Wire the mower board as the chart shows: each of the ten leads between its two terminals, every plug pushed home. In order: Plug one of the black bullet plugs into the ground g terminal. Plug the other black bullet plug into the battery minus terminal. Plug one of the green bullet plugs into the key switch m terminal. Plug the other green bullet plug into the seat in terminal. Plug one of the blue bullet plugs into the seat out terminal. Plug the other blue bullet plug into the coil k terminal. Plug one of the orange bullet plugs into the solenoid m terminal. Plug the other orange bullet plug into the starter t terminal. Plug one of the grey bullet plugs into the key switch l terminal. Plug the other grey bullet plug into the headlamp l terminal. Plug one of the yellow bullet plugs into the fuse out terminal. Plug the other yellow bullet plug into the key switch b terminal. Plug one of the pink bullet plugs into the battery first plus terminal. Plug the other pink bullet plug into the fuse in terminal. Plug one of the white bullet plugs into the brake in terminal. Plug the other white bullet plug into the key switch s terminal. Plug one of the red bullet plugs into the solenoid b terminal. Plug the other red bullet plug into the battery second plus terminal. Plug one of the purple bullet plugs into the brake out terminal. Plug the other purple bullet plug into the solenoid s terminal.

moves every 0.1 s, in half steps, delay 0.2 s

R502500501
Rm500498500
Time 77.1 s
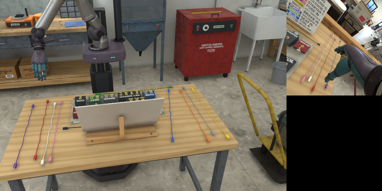C531 R363661579500600500519500402096t515488623i521606624m504606625r487607622l472604602e400544642

Ri498500500m500481499r500489501l500498501
Ri496500500m500456485r500458494l502476507
Ri495500500m502445462r502437467l506446496
Rm502460457r503451448l507440468
Ri498500500m502484470l505463455
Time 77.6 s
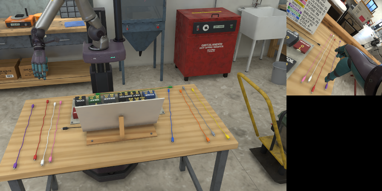C531 R363661579500600500519500402085t515488623i518605624m504571617r487575620l473588608e400544642

Rl501490466
Rm500499494l500500486
Rm500500495r500500495l500501494
Rm500500497 B497496500
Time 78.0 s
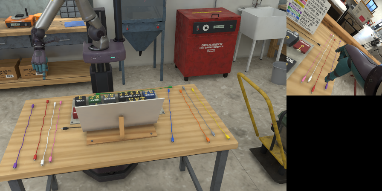C531 R363661579500600500519500402072t515488623i515605624m506544578r490540571l479538564e400544642

B490485500
B481472500
B474463500
R490500505 B471459500
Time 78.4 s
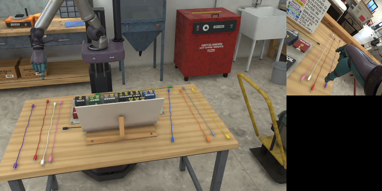C531 R359661581500600500519500402072t515488623i515606624m506544575r490540566l479539560e397544643

B474462500
B480472500
B490486500
hold
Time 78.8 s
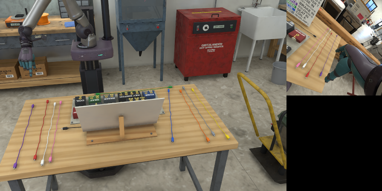C531 R338661590500600500519500402072t515488623i515606624m506544575r490540566l479539560e378544651

hold
hold
hold
hold
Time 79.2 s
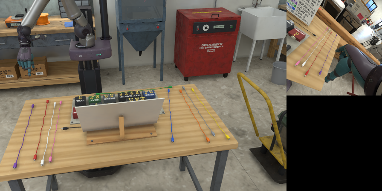C531 R338661590500600500519500402072t515488623i515606624m506544575r490540566l479539560e375544653

hold
hold
R504498498t500501500i500499500
R516498487500500503500t500512501i500489501
R535496472499500504500t500512501i500487501
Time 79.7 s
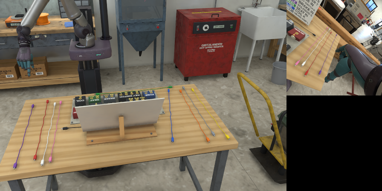C531 R337661590500600500519500402072t515488623i515606624m506544575r490540566l479539560e374544653

R557500451498500509500t500514501i500485501
R573506436497500513500t500513500i500486500
R585514425496500517500t500513500i500487500
R589522420496500520500t500513500i500488500
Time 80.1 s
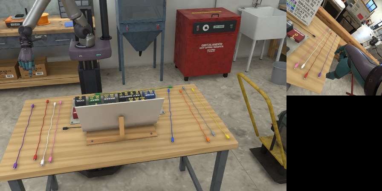C531 R342661586498600500519500402052t515501624i515591625m506544575r490540566l479539560e377544652

R583526427496500517500t500512500i500488500e495508475
R574526434496500517500t500510500i500493500e477514475
R565526445497500513500t500508500i500495500e463518479
R555524460499500510500t500502500i500497500e496512465
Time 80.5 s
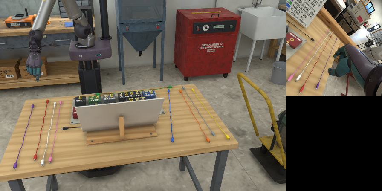C531 R356665572487599498519500402027t515517624i515575625m506544575r490540566l479539560e379544648

R540518471498500509500t500499500i499500500e536506455
R532512475498500509500t500507498i500492498m500500499r500501499l500500499e564500449
R528512474498500509500t500501500i500499500m500500499r500501500e568502450
R526512475498500509500t501508499i501493499m500500498r500500499e564506452
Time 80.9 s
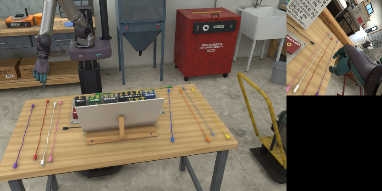C531 R366669564480598497519501402019t515523624i515570625m506544574r490540566l479539560e378546642

R526514475496500507500t500498501i500502501m500500501r500500501e562508455
R534522469497500510500m500500501l500500501e575516446
R546532458497500513500e594528433
R557544449497500516500t500499500e613542423
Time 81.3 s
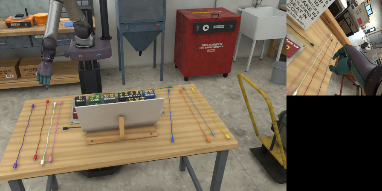C531 R370672559476597496519501402011t515528624i516565625m506543573r490540566l478539559e389547634

R565558442494500519500e639560416
R570570439495500522500
R570582439493500523500
R568590442493500523500
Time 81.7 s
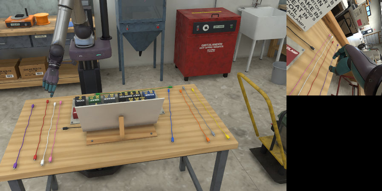C531 R379679550468594494519501402016t515525624i516568625m506544574r490540567l478539560e406554621

R558598450495500522500
R549600461494500519500
R535596472496500515500
R523584483495500512500
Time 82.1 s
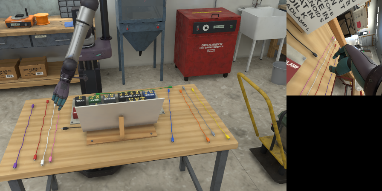C531 R390694540455589492519501402016t515525624i516568625m506544574r490540567l478539560e434573609

R513568490
R507554495
R501534498499500502500
hold
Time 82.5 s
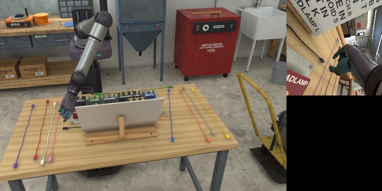C531 R395709535448585490519500402016t515525624i516568625m506544574r490540567l478539560e450593605

hold
hold
hold
hold
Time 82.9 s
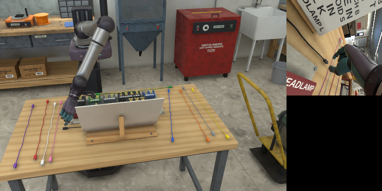C531 R396714535448585490519500402016t515525624i516568625m506544574r490540567l478539560e452598604

hold
R497498503
hold
hold
R496498502
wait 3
R498520499500498500500t500505500i500495500
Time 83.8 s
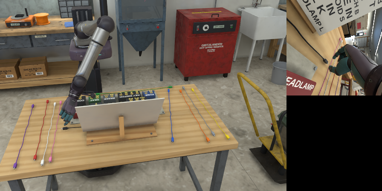C531 R395713535448585490519500402016t515525624i516568625m506544574r490540567l478539560e452598604

R498540496
R497550497t500505500i500495500
R498542499500498500500t500504500i500495500
R499528502t500504500i500495500
R499516502t500504500i500494500
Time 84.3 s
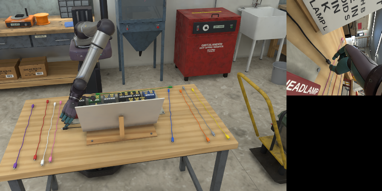C531 R395719534448585490519500402009t515530624i516564626m506544574r490540567l478539560e452603603

R499508502t500504500i501494500
Rt500501500i500498500
Rt501512496i502487495m500500499r500500498l501500499
Rt503524490i504476488m500500497r500500497l501500497
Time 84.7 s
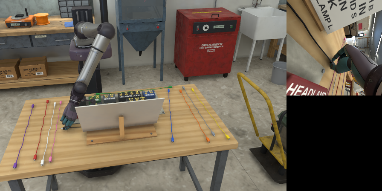C531 R395723534448585489520500402003t515533625i516559626m506544574r490540567l478539560e452606602

Rt504533484i506468482
Rt504532485i506469483m500500497r500500497l501500497
Rm500500497r500500497
Rt506531485m500500497r500500497l501500498
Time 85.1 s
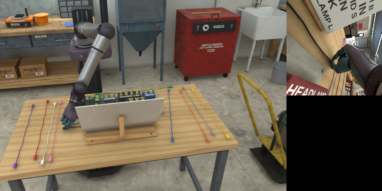C531 R395723534448585489520500402000t515535624i518557625m506544572r490540564l479539558e452606602

Rt507531485m500500497r500500497l500500498
hold
R497494503m500500497r500500497l500500498
R494488500
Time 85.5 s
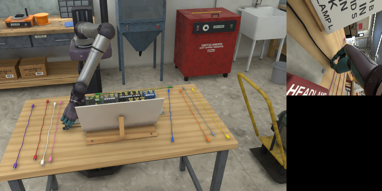C531 R396723534448585489520500402000t513536624i516557625m506544568r491540561l479539555e452606602

R479476497t507531485m500500497r499501498l500501498
R458462493
R434446488
R418432485m500501498r500501499l500501499
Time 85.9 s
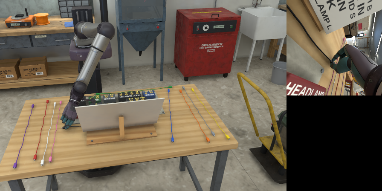C531 R395721534448585489520500402000t514536624i516557625m506544565r490540558l479539553e451605601

R405422485
R399416483
R396410483t507531485r500501499l500501499
R401414484
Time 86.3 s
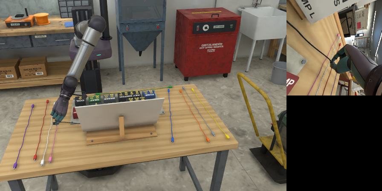C531 R382711532448585489520500402000t514536624i516557625m506545563r490542557l478541551e438593598

R431438489
R464468496
hold
R499496502
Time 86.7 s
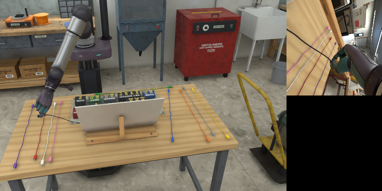C531 R366697529448585489520500402000t514536624i516557625m506545562r490542556l478542550e420580598

hold
hold
hold
hold
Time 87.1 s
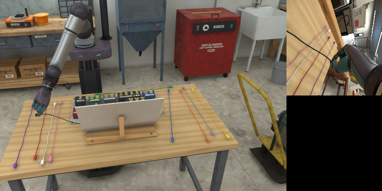C531 R364695528448585489520500402000t514536624i516557625m506545562r490542556l478542550e419579599

R502500501
hold
Rt508532485i506470484r500501500
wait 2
R469466497
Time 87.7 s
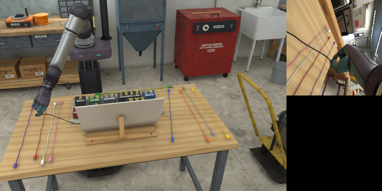C531 R365696528448585489520500402000t516535624i516557625m506545562r490543556l478542550e419579599

R436434492
R411406487
R405400488t502531485
R411394487500498497500
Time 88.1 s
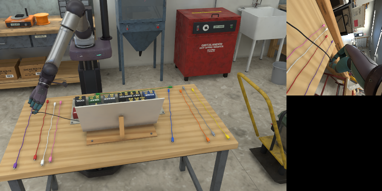C531 R359689527448585489520500402000t519535624i516557625m506545562r490543556l478542550e414575600

R418392491501498496500
R434398497501494493500
R450406500502492491500
R463410503502490488500t500531485e350486599
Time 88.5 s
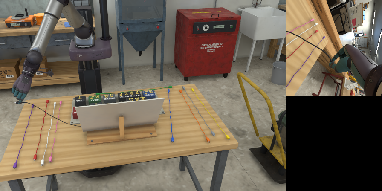C531 R344672525449586489521500402000t519536624i516557625m506545562r490543556l478542550e391563610

R485404511503488484500e376490599
R515394523504484480500e402488603
R554402535507480477500e435486595
R587424545508478475500e462484578
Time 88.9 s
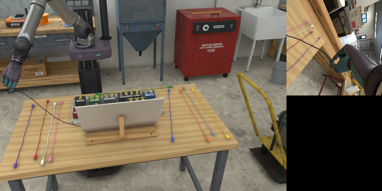C531 R338656526456589488527501404000t518536624i516557625m506545562r490543556l478542550e366559627

R613454549509478474500e479486558
R623478550509478474500e485492542
R627494548512478473500e485498530
R627506548514478475500t500531485i506469483e484504518
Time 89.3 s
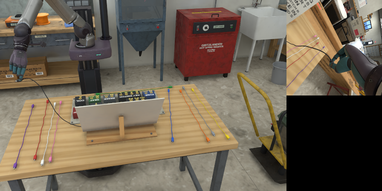C531 R353644533470595488539500408000t518536624i516557625m506545562r490543556l478542550e358555642

R629512546515478473500
R629518546515476473500
R626522547516476475500
R624526545516476475500
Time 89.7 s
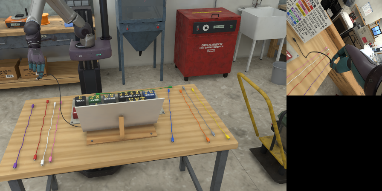C531 R376645541486599492551500414000t516536624i517557625m506545562r490543556l478542550e356555646

R624528542519476474500
R623530544521476476500
R623532541521476476500t509530486
R621534543519476477500
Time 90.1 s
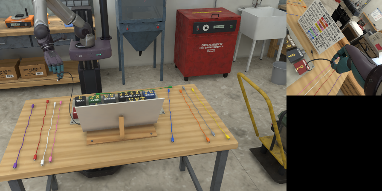C531 R398649549501600501563500422000t510537623i517557625m506545562r490543556l478542550e352559643

R621538540521476478500
R621538540522474480500t511530485
R621540540522474480500
R621542540524476481500
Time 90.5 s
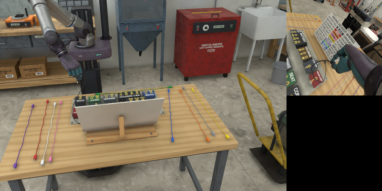C531 R420656556513598515574500433000t510537623i517557625m506545562r490543556l478542550e350565634

R621544540524476481500t512530485
R619546539526476482500e527576407
R619548539524476484500e537582408
R619550539526476485500
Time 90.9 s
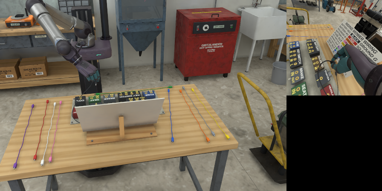C531 R441663563521593532583500445000t512536623i517557625m506545562r490543556l478542550e352575619

R621552540524476487500
R619552539526478488500
R619554539525478489500
R619556539525478489500
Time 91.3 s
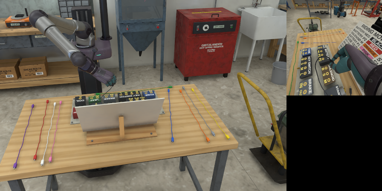C531 R463672570522584549591500458000t518536624i517557625m506545562r490543556l478542550e360589603

R619558539525478489500t503531485
R618558537525478492500
R618560537525480492500t501531486
R617562539524480494500
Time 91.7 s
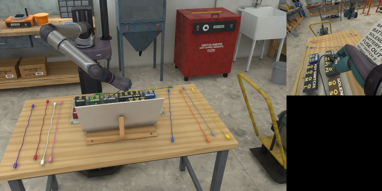C531 R484681576520574564596500471000t520536624i517557625m506545562r490543556l478542550e375605590

R614566539522480495500
R612568538522482495500
R606568535521484497500
R595564531518486497500
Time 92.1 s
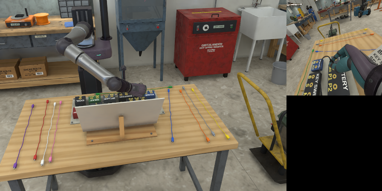C531 R504692583513563577599500483000t519536624i517557625m506545562r490543556l478542550e397622584

R575558527513488498500
R553550521508492499500
R531536513t500531485i506469483
hold
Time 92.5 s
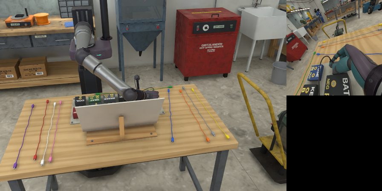C531 R520703588507554584600500492000t519536624i517557625m506545562r490543556l478542550e419638586

hold
hold
hold
hold
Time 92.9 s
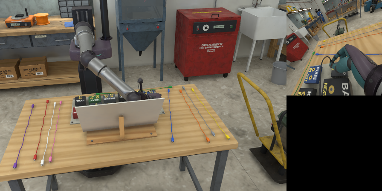C531 R523707589506553585600500493000t518536624i516557625m506545562r490543556l478542550e426643589

hold
hold
R496496502
hold
hold
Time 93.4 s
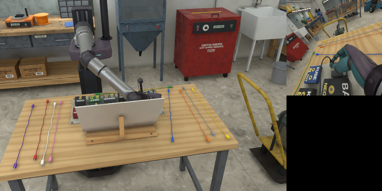C531 R523707589506553584600501493000t517536624i516557625m506545562r490543556l478542550e426643589

R497498503
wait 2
R495512493501500496500
R493524486501500493500
R492528488t501531485
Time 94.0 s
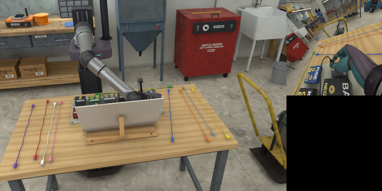C531 R523707589506553584600501493000t517536624i516557625m506545562r490543556l478542550e426642588

R494522495501500496500
R497516500
R499514502
R499514502
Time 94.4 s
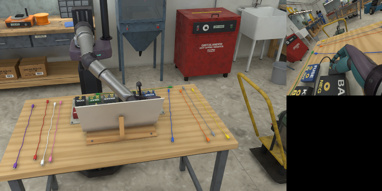C531 R522711587507552585600497493000t516536624i516557625m506545562r490543556l478542550e427647590

R497516503
hold
hold
R496514507t499530486i506468483
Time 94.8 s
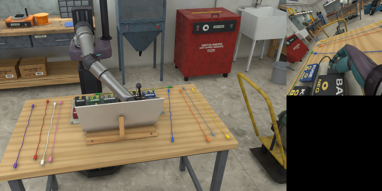C531 R522712587508552585600496493000t518536624i516557625m506545562r490543556l478542550e429649591

hold
hold
R496506507t498525489i505473486
R498498509t497521491i504476489
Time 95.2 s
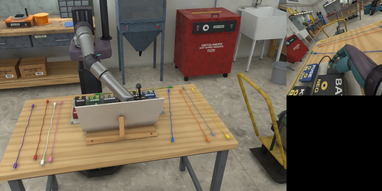C531 R522712586508552585600496493000t518536624i517557625m506545562r490543556l478542550e429649591

R496490507t496518493i503479491
R496484507t497516494i504481492
R496480505t499515495i502483493
R497480503t505513496i497485494
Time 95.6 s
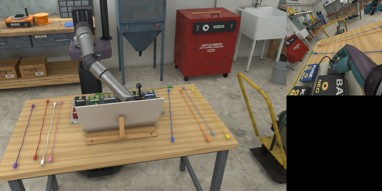C531 R522712587508552585600497493001t516535624i517557626m506545562r490543556l478542550e428648591

R497484500t509512497i497487495
R497490500i499487495
Rt508513496
R497496503i501487495
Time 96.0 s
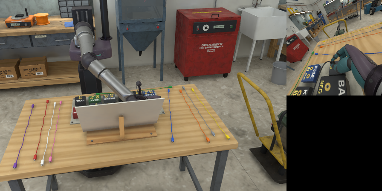C531 R522709587508552585600497493001t511535624i518556626m506545562r490543556l478542550e427646590

Rt504513496
hold
Ri501488495
hold
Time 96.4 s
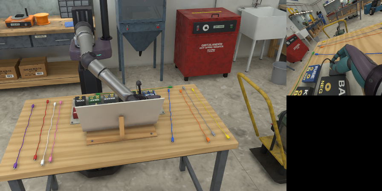C531 R522708587508552585600497493002t515534624i517557626m506545562r490543556l478542550e426645589

hold
R499506502510500503500
R500514500519500508500
R500518500518500507500
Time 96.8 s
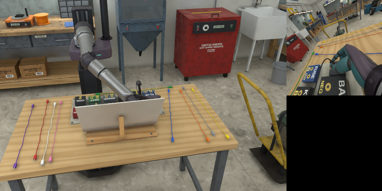C531 R522708587508552585600497493002t515534624i516557625m506545562r490543556l478542550e426645589

R499516502
R497514503
R496512502
R497512500
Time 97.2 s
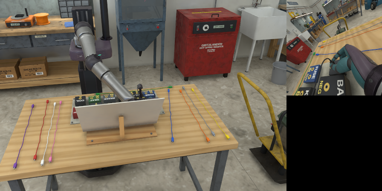C531 R523711587506545589600501493002t515534624i516557625m506545562r490543556l478542550e432650593

R497514503
hold
R498510506
Rt498512496i502488496
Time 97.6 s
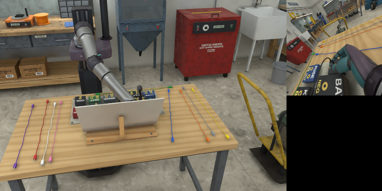C531 R522712586506544589600501492001t517534624i516557625m506545562r490543556l478542550e433652594

hold
hold
R496506507
R496500507
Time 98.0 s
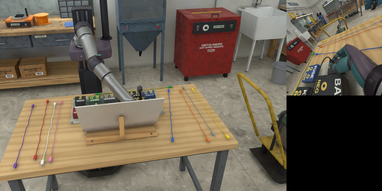C531 R523713586506544590600501493001t519535624i516557625m506545562r490543556l478542550e434653594

R496492507
R496486505
R496480505
R497478503500500500500
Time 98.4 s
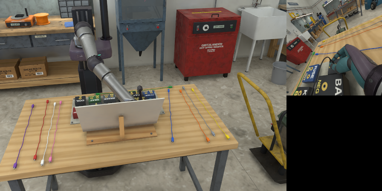C531 R523712587506544589600501493001t518535624i516558626m506545562r490543556l478542550e433652594

R497480503
R497486500
R499490502
R497492503
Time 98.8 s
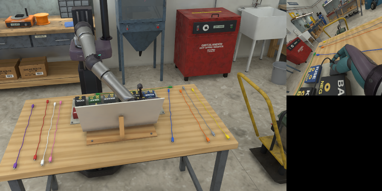C531 R522710587506544589600501493001t516535624i516558626m506545562r490543556l478542550e431649592

R497494503
hold
Rt500511497i503486495
hold
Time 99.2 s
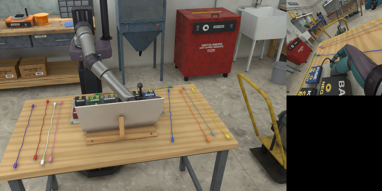C531 R522708587506544589600501493001t516535624i516558626m506545562r490543556l478542550e431648592

hold
R497508503508500499500
R496516505517500499500
R496520505
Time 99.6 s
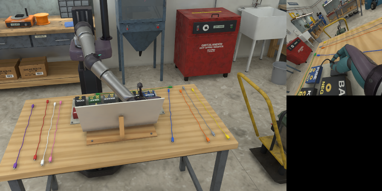C531 R522708587506544589600501493001t514534624i517557626m506545562r490543556l478542550e431648592

R496518505508500499500t503512496i501487495
R496514505
R496514505
R497510503
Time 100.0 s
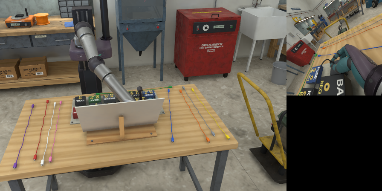C531 R522711587506537593600501493001t514534624i517557626m506545562r490543556l478542550e435654595

R496512502
hold
R495510503t498512496
hold
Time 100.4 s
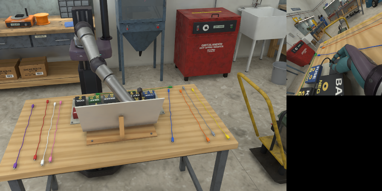C531 R523713587506537593600502493002t518534624i517557625m506545562r490543556l478542550e437656597

hold
hold
R493504505t496513496i501486495
R493500505500500497500
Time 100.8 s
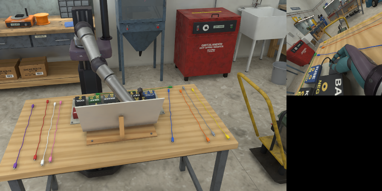C531 R523713587506538592600502493001t519534624i517557625m506545562r490543556l478542550e438656597

R493498505494500498500
R495498506484500500500
R495498506479500500500e458470472
R496498507476500501500
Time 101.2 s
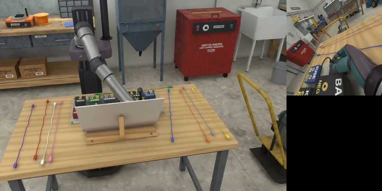C531 R523713587506539592600501493001t517535624i516557626m506545562r490543556l478542550e436655596

R498498506475500502500
R498498506475500502500
R496498505473500501500
R495498506473500501500
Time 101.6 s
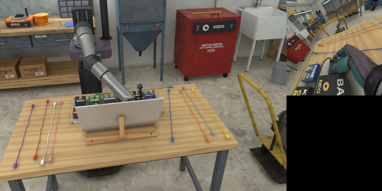C531 R522712588506550586600501493001t516535624i516557626m506545562r490543556l478542550e430649591

R496498505473500501500
R498500506475500502500
R498500506475500502500
R496500505475500502500
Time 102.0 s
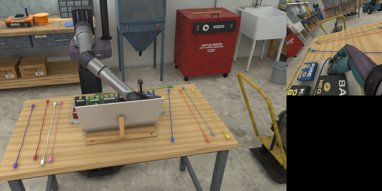C531 R522712588505563578600501493001t516535624i516557626m506545562r490543556l478542550e425642588

R495498506472500502500
R496498507472500502500
R496498507473500501500
R498500506475498502500
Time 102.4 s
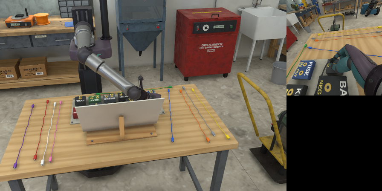C531 R522712588504573568600501493001t516535624i516557626m506545562r490543556l478542550e422635586

R496500505475498502500
R496500505475500502500
R495500506473500501500
R496500507473500501500
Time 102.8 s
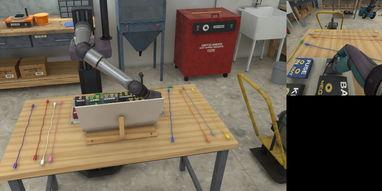C531 R523712588503583556600501493001t516534624i516557626m506545562r490543556l478542550e421628586

R496500507473500501500
R498500506475500502500
R498500506475500502500
R498500506473498504500
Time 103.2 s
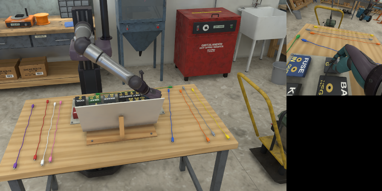C531 R522712588503590543600501493001t515535624i516557626m506545562r490543556l478542550e421621586

R496500507473498504500
R496500507475500502500
R496500507473500501500
R496498505476500501500t502515495
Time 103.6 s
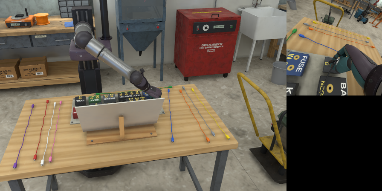C531 R523712588501596529600501493001t515535624i516557626m506545562r490543556l478542550e424612587

R496498505482500500500
hold
hold
hold
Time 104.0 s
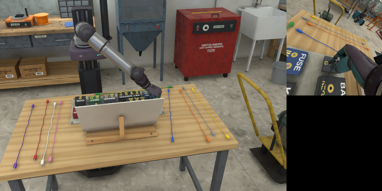C531 R522712589500599516600501493001t514534624i516557626m506545562r490543556l478542550e428604590

hold
R499496502t503518494i503482493m500500501l500500501
R499492502499500502500t504526489i505474487
R499490504489498501500t504528488i505473486
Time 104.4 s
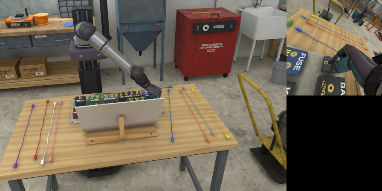C531 R522712589500599514600501492001t514534624i516557626m506545562r490543556l478542550e428603590

R499490507476498501500
R498490509467498501500
R498490509466500500500
R498492506476500501500
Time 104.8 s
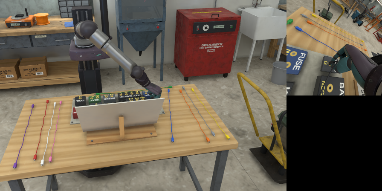C531 R522711589500600508600501493000t512536623i518554624m506545563r490543556l478542551e431599593

R497494503487500500500
hold
hold
hold
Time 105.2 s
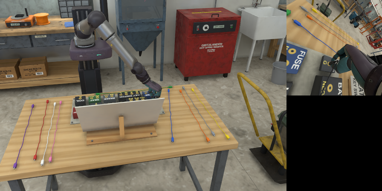C531 R522710589499600493600500493000t509536623i518554624m506545563r490543556l478542551e440590601

hold
hold
hold
hold
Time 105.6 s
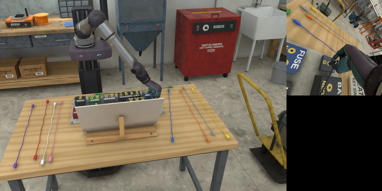C531 R522710589499600493600500493000t508536623i518554625m506545563r490543556l478542551e441589601

hold
hold
hold
R499490502t510526490i503476489m500500499l501500500
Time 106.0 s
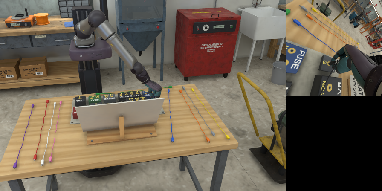C531 R522710589499600493600500493000t507536623i518554625m506545563r490543556l478542551e441589601

R499480502t510523491i503478490
R497468500t510522493i503479491
R494460500t510521493i503480491
R487450497i504481492
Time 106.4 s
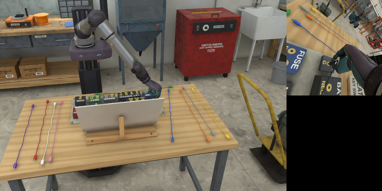C531 R522709589499600493600500493000t507536623i517555625m506545562r490543556l478542551e440588601

R474446491497500500500t509521493
R446448477494502500500
R421452467492504501500t508520494i503482493
R397460457489504501500
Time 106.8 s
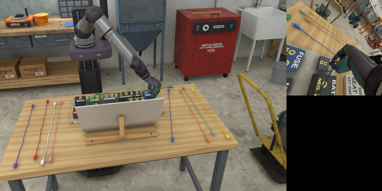C531 R521701588499600492600500493000t508534624i516555625m506545562r490543556l478542551e436583603

R385468452486504501500
R380478450485504503500
R378484449483504501500
R378490449483506501500
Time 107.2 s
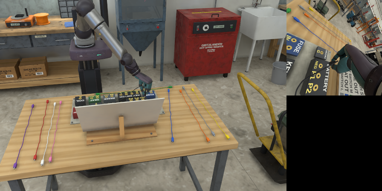C531 R505694581499599486600500491001t509534624i516555626m506545562r490543556l478542551e424574603

R377492448483506501500
R375496449482506503500
R375498449482506503500
R377502450482504503500
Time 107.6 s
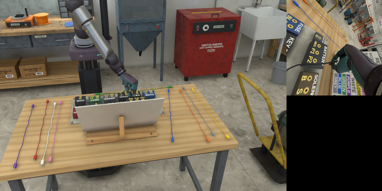C531 R484692572497597476599500488001t509534624i516555626m506545562r490543556l478542551e410569604

R377506450483504504500
R377510448482506503500
R378514449482506503500
R378516449482506503500
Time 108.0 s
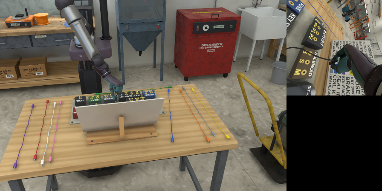C531 R462692562495594465599500485001t509534624i517555626m506545562r490543556l478542551e397568605

R378518449483506504500
R378522449483506504500
R380530450483506504500
R382536450483504504500
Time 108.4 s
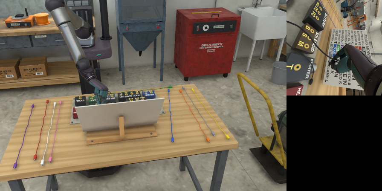C531 R441695552492589456598500481001t509534624i517555626m506545562r490543556l478542551e384571605

R385542452483504504500
R393552456485504503500
R405562461486504504500
R430566472490504502500
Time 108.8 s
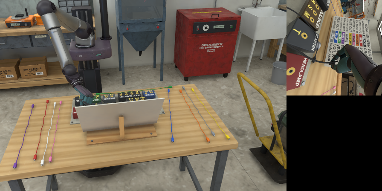C531 R420701543488584447598500479001t509534624i517555626m506545562r490543556l478542551e371578604

R455566482490502502500
R480558493487502502500
R492548501483500504500
R500538503
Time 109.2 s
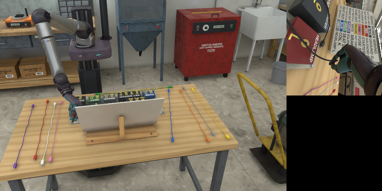C531 R406712537486580442597500477001t509534624i517555626m506545562r490543556l478542551e364589601

R499532504
R500526503
R499520502
R500516503
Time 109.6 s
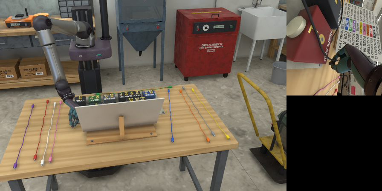C531 R406719537485576437597500477001t509534624i517555626m506545562r490543556l478542551e366596597

R499516502
R498516499t510518494
R498516499
R497514500
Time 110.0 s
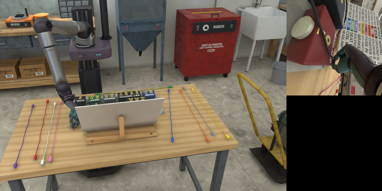C531 R406722537485575436597500477000t506536623i516555626m506545562r490543556l478542551e367598596

Rt514516496
hold
hold
Rt512512498i502486495
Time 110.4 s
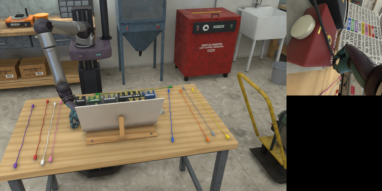C531 R406722537485575436597500477000t504537622i516555626m506545562r490543556l478542551e367598596

Rt504504500i501495499
Rt500499500i500501500
Rt501496500i500503499
Rt501495500i499505500
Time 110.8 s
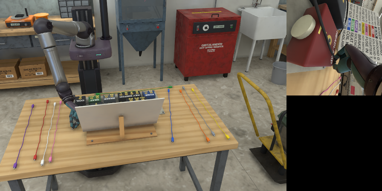C531 R406722537485575436597500477000t504538622i516556626m506545562r490543556l478542551e367598596

Rt507487501i498515499m500499505r500498503l501498502
Rt511486501i498517499m500499504r500499503l500499503
Rt509494501i499516499m500499507r500498506l500498506
Rt505500501i500510500m500500504r500499504
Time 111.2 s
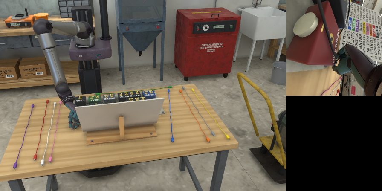C531 R405723536485575436597500477007t505530623i516559625m507545563r490543557l479541552e366599596

Rm500500506l500500503
Rt502504500i501505501m500500505r500499504l501500503
Rt502510498i501494500m500500502r500500502l501500501
Rt503516496i502486498m500500497r500501499l501500498
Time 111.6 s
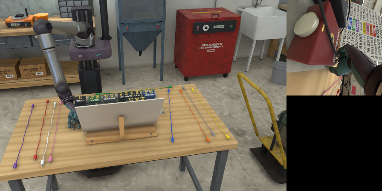C531 R405724536485576436597500476021t513523624i515575624m507544571r490541562l478539557e366599595

Rt502516495i502482497r500500497
Rt501512497m500500497r500500497
Ri501493499m500500497r500500497l500500498
R499498502t500498502i500500501m500500497l500500498
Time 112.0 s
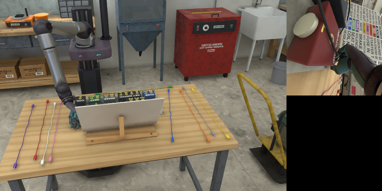C531 R406724536485576436597500477001t516538621i516565623m507544570r490541563l479540557e366599595

R499488502t500497502i500502501m500500497r500500497l500500498
R499474502i499502501r499501498l500501498
R500454500507500498500t499498501r499501499l500501499
R500442500513500498500t499489501i499503501m500499507r500499507l500499505
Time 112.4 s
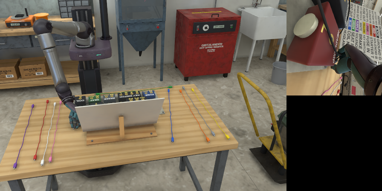C531 R405723537485576437597500477002t516536623i516564624m507544567r491541559l479540554e366599596

R500454500513500498500m500499505r500499507
Rm500499504
Ri500501500m500500502r500500502l500500502
hold
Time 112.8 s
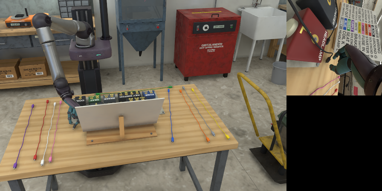C531 R405715536485579441597500477012t515528624i515568625m507542571r490540564l478539557e365591599

hold
R499498502m499501501
hold
Rm500501501
R500494503500494500500m500501501
R499486502498482499500
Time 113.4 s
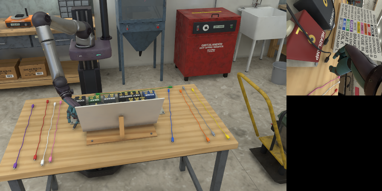C531 R405714536486580442597500477016t515525624i515569625m506543573r490540566l478539559e365591600

R497480500498468499500
R496480499500460500500e478500513
R494484500500456500500
R496484499500456500500
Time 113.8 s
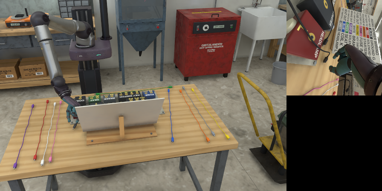C531 R406713536492580440599500486016t515525624i515569625m506543574r490540566l478539559e361591602

R497486500502454501500
R498486499502454501500
R500488497502454501500
R500490494500454500500
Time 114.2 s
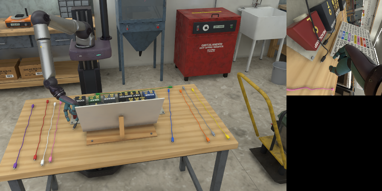C531 R405710536507579440599500512016t515525624i515569625m506544574r490540566l478539559e364589601

R500496494500454500500
R498504496500454500500
R498510496500454500500e515542476
R497514497500454500500
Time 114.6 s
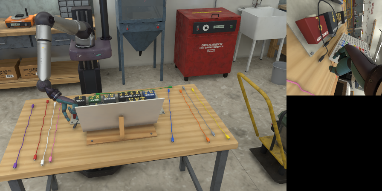C531 R406708535524580444592500539016t515525624i515569625m506544574r490540566l478539559e371591597

R497514497500454500500
R497514497500454500500
R497516497502458501500
R498520499502464501500
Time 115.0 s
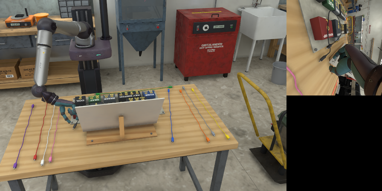C531 R406710534538580453578500563016t515525624i515569625m506544574r490540566l478539559e373598593

R497520500500474500500
Re520526488
hold
hold
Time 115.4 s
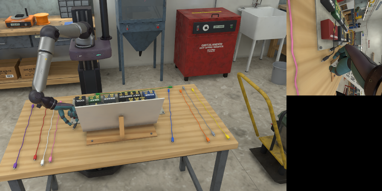C531 R406714534548580464561500579016t515525624i515569625m506544574r490540566l478539559e377607589

R502498501
hold
hold
hold
hold
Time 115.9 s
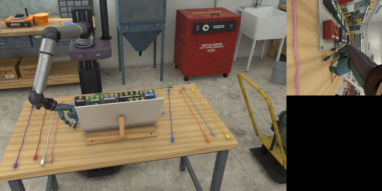C531 R406714534548580464560500580016t515525624i515569625m506544574r490540566l478539559e379608588

R502500501
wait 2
R503490503500512506500
R505482504500524513500
R506476505501536517500
R506478508502542520500
R505480507503544518500
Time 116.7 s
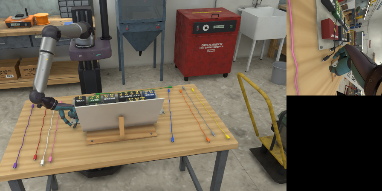C531 R406714534544581462564502577016t515525624i515569625m506544574r490540566l478539559e379605589

R506482505504544520500
R506484502506544518500
R506484502506544518500
R505486504505538515500
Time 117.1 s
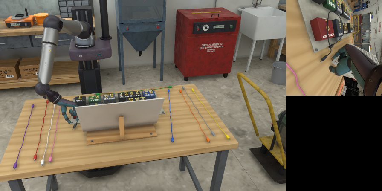C531 R406710534523586454581509558016t515525624i515569625m506544574r490540566l478539559e383592592

R503488503505530512500
R503490503505524510500
R503492500504522508500
R503492503504522508500
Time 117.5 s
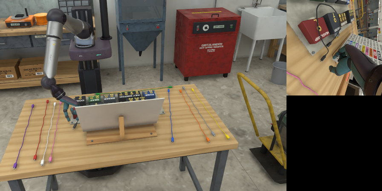C531 R407708534504589454591515538016t515525624i515569625m506544574r490540566l478539559e389585594

R503492503505524510500
R502492501506524508500e520486507
R503494503506522508500
R500496500505522507500
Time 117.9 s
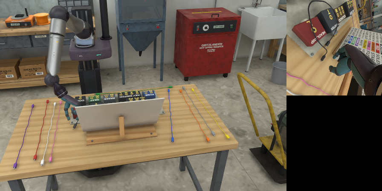C531 R407707534493590457595519525016t515525624i515569625m506544574r490540566l478539559e393582596

R502500501505524507500
R502504501506524508500
R502506501508524506500
R503504500508522506500
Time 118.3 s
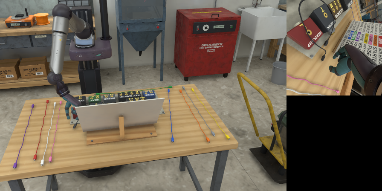C531 R407707534483591462597523513016t515525624i515569625m506544574r490540566l478539559e397580596

R503504500508524506500
R503506500506524508500
R501506498505524507500
R501506498506524505500
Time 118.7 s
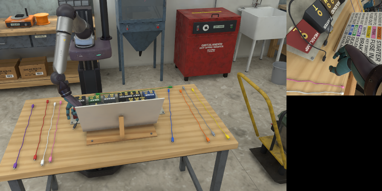C531 R407708534475592469596526500016t515525624i515569625m506544574r490540566l478539559e403580596

R501506498506524505500
R501506498509524505500
R501508498509524505500
R501512498509524505500
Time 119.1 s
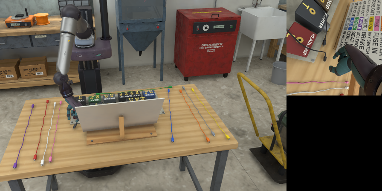C531 R407709534467592477594530487016t515525624i515569625m506544574r490540566l478539559e409581596

R500518500509526505500
R500514500
R500508500503510503500
hold
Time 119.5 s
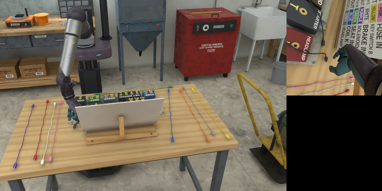C531 R407712534462592488591534475016t515525624i515569625m506544574r490540566l478539559e416584595

hold
hold
R499514510
R500530516501500498500t501504499i501496499l501500500
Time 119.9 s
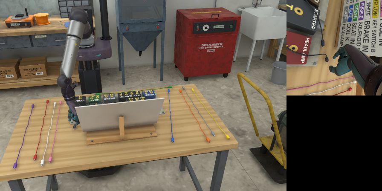C531 R407713534461592491589535471016t515525624i515569625m506544574r490540566l478539559e418585595

R503538518t501502500i500497500e482518487
R503534515t501505499i500495499e483516489
R502524513t501510498i501490498m500500497r500500497l500500498e489514491
R501514508t500501500i500498500m500500501r500501500l500499500
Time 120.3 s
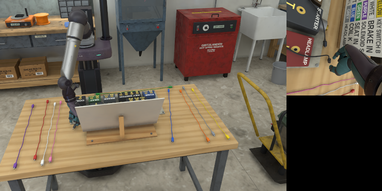C531 R407717536461592492589535471013t515527624i516567625m506544574r490540566l479539559e416587594

R500506506t500505499i500495499m500500499r500501499l500500499
Rt499494502i499506502m500500502r500500502l500500501
Ri499505501
hold
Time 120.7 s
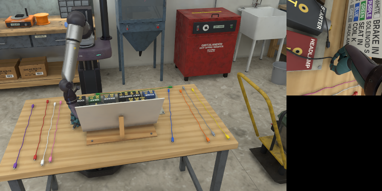C531 R408720537461592492589535471005t516532623i516562624m506543573r490541565l479539559e415589593

hold
Rt500506500i500496500
hold
Rt500506500i500496500
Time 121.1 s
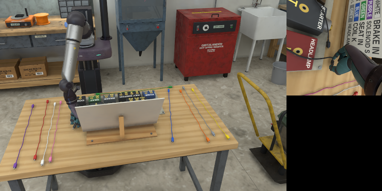C531 R408720537461592492589535471012t515528625i515566625m506544574r490540566l479539559e415589592

Rt500505500i500495500
Rt500505500
Rt500503500i501495500
Rt501505498i501496498m500500499r500500499
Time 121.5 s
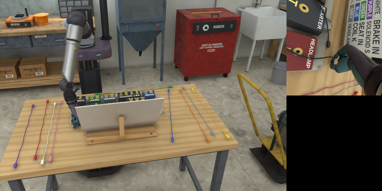C531 R408720537461592492589535471002t515535625i515561626m506543574r490540566l479539559e415589592

Rt501509497i502491497m500500497r500500497l500501498
Rt501514495i502488496l501500497
Rm500500497r500500497l501501497
Ri501488496m500500497r500500497l501501498
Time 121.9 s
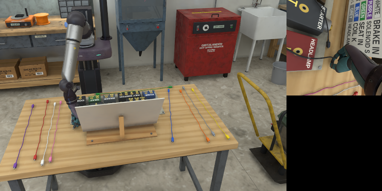C531 R408720537461592492589535471001t515536625i516559625m506544572r490540564l478539558e415589593

Rm500500497r500500497l500500498
Rm500500497r500500497l500500498
hold
Rm500500497r500501497l500501498
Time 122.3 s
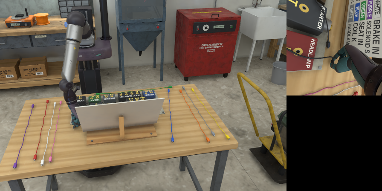C531 R408720537461592492589535471000t515536624i516559625m506544569r490540561l479540555e415589593

hold
Rm500500497l500501498
Rm500500497r499501498l500501498
hold
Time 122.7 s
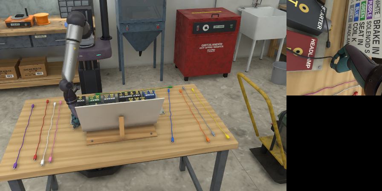C531 R408720537461592492589535471000t515536624i516559625m506544566r491541558l479541553e415589592

hold
R499496502t502516494i503484494m500501499r500502499
R499488502t502517494
R500468503i503483494
R505448504501498498500
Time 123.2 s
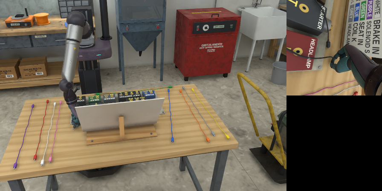C531 R408720537461592492589535471000t515537624i516559625m507544563r490542556l478542551e415589593

R510422506504498495500
R518402510508496494500
R534390516512496489500
R550388524515496489500e524440546
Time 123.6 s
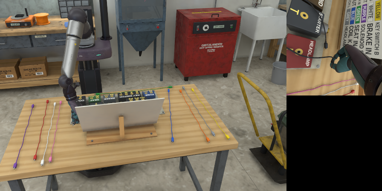C531 R409713538462592492590534472000t515537624i516559626m507545563r490543556l478542551e417583596

R566396530516494487500
R580406536518494489500
R591422541519492487500
R600436546519492487500
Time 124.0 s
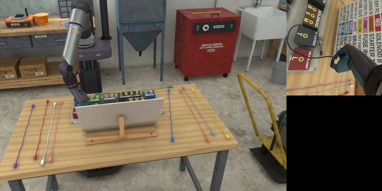C531 R417694541469595498593530477000t515537624i516559625m507545563r490543556l478542551e421572604

R606450548520492486500
R612460551522492487500
R613472552522490487500e527498515
R616482552522490487500e528504508
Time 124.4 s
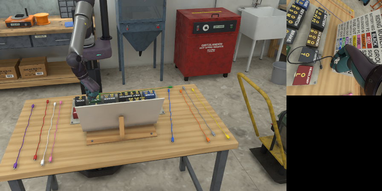C531 R434682549476597507596525485000t515537624i516559625m507545563r490543556l478542551e427566611

R616492552523490488500e528512501
R618500553523490488500
R616508552523490488500
R613514552523490488500
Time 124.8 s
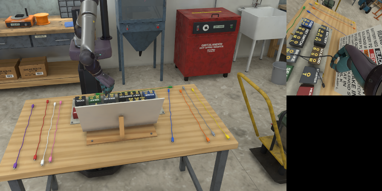C531 R455678558482597519598519494000t515537624i516559625m507545563r490543556l478542551e432566613

R615520553522490490500
R613526552522488490500
R615532550523488491500
R612538551523488491500t503517494e542568478
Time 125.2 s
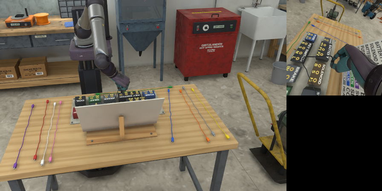C531 R476680567487594531599513502000t515537624i516559626m507545563r490543556l478542551e439572612

R610544549522490493500e542576478
R608548549521490491500
R606554548519490493500
R602560547519490493500
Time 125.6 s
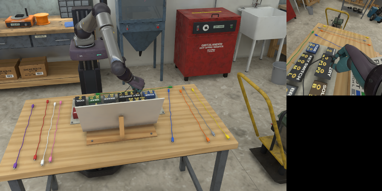C531 R497687576488590543599508511000t516537624i516559625m507545563r490543556l478542551e447583609

R588564541518490494500
R575564535515492495500
R552560526510494498500
R534552519507498498500
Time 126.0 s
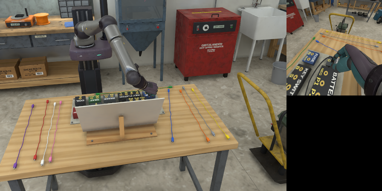C531 R515697584488584553598502518000t516537624i516559625m507545563r490543556l478542551e455600606

R517534511
R506516505501500498500
hold
hold
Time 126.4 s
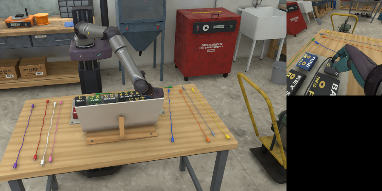C531 R523706587488581557598500521000t516537624i516559625m507545563r490543556l478542551e459613606

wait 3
R496498502
hold
R496496502
R496496502
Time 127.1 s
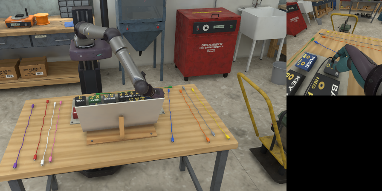C531 R523707588488581557598500521000t516537624i516559625m507545563r490543556l478542551e459614606

hold
hold
hold
R494510500501500498500
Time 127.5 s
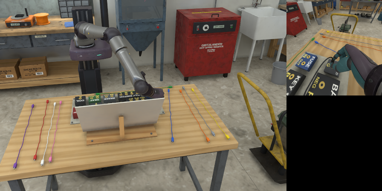C531 R523707588488581557598500521000t516537624i516559625m507545563r490543556l478542551e459614606

R493520499504500498500
R493526499
R496522502
R497516503
R497514503
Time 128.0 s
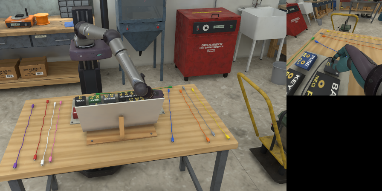C531 R522710587488580558598499521000t516537624i516559625m507545563r490543556l478542551e459617605

R496514502
R496512502
hold
hold
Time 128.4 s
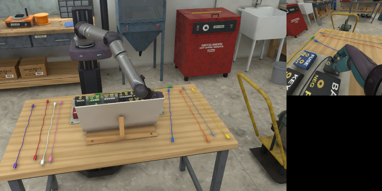C531 R522712587489580558598499521000t517537624i516559625m507545563r490543556l478542551e459620605

R495508503
hold
hold
R493504502t499515495
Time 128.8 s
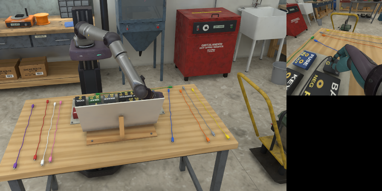C531 R522712587489580558598499521000t517537624i516559625m507545563r490543556l478542551e459620605

R495500503497500500500
R493498505486500498500
R495498506473500495500t500514495i502485494e502438510
R494498508464500493500
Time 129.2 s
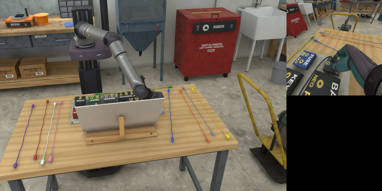C531 R522712587489581558598499521000t517537624i516559625m507545563r490543556l478542551e459620605

R494498510460500492500
R494498510460500492500
R494498510460500492500
R494498508460500492500t499514495i502486495
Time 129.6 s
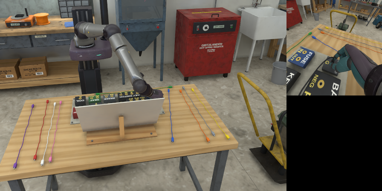C531 R522712587492590543598499521001t517536624i516559625m507545563r490543556l478542551e459608607

R494500508460500492500
R493500505470500495500
hold
hold
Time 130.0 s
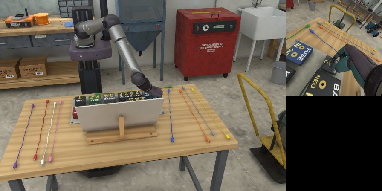C531 R522712588497598521598498521001t516536624i516558625m507545563r490543556l478542551e459596611

hold
hold
R497496500t500522491i504479491r500500501
R497492500t501527489i505474488
R496488502497500500500t501527488i505473487
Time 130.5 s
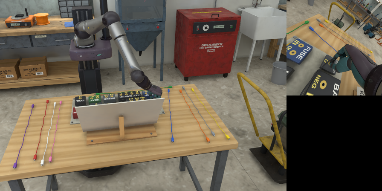C531 R522712588498599514598499521001t516536624i516559625m507545563r490543556l478542551e459593612

R496486502494500500500
R497486500493500499500t502527488r500500499
hold
hold
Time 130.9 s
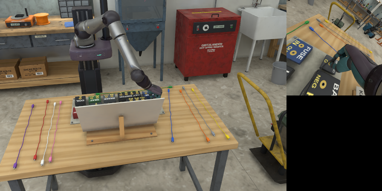C531 R522711588498599513598499521000t516537624i516558625m507545563r490543556l478542551e458592613

hold
R499500502501500493500
R497504500502500488500
R496508499502500488500
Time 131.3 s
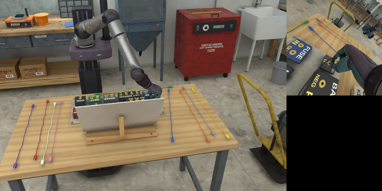C531 R522710588498599511598500521000t515537624i516558625m507545563r490543556l478542551e458591613

R497512500e487516478
R497514500
R497516500
R497518500
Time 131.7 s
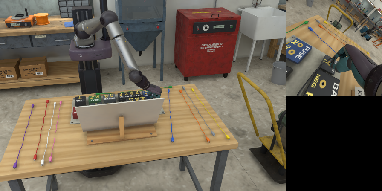C531 R522711588504599512598494521000t515537624i516558625m507545563r490543556l478542551e456592610

R497520500
hold
hold
hold
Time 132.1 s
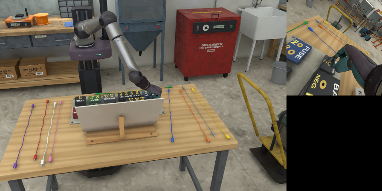C531 R522712588504599512597493521000t516537624i516559625m507545563r490543556l478542551e455593609

R496512499t502523490i504477490
R496506499t501520492i503480492
R496500499t501518493i503482493
R496492499t501517494i503484494
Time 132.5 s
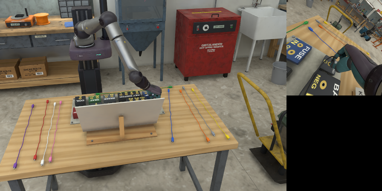C531 R522712588504599512597493521000t516537624i516559625m507545563r490543556l478542551e455593609

R494488500t501516494i503485494
R496486502t501515495i502485495
R497486503i502486495
R497490503t501514495
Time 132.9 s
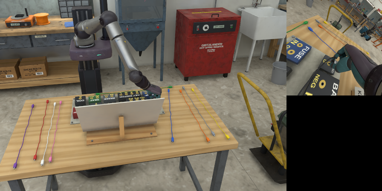C531 R522711587504599512598494521000t516537624i516559625m507545563r490543556l478542551e455592610

R497492503
Ri502486495
hold
Rt501513496
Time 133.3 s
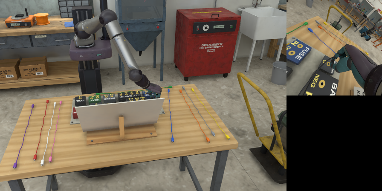C531 R522709588504599512598494521000t516537624i516559625m507545563r490543556l478542551e455590610

hold
hold
R496506505502500504500
R494512508501500508500
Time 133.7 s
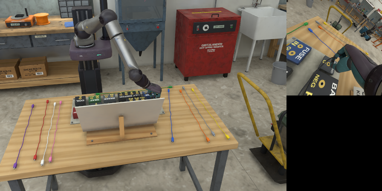C531 R522709588504599512598494521001t516537624i516559625m507545563r490543556l478542551e455590610

R494518508
R496516505
R497516500i502487495
R497516500
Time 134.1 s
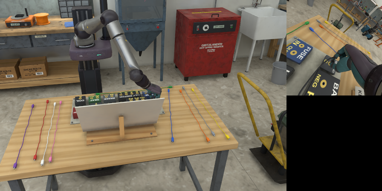C531 R521711589500599512598497521001t516537624i516559625m507545563r490543556l478542551e457591611

R497518500
R496520499
hold
hold
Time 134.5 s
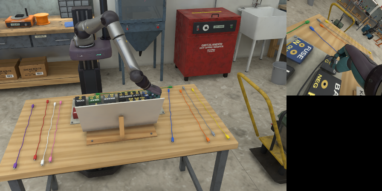C531 R521713589500599512598497521001t516536624i517559625m507545563r490543556l478542551e457593611

hold
R496502502t501514495i501487496
R497500500
hold
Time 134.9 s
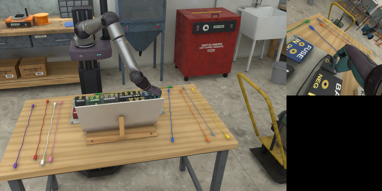C531 R522714589500599512598497521000t516536624i517559625m507545563r490543556l478542551e457594611

hold
hold
R494504500501500498500t502517494i502483494
R493506499505500497500t503526488i504474488m500500501
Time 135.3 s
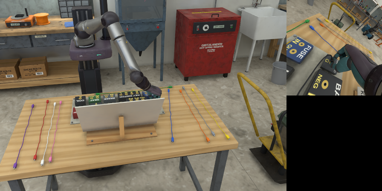C531 R522713589500599512598497521000t516537624i516560625m507545563r490543556l478542551e457593611

R493512496t504529487i506472487
R494518498504502495500
Ri505471486
R494516498m500500499
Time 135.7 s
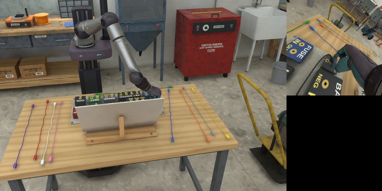C531 R521714589501599514598496521000t517538624i517559625m507545563r490543556l478542551e457594610

hold
hold
Rt501528487
hold
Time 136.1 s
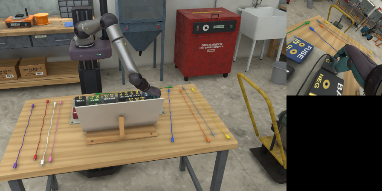C531 R521714589503599515598494521000t517538624i516559625m507545563r490543556l478542551e456595609

R494504500t500519493i504481493
R494500500t500505499i501495499
R496496502t500498500i499501500
Rt500497500i498503500
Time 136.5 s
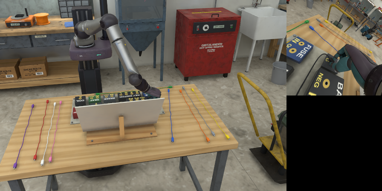C531 R521715588503599515598494520000t518538624i516559625m507545562r490543556l478542551e456596608

R499492502t500496499i499504499
R502480501499500504500t500497500
R504468501498500506500t500497500i499501500m500500501r500500501
R506460502498498509500t499497500i500499500m500499505r500498504l500499504
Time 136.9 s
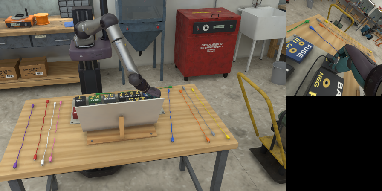C531 R521715588503599515598494520004t518534624i516563626m507545562r490543556l478542551e456595609

R504462501498498509500t498498500i500499500m500499504r500499503l500499503
R503472500t498498500m500499507r500498506l501498506
R500486500t498499500m500500505l500499503
Rr500500504l500500503
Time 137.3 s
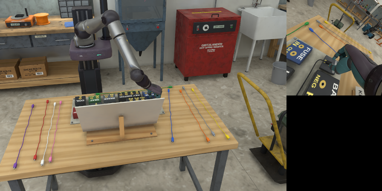C531 R522709588498599514598499521008t517531624i515564625m507544566r490542559l478541554e458591613

Rm500500502r500500502l500500502
Rm499500502r500500502l501499502
Rm499500502r500500502l501500501
Rm500500502r500500502l500500501
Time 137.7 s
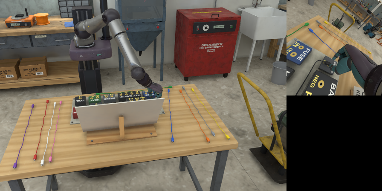C531 R522708588497599514598500521008t515530624i515564625m507543571r490541564l478540558e459590614

Rt500501500i500498500m500500502l500500501
Rt499504500i500496500
R496500502i500496500
R496502502t500504500i501495500
Rt500504500i500495500
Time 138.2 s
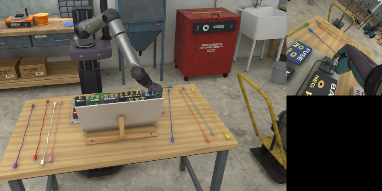C531 R522708588497599514598500521005t515532624i515561625m506543574r490541566l479539560e459590614

Ri500495500
R497500503t500504500i500495500
R497502503t500504500i500495500
R497506503501500498500t500504500i500496499
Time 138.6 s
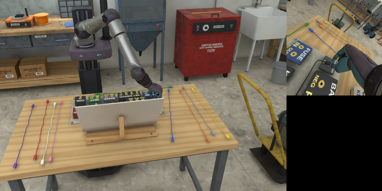C531 R522708588497599514598500521000t515537624i516556626m506543574r490541566l479539560e459590614

R497510500501500496500t500504500i500497499
R498512499501502493500t500501499i500497499e487516478
R497514500501502493500t501504498i501494498m500500499r500500498l500500499
R497514500501500493500m500500497r500500497l500500497
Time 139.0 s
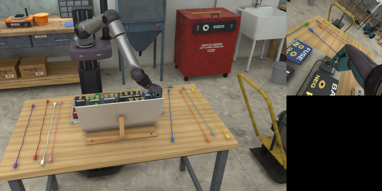C531 R522710588498599514598499521000t515540625i516553626m506543574r490541566l479539560e459591613

R497510500
R497506500m500500497r500500497l501500497
Rt500504499m500500497l501501498
Rr500501498
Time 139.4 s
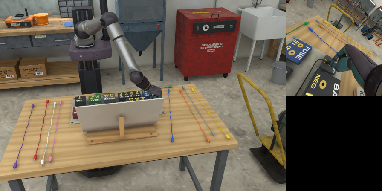C531 R522712588502599515598495521000t515540624i517551625m506543571r490540563l478539557e456593610

Rl500501499
Rt501503499i501496499m500500499
hold
hold
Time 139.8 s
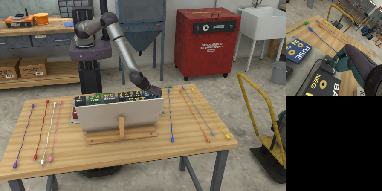C531 R522712588502599515598495521000t515539624i517551625m506543569r491541561l479540555e456594610

Rt500503499
hold
hold
R500498503499500504500i500497499
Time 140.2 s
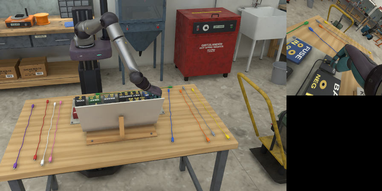C531 R522712588502599515598495521000t515539624i517551625m506543568r491541561l479540555e456594610

R500498503498500512500t500500499i500501500m500500501l500500501
R500496503t500492500i499511501m500500504r499500502l500499502
R499490502t500486500i498520501m500500506l500498503
R497466503t500487501i498516500r500500502l501498503
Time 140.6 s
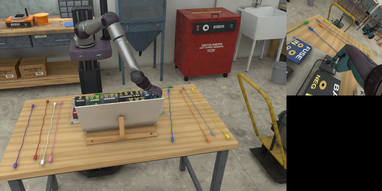C531 R522712588498599514598499521000t515538624i517552625m506543569r490541561l479540555e458594611

R495442503r500500502l500500502
R496422505r500500502
R496420505l500501501
R497442503r500499501
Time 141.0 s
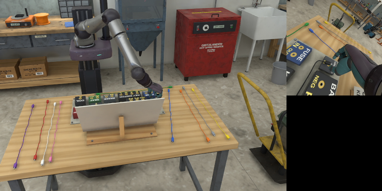C531 R522706588497599514598500521016t515525624i515569626m506544574r490541564l479539559e458590614

Rr500499501
hold
hold
hold
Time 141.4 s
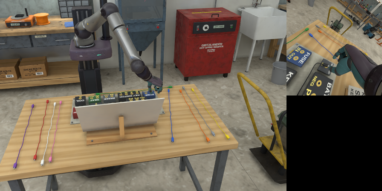C531 R522697588497599514598500521017t515524625i515569626m506544574r490540566l479539559e457583617

R496482507493498499500
R495470512487498497500
R496476517475494492500e481458516
R493496520467492490500e475464508
R492514519459490489500e471474497
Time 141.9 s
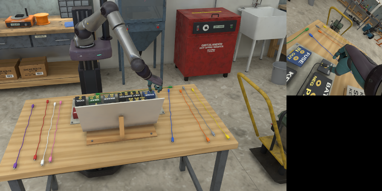C531 R522695589497599511598500522017t515524625i515569626m506544574r490540566l479539559e456580619

R493520518458490491500e466486481
R493520515459490489500e456496462
R494522513462492489500e433518430
R490520515471492491500e435526429
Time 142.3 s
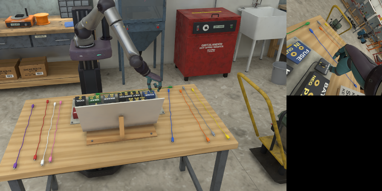C531 R522696591504599489596499527017t515524625i515569626m506544574r490540566l479539559e451575619

R489516517478492495500e472516468
R494510510481492494500e520496517
R498510509480494493500e552488550
R499508502478496492500e563488562
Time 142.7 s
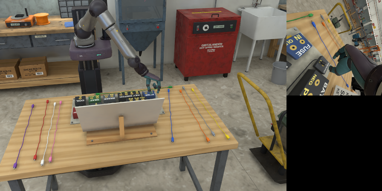C531 R521700593510595471595500531017t515524625i515569626m506544574r490540566l479539559e442577609

R496512502474494491500e575496572
R496518502468492488500
R495526503466492487500
R496530502471494488500
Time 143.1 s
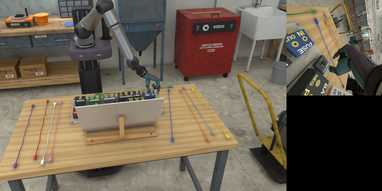C531 R521702593515590460594500535017t515524625i515569626m506544574r490540566l479539559e452575619

R494524500478496492500
hold
hold
R499500502
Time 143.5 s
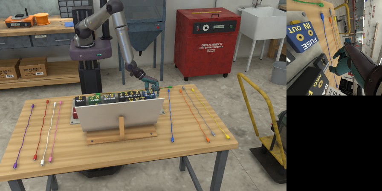C531 R521706593523581446592500539017t515524625i515569626m506544574r490540566l479539559e464580628

hold
hold
hold
R499520504487502494500t500506500i500495500
R499540507473504488500
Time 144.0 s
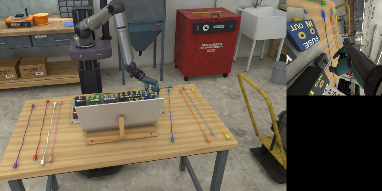C531 R521707593523580444592500539017t515524625i515569626m506544574r490540566l479539559e465581629

R498550509468504486500t500506500i500495500
R496542505469502487500t500505500i500494500
R494528500478500492500t500505500i500494500
R494516500t500505500i501494500
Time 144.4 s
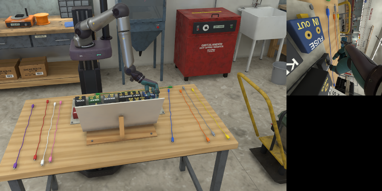C531 R522712593526572436593500538009t515530625i515565626m506543574r490540566l479539559e472588634

Rt500505500i501494500
R497504503t500506498i501494498
Rt502518493i503481492m500500497r500500498l500500498
Rt504530486i506471485r500500497
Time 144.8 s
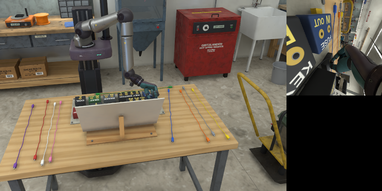C531 R521716593529564429593500538002t515534625i516559626m506543574r490540566l479539559e477594636

R499500502t505533484i507468483m500500497r500500497l501500497
Rm500500497r500500497
Rm500500497r500500497l501501498
Rm500500497r500500497l501501498
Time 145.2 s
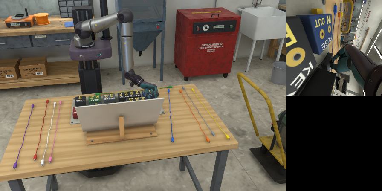C531 R521716593529564429593500538000t514536624i516557626m506544572r490540563l478539557e477595636

Rm500500497r500500497l500500498
Rm500500497l500500498
R499494502m500500497r500501497l500500498
R499488502
R497470500502500501500m500500497l500501498
R497456500506500502500
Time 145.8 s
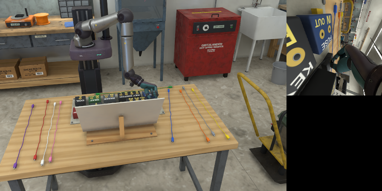C531 R521716593529564429593500538000t514536624i516557626m506544566r490540558l479540553e477595636

R498456499518500507500m500501498r500501499
R500466497529500512500
R501474496538500514500
R501476493541500517500t506531485r499502499l500501500
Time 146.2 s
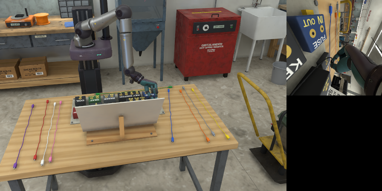C531 R521711593528567432593500538000t514536624i516557626m506544563r490541557l478541551e474588636

R500478494541500517500
R498478493541500517500
R498484496535500514500
R499484492525500511500e412512409
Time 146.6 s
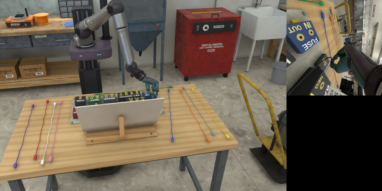C531 R522707593521584450593500538000t515536624i516557626m506545563r490543556l478542551e462580626

R501486493520500507500e427518428
R501486493519500506500e444518445
R502488491522500508500e492506491
R502488491528500511500
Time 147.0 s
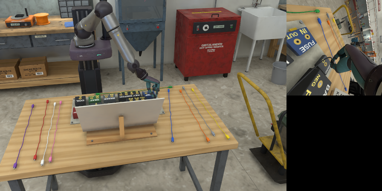C531 R522705592514593465593500538000t515536624i516557626m506545563r490543556l478542551e448580611

R500488494535500514500
R500486494540500518500
R496484492541500519500
R498486490541498519500
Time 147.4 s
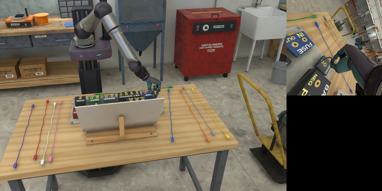C531 R522704591509598480593499538000t515536624i516557626m506545563r490543556l478542551e450580613

R499488489543500518500
R502490488543500518500
R503492487541500517500
R502498486540500518500
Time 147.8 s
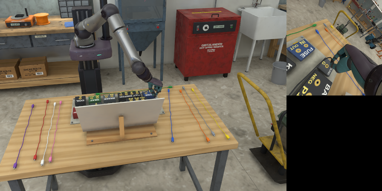C531 R522702590498600505592500538000t515536624i516557626m506545563r490543556l478542551e458585617

R500506487540500518500
R501512490541500517500
R501516490541500517500
R501518493541500517500
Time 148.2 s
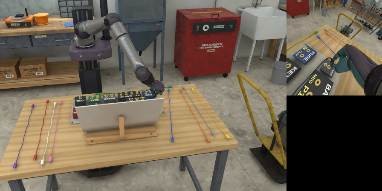C531 R523701588488595530592500538000t515536624i516557626m506545563r490543556l478542551e461598612

R500522494537500515500
R500526497531498513500
R497524500522500508500
R496514502512500505500
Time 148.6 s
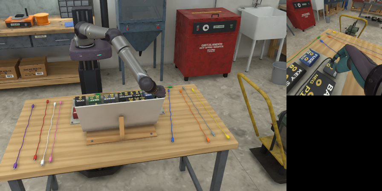C531 R523704587478583551592500538000t515536624i516557626m506545563r490543556l478542551e461619607

hold
hold
hold
hold
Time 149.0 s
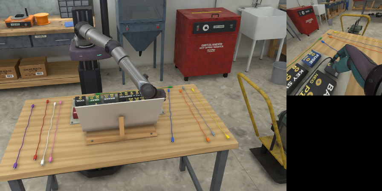C531 R523707587475577559592500539000t515536624i516557626m506545563r490543556l478542551e460633606

R497506500499500502500
R497514497497500503500
R496520499
R496518502
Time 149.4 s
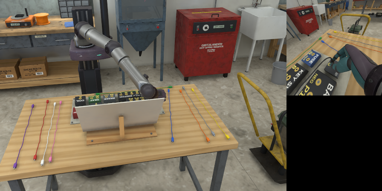C531 R523708587475577559592501539000t515536624i516557626m506545563r490543556l478542551e460634606

R497514503
R496512505
R497512503
R496510505
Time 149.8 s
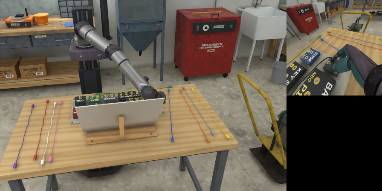C531 R523711587474577558592502539000t515536624i516557626m506545563r490543556l478542551e459640606

R495510503
R495506503499500502500
hold
hold
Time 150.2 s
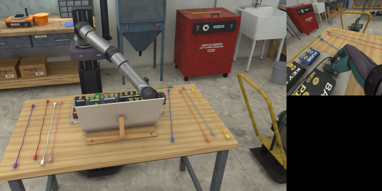C531 R523712587474577559592502539000t516536624i516557626m506545563r490543556l478542551e459643606

hold
R493502502t503526488i506472486
R495500503t502523491i505475489
R497498503490500497500t502520492i504478490
R496498505481500492500t502518493i504480491
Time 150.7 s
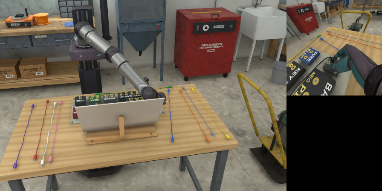C531 R523712587474577558592502539000t516536624i516557626m506545563r490543556l478542551e459644607

R492496506472500489500t501517494i503481492
R491494508466498487500t500516495i500482493
R492494509460498485500i499483493
R492496509457498482500t502516495i502485494
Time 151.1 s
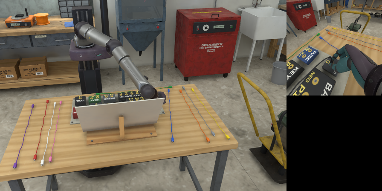C531 R523713587477582552592502538001t517535624i520557626m506545563r490543556l478542551e462629607

R494496508457498482500
R494496508457498482500t502516495
R494498508459500483500i502486495
R492498506471500488500t501515495e488444511
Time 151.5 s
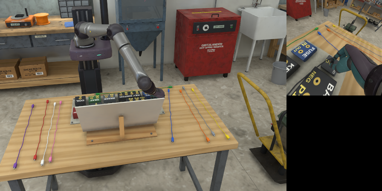C531 R523712588485594530592502539001t516534625i516557625m506545563r490543556l478542551e464608611

Re492474504
Rt500516495
hold
hold
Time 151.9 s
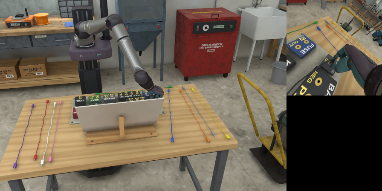C531 R522712588492599512592502539001t517534625i516557625m506545563r490543556l478542551e463597614

R498502499500500497500t500518493i503483493
R497506497501500496500t502527488i505474487m500500501r500500501
R494512498501500496500t502529487i506472486
R494516498501500496500
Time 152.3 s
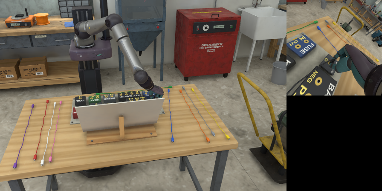C531 R522712588493599512592502539001t517535625i516557625m506545563r490543556l478542551e462597614

R496516499m500500499r500500499
hold
hold
hold
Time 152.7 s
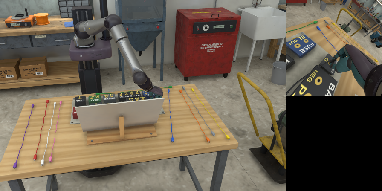C531 R522713588496599512592499539000t517536624i516557625m507545563r490543556l478542551e461598613

R494506500502500501500t500515495i502485495
R494500500t499500500i500499500
Rt500498500i500502500
R496498502t500496500i500503499
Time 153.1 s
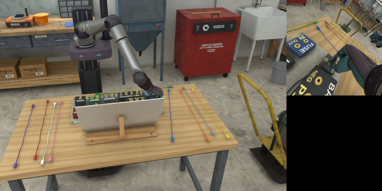C531 R522713588496599513592499539001t517535624i516558626m507545562r490543556l478542551e461598612

R497490503t500495500i500504499m500500502r500499502l500499501
R499480504t499496500i499504500m500497504r500497503l501498505
R502470507499500502500m500500506r500499505l500499503
R502468507t499500500m500500504r500499503l501499505
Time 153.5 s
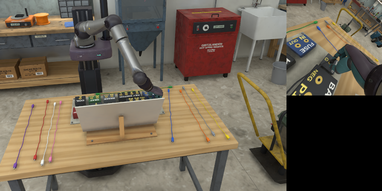C531 R522712587495599513592499539008t517531624i516562625m507545564r490542557l478542552e461598613

R500476506m500500507r500500502l501499504
Ri500499500r500500502
Rm499500505r500500502l500499502
Rr500500502
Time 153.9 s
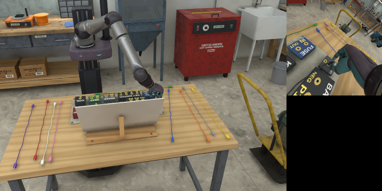C531 R522708588495599512592500539009t516530625i515565626m507543571r490541561l479540558e461594615

Rr500500502l500500501
Rr500500502
Rr500500502
hold
R499498502t499505500i500494500
R500500500
Rt500505500i501494500
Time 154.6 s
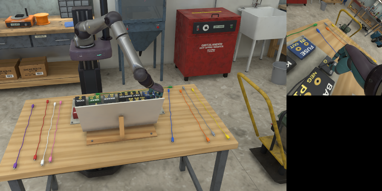C531 R522708588494599513592500539009t516530625i515564626m506543574r490541565l478539559e461594615

Rt500505500i501494500
R499500502t500505500i501494500
Rt500505500i501494500
R499502502t500503499
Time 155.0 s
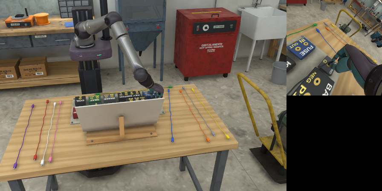C531 R523708588494599513592500539000t515536625i516557626m506543574r490541565l478539559e462594615

R496506502501500498500t501510497i502489497m501500498r500500499l501500499
R496512502501500496500t501515495i502485495m501500497r500500497l501500497
R494516500502500494500t501519494i502483493m500500497
R493522502502500494500m500500497r500500497l501500497
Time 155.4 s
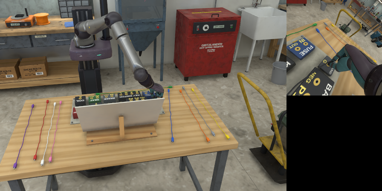C531 R523708588495599513592500539000t515537625i517552626m506544574r490541565l478539559e462595615

R493526502502500494500t502520493i500485493m500500497r500500497
R493526505i495490495m500500497l501500498
Rt504519494i497489495m500500497r500500497l500500498
hold
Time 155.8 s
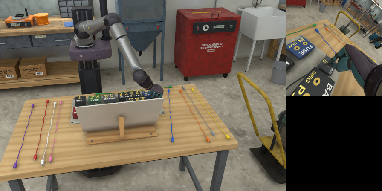C531 R523709587498599514592496539000t512538625i523545624m506544570r490541561l479539556e460596613

Rt505520494m500500497r500501497l500500498
hold
Ri501489495m500500497l500501498
hold
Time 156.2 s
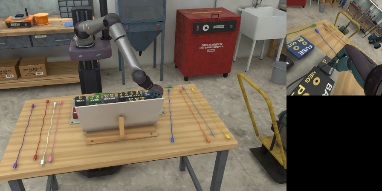C531 R523709587499599514592495539000t512538625i519544623m506544566r490541558l479539553e460596612

R492522509t506521493m500501498r499501499l500501499
R494520510
R494522510r500501499l500501499
R491524511r500501499
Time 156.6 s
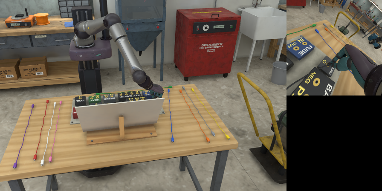C531 R523709588499599514592495539000t509540624i519542622m506544563r490542557l478541551e460596612

R491526511
Rt508515495
R488524505502500501500i501494497
R486524501
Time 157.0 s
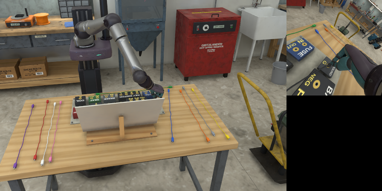C531 R524709589500599514592495539000t508543623i519539621m506545563r490543556l478541551e461596613

hold
R487524500
hold
hold
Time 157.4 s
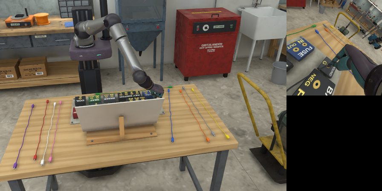C531 R524709589500599515592494539000t508544623i519539621m506545563r490543556l478541551e461596612

R486522501
R486512501t508511497i500498499m500500501r500500501l500500501
R486502501t508499499i498511503m500499505r500499502l500500503
R489498501t508487501i497523504m500501508r500498505l501498507
Rt508484501i497525503m500499509r500498508l501498505
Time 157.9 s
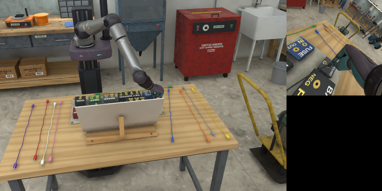C531 R524709588500599515592495539000t507544623i519540621m506545563r490543556l478541551e460596612

R493500502499500502500t507486502i497527502m500499507r500499507
R495500503498500506500t505490501i498517500l500500502
R496494505496500507500t504492501i499504500m500500501r500500502
R497488503496500507500i500498501l500500502
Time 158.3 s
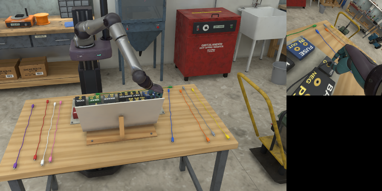C531 R523709588499599515592495539005t512533623i516564625m506543573r490540564l478539557e460595613

Rt500499501
Rt499501500l501500501
hold
hold
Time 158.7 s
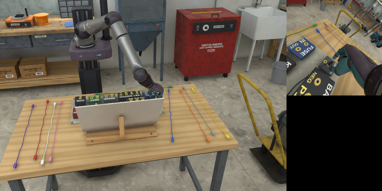C531 R522708588495599513592500539015t516525624i515568626m506543574r490540566l478539559e462594615

Rt500504500i500494500
R499496502
Rt500504500i501493499
Rt500504500i501493500
Rt500504500
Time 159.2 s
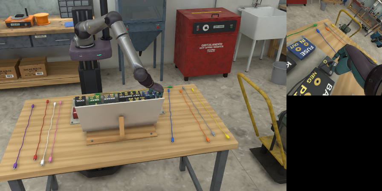C531 R522708588495599513592500539008t515529624i515563626m506543574r490540566l479539559e462594615

Rt499504500i500495500
Rt500504500i501493499
Rt500504500
Rt500505500
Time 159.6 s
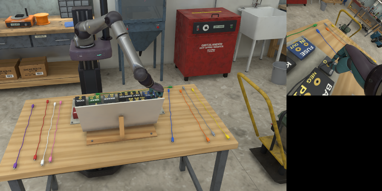C531 R523707588495599513592500539001t515534624i516556626m506543574r490540566l479539559e462594615

Rt500503499i500497499
Rt500508497i501492497m500500498r500500498l500500499
Rt501509497i502490497m500500497r500500497l500500497
Rm500500497
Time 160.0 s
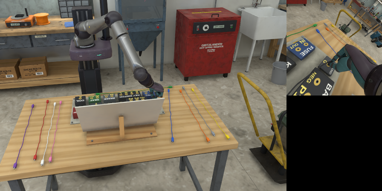C531 R523707588495599513592500539000t515536625i517552626m506543574r490540566l479539559e462594615

Rm500500497r500500497l501500497
R497500503t501510497i501491496m500500497r500500497
Ri501491496m500500497l501501498
Rm500500497r500500497l500500498
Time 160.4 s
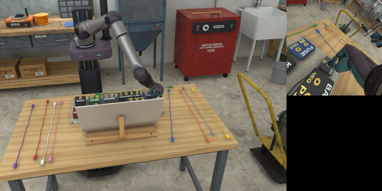C531 R523707588495599513592500539000t515537624i518550625m506543570r490540562l479539556e462594615

R499500502t501507498i501493497m500500497l500500498
R499502502m500500497r500501498l500501498
R499504502i500492498m500501498
R496506502r500502499
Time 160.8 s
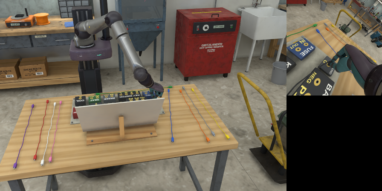C531 R523707588495599513592500539000t515538624i518551625m506544566r490540559l479540553e462594615

R496510502501500498500t501508498i501491497
R496514502501500496500i501494498
R493518502502500494500t501508498i501493498e488516480
R492522501502500494500t501509497i501492497r499501499
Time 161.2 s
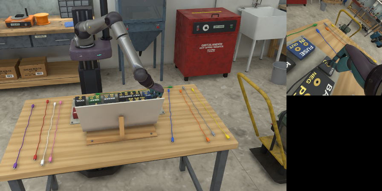C531 R523708588495599513592499539000t515539624i517548625m506544564r490542558l479541552e462594615

R492528501502500494500t502511497i502490496
R493530502t502512496i502488495
Rt502514496i502487495m500500499
Rt503515495i503486494l500501499
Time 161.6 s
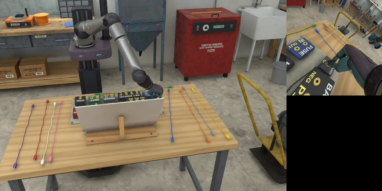C531 R523709588499599514592495539000t514539624i517548625m506544564r490543557l479541552e460595612

Rr500500499
Rt503516495i500487494
R489518507m500501499
R489516507t505516495
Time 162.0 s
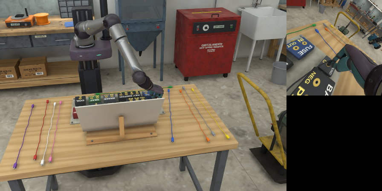C531 R523710588500599514592495539000t511539624i517546624m506544564r490543557l478542551e460597612

R489508507502500501500t504509497i500494497m500500502r500500502l501499501
R489500507t504496499i498509501m500499506r500497503l500499503
R490498505t503488500i497518501m500499510r500499505l500498504
R493498505t504487501i498518501m500499508r500499504
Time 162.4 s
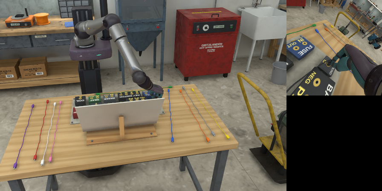C531 R523710588500599514592494539000t511540624i517549625m506545564r490542557l479541552e460596612

R496496505500500503500t503486502i498517500m500499504
R499492502498500506500t501494501i499506500m500500502r500500502l500500502
R499486502496500507500t500499500i499500500r500500502
R499484502496500507500i500497500r500500502
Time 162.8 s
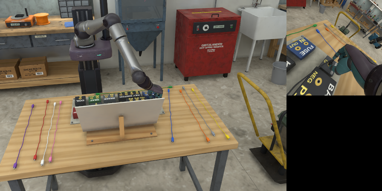C531 R522710588499599515592496539014t515527625i515568625m507543573r490541562l478540556e460596612

Rr500500502l501500502
R499492502r500500502
Rr500500502
Rl500499501
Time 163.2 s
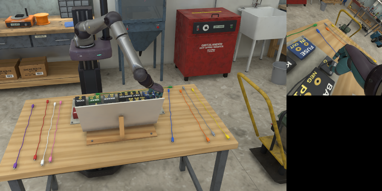C531 R522708588495599513592500539013t515527624i515567625m507544574r490541565l478540558e461594614

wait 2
R498500506t500505500i500496500
R497500510
Rt500505500i500496500
Rt500504500i501495500
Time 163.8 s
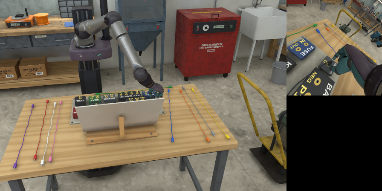C531 R522708588495599513592500539010t515529624i515565625m507544574r490540566l478539559e461594615

Rt500504500
Rt500504500i501495500
Rt500504500i500496500
R497500503t500505500i500495500
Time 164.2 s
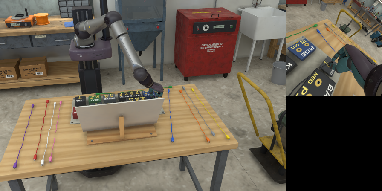C531 R522708589495599513592500539002t515535624i516559625m507544574r490540566l478539559e461593615

R497502503t500505500i500495500
R497504503t500505500i501495500
R497508500t500500499i501494499
R497514500500500497500t500507498i501494498
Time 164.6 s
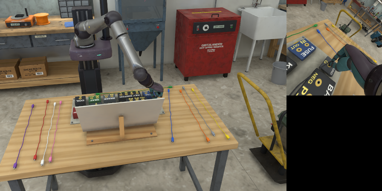C531 R522708589495599513592500539000t515539625i516555626m507544574r490540566l478539559e461593615

R496520499501500496500t500511497i501490497m500500498r500500498l501501498
R494522498502500494500m500500497r500500497
R491528498502500494500m500500497r500500497l501500497
R492532501m500500497r500500497l500500498
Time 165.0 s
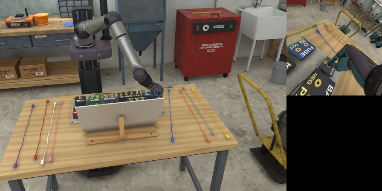C531 R523708589497599513592498539000t515539625i516554626m507544573r490540565l479539558e461594614

R492532501501500498500t501512496i502489496m500500497l500500498
R496520502
Rt501515495i502486495m500500497r500501498l500501498
Rt501516495i502485495m500500497r500501497
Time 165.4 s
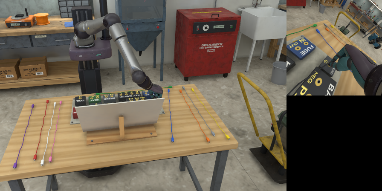C531 R522710588500599514592495539000t515538625i516554626m507544569r490540562l479540556e460596612

Rt501517494i503484494m500500497l500501498
Rt501519494i503483494m500500497r500501498l500501498
R496514505500500503500t501516495i502486495m500500499r500500499l500500499
R496504505498500509500t500504498i500497498m500500504r500500502l501499502
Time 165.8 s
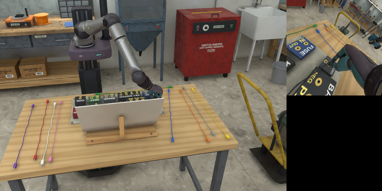C531 R522710588500599514592495539000t515538625i516554626m507544566r490541559l478541553e460596612

R497500503497500510500t500492499i499511500m500499507r500497504l500499504
R497496503t501487499i499515499m500499508r500499506l500499503
R494484498t501487499i499518498m500500505r500500505
R492464491i499510499l500500502
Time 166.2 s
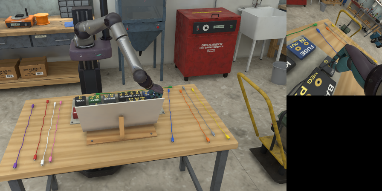C531 R522710589495599513592499539001t515534624i516557626m507543570r490540561l478540555e461595614

R478444479497506500500t500498500i500503500r500500502
R458430469494516498500i500499501e465436504
R432426463491524498500l501500501e446416504
R409432459490530497500l501499502
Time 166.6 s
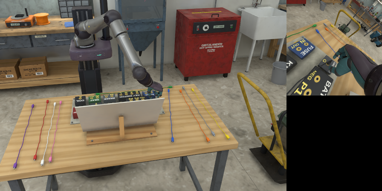C531 R521704586495599512593500537018t515524624i515570625m507543574r490540566l478540558e461592615

R394442457488534498500i500499500l500500501
R386454455487538497500l500500501
R382464457486540498500
R377472456486540498500
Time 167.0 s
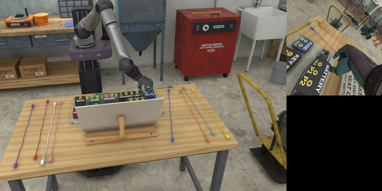C531 R505692579499600506598500519017t515525624i515570626m507543574r490540566l479539559e450577616

R376480458486542501500
R376488458486542501500
R377494459485542503500e435468500
R379498460486542504500e436474495
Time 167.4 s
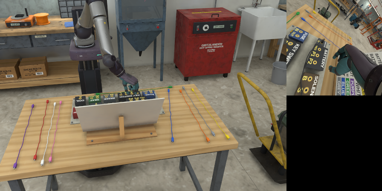C531 R484688570500600498600500494017t515525624i515569626m507543574r490540566l479540559e438566617

R379504460486542504500e443482493
R380510459485542505500
R380518459486544507500
R380524459486542507500
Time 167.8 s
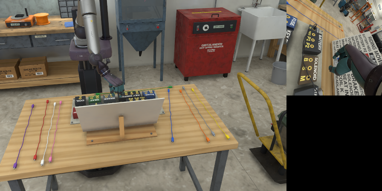C531 R463688563497599490595500469017t515525624i515569626m507543574r490540566l479540559e426561617

R380532459488542508500
R383540461488540508500
R389548461488538508500
R396558464489536509500
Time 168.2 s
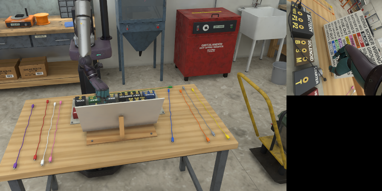C531 R443692555490598484584500446017t515525624i515569626m507543574r490540566l479540559e421561614

R412564467491532508500
R431566476492526506500e546568461
R456562484493518505500e543564465
R475554492496512505500
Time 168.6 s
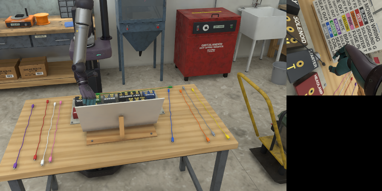C531 R425703548481596482571500429017t515525624i515569626m507543574r490540566l479540559e425569607

R487538497
R494522500
hold
hold
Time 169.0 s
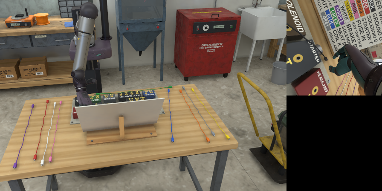C531 R421712547478596481565500424017t515525624i515569626m507543574r490540566l479540559e431579602

hold
R501500498506488502500
R503500497510476506500
R504498495515468510500
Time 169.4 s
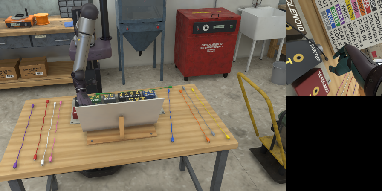C531 R421712547478596481566501425017t515525624i515569626m507543574r490540566l479540559e431580602

R505498494517464511500
R507498495517464511500e448492490
R505498494515464513500
R507498495512466513500
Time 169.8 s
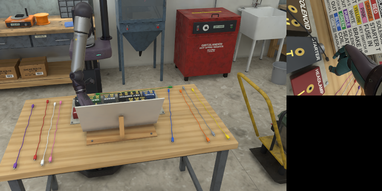C531 R422713546475596485578511439017t515525624i515569626m507543574r490540566l479540559e424578600

R507498495512466513500
R507500495513466516500
R505500497513464516500
R507500498511464518500
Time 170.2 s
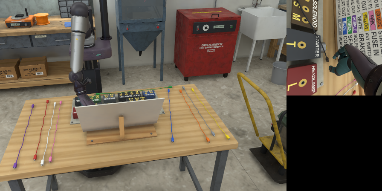C531 R423712545471595487588522458017t515525624i515569626m507543574r490540566l479540559e419578599

R506500500511468518500
R503500500507478514500
hold
R499498502502496501500
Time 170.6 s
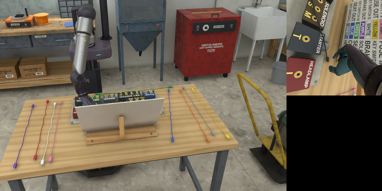C531 R424713544463592487592533478017t515525624i515569626m507543574r490540566l479540559e428581600

R499498502
hold
hold
R501528498500514503500t500502500i500496499
R504552495499528504500t500507499i501492498m500500499r500500498l500500499
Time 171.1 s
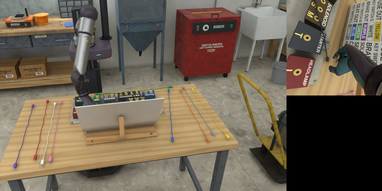C531 R424712544462592487592535481017t515525624i515569626m507543574r490540566l479540559e430582600

R507558501500532506500t500502500i500497500m499500500r499500500l500499500
R505544507499524504500t500506499i500494499m500500499r500500499l500500499
R502528510500514503500t499498501i499503501m500500501r500500501l500500501
R501516508
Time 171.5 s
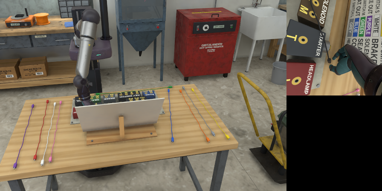C531 R425719543459591492588537470009t515529624i516564625m506543573r490540565l478539559e434587598

R499510507500502500500
Rt500499500i499507502
Ri499509502
R496508507i499511502
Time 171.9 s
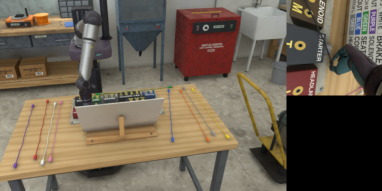C531 R426722544458590494586538465009t515527625i516561624m506543574r490540566l478539560e435590598

Ri499512503
Ri499513503
Rt500506500i499502502
Ri500500502
Rt500506500i500499501
Rt500500499i500498501
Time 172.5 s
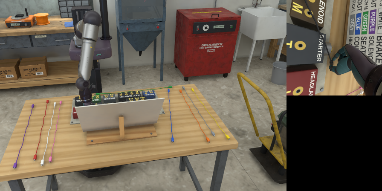C531 R426722544458590494586538465008t515528625i516560624m506543574r490540566l478539560e435589598

Rt501504499i500499500
Rt501510497i500497498m500500498r500501498l501500498
Rt501515496i501493497m500500497r500500497
Rt501515495i501492497m500500497r500500497l501500497
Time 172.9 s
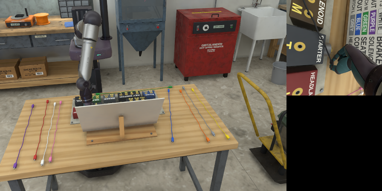C531 R426722544458591494586537465004t515530625i516556625m506543574r490540566l478539560e435589598

Rm500500497r500500497
Rt502514496m500500497r500500497l501500497
Rt502513496m500500497r500500497
hold
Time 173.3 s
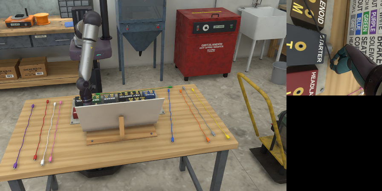C531 R426723544458590494586538465002t514533624i516556624m507544571r490540563l479539557e435590598

Rm500500497r500500497l500500498
hold
hold
Rm500500497r500501498l500501498
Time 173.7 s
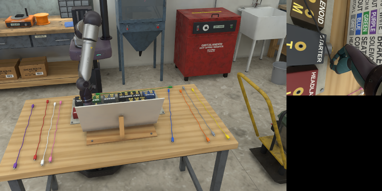C531 R426723544458590494586538465002t515533624i516556624m507544567r490540560l479539554e435590598

hold
hold
R496502505t503517495i502489496m500501499r499502499l500501499
R496496505
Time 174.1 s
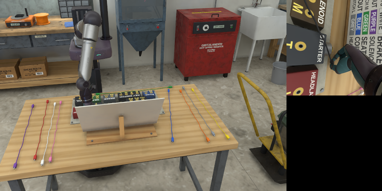C531 R426723544458590494586538465002t515533624i516556624m507544564r491541557l479540552e435590598

R498476506i502488496
R504454508503502497500i502487495r500501499e504468520
R515428510506510492500t501510497i502491497m500500499e512454532
R530414517512520486500t500505498i501495498e520448541
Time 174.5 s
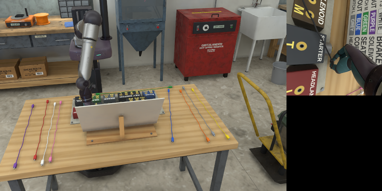C531 R426721545458590495586538465001t516534624i516557625m507545563r490542556l478541551e435589599

R547408525516528482500r500501500e524448546
R562410532519532477500t500507498i501493498m500500501
R570418538521534476500t500509498i501492498
R576428541521534473500t500511497i501490496
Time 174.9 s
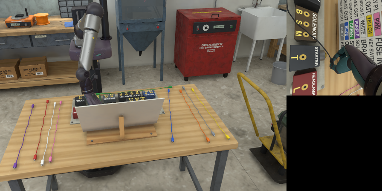C531 R432706548466594506584533457002t516534624i516558625m507545562r490543556l478541551e438580605

R580440545519534472500t500508498i501491497
R582448546519534472500t500505499i501494498
R582458549519534469500
R582464549517532467500t500506498
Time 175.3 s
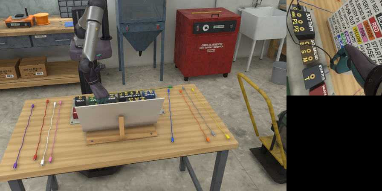C531 R447694556484596522578526444002t515534624i516558625m507545563r490543556l478541551e440572613

R582472549516532466500t500507498i501493498r500500501l500500501
R583476550514532468500
R587482553513530466500
R588488554510530467500
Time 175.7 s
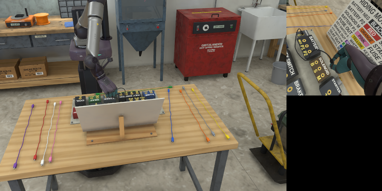C531 R463688564508594532570518431002t515534624i516558625m507545563r490543556l478541551e440567618

R590496555510530467500
R591502556509528465500
R594512559509528465500
R594520559506526465500
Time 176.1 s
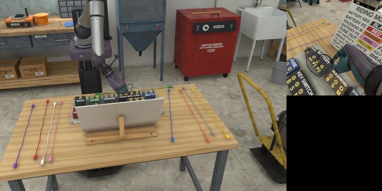C531 R480686573533588535559510420002t515534624i516558625m507545563r490543557l478541552e439564620

R585532554505522470500t500507498i501492497
R567542544502520476500
R545548530501514483500i501493498r500500499
R524546518501508490500
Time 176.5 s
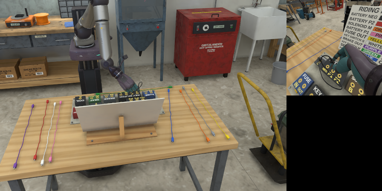C531 R497690583554578532548502412002t515534624i516557625m507545563r490543557l478541552e443568619

R511532509500504494500
Re518518497
hold
hold
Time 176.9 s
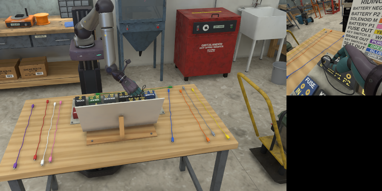C531 R502698586560575529544500410002t515534624i516558625m507545563r490543556l478541552e450576617

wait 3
R497498500
hold
hold
R494510500500500494500
R494522500499500489500
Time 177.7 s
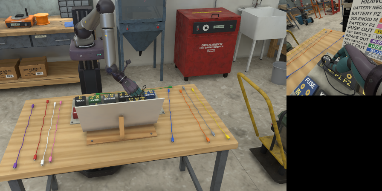C531 R502698586560575529544500410002t515534624i516558625m507545563r490543556l478541552e451577617

R494526500
R497522503
R497516503
R497514503
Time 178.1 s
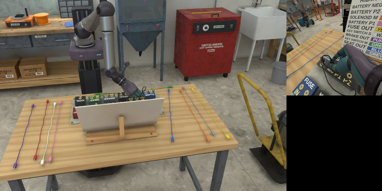C531 R502701586563572529544498410002t515534624i516558625m507545563r490543556l478541552e452581614

R497510500
R497508500
hold
R499502502
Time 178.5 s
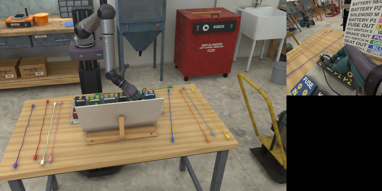C531 R502703586563572529544497410002t515534624i516558625m507545563r490543556l478541552e453584612

hold
hold
hold
Rt500506498i501492497
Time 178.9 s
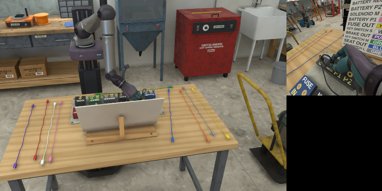C531 R502704586563572529544497410002t515534624i516558625m507545563r490543556l478541552e453584612

hold
hold
R497496503496500505500t501506499i501494498m500500501r500499501
R500494503491500516500
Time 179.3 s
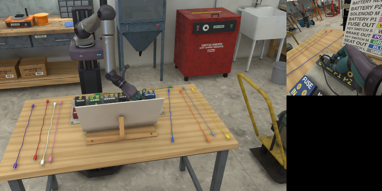C531 R502704586563572529544497410003t515533624i516557625m507545563r490543556l478541552e453585612

R502492504487502528500
R503492505483502535500t501508498i501496499
R503492505482502537500
R503494505480500538500e545472583
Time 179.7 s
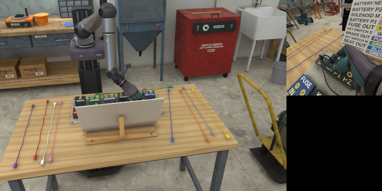C531 R502704586558578526544497410003t515533625i516557625m507545564r490542557l478541552e455582616

R505494504480500538500i500494498l501500501
R505494504480502538500t501509498i501493498l501500500
R506494505482502537500t500510497i501491497m500500499r499501499
R505496507482502537500t501511496i502490496
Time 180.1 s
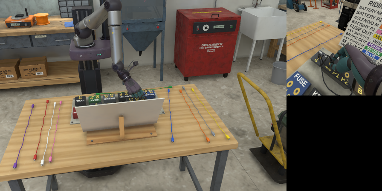C531 R502704586538591516544497410002t515534624i516558625m507545564r490542557l478541552e462576629

R505496507484500531500t501512496i502488496l500500499
R502496504489500519500t501514495i502487495
Rt501511496i502489496
R497498500497500503500t500507498i501494498r500500499
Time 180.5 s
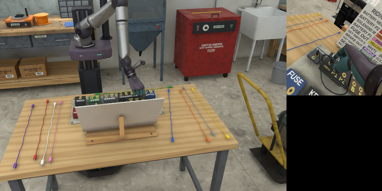C531 R502704586518598506544498410001t515535624i516558625m507545563r490543557l478541552e470576645

Rt500505499i501495499r501500500
Rm500500501r500500501l500500501
R499498502
hold
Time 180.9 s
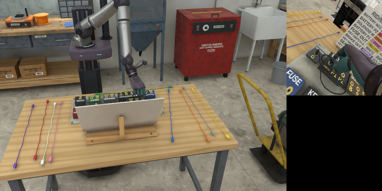C531 R502704586514599504544497410002t515534624i516558625m507545563r490543556l478541551e471576648

Rt501509497i501491497
R497502503497500497500t501513496i502487495
R497506503494500498500m500500499r500500499
R496512505494500498500t501513496i502487495l501500499
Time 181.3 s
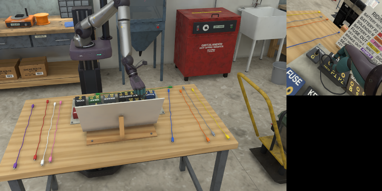C531 R502704586514599503544497410002t515535624i516558625m507545564r490543557l478541552e471576648

R495512503t501514496
Rt501515495i502486495
Rt502518494i503483494
Rt502521492i503481492
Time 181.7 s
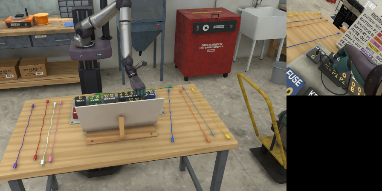C531 R503705586515599500544494410001t515535624i516557625m507545563r490543556l478541551e474579651

Rt502523491i504478490
Rt503526489i505475488
Rt502522491i504479490
R494502500t500509497i501492497
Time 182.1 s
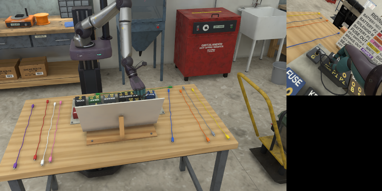C531 R503705586515599500544494410001t516535624i516557625m507545563r490543556l478541551e474579651

R494498500t500499500i500501500
R494496500t500497500i499503500
R494496500t500496500i499504500
R499488502503500500500t500497500
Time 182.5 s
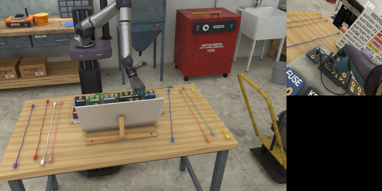C531 R502705586515599500544494410003t516534624i516559625m507545563r490543556l478541551e474579651

R500476500506500502500
R501464498507500504500i500501500m500500501r500500501l500500501
R501460498507500504500m500500502r500499502l500500502
R500468500506500502500i500501500m500497504l500499503
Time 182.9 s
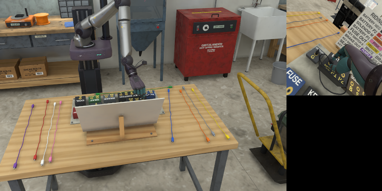C531 R502703586514599503544496410008t516531624i515562625m507545563r490543556l478541551e472577650

Rm499499507r500497504
Rm499500505r500498506l501498504
R499496502m500500503
Rm500500502r500501503l501499503
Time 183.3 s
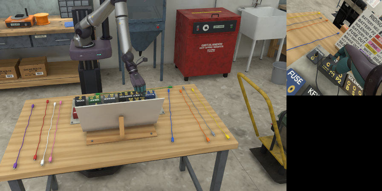C531 R503698586513599506544500410008t516530624i515564625m506543569r490540560l478540554e467571647

Rm500500502r500500502
Rm500500502r500500502l500500502
Rm500500502
R499494502t500494500i500505500m500500502
R497484500m500501502
R497466500
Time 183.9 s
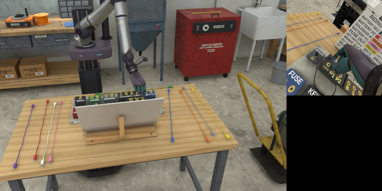C531 R503698586513599506544500410008t516530624i515564625m507543573r490540566l479539559e466570647

R496442502
R497438503
R497456503
R499480502
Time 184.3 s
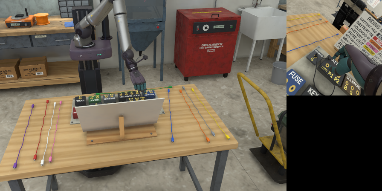C531 R503693586513599506544500410016t515525624i515568625m507544575r490540566l478539559e463566647

hold
hold
hold
R501482498499498504500
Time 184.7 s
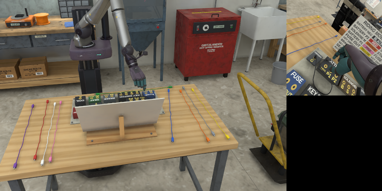C531 R503688586512599506544500410016t515525624i515568625m507544575r490540566l478539559e459563648

R505470494494494510500
R513470488489488519500
R517486486485482527500
R520500486483478530500
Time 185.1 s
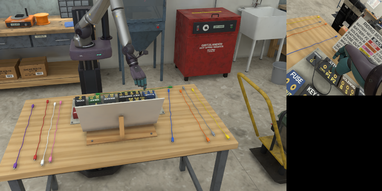C531 R503686585510599505545500411016t515525624i515568625m507544575r490540566l478539559e459561649

R517508486480478530500
R515514489478478532500
R512516492477478530500
R512520495475476529500
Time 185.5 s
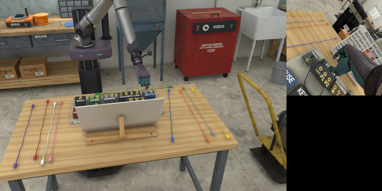C531 R506685582493600495555500417016t515525624i515568625m507544575r490540566l478539559e463564654

R510522498475476529500
R508524499474476528500
R507526501472478526500
R505528504471478525500
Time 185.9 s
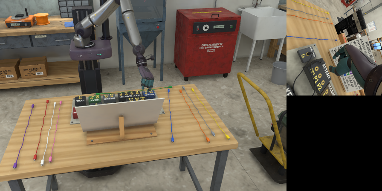C531 R508688580477595480566500425016t515525624i515568625m507544575r490540566l478539559e472573663

R503530505471478525500
R502530504476482519500
R500532503481486513500
R499522502
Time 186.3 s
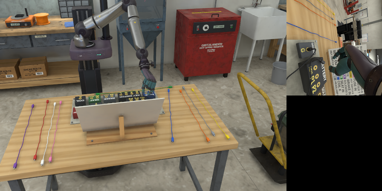C531 R509693580466586461576500435016t515525624i515568625m507544575r490540566l478539559e481587677

R499512502
hold
hold
hold
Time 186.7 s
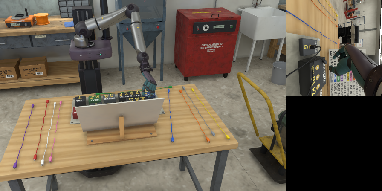C531 R509697579464580452580500440016t515525624i515568625m507544575r490540566l478539559e484598684

R497520503496498505500t500505500i500496500
R497538503492494506500
R497548503491494508500i500495500
R497540503490496505500t500504500i500495500
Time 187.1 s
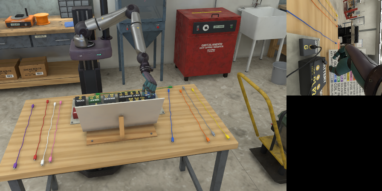C531 R509698579464580452580500440015t515525624i515568625m507544575r490540566l478539559e485599685

R497528503i500495500
R499516502t499503500i500495500
R499508502t499503500i500495500
Rt500504500i501495500
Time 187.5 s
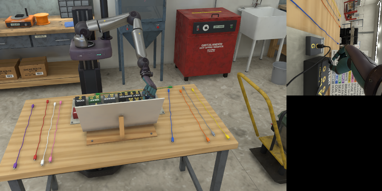C531 R509705580462576447581500442006t516531624i516561625m507544575r490540566l478539559e487611690

Rt500499500i500497500
Rt501511496i502488495m500500498r500500499l501500499
Rt503524491i505476489m500500497r500500497l501501498
Rt504533485i506469483m500500497l501500497
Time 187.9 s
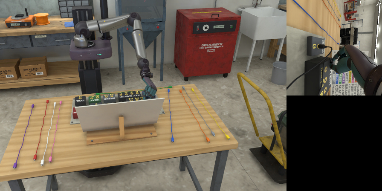C531 R509706580462575446581499442003t515532625i516558626m507544575r490540566l478539559e487612690

Rt504529488i506473486m500500497r500500497l501500497
Rt504530486i506471484m500500497r500500497l500500498
R497500500t505531485i507469483m500500497r500500497l500500498
Rm500500497r500500497l500500498
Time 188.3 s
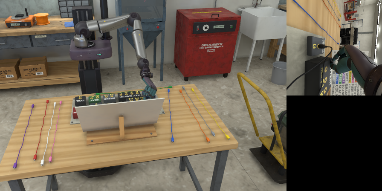C531 R509706580462575446581500442000t514535624i516556625m507544571r490540563l479539556e487613690

R497496500t505531486m500500497r500501497l500501498
R497488500
R497470500503502500500t505528488i506472486m500500497r500501498l500501498
R497456500507504495500t503520493i504479491m500500497r500501498l500501498
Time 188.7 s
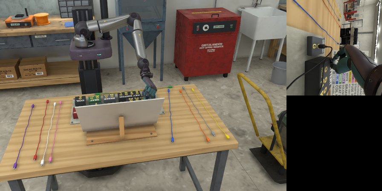C531 R509706580462575446581500442000t514535624i516556625m507544567r490540559l479540553e487612690

R496454499516508487500t503513496i503486495m500500497
R493464496527512481500i503485494m500501498r499501499l500501499
R493472496532514475500t502514495r499501499
R493474496535514472500t502516494i502484493r500502499
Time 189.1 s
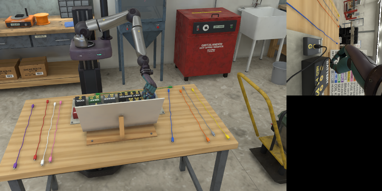C531 R509701580463579450580500440001t515534624i516556625m507544564r490541557l478541551e486603687

R491476498533514470500t502515495i501486494
R490476499533516470500t502516495i501484494r500501500
R490478499533516470500t503515495i502486494
R489480501532516469500t503516495i503484494
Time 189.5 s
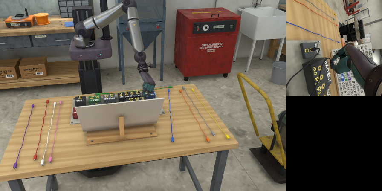C531 R508697580473592470575500434002t515534624i517556625m507545563r490543556l478542551e480584669

R489482501531516466500t503519493i504481492
R487484502531516466500t502518494i502482493
R487484502530514465500t502516495i499483493e426462405
R486486504529514466500t505519493i499480491e426472414
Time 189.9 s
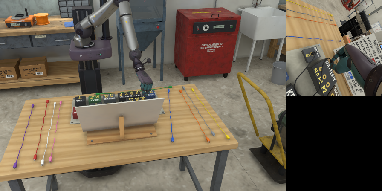C531 R507694581489599490568500427001t515534624i520556626m507545563r490543556l478542551e469571651

R486488507527514465500t505518494i503482493
R485488508528516464500t504514495i502486494
R482492509527516462500
R482494509527516462500t503516494i503484493
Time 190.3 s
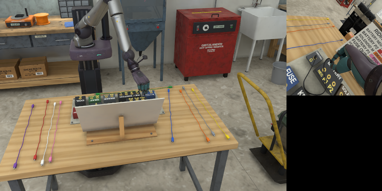C531 R506692582509599507561500421001t515534624i517556626m507545563r490543556l478542551e456566636

R481498510524514463500t503520493i504481492
R482502511524514463500t502518494i503483493
R482506511522516461500t502516495
R484512510522516461500t504513496i497484494
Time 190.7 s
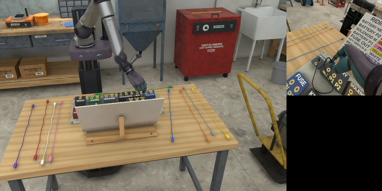C531 R504691583532592520553500415001t516534624i519556625m507545563r490543556l478542551e445565624

R484518510521516460500i501485494
R486522507520514462500
R489528504516512466500t503515495e487558444
R492530504512510473500e496556455
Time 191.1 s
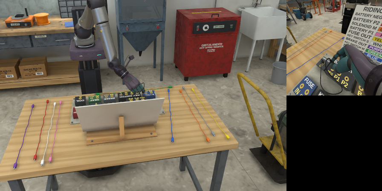C531 R503693585555579527545500411002t516534624i517556626m507545563r490543556l478542551e439571613

R495524503
hold
hold
hold
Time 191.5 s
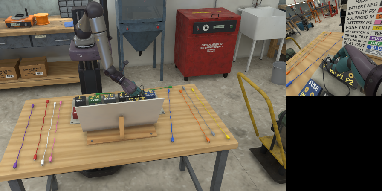C531 R502697586569566529539500408002t517534624i516556625m507545563r490543556l478542551e437580605

hold
R496510499495500496500
R493520499494500495500
R493524499494500495500
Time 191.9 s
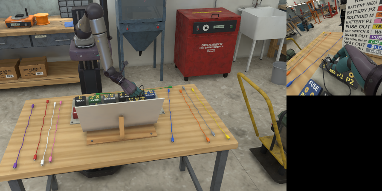C531 R502698586569566529539500408002t517534624i516556625m507545563r490543556l478542551e437580605

R494520500
R496514502t501515495
R496514502
R499512502
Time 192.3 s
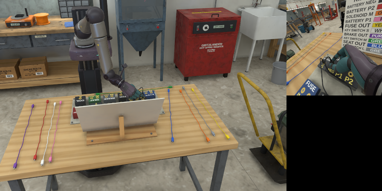C531 R502702585571565527539496408002t517534624i516556625m507545563r490543556l478542551e438585602

R499512502
Rt500518493i503483493
Rt500521492i504480491
R497506503t500524490i504476489
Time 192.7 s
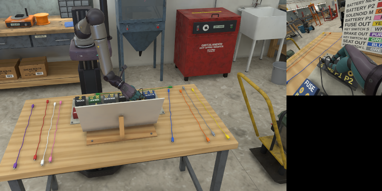C531 R501703585571565527539496408001t518534624i516556625m507545563r490543556l478542551e439587601

Rt500527489i505473487
Rt501530486i506470484
Rt501531486i505469483
R499502504t500526489i504473487
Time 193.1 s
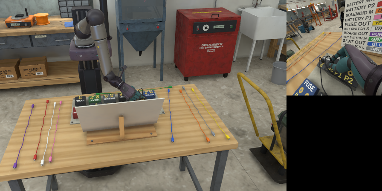C531 R501704585571565527539496408001t518535624i517556625m507545563r490543556l478542551e439588601

R499500504t499522491i504477489
R499498504497500510500t498519493i503479491
R502496504491500523500t498517494i503481492
R503494505486502535500t498516494i502482492
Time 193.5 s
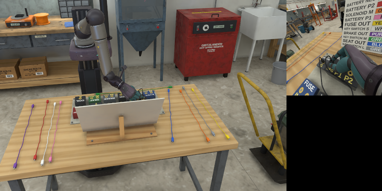C531 R501704585571565527538496408001t517535624i517557625m507545563r490543556l478542551e439588601

R506494505482502540500t498515495i500483493
R506496505481502544500i501484493
R506496505480502546500t500514495i502485494
R503496505480502546500
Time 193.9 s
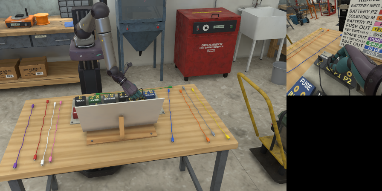C531 R502703586557580520539496408001t516534624i517556625m507545563r490543556l478542551e445581609

R503498505481502544500i501486494
R503498505482502545500t499514496
R505498507482502545500i501486495
R508496506483502538500
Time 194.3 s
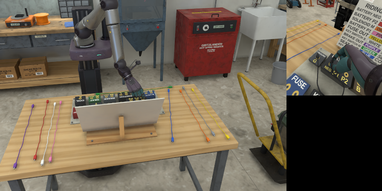C531 R502703586534593510539496408002t516534624i518556625m507545563r490543556l478542551e456574625

hold
hold
hold
hold
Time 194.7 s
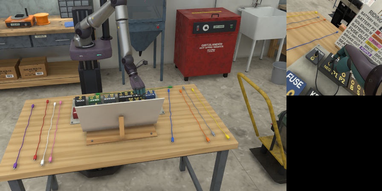C531 R503703586515599502539496408002t515534624i517557626m507545563r490543556l478542551e467574643

R496500502
Rt501518494i502482493
R495502503497500500500t503526489i504474487m500500501
R495506503496500499500t503529488i505471486
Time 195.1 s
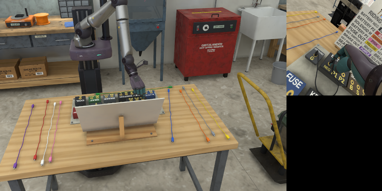C531 R503703586515599502539496408002t515534624i517556626m507545563r490543556l478542551e468574644

R495512503494500498500i506471485
R493516505m500500499
R495518503497500500500t503529487e518520510
R495516503e516518509
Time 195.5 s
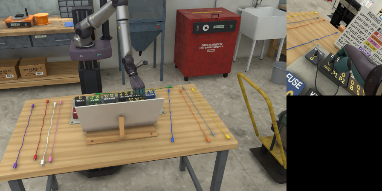C531 R502703586516599499539493408001t515534624i516556625m507545564r490543556l478542551e469575646

hold
hold
hold
R496504502
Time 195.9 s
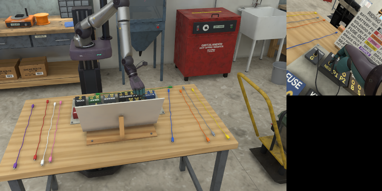C531 R502705586516599499538492408001t515535624i516556625m507545563r490543556l478542551e471576647

R496500502t502521492i504479491m500500502r500499502l500499501
R496498502t501507498i501495497m500498507r500499503l501498505
R496496502t500496500i499506500m499499510r500498508l500499505
R499488502504500501500t499495501i499508500r500498507l501499507
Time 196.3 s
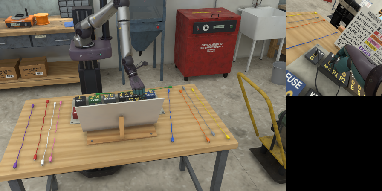C531 R502704586516599499538493408001t515534624i516556626m507545564r490543557l478541551e471576647

R500478500507500504500t499495500i499507500m500500505
R503466500510500503500i500504500m500500502r500500502l501499503
R503464500510500503500t500499500i500501500r500500502
R502472501i500499500
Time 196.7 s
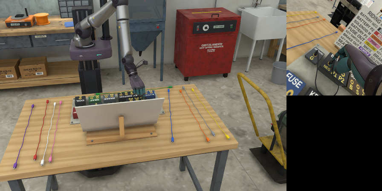C531 R502702586514599502539496408009t515530624i515564625m506544574r490540565l479539559e469574646

R502484501
R499494502502500501500
R499496502
hold
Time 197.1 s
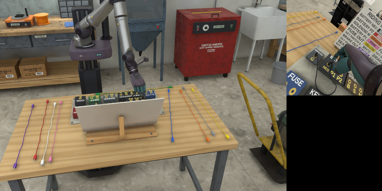C531 R503698586513599505538500408009t515529624i515564625m506544574r490540566l479539560e465570645

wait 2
R497502500t500505500i500496500
R496504499
Rt500505500i500496500
Rt500505500i500495500
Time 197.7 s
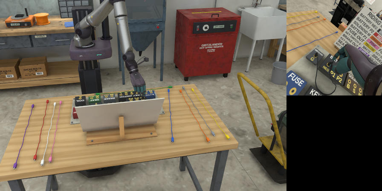C531 R503698586513599506538500408008t515530624i515563625m506544574r490540566l479539560e465570645

R497500503t500505500
R497502503t500505500i500495500
R497504503498500499500t500500499i500495500
R499508502i501495500
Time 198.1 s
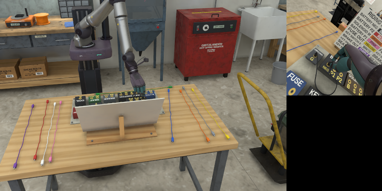C531 R503699586513599506538500408000t515536625i516557626m506544574r490540566l479539560e465570644

R497512503494500498500t501504499i501497499
R497516503494500498500t501510498i501492497m500500499r500500498l500500499
R498516506493500496500t502516495i502487494m500500497r500500497l500500497
R498520506t502519494i502486494r500500497l501500497
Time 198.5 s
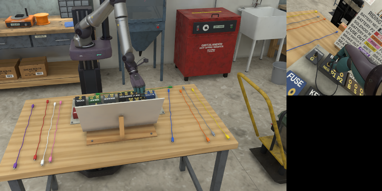C531 R503700586514599504539499408000t514536624i517554626m506544574r490540566l479539560e466571645

Rt503520494i503485494m500500497r500500497
R496520505499500502500m500500497r500500497l501501497
Rm500500497r500500497
hold
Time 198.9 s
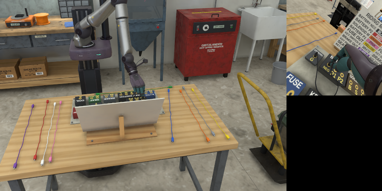C531 R503700586516599501538495408000t514537625i517552626m506544571r490540563l479539557e468573646

Rm500500497r500500497l500500498
hold
R502514504503498503500t501513496i499485494
R502504501509498505500t500501498i498495497m500500503r500500502l500500502
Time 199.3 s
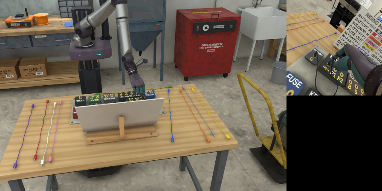C531 R502700586515599500538494408000t516541624i520553626m506544567r490540560l479540554e468573647

R502498501512500505500t500488500i497510499m500500506r500500506l500499504
R500496500507500504500t501483500i498517500m500500506
R494484500t502483501i498517499m500500505r500500503
R486468498i498508500m500500502r500500502l500500502
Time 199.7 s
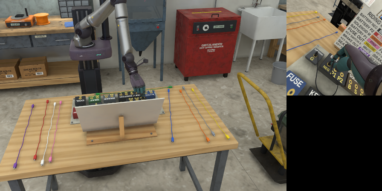C531 R503700586513599504539499408000t514539623i518555625m506544569r491540561l479539555e466572645

R479446500t500497501i498501500m500500502
R476430506t500501500m500500501r499500502l500500502
R481414516i500498500
R492402528
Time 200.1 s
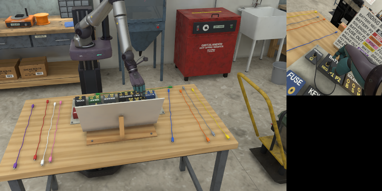C531 R501696586513599505539500408019t515523624i515570626m506544574r491540565l479539558e463568645

R502400538
R509408545
R510430537
R506460524
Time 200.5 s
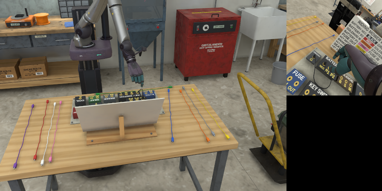C531 R500680589513599505539500408016t515525624i515569626m506544574r490540566l478539559e454556654

R501484508
hold
hold
hold
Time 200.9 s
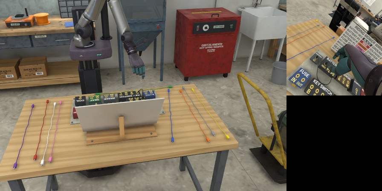C531 R501671594513599505539500408016t515525624i515569626m506544574r490540566l478539559e450552662

hold
B498505500
B494512500
B490521500
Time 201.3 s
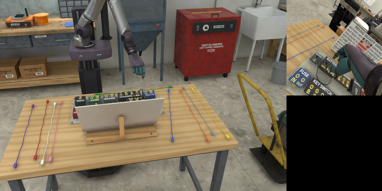C531 R501671594513599505539500408016t515525624i515569626m506544574r490540566l478539559e450552662

B486529500
B482537500
B479543500
B477549501
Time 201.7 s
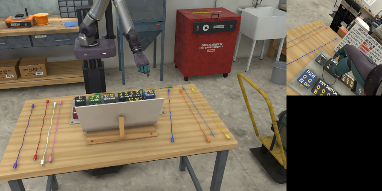C531 R510671601513599505539500408016t515525624i515569626m506544574r490540566l478539559e457552667

B474553501
B472557500
B471560500
B471561500
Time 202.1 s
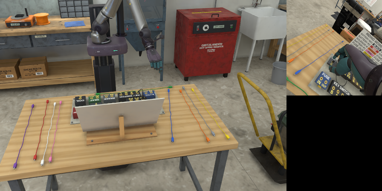C531 R530671616513599505539500408016t515525624i515569626m506544574r490540566l478539559e476552681

B471560500
B471559500
B472557501
B474554501
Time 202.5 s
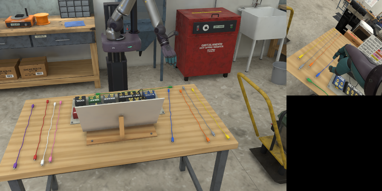C531 R554671634513599505539500408016t515525624i515569626m506544574r490540566l478539559e500552699

B477549500
B480543500
R496498499 B482536500
B486529500
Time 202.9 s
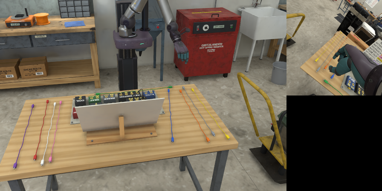C531 R575671650513599505539500408016t515525624i515569626m506544574r490540566l478539559e521552715

B490521500
B494513500
hold
hold
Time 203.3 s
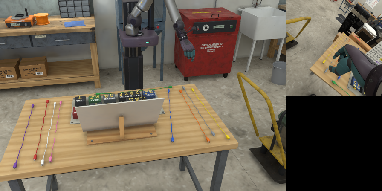C531 R585671657513599505539500408016t515525624i515569626m506544574r490540566l478539559e532552724

R493498499 B500500500
R479496497499500502500
R457496495499500504500
R425496489496502507500
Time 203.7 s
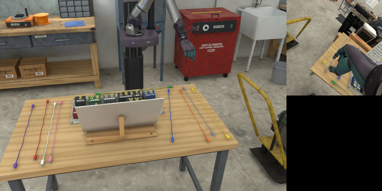C531 R585671657513599505539500408016t515525624i515569626m506544574r490540566l478539559e534552725

R399498483495504509500
R385500481495504512500
R378502480494504513500
R372506478496504515500
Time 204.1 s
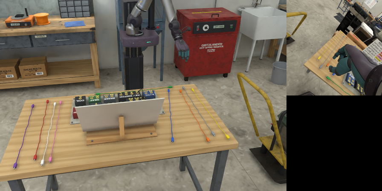C531 R572671655508600503538500407016t515525624i515569626m506544574r490540566l478539559e530549724

R372508478494504516500
R372510478494504516500
R372510478494504516500
R371512479493504518500
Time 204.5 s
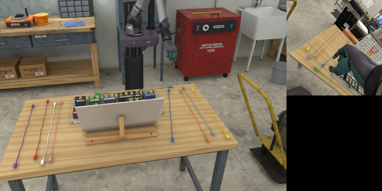C531 R550672651500600500536500407016t515525624i515569626m506544574r490540566l478539559e523547722

R372512478493504518500
R373514479494506519500
R373516479494506519500
R372518478494506519500
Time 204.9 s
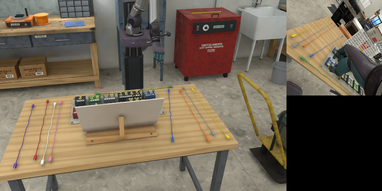C531 R528674647489599496533500406016t515525624i515569626m506544574r490540566l478539559e520546718

R372520478493504518500
R372522478493504518500e509524440
R373522479494504519500e513530432
R375526480494506519500e513538427
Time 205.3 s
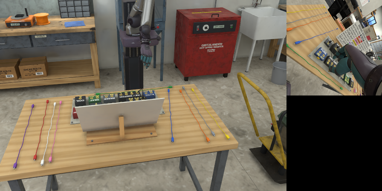C531 R505677643479597493530500405016t515525624i515569626m506544574r490540566l478539559e519547710

R373526479494506519500e507544417
R373530479494504519500
R375532477494504519500
R376536479494504519500
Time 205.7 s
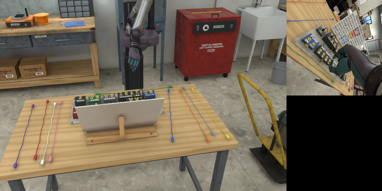C531 R483682639467594491527500404016t515525624i515569626m506544574r490540566l478539559e520553697

R378538480496506517500
R378540480494504516500
R379546481494504516500e477592404
R382552481496504517500
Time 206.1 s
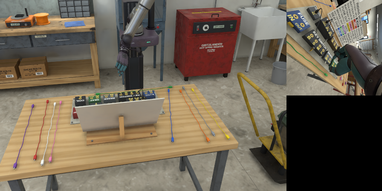C531 R461688635457590490525501403016t515525624i515569626m506544574r490540566l478539559e519564680

R386558479496504517500
R392564482496504515500
R401572484496504515500
R421572488497504513500
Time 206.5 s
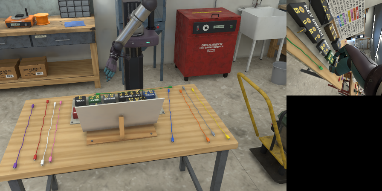C531 R441697631448585489522501403016t515525624i515569626m506544574r490540566l478539559e513581664

R441568492497502510500
R464558496
R480548499497500503500
R492532501
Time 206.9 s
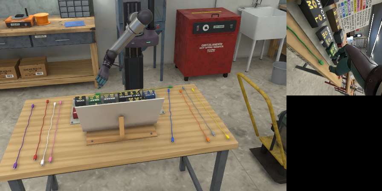C531 R427710628442581488521500402016t515525624i515569626m506544574r490540566l478539559e506599653

hold
R499504502
hold
hold
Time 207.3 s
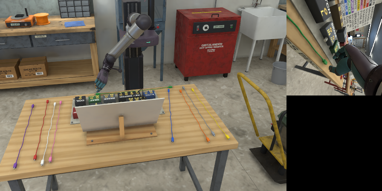C531 R425715628441580488521500402016t515525624i515569626m506544574r490540566l478539559e504606651

hold
hold
R500500503
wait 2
R508518506497500516500t500504500i500494500
R513538509494498529500
R513546509493498536500t500504500i500494500e591618514
R508540506493498533500t500504500i501494500
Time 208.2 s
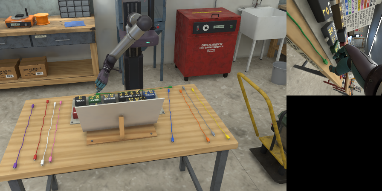C531 R426717628438577487521500402013t515527624i515566626m506544574r490540566l478539559e506608651

R502528504495500522500i501494500
R500518503t500503500i501494500
R499510502t499504500i500494500
Ri500496500
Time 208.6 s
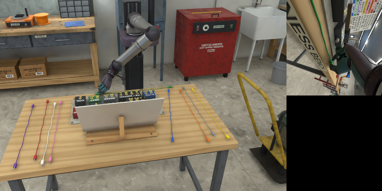C531 R427723629426565484521500402005t516531624i516559626m506544574r490540566l478539559e519626653

Rt501506498i501492497m500500499
Rt503518493i504480490m500500497r500501498l501501498
Rt504529487i506469483r500500497
Rt504531486i506468482m500500497l501501497
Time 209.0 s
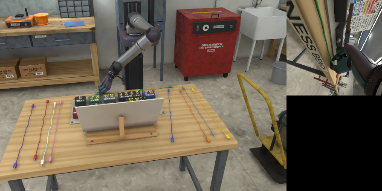C531 R427724629425564484521500402002t515532624i516556626m506544574r490540566l478539559e520628653

Rt504531486i506468482m500500497r500500497
Rm500500497r500500497l500500498
Rt505530486m500500497r500500497l500500498
Rm500500497r500500497l500500498
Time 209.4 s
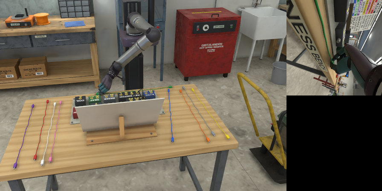C531 R427724629425564484521500402000t514534623i517555625m506544570r490540562l479540556e520628653

R499496504
R500488503m500500497r500501497l500501498
R502470501501500498500
R507452498501500493500t505523491i504474488m500500497r500501498l500501498
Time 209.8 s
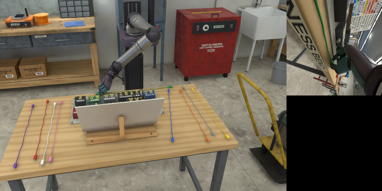C531 R427723629425564484521500402000t514534623i517555625m506544566r490540559l478540553e520628653

R515440495504500480500t504515495i502482493m500501497r500501498l500501498
R522438493506500468500t504513496i502484494
R528442489508500460500t503515495i503483493r500501499
R532450490511500457500t503519493i504479491r500502500
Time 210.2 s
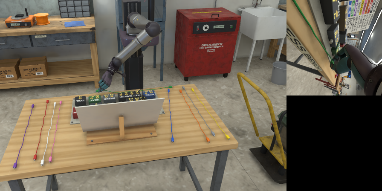C531 R429716628430570485521500402001t515534624i516556626m506545563r490541556l478542551e519619653

R536458489512500455500t503522492i505476489
R536464489510500454500t503525490i505474487
R536468486509502455500t504528488i506471485
R536470486509502455500t504531486i507468482
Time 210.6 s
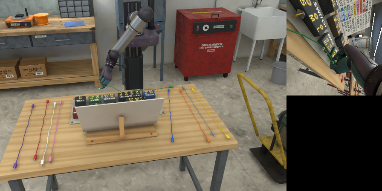C531 R436708626450586489521500402001t516533624i516555626m506545562r490543556l478542550e507595655

R539474486509500455500
R539476486509500455500
R537480487509500455500e427460527
R536482486509500455500
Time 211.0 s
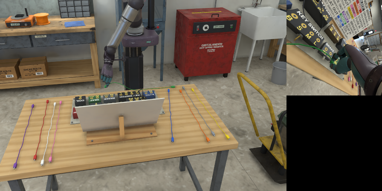C531 R443704624475597494521500402001t515534624i516555626m506545562r490543556l478542550e492579660

R537486487509500455500
R539488486509500455500
R541490485509500455500t504528488i506471485
R541492485511500457500t504525490i505474487
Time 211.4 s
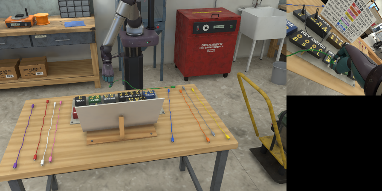C531 R451701621501600500520500402001t515534624i516555626m506545562r490543556l478542550e481573664

R543494487510500454500t503517494i504482492r500500499
R543496487510500454500t502513496i502485494
R544500488509500455500i498484493
R547502485509500455500t505513496
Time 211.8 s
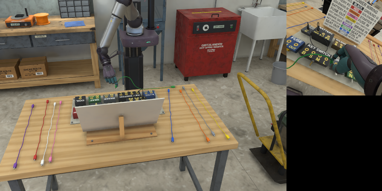C531 R459700618527596506520500402000t515534624i525554626m506545562r490543556l478542550e474574664

R551508483509500455500t507515495i502486494
R551514483509500458500
R542528488507500467500
R529536493504500477500t501515495m500500501
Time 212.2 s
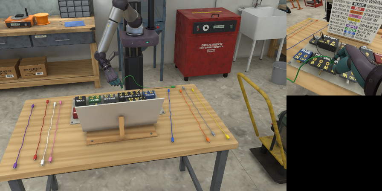C531 R469700616552585511521500402002t517532624i516555625m506545562r490543555l478542550e468580661

R515528497
R507514501500502494500
R503504500
hold
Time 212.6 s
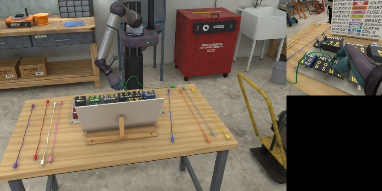C531 R474705614563577513521500402002t517533624i516555625m506545563r490543555l478542550e465589658

R502500501500500500500
hold
R500498503
Rt500515495
R499500502497500500500
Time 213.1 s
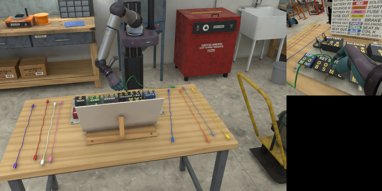C531 R474706614563576513520500402002t517533624i516555625m506545563r490543555l478542550e464590657

R497506503491500498500
R497512503490500499500
R497514503493500499500
R499516502
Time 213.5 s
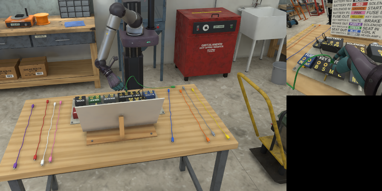C531 R474706614563576511520497402002t516533624i516555625m506545563r490543555l478542550e464590657

R499514502
R502514501
R502512501
R500512503t500516495i503483494
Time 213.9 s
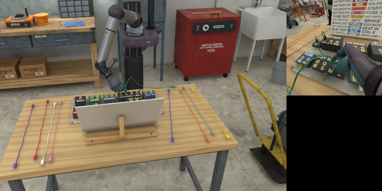C531 R474709614564577510520495402002t516533624i516555625m506545563r490543555l478542550e462593657

Rt500519493i504480491
Rt500522491i504477489
Rt501526490i505474487
Rt501529488i506472485
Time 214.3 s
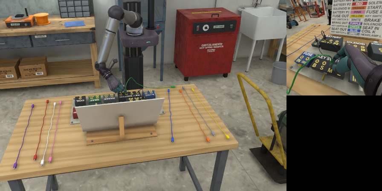C531 R473710614564576509520495402002t517533624i516555625m506545563r490543555l478542550e461594656

R503504503t502531486i506469483
hold
R503502503t501526489i505474486
R502500504t500522491i505477489
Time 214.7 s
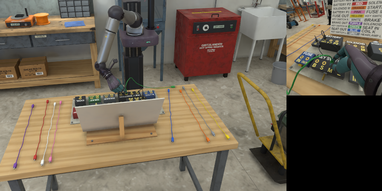C531 R473710614564576509520495402001t517534624i516555625m506545563r490543555l478542550e461594656

R503498503498500509500t500520493i504479491
R505496504495500522500t499518494i503481492
R507496504491502535500t499516495i503482493
R509494505491502542500t499515495i499483493
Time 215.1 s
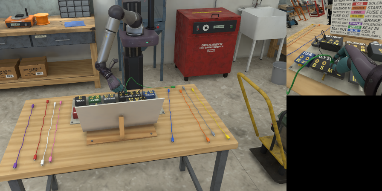C531 R473710614562578509520495402002t517533624i517555626m506545563r490543555l478542550e462594656

R512496502490502546500t502515495i496485493
R510498503490502546500i502485494
R507498504490502546500t504515495i502486494
R506498505491502548500t503514496
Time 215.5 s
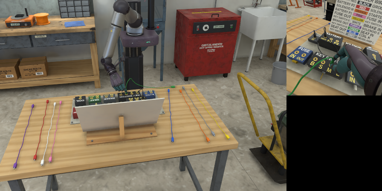C531 R474710614541591504520495402002t514533624i518555626m506545563r490543555l478542550e470586658

R503498505493502539500i502487495
hold
R499500504t501514496
Rt501513496i502488496
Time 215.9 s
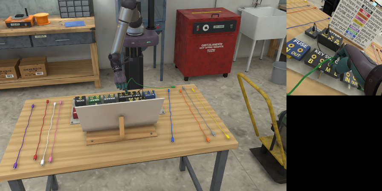C531 R475710614518598499521495402002t516532624i516555625m506545563r490543555l478542550e481580660

Rt501514496i502487495
hold
R499500502t501517494i503483493r500500501l501500501
R499496502t502526490i505475488
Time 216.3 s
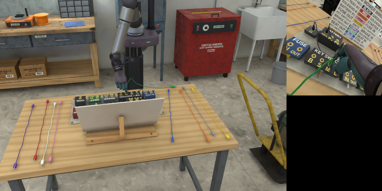C531 R475710614516599498520495402002t516533624i516555626m506545563r490543555l478542550e483579660

R499492502500500503500t502527489i505474487
R502488501503500515500t503528488i506473486
R504484501504500527500
R504486501503500524500
Rt502520493i504479491r499500499
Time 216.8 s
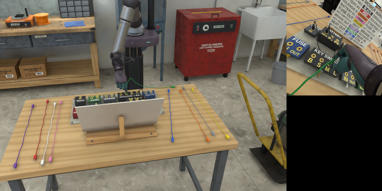C531 R475709614511599499521497402001t516534624i516555625m506545563r490543556l478542551e485578660

Rt501517494i503482493m500500499
Rt501513496i502487495l500500499
hold
hold
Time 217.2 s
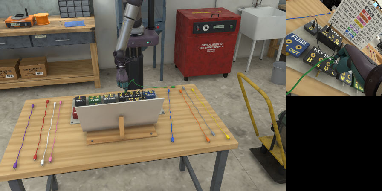C531 R475708614503600500521500402002t515533624i516556626m506545562r490543556l478542551e491575662

R499502502503500490500
R497506500505500478500
R494510500506500471500
R493510502505500470500
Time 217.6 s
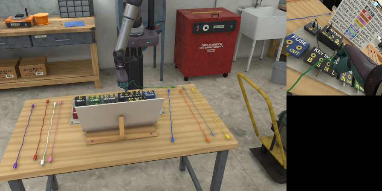C531 R475708614506600501521500402002t515533624i516555626m506545562r489543556l478542550e490575662

R497510503503500479500l500500501
R500514503502500488500t502516495i503484494m500500501
R502516501t502519493i503481492
R500518503t502521492i504479491
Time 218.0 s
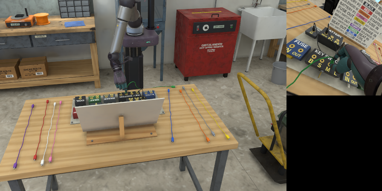C531 R475709614521598504521499402002t515533624i516555626m506545562r489543556l478542551e479578661

Rt502524491i504476489
Rt502526490i505473487
R496508505t502527489i505472486
Ri505472486
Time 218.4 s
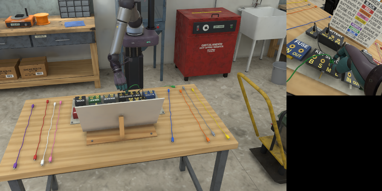C531 R475710614522597504521499402001t516534624i517556626m507545563r489543556l478542551e478580660

hold
hold
R496504505t501523491i504475488
R496500505t501520492i504478490
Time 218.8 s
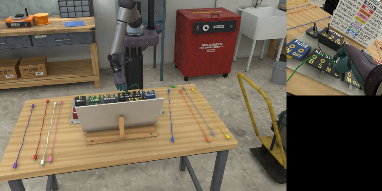C531 R475710614522597504521499402001t516534624i516556626m507545563r489543556l478542551e478580660

R499500504499500510500t500518493i503480491
R502500504497500516500t500517494i502481492
R503502505497500516500t500516495i501482493
Rt501516495i501483493
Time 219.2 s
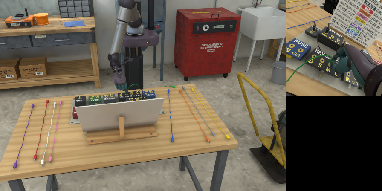C531 R475710614519598504521500402001t516534624i519555626m506545563r489543556l478542551e479579660

Rt502515495
Ri503484494
R497502503
hold
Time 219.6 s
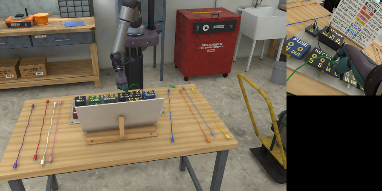C531 R475710614514599503521500402002t515533624i516555626m507545563r489543556l478542551e482578660

R497500503t503522492i504477490
R497496503t504527489i505472486
R496494502501500493500t504528489i505472486
R494494500504500480500t504525490i505475488
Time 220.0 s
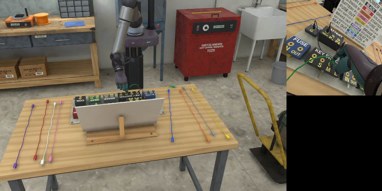C531 R475710614514599503521500402001t515533624i516555626m507545563r489543556l478542551e482578660

R493496499507500467500t503517494i503483493m500500499l501500500
R492498501509500458500t502513496i502486495
R492498501509500455500t502515495i502485494
R493498502509500455500t502513496i502486495
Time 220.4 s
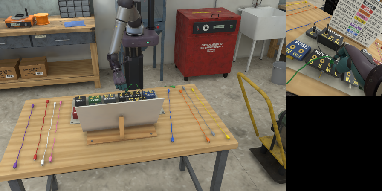C531 R475709614527596505521500402002t515533624i517555626m507545563r489543556l478542551e477579661

R492498501511500457500
R494500500509500458500
R494500500509500465500
hold
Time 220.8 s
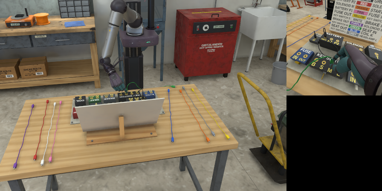C531 R474709614551585511521500402002t515533624i516556626m507545562r489543556l478542551e466585659

R499498502501500490500
R500498503
hold
R500500503500500500500
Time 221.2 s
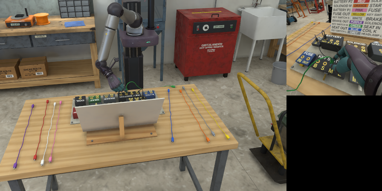C531 R474709614561578513521500402002t515533624i516556626m507545562r489543556l478542551e461590658

hold
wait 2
R500504503497500503500
R502510504496500505500
R502512504
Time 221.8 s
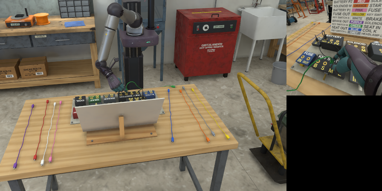C531 R474709614561578513521500402002t515533624i516556626m507545562r489543556l478542551e460591658

R502514504
R500512503
R500512503t502516495i503483493
Rt502519494i504480492
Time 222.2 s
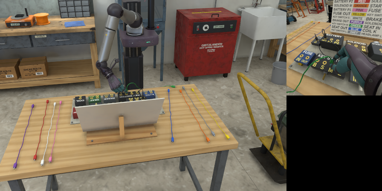C531 R474711614560579512521499402002t515533624i516556626m507545562r489543556l478542551e460591658

Rt502522492i504478490
R502506504t502525491i505476489
Rt502527489i505473487
Rt503528488i506472486
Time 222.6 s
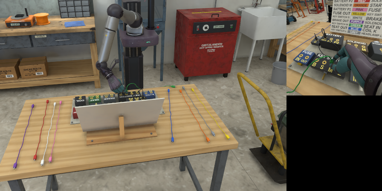C531 R474711614560579512521499402002t516533624i516555626m507545562r489543556l478542551e460592658

hold
R502504504t502524490i505475488
R502500504t501521492i504478490
R502498504498500509500t501519493i504479491
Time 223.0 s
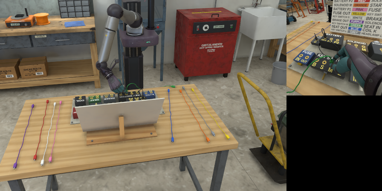C531 R474711614560579512521499402001t516534624i516555626m507545562r489543556l478542551e460592658

R505498504495500522500t501518494i504481492
R507496504493500533500t501517495i503482493
R509496505490500539500t501516495i503483493
R509496505491500542500
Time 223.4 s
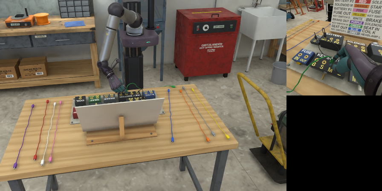C531 R474711614554584510521498402002t516533624i516555626m507545562r489543556l478542551e462590658

R507498504491500542500i502484494
R506498505491502542500t501516495
R506498505491502542500
R506500505494500535500
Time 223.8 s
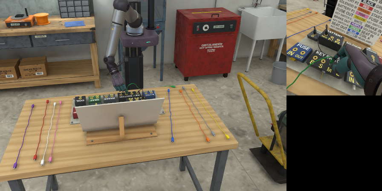C531 R475711614532594505521498402002t516533624i516555626m507545562r489543556l478542551e470583659

R505500504497500521500
Rt501515495i502484494
hold
hold
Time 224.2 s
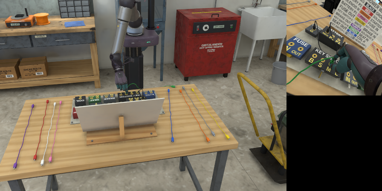C531 R475711614515599502521499402002t516533624i517555626m507545562r489543556l478542551e479578661

hold
R497504503497500500500t502522492i504477490m500500501
R496506505494500500500t503529488i505471485
R496512505494500500500t503529487
R496518505496500499500
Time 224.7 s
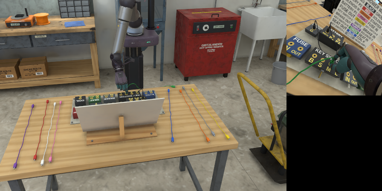C531 R475711614515599501521498402002t516533624i516555626m507545562r489543556l478542551e480578661

R496518505i506471485
hold
hold
R498508506t502522492i505477489
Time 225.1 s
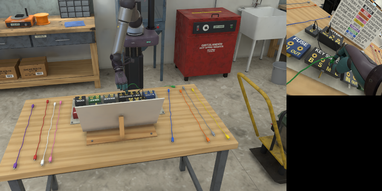C531 R475711614515599498521495402001t516534624i516555626m507545563r489543556l478542551e479579660

R498502506t500507498i501492497
R499500504t500499500i500501500
R497498503t500497500i500503500
R499490502503500500500t500495500i499504500
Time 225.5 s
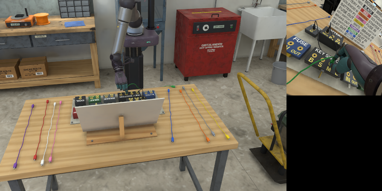C531 R475711614515599498521495402001t516534624i516556626m507545563r489543556l478542551e479579660

R500480500504500501500t500494500i499508499m500498503r500498504l500498504
R503470500506500502500t499496500m500499503r500499503l500499503
R503468500506500502500t499501501i499504500m500499507r500498506l501498506
R502476501i500501500m500500505r500500504l501500503
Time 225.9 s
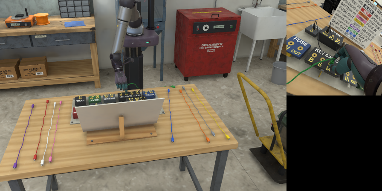C531 R475710614515599500521497402009t516529624i515561626m507545564r489542557l478541552e479578661

R499486502503500500500i500499500r500500504l500500503
Rm500500502r500500502l500500502
Rm500500502r500500502
Ri500499500m500500502l501500501
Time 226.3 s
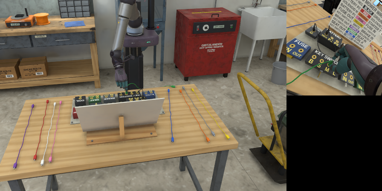C531 R475706614514599503521500402010t515529625i515565625m507544570r490541563l478540557e480574664

Rm499500502r500500502l501500501
Rm499500502
Rr500499501
R500500500t500506500i501495500
R503502497
R503504497t500506500i500494500
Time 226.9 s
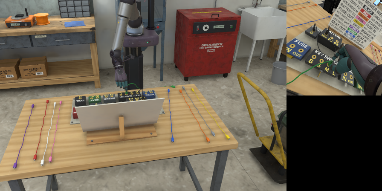C531 R475706614514599503521500402009t515530625i515564626m506543574r490541566l479539559e479573664

Rt500506500i500495500
Rt500504500i500494500
R502502501t500500499i501494500
R500504503t500503499
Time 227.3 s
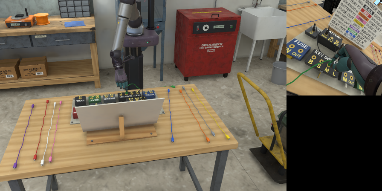C531 R475706614514599503521500402000t515537625i516557626m506543574r490540566l479539559e480574663

R500508503t501509497i501494497m500500499r500500499
R499512504496500499500t502515495i502490495m501500497r500500497l500500497
R498518506493500499500t502518494i503485493l501500497
R496522507493500499500m500500497r500500497
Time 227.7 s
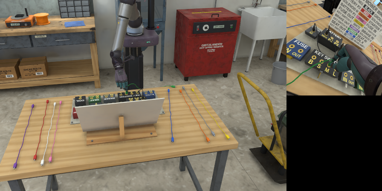C531 R475706614514599503521500402000t515538624i516554626m506543573r490540565l479539559e480574663

R496526507496500499500i502484494m500500497r500500497l501501498
R498528506496500499500m500500497l500500498
Rm500500497r500500497l500500498
Rm500500497l500500498
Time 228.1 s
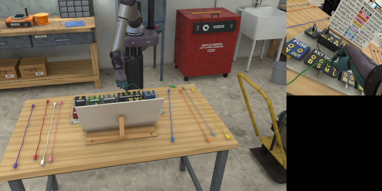C531 R475707614515599499521495402000t516542623i517554625m506543569r490540561l479540555e479576662

Rm500500497r500501497l500501498
hold
Rm500501498r500501498l500501498
R503518503503500500500i503486495
R503510503507500501500t500506498i501493497m500500501r500500501l500500501
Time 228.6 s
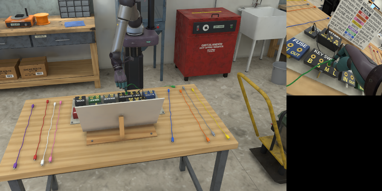C531 R474708614515599497521494402000t516541624i516553625m506544565r490541558l478541552e479577662

R504500501512500502500t499493500i499506499m500500502r500500504l500499503
R506496502510500503500t499485501i498514500m500498508r500499508l501498507
R503490503t500483501i499516500m500500504
R497472503502498501500t501485501m500500502e507478514
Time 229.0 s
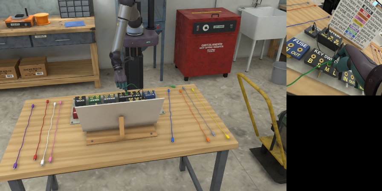C531 R475708614515599502520498402000t515539623i516555624m507544566r490541560l478540554e479576662

R493452505499494502500t500494500i499504500m500500502r500500502l500500502
R502436507499482504500t500499500m500500502
R512432510498468509500t500502500m500500502
R524432515497460510500m500500502
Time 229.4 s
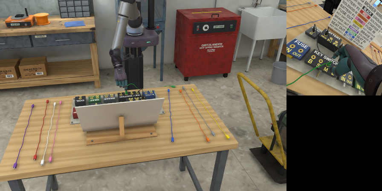C531 R474703614513599503523500403018t515523624i515570625m507543571r490540566l479539559e480572665

R533438517497456510500
R540444521495456509500m500500502
R543452523495456509500
R545456525494456508500
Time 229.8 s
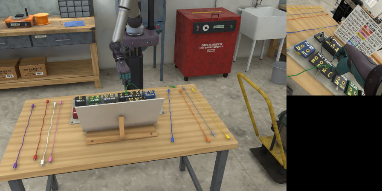C531 R478691617507600503545500411016t515525624i515570625m507543573r490540566l478539560e482563672

R545462525492454509500
R546466526492454509500
R548470527492456509500
R549474529492456506500
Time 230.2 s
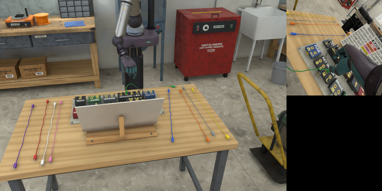C531 R486684620500600500567500426016t515525624i515570625m507543574r490540566l478539560e485558678

R550476527490456505500
R550482527490456505500
R549484529490456505500
R549486529490456505500
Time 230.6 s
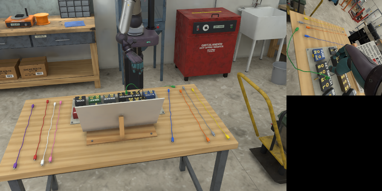C531 R495679625496600494585500447016t515525624i515570625m507543574r490540566l478539560e488554683

R548488527489456504500
R548490527490456502500
R548494527489456501500
R546496529489456501500
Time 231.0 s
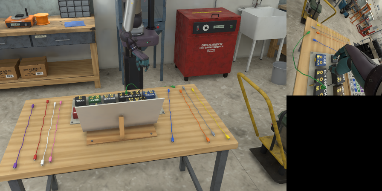C531 R503677629496599487596500471016t515525624i515570625m507543574r490540566l478539560e490552686

R546498529489456501500
R546500529489454501500
R545502528488454498500
R543506526488456498500
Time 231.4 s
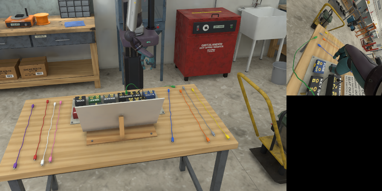C531 R512677633500598479600500498016t515525624i515570625m507543574r490540566l478539560e492551687

R543508526490456497500
R545510528490456497500
R545510528488456495500
R543512526488456495500
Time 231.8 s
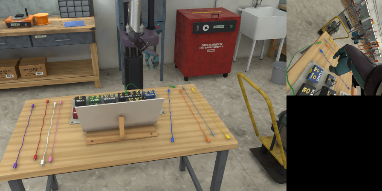C531 R520678637507596473597500525016t515525624i515570625m507543574r490540566l478539560e493552686

R542514525488456495500
R542518525490456494500
R540520524491456492500
R540522524491456492500
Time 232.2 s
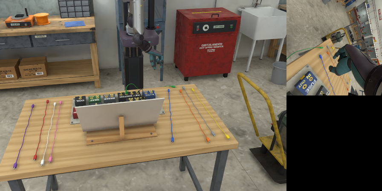C531 R529680642517594470587500550016t515525624i515570625m507543574r490540566l478539560e495554684

R540524524492456494500
R539526522492456491500
R539530522492456491500e509534465
R537534521493456489500
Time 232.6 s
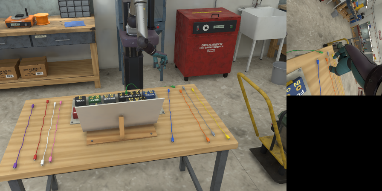C531 R537684645529591471570500571016t515525624i515570625m507543574r490540566l478539560e497557679

R536536520493456489500
R534538519495456490500
R534542519495454490500
R533546517496456489500
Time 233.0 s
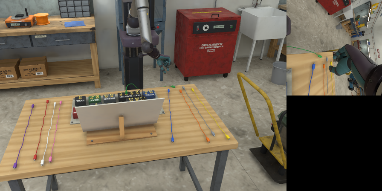C531 R544690649542588477549500587016t515525624i515570625m507543574r490540566l478539560e499564673

R531550516496456489500
R528554513496456489500
R527554512496458489500
R516540509499470492500
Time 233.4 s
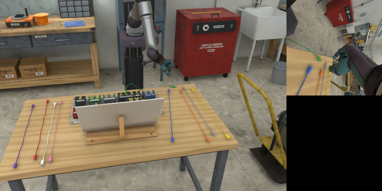C531 R550698652552585488524499597016t515525624i515570625m507543574r490540566l478539560e503573666

hold
hold
hold
hold
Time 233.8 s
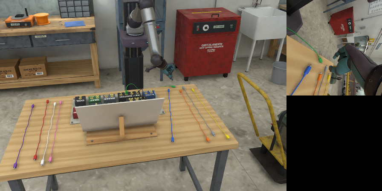C531 R554705653557582497507499600016t515525624i515570625m507543574r490540566l478539560e507581661

hold
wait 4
R503522503498486496500
R507544504498474493500
R509556505499474492500
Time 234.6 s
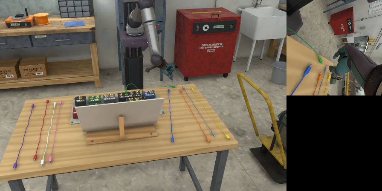C531 R553705653557582497507499600016t515525624i515570625m507543574r490540566l478539560e507581661

R507550504500482494500
R502532504
hold
hold
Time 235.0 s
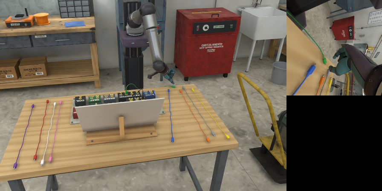C531 R555713654560580504493500600016t515525624i515570625m507543574r490540566l478539560e510590658

hold
hold
R496518507500514500500t500505500i500496500e481512489
R494536513500530497500e464522480
R493544515500542494500t500505500i500496500
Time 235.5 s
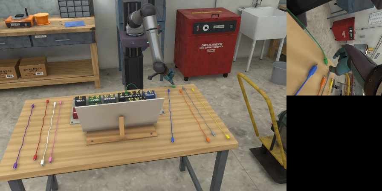C531 R555715654560580505492500600016t515525624i515570625m507543574r490540566l478539560e511592657

R492538512499544492500t500504500i501495500
R497528510499544492500t500504500
R498518509499542492500t500504500i501495500
R498508506498530493500t500504500i500496500
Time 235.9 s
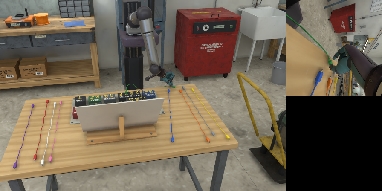C531 R555721655562578492513500599008t515531624i515565625m507543574r490540566l478539560e504596653

R497502503498516496500t500504500i500496500
Rt500505500i500495500
Rt501506498i501493498
Rt502518493i503481493m500500498r500500497l500500498
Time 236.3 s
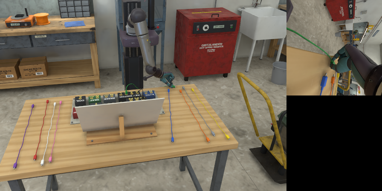C531 R555723656562575479532499595002t515535625i515561626m507543574r490540566l478539560e495598651

Rt504529486i506471485m500500497l501500497
Rt504531484i506468483m500500497r500500497
Rt505531485i507467483m500500497r500500497l501501497
Rm500500497r500500497
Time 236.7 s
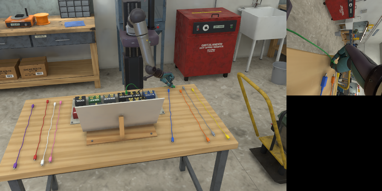C531 R555723656562575479533499594000t515537624i516559626m507543572r490540564l479539558e495598651

Rt504530485m500500497r500500497l500500498
R497496500t504531485m500500497r500500497l500500498
R497488500
R496468499500502503500m500500497r500501497l500501498
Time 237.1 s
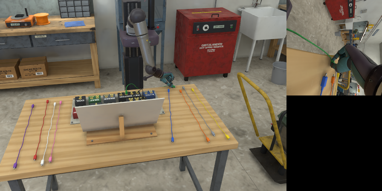C531 R555723656562575479533499594000t515538624i516559625m507543569r490540561l479540555e495598651

R491446498502506504500t504524490i505474488m500500497l500501498
R478424495504516508500t503516494i503482493m500500497r500501498l500501498
R471416491507524514500t503514495i503484494m500501498r500501499
R475436492505522512500t502514495l500501499
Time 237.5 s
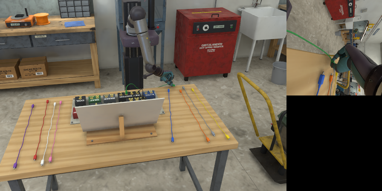C531 R554719656561576478534500594000t514537624i516559625m507544565r490541557l479541552e495593653

R486466498m500501499r499502499
hold
R497498500
hold
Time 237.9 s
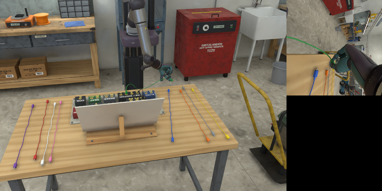C531 R550708654553581474545500589000t515537624i516559626m507545563r490542556l478542551e494581659

hold
R480470493504514508500e490470521
R460444485508526515500
R444428479513536519500
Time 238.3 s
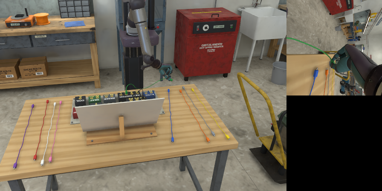C531 R550708654553581474545500589000t515537624i516559626m507545563r490543556l478542551e494580659

R437432478514540520500
R435440474517540520500
R434444473517540520500
R434450473519540518500
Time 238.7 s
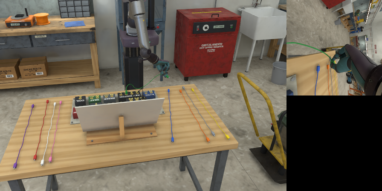C531 R541698651539587470561499579000t515537624i516559626m507545563r490543556l478542551e492569667

R432454471520540517500
R431460470521540515500
R429464469520540514500
R429468469521540513500
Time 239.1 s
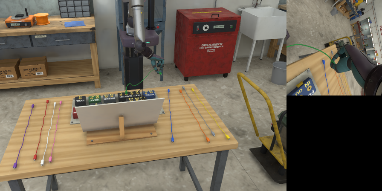C531 R529689646522594473578499562000t515537624i516559626m507545563r490543556l478542551e492560676

R431472470522540511500
R429474469522540511500
R428476468523540509500
R427480469525538508500
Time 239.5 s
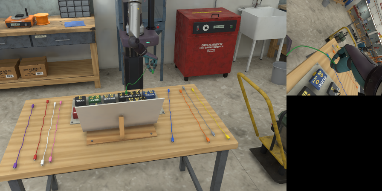C531 R517684640509598482591499541000t515537624i516559626m507545563r490543556l478542551e492557679

R428484468526540506500e482510484
R426486466526540504500
R425488468526540504500
R424490469524540502500t503515495
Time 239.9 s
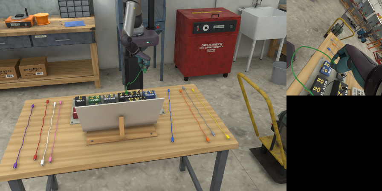C531 R504680635501600496598499518000t515537624i516559626m507545563r490543556l478542551e490558678

R425492468524540499500
R424496466525540498500
R422498468525538495500
R419502468525538495500
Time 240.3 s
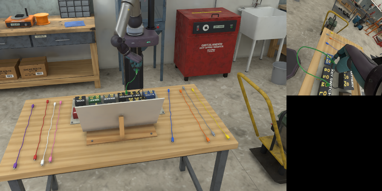C531 R491678630501599511600500493000t515536624i516559626m507545563r490543556l478542551e486561674

R421502469524540494500
R419506468524540494500
R419508468523540491500
R418512470522540490500
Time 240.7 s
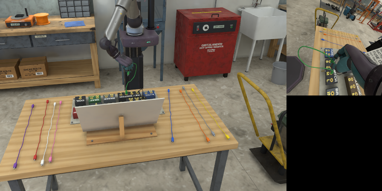C531 R477678624509596526595499470001t515536624i516559626m507545563r490543556l478542551e480568668

R418514470522540487500
R418518470520540486500e429562479
R415520470520540486500
R415526470519540484500
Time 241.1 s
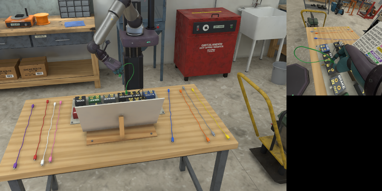C531 R464680619522591535585500448001t515536624i516559626m507545563r490543556l478542551e471577663

R415530470517540483500
R416536473517540483500t503517494i502482493
R416540473516540482500t503515495i502484494
R417550474515540479500t503518493i503481492
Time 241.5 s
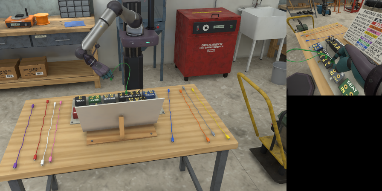C531 R450684613539584538570500429001t515536624i516559626m507545563r490543556l478542551e458590660

R421558475514540478500t503517494i503483493
R429568479511538478500t503520493i504480492
R439574482508536481500t503523491i504477490
R457572489506528487500t503526489i504474488
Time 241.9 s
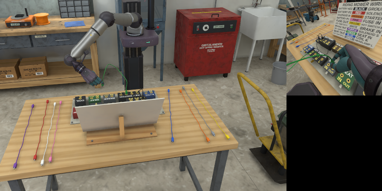C531 R435692608558574535551500414000t516536624i516558625m507545563r490543556l478542551e444607660

R475562495503518490500t504529487i503470485
R488540498501510496500t506532485i503468483
R497520500t507525489i504475488
Rt506517494i502483493m500501499r500501499
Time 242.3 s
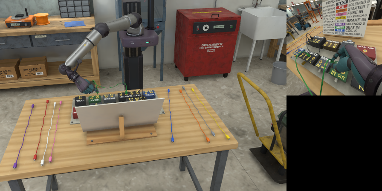C531 R427704605570566527535500406000t514537624i517558625m507545563r490543556l478542551e435624664

Rt505515495i502486495
hold
Rm500499500
hold
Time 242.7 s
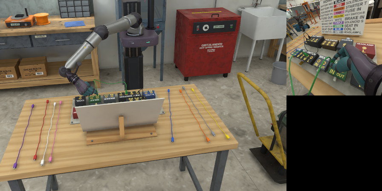C531 R426707605571565525533500406001t517536625i516558625m507546562r490543555l478542551e434627664

hold
hold
hold
R505498504t501516494m499500501r500500501
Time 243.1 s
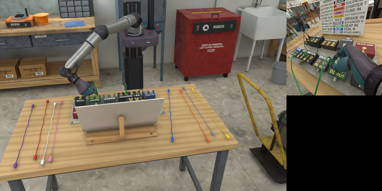C531 R426707605571566525533500406001t517536625i516558625m507545562r490544555l478542550e434627664

hold
hold
hold
hold
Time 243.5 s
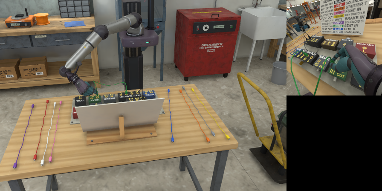C531 R427707605571566525533500406001t516536624i516559625m506545563r490543556l478542551e434627664

R499502504498500499500
R498506506497500497500
R499512507
R500514506
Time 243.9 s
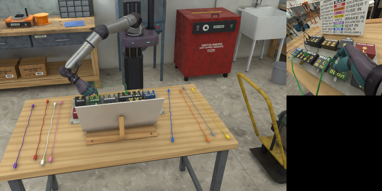C531 R427707605571565525533500406001t516536624i516559625m506545563r490544556l478542551e434627664

R502514504498500499500t501515495i503484494
R502514501
R502512501
R503512503t501517494i503483493
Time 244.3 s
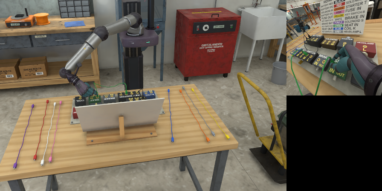C531 R426710605572565524533498406001t516536624i516558625m506545563r490544556l478542551e433630665

R502510504t500520492i503480491
Rt500524490i503477489
Rt501527488i504474488
Rt501530487i505472486
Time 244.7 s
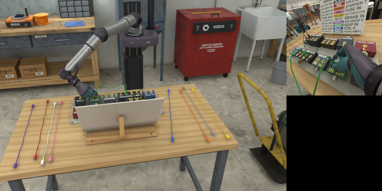C531 R426711605572565524533498406001t517536624i517558625m506545563r490544556l478542551e433632666

R505506504t501532484i505469483
hold
Rt501529486i506471485
R503502505t499524489i504475488
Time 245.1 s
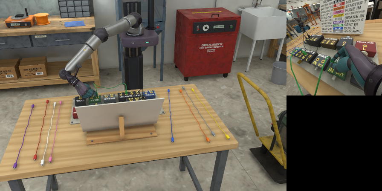C531 R426711605572565524533498406000t517537624i516558625m506545563r490544556l478542551e433632666

R503498505499500504500t499521491i504478490
R505496504494500516500t498519493i503480492e509450489
R506494505490500531500t499518494i503481493
R508494506486500541500t499517494i503483493
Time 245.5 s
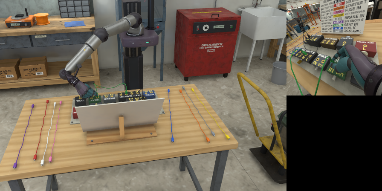C531 R426711605572565524533498406000t517536624i517558625m506545563r490544556l478542551e433631665

R509494508485500545500t499516494i503484493
R510494506484500547500i501484494
R508494506484502547500t499515495i502485494
R508496506484502547500
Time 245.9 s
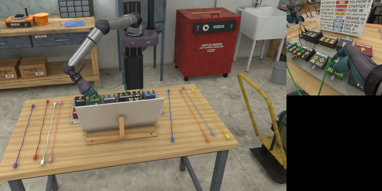C531 R427711605557580518533498406001t516536624i517558625m506545563r490544556l478542551e438616662

R508496506485500545500
R509496505485500545500i502486495
R507498504485500542500t499515495
R506498505490500531500t501515495
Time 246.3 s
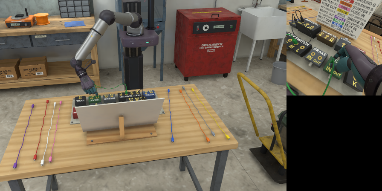C531 R427710606534594510533498406001t516535624i516558625m506545563r490544556l478542551e447600660

R502498504494500516500
Rt501513496i502488496
Rt501515495i502487495
Ri502486495
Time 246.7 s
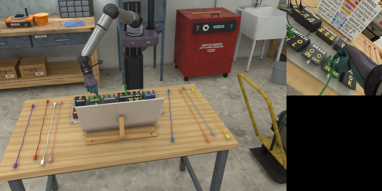C531 R427710606515599503533498406001t515535624i516558625m506545563r490544556l478542551e453592660

hold
hold
hold
R500502503497500500500t502523491i504479491l500500501
R499506504496500499500t503529487i505473487
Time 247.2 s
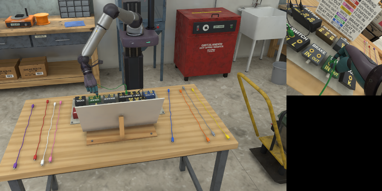C531 R427710606514599503533498406001t515535624i516558625m506545563r490544556l478542551e453592661

R499512504494500498500t503529487
R499516504t503529487i505472487l501500500
R500516503
hold
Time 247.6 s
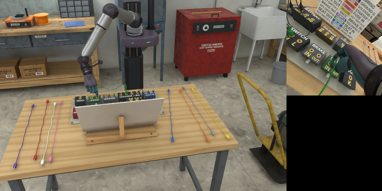C531 R427711606515599501533496406000t516537624i517558625m506545563r490544556l478542551e452592661

R502514504500500500500
hold
hold
hold
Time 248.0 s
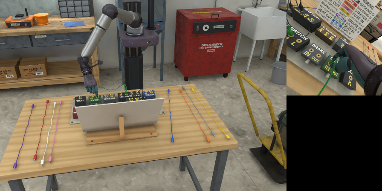C531 R427711606515599500533494406000t516537624i517558625m506545563r490544556l478542551e451593661

R500502503t503528488i505473487
R502496504t502518493i503482492m500500502r500498502l501499502
R500494503t500502498i500497498m500497506r500499503l501497504
R500494503t500494500i499505500m500500507r500496506l501498507
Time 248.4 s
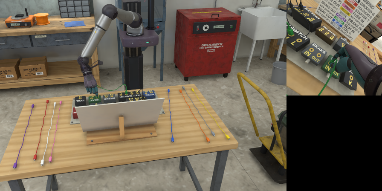C531 R427712606515599500533494406000t515537624i516558625m506545563r490544556l478542551e451593661

R503488503502500501500t499493500i498505500m500500505r500498507
R504480501506500502500t499493501i498505501m500500503l500500504
R507474498507500504500t500497500i500502500m500500502r500501503
R508472496507500504500m500500502r500500502e517480501
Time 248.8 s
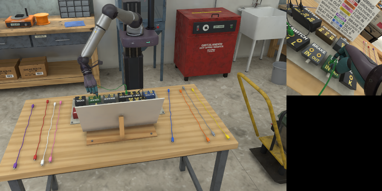C531 R427711606515599500533495406006t515532624i516562625m506544570r490540563l479539558e451593661

R504480498t500501500i500499500m500500502r500500501
R502488501m500500502
R502496501m500500502
hold
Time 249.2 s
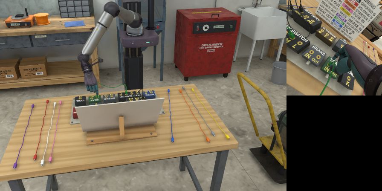C531 R428707605513599504533499406010t515529624i515564625m506543572r490540566l479539559e454589661

R502498501
hold
hold
R500500503t500504500i501494500
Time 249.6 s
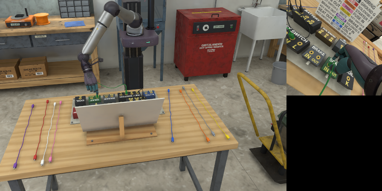C531 R428707605513599504533500406009t515530624i515564626m506543574r490540566l479539559e454589661

R497504503
Rt500504500i501494500
Rt500504500i500494500
R502500501t500504500i500494500
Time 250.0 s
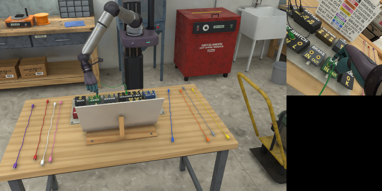C531 R428707605513599504533500406004t515532624i516560626m506543574r490540566l479539559e454589661

Rt500504500i501493499
R502504501t500504500
R500508503498500499500t500501500
R500512503496500499500t501507498i502490497m500500499r500500499
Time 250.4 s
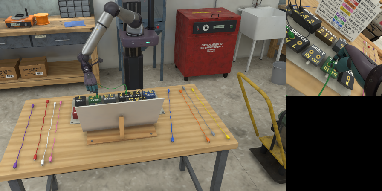C531 R427707605513599504533500406000t515536624i516554626m506543574r490540566l479539559e454590661

R499516504494500498500t501513496i502485495m500500497r500500497l500500497
R500520506494500498500t502516494i503483493
R500522506494500498500m500500497r500500497l501500497
R502522504m500500497r500500497l501501498
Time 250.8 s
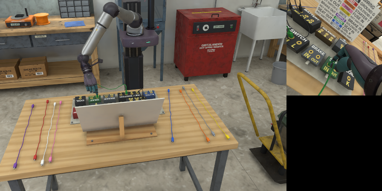C531 R427708605514599502533497406000t515536625i517552626m506543573r490540565l479539558e453591661

R502520507m500500497r500500497l501501498
hold
Rm500500497r500500497l500500498
hold
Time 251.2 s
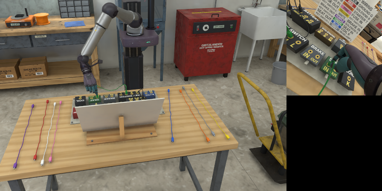C531 R427709605515599499533494406000t515537624i517551626m506543569r490540561l479540555e451591662

Rm500500497r500501497l500500498
R505514504504500501500t501512496i502486495m500500499r500501499
R505504504510500503500t500502499i500498499m500500503r500500502l500500502
R505496504510500503500t500491500i499515501m500500506r500499506l500499503
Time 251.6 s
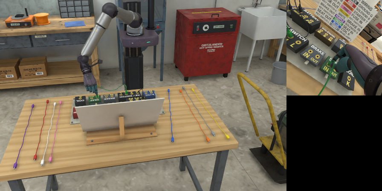C531 R427709605515599499533494406000t515538624i517552626m506544566r490540558l479540553e451591662

R505496504t500488500i499517500m500500506l500499507
R499484502504500501500t500487500i498520499m500500506l500499505
R488462498t500493501i499509499m500500502r500500502
R483434496t500498500i500502499m500500502r500500502
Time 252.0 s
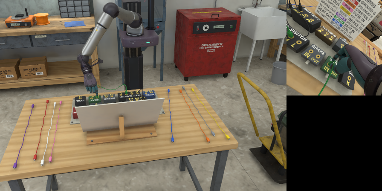C531 R427709605514599504533499406007t515531624i516562626m506543571r491540563l479539556e454591661

R483410496t500501500i500498500
R491392498i500498500
R500378503r500501501
R513376506
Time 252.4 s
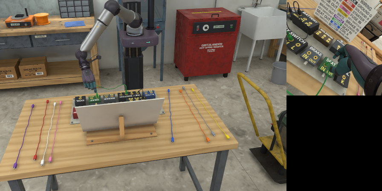C531 R425699604513599505533500406017t515524624i515570625m506543574r491540565l478539559e456586662

R518380510
R519408508e527444533
R513446506e513466522
Re504486508
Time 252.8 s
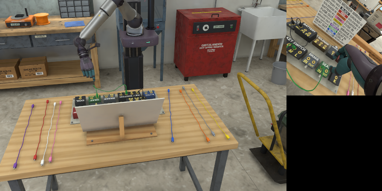C531 R426679605513599505533500406016t515525624i515569625m506543574r491540566l478539559e462573668

hold
hold
R500498503
hold
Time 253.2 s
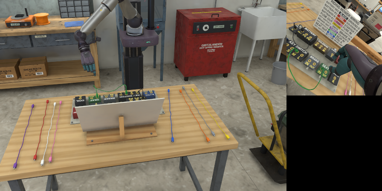C531 R427672605513599505533500406016t515525624i515569625m506543574r491540566l478539559e464569671

hold
hold
R499498502
hold
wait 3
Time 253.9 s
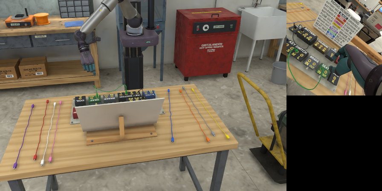C531 R427672605513599505533500406016t515525624i515569625m506543574r491540566l478539559e464569671

B506504500
B517511500
B530518500
B540524500
B546529500
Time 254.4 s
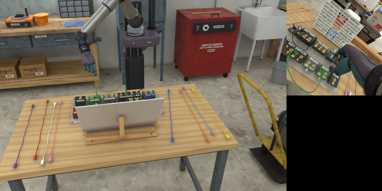C531 R430672602514599505533500406016t515525624i515569625m506543574r491540566l478539559e466569668

B549531500
B549531500
B546529500
B540525500
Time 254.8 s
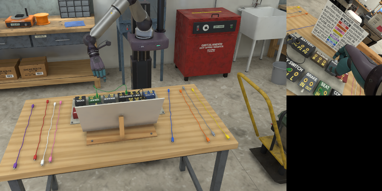C531 R448672583513599505533500406016t515525624i515569625m506543574r491540566l478539559e482569651

B532520500
B521513500
B509506500
hold
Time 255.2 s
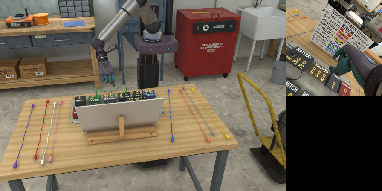C531 R461672569513599505533501406016t515525624i515569625m506543574r491540566l478539559e497569636

hold
hold
hold
hold
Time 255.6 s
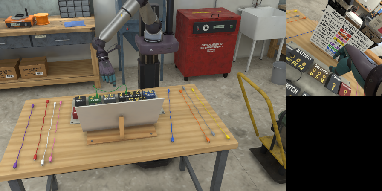C531 R461672569514599505533500406016t515525624i515569625m506543574r491540566l478539559e498569634

hold
hold
R514486514499506502500
R532476527498514506500
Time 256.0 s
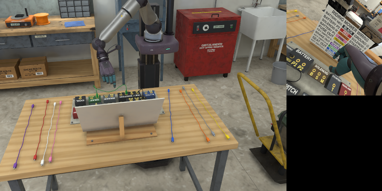C531 R462672568513599505533500406016t515525624i515569625m506543574r491540566l478539559e498569634

R556468545497524510500
R573472559497534513500
R582480567497538516500
R582488570499540517500
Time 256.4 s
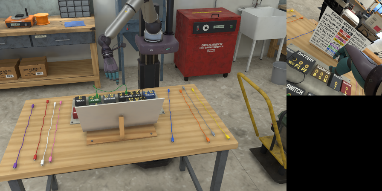C531 R468668573510599503524500403016t515525624i515569625m506543574r491540566l478539559e504563638

R581494569500542518500
R579498565501542517500
R574502561501540517500
R569504558503538515500
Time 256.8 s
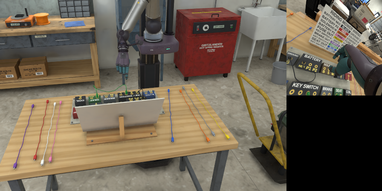C531 R482666584500600500499500400016t515525624i515569625m506543574r491540566l478539559e517550652

R560508553504534514500
R554510548505532512500
R550512543505530510500
R552510541504530511500
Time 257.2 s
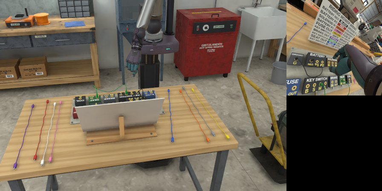C531 R493667593491600502477500403016t515525624i515569625m506543574r491540566l478539559e527544663

R553512543505532512500
R559512545505534515500
R562516547507538514500
R565518550508540515500
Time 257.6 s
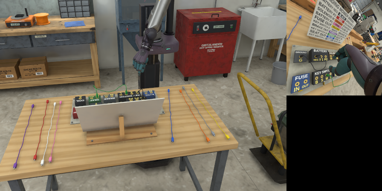C531 R502669601486599507458501409016t515525624i515569625m506543574r491540566l478539559e548547666

R565522550510542513500
R565526550511542515500
R564530549512542513500
R561532549514542512500
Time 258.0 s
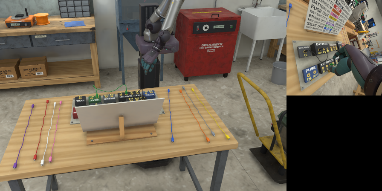C531 R513673610480597516437500422016t515525624i515569625m506543574r491540566l478539559e565553673

R561536549514542512500
R559540548515542510500
R559544548515542507500
R558548546516542506500
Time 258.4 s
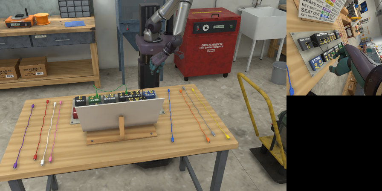C531 R524678618478593529420499440016t515525624i515569625m506543574r491540566l478539559e575559674

R555552547516542506500
R553558545516542506500
R552564544517542504500
R550572540519542503500
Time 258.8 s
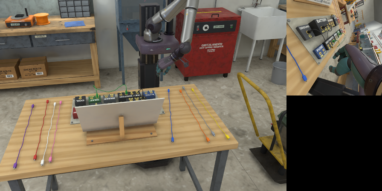C531 R535687627483589542407500463016t515525624i515569625m506543574r491540566l478539559e581567670

R546582539517544501500
R538586532517542501500
R528584526516536500500
R519576518513528498500
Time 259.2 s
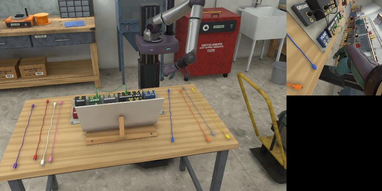C531 R544700634493584554401499488016t515525624i515569625m506543574r491540566l478539559e587579661

R511562512507518498500
R505546507504510498500
R500526506
R499512502
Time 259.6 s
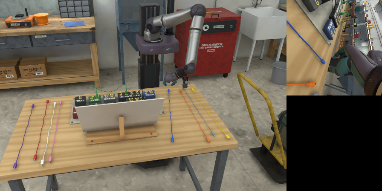C531 R548712638501580560400499503016t515525624i515569625m506543574r491540566l478539559e588592651

hold
hold
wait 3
R496500502
hold
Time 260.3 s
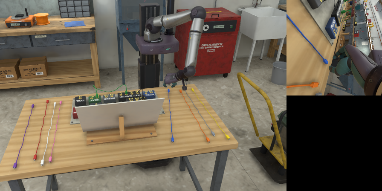C531 R548715638502580560400500504016t515525624i515569625m506543574r491540566l478539559e588595649

hold
R497498500
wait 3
R496520502514500499500t500504500i500495500
R493538502528498498500
R493548499535498499500t500504500i500495500
R494542498533500499500t500503500i500495500
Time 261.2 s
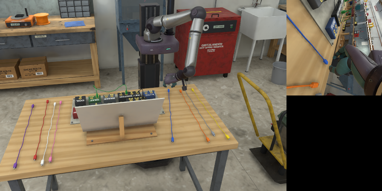C531 R548715638503579562400500504015t515526624i515568625m506543574r491540566l478539559e588596648

R497530500521500500500t500503500i500495500
R499520502t500503500i501495500
Rt500503500i501495500
Rt500504500i501495500
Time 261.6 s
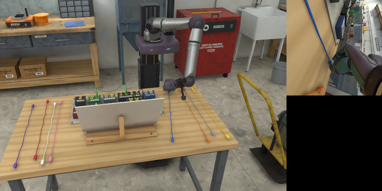C531 R548722638502565576400500504007t515530624i515561626m506543574r491540566l478539559e585608640

Rt500504500i500498500
Rt501505498i501493497
Rt502518494i503481492m500500497r499500497l500501498
Rt502523491i504476489l501500497
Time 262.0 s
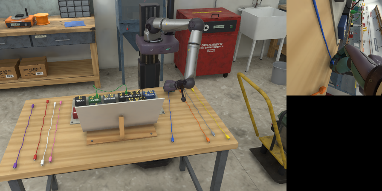C531 R548724638502564577400499503003t515533625i516558626m506543574r491540566l478539559e585610639

Rt502515495i503485494m500500497r500500497l501501497
Rt502514495i502486495m500500497r500500497l501501498
Rt502517494i502483493m500500497l501501498
Rt502516495i502484494m500500497r500500497l500500498
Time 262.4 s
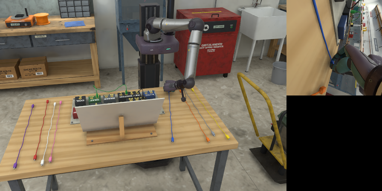C531 R548723638502564577400499504001t515534624i517556625m506543571r490540563l479539557e585610639

R497494500t502514496i502486495m500500497l500500498
R497486500m500500497r500501497l500500498
R496468502m500500497l500501498
R496446502497498500500
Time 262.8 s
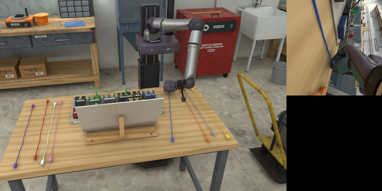C531 R548724638502564576400500503001t514534624i516556625m507544568r490540560l479540554e585609639

R494420500490496499500m500501497r500501498l500501498
R493406502486492498500
R495426503487494500500
R495460503t503517494i503483493r499501499
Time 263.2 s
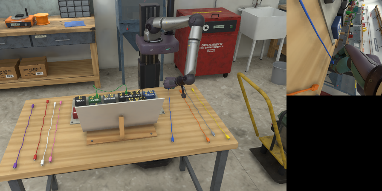C531 R547716638502566575400500503001t515534624i516556625m507544564r490541557l478541552e585602642

Rt503521492i504479491
Rt503514495i503486494
hold
hold
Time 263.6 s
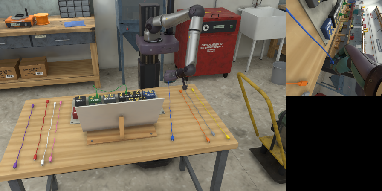C531 R547706638500570571400500500001t515534624i516556625m507545563r490542556l478542551e585592647

R490454502490494499500
R480408499480490499500
R470376498473486498500
R460372498470486498500
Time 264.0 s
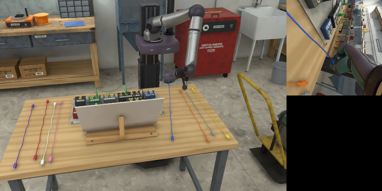C531 R546705637499571570400500499001t515534624i517556625m507545563r489543556l478542551e585590648

R450376494470484498500t502516495i501484494
R440382491469484497500t503519493i502481492
R428390486469484497500t503522491i503478490
R416398484467484496500t504525490i505475488
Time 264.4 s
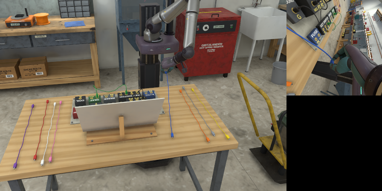C531 R540684636495582557400500491001t515534624i517556625m507545563r489543556l478542551e579568664

R403412481467484496500t504528488i505472486
R393428480465482494500t505530486i504469483
R383448477467482493500
R376464476465482491500
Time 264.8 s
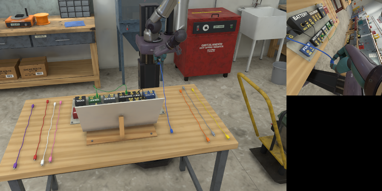C531 R526666632493592539402500481001t515535624i517556625m507545563r489543556l478542551e565551679

R372480475465482491500
R370494474464482490500
R370508474464482490500
R373518473465482489500
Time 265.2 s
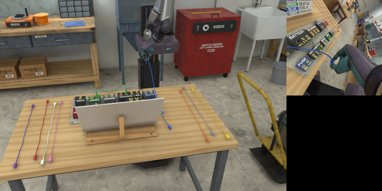C531 R506658627495598519404501471000t515535623i516556625m507545563r489543556l478542551e548542687

R384524475469484490500
R394526476471486491500
R400528478474486491500
R402534480474486491500e459534378
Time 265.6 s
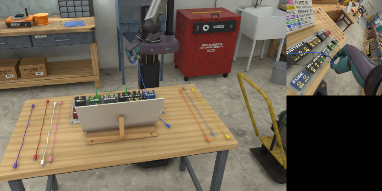C531 R485661622502600499408501460000t515535623i516556625m507545563r489543556l478542551e543542681

R402538480475486489500e455550359
R402548480475486486500e438572342
R393556477473486485500e400588339
R386566477473484482500e365600353
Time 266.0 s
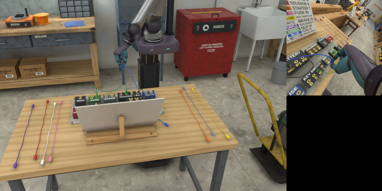C531 R468666618508598484412500453000t515535623i516556625m507545563r489543556l478542551e536546662

R382572478472484481500e339610381
R383578480472484481500e328616412
R388582481472486481500e328618440
R391586480474486481500e334622464
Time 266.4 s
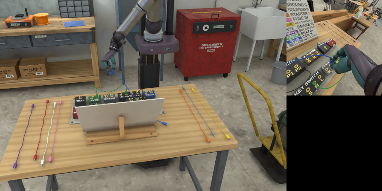C531 R450676612520593470417500445000t515535623i516556625m507545563r489543556l478542551e516562637

R396590480474486481500e343624484
R405588482479488482500e360622501
R416584484480490483500
R435574487485492487500
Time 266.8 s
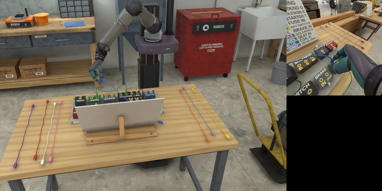C531 R432690608534585459422500437000t515535623i516556625m507545563r489543556l478542551e488582629

R455566491488496492500
R473546495
R487526500497500500500
Rt505526488i505473486
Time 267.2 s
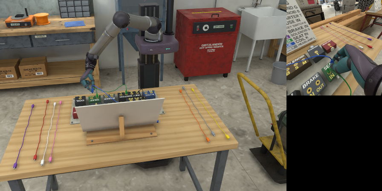C531 R419703605543577454426501433000t515535623i516556625m507545563r489543556l478542551e471599631

Rt504518493i503481491m500501499r500501499
Rt504513496i502486495
hold
hold
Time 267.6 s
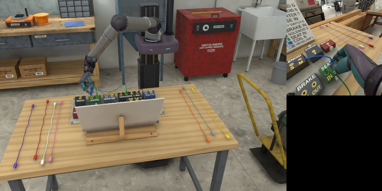C531 R418706605543577453426500432001t515535623i517556625m507545563r490543556l478542551e468602632

Rm500500501
hold
R503498503
R506498502
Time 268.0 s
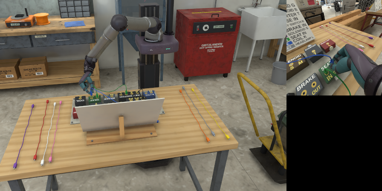C531 R418706605543577453426500433002t517534624i516557626m507546562r490543555l478542551e468602632

Rt501514495
hold
hold
hold
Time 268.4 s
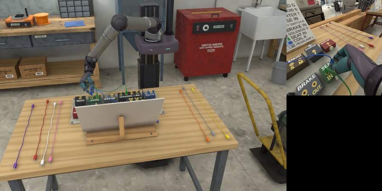C531 R418706605543577453426500433002t517534624i516557626m507546563r490543555l478542551e468602631

R499508504495500506500
R498516506490500512500
R499522507488500511500
R502518504t500513496
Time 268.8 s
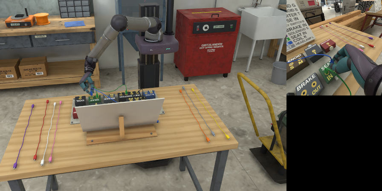C531 R418707605542577452426498433002t517534624i516557626m507546563r490543555l478542551e468602632

R502516504
R502512501t500515496i503484494
R502512501
R502512501t501517495i503482493
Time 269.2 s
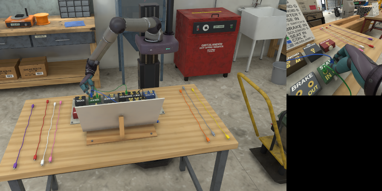C531 R417710605539576448426492433002t516534624i516556626m507546563r490543555l478542551e466606632

Rt501520493i503479491
R503508503t501523491i504476489
Rt501527489i505473487
Rt501530487i504470484
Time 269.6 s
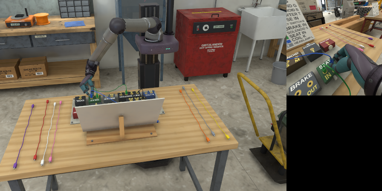C531 R417711605539576448426492433001t518534624i518556626m507546563r490543555l478542551e465607632

Rt502532485i506467482
hold
Rt501530486i506469484
R504502501t500525489i505473487
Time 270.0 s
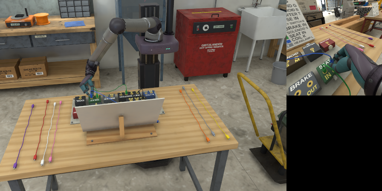C531 R417712605539576448426492433001t518535624i516556626m507546563r490543555l478542551e465607633

R504498501503500503500t500522491i505475489
R504498498512502510500t500520493i504477491
R507496498523502519500t500518494i504479492
R508496496532504527500
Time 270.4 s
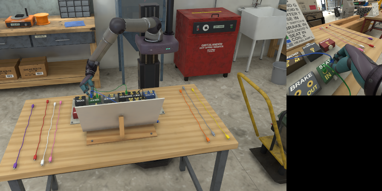C531 R417711605538577449426492433001t517535624i516557626m507546563r490543555l478542551e466607632

R508496496534504531500t500518494i504480492e577474455
R508496496535504533500t499517494i503481492e583480455
R508498496535504533500i502481493e586484458
R507498498535504533500i502482493e586490460
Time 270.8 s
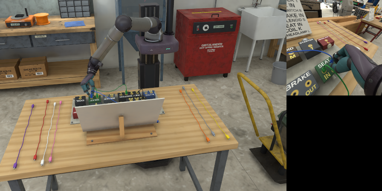C531 R418711605524589463426492433002t518534624i519556626m507546563r490543555l478542551e475602627

R507498498532504530500t500517495
R504500501524502521500t500516495
hold
hold
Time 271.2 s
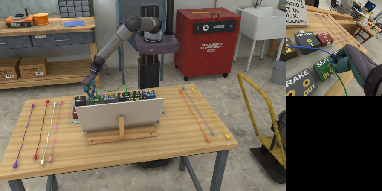C531 R418711604507598481426492433002t517534625i516556626m507546563r490543555l478542551e489600620

hold
hold
hold
R500504506499502504500t501524491i505475489m500499500r500500501l500500501
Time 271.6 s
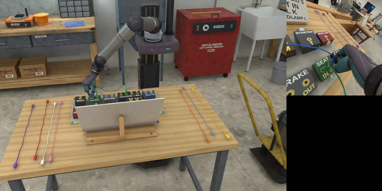C531 R418711604504599484427492433002t517534625i516556626m507546563r490543555l478542551e493599619

R500506506t502530487i506469484
R502512507498500506500t502531487
R502518507
R502518507497500503500i506469484
hold
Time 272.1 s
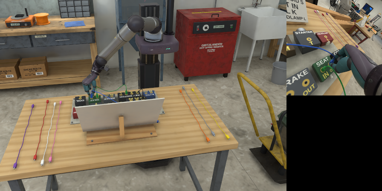C531 R418711604502598483426490433001t517534624i516556626m507545563r490543556l478542551e494600618

hold
hold
R500508506503500500500
R500502506t500522491i504477489m500500502r500499501l501499501
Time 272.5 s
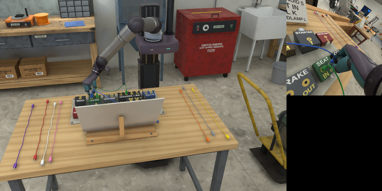C531 R418711604501598481427488433001t518535624i516556626m507545563r490543556l478542551e494602618

R500500506t498507497i501494496m500500504r500498506l501498505
R500498503t498496500i499506499m500498508r500498508l501498507
R500492500504500495500t497495500i498507499m499499509r500499504
R500484497508500491500t498495500i499507500r500500502l500499504
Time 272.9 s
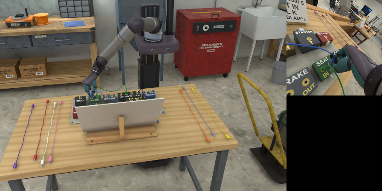C531 R418711605501598482427488433001t517535624i517557626m507545565r490542558l478540553e494601618

R501474496512500486500i499504500m500500502r500500502
R501470496513500488500t500499500i500501500m500500501
R500476500
R499486502r500499501
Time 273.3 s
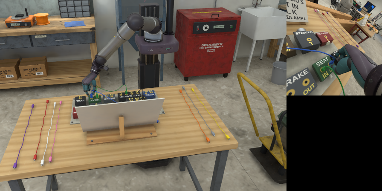C531 R418710604506599486426495433009t515529624i515564625m506544574r490541564l478539560e493597619

R500494503501500498500
hold
hold
hold
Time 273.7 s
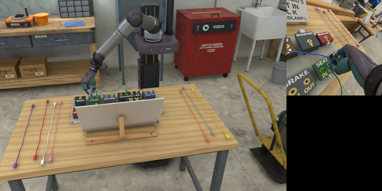C531 R418707604509599490426500433009t515529624i515564625m506544574r490540566l478539560e492593621

R500502503t500505500i500497500
R499504502
Ri500497500
R500502503t500504500i500496500
Rt500504500
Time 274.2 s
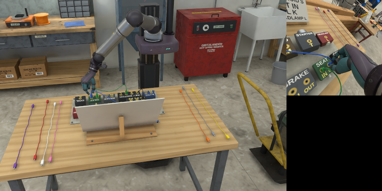C531 R418707604509599490426500433005t515533624i516562625m506543574r490540566l478539560e492593621

Rt500504500i501496500
R500504503t500504500i501496500
R502508501499500502500t500504500i501496500
R503512503496500505500t499500500i500499500
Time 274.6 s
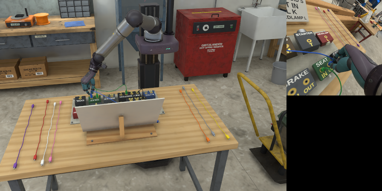C531 R418707604509599490426500433000t515537624i516558625m506544574r490540566l478539560e492594621

R505518504495500506500t500505498i500495498m500500499r500500499l501501499
R505522504495500506500t500510496i501490496m500500497r500500497l501500497
R503524503t500508497i501492497l501500497
R503524503t500507498m500500497r500500497
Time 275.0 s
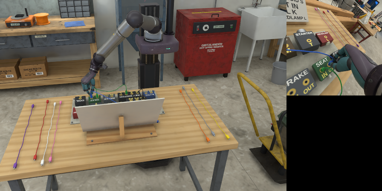C531 R418708604507599488426497433000t515538624i516557626m506544574r490540566l478539560e492595620

Rt500507498m500500497r500500497l500500498
Rt500505499i501492498m500500497r500501498l500501498
hold
hold
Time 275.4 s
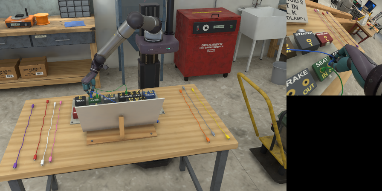C531 R418708604505599486426494433000t515540623i516558625m506544570r490540562l479539557e492596620

hold
R504520501
R506520502
R507522504
R509524502e505522491
R509526502
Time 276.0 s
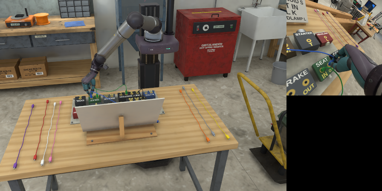C531 R418708604505599486426494433000t515540623i516558626m506544568r490540561l479540555e492596620

hold
R506526502
R503524503
hold
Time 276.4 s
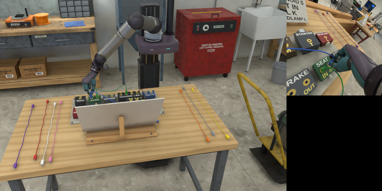C531 R419708604505599485426494433000t515540623i516558626m506544568r490540561l479540555e493597619

R503524503
R503524503
hold
hold
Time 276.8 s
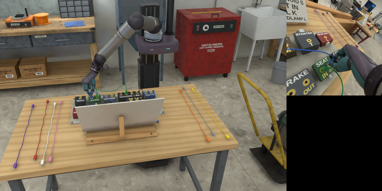C531 R418708604505599485426494433000t515540623i516558626m506544568r490540561l479540555e493597619

R506522502
R509520502
R510524503
R510526503
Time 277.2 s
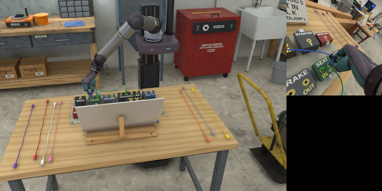C531 R418708604505599486426494433000t515540623i516558626m506544568r490540561l479540555e493597619

R509520502t501507498i501492497r500501499
R509522502t501508498i502491497m500500499l500501499
R506520500t501509497i502490496m500500498r500501498l500501498
R503520500t501510497i502488496m500500497
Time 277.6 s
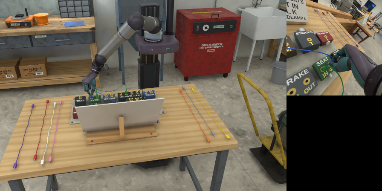C531 R419709605505599486426494433000t515540624i516557626m506544568r490541561l479540555e493597619

R501520498t501511496i502487495r500501498l500500498
hold
Rt501513496i502486495m500501498r500501498l500501498
hold
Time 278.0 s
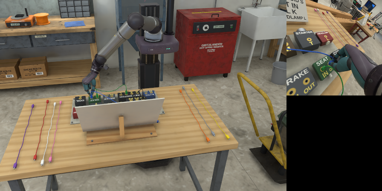C531 R419709605505599486426494433000t515540624i516556625m506544566r490542558l478541553e493597619

hold
R503510497504498495500t501510496i502489496
R498500496508498491500t501500499i501498499m500500502r500499502l500500502
R498496496t500489500i499509500m500499507r500498507l501497505
R498492499504500495500t501486500i499513500m500499509r500498505l500498504
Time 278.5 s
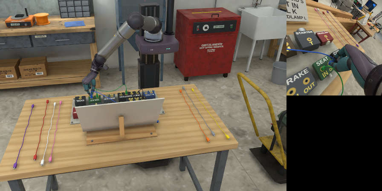C531 R419709605507599487426496433000t515539624i516556625m506545564r490543557l478542551e493597619

R500472503501498498500t500486501i498514501
R500450506502494501500t500493500i499506500m500499503r500500502l500500502
R506432505503482503500t500498500m500500502
R514424499503470505500m500500501r500500502e520450517
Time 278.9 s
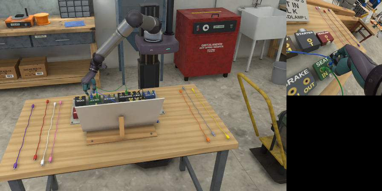C531 R418707604510599490427500432016t515525624i515569625m506544573r490540562l478540556e492594621

R524422494505460507500r500500502l500500502
R530426489505456507500
R537432487505454507500
R540438484505454507500r500500501l501500501
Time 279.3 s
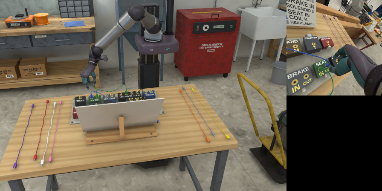C531 R421694604508600494440500420017t515524624i515569625m506544574r490540565l478539558e495585624

R544444482504454508500
R545446481504454508500
R548450481504454508500
R551456480502454507500
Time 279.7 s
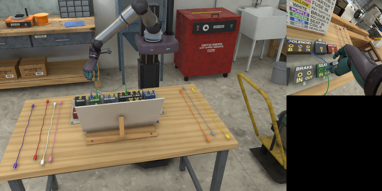C531 R428683601504600498465500406017t515524624i515569625m506544574r490540566l479539559e500577627

R552460479501454508500
R552464479501454508500
R553468477501454508500
R553470477499456507500
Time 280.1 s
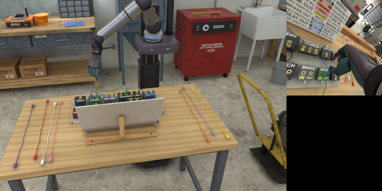C531 R436676597499600500492500400017t515524624i515569625m506544574r490541566l479539559e505572630

R555474479498456509500
R555476479498454509500
R555480479498454509500e526490504
R555482479496454507500
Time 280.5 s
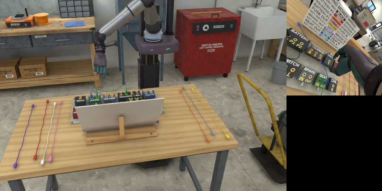C531 R445671592493600498519500402017t515524624i515569625m506544574r490541566l479539559e509568632

R555486479496456507500
R555488479496456507500
R558492478496454507500
R555494479494454508500
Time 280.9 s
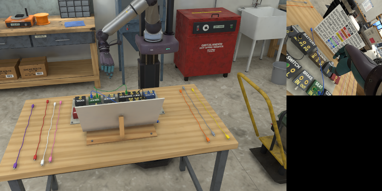C531 R454668588489599494545500411017t515524624i515569625m506544574r490541566l479539559e513566633

R555496479495454506500
R555498479493454505500
R555500479493454505500
R554504480492456506500
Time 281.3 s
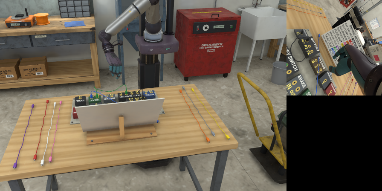C531 R464667584487598488568500427017t515524624i515569625m506544574r490541566l479539559e516565633

R554506480492456506500
R552508479493454505500
R552510479492454504500
R551514480492454504500
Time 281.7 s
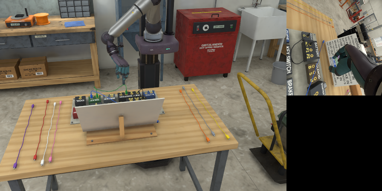C531 R474668579487597480585500448017t515524624i515569625m506544574r490541566l479539559e518566633

R551514480490456502500
R551518480492456501500
R549520479492454501500
R549524479492454501500
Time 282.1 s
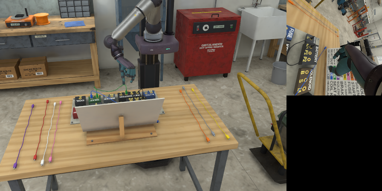C531 R483670575492596472596500474017t515524624i515569625m506544574r490541566l479539559e519568631

R548524481492454501500
R545528481490454499500
R545530481490454499500
R545534481491456498500
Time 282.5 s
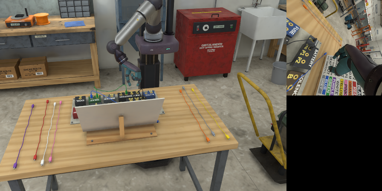C531 R492674571500594467600500501017t515524624i515569625m506544574r490541566l479539559e520572628

R542536481491456498500
R542540481491456498500
R540542481490454497500
R538542483491456495500
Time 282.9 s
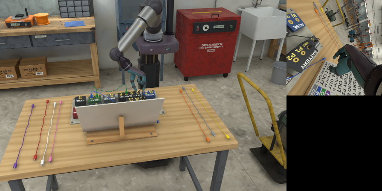C531 R500680567511592463596500528017t515524624i515569625m506544574r490541566l479539559e520578623

R525530489495470496500
hold
hold
hold
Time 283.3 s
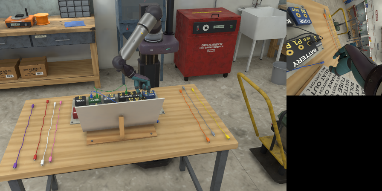C531 R506687564521590463587500549017t515524624i515569625m506544574r490541566l479539559e519586619

hold
hold
hold
R499500502
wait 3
R512518495496484499500
R523536488493468496500
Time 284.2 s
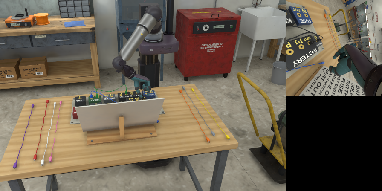C531 R506687564522590463587500550017t515524624i515569625m506544574r490541566l479539559e519587619

R530554483494458495500
R531560485494456495500
R529564485492456494500
R526568488492454494500
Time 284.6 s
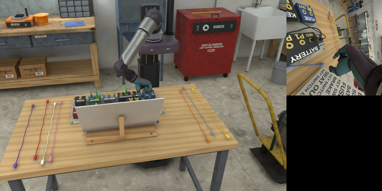C531 R509692562528589464578500562017t515524624i515569625m506544574r490541566l479539559e518593616

R520570488494456492500
R516572490495460493500
R511564493497470495500
R508552496497482497500
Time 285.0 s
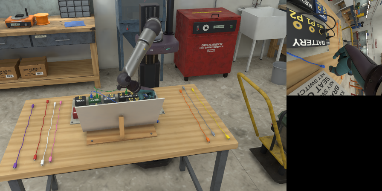C531 R514704559541586470558500581017t515524624i515569625m506544574r490541566l479539559e517608612

R504532501498492499500
R502516501
hold
hold
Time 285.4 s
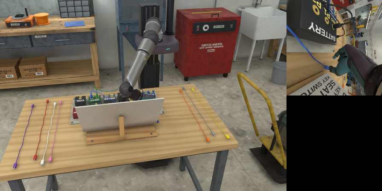C531 R516714558547585475547500588017t515524624i515569625m506544574r490541566l479539559e515620610

hold
R504478495497496497500
R510462485497490495500
R519468472495486490500
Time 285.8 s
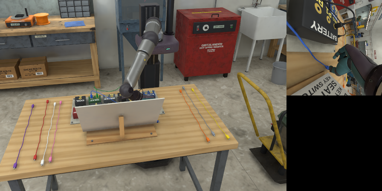C531 R516715558547585475546500589017t515524624i515569625m506544574r490541566l479539559e514621610

R524492465496484489500
R519518474496486489500
R512530486
R503524497498496496500
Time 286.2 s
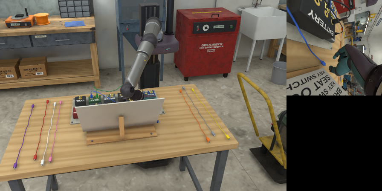C531 R520711553553582478539500592017t515524624i515569625m506544574r490541566l479539559e513624610

R502512501
R500502503498500499500
R500500503
hold
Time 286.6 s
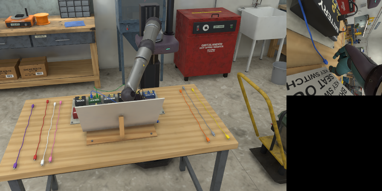C531 R520715552556580479536500593017t515524624i515569625m506544574r490541566l479539559e509634611

hold
R502518504498500496500t500504500i500496500
R503536505496500492500
R503544505496500489500i500496500
R502538504495500490500t500503500i500496500
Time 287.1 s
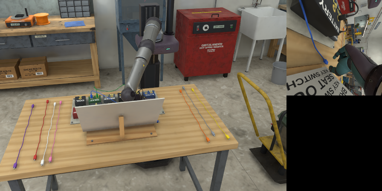C531 R521715552556580478536500593016t515525624i515568625m506544574r490541566l479539559e509635611

R500526503t500503500i501496500
R500516503i501496500
Rt500503500i501496500
R500502503i500496500
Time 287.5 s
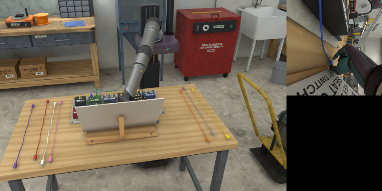C531 R521722552561576476536500593008t515530624i515563625m506544574r490541566l479539559e505645614

Rt500503500i500495500
Ri500495500
Rt500503501
R502502504t500505498i501492497
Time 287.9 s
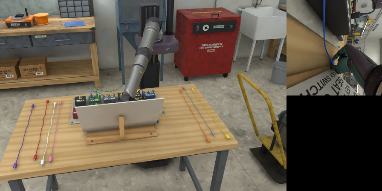C531 R521723552561576476536500593004t515533624i516560626m506544574r490541566l479539559e504648615

Rt502518493i504480491m500500497r500500497l500500498
Rt503529486i506470484
Rt503531485i506469483m500500497r500500497l501500497
Rt504530486i506468483m500500497r500500497
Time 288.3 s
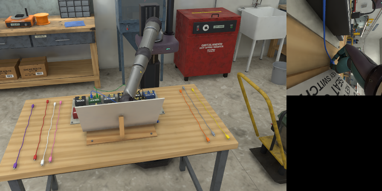C531 R521723552561576476536500593001t515534624i516557625m506544574r490541565l479539559e504648615

R500496503m500500497l501500498
R500488503m500500497r500500497l500500498
R497466503500502500500m500500497l500500498
R493444505500506503500t504523490i505475488m500500497r499500497l500500498
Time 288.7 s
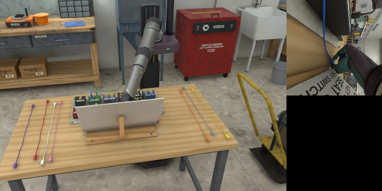C531 R521723552561576476536500593000t514536623i516557625m507544569r491540562l479539556e504647615

R488424511504518508500t503515495i503483493m500500497l500501498
R483412514507530514500t503514495i503484493m500500497r500501497l500501498
R476408519509538518500t503518494i503480492m500500497r500501498l500501498
R475414520511540518500t503522491i504478490m500501498e526370509
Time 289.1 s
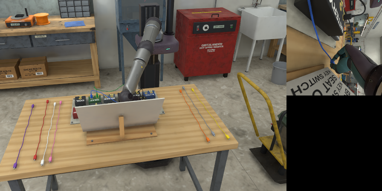C531 R520716552559577474540500592000t515535624i516557625m507544566r490540559l479540553e509632611

R480442517508528512500t504525489i505475488r500501499l500501499
R489470509t503518493i503482492m500501499
Rt502513496i502486495r500501499
Rr499502499
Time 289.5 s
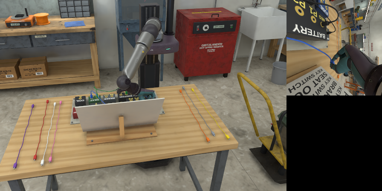C531 R516702554545583467559500581001t515535624i516557625m507545563r490541557l478541551e514609612

hold
hold
R487474510505514507500
R474450515509528511500
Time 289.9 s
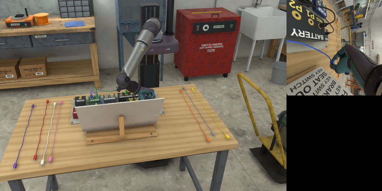C531 R515701555543584467560500580002t515534624i516557625m507546562r490543556l478542551e514608612

R462432520514540514500
R458432522515542513500
R455436522517542514500t503516495i503484494
R453442521518542513500t503514495i502486494
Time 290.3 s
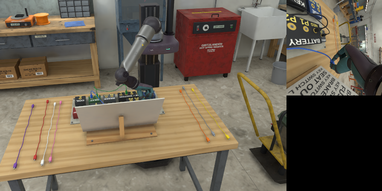C531 R511694556535587465570500571002t515534624i516557625m507546562r490543555l478542551e516600614

R451446521518542513500t503516495i502484494
R449448523518542510500
R447452523518542510500t502514495i502486495
R445456521519542508500
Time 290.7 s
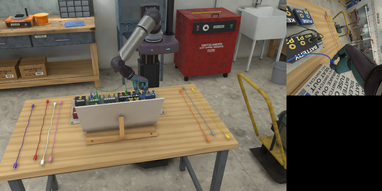C531 R502684560519593468586500551002t516534624i516557625m507546562r490543555l478542551e517589618

R444460523520542507500
R442462522520542504500
R442466522520542504500
R441468523521542503500
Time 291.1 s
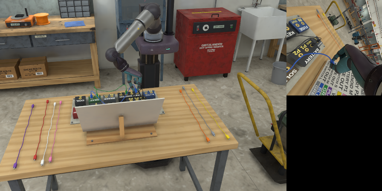C531 R492677564506597476596500527002t516534624i516557626m507546562r490543555l478542551e516583620

R441472523521542503500
R439474522521542500500
R438476521520542498500
R435480524521542497500
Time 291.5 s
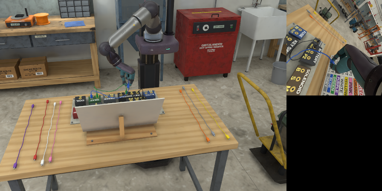C531 R482671568500599488600500502002t516534624i516557626m507546562r490543555l478542551e513581622

R435484524520542496500
R435486524520542496500
R434488525519542493500
R434490525519542493500
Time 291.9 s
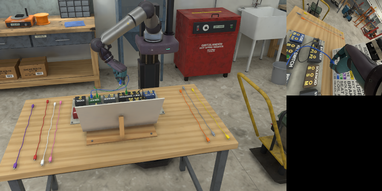C531 R471668572500600500597500476002t516534624i516557626m507546562r490543555l478542551e508582622

R434492525518542491500
R434496525519542490500
R431498525518542489500
R430502527516542487500
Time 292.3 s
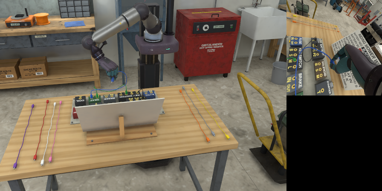C531 R459666576506599511588500452002t516534624i516557626m507546562r490543555l478542551e500584623

R430504527514542486500
R431508528514542486500
R431510528513542485500
R431514528511544483500
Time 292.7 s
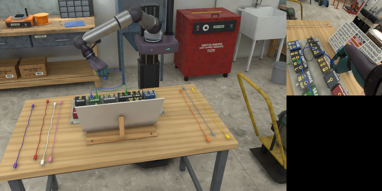C531 R447666581518597519573500431002t516534624i516557626m507546562r490543555l478542551e490588624

R430516530511544483500
R430520530510542482500
R432522531508542481500
R432526531508542481500
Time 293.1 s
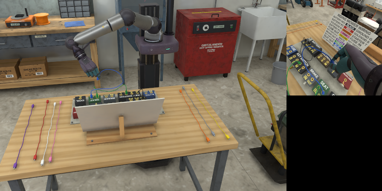C531 R435669585532592520552500415002t516534624i516557626m507546562r490543555l478542551e479594628

R432532531507542480500
R433536532504542480500
R433540532504542480500t502516495i503484494
R436544532503542479500t502514495i503486494
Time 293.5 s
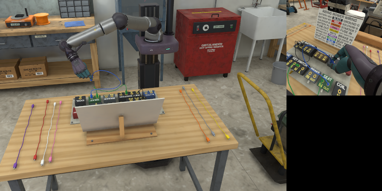C531 R424673590548587514529500404002t516534624i516557626m507546562r490543555l478542551e467601633

R437552531501542480500
R440558530500542479500
R443564530498544480500
R448570530497544479500t502515495i502484494
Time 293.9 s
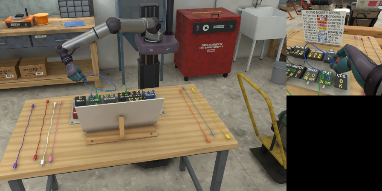C531 R412681595561579502504500400001t516535624i517557625m507546562r490543555l478542551e457610640

R455576528496542480500t502519493i502481492
R462580523494540482500t503522492i503477490
R474576518496530486500t502518493i503481492
R485564511496520492500t503521491i504478490
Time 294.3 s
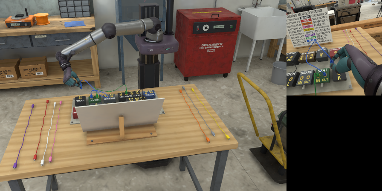C531 R403693599569571485478500402001t516535624i516557625m507546562r490543555l478542551e449620648

R495540506498510496500t503520492i504479491
R497518503t502513496i503485495
hold
R502500501
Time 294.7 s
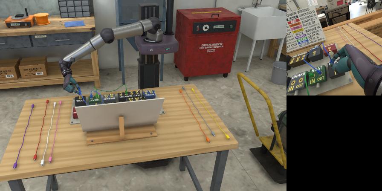C531 R399704601571566473465500406001t516535623i517557625m507545562r490543555l478542551e446629653

hold
hold
hold
hold
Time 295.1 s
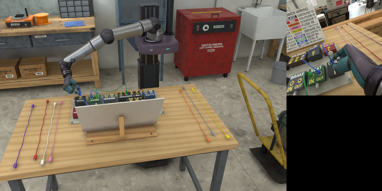C531 R399705601571565473464500407002t516534624i518557626m507545562r490543555l478542551e446630653

R504498501
hold
hold
R503498503
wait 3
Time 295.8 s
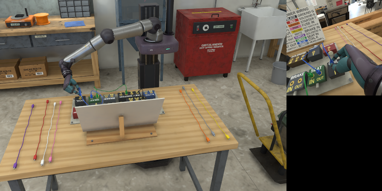C531 R400705601570566473464500407002t516534624i518557626m507545562r490543555l478542551e446630653

R500508503502500501500
R497516503503500503500
R496522505
R497518503
R500516503t503514495i501486494
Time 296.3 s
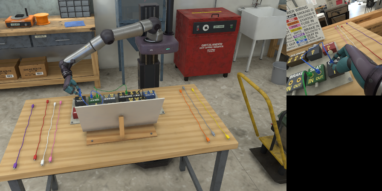C531 R399707601570566474464501407002t516534624i518557626m507545562r490543555l478542551e446631653

R502514501
R502512501
R503512503t502516495i502484494
Rt501519493i503481492
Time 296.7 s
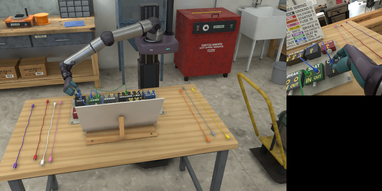C531 R399710601570567474464501407001t517535624i516557625m507545562r490543555l478542551e446634654

Rt501522491i504478490
Rt501524490i505475488
Rt502527488i506472486
Rt502530486i507469484
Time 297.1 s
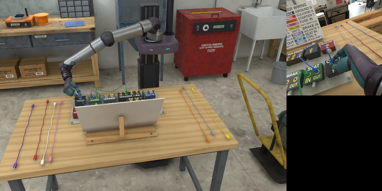C531 R399710601570566473464500407001t518536623i516557625m507545562r490543555l478542551e446635654

hold
R503504505t500525489i505474487
R503500505t500521492i505477490
R505498504505500507500t499518493i504479491
R506496502510500522500t499516494i503481492
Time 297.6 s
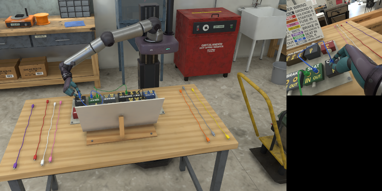C531 R399710601570566473464500407000t518536623i516557625m507545562r490543555l478542551e446635655

R509494502516500534500t499515494i503483493
R510494501518500541500t499514495
R510494501518500544500i503484494
R509494502518500544500t499513496
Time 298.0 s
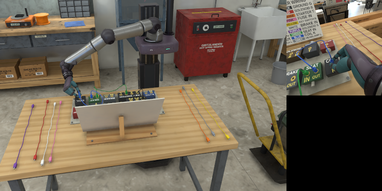C531 R399710601563574476464501407001t517535624i516557625m507545562r490543555l478542551e449628649

R510496501518498544500i502486495e554434449
R510496501518498544500e558442450
R508496499518498544500e560448454
R508496499518500544500
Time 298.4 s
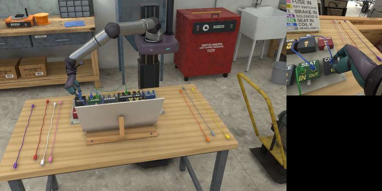C531 R399710601541590485463501407002t517534624i516557625m507545562r490543555l478542551e458615638

R507496501514500536500
Rt499511496i502488495
Rt499507498i501492497
Rt499506498i501494498m500499501r500500501
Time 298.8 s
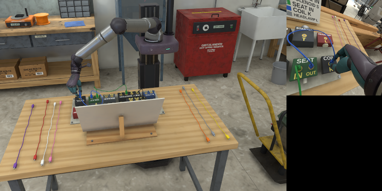C531 R400709601517598494463501407002t516534624i516557625m507545562r490543555l478542551e468606631

Rt499507498i501492498
Rt499505498i501494498l500500501
Rm500500501r500499501
Rt499507498i501492498m500500502
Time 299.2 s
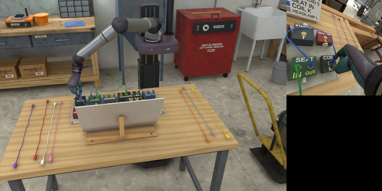C531 R400709601514599496463501407002t516534624i516558625m507545563r490543556l478542551e469606630

R503502503497500503500t500512497i502488496m500500501
R502504504t500513496r500500499
R502510504495500503500t501514496i503486495m500500499r500501499
R502516504t501517494i503483493l501500499
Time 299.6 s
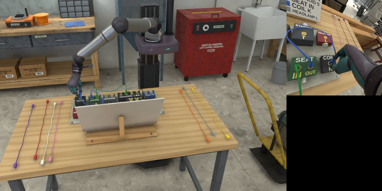C531 R400710601513599495463501407001t516534624i516557625m507544564r490542557l478542552e470605630

R503516505t501520493i503480492
Rt502522491i504477490m500501499
Rt502525490i505475488
Rt503527488i506472486
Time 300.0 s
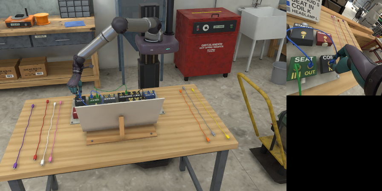C531 R399710601512599493463498407001t515535624i516557625m507545564r490543556l478542551e469606630

hold
hold
R503504503t501514495i503485494
R503500503t500499500i500499500
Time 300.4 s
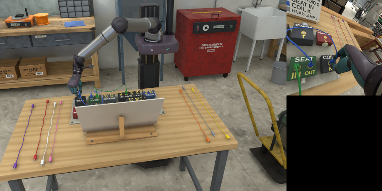C531 R399710601512599493463498407001t516536623i516557625m507546563r490543556l478542551e469606630

R503498503t500498500i500502500
R503496503t500496500i499504500
R504490501
R506480500
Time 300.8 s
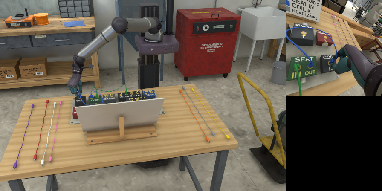C531 R400710601512599493463498407004t515533623i516559626m507546563r490543556l478542551e469605630

R507472498501500498500i500502500m500499503r500499502l500499501
R506468500t500499501m500499504r500498504l500499503
R503476500503498500500i500502500m499499507r500497504l501497504
Rm499500505r500499505l501499505
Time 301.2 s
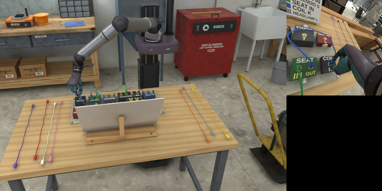C531 R400707601513599494463499407007t515531623i516562626m507545565r490542557l478541552e470604630

R502494501m500501504r500500504
R502496501500500500500m500500502r500500504l500500502
Rm500500502r500500502l500500502
Rm500500502r500500502
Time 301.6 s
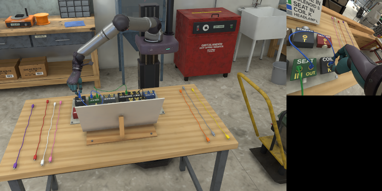C531 R400705600513599495464500407009t515530624i516564626m506545571r490541563l479539557e471602630

Rm500500502l500500502
hold
R500500503t500505500i500494500m500499502
R497504503
R496506502t500505500i501494500
Rt500504500i501494500
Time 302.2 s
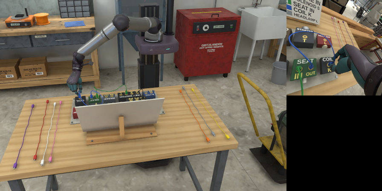C531 R400705600513599495464500407005t515533624i516561626m506544574r490541566l478539559e471602630

Rt500504500i501494500
R502500501t500505500i501494499
R503502503t500503499
R503506503497500500500t500510497i501489496m500500498r500500498l501500499
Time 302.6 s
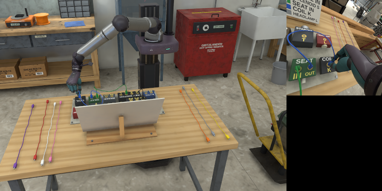C531 R400706600513599495464500407000t515537625i516555626m506543575r490541566l478539559e470603630

R502510504496500502500t501515495i502483494m500500497r500500497l501500497
R503516505493500502500t501516494m500500497
R503520505493500502500m500500497r500500497l501500497
R506526505i503483493m500500497r500500497
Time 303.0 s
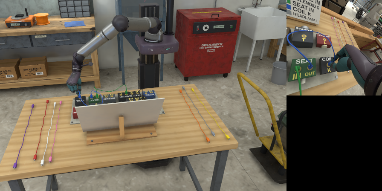C531 R400706600512599493464498407000t515537625i516554626m506543572r490541564l479539557e470603630

R506528505497500500500m500500497l500500498
Rm500500497r500500497l500500498
hold
Rm500500497r500501497l500501498
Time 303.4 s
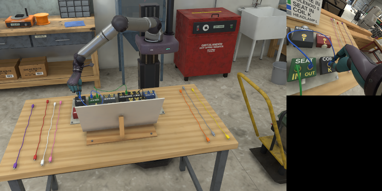C531 R400707601511599490464495407000t516538624i516554626m506544569r490540561l479539555e469604631

hold
Rm500500497l500501498
R503518500t501515495i503484494r500501499
R503508500507500498500t501509497i502491496m500500501r500500501l500500501
R503500500511500496500t500497499i500505499m500500506l501499505
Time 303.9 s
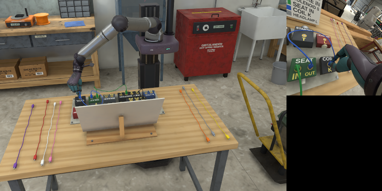C531 R400707601511599490464494407000t515538624i516553626m507544564r490541557l479540552e469604631

R503496500t499488500i498516500m500500509r500499506l500499504
R503492500t499487501i498515500m500500508
R502472504t499489501i498512500l500500502
R508450509502502501500t500496500i499503499r500500502
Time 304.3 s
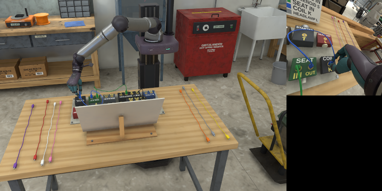C531 R400708601513599494464499407007t515531624i516563626m507543572r490541561l479539556e470604630

R528430516502506504500r500500502l500500502
R553420518504510508500i500499500l500500502
R580418523505514510500r500500502
R600424525507516511500
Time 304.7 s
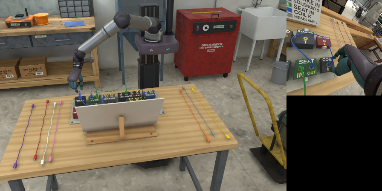C531 R402699602511599495462500408016t515525624i515569625m507543574r490540564l478539558e473598630

R613436528507518511500l501500501
R620446529507518511500e628412507
R624454530508520512500e633420513
R627460529508520512500e637426524
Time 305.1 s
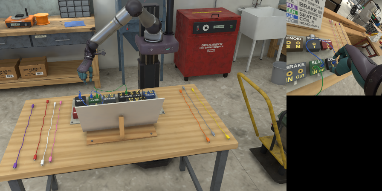C531 R419686606504600497453499412016t515524624i515569625m507543574r490540566l479539559e491580629

R629468528510520513500e636434534
R631474528510522513500e638442544
R631480528511522512500e640452551
R631484528511522512500e641462560
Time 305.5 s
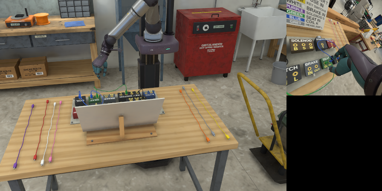C531 R441680610496600502442499418016t515524624i515569625m507543574r491540566l479539560e514567632

R630488529514522512500e637472567
R630490529514522512500e632478576
R631494528514524512500e622482582
R630498526514524512500e604484588
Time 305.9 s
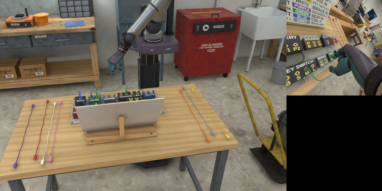C531 R463677615489599509432500427016t515524624i515569625m507543574r491540566l479539560e539560642

R628504525514522512500e581486587
R630508526515522510500e558486580
R628510525513522509500
R627512524513524509500
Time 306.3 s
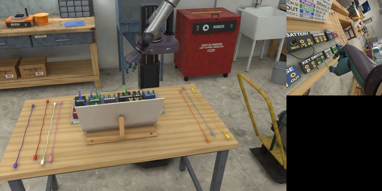C531 R486677620484597519422500437016t515524624i515569625m507543574r491540566l479539560e559557656

R628518522515524510500
R628522522516524509500
R628526522516522506500
R625530523516522506500
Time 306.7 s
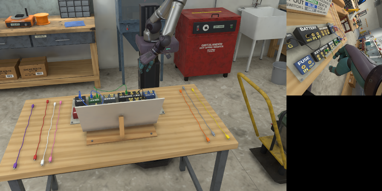C531 R508679624481594529414499449016t515524624i515569625m507543574r491540566l479539560e567556667

R622534523516522506500
R621540521516522506500
R621546521516522503500
R618552519516520503500
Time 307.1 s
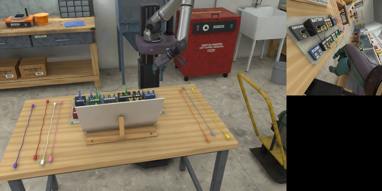C531 R531684629482590540408499461016t515524624i515569625m507543574r491540566l479539560e574561669

R615560519514520502500
R609566517514520502500e539572460
R601576517514520502500
R589582515513518500500
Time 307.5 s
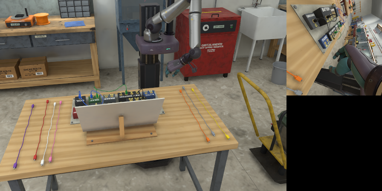C531 R551693633485585550404499472016t515524624i515569625m507543574r491540566l479539560e583571665

R569582511510516501500
R552576507508512499500
R530564505506508500500
R516552503
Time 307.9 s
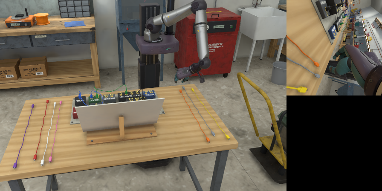C531 R567706636489581558402499482016t515524624i515569625m507543574r491540566l479539560e589585659

R506532502
hold
hold
R497500500
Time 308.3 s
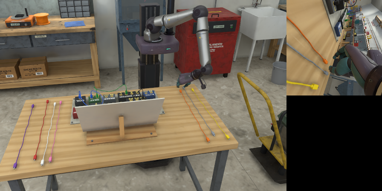C531 R570715636490580559401499484016t515524624i515569625m507543574r491540566l479539560e592595655

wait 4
R494500500
hold
hold
hold
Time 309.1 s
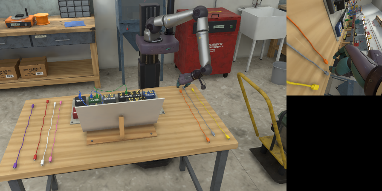C531 R570715636490580559401500484016t515524624i515569625m507543574r491540566l479539560e592595655

hold
R494518500514500502500t500504500i500496500
R493536499529498503500
R494546498537498505500t500504500i500495500
R497542497533498504500t500504500i500495500
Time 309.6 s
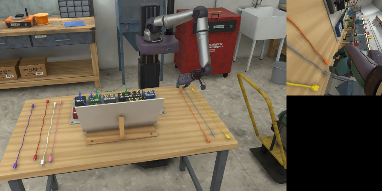C531 R570716636490579561401500484015t515525624i515568625m507543574r491540566l479539560e592596654

R497530500521500503500t500504500i500495500
R497518503t500504500i501495500
R497508503503500500500t500504500i501495500
Rt500504500i501495500
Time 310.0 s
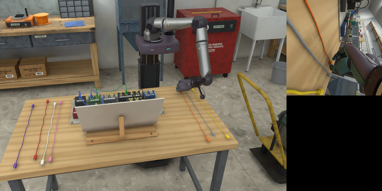C531 R569722636487565575401500483007t515531624i515562625m507543574r491540566l479539560e590609646

Rt500499500i500498500
Rt501511496i502488495m500500498r500500499l500500499
Rt503524490i504477489m500500497r500500497l500500497
R499500502t504533485i506470484m500500497
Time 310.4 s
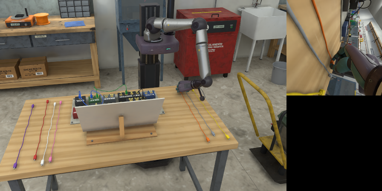C531 R569723636487564576401500483003t515533625i516558626m507543574r491540566l479539560e590611645

Rm500500497r500500497l501500497
Rm500500497r499500497
Rm500500497l500500498
Rm500500497r500500497l500500498
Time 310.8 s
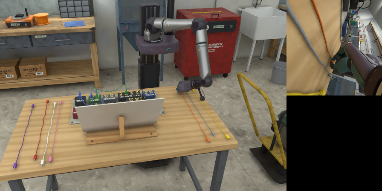C531 R569724636487564576401500483000t514535624i516556625m507544571r491540563l479539556e590611645

R499494502
R497488503t506530486m500500497r500501497l500501498
R494476519
R492464538m500500497r500501498l500501498
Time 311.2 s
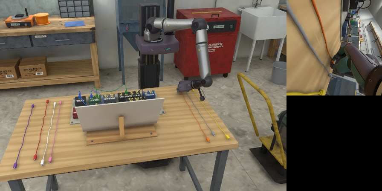C531 R569723636487564576401500483000t514535624i516556625m507544567r490540559l479539554e590611645

R488448561
R486440569
R487454555m500501498r499501499l500501499
hold
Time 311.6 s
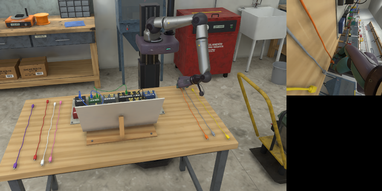C531 R568717643487564575401500483000t515535624i516556625m507544564r490541557l478541552e591604648

hold
hold
hold
R490468533
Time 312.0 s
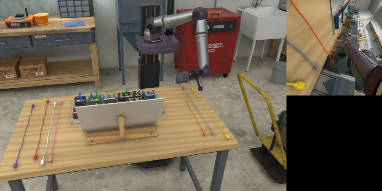C531 R567712648487564575401500483000t515535624i516556625m507545562r490542556l478542551e591597652

R481436563
R470412582
R460404578497500500500
R446400564492502501500
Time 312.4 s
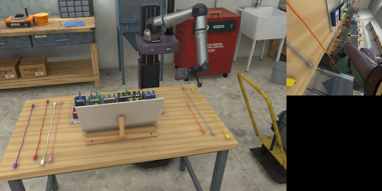C531 R565706654487564575401500483000t515535624i516556625m507545562r490542556l478542551e591592655

R433400548483506499500
R417406524477508496500
R405416498471510497500
R396430472469512497500
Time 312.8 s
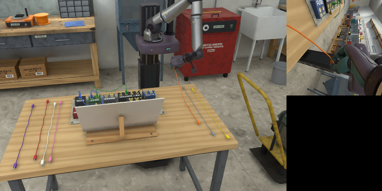C531 R556689664489570571401500485000t515535624i516556625m507545562r490542556l478542551e584572666

R394444455466512497500
R393460441464512499500
R394470433462512499500
R396480428460512500500
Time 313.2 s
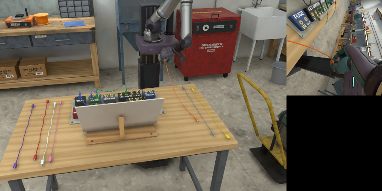C531 R539678659496582557400500493000t515535624i516556625m507545562r490542556l478542551e570556673

R397486423460514500500
R399492422459514502500
R401496419458514503500
R402500417458512503500
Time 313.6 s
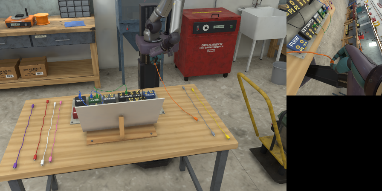C531 R521675646501593537400500501000t515535624i516556625m507545562r490542556l478542551e561550674

R402504417456514505500
R404508416456514505500
R405512414455514506500
R406516413455514506500e507542427
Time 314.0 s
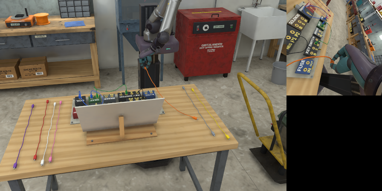C531 R505675631502599513400500510000t515535624i516556625m507545562r490542556l478542551e560551669

R406518413457514508500e506550419
R408522414458514509500e506560413
R408526414458512509500
R411530414460512510500t506531485r500501499
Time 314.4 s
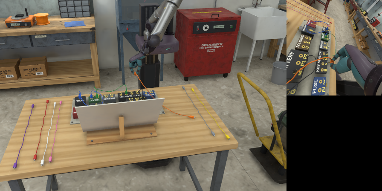C531 R489678615498599487402500518000t515535624i516556625m507545562r490542556l478542551e560558657

R412534415460512510500
R412538415461512512500
R414544416463512510500
R417550416464512511500
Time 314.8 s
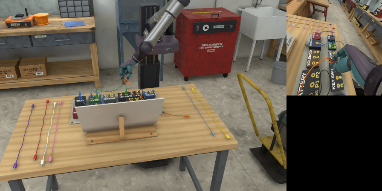C531 R473683599491593465403500526000t515535623i516557625m507545562r490543556l478542551e560570641

R420554419467512511500
R429558426471510509500
R441560439475508508500
R455560457482506506500
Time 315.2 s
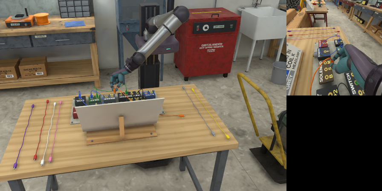C531 R459691584482583448406500533000t515535623i516557625m507545562r490543556l478542551e559589627

R471554473488504505500
R485536487
R494518495t506530486
hold
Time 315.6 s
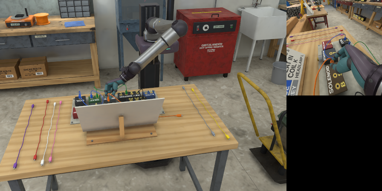C531 R451701577477577440407500536000t515535623i516557625m507545562r490543556l478542551e557607619

hold
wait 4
R502500501
hold
hold
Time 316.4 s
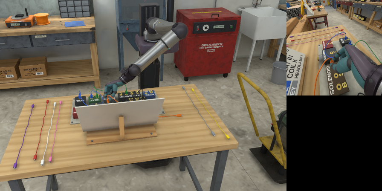C531 R451702576476576440407500536000t515535623i516557625m507545562r490543556l478542551e557611619

hold
R499510504500500503500
R499520507500500506500
R499524507
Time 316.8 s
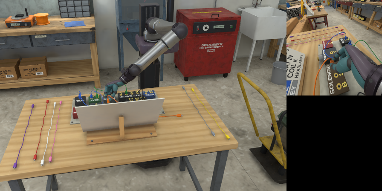C531 R451702576476576440407500536000t515535623i516557625m507545562r490543556l478542551e557611619

R500520506
R500516503
R500514503
R499514502
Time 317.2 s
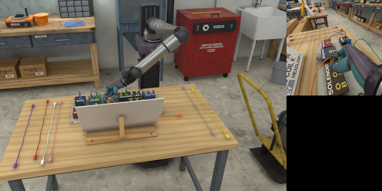C531 R451706577474576440407497536000t515535623i516557625m507545562r490543556l478542551e560617619

R499514502
hold
hold
hold
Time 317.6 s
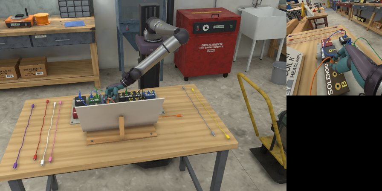C531 R451707577474576440407497537000t517535624i516557625m507545562r490543556l478542551e560620619

R500504500t503527488i505473486
R500500500503500500500t502523491i504477489
R498500499515500495500t502520492i504479491
R498498496529500488500t501518494i502481492
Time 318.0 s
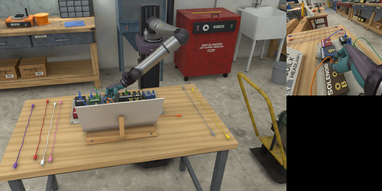C531 R451708577474576440407497537001t517535624i517557625m507545562r490543556l478542551e560620619

R497498495538500483500t501516494i503483493
R495498493544500482500t501515495i503484494e407402486
R496498492544502482500t501515495i503485494
R498498493545502484500t501514496i503486495
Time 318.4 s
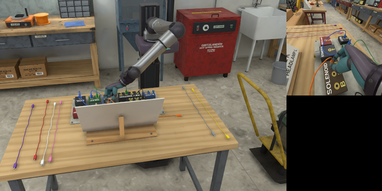C531 R451707577479586453407497536001t517535624i516557625m507545562r490543556l478542551e553610617

R497498495545500484500t500514496i502486495
R497498495544500482500t500513496
R497498497530500486500
Ri502487495
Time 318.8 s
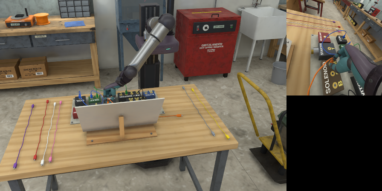C531 R451707576488597478407497536001t517534624i517557625m507545562r490543556l478542551e538598616

hold
hold
hold
R502504504502500501500t500521492i503480491m500500501r500500501
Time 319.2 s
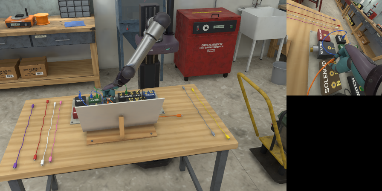C531 R451707576492599487407497536001t517534624i516557625m507545562r490543556l478542551e531595616

R503506503502500504500t501527488i505474487
R503512503503500505500t501527488i501473486
R502518501t504527488i498473485r500501499
R502518504503500503500t508526489i503473486
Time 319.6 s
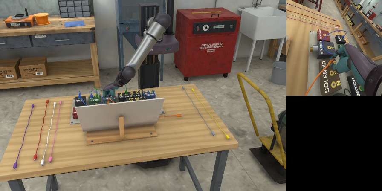C531 R451707576491599487407496536000t514536623i521556625m507545563r490543556l478542551e531596615

hold
hold
hold
hold
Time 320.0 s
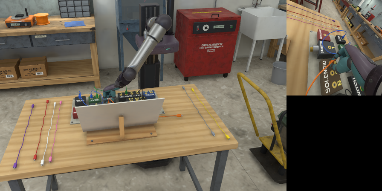C531 R451708576489599489407494536001t515535624i516556625m507545563r490543556l478542551e533598615

R500504503t502515495i502486495
R500500503t499500500i500499500
Rt500498500i500502500
R500498503t500496500i499503500
R499490502500500497500i500503500
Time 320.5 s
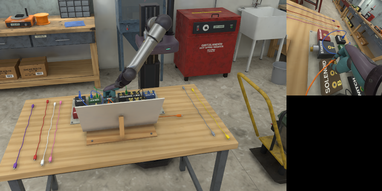C531 R451708576489599489407494536002t515534624i516557625m507545563r490543556l478542551e533598615

R497478500497500495500i500502500
R494470500496500492500t500499500m500500501r500499501l500500501
R494468500496500492500i499502500m500498504r500498504l500499504
R496474499498500493500i499502500m500497505r500499503l501497504
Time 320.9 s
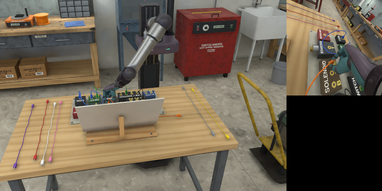C531 R451707576490599489407495536007t515530624i516561625m507545563r490543556l478542551e532596615

Ri500502500m499499507r500498506l500499504
Ri500501500r500500504l500500502
Ri500501500r500500504l500500502
Rm500500502r500500502
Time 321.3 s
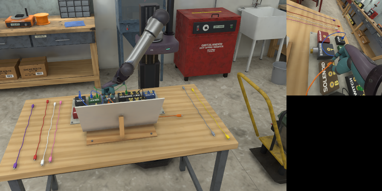C531 R451703575495599487407500536007t515530624i515563625m507542569r490541560l478539555e529591617

Rm500500502r500500502l501500502
Rm500500502
Rm500501502r500500502l500500502
R500500503t500504500i500496500r500499501l500499502
R502502504r500499501
R502504504i500495500
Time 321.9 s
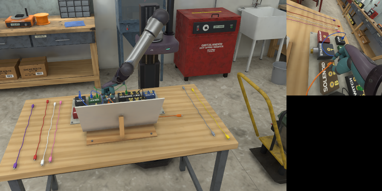C531 R451703575495599487407500536008t515530624i515564625m506543573r490541565l479540558e529591617

Rt500503500i501495500
R500502503t500503500i501495500
Rt500503500i501495500
R500502503t499504500i500495500
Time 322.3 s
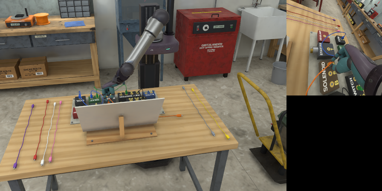C531 R451703576495599487407500536002t515534624i516559626m506544574r490540566l478539560e529592617

R500506503i500495500
R500510503500500503500t500501500i500498499
R502516501502500507500t501507498i502491497m500500499r500500499l501501499
R502518501502500507500t501513496i502486495m500500497r500500497l501500497
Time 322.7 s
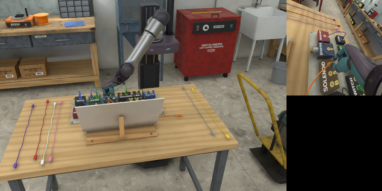C531 R451704576495599487407500536000t515537624i516554626m506544574r490540566l478539560e529592617

R502520501502500507500t502516494i503484494l501500497
R503520503m500500497r500500497l501500497
Rm500500497r500500497l501500497
Rt501515495m500500497r500500497
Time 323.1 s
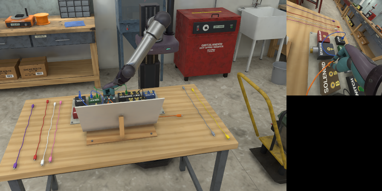C531 R451705576491599488407496536000t515537624i517553626m506544572r490540564l479539557e532595616

R500518500m500500497r500500497l500500498
hold
Rm500500497r500501497l500501498
R500516500501500498500r500500498
R500508500501500493500t500508497i499490496m500500501r499500500l500500501
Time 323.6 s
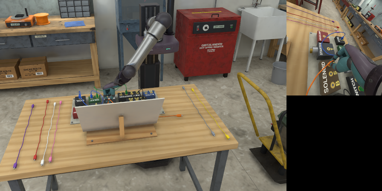C531 R451705576490599488407495536000t516538624i520553626m506544567r490540560l479539554e533596616

R499500502499500489500t499496500i497504499m500500505r500500502l500499504
R499498502498500490500t499488500i496514499m500499507r500500505
R500492503t500487500i497516499m500500506l500500505
R504472508498498499500i498515500m500500503
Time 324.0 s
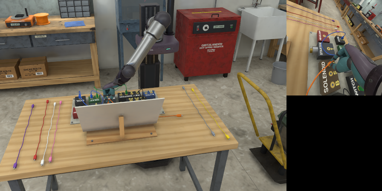C531 R451705576492599488407497537000t515537624i518554626m506544568r490540559l479539554e531594616

R511448512498494499500t500496500i499505500m500501502r500500502l500500502
R521422513501484498500m500500501r500500502l500500501
R533406510503472500500r500500502
R546400505503460500500t500501500i500499500r500500502e522404561
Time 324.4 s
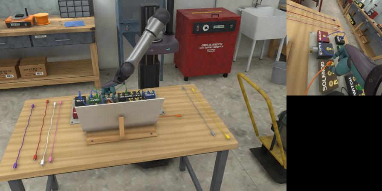C531 R452701576495599487406500535017t515524624i515571625m506543574r490540563l478539559e530589618

R557402501504456498500
R565410498506454500500
R570420494506454500500
R577430492504452501500
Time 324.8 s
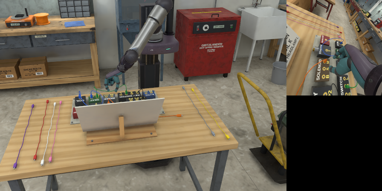C531 R459685577498599488401500515017t515525624i515570625m506543574r490540566l478539559e534573628

R582438491504454501500
R584448490504454501500
R586456489504454501500
R587466487504452501500
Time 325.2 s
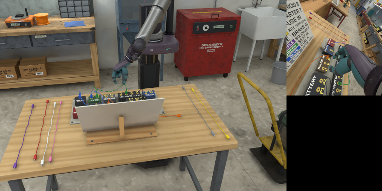C531 R472672576500600491401499487016t515525624i515570625m506543574r490540566l478539559e538561640

R588472489504452501500
R590480487504454501500
R590488487504454501500
R591498486504454501500
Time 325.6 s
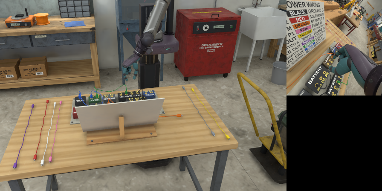C531 R488665573502600494409499460016t515525624i515570625m506543574r490540566l478539559e541555649

R590504487504454501500
R590512487503454503500
R588518489503452503500
R587526487502452501500
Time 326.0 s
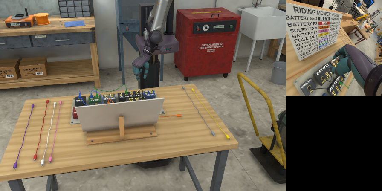C531 R504664571502600497423500436016t515525624i515570625m506543574r490540566l478539559e542552654

R584532488502454501500
R581540488502454501500
R581546488502454504500
R577552490502454504500
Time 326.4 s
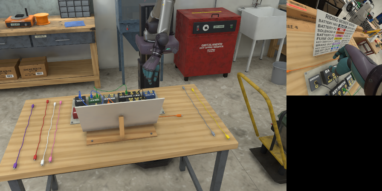C531 R519668568501600499445500417016t515525624i515570625m506543574r490540566l478539559e545553653

R574558490502452504500
R570566491500454503500
R566574490500454503500
R562582492500454503500
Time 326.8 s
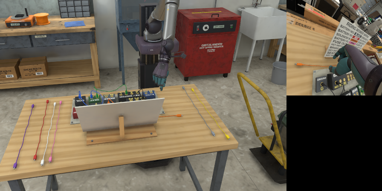C531 R533677566498600501470500405016t515525624i515570625m506543574r490540566l478539559e549558649

R559588492500452503500e558574457
R552596494499454504500e565588458
R544600495499454504500e563596459
R534596497497460503500
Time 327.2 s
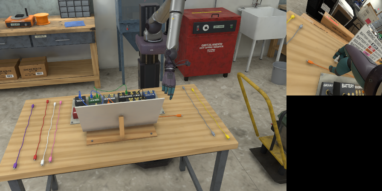C531 R545691564495600500498500400016t515525624i515570625m506543574r490540566l478539559e557568641

R523586498499466502500
R513570500499478502500
R506554500498486499500
R502534501498494499500
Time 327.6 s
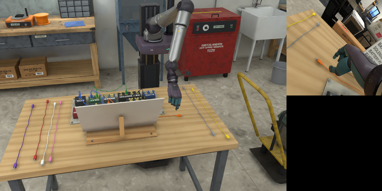C531 R552708563493600499523500403016t515525624i515570625m506543574r490540566l478539559e566584635

hold
R499504502
hold
hold
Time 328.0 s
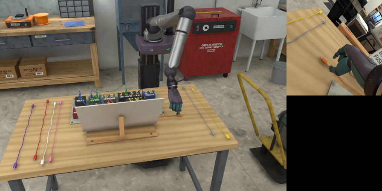C531 R553716563493600498529500404016t515525624i515570625m506543574r490540566l478539559e569591632

hold
hold
hold
R496496502
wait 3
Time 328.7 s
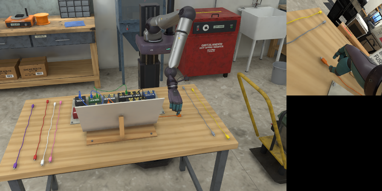C531 R553716563493600498529500404016t515525624i515570625m506543574r490540566l478539559e569591632

R506516508500516500500t500503500i500496500
R515530513500530500500
R518538513499540502500t500503500i500496500
R518530507499542502500t500503500i500496500
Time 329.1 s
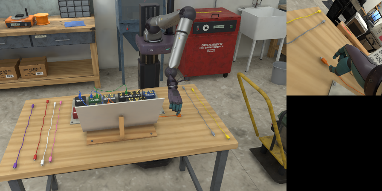C531 R553717563493600498524500403014t515526624i515568625m506543574r490540566l478539559e569591632

R512522505499530502500i500496500
R506512502t500503500i500496500
R502506501t500503500i501495500
R499502502500502500500t500503500
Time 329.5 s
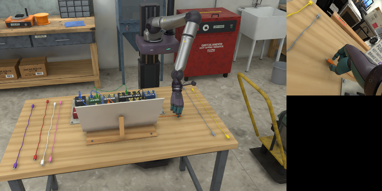C531 R556722564492600499503500400008t515530624i515563625m506543574r490540566l478539559e579598637

R499500502t499503500i500495500
Rt500503500i500496500
Rt500499500i500498500
Rt501507498i501493497m500500499r500500499
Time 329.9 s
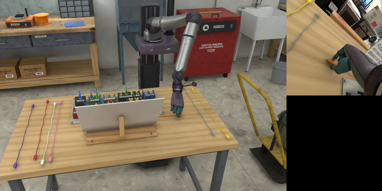C531 R557723564492600499502500400003t515532624i516559626m506543574r490540566l478539559e580599637

Rt502515495i503485494m500500497r500500497l501500497
Rt502521492i503481491
Ri503482492m500500497r500500497
Rt502520493i504481492m500500497r500500497l501500498
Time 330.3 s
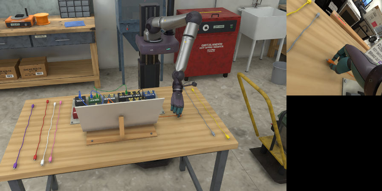C531 R557723564492600500502500400001t515533624i516556625m506543572r490540564l479539558e580599637

R499494502m500500497r500500497l501501498
R499490502m500500497r500500497l500500498
R499482502t505518493m500500497r500500497l500500498
R496478502t509517494i493483491m500500497l500500498
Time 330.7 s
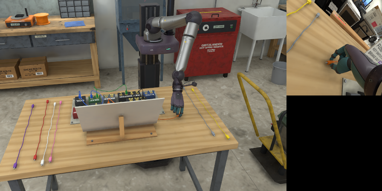C531 R557723564492600499502500400000t512536623i526554625m506544569r491540561l479540555e580599637

R497480500t511516494i493482491m500500497r499501498l500501498
hold
Rt512519493i501481492m500501498r500501499l500501499
Rt507520493i503483493r500501499l500501499
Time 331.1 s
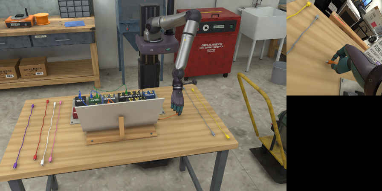C531 R557720564492600499502500400000t513535624i516556625m506544565r490540558l479540552e579596638

Rt502520492
hold
Rt499519493i504482492m500501499r500501499
hold
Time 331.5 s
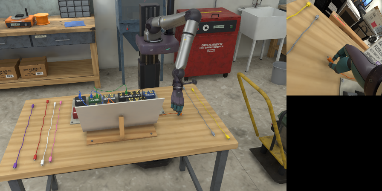C531 R557719564492600500502500400001t521535624i516557625m506545563r490541557l478541551e578596638

R497494503t498517494i502482492r500502499
R497486503
R499476502t503516494
R499466502t505516494i501483493
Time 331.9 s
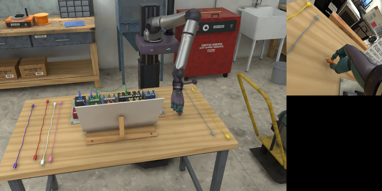C531 R557719564492600500502500400001t516535624i519557625m506546563r490543556l478541551e578595638

R496458502i502484494
R492452501
R475456502500504500500t501515495
R451466505502510501500
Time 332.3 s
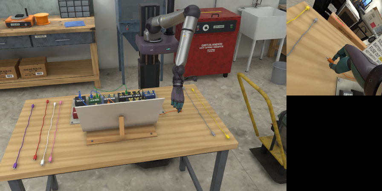C531 R556713564492600499502500400001t519535624i516557625m507546562r490543556l478541551e577590639

R430486506502514501500
R421506506500516500500e489512482
R431526504500514500500
R455542504500512500500t499515495
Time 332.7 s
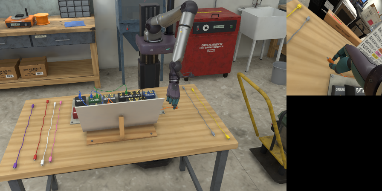C531 R548708565492600500496500400002t519534624i516557625m507546562r490543556l478541551e572584639

R486544501
R516538500
R527530499
R520528501499500502500
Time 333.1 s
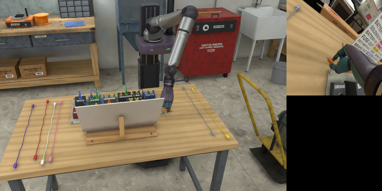C531 R541715565492600501490500401002t517534624i516557625m507546562r490543556l478541551e573591635

R507526501
R500522500
R497518500
R497514500
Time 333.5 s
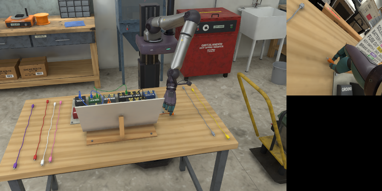C531 R545720565491600501490500401002t517534624i516557625m507546562r490543556l478541551e577597636

R499510502
R499508502
hold
hold
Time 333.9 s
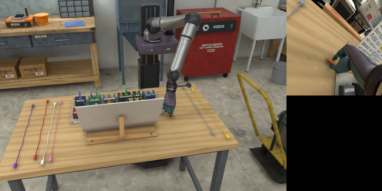C531 R545723565491600501490500401002t517534624i516557625m507546562r490543556l478541551e578600635

hold
Rt500508497i502492497
Rt500501500i500501500
Rt500498500i500502500
Rt500496500i499504500
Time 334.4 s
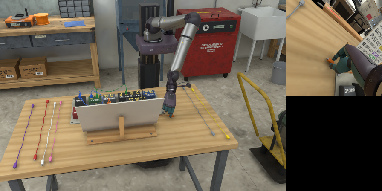C531 R545723565491600500490499401002t517534624i516557625m507546562r490543556l478541551e578600635

R497504503t500491500i499511500m500500502r500499502l500499502
Rt499489500i498513500m500498506r500497503l500499504
Rt499489500i499513500m500499504r500499505l500499503
Rt499491500i499509500m500499506r500499503l501499505
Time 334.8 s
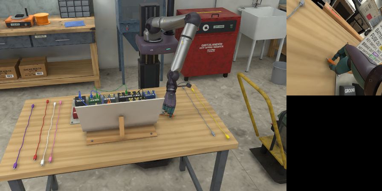C531 R545723565491600500490499401007t516531624i516560625m507546563r490543556l478541552e578600635

R497502503t499493501i500506501m500501504r500500502
Rt500502501i501501501m500499506r500499505l501499504
R497496503t500511499i501492499m500499502r500500503l500500501
R497484503t501518497i502484497m500500497r500501499l500500498
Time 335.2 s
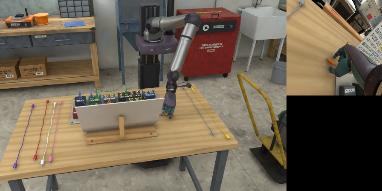C531 R545723565491600500490499401022t515521623i515572625m507544570r490541561l479539557e578600635

R489468504t502518496i502484496m500500497r500500497l501500497
R473454504t501511497m500500497r500500497l501501497
R466456506t499488503i498510503m500500502r500500502l500500502
Rr499501504l500499502
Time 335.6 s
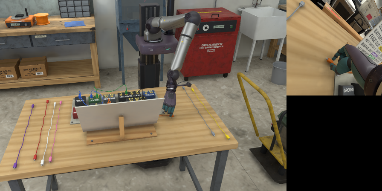C531 R545721565491600501490500401000t516536622i517559623m507544570r490541562l479539557e577598636

R487488502l500499503
R496496502m499500502r500500502l500500502
Rm499500502
Rm500500502r500499501
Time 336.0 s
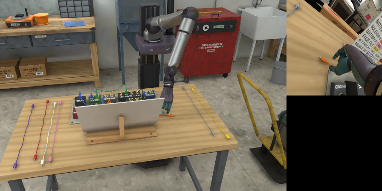C531 R541716565491600501490500401014t515526624i515568625m507544571r490541565l479539558e574592635

hold
Rm500500501
R499498502500498500500
R499494502502488501500
R499488502500474503500
R499488502500464506500e493494496
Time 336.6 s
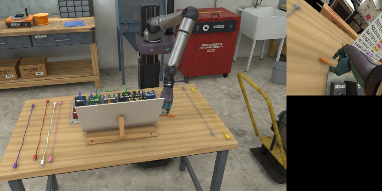C531 R541715565491600501490500401016t515524625i515569626m506543574r490540566l479539560e574592635

R500490503499458507500e495498496
R502492504498454509500
R502492504498454509500
R500492503499454507500
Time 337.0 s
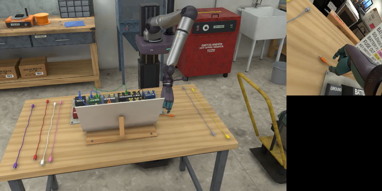C531 R541714565488599499508500400016t515524625i515569626m506543574r490540566l479539560e572591635

R500492503498456506500
R500492503498454506500
R500492503496454507500
R500492503496454507500e494508492
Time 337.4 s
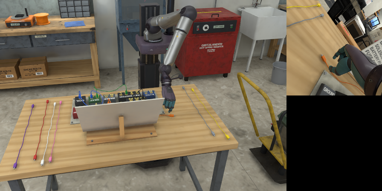C531 R541712565484598494536500407016t515524625i515569626m506543574r490540566l479539560e570591633

R500492503495456506500e496512492
R499494504495456506500e495512490
R500494506493454505500
R499494504493454505500
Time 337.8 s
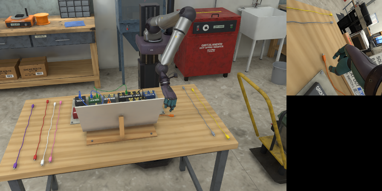C531 R541711565482597487560500420016t515524625i515569626m506543574r490540566l479539560e569592632

R500492503495454503500
R500494503495456503500
R499494504495456503500
R499494504493454505500e492516488
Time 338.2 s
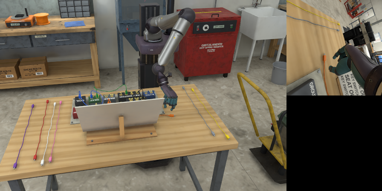C531 R542710565484596478580500440016t515524625i515569626m506543574r490540566l479539560e568593630

R499494504492454504500
R499496504493454502500
R500494503493454502500
R499494502492454501500
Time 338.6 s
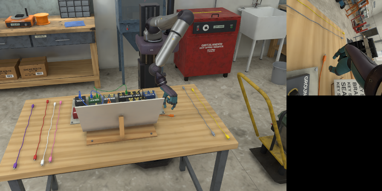C531 R542709566488595470593500464016t515524625i515569626m506543574r490540566l479539560e566595628

R500496503492456501500
R500496503493456499500
R500496503493456499500
R499496502493454499500
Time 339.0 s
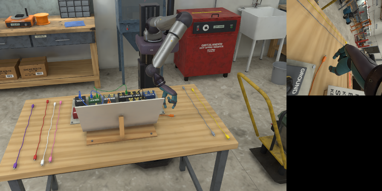C531 R543709566496593463600500491016t515524625i515569626m506543574r490540566l479539560e563598625

R499498502493454499500e487528484
R499500502491454498500
R499502502493454496500
R500504503493454496500
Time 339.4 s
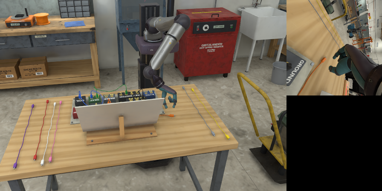C531 R544708565507591460598501518016t515524625i515569626m506543574r490540566l479539560e560601623

R499504502493456496500
R497504500493456496500
R497504500494454495500
R496504499494454495500
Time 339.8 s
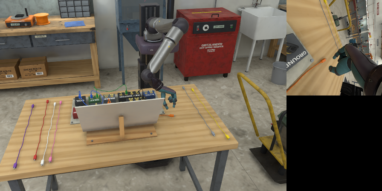C531 R544709565520589459590500544016t515524625i515569626m506543574r490540566l479539560e557605620

R496506499494454495500
R496506499494456495500
R497506500495456493500
R497506500495456493500
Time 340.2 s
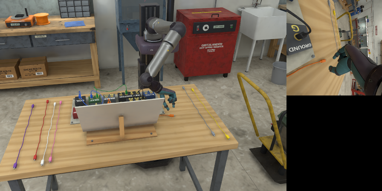C531 R545709565533587463574500567016t515524625i515569626m506543574r490540566l479539560e554610617

R496508499495454493500
R496508499495454493500
R494508498496454492500
R496506499498454493500
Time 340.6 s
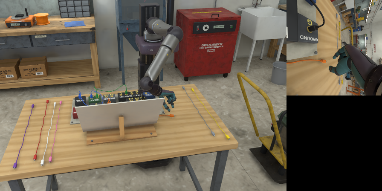C531 R545711565546584471553500585016t515524625i515569626m506543574r490540566l479539560e550616615

R496508499498456493500
R497512497498462493500
R498516499498470493500
R497512500498482496500
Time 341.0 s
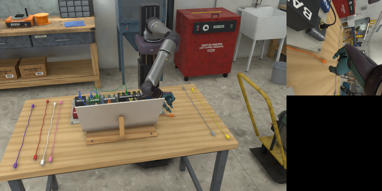C531 R544712565556582484527500596016t515524625i515569626m506543574r490540566l479539560e545623613

hold
R499500502500498500500
hold
hold
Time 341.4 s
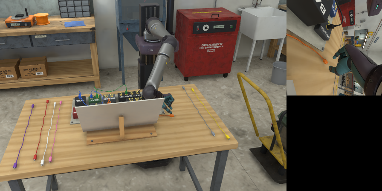C531 R544714565560580491514500599016t515524625i515569626m506543574r490540566l479539560e542628612

hold
R497520503500500494500t500506500i500494500
R498538506498502490500
R498546506499502489500t500506500i500494500
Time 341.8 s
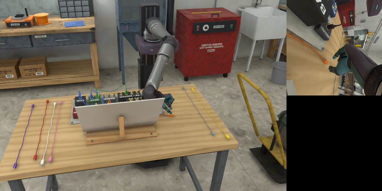C531 R544715565560580492514500599016t515525625i515569626m506543574r490540566l479539560e542628612

R499538504498502490500t500505500i501494500
R497528503t500505500i501494500
R497518503t500505500i501494500
Rt500501500i501494500
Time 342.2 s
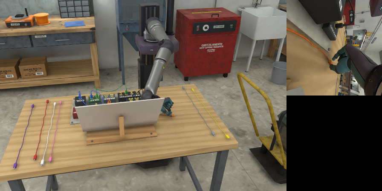C531 R544722565564576490515500599004t515532625i516560626m506543574r490540566l479539560e538634612

Rt501512496i502488495m500500499r500500499l500500499
R500504500t503525490i504476489m500500497r500500497l501500497
Rt505534484i507468482
Ri506468482m500500497r500500497l501501497
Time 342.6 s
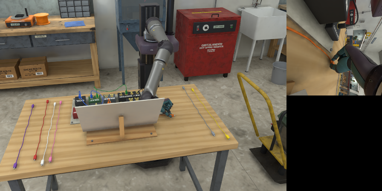C531 R544723566565576490515500599001t515534625i516557626m506544574r490540565l478539559e537636612

Ri506467482m500500497r500500497l501501497
R499502502m500500497
Rm500500497r500500497l500500498
hold
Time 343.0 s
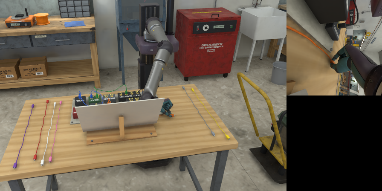C531 R544723565565576490515500599000t514536624i516557626m506544570r490540561l479540555e537636612

Rm500500497r500501497l500500498
R499496502
R499488502m500500497r500501498l500501498
R496468502500502500500
R495446503500506503500
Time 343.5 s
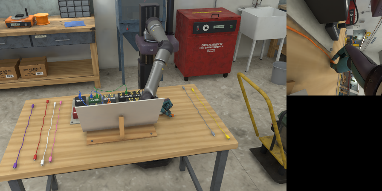C531 R544723565565576490515500599000t514536624i516557626m506544566r490541558l479540552e537636612

R490426505501518508500m500501498r500501499l500501499
R485414505503530515500
R479412506506538518500e528398511
R478418507507538519500e521406513
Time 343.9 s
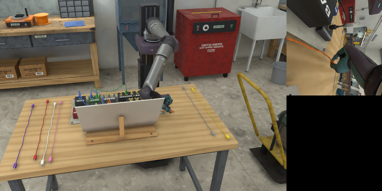C531 R543714565562578486522500598000t514536624i517557626m506545563r490542556l478541551e540628612

R484444507505528512500
hold
hold
hold
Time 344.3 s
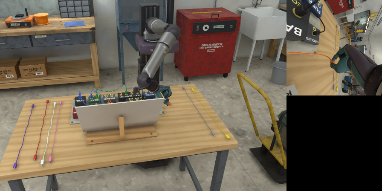C531 R539702566550584477541500591000t514536624i517557626m506545563r490542556l478542551e545612614

hold
hold
R489474504503514505500
R478450505507528514500
R468432504510538516500
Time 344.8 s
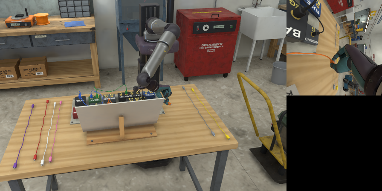C531 R539701566550584477542500591000t514536624i517557626m506545563r490542556l478542551e546611614

R464430506511542518500
R462434504513542516500t506531485r499501500
R459438505514542517500
R458442503515542516500
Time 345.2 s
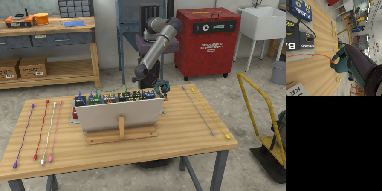C531 R534692566537589473558500581000t514536624i517557626m506545563r490542556l478542551e547602617

R455444504517542514500
R454448505517542511500
R452450504517542511500
R449454504518542510500
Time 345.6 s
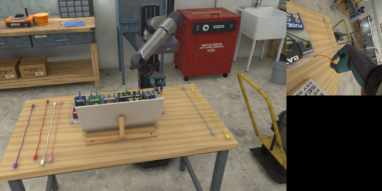C531 R527682567522594474577500564000t515536624i517557626m506545563r490543556l478542551e548595620

R449456501518542510500
R446460502519542508500
R445462503519542508500
R443466502520542507500
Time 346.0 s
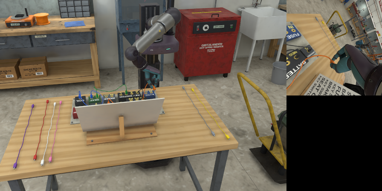C531 R518674567509598480591500542000t515536624i517557626m506545563r490543556l478542551e546590621

R443470502520542504500
R441472502520542504500t507531485
R438474502520542501500
R438476502520542501500e448494493
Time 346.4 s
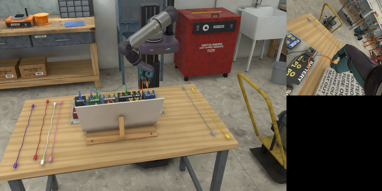C531 R508668568502600491598500517000t515536624i517557626m506545563r490543556l478542551e541588620

R435480502521542500500e441492495
R435484502520542498500
R435486502520542496500
R435488502520542496500
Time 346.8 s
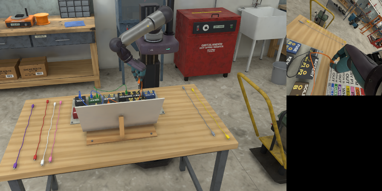C531 R497664568500600504600500492000t517536624i517557626m506545563r490543556l478542551e533587619

R432492503519540493500
R432496503519540493500
R431500504518542491500
R431502504519542490500
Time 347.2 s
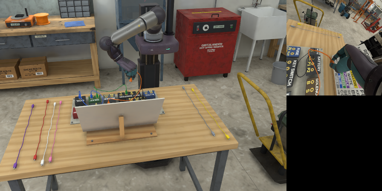C531 R486662569505599515594500467000t517536624i516557626m506545563r490543556l478542551e523589618

R430504506518542489500
R430508506516542487500
R430512506516542487500t503531485
R430516506514542486500
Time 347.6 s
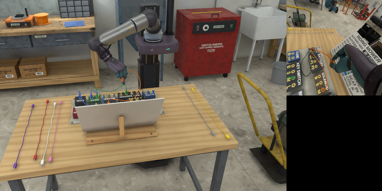C531 R474662570516596524583500444000t517536624i516557626m506545563r490543556l478542551e511593617

R431520507514542486500
R431524507513542485500
R431528507511542483500
R433532508510542482500
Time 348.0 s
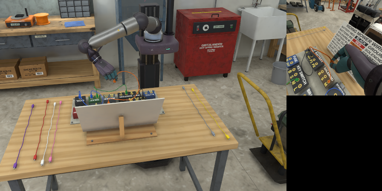C531 R462665570531591527566500425000t516536624i516557626m506545562r490543556l478542551e498597618

R434536510510542482500
R434540510508542481500
R437546509506542481500
R438552511506542481500
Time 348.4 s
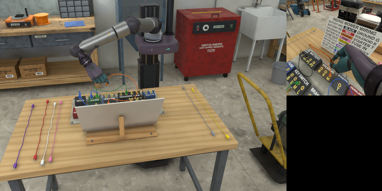C531 R450670571547585524545500411000t516536624i516557626m506545562r490543556l478542551e486604620

R444556510504542480500
R447562510504542480500
R451570511501544480500
R457576511501542480500
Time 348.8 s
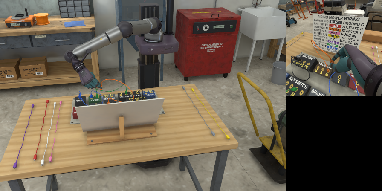C531 R440679572562578513521500402000t516536624i516557626m506545562r490543556l478542551e475611624

R464578511500540482500
R477572509499532486500
R486562507498522490500
R495540503
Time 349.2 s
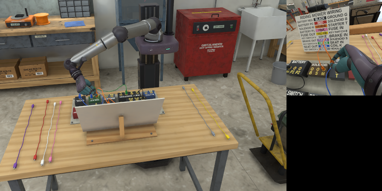C531 R432692573572569497496500400000t516536624i516557626m506545562r490543556l478542551e468620628

R497520503
hold
hold
hold
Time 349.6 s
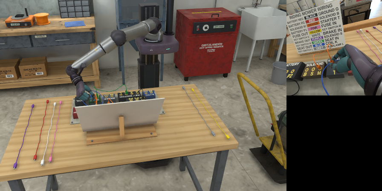C531 R430700573575566490487500401000t516536624i516557626m506545562r490543556l478542551e466625630

hold
hold
R506496502
hold
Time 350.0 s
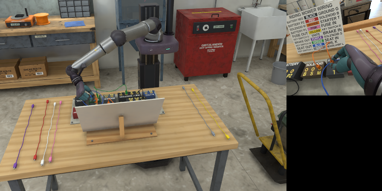C531 R430700573575566490487500401000t516536624i516557626m506545562r490543556l478542551e466625630

hold
hold
Rt503531485i507466481
hold
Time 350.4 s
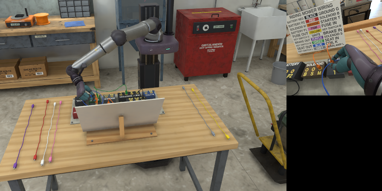C531 R431700573575566490487500401000t516536624i516557626m506545562r490543556l478542551e466625630

hold
R500506506497500500500
R499514507496500499500
R498518506
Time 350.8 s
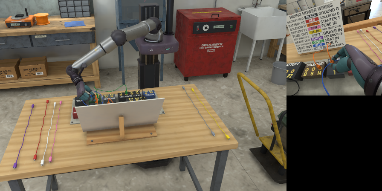C531 R431700573575566490487500401000t516536624i516557626m506545562r490543556l478542551e466625630

R499518504497500500500
R500516503t503533484i507467482
R500514503
R500512503
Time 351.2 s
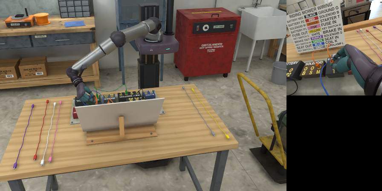C531 R430703573575565489487498401000t516536624i516557626m506545562r490543556l478542551e465628631

R502514504
hold
hold
hold
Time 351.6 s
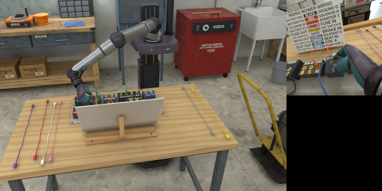C531 R430705573575565488487497401000t516536624i516557626m506545562r490543556l478542551e464629631

hold
R505502504t502528488i505471486
R505498504502500504500t502524490i505474488
R506496502503502515500t501522492i504477490
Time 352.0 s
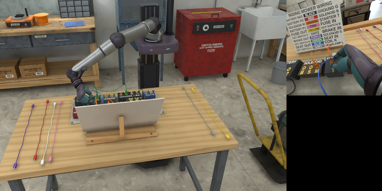C531 R430705573575565488487497401000t516536624i516557626m506545562r490543556l478542551e464630632

R507494501505502531500t501520493i503478491
R509494502506502542500t501519493i504480492
R510494503507500548500t501518494i503481493
R510492501507500548500
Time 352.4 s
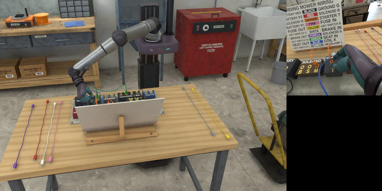C531 R430705573567573489486497401001t516535624i518557626m506545562r490543556l478542551e467625628

R510492501507500548500t500517494i496483493
R510494501507500548500t501516495
R509496502505500549500i500483493
R509498502507502548500t501516494e590472469
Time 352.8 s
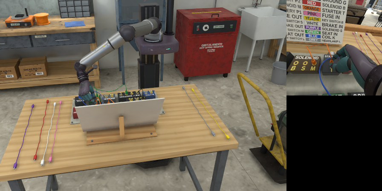C531 R431704573544589492486497401001t515535624i517557626m506545562r490543556l478542551e480615621

R509498502506502545500
R506498502504500532500t499516495
R502498504503500518500
R499500504
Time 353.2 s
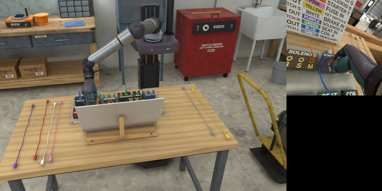C531 R431704573519598495486497401001t516535624i517557626m506545562r490543556l478542551e494609616

hold
hold
hold
hold
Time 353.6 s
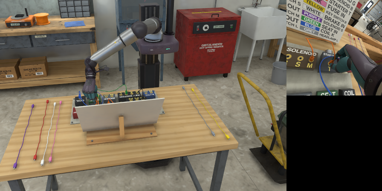C531 R431704573514599496486497401001t515535625i517557626m506545562r490543556l478542551e498608615

hold
hold
hold
R500502503497500500500t500520493i502482493m500500501
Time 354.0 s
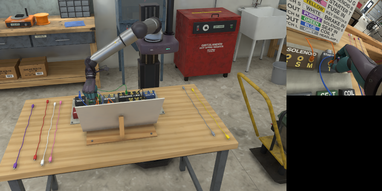C531 R431704573514599496486498401001t515535625i517557626m506545562r490543556l478542551e498608615

R499506504494500500500t501529487i504473487l500500501
R499512504494500500500t502531486i505471485
R499518507496500502500i506470485
R500518506l501500500
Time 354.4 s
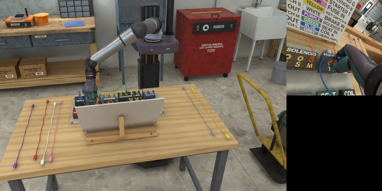C531 R431705573513599494486495401000t515535624i516557626m506545563r490543556l478542551e498608615

Rm500500499
R502514504500500500500
hold
hold
R500506503t501523491i504477490
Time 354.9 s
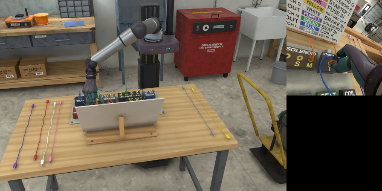C531 R431705574513599492486494401000t515536624i516557626m506545563r490543556l478542551e498609615

R500500503t500508498i501492498
R500500503t500499500i500501500
R500498503t500497500i500503500
R502492501503500500500t500495499i499504499
R504484498506500500500t500494500i499506499m500499505r500498503l501498502
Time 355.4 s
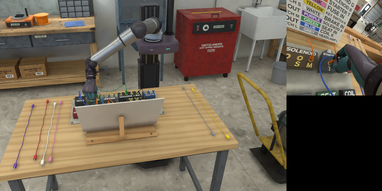C531 R431705574513599492486494401002t515535625i516558626m506545562r490543556l478542551e498608615

R505476497508500499500t500497500m500499504r500499503l501497503
R505472497508500499500i500502500m500499508r500498506l501498506
R504478498507500498500m500500505l500499505
Ri500499500m500501504r500500504
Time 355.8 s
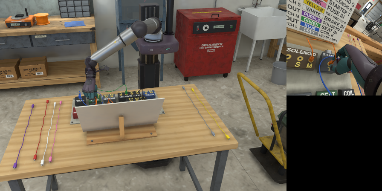C531 R431703573513599495486497401010t514529624i515564625m506544566r490541559l479540553e499607615

Rm500500502r500500502l500500502
Rm500500502r500500502
Rm500500502l500500501
R502498501m500500502r500500502
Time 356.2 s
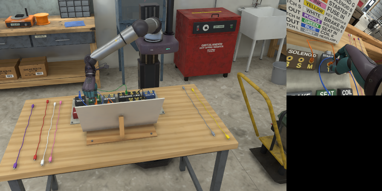C531 R432701573514599498486500401009t515529624i515564625m507544572r490541564l478539559e500606615

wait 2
R499500502t500505500i500495500
R497502503
R497504503t500505500i500495500
Rt501505500i501495500
Rt500504500i500495500
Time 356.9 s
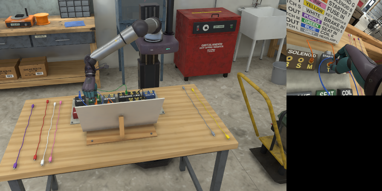C531 R431701573514599498486500401004t515533624i515561626m507544574r490541566l478539559e499606615

R502500501t500504500i501495500
R502504501499500502500t500505500i501494500
R500508503497500500500t501503499i501496499
R502512504494500500500t501511496i502489496m500500498r500500498l501501499
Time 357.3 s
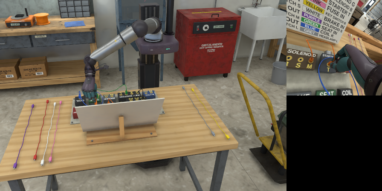C531 R431701573514599498486500401000t515537625i516556626m507544574r490541566l478539559e499606615

R503518505493500502500t502517494i503483493m500500497r500500497l501501497
R503522505493500502500i502482493m500500497
R505526504494500500500m500500497r500500497l501500498
Rt501516495m500500497r500500497l501501498
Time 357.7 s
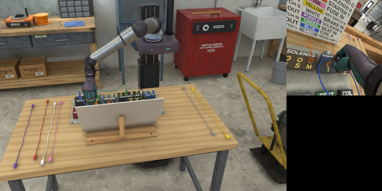C531 R431702573513599495486497401000t516539624i517554626m507544572r490541565l479539558e499607615

Rm500500497l500500498
R503520503m500500497r500500497l500500498
Rm500500497l500500498
hold
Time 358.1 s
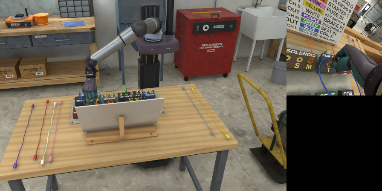C531 R431703573513599492486494401000t515539625i516554626m507544568r490541561l479540555e498607615

Rm500500497r500501497l500501498
R504516501503500500500t501515495i503484494r500500498
R503506500508500499500t500506497i501493497m500500502r500500501l500500501
R503498500513498498500t500493499i500506499m500500508l501498506
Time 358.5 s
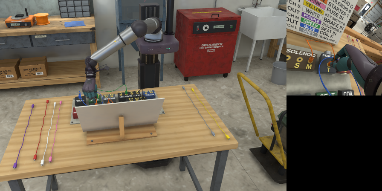C531 R431703573513599492486494401000t515539625i516554626m507544564r490541558l478541552e498607615

R503496500t500486500i499514499m500500506r500499507l500499504
R503486500t500486501i499515500
R504466501i499510500m499500502r500500504l500500502
R515448497500496503500t500497500i499503500r500500502
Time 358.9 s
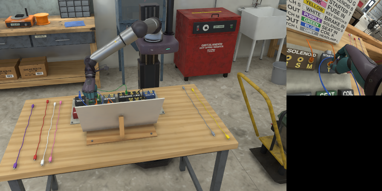C531 R431703573514599498487500401008t515530624i516563625m507544570r490540562l478539556e499607615

R544436488500488506500m500500502
R578434477501478508500m500500502r500500501l500500502
R605440469500472513500i500499500m500500502e592454500
R619450468501468514500e602460503
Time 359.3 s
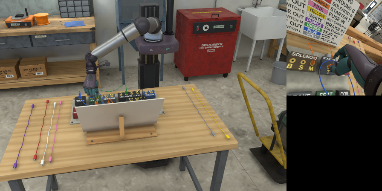C531 R435694571512599499491500400017t515525624i515570625m506543572r490540566l478539558e502602615

R626460466500464516500l501500500e604464507
R631468467498462514500e600468512
R632474465497462516500
R632480465497460516500
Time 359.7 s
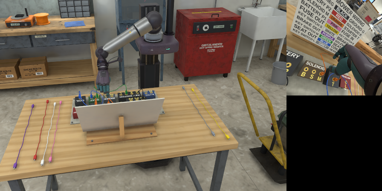C531 R456686565503600500511500401016t515525624i515569625m506543574r490540566l479539559e519594615

R633484464496460515500
R634488467494458516500
R634490467493458515500
R632492468493456515500e577496526
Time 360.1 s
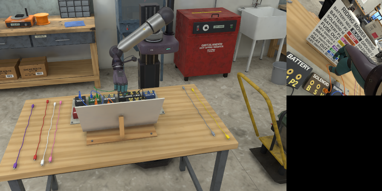C531 R478683558494600498534500406016t515525624i515569625m506543574r490540566l479539559e536589619

R631496467490456515500
R631498467490456515500
R629502468488458514500
R628504470487458512500
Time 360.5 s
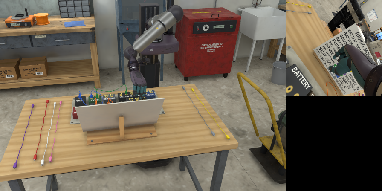C531 R501682552486598490558500418016t515525624i515569625m506543574r490540566l479539559e549587623

R627508468487458512500e554514520
R627510468485456511500e550520516
R627514468485456511500e545524515
R625516470485456508500e539526512
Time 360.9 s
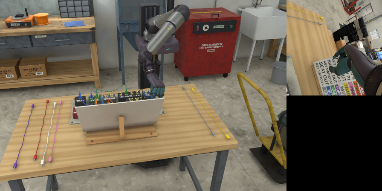C531 R524682545482596478577500436016t515525624i515569625m506543574r490540566l479539559e560588628

R625518470484456507500
R625522470484458507500
R624526469482458506500
R622530470483458504500
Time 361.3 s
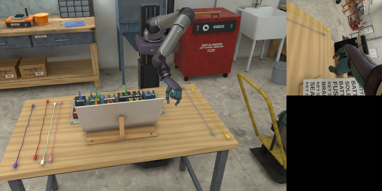C531 R546685539484592465591500458016t515525624i515569625m506543574r490540566l479539559e567592630

R621534469485460503500
R620540470483460501500
R617544471483462501500
R613552472484462500500e504576483
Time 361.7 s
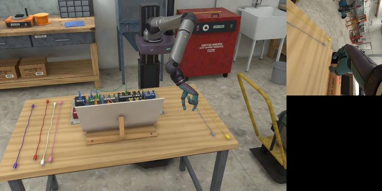C531 R569691532491588453598501482016t515525624i515569625m506543574r490540566l479539559e571599630

R606560472484464500500e500588482
R596566474486468498500e488592474
R578568480487472497500e480586478
R556564487490478497500
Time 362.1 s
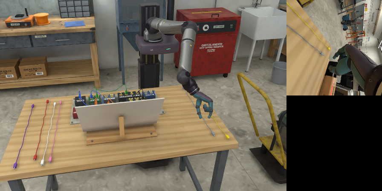C531 R589700526502583445600501505016t515525624i515569625m506543574r490540566l479539559e572611628

R531558492
R517546496496492499500
R504528498
R502512501498498499500
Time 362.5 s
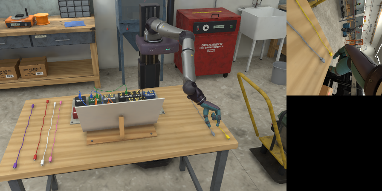C531 R599712524509580441599501517016t515525624i515569625m506543574r490540566l479539559e569625624

hold
R497498503
hold
hold
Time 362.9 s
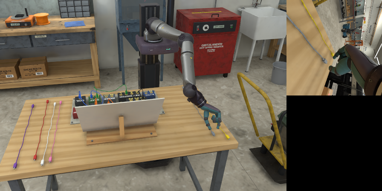C531 R600714523510580441598500518016t515525624i515569625m506543574r490540566l479539559e568628623

hold
hold
hold
R493498502
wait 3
R497500503498500499500t500501500
R499518507485500496500t500505500i500495500
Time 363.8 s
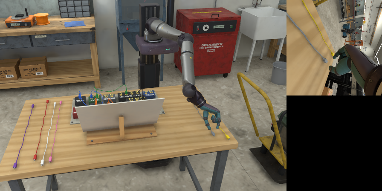C531 R599714523510580441598500518016t515525624i515569625m506543574r490540566l479539559e568628623

R501538511471500494500
R500548513465500494500t500505500i500495500
R497544510467500496500t500504500i500495500
R495532506479500497500t500504500i501495500
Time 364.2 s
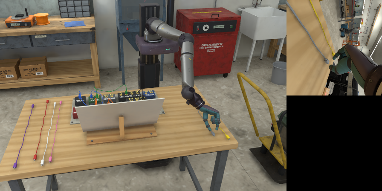C531 R600718524513573433598500518010t515529624i515565625m506543574r490540566l479539559e569628624

R495520503t500504500i501495500
Rt500504500i501495500
Rt500504500i500495500
R499500502t500506498i500493498
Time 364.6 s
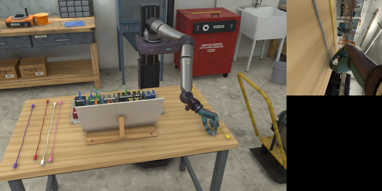C531 R599723524514564425598500518003t515533625i516560626m506543574r490540566l479539559e570632625

Rt502518493i503482492m500500497r500501498l500500498
Rt504529486i506471485r500500497
Rt504532484i506470483m500500497r500500497l501500497
Rt504532485i506469484m500500497r500500497
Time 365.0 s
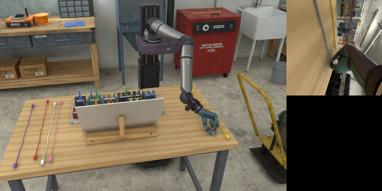C531 R600724524514564425598500518000t515535624i516557625m506544573r490540565l479539558e569632625

Rm500500497r500500497l501501498
Rt505531485i506469483m500500497r500500497l500500498
R497498503m500500497r500500497l500500498
R497494503
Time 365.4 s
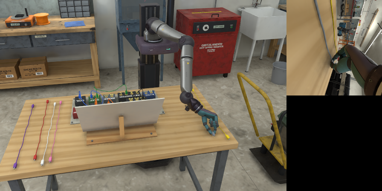C531 R599724524514564425598500518000t514536624i516557625m506544569r490540561l479540555e569632625

R497486503m500500497r500501497l500501498
R495466503
R492444506503504500500m500500497l500501498
R482418511507512501500
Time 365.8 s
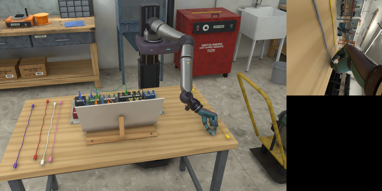C531 R599723525514564425598500518000t514536624i516557625m506544566r490540558l479540553e570632625

R477408517514520502500m500501498r499501499l500501499
R480428514
R487462510507510501500
Rt506531485r500502499
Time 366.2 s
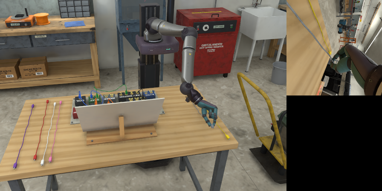C531 R597709527508568427599500511000t514536624i516557625m506545563r490541557l478541551e573620627

hold
hold
hold
R480460514510512501500e511464515
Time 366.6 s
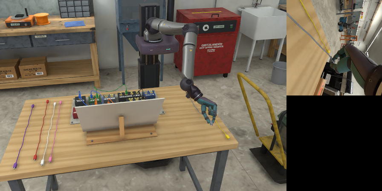C531 R595707527506570428600500508000t515536624i516557625m506545563r490543556l478542551e575615629

R458422527518524500500e515422529
R441396539524532499500e513394540
R430400545527536499500e505394541
R426412547528538498500e496404539
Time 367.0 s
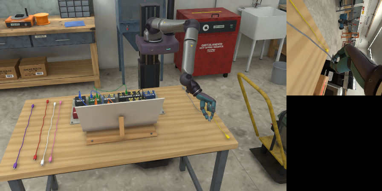C531 R591699530500574433600500500000t515536624i516557625m506545563r490543556l478542551e576609631

R420420548528538495500e490412536
R419428549528538495500
R415434551528538492500
R415442551528538492500
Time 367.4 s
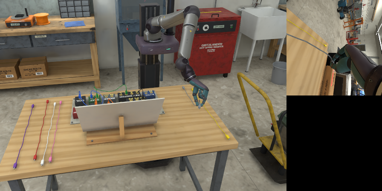C531 R578685539488584447598500478000t515536624i516557625m506545563r490543556l478542551e576591638

R413448552528538489500
R413452552526538488500
R411458553524538487500
R411464553524538487500
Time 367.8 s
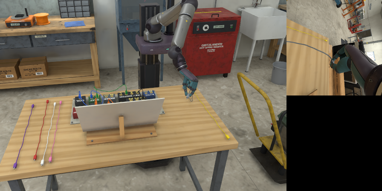C531 R564675548483592465590500456000t515536624i516557625m506545563r490543556l478542551e572579643

R409470554524536484500e472466511
R409474554523536483500
R406478554521536481500
R406482554521536481500
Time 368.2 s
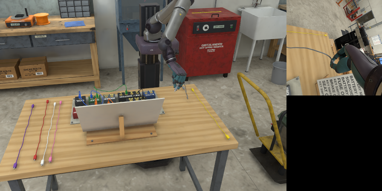C531 R549669558486597482578499437000t515536624i516557625m506545563r490543556l478542551e567570646

R406486554520538480500
R405490556518538479500
R407494557517536477500
R405498559515536476500
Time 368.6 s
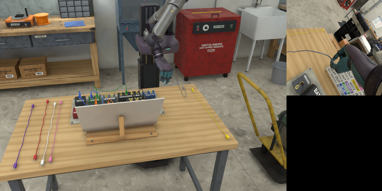C531 R533667568495600496562500421000t515536624i516557625m506545563r490543556l478542551e561565647

R404502557515536476500
R403506559512536476500e451500471
R403510559511536475500
R403518562509538474500
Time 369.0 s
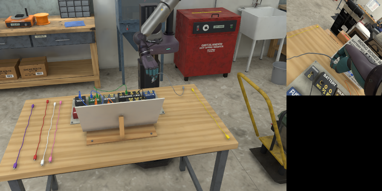C531 R518666578510599504543500410000t515536624i516557625m506545563r490543556l478542551e552562644

R403522562508538472500
R403528565508536472500
R403532565505536473500
R403540565504536474500
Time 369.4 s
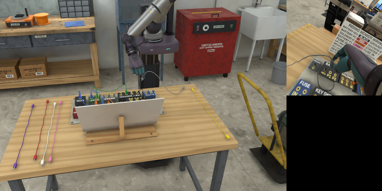C531 R501670589527596505521499402000t515536624i516557625m506545563r490543556l478542551e542564638

R403548565502536473500
R405558566501536472500e385562450
R406566564498536472500e377574453
R411578561496536473500
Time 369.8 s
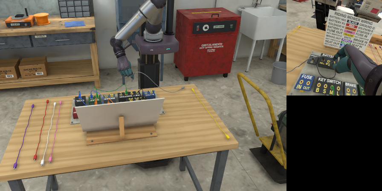C531 R485677599543590500499500400000t515536624i516557625m506545563r490543556l478542551e525569630

R418588559495536475500
R433592551495534478500
R449590541496528480500
R468578525496520486500
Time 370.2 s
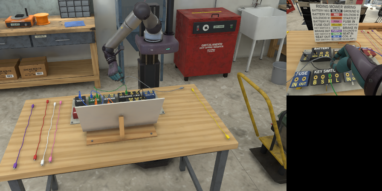C531 R470690609556582487478500403000t515536624i516557625m506545563r490543556l478542551e503583623

R481564516496512492500
R492540509
R498520506
hold
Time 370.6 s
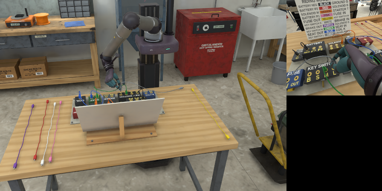C531 R465703613560577479467500406000t515536624i516557625m506545563r490543556l478542551e487597622

hold
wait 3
R503498503
hold
hold
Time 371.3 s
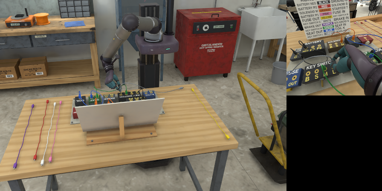C531 R465705613560577478466500406000t515536624i516557625m506545563r490543556l478542551e485599622

hold
R502508504497500500500
R500516506494500500500
R500520506
R500518506
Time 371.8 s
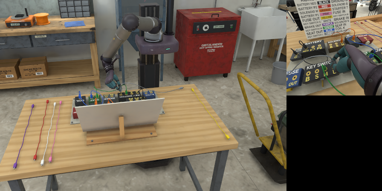C531 R465705613560577478466499406000t515536624i516557625m506545563r490543556l478542551e485599622

R502514504
R503514503e498518496
R502512501e497518497
R502512501e501516496
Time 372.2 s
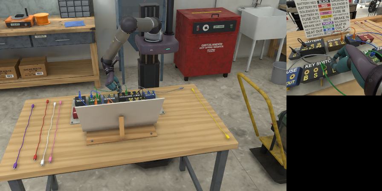C531 R465709614560576476466498406000t515536624i516557625m506545563r490543556l478542551e483602622

R502510501
hold
R502506501500500500500
hold
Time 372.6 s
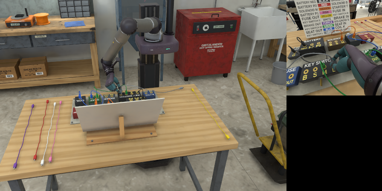C531 R465710614560576476466497406000t517536624i516557625m506545563r490543556l478542551e483605621

hold
hold
R503502503t502525489i505473486
R503500503500500503500t501522491i504476489
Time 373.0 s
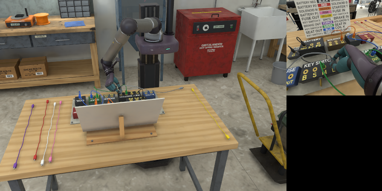C531 R465710613560576476466497406000t517536624i516557625m506545563r490543556l478542551e483605621

R506498502505502515500t501519493i503479491
R507496501511502530500t501517494i503481492
R510494498514502539500t500516495
R511494496515500544500t501515495i495482492
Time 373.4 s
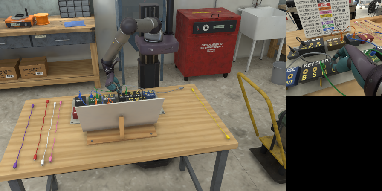C531 R465710614558578476466497406001t517536624i520557626m506545563r490543556l478542551e484604621

R508496499515500544500t503515495i500484493
R507498501516502545500t503515495i503486494
R507498501516502545500t502515495
R509498502516502543500i502486495e603486487
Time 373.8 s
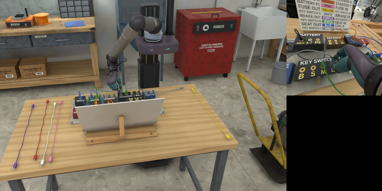C531 R465710613538591483466497406001t517535624i516557625m506545562r490543556l478542551e497597618

R506500502511500530500t500514495
R503500503i502486495
hold
hold
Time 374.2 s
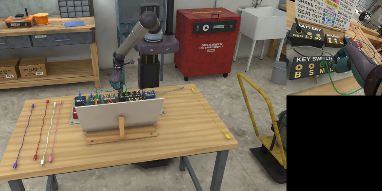C531 R466710613515599492466497406001t518535624i516557625m506545562r490543556l478542551e513594616

hold
R499504504499502502500t500521492i503479491m500500501r500500501
R499506504496502502500t501528488i505473486
R499512507i503472486
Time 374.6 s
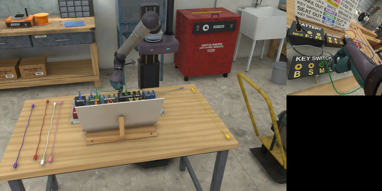C531 R466710613512599492466497406001t518535624i517557625m506545562r490543556l478542551e515594616

R500518506496500502500r500500499
Rm500500499
R499516504
hold
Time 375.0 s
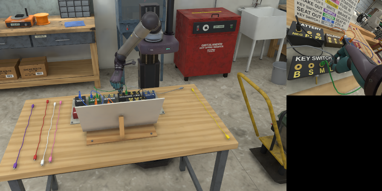C531 R466710613512599490466494406000t517536624i517557625m506545563r490543556l478542551e514595615

hold
R499508504t501515495i502486495
R499502504t500499500i500499500
R499500504t500498500i500502500
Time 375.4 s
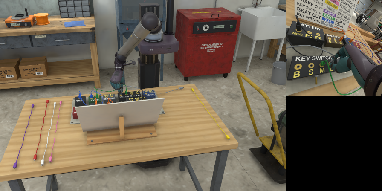C531 R466711613511599489466493406000t517536624i517557625m506545562r490543556l478542551e514596615

R500498503t500496500i500503500
R502490501503500500500i500503500
R501482498506500500500
R501474496508500496500t499499500i499502500m500500502r500499502l500499501
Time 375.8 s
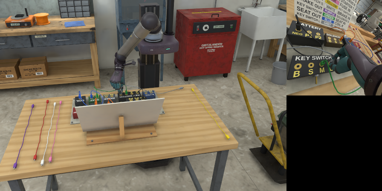C531 R466711614511599489466494406004t517533624i517560625m506545562r490543556l478542551e514596615

R501472496508500496500t499499500m500497504r500497503l501497503
R500478497507500498500i499502500m500500505r500498506l501498505
R500488500t499499500m500500504r500499504l500499503
Rm500502505l500500502
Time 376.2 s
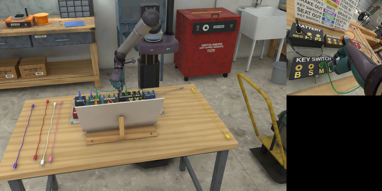C531 R466707613513599493466498406007t516531624i516563625m506544564r490541558l478540552e516591617

Rm500500506r500500502l500501503
hold
Rm500499503r500500502l500500503
Rr500500502
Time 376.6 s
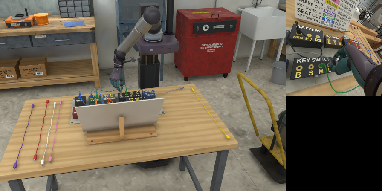C531 R466706613513599495466500406009t516530624i515564626m507544571r490540562l478539556e517589618

Rr500500502
R500500503t499504501i500495500r500500502l501500501
R497502503
R497504503t500504500i501494500
Rt500506500i501494500
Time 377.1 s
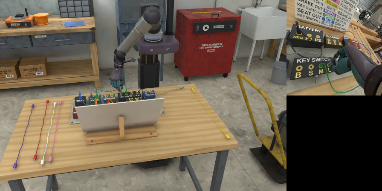C531 R466706613513599495466500406007t515531624i515563626m507543574r490540565l478539559e517589618

R499502502t500506500i501494500
Rt500505500i500494500
R500504503t500502499i500496499
R500506503497500500500t500507497i501493497m500500499r500500499l500500499
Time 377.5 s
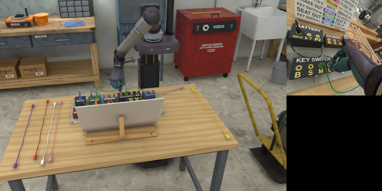C531 R466706613513599495466500406000t515537625i516556626m507543574r490540566l479539560e516589618

R500512503496500502500t501515495i502485495m500500497r500500497l500500497
R499516504493500502500t502518494i503483494
R500520506493500502500m500500497r500500497l501500497
R500526506m500500497r500500497
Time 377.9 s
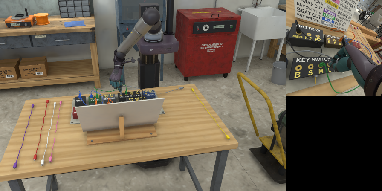C531 R466707613512599494466499406000t515538624i516554626m507543573r490540565l479539559e516590617

R502526504497500500500m500500497l501501498
Rm500500497r500500497l500500498
hold
Rm500500497r500501497l500500498
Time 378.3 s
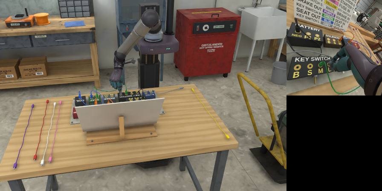C531 R465708613511599490466495406000t515539624i516554626m507543569r490540561l479540556e514592616

hold
hold
R504510498507500498500t501513495i502486494l500500499e510506498
R503500497511500496500t500503498i500497498m500500503r499499502l500500502e516492503
R503496497t500490500i499511500m500500506r499499506l500499503
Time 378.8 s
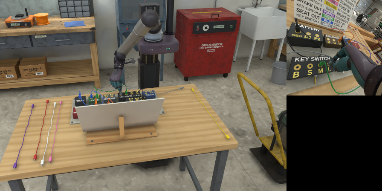C531 R465708613511599490466494406000t515539624i516554626m507543565r491541558l479540553e514593616

R503492500t501486500i499515500m500500507
R500472506t501486500i499516499l500500502
R499450510502504501500t500493500i499507499r500500502l500500502
R513428516503516505500i500502500m499500502r500500502
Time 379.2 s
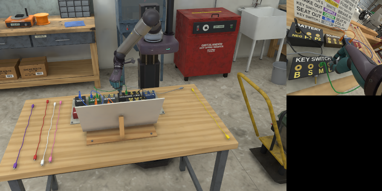C531 R466708613513599495466500406006t515531624i516562626m507543571r490540562l479539556e516591617

R530416520505530510500r500500502l501500502e591408554
R552416523505538512500t500501500r500500502
R565424526507542514500l501500502
R573436528508544512500l500500501
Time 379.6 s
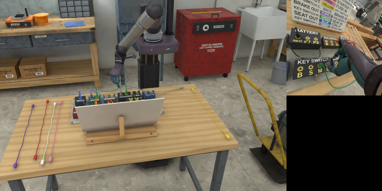C531 R467697615510599496458500409017t515524624i515570625m506543573r490540565l478539558e523580623

R578446529511544512500
R580456529511544512500
R582464527511544512500
R582470527512546510500
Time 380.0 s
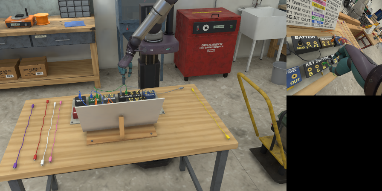C531 R479685619502600498436500423016t515525624i516570625m506543574r490540566l479539559e546564640

R581476525513546509500
R580480526513544509500
R580486523513544506500e549496584
R580488523513544506500e534498565
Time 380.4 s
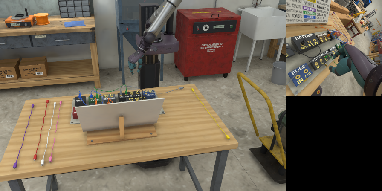C531 R493679624496600506418500443016t515525624i516570625m506543574r490540566l479539559e564558661

R578492522515544504500
R576496522516544506500
R576500522517544504500
R576504522517544501500
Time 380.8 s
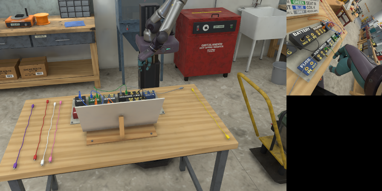C531 R507677628495599515406500467016t515525624i516570625m506543574r490540566l479539559e572557675

R576506522516544500500
R574510521516544500500
R574512521517544499500
R573518522518544497500
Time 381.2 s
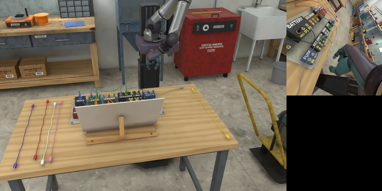C531 R520677633498597525400500492016t515525624i516570625m506543574r490540566l479539559e575559676

R573520522517546496500
R571524521515546495500
R571528521515546495500
R570534523515544492500
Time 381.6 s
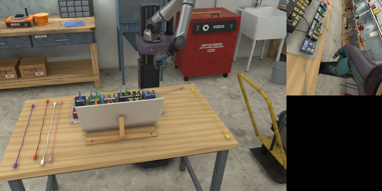C531 R534680637506594534402499519016t515525624i516570625m506543574r490540566l479539559e579564672

R568538521515544492500
R567542523513544490500
R566548522513546490500
R566556522513546490500
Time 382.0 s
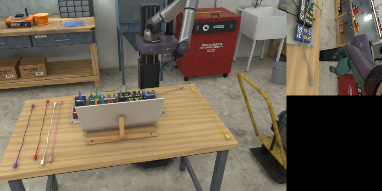C531 R547685641519591538410500544016t515525624i516570625m506543574r490540566l479539559e581569666

R563562522512544489500
R558572521512544486500
R551580520509544487500
R541582517509542487500
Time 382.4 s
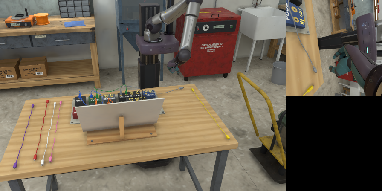C531 R559694645533586538425499567016t515525624i516570625m506543574r490540566l479539559e582576657

R531580513506536490500
R519568508505526491500
R510556506
R502534504
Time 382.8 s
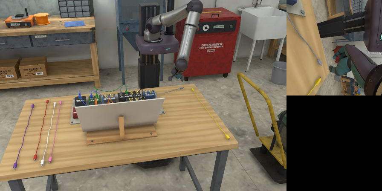C531 R568707648548581533444500583016t515525624i516570625m506543574r490540566l479539559e582586647

R500516503
R497504500500502500500
hold
hold
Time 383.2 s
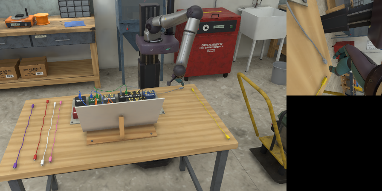C531 R570714648551580531449500586016t515525624i516570625m506543574r490540566l479539559e581592642

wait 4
R496500502
hold
hold
hold
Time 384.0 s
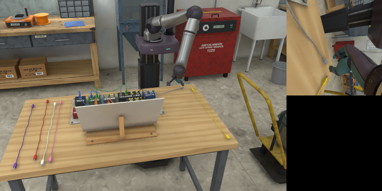C531 R570715648552580530450500586016t515525624i516570625m506543574r490540566l479539559e581592642

R493518502506508487500t500504500i499495500
R487538502512514476500e465554439
R485548503516514469500i500494500
R489542501516508469500t500503501i501494500
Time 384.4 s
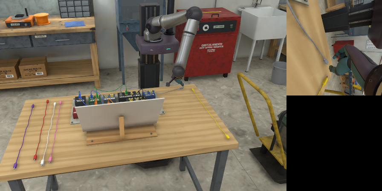C531 R570716648555578531452500588013t515527624i515567626m506543574r490540566l479539559e580593641

R493530502511504478500t500503501i501494500
R496518502t500504500i501494500
R497510503t500506500i500494500
R499504502t500506500i500494500
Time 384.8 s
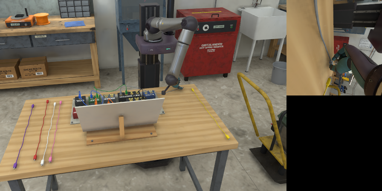C531 R568723648568565534456499590006t515531625i516560626m506543574r490540566l479539559e573605629

Rt501506498i501494498
Rt502518493i503482492m500500498r500501498l500500498
Rt504529486i506471484m501500497r500500497l501500497
Rt505532484i507468482r500500497
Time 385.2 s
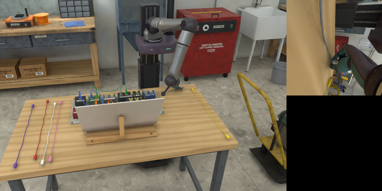C531 R568724648569564534456500590002t515533625i516557626m506543574r490540566l479539559e572606628

Rt505532485m500500497r500500497l501501497
Rm500500497r500500497
Rm500500497r500500497l500501498
Rm500500497r500500497l500500498
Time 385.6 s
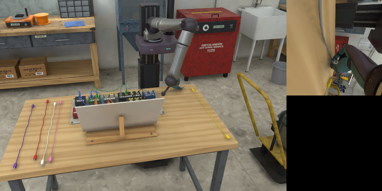C531 R568724648569564534456500590000t515535624i516556625m506544570r490540562l479540555e572606628

R499494502
R497486500m500500497r500501497l500501498
R493466499
R487446497497498503500m500500497l500501498
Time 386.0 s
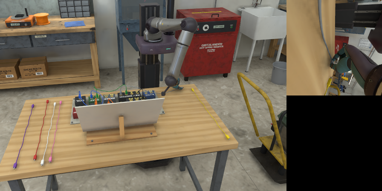C531 R568723648569564534456500590000t515535624i516556625m506544567r490540559l479540553e572606628

R473424488494496508500m500501498r500501499l500501499
R463414482492494512500e504422538
R466434484
R480464493498498506500m500500499r500501499
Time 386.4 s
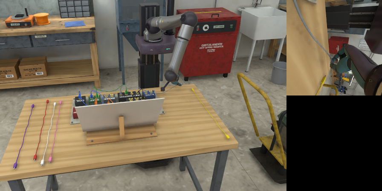C531 R566714647566567533455500589000t515535624i516556625m507544564r490541557l478542551e572598631

hold
hold
hold
R469468487496496507500
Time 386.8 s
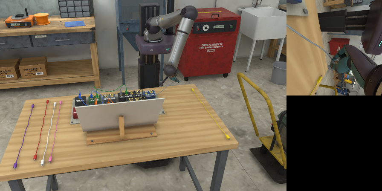C531 R562707645563570533454500589001t515535624i516556625m507545563r490542556l478542551e572591635

R439436469491492516500
R416416457487490521500
R405418454485490524500
R400426451486488525500
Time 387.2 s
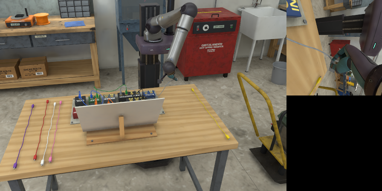C531 R556701642558574532451500587001t515535624i516556625m507545563r490542556l478542551e571587636

R397434449485488527500
R393442446484488528500e496478515
R390448444482488527500e497484510
R388454444481488526500e496492505
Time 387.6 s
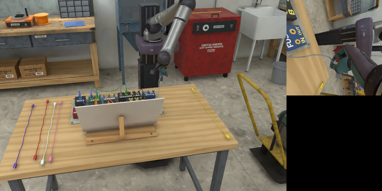C531 R538689633544585529446500584001t515535624i516556625m507545563r490542556l478542551e569577641

R388458444479488527500e493496499
R385464444479486527500
R385468444479486527500
R383474443478486529500
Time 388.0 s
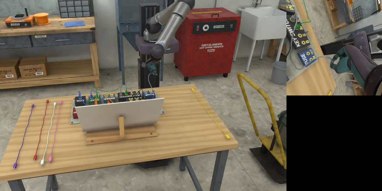C531 R518681623528594521440500580001t515535624i516556625m507545563r490542556l478542551e568575642

R382478444477486527500
R382482444477486527500
R382486444475486526500
R378490449475486526500
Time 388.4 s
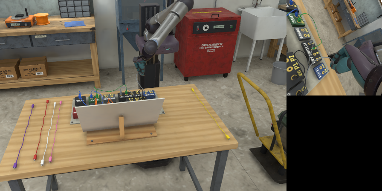C531 R498677613512599510434500575001t515535624i516556625m507545563r490542556l478542551e566576640

R376496455474486525500
R372500462474486525500
R373504468474488525500
R371508472474488525500
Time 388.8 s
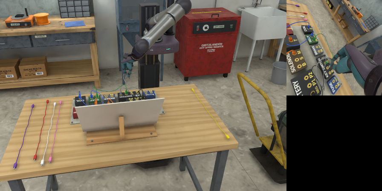C531 R476675603497600496428500569001t515535624i516556625m507545563r490542556l478542551e562579635

R371512472472488524500
R370518471473486522500
R373522468472486521500
R374528463473488519500
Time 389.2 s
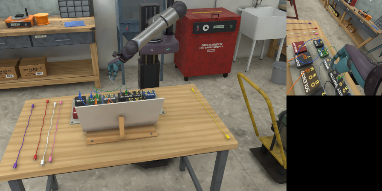C531 R453676597484597480423500564001t515535624i516556625m507545563r490542556l478542551e555583628

R379534457473488519500
R386542445474488518500
R395548435474488518500
R406556425476490516500
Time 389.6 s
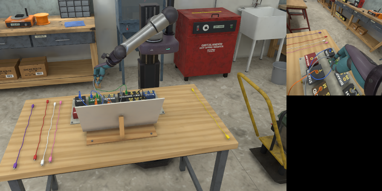C531 R431681590475590465418500558001t515535624i516556625m507545563r490542556l478542551e542589620

R416564423477490515500
R430570428480492512500
R445572438482492509500
R465570457486494507500
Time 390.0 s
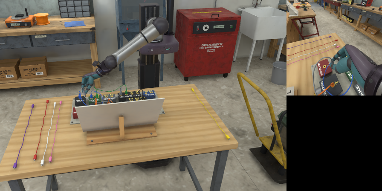C531 R415690576469582451415499552001t515535624i516556625m507545563r490542556l478542551e529602613

R480562475
R492542488495498503500
hold
R500506500
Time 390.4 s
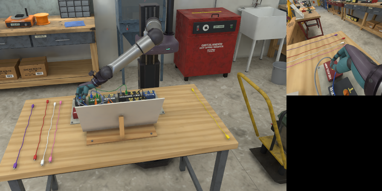C531 R408701568468577445413500550001t515535624i516556625m507545563r490542556l478542551e522617610

hold
hold
hold
hold
hold
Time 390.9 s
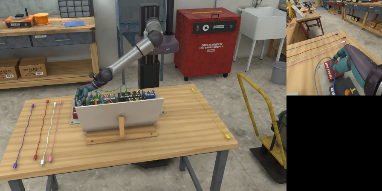C531 R408703568468576444413500550001t515535624i516556625m507545563r490542556l478542551e521620610

R503498503
hold
R503498503
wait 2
R502506504502500501500
R503512505503500505500
R505516504
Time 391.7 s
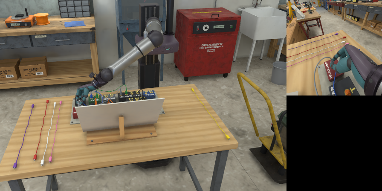C531 R408703568468576444413500550001t515535624i516556625m507545563r490542556l478542551e522620610

R503516503
R500514503
R500514503
R500512503
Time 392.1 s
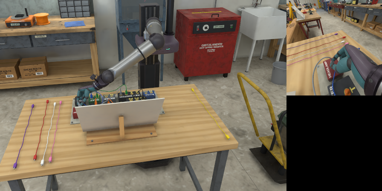C531 R409705568466577445413497549001t515535624i516556625m507545563r490542556l478542551e524624610

R502514501
hold
hold
hold
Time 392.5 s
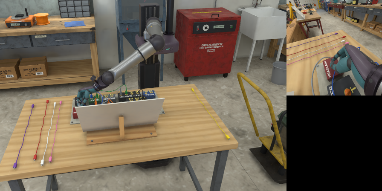C531 R409707568466576445413497549001t515535624i516556625m507545563r490542556l478542551e524626610

R500504503t504530487i506470485r499501500
R500500503503500497500t503526490i505474488
R500498500513502490500t502523492i504477490
R498498499526502485500t502521493i504478491
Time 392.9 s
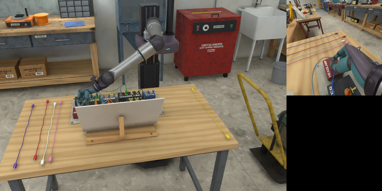C531 R409707568466576445413496549001t515535624i516556625m507545563r490543556l478542551e524627610

R497498497535502480500t502520493i503479492
R497498497541502477500t502519493i503480492
R497498497542502475500t502518494i502481493
R497498495542502475500
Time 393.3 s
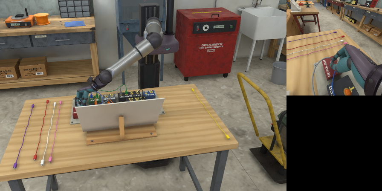C531 R409707568472586458413497550001t515534624i518556626m507545563r489543556l478542551e520623610

R498500496541500477500i502482493
R498500496539500478500
R500500500527500484500t502517494
hold
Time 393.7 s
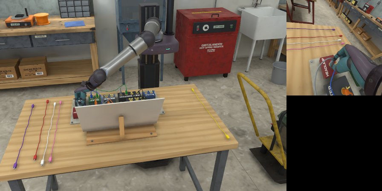C531 R408707567485597480413496550001t514534625i516556626m507545563r489543556l478542551e510621611

hold
Rt502517495
R503502505501500498500
hold
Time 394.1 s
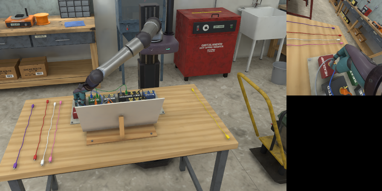C531 R408707567490599489413497549001t515534625i517556626m507545563r489543556l478542551e504622612

Rt503525491i504476489m500500501
R505506504503502503500t504531486i505470484
R505510504t504532486i506469484
R506516502505500504500m500500499
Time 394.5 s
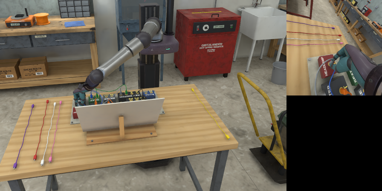C531 R408707567490599489413496549001t514534625i516556626m507545563r489543556l478542551e504622612

R505518504503500503500
R505518504
R503518505
hold
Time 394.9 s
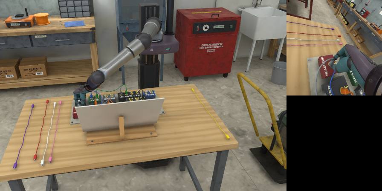C531 R408707567487599491413493549001t514534625i516555626m507545563r489543556l478542551e505624611

hold
R503510505t502517495i503484494
R503502505t500499500i500499500
R503500505t500498500i499502500
R502500504t500496500i499504500
R500492503498500496500t500494500i499508499m500500502r500499502l500499501
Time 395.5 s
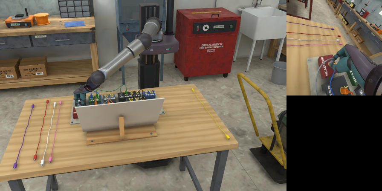C531 R408707567487599491413493550002t515534625i517556626m507545563r489543556l478542551e505624611

R499484502495500493500t500495499i499508498m500499507r500500504l501498505
R496478502494500492500t500499499i499504499m500499505r500499504l500499503
R496476502495500490500t501502500m500498505l501498503
R497482503m500498504r501497504l501498503
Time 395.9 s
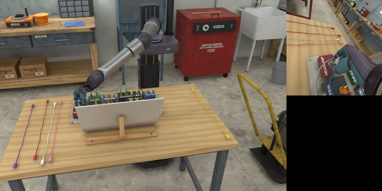C531 R409707567489599490413495550011t514528625i515564625m507544565r490542558l478541553e504623612

Ri500499500
Rr500499504
R502496501m500501502l500500501
Rl500500501
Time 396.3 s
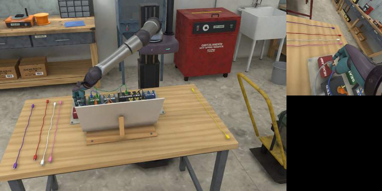C531 R408704567493599488413500550009t515529625i515565625m507541571r490540563l479538557e503619612

hold
Rm499501501r500500501l500501501
hold
R500500503t500506500i501496501m500501501
R499504504m500501501
Rt500506500i501494500
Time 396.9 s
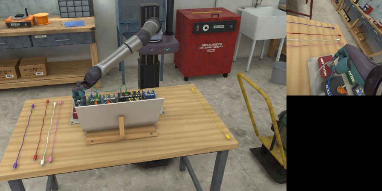C531 R408704567493599488413500550009t515530625i515564625m506543573r490540566l478539559e502619612

Rt500506499i501493499
R500500503t500506500i500493500
Rt499500500i500495500
R502504504t500502499i500497499
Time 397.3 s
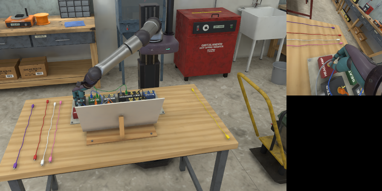C531 R408704567493599488413500550000t515537625i516557626m506544574r490540566l478539559e502619612

R503508503500500503500t501508496i502492496m500500498r500501498l501500499
R504512501502500504500t501515495i502489495m500500497r500500497l501500497
R504516501503500505500t501516495i502486495m500500497r500500497
R506520502503500505500i502486495m500500497r500500497l501500497
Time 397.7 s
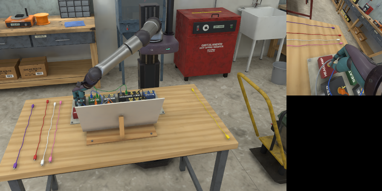C531 R408705567492599488413499550000t515538624i517555625m506544573r490540565l479539558e502620612

R506526502503500505500m500500497r500500497
R505526504m500500497r500500497l500501498
Rm500500497r500500497l500500498
R502518504
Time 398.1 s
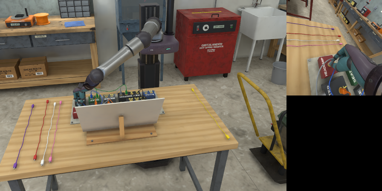C531 R408706567488599490413495550000t515539624i516556626m506544569r490540561l479539555e504622612

Rm500500497r500501497l500501498
hold
Rm500500497
R500516503r500501499l500501499
R500508503498500493500t501507497i502492496m500500501r500500501l500500501
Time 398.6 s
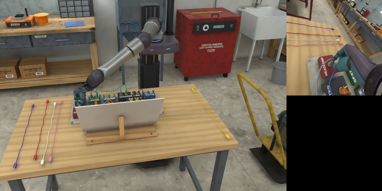C531 R408706567488599490413494550000t515539624i516556626m506544565r490541557l479541552e504623612

R499500504496500489500t500495500i500504499r500498503l501499504
R499496504t500487500i499512500m500500505r500499506l501498507
R500490506t499485501i498513501
R509472511i499511501r500500503l500499504
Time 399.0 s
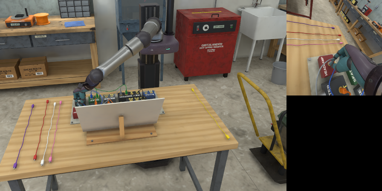C531 R408706567491599489413498550000t515537624i516558625m506544566r490540560l479540554e503622612

R523454519500500497500t500496500i499503500m500500502r500500502
R543434526503496497500m500500502r500500502l500500501
R564426536505494497500i500499500m500500502
R586424541510490495500m500500502r500500502
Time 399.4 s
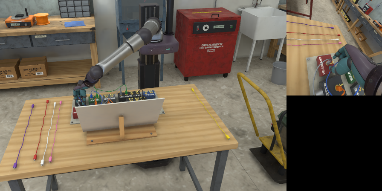C531 R410701569493599488413500550017t515525624i515570626m506544570r490540564l479539559e505617612

R600428546511490493500m500500502
R612436548512488495500m500500502
R616446549512488495500m500500502
R619454549515488495500
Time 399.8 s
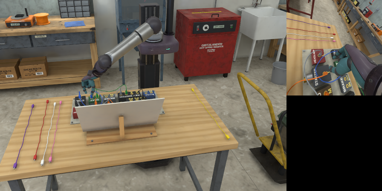C531 R425689576497600493410500544016t515525624i515569626m507544572r490540566l479539560e519601613

R620460550515488495500
R620466550515488495500
R622472551515486495500
R623476550515486495500
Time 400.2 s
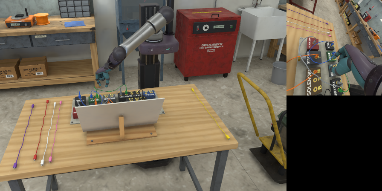C531 R446681584500600500407500538016t515525624i515569626m507544574r490540566l479539560e536588619

R623480550515486495500
R624484548515486495500
R626488549517486496500
R626492549517486496500
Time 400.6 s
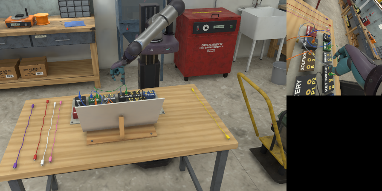C531 R468677593502600509404500529016t515525624i515569626m507544574r490540566l479539560e552580629

R625494551517486496500
R624498548517486496500
R624502548517486496500
R624506548518486497500
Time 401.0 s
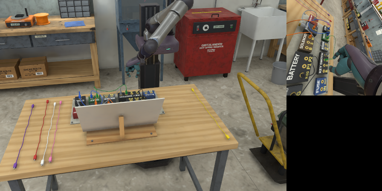C531 R491675602503598519402499521016t515525624i515569626m507544574r490540566l479539560e565574641

R624508548518486497500
R623512550518486497500
R623514550517486496500
R623518550517486496500
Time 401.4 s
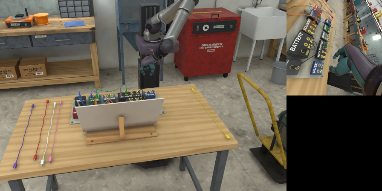C531 R513676610503596529401499512016t515525624i515569626m507544574r490540566l479539560e575572653

R624520548517486499500
R624526548517484499500
R623530547517486499500
R622534548517486499500
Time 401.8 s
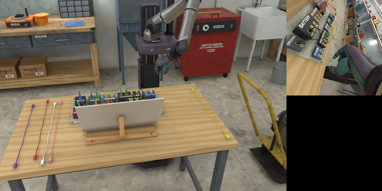C531 R535679619501592538400499503016t515525624i515569626m507544574r490540566l479539560e582572663

R620538547516486500500
R617544547514488499500
R616550546514488499500
R614556545514488499500
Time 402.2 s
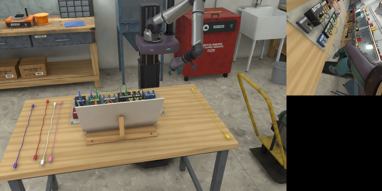C531 R557685627497588547400499494016t515525624i515569626m507544574r490540566l479539560e589576670

R610564544513488500500
R604572541513488500500
R594580538513490500500
R576580531511492499500e534582497
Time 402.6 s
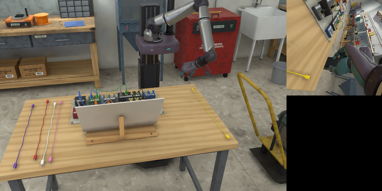C531 R577696634492584553401499487016t515525624i515569626m507544574r490540566l479539560e595585673

R556574524508494499500e527576496
R532564514506494500500
R516552509
R507532504
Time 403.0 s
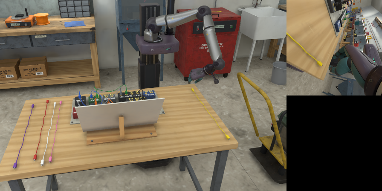C531 R590709640489580558402499482016t515525624i515569626m507544574r490540566l479539560e601599672

hold
R499504502
hold
hold
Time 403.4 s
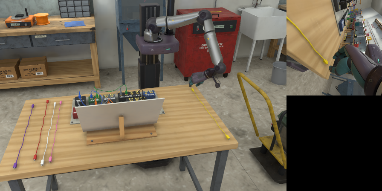C531 R592715640488580559402500480016t515525624i515569626m507544574r490540566l479539560e602605671

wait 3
R496498502
hold
R496498502
hold
hold
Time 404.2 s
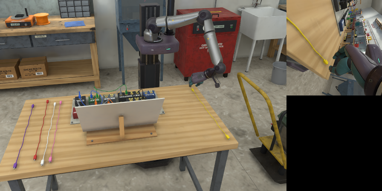C531 R592715640488580559402500481016t515525624i515569626m507544574r490540566l479539560e602605671

R496518499516500503500t500504500i500494500
R496536499529500506500
R494548498536500507500t500504500i500493499
R497542497532500506500t500504500i501493499
R497530500521500503500t500504500i501494500
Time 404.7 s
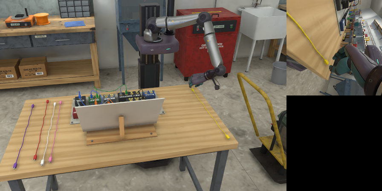C531 R591717640487575565402500480011t515528624i515565626m507544574r490540566l479539560e602609667

R499518502t500504500
Rt500504500i500496500
R499504502t500499500i500496500
Rt501511497i502488496m500500499r500501498l500500499
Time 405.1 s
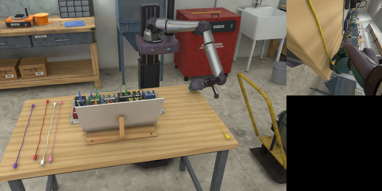C531 R591723640485564575402500480004t515532624i516558626m507544574r490540566l479539560e600620660

Rt503523491i505476489m500500497r500500497l500500497
Rt505533485i507470483l501500497
Ri506471483m500500497r500500497
Rt505533485i507469483m500500497r500500497l501501497
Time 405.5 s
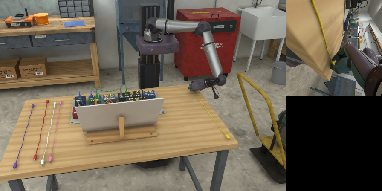C531 R591724640485564575402500480001t515533624i516555625m507544573r490540565l479539558e600620660

Rm500500497
Rm500500497r500500497l500500498
R496498502m500500497l500500498
R496494502m500500497r499500497l500500498
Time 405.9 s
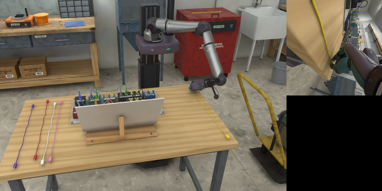C531 R591724640485564575402500480001t514534624i516555625m507544569r491540561l479540555e600620660

R496486502
R496468502497500500500m500500497r500501498l500501498
R490446499494502500500
R477424499484506497500
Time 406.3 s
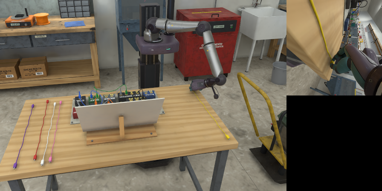C531 R591723640485564575402500480001t514534624i516555625m507544565r490540558l479540553e600619660

R461410496473510495500m500501499r499501499l500501499
R446408493464512493500
R434412494460512495500
R427422490459514496500r500502499
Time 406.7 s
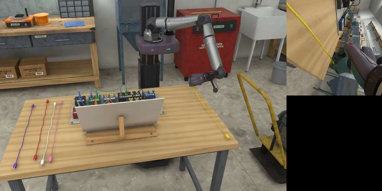C531 R588712639488571570401500484001t514534624i516555625m507544563r490541557l479541551e600606664

R424432491459514496500
R420442489457514498500e479426558
R418450491457514498500e481438560
R417458490456514499500
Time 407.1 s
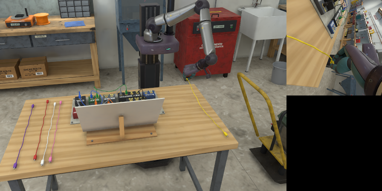C531 R577699637496586551400500492001t514534624i516555625m507545563r490543556l478542550e596586673

R417464490457514501500
R417470490456514502500
R417476490456514502500
R415480488456514502500
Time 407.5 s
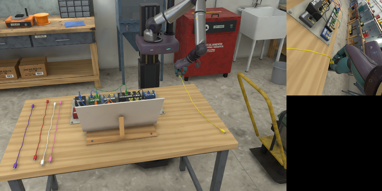C531 R563691634500596527400500501001t514534624i516555625m507545563r490543556l478542550e593576683

R415486488458514503500
R415490488456514505500
R415496488458514506500
R413502489457514508500
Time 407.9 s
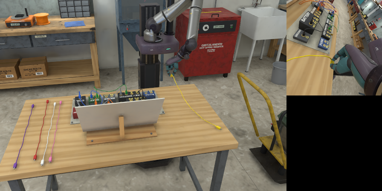C531 R548688631501600502400500509001t514534624i516555625m507545563r490543556l478542550e591573690

R411508487457514508500
R412516486457514508500
R412524486458514509500
R412534486457514511500
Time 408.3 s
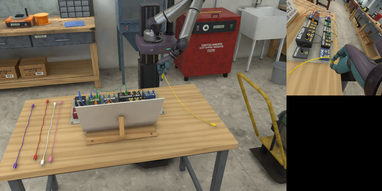C531 R533688628496597476402500518001t514534624i516555625m507545563r490543556l478542550e595578693

R412544486457514511500
R421556488460514510500
R433564493465512510500
R453564497475510508500t507532485
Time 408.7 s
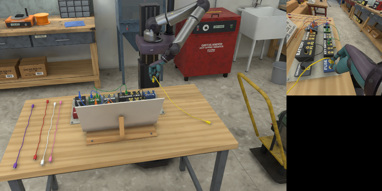C531 R518694624487587453403500526001t514534624i516555625m507545563r490543556l478542550e602593688

R472558499485506505500
R486538501
hold
R497506500
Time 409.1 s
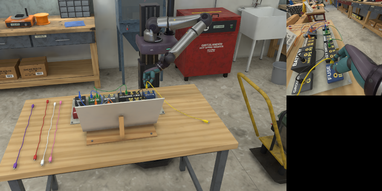C531 R509704622479577440405500532001t515534624i516555625m507545563r490543556l478542550e607614683

hold
hold
hold
R498508506499500502500
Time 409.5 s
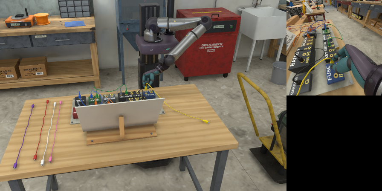C531 R508707622479576439405500532001t515534624i516555625m507545563r490543556l478542550e607617682

R498516509
R498522509500500503500
R499520504
R499518502
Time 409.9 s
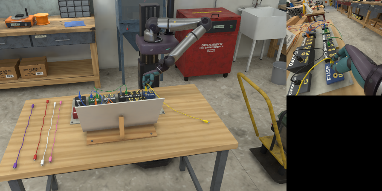C531 R508708623478576439405499532001t515534624i516555625m507545563r490543556l478542550e608619683

R499514502
R499514502
R497514500
R498512499
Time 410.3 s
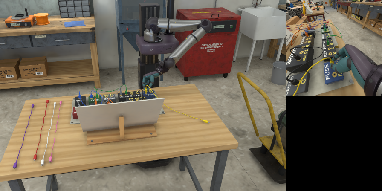C531 R508711623477576439405498533001t516534624i516555625m507545563r490543556l478542550e608623684

hold
hold
Rt502531486
hold
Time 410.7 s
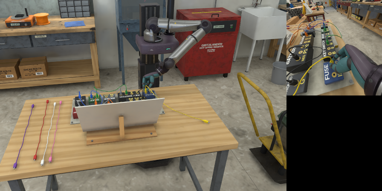C531 R508712623477576439406498533001t518534624i516555625m507545563r490543556l478542550e608624684

hold
R500504497t501526489i505473486
R500500497t500523491i504476489
R500498494515500495500t500520493i504479491
R498496493530500489500t500518494i503480492
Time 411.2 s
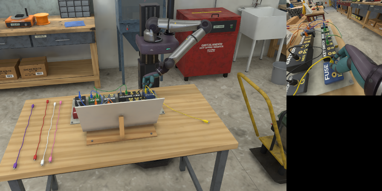C531 R508712623477576439406498533001t517534624i516556625m507545563r490543556l478542550e608624684

R496496492540500484500t501517494i503482492
R495498490543500484500t501516495i503483493
R496498492544500485500t501516495
R495496493544500485500t501515495i500484493
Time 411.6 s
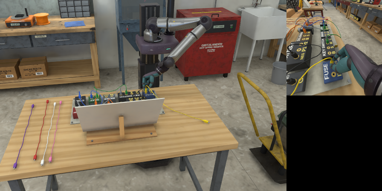C531 R508712623481585450406498533002t516534624i517556626m507545563r490543556l478542550e604613672

R495498493545500484500i503486494
R495500493544500485500i502486494e433442425
R495500496530500489500t501515495e452462449
hold
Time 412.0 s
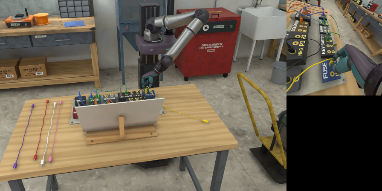C531 R508711622489596474405498533002t516533624i518555625m507545563r490543556l478542550e594598656

Ri502486495
R499500504503500500500
hold
hold
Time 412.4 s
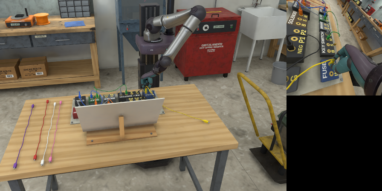C531 R508711622494599486405499532002t515533624i516555625m507545563r490543556l478542550e588594650

hold
R500504503502500501500t503522492i504479490m500500501r500500501l500500501
R502508501502500504500t504528488i506473486
R502512501502500504500t503529488i505472486
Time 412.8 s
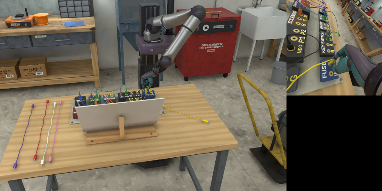C531 R508711622494599487405498532002t515533624i516556625m507545563r490543556l478542550e588594650

R502518501502500504500i505473486m500500499r500500499
hold
hold
hold
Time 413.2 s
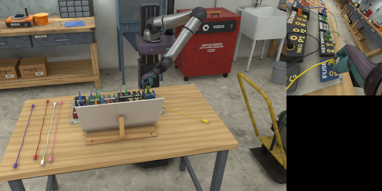C531 R508712622491599488406495533001t516534624i517555625m507545563r490543556l478542551e590596651

hold
R500504500t502519493i503481492
R500500500t500505499i500495499
R500498500t500498500i500501500
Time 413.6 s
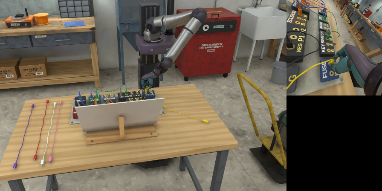C531 R508713622490599488406495533001t515534624i517555625m507545562r490543556l478542551e590597651

R499496502t500496500i500503500
R497490500500500497500t500495500i500504499
R496482499498500496500
R494472498498500493500t501500500
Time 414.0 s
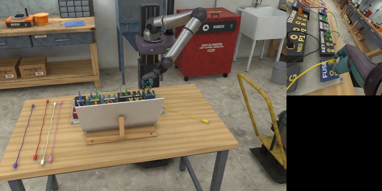C531 R508712622491599488406495532006t515531624i516559626m507545562r490543556l478542551e590597651

R494468498496500492500i500503500m500500502r500499502l500500502
R496476499t500501500m500499507r500498506l500500503
Ri499502500m500499505r500499505l500499503
Rm499499507r500499503l501498506
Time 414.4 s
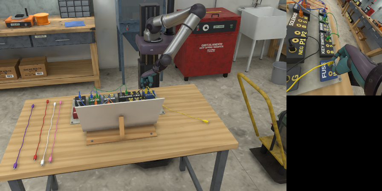C531 R508708621495599487405499532009t516530624i516562625m507545564r490542557l478542552e587591651

Rm499500505r500500502l501498504
Rm500500505r500500502
R497498500m500500502r500500502l500500502
Rm500500502r500500502
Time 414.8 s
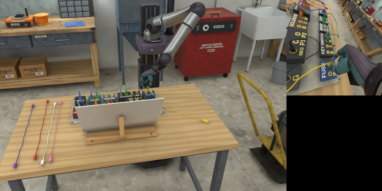C531 R508707621495599487405500533009t515529624i515564625m506544572r490541562l478539558e587589651

Rr500500502
R499502502t500504500i500496500r500499502
R497504503
R499506504t500504500r500500501
Rt500504500i501496500
hold
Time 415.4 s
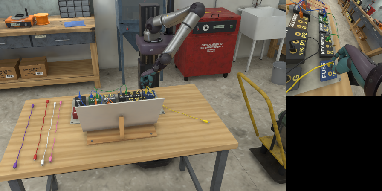C531 R508707621495599487405500532005t515532624i515561625m506544574r490540565l478539560e587589651

Rt500503500i501496500
R497502500t500504500i500496500
R497506500i500496500
R499510502500500503500t500502500i500496500
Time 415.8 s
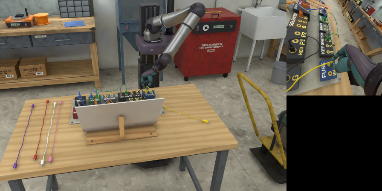C531 R508708622495599487405500533000t515536624i516557625m506544574r490540566l478539560e587590651

R499516502502500507500t500503499i500496499
R500518503504500508500t501510497i502490497m500500498r500500498l501500498
R499518502t501515495i503485494m500500497r500500497
R502518501t501516495i503485494m500500497l501500497
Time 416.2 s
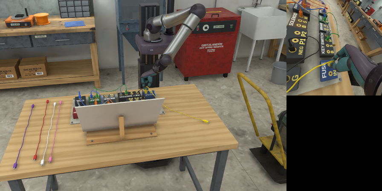C531 R508709622493599487405498533000t515537625i516555626m506544574r490540566l478539560e588592651

R500518500502500501500m500500497r500500497
Rm500500497r500500497l501500498
Rm500500497r500500497l500500498
hold
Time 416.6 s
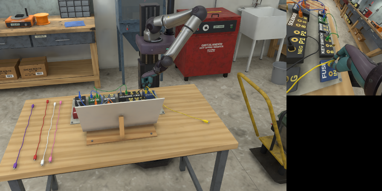C531 R508710622491599488406495533000t516538624i518554626m506544571r490540563l479540557e590595652

Rm500500497r500500497l500500498
R497516500
R497508500500498494500t500508497i500492496m500499500r499500500l501500500
R496500502498498490500t499496499i498505499m500500505r500500502l501499502
R496496502498500490500t499488500i498513500m500500506r500500506l500499505
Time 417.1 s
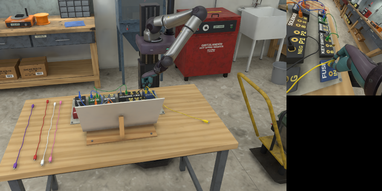C531 R508710622490599488406495533000t516538624i518554626m506544566r491540559l479540554e590595652

R497492503t499486500i498514500m500500505
R502472504500498497500m500500502
R506452508500494500500t500496500m500500502r500500502l500500501
R512438505503480500500i500501500l500500501
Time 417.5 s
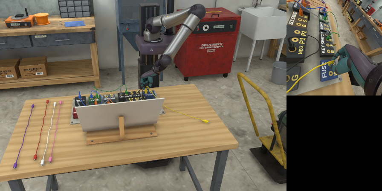C531 R508709622495599487405500533010t515529624i516565625m506543572r490540564l479539558e587591650

R514434499506466500500
R518436491507458498500
R520438486507454498500
R523442483508454499500
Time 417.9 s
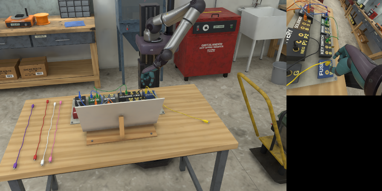C531 R510700622497599488403499523017t515524624i515569625m506543574r490540565l479539559e587582658

R525446480508454499500
R527450478509454502500
R528454476509454502500
R529458475509454502500
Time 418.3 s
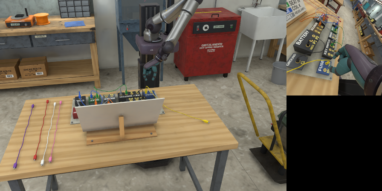C531 R515689619500600493400500495017t515525624i515569625m506543574r490540565l479539559e584572667

R530460473507454501500
R532462472506454502500
R535464472507452504500
R535468472506452505500
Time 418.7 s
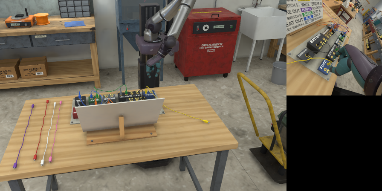C531 R520682615500600499405500468017t515525624i515569625m506543574r490540565l479539559e580565674

R533470470506454505500
R533472470506454505500e468470512
R534474469506454505500e467470508
R536476470506454505500e469474508
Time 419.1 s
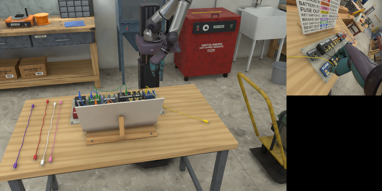C531 R526676610498600503419499442017t515525624i515569625m506543574r490540565l479539559e577559679

R537478469506454505500
R537480469505454507500
R537482469505454507500
R537484469502454507500
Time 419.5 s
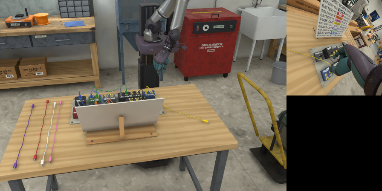C531 R533672604493600505438500422017t515525624i515569625m506543574r490540565l479539559e571555681

R536486470502454507500
R536490470502452507500
R537490469502454507500
R536492470502454507500
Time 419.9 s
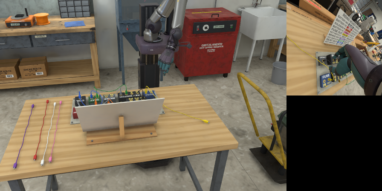C531 R539669598487599505462500407017t515525624i515569625m506543574r490540565l479539559e567552680

R537492471501454508500
R537494471499454507500
R537498471499454507500
R536498470499454507500
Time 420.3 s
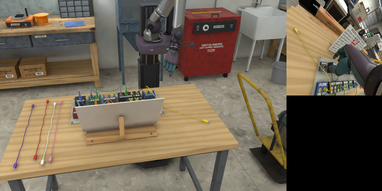C531 R546668592481598502490500401017t515525624i515569625m506543574r490540565l479539559e563550678

R536500470499452507500
R536500470499452507500
R536502470496454507500
R535504472496454507500
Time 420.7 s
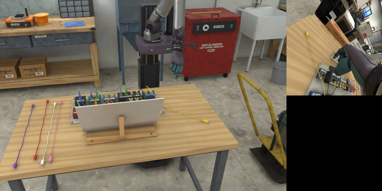C531 R553667587476597496518500402017t515525624i515569625m506543574r490540565l479539559e559550673

R536508473496454507500
R533508473495454506500
R533510473495454506500
R533512473495454506500
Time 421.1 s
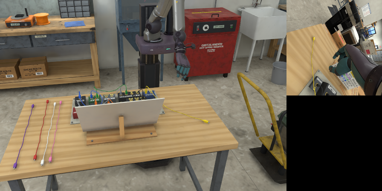C531 R559668581473596487545500411017t515525624i515569625m506543574r490540565l479539559e555550667

R533514473496454505500e479514456
R533514473495454503500e485516456
R532516475495452503500
R530518473492452504500
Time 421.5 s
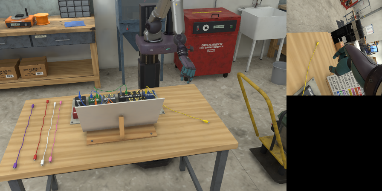C531 R566670575474594477568500427017t515525624i515569625m506543574r490540565l479539559e551551660

R528520476492456504500
R519514484496470502500
hold
hold
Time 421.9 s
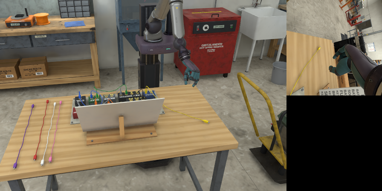C531 R572674570480592467586500449017t515525624i515569625m506543574r490540565l479539559e550555652

R497498500
R497498500498500499500
hold
hold
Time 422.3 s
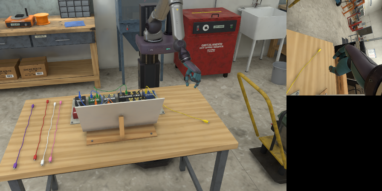C531 R573675569482592465589500454017t515525624i515569625m506543574r490540565l479539559e549556651

hold
hold
R509508492499484502500
R520518483495468503500
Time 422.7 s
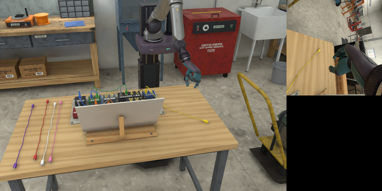C531 R573675569482592464589500454017t515525624i515569625m506543574r490540565l479539559e549556651

R526526475492458504500
R526528475490454502500
R528530476492454501500
R525532477492452501500
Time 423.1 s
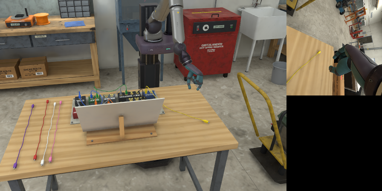C531 R577678565487590459596501471017t515525624i515569625m506543574r490540565l479539559e550559646

R525534477493452499500
R522536477493454499500
R522538477491454498500
R522542477491454498500
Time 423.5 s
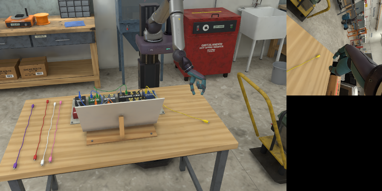C531 R583684561500588453600500500017t515525624i515569625m506543574r490540565l479539559e550567638

R521544478491454498500
R518546479491454498500
R517550480493454496500
R515552479493454496500
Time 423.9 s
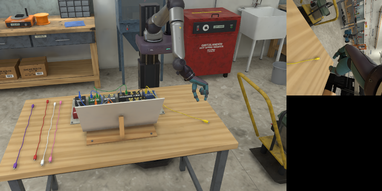C531 R587691556514586450596500527017t515525624i515569625m506543574r490540565l479539559e550577630

R514556480491454495500
R513558482492452494500
R510562485492454494500
R508564488494456495500
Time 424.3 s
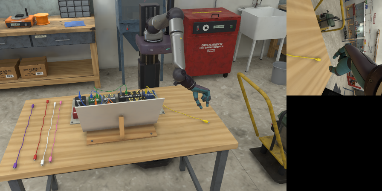C531 R591700552530583452585500553017t515525624i515569625m506543574r490540565l479539559e550591622

R504560493495466496500
R501550496497480497500
R500532500498490499500
R500514500498496499500
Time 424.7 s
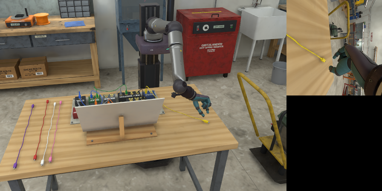C531 R593711550543580459569500572017t515525624i515569625m506543574r490540565l479539559e549608616

hold
hold
hold
R497518510492490491500t500504500i500496500
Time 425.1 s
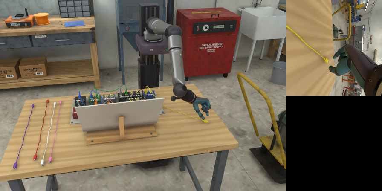C531 R593715550544580459567500574017t515525624i515569625m506543574r490540565l479539559e548614615

R494538516484482481500
R493548515480482475500t500504500i500496500
R492542509479486472500t500503500i500496500
R495530506484492479500t500503500i500496500
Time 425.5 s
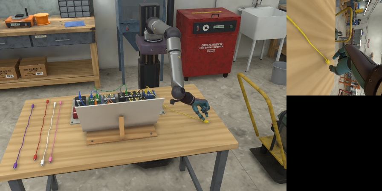C531 R593718552552575458562500578012t515528624i515566625m506543574r490540565l479539559e547616614

R496518502t500503500i500496500
R499508502t500503500i500495500
Rt500503500i500495500
Rt500503500i501495500
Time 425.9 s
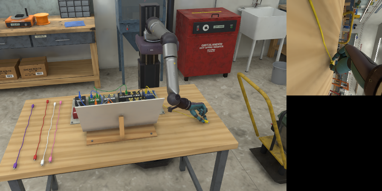C531 R593723552562565455559500581006t515531624i516562625m506543574r490540565l479539559e542624612

Rt500504500i501495500
Rt500506498i501493497
Rt502518493i503481491m500500497r500501498l500501498
Rt504529487i506471485r500500497l501500497
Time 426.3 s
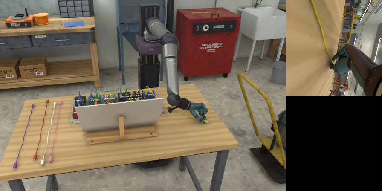C531 R593723552562564455559500581002t515533625i516558626m506543574r490540565l479539559e542624612

Rt503524490i504477489m500500497l501501497
Rt502515495i503486495m500500497r500500497l501501497
Rt501513496i502487495m500500497r500500497
R497496503t502516494i502483493m500500497l500500498
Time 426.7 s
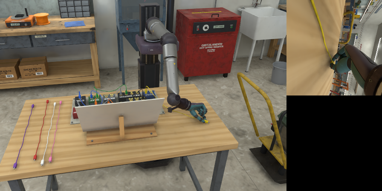C531 R593723552562564455559500581000t515535624i517557625m506544571r491540563l479539556e542624612

R497488503t503520492i503480491m500500497r499500497l500500498
R496468505t502513496i501487495m500500497l500500498
R495446506502504501500m500500497r500501497l500501498
R488420511506512508500m500500497r500501498l500501498
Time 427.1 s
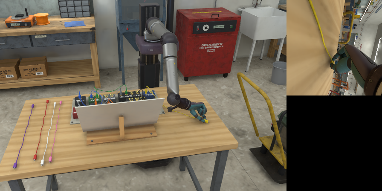C531 R593722552562564455559500581000t515535624i516557625m507544567r490540559l479540553e542624612

R483408514511520512500m500501498
R486428514509518511500
R492462509m500501499r500502499l500501499
hold
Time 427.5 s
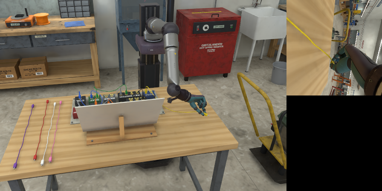C531 R591710553555569453565500576001t515534624i516557625m507544564r490541557l478541551e543609614

hold
hold
hold
R485462511508512506500
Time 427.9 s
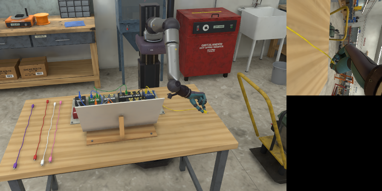C531 R591707554553571453567500574002t515534624i516557625m507545563r490542556l478542551e544603616

R472426521514524514500
R458402530519532518500t503516494i503485494
R453404536521534518500t503519493i503482493
R450414537523536517500t504522491i504479491
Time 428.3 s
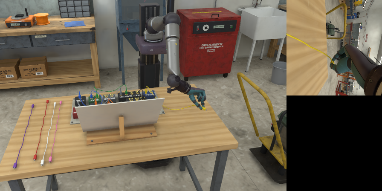C531 R588700556545575452573500568001t515534624i516557625m507545563r490542556l478542550e545596618

R448420537525536516500t504525490i505476489
R444428539525536516500t504527488i506473486
R441432539525536514500t504530486i506470484
R438438542527536512500
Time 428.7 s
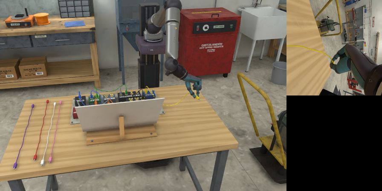C531 R578685562527586456586500551001t516535624i516557625m507545563r490542556l478542550e546578628

R435444542528536511500
R434450541528534511500
R432456542528534508500
R430462543529536506500
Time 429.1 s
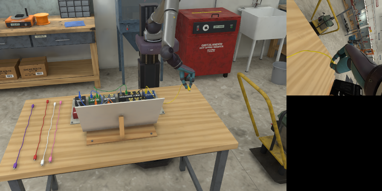C531 R567675570512593466595500531000t516536623i516557625m507545563r490542556l478542550e546566637

R428466544527536505500t503523491i504477489r499501500
R427472543529536503500t502519493i503480492m500500499
R426478544530534502500t502515494i503483493
R426482544530534499500t501512496i502487495
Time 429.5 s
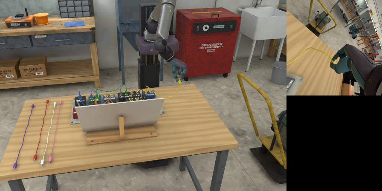C531 R555669578502598480599500510001t516535624i516557625m507545563r490543556l478542550e544560643

R423488545530536499500i502486495
R421492546528536498500t502513496
R421498546529536496500
R420504548528534495500
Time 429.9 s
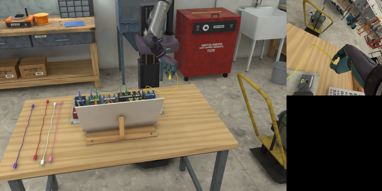C531 R542666586500600498599500489001t516534624i516557625m507545562r490543556l478542550e541557646

R420510548528534492500
R419516546528536492500
R419520546528536489500
R419528546526536488500
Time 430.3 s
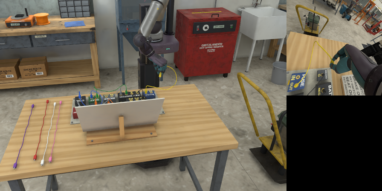C531 R528667595505599514595500468001t516534624i516557625m507545562r490543556l478542550e536556645

R420534548526534488500
R420542548526534485500
R420550548524534484500
R421558546523536483500
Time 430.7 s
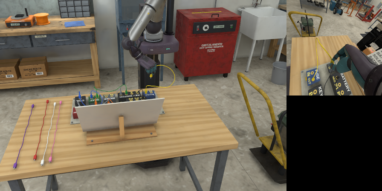C531 R515672603517595528585500448001t516534624i516557625m507545562r490543556l478542550e529560639

R424568546523536483500
R430578543521536481500
R435588539520534480500
R447592534517532480500
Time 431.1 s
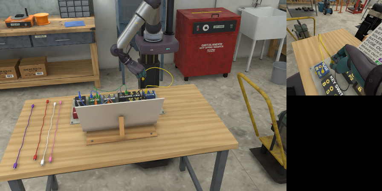C531 R502683611534587535572500431001t516534624i516557625m507545562r490543556l478542550e517570629

R458592527513530482500
R472580521509522487500
R484564513505514491500
R492540506503506497500t501513496m500500501
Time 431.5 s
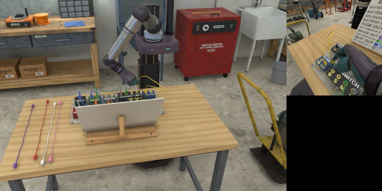C531 R494698616551579535558500418001t516534624i516557625m507545562r490543556l478542550e501586621

hold
hold
R502500501
hold
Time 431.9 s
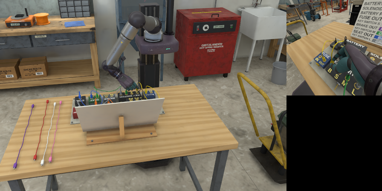C531 R492705617554576535554500416001t516534624i516557625m507545563r490543556l478542550e495595619

hold
hold
hold
R503498503
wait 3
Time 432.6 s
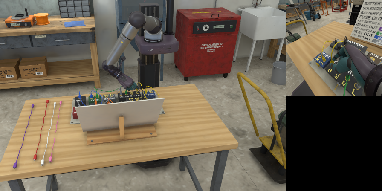C531 R492705617554577535554500416001t516534624i516557625m507545563r490543556l478542550e496595619

R499506502497500497500
R499514502494500495500
R499518502
R500518503
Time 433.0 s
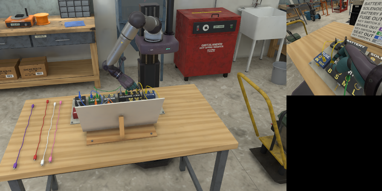C531 R493706617554577534554499416001t516534624i516557625m507545563r490543556l478542550e495595619

R500516503498500499500
R500514503
R500514503
R502514504t500514495i503485494
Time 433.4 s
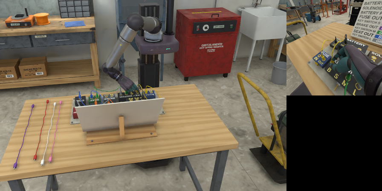C531 R492709617556576533554496416001t516535624i516556625m507545563r490543556l478542550e493598619

Rt499517493i503482492
R502508504t500520491i504479490
Rt501523490i505477489
Rt501526488i505475487
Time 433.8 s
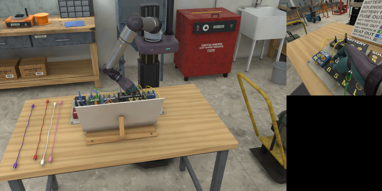C531 R492710617556576533554496416000t516536623i516556625m507545563r490543556l478542550e492600619

R500504503t502529487i506472485
hold
Rt502526488i505474486
Rt501522491i504478490
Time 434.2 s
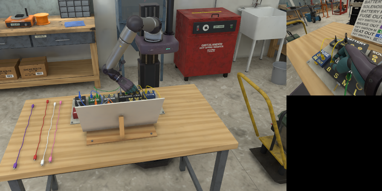C531 R492711617556576533554496416000t516536623i516555625m507545563r490543556l478542550e492600619

R500500503499500502500t501519493i504481492
R502498504492500512500t500517494i503483493
R505496507484502525500t500515494i503484493
R506496508477502536500t500515495i503485494
R509496508475502539500t500514495i501486494
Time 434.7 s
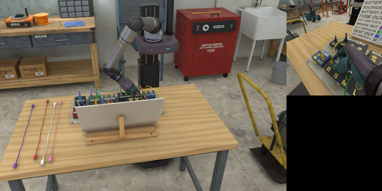C531 R492710617553579531554496416001t516535624i517556625m507545563r490543556l478542550e493599619

R508496506475502539500t500514496
R508496506475502539500t500513496i502487495
R508498506475502539500
R506498508475502539500i501488495
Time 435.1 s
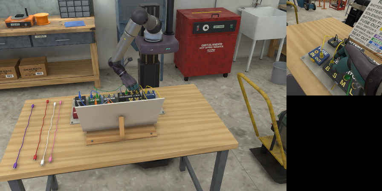C531 R493710617534592517554496416001t516534624i517556625m507545563r490543556l478542550e499590620

R505498507484500528500
R502500504491500516500i501487495
Rt500509498i501491497
R499500502t500508498i501493498
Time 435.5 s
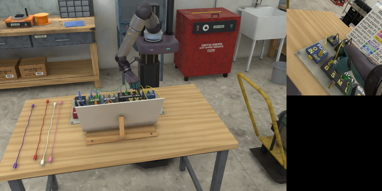C531 R493710618515599505554497416002t515534624i516557625m507545563r490543556l478542550e505583622

Rt501509497i502491497
Rt501511497i502489497
R499502502498500499500t502517494i503483493l500500501
R497504503497500497500t503527489i505474487m500500501r500500501
R497508503495500496500t503528488i505472486
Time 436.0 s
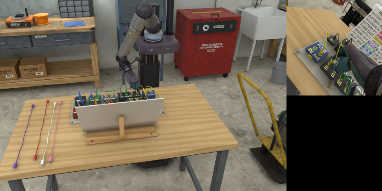C531 R493710618513599505554497416002t516534624i517557625m507545563r490543556l478542550e506583622

R497514503495500496500r500500499
R499516504t503528488m500500499r500500499
R499516504
hold
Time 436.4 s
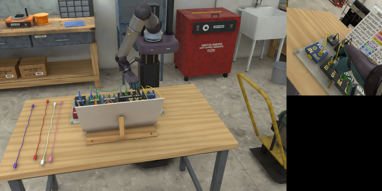C531 R493711618515599502554494416001t516535624i516556625m507545564r490543556l478542551e504584622

hold
R500506503500500500500
R500502503t502521492i504479491m500500502r500499501l501499501
R500500503t500508498i501494497m500499507r500498504l501499503
R500498503t499497500i499506500m500499506r500499506l501498504
R502492501503500503500t499495500i499507500m499499508r500499504l501498506
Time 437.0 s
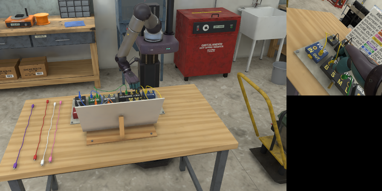C531 R493711618515599502554493416001t516535624i516556625m507545563r490543556l478542552e503584622

R503484500505500504500t499495501i499507501
R504474501508500506500r500500502l500499504
R504468501509500505500t500499500i500501500m500500502r500500502l500500502
R504474501r500500502
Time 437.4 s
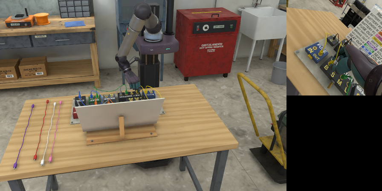C531 R493710618514599503554495416008t515530624i515563625m506543573r490541562l479539558e504583622

R502486501r500500502
R500496503502500501500
hold
Rr500499501
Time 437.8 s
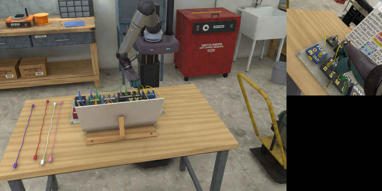C531 R494706618512599507554499416009t515529624i515564625m506543574r490541564l478539560e508578624

hold
hold
R499502502t500504500i500496500
R496504502
Ri500496500
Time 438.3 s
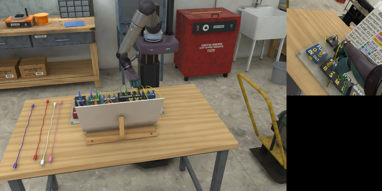C531 R494706618512599507554500416009t515529624i515564625m506543574r490540566l478539560e509578625

Rt500503500i500495500
Rt500503500
R500502503t500503500i501495500
R500504503498500499500t500503500i501495500
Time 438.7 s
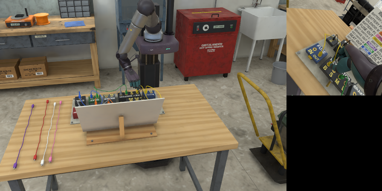C531 R493706618512599507554500416001t515534624i516558626m506543574r490540566l478539560e508578624

R499508502t500503500i501495500
R499512502495500496500t500504501i500499500
R500516503493500496500t500503499i500495498
R500518503t501510497i502488496m500500498r500500498l501500498
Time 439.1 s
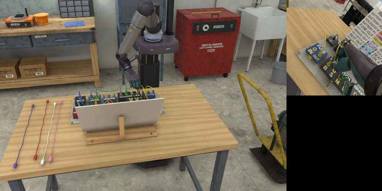C531 R493707618512599507554499416000t515537624i516555626m506543574r490540566l478539560e508579624

R500518503494500498500t502516494i503482494m500500497r500500497
R500518503m500500497r500500497l501500497
Ri503483493m500500497r500500497
Rm500500497r500500497l501500497
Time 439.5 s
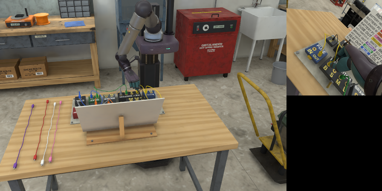C531 R493708618514599503554495416000t515537624i516553626m506543572r490540564l479539558e505581623

Rm500500497r500500497
hold
Rm500500497r500501497l500500498
R503512503504500501500t500513496i501485495m500500498r500501498
R503504503509500505500t500503498i500497498m500500502r500500502l500500501
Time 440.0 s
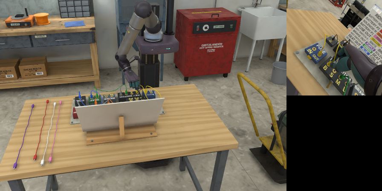C531 R493708618515599502554494416000t516537624i518553626m506544568r490540560l479539555e504582623

R503498500510500506500t500491500i498513501m500500506r500500506l500501504
R502496501t500488500i498518500m500500506r500500506l500500505
R497484500t500487500i498517499m500500502
R488464495t500493500i500507499m500500502r500500502
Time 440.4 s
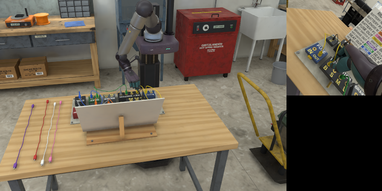C531 R493708618513599506554498416000t515536624i517555626m506543570r490540561l479539555e507580623

R484438491t500498500i500501499m500500502l500500502
R484412491i500498500l500500501
R493392496
R502378504
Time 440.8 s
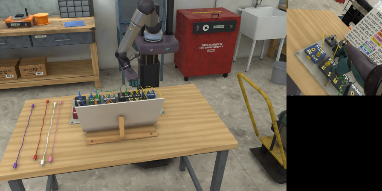C531 R491703617512599507554500416018t515524624i515570625m506543573r490540565l479539559e509576626

R511378509
R515384513
R515410513
R511448509
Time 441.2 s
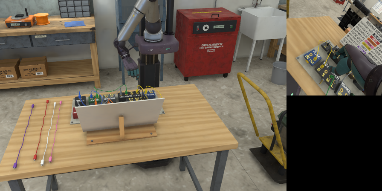C531 R491683616512599507554500416017t515524624i515569625m506543574r490540566l479539559e516560639

R505480504
hold
hold
hold
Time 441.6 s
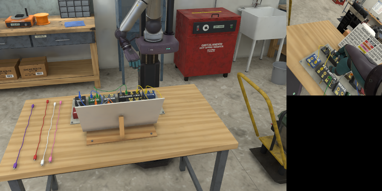C531 R493671618512599507554500416016t515524624i515569625m506543574r490540566l479539559e520551650

hold
hold
hold
R497500503
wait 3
B500499500
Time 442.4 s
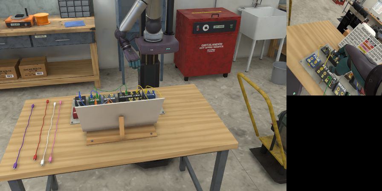C531 R493671618512599507554500416016t515524624i515569625m506543574r490540566l479539559e520551649

B500493500
B501482500
B502469500
B503458500
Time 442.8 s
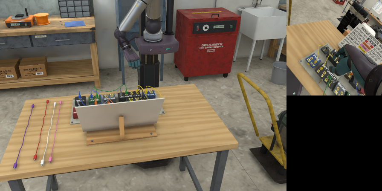C531 R492671618511599507554500416016t515524624i515569625m506543574r490540566l479539559e519551649

B503449500
B504443499
B504439499
B504438500
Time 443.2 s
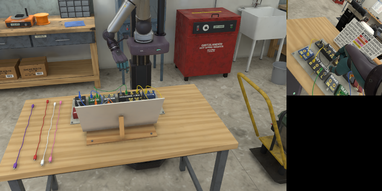C531 R472672612512599507554500416016t515524624i515569625m506543574r490540566l479539559e502552644

B504440500
B504445500
B504452500
R503498503 B503461500
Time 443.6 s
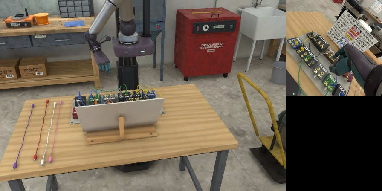C531 R445672605512599507554500416016t515524624i515569625m506543574r490540566l479539559e476551638

B502472499
B501485500
hold
hold
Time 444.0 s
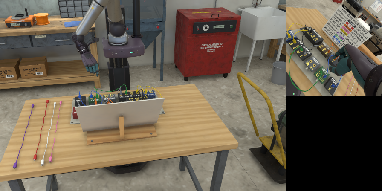C531 R430672601512599507553500415016t515524624i515569625m506543574r490540566l479539559e459551633

hold
hold
hold
hold
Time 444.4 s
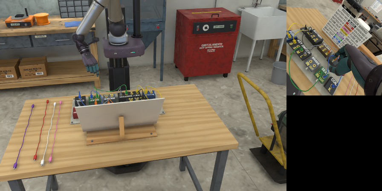C531 R431671601512599507554500416016t515524624i515569625m506543574r490540566l479539559e458551633

hold
hold
R479496503497510503500
R456496502496522507500
R439498503492534512500
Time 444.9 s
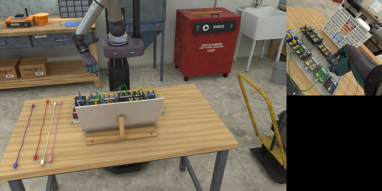C531 R430671601512599507553500415016t515524624i515569625m506543574r490540566l479539559e458551633

R435502502493538515500
R435506502494542516500
R438510502496542517500
R441512502496544517500
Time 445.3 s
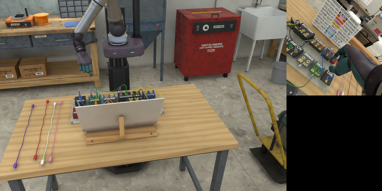C531 R420671601506600502536500407016t515524624i515569625m506543574r490540566l479539559e456551634

R443514502496542517500
R446514502497542519500
R448516500500542518500
R449518501500544518500
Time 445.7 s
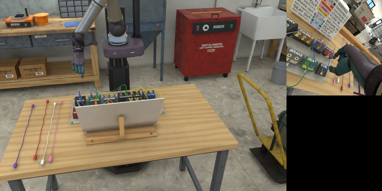C531 R409674601496600499510500401016t515524624i515569625m506543574r490540566l479539559e456551633

R450520500500544518500
R450520500503544518500
R452520498503542518500e535534456
R452522498506542518500
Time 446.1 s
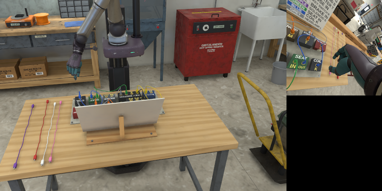C531 R400677601486599502484500401016t515524624i515569625m506543574r490540566l479539559e458553630

R453524497506542518500
R454526498507542516500
R456528496507542516500
R456530496509544518500
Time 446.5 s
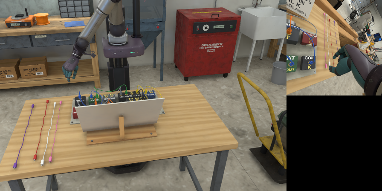C531 R391681600477597510459500409016t515524624i515569625m506543574r490540566l479539559e464560622

R456532496510544516500
R457534495511542515500
R459538496512542513500
R459542496512542513500
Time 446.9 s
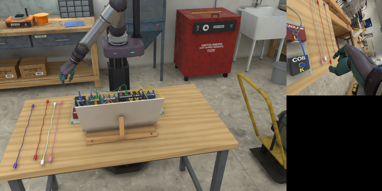C531 R383687600473594523437500422016t515524624i515569625m506543574r490540566l479539559e470570613

R459544496512542513500
R460546498514542512500
R461550496515544510500
R464554496515544507500
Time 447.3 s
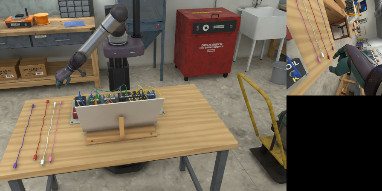C531 R376694600473589537419500441016t515524624i515569625m506543574r490540566l479539559e472582605

R467558496515542507500
R470562498515540507500e452576470
R476566498516538506500e450580473
R483560499512530505500
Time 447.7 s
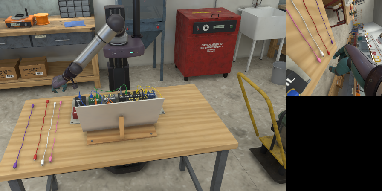C531 R370703599481584551407500464016t515524624i515569625m506543574r490540566l479539559e467594599

R492552501506518502500
R496532502503508500500
hold
hold
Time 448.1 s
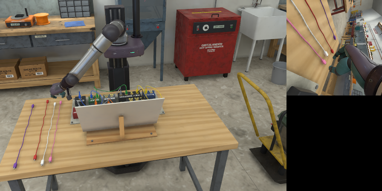C531 R367713599488580559402500480016t515524624i515569625m506543574r490540566l479539559e460606595

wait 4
R502498501
hold
hold
R500520500515500504500t500504500i500496500
R501540498529500506500
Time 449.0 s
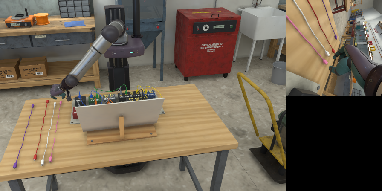C531 R367714599489580559402500481016t515524624i515569625m506543574r490540566l479539559e459608595

R503550497535500509500t500504500i500495500
R503544497532500506500t500504500i500495500
R501530498520500504500t500504500i500495500
R502518501t500504500i501495500
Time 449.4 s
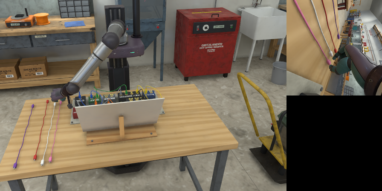C531 R367720599486569571402500481010t515529624i515564625m506543574r490540566l479539559e459617594

R500508503t500504500i501495500
R500504503t500504500i501495500
Rt500502500i499500500
Rt501511496i502488495m500500499r500500499l500500499
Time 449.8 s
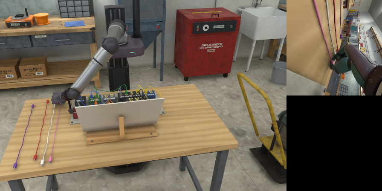C531 R367723599485564575402500481003t515533624i516559626m506543574r490540566l479539559e458624593

Rt503523491i504476489m500500497r500500497l501500497
Rt504531485i506469483
Rm500500497r500500497l501501497
Rt504530486i505469483m500500497r500500497
Rm500500497l500500498
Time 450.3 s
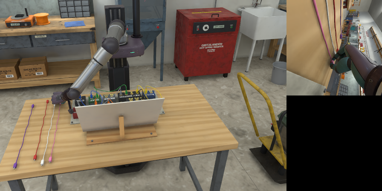C531 R367723599485564575402500481000t515536624i517557625m506544572r490540563l479539557e458624593

Rm500500497r500500497l500500498
R500494503
R500486503m500500497r500501497l500501498
R500460500496500499500
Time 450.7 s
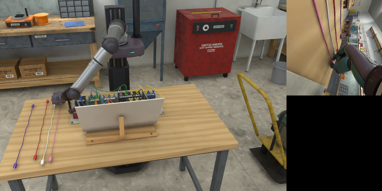C531 R367724599485564575402500481000t514536623i517557625m506544568r491540559l479540554e458625593

R501434496488500498500m500500497l500501498
R502402491480498496500t506530486m500500497r499501499
R503382487471496494500
R506370484462492492500m500501498r499501499l500501499
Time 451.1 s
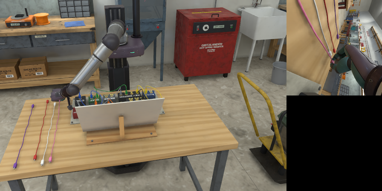C531 R367716598486568572402500481000t514536623i517557625m506544565r491541557l479541552e459619593

R506368481458490491500
R507372480458488488500
R505376478458488488500
R505380478458486488500
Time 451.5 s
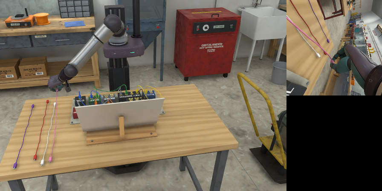C531 R368695594486583555403500476000t515536624i517557625m507545562r490542556l478542551e463595599

R504382477458486488500
R505386475459484486500
R505390473459484483500
R505392473459484483500
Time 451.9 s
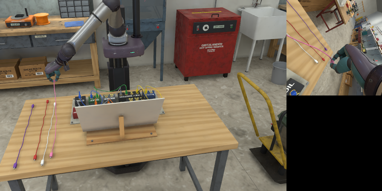C531 R369674589489594531405500468000t515536624i517557625m507545562r490542556l478542551e461570613

R505392470460486482500
R505392470460484482500
R506390468460484479500
R503388469460484479500
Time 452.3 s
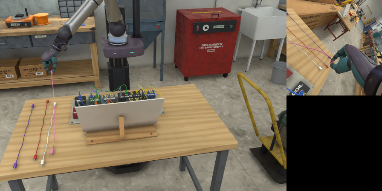C531 R370656582497600507409500459000t515536624i517557625m507545562r490542556l478542551e453552633

R504386467460484479500
R503382466461482478500
R504380464461482478500
R503376466463482476500
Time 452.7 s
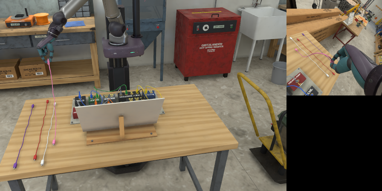C531 R372637576510598483413500450000t515536624i517557625m507545562r490542556l478542551e444543653

R503374466465482476500
R502372470470484477500
R502370473473484479500
R507370480477486483500
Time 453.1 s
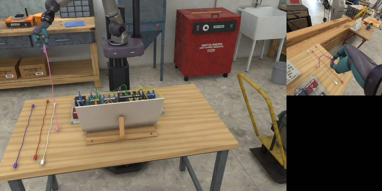C531 R373615569525590465419500441000t515536624i517557625m507545562r490542556l478542551e440541664

R513370485482488484500
R524378494488492490500
R531388503492496494500
R536406510
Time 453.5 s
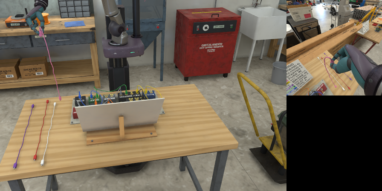C531 R374592565537582457424500435000t515536624i517557625m507545562r490542556l478542551e439541666

R534426513500500500500
R523456509
R510480506
Rt507530486r500501500
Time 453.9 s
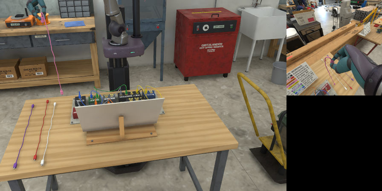C531 R380577566538581456425500434000t515536624i517557625m507545562r490542556l478542551e443539669

hold
hold
hold
R507498504500498500500
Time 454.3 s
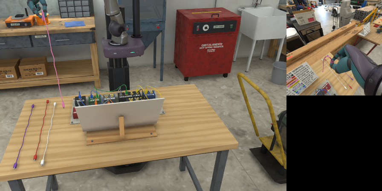C531 R381575566538581456425500434000t516536624i517557625m507545562r490543556l478542551e444539670

R515496504500496500500
R528494508500492500500
R538494508500490500500
R549494513500486500500
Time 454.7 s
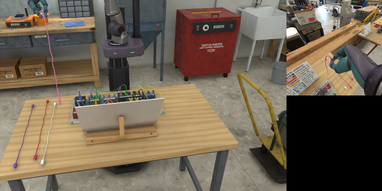C531 R382575566539581456426500433000t517535624i517557625m507545562r490543556l478542551e445539670

R561492515500484500500
R574490518498480499500
R585490520498476499500t503530486
R598490523500472500500
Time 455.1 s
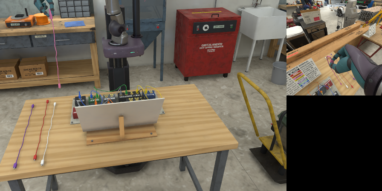C531 R391574568543581460431500427000t517535624i517557625m507545562r490543556l478542551e448538672

R608490524500468500500
R616492525500466500500
R620494526500466500500
R623496526500466500500
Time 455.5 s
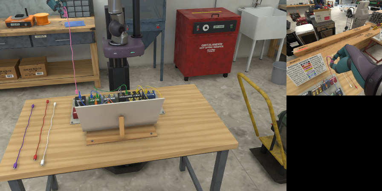C531 R409573572549581467444500417000t517535624i517557625m507545562r490543556l478542551e455537678

R623496526500466500500
R621498524501466498500
R620498523501464498500e533504526
R621498521500464500500
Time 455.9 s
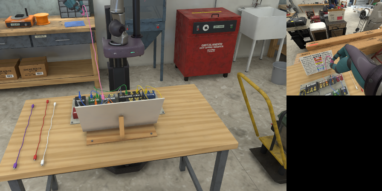C531 R430572576554581478463499407000t517535624i517557625m507545562r490543556l478542551e463537684

R621500519500464500500
R624500518500464500500
R622500517501464498500
R623500516501464498500
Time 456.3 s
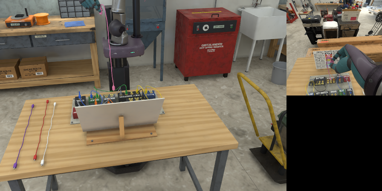C531 R452572580557581490483500401000t517535624i517557625m507545562r490543556l478542551e468538688

R623500513500464500500
R624500511498464499500
R623500510498464499500
R625498507500464497500
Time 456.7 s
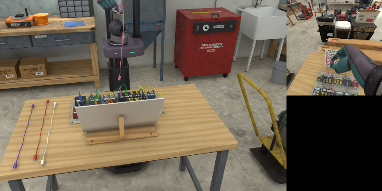C531 R474572583558581503505500400000t517535624i517557625m507545562r490543556l478542551e469538691

R625498504501462498500
R625498501500462500500
R625500498500462500500
R626502497498462499500
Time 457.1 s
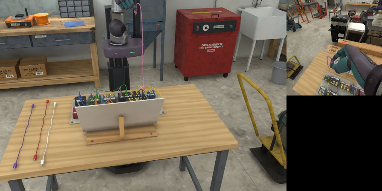C531 R496572584556581516527500404000t517535624i517557625m507545562r490543556l478542551e466538690

R626502494500462497500
R626504491500464497500e451504403
R624506487500464500500e455512386
R624510484498464499500e467522372
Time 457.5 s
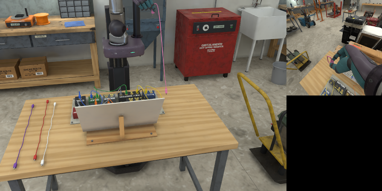C531 R519573584551581529549500413000t517535624i517557625m507545562r490543556l478542551e459537680

R625514483498464499500e486532365
R625524480498466499500
R622532477498470499500t503530486
R616542475500472500500
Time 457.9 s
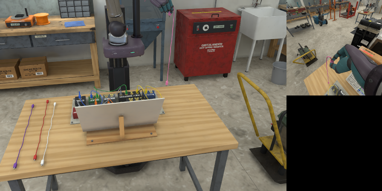C531 R540575581543581540567500426000t517535624i517557625m507545562r490543556l478542551e452540658

R611550474500474500500
R604558473500478500500
R597564472500482497500
R586564473500484497500
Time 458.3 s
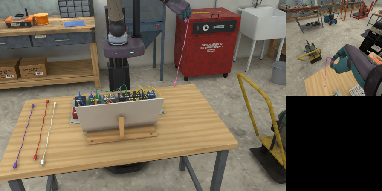C531 R561582576535581547579501439000t516536624i517557625m507545562r490543556l478542551e459550636

R575562474498486499500
R562556479498490499500
R552550482498492499500
R541540485498494499500
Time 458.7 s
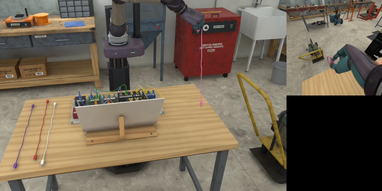C531 R576594571531581550585500447000t516536624i517557625m507545562r490543556l478542551e472561622

R533532489500496500500
R523524491500496500500
R515516495
R507508498
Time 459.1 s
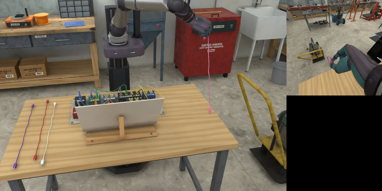C531 R584601568529581551587500451000t516536624i517557625m507545562r490543556l478542551e480570616

R502502501
hold
hold
hold
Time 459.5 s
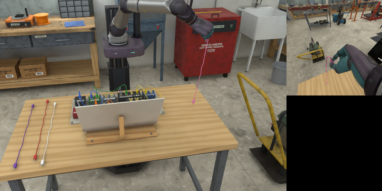C531 R586603567528581552588500452000t516536624i517557625m507545562r490543556l478542551e483573615

hold
hold
R493498502
hold
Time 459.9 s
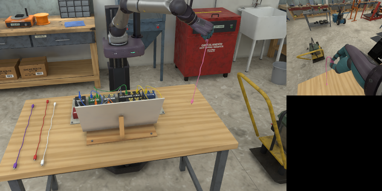C531 R586603567528581551587500452000t516536624i517557625m507545562r490543556l478542551e483573615

R495496503
hold
hold
hold
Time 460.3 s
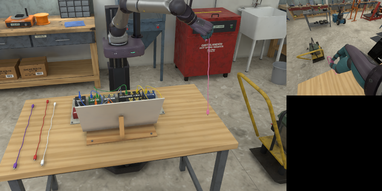C531 R585603567528581551587500451000t516536624i517557625m507545562r490543556l478542551e483572615

hold
R489524504
R478550505
R459578508501502498500
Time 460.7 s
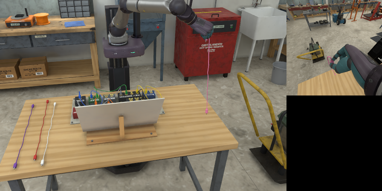C531 R585603568528581551587500452000t516536624i517557625m507545562r490543556l478542551e483572615

R441592510
R422594515
R408588519501502498500
R394580520501504498500
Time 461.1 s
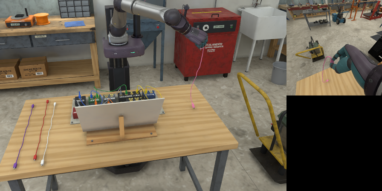C531 R579617569529580552587500451000t516536624i517557625m507545562r490543556l478542551e475571614

R387574522
R381568522503502500500
R381566522503502500500
R381564522t503530486
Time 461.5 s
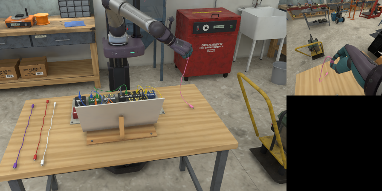C531 R561631572531580552586500449000t516536624i517557625m507545562r490543556l478542551e459567615

R381566522501502498500
R384568522501502498500
R384570522503502500500
R387572522503504500500
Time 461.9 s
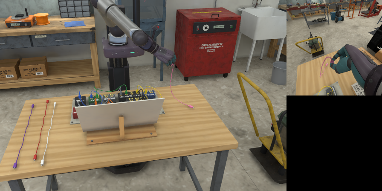C531 R540643575532579552585500448000t515536624i517557625m507545562r490543556l478542551e444567617

R388574520
R392578521501502498500
R395582521501502498500
R399590519503502500500
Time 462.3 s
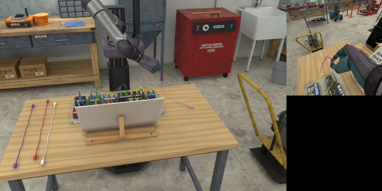C531 R521656579534578552584500446000t515536624i517557625m507545562r490543556l478542551e430570619

R405596519503502500500
R415602517503502500500
R426608516501502498500
R443606512
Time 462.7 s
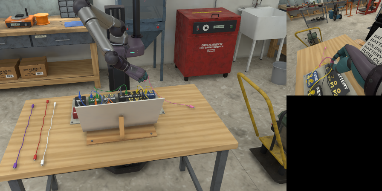C531 R503672582535577553583500445000t515536624i517557625m507545562r490543556l478542551e418577620

R461600509
R479586506
R492568504
R499542502
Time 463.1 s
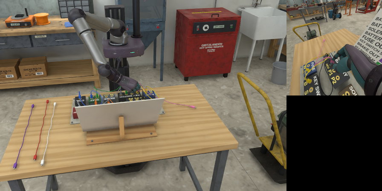C531 R494690584536577553583500444000t515536624i517557625m507545562r490543556l478542551e409590617

hold
hold
R500500503
hold
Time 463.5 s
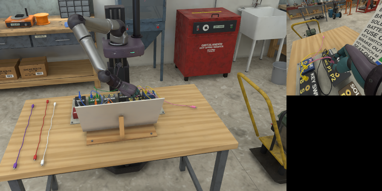C531 R493697584536577553583500444000t515536624i517557625m507545562r490543556l478542551e409597615

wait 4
R503498503t506530486
R504500501
hold
hold
hold
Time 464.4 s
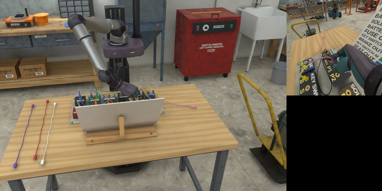C531 R494697584536577553583500444000t515536624i517557625m507545562r490543556l478542551e409597615

R496506502500500497500
R494514500501500496500
R494518500
R497518500
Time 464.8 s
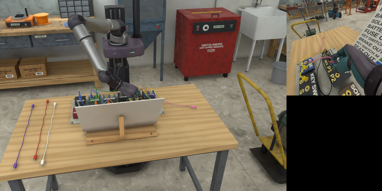C531 R494698584536577553583499444000t515536624i517557625m507545562r490543556l478542551e409598615

R499516502
R500514503
R500514503
R500512503
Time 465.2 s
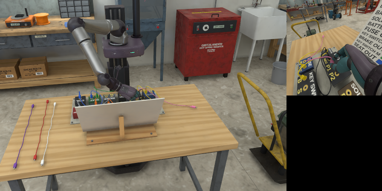C531 R493701584537576554583498444000t515536624i517557625m507545562r490543556l478542551e408601614

R500510503
hold
hold
hold
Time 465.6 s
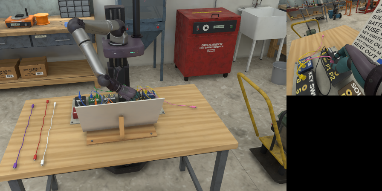C531 R493703584537576554583498444000t517536624i517557625m507545562r490543556l478542551e408603613

R500502503t503527488i505472486
R500500503497502500500t503523491i504476489
R500498506485502508500t502520492i503479491
R502496507474502518500t502518493i504481492
R504494511464500524500t501516494i502482493
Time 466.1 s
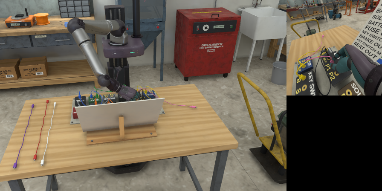C531 R493703583538576553583498444000t517535624i516557625m507545562r490543556l478542551e408603613

R507494511462500526500t501515495
R507494511460500526500t501513496i497483493
R504496508460502526500t503513496i501484494
R504498508460502526500i503486494
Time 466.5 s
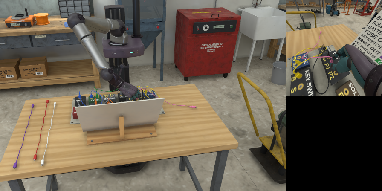C531 R493702584528588538583498444001t516536623i517558626m507545562r490543556l478542551e408595616

R502498507462500526500i502486495
R500500506474500518500t501514495i502487495
R500500503487500510500
hold
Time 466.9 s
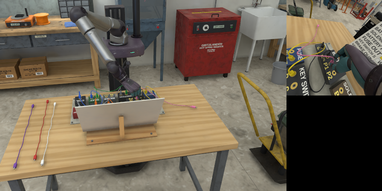C531 R494702584514598516583498444001t517534624i516557625m507545562r490543556l478542551e412586617

Rt500513496
R499500502
hold
R499502502t501521492i504480491m500500501l500499501
R496504502497500497500t501527488i505474487
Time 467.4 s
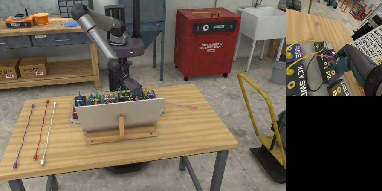C531 R494702584509599510583498444001t517534624i516557625m507545562r490543556l478542551e414584617

R496508502497500495500t501528488i505473487
R496514502l501500500
R496518502498500496500
Ri505473486
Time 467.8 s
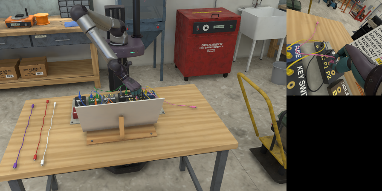C531 R494702584511599509583496444001t518535624i516557625m507545563r490543556l478541551e412586618

hold
hold
hold
R499502504t500521492i504479491
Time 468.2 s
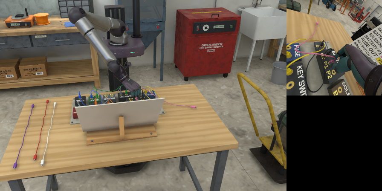C531 R493704584512599508583494444000t517535624i516557625m507545563r490543556l478541551e410589618

R499500504t500507498i501493498
R500498503t500499500i500501500
R500496503t500497500i500503500
R503490503503500503500t500496500i500503500
R505480504503500505500
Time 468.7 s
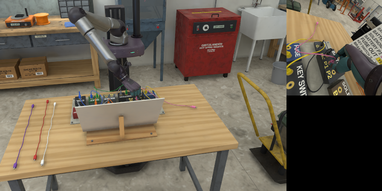C531 R493704584512599508583494444002t517534624i516558625m507545563r490543556l478541551e410589618

R505470504505500507500t500499500
R505468504505500507500t499499500i499502500m500498503r500499502l500499502
R503476503m500498505r500498506l500498505
Rt498499501m500499507r500500505l500499504
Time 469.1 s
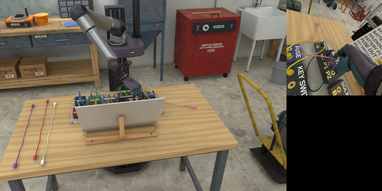C531 R494701585510599510583497444007t517531624i516561625m507545563r490543556l478541551e414584618

Ri500501500r500500502
Rt499500500r500500502l501500502
Rm500500502
Rm500500502r500500502
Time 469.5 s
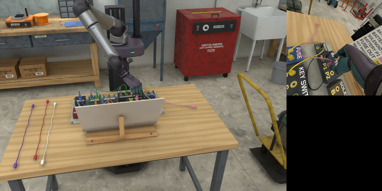C531 R494698585508599512583500444008t515530625i515563626m507543570r490542561l478540556e417579619

Rm500500502r500500502l500500502
Rm500500502r500500502
Rt500504500i501495500m499501502r500499502l500499502
R499502502
R497502500t500504500i501494500r500499501
R497502500t500504500i500495500
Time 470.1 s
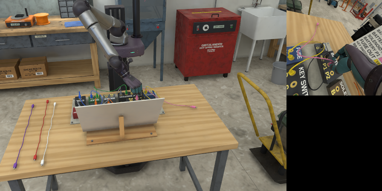C531 R494698585508599512583500444005t515532624i516561626m506543574r490541565l478539559e417579619

Rt500504500i500495500
Rt499504500i500494500
R500502500t500504500i501494499
R502506501498500499500t499504500i500498499
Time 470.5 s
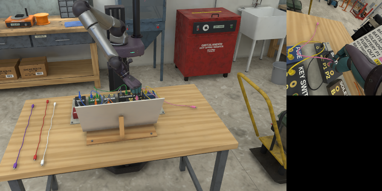C531 R494699585508599512583500444000t515537624i516555626m506544574r490540566l478539560e417580619

R500512503497500497500t500503499i501495499
R499516502495500496500t501508497i502490497m500500498r500500498l501501498
R497520503497500495500t501509497i502488497m501500497r500500497
R497522503497500495500t501510497i502488496m501500497r500500497l501500497
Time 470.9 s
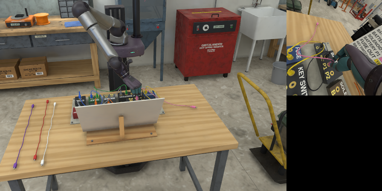C531 R494699584509599511583498444000t515537625i516554626m506544574r490540566l478539560e416581619

R497520503t501512496i502487495m500500497r500500497l500500497
R499518504t501513496i502486495m500500497r500500497
Rt501515495i502485494m500500497r500500497l500500498
Rt501516495i502484494m500500497r500500497l501501498
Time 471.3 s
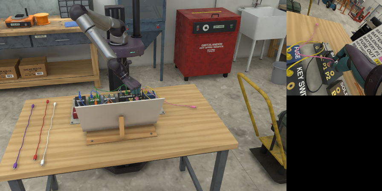C531 R494700584512599509583495444000t515537624i517552626m506544570r490540562l479539556e412585619

hold
Ri501483493m500500497r500501498l500501498
hold
R502508504503500505500t501509497i500490496m500500501r500500501l501500500
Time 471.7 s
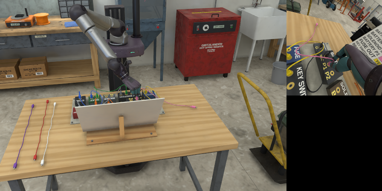C531 R494700584512599509583495444000t516537624i519553626m506544567r490540559l479540554e412585619

R502500501505500510500t501497499i499507500m500500506l501499504
R502496501t501488500i498517500m500499508r500499506l500499503
R502490501t500487500i498516499m500500506r500500505l500499502
R501472498t499489500m500500503r500500504l500500502
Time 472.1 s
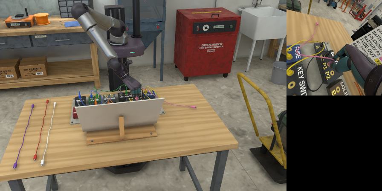C531 R494700584509599511583499444000t515536624i517556626m506544569r490540560l479540555e415583618

R505450494499496502500t499496500i499503499r500500502l500500502
R525434492495484503500m500500501r500500502
R549428495489470507500i500499500l500500502
R568434500485460508500
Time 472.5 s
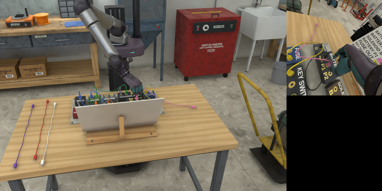C531 R494695583507599511584500445017t515524624i515569625m506543574r490540565l479539557e418578620

R580444505484456507500
R584456509482456506500
R584466509482458506500
R582476512482458503500
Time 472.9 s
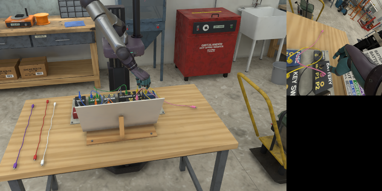C531 R506684583501600503594500466017t514524624i515569625m506543574r490540566l479539559e428568621

R582482512482456503500
R581488513482456500500
R580492511482456500500
R577498511483458499500
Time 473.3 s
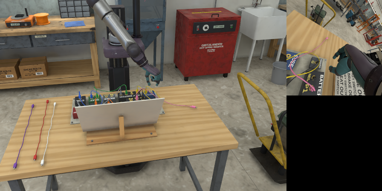C531 R521680584499600492600500492017t514524624i515569625m506543574r490540566l479539559e438567619

R575502511481458497500
R575506511483458496500
R573508513481456494500
R572512511482456493500
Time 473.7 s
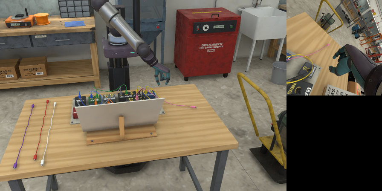C531 R535680585503598482598500518017t514524624i515569625m506543574r490540566l479539559e445570614

R570514510482456493500
R570518510484458491500
R569522509484458491500
R568528510483458489500e532568462
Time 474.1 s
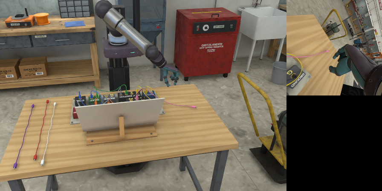C531 R548682586513596473590500543017t514524624i515569625m506543574r490540566l479539559e450578607

R566532509485456487500
R566536509485456487500
R564542508488456487500
R562548508488458487500
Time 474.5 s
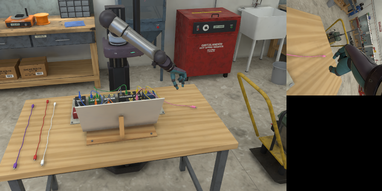C531 R561687587526592469576500565017t514524624i515569625m506543574r490540566l479539559e456589601

R560554506489458485500
R556562505489458482500
R551570504490458484500
R541576504493460484500
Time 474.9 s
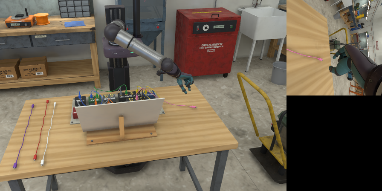C531 R573696588541587472556500583017t514524624i515569625m506543574r490540566l479539559e462606595

R531576503493464486500
R519568503496474489500
R510554503
R503534503498494496500
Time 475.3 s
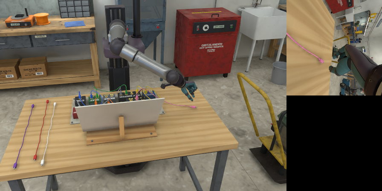C531 R581709588555581479535500594017t514524624i515569625m506543574r490540566l479539559e468626594

R500514503498498499500
hold
hold
hold
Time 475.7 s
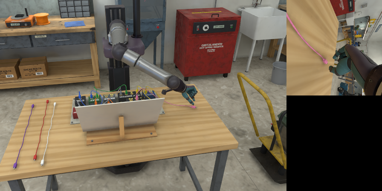C531 R582714589557580481531500595017t514524624i515569625m506543574r490540566l479539559e471634594

hold
R497498500
R494498500
hold
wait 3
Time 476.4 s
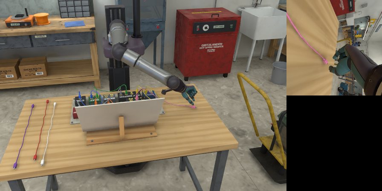C531 R582715588557580481531500595017t514524624i515569625m506543574r490540566l479539559e471634594

R499516504498502496500t501504500i500496500
R496536507498502490500
R496544507496502489500t501504500i500496500
R496538505496502489500t500503500i500496500
R496526502t500503500i500496500
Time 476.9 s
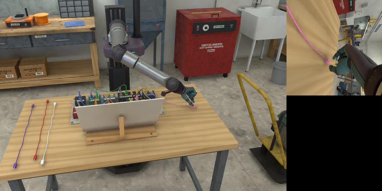C531 R582718589559578480532500595012t515528624i515566625m506543574r490540566l479539559e470636595

R496518502t500503500i500496500
R497508500t500503500i500496500
Rt499503500i500496500
Rt500503500i501496500
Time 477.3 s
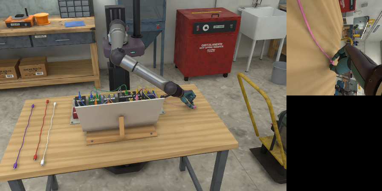C531 R582723589562575478533500594006t515531624i516561625m506543574r490540566l479539559e468642595

Rt500498500i501495500
Rt501505499i501494498
Rt502518494i503483493m500500497r500501498l500500498
Rt503530487i505474486r500500497
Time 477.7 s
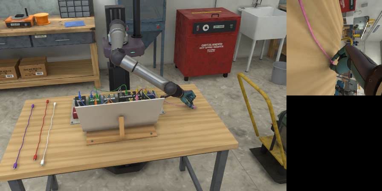C531 R582723589562575479533500595004t515532624i516558626m506543574r490540566l479539559e468642596

Rt502525490i504478490m500500497l501501497
Rt503525490i504477489m500500497r500500497
Rt503517494i503484493m500500497r500500497l501501498
R499494502t502515495i502486494m500500497r500500497l500500498
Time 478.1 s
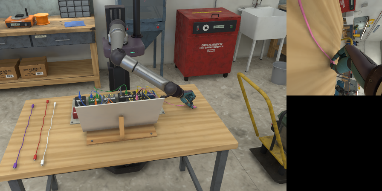C531 R582723589562575478533500594000t515535624i516556625m506544571r490540563l479540556e468642596

R497488503t503518493i503483492m500500497r500500497l500500498
R496468502t502517494i502484493m500500497r500500497l500500498
R495448503502498504500t502513496i501487495m500500497l500501498
R488424505504492514500m500500497r499501498l500501498
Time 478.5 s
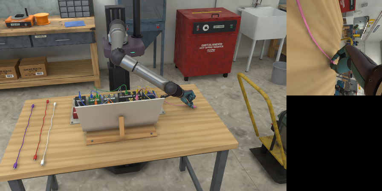C531 R582722589562575478533500594001t515535624i519557625m507544567r491540559l479540554e468642595

R485414508507488522500t503513496
R488432508506490521500m500501498l500501499
R493462505t503517494i503484494r500501499
Rt502515495i502486495
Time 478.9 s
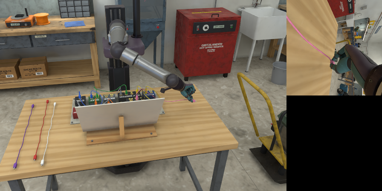C531 R580710590556581483528500596001t515534624i516557625m507544564r490541557l478541552e469631594

R497496500500498500500t502514495i502487495r500501499
Rr500502499
hold
hold
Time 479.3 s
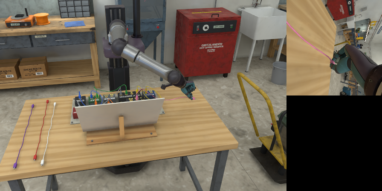C531 R579708590554583485527500596001t515534624i516557625m507545563r490542556l478542551e470627594

R486466507502494513500
R476436513506486526500
R466414518507482535500t503515495i502485494
R459416523507480538500
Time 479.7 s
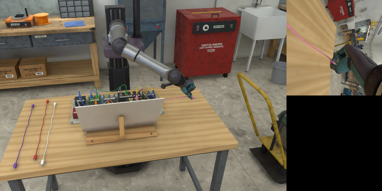C531 R578705591551585487525500597001t515534624i517557625m507545563r490543556l478542551e471626594

R455422525506480539500t503518493i503482492
R451430527505480541500t503522492i504479491
R448438530505480541500t503525490i504477489
R444444531503480542500t504528488i505474487
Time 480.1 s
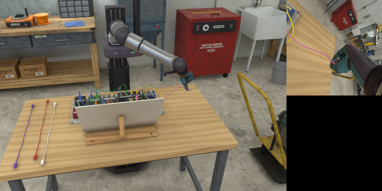C531 R571692595532595495513501599001t516535624i516557625m507545563r490543556l478542551e476611596

R442452534502480541500t504530485i506471484
R439458535501480543500t504530486
R438466536499480541500
R436474538499480541500
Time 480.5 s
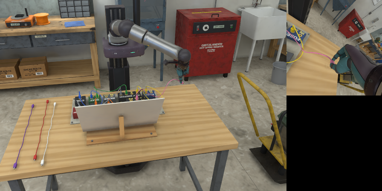C531 R561683600508600499501501600000t516536623i516557625m507545563r490543556l478542551e481602599

R434484541498480540500
R431490541495480540500
R431500541495480540500
R431508541492480540500
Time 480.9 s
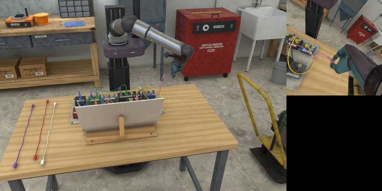C531 R549679607484599498489500599000t515535624i516557625m507545563r490543556l478542551e485595602

R430520543492480540500t504527488i505474487
R431528541490480539500t503522491i504478490
R434538541490480539500t503515495i503485494m500501499l500500499
R435548539489480538500t503516494i502484493e540526508
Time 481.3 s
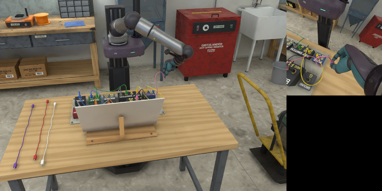C531 R536681614462592490476501597000t515535624i516557625m507545563r490543556l478542551e489592605

R441562539486480538500t502514495i501485494e549542507
R446574536486480538500t502513496i501487495e556552511
R456582531486480535500i502487495m500499501
R464584524487482531500
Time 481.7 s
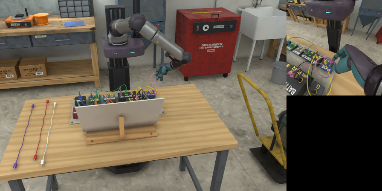C531 R525689620443580478465500594001t516535624i516557625m507546562r490543556l478542550e496596607

R474576518489488522500t503517494i503484494l500500501
R485562511492492512500t503520492i504481492
R492538506t502518493i503482492
R496518502499498502500t502513496i500486495l501500500
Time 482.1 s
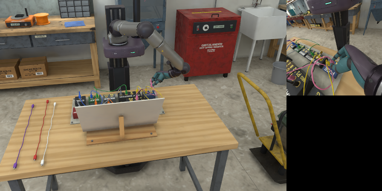C531 R519703623433567467456500590001t516535624i517557625m507545563r490543556l478542551e507607610

Rt503512496i499486494
R499500502
Ri502486495
hold
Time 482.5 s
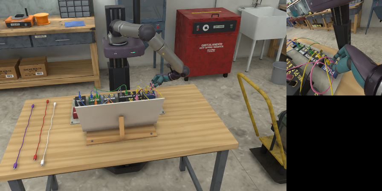C531 R518707623432565466455500589001t515535624i516557625m507545563r490543556l478542551e509611610

hold
hold
R500506503502500501500
R500514506502500504500
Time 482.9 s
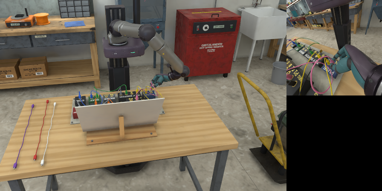C531 R518707623432565466455500589001t516535624i516557625m507545563r490543556l478542551e509611610

R500518506502500504500
R499518504
R497516500
R497514500
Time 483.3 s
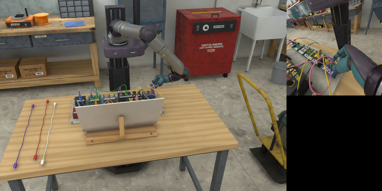C531 R519709624431564467455498589001t516535624i516557625m507545563r490543556l478542551e511614611

R497514500
R499512502
Rt502516494i503483493
R497506500t501519493i504480491
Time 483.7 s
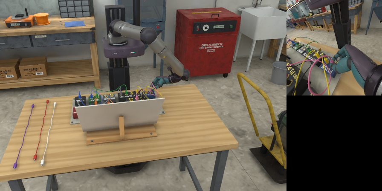C531 R519712624431564467455498589001t517535624i516557625m507545563r490543556l478542551e511616611

Rt501522491i504477489
Rt501525489i503474487
Rt502528487i502472485
Rt502529486i503470483
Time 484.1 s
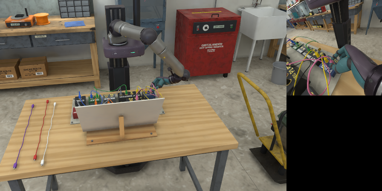C531 R519712624431564466455498589001t517535624i520557625m507545563r490543556l478542551e512617611

Rt502527488i504473486
R497502500t502522491i504477489
R497500500501500498500t501519493i503480491
R496498499507500485500t501517494i503482493
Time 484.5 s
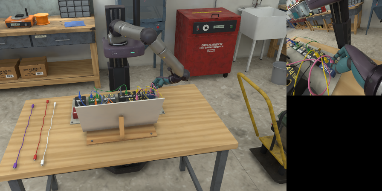C531 R519712624431564466455498589000t517535623i517557625m507545563r490543556l478542551e512617611

R493496499515502470500t500516495i500483493
R490492499520502462500t500515495i497484493
R490494499522502458500t501514495i500485494
R491496498522500456500i502486495e414470459
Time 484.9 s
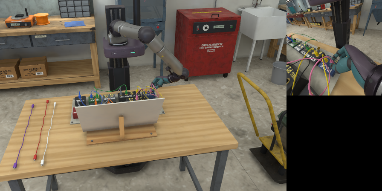C531 R519712624438572470455498589001t517535624i517557625m507545563r490543556l478542551e509614609

R491496498523500454500t501513496i502487495e410474460
R491496498523502454500
R491496498522502456500t500512496
R491498498522502456500
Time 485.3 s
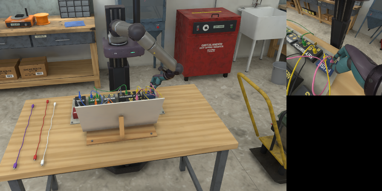C531 R518712624459589481455498589001t517535624i516557625m507545563r490543556l478542551e495608603

R493498496521502457500
R493498496516500469500t499512496i502488495
R496500499509500484500
hold
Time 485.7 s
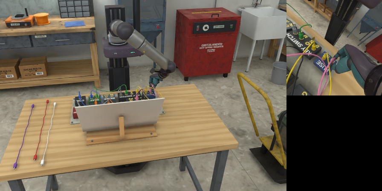C531 R518712623482598493455498589001t517534624i516557625m507545563r490543556l478542551e479605598

hold
hold
hold
hold
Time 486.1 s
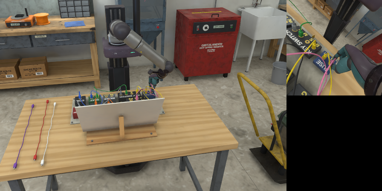C531 R518712623486599495455498589001t517534624i516557625m507545563r490543556l478542551e475605597

R499502502503500500500t500519493i504481492
R500506500504500501500t501526489i505474488
R500512500506500502500i503474487
R500516500t502526489i500474487
R500516500t505526489
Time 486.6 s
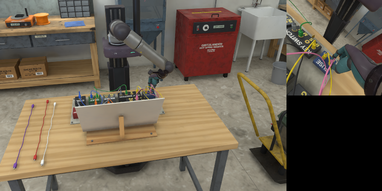C531 R518712623486599497455497589000t516535624i521556625m507545563r490543556l478542551e475605597

hold
R499512502
hold
hold
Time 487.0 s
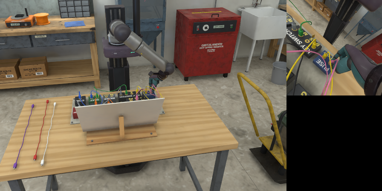C531 R518713623485599499455494589001t515535624i516557625m507545563r490543556l478542551e475607597

R499502502500500500500t503524490i504476489m500500501r500499501l500499501
R499500502t502513495i502488495m500498503r500498503l501498502
R499498502t501500500i499502500m500500506r500499505l500499504
R499496502t500495501i498507501m500499506r500499505l500498505
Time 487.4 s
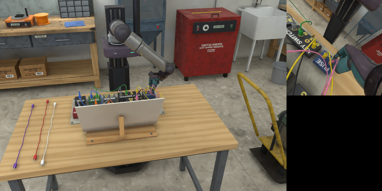C531 R518713623485599499455494589001t515535624i517557625m507545563r490543556l478542551e476607597

R497488503497500497500t500494501i498507501
R495480503494500498500t500495501i499505500m500500502r500500502l500500502
R492470504493500496500t500498500i500501500m499500502r500500502l501500502
R492466501493500496500m499500502
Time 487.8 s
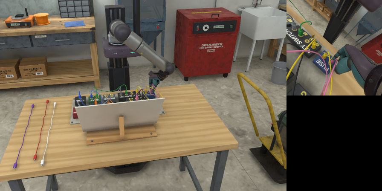C531 R518712623485599498455495589008t515530624i515564626m507543570r490541562l478539556e475607597

R493474502t500501500m500500502r500500502l500500502
R494486500497500497500m500500502r500500502l500500502
Rm500500502
Rm500500502r500499501
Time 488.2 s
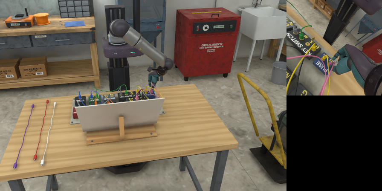C531 R517707623487599494455499589009t515530624i515564626m506543572r490541564l478539559e473601598

R499498502
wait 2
R499502502t500505500i501494500
R500504500
Rt500505500i501494500
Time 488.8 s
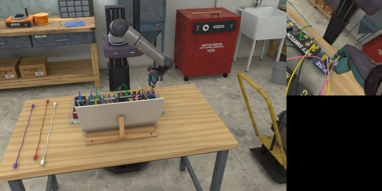C531 R517707623488599494455500589008t515530625i515564626m506543574r490540566l478539560e473600598

R499502502t500505500i500494500
Rt500505500i500494500
R497502503t500505500i501493499
R499504502t500501500i501495499
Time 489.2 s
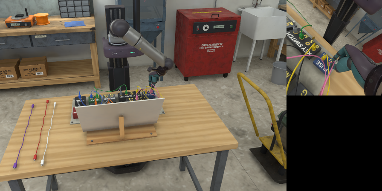C531 R518708623488599494455500589000t515537625i516556626m506543574r490540566l478539560e473601598

R499508502502500501500t500508497i501491497m500500499l500500499
R499514502505500504500t501511496i502489496m500500497r500500498l501500498
R499518502507500504500t501512496i502488496r500500497l501500497
R497522500t500513496i502487495m500500497r500500497
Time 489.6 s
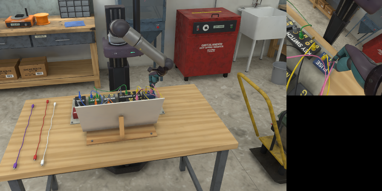C531 R518708623487599494455499589000t515538625i516553626m506543574r490540566l478539559e473601598

R497524500504500501500t500513496i502485495m500500497r500500497l500500497
Rt501514495i503484494m500500497r500500497
R497518500t502516495i503483494m500500497r500500497l500500498
Rt502517494i503482493m500500497r500500497l501501498
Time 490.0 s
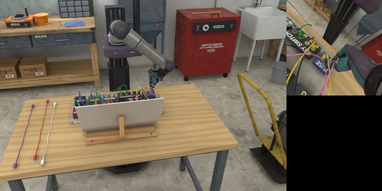C531 R518709623485599498455496589000t515538625i516554626m506543570r490540562l479539556e474604597

hold
Rm500500497r500501498l500501498
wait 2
R494514500m500501498r499501499l500501499
R493516499
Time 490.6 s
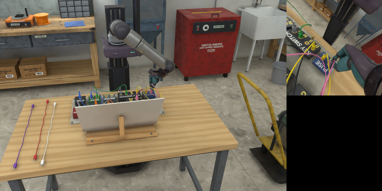C531 R518709623485599498455495589000t516538624i517554626m506543564r491541558l479541552e475604597

R493518499
R493520499r500501499
R491522498
R493522499
R494520500
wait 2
R494518500
R493516499
R491518498
R491522498
hold
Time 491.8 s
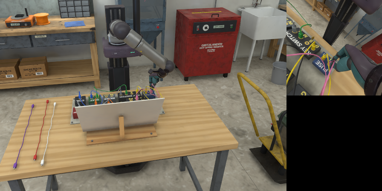C531 R518709623485599498455495589000t515538624i517554626m506544563r490542556l478542551e475604597

R491524498
R493522499
hold
R494522500
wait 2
R493510499t501514495i502485494m500500501
R493502499t500504498i500496498m500499505r500498502l500500501
R493500499t500493499i498511500m500500506r500498507l501498506e490508497
R494498500t500489500i497513499m500498508r500498509l501498507e494506498
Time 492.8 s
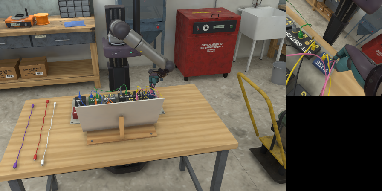C531 R518709623485599498455495589000t515538624i518554626m506544563r490542556l478542551e475604597

R496496502498500499500t501488501i498512499m500500503
R497492503494500498500t500493500i499506499m500500502r500500503l500499502
R499488504493500496500t500498500i500501500m500500502l500500501
R497486503493500496500m500500502l500500501
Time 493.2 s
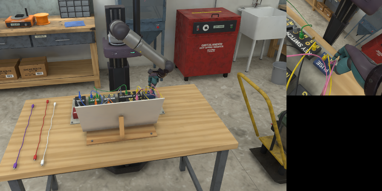C531 R517709623485599498455495589010t515529624i515565625m507543571r490540565l479540558e473604597

R497488503m500500502l500500501
Rm500501502
hold
hold
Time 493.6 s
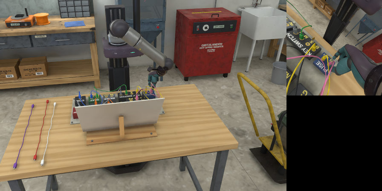C531 R517707623487599494455500589013t515527624i515567625m507543573r490540566l479539559e473601598

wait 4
R499500502
hold
hold
R497500500t500504500i500495500
hold
Rt500504500i500495500
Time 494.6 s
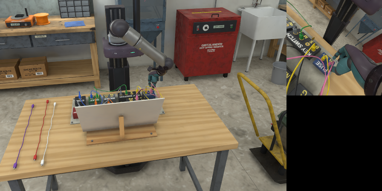C531 R518707623487599494455500589013t515527624i515567625m507544574r490540566l479539560e473601598

Rt500504500i501495500
Ri501495500
Rt500504500i501495500
Rt499504500i500495500
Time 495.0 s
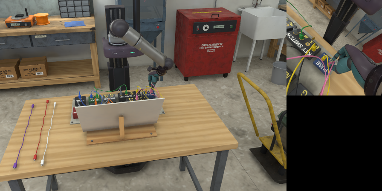C531 R517707623487599494455500589004t515532624i516560626m507544574r490540566l479539560e473601598

Rt499504500i500495500
Rt500504500i500495500
Rt500504500i501494499
Rt500505500i501494498
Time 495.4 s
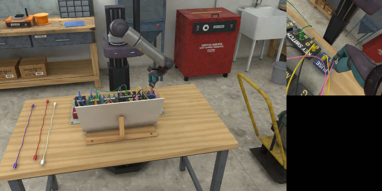C531 R517707623487599494455500589000t515537624i516554626m507544574r490540566l479539560e473601598

Rt500506500i500498500
Rt500507500
R497500500t501506498i502492498m500500499
Rt501508496i502488496m500500497r500501498l500500498
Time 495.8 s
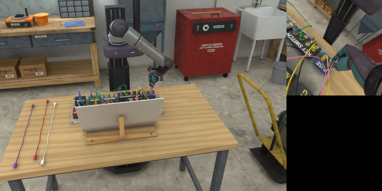C531 R517707623487599494455500589000t515540625i516554626m507544574r490540566l479539560e473601598

Rt501508496i502487496r500500497
R497504500m500500497r500500497l501500497
R497506500m500500497r500500497
R497508500r500501498l500501498
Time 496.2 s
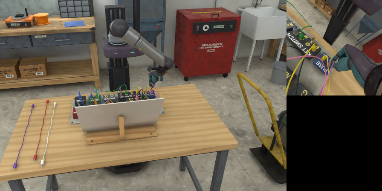C531 R517707623487599494455500589000t515538625i517552626m507544572r490540563l478539558e473601598

R499512502m500500498
R500516500503500500500
R500522500506500502500
R498526499507500504500
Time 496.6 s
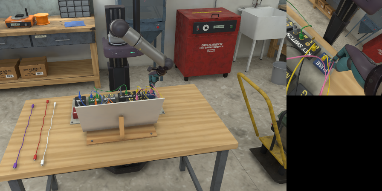C531 R517708623487599494455500589000t515538625i517552626m507544569r490541561l478540555e473601598

R498530499506500502500
R498532499
Rt501513497i502488496r500500499l501500499
R497520500500500500500t501514496i502486495m500500499r500501498
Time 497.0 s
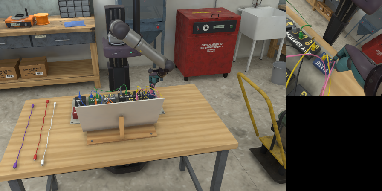C531 R518710623485599498455495589000t514538625i517553626m507544568r490541561l478540555e474604597

Ri502485495m500500498l500501498
Rt502516495i503484494m500500497r500501498
Rt502517494i503483493r499501498l500501498
Rt502518494i503482493m500501498r499501498
R496518499
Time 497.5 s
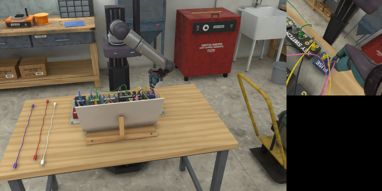C531 R518709623485599498455495589000t515538625i517553626m507544566r490542559l478541554e474605597

R494516500
R494518500m500500498r500500499l500500499
R493522499
hold
R493524499
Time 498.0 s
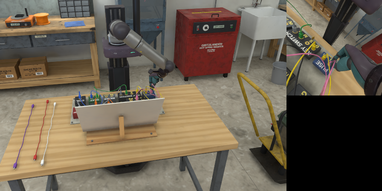C531 R518709623485599498455495589000t514539625i516554626m507545563r490543557l478542552e474605597

R494524500
R496522502
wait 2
R494520500
hold
R493522499
R490524499
R490526499
hold
R493526499
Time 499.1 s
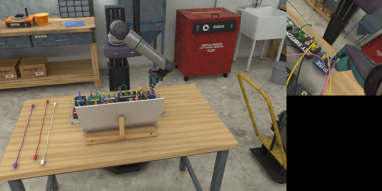C531 R518710623485599498455495589000t514539625i516554626m507545563r490543557l478542551e474605597

R494524500
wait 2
R494514500t502515495i503484494m500500501
R494504500t502504498i501495498m500499505r500498502l500500501
R494502500t501493499i499508499m500499509r500498507l501498505
R494500500t501489500i498512499m499501508r500499505l501498507
R494498500498500499500t501488500i498512499m499500506r500500503
R496494505495500496500r500500502l500499504
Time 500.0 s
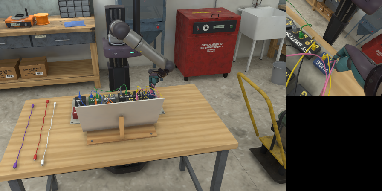C531 R518709623485599498455495589000t514538624i517556626m507544568r490541559l478541553e474604597

R497488503493500496500t500498500i500502500r500500502l500500502
R497486503493500496500m500499501r500500502
R499488502r500500502
hold
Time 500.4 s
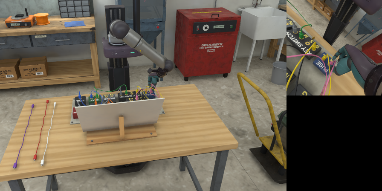C531 R517709623487599496455498589014t515526624i515567625m506544574r490541564l478539559e473603597

hold
hold
R497498503t500505500i500496500
R497496503
Rt500505500i500496500
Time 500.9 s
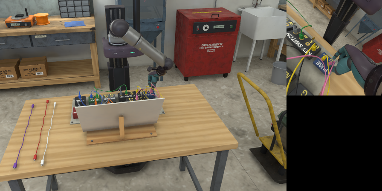C531 R517707623488599494455500589013t515527624i516567625m506543574r490540566l478539560e473601598

Rt500504500i500495500
Rt500504500i500495500
Rt499504500i500495500
R499500502t499504500i500495500
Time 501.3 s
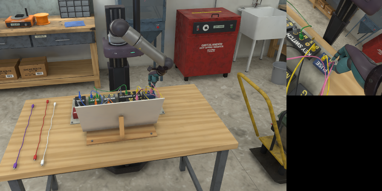C531 R517707623488599494455500589004t515533624i516562625m506543574r490540566l478539560e473600598

R499502502t500505500i501495500
Rt500505500i501495500
R497504503t500505500i501495500
R497508503t500506500i501494499
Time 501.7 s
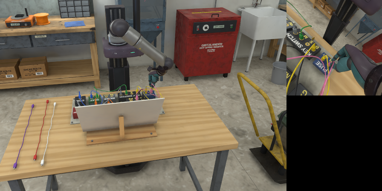C531 R518707623488599494455500589000t515538625i516555626m506543574r490540566l478539560e473600598

R499514502502500501500i501493498
R497520500503500503500t500508497i501492497m500500499l501500499
R497524500506500502500t500511496i501489497m500500497r500500498l501500498
R497528500506500502500r500500497l500500497
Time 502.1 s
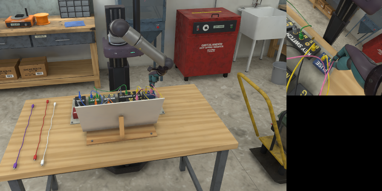C531 R518707623487599494455500589000t515539626i517553626m506543574r490540566l478539560e473601598

R497530500506500502500m500500497
R497530500t501512496i502488496m500500497r500500497l500500498
Rt502514496i502486496l501501498
Ri503485495m500500497r500501497l501501498
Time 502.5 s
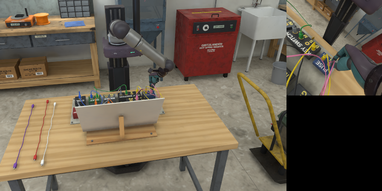C531 R518709623486599497455496589000t514539625i516554626m506543571r490540563l478539557e474604597

Rt502515495i503484494m501500497l500501498
Rt502517494i503483494r500501498l500500498
Rt502518494i502482493m500501497r500501498l500500498
R494514500498500499500t502515495i502484494m500500499l500500499
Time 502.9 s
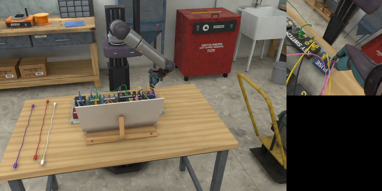C531 R518709623485599498455495589000t514539625i517554626m506543567r490541560l479541555e475604597

R493504502493500496500t501503498i500496498m500500503r500500502l500500502
R495498503491500495500t501490499i499510499m500500506r500499505l501498503
R495496503t500485499i498514499m500500506r500499504l501499505
R499482504t501485500i498515499m500500506l500499504
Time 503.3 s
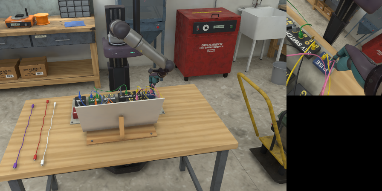C531 R518709623486599495455498589000t514538625i517555626m507543567r490542560l478540554e474603597

R508462509t500492500i499508500m500500502r500500502l500500503
R514436512t500498500i499502500m500500502r500500502
R515410510r500500502e486450514
R508390506i500499500r500500502
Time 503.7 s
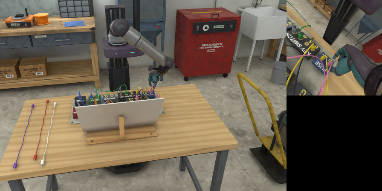C531 R519705624487599494455500589017t515524624i515570625m507543573r490541564l478539559e474600598

R496376502
R487374497
R481378494
R481406494
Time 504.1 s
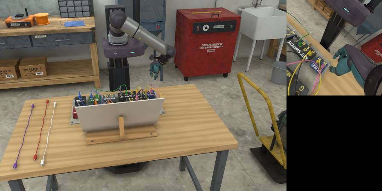C531 R520686624488599493455500589017t515524624i515569625m507543574r490541566l479539559e470590601

R487446497
R493478499
hold
hold
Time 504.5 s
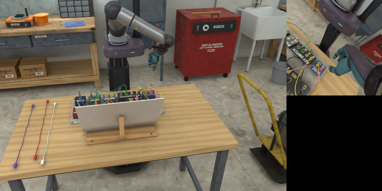C531 R518672624488599493455500589017t515524624i515569625m507543574r490541566l479539559e464579606

hold
R500492484488508505500
R503486466474518512500
R506480453466524516500
R505480451466526518500
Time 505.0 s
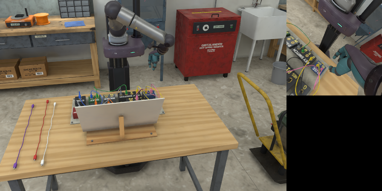C531 R518671623486599492456501590017t515524624i515569625m507543574r490541566l479539559e464578607

R501482459471524515500
R497486466478520513500
R498488472482518511500
R496490473482518511500
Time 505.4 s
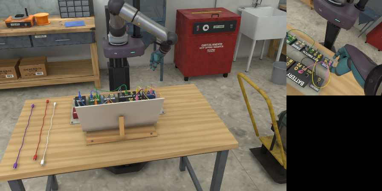C531 R518668614474594477469515594017t515524624i515569625m507543574r490541566l479539559e468573611

R496490473484518510500
R496490473485518511500
R495490475487518510500
R494490474488518511500
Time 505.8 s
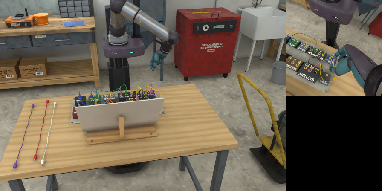C531 R518666608465589470478523595017t515524624i515569625m507543574r490541566l479539559e471572612

R494490474488520511500
R494490474488520511500
R491490474488522511500
R489490475488522511500
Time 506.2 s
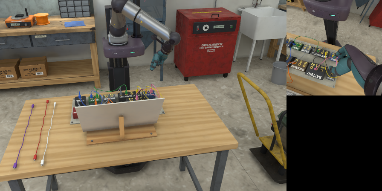C531 R517664603456584469487529595017t515524624i515569625m507543574r490541566l479539559e473571613

R488490474489522509500e502508494
R486492473492522509500
R484492473492522509500
R484492473494524510500
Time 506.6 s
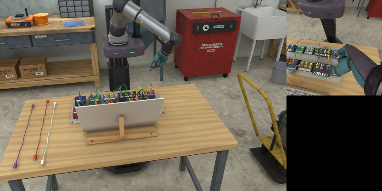C531 R515662599446579470498535594017t515524624i515569625m507543574r490541566l479539559e474572613

R481492476495524509500
R478492476496524507500
R477494475495524506500
R474492475496526507500
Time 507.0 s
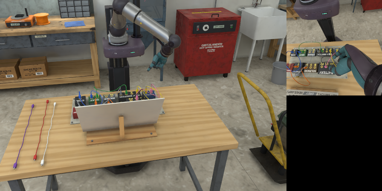C531 R513661594438574475509538592017t515524624i515569625m507543574r490541566l479539559e474573611

R464492472498532506500
R450492466500540503500
R439494467503544500500
R431496470505544494500
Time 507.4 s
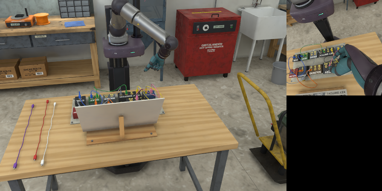C531 R508660589431571484522541589017t515524624i515569625m507543574r490541566l479539559e472574611

R426498479506542490500
R422498484506540484500
R420500489507536480500
R419502494505534475500
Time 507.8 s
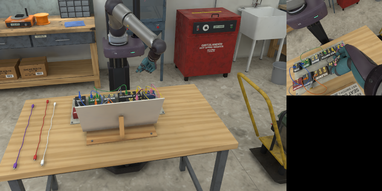C531 R497659585432573505545538581017t515524624i515569625m507543574r490541566l479539559e463574609

R419502499504532474500
R420504505502530470500
R420506508500530469500
R419506512497530466500e400492541
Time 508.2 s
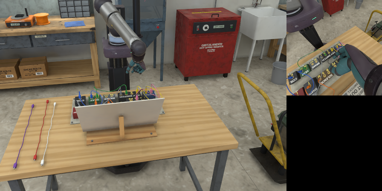C531 R484660584445581520566528570017t515524624i515569625m507543574r490541566l479539559e447572612

R419508515494528466500e399494548
R420508516493528465500
R421510519491528464500
R422510520490528465500
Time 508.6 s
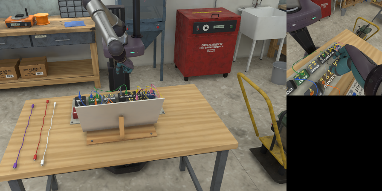C531 R471662585466590528581513556017t515524624i515569625m507543574r490541566l479539559e430569619

R422510523489528464500
R428510523487526466500
R449508517489518475500
hold
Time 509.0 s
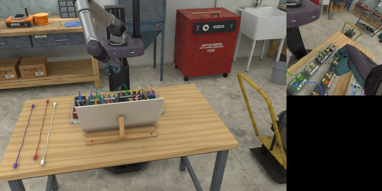C531 R458664589490596526591498542017t515524624i515569625m507543574r490541566l479539559e414569630

hold
hold
hold
hold
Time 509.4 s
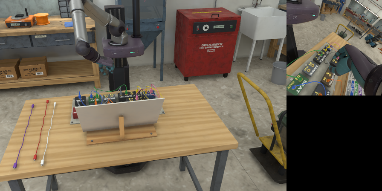C531 R452665590503598522593490535017t515524624i515569625m507543574r490541566l479539559e407570637

hold
hold
R502498504
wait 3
R479496503497514500500
R459496505494526500500
R441496508491538498500
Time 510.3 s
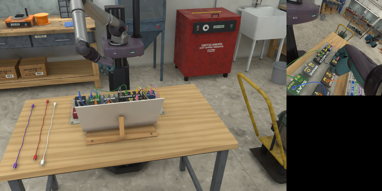C531 R452665591503598522593490535017t515524624i515569625m507543574r490541566l479539559e407570637

R438498508488542498500
R438502508488546498500
R441504508489546501500
R444506507487546502500
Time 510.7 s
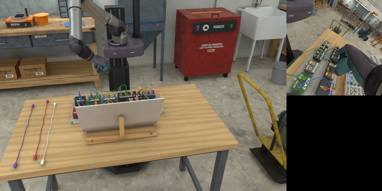C531 R444664591507598516598490517017t515524624i515569625m507543574r490541566l479539559e403567646

R444506507489546504500
R445506509489546504500
R448506508489546504500
R449508507489546504500
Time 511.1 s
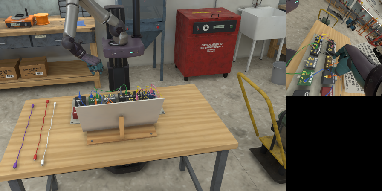C531 R434666591510599507599491489017t515524624i515569625m507543574r490541566l479539559e401564657

R451508505488546505500
R452510507489546507500
R454510508491546508500
R455510506491546508500
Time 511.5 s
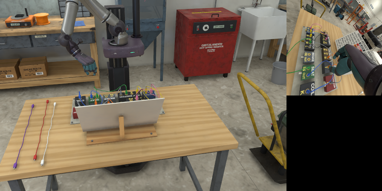C531 R424667592508600498592492463017t515524624i515569625m507543574r490541566l479539559e400561666

R456510505491546508500
R456510505492546509500
R456512505492546509500
R459512505494546510500
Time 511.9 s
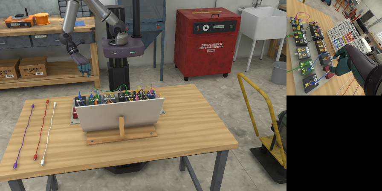C531 R416669593502600491579493439017t515524624i515569625m507543574r490541566l479539559e401559674

R459512505494546510500
R459514505494546510500
R461514503495546512500
R461516503495544512500
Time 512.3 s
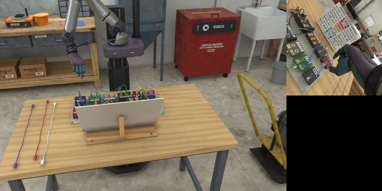C531 R408671593494599488559494420017t515524624i515569625m507543574r490541566l479539559e402558680

R462516502497544513500
R462516502497546513500
R460516500498546512500
R462518502500546513500
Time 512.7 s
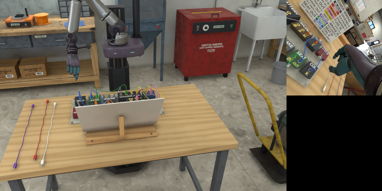C531 R400674594484598488536495407017t515524624i515569625m507543574r490541566l479539559e401559683

R460518500500546513500
R462520502500546513500e479520482
R463520500502544513500e477522475
R463522500502544513500e479522466
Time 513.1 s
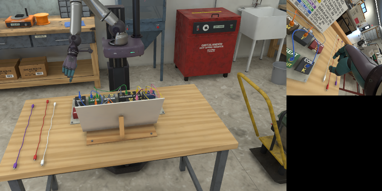C531 R393677594474596494508496400017t515524624i515569625m507543574r490541566l479539559e399561682

R462522499504544514500e482522456
R462524499505546512500e484522447
R462524499505546512500
R463526500505546512500
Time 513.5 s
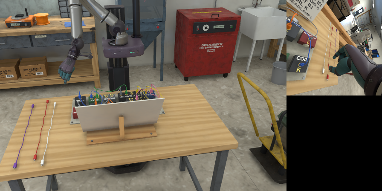C531 R386681594467594503482497402017t515524624i515569625m507543574r490541566l479539559e395565677

R462528499507546511500
R462530499507546511500
R462530499508546509500e485540437
R463532497508544509500
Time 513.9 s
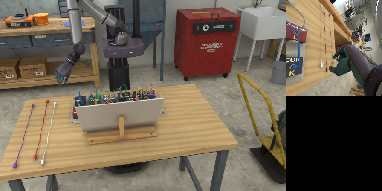C531 R378686594463592516455498411017t515524624i515569625m507543574r490541566l479539559e392570667

R464534499508544509500
R464536499509544508500
R463538500511546509500
R464542499510546506500e491558443
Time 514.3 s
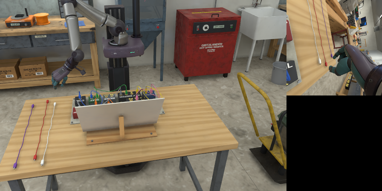C531 R371691594465589530433498426017t515524624i515569625m507543574r490541566l479539559e390577656

R466544500510546506500e491568443
R469548500512544505500e490574447
R469550500512544505500
R473556501512544505500
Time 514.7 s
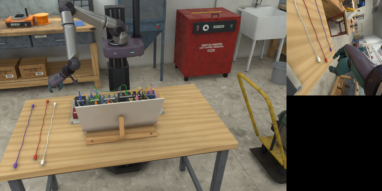C531 R365698595472585544415499447017t515524624i515569625m507543574r490541566l479539559e388587646

R476554501510542503500
R486538501507530504500
hold
R500504503502504501500
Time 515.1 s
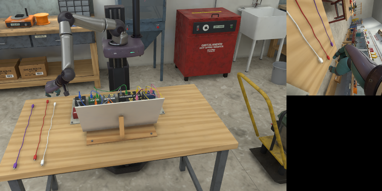C531 R360708595484581556404500472017t515524624i515569625m507543574r490541566l479539559e388600637

hold
hold
hold
hold
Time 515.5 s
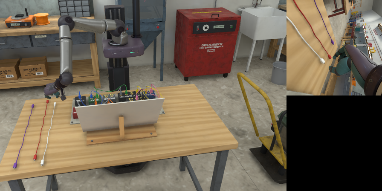C531 R360710595487580559402500478017t515524624i515569625m507543574r490541566l479539559e388604634

hold
R502496501
hold
hold
R502498501
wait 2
R500514503500504500500
R499528502500506500500
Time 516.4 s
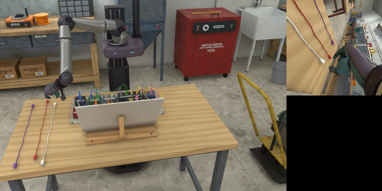C531 R359710595487580559402500478017t515524624i515569625m507543574r490541566l479539559e388604634

R499528502
hold
hold
hold
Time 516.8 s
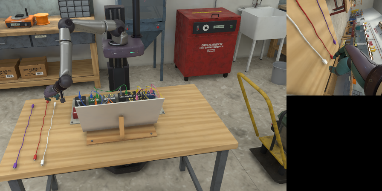C531 R359714594489580559402500481017t515524624i515569625m507543574r490541566l479539559e388607633

hold
R503520497516500503500t500504500i500495500
R504538493529500506500
R505548491536500507500t500504500i500495500
R505542494532500506500t500504500i500495500
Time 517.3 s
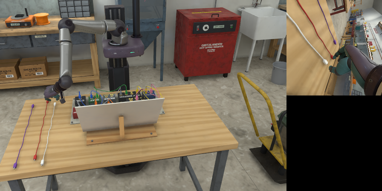C531 R359715594488579561402500481015t515525624i515568625m507543574r490541566l479539559e388609632

R503530500522500505500t500504500i500495500
R503518503t500504500i501494500
Rt500504500i501494500
Rt500504500i501494500
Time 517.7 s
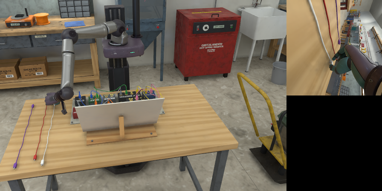C531 R359722593486565575402501481006t515531624i515561626m507543574r490541566l479539559e394621622

Rt501504499i501494498
Rt502517494i503482492m500500497r500500498l500500498
Rt503529487i505472485r500500497l501500497
Rt504532485i506470483m500500497
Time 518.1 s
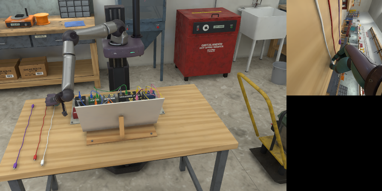C531 R359723594485564576402500481002t515533625i516557626m507543574r490541566l479539559e395623621

Rt504532485i506469483m500500497r500500497l501501497
R502500501m500500497r500500497
Rm500500497l500500498
Ri506469483m500500497r500500497l500500498
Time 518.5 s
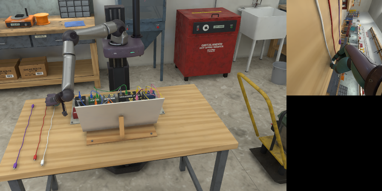C531 R359723594485564576402500481000t515535624i517556625m507543571r490541563l479539556e395623621

R502494501
R502486501t505531485m500500497r500501497l500501498
R502466501498500499500
R503446503496502499500m500500497l500501498
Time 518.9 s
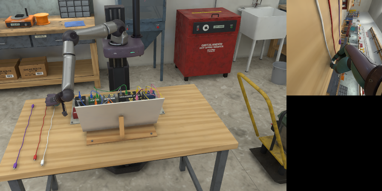C531 R360723594485564576402500481000t514535624i516556625m507544567r490541559l479540553e395623621

R508420506486506498500m500501498r499501498e480428533
R512406508479512497500e475414547
R510426506481510497500
R506460505
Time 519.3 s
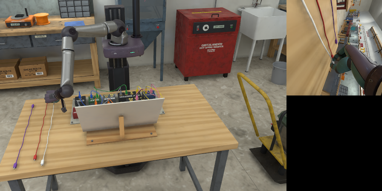C531 R360716593487566574402500482000t515535624i516556625m507544564r490542557l478541551e393615624

hold
hold
hold
R515460507486508498500
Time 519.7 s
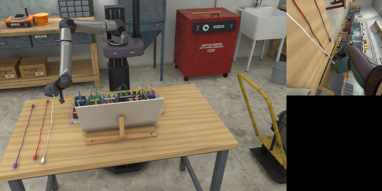C531 R361707594490572568401500486000t515535624i516556625m507545563r490542556l478541551e391607629

R531422513471514497500
R547398516463518497500
R557400520460520498500
R567412520460520498500
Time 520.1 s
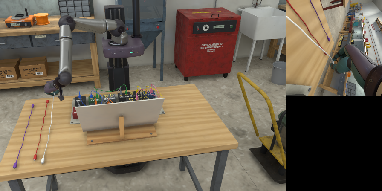C531 R363702594493577563401500490000t515535624i516556625m507545563r490542556l478541551e390601633

R574422521460522498500e507420569
R583436523460522500500e511432562
R589448525460522500500e515438557
R593460527461520503500e518444547
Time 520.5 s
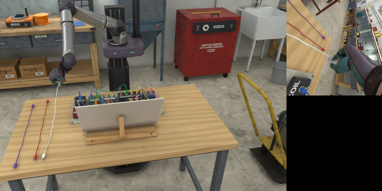C531 R374686597500590543400500501000t515535624i516556625m507545563r490542556l478541551e390584645

R596470526461520503500t506531485m500500499r500501500l500501500e521452537
R596480526461520506500e522460524
R597490528461522506500e521468513
R599500526462522507500e521476497
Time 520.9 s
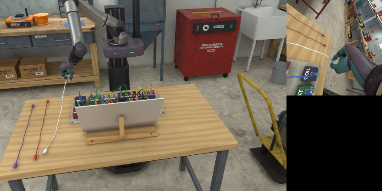C531 R390679600502598520401500514000t515535624i516556625m507545563r490542556l478541551e394574654

R599506526462520507500e521486481
R600514525461520509500e521498460
R599520526461520512500e522510437
R599528526463520513500e525528411
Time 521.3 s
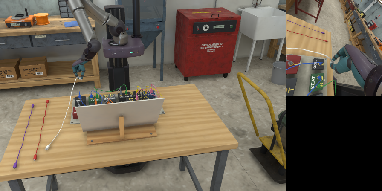C531 R407678603498600496403499526000t515535624i516556625m507545563r490543556l478542551e397569654

R600536525463520513500e535546388
R600542525463522516500e550566364
R600550525463522516500e570588347
R601558523464520517500e595610339
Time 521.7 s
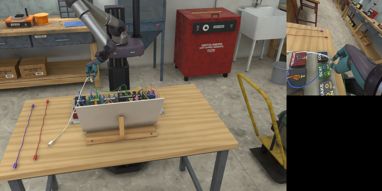C531 R424683606489596474407499537000t515535624i516556625m507545563r490543556l478542551e402573640

R598566523464520517500e614628347
R588572523467518517500e634626370
R574572521473516516500e644604399
R552566516480512512500e622580433
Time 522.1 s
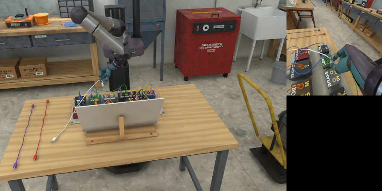C531 R441692609475587456413500549000t515535624i516556625m507545563r490543556l478542551e416590612

R533554510488508508500
R516534506
R506516502
hold
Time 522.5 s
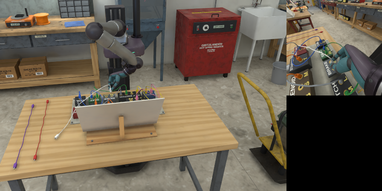C531 R451704611465577447417500555000t515535624i516556625m507545563r490543556l478542551e437606598

hold
R499500502
hold
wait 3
R497500503
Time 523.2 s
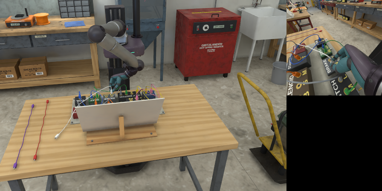C531 R452706611464577447417500556000t515535624i516556625m507545563r490543556l478542551e439608597

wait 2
R499506504499500502500
R499512504500500503500
R499516504
R500516503
R500514503
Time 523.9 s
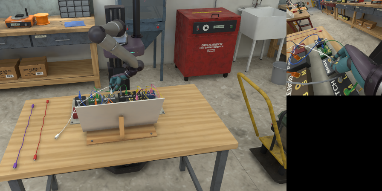C531 R452707612463577447417499556000t515535624i516556625m507545563r490543556l478542551e440610597

R500514503
R500514503
R499514502
hold
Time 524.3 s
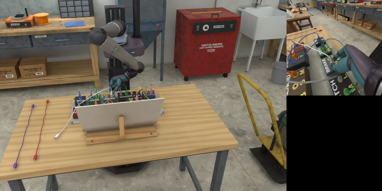C531 R452710612463577447417498556000t516535624i516556625m507545563r490543556l478542551e441612596

hold
R500506500500500500500
hold
hold
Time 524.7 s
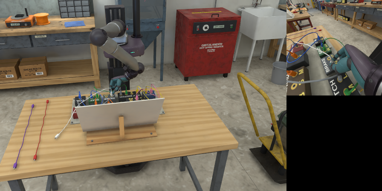C531 R452711612463576447417498556000t517535624i516556625m507545563r490543556l478542551e442613596

hold
R499504502t503528488i506471485
R500500500503500497500t502524490i505475488
R498498499513500490500t501521492i504478490
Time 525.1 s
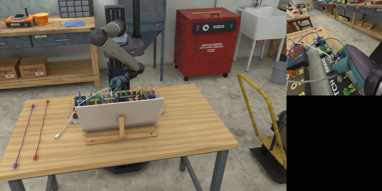C531 R452711612462576447417498556000t517535624i516556625m507545563r490543556l478542551e442613596

R495498496526502482500t501518493i504480491
R494498495534502476500t501517494i503482493e421464528
R495498493538502474500t501516494i503483493e417466532
R495498493539500473500t501515495i503484494e419470536
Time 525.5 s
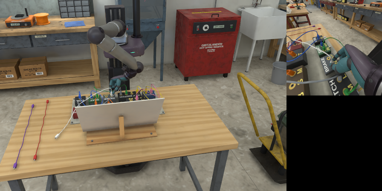C531 R452711612467583455417498556001t517534624i516556625m507545563r490543556l478542551e438610597

R497498495539500473500t500515495e424474537
R497498495539500473500t500514496i503485494
R497500495538500474500
R497500497527500481500
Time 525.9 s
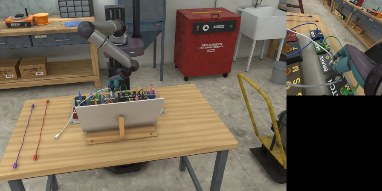C531 R452710611480595475417497556001t517534624i517557626m507545563r490543556l478542551e424605603

hold
Ri501486495
hold
hold
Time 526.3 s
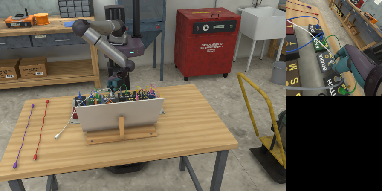C531 R451710611490599489417498556002t517533624i517556625m507545562r490543556l478542551e416603608

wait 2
R503504503502500501500t501521492i504479491m500500501
R504508501503500503500t502528488i506472486
R504514501505500504500
R504518501t501528487i506471485
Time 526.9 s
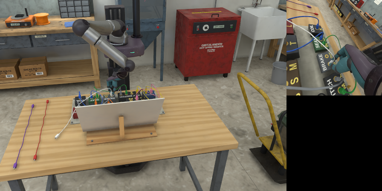C531 R451710611490599490417497556001t517534624i516556625m507545563r490543556l478542551e416603608

R503518503t501528488
hold
R500510503500500500500
hold
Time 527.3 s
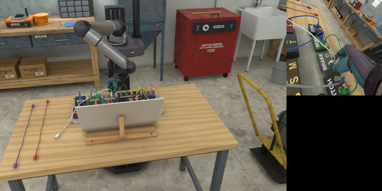C531 R452712611488599492417495556000t517535624i516556625m507545563r490543556l478542551e418605606

hold
R502504501t500521492i504477490
R502500501t500507498i501492498
R502500501t500499500i500501500
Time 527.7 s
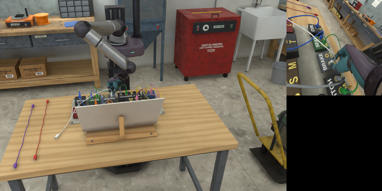C531 R452712611487599491417494556000t517535624i516556625m507545563r490543556l478542551e418605606

R500498500t500497500i499502499
R499492502500500497500t500495500i499504499
R496484502497500495500t499494500i499506499m500500502r500499502l501498502
R493474502495500493500t499498500m500499507r500498506l500499503
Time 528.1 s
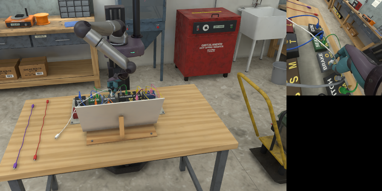C531 R452712611488599492417494556004t517533624i516560626m507545563r490543556l478542551e419605606

R493472499495500493500t499500500i500502500m499500505r500499504l501498505
R496478499497500495500m499500503l500499503
Rm500500502r500500502l501498503
Rm500501503l501499503
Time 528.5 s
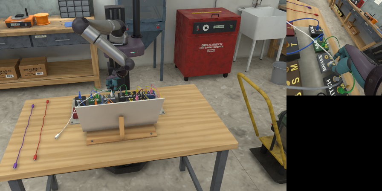C531 R451708611491599489417499556010t516529624i515565625m506544569r490541561l478540555e416601609

R500498503m500500502r500500502
Rm500500502r500500502
Rm500500502r500500502l500500501
Rm500500502r500500502l500500501
Rm500500502
Rt499504500i500496500r500499501
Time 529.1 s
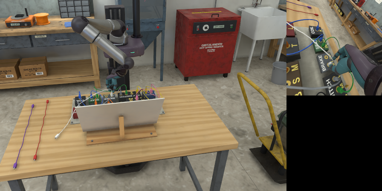C531 R451707611492599489417500556009t516530624i515564625m506544573r490541565l479539559e415599610

R500502500r500499501
R500504500i500496500
Rt500503500i500496500
Rt500503500i500496500
R500502503t500503500i500496500
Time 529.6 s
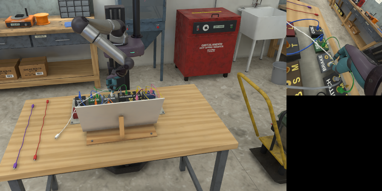C531 R451707610492599489417500556003t515533624i516560625m507544574r490540566l479539559e415599610

R500504503t500503500i501495500
R500506503t500503500i501495500
R500510503502500504500t500504500i501495500e502516491
R502514501503500505500t500503499i500495498
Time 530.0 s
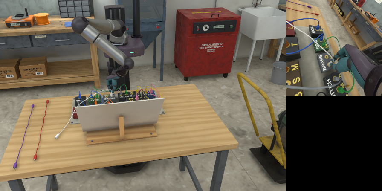C531 R451708610492599489417500556000t515537624i516555626m507544574r490540566l479539559e415600609

R503518503505500507500t501510497i502489496m500500498r500501498l500501498
R503518503t502516495i503484494m500500497r500500497l501500497
R503518503503500503500i503484494m500500497r500500497l501501497
Rm500500497r500500497l501501497
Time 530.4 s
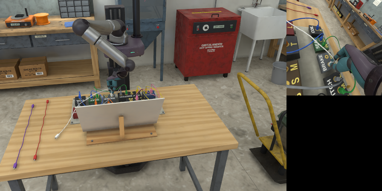C531 R451709611489599491417496556000t515537624i517554626m507544573r490541565l479539558e416602608

Rm500500497r500500497
hold
Rt500515495m500500497r500500497l500500498
hold
Rm500500498
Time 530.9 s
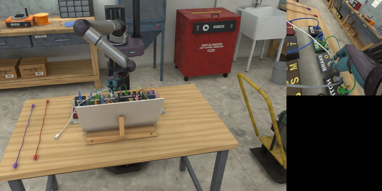C531 R452709611488599491417494556000t516538624i518554626m507544568r490540560l479540554e417603607

R499508502497500495500t500508497i500490496m500500501r500500501l500500501
R499500502495500490500t499496499i498504499m500499505r500500502l501499502
R499498502495500490500t499488500i498514499m500500506r500501505l500499505
R500492503t499487500i498515499m500500506r500500504
R502472504500502497500i498513500m500500502r500500504l500500503
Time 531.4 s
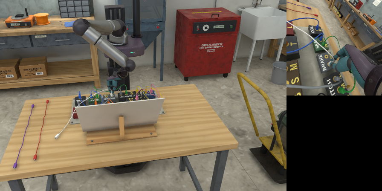C531 R451709611490599490417497556000t516537624i517555626m507544568r490540560l479540554e416602608

R499450504501506498500t500496500i499505500m500500502l500500502
R492432494503518497500i499500500r500500502
R484424479505530494500e463454547
R474426462508540494500e454462551
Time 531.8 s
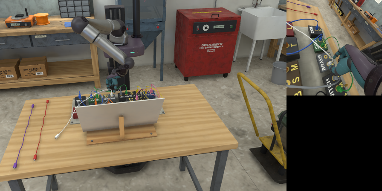C531 R452705611492599489418500557017t515525624i515570625m507544574r490540565l479539559e414598610

R468434454509544492500
R463444450508546491500
R463452448506546490500
R460458445506544490500
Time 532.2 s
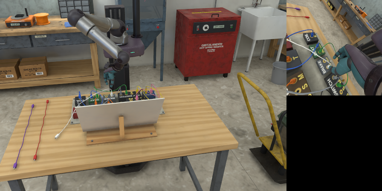C531 R448692606494600495431500573017t515524624i515569625m507544574r490540566l478539559e408591619

R460462445506544490500
R459468447506544490500
R459474447505544488500
R457478445502544488500
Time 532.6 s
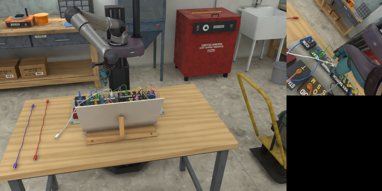C531 R441685596500600500454500589017t515524624i515569625m507544574r490540566l479539559e402589624

R457480445502544488500
R459484447502546488500e480528504
R460486448502546488500e482532503
R460490448500544487500
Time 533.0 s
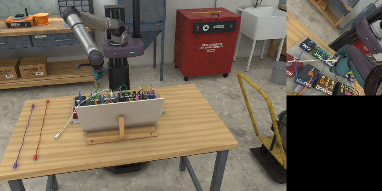C531 R434680587507600502479500598017t515524624i515569625m507544574r490540566l479539559e399591627

R460492448499544489500
R460494448499544489500
R462496449496544489500
R462496449496544489500
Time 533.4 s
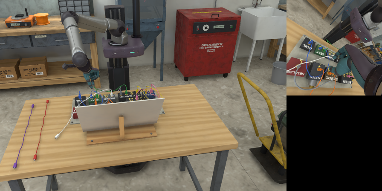C531 R428678577515599500507499600017t515524624i515569625m507544574r490540566l479539559e396597627

R462498452496546489500
R462500452493546489500
R462504452493546489500
R462506452492544491500
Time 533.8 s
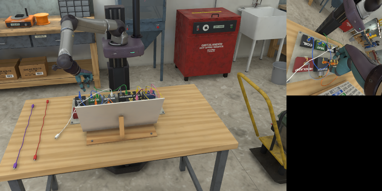C531 R421678567521598494533499594017t515524624i515569625m507544574r490540566l478539559e394602626

R463508450492544491500
R463508450492544491500
R465510452492544491500e488544505
R465514452489544491500e484550510
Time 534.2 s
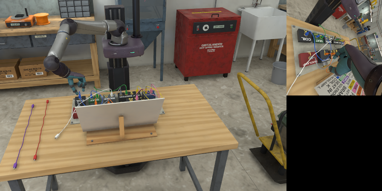C531 R414679558524596484558500582017t515524624i515569625m507544574r490540566l479539559e393608626

R464516453489546491500e481556513
R464518453490546494500e484552513
R466520453490546494500e486552514
R466524453488544495500e486552514
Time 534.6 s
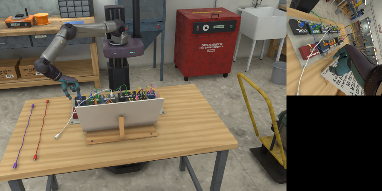C531 R407681549523593473577499563017t515524624i515569625m507544574r490540566l479539559e390616627

R466526453488544495500
R466528453487544497500
R469532453487546497500
R469536453487546497500
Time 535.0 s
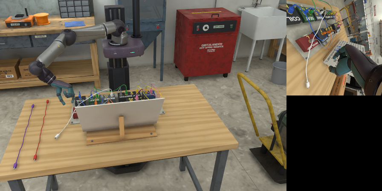C531 R401685540517591461592499540017t515524624i515569625m507544574r490540566l479539559e388625629

R469540456486546498500
R469546456487544500500
R473552458486544501500
R475558458486544501500
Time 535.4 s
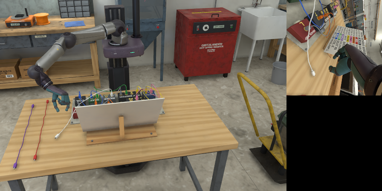C531 R395692530507587452599499514017t515524624i515569625m507544574r490540566l479539559e387630632

R477564462486544501500
R482568469487544502500
R487566476489540504500
R495546485492526504500
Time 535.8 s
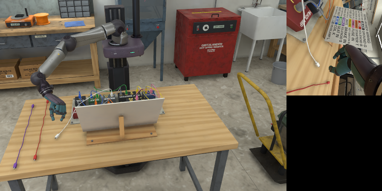C531 R389702522493583445599500487017t515524624i515569625m507544574r490540566l479539559e386637634

R500524494
hold
hold
hold
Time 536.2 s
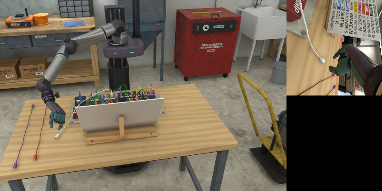C531 R387711519482581444595500469017t515524624i515569625m507544574r490540566l479539559e386642636

hold
hold
hold
R503496503
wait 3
R500514500500504500500
R501528498
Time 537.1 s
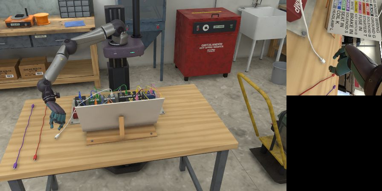C531 R387711519482580443595500469017t515524624i515569625m507544574r490540566l479539559e386642636

R501526498499504502500
R502514501
hold
hold
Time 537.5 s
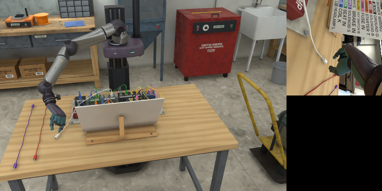C531 R387714518481580444595500467017t515524624i515569625m507544574r490540566l479539559e387644636

hold
R506518505486496504500t500505500i500496500
R509536511472494508500
R510546513465494510500i500496500
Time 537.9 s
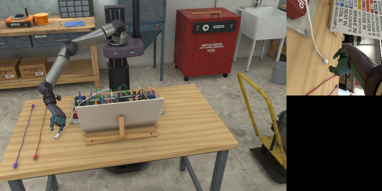C531 R387715518480580443594500467017t515524624i515569625m507544574r490540566l479539559e387644636

R505538510468496510500t500504500i501496500
R503528505478498507500i501496500
R502518504t500503500i501496500
Rt500504500i500496500
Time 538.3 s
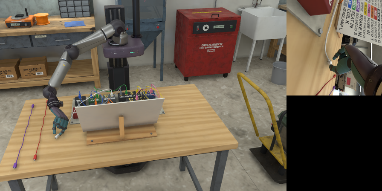C531 R388721519478568430595500470009t515530624i515564625m507544574r490540566l479539559e386655643

Ri500496500
Rt500504500i500496500
R502498501t500501500i500499500
Rt501512496i502488496m500500498r500500498l500500499
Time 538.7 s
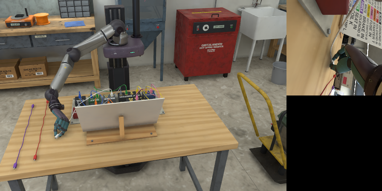C531 R388724519477564427596500471003t515533624i516560625m507544574r490540566l479539559e387659645

Rt503524490i505477489m500500497r500500497l501500497
Rt503527488i505474487m500500497
Rt503527488i505473487m500500497r500500497l501501497
Rt503528488m500500497r500500497
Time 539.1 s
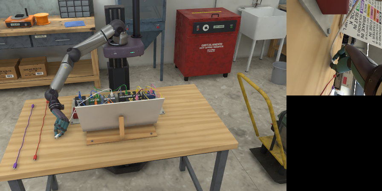C531 R388724519477564427596500470000t515536624i516558625m507544572r490540564l479539557e387659644

Rt503528487i505472486m500500497l500500498
R503494503t504530486i505470485m500500497r500500497l500500498
R503486503t505531485i505470484m500500497l500500498
R502466504500498500500m500500497r499500497l500501498
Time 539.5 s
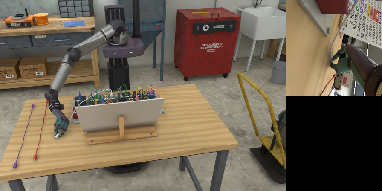C531 R388723519477564427596500470000t514536624i517558625m507544569r491540561l479540555e387659644

R504444508503496500500m500500497r499501498l500501498
R510418513510486498500
R516404519514476496500m500501498r500501499l500501499
R513426516513478498500
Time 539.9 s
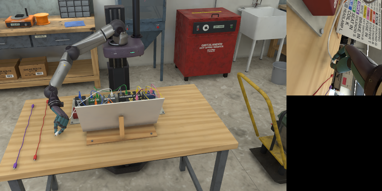C531 R388717520479565427596500472000t514536624i517558625m507544565r490541558l479541552e385656645

hold
R505488504t506530485m500500499r500501499
hold
hold
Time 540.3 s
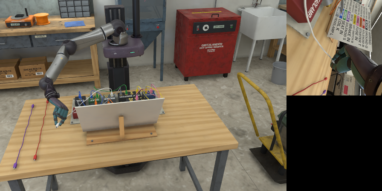C531 R390707522487570430598500483000t514537624i517558625m507545563r490541557l478541551e382646645

hold
R511454515507486498500
R522412527515474497500
R531380537521466497500
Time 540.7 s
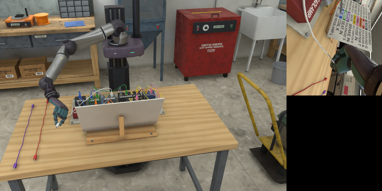C531 R390706522488570430599500483000t515537624i517558625m507545563r490542556l478541551e382646644

R536376541523464498500
R538374545523464501500e500404484
R538374548521466503500e503408484
R540376552521466503500e505430494
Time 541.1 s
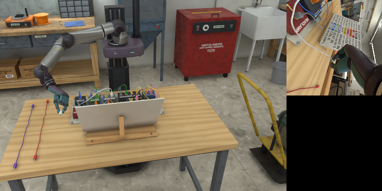C531 R396687528502578437600500502000t515537624i517558625m507545563r490542556l478541551e381634643

R540378555519468503500e505438494
R540382558520468504500e509438492
R542384562520466504500
R546388566520466507500
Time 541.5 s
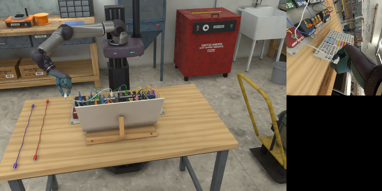C531 R403667537511585448598500522000t515537624i517558625m507545563r490542556l478541551e381620641

R547392571520466507500
R550402580521464510500
R554414588521462510500
R559432595521460513500
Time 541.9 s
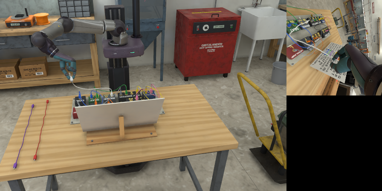C531 R410648549517591462591500541000t515537624i517558625m507545563r490542556l478541551e383608641

R560446599521460513500
R562460603521458515500
R561468607521458515500
R563476608520460517500t507530486r500501499
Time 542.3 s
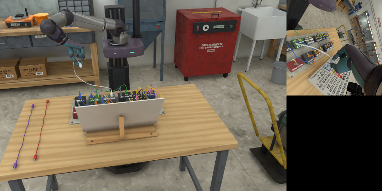C531 R420637565517596477579501561000t515537624i517558625m507545563r490542556l478541551e385597643

R563480611517460517500e512448526
R564486613516460519500e513450524
R566492611516460519500
R566500611514460520500
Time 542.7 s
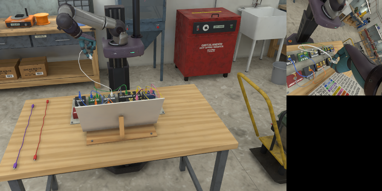C531 R431633584511599491562501578000t517536624i516558625m507545563r490543556l478541551e386589648

R566506611513458522500
R567512610512458520500
R567518610510460522500t503530486i506470484e522468495
R567524607509460523500e526472485
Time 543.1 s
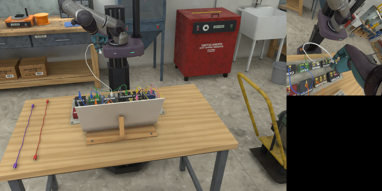C531 R442633603499600500541501591000t518536624i516558625m507545563r490543556l478541551e389581651

R567530604506460524500
R566538598506460524500
R566544595505460522500t502530486
R565550590502460523500
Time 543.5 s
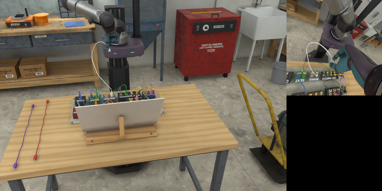C531 R453637621484599502517501598000t518536624i516558625m507545563r490543556l478541551e394576649

R565556584501460524500e577482416
R564566576499462523500
R562574563499462523500
R559584539496460523500
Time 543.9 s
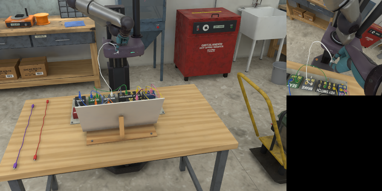C531 R464646636469595498493500600000t518536624i516558625m507545563r490543556l478541551e405571638

R558594512495460522500t501530486e652540377
R554602483493462520500e650562386
R548606459493464518500e640578404
R541608443491466516500e626582423
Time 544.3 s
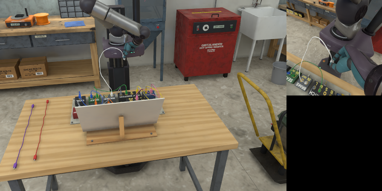C531 R474662641457590487470499595000t517536624i516558625m507545563r490543556l478541551e428573617

R536608436490468515500e614584440
R531608432490468515500e601582452
R527606434490470512500e595584465
R521602442490472512500e585578475
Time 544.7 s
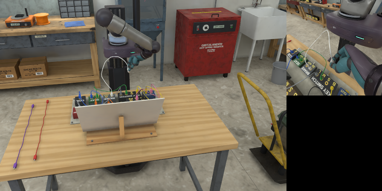C531 R481681630452584474451499587000t517536624i516558625m507545563r490543556l478541551e451587602

R516594453491474511500e577570484
R512580468492480506500e554562489
R507564480495488503500
R502540491
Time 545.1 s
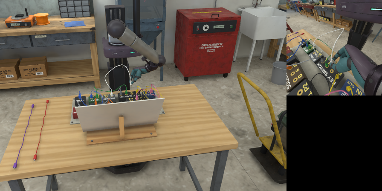C531 R485698619450578462438499578000t517536624i516558625m507545563r490543556l478541551e467601597

Rt501530486i506469483
hold
hold
hold
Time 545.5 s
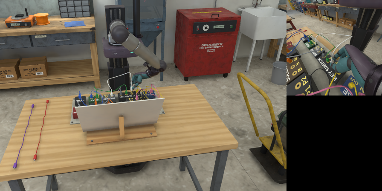C531 R486705617451577458435500576000t516536624i516558625m507545563r490543556l478541551e472608596

hold
R497498500
R494500500t508529486
hold
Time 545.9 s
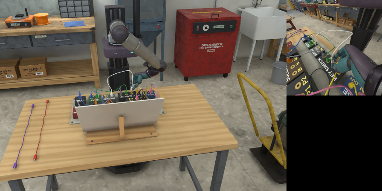C531 R486705617451577458435500576000t511537623i517557625m507545563r490543556l478541551e472608596

R494500500
hold
Rt510529486
hold
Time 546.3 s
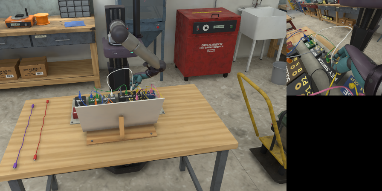C531 R485705617451577458435500576000t511537623i517557625m507545563r490543556l478541551e472608596

hold
R499506502494500495500
R500514503488500492500
R500518503
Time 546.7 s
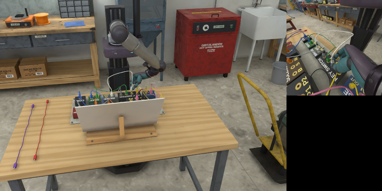C531 R485705617451577458435500576000t513537623i517557625m507545563r490543556l478541551e471608596

R499516504
R499516502t505532485
R499514502
R496514502
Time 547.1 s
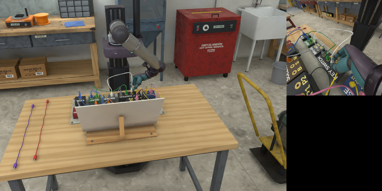C531 R486708617454576455435506576000t514536624i517557625m507545563r490543556l478541551e472609596

R497512503
R496510502
R497508500
hold
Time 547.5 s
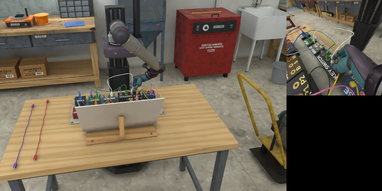C531 R486710617454576454435506576000t512537623i517557625m507545563r490543556l478541551e473610596

hold
hold
R496502502t506527488i504473487
R496500502501498496500t505523491i503477490
R496498499509498487500t505521492i503479491
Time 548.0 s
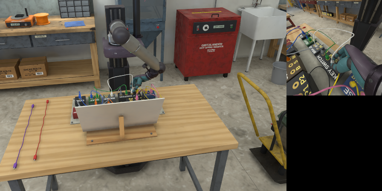C531 R486710617454576454435506576000t513537623i517557625m507545563r490543556l478541551e473610596

R494496498521498476500t504519493i502481492
R493496496527498468500t504518494i503482493
R493496496530498465500t504517495i503483494
R493496496530496465500i503484494
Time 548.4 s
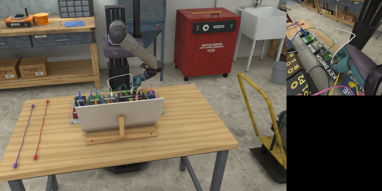C531 R485710617461583460435506576000t513536624i516558625m507545563r490543556l478541551e468608595

R493498496531496463500t504516494e394496507
R493498496531496463500e392504510
R494498495530498465500t503516494i502485494
R497498497521498476500t503516495
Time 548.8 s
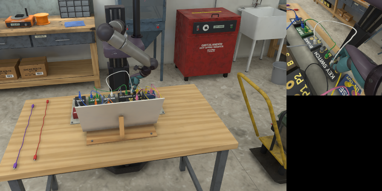C531 R485710617480595475435506575001t514535624i517557625m507545563r490543556l478541551e452606596

Ri502485495
R502500501
hold
hold
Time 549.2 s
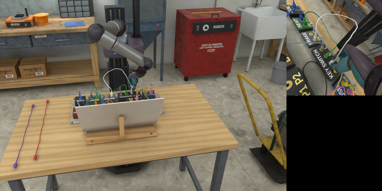C531 R484710617493599486434506575001t514535624i517558625m507545563r490543556l478541551e439607597

hold
hold
hold
hold
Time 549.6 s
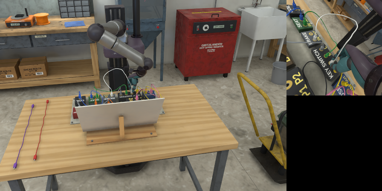C531 R485710617493599486434506575001t514535624i517558626m507545563r490543556l478541551e439607598

hold
R502502501501500498500t502518494i502482493
R503506500504500501500t504527488i504473487m500500501r500500501
R503512500t504530487i505471485
R504518501503500503500
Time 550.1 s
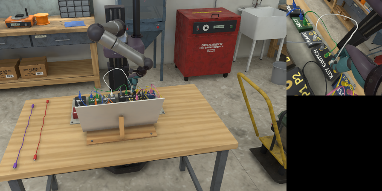C531 R485710617493599487434506575001t514535624i517557626m507545563r490543556l478541551e439607598

Rr499500499
Rm500500499
hold
hold
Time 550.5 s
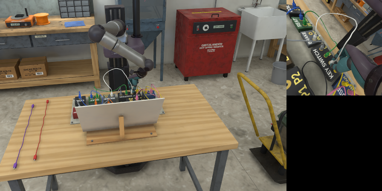C531 R485711617491599489434503575000t514535624i516556625m507545563r490543556l478541551e440608597

hold
R501504498t502516495i502485495
R501500498t500501500i500499500
R501498498t500498500i500502500
R502496501500502500500t500496500i500503500
R499490502502502501500t501494499i500504499m500500502r500499502l500499501
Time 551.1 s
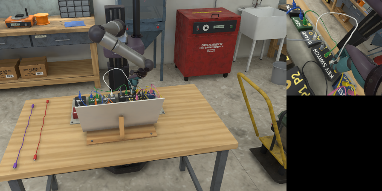C531 R485711617491599489434503575001t513535625i516558626m507545562r489543556l478541551e440608597

R496482502503500503500t501496500i499504499m500499507r501497503l500499504
R495474503t501498500m500499505r500498506l500499503
R495470503503500503500m500498505r500499504l501499505
R495476503m499498504r500500503l501499504
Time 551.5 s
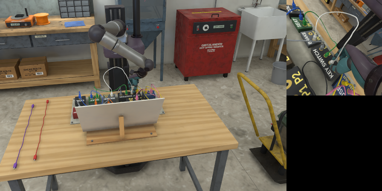C531 R485710616491599490435502576009t514530624i516563625m507544565r490541558l478541553e440608597

Ri500499500r500500502l501499504
Rm500500502r500500502l500500502
Rm500501502r500500502l500500502
Rt501501500r500500502
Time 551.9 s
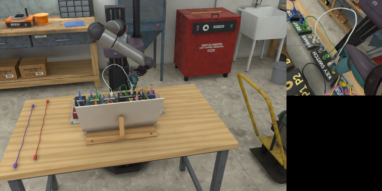C531 R484706617490599491435500576009t514529624i515565625m506542571r490540563l479539558e439605598

Rr500500502
Rm500501501
Rm500501501
Rm500501501
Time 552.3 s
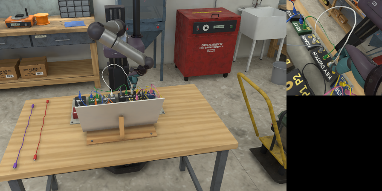C531 R484705617490599491435500576008t515530624i515564625m506543573r490540565l478539560e439605598

hold
Rt500505500i500497500
R500502503
R500504503t500505500i500497500
R500504503t500504500i500497500
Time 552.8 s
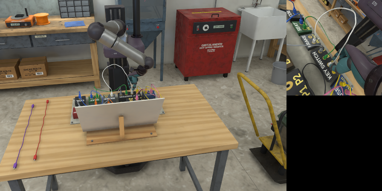C531 R484706617490599491435500576007t515531624i515563625m507543574r490540566l478539560e439605598

Rt500504500i501497500
Rt500504500i501496500
R499502502
R499504502502500501500t500499500i500497501
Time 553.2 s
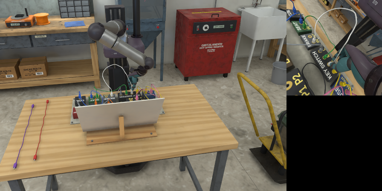C531 R484706617490599491435500576000t515537624i516559625m506544574r490540566l478539560e439605598

R499508502i500496501
R502512501505500504500t500503499i500498499
R502516501505500504500t500511497i501492496m500500499r500501499l501500498
R502518501505500504500t501517495i502487494m500500497r500500497l501500497
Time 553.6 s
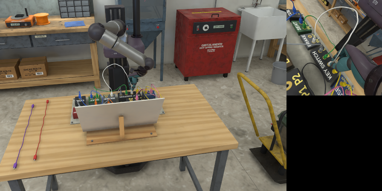C531 R484707617489599492435499576000t515537625i516557627m506544574r490540566l478539560e440606597

R499518502505500504500t501517494i502485494
R499518502m500500497r500500497l501500497
Ri503485495m500500497r500500497
Rm500500497l500500498
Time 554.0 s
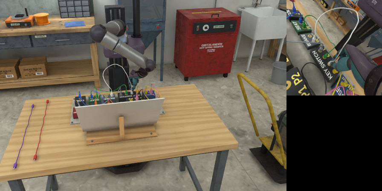C531 R485708617487599494435495576000t516540624i516556625m507544572r490540563l479539557e442608597

Rm500500497r500500497l500500498
hold
Rm500500497r500501497l500501498
R496514502498500499500t500514495i501485494l500500498
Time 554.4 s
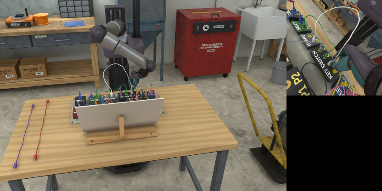C531 R485708617486599495435494576000t516540624i517556626m507544567r490540560l479539554e443608596

R495506503494500495500t499506498i500493497m500500501r500500501l500500501
R495498506491500492500t499492500i499505499r500501505l500499504
R496496505t499485500i499512500m500500507r500500505
R499488504t500485500i499514500
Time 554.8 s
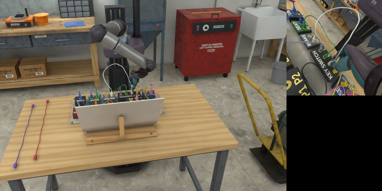C531 R485708617487599493435497576000t516539624i516556625m507544566r490540559l479539554e442608597

R500470506t500490500i499509500m500500505r500500502l500500502
R496446507501498498500t500497500r500500502e477470512
R482422506504492495500i500500501l501500502
R464404506506488492500i500499500r500500502l501500502
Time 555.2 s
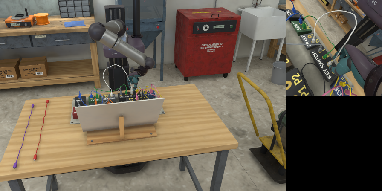C531 R485705617489599491435500576017t515524624i515569625m507544573r490541563l478539557e440605597

R443396499508484491500i500499500
R426398497509482489500
R411404493511480491500e399430582
R400414491511478491500e394440594
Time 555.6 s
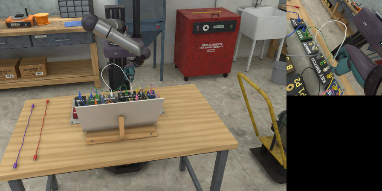C531 R479689618494600494429500571017t515524624i515569625m507544574r490541566l479539560e431594604

R391424489513478490500e398450602
R384432488513478490500e411448611
R380442487515476492500e431438618
R377452487514476493500e450436618
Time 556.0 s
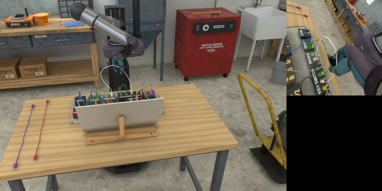C531 R462674616502600501421501561017t515524624i515569625m507544574r490541566l479539560e413583619

R375460486514476493500e469436613
R374468485515476492500e470456603
R371476485516474493500e466478589
R370486484516474493500e479480574
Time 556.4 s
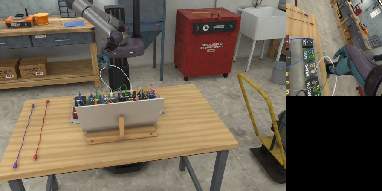C531 R440665614506599510413500549017t515524624i515569625m507544574r490541566l479539560e402572640

R370494484515474495500e488482561
R370500484517474496500
R371508482517474496500
R371518482517474496500
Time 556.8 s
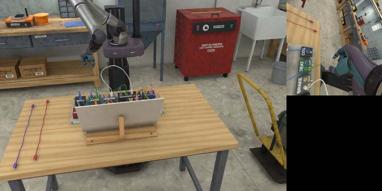C531 R418663611509597521406501535017t515524624i515569625m507544574r490541566l479539560e398568655

R372526483517474496500
R375534483517474499500e466540506
R378542483517474499500
R382552484516474500500
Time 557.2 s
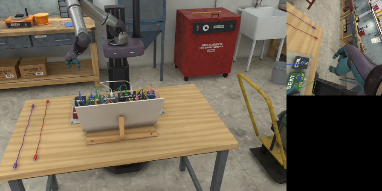C531 R395666609508594533402501521017t515524624i515569625m507544574r490541566l479539560e394570660

R385560484516476500500
R391568483517476501500
R396576483517476501500e471564473
R402584485514476502500e472570471
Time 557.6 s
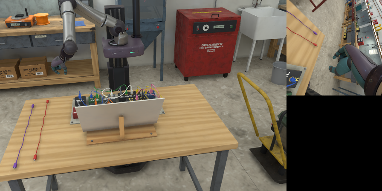C531 R374674606504590544400501506017t515524624i515569625m507544574r490541566l479539560e388578659

R411592487514476502500e473576470
R419600487513476503500e479578466
R431606489513478503500e483582462
R445608490512480505500e488582461
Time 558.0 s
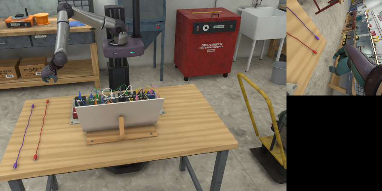C531 R356689604497585553400501493017t515524624i515569625m507544574r490541566l479539560e383590654

R461598493510484503500e493574465
R477586493507486504500e496564471
R488568495
R496552499
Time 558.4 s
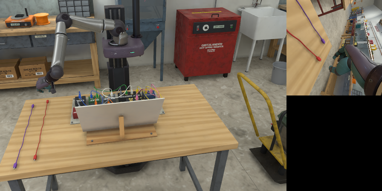C531 R345706603490580559402501482017t515524624i515569625m507544574r490541566l479539560e381604648

R500532500
hold
hold
R502498501500498500500
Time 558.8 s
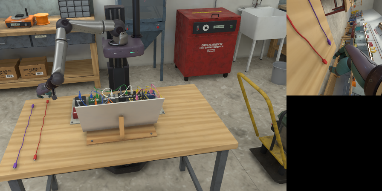C531 R344714603488580559402500479017t515524624i515569625m507544574r490541566l479539560e381611645

R502498501
hold
hold
hold
hold
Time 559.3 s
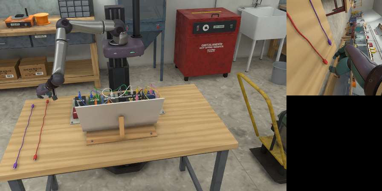C531 R344715602487580559402500478017t515524624i515569625m507544574r490541566l479539560e381611645

R504498501
hold
hold
R503498503
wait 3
R500520500513500503500t500504500i500496500
R500538497529502506500
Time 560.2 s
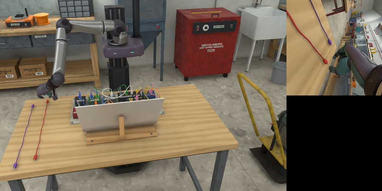C531 R345715602487580559402500478017t515524624i515569625m507544574r490541566l479539560e381611645

R501548496535500509500t500504500i500495500
R504542495532500509500t500504500i500495500
R503530500522500505500i500495500
R502518501t500503500i501495500
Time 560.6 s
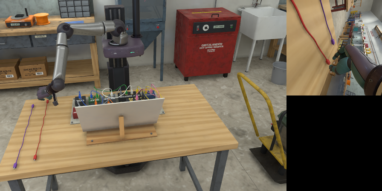C531 R344720602486571569402501479011t515528624i515565625m507544574r490541566l479539560e383618637

R500508503t500503500i501495500
Rt500504500i501495500
Rt500504500i500495500
Rt500505499i501493498
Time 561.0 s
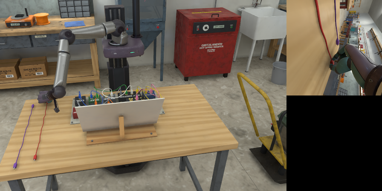C531 R344723602484564575402500479004t515532624i516559626m507544574r490541566l479539560e386624632

Rt502517494i503482492m500500498r500500498l500500498
Rt504529487i506471485m500500497r500500497
Rt504532485i506469483m500500497l501500497
Rt504532485i507468483m500500497r500500497
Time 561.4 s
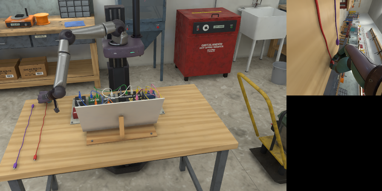C531 R344724602484564575402500479001t515534624i516557626m507544573r490541565l479539559e386625632

Rm500500497r500500497l501501497
Rm500500497
R503494503m500500497r499500497l500500498
R503486503m500500497l500500498
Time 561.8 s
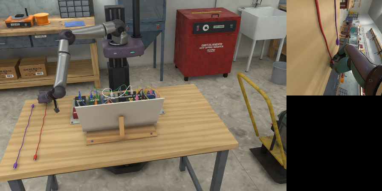C531 R344724602484564575402500479000t515535624i516556625m507544569r491541561l479539556e386625632

R504468501497500500500t504528488i506471485m500500497r500501497l500500498
R510446501496500499500t502520492i504478490m500500497r500501497l500501498
R520422498488502498500t502514496i503484494m500500497l500501498e487432531
R528408498484504497500m500501498r500501498e486422538
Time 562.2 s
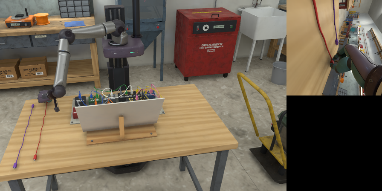C531 R345722602484564575402500479000t515535624i516556625m507544565r490541558l479540553e386623633

R525428498486504498500t502514495l500501499
R516462500491502498500t502519493i502481492r500502499
R506488500t503522491i503478490l500501500
Rt502515495i503485494
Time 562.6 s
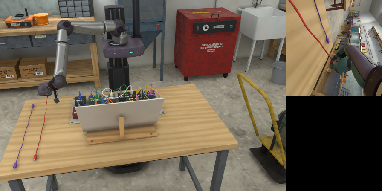C531 R348708601486570570402500480001t515534624i517556626m507545563r490542556l478541551e384611638

R502498501
hold
R514478499496500499500
R535440490487502497500
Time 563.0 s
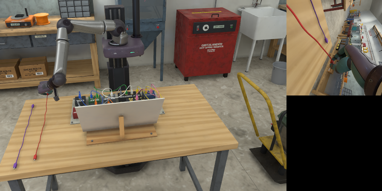C531 R349707601486571569402500481001t515534624i517557626m507545563r490543555l478542551e384609639

R552406482477504496500
R563390475473506495500
R567390468473506495500t503518493i503481492e513422534
R569392462473506495500t504522492i504478490e515430529
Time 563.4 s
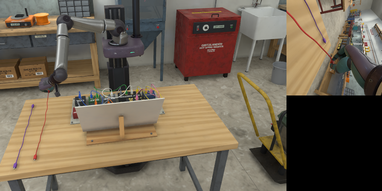C531 R353699599488576564402500481001t515534624i517557626m507545563r490543555l478542551e384602641

R572396459473504495500t504525490i503475488e519436524
R572398456473504495500t504527488i504472486e521440518
R576402451474504494500t505530486i507470484e524446512
R577404450473506495500t505532485i506468482e526452506
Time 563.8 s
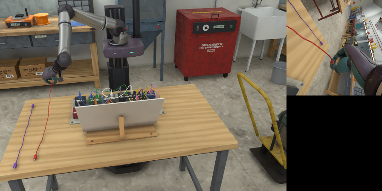C531 R365681592492586551401500484001t515535624i516556626m507545563r490543555l478542551e387589647

R582410447473506495500t505531485e527458502
R588418446470506495500t504524490i505475488
R594430446467506496500t503516494i503482492m500500499l500500499
R601444446464506496500t503514496i503484494
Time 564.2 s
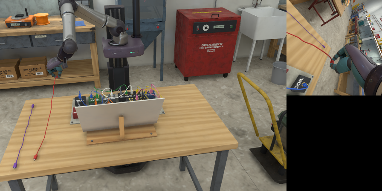C531 R379665582495593536401500487001t515535624i516556626m507545563r490543555l478542551e391580649

R608460453463506495500i503485494
R619476462460506495500t502515495e520484486
R624492474459508496500e516488485
R628506488457508498500e518492481
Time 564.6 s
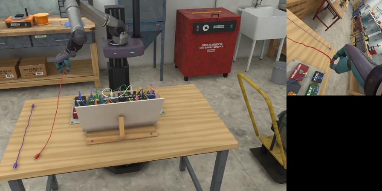C531 R396655571498599516400500491002t516534624i517556626m507545562r490543555l478542550e396574647

R628520501457508498500e519494477
R627534511459506496500e522500468
R622544520460506498500e523506457
R618556524461506496500e528514442
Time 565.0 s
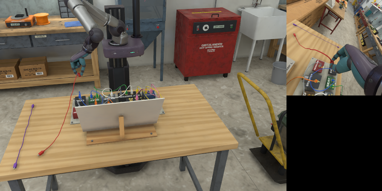C531 R418655567500600491400499495001t516534624i517556626m507545562r490543555l478542550e400572644

R613564531463506497500e535526428
R608572534466506497500e544538414
R602578537467506498500e555552402
R597584538469506500500e564566394
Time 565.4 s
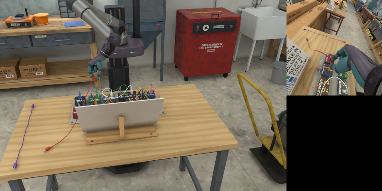C531 R439664569500594467400500499001t516534624i517556626m507545562r490543555l478542550e404574634

R591592538472504499500e576580392
R585598539473504501500e586596392
R574598534474504499500e589604405
R559596529476504501500e581606420
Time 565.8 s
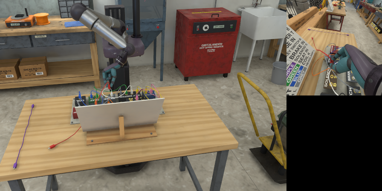C531 R456679574499587450400500502001t516534624i517556626m507545562r490543555l478542550e415585616

R542586522482504500500
R525572516489502501500
R513550509
R505528504497500500500
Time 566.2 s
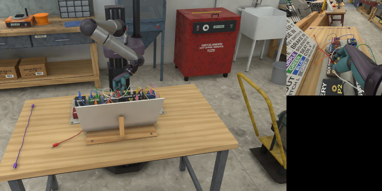C531 R467695578497579438400500504001t516534624i517556626m507545562r490543555l478542550e429603601

hold
hold
hold
hold
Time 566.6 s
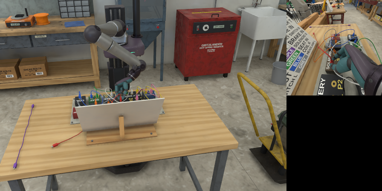C531 R469702579497577436400500505001t516534624i517556626m507545562r490543555l478542550e433609598

hold
hold
R496500502
hold
hold
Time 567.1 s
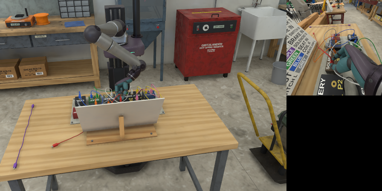C531 R469702579497577436400500505001t516534624i517556626m507545562r490543555l478542550e433609599

hold
hold
R500508506
R502516510
R502520510
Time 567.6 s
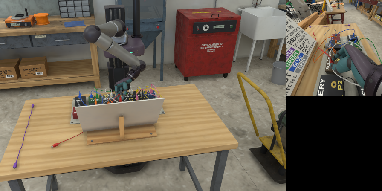C531 R469702579497577436400500505001t516534624i517556626m507545562r490543555l478542550e433609599

R500518506
R497516503
R497514503
R500512503
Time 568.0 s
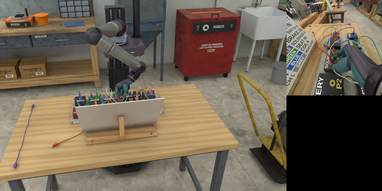C531 R469706580497577436400500505001t516534624i517556626m507545562r490543555l478542550e434612598

R500512503
Rt501519493i502481492m500500501l501500501
Rt501522492i503477490
R500506500t502525490i505475488
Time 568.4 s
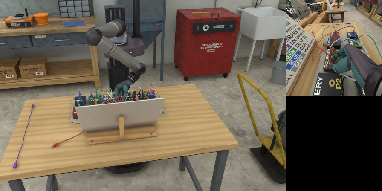C531 R469707580497577436400500505001t517534624i517556625m507545562r490543555l478542550e435613597

Rt502528488i506472486
R502504501500500500500t502531486i506469484
Rt503532485i507468483
hold
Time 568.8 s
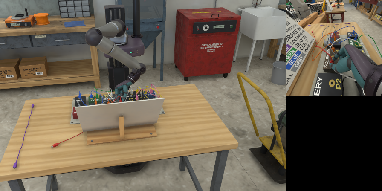C531 R469708580497577436400500505001t517535624i516556625m507545562r490543556l478542551e435613597

Rt502528488i505472486
R502500501t501524491i505475489
R500498500508500499500t501522492i504477490
R500496497523500498500t501520493i504479491
R500496494537500497500t501519493i504480492e464476514
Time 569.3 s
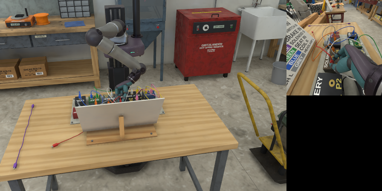C531 R469708580496577436400499505001t516535624i516556626m507545563r490543556l478542551e435614597

R500496494545500496500t501518494i504481493
R500496494548500496500t501517494i503482493
R500496494547500498500
R500498494547500498500t501516495
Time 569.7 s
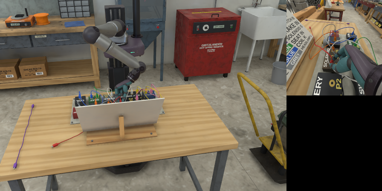C531 R469707580497587450400499505001t516535624i519557626m507545563r490543556l478542551e431610599

R500498494547500498500
R501498496539500497500i503483494
R501500498
hold
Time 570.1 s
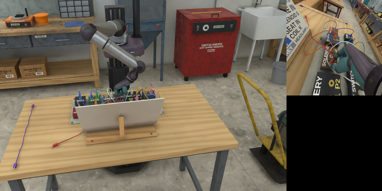C531 R469707580498597476400499505001t516534624i516556626m507545563r490543556l478542551e427607601

hold
hold
R502504504502500501500t501519493i503480491r499500500
R502506504502500504500t503528488i506471486m500500501r499500501e507512495
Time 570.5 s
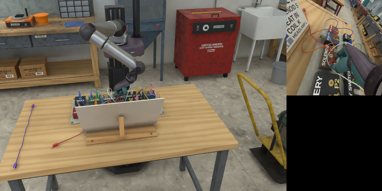C531 R469707579499599486400500505001t516534625i516556626m507545563r490543556l478542551e427607601

R505512504500500506500t503531487i504469484e512518492
R503518503i501470484
R502518504500498503500m500500499r500500499
hold
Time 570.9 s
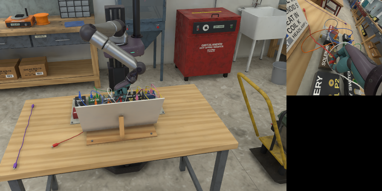C531 R469707579497599486400498505001t513535624i517556626m507545563r490543556l478542551e428608601

hold
hold
hold
Rt505531486
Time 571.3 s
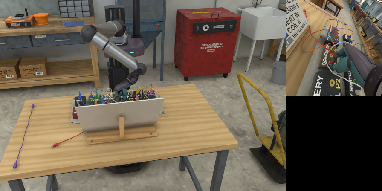C531 R469708579496599486400496504001t513534624i517556626m507545562r490543556l478542551e429609600

R502504504t505527489i505473487m500500501r500500501l500500501
R502500504t503514495i502488494m500500502r500498504l500500503
R502498504t502500499i499503499m499497507r500498508l500499505
R502496504t502495500i499508500m499499506r500498508l501498504
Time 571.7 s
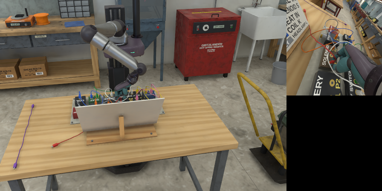C531 R469708579496599486400496504001t513535624i516556626m507545563r490543556l478542551e429609600

R500488503t501495500i498507500l500499503
R497478500500500497500t501495501i499506500m500500502r500499503
R494470498500502494500t500498500i499502500m500500502l500500502
R495468496500500494500m500500502
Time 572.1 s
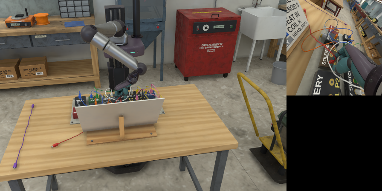C531 R469708580496599487400497504007t515531624i515563626m506544569r490541565l478540556e429609600

R498476499500500494500t500501500i500499500m500500502
R498486499m500500502l501500501
Rm500500502
Rm500500502
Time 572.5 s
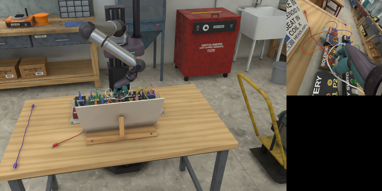C531 R469703579499599486400500504010t515529624i515565626m506543572r490540566l478540558e426605602

Rl500499501
hold
hold
hold
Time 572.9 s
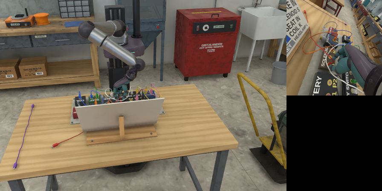C531 R469702579500599486400500505009t515530624i515564626m506543574r490540566l479540559e425604603

hold
R499502504t500505500i501495500
R499504504
R499506504t500505500i501494500
Rt499505500i500494500
Rt499505500i500495500
R500500503t500505500i501494500
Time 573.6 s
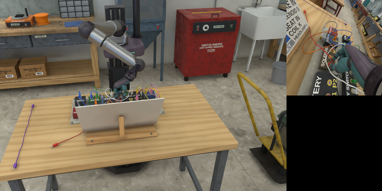C531 R469703579500599486400500505002t515534625i516559626m506543574r490540566l478539559e425605603

R500504503500500503500t500499499i501494499
R500508503t501507498i501492498
R500514503500500506500t501513496i502487495m500500497r500500497l501501498
R500518503500500506500t502519494i503484493
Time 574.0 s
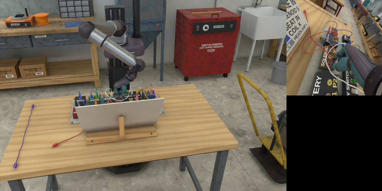C531 R469703579499599486400500505000t515537625i516555626m506543574r490540566l478539559e426605602

R500522503500500506500t501518494m500500497r500500497l501500497
R502524501500500506500m500500497r500500497l500500498
Rm500500497r500500497l500500498
Rm500500497r500500497l500500498
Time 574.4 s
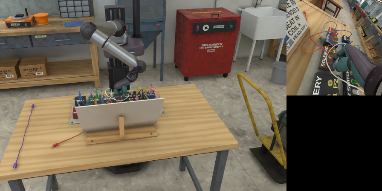C531 R469705579496599486400496505000t515538625i518553626m506543571r490540564l479540557e428606601

R499520502
Rm500500497r500501497l501501498
hold
Rm500500497r500501498l500501498
R499514502501500496500t502514495i500485494m500500499l500500499
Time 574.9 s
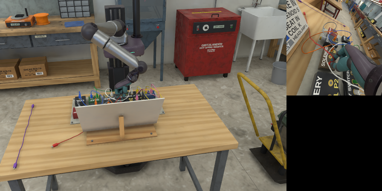C531 R469705579494599486400494505000t514539624i518554626m506543567r490540560l479540554e430607600

R496504502502500491500t501503498i499496498m500500503r500500502l500499502e475504508
R496498502502500488500t501490500i498510500m500500508r500499504l501498506
R497496503t502486500i499514499r500500507l500500504
R498484506t501486501i498516500m500500505l500500503
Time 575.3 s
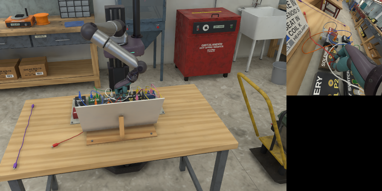C531 R469705579496599486400496505000t513538624i516554626m506543565r490540558l479541553e428606601

R494464508501502498500t500493500i499508500l500500502
R486448501503512500500t500498500m500500502r500500502l500499502
R478444492504526498500
R472450481507538498500i500499500
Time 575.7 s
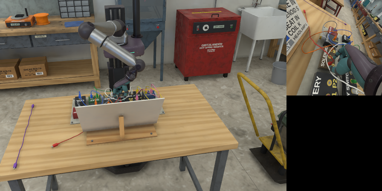C531 R468702579499599487400500505017t515524625i515569625m506543573r490540565l479540558e425605603

R466456471508544499500
R465464467510546498500e498478509
R463470463508546496500e498478509
R463474463508546496500e498486506
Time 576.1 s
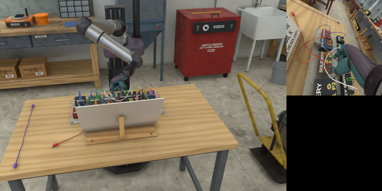C531 R464694577498600490403500524017t515524624i515569625m506543574r490540566l478539559e422600605

R462478465508546496500e503488503
R462480465508546496500e507488501
R465482465507544495500
R465484465507544495500
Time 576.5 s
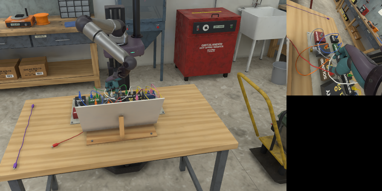C531 R457689571498600497414500550017t515524624i515569625m506543574r490540566l478539559e422597607

R463486466506546492500e503506497
R463490466506546492500e507504495
R465490465505546494500
R466490466504546493500
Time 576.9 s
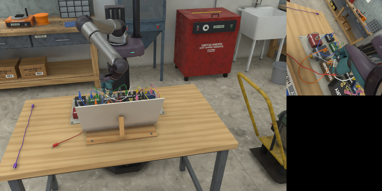C531 R451686564501600501431500572017t515524624i515569625m506543574r490540566l478539559e422597606

R465492467504546493500
R463494469504546493500
R463494469504544493500
R465496467502544491500
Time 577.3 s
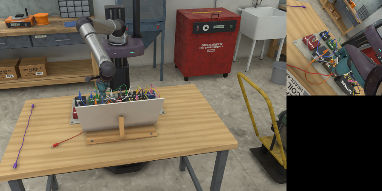C531 R445684558506600503453500588017t515524624i515569625m506543574r490540566l478539559e422600605

R466496469502546491500
R466498469501546490500
R468498470499546492500
R468498470499544492500
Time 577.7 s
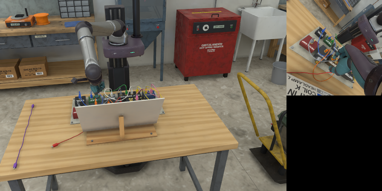C531 R439684552512599503479499598017t515524624i515569625m506543574r490540566l478539559e421606604

R466498471499544492500
R468500470499546492500
R466502471498546490500
R469502471496546492500
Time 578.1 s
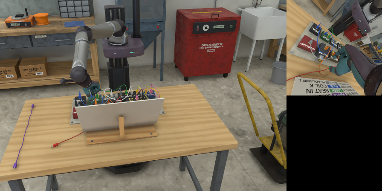C531 R434684546518598499507500600017t515524624i515569625m506543574r490540566l478539559e420612604

R468502473496546492500
R468502473496546492500
R468504473496546492500
R471504473495546493500
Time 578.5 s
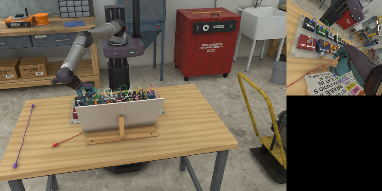C531 R428684540522597493534500594017t515524624i515569625m506543574r490540566l478539559e420619603

R471504473494544492500
R471504473492544494500
R471506473492546494500
R470506474494546495500
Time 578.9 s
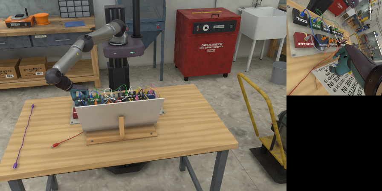C531 R423685535523596484559499581017t515524624i515569625m506543574r490540566l478539559e420625602

R470508474492546494500
R471508473491546495500e451512527
R471508473491546495500e445512534
R472508471491546495500
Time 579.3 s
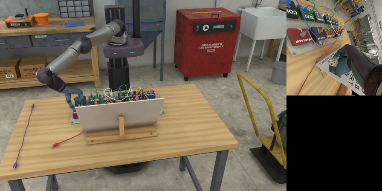C531 R417686529521594474579499562017t515524624i515569625m506543574r490540566l478539559e417627604

R472508471490546497500
R474512472491546498500
R474512472491546498500
R480510478491538498500
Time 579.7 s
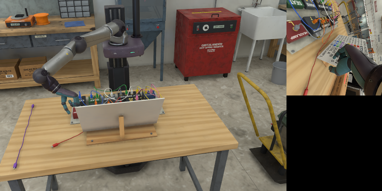C531 R412688523515592465593499538017t515524624i515569625m506543574r490540566l478539559e407629610

hold
R495500496
hold
hold
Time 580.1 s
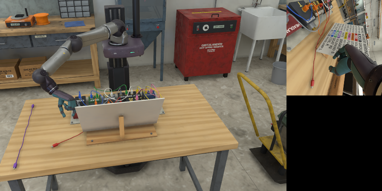C531 R407690519507591458599500516017t515524624i515569625m506543574r490540566l478539559e400629616

hold
R502498504
hold
R497502497497508500500
R488508487494524500500
R480514478493538499500
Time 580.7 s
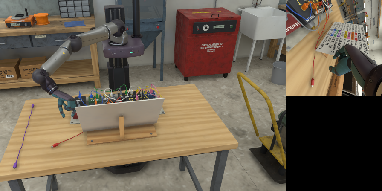C531 R407690518507590458599500515017t515524624i515569625m506543574r490540566l478539559e400629617

R474516472492544501500
R473518470492546501500
R473522470490546502500
R476524469489546501500
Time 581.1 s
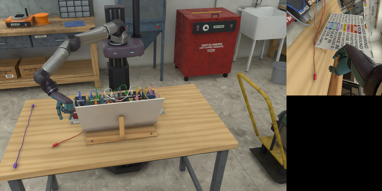C531 R404693515499589454600500497017t515524624i515569625m506543574r490540566l478539559e396630620

R475526471490546502500
R475528471489546504500
R476532469490546505500
R478536471490546505500
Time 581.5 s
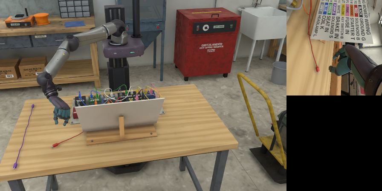C531 R398697509485586452595500469017t515524624i515569625m506543574r490540566l478539559e393632624

R478538471490546505500
R481544473490546505500
R484550476492546506500
R488550480494538508500
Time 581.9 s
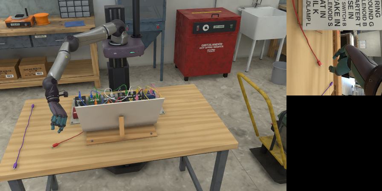C531 R393703503469584455583500444017t515524624i515569625m506543574r490540566l478539559e393632624

R490546487495526506500
R495536493496514505500
R498522499
hold
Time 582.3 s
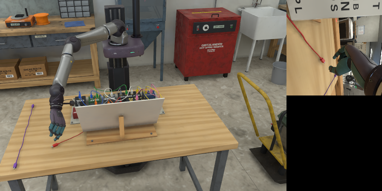C531 R390712499456581460568500426017t515524624i515569625m506543574r490540566l478539559e398632619

R502500501500502500500
hold
R503498503500500500500
hold
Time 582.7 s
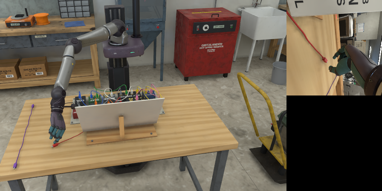C531 R389715499455580461565500424017t515524624i515569625m506543574r490540566l478539559e399633618

hold
R512516508497498503500t500505500i500495500
R521532513494494508500
R520540514492496509500t500505500i500495500
R511536509494498508500t500504500i500495500
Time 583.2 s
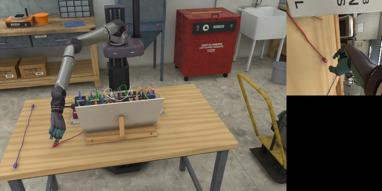C531 R390716499454580461566500425015t515525624i515568625m506543574r490540566l478539559e399633618

R503524505t500504500i501495500
R502516501497500503500t500504500i501494500
R502508501t500504500i501495500
Rt500504500i500495500
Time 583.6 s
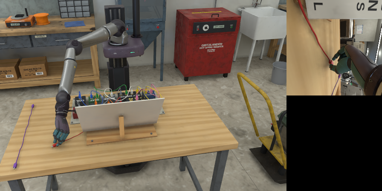C531 R392722500452576457567500426006t515531624i515561626m506543574r490540566l478539559e399637618

Rt501507498i501493498r500500499
Rt502519493i503481492m500500497r500500497l501501498
Rt504530486i506471484
Rt504532485i506469483m500500497r500500497l501500497
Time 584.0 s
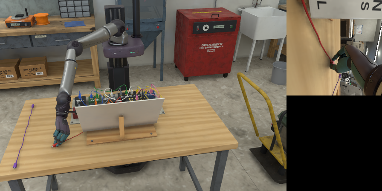C531 R392723500451576456567500426002t515533625i516558626m506543574r490540566l478539559e400638618

Rt504533485i506468483m500500497r500500497l500500498
Rt504532485m500500497r500500497l500500498
Ri506468483m500500497r500500497l500500498
R502500504t505532485m500500497r500500497l500501498
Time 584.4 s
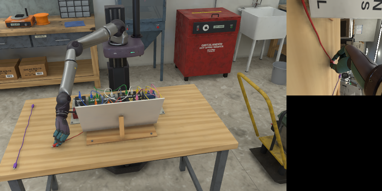C531 R392723500451576456567500426000t515535624i516557625m507544571r490540562l479540556e400638618

R502496504
R502486504t506532485m500500497r500501498l500501498
R505466504501498498500t506529487i506471485m500500497r500501498l500501498
R508442506503498497500t505521492i504478490m500500497l500501498
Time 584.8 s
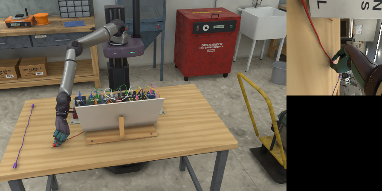C531 R392723500451576456567500426000t514536624i516557626m507544567r490540559l479541554e399638618

R514418514508496491500t504515495i503485494m500501497r499501498l500501498
R520406522512494486500
R519426518510494488500t503517494i503483493m500501499r499502499
Rt503520493i502479491
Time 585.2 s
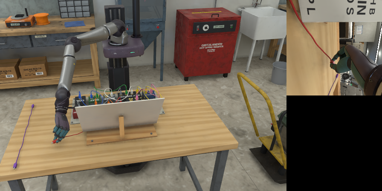C531 R393715501453577457568500427001t515535624i516557626m507544563r490541557l478542551e397630619

Rt503523491i503476489
Rt503516495i499483493
Rt506514495
Ri501484494
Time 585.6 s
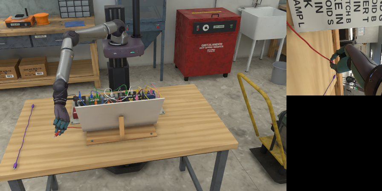C531 R395706503459582460570500428000t513536624i523556626m507545562r490543556l478542550e395623621

Ri503485494
hold
R503498503
hold
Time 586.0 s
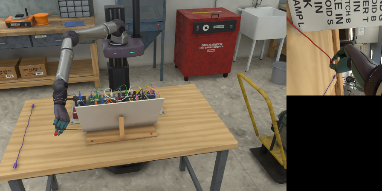C531 R395706503459582460570500428001t517534624i517557626m507545562r490543556l478542550e395623621

hold
R502496504
hold
hold
hold
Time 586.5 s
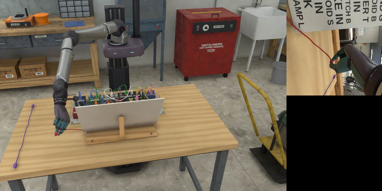C531 R396706503459582460570500428001t517535624i517557626m507545562r490543556l478542550e395623621

R519460518509498492500
R538422535517494483500t501516495
R557396551525490477500t501517494i502483493
R564398560528488474500t502521492i503479491
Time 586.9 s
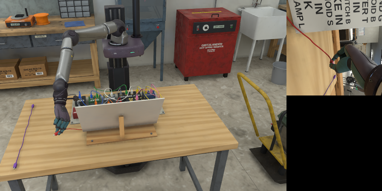C531 R396705504460583461570500429001t517535624i517557626m507545562r490543556l478542550e395621621

R573406565530486473500t503524490i504477489
R577416570532486472500t503527488i505474487e488456529
R584424574535486472500t504530487i506471485e489470525
R586434578535486472500t504532485i506468483e490480521
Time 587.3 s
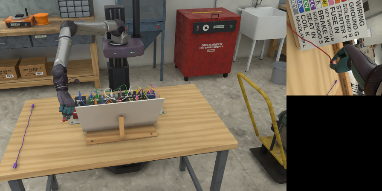C531 R407689514474592472574500433001t516535624i516557625m507545562r490543556l478542550e392608627

R590442579536486473500e491492516
R590452582537486471500e494498510
R595460583539486473500e497502503
R595468583539486473500e496514499
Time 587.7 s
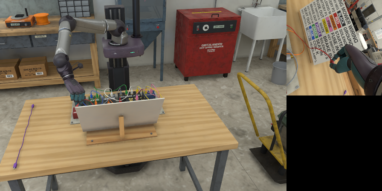C531 R422677527492599489580500440001t516535624i516557625m507545562r490543556l478542550e390603631

R596476584539484476500e498520493
R598486586539484476500e496534492
R599496587541486477500e498546487
R599504587539486478500e500540487
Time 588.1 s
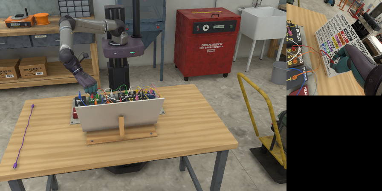C531 R439671542507599512585500447000t516535624i516557626m507545562r490543556l478542550e389605632

R598514586539486478500e507538480
R599524584538486480500e510534479
R598536583537488481500t502525489i505474487e513544472
R594546580537488484500t501517494i503482493r500501499e514554475
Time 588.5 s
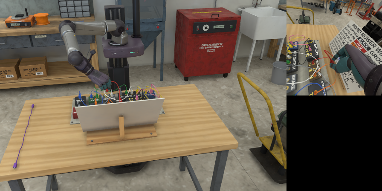C531 R456672557518592535589500454000t516535624i516557626m507545562r490543556l478542550e389611630

R589560578536488486500t501514495i503484494e515582473
R584570571534488484500t501515495e521594473
R570578560530490486500e525592474
R555582547526492491500e528578476
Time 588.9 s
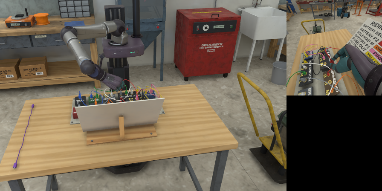C531 R473679572523579556592500461001t516535624i517557626m507545562r490543555l478542550e392620625

R534576531518494494500
R520564520511496496500
R509540511
hold
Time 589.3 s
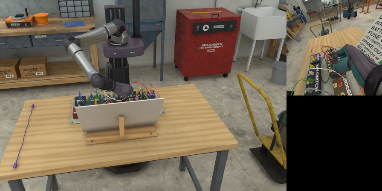C531 R484693581525567570594500466001t515535624i518557626m507545562r490543555l478542550e396635621

hold
hold
hold
R498506499502500504500
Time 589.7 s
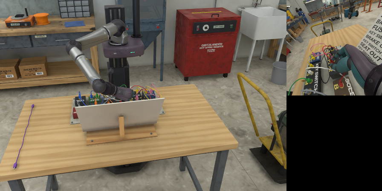C531 R485698582525565572594500467001t515535624i518557626m507545562r490543555l478542550e397638620

R497514495502500507500
R497518495502500507500t503515495r500500501
R498518499
R500516503
R500514503
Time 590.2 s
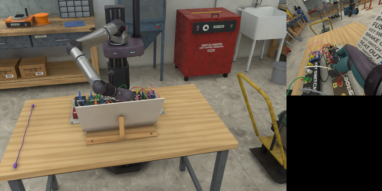C531 R484700581523565572594503467001t516535624i518557626m507545562r490543556l478542550e398638619

R500514503t501516495
R500512503
R500510503t501517494i501482493
Rt501521492i502478490
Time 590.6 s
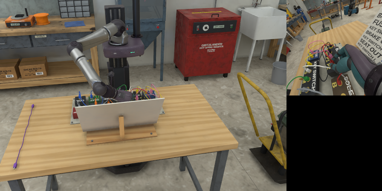C531 R484702581523565572594503467001t516535624i518557626m507545562r490543556l478542550e399639619

Rt502524491i504475489
Rt502527489i505472487
Rt503530486i504470484
Rt504533484i506467482
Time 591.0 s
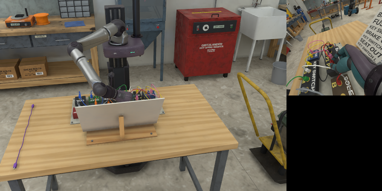C531 R484703581523565572594503467001t516535624i517557626m507545562r490543556l478542550e399640619

Rt503528488i505471486
R499502504t502525490i504475488
R499500504492500504500t502522492i504477490
R500498506477498509500t502520492i504479491
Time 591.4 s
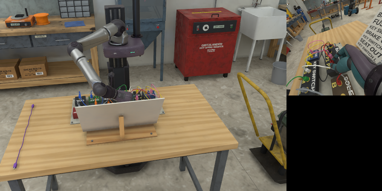C531 R484703581523565572594503467001t516535624i516557626m507545562r490543556l478542550e399640619

R501496508464498514500t501519493i503480492
R501496508457498516500t501518494i503481493
R501496511456498515500i503482493
R499496510453498515500t501517494
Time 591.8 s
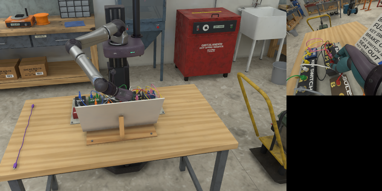C531 R485703581519575563594504467001t515535624i516557626m507545562r490543556l478542550e397636620

R501498508453498515500
R501498508455500516500i503483494
R502498510455500516500t501517495e489440517
R501498511453498515500t501516495
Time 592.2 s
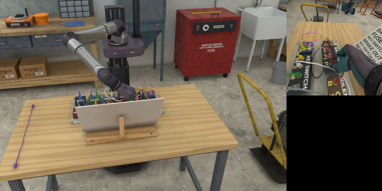C531 R485702582510591541595504468001t515535624i516557626m507545562r490543556l478542550e393626623

R499498510461498512500
R499500507475498508500
hold
hold
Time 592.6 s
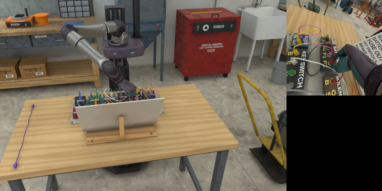C531 R485702582502598517594504467001t515535625i516557626m507545562r490543556l478542550e391616626

hold
R497504500498500499500t502520493i504480492m500500501l500500501
R496506502498500496500t503528488i506471486
R496512502t503530487i503469484
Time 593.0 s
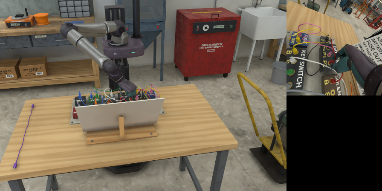C531 R485702582501599515594503467001t515535625i516557626m507545562r490543556l478542550e392614626

R495516503498500496500t504530487
R496518502t506530487
R496516502i505469484
hold
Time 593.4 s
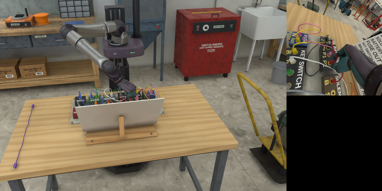C531 R485703582504599514595500467000t512536624i517556626m507545563r490543556l478542551e390616627

hold
hold
R496504499
R496500499t505522491i503478489m500500502r500499501l501499501
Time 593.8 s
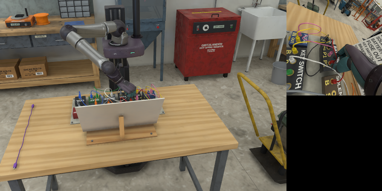C531 R485704582505599514595500468000t512536624i517556626m507545563r490543556l478542551e390617628

Rt504507497i501494496m500497505r500499504l501498505
R497498500t503496500i499506499m500497509r500498505
R500490503t501494501i497507500m500499508r500498507
R502480504t502493500i498506500m499501506l500500502
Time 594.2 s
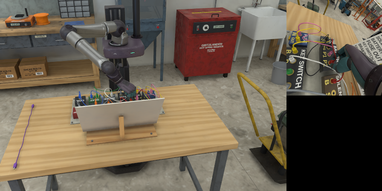C531 R484704582504599514595500468000t514535624i518558625m507543567r490542559l478540554e390617628

R505470507t500496500i498503500m500501502r500499503l500500502
R505466507t500499500i499500500m500501501r500500502
R503474505l500500502
Rt500501500
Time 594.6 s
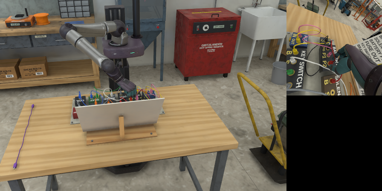C531 R485701582504599514595500467010t515529624i515565625m506543574r490540565l478540557e390615628

hold
Rl501499501
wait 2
Rt500505500i501495500
R500502500
R500504500i501494500
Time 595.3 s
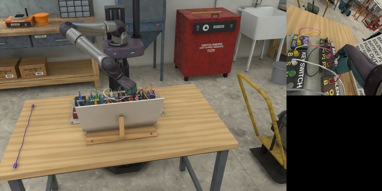C531 R485698583504599514595500467009t515530624i515564626m507544574r490540566l479539560e390612629

Rt500504500i500495500
R500502503t500504500i500495500
Rt500504500i501494500
R500504503500500497500t500505500i501494500
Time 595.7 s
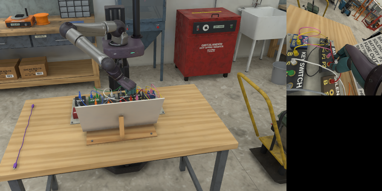C531 R485699583504599514595500467000t515536624i516557626m507544574r490540566l479539560e390613629

R500508503498500496500t500501500i500497499
R500514503497500495500t500508498i501491497m500500499r500500499l500500499
R500518503497500495500t501514495i502485495m500500497r500500497l500500497
R500520503498500493500t501517494i503483494l501500497
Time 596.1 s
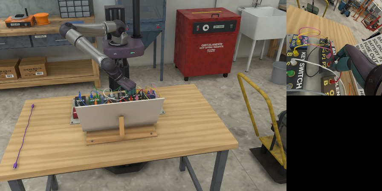C531 R485699583506599513595499467000t515537625i516554626m507544574r490540566l479539560e389614629

R500522503m500500497r500500497
R500522503500500497500m500500497r500500497l501501498
Rm500500497l501500498
Rm500500497r500500497l500500498
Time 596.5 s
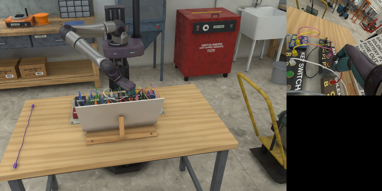C531 R485700583510599512594495467000t515537625i517553626m507544571r490540563l479539557e388618630

Rm500500497l500500498
Rm500500497r500501497l500500498
hold
R500514503502500504500t501514495i502486495r500500499l500500499
R502504501504500508500t501504498i500499499m500500503r500500502l500500502
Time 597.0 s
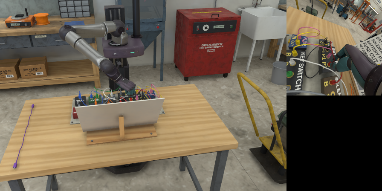C531 R485700583510599512594494467000t515537625i517553626m507544566r490540559l479540553e388618631

R502498501504500511500t500492499i498513500m500500506r500499504l500499503
R502496501t500488500i498516500m500500506l500499506
R498484499t500487500i498520499m500500506l500500505
R491462492t500493501i499509499r500500502
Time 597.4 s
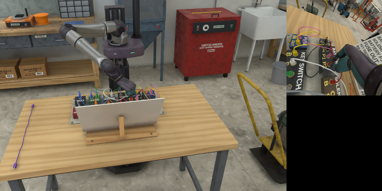C531 R485700583506599513594498467000t515535624i516554626m507544568r490540560l479539555e389615629

R478442486497492500500t500498500i500502499r500500502
R463430482496478502500i500498500r500500502
R451426477495464503500t500501500i500498500r500500502
R443430475495456503500
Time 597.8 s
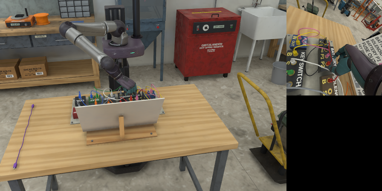C531 R484695581505599513595500468018t515524625i515571625m507544574r490540563l478539559e389612630

R438438474496454505500r500500502
R433448474496454505500
R433456474496452505500
R433462474495452506500
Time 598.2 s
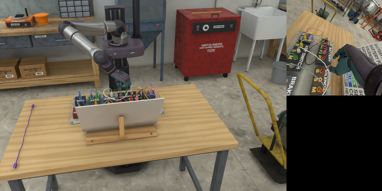C531 R474683577500599510600501491016t515525625i515569625m507544574r490540565l478539559e387613633

R433466474496452507500e514504478
R433470474496454507500
R431474476496454507500
R431478476495454506500
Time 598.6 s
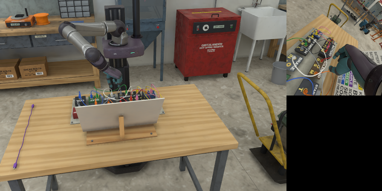C531 R462676572494600506598504519016t515525625i515569625m507544574r490540566l478539559e388613631

R433480477495452506500
R433482477494452508500
R433486480494452508500
R433488483494454508500
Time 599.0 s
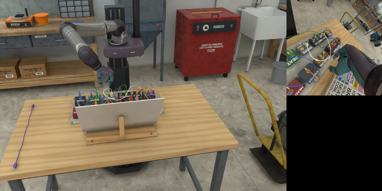C531 R449672567490599501589508546016t515525625i515569625m507544574r490540566l478539559e391612628

R433490483494454508500
R434490486492454506500
R434492486493454505500e512474495
R432494490493454505500e510466501
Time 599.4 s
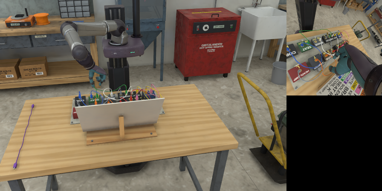C531 R437670563487599494572514568016t515525625i515569625m507544574r490540566l478539559e393610625

R432496490492454504500e512456502
R433496493492452504500e508458506
R432498497492452504500e506458508
R430500499492452501500e500468513
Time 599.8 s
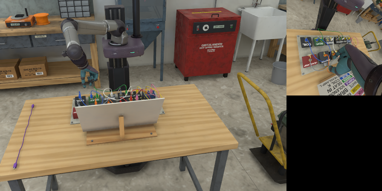C531 R425669560487598486550519585016t515525625i515569625m507544574r490540566l478539559e395605625

R429500500492454501500
R428502502493454499500
R428504507494452498500
R427506509493452496500
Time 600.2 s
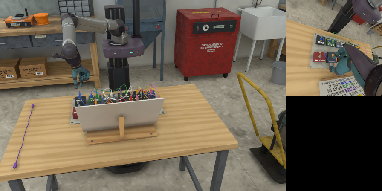C531 R413669559492597478523523594016t515525625i515569625m507544574r490540566l478539559e395599627

R427508512494452495500
R429508513495452496500
R434508512497456495500
R444506513498464496500
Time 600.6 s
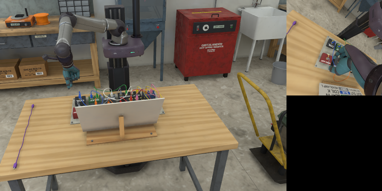C531 R400670560502596473496527596016t515525625i515569625m507544574r490540566l478539559e391599632

R456506512498470496500
R461506512500474497500
R464506511500476497500
R464506511501476496500
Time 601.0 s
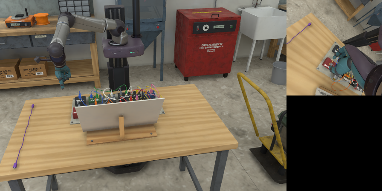C531 R390672561511596473475529592016t515525625i515569625m507544574r490540566l478539559e388600636

R463506513501476496500
R463506513503476497500
R464506514503476497500
R464508514503476497500
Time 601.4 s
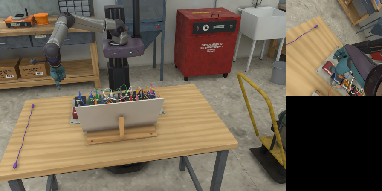C531 R384673563518595476462529588016t515525625i515569625m507544574r490540566l478539559e386600639

R464508514503476497500
R464510514503476497500
R470506511503480497500
hold
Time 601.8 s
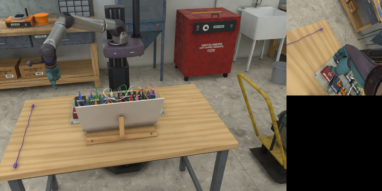C531 R377675565523595481450529582016t515525625i515569625m507544574r490540566l478539559e385601641

hold
R500498503500498500500
hold
hold
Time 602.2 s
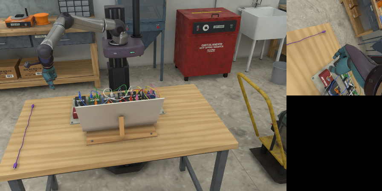C531 R373676567526595484443529577016t515525625i515569625m507544574r490540566l478539559e384602641

R489504507503492500500
R477508512504484498500
R467510514505478497500
R464510517505476497500
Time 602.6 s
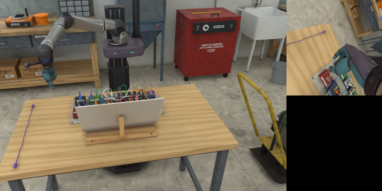C531 R373676567527595485442528576016t515525625i515569625m507544574r490540566l478539559e384602641

R464510517505476497500
R466510516507476498500
R466510516507476498500
R466512516507476498500
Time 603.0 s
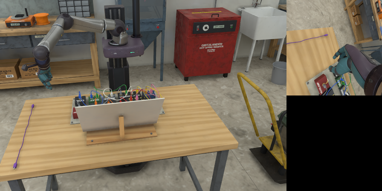C531 R367678569530595492433527569016t515525625i515569625m507544574r490540566l478539559e383603642

R466514516507476498500
R466514516508476499500
R466514516508476499500
R467514517508476499500
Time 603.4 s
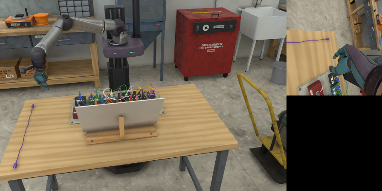C531 R360680572533595501424526559016t515525625i515569625m507544574r490540566l478539559e383605642

R469514515508476499500
R469514515510476501500
R469516515510478501500
R469516515510478501500
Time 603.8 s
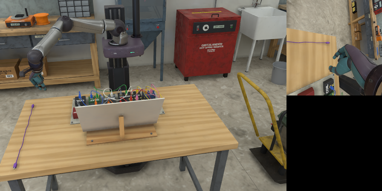C531 R354683575533594511416523549016t515525625i515569625m507544574r490540566l478539559e383607642

R469518515509478502500
R469518515510476503500
R470520517510476503500
R470520517512478502500
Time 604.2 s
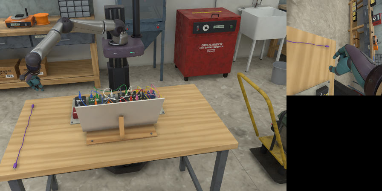C531 R348686577530593521410521538016t515525625i515569625m507544574r490540566l478539559e383609641

R470520517510478503500
R471520515510478503500
R474520515512478505500
R474522515512478505500
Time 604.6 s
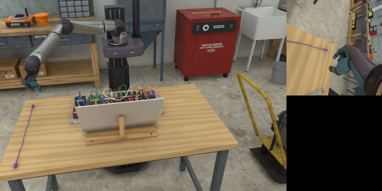C531 R342690580526591531405517527016t515525625i515569625m507544574r490540566l478539559e383611640

R474524515510478506500e496520502
R474526515510478506500
R474526515510478506500
R476528516512478508500
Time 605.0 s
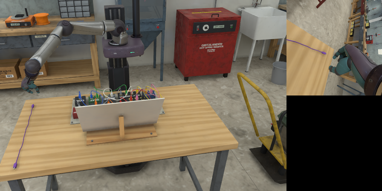C531 R337694583518589541402513515016t515525625i515569625m507544574r490540566l478539559e383613640

R472540518513472509500
R468554520518466513500
R468564520520464514500
R472568518518464516500
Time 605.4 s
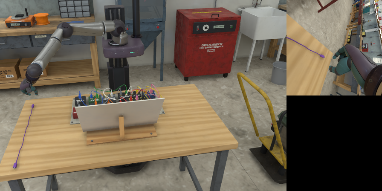C531 R332699586508587549400509501016t515525625i515569625m507544574r490540566l478539559e382616640

R481562513512474513500
R488550508506484508500
R496532505502492504500
hold
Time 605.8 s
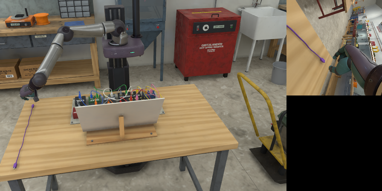C531 R326711589491581558402502482016t515525625i515569625m507544574r490540566l478539559e383622638

hold
R500498503
hold
hold
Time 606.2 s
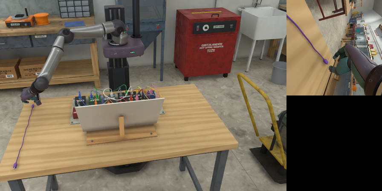C531 R325715589487580559402500478016t515525625i515569625m507544574r490540566l478539559e383624638

R501518498516500503500t500505500i500495500
R501536496529500506500
R504546493535500509500t500505500i500495500
R502538494532500509500t500505500i500495500
R503526500520500507500t500504500i501495500
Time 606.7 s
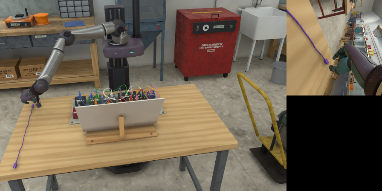C531 R325718589486575565402501478011t515528625i515566625m507544574r490540566l478539559e386629634

R503516503t500505500i501495500
Rt500505500i501495500
R502504501t500501500i500495500
Rt501512496i501488496m500500499r500501499l501500499
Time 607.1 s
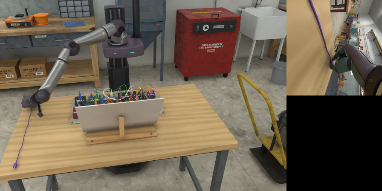C531 R325723589484564575402500479003t515533625i516560626m507544574r490540566l478539559e393640625

Rt503524490i504477489m500500497r500500497l501500497
Rt505534484i506469483
Rt505532484m500500497r500500497l500500497
Rt505532485i505468483m500500497r500500497l500500498
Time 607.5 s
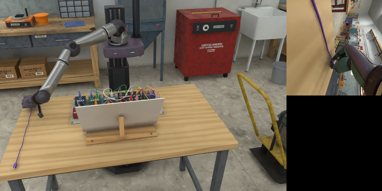C531 R325723589484564575402500479000t514535624i516558626m507544573r491540565l479539558e394641625

Rt506532485m500500497l500500498
Ri506469483m500500497r500500497l501501498
hold
R503494503t507532484m500500497r499500497l500501498
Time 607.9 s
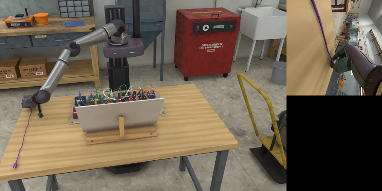C531 R325723589484564575402500479000t513536624i516557625m507544569r491540561l479539555e394641625

R500486506
R497472519m500500497r500501498l500500498
R494456535
R494436550m500501498l500501499
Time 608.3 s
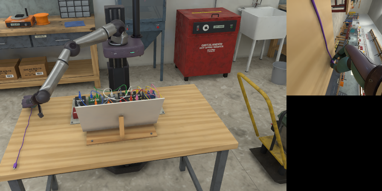C531 R325723589484564575402500479000t514537624i516558625m507544566r490540558l479541553e393640625

R493422557r499501499
R496438544
R501466524501500498500
Rt507532485m500500499r500502499
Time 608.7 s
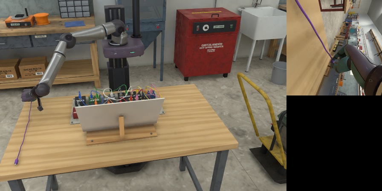C531 R324714595483564575402500478000t514537624i516558625m507545563r490541557l478541551e386628633

hold
hold
R503458521496504499500
R508416541491506498500e475422557
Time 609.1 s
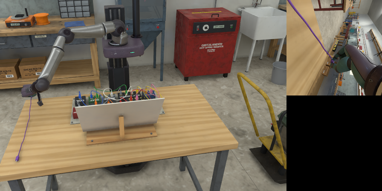C531 R323709598484564575402501478000t514537624i516558625m507545563r490543556l478542551e384623636

R514382554483512499500e471392583
R526376553477516496500
R541376548470520495500
R554380541467522496500
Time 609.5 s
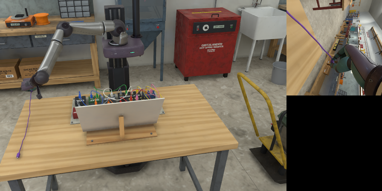C531 R325699603486568572402500481000t514536624i516558625m507545563r490543556l478542551e381612643

R570386536466524497500
R580394529466526497500e517410582
R593406524463526497500
R604420520462528499500
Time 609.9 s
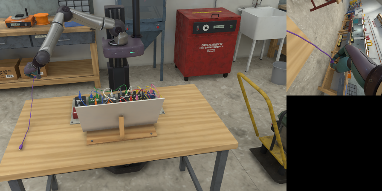C531 R333679610496580559400499493000t514536624i516558625m507545563r490543556l478542551e381592659

R612434516462528502500
R619446512462526502500e530442557
R621460509463526503500t508532484e529452549
R623474507462526504500e529458540
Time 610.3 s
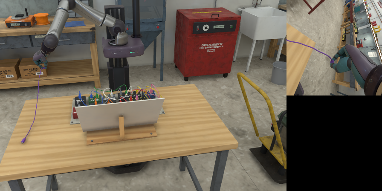C531 R350664613503592539400499509000t514536624i516558625m507545563r490543556l478542551e385578672

R624486506462526507500e526464528
R625496504462526507500e525468516
R626506503464526509500e521476500
R625514501464528511500t504532484e517482483
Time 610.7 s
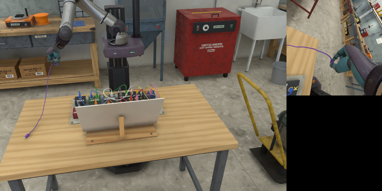C531 R371659613503598517403499524000t517536624i516558625m507545563r490543556l478542551e391570680

R626524500464526511500
R623534500464526514500
R623544500466526516500t503532485
R621552500467526517500e506520382
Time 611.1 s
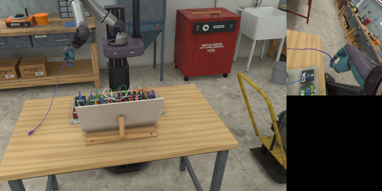C531 R392661612497600495408499539000t518536624i516558625m507545563r490543556l478542551e394566678

R619560499467526517500e511540352
R615570498469526518500e521562324
R611578500469526521500t502532485i507468483e542582305
R606586499471524522500e565604300
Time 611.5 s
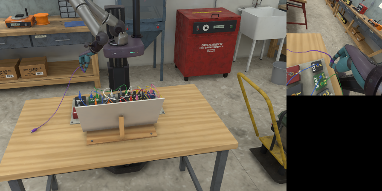C531 R413670611484596476415499553000t518536624i516558625m507545563r490543556l478542551e396569658

R598596499473524522500e585622310
R591602498475522520500e611618329
R575600501478520520500e621602361
R558592502480516517500
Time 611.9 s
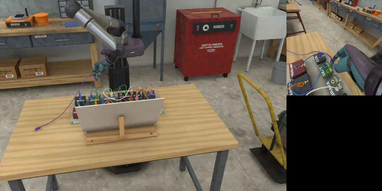C531 R431685610468587463424499565000t517536624i516557625m507545563r490543556l478542551e405586624

R540578502487512512500
R524564502492508506500
R512540502
Rt503533484
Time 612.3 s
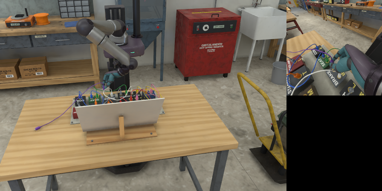C531 R442701609454578457431499573000t517536624i516557625m507545563r490543556l478542551e424603604

hold
R499500502
hold
hold
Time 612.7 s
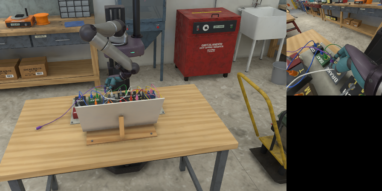C531 R443706609453577457433500574000t517536624i516558625m507545563r490543556l478542551e427608601

hold
hold
R499500502
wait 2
R500510503503500505500
R503518505506500508500
R503522505
R503520503
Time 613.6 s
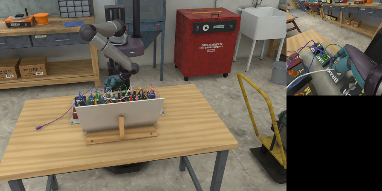C531 R443707609453577457433499574000t517536624i516558625m507545563r490543556l478542551e427609601

R500518503
R500516503
R500514503
R500514503
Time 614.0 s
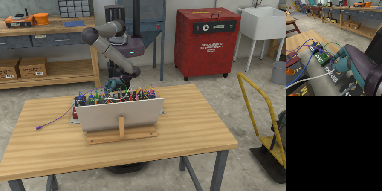C531 R443710609450577459433496574000t518536624i516557625m507545563r490543556l478542551e429612599

hold
hold
hold
R502504501t500530486i506470485
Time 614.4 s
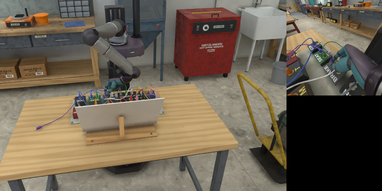C531 R443712610450577459433495574000t519537624i516558625m507545563r490543556l478542551e430614599

R500500500501498498500t499526489i505474488
R498498499510500488500t499523491i504477490
R497498497521500478500t499521492i504479491e449478523
R495498496527502471500t499520493i503480492
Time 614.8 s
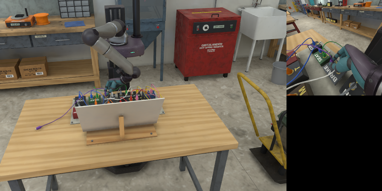C531 R443712610450577460433495574000t519536624i516558625m507545563r490543556l478542551e430614599

R494498498531502466500t499519493i502481493
R494498495531502466500t499518493i503482493
R494498495531502463500t499517494i503483494
R494500495531502463500t499516494e433494545
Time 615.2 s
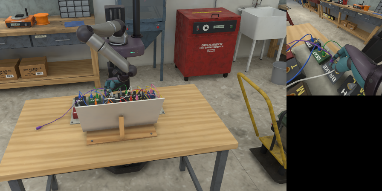C531 R443711610462588472433495574000t518536625i516558626m507545562r490543556l478542551e420609604

R494500495529502466500i501483493e438500542
R497500497521500476500
Rt499515495i501483494
hold
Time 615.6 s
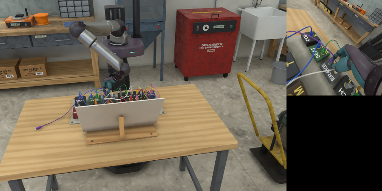C531 R443711609481598489433495574000t518537624i518559626m507545562r490543556l478542551e409607611

R502502504
hold
hold
R503506503502500501500t500523491i503476490m500500501
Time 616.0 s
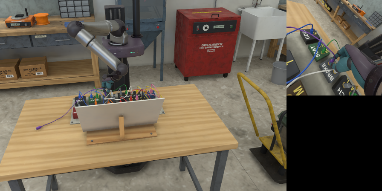C531 R443711609487599494432495573000t517536624i517559626m507545562r490543556l478542551e406607613

R503508503503500503500t502529487i505470485
R504514501505500504500t502529487
R504518501506500502500
R503518503t502529487m500500499
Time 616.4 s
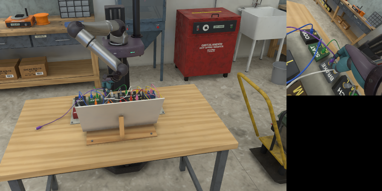C531 R443711609486599495432494573000t517537624i517558626m507545563r490543556l478542551e407607613

hold
R500510503
hold
hold
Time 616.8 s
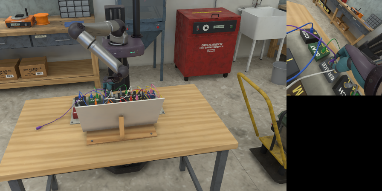C531 R443713609484599497433491573000t517537624i516558626m507545563r490543556l478542551e409609611

R500504503t501526488i505473487m500500501r500500501
R500500503t500514495i503485494m499500504r500498503l500500502
R500500503t498499499i500500498m499499509r500499505l501497505
R500498503498500499500t498493500i499505499m500499506r500499505l500498504
R497490503495500496500t497493500i498505500l500499503
R495478503492500494500t498493500i499505500m500500502r500500502l500500502
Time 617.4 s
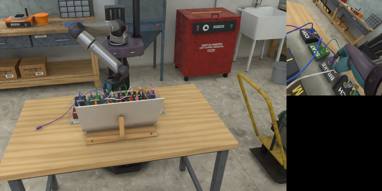C531 R443712609484599497433491573001t517536624i516559625m506544567r490541559l478541553e408609611

R492470501491500492500t499497500i499502500r500500502
R492466501491500492500t500500501m500500502r500500502l501500502
R494474500t500501500i500499500m500500502r500500502
Rm500500502r500500502l500500502
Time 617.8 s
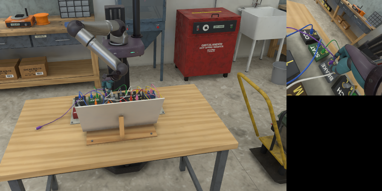C531 R443710609487599494432496574010t515528624i515564625m506544571r490541563l478539557e406605614

R499496502498500499500
Rr500499501l500500501
hold
hold
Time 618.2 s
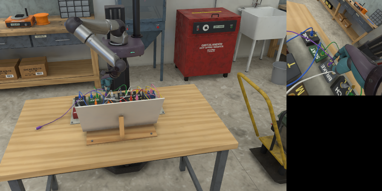C531 R442707609490599491432500574009t515530624i515564625m507544574r490541565l478539559e404602617

R503500503t500504500i500497500
R504502501
R503504503t500504500i500496500
Rt500504500i500496500
R500502503
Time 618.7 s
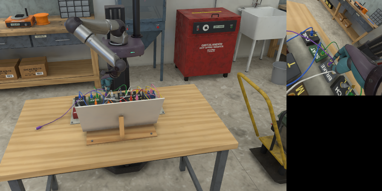C531 R442707609490599491432500574005t515532624i515562625m506544574r490540566l478539560e404602617

Rt500503500i500496500
R502504501502500501500t500504500i500496500
R502508501i500496500
R502512501505500504500t500504500i501496500
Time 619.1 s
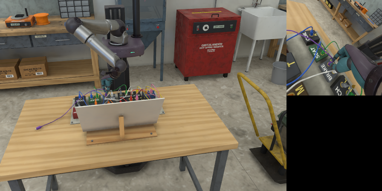C531 R442707609490599491432500574000t515536624i516558625m506544574r490540566l478539560e404602616

R502516501505500504500t501504499i501495499e509522487
R503518503505500504500t501511497i502489496m500500497r500500497l501500498e509524487
R502518504505500504500t502516494i503484493e508524488
R500518503m500500497r500500497l501500497
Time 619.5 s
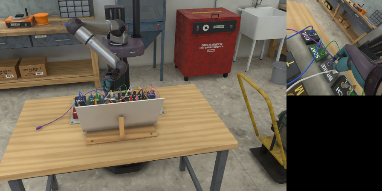C531 R443709609488599493432497574000t515538625i516556626m506544574r490540566l478539560e406604615

Ri502484494m500500497r500500497
Rm500500497l501500497
Rm500500497r500500497
hold
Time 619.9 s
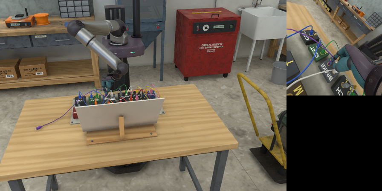C531 R443709609486599495432494573000t516539624i517555626m506544570r490540562l479539556e407606613

Rm500500497r500501497l500500498
R500512503498500496500t501512496i502487495m500500498r500500499
R499504504494500492500t500502498i501498498m500500502r500500502l500500501
R499498504492500491500t499490500i499510500m500498505r499501505l500501504
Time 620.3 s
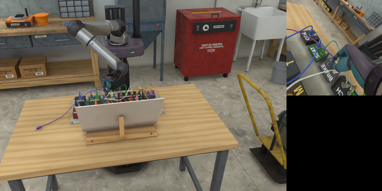C531 R443709609486599495432494573000t515539624i516555626m507544566r490541559l479539553e407606613

R499496504t500486500i499513500m500500507r500500506l500500505
R502482504497502497500t500486501i499514500r500500504
R503462505t500493501i499507500m500500502r500500502l500499502
R499440502501512498500t500498500m500500502r500500502l500500502
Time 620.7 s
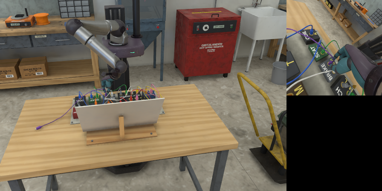C531 R443709609490599491432500573010t515528624i515565625m507543572r490540564l479539558e404604616

R490424494504524495500l500500501
R479420485506536492500i500499500e466456552
R471422478508542491500e463462555
R465430473506544490500e465472554
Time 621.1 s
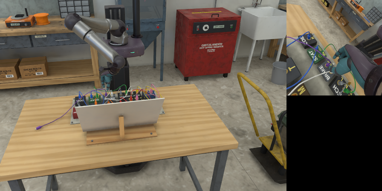C531 R442698609491599493439500579017t515525624i515570625m507543574r490540566l479539560e403598620

R460436466505546491500e467476551
R456442465503546490500
R455448464503546490500
R453454463502544488500
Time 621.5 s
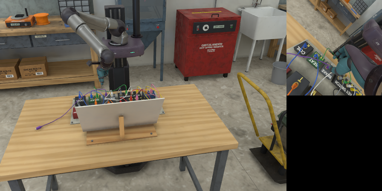C531 R436686604495600498463500593016t515525624i515569625m507543574r490540566l479539560e396592629

R451460461502544488500
R450464460502544488500
R449468462501544490500
R449472462501544490500
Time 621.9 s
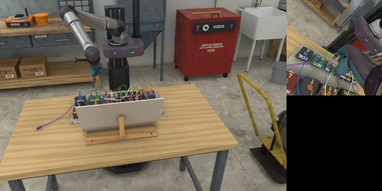C531 R428678597502600500489500599016t515525624i515569625m507543574r490540566l479539560e392590636

R450476463498544490500
R450478463498544490500
R450482463496544489500e481522516
R449484462496544489500e481526513
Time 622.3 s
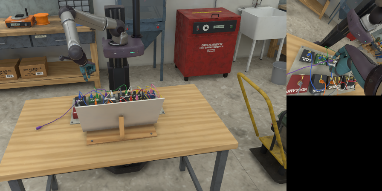C531 R419673590509600499516500599016t515525624i515569625m507543574r490540566l479539560e390591640

R449488462495546490500
R450490463495546490500
R450492463495544490500
R450494463494544492500
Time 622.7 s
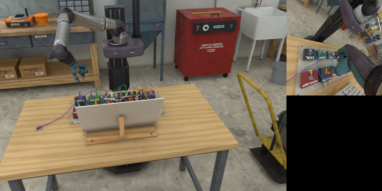C531 R410671582514599494542499591016t515525624i515569625m507543574r490540566l479539560e387595642

R450498463494544492500
R453500463491544492500
R452502464491544492500
R452504464491546492500
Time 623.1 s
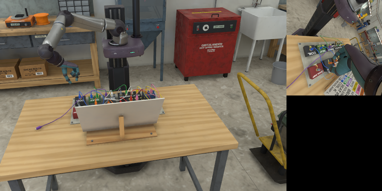C531 R401670575517598487565499576016t515525624i515569625m507543574r490540566l479539560e384599643

R453506465490546494500
R455510464490544494500e482542519
R455510464490544497500e479552522
R455516464490544497500e479558522
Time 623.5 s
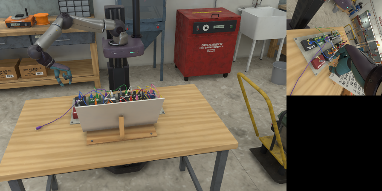C531 R393671568516596477583499556016t515525624i515569625m507543574r490540566l479539560e382603645

R455518464490546497500e482552521
R456520465488546495500e482556521
R456522465488546498500e485550524
R458524467488544498500e489536525
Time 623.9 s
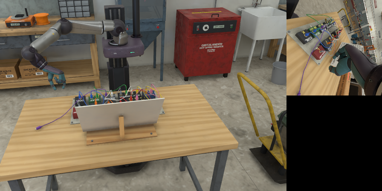C531 R384674561511594468595499531016t515525624i515569625m507543574r490540566l479539560e379612648

R458526467487544500500
R459530465487544500500
R459534465489544501500
R460538466487546502500
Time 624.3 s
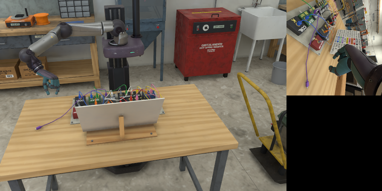C531 R376679554502591459600499505016t515525624i515569625m507543574r490540566l479539560e377620652

R462540468487546502500
R463544469487544502500
R465548467489544504500
R466554469489544507500
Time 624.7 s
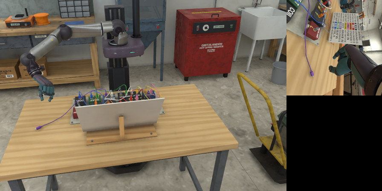C531 R368686547490588454597499477016t515525624i515569625m507543574r490540566l479539560e376624655

R469558468489546507500
R477550478490536505500
R488528487495522503500
hold
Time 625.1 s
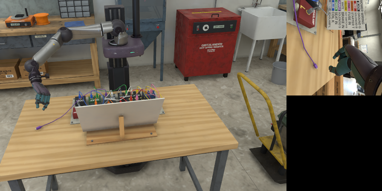C531 R361695541475585454588500452016t515525624i515569625m507543574r490540566l479539560e375628657

hold
R503498503499500502500
hold
hold
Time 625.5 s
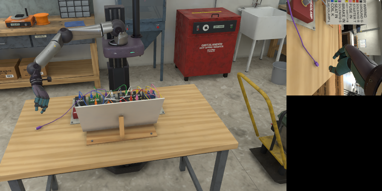C531 R360698540471584455585500447016t515525624i515569625m507543574r490540566l479539560e375630657

R492524494496516502500
R485550484493530505500
R483570480492538506500
R486572483492538506500
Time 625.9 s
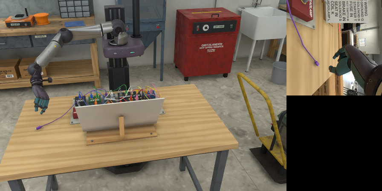C531 R359700539468583455582500443016t515525624i515569625m507543574r490540566l479539560e375630657

R492566488493528505500
R497552495496518505500
R498532499
hold
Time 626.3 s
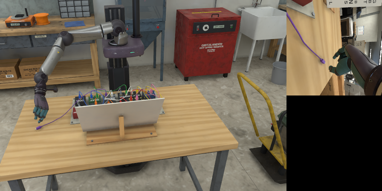C531 R356712536457581459569500427016t515525624i515569625m507543574r490540566l479539560e376634655

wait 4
R503498503
hold
R503498503
hold
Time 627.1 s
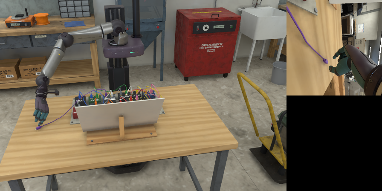C531 R356715536456580460567500426016t515525624i515569625m507543574r490540566l479539560e377636654

hold
R506516505489492509500t500504500i500495500
R509534508482486519500
R511544509476488525500t500504500i500495500
R506538508476492525500t500503500i501495500
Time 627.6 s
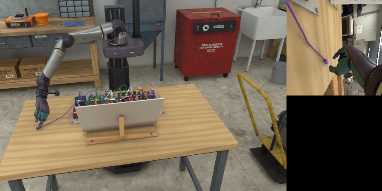C531 R357717536454578456569500428013t515526624i515567625m507543574r490540566l479539560e377637655

R506528505483496517500t500503500i501495500
R502518504t500503500i501495500
R502508501495500503500t500503500i500495500
Rt500504500i500495500
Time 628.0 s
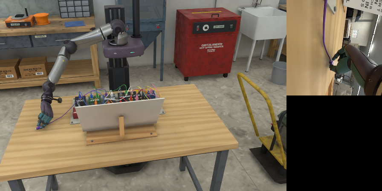C531 R357723537448566445572500431006t515530624i516560626m507544574r490540566l479539560e378651662

Rt499501500i500495500
Rt500506498i501493497m500500499r500500499
Rt502518494i503482492m500500497r500500497l500500498
Rt503520493i504482492l501500497
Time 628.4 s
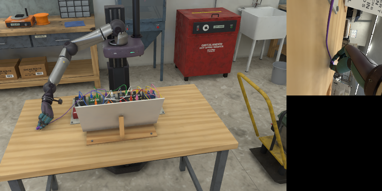C531 R357723537447564444572500431003t515532624i516557626m507544574r490540566l479539560e379654663

Rt502515495i503487495m500500497r500500497
Rm500500497r500500497l501501497
Rt503517494i500483492m500500497
R503502503t504520493i502480491m500500497r500500497l500500498
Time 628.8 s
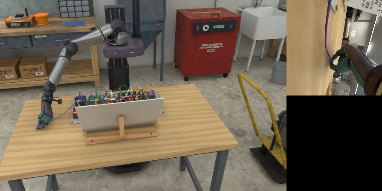C531 R357723536447564444572499431001t515534624i519556625m507544571r490540563l479539557e379654663

R503496503t504523491i502477489m500500497r500500497l500500498
R502486501t504522491i504479490m500500497l500500498
R503466503501498498500t503514496i502487495m500500497r499501497l500501498
R506446505504494498500m500500497l500501498
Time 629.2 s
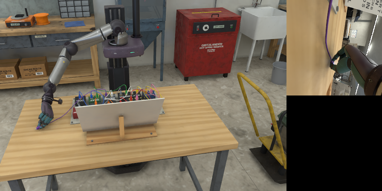C531 R357723537447564444572500431001t515534624i516555625m507544567r491540559l479540554e379654663

R512430508508482494500
R517420511512470492500m500501498r500501499l500501499
R521418515515462489500
R521420518516462487500t502518494i503484493r500502499
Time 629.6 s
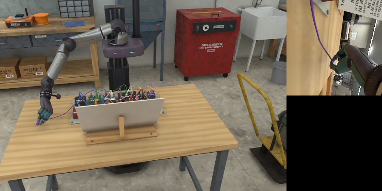C531 R359714537452567443577500436001t516533624i516556625m507544564r490541557l478541552e376648663

R517444514512472492500t503521492i504480491
Rt503524490i504477489
Rt503522491i504479490
Rt502513495i502487495l500500499
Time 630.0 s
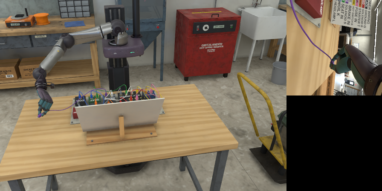C531 R362703540468574441588500452001t516534624i516556625m507545563r490543556l478542551e375641663

hold
R503498503
R505494504501498498500t502514496
R512472510505486497500
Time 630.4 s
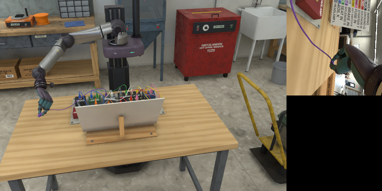C531 R362703540468575441588500453002t516533624i516556625m507545563r490543556l478542550e375640663

R521446518512472495500
R530428526516462493500
R535422530519460493500t503516494i503486494l500500501
R537420531521458494500t503519493i503482492
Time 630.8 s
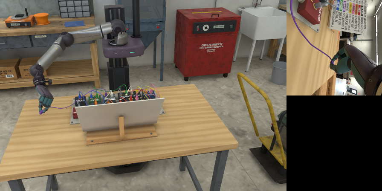C531 R365697541476578442593500462002t516533624i516556625m507545563r490543556l478542550e375638662

R538420532522458495500t503522491i504479490
R540420537522458495500t503525490i505476489
R541422538523458498500t504528488i506473486l501500500
R542424541521458500500t504530486i506470484
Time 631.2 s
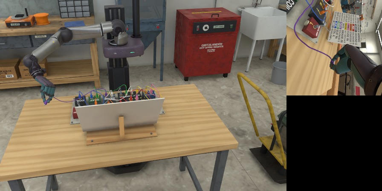C531 R372684547493585448599500486001t516534623i516556625m507545563r490543556l478542551e375629658

R542426541523458501500
R543430542523458501500
R544434540521458503500
R546438542522458505500
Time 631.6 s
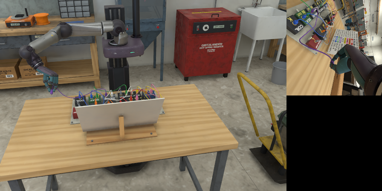C531 R379671554505591459599500511001t516534623i516556625m507545563r490543556l478542551e376620653

R546444542522458505500
R549450541520458507500
R550458540519458508500
R551466538519458511500
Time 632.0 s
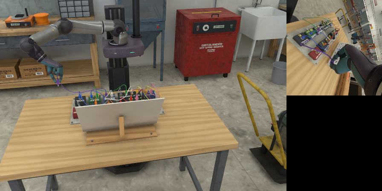C531 R387661561511596473593500536001t516535623i516556625m507545563r490543556l478542551e379612647

R550474537519458511500
R551482536519458511500
R554486533518458513500t503523491i505476489
R556490530517458514500t502519493i503480491
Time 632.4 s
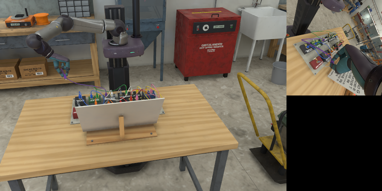C531 R396656568510599486581500558001t516535623i516556625m507545563r490543556l478542551e382606643

R556494527515460516500t501512496i502486494
R556498524514460517500i501486494e529468469
R558502521513460516500t503512496e534460469
R560504519511458518500t503513496e538458467
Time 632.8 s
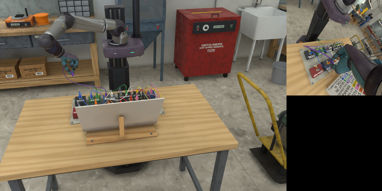C531 R405655573503600498564500576001t515534623i517556625m507545563r490543556l478542551e386601639

R561508518510458519500e540462466
R561512515510458519500e548456465
R562514513507460519500e558446463
R562518513507460519500e568442460
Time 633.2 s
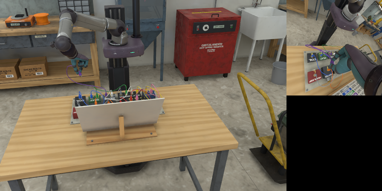C531 R414656576492600504543500590002t516533624i516556625m507545563r490543556l478542551e392594633

R563522512504460520500t502516495i503485494e572444462
R563528512504458520500e568462460
R565530510503458521500e569470459
R564534508500458521500t502513496i502487495e572476459
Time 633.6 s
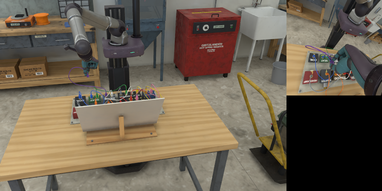C531 R425660578479598505520500598002t516534624i517556625m507545563r490543556l478542551e403585626

R563538506500460521500
R563544506499460520500
R564548505496458520500i501486495
R564552505496458520500e576502457
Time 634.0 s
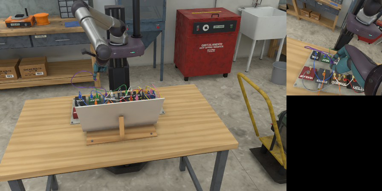C531 R435666579466594499495499600002t516534624i518556625m507545563r490543556l478542551e415581619

R564556505494458519500e584504456
R563560503493460520500t503515495i502485494
R560566504492460519500t503519493i503482492
R557572504490458518500t503517494i503483493
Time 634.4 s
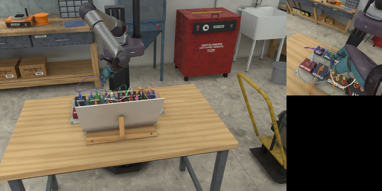C531 R446675578456589486470500595002t516533624i517556625m507545563r490543556l478542551e427581612

R553576503490458518500t502515495i500485494
R547580503489458517500t503518493i499481491
R540582502489462517500t505521492i501478490
R529576503491470511500t505525490i505476488
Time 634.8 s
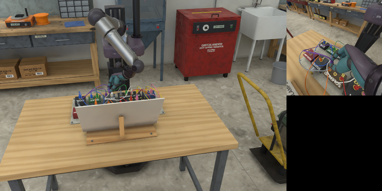C531 R456688578452582470447500585001t515534624i517556625m507545563r490543556l478542551e441587604

R517562504492480506500t504528488i505473486
R507540504t503531486i506471484
Rt503528488i505473486
Rt502519492i503481491l500500499
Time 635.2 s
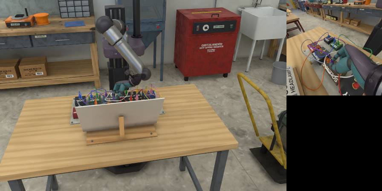C531 R461701577452577458433500575001t517534624i517556625m507545563r490543556l478542551e451596598

R499500502500500500500t502513496i502487495m500501499r500501499
Rr500500499
hold
Rm500499501l500500501
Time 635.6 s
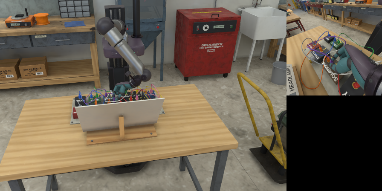C531 R461702577453577457433500574002t517534624i518556625m507545562r490544555l478542550e452598598

hold
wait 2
R496500502
R494500500
hold
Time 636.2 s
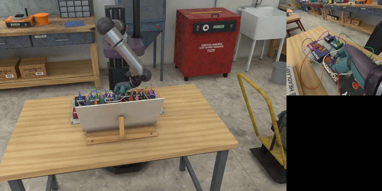C531 R461702577453577457433500574002t517533624i517556625m507545563r490543555l478542551e452598598

hold
hold
R502506507502500501500
R504514511503500503500
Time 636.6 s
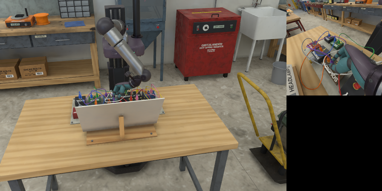C531 R460702577453577457433500574002t517533624i517556625m507545563r490543555l478542551e452598598

R502520510
R500518506
R499516502t500515495i502485494r500500501l501500500e500520494
R499514502
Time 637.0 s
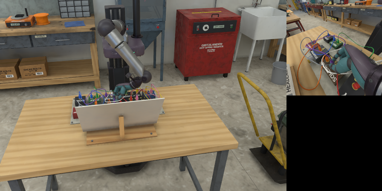C531 R461705578452577458433498574002t517533624i517556625m507545563r490543555l478542551e453600597

R499514502
R499514502t500516495i503483494
R499512502t501519493i504480491
Rt501523491i504477489
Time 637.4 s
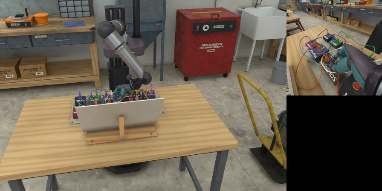C531 R461707578451577458433498574001t517534624i516556625m507545563r490543556l478542551e453603596

Rt501526489i505474487
Rt502529487i506472485
Rt502532486i505469483
hold
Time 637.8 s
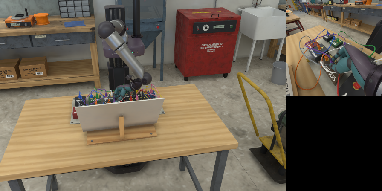C531 R461707578451577458433498574001t517534624i517555625m507545563r490543556l478542551e453603596

Rt502529487i506471485
R500504500t501525490i504475488
R499500502503500497500t501522492i504477490
R497498500510500488500t500520493i503479491
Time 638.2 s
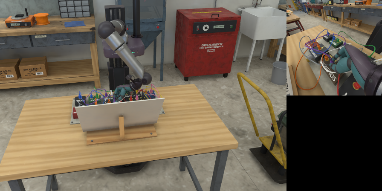C531 R461707578451577458433498574001t517534624i516556625m507545563r490543556l478542551e453603596

R494496498521500476500t500518494i503480492
R493496496529500469500t500518494i502481492
R493496496531500466500t500517495i499483493
R493498496531500466500
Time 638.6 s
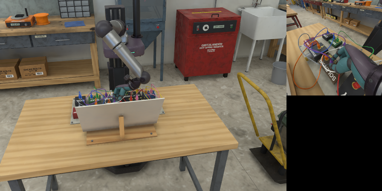C531 R461707578458583464433498574001t517533624i520555626m507545563r490543556l478542551e450602597

R493498496530500465500t500517495
R494500495531500463500t501516495i503484494
R493500496531502466500
R496500499521500476500i503485494
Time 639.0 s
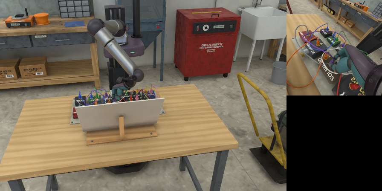C531 R460707578476595480433498574002t516533625i516555625m507545563r490543556l478542551e439600599

R499502502512500486500
hold
hold
hold
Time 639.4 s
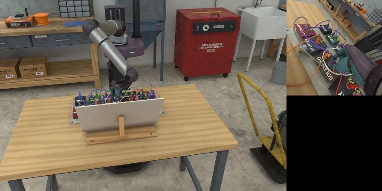C531 R460707578488599492433498574002t516533625i517555626m507545563r490543556l478542551e432601601

R502504501502500501500t501519493i502482492
R503508503503500503500t502528489i504473487
R504514501505500504500t503530487i505471485
R503518503505500504500
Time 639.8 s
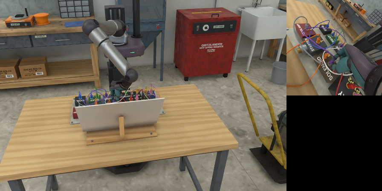C531 R460707578488599492433498574001t516533624i517555625m507545563r490543556l478542551e432601601

R503518503
hold
R500512503
hold
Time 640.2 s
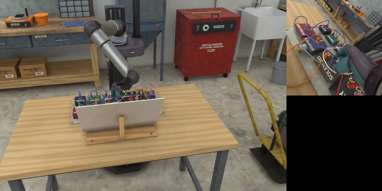C531 R461708578486599494433495574001t516534624i516555625m507545563r490543556l478542551e434603600

hold
R500506503t501515495i503485494
R500500503t500499500i500499500
Rt500498500i499502500
R499498502t500496500i499504500
R496490502498500496500t500495500i499507499m500500502r500499502l500499501
R494480500497500495500t499496500i499508499m500497504r500500504l501497503
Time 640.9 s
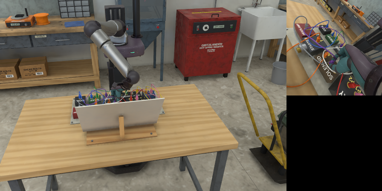C531 R461708578486599495433494574004t516532624i516557626m507545563r490543556l478542551e434603600

R494472500494500495500t499500500i499504500m500499507r500499504l501498505
R494470500494500495500m500500504r500497504l500499503
R496478502495500496500m500500503r500498504l500500502
R497488500m499500502r500499505l500500502
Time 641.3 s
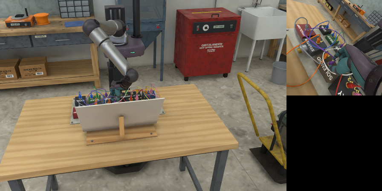C531 R460705577488599493433497574011t516528624i515565625m507543567r490542560l479539554e432600601

hold
Rm500500502l500500502
Rm500500502
Rm500500502l501500502
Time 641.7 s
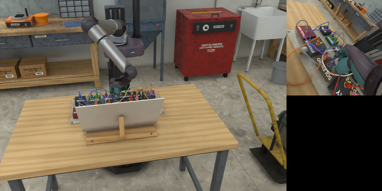C531 R460703577490599491433500574009t516529624i515564626m506543570r490540565l478539557e430598603

Rm500500502
hold
R500500503t500505500i501494500m500501502
R503502503
Rt500505500i501494500
R502502501t499504500i500494500
R500502503t499504500i500494500
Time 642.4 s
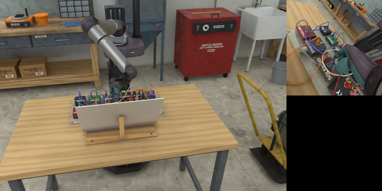C531 R460703577490599491433500574004t516533624i516560626m506543574r490540566l479539559e430598603

Rt500505500i501494500
R500504503t500499500i501494499
R499506502t500504499
R499512502503500503500t501511497i502490497m500500498r500500499l500500499
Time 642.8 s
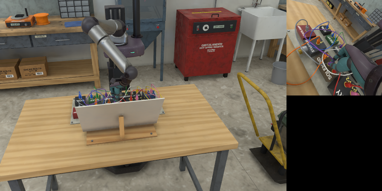C531 R460703577490599491433500574000t515536625i516554626m506544574r490540566l479539559e431598602

R499516502505500504500t501517495i502485495m500500497r500500497l500500497
R500520503506500505500t501518494i502484494m500500497
R500524503505500504500m500500497r500500497l501500497
R500524503m500500497r500500497
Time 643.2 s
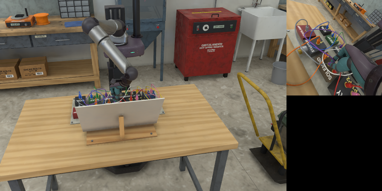C531 R460704577488599492433498574000t515536625i517551626m506544573r490540565l479539558e432599602

Ri503485494m500500497r500500497l501501498
Rt502518494m500500497r500500497l500500498
R500522503503500500500
Ri502485494m500500497r500501497l500500498
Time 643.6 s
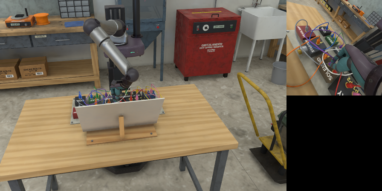C531 R460704577486599494433495574000t514536625i517550625m506544569r490540561l479540555e433600601

hold
Rm500500497l500501499
R497516503500500497500t501517494i499487494
R496506505495500493500t501509497i498495498m500500502r500499502l500500502e482500506
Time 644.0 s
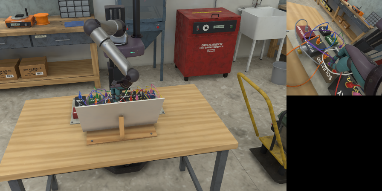C531 R461705577486599494433495574000t515536625i520548625m507544565r491541558l479540552e433601601

R495496506494500492500t500497499i496509501m500499507r500499504l500499505e475492511
R495494506t501492500i496518502m500498508r499500508
R499492504t501492500i495520501m500500506
R499490502498500499500i497522499m500501504l500500502
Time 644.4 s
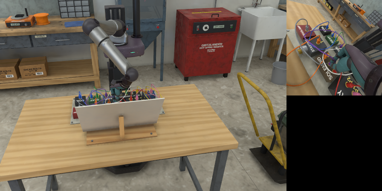C531 R460704577488599492433498574000t514535624i519548625m507543567r491540559l479540554e431600602

R499490502t500498500i498508499m500501502
Ri499500500r500500501l500500502
R499500502i500496500
R499506502l501500501
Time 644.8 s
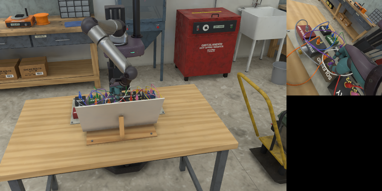C531 R460703577490599491433500574013t515528624i515570625m507543574r490540566l478539558e430599602

R499512502
R499516502i500499500
R499516502
R499512502
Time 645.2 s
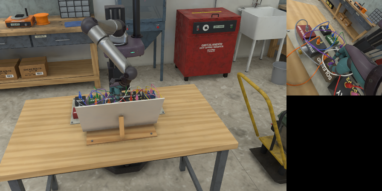C531 R460704577490599491433500574012t515528624i515566625m507543574r490540566l479539559e430599602

hold
R502502501
hold
hold
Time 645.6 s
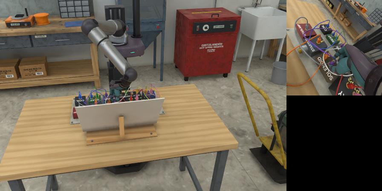C531 R460706577490599491433500574012t515528624i515566625m507543574r490540566l479539559e430601602

hold
R499500502t500504500i500497500
Rt500505500i500496500
Rt500505500i500496500
Rt500505500i500496500
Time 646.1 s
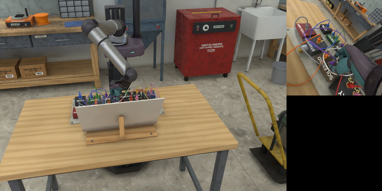C531 R460706577490599491433500574010t515529624i515565625m507543574r490540566l479539559e430601602

Rt500499500i501496500
Rt500499500i501495500
Ri501495500
Ri500495500
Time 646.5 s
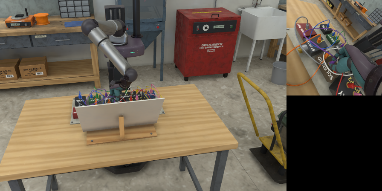C531 R460706577490599491433500574004t515532625i516560625m507543574r490540566l479539559e430601602

Rt500507498i500495498r500500499
Rt501515495i502489495m500500497r500500497l500500498
Rt502522493i503483492
Ri503482492m500500497r500500497l501500497
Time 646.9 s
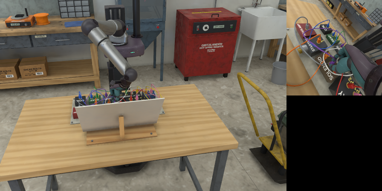C531 R460706577490599491433500574003t515531625i516556626m507543574r490540566l479539559e430601602

Rm500500497r500500497
Rt502519493m500500497r500500497l501501498
Rm500500497r500500497l500500498
Rm500500497r500500497l500500498
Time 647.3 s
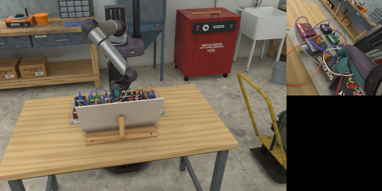C531 R460706577490599491433500574001t515534624i516556625m507544570r490540563l479539556e430601602

hold
R500496503m500500497r500501497l500501498
R500494503
hold
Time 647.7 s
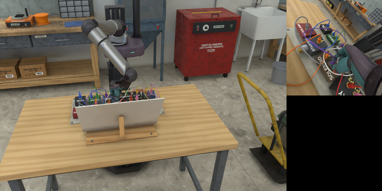C531 R460706577490599491433500574001t515534624i516556625m507544566r490540559l479540553e430601602

R499492502m500501498r500501499l500501499
R499490502
hold
R500494503r500501499
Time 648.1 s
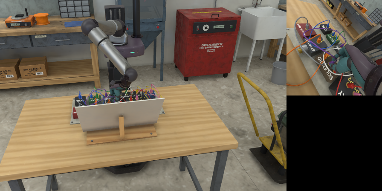C531 R460706577490599491433500574001t515534624i516556625m507544564r490541557l478541552e430601602

R500498503
hold
R500500503
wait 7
R500500503t501511497i502489496
Rt500502499i500498499
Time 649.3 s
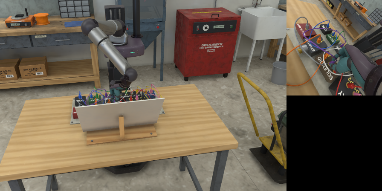C531 R460706577490599491433500574002t515534624i516556625m507545563r490542556l478541551e430601602

Rt500498500i500502500
R500498503t500496500i500504500
R502494501i500503500
R502488501
R499480502t500501500i499502500m500500502r500498503l500499503
R500474503500496500500t500501500i499502500m500499507r500498506
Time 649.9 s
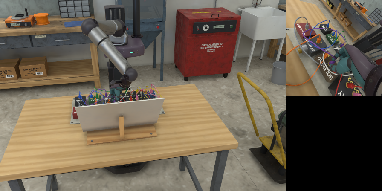C531 R460706577490599491433500574007t515530624i516560625m507545563r490542556l478541551e430601602

R511466515500484500500i499502500m500499505r500500505
R520460525500470500500m500498505r500500503l501498503
R520468525499466502500m499499504r500500502l501498503
R510482519496470502500r500500502l501499503
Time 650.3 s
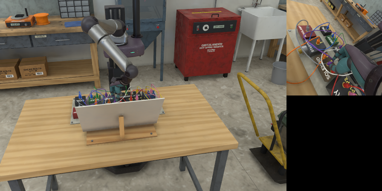C531 R461701578490599491429500571007t515531624i515563625m507544568r490541562l478540554e430597603

R501496514495474503500r500500502
R495500512495474503500m500501502r500500502l500500502
R495502512495474503500
R494502510495474503500m500501502r500500502
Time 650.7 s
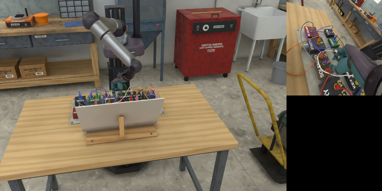C531 R463698581491599487417500556007t515531624i515563625m506542572r490541564l479539558e432592604

R494504510496476502500
R492504509496476502500
R492506509496474502500e495496503
R491508508496474502500
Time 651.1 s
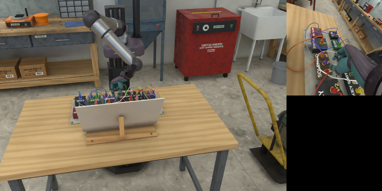C531 R462699583492598483410500543007t515531624i515563625m506543574r490541566l479539559e433590605

R491510508496474502500
R492510506497474500500l500500501
R492512504496468499500
R490516502494462500500
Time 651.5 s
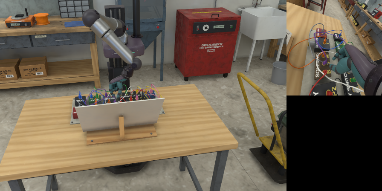C531 R461700584494598479404500528007t515531624i515563625m506544574r490541566l479539559e432589605

R490518502496464502500
R493516502497472500500
R496510502500482500500
hold
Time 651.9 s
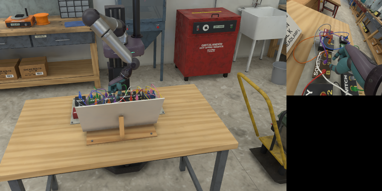C531 R460703584498597476400500508007t515531624i515563625m506544574r490541566l478539560e432588606

hold
R500500503
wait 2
R499510502t500502500i500498500
R499520502t501509498i501492498m500500498r500500498l501501498
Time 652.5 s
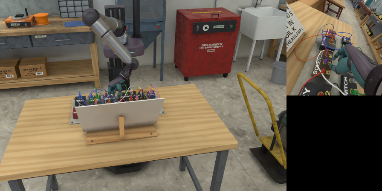C531 R460704584500597476400500502007t515531624i515563625m506544574r490541566l478539560e432588606

R499528502t500503499i500497499m500500501r500499500l500501500
R500526500t501509497i502492497m500500498r500500498l500501498
R500520500t500499500i500501500m500500501r499500500l500500501
R499514502t501506499i501494499m500500498r500500498l500500499
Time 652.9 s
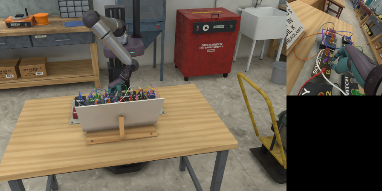C531 R460707584500597476400500502000t516536623i516558624m506543573r490540565l479539559e433591605

R499508502t501511496i502489496m500500497r500500497l500500498
Rt501513495i502487495l501500497
Rt499492503i498508503m500500502r500500502l500500501
Rt499491503r500500502
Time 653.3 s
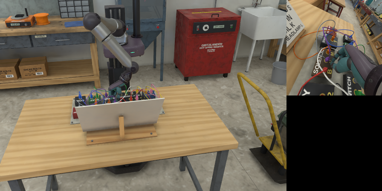C531 R460711583500597476400500502000t516541622i517552623m506544572r490540564l478540558e433593603

Rr500500502l500500502
Rm500500501r500500502l500500501
Rt500497501m500500501
Ri500502501
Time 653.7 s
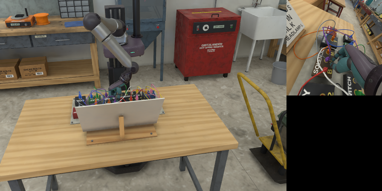C531 R460711583500597476400500502001t515535624i516559625m506544573r490540565l478539559e433593603

Rt500504500i501496500
hold
Rt499505500i500494500
Rt499504500i500495500
Rt500505500i501495499
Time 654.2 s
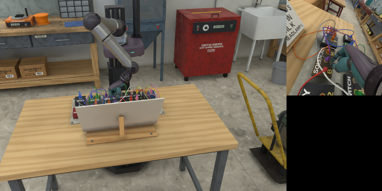C531 R460710583500597476400500502000t516537624i517556626m506543574r490540566l478539559e433593603

Rt500506500i501494499
Rt500507500i501495499
Rt499508499
Rt500507498i500499499
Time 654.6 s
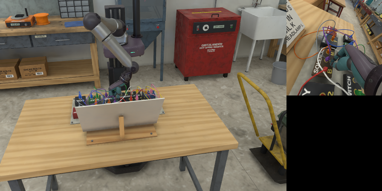C531 R460710583500597476400500502000t515539626i517551625m506544574r490540566l478539559e433593603

Rt500513496i501492497m500500499r500500499
R495504503t501519494i502485494m500500497r500500497l501500497
R490504502t502523493i503484493
R487504502m500500497r500500497e489506501
R482502503t502524492i503485493m500500497r500500497l501501498
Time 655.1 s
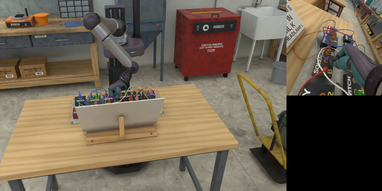C531 R460710583500597476400500502000t515539626i517548625m506544572r490540564l479539558e433593603

R477502502m500500497r500500497l501501498
R476500501m500500497r500500497l500500498
R479498500m500500497r500500497l500500498
R482494500m500500497l500500498
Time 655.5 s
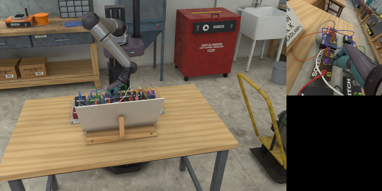C531 R457710583500597476400500502000t514542626i517550625m506544569r490540561l479540555e431593604

R487490500m500500497r500501498l500501498
R492486501t503518494i503484494m500500497l500501498
R496486502t503517494i503485494m500500497r499501498
R497486500t503518494i503483493m500501498r499501499l500501499
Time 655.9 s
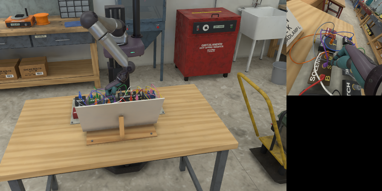C531 R454709583500597476400500502000t513542626i517551625m506544565r491541558l479541552e429591605

R499490502t503520493i502482492r499501499
R499494502i500482492r500502499
Rt503520493i501482492
hold
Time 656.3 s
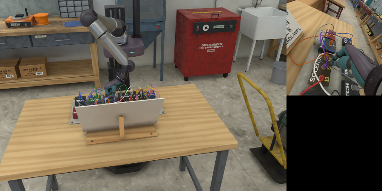C531 R454707583500597476400500502000t514543626i519550626m506545563r490542556l478542551e429589607

Rt502501499i499501500m500499502r500500501l500499501
Rt502500498m500499505r500498505l501498504
Ri500501500m500499507r500498507l501498506
Rt501505498i501495499m500499506
Rt501506498m500500502r500500501l500500502
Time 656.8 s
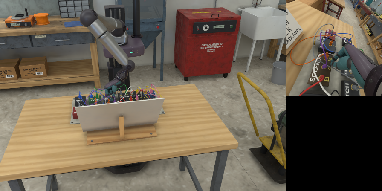C531 R454707583500597476400500502000t514541625i517553626m506544566r490541559l479540553e429589607

R502492501500506500500t501504499i500497499m500500501r499500500
R503480503503512500500t501496499i499505500m500500502r500500501l500500501
R509468502504524498500t501488500i498515501m500500504r500500502l500499502
R514462502506534500500t501487500i499514500r500500502l500499503
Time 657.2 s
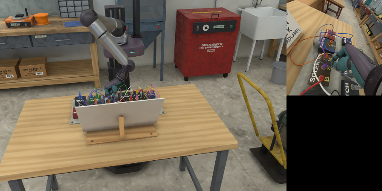C531 R454707583499597477400500504000t514541624i517552626m506544571r490541562l479540557e429589607

R521462500507542498500r500500502l500500502
R527466496510544498500t500496500e507506495
R528472495510546498500i499501500r500499501e508514491
R529480493508546496500l501500500e508520488
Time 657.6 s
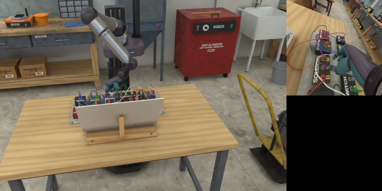C531 R456701583496598480403500524011t515528624i516566626m506544574r490541565l478539560e430587608

R528488489505546497500
R520498486505546497500t500501500
R513502485504544498500
R505504488503542500500
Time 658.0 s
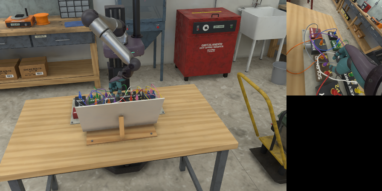C531 R461697582493599487413500550012t515527624i515566626m506544574r490540566l479539560e431589606

R499510492501534498500
R492518491500524500500
R488524490500514500500
R488524490
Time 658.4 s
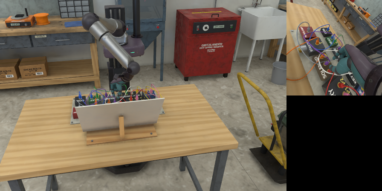C531 R462699579491599490428500569011t515528624i515566626m506544574r490540566l479539560e432593604

R489516491
hold
R497502500
R499500502
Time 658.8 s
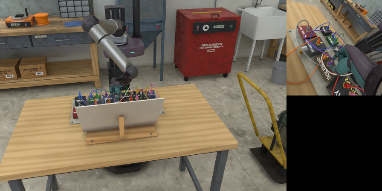C531 R460702577490599491431499572011t515528624i515566626m506544574r490540566l479539560e431597603

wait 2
Rt500504500i500495500
R500498503
Rt500504500i500494500
Rt500504500i501494500
Rt500504500i501494500
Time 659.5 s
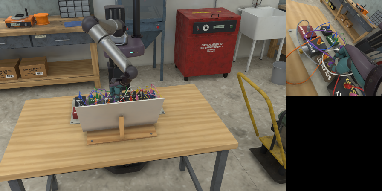C531 R460703577490599491431500572007t515531624i515563626m506544574r490540566l479539560e431597603

Rt500504500i501494500
Rt500504500i501494500
R499500502t500504500
R499502502t500502500i500495499
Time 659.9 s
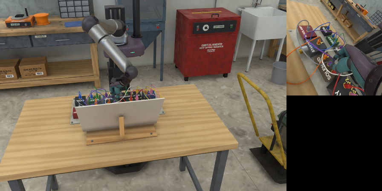C531 R460703577490599491431500572000t515536624i516556626m506544574r490540566l479539560e431597603

R499504502t500507498i501490497m500500499r500500499l500500499
R499508502t501513496i502485495m500500497r500500497l500500497
R500512503502500501500t502516494i503483493
R502518501503500503500m500500497r500500497l501500497
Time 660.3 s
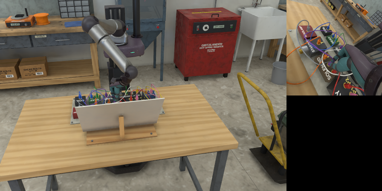C531 R460703577490599491431500572000t515537625i516553626m506544574r490540566l479539559e431597603

R502522501505500504500m500500497r500500497
R500524500506500505500m500500497l501501498
R499526502m500500497r500500497l500500498
hold
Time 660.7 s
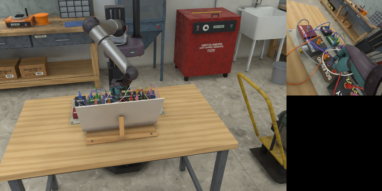C531 R460704577488599492431498572000t515538624i517552626m506544570r490540562l479539556e432599602

Rm500500497r500501497l500500498
hold
Rm500500497l500501498
hold
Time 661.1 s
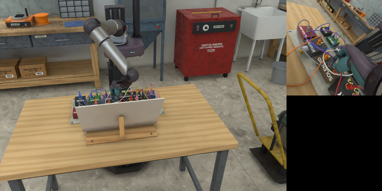C531 R460705577486599494431495572000t516538624i517552626m506544567r490540559l479540554e434600601

R505520504m500501498r500501499l500501499
R505514504500500497500t500512496i502487495m500501500r500501500
R503504505495500493500t500502499i500499499m500500504r500500503l501499503
R502498507494500492500t499489500i498516501m500498508r499501505l501498507
R502496504t499485500i498519500m500500507r500499507
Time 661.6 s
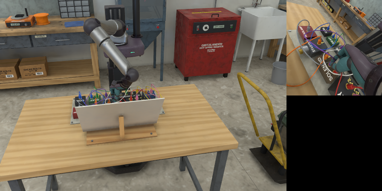C531 R460705577487599494431495572000t516538624i517552626m506545564r490541557l478541552e434600601

R506486508t500485500i499519499m500500503
R512468513498500499500t500493500i500508499m500500502r500500502l500500502
R524446521500500497500i500502500m500500502r500500502
R536428525501500496500i500499500m500500502
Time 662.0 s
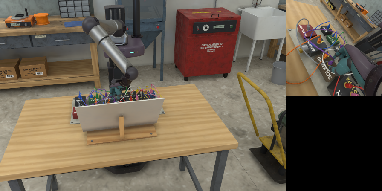C531 R461703577490599491431499572019t515523624i515571625m506544571r490540564l479539558e432598602

R548414530504500495500m500500502e506454518
R557404532504500495500e509454518
R561398533507500495500
R562396532507500495500
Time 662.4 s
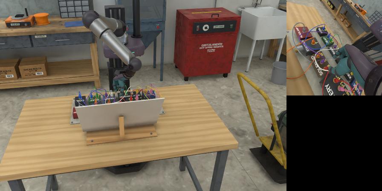C531 R468691582492599492431500572020t515522624i515571625m506543574r490540566l479539559e432591605

R565396532508500494500
R566398530506500492500
R565400529506500492500
R560408528506500492500
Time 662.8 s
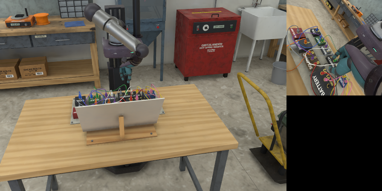C531 R479673587495600495431500572020t515522624i515571625m506543574r490540566l479539559e435582608

R553418524507500495500
R544434519505500497500
R531452513503500497500
R516474509503500497500
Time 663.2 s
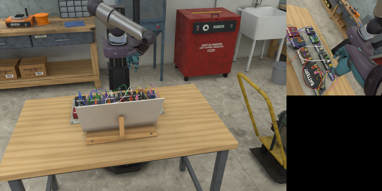C531 R490657591499600499431500572020t515522624i515571625m506543574r490540566l479539559e439575612

hold
hold
hold
hold
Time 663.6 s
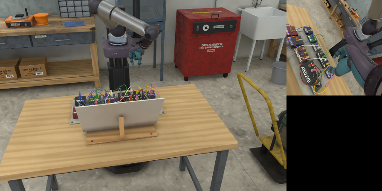C531 R493652593500600500431500572020t515522624i515571625m506543574r490540566l479539559e441573613

hold
R497500500
hold
R496500502
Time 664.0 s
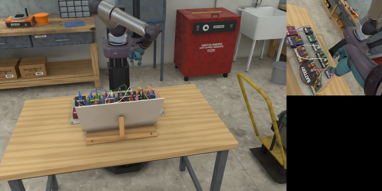C531 R493653593500600501431500572020t515522624i515571625m506543574r490540566l479539559e441573613

hold
hold
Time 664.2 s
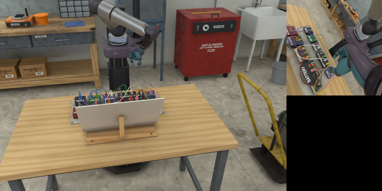C531 R493653593500600501431500572020t515522624i515571625m506543574r490540566l479539559e441573613

hold
R499498502
done
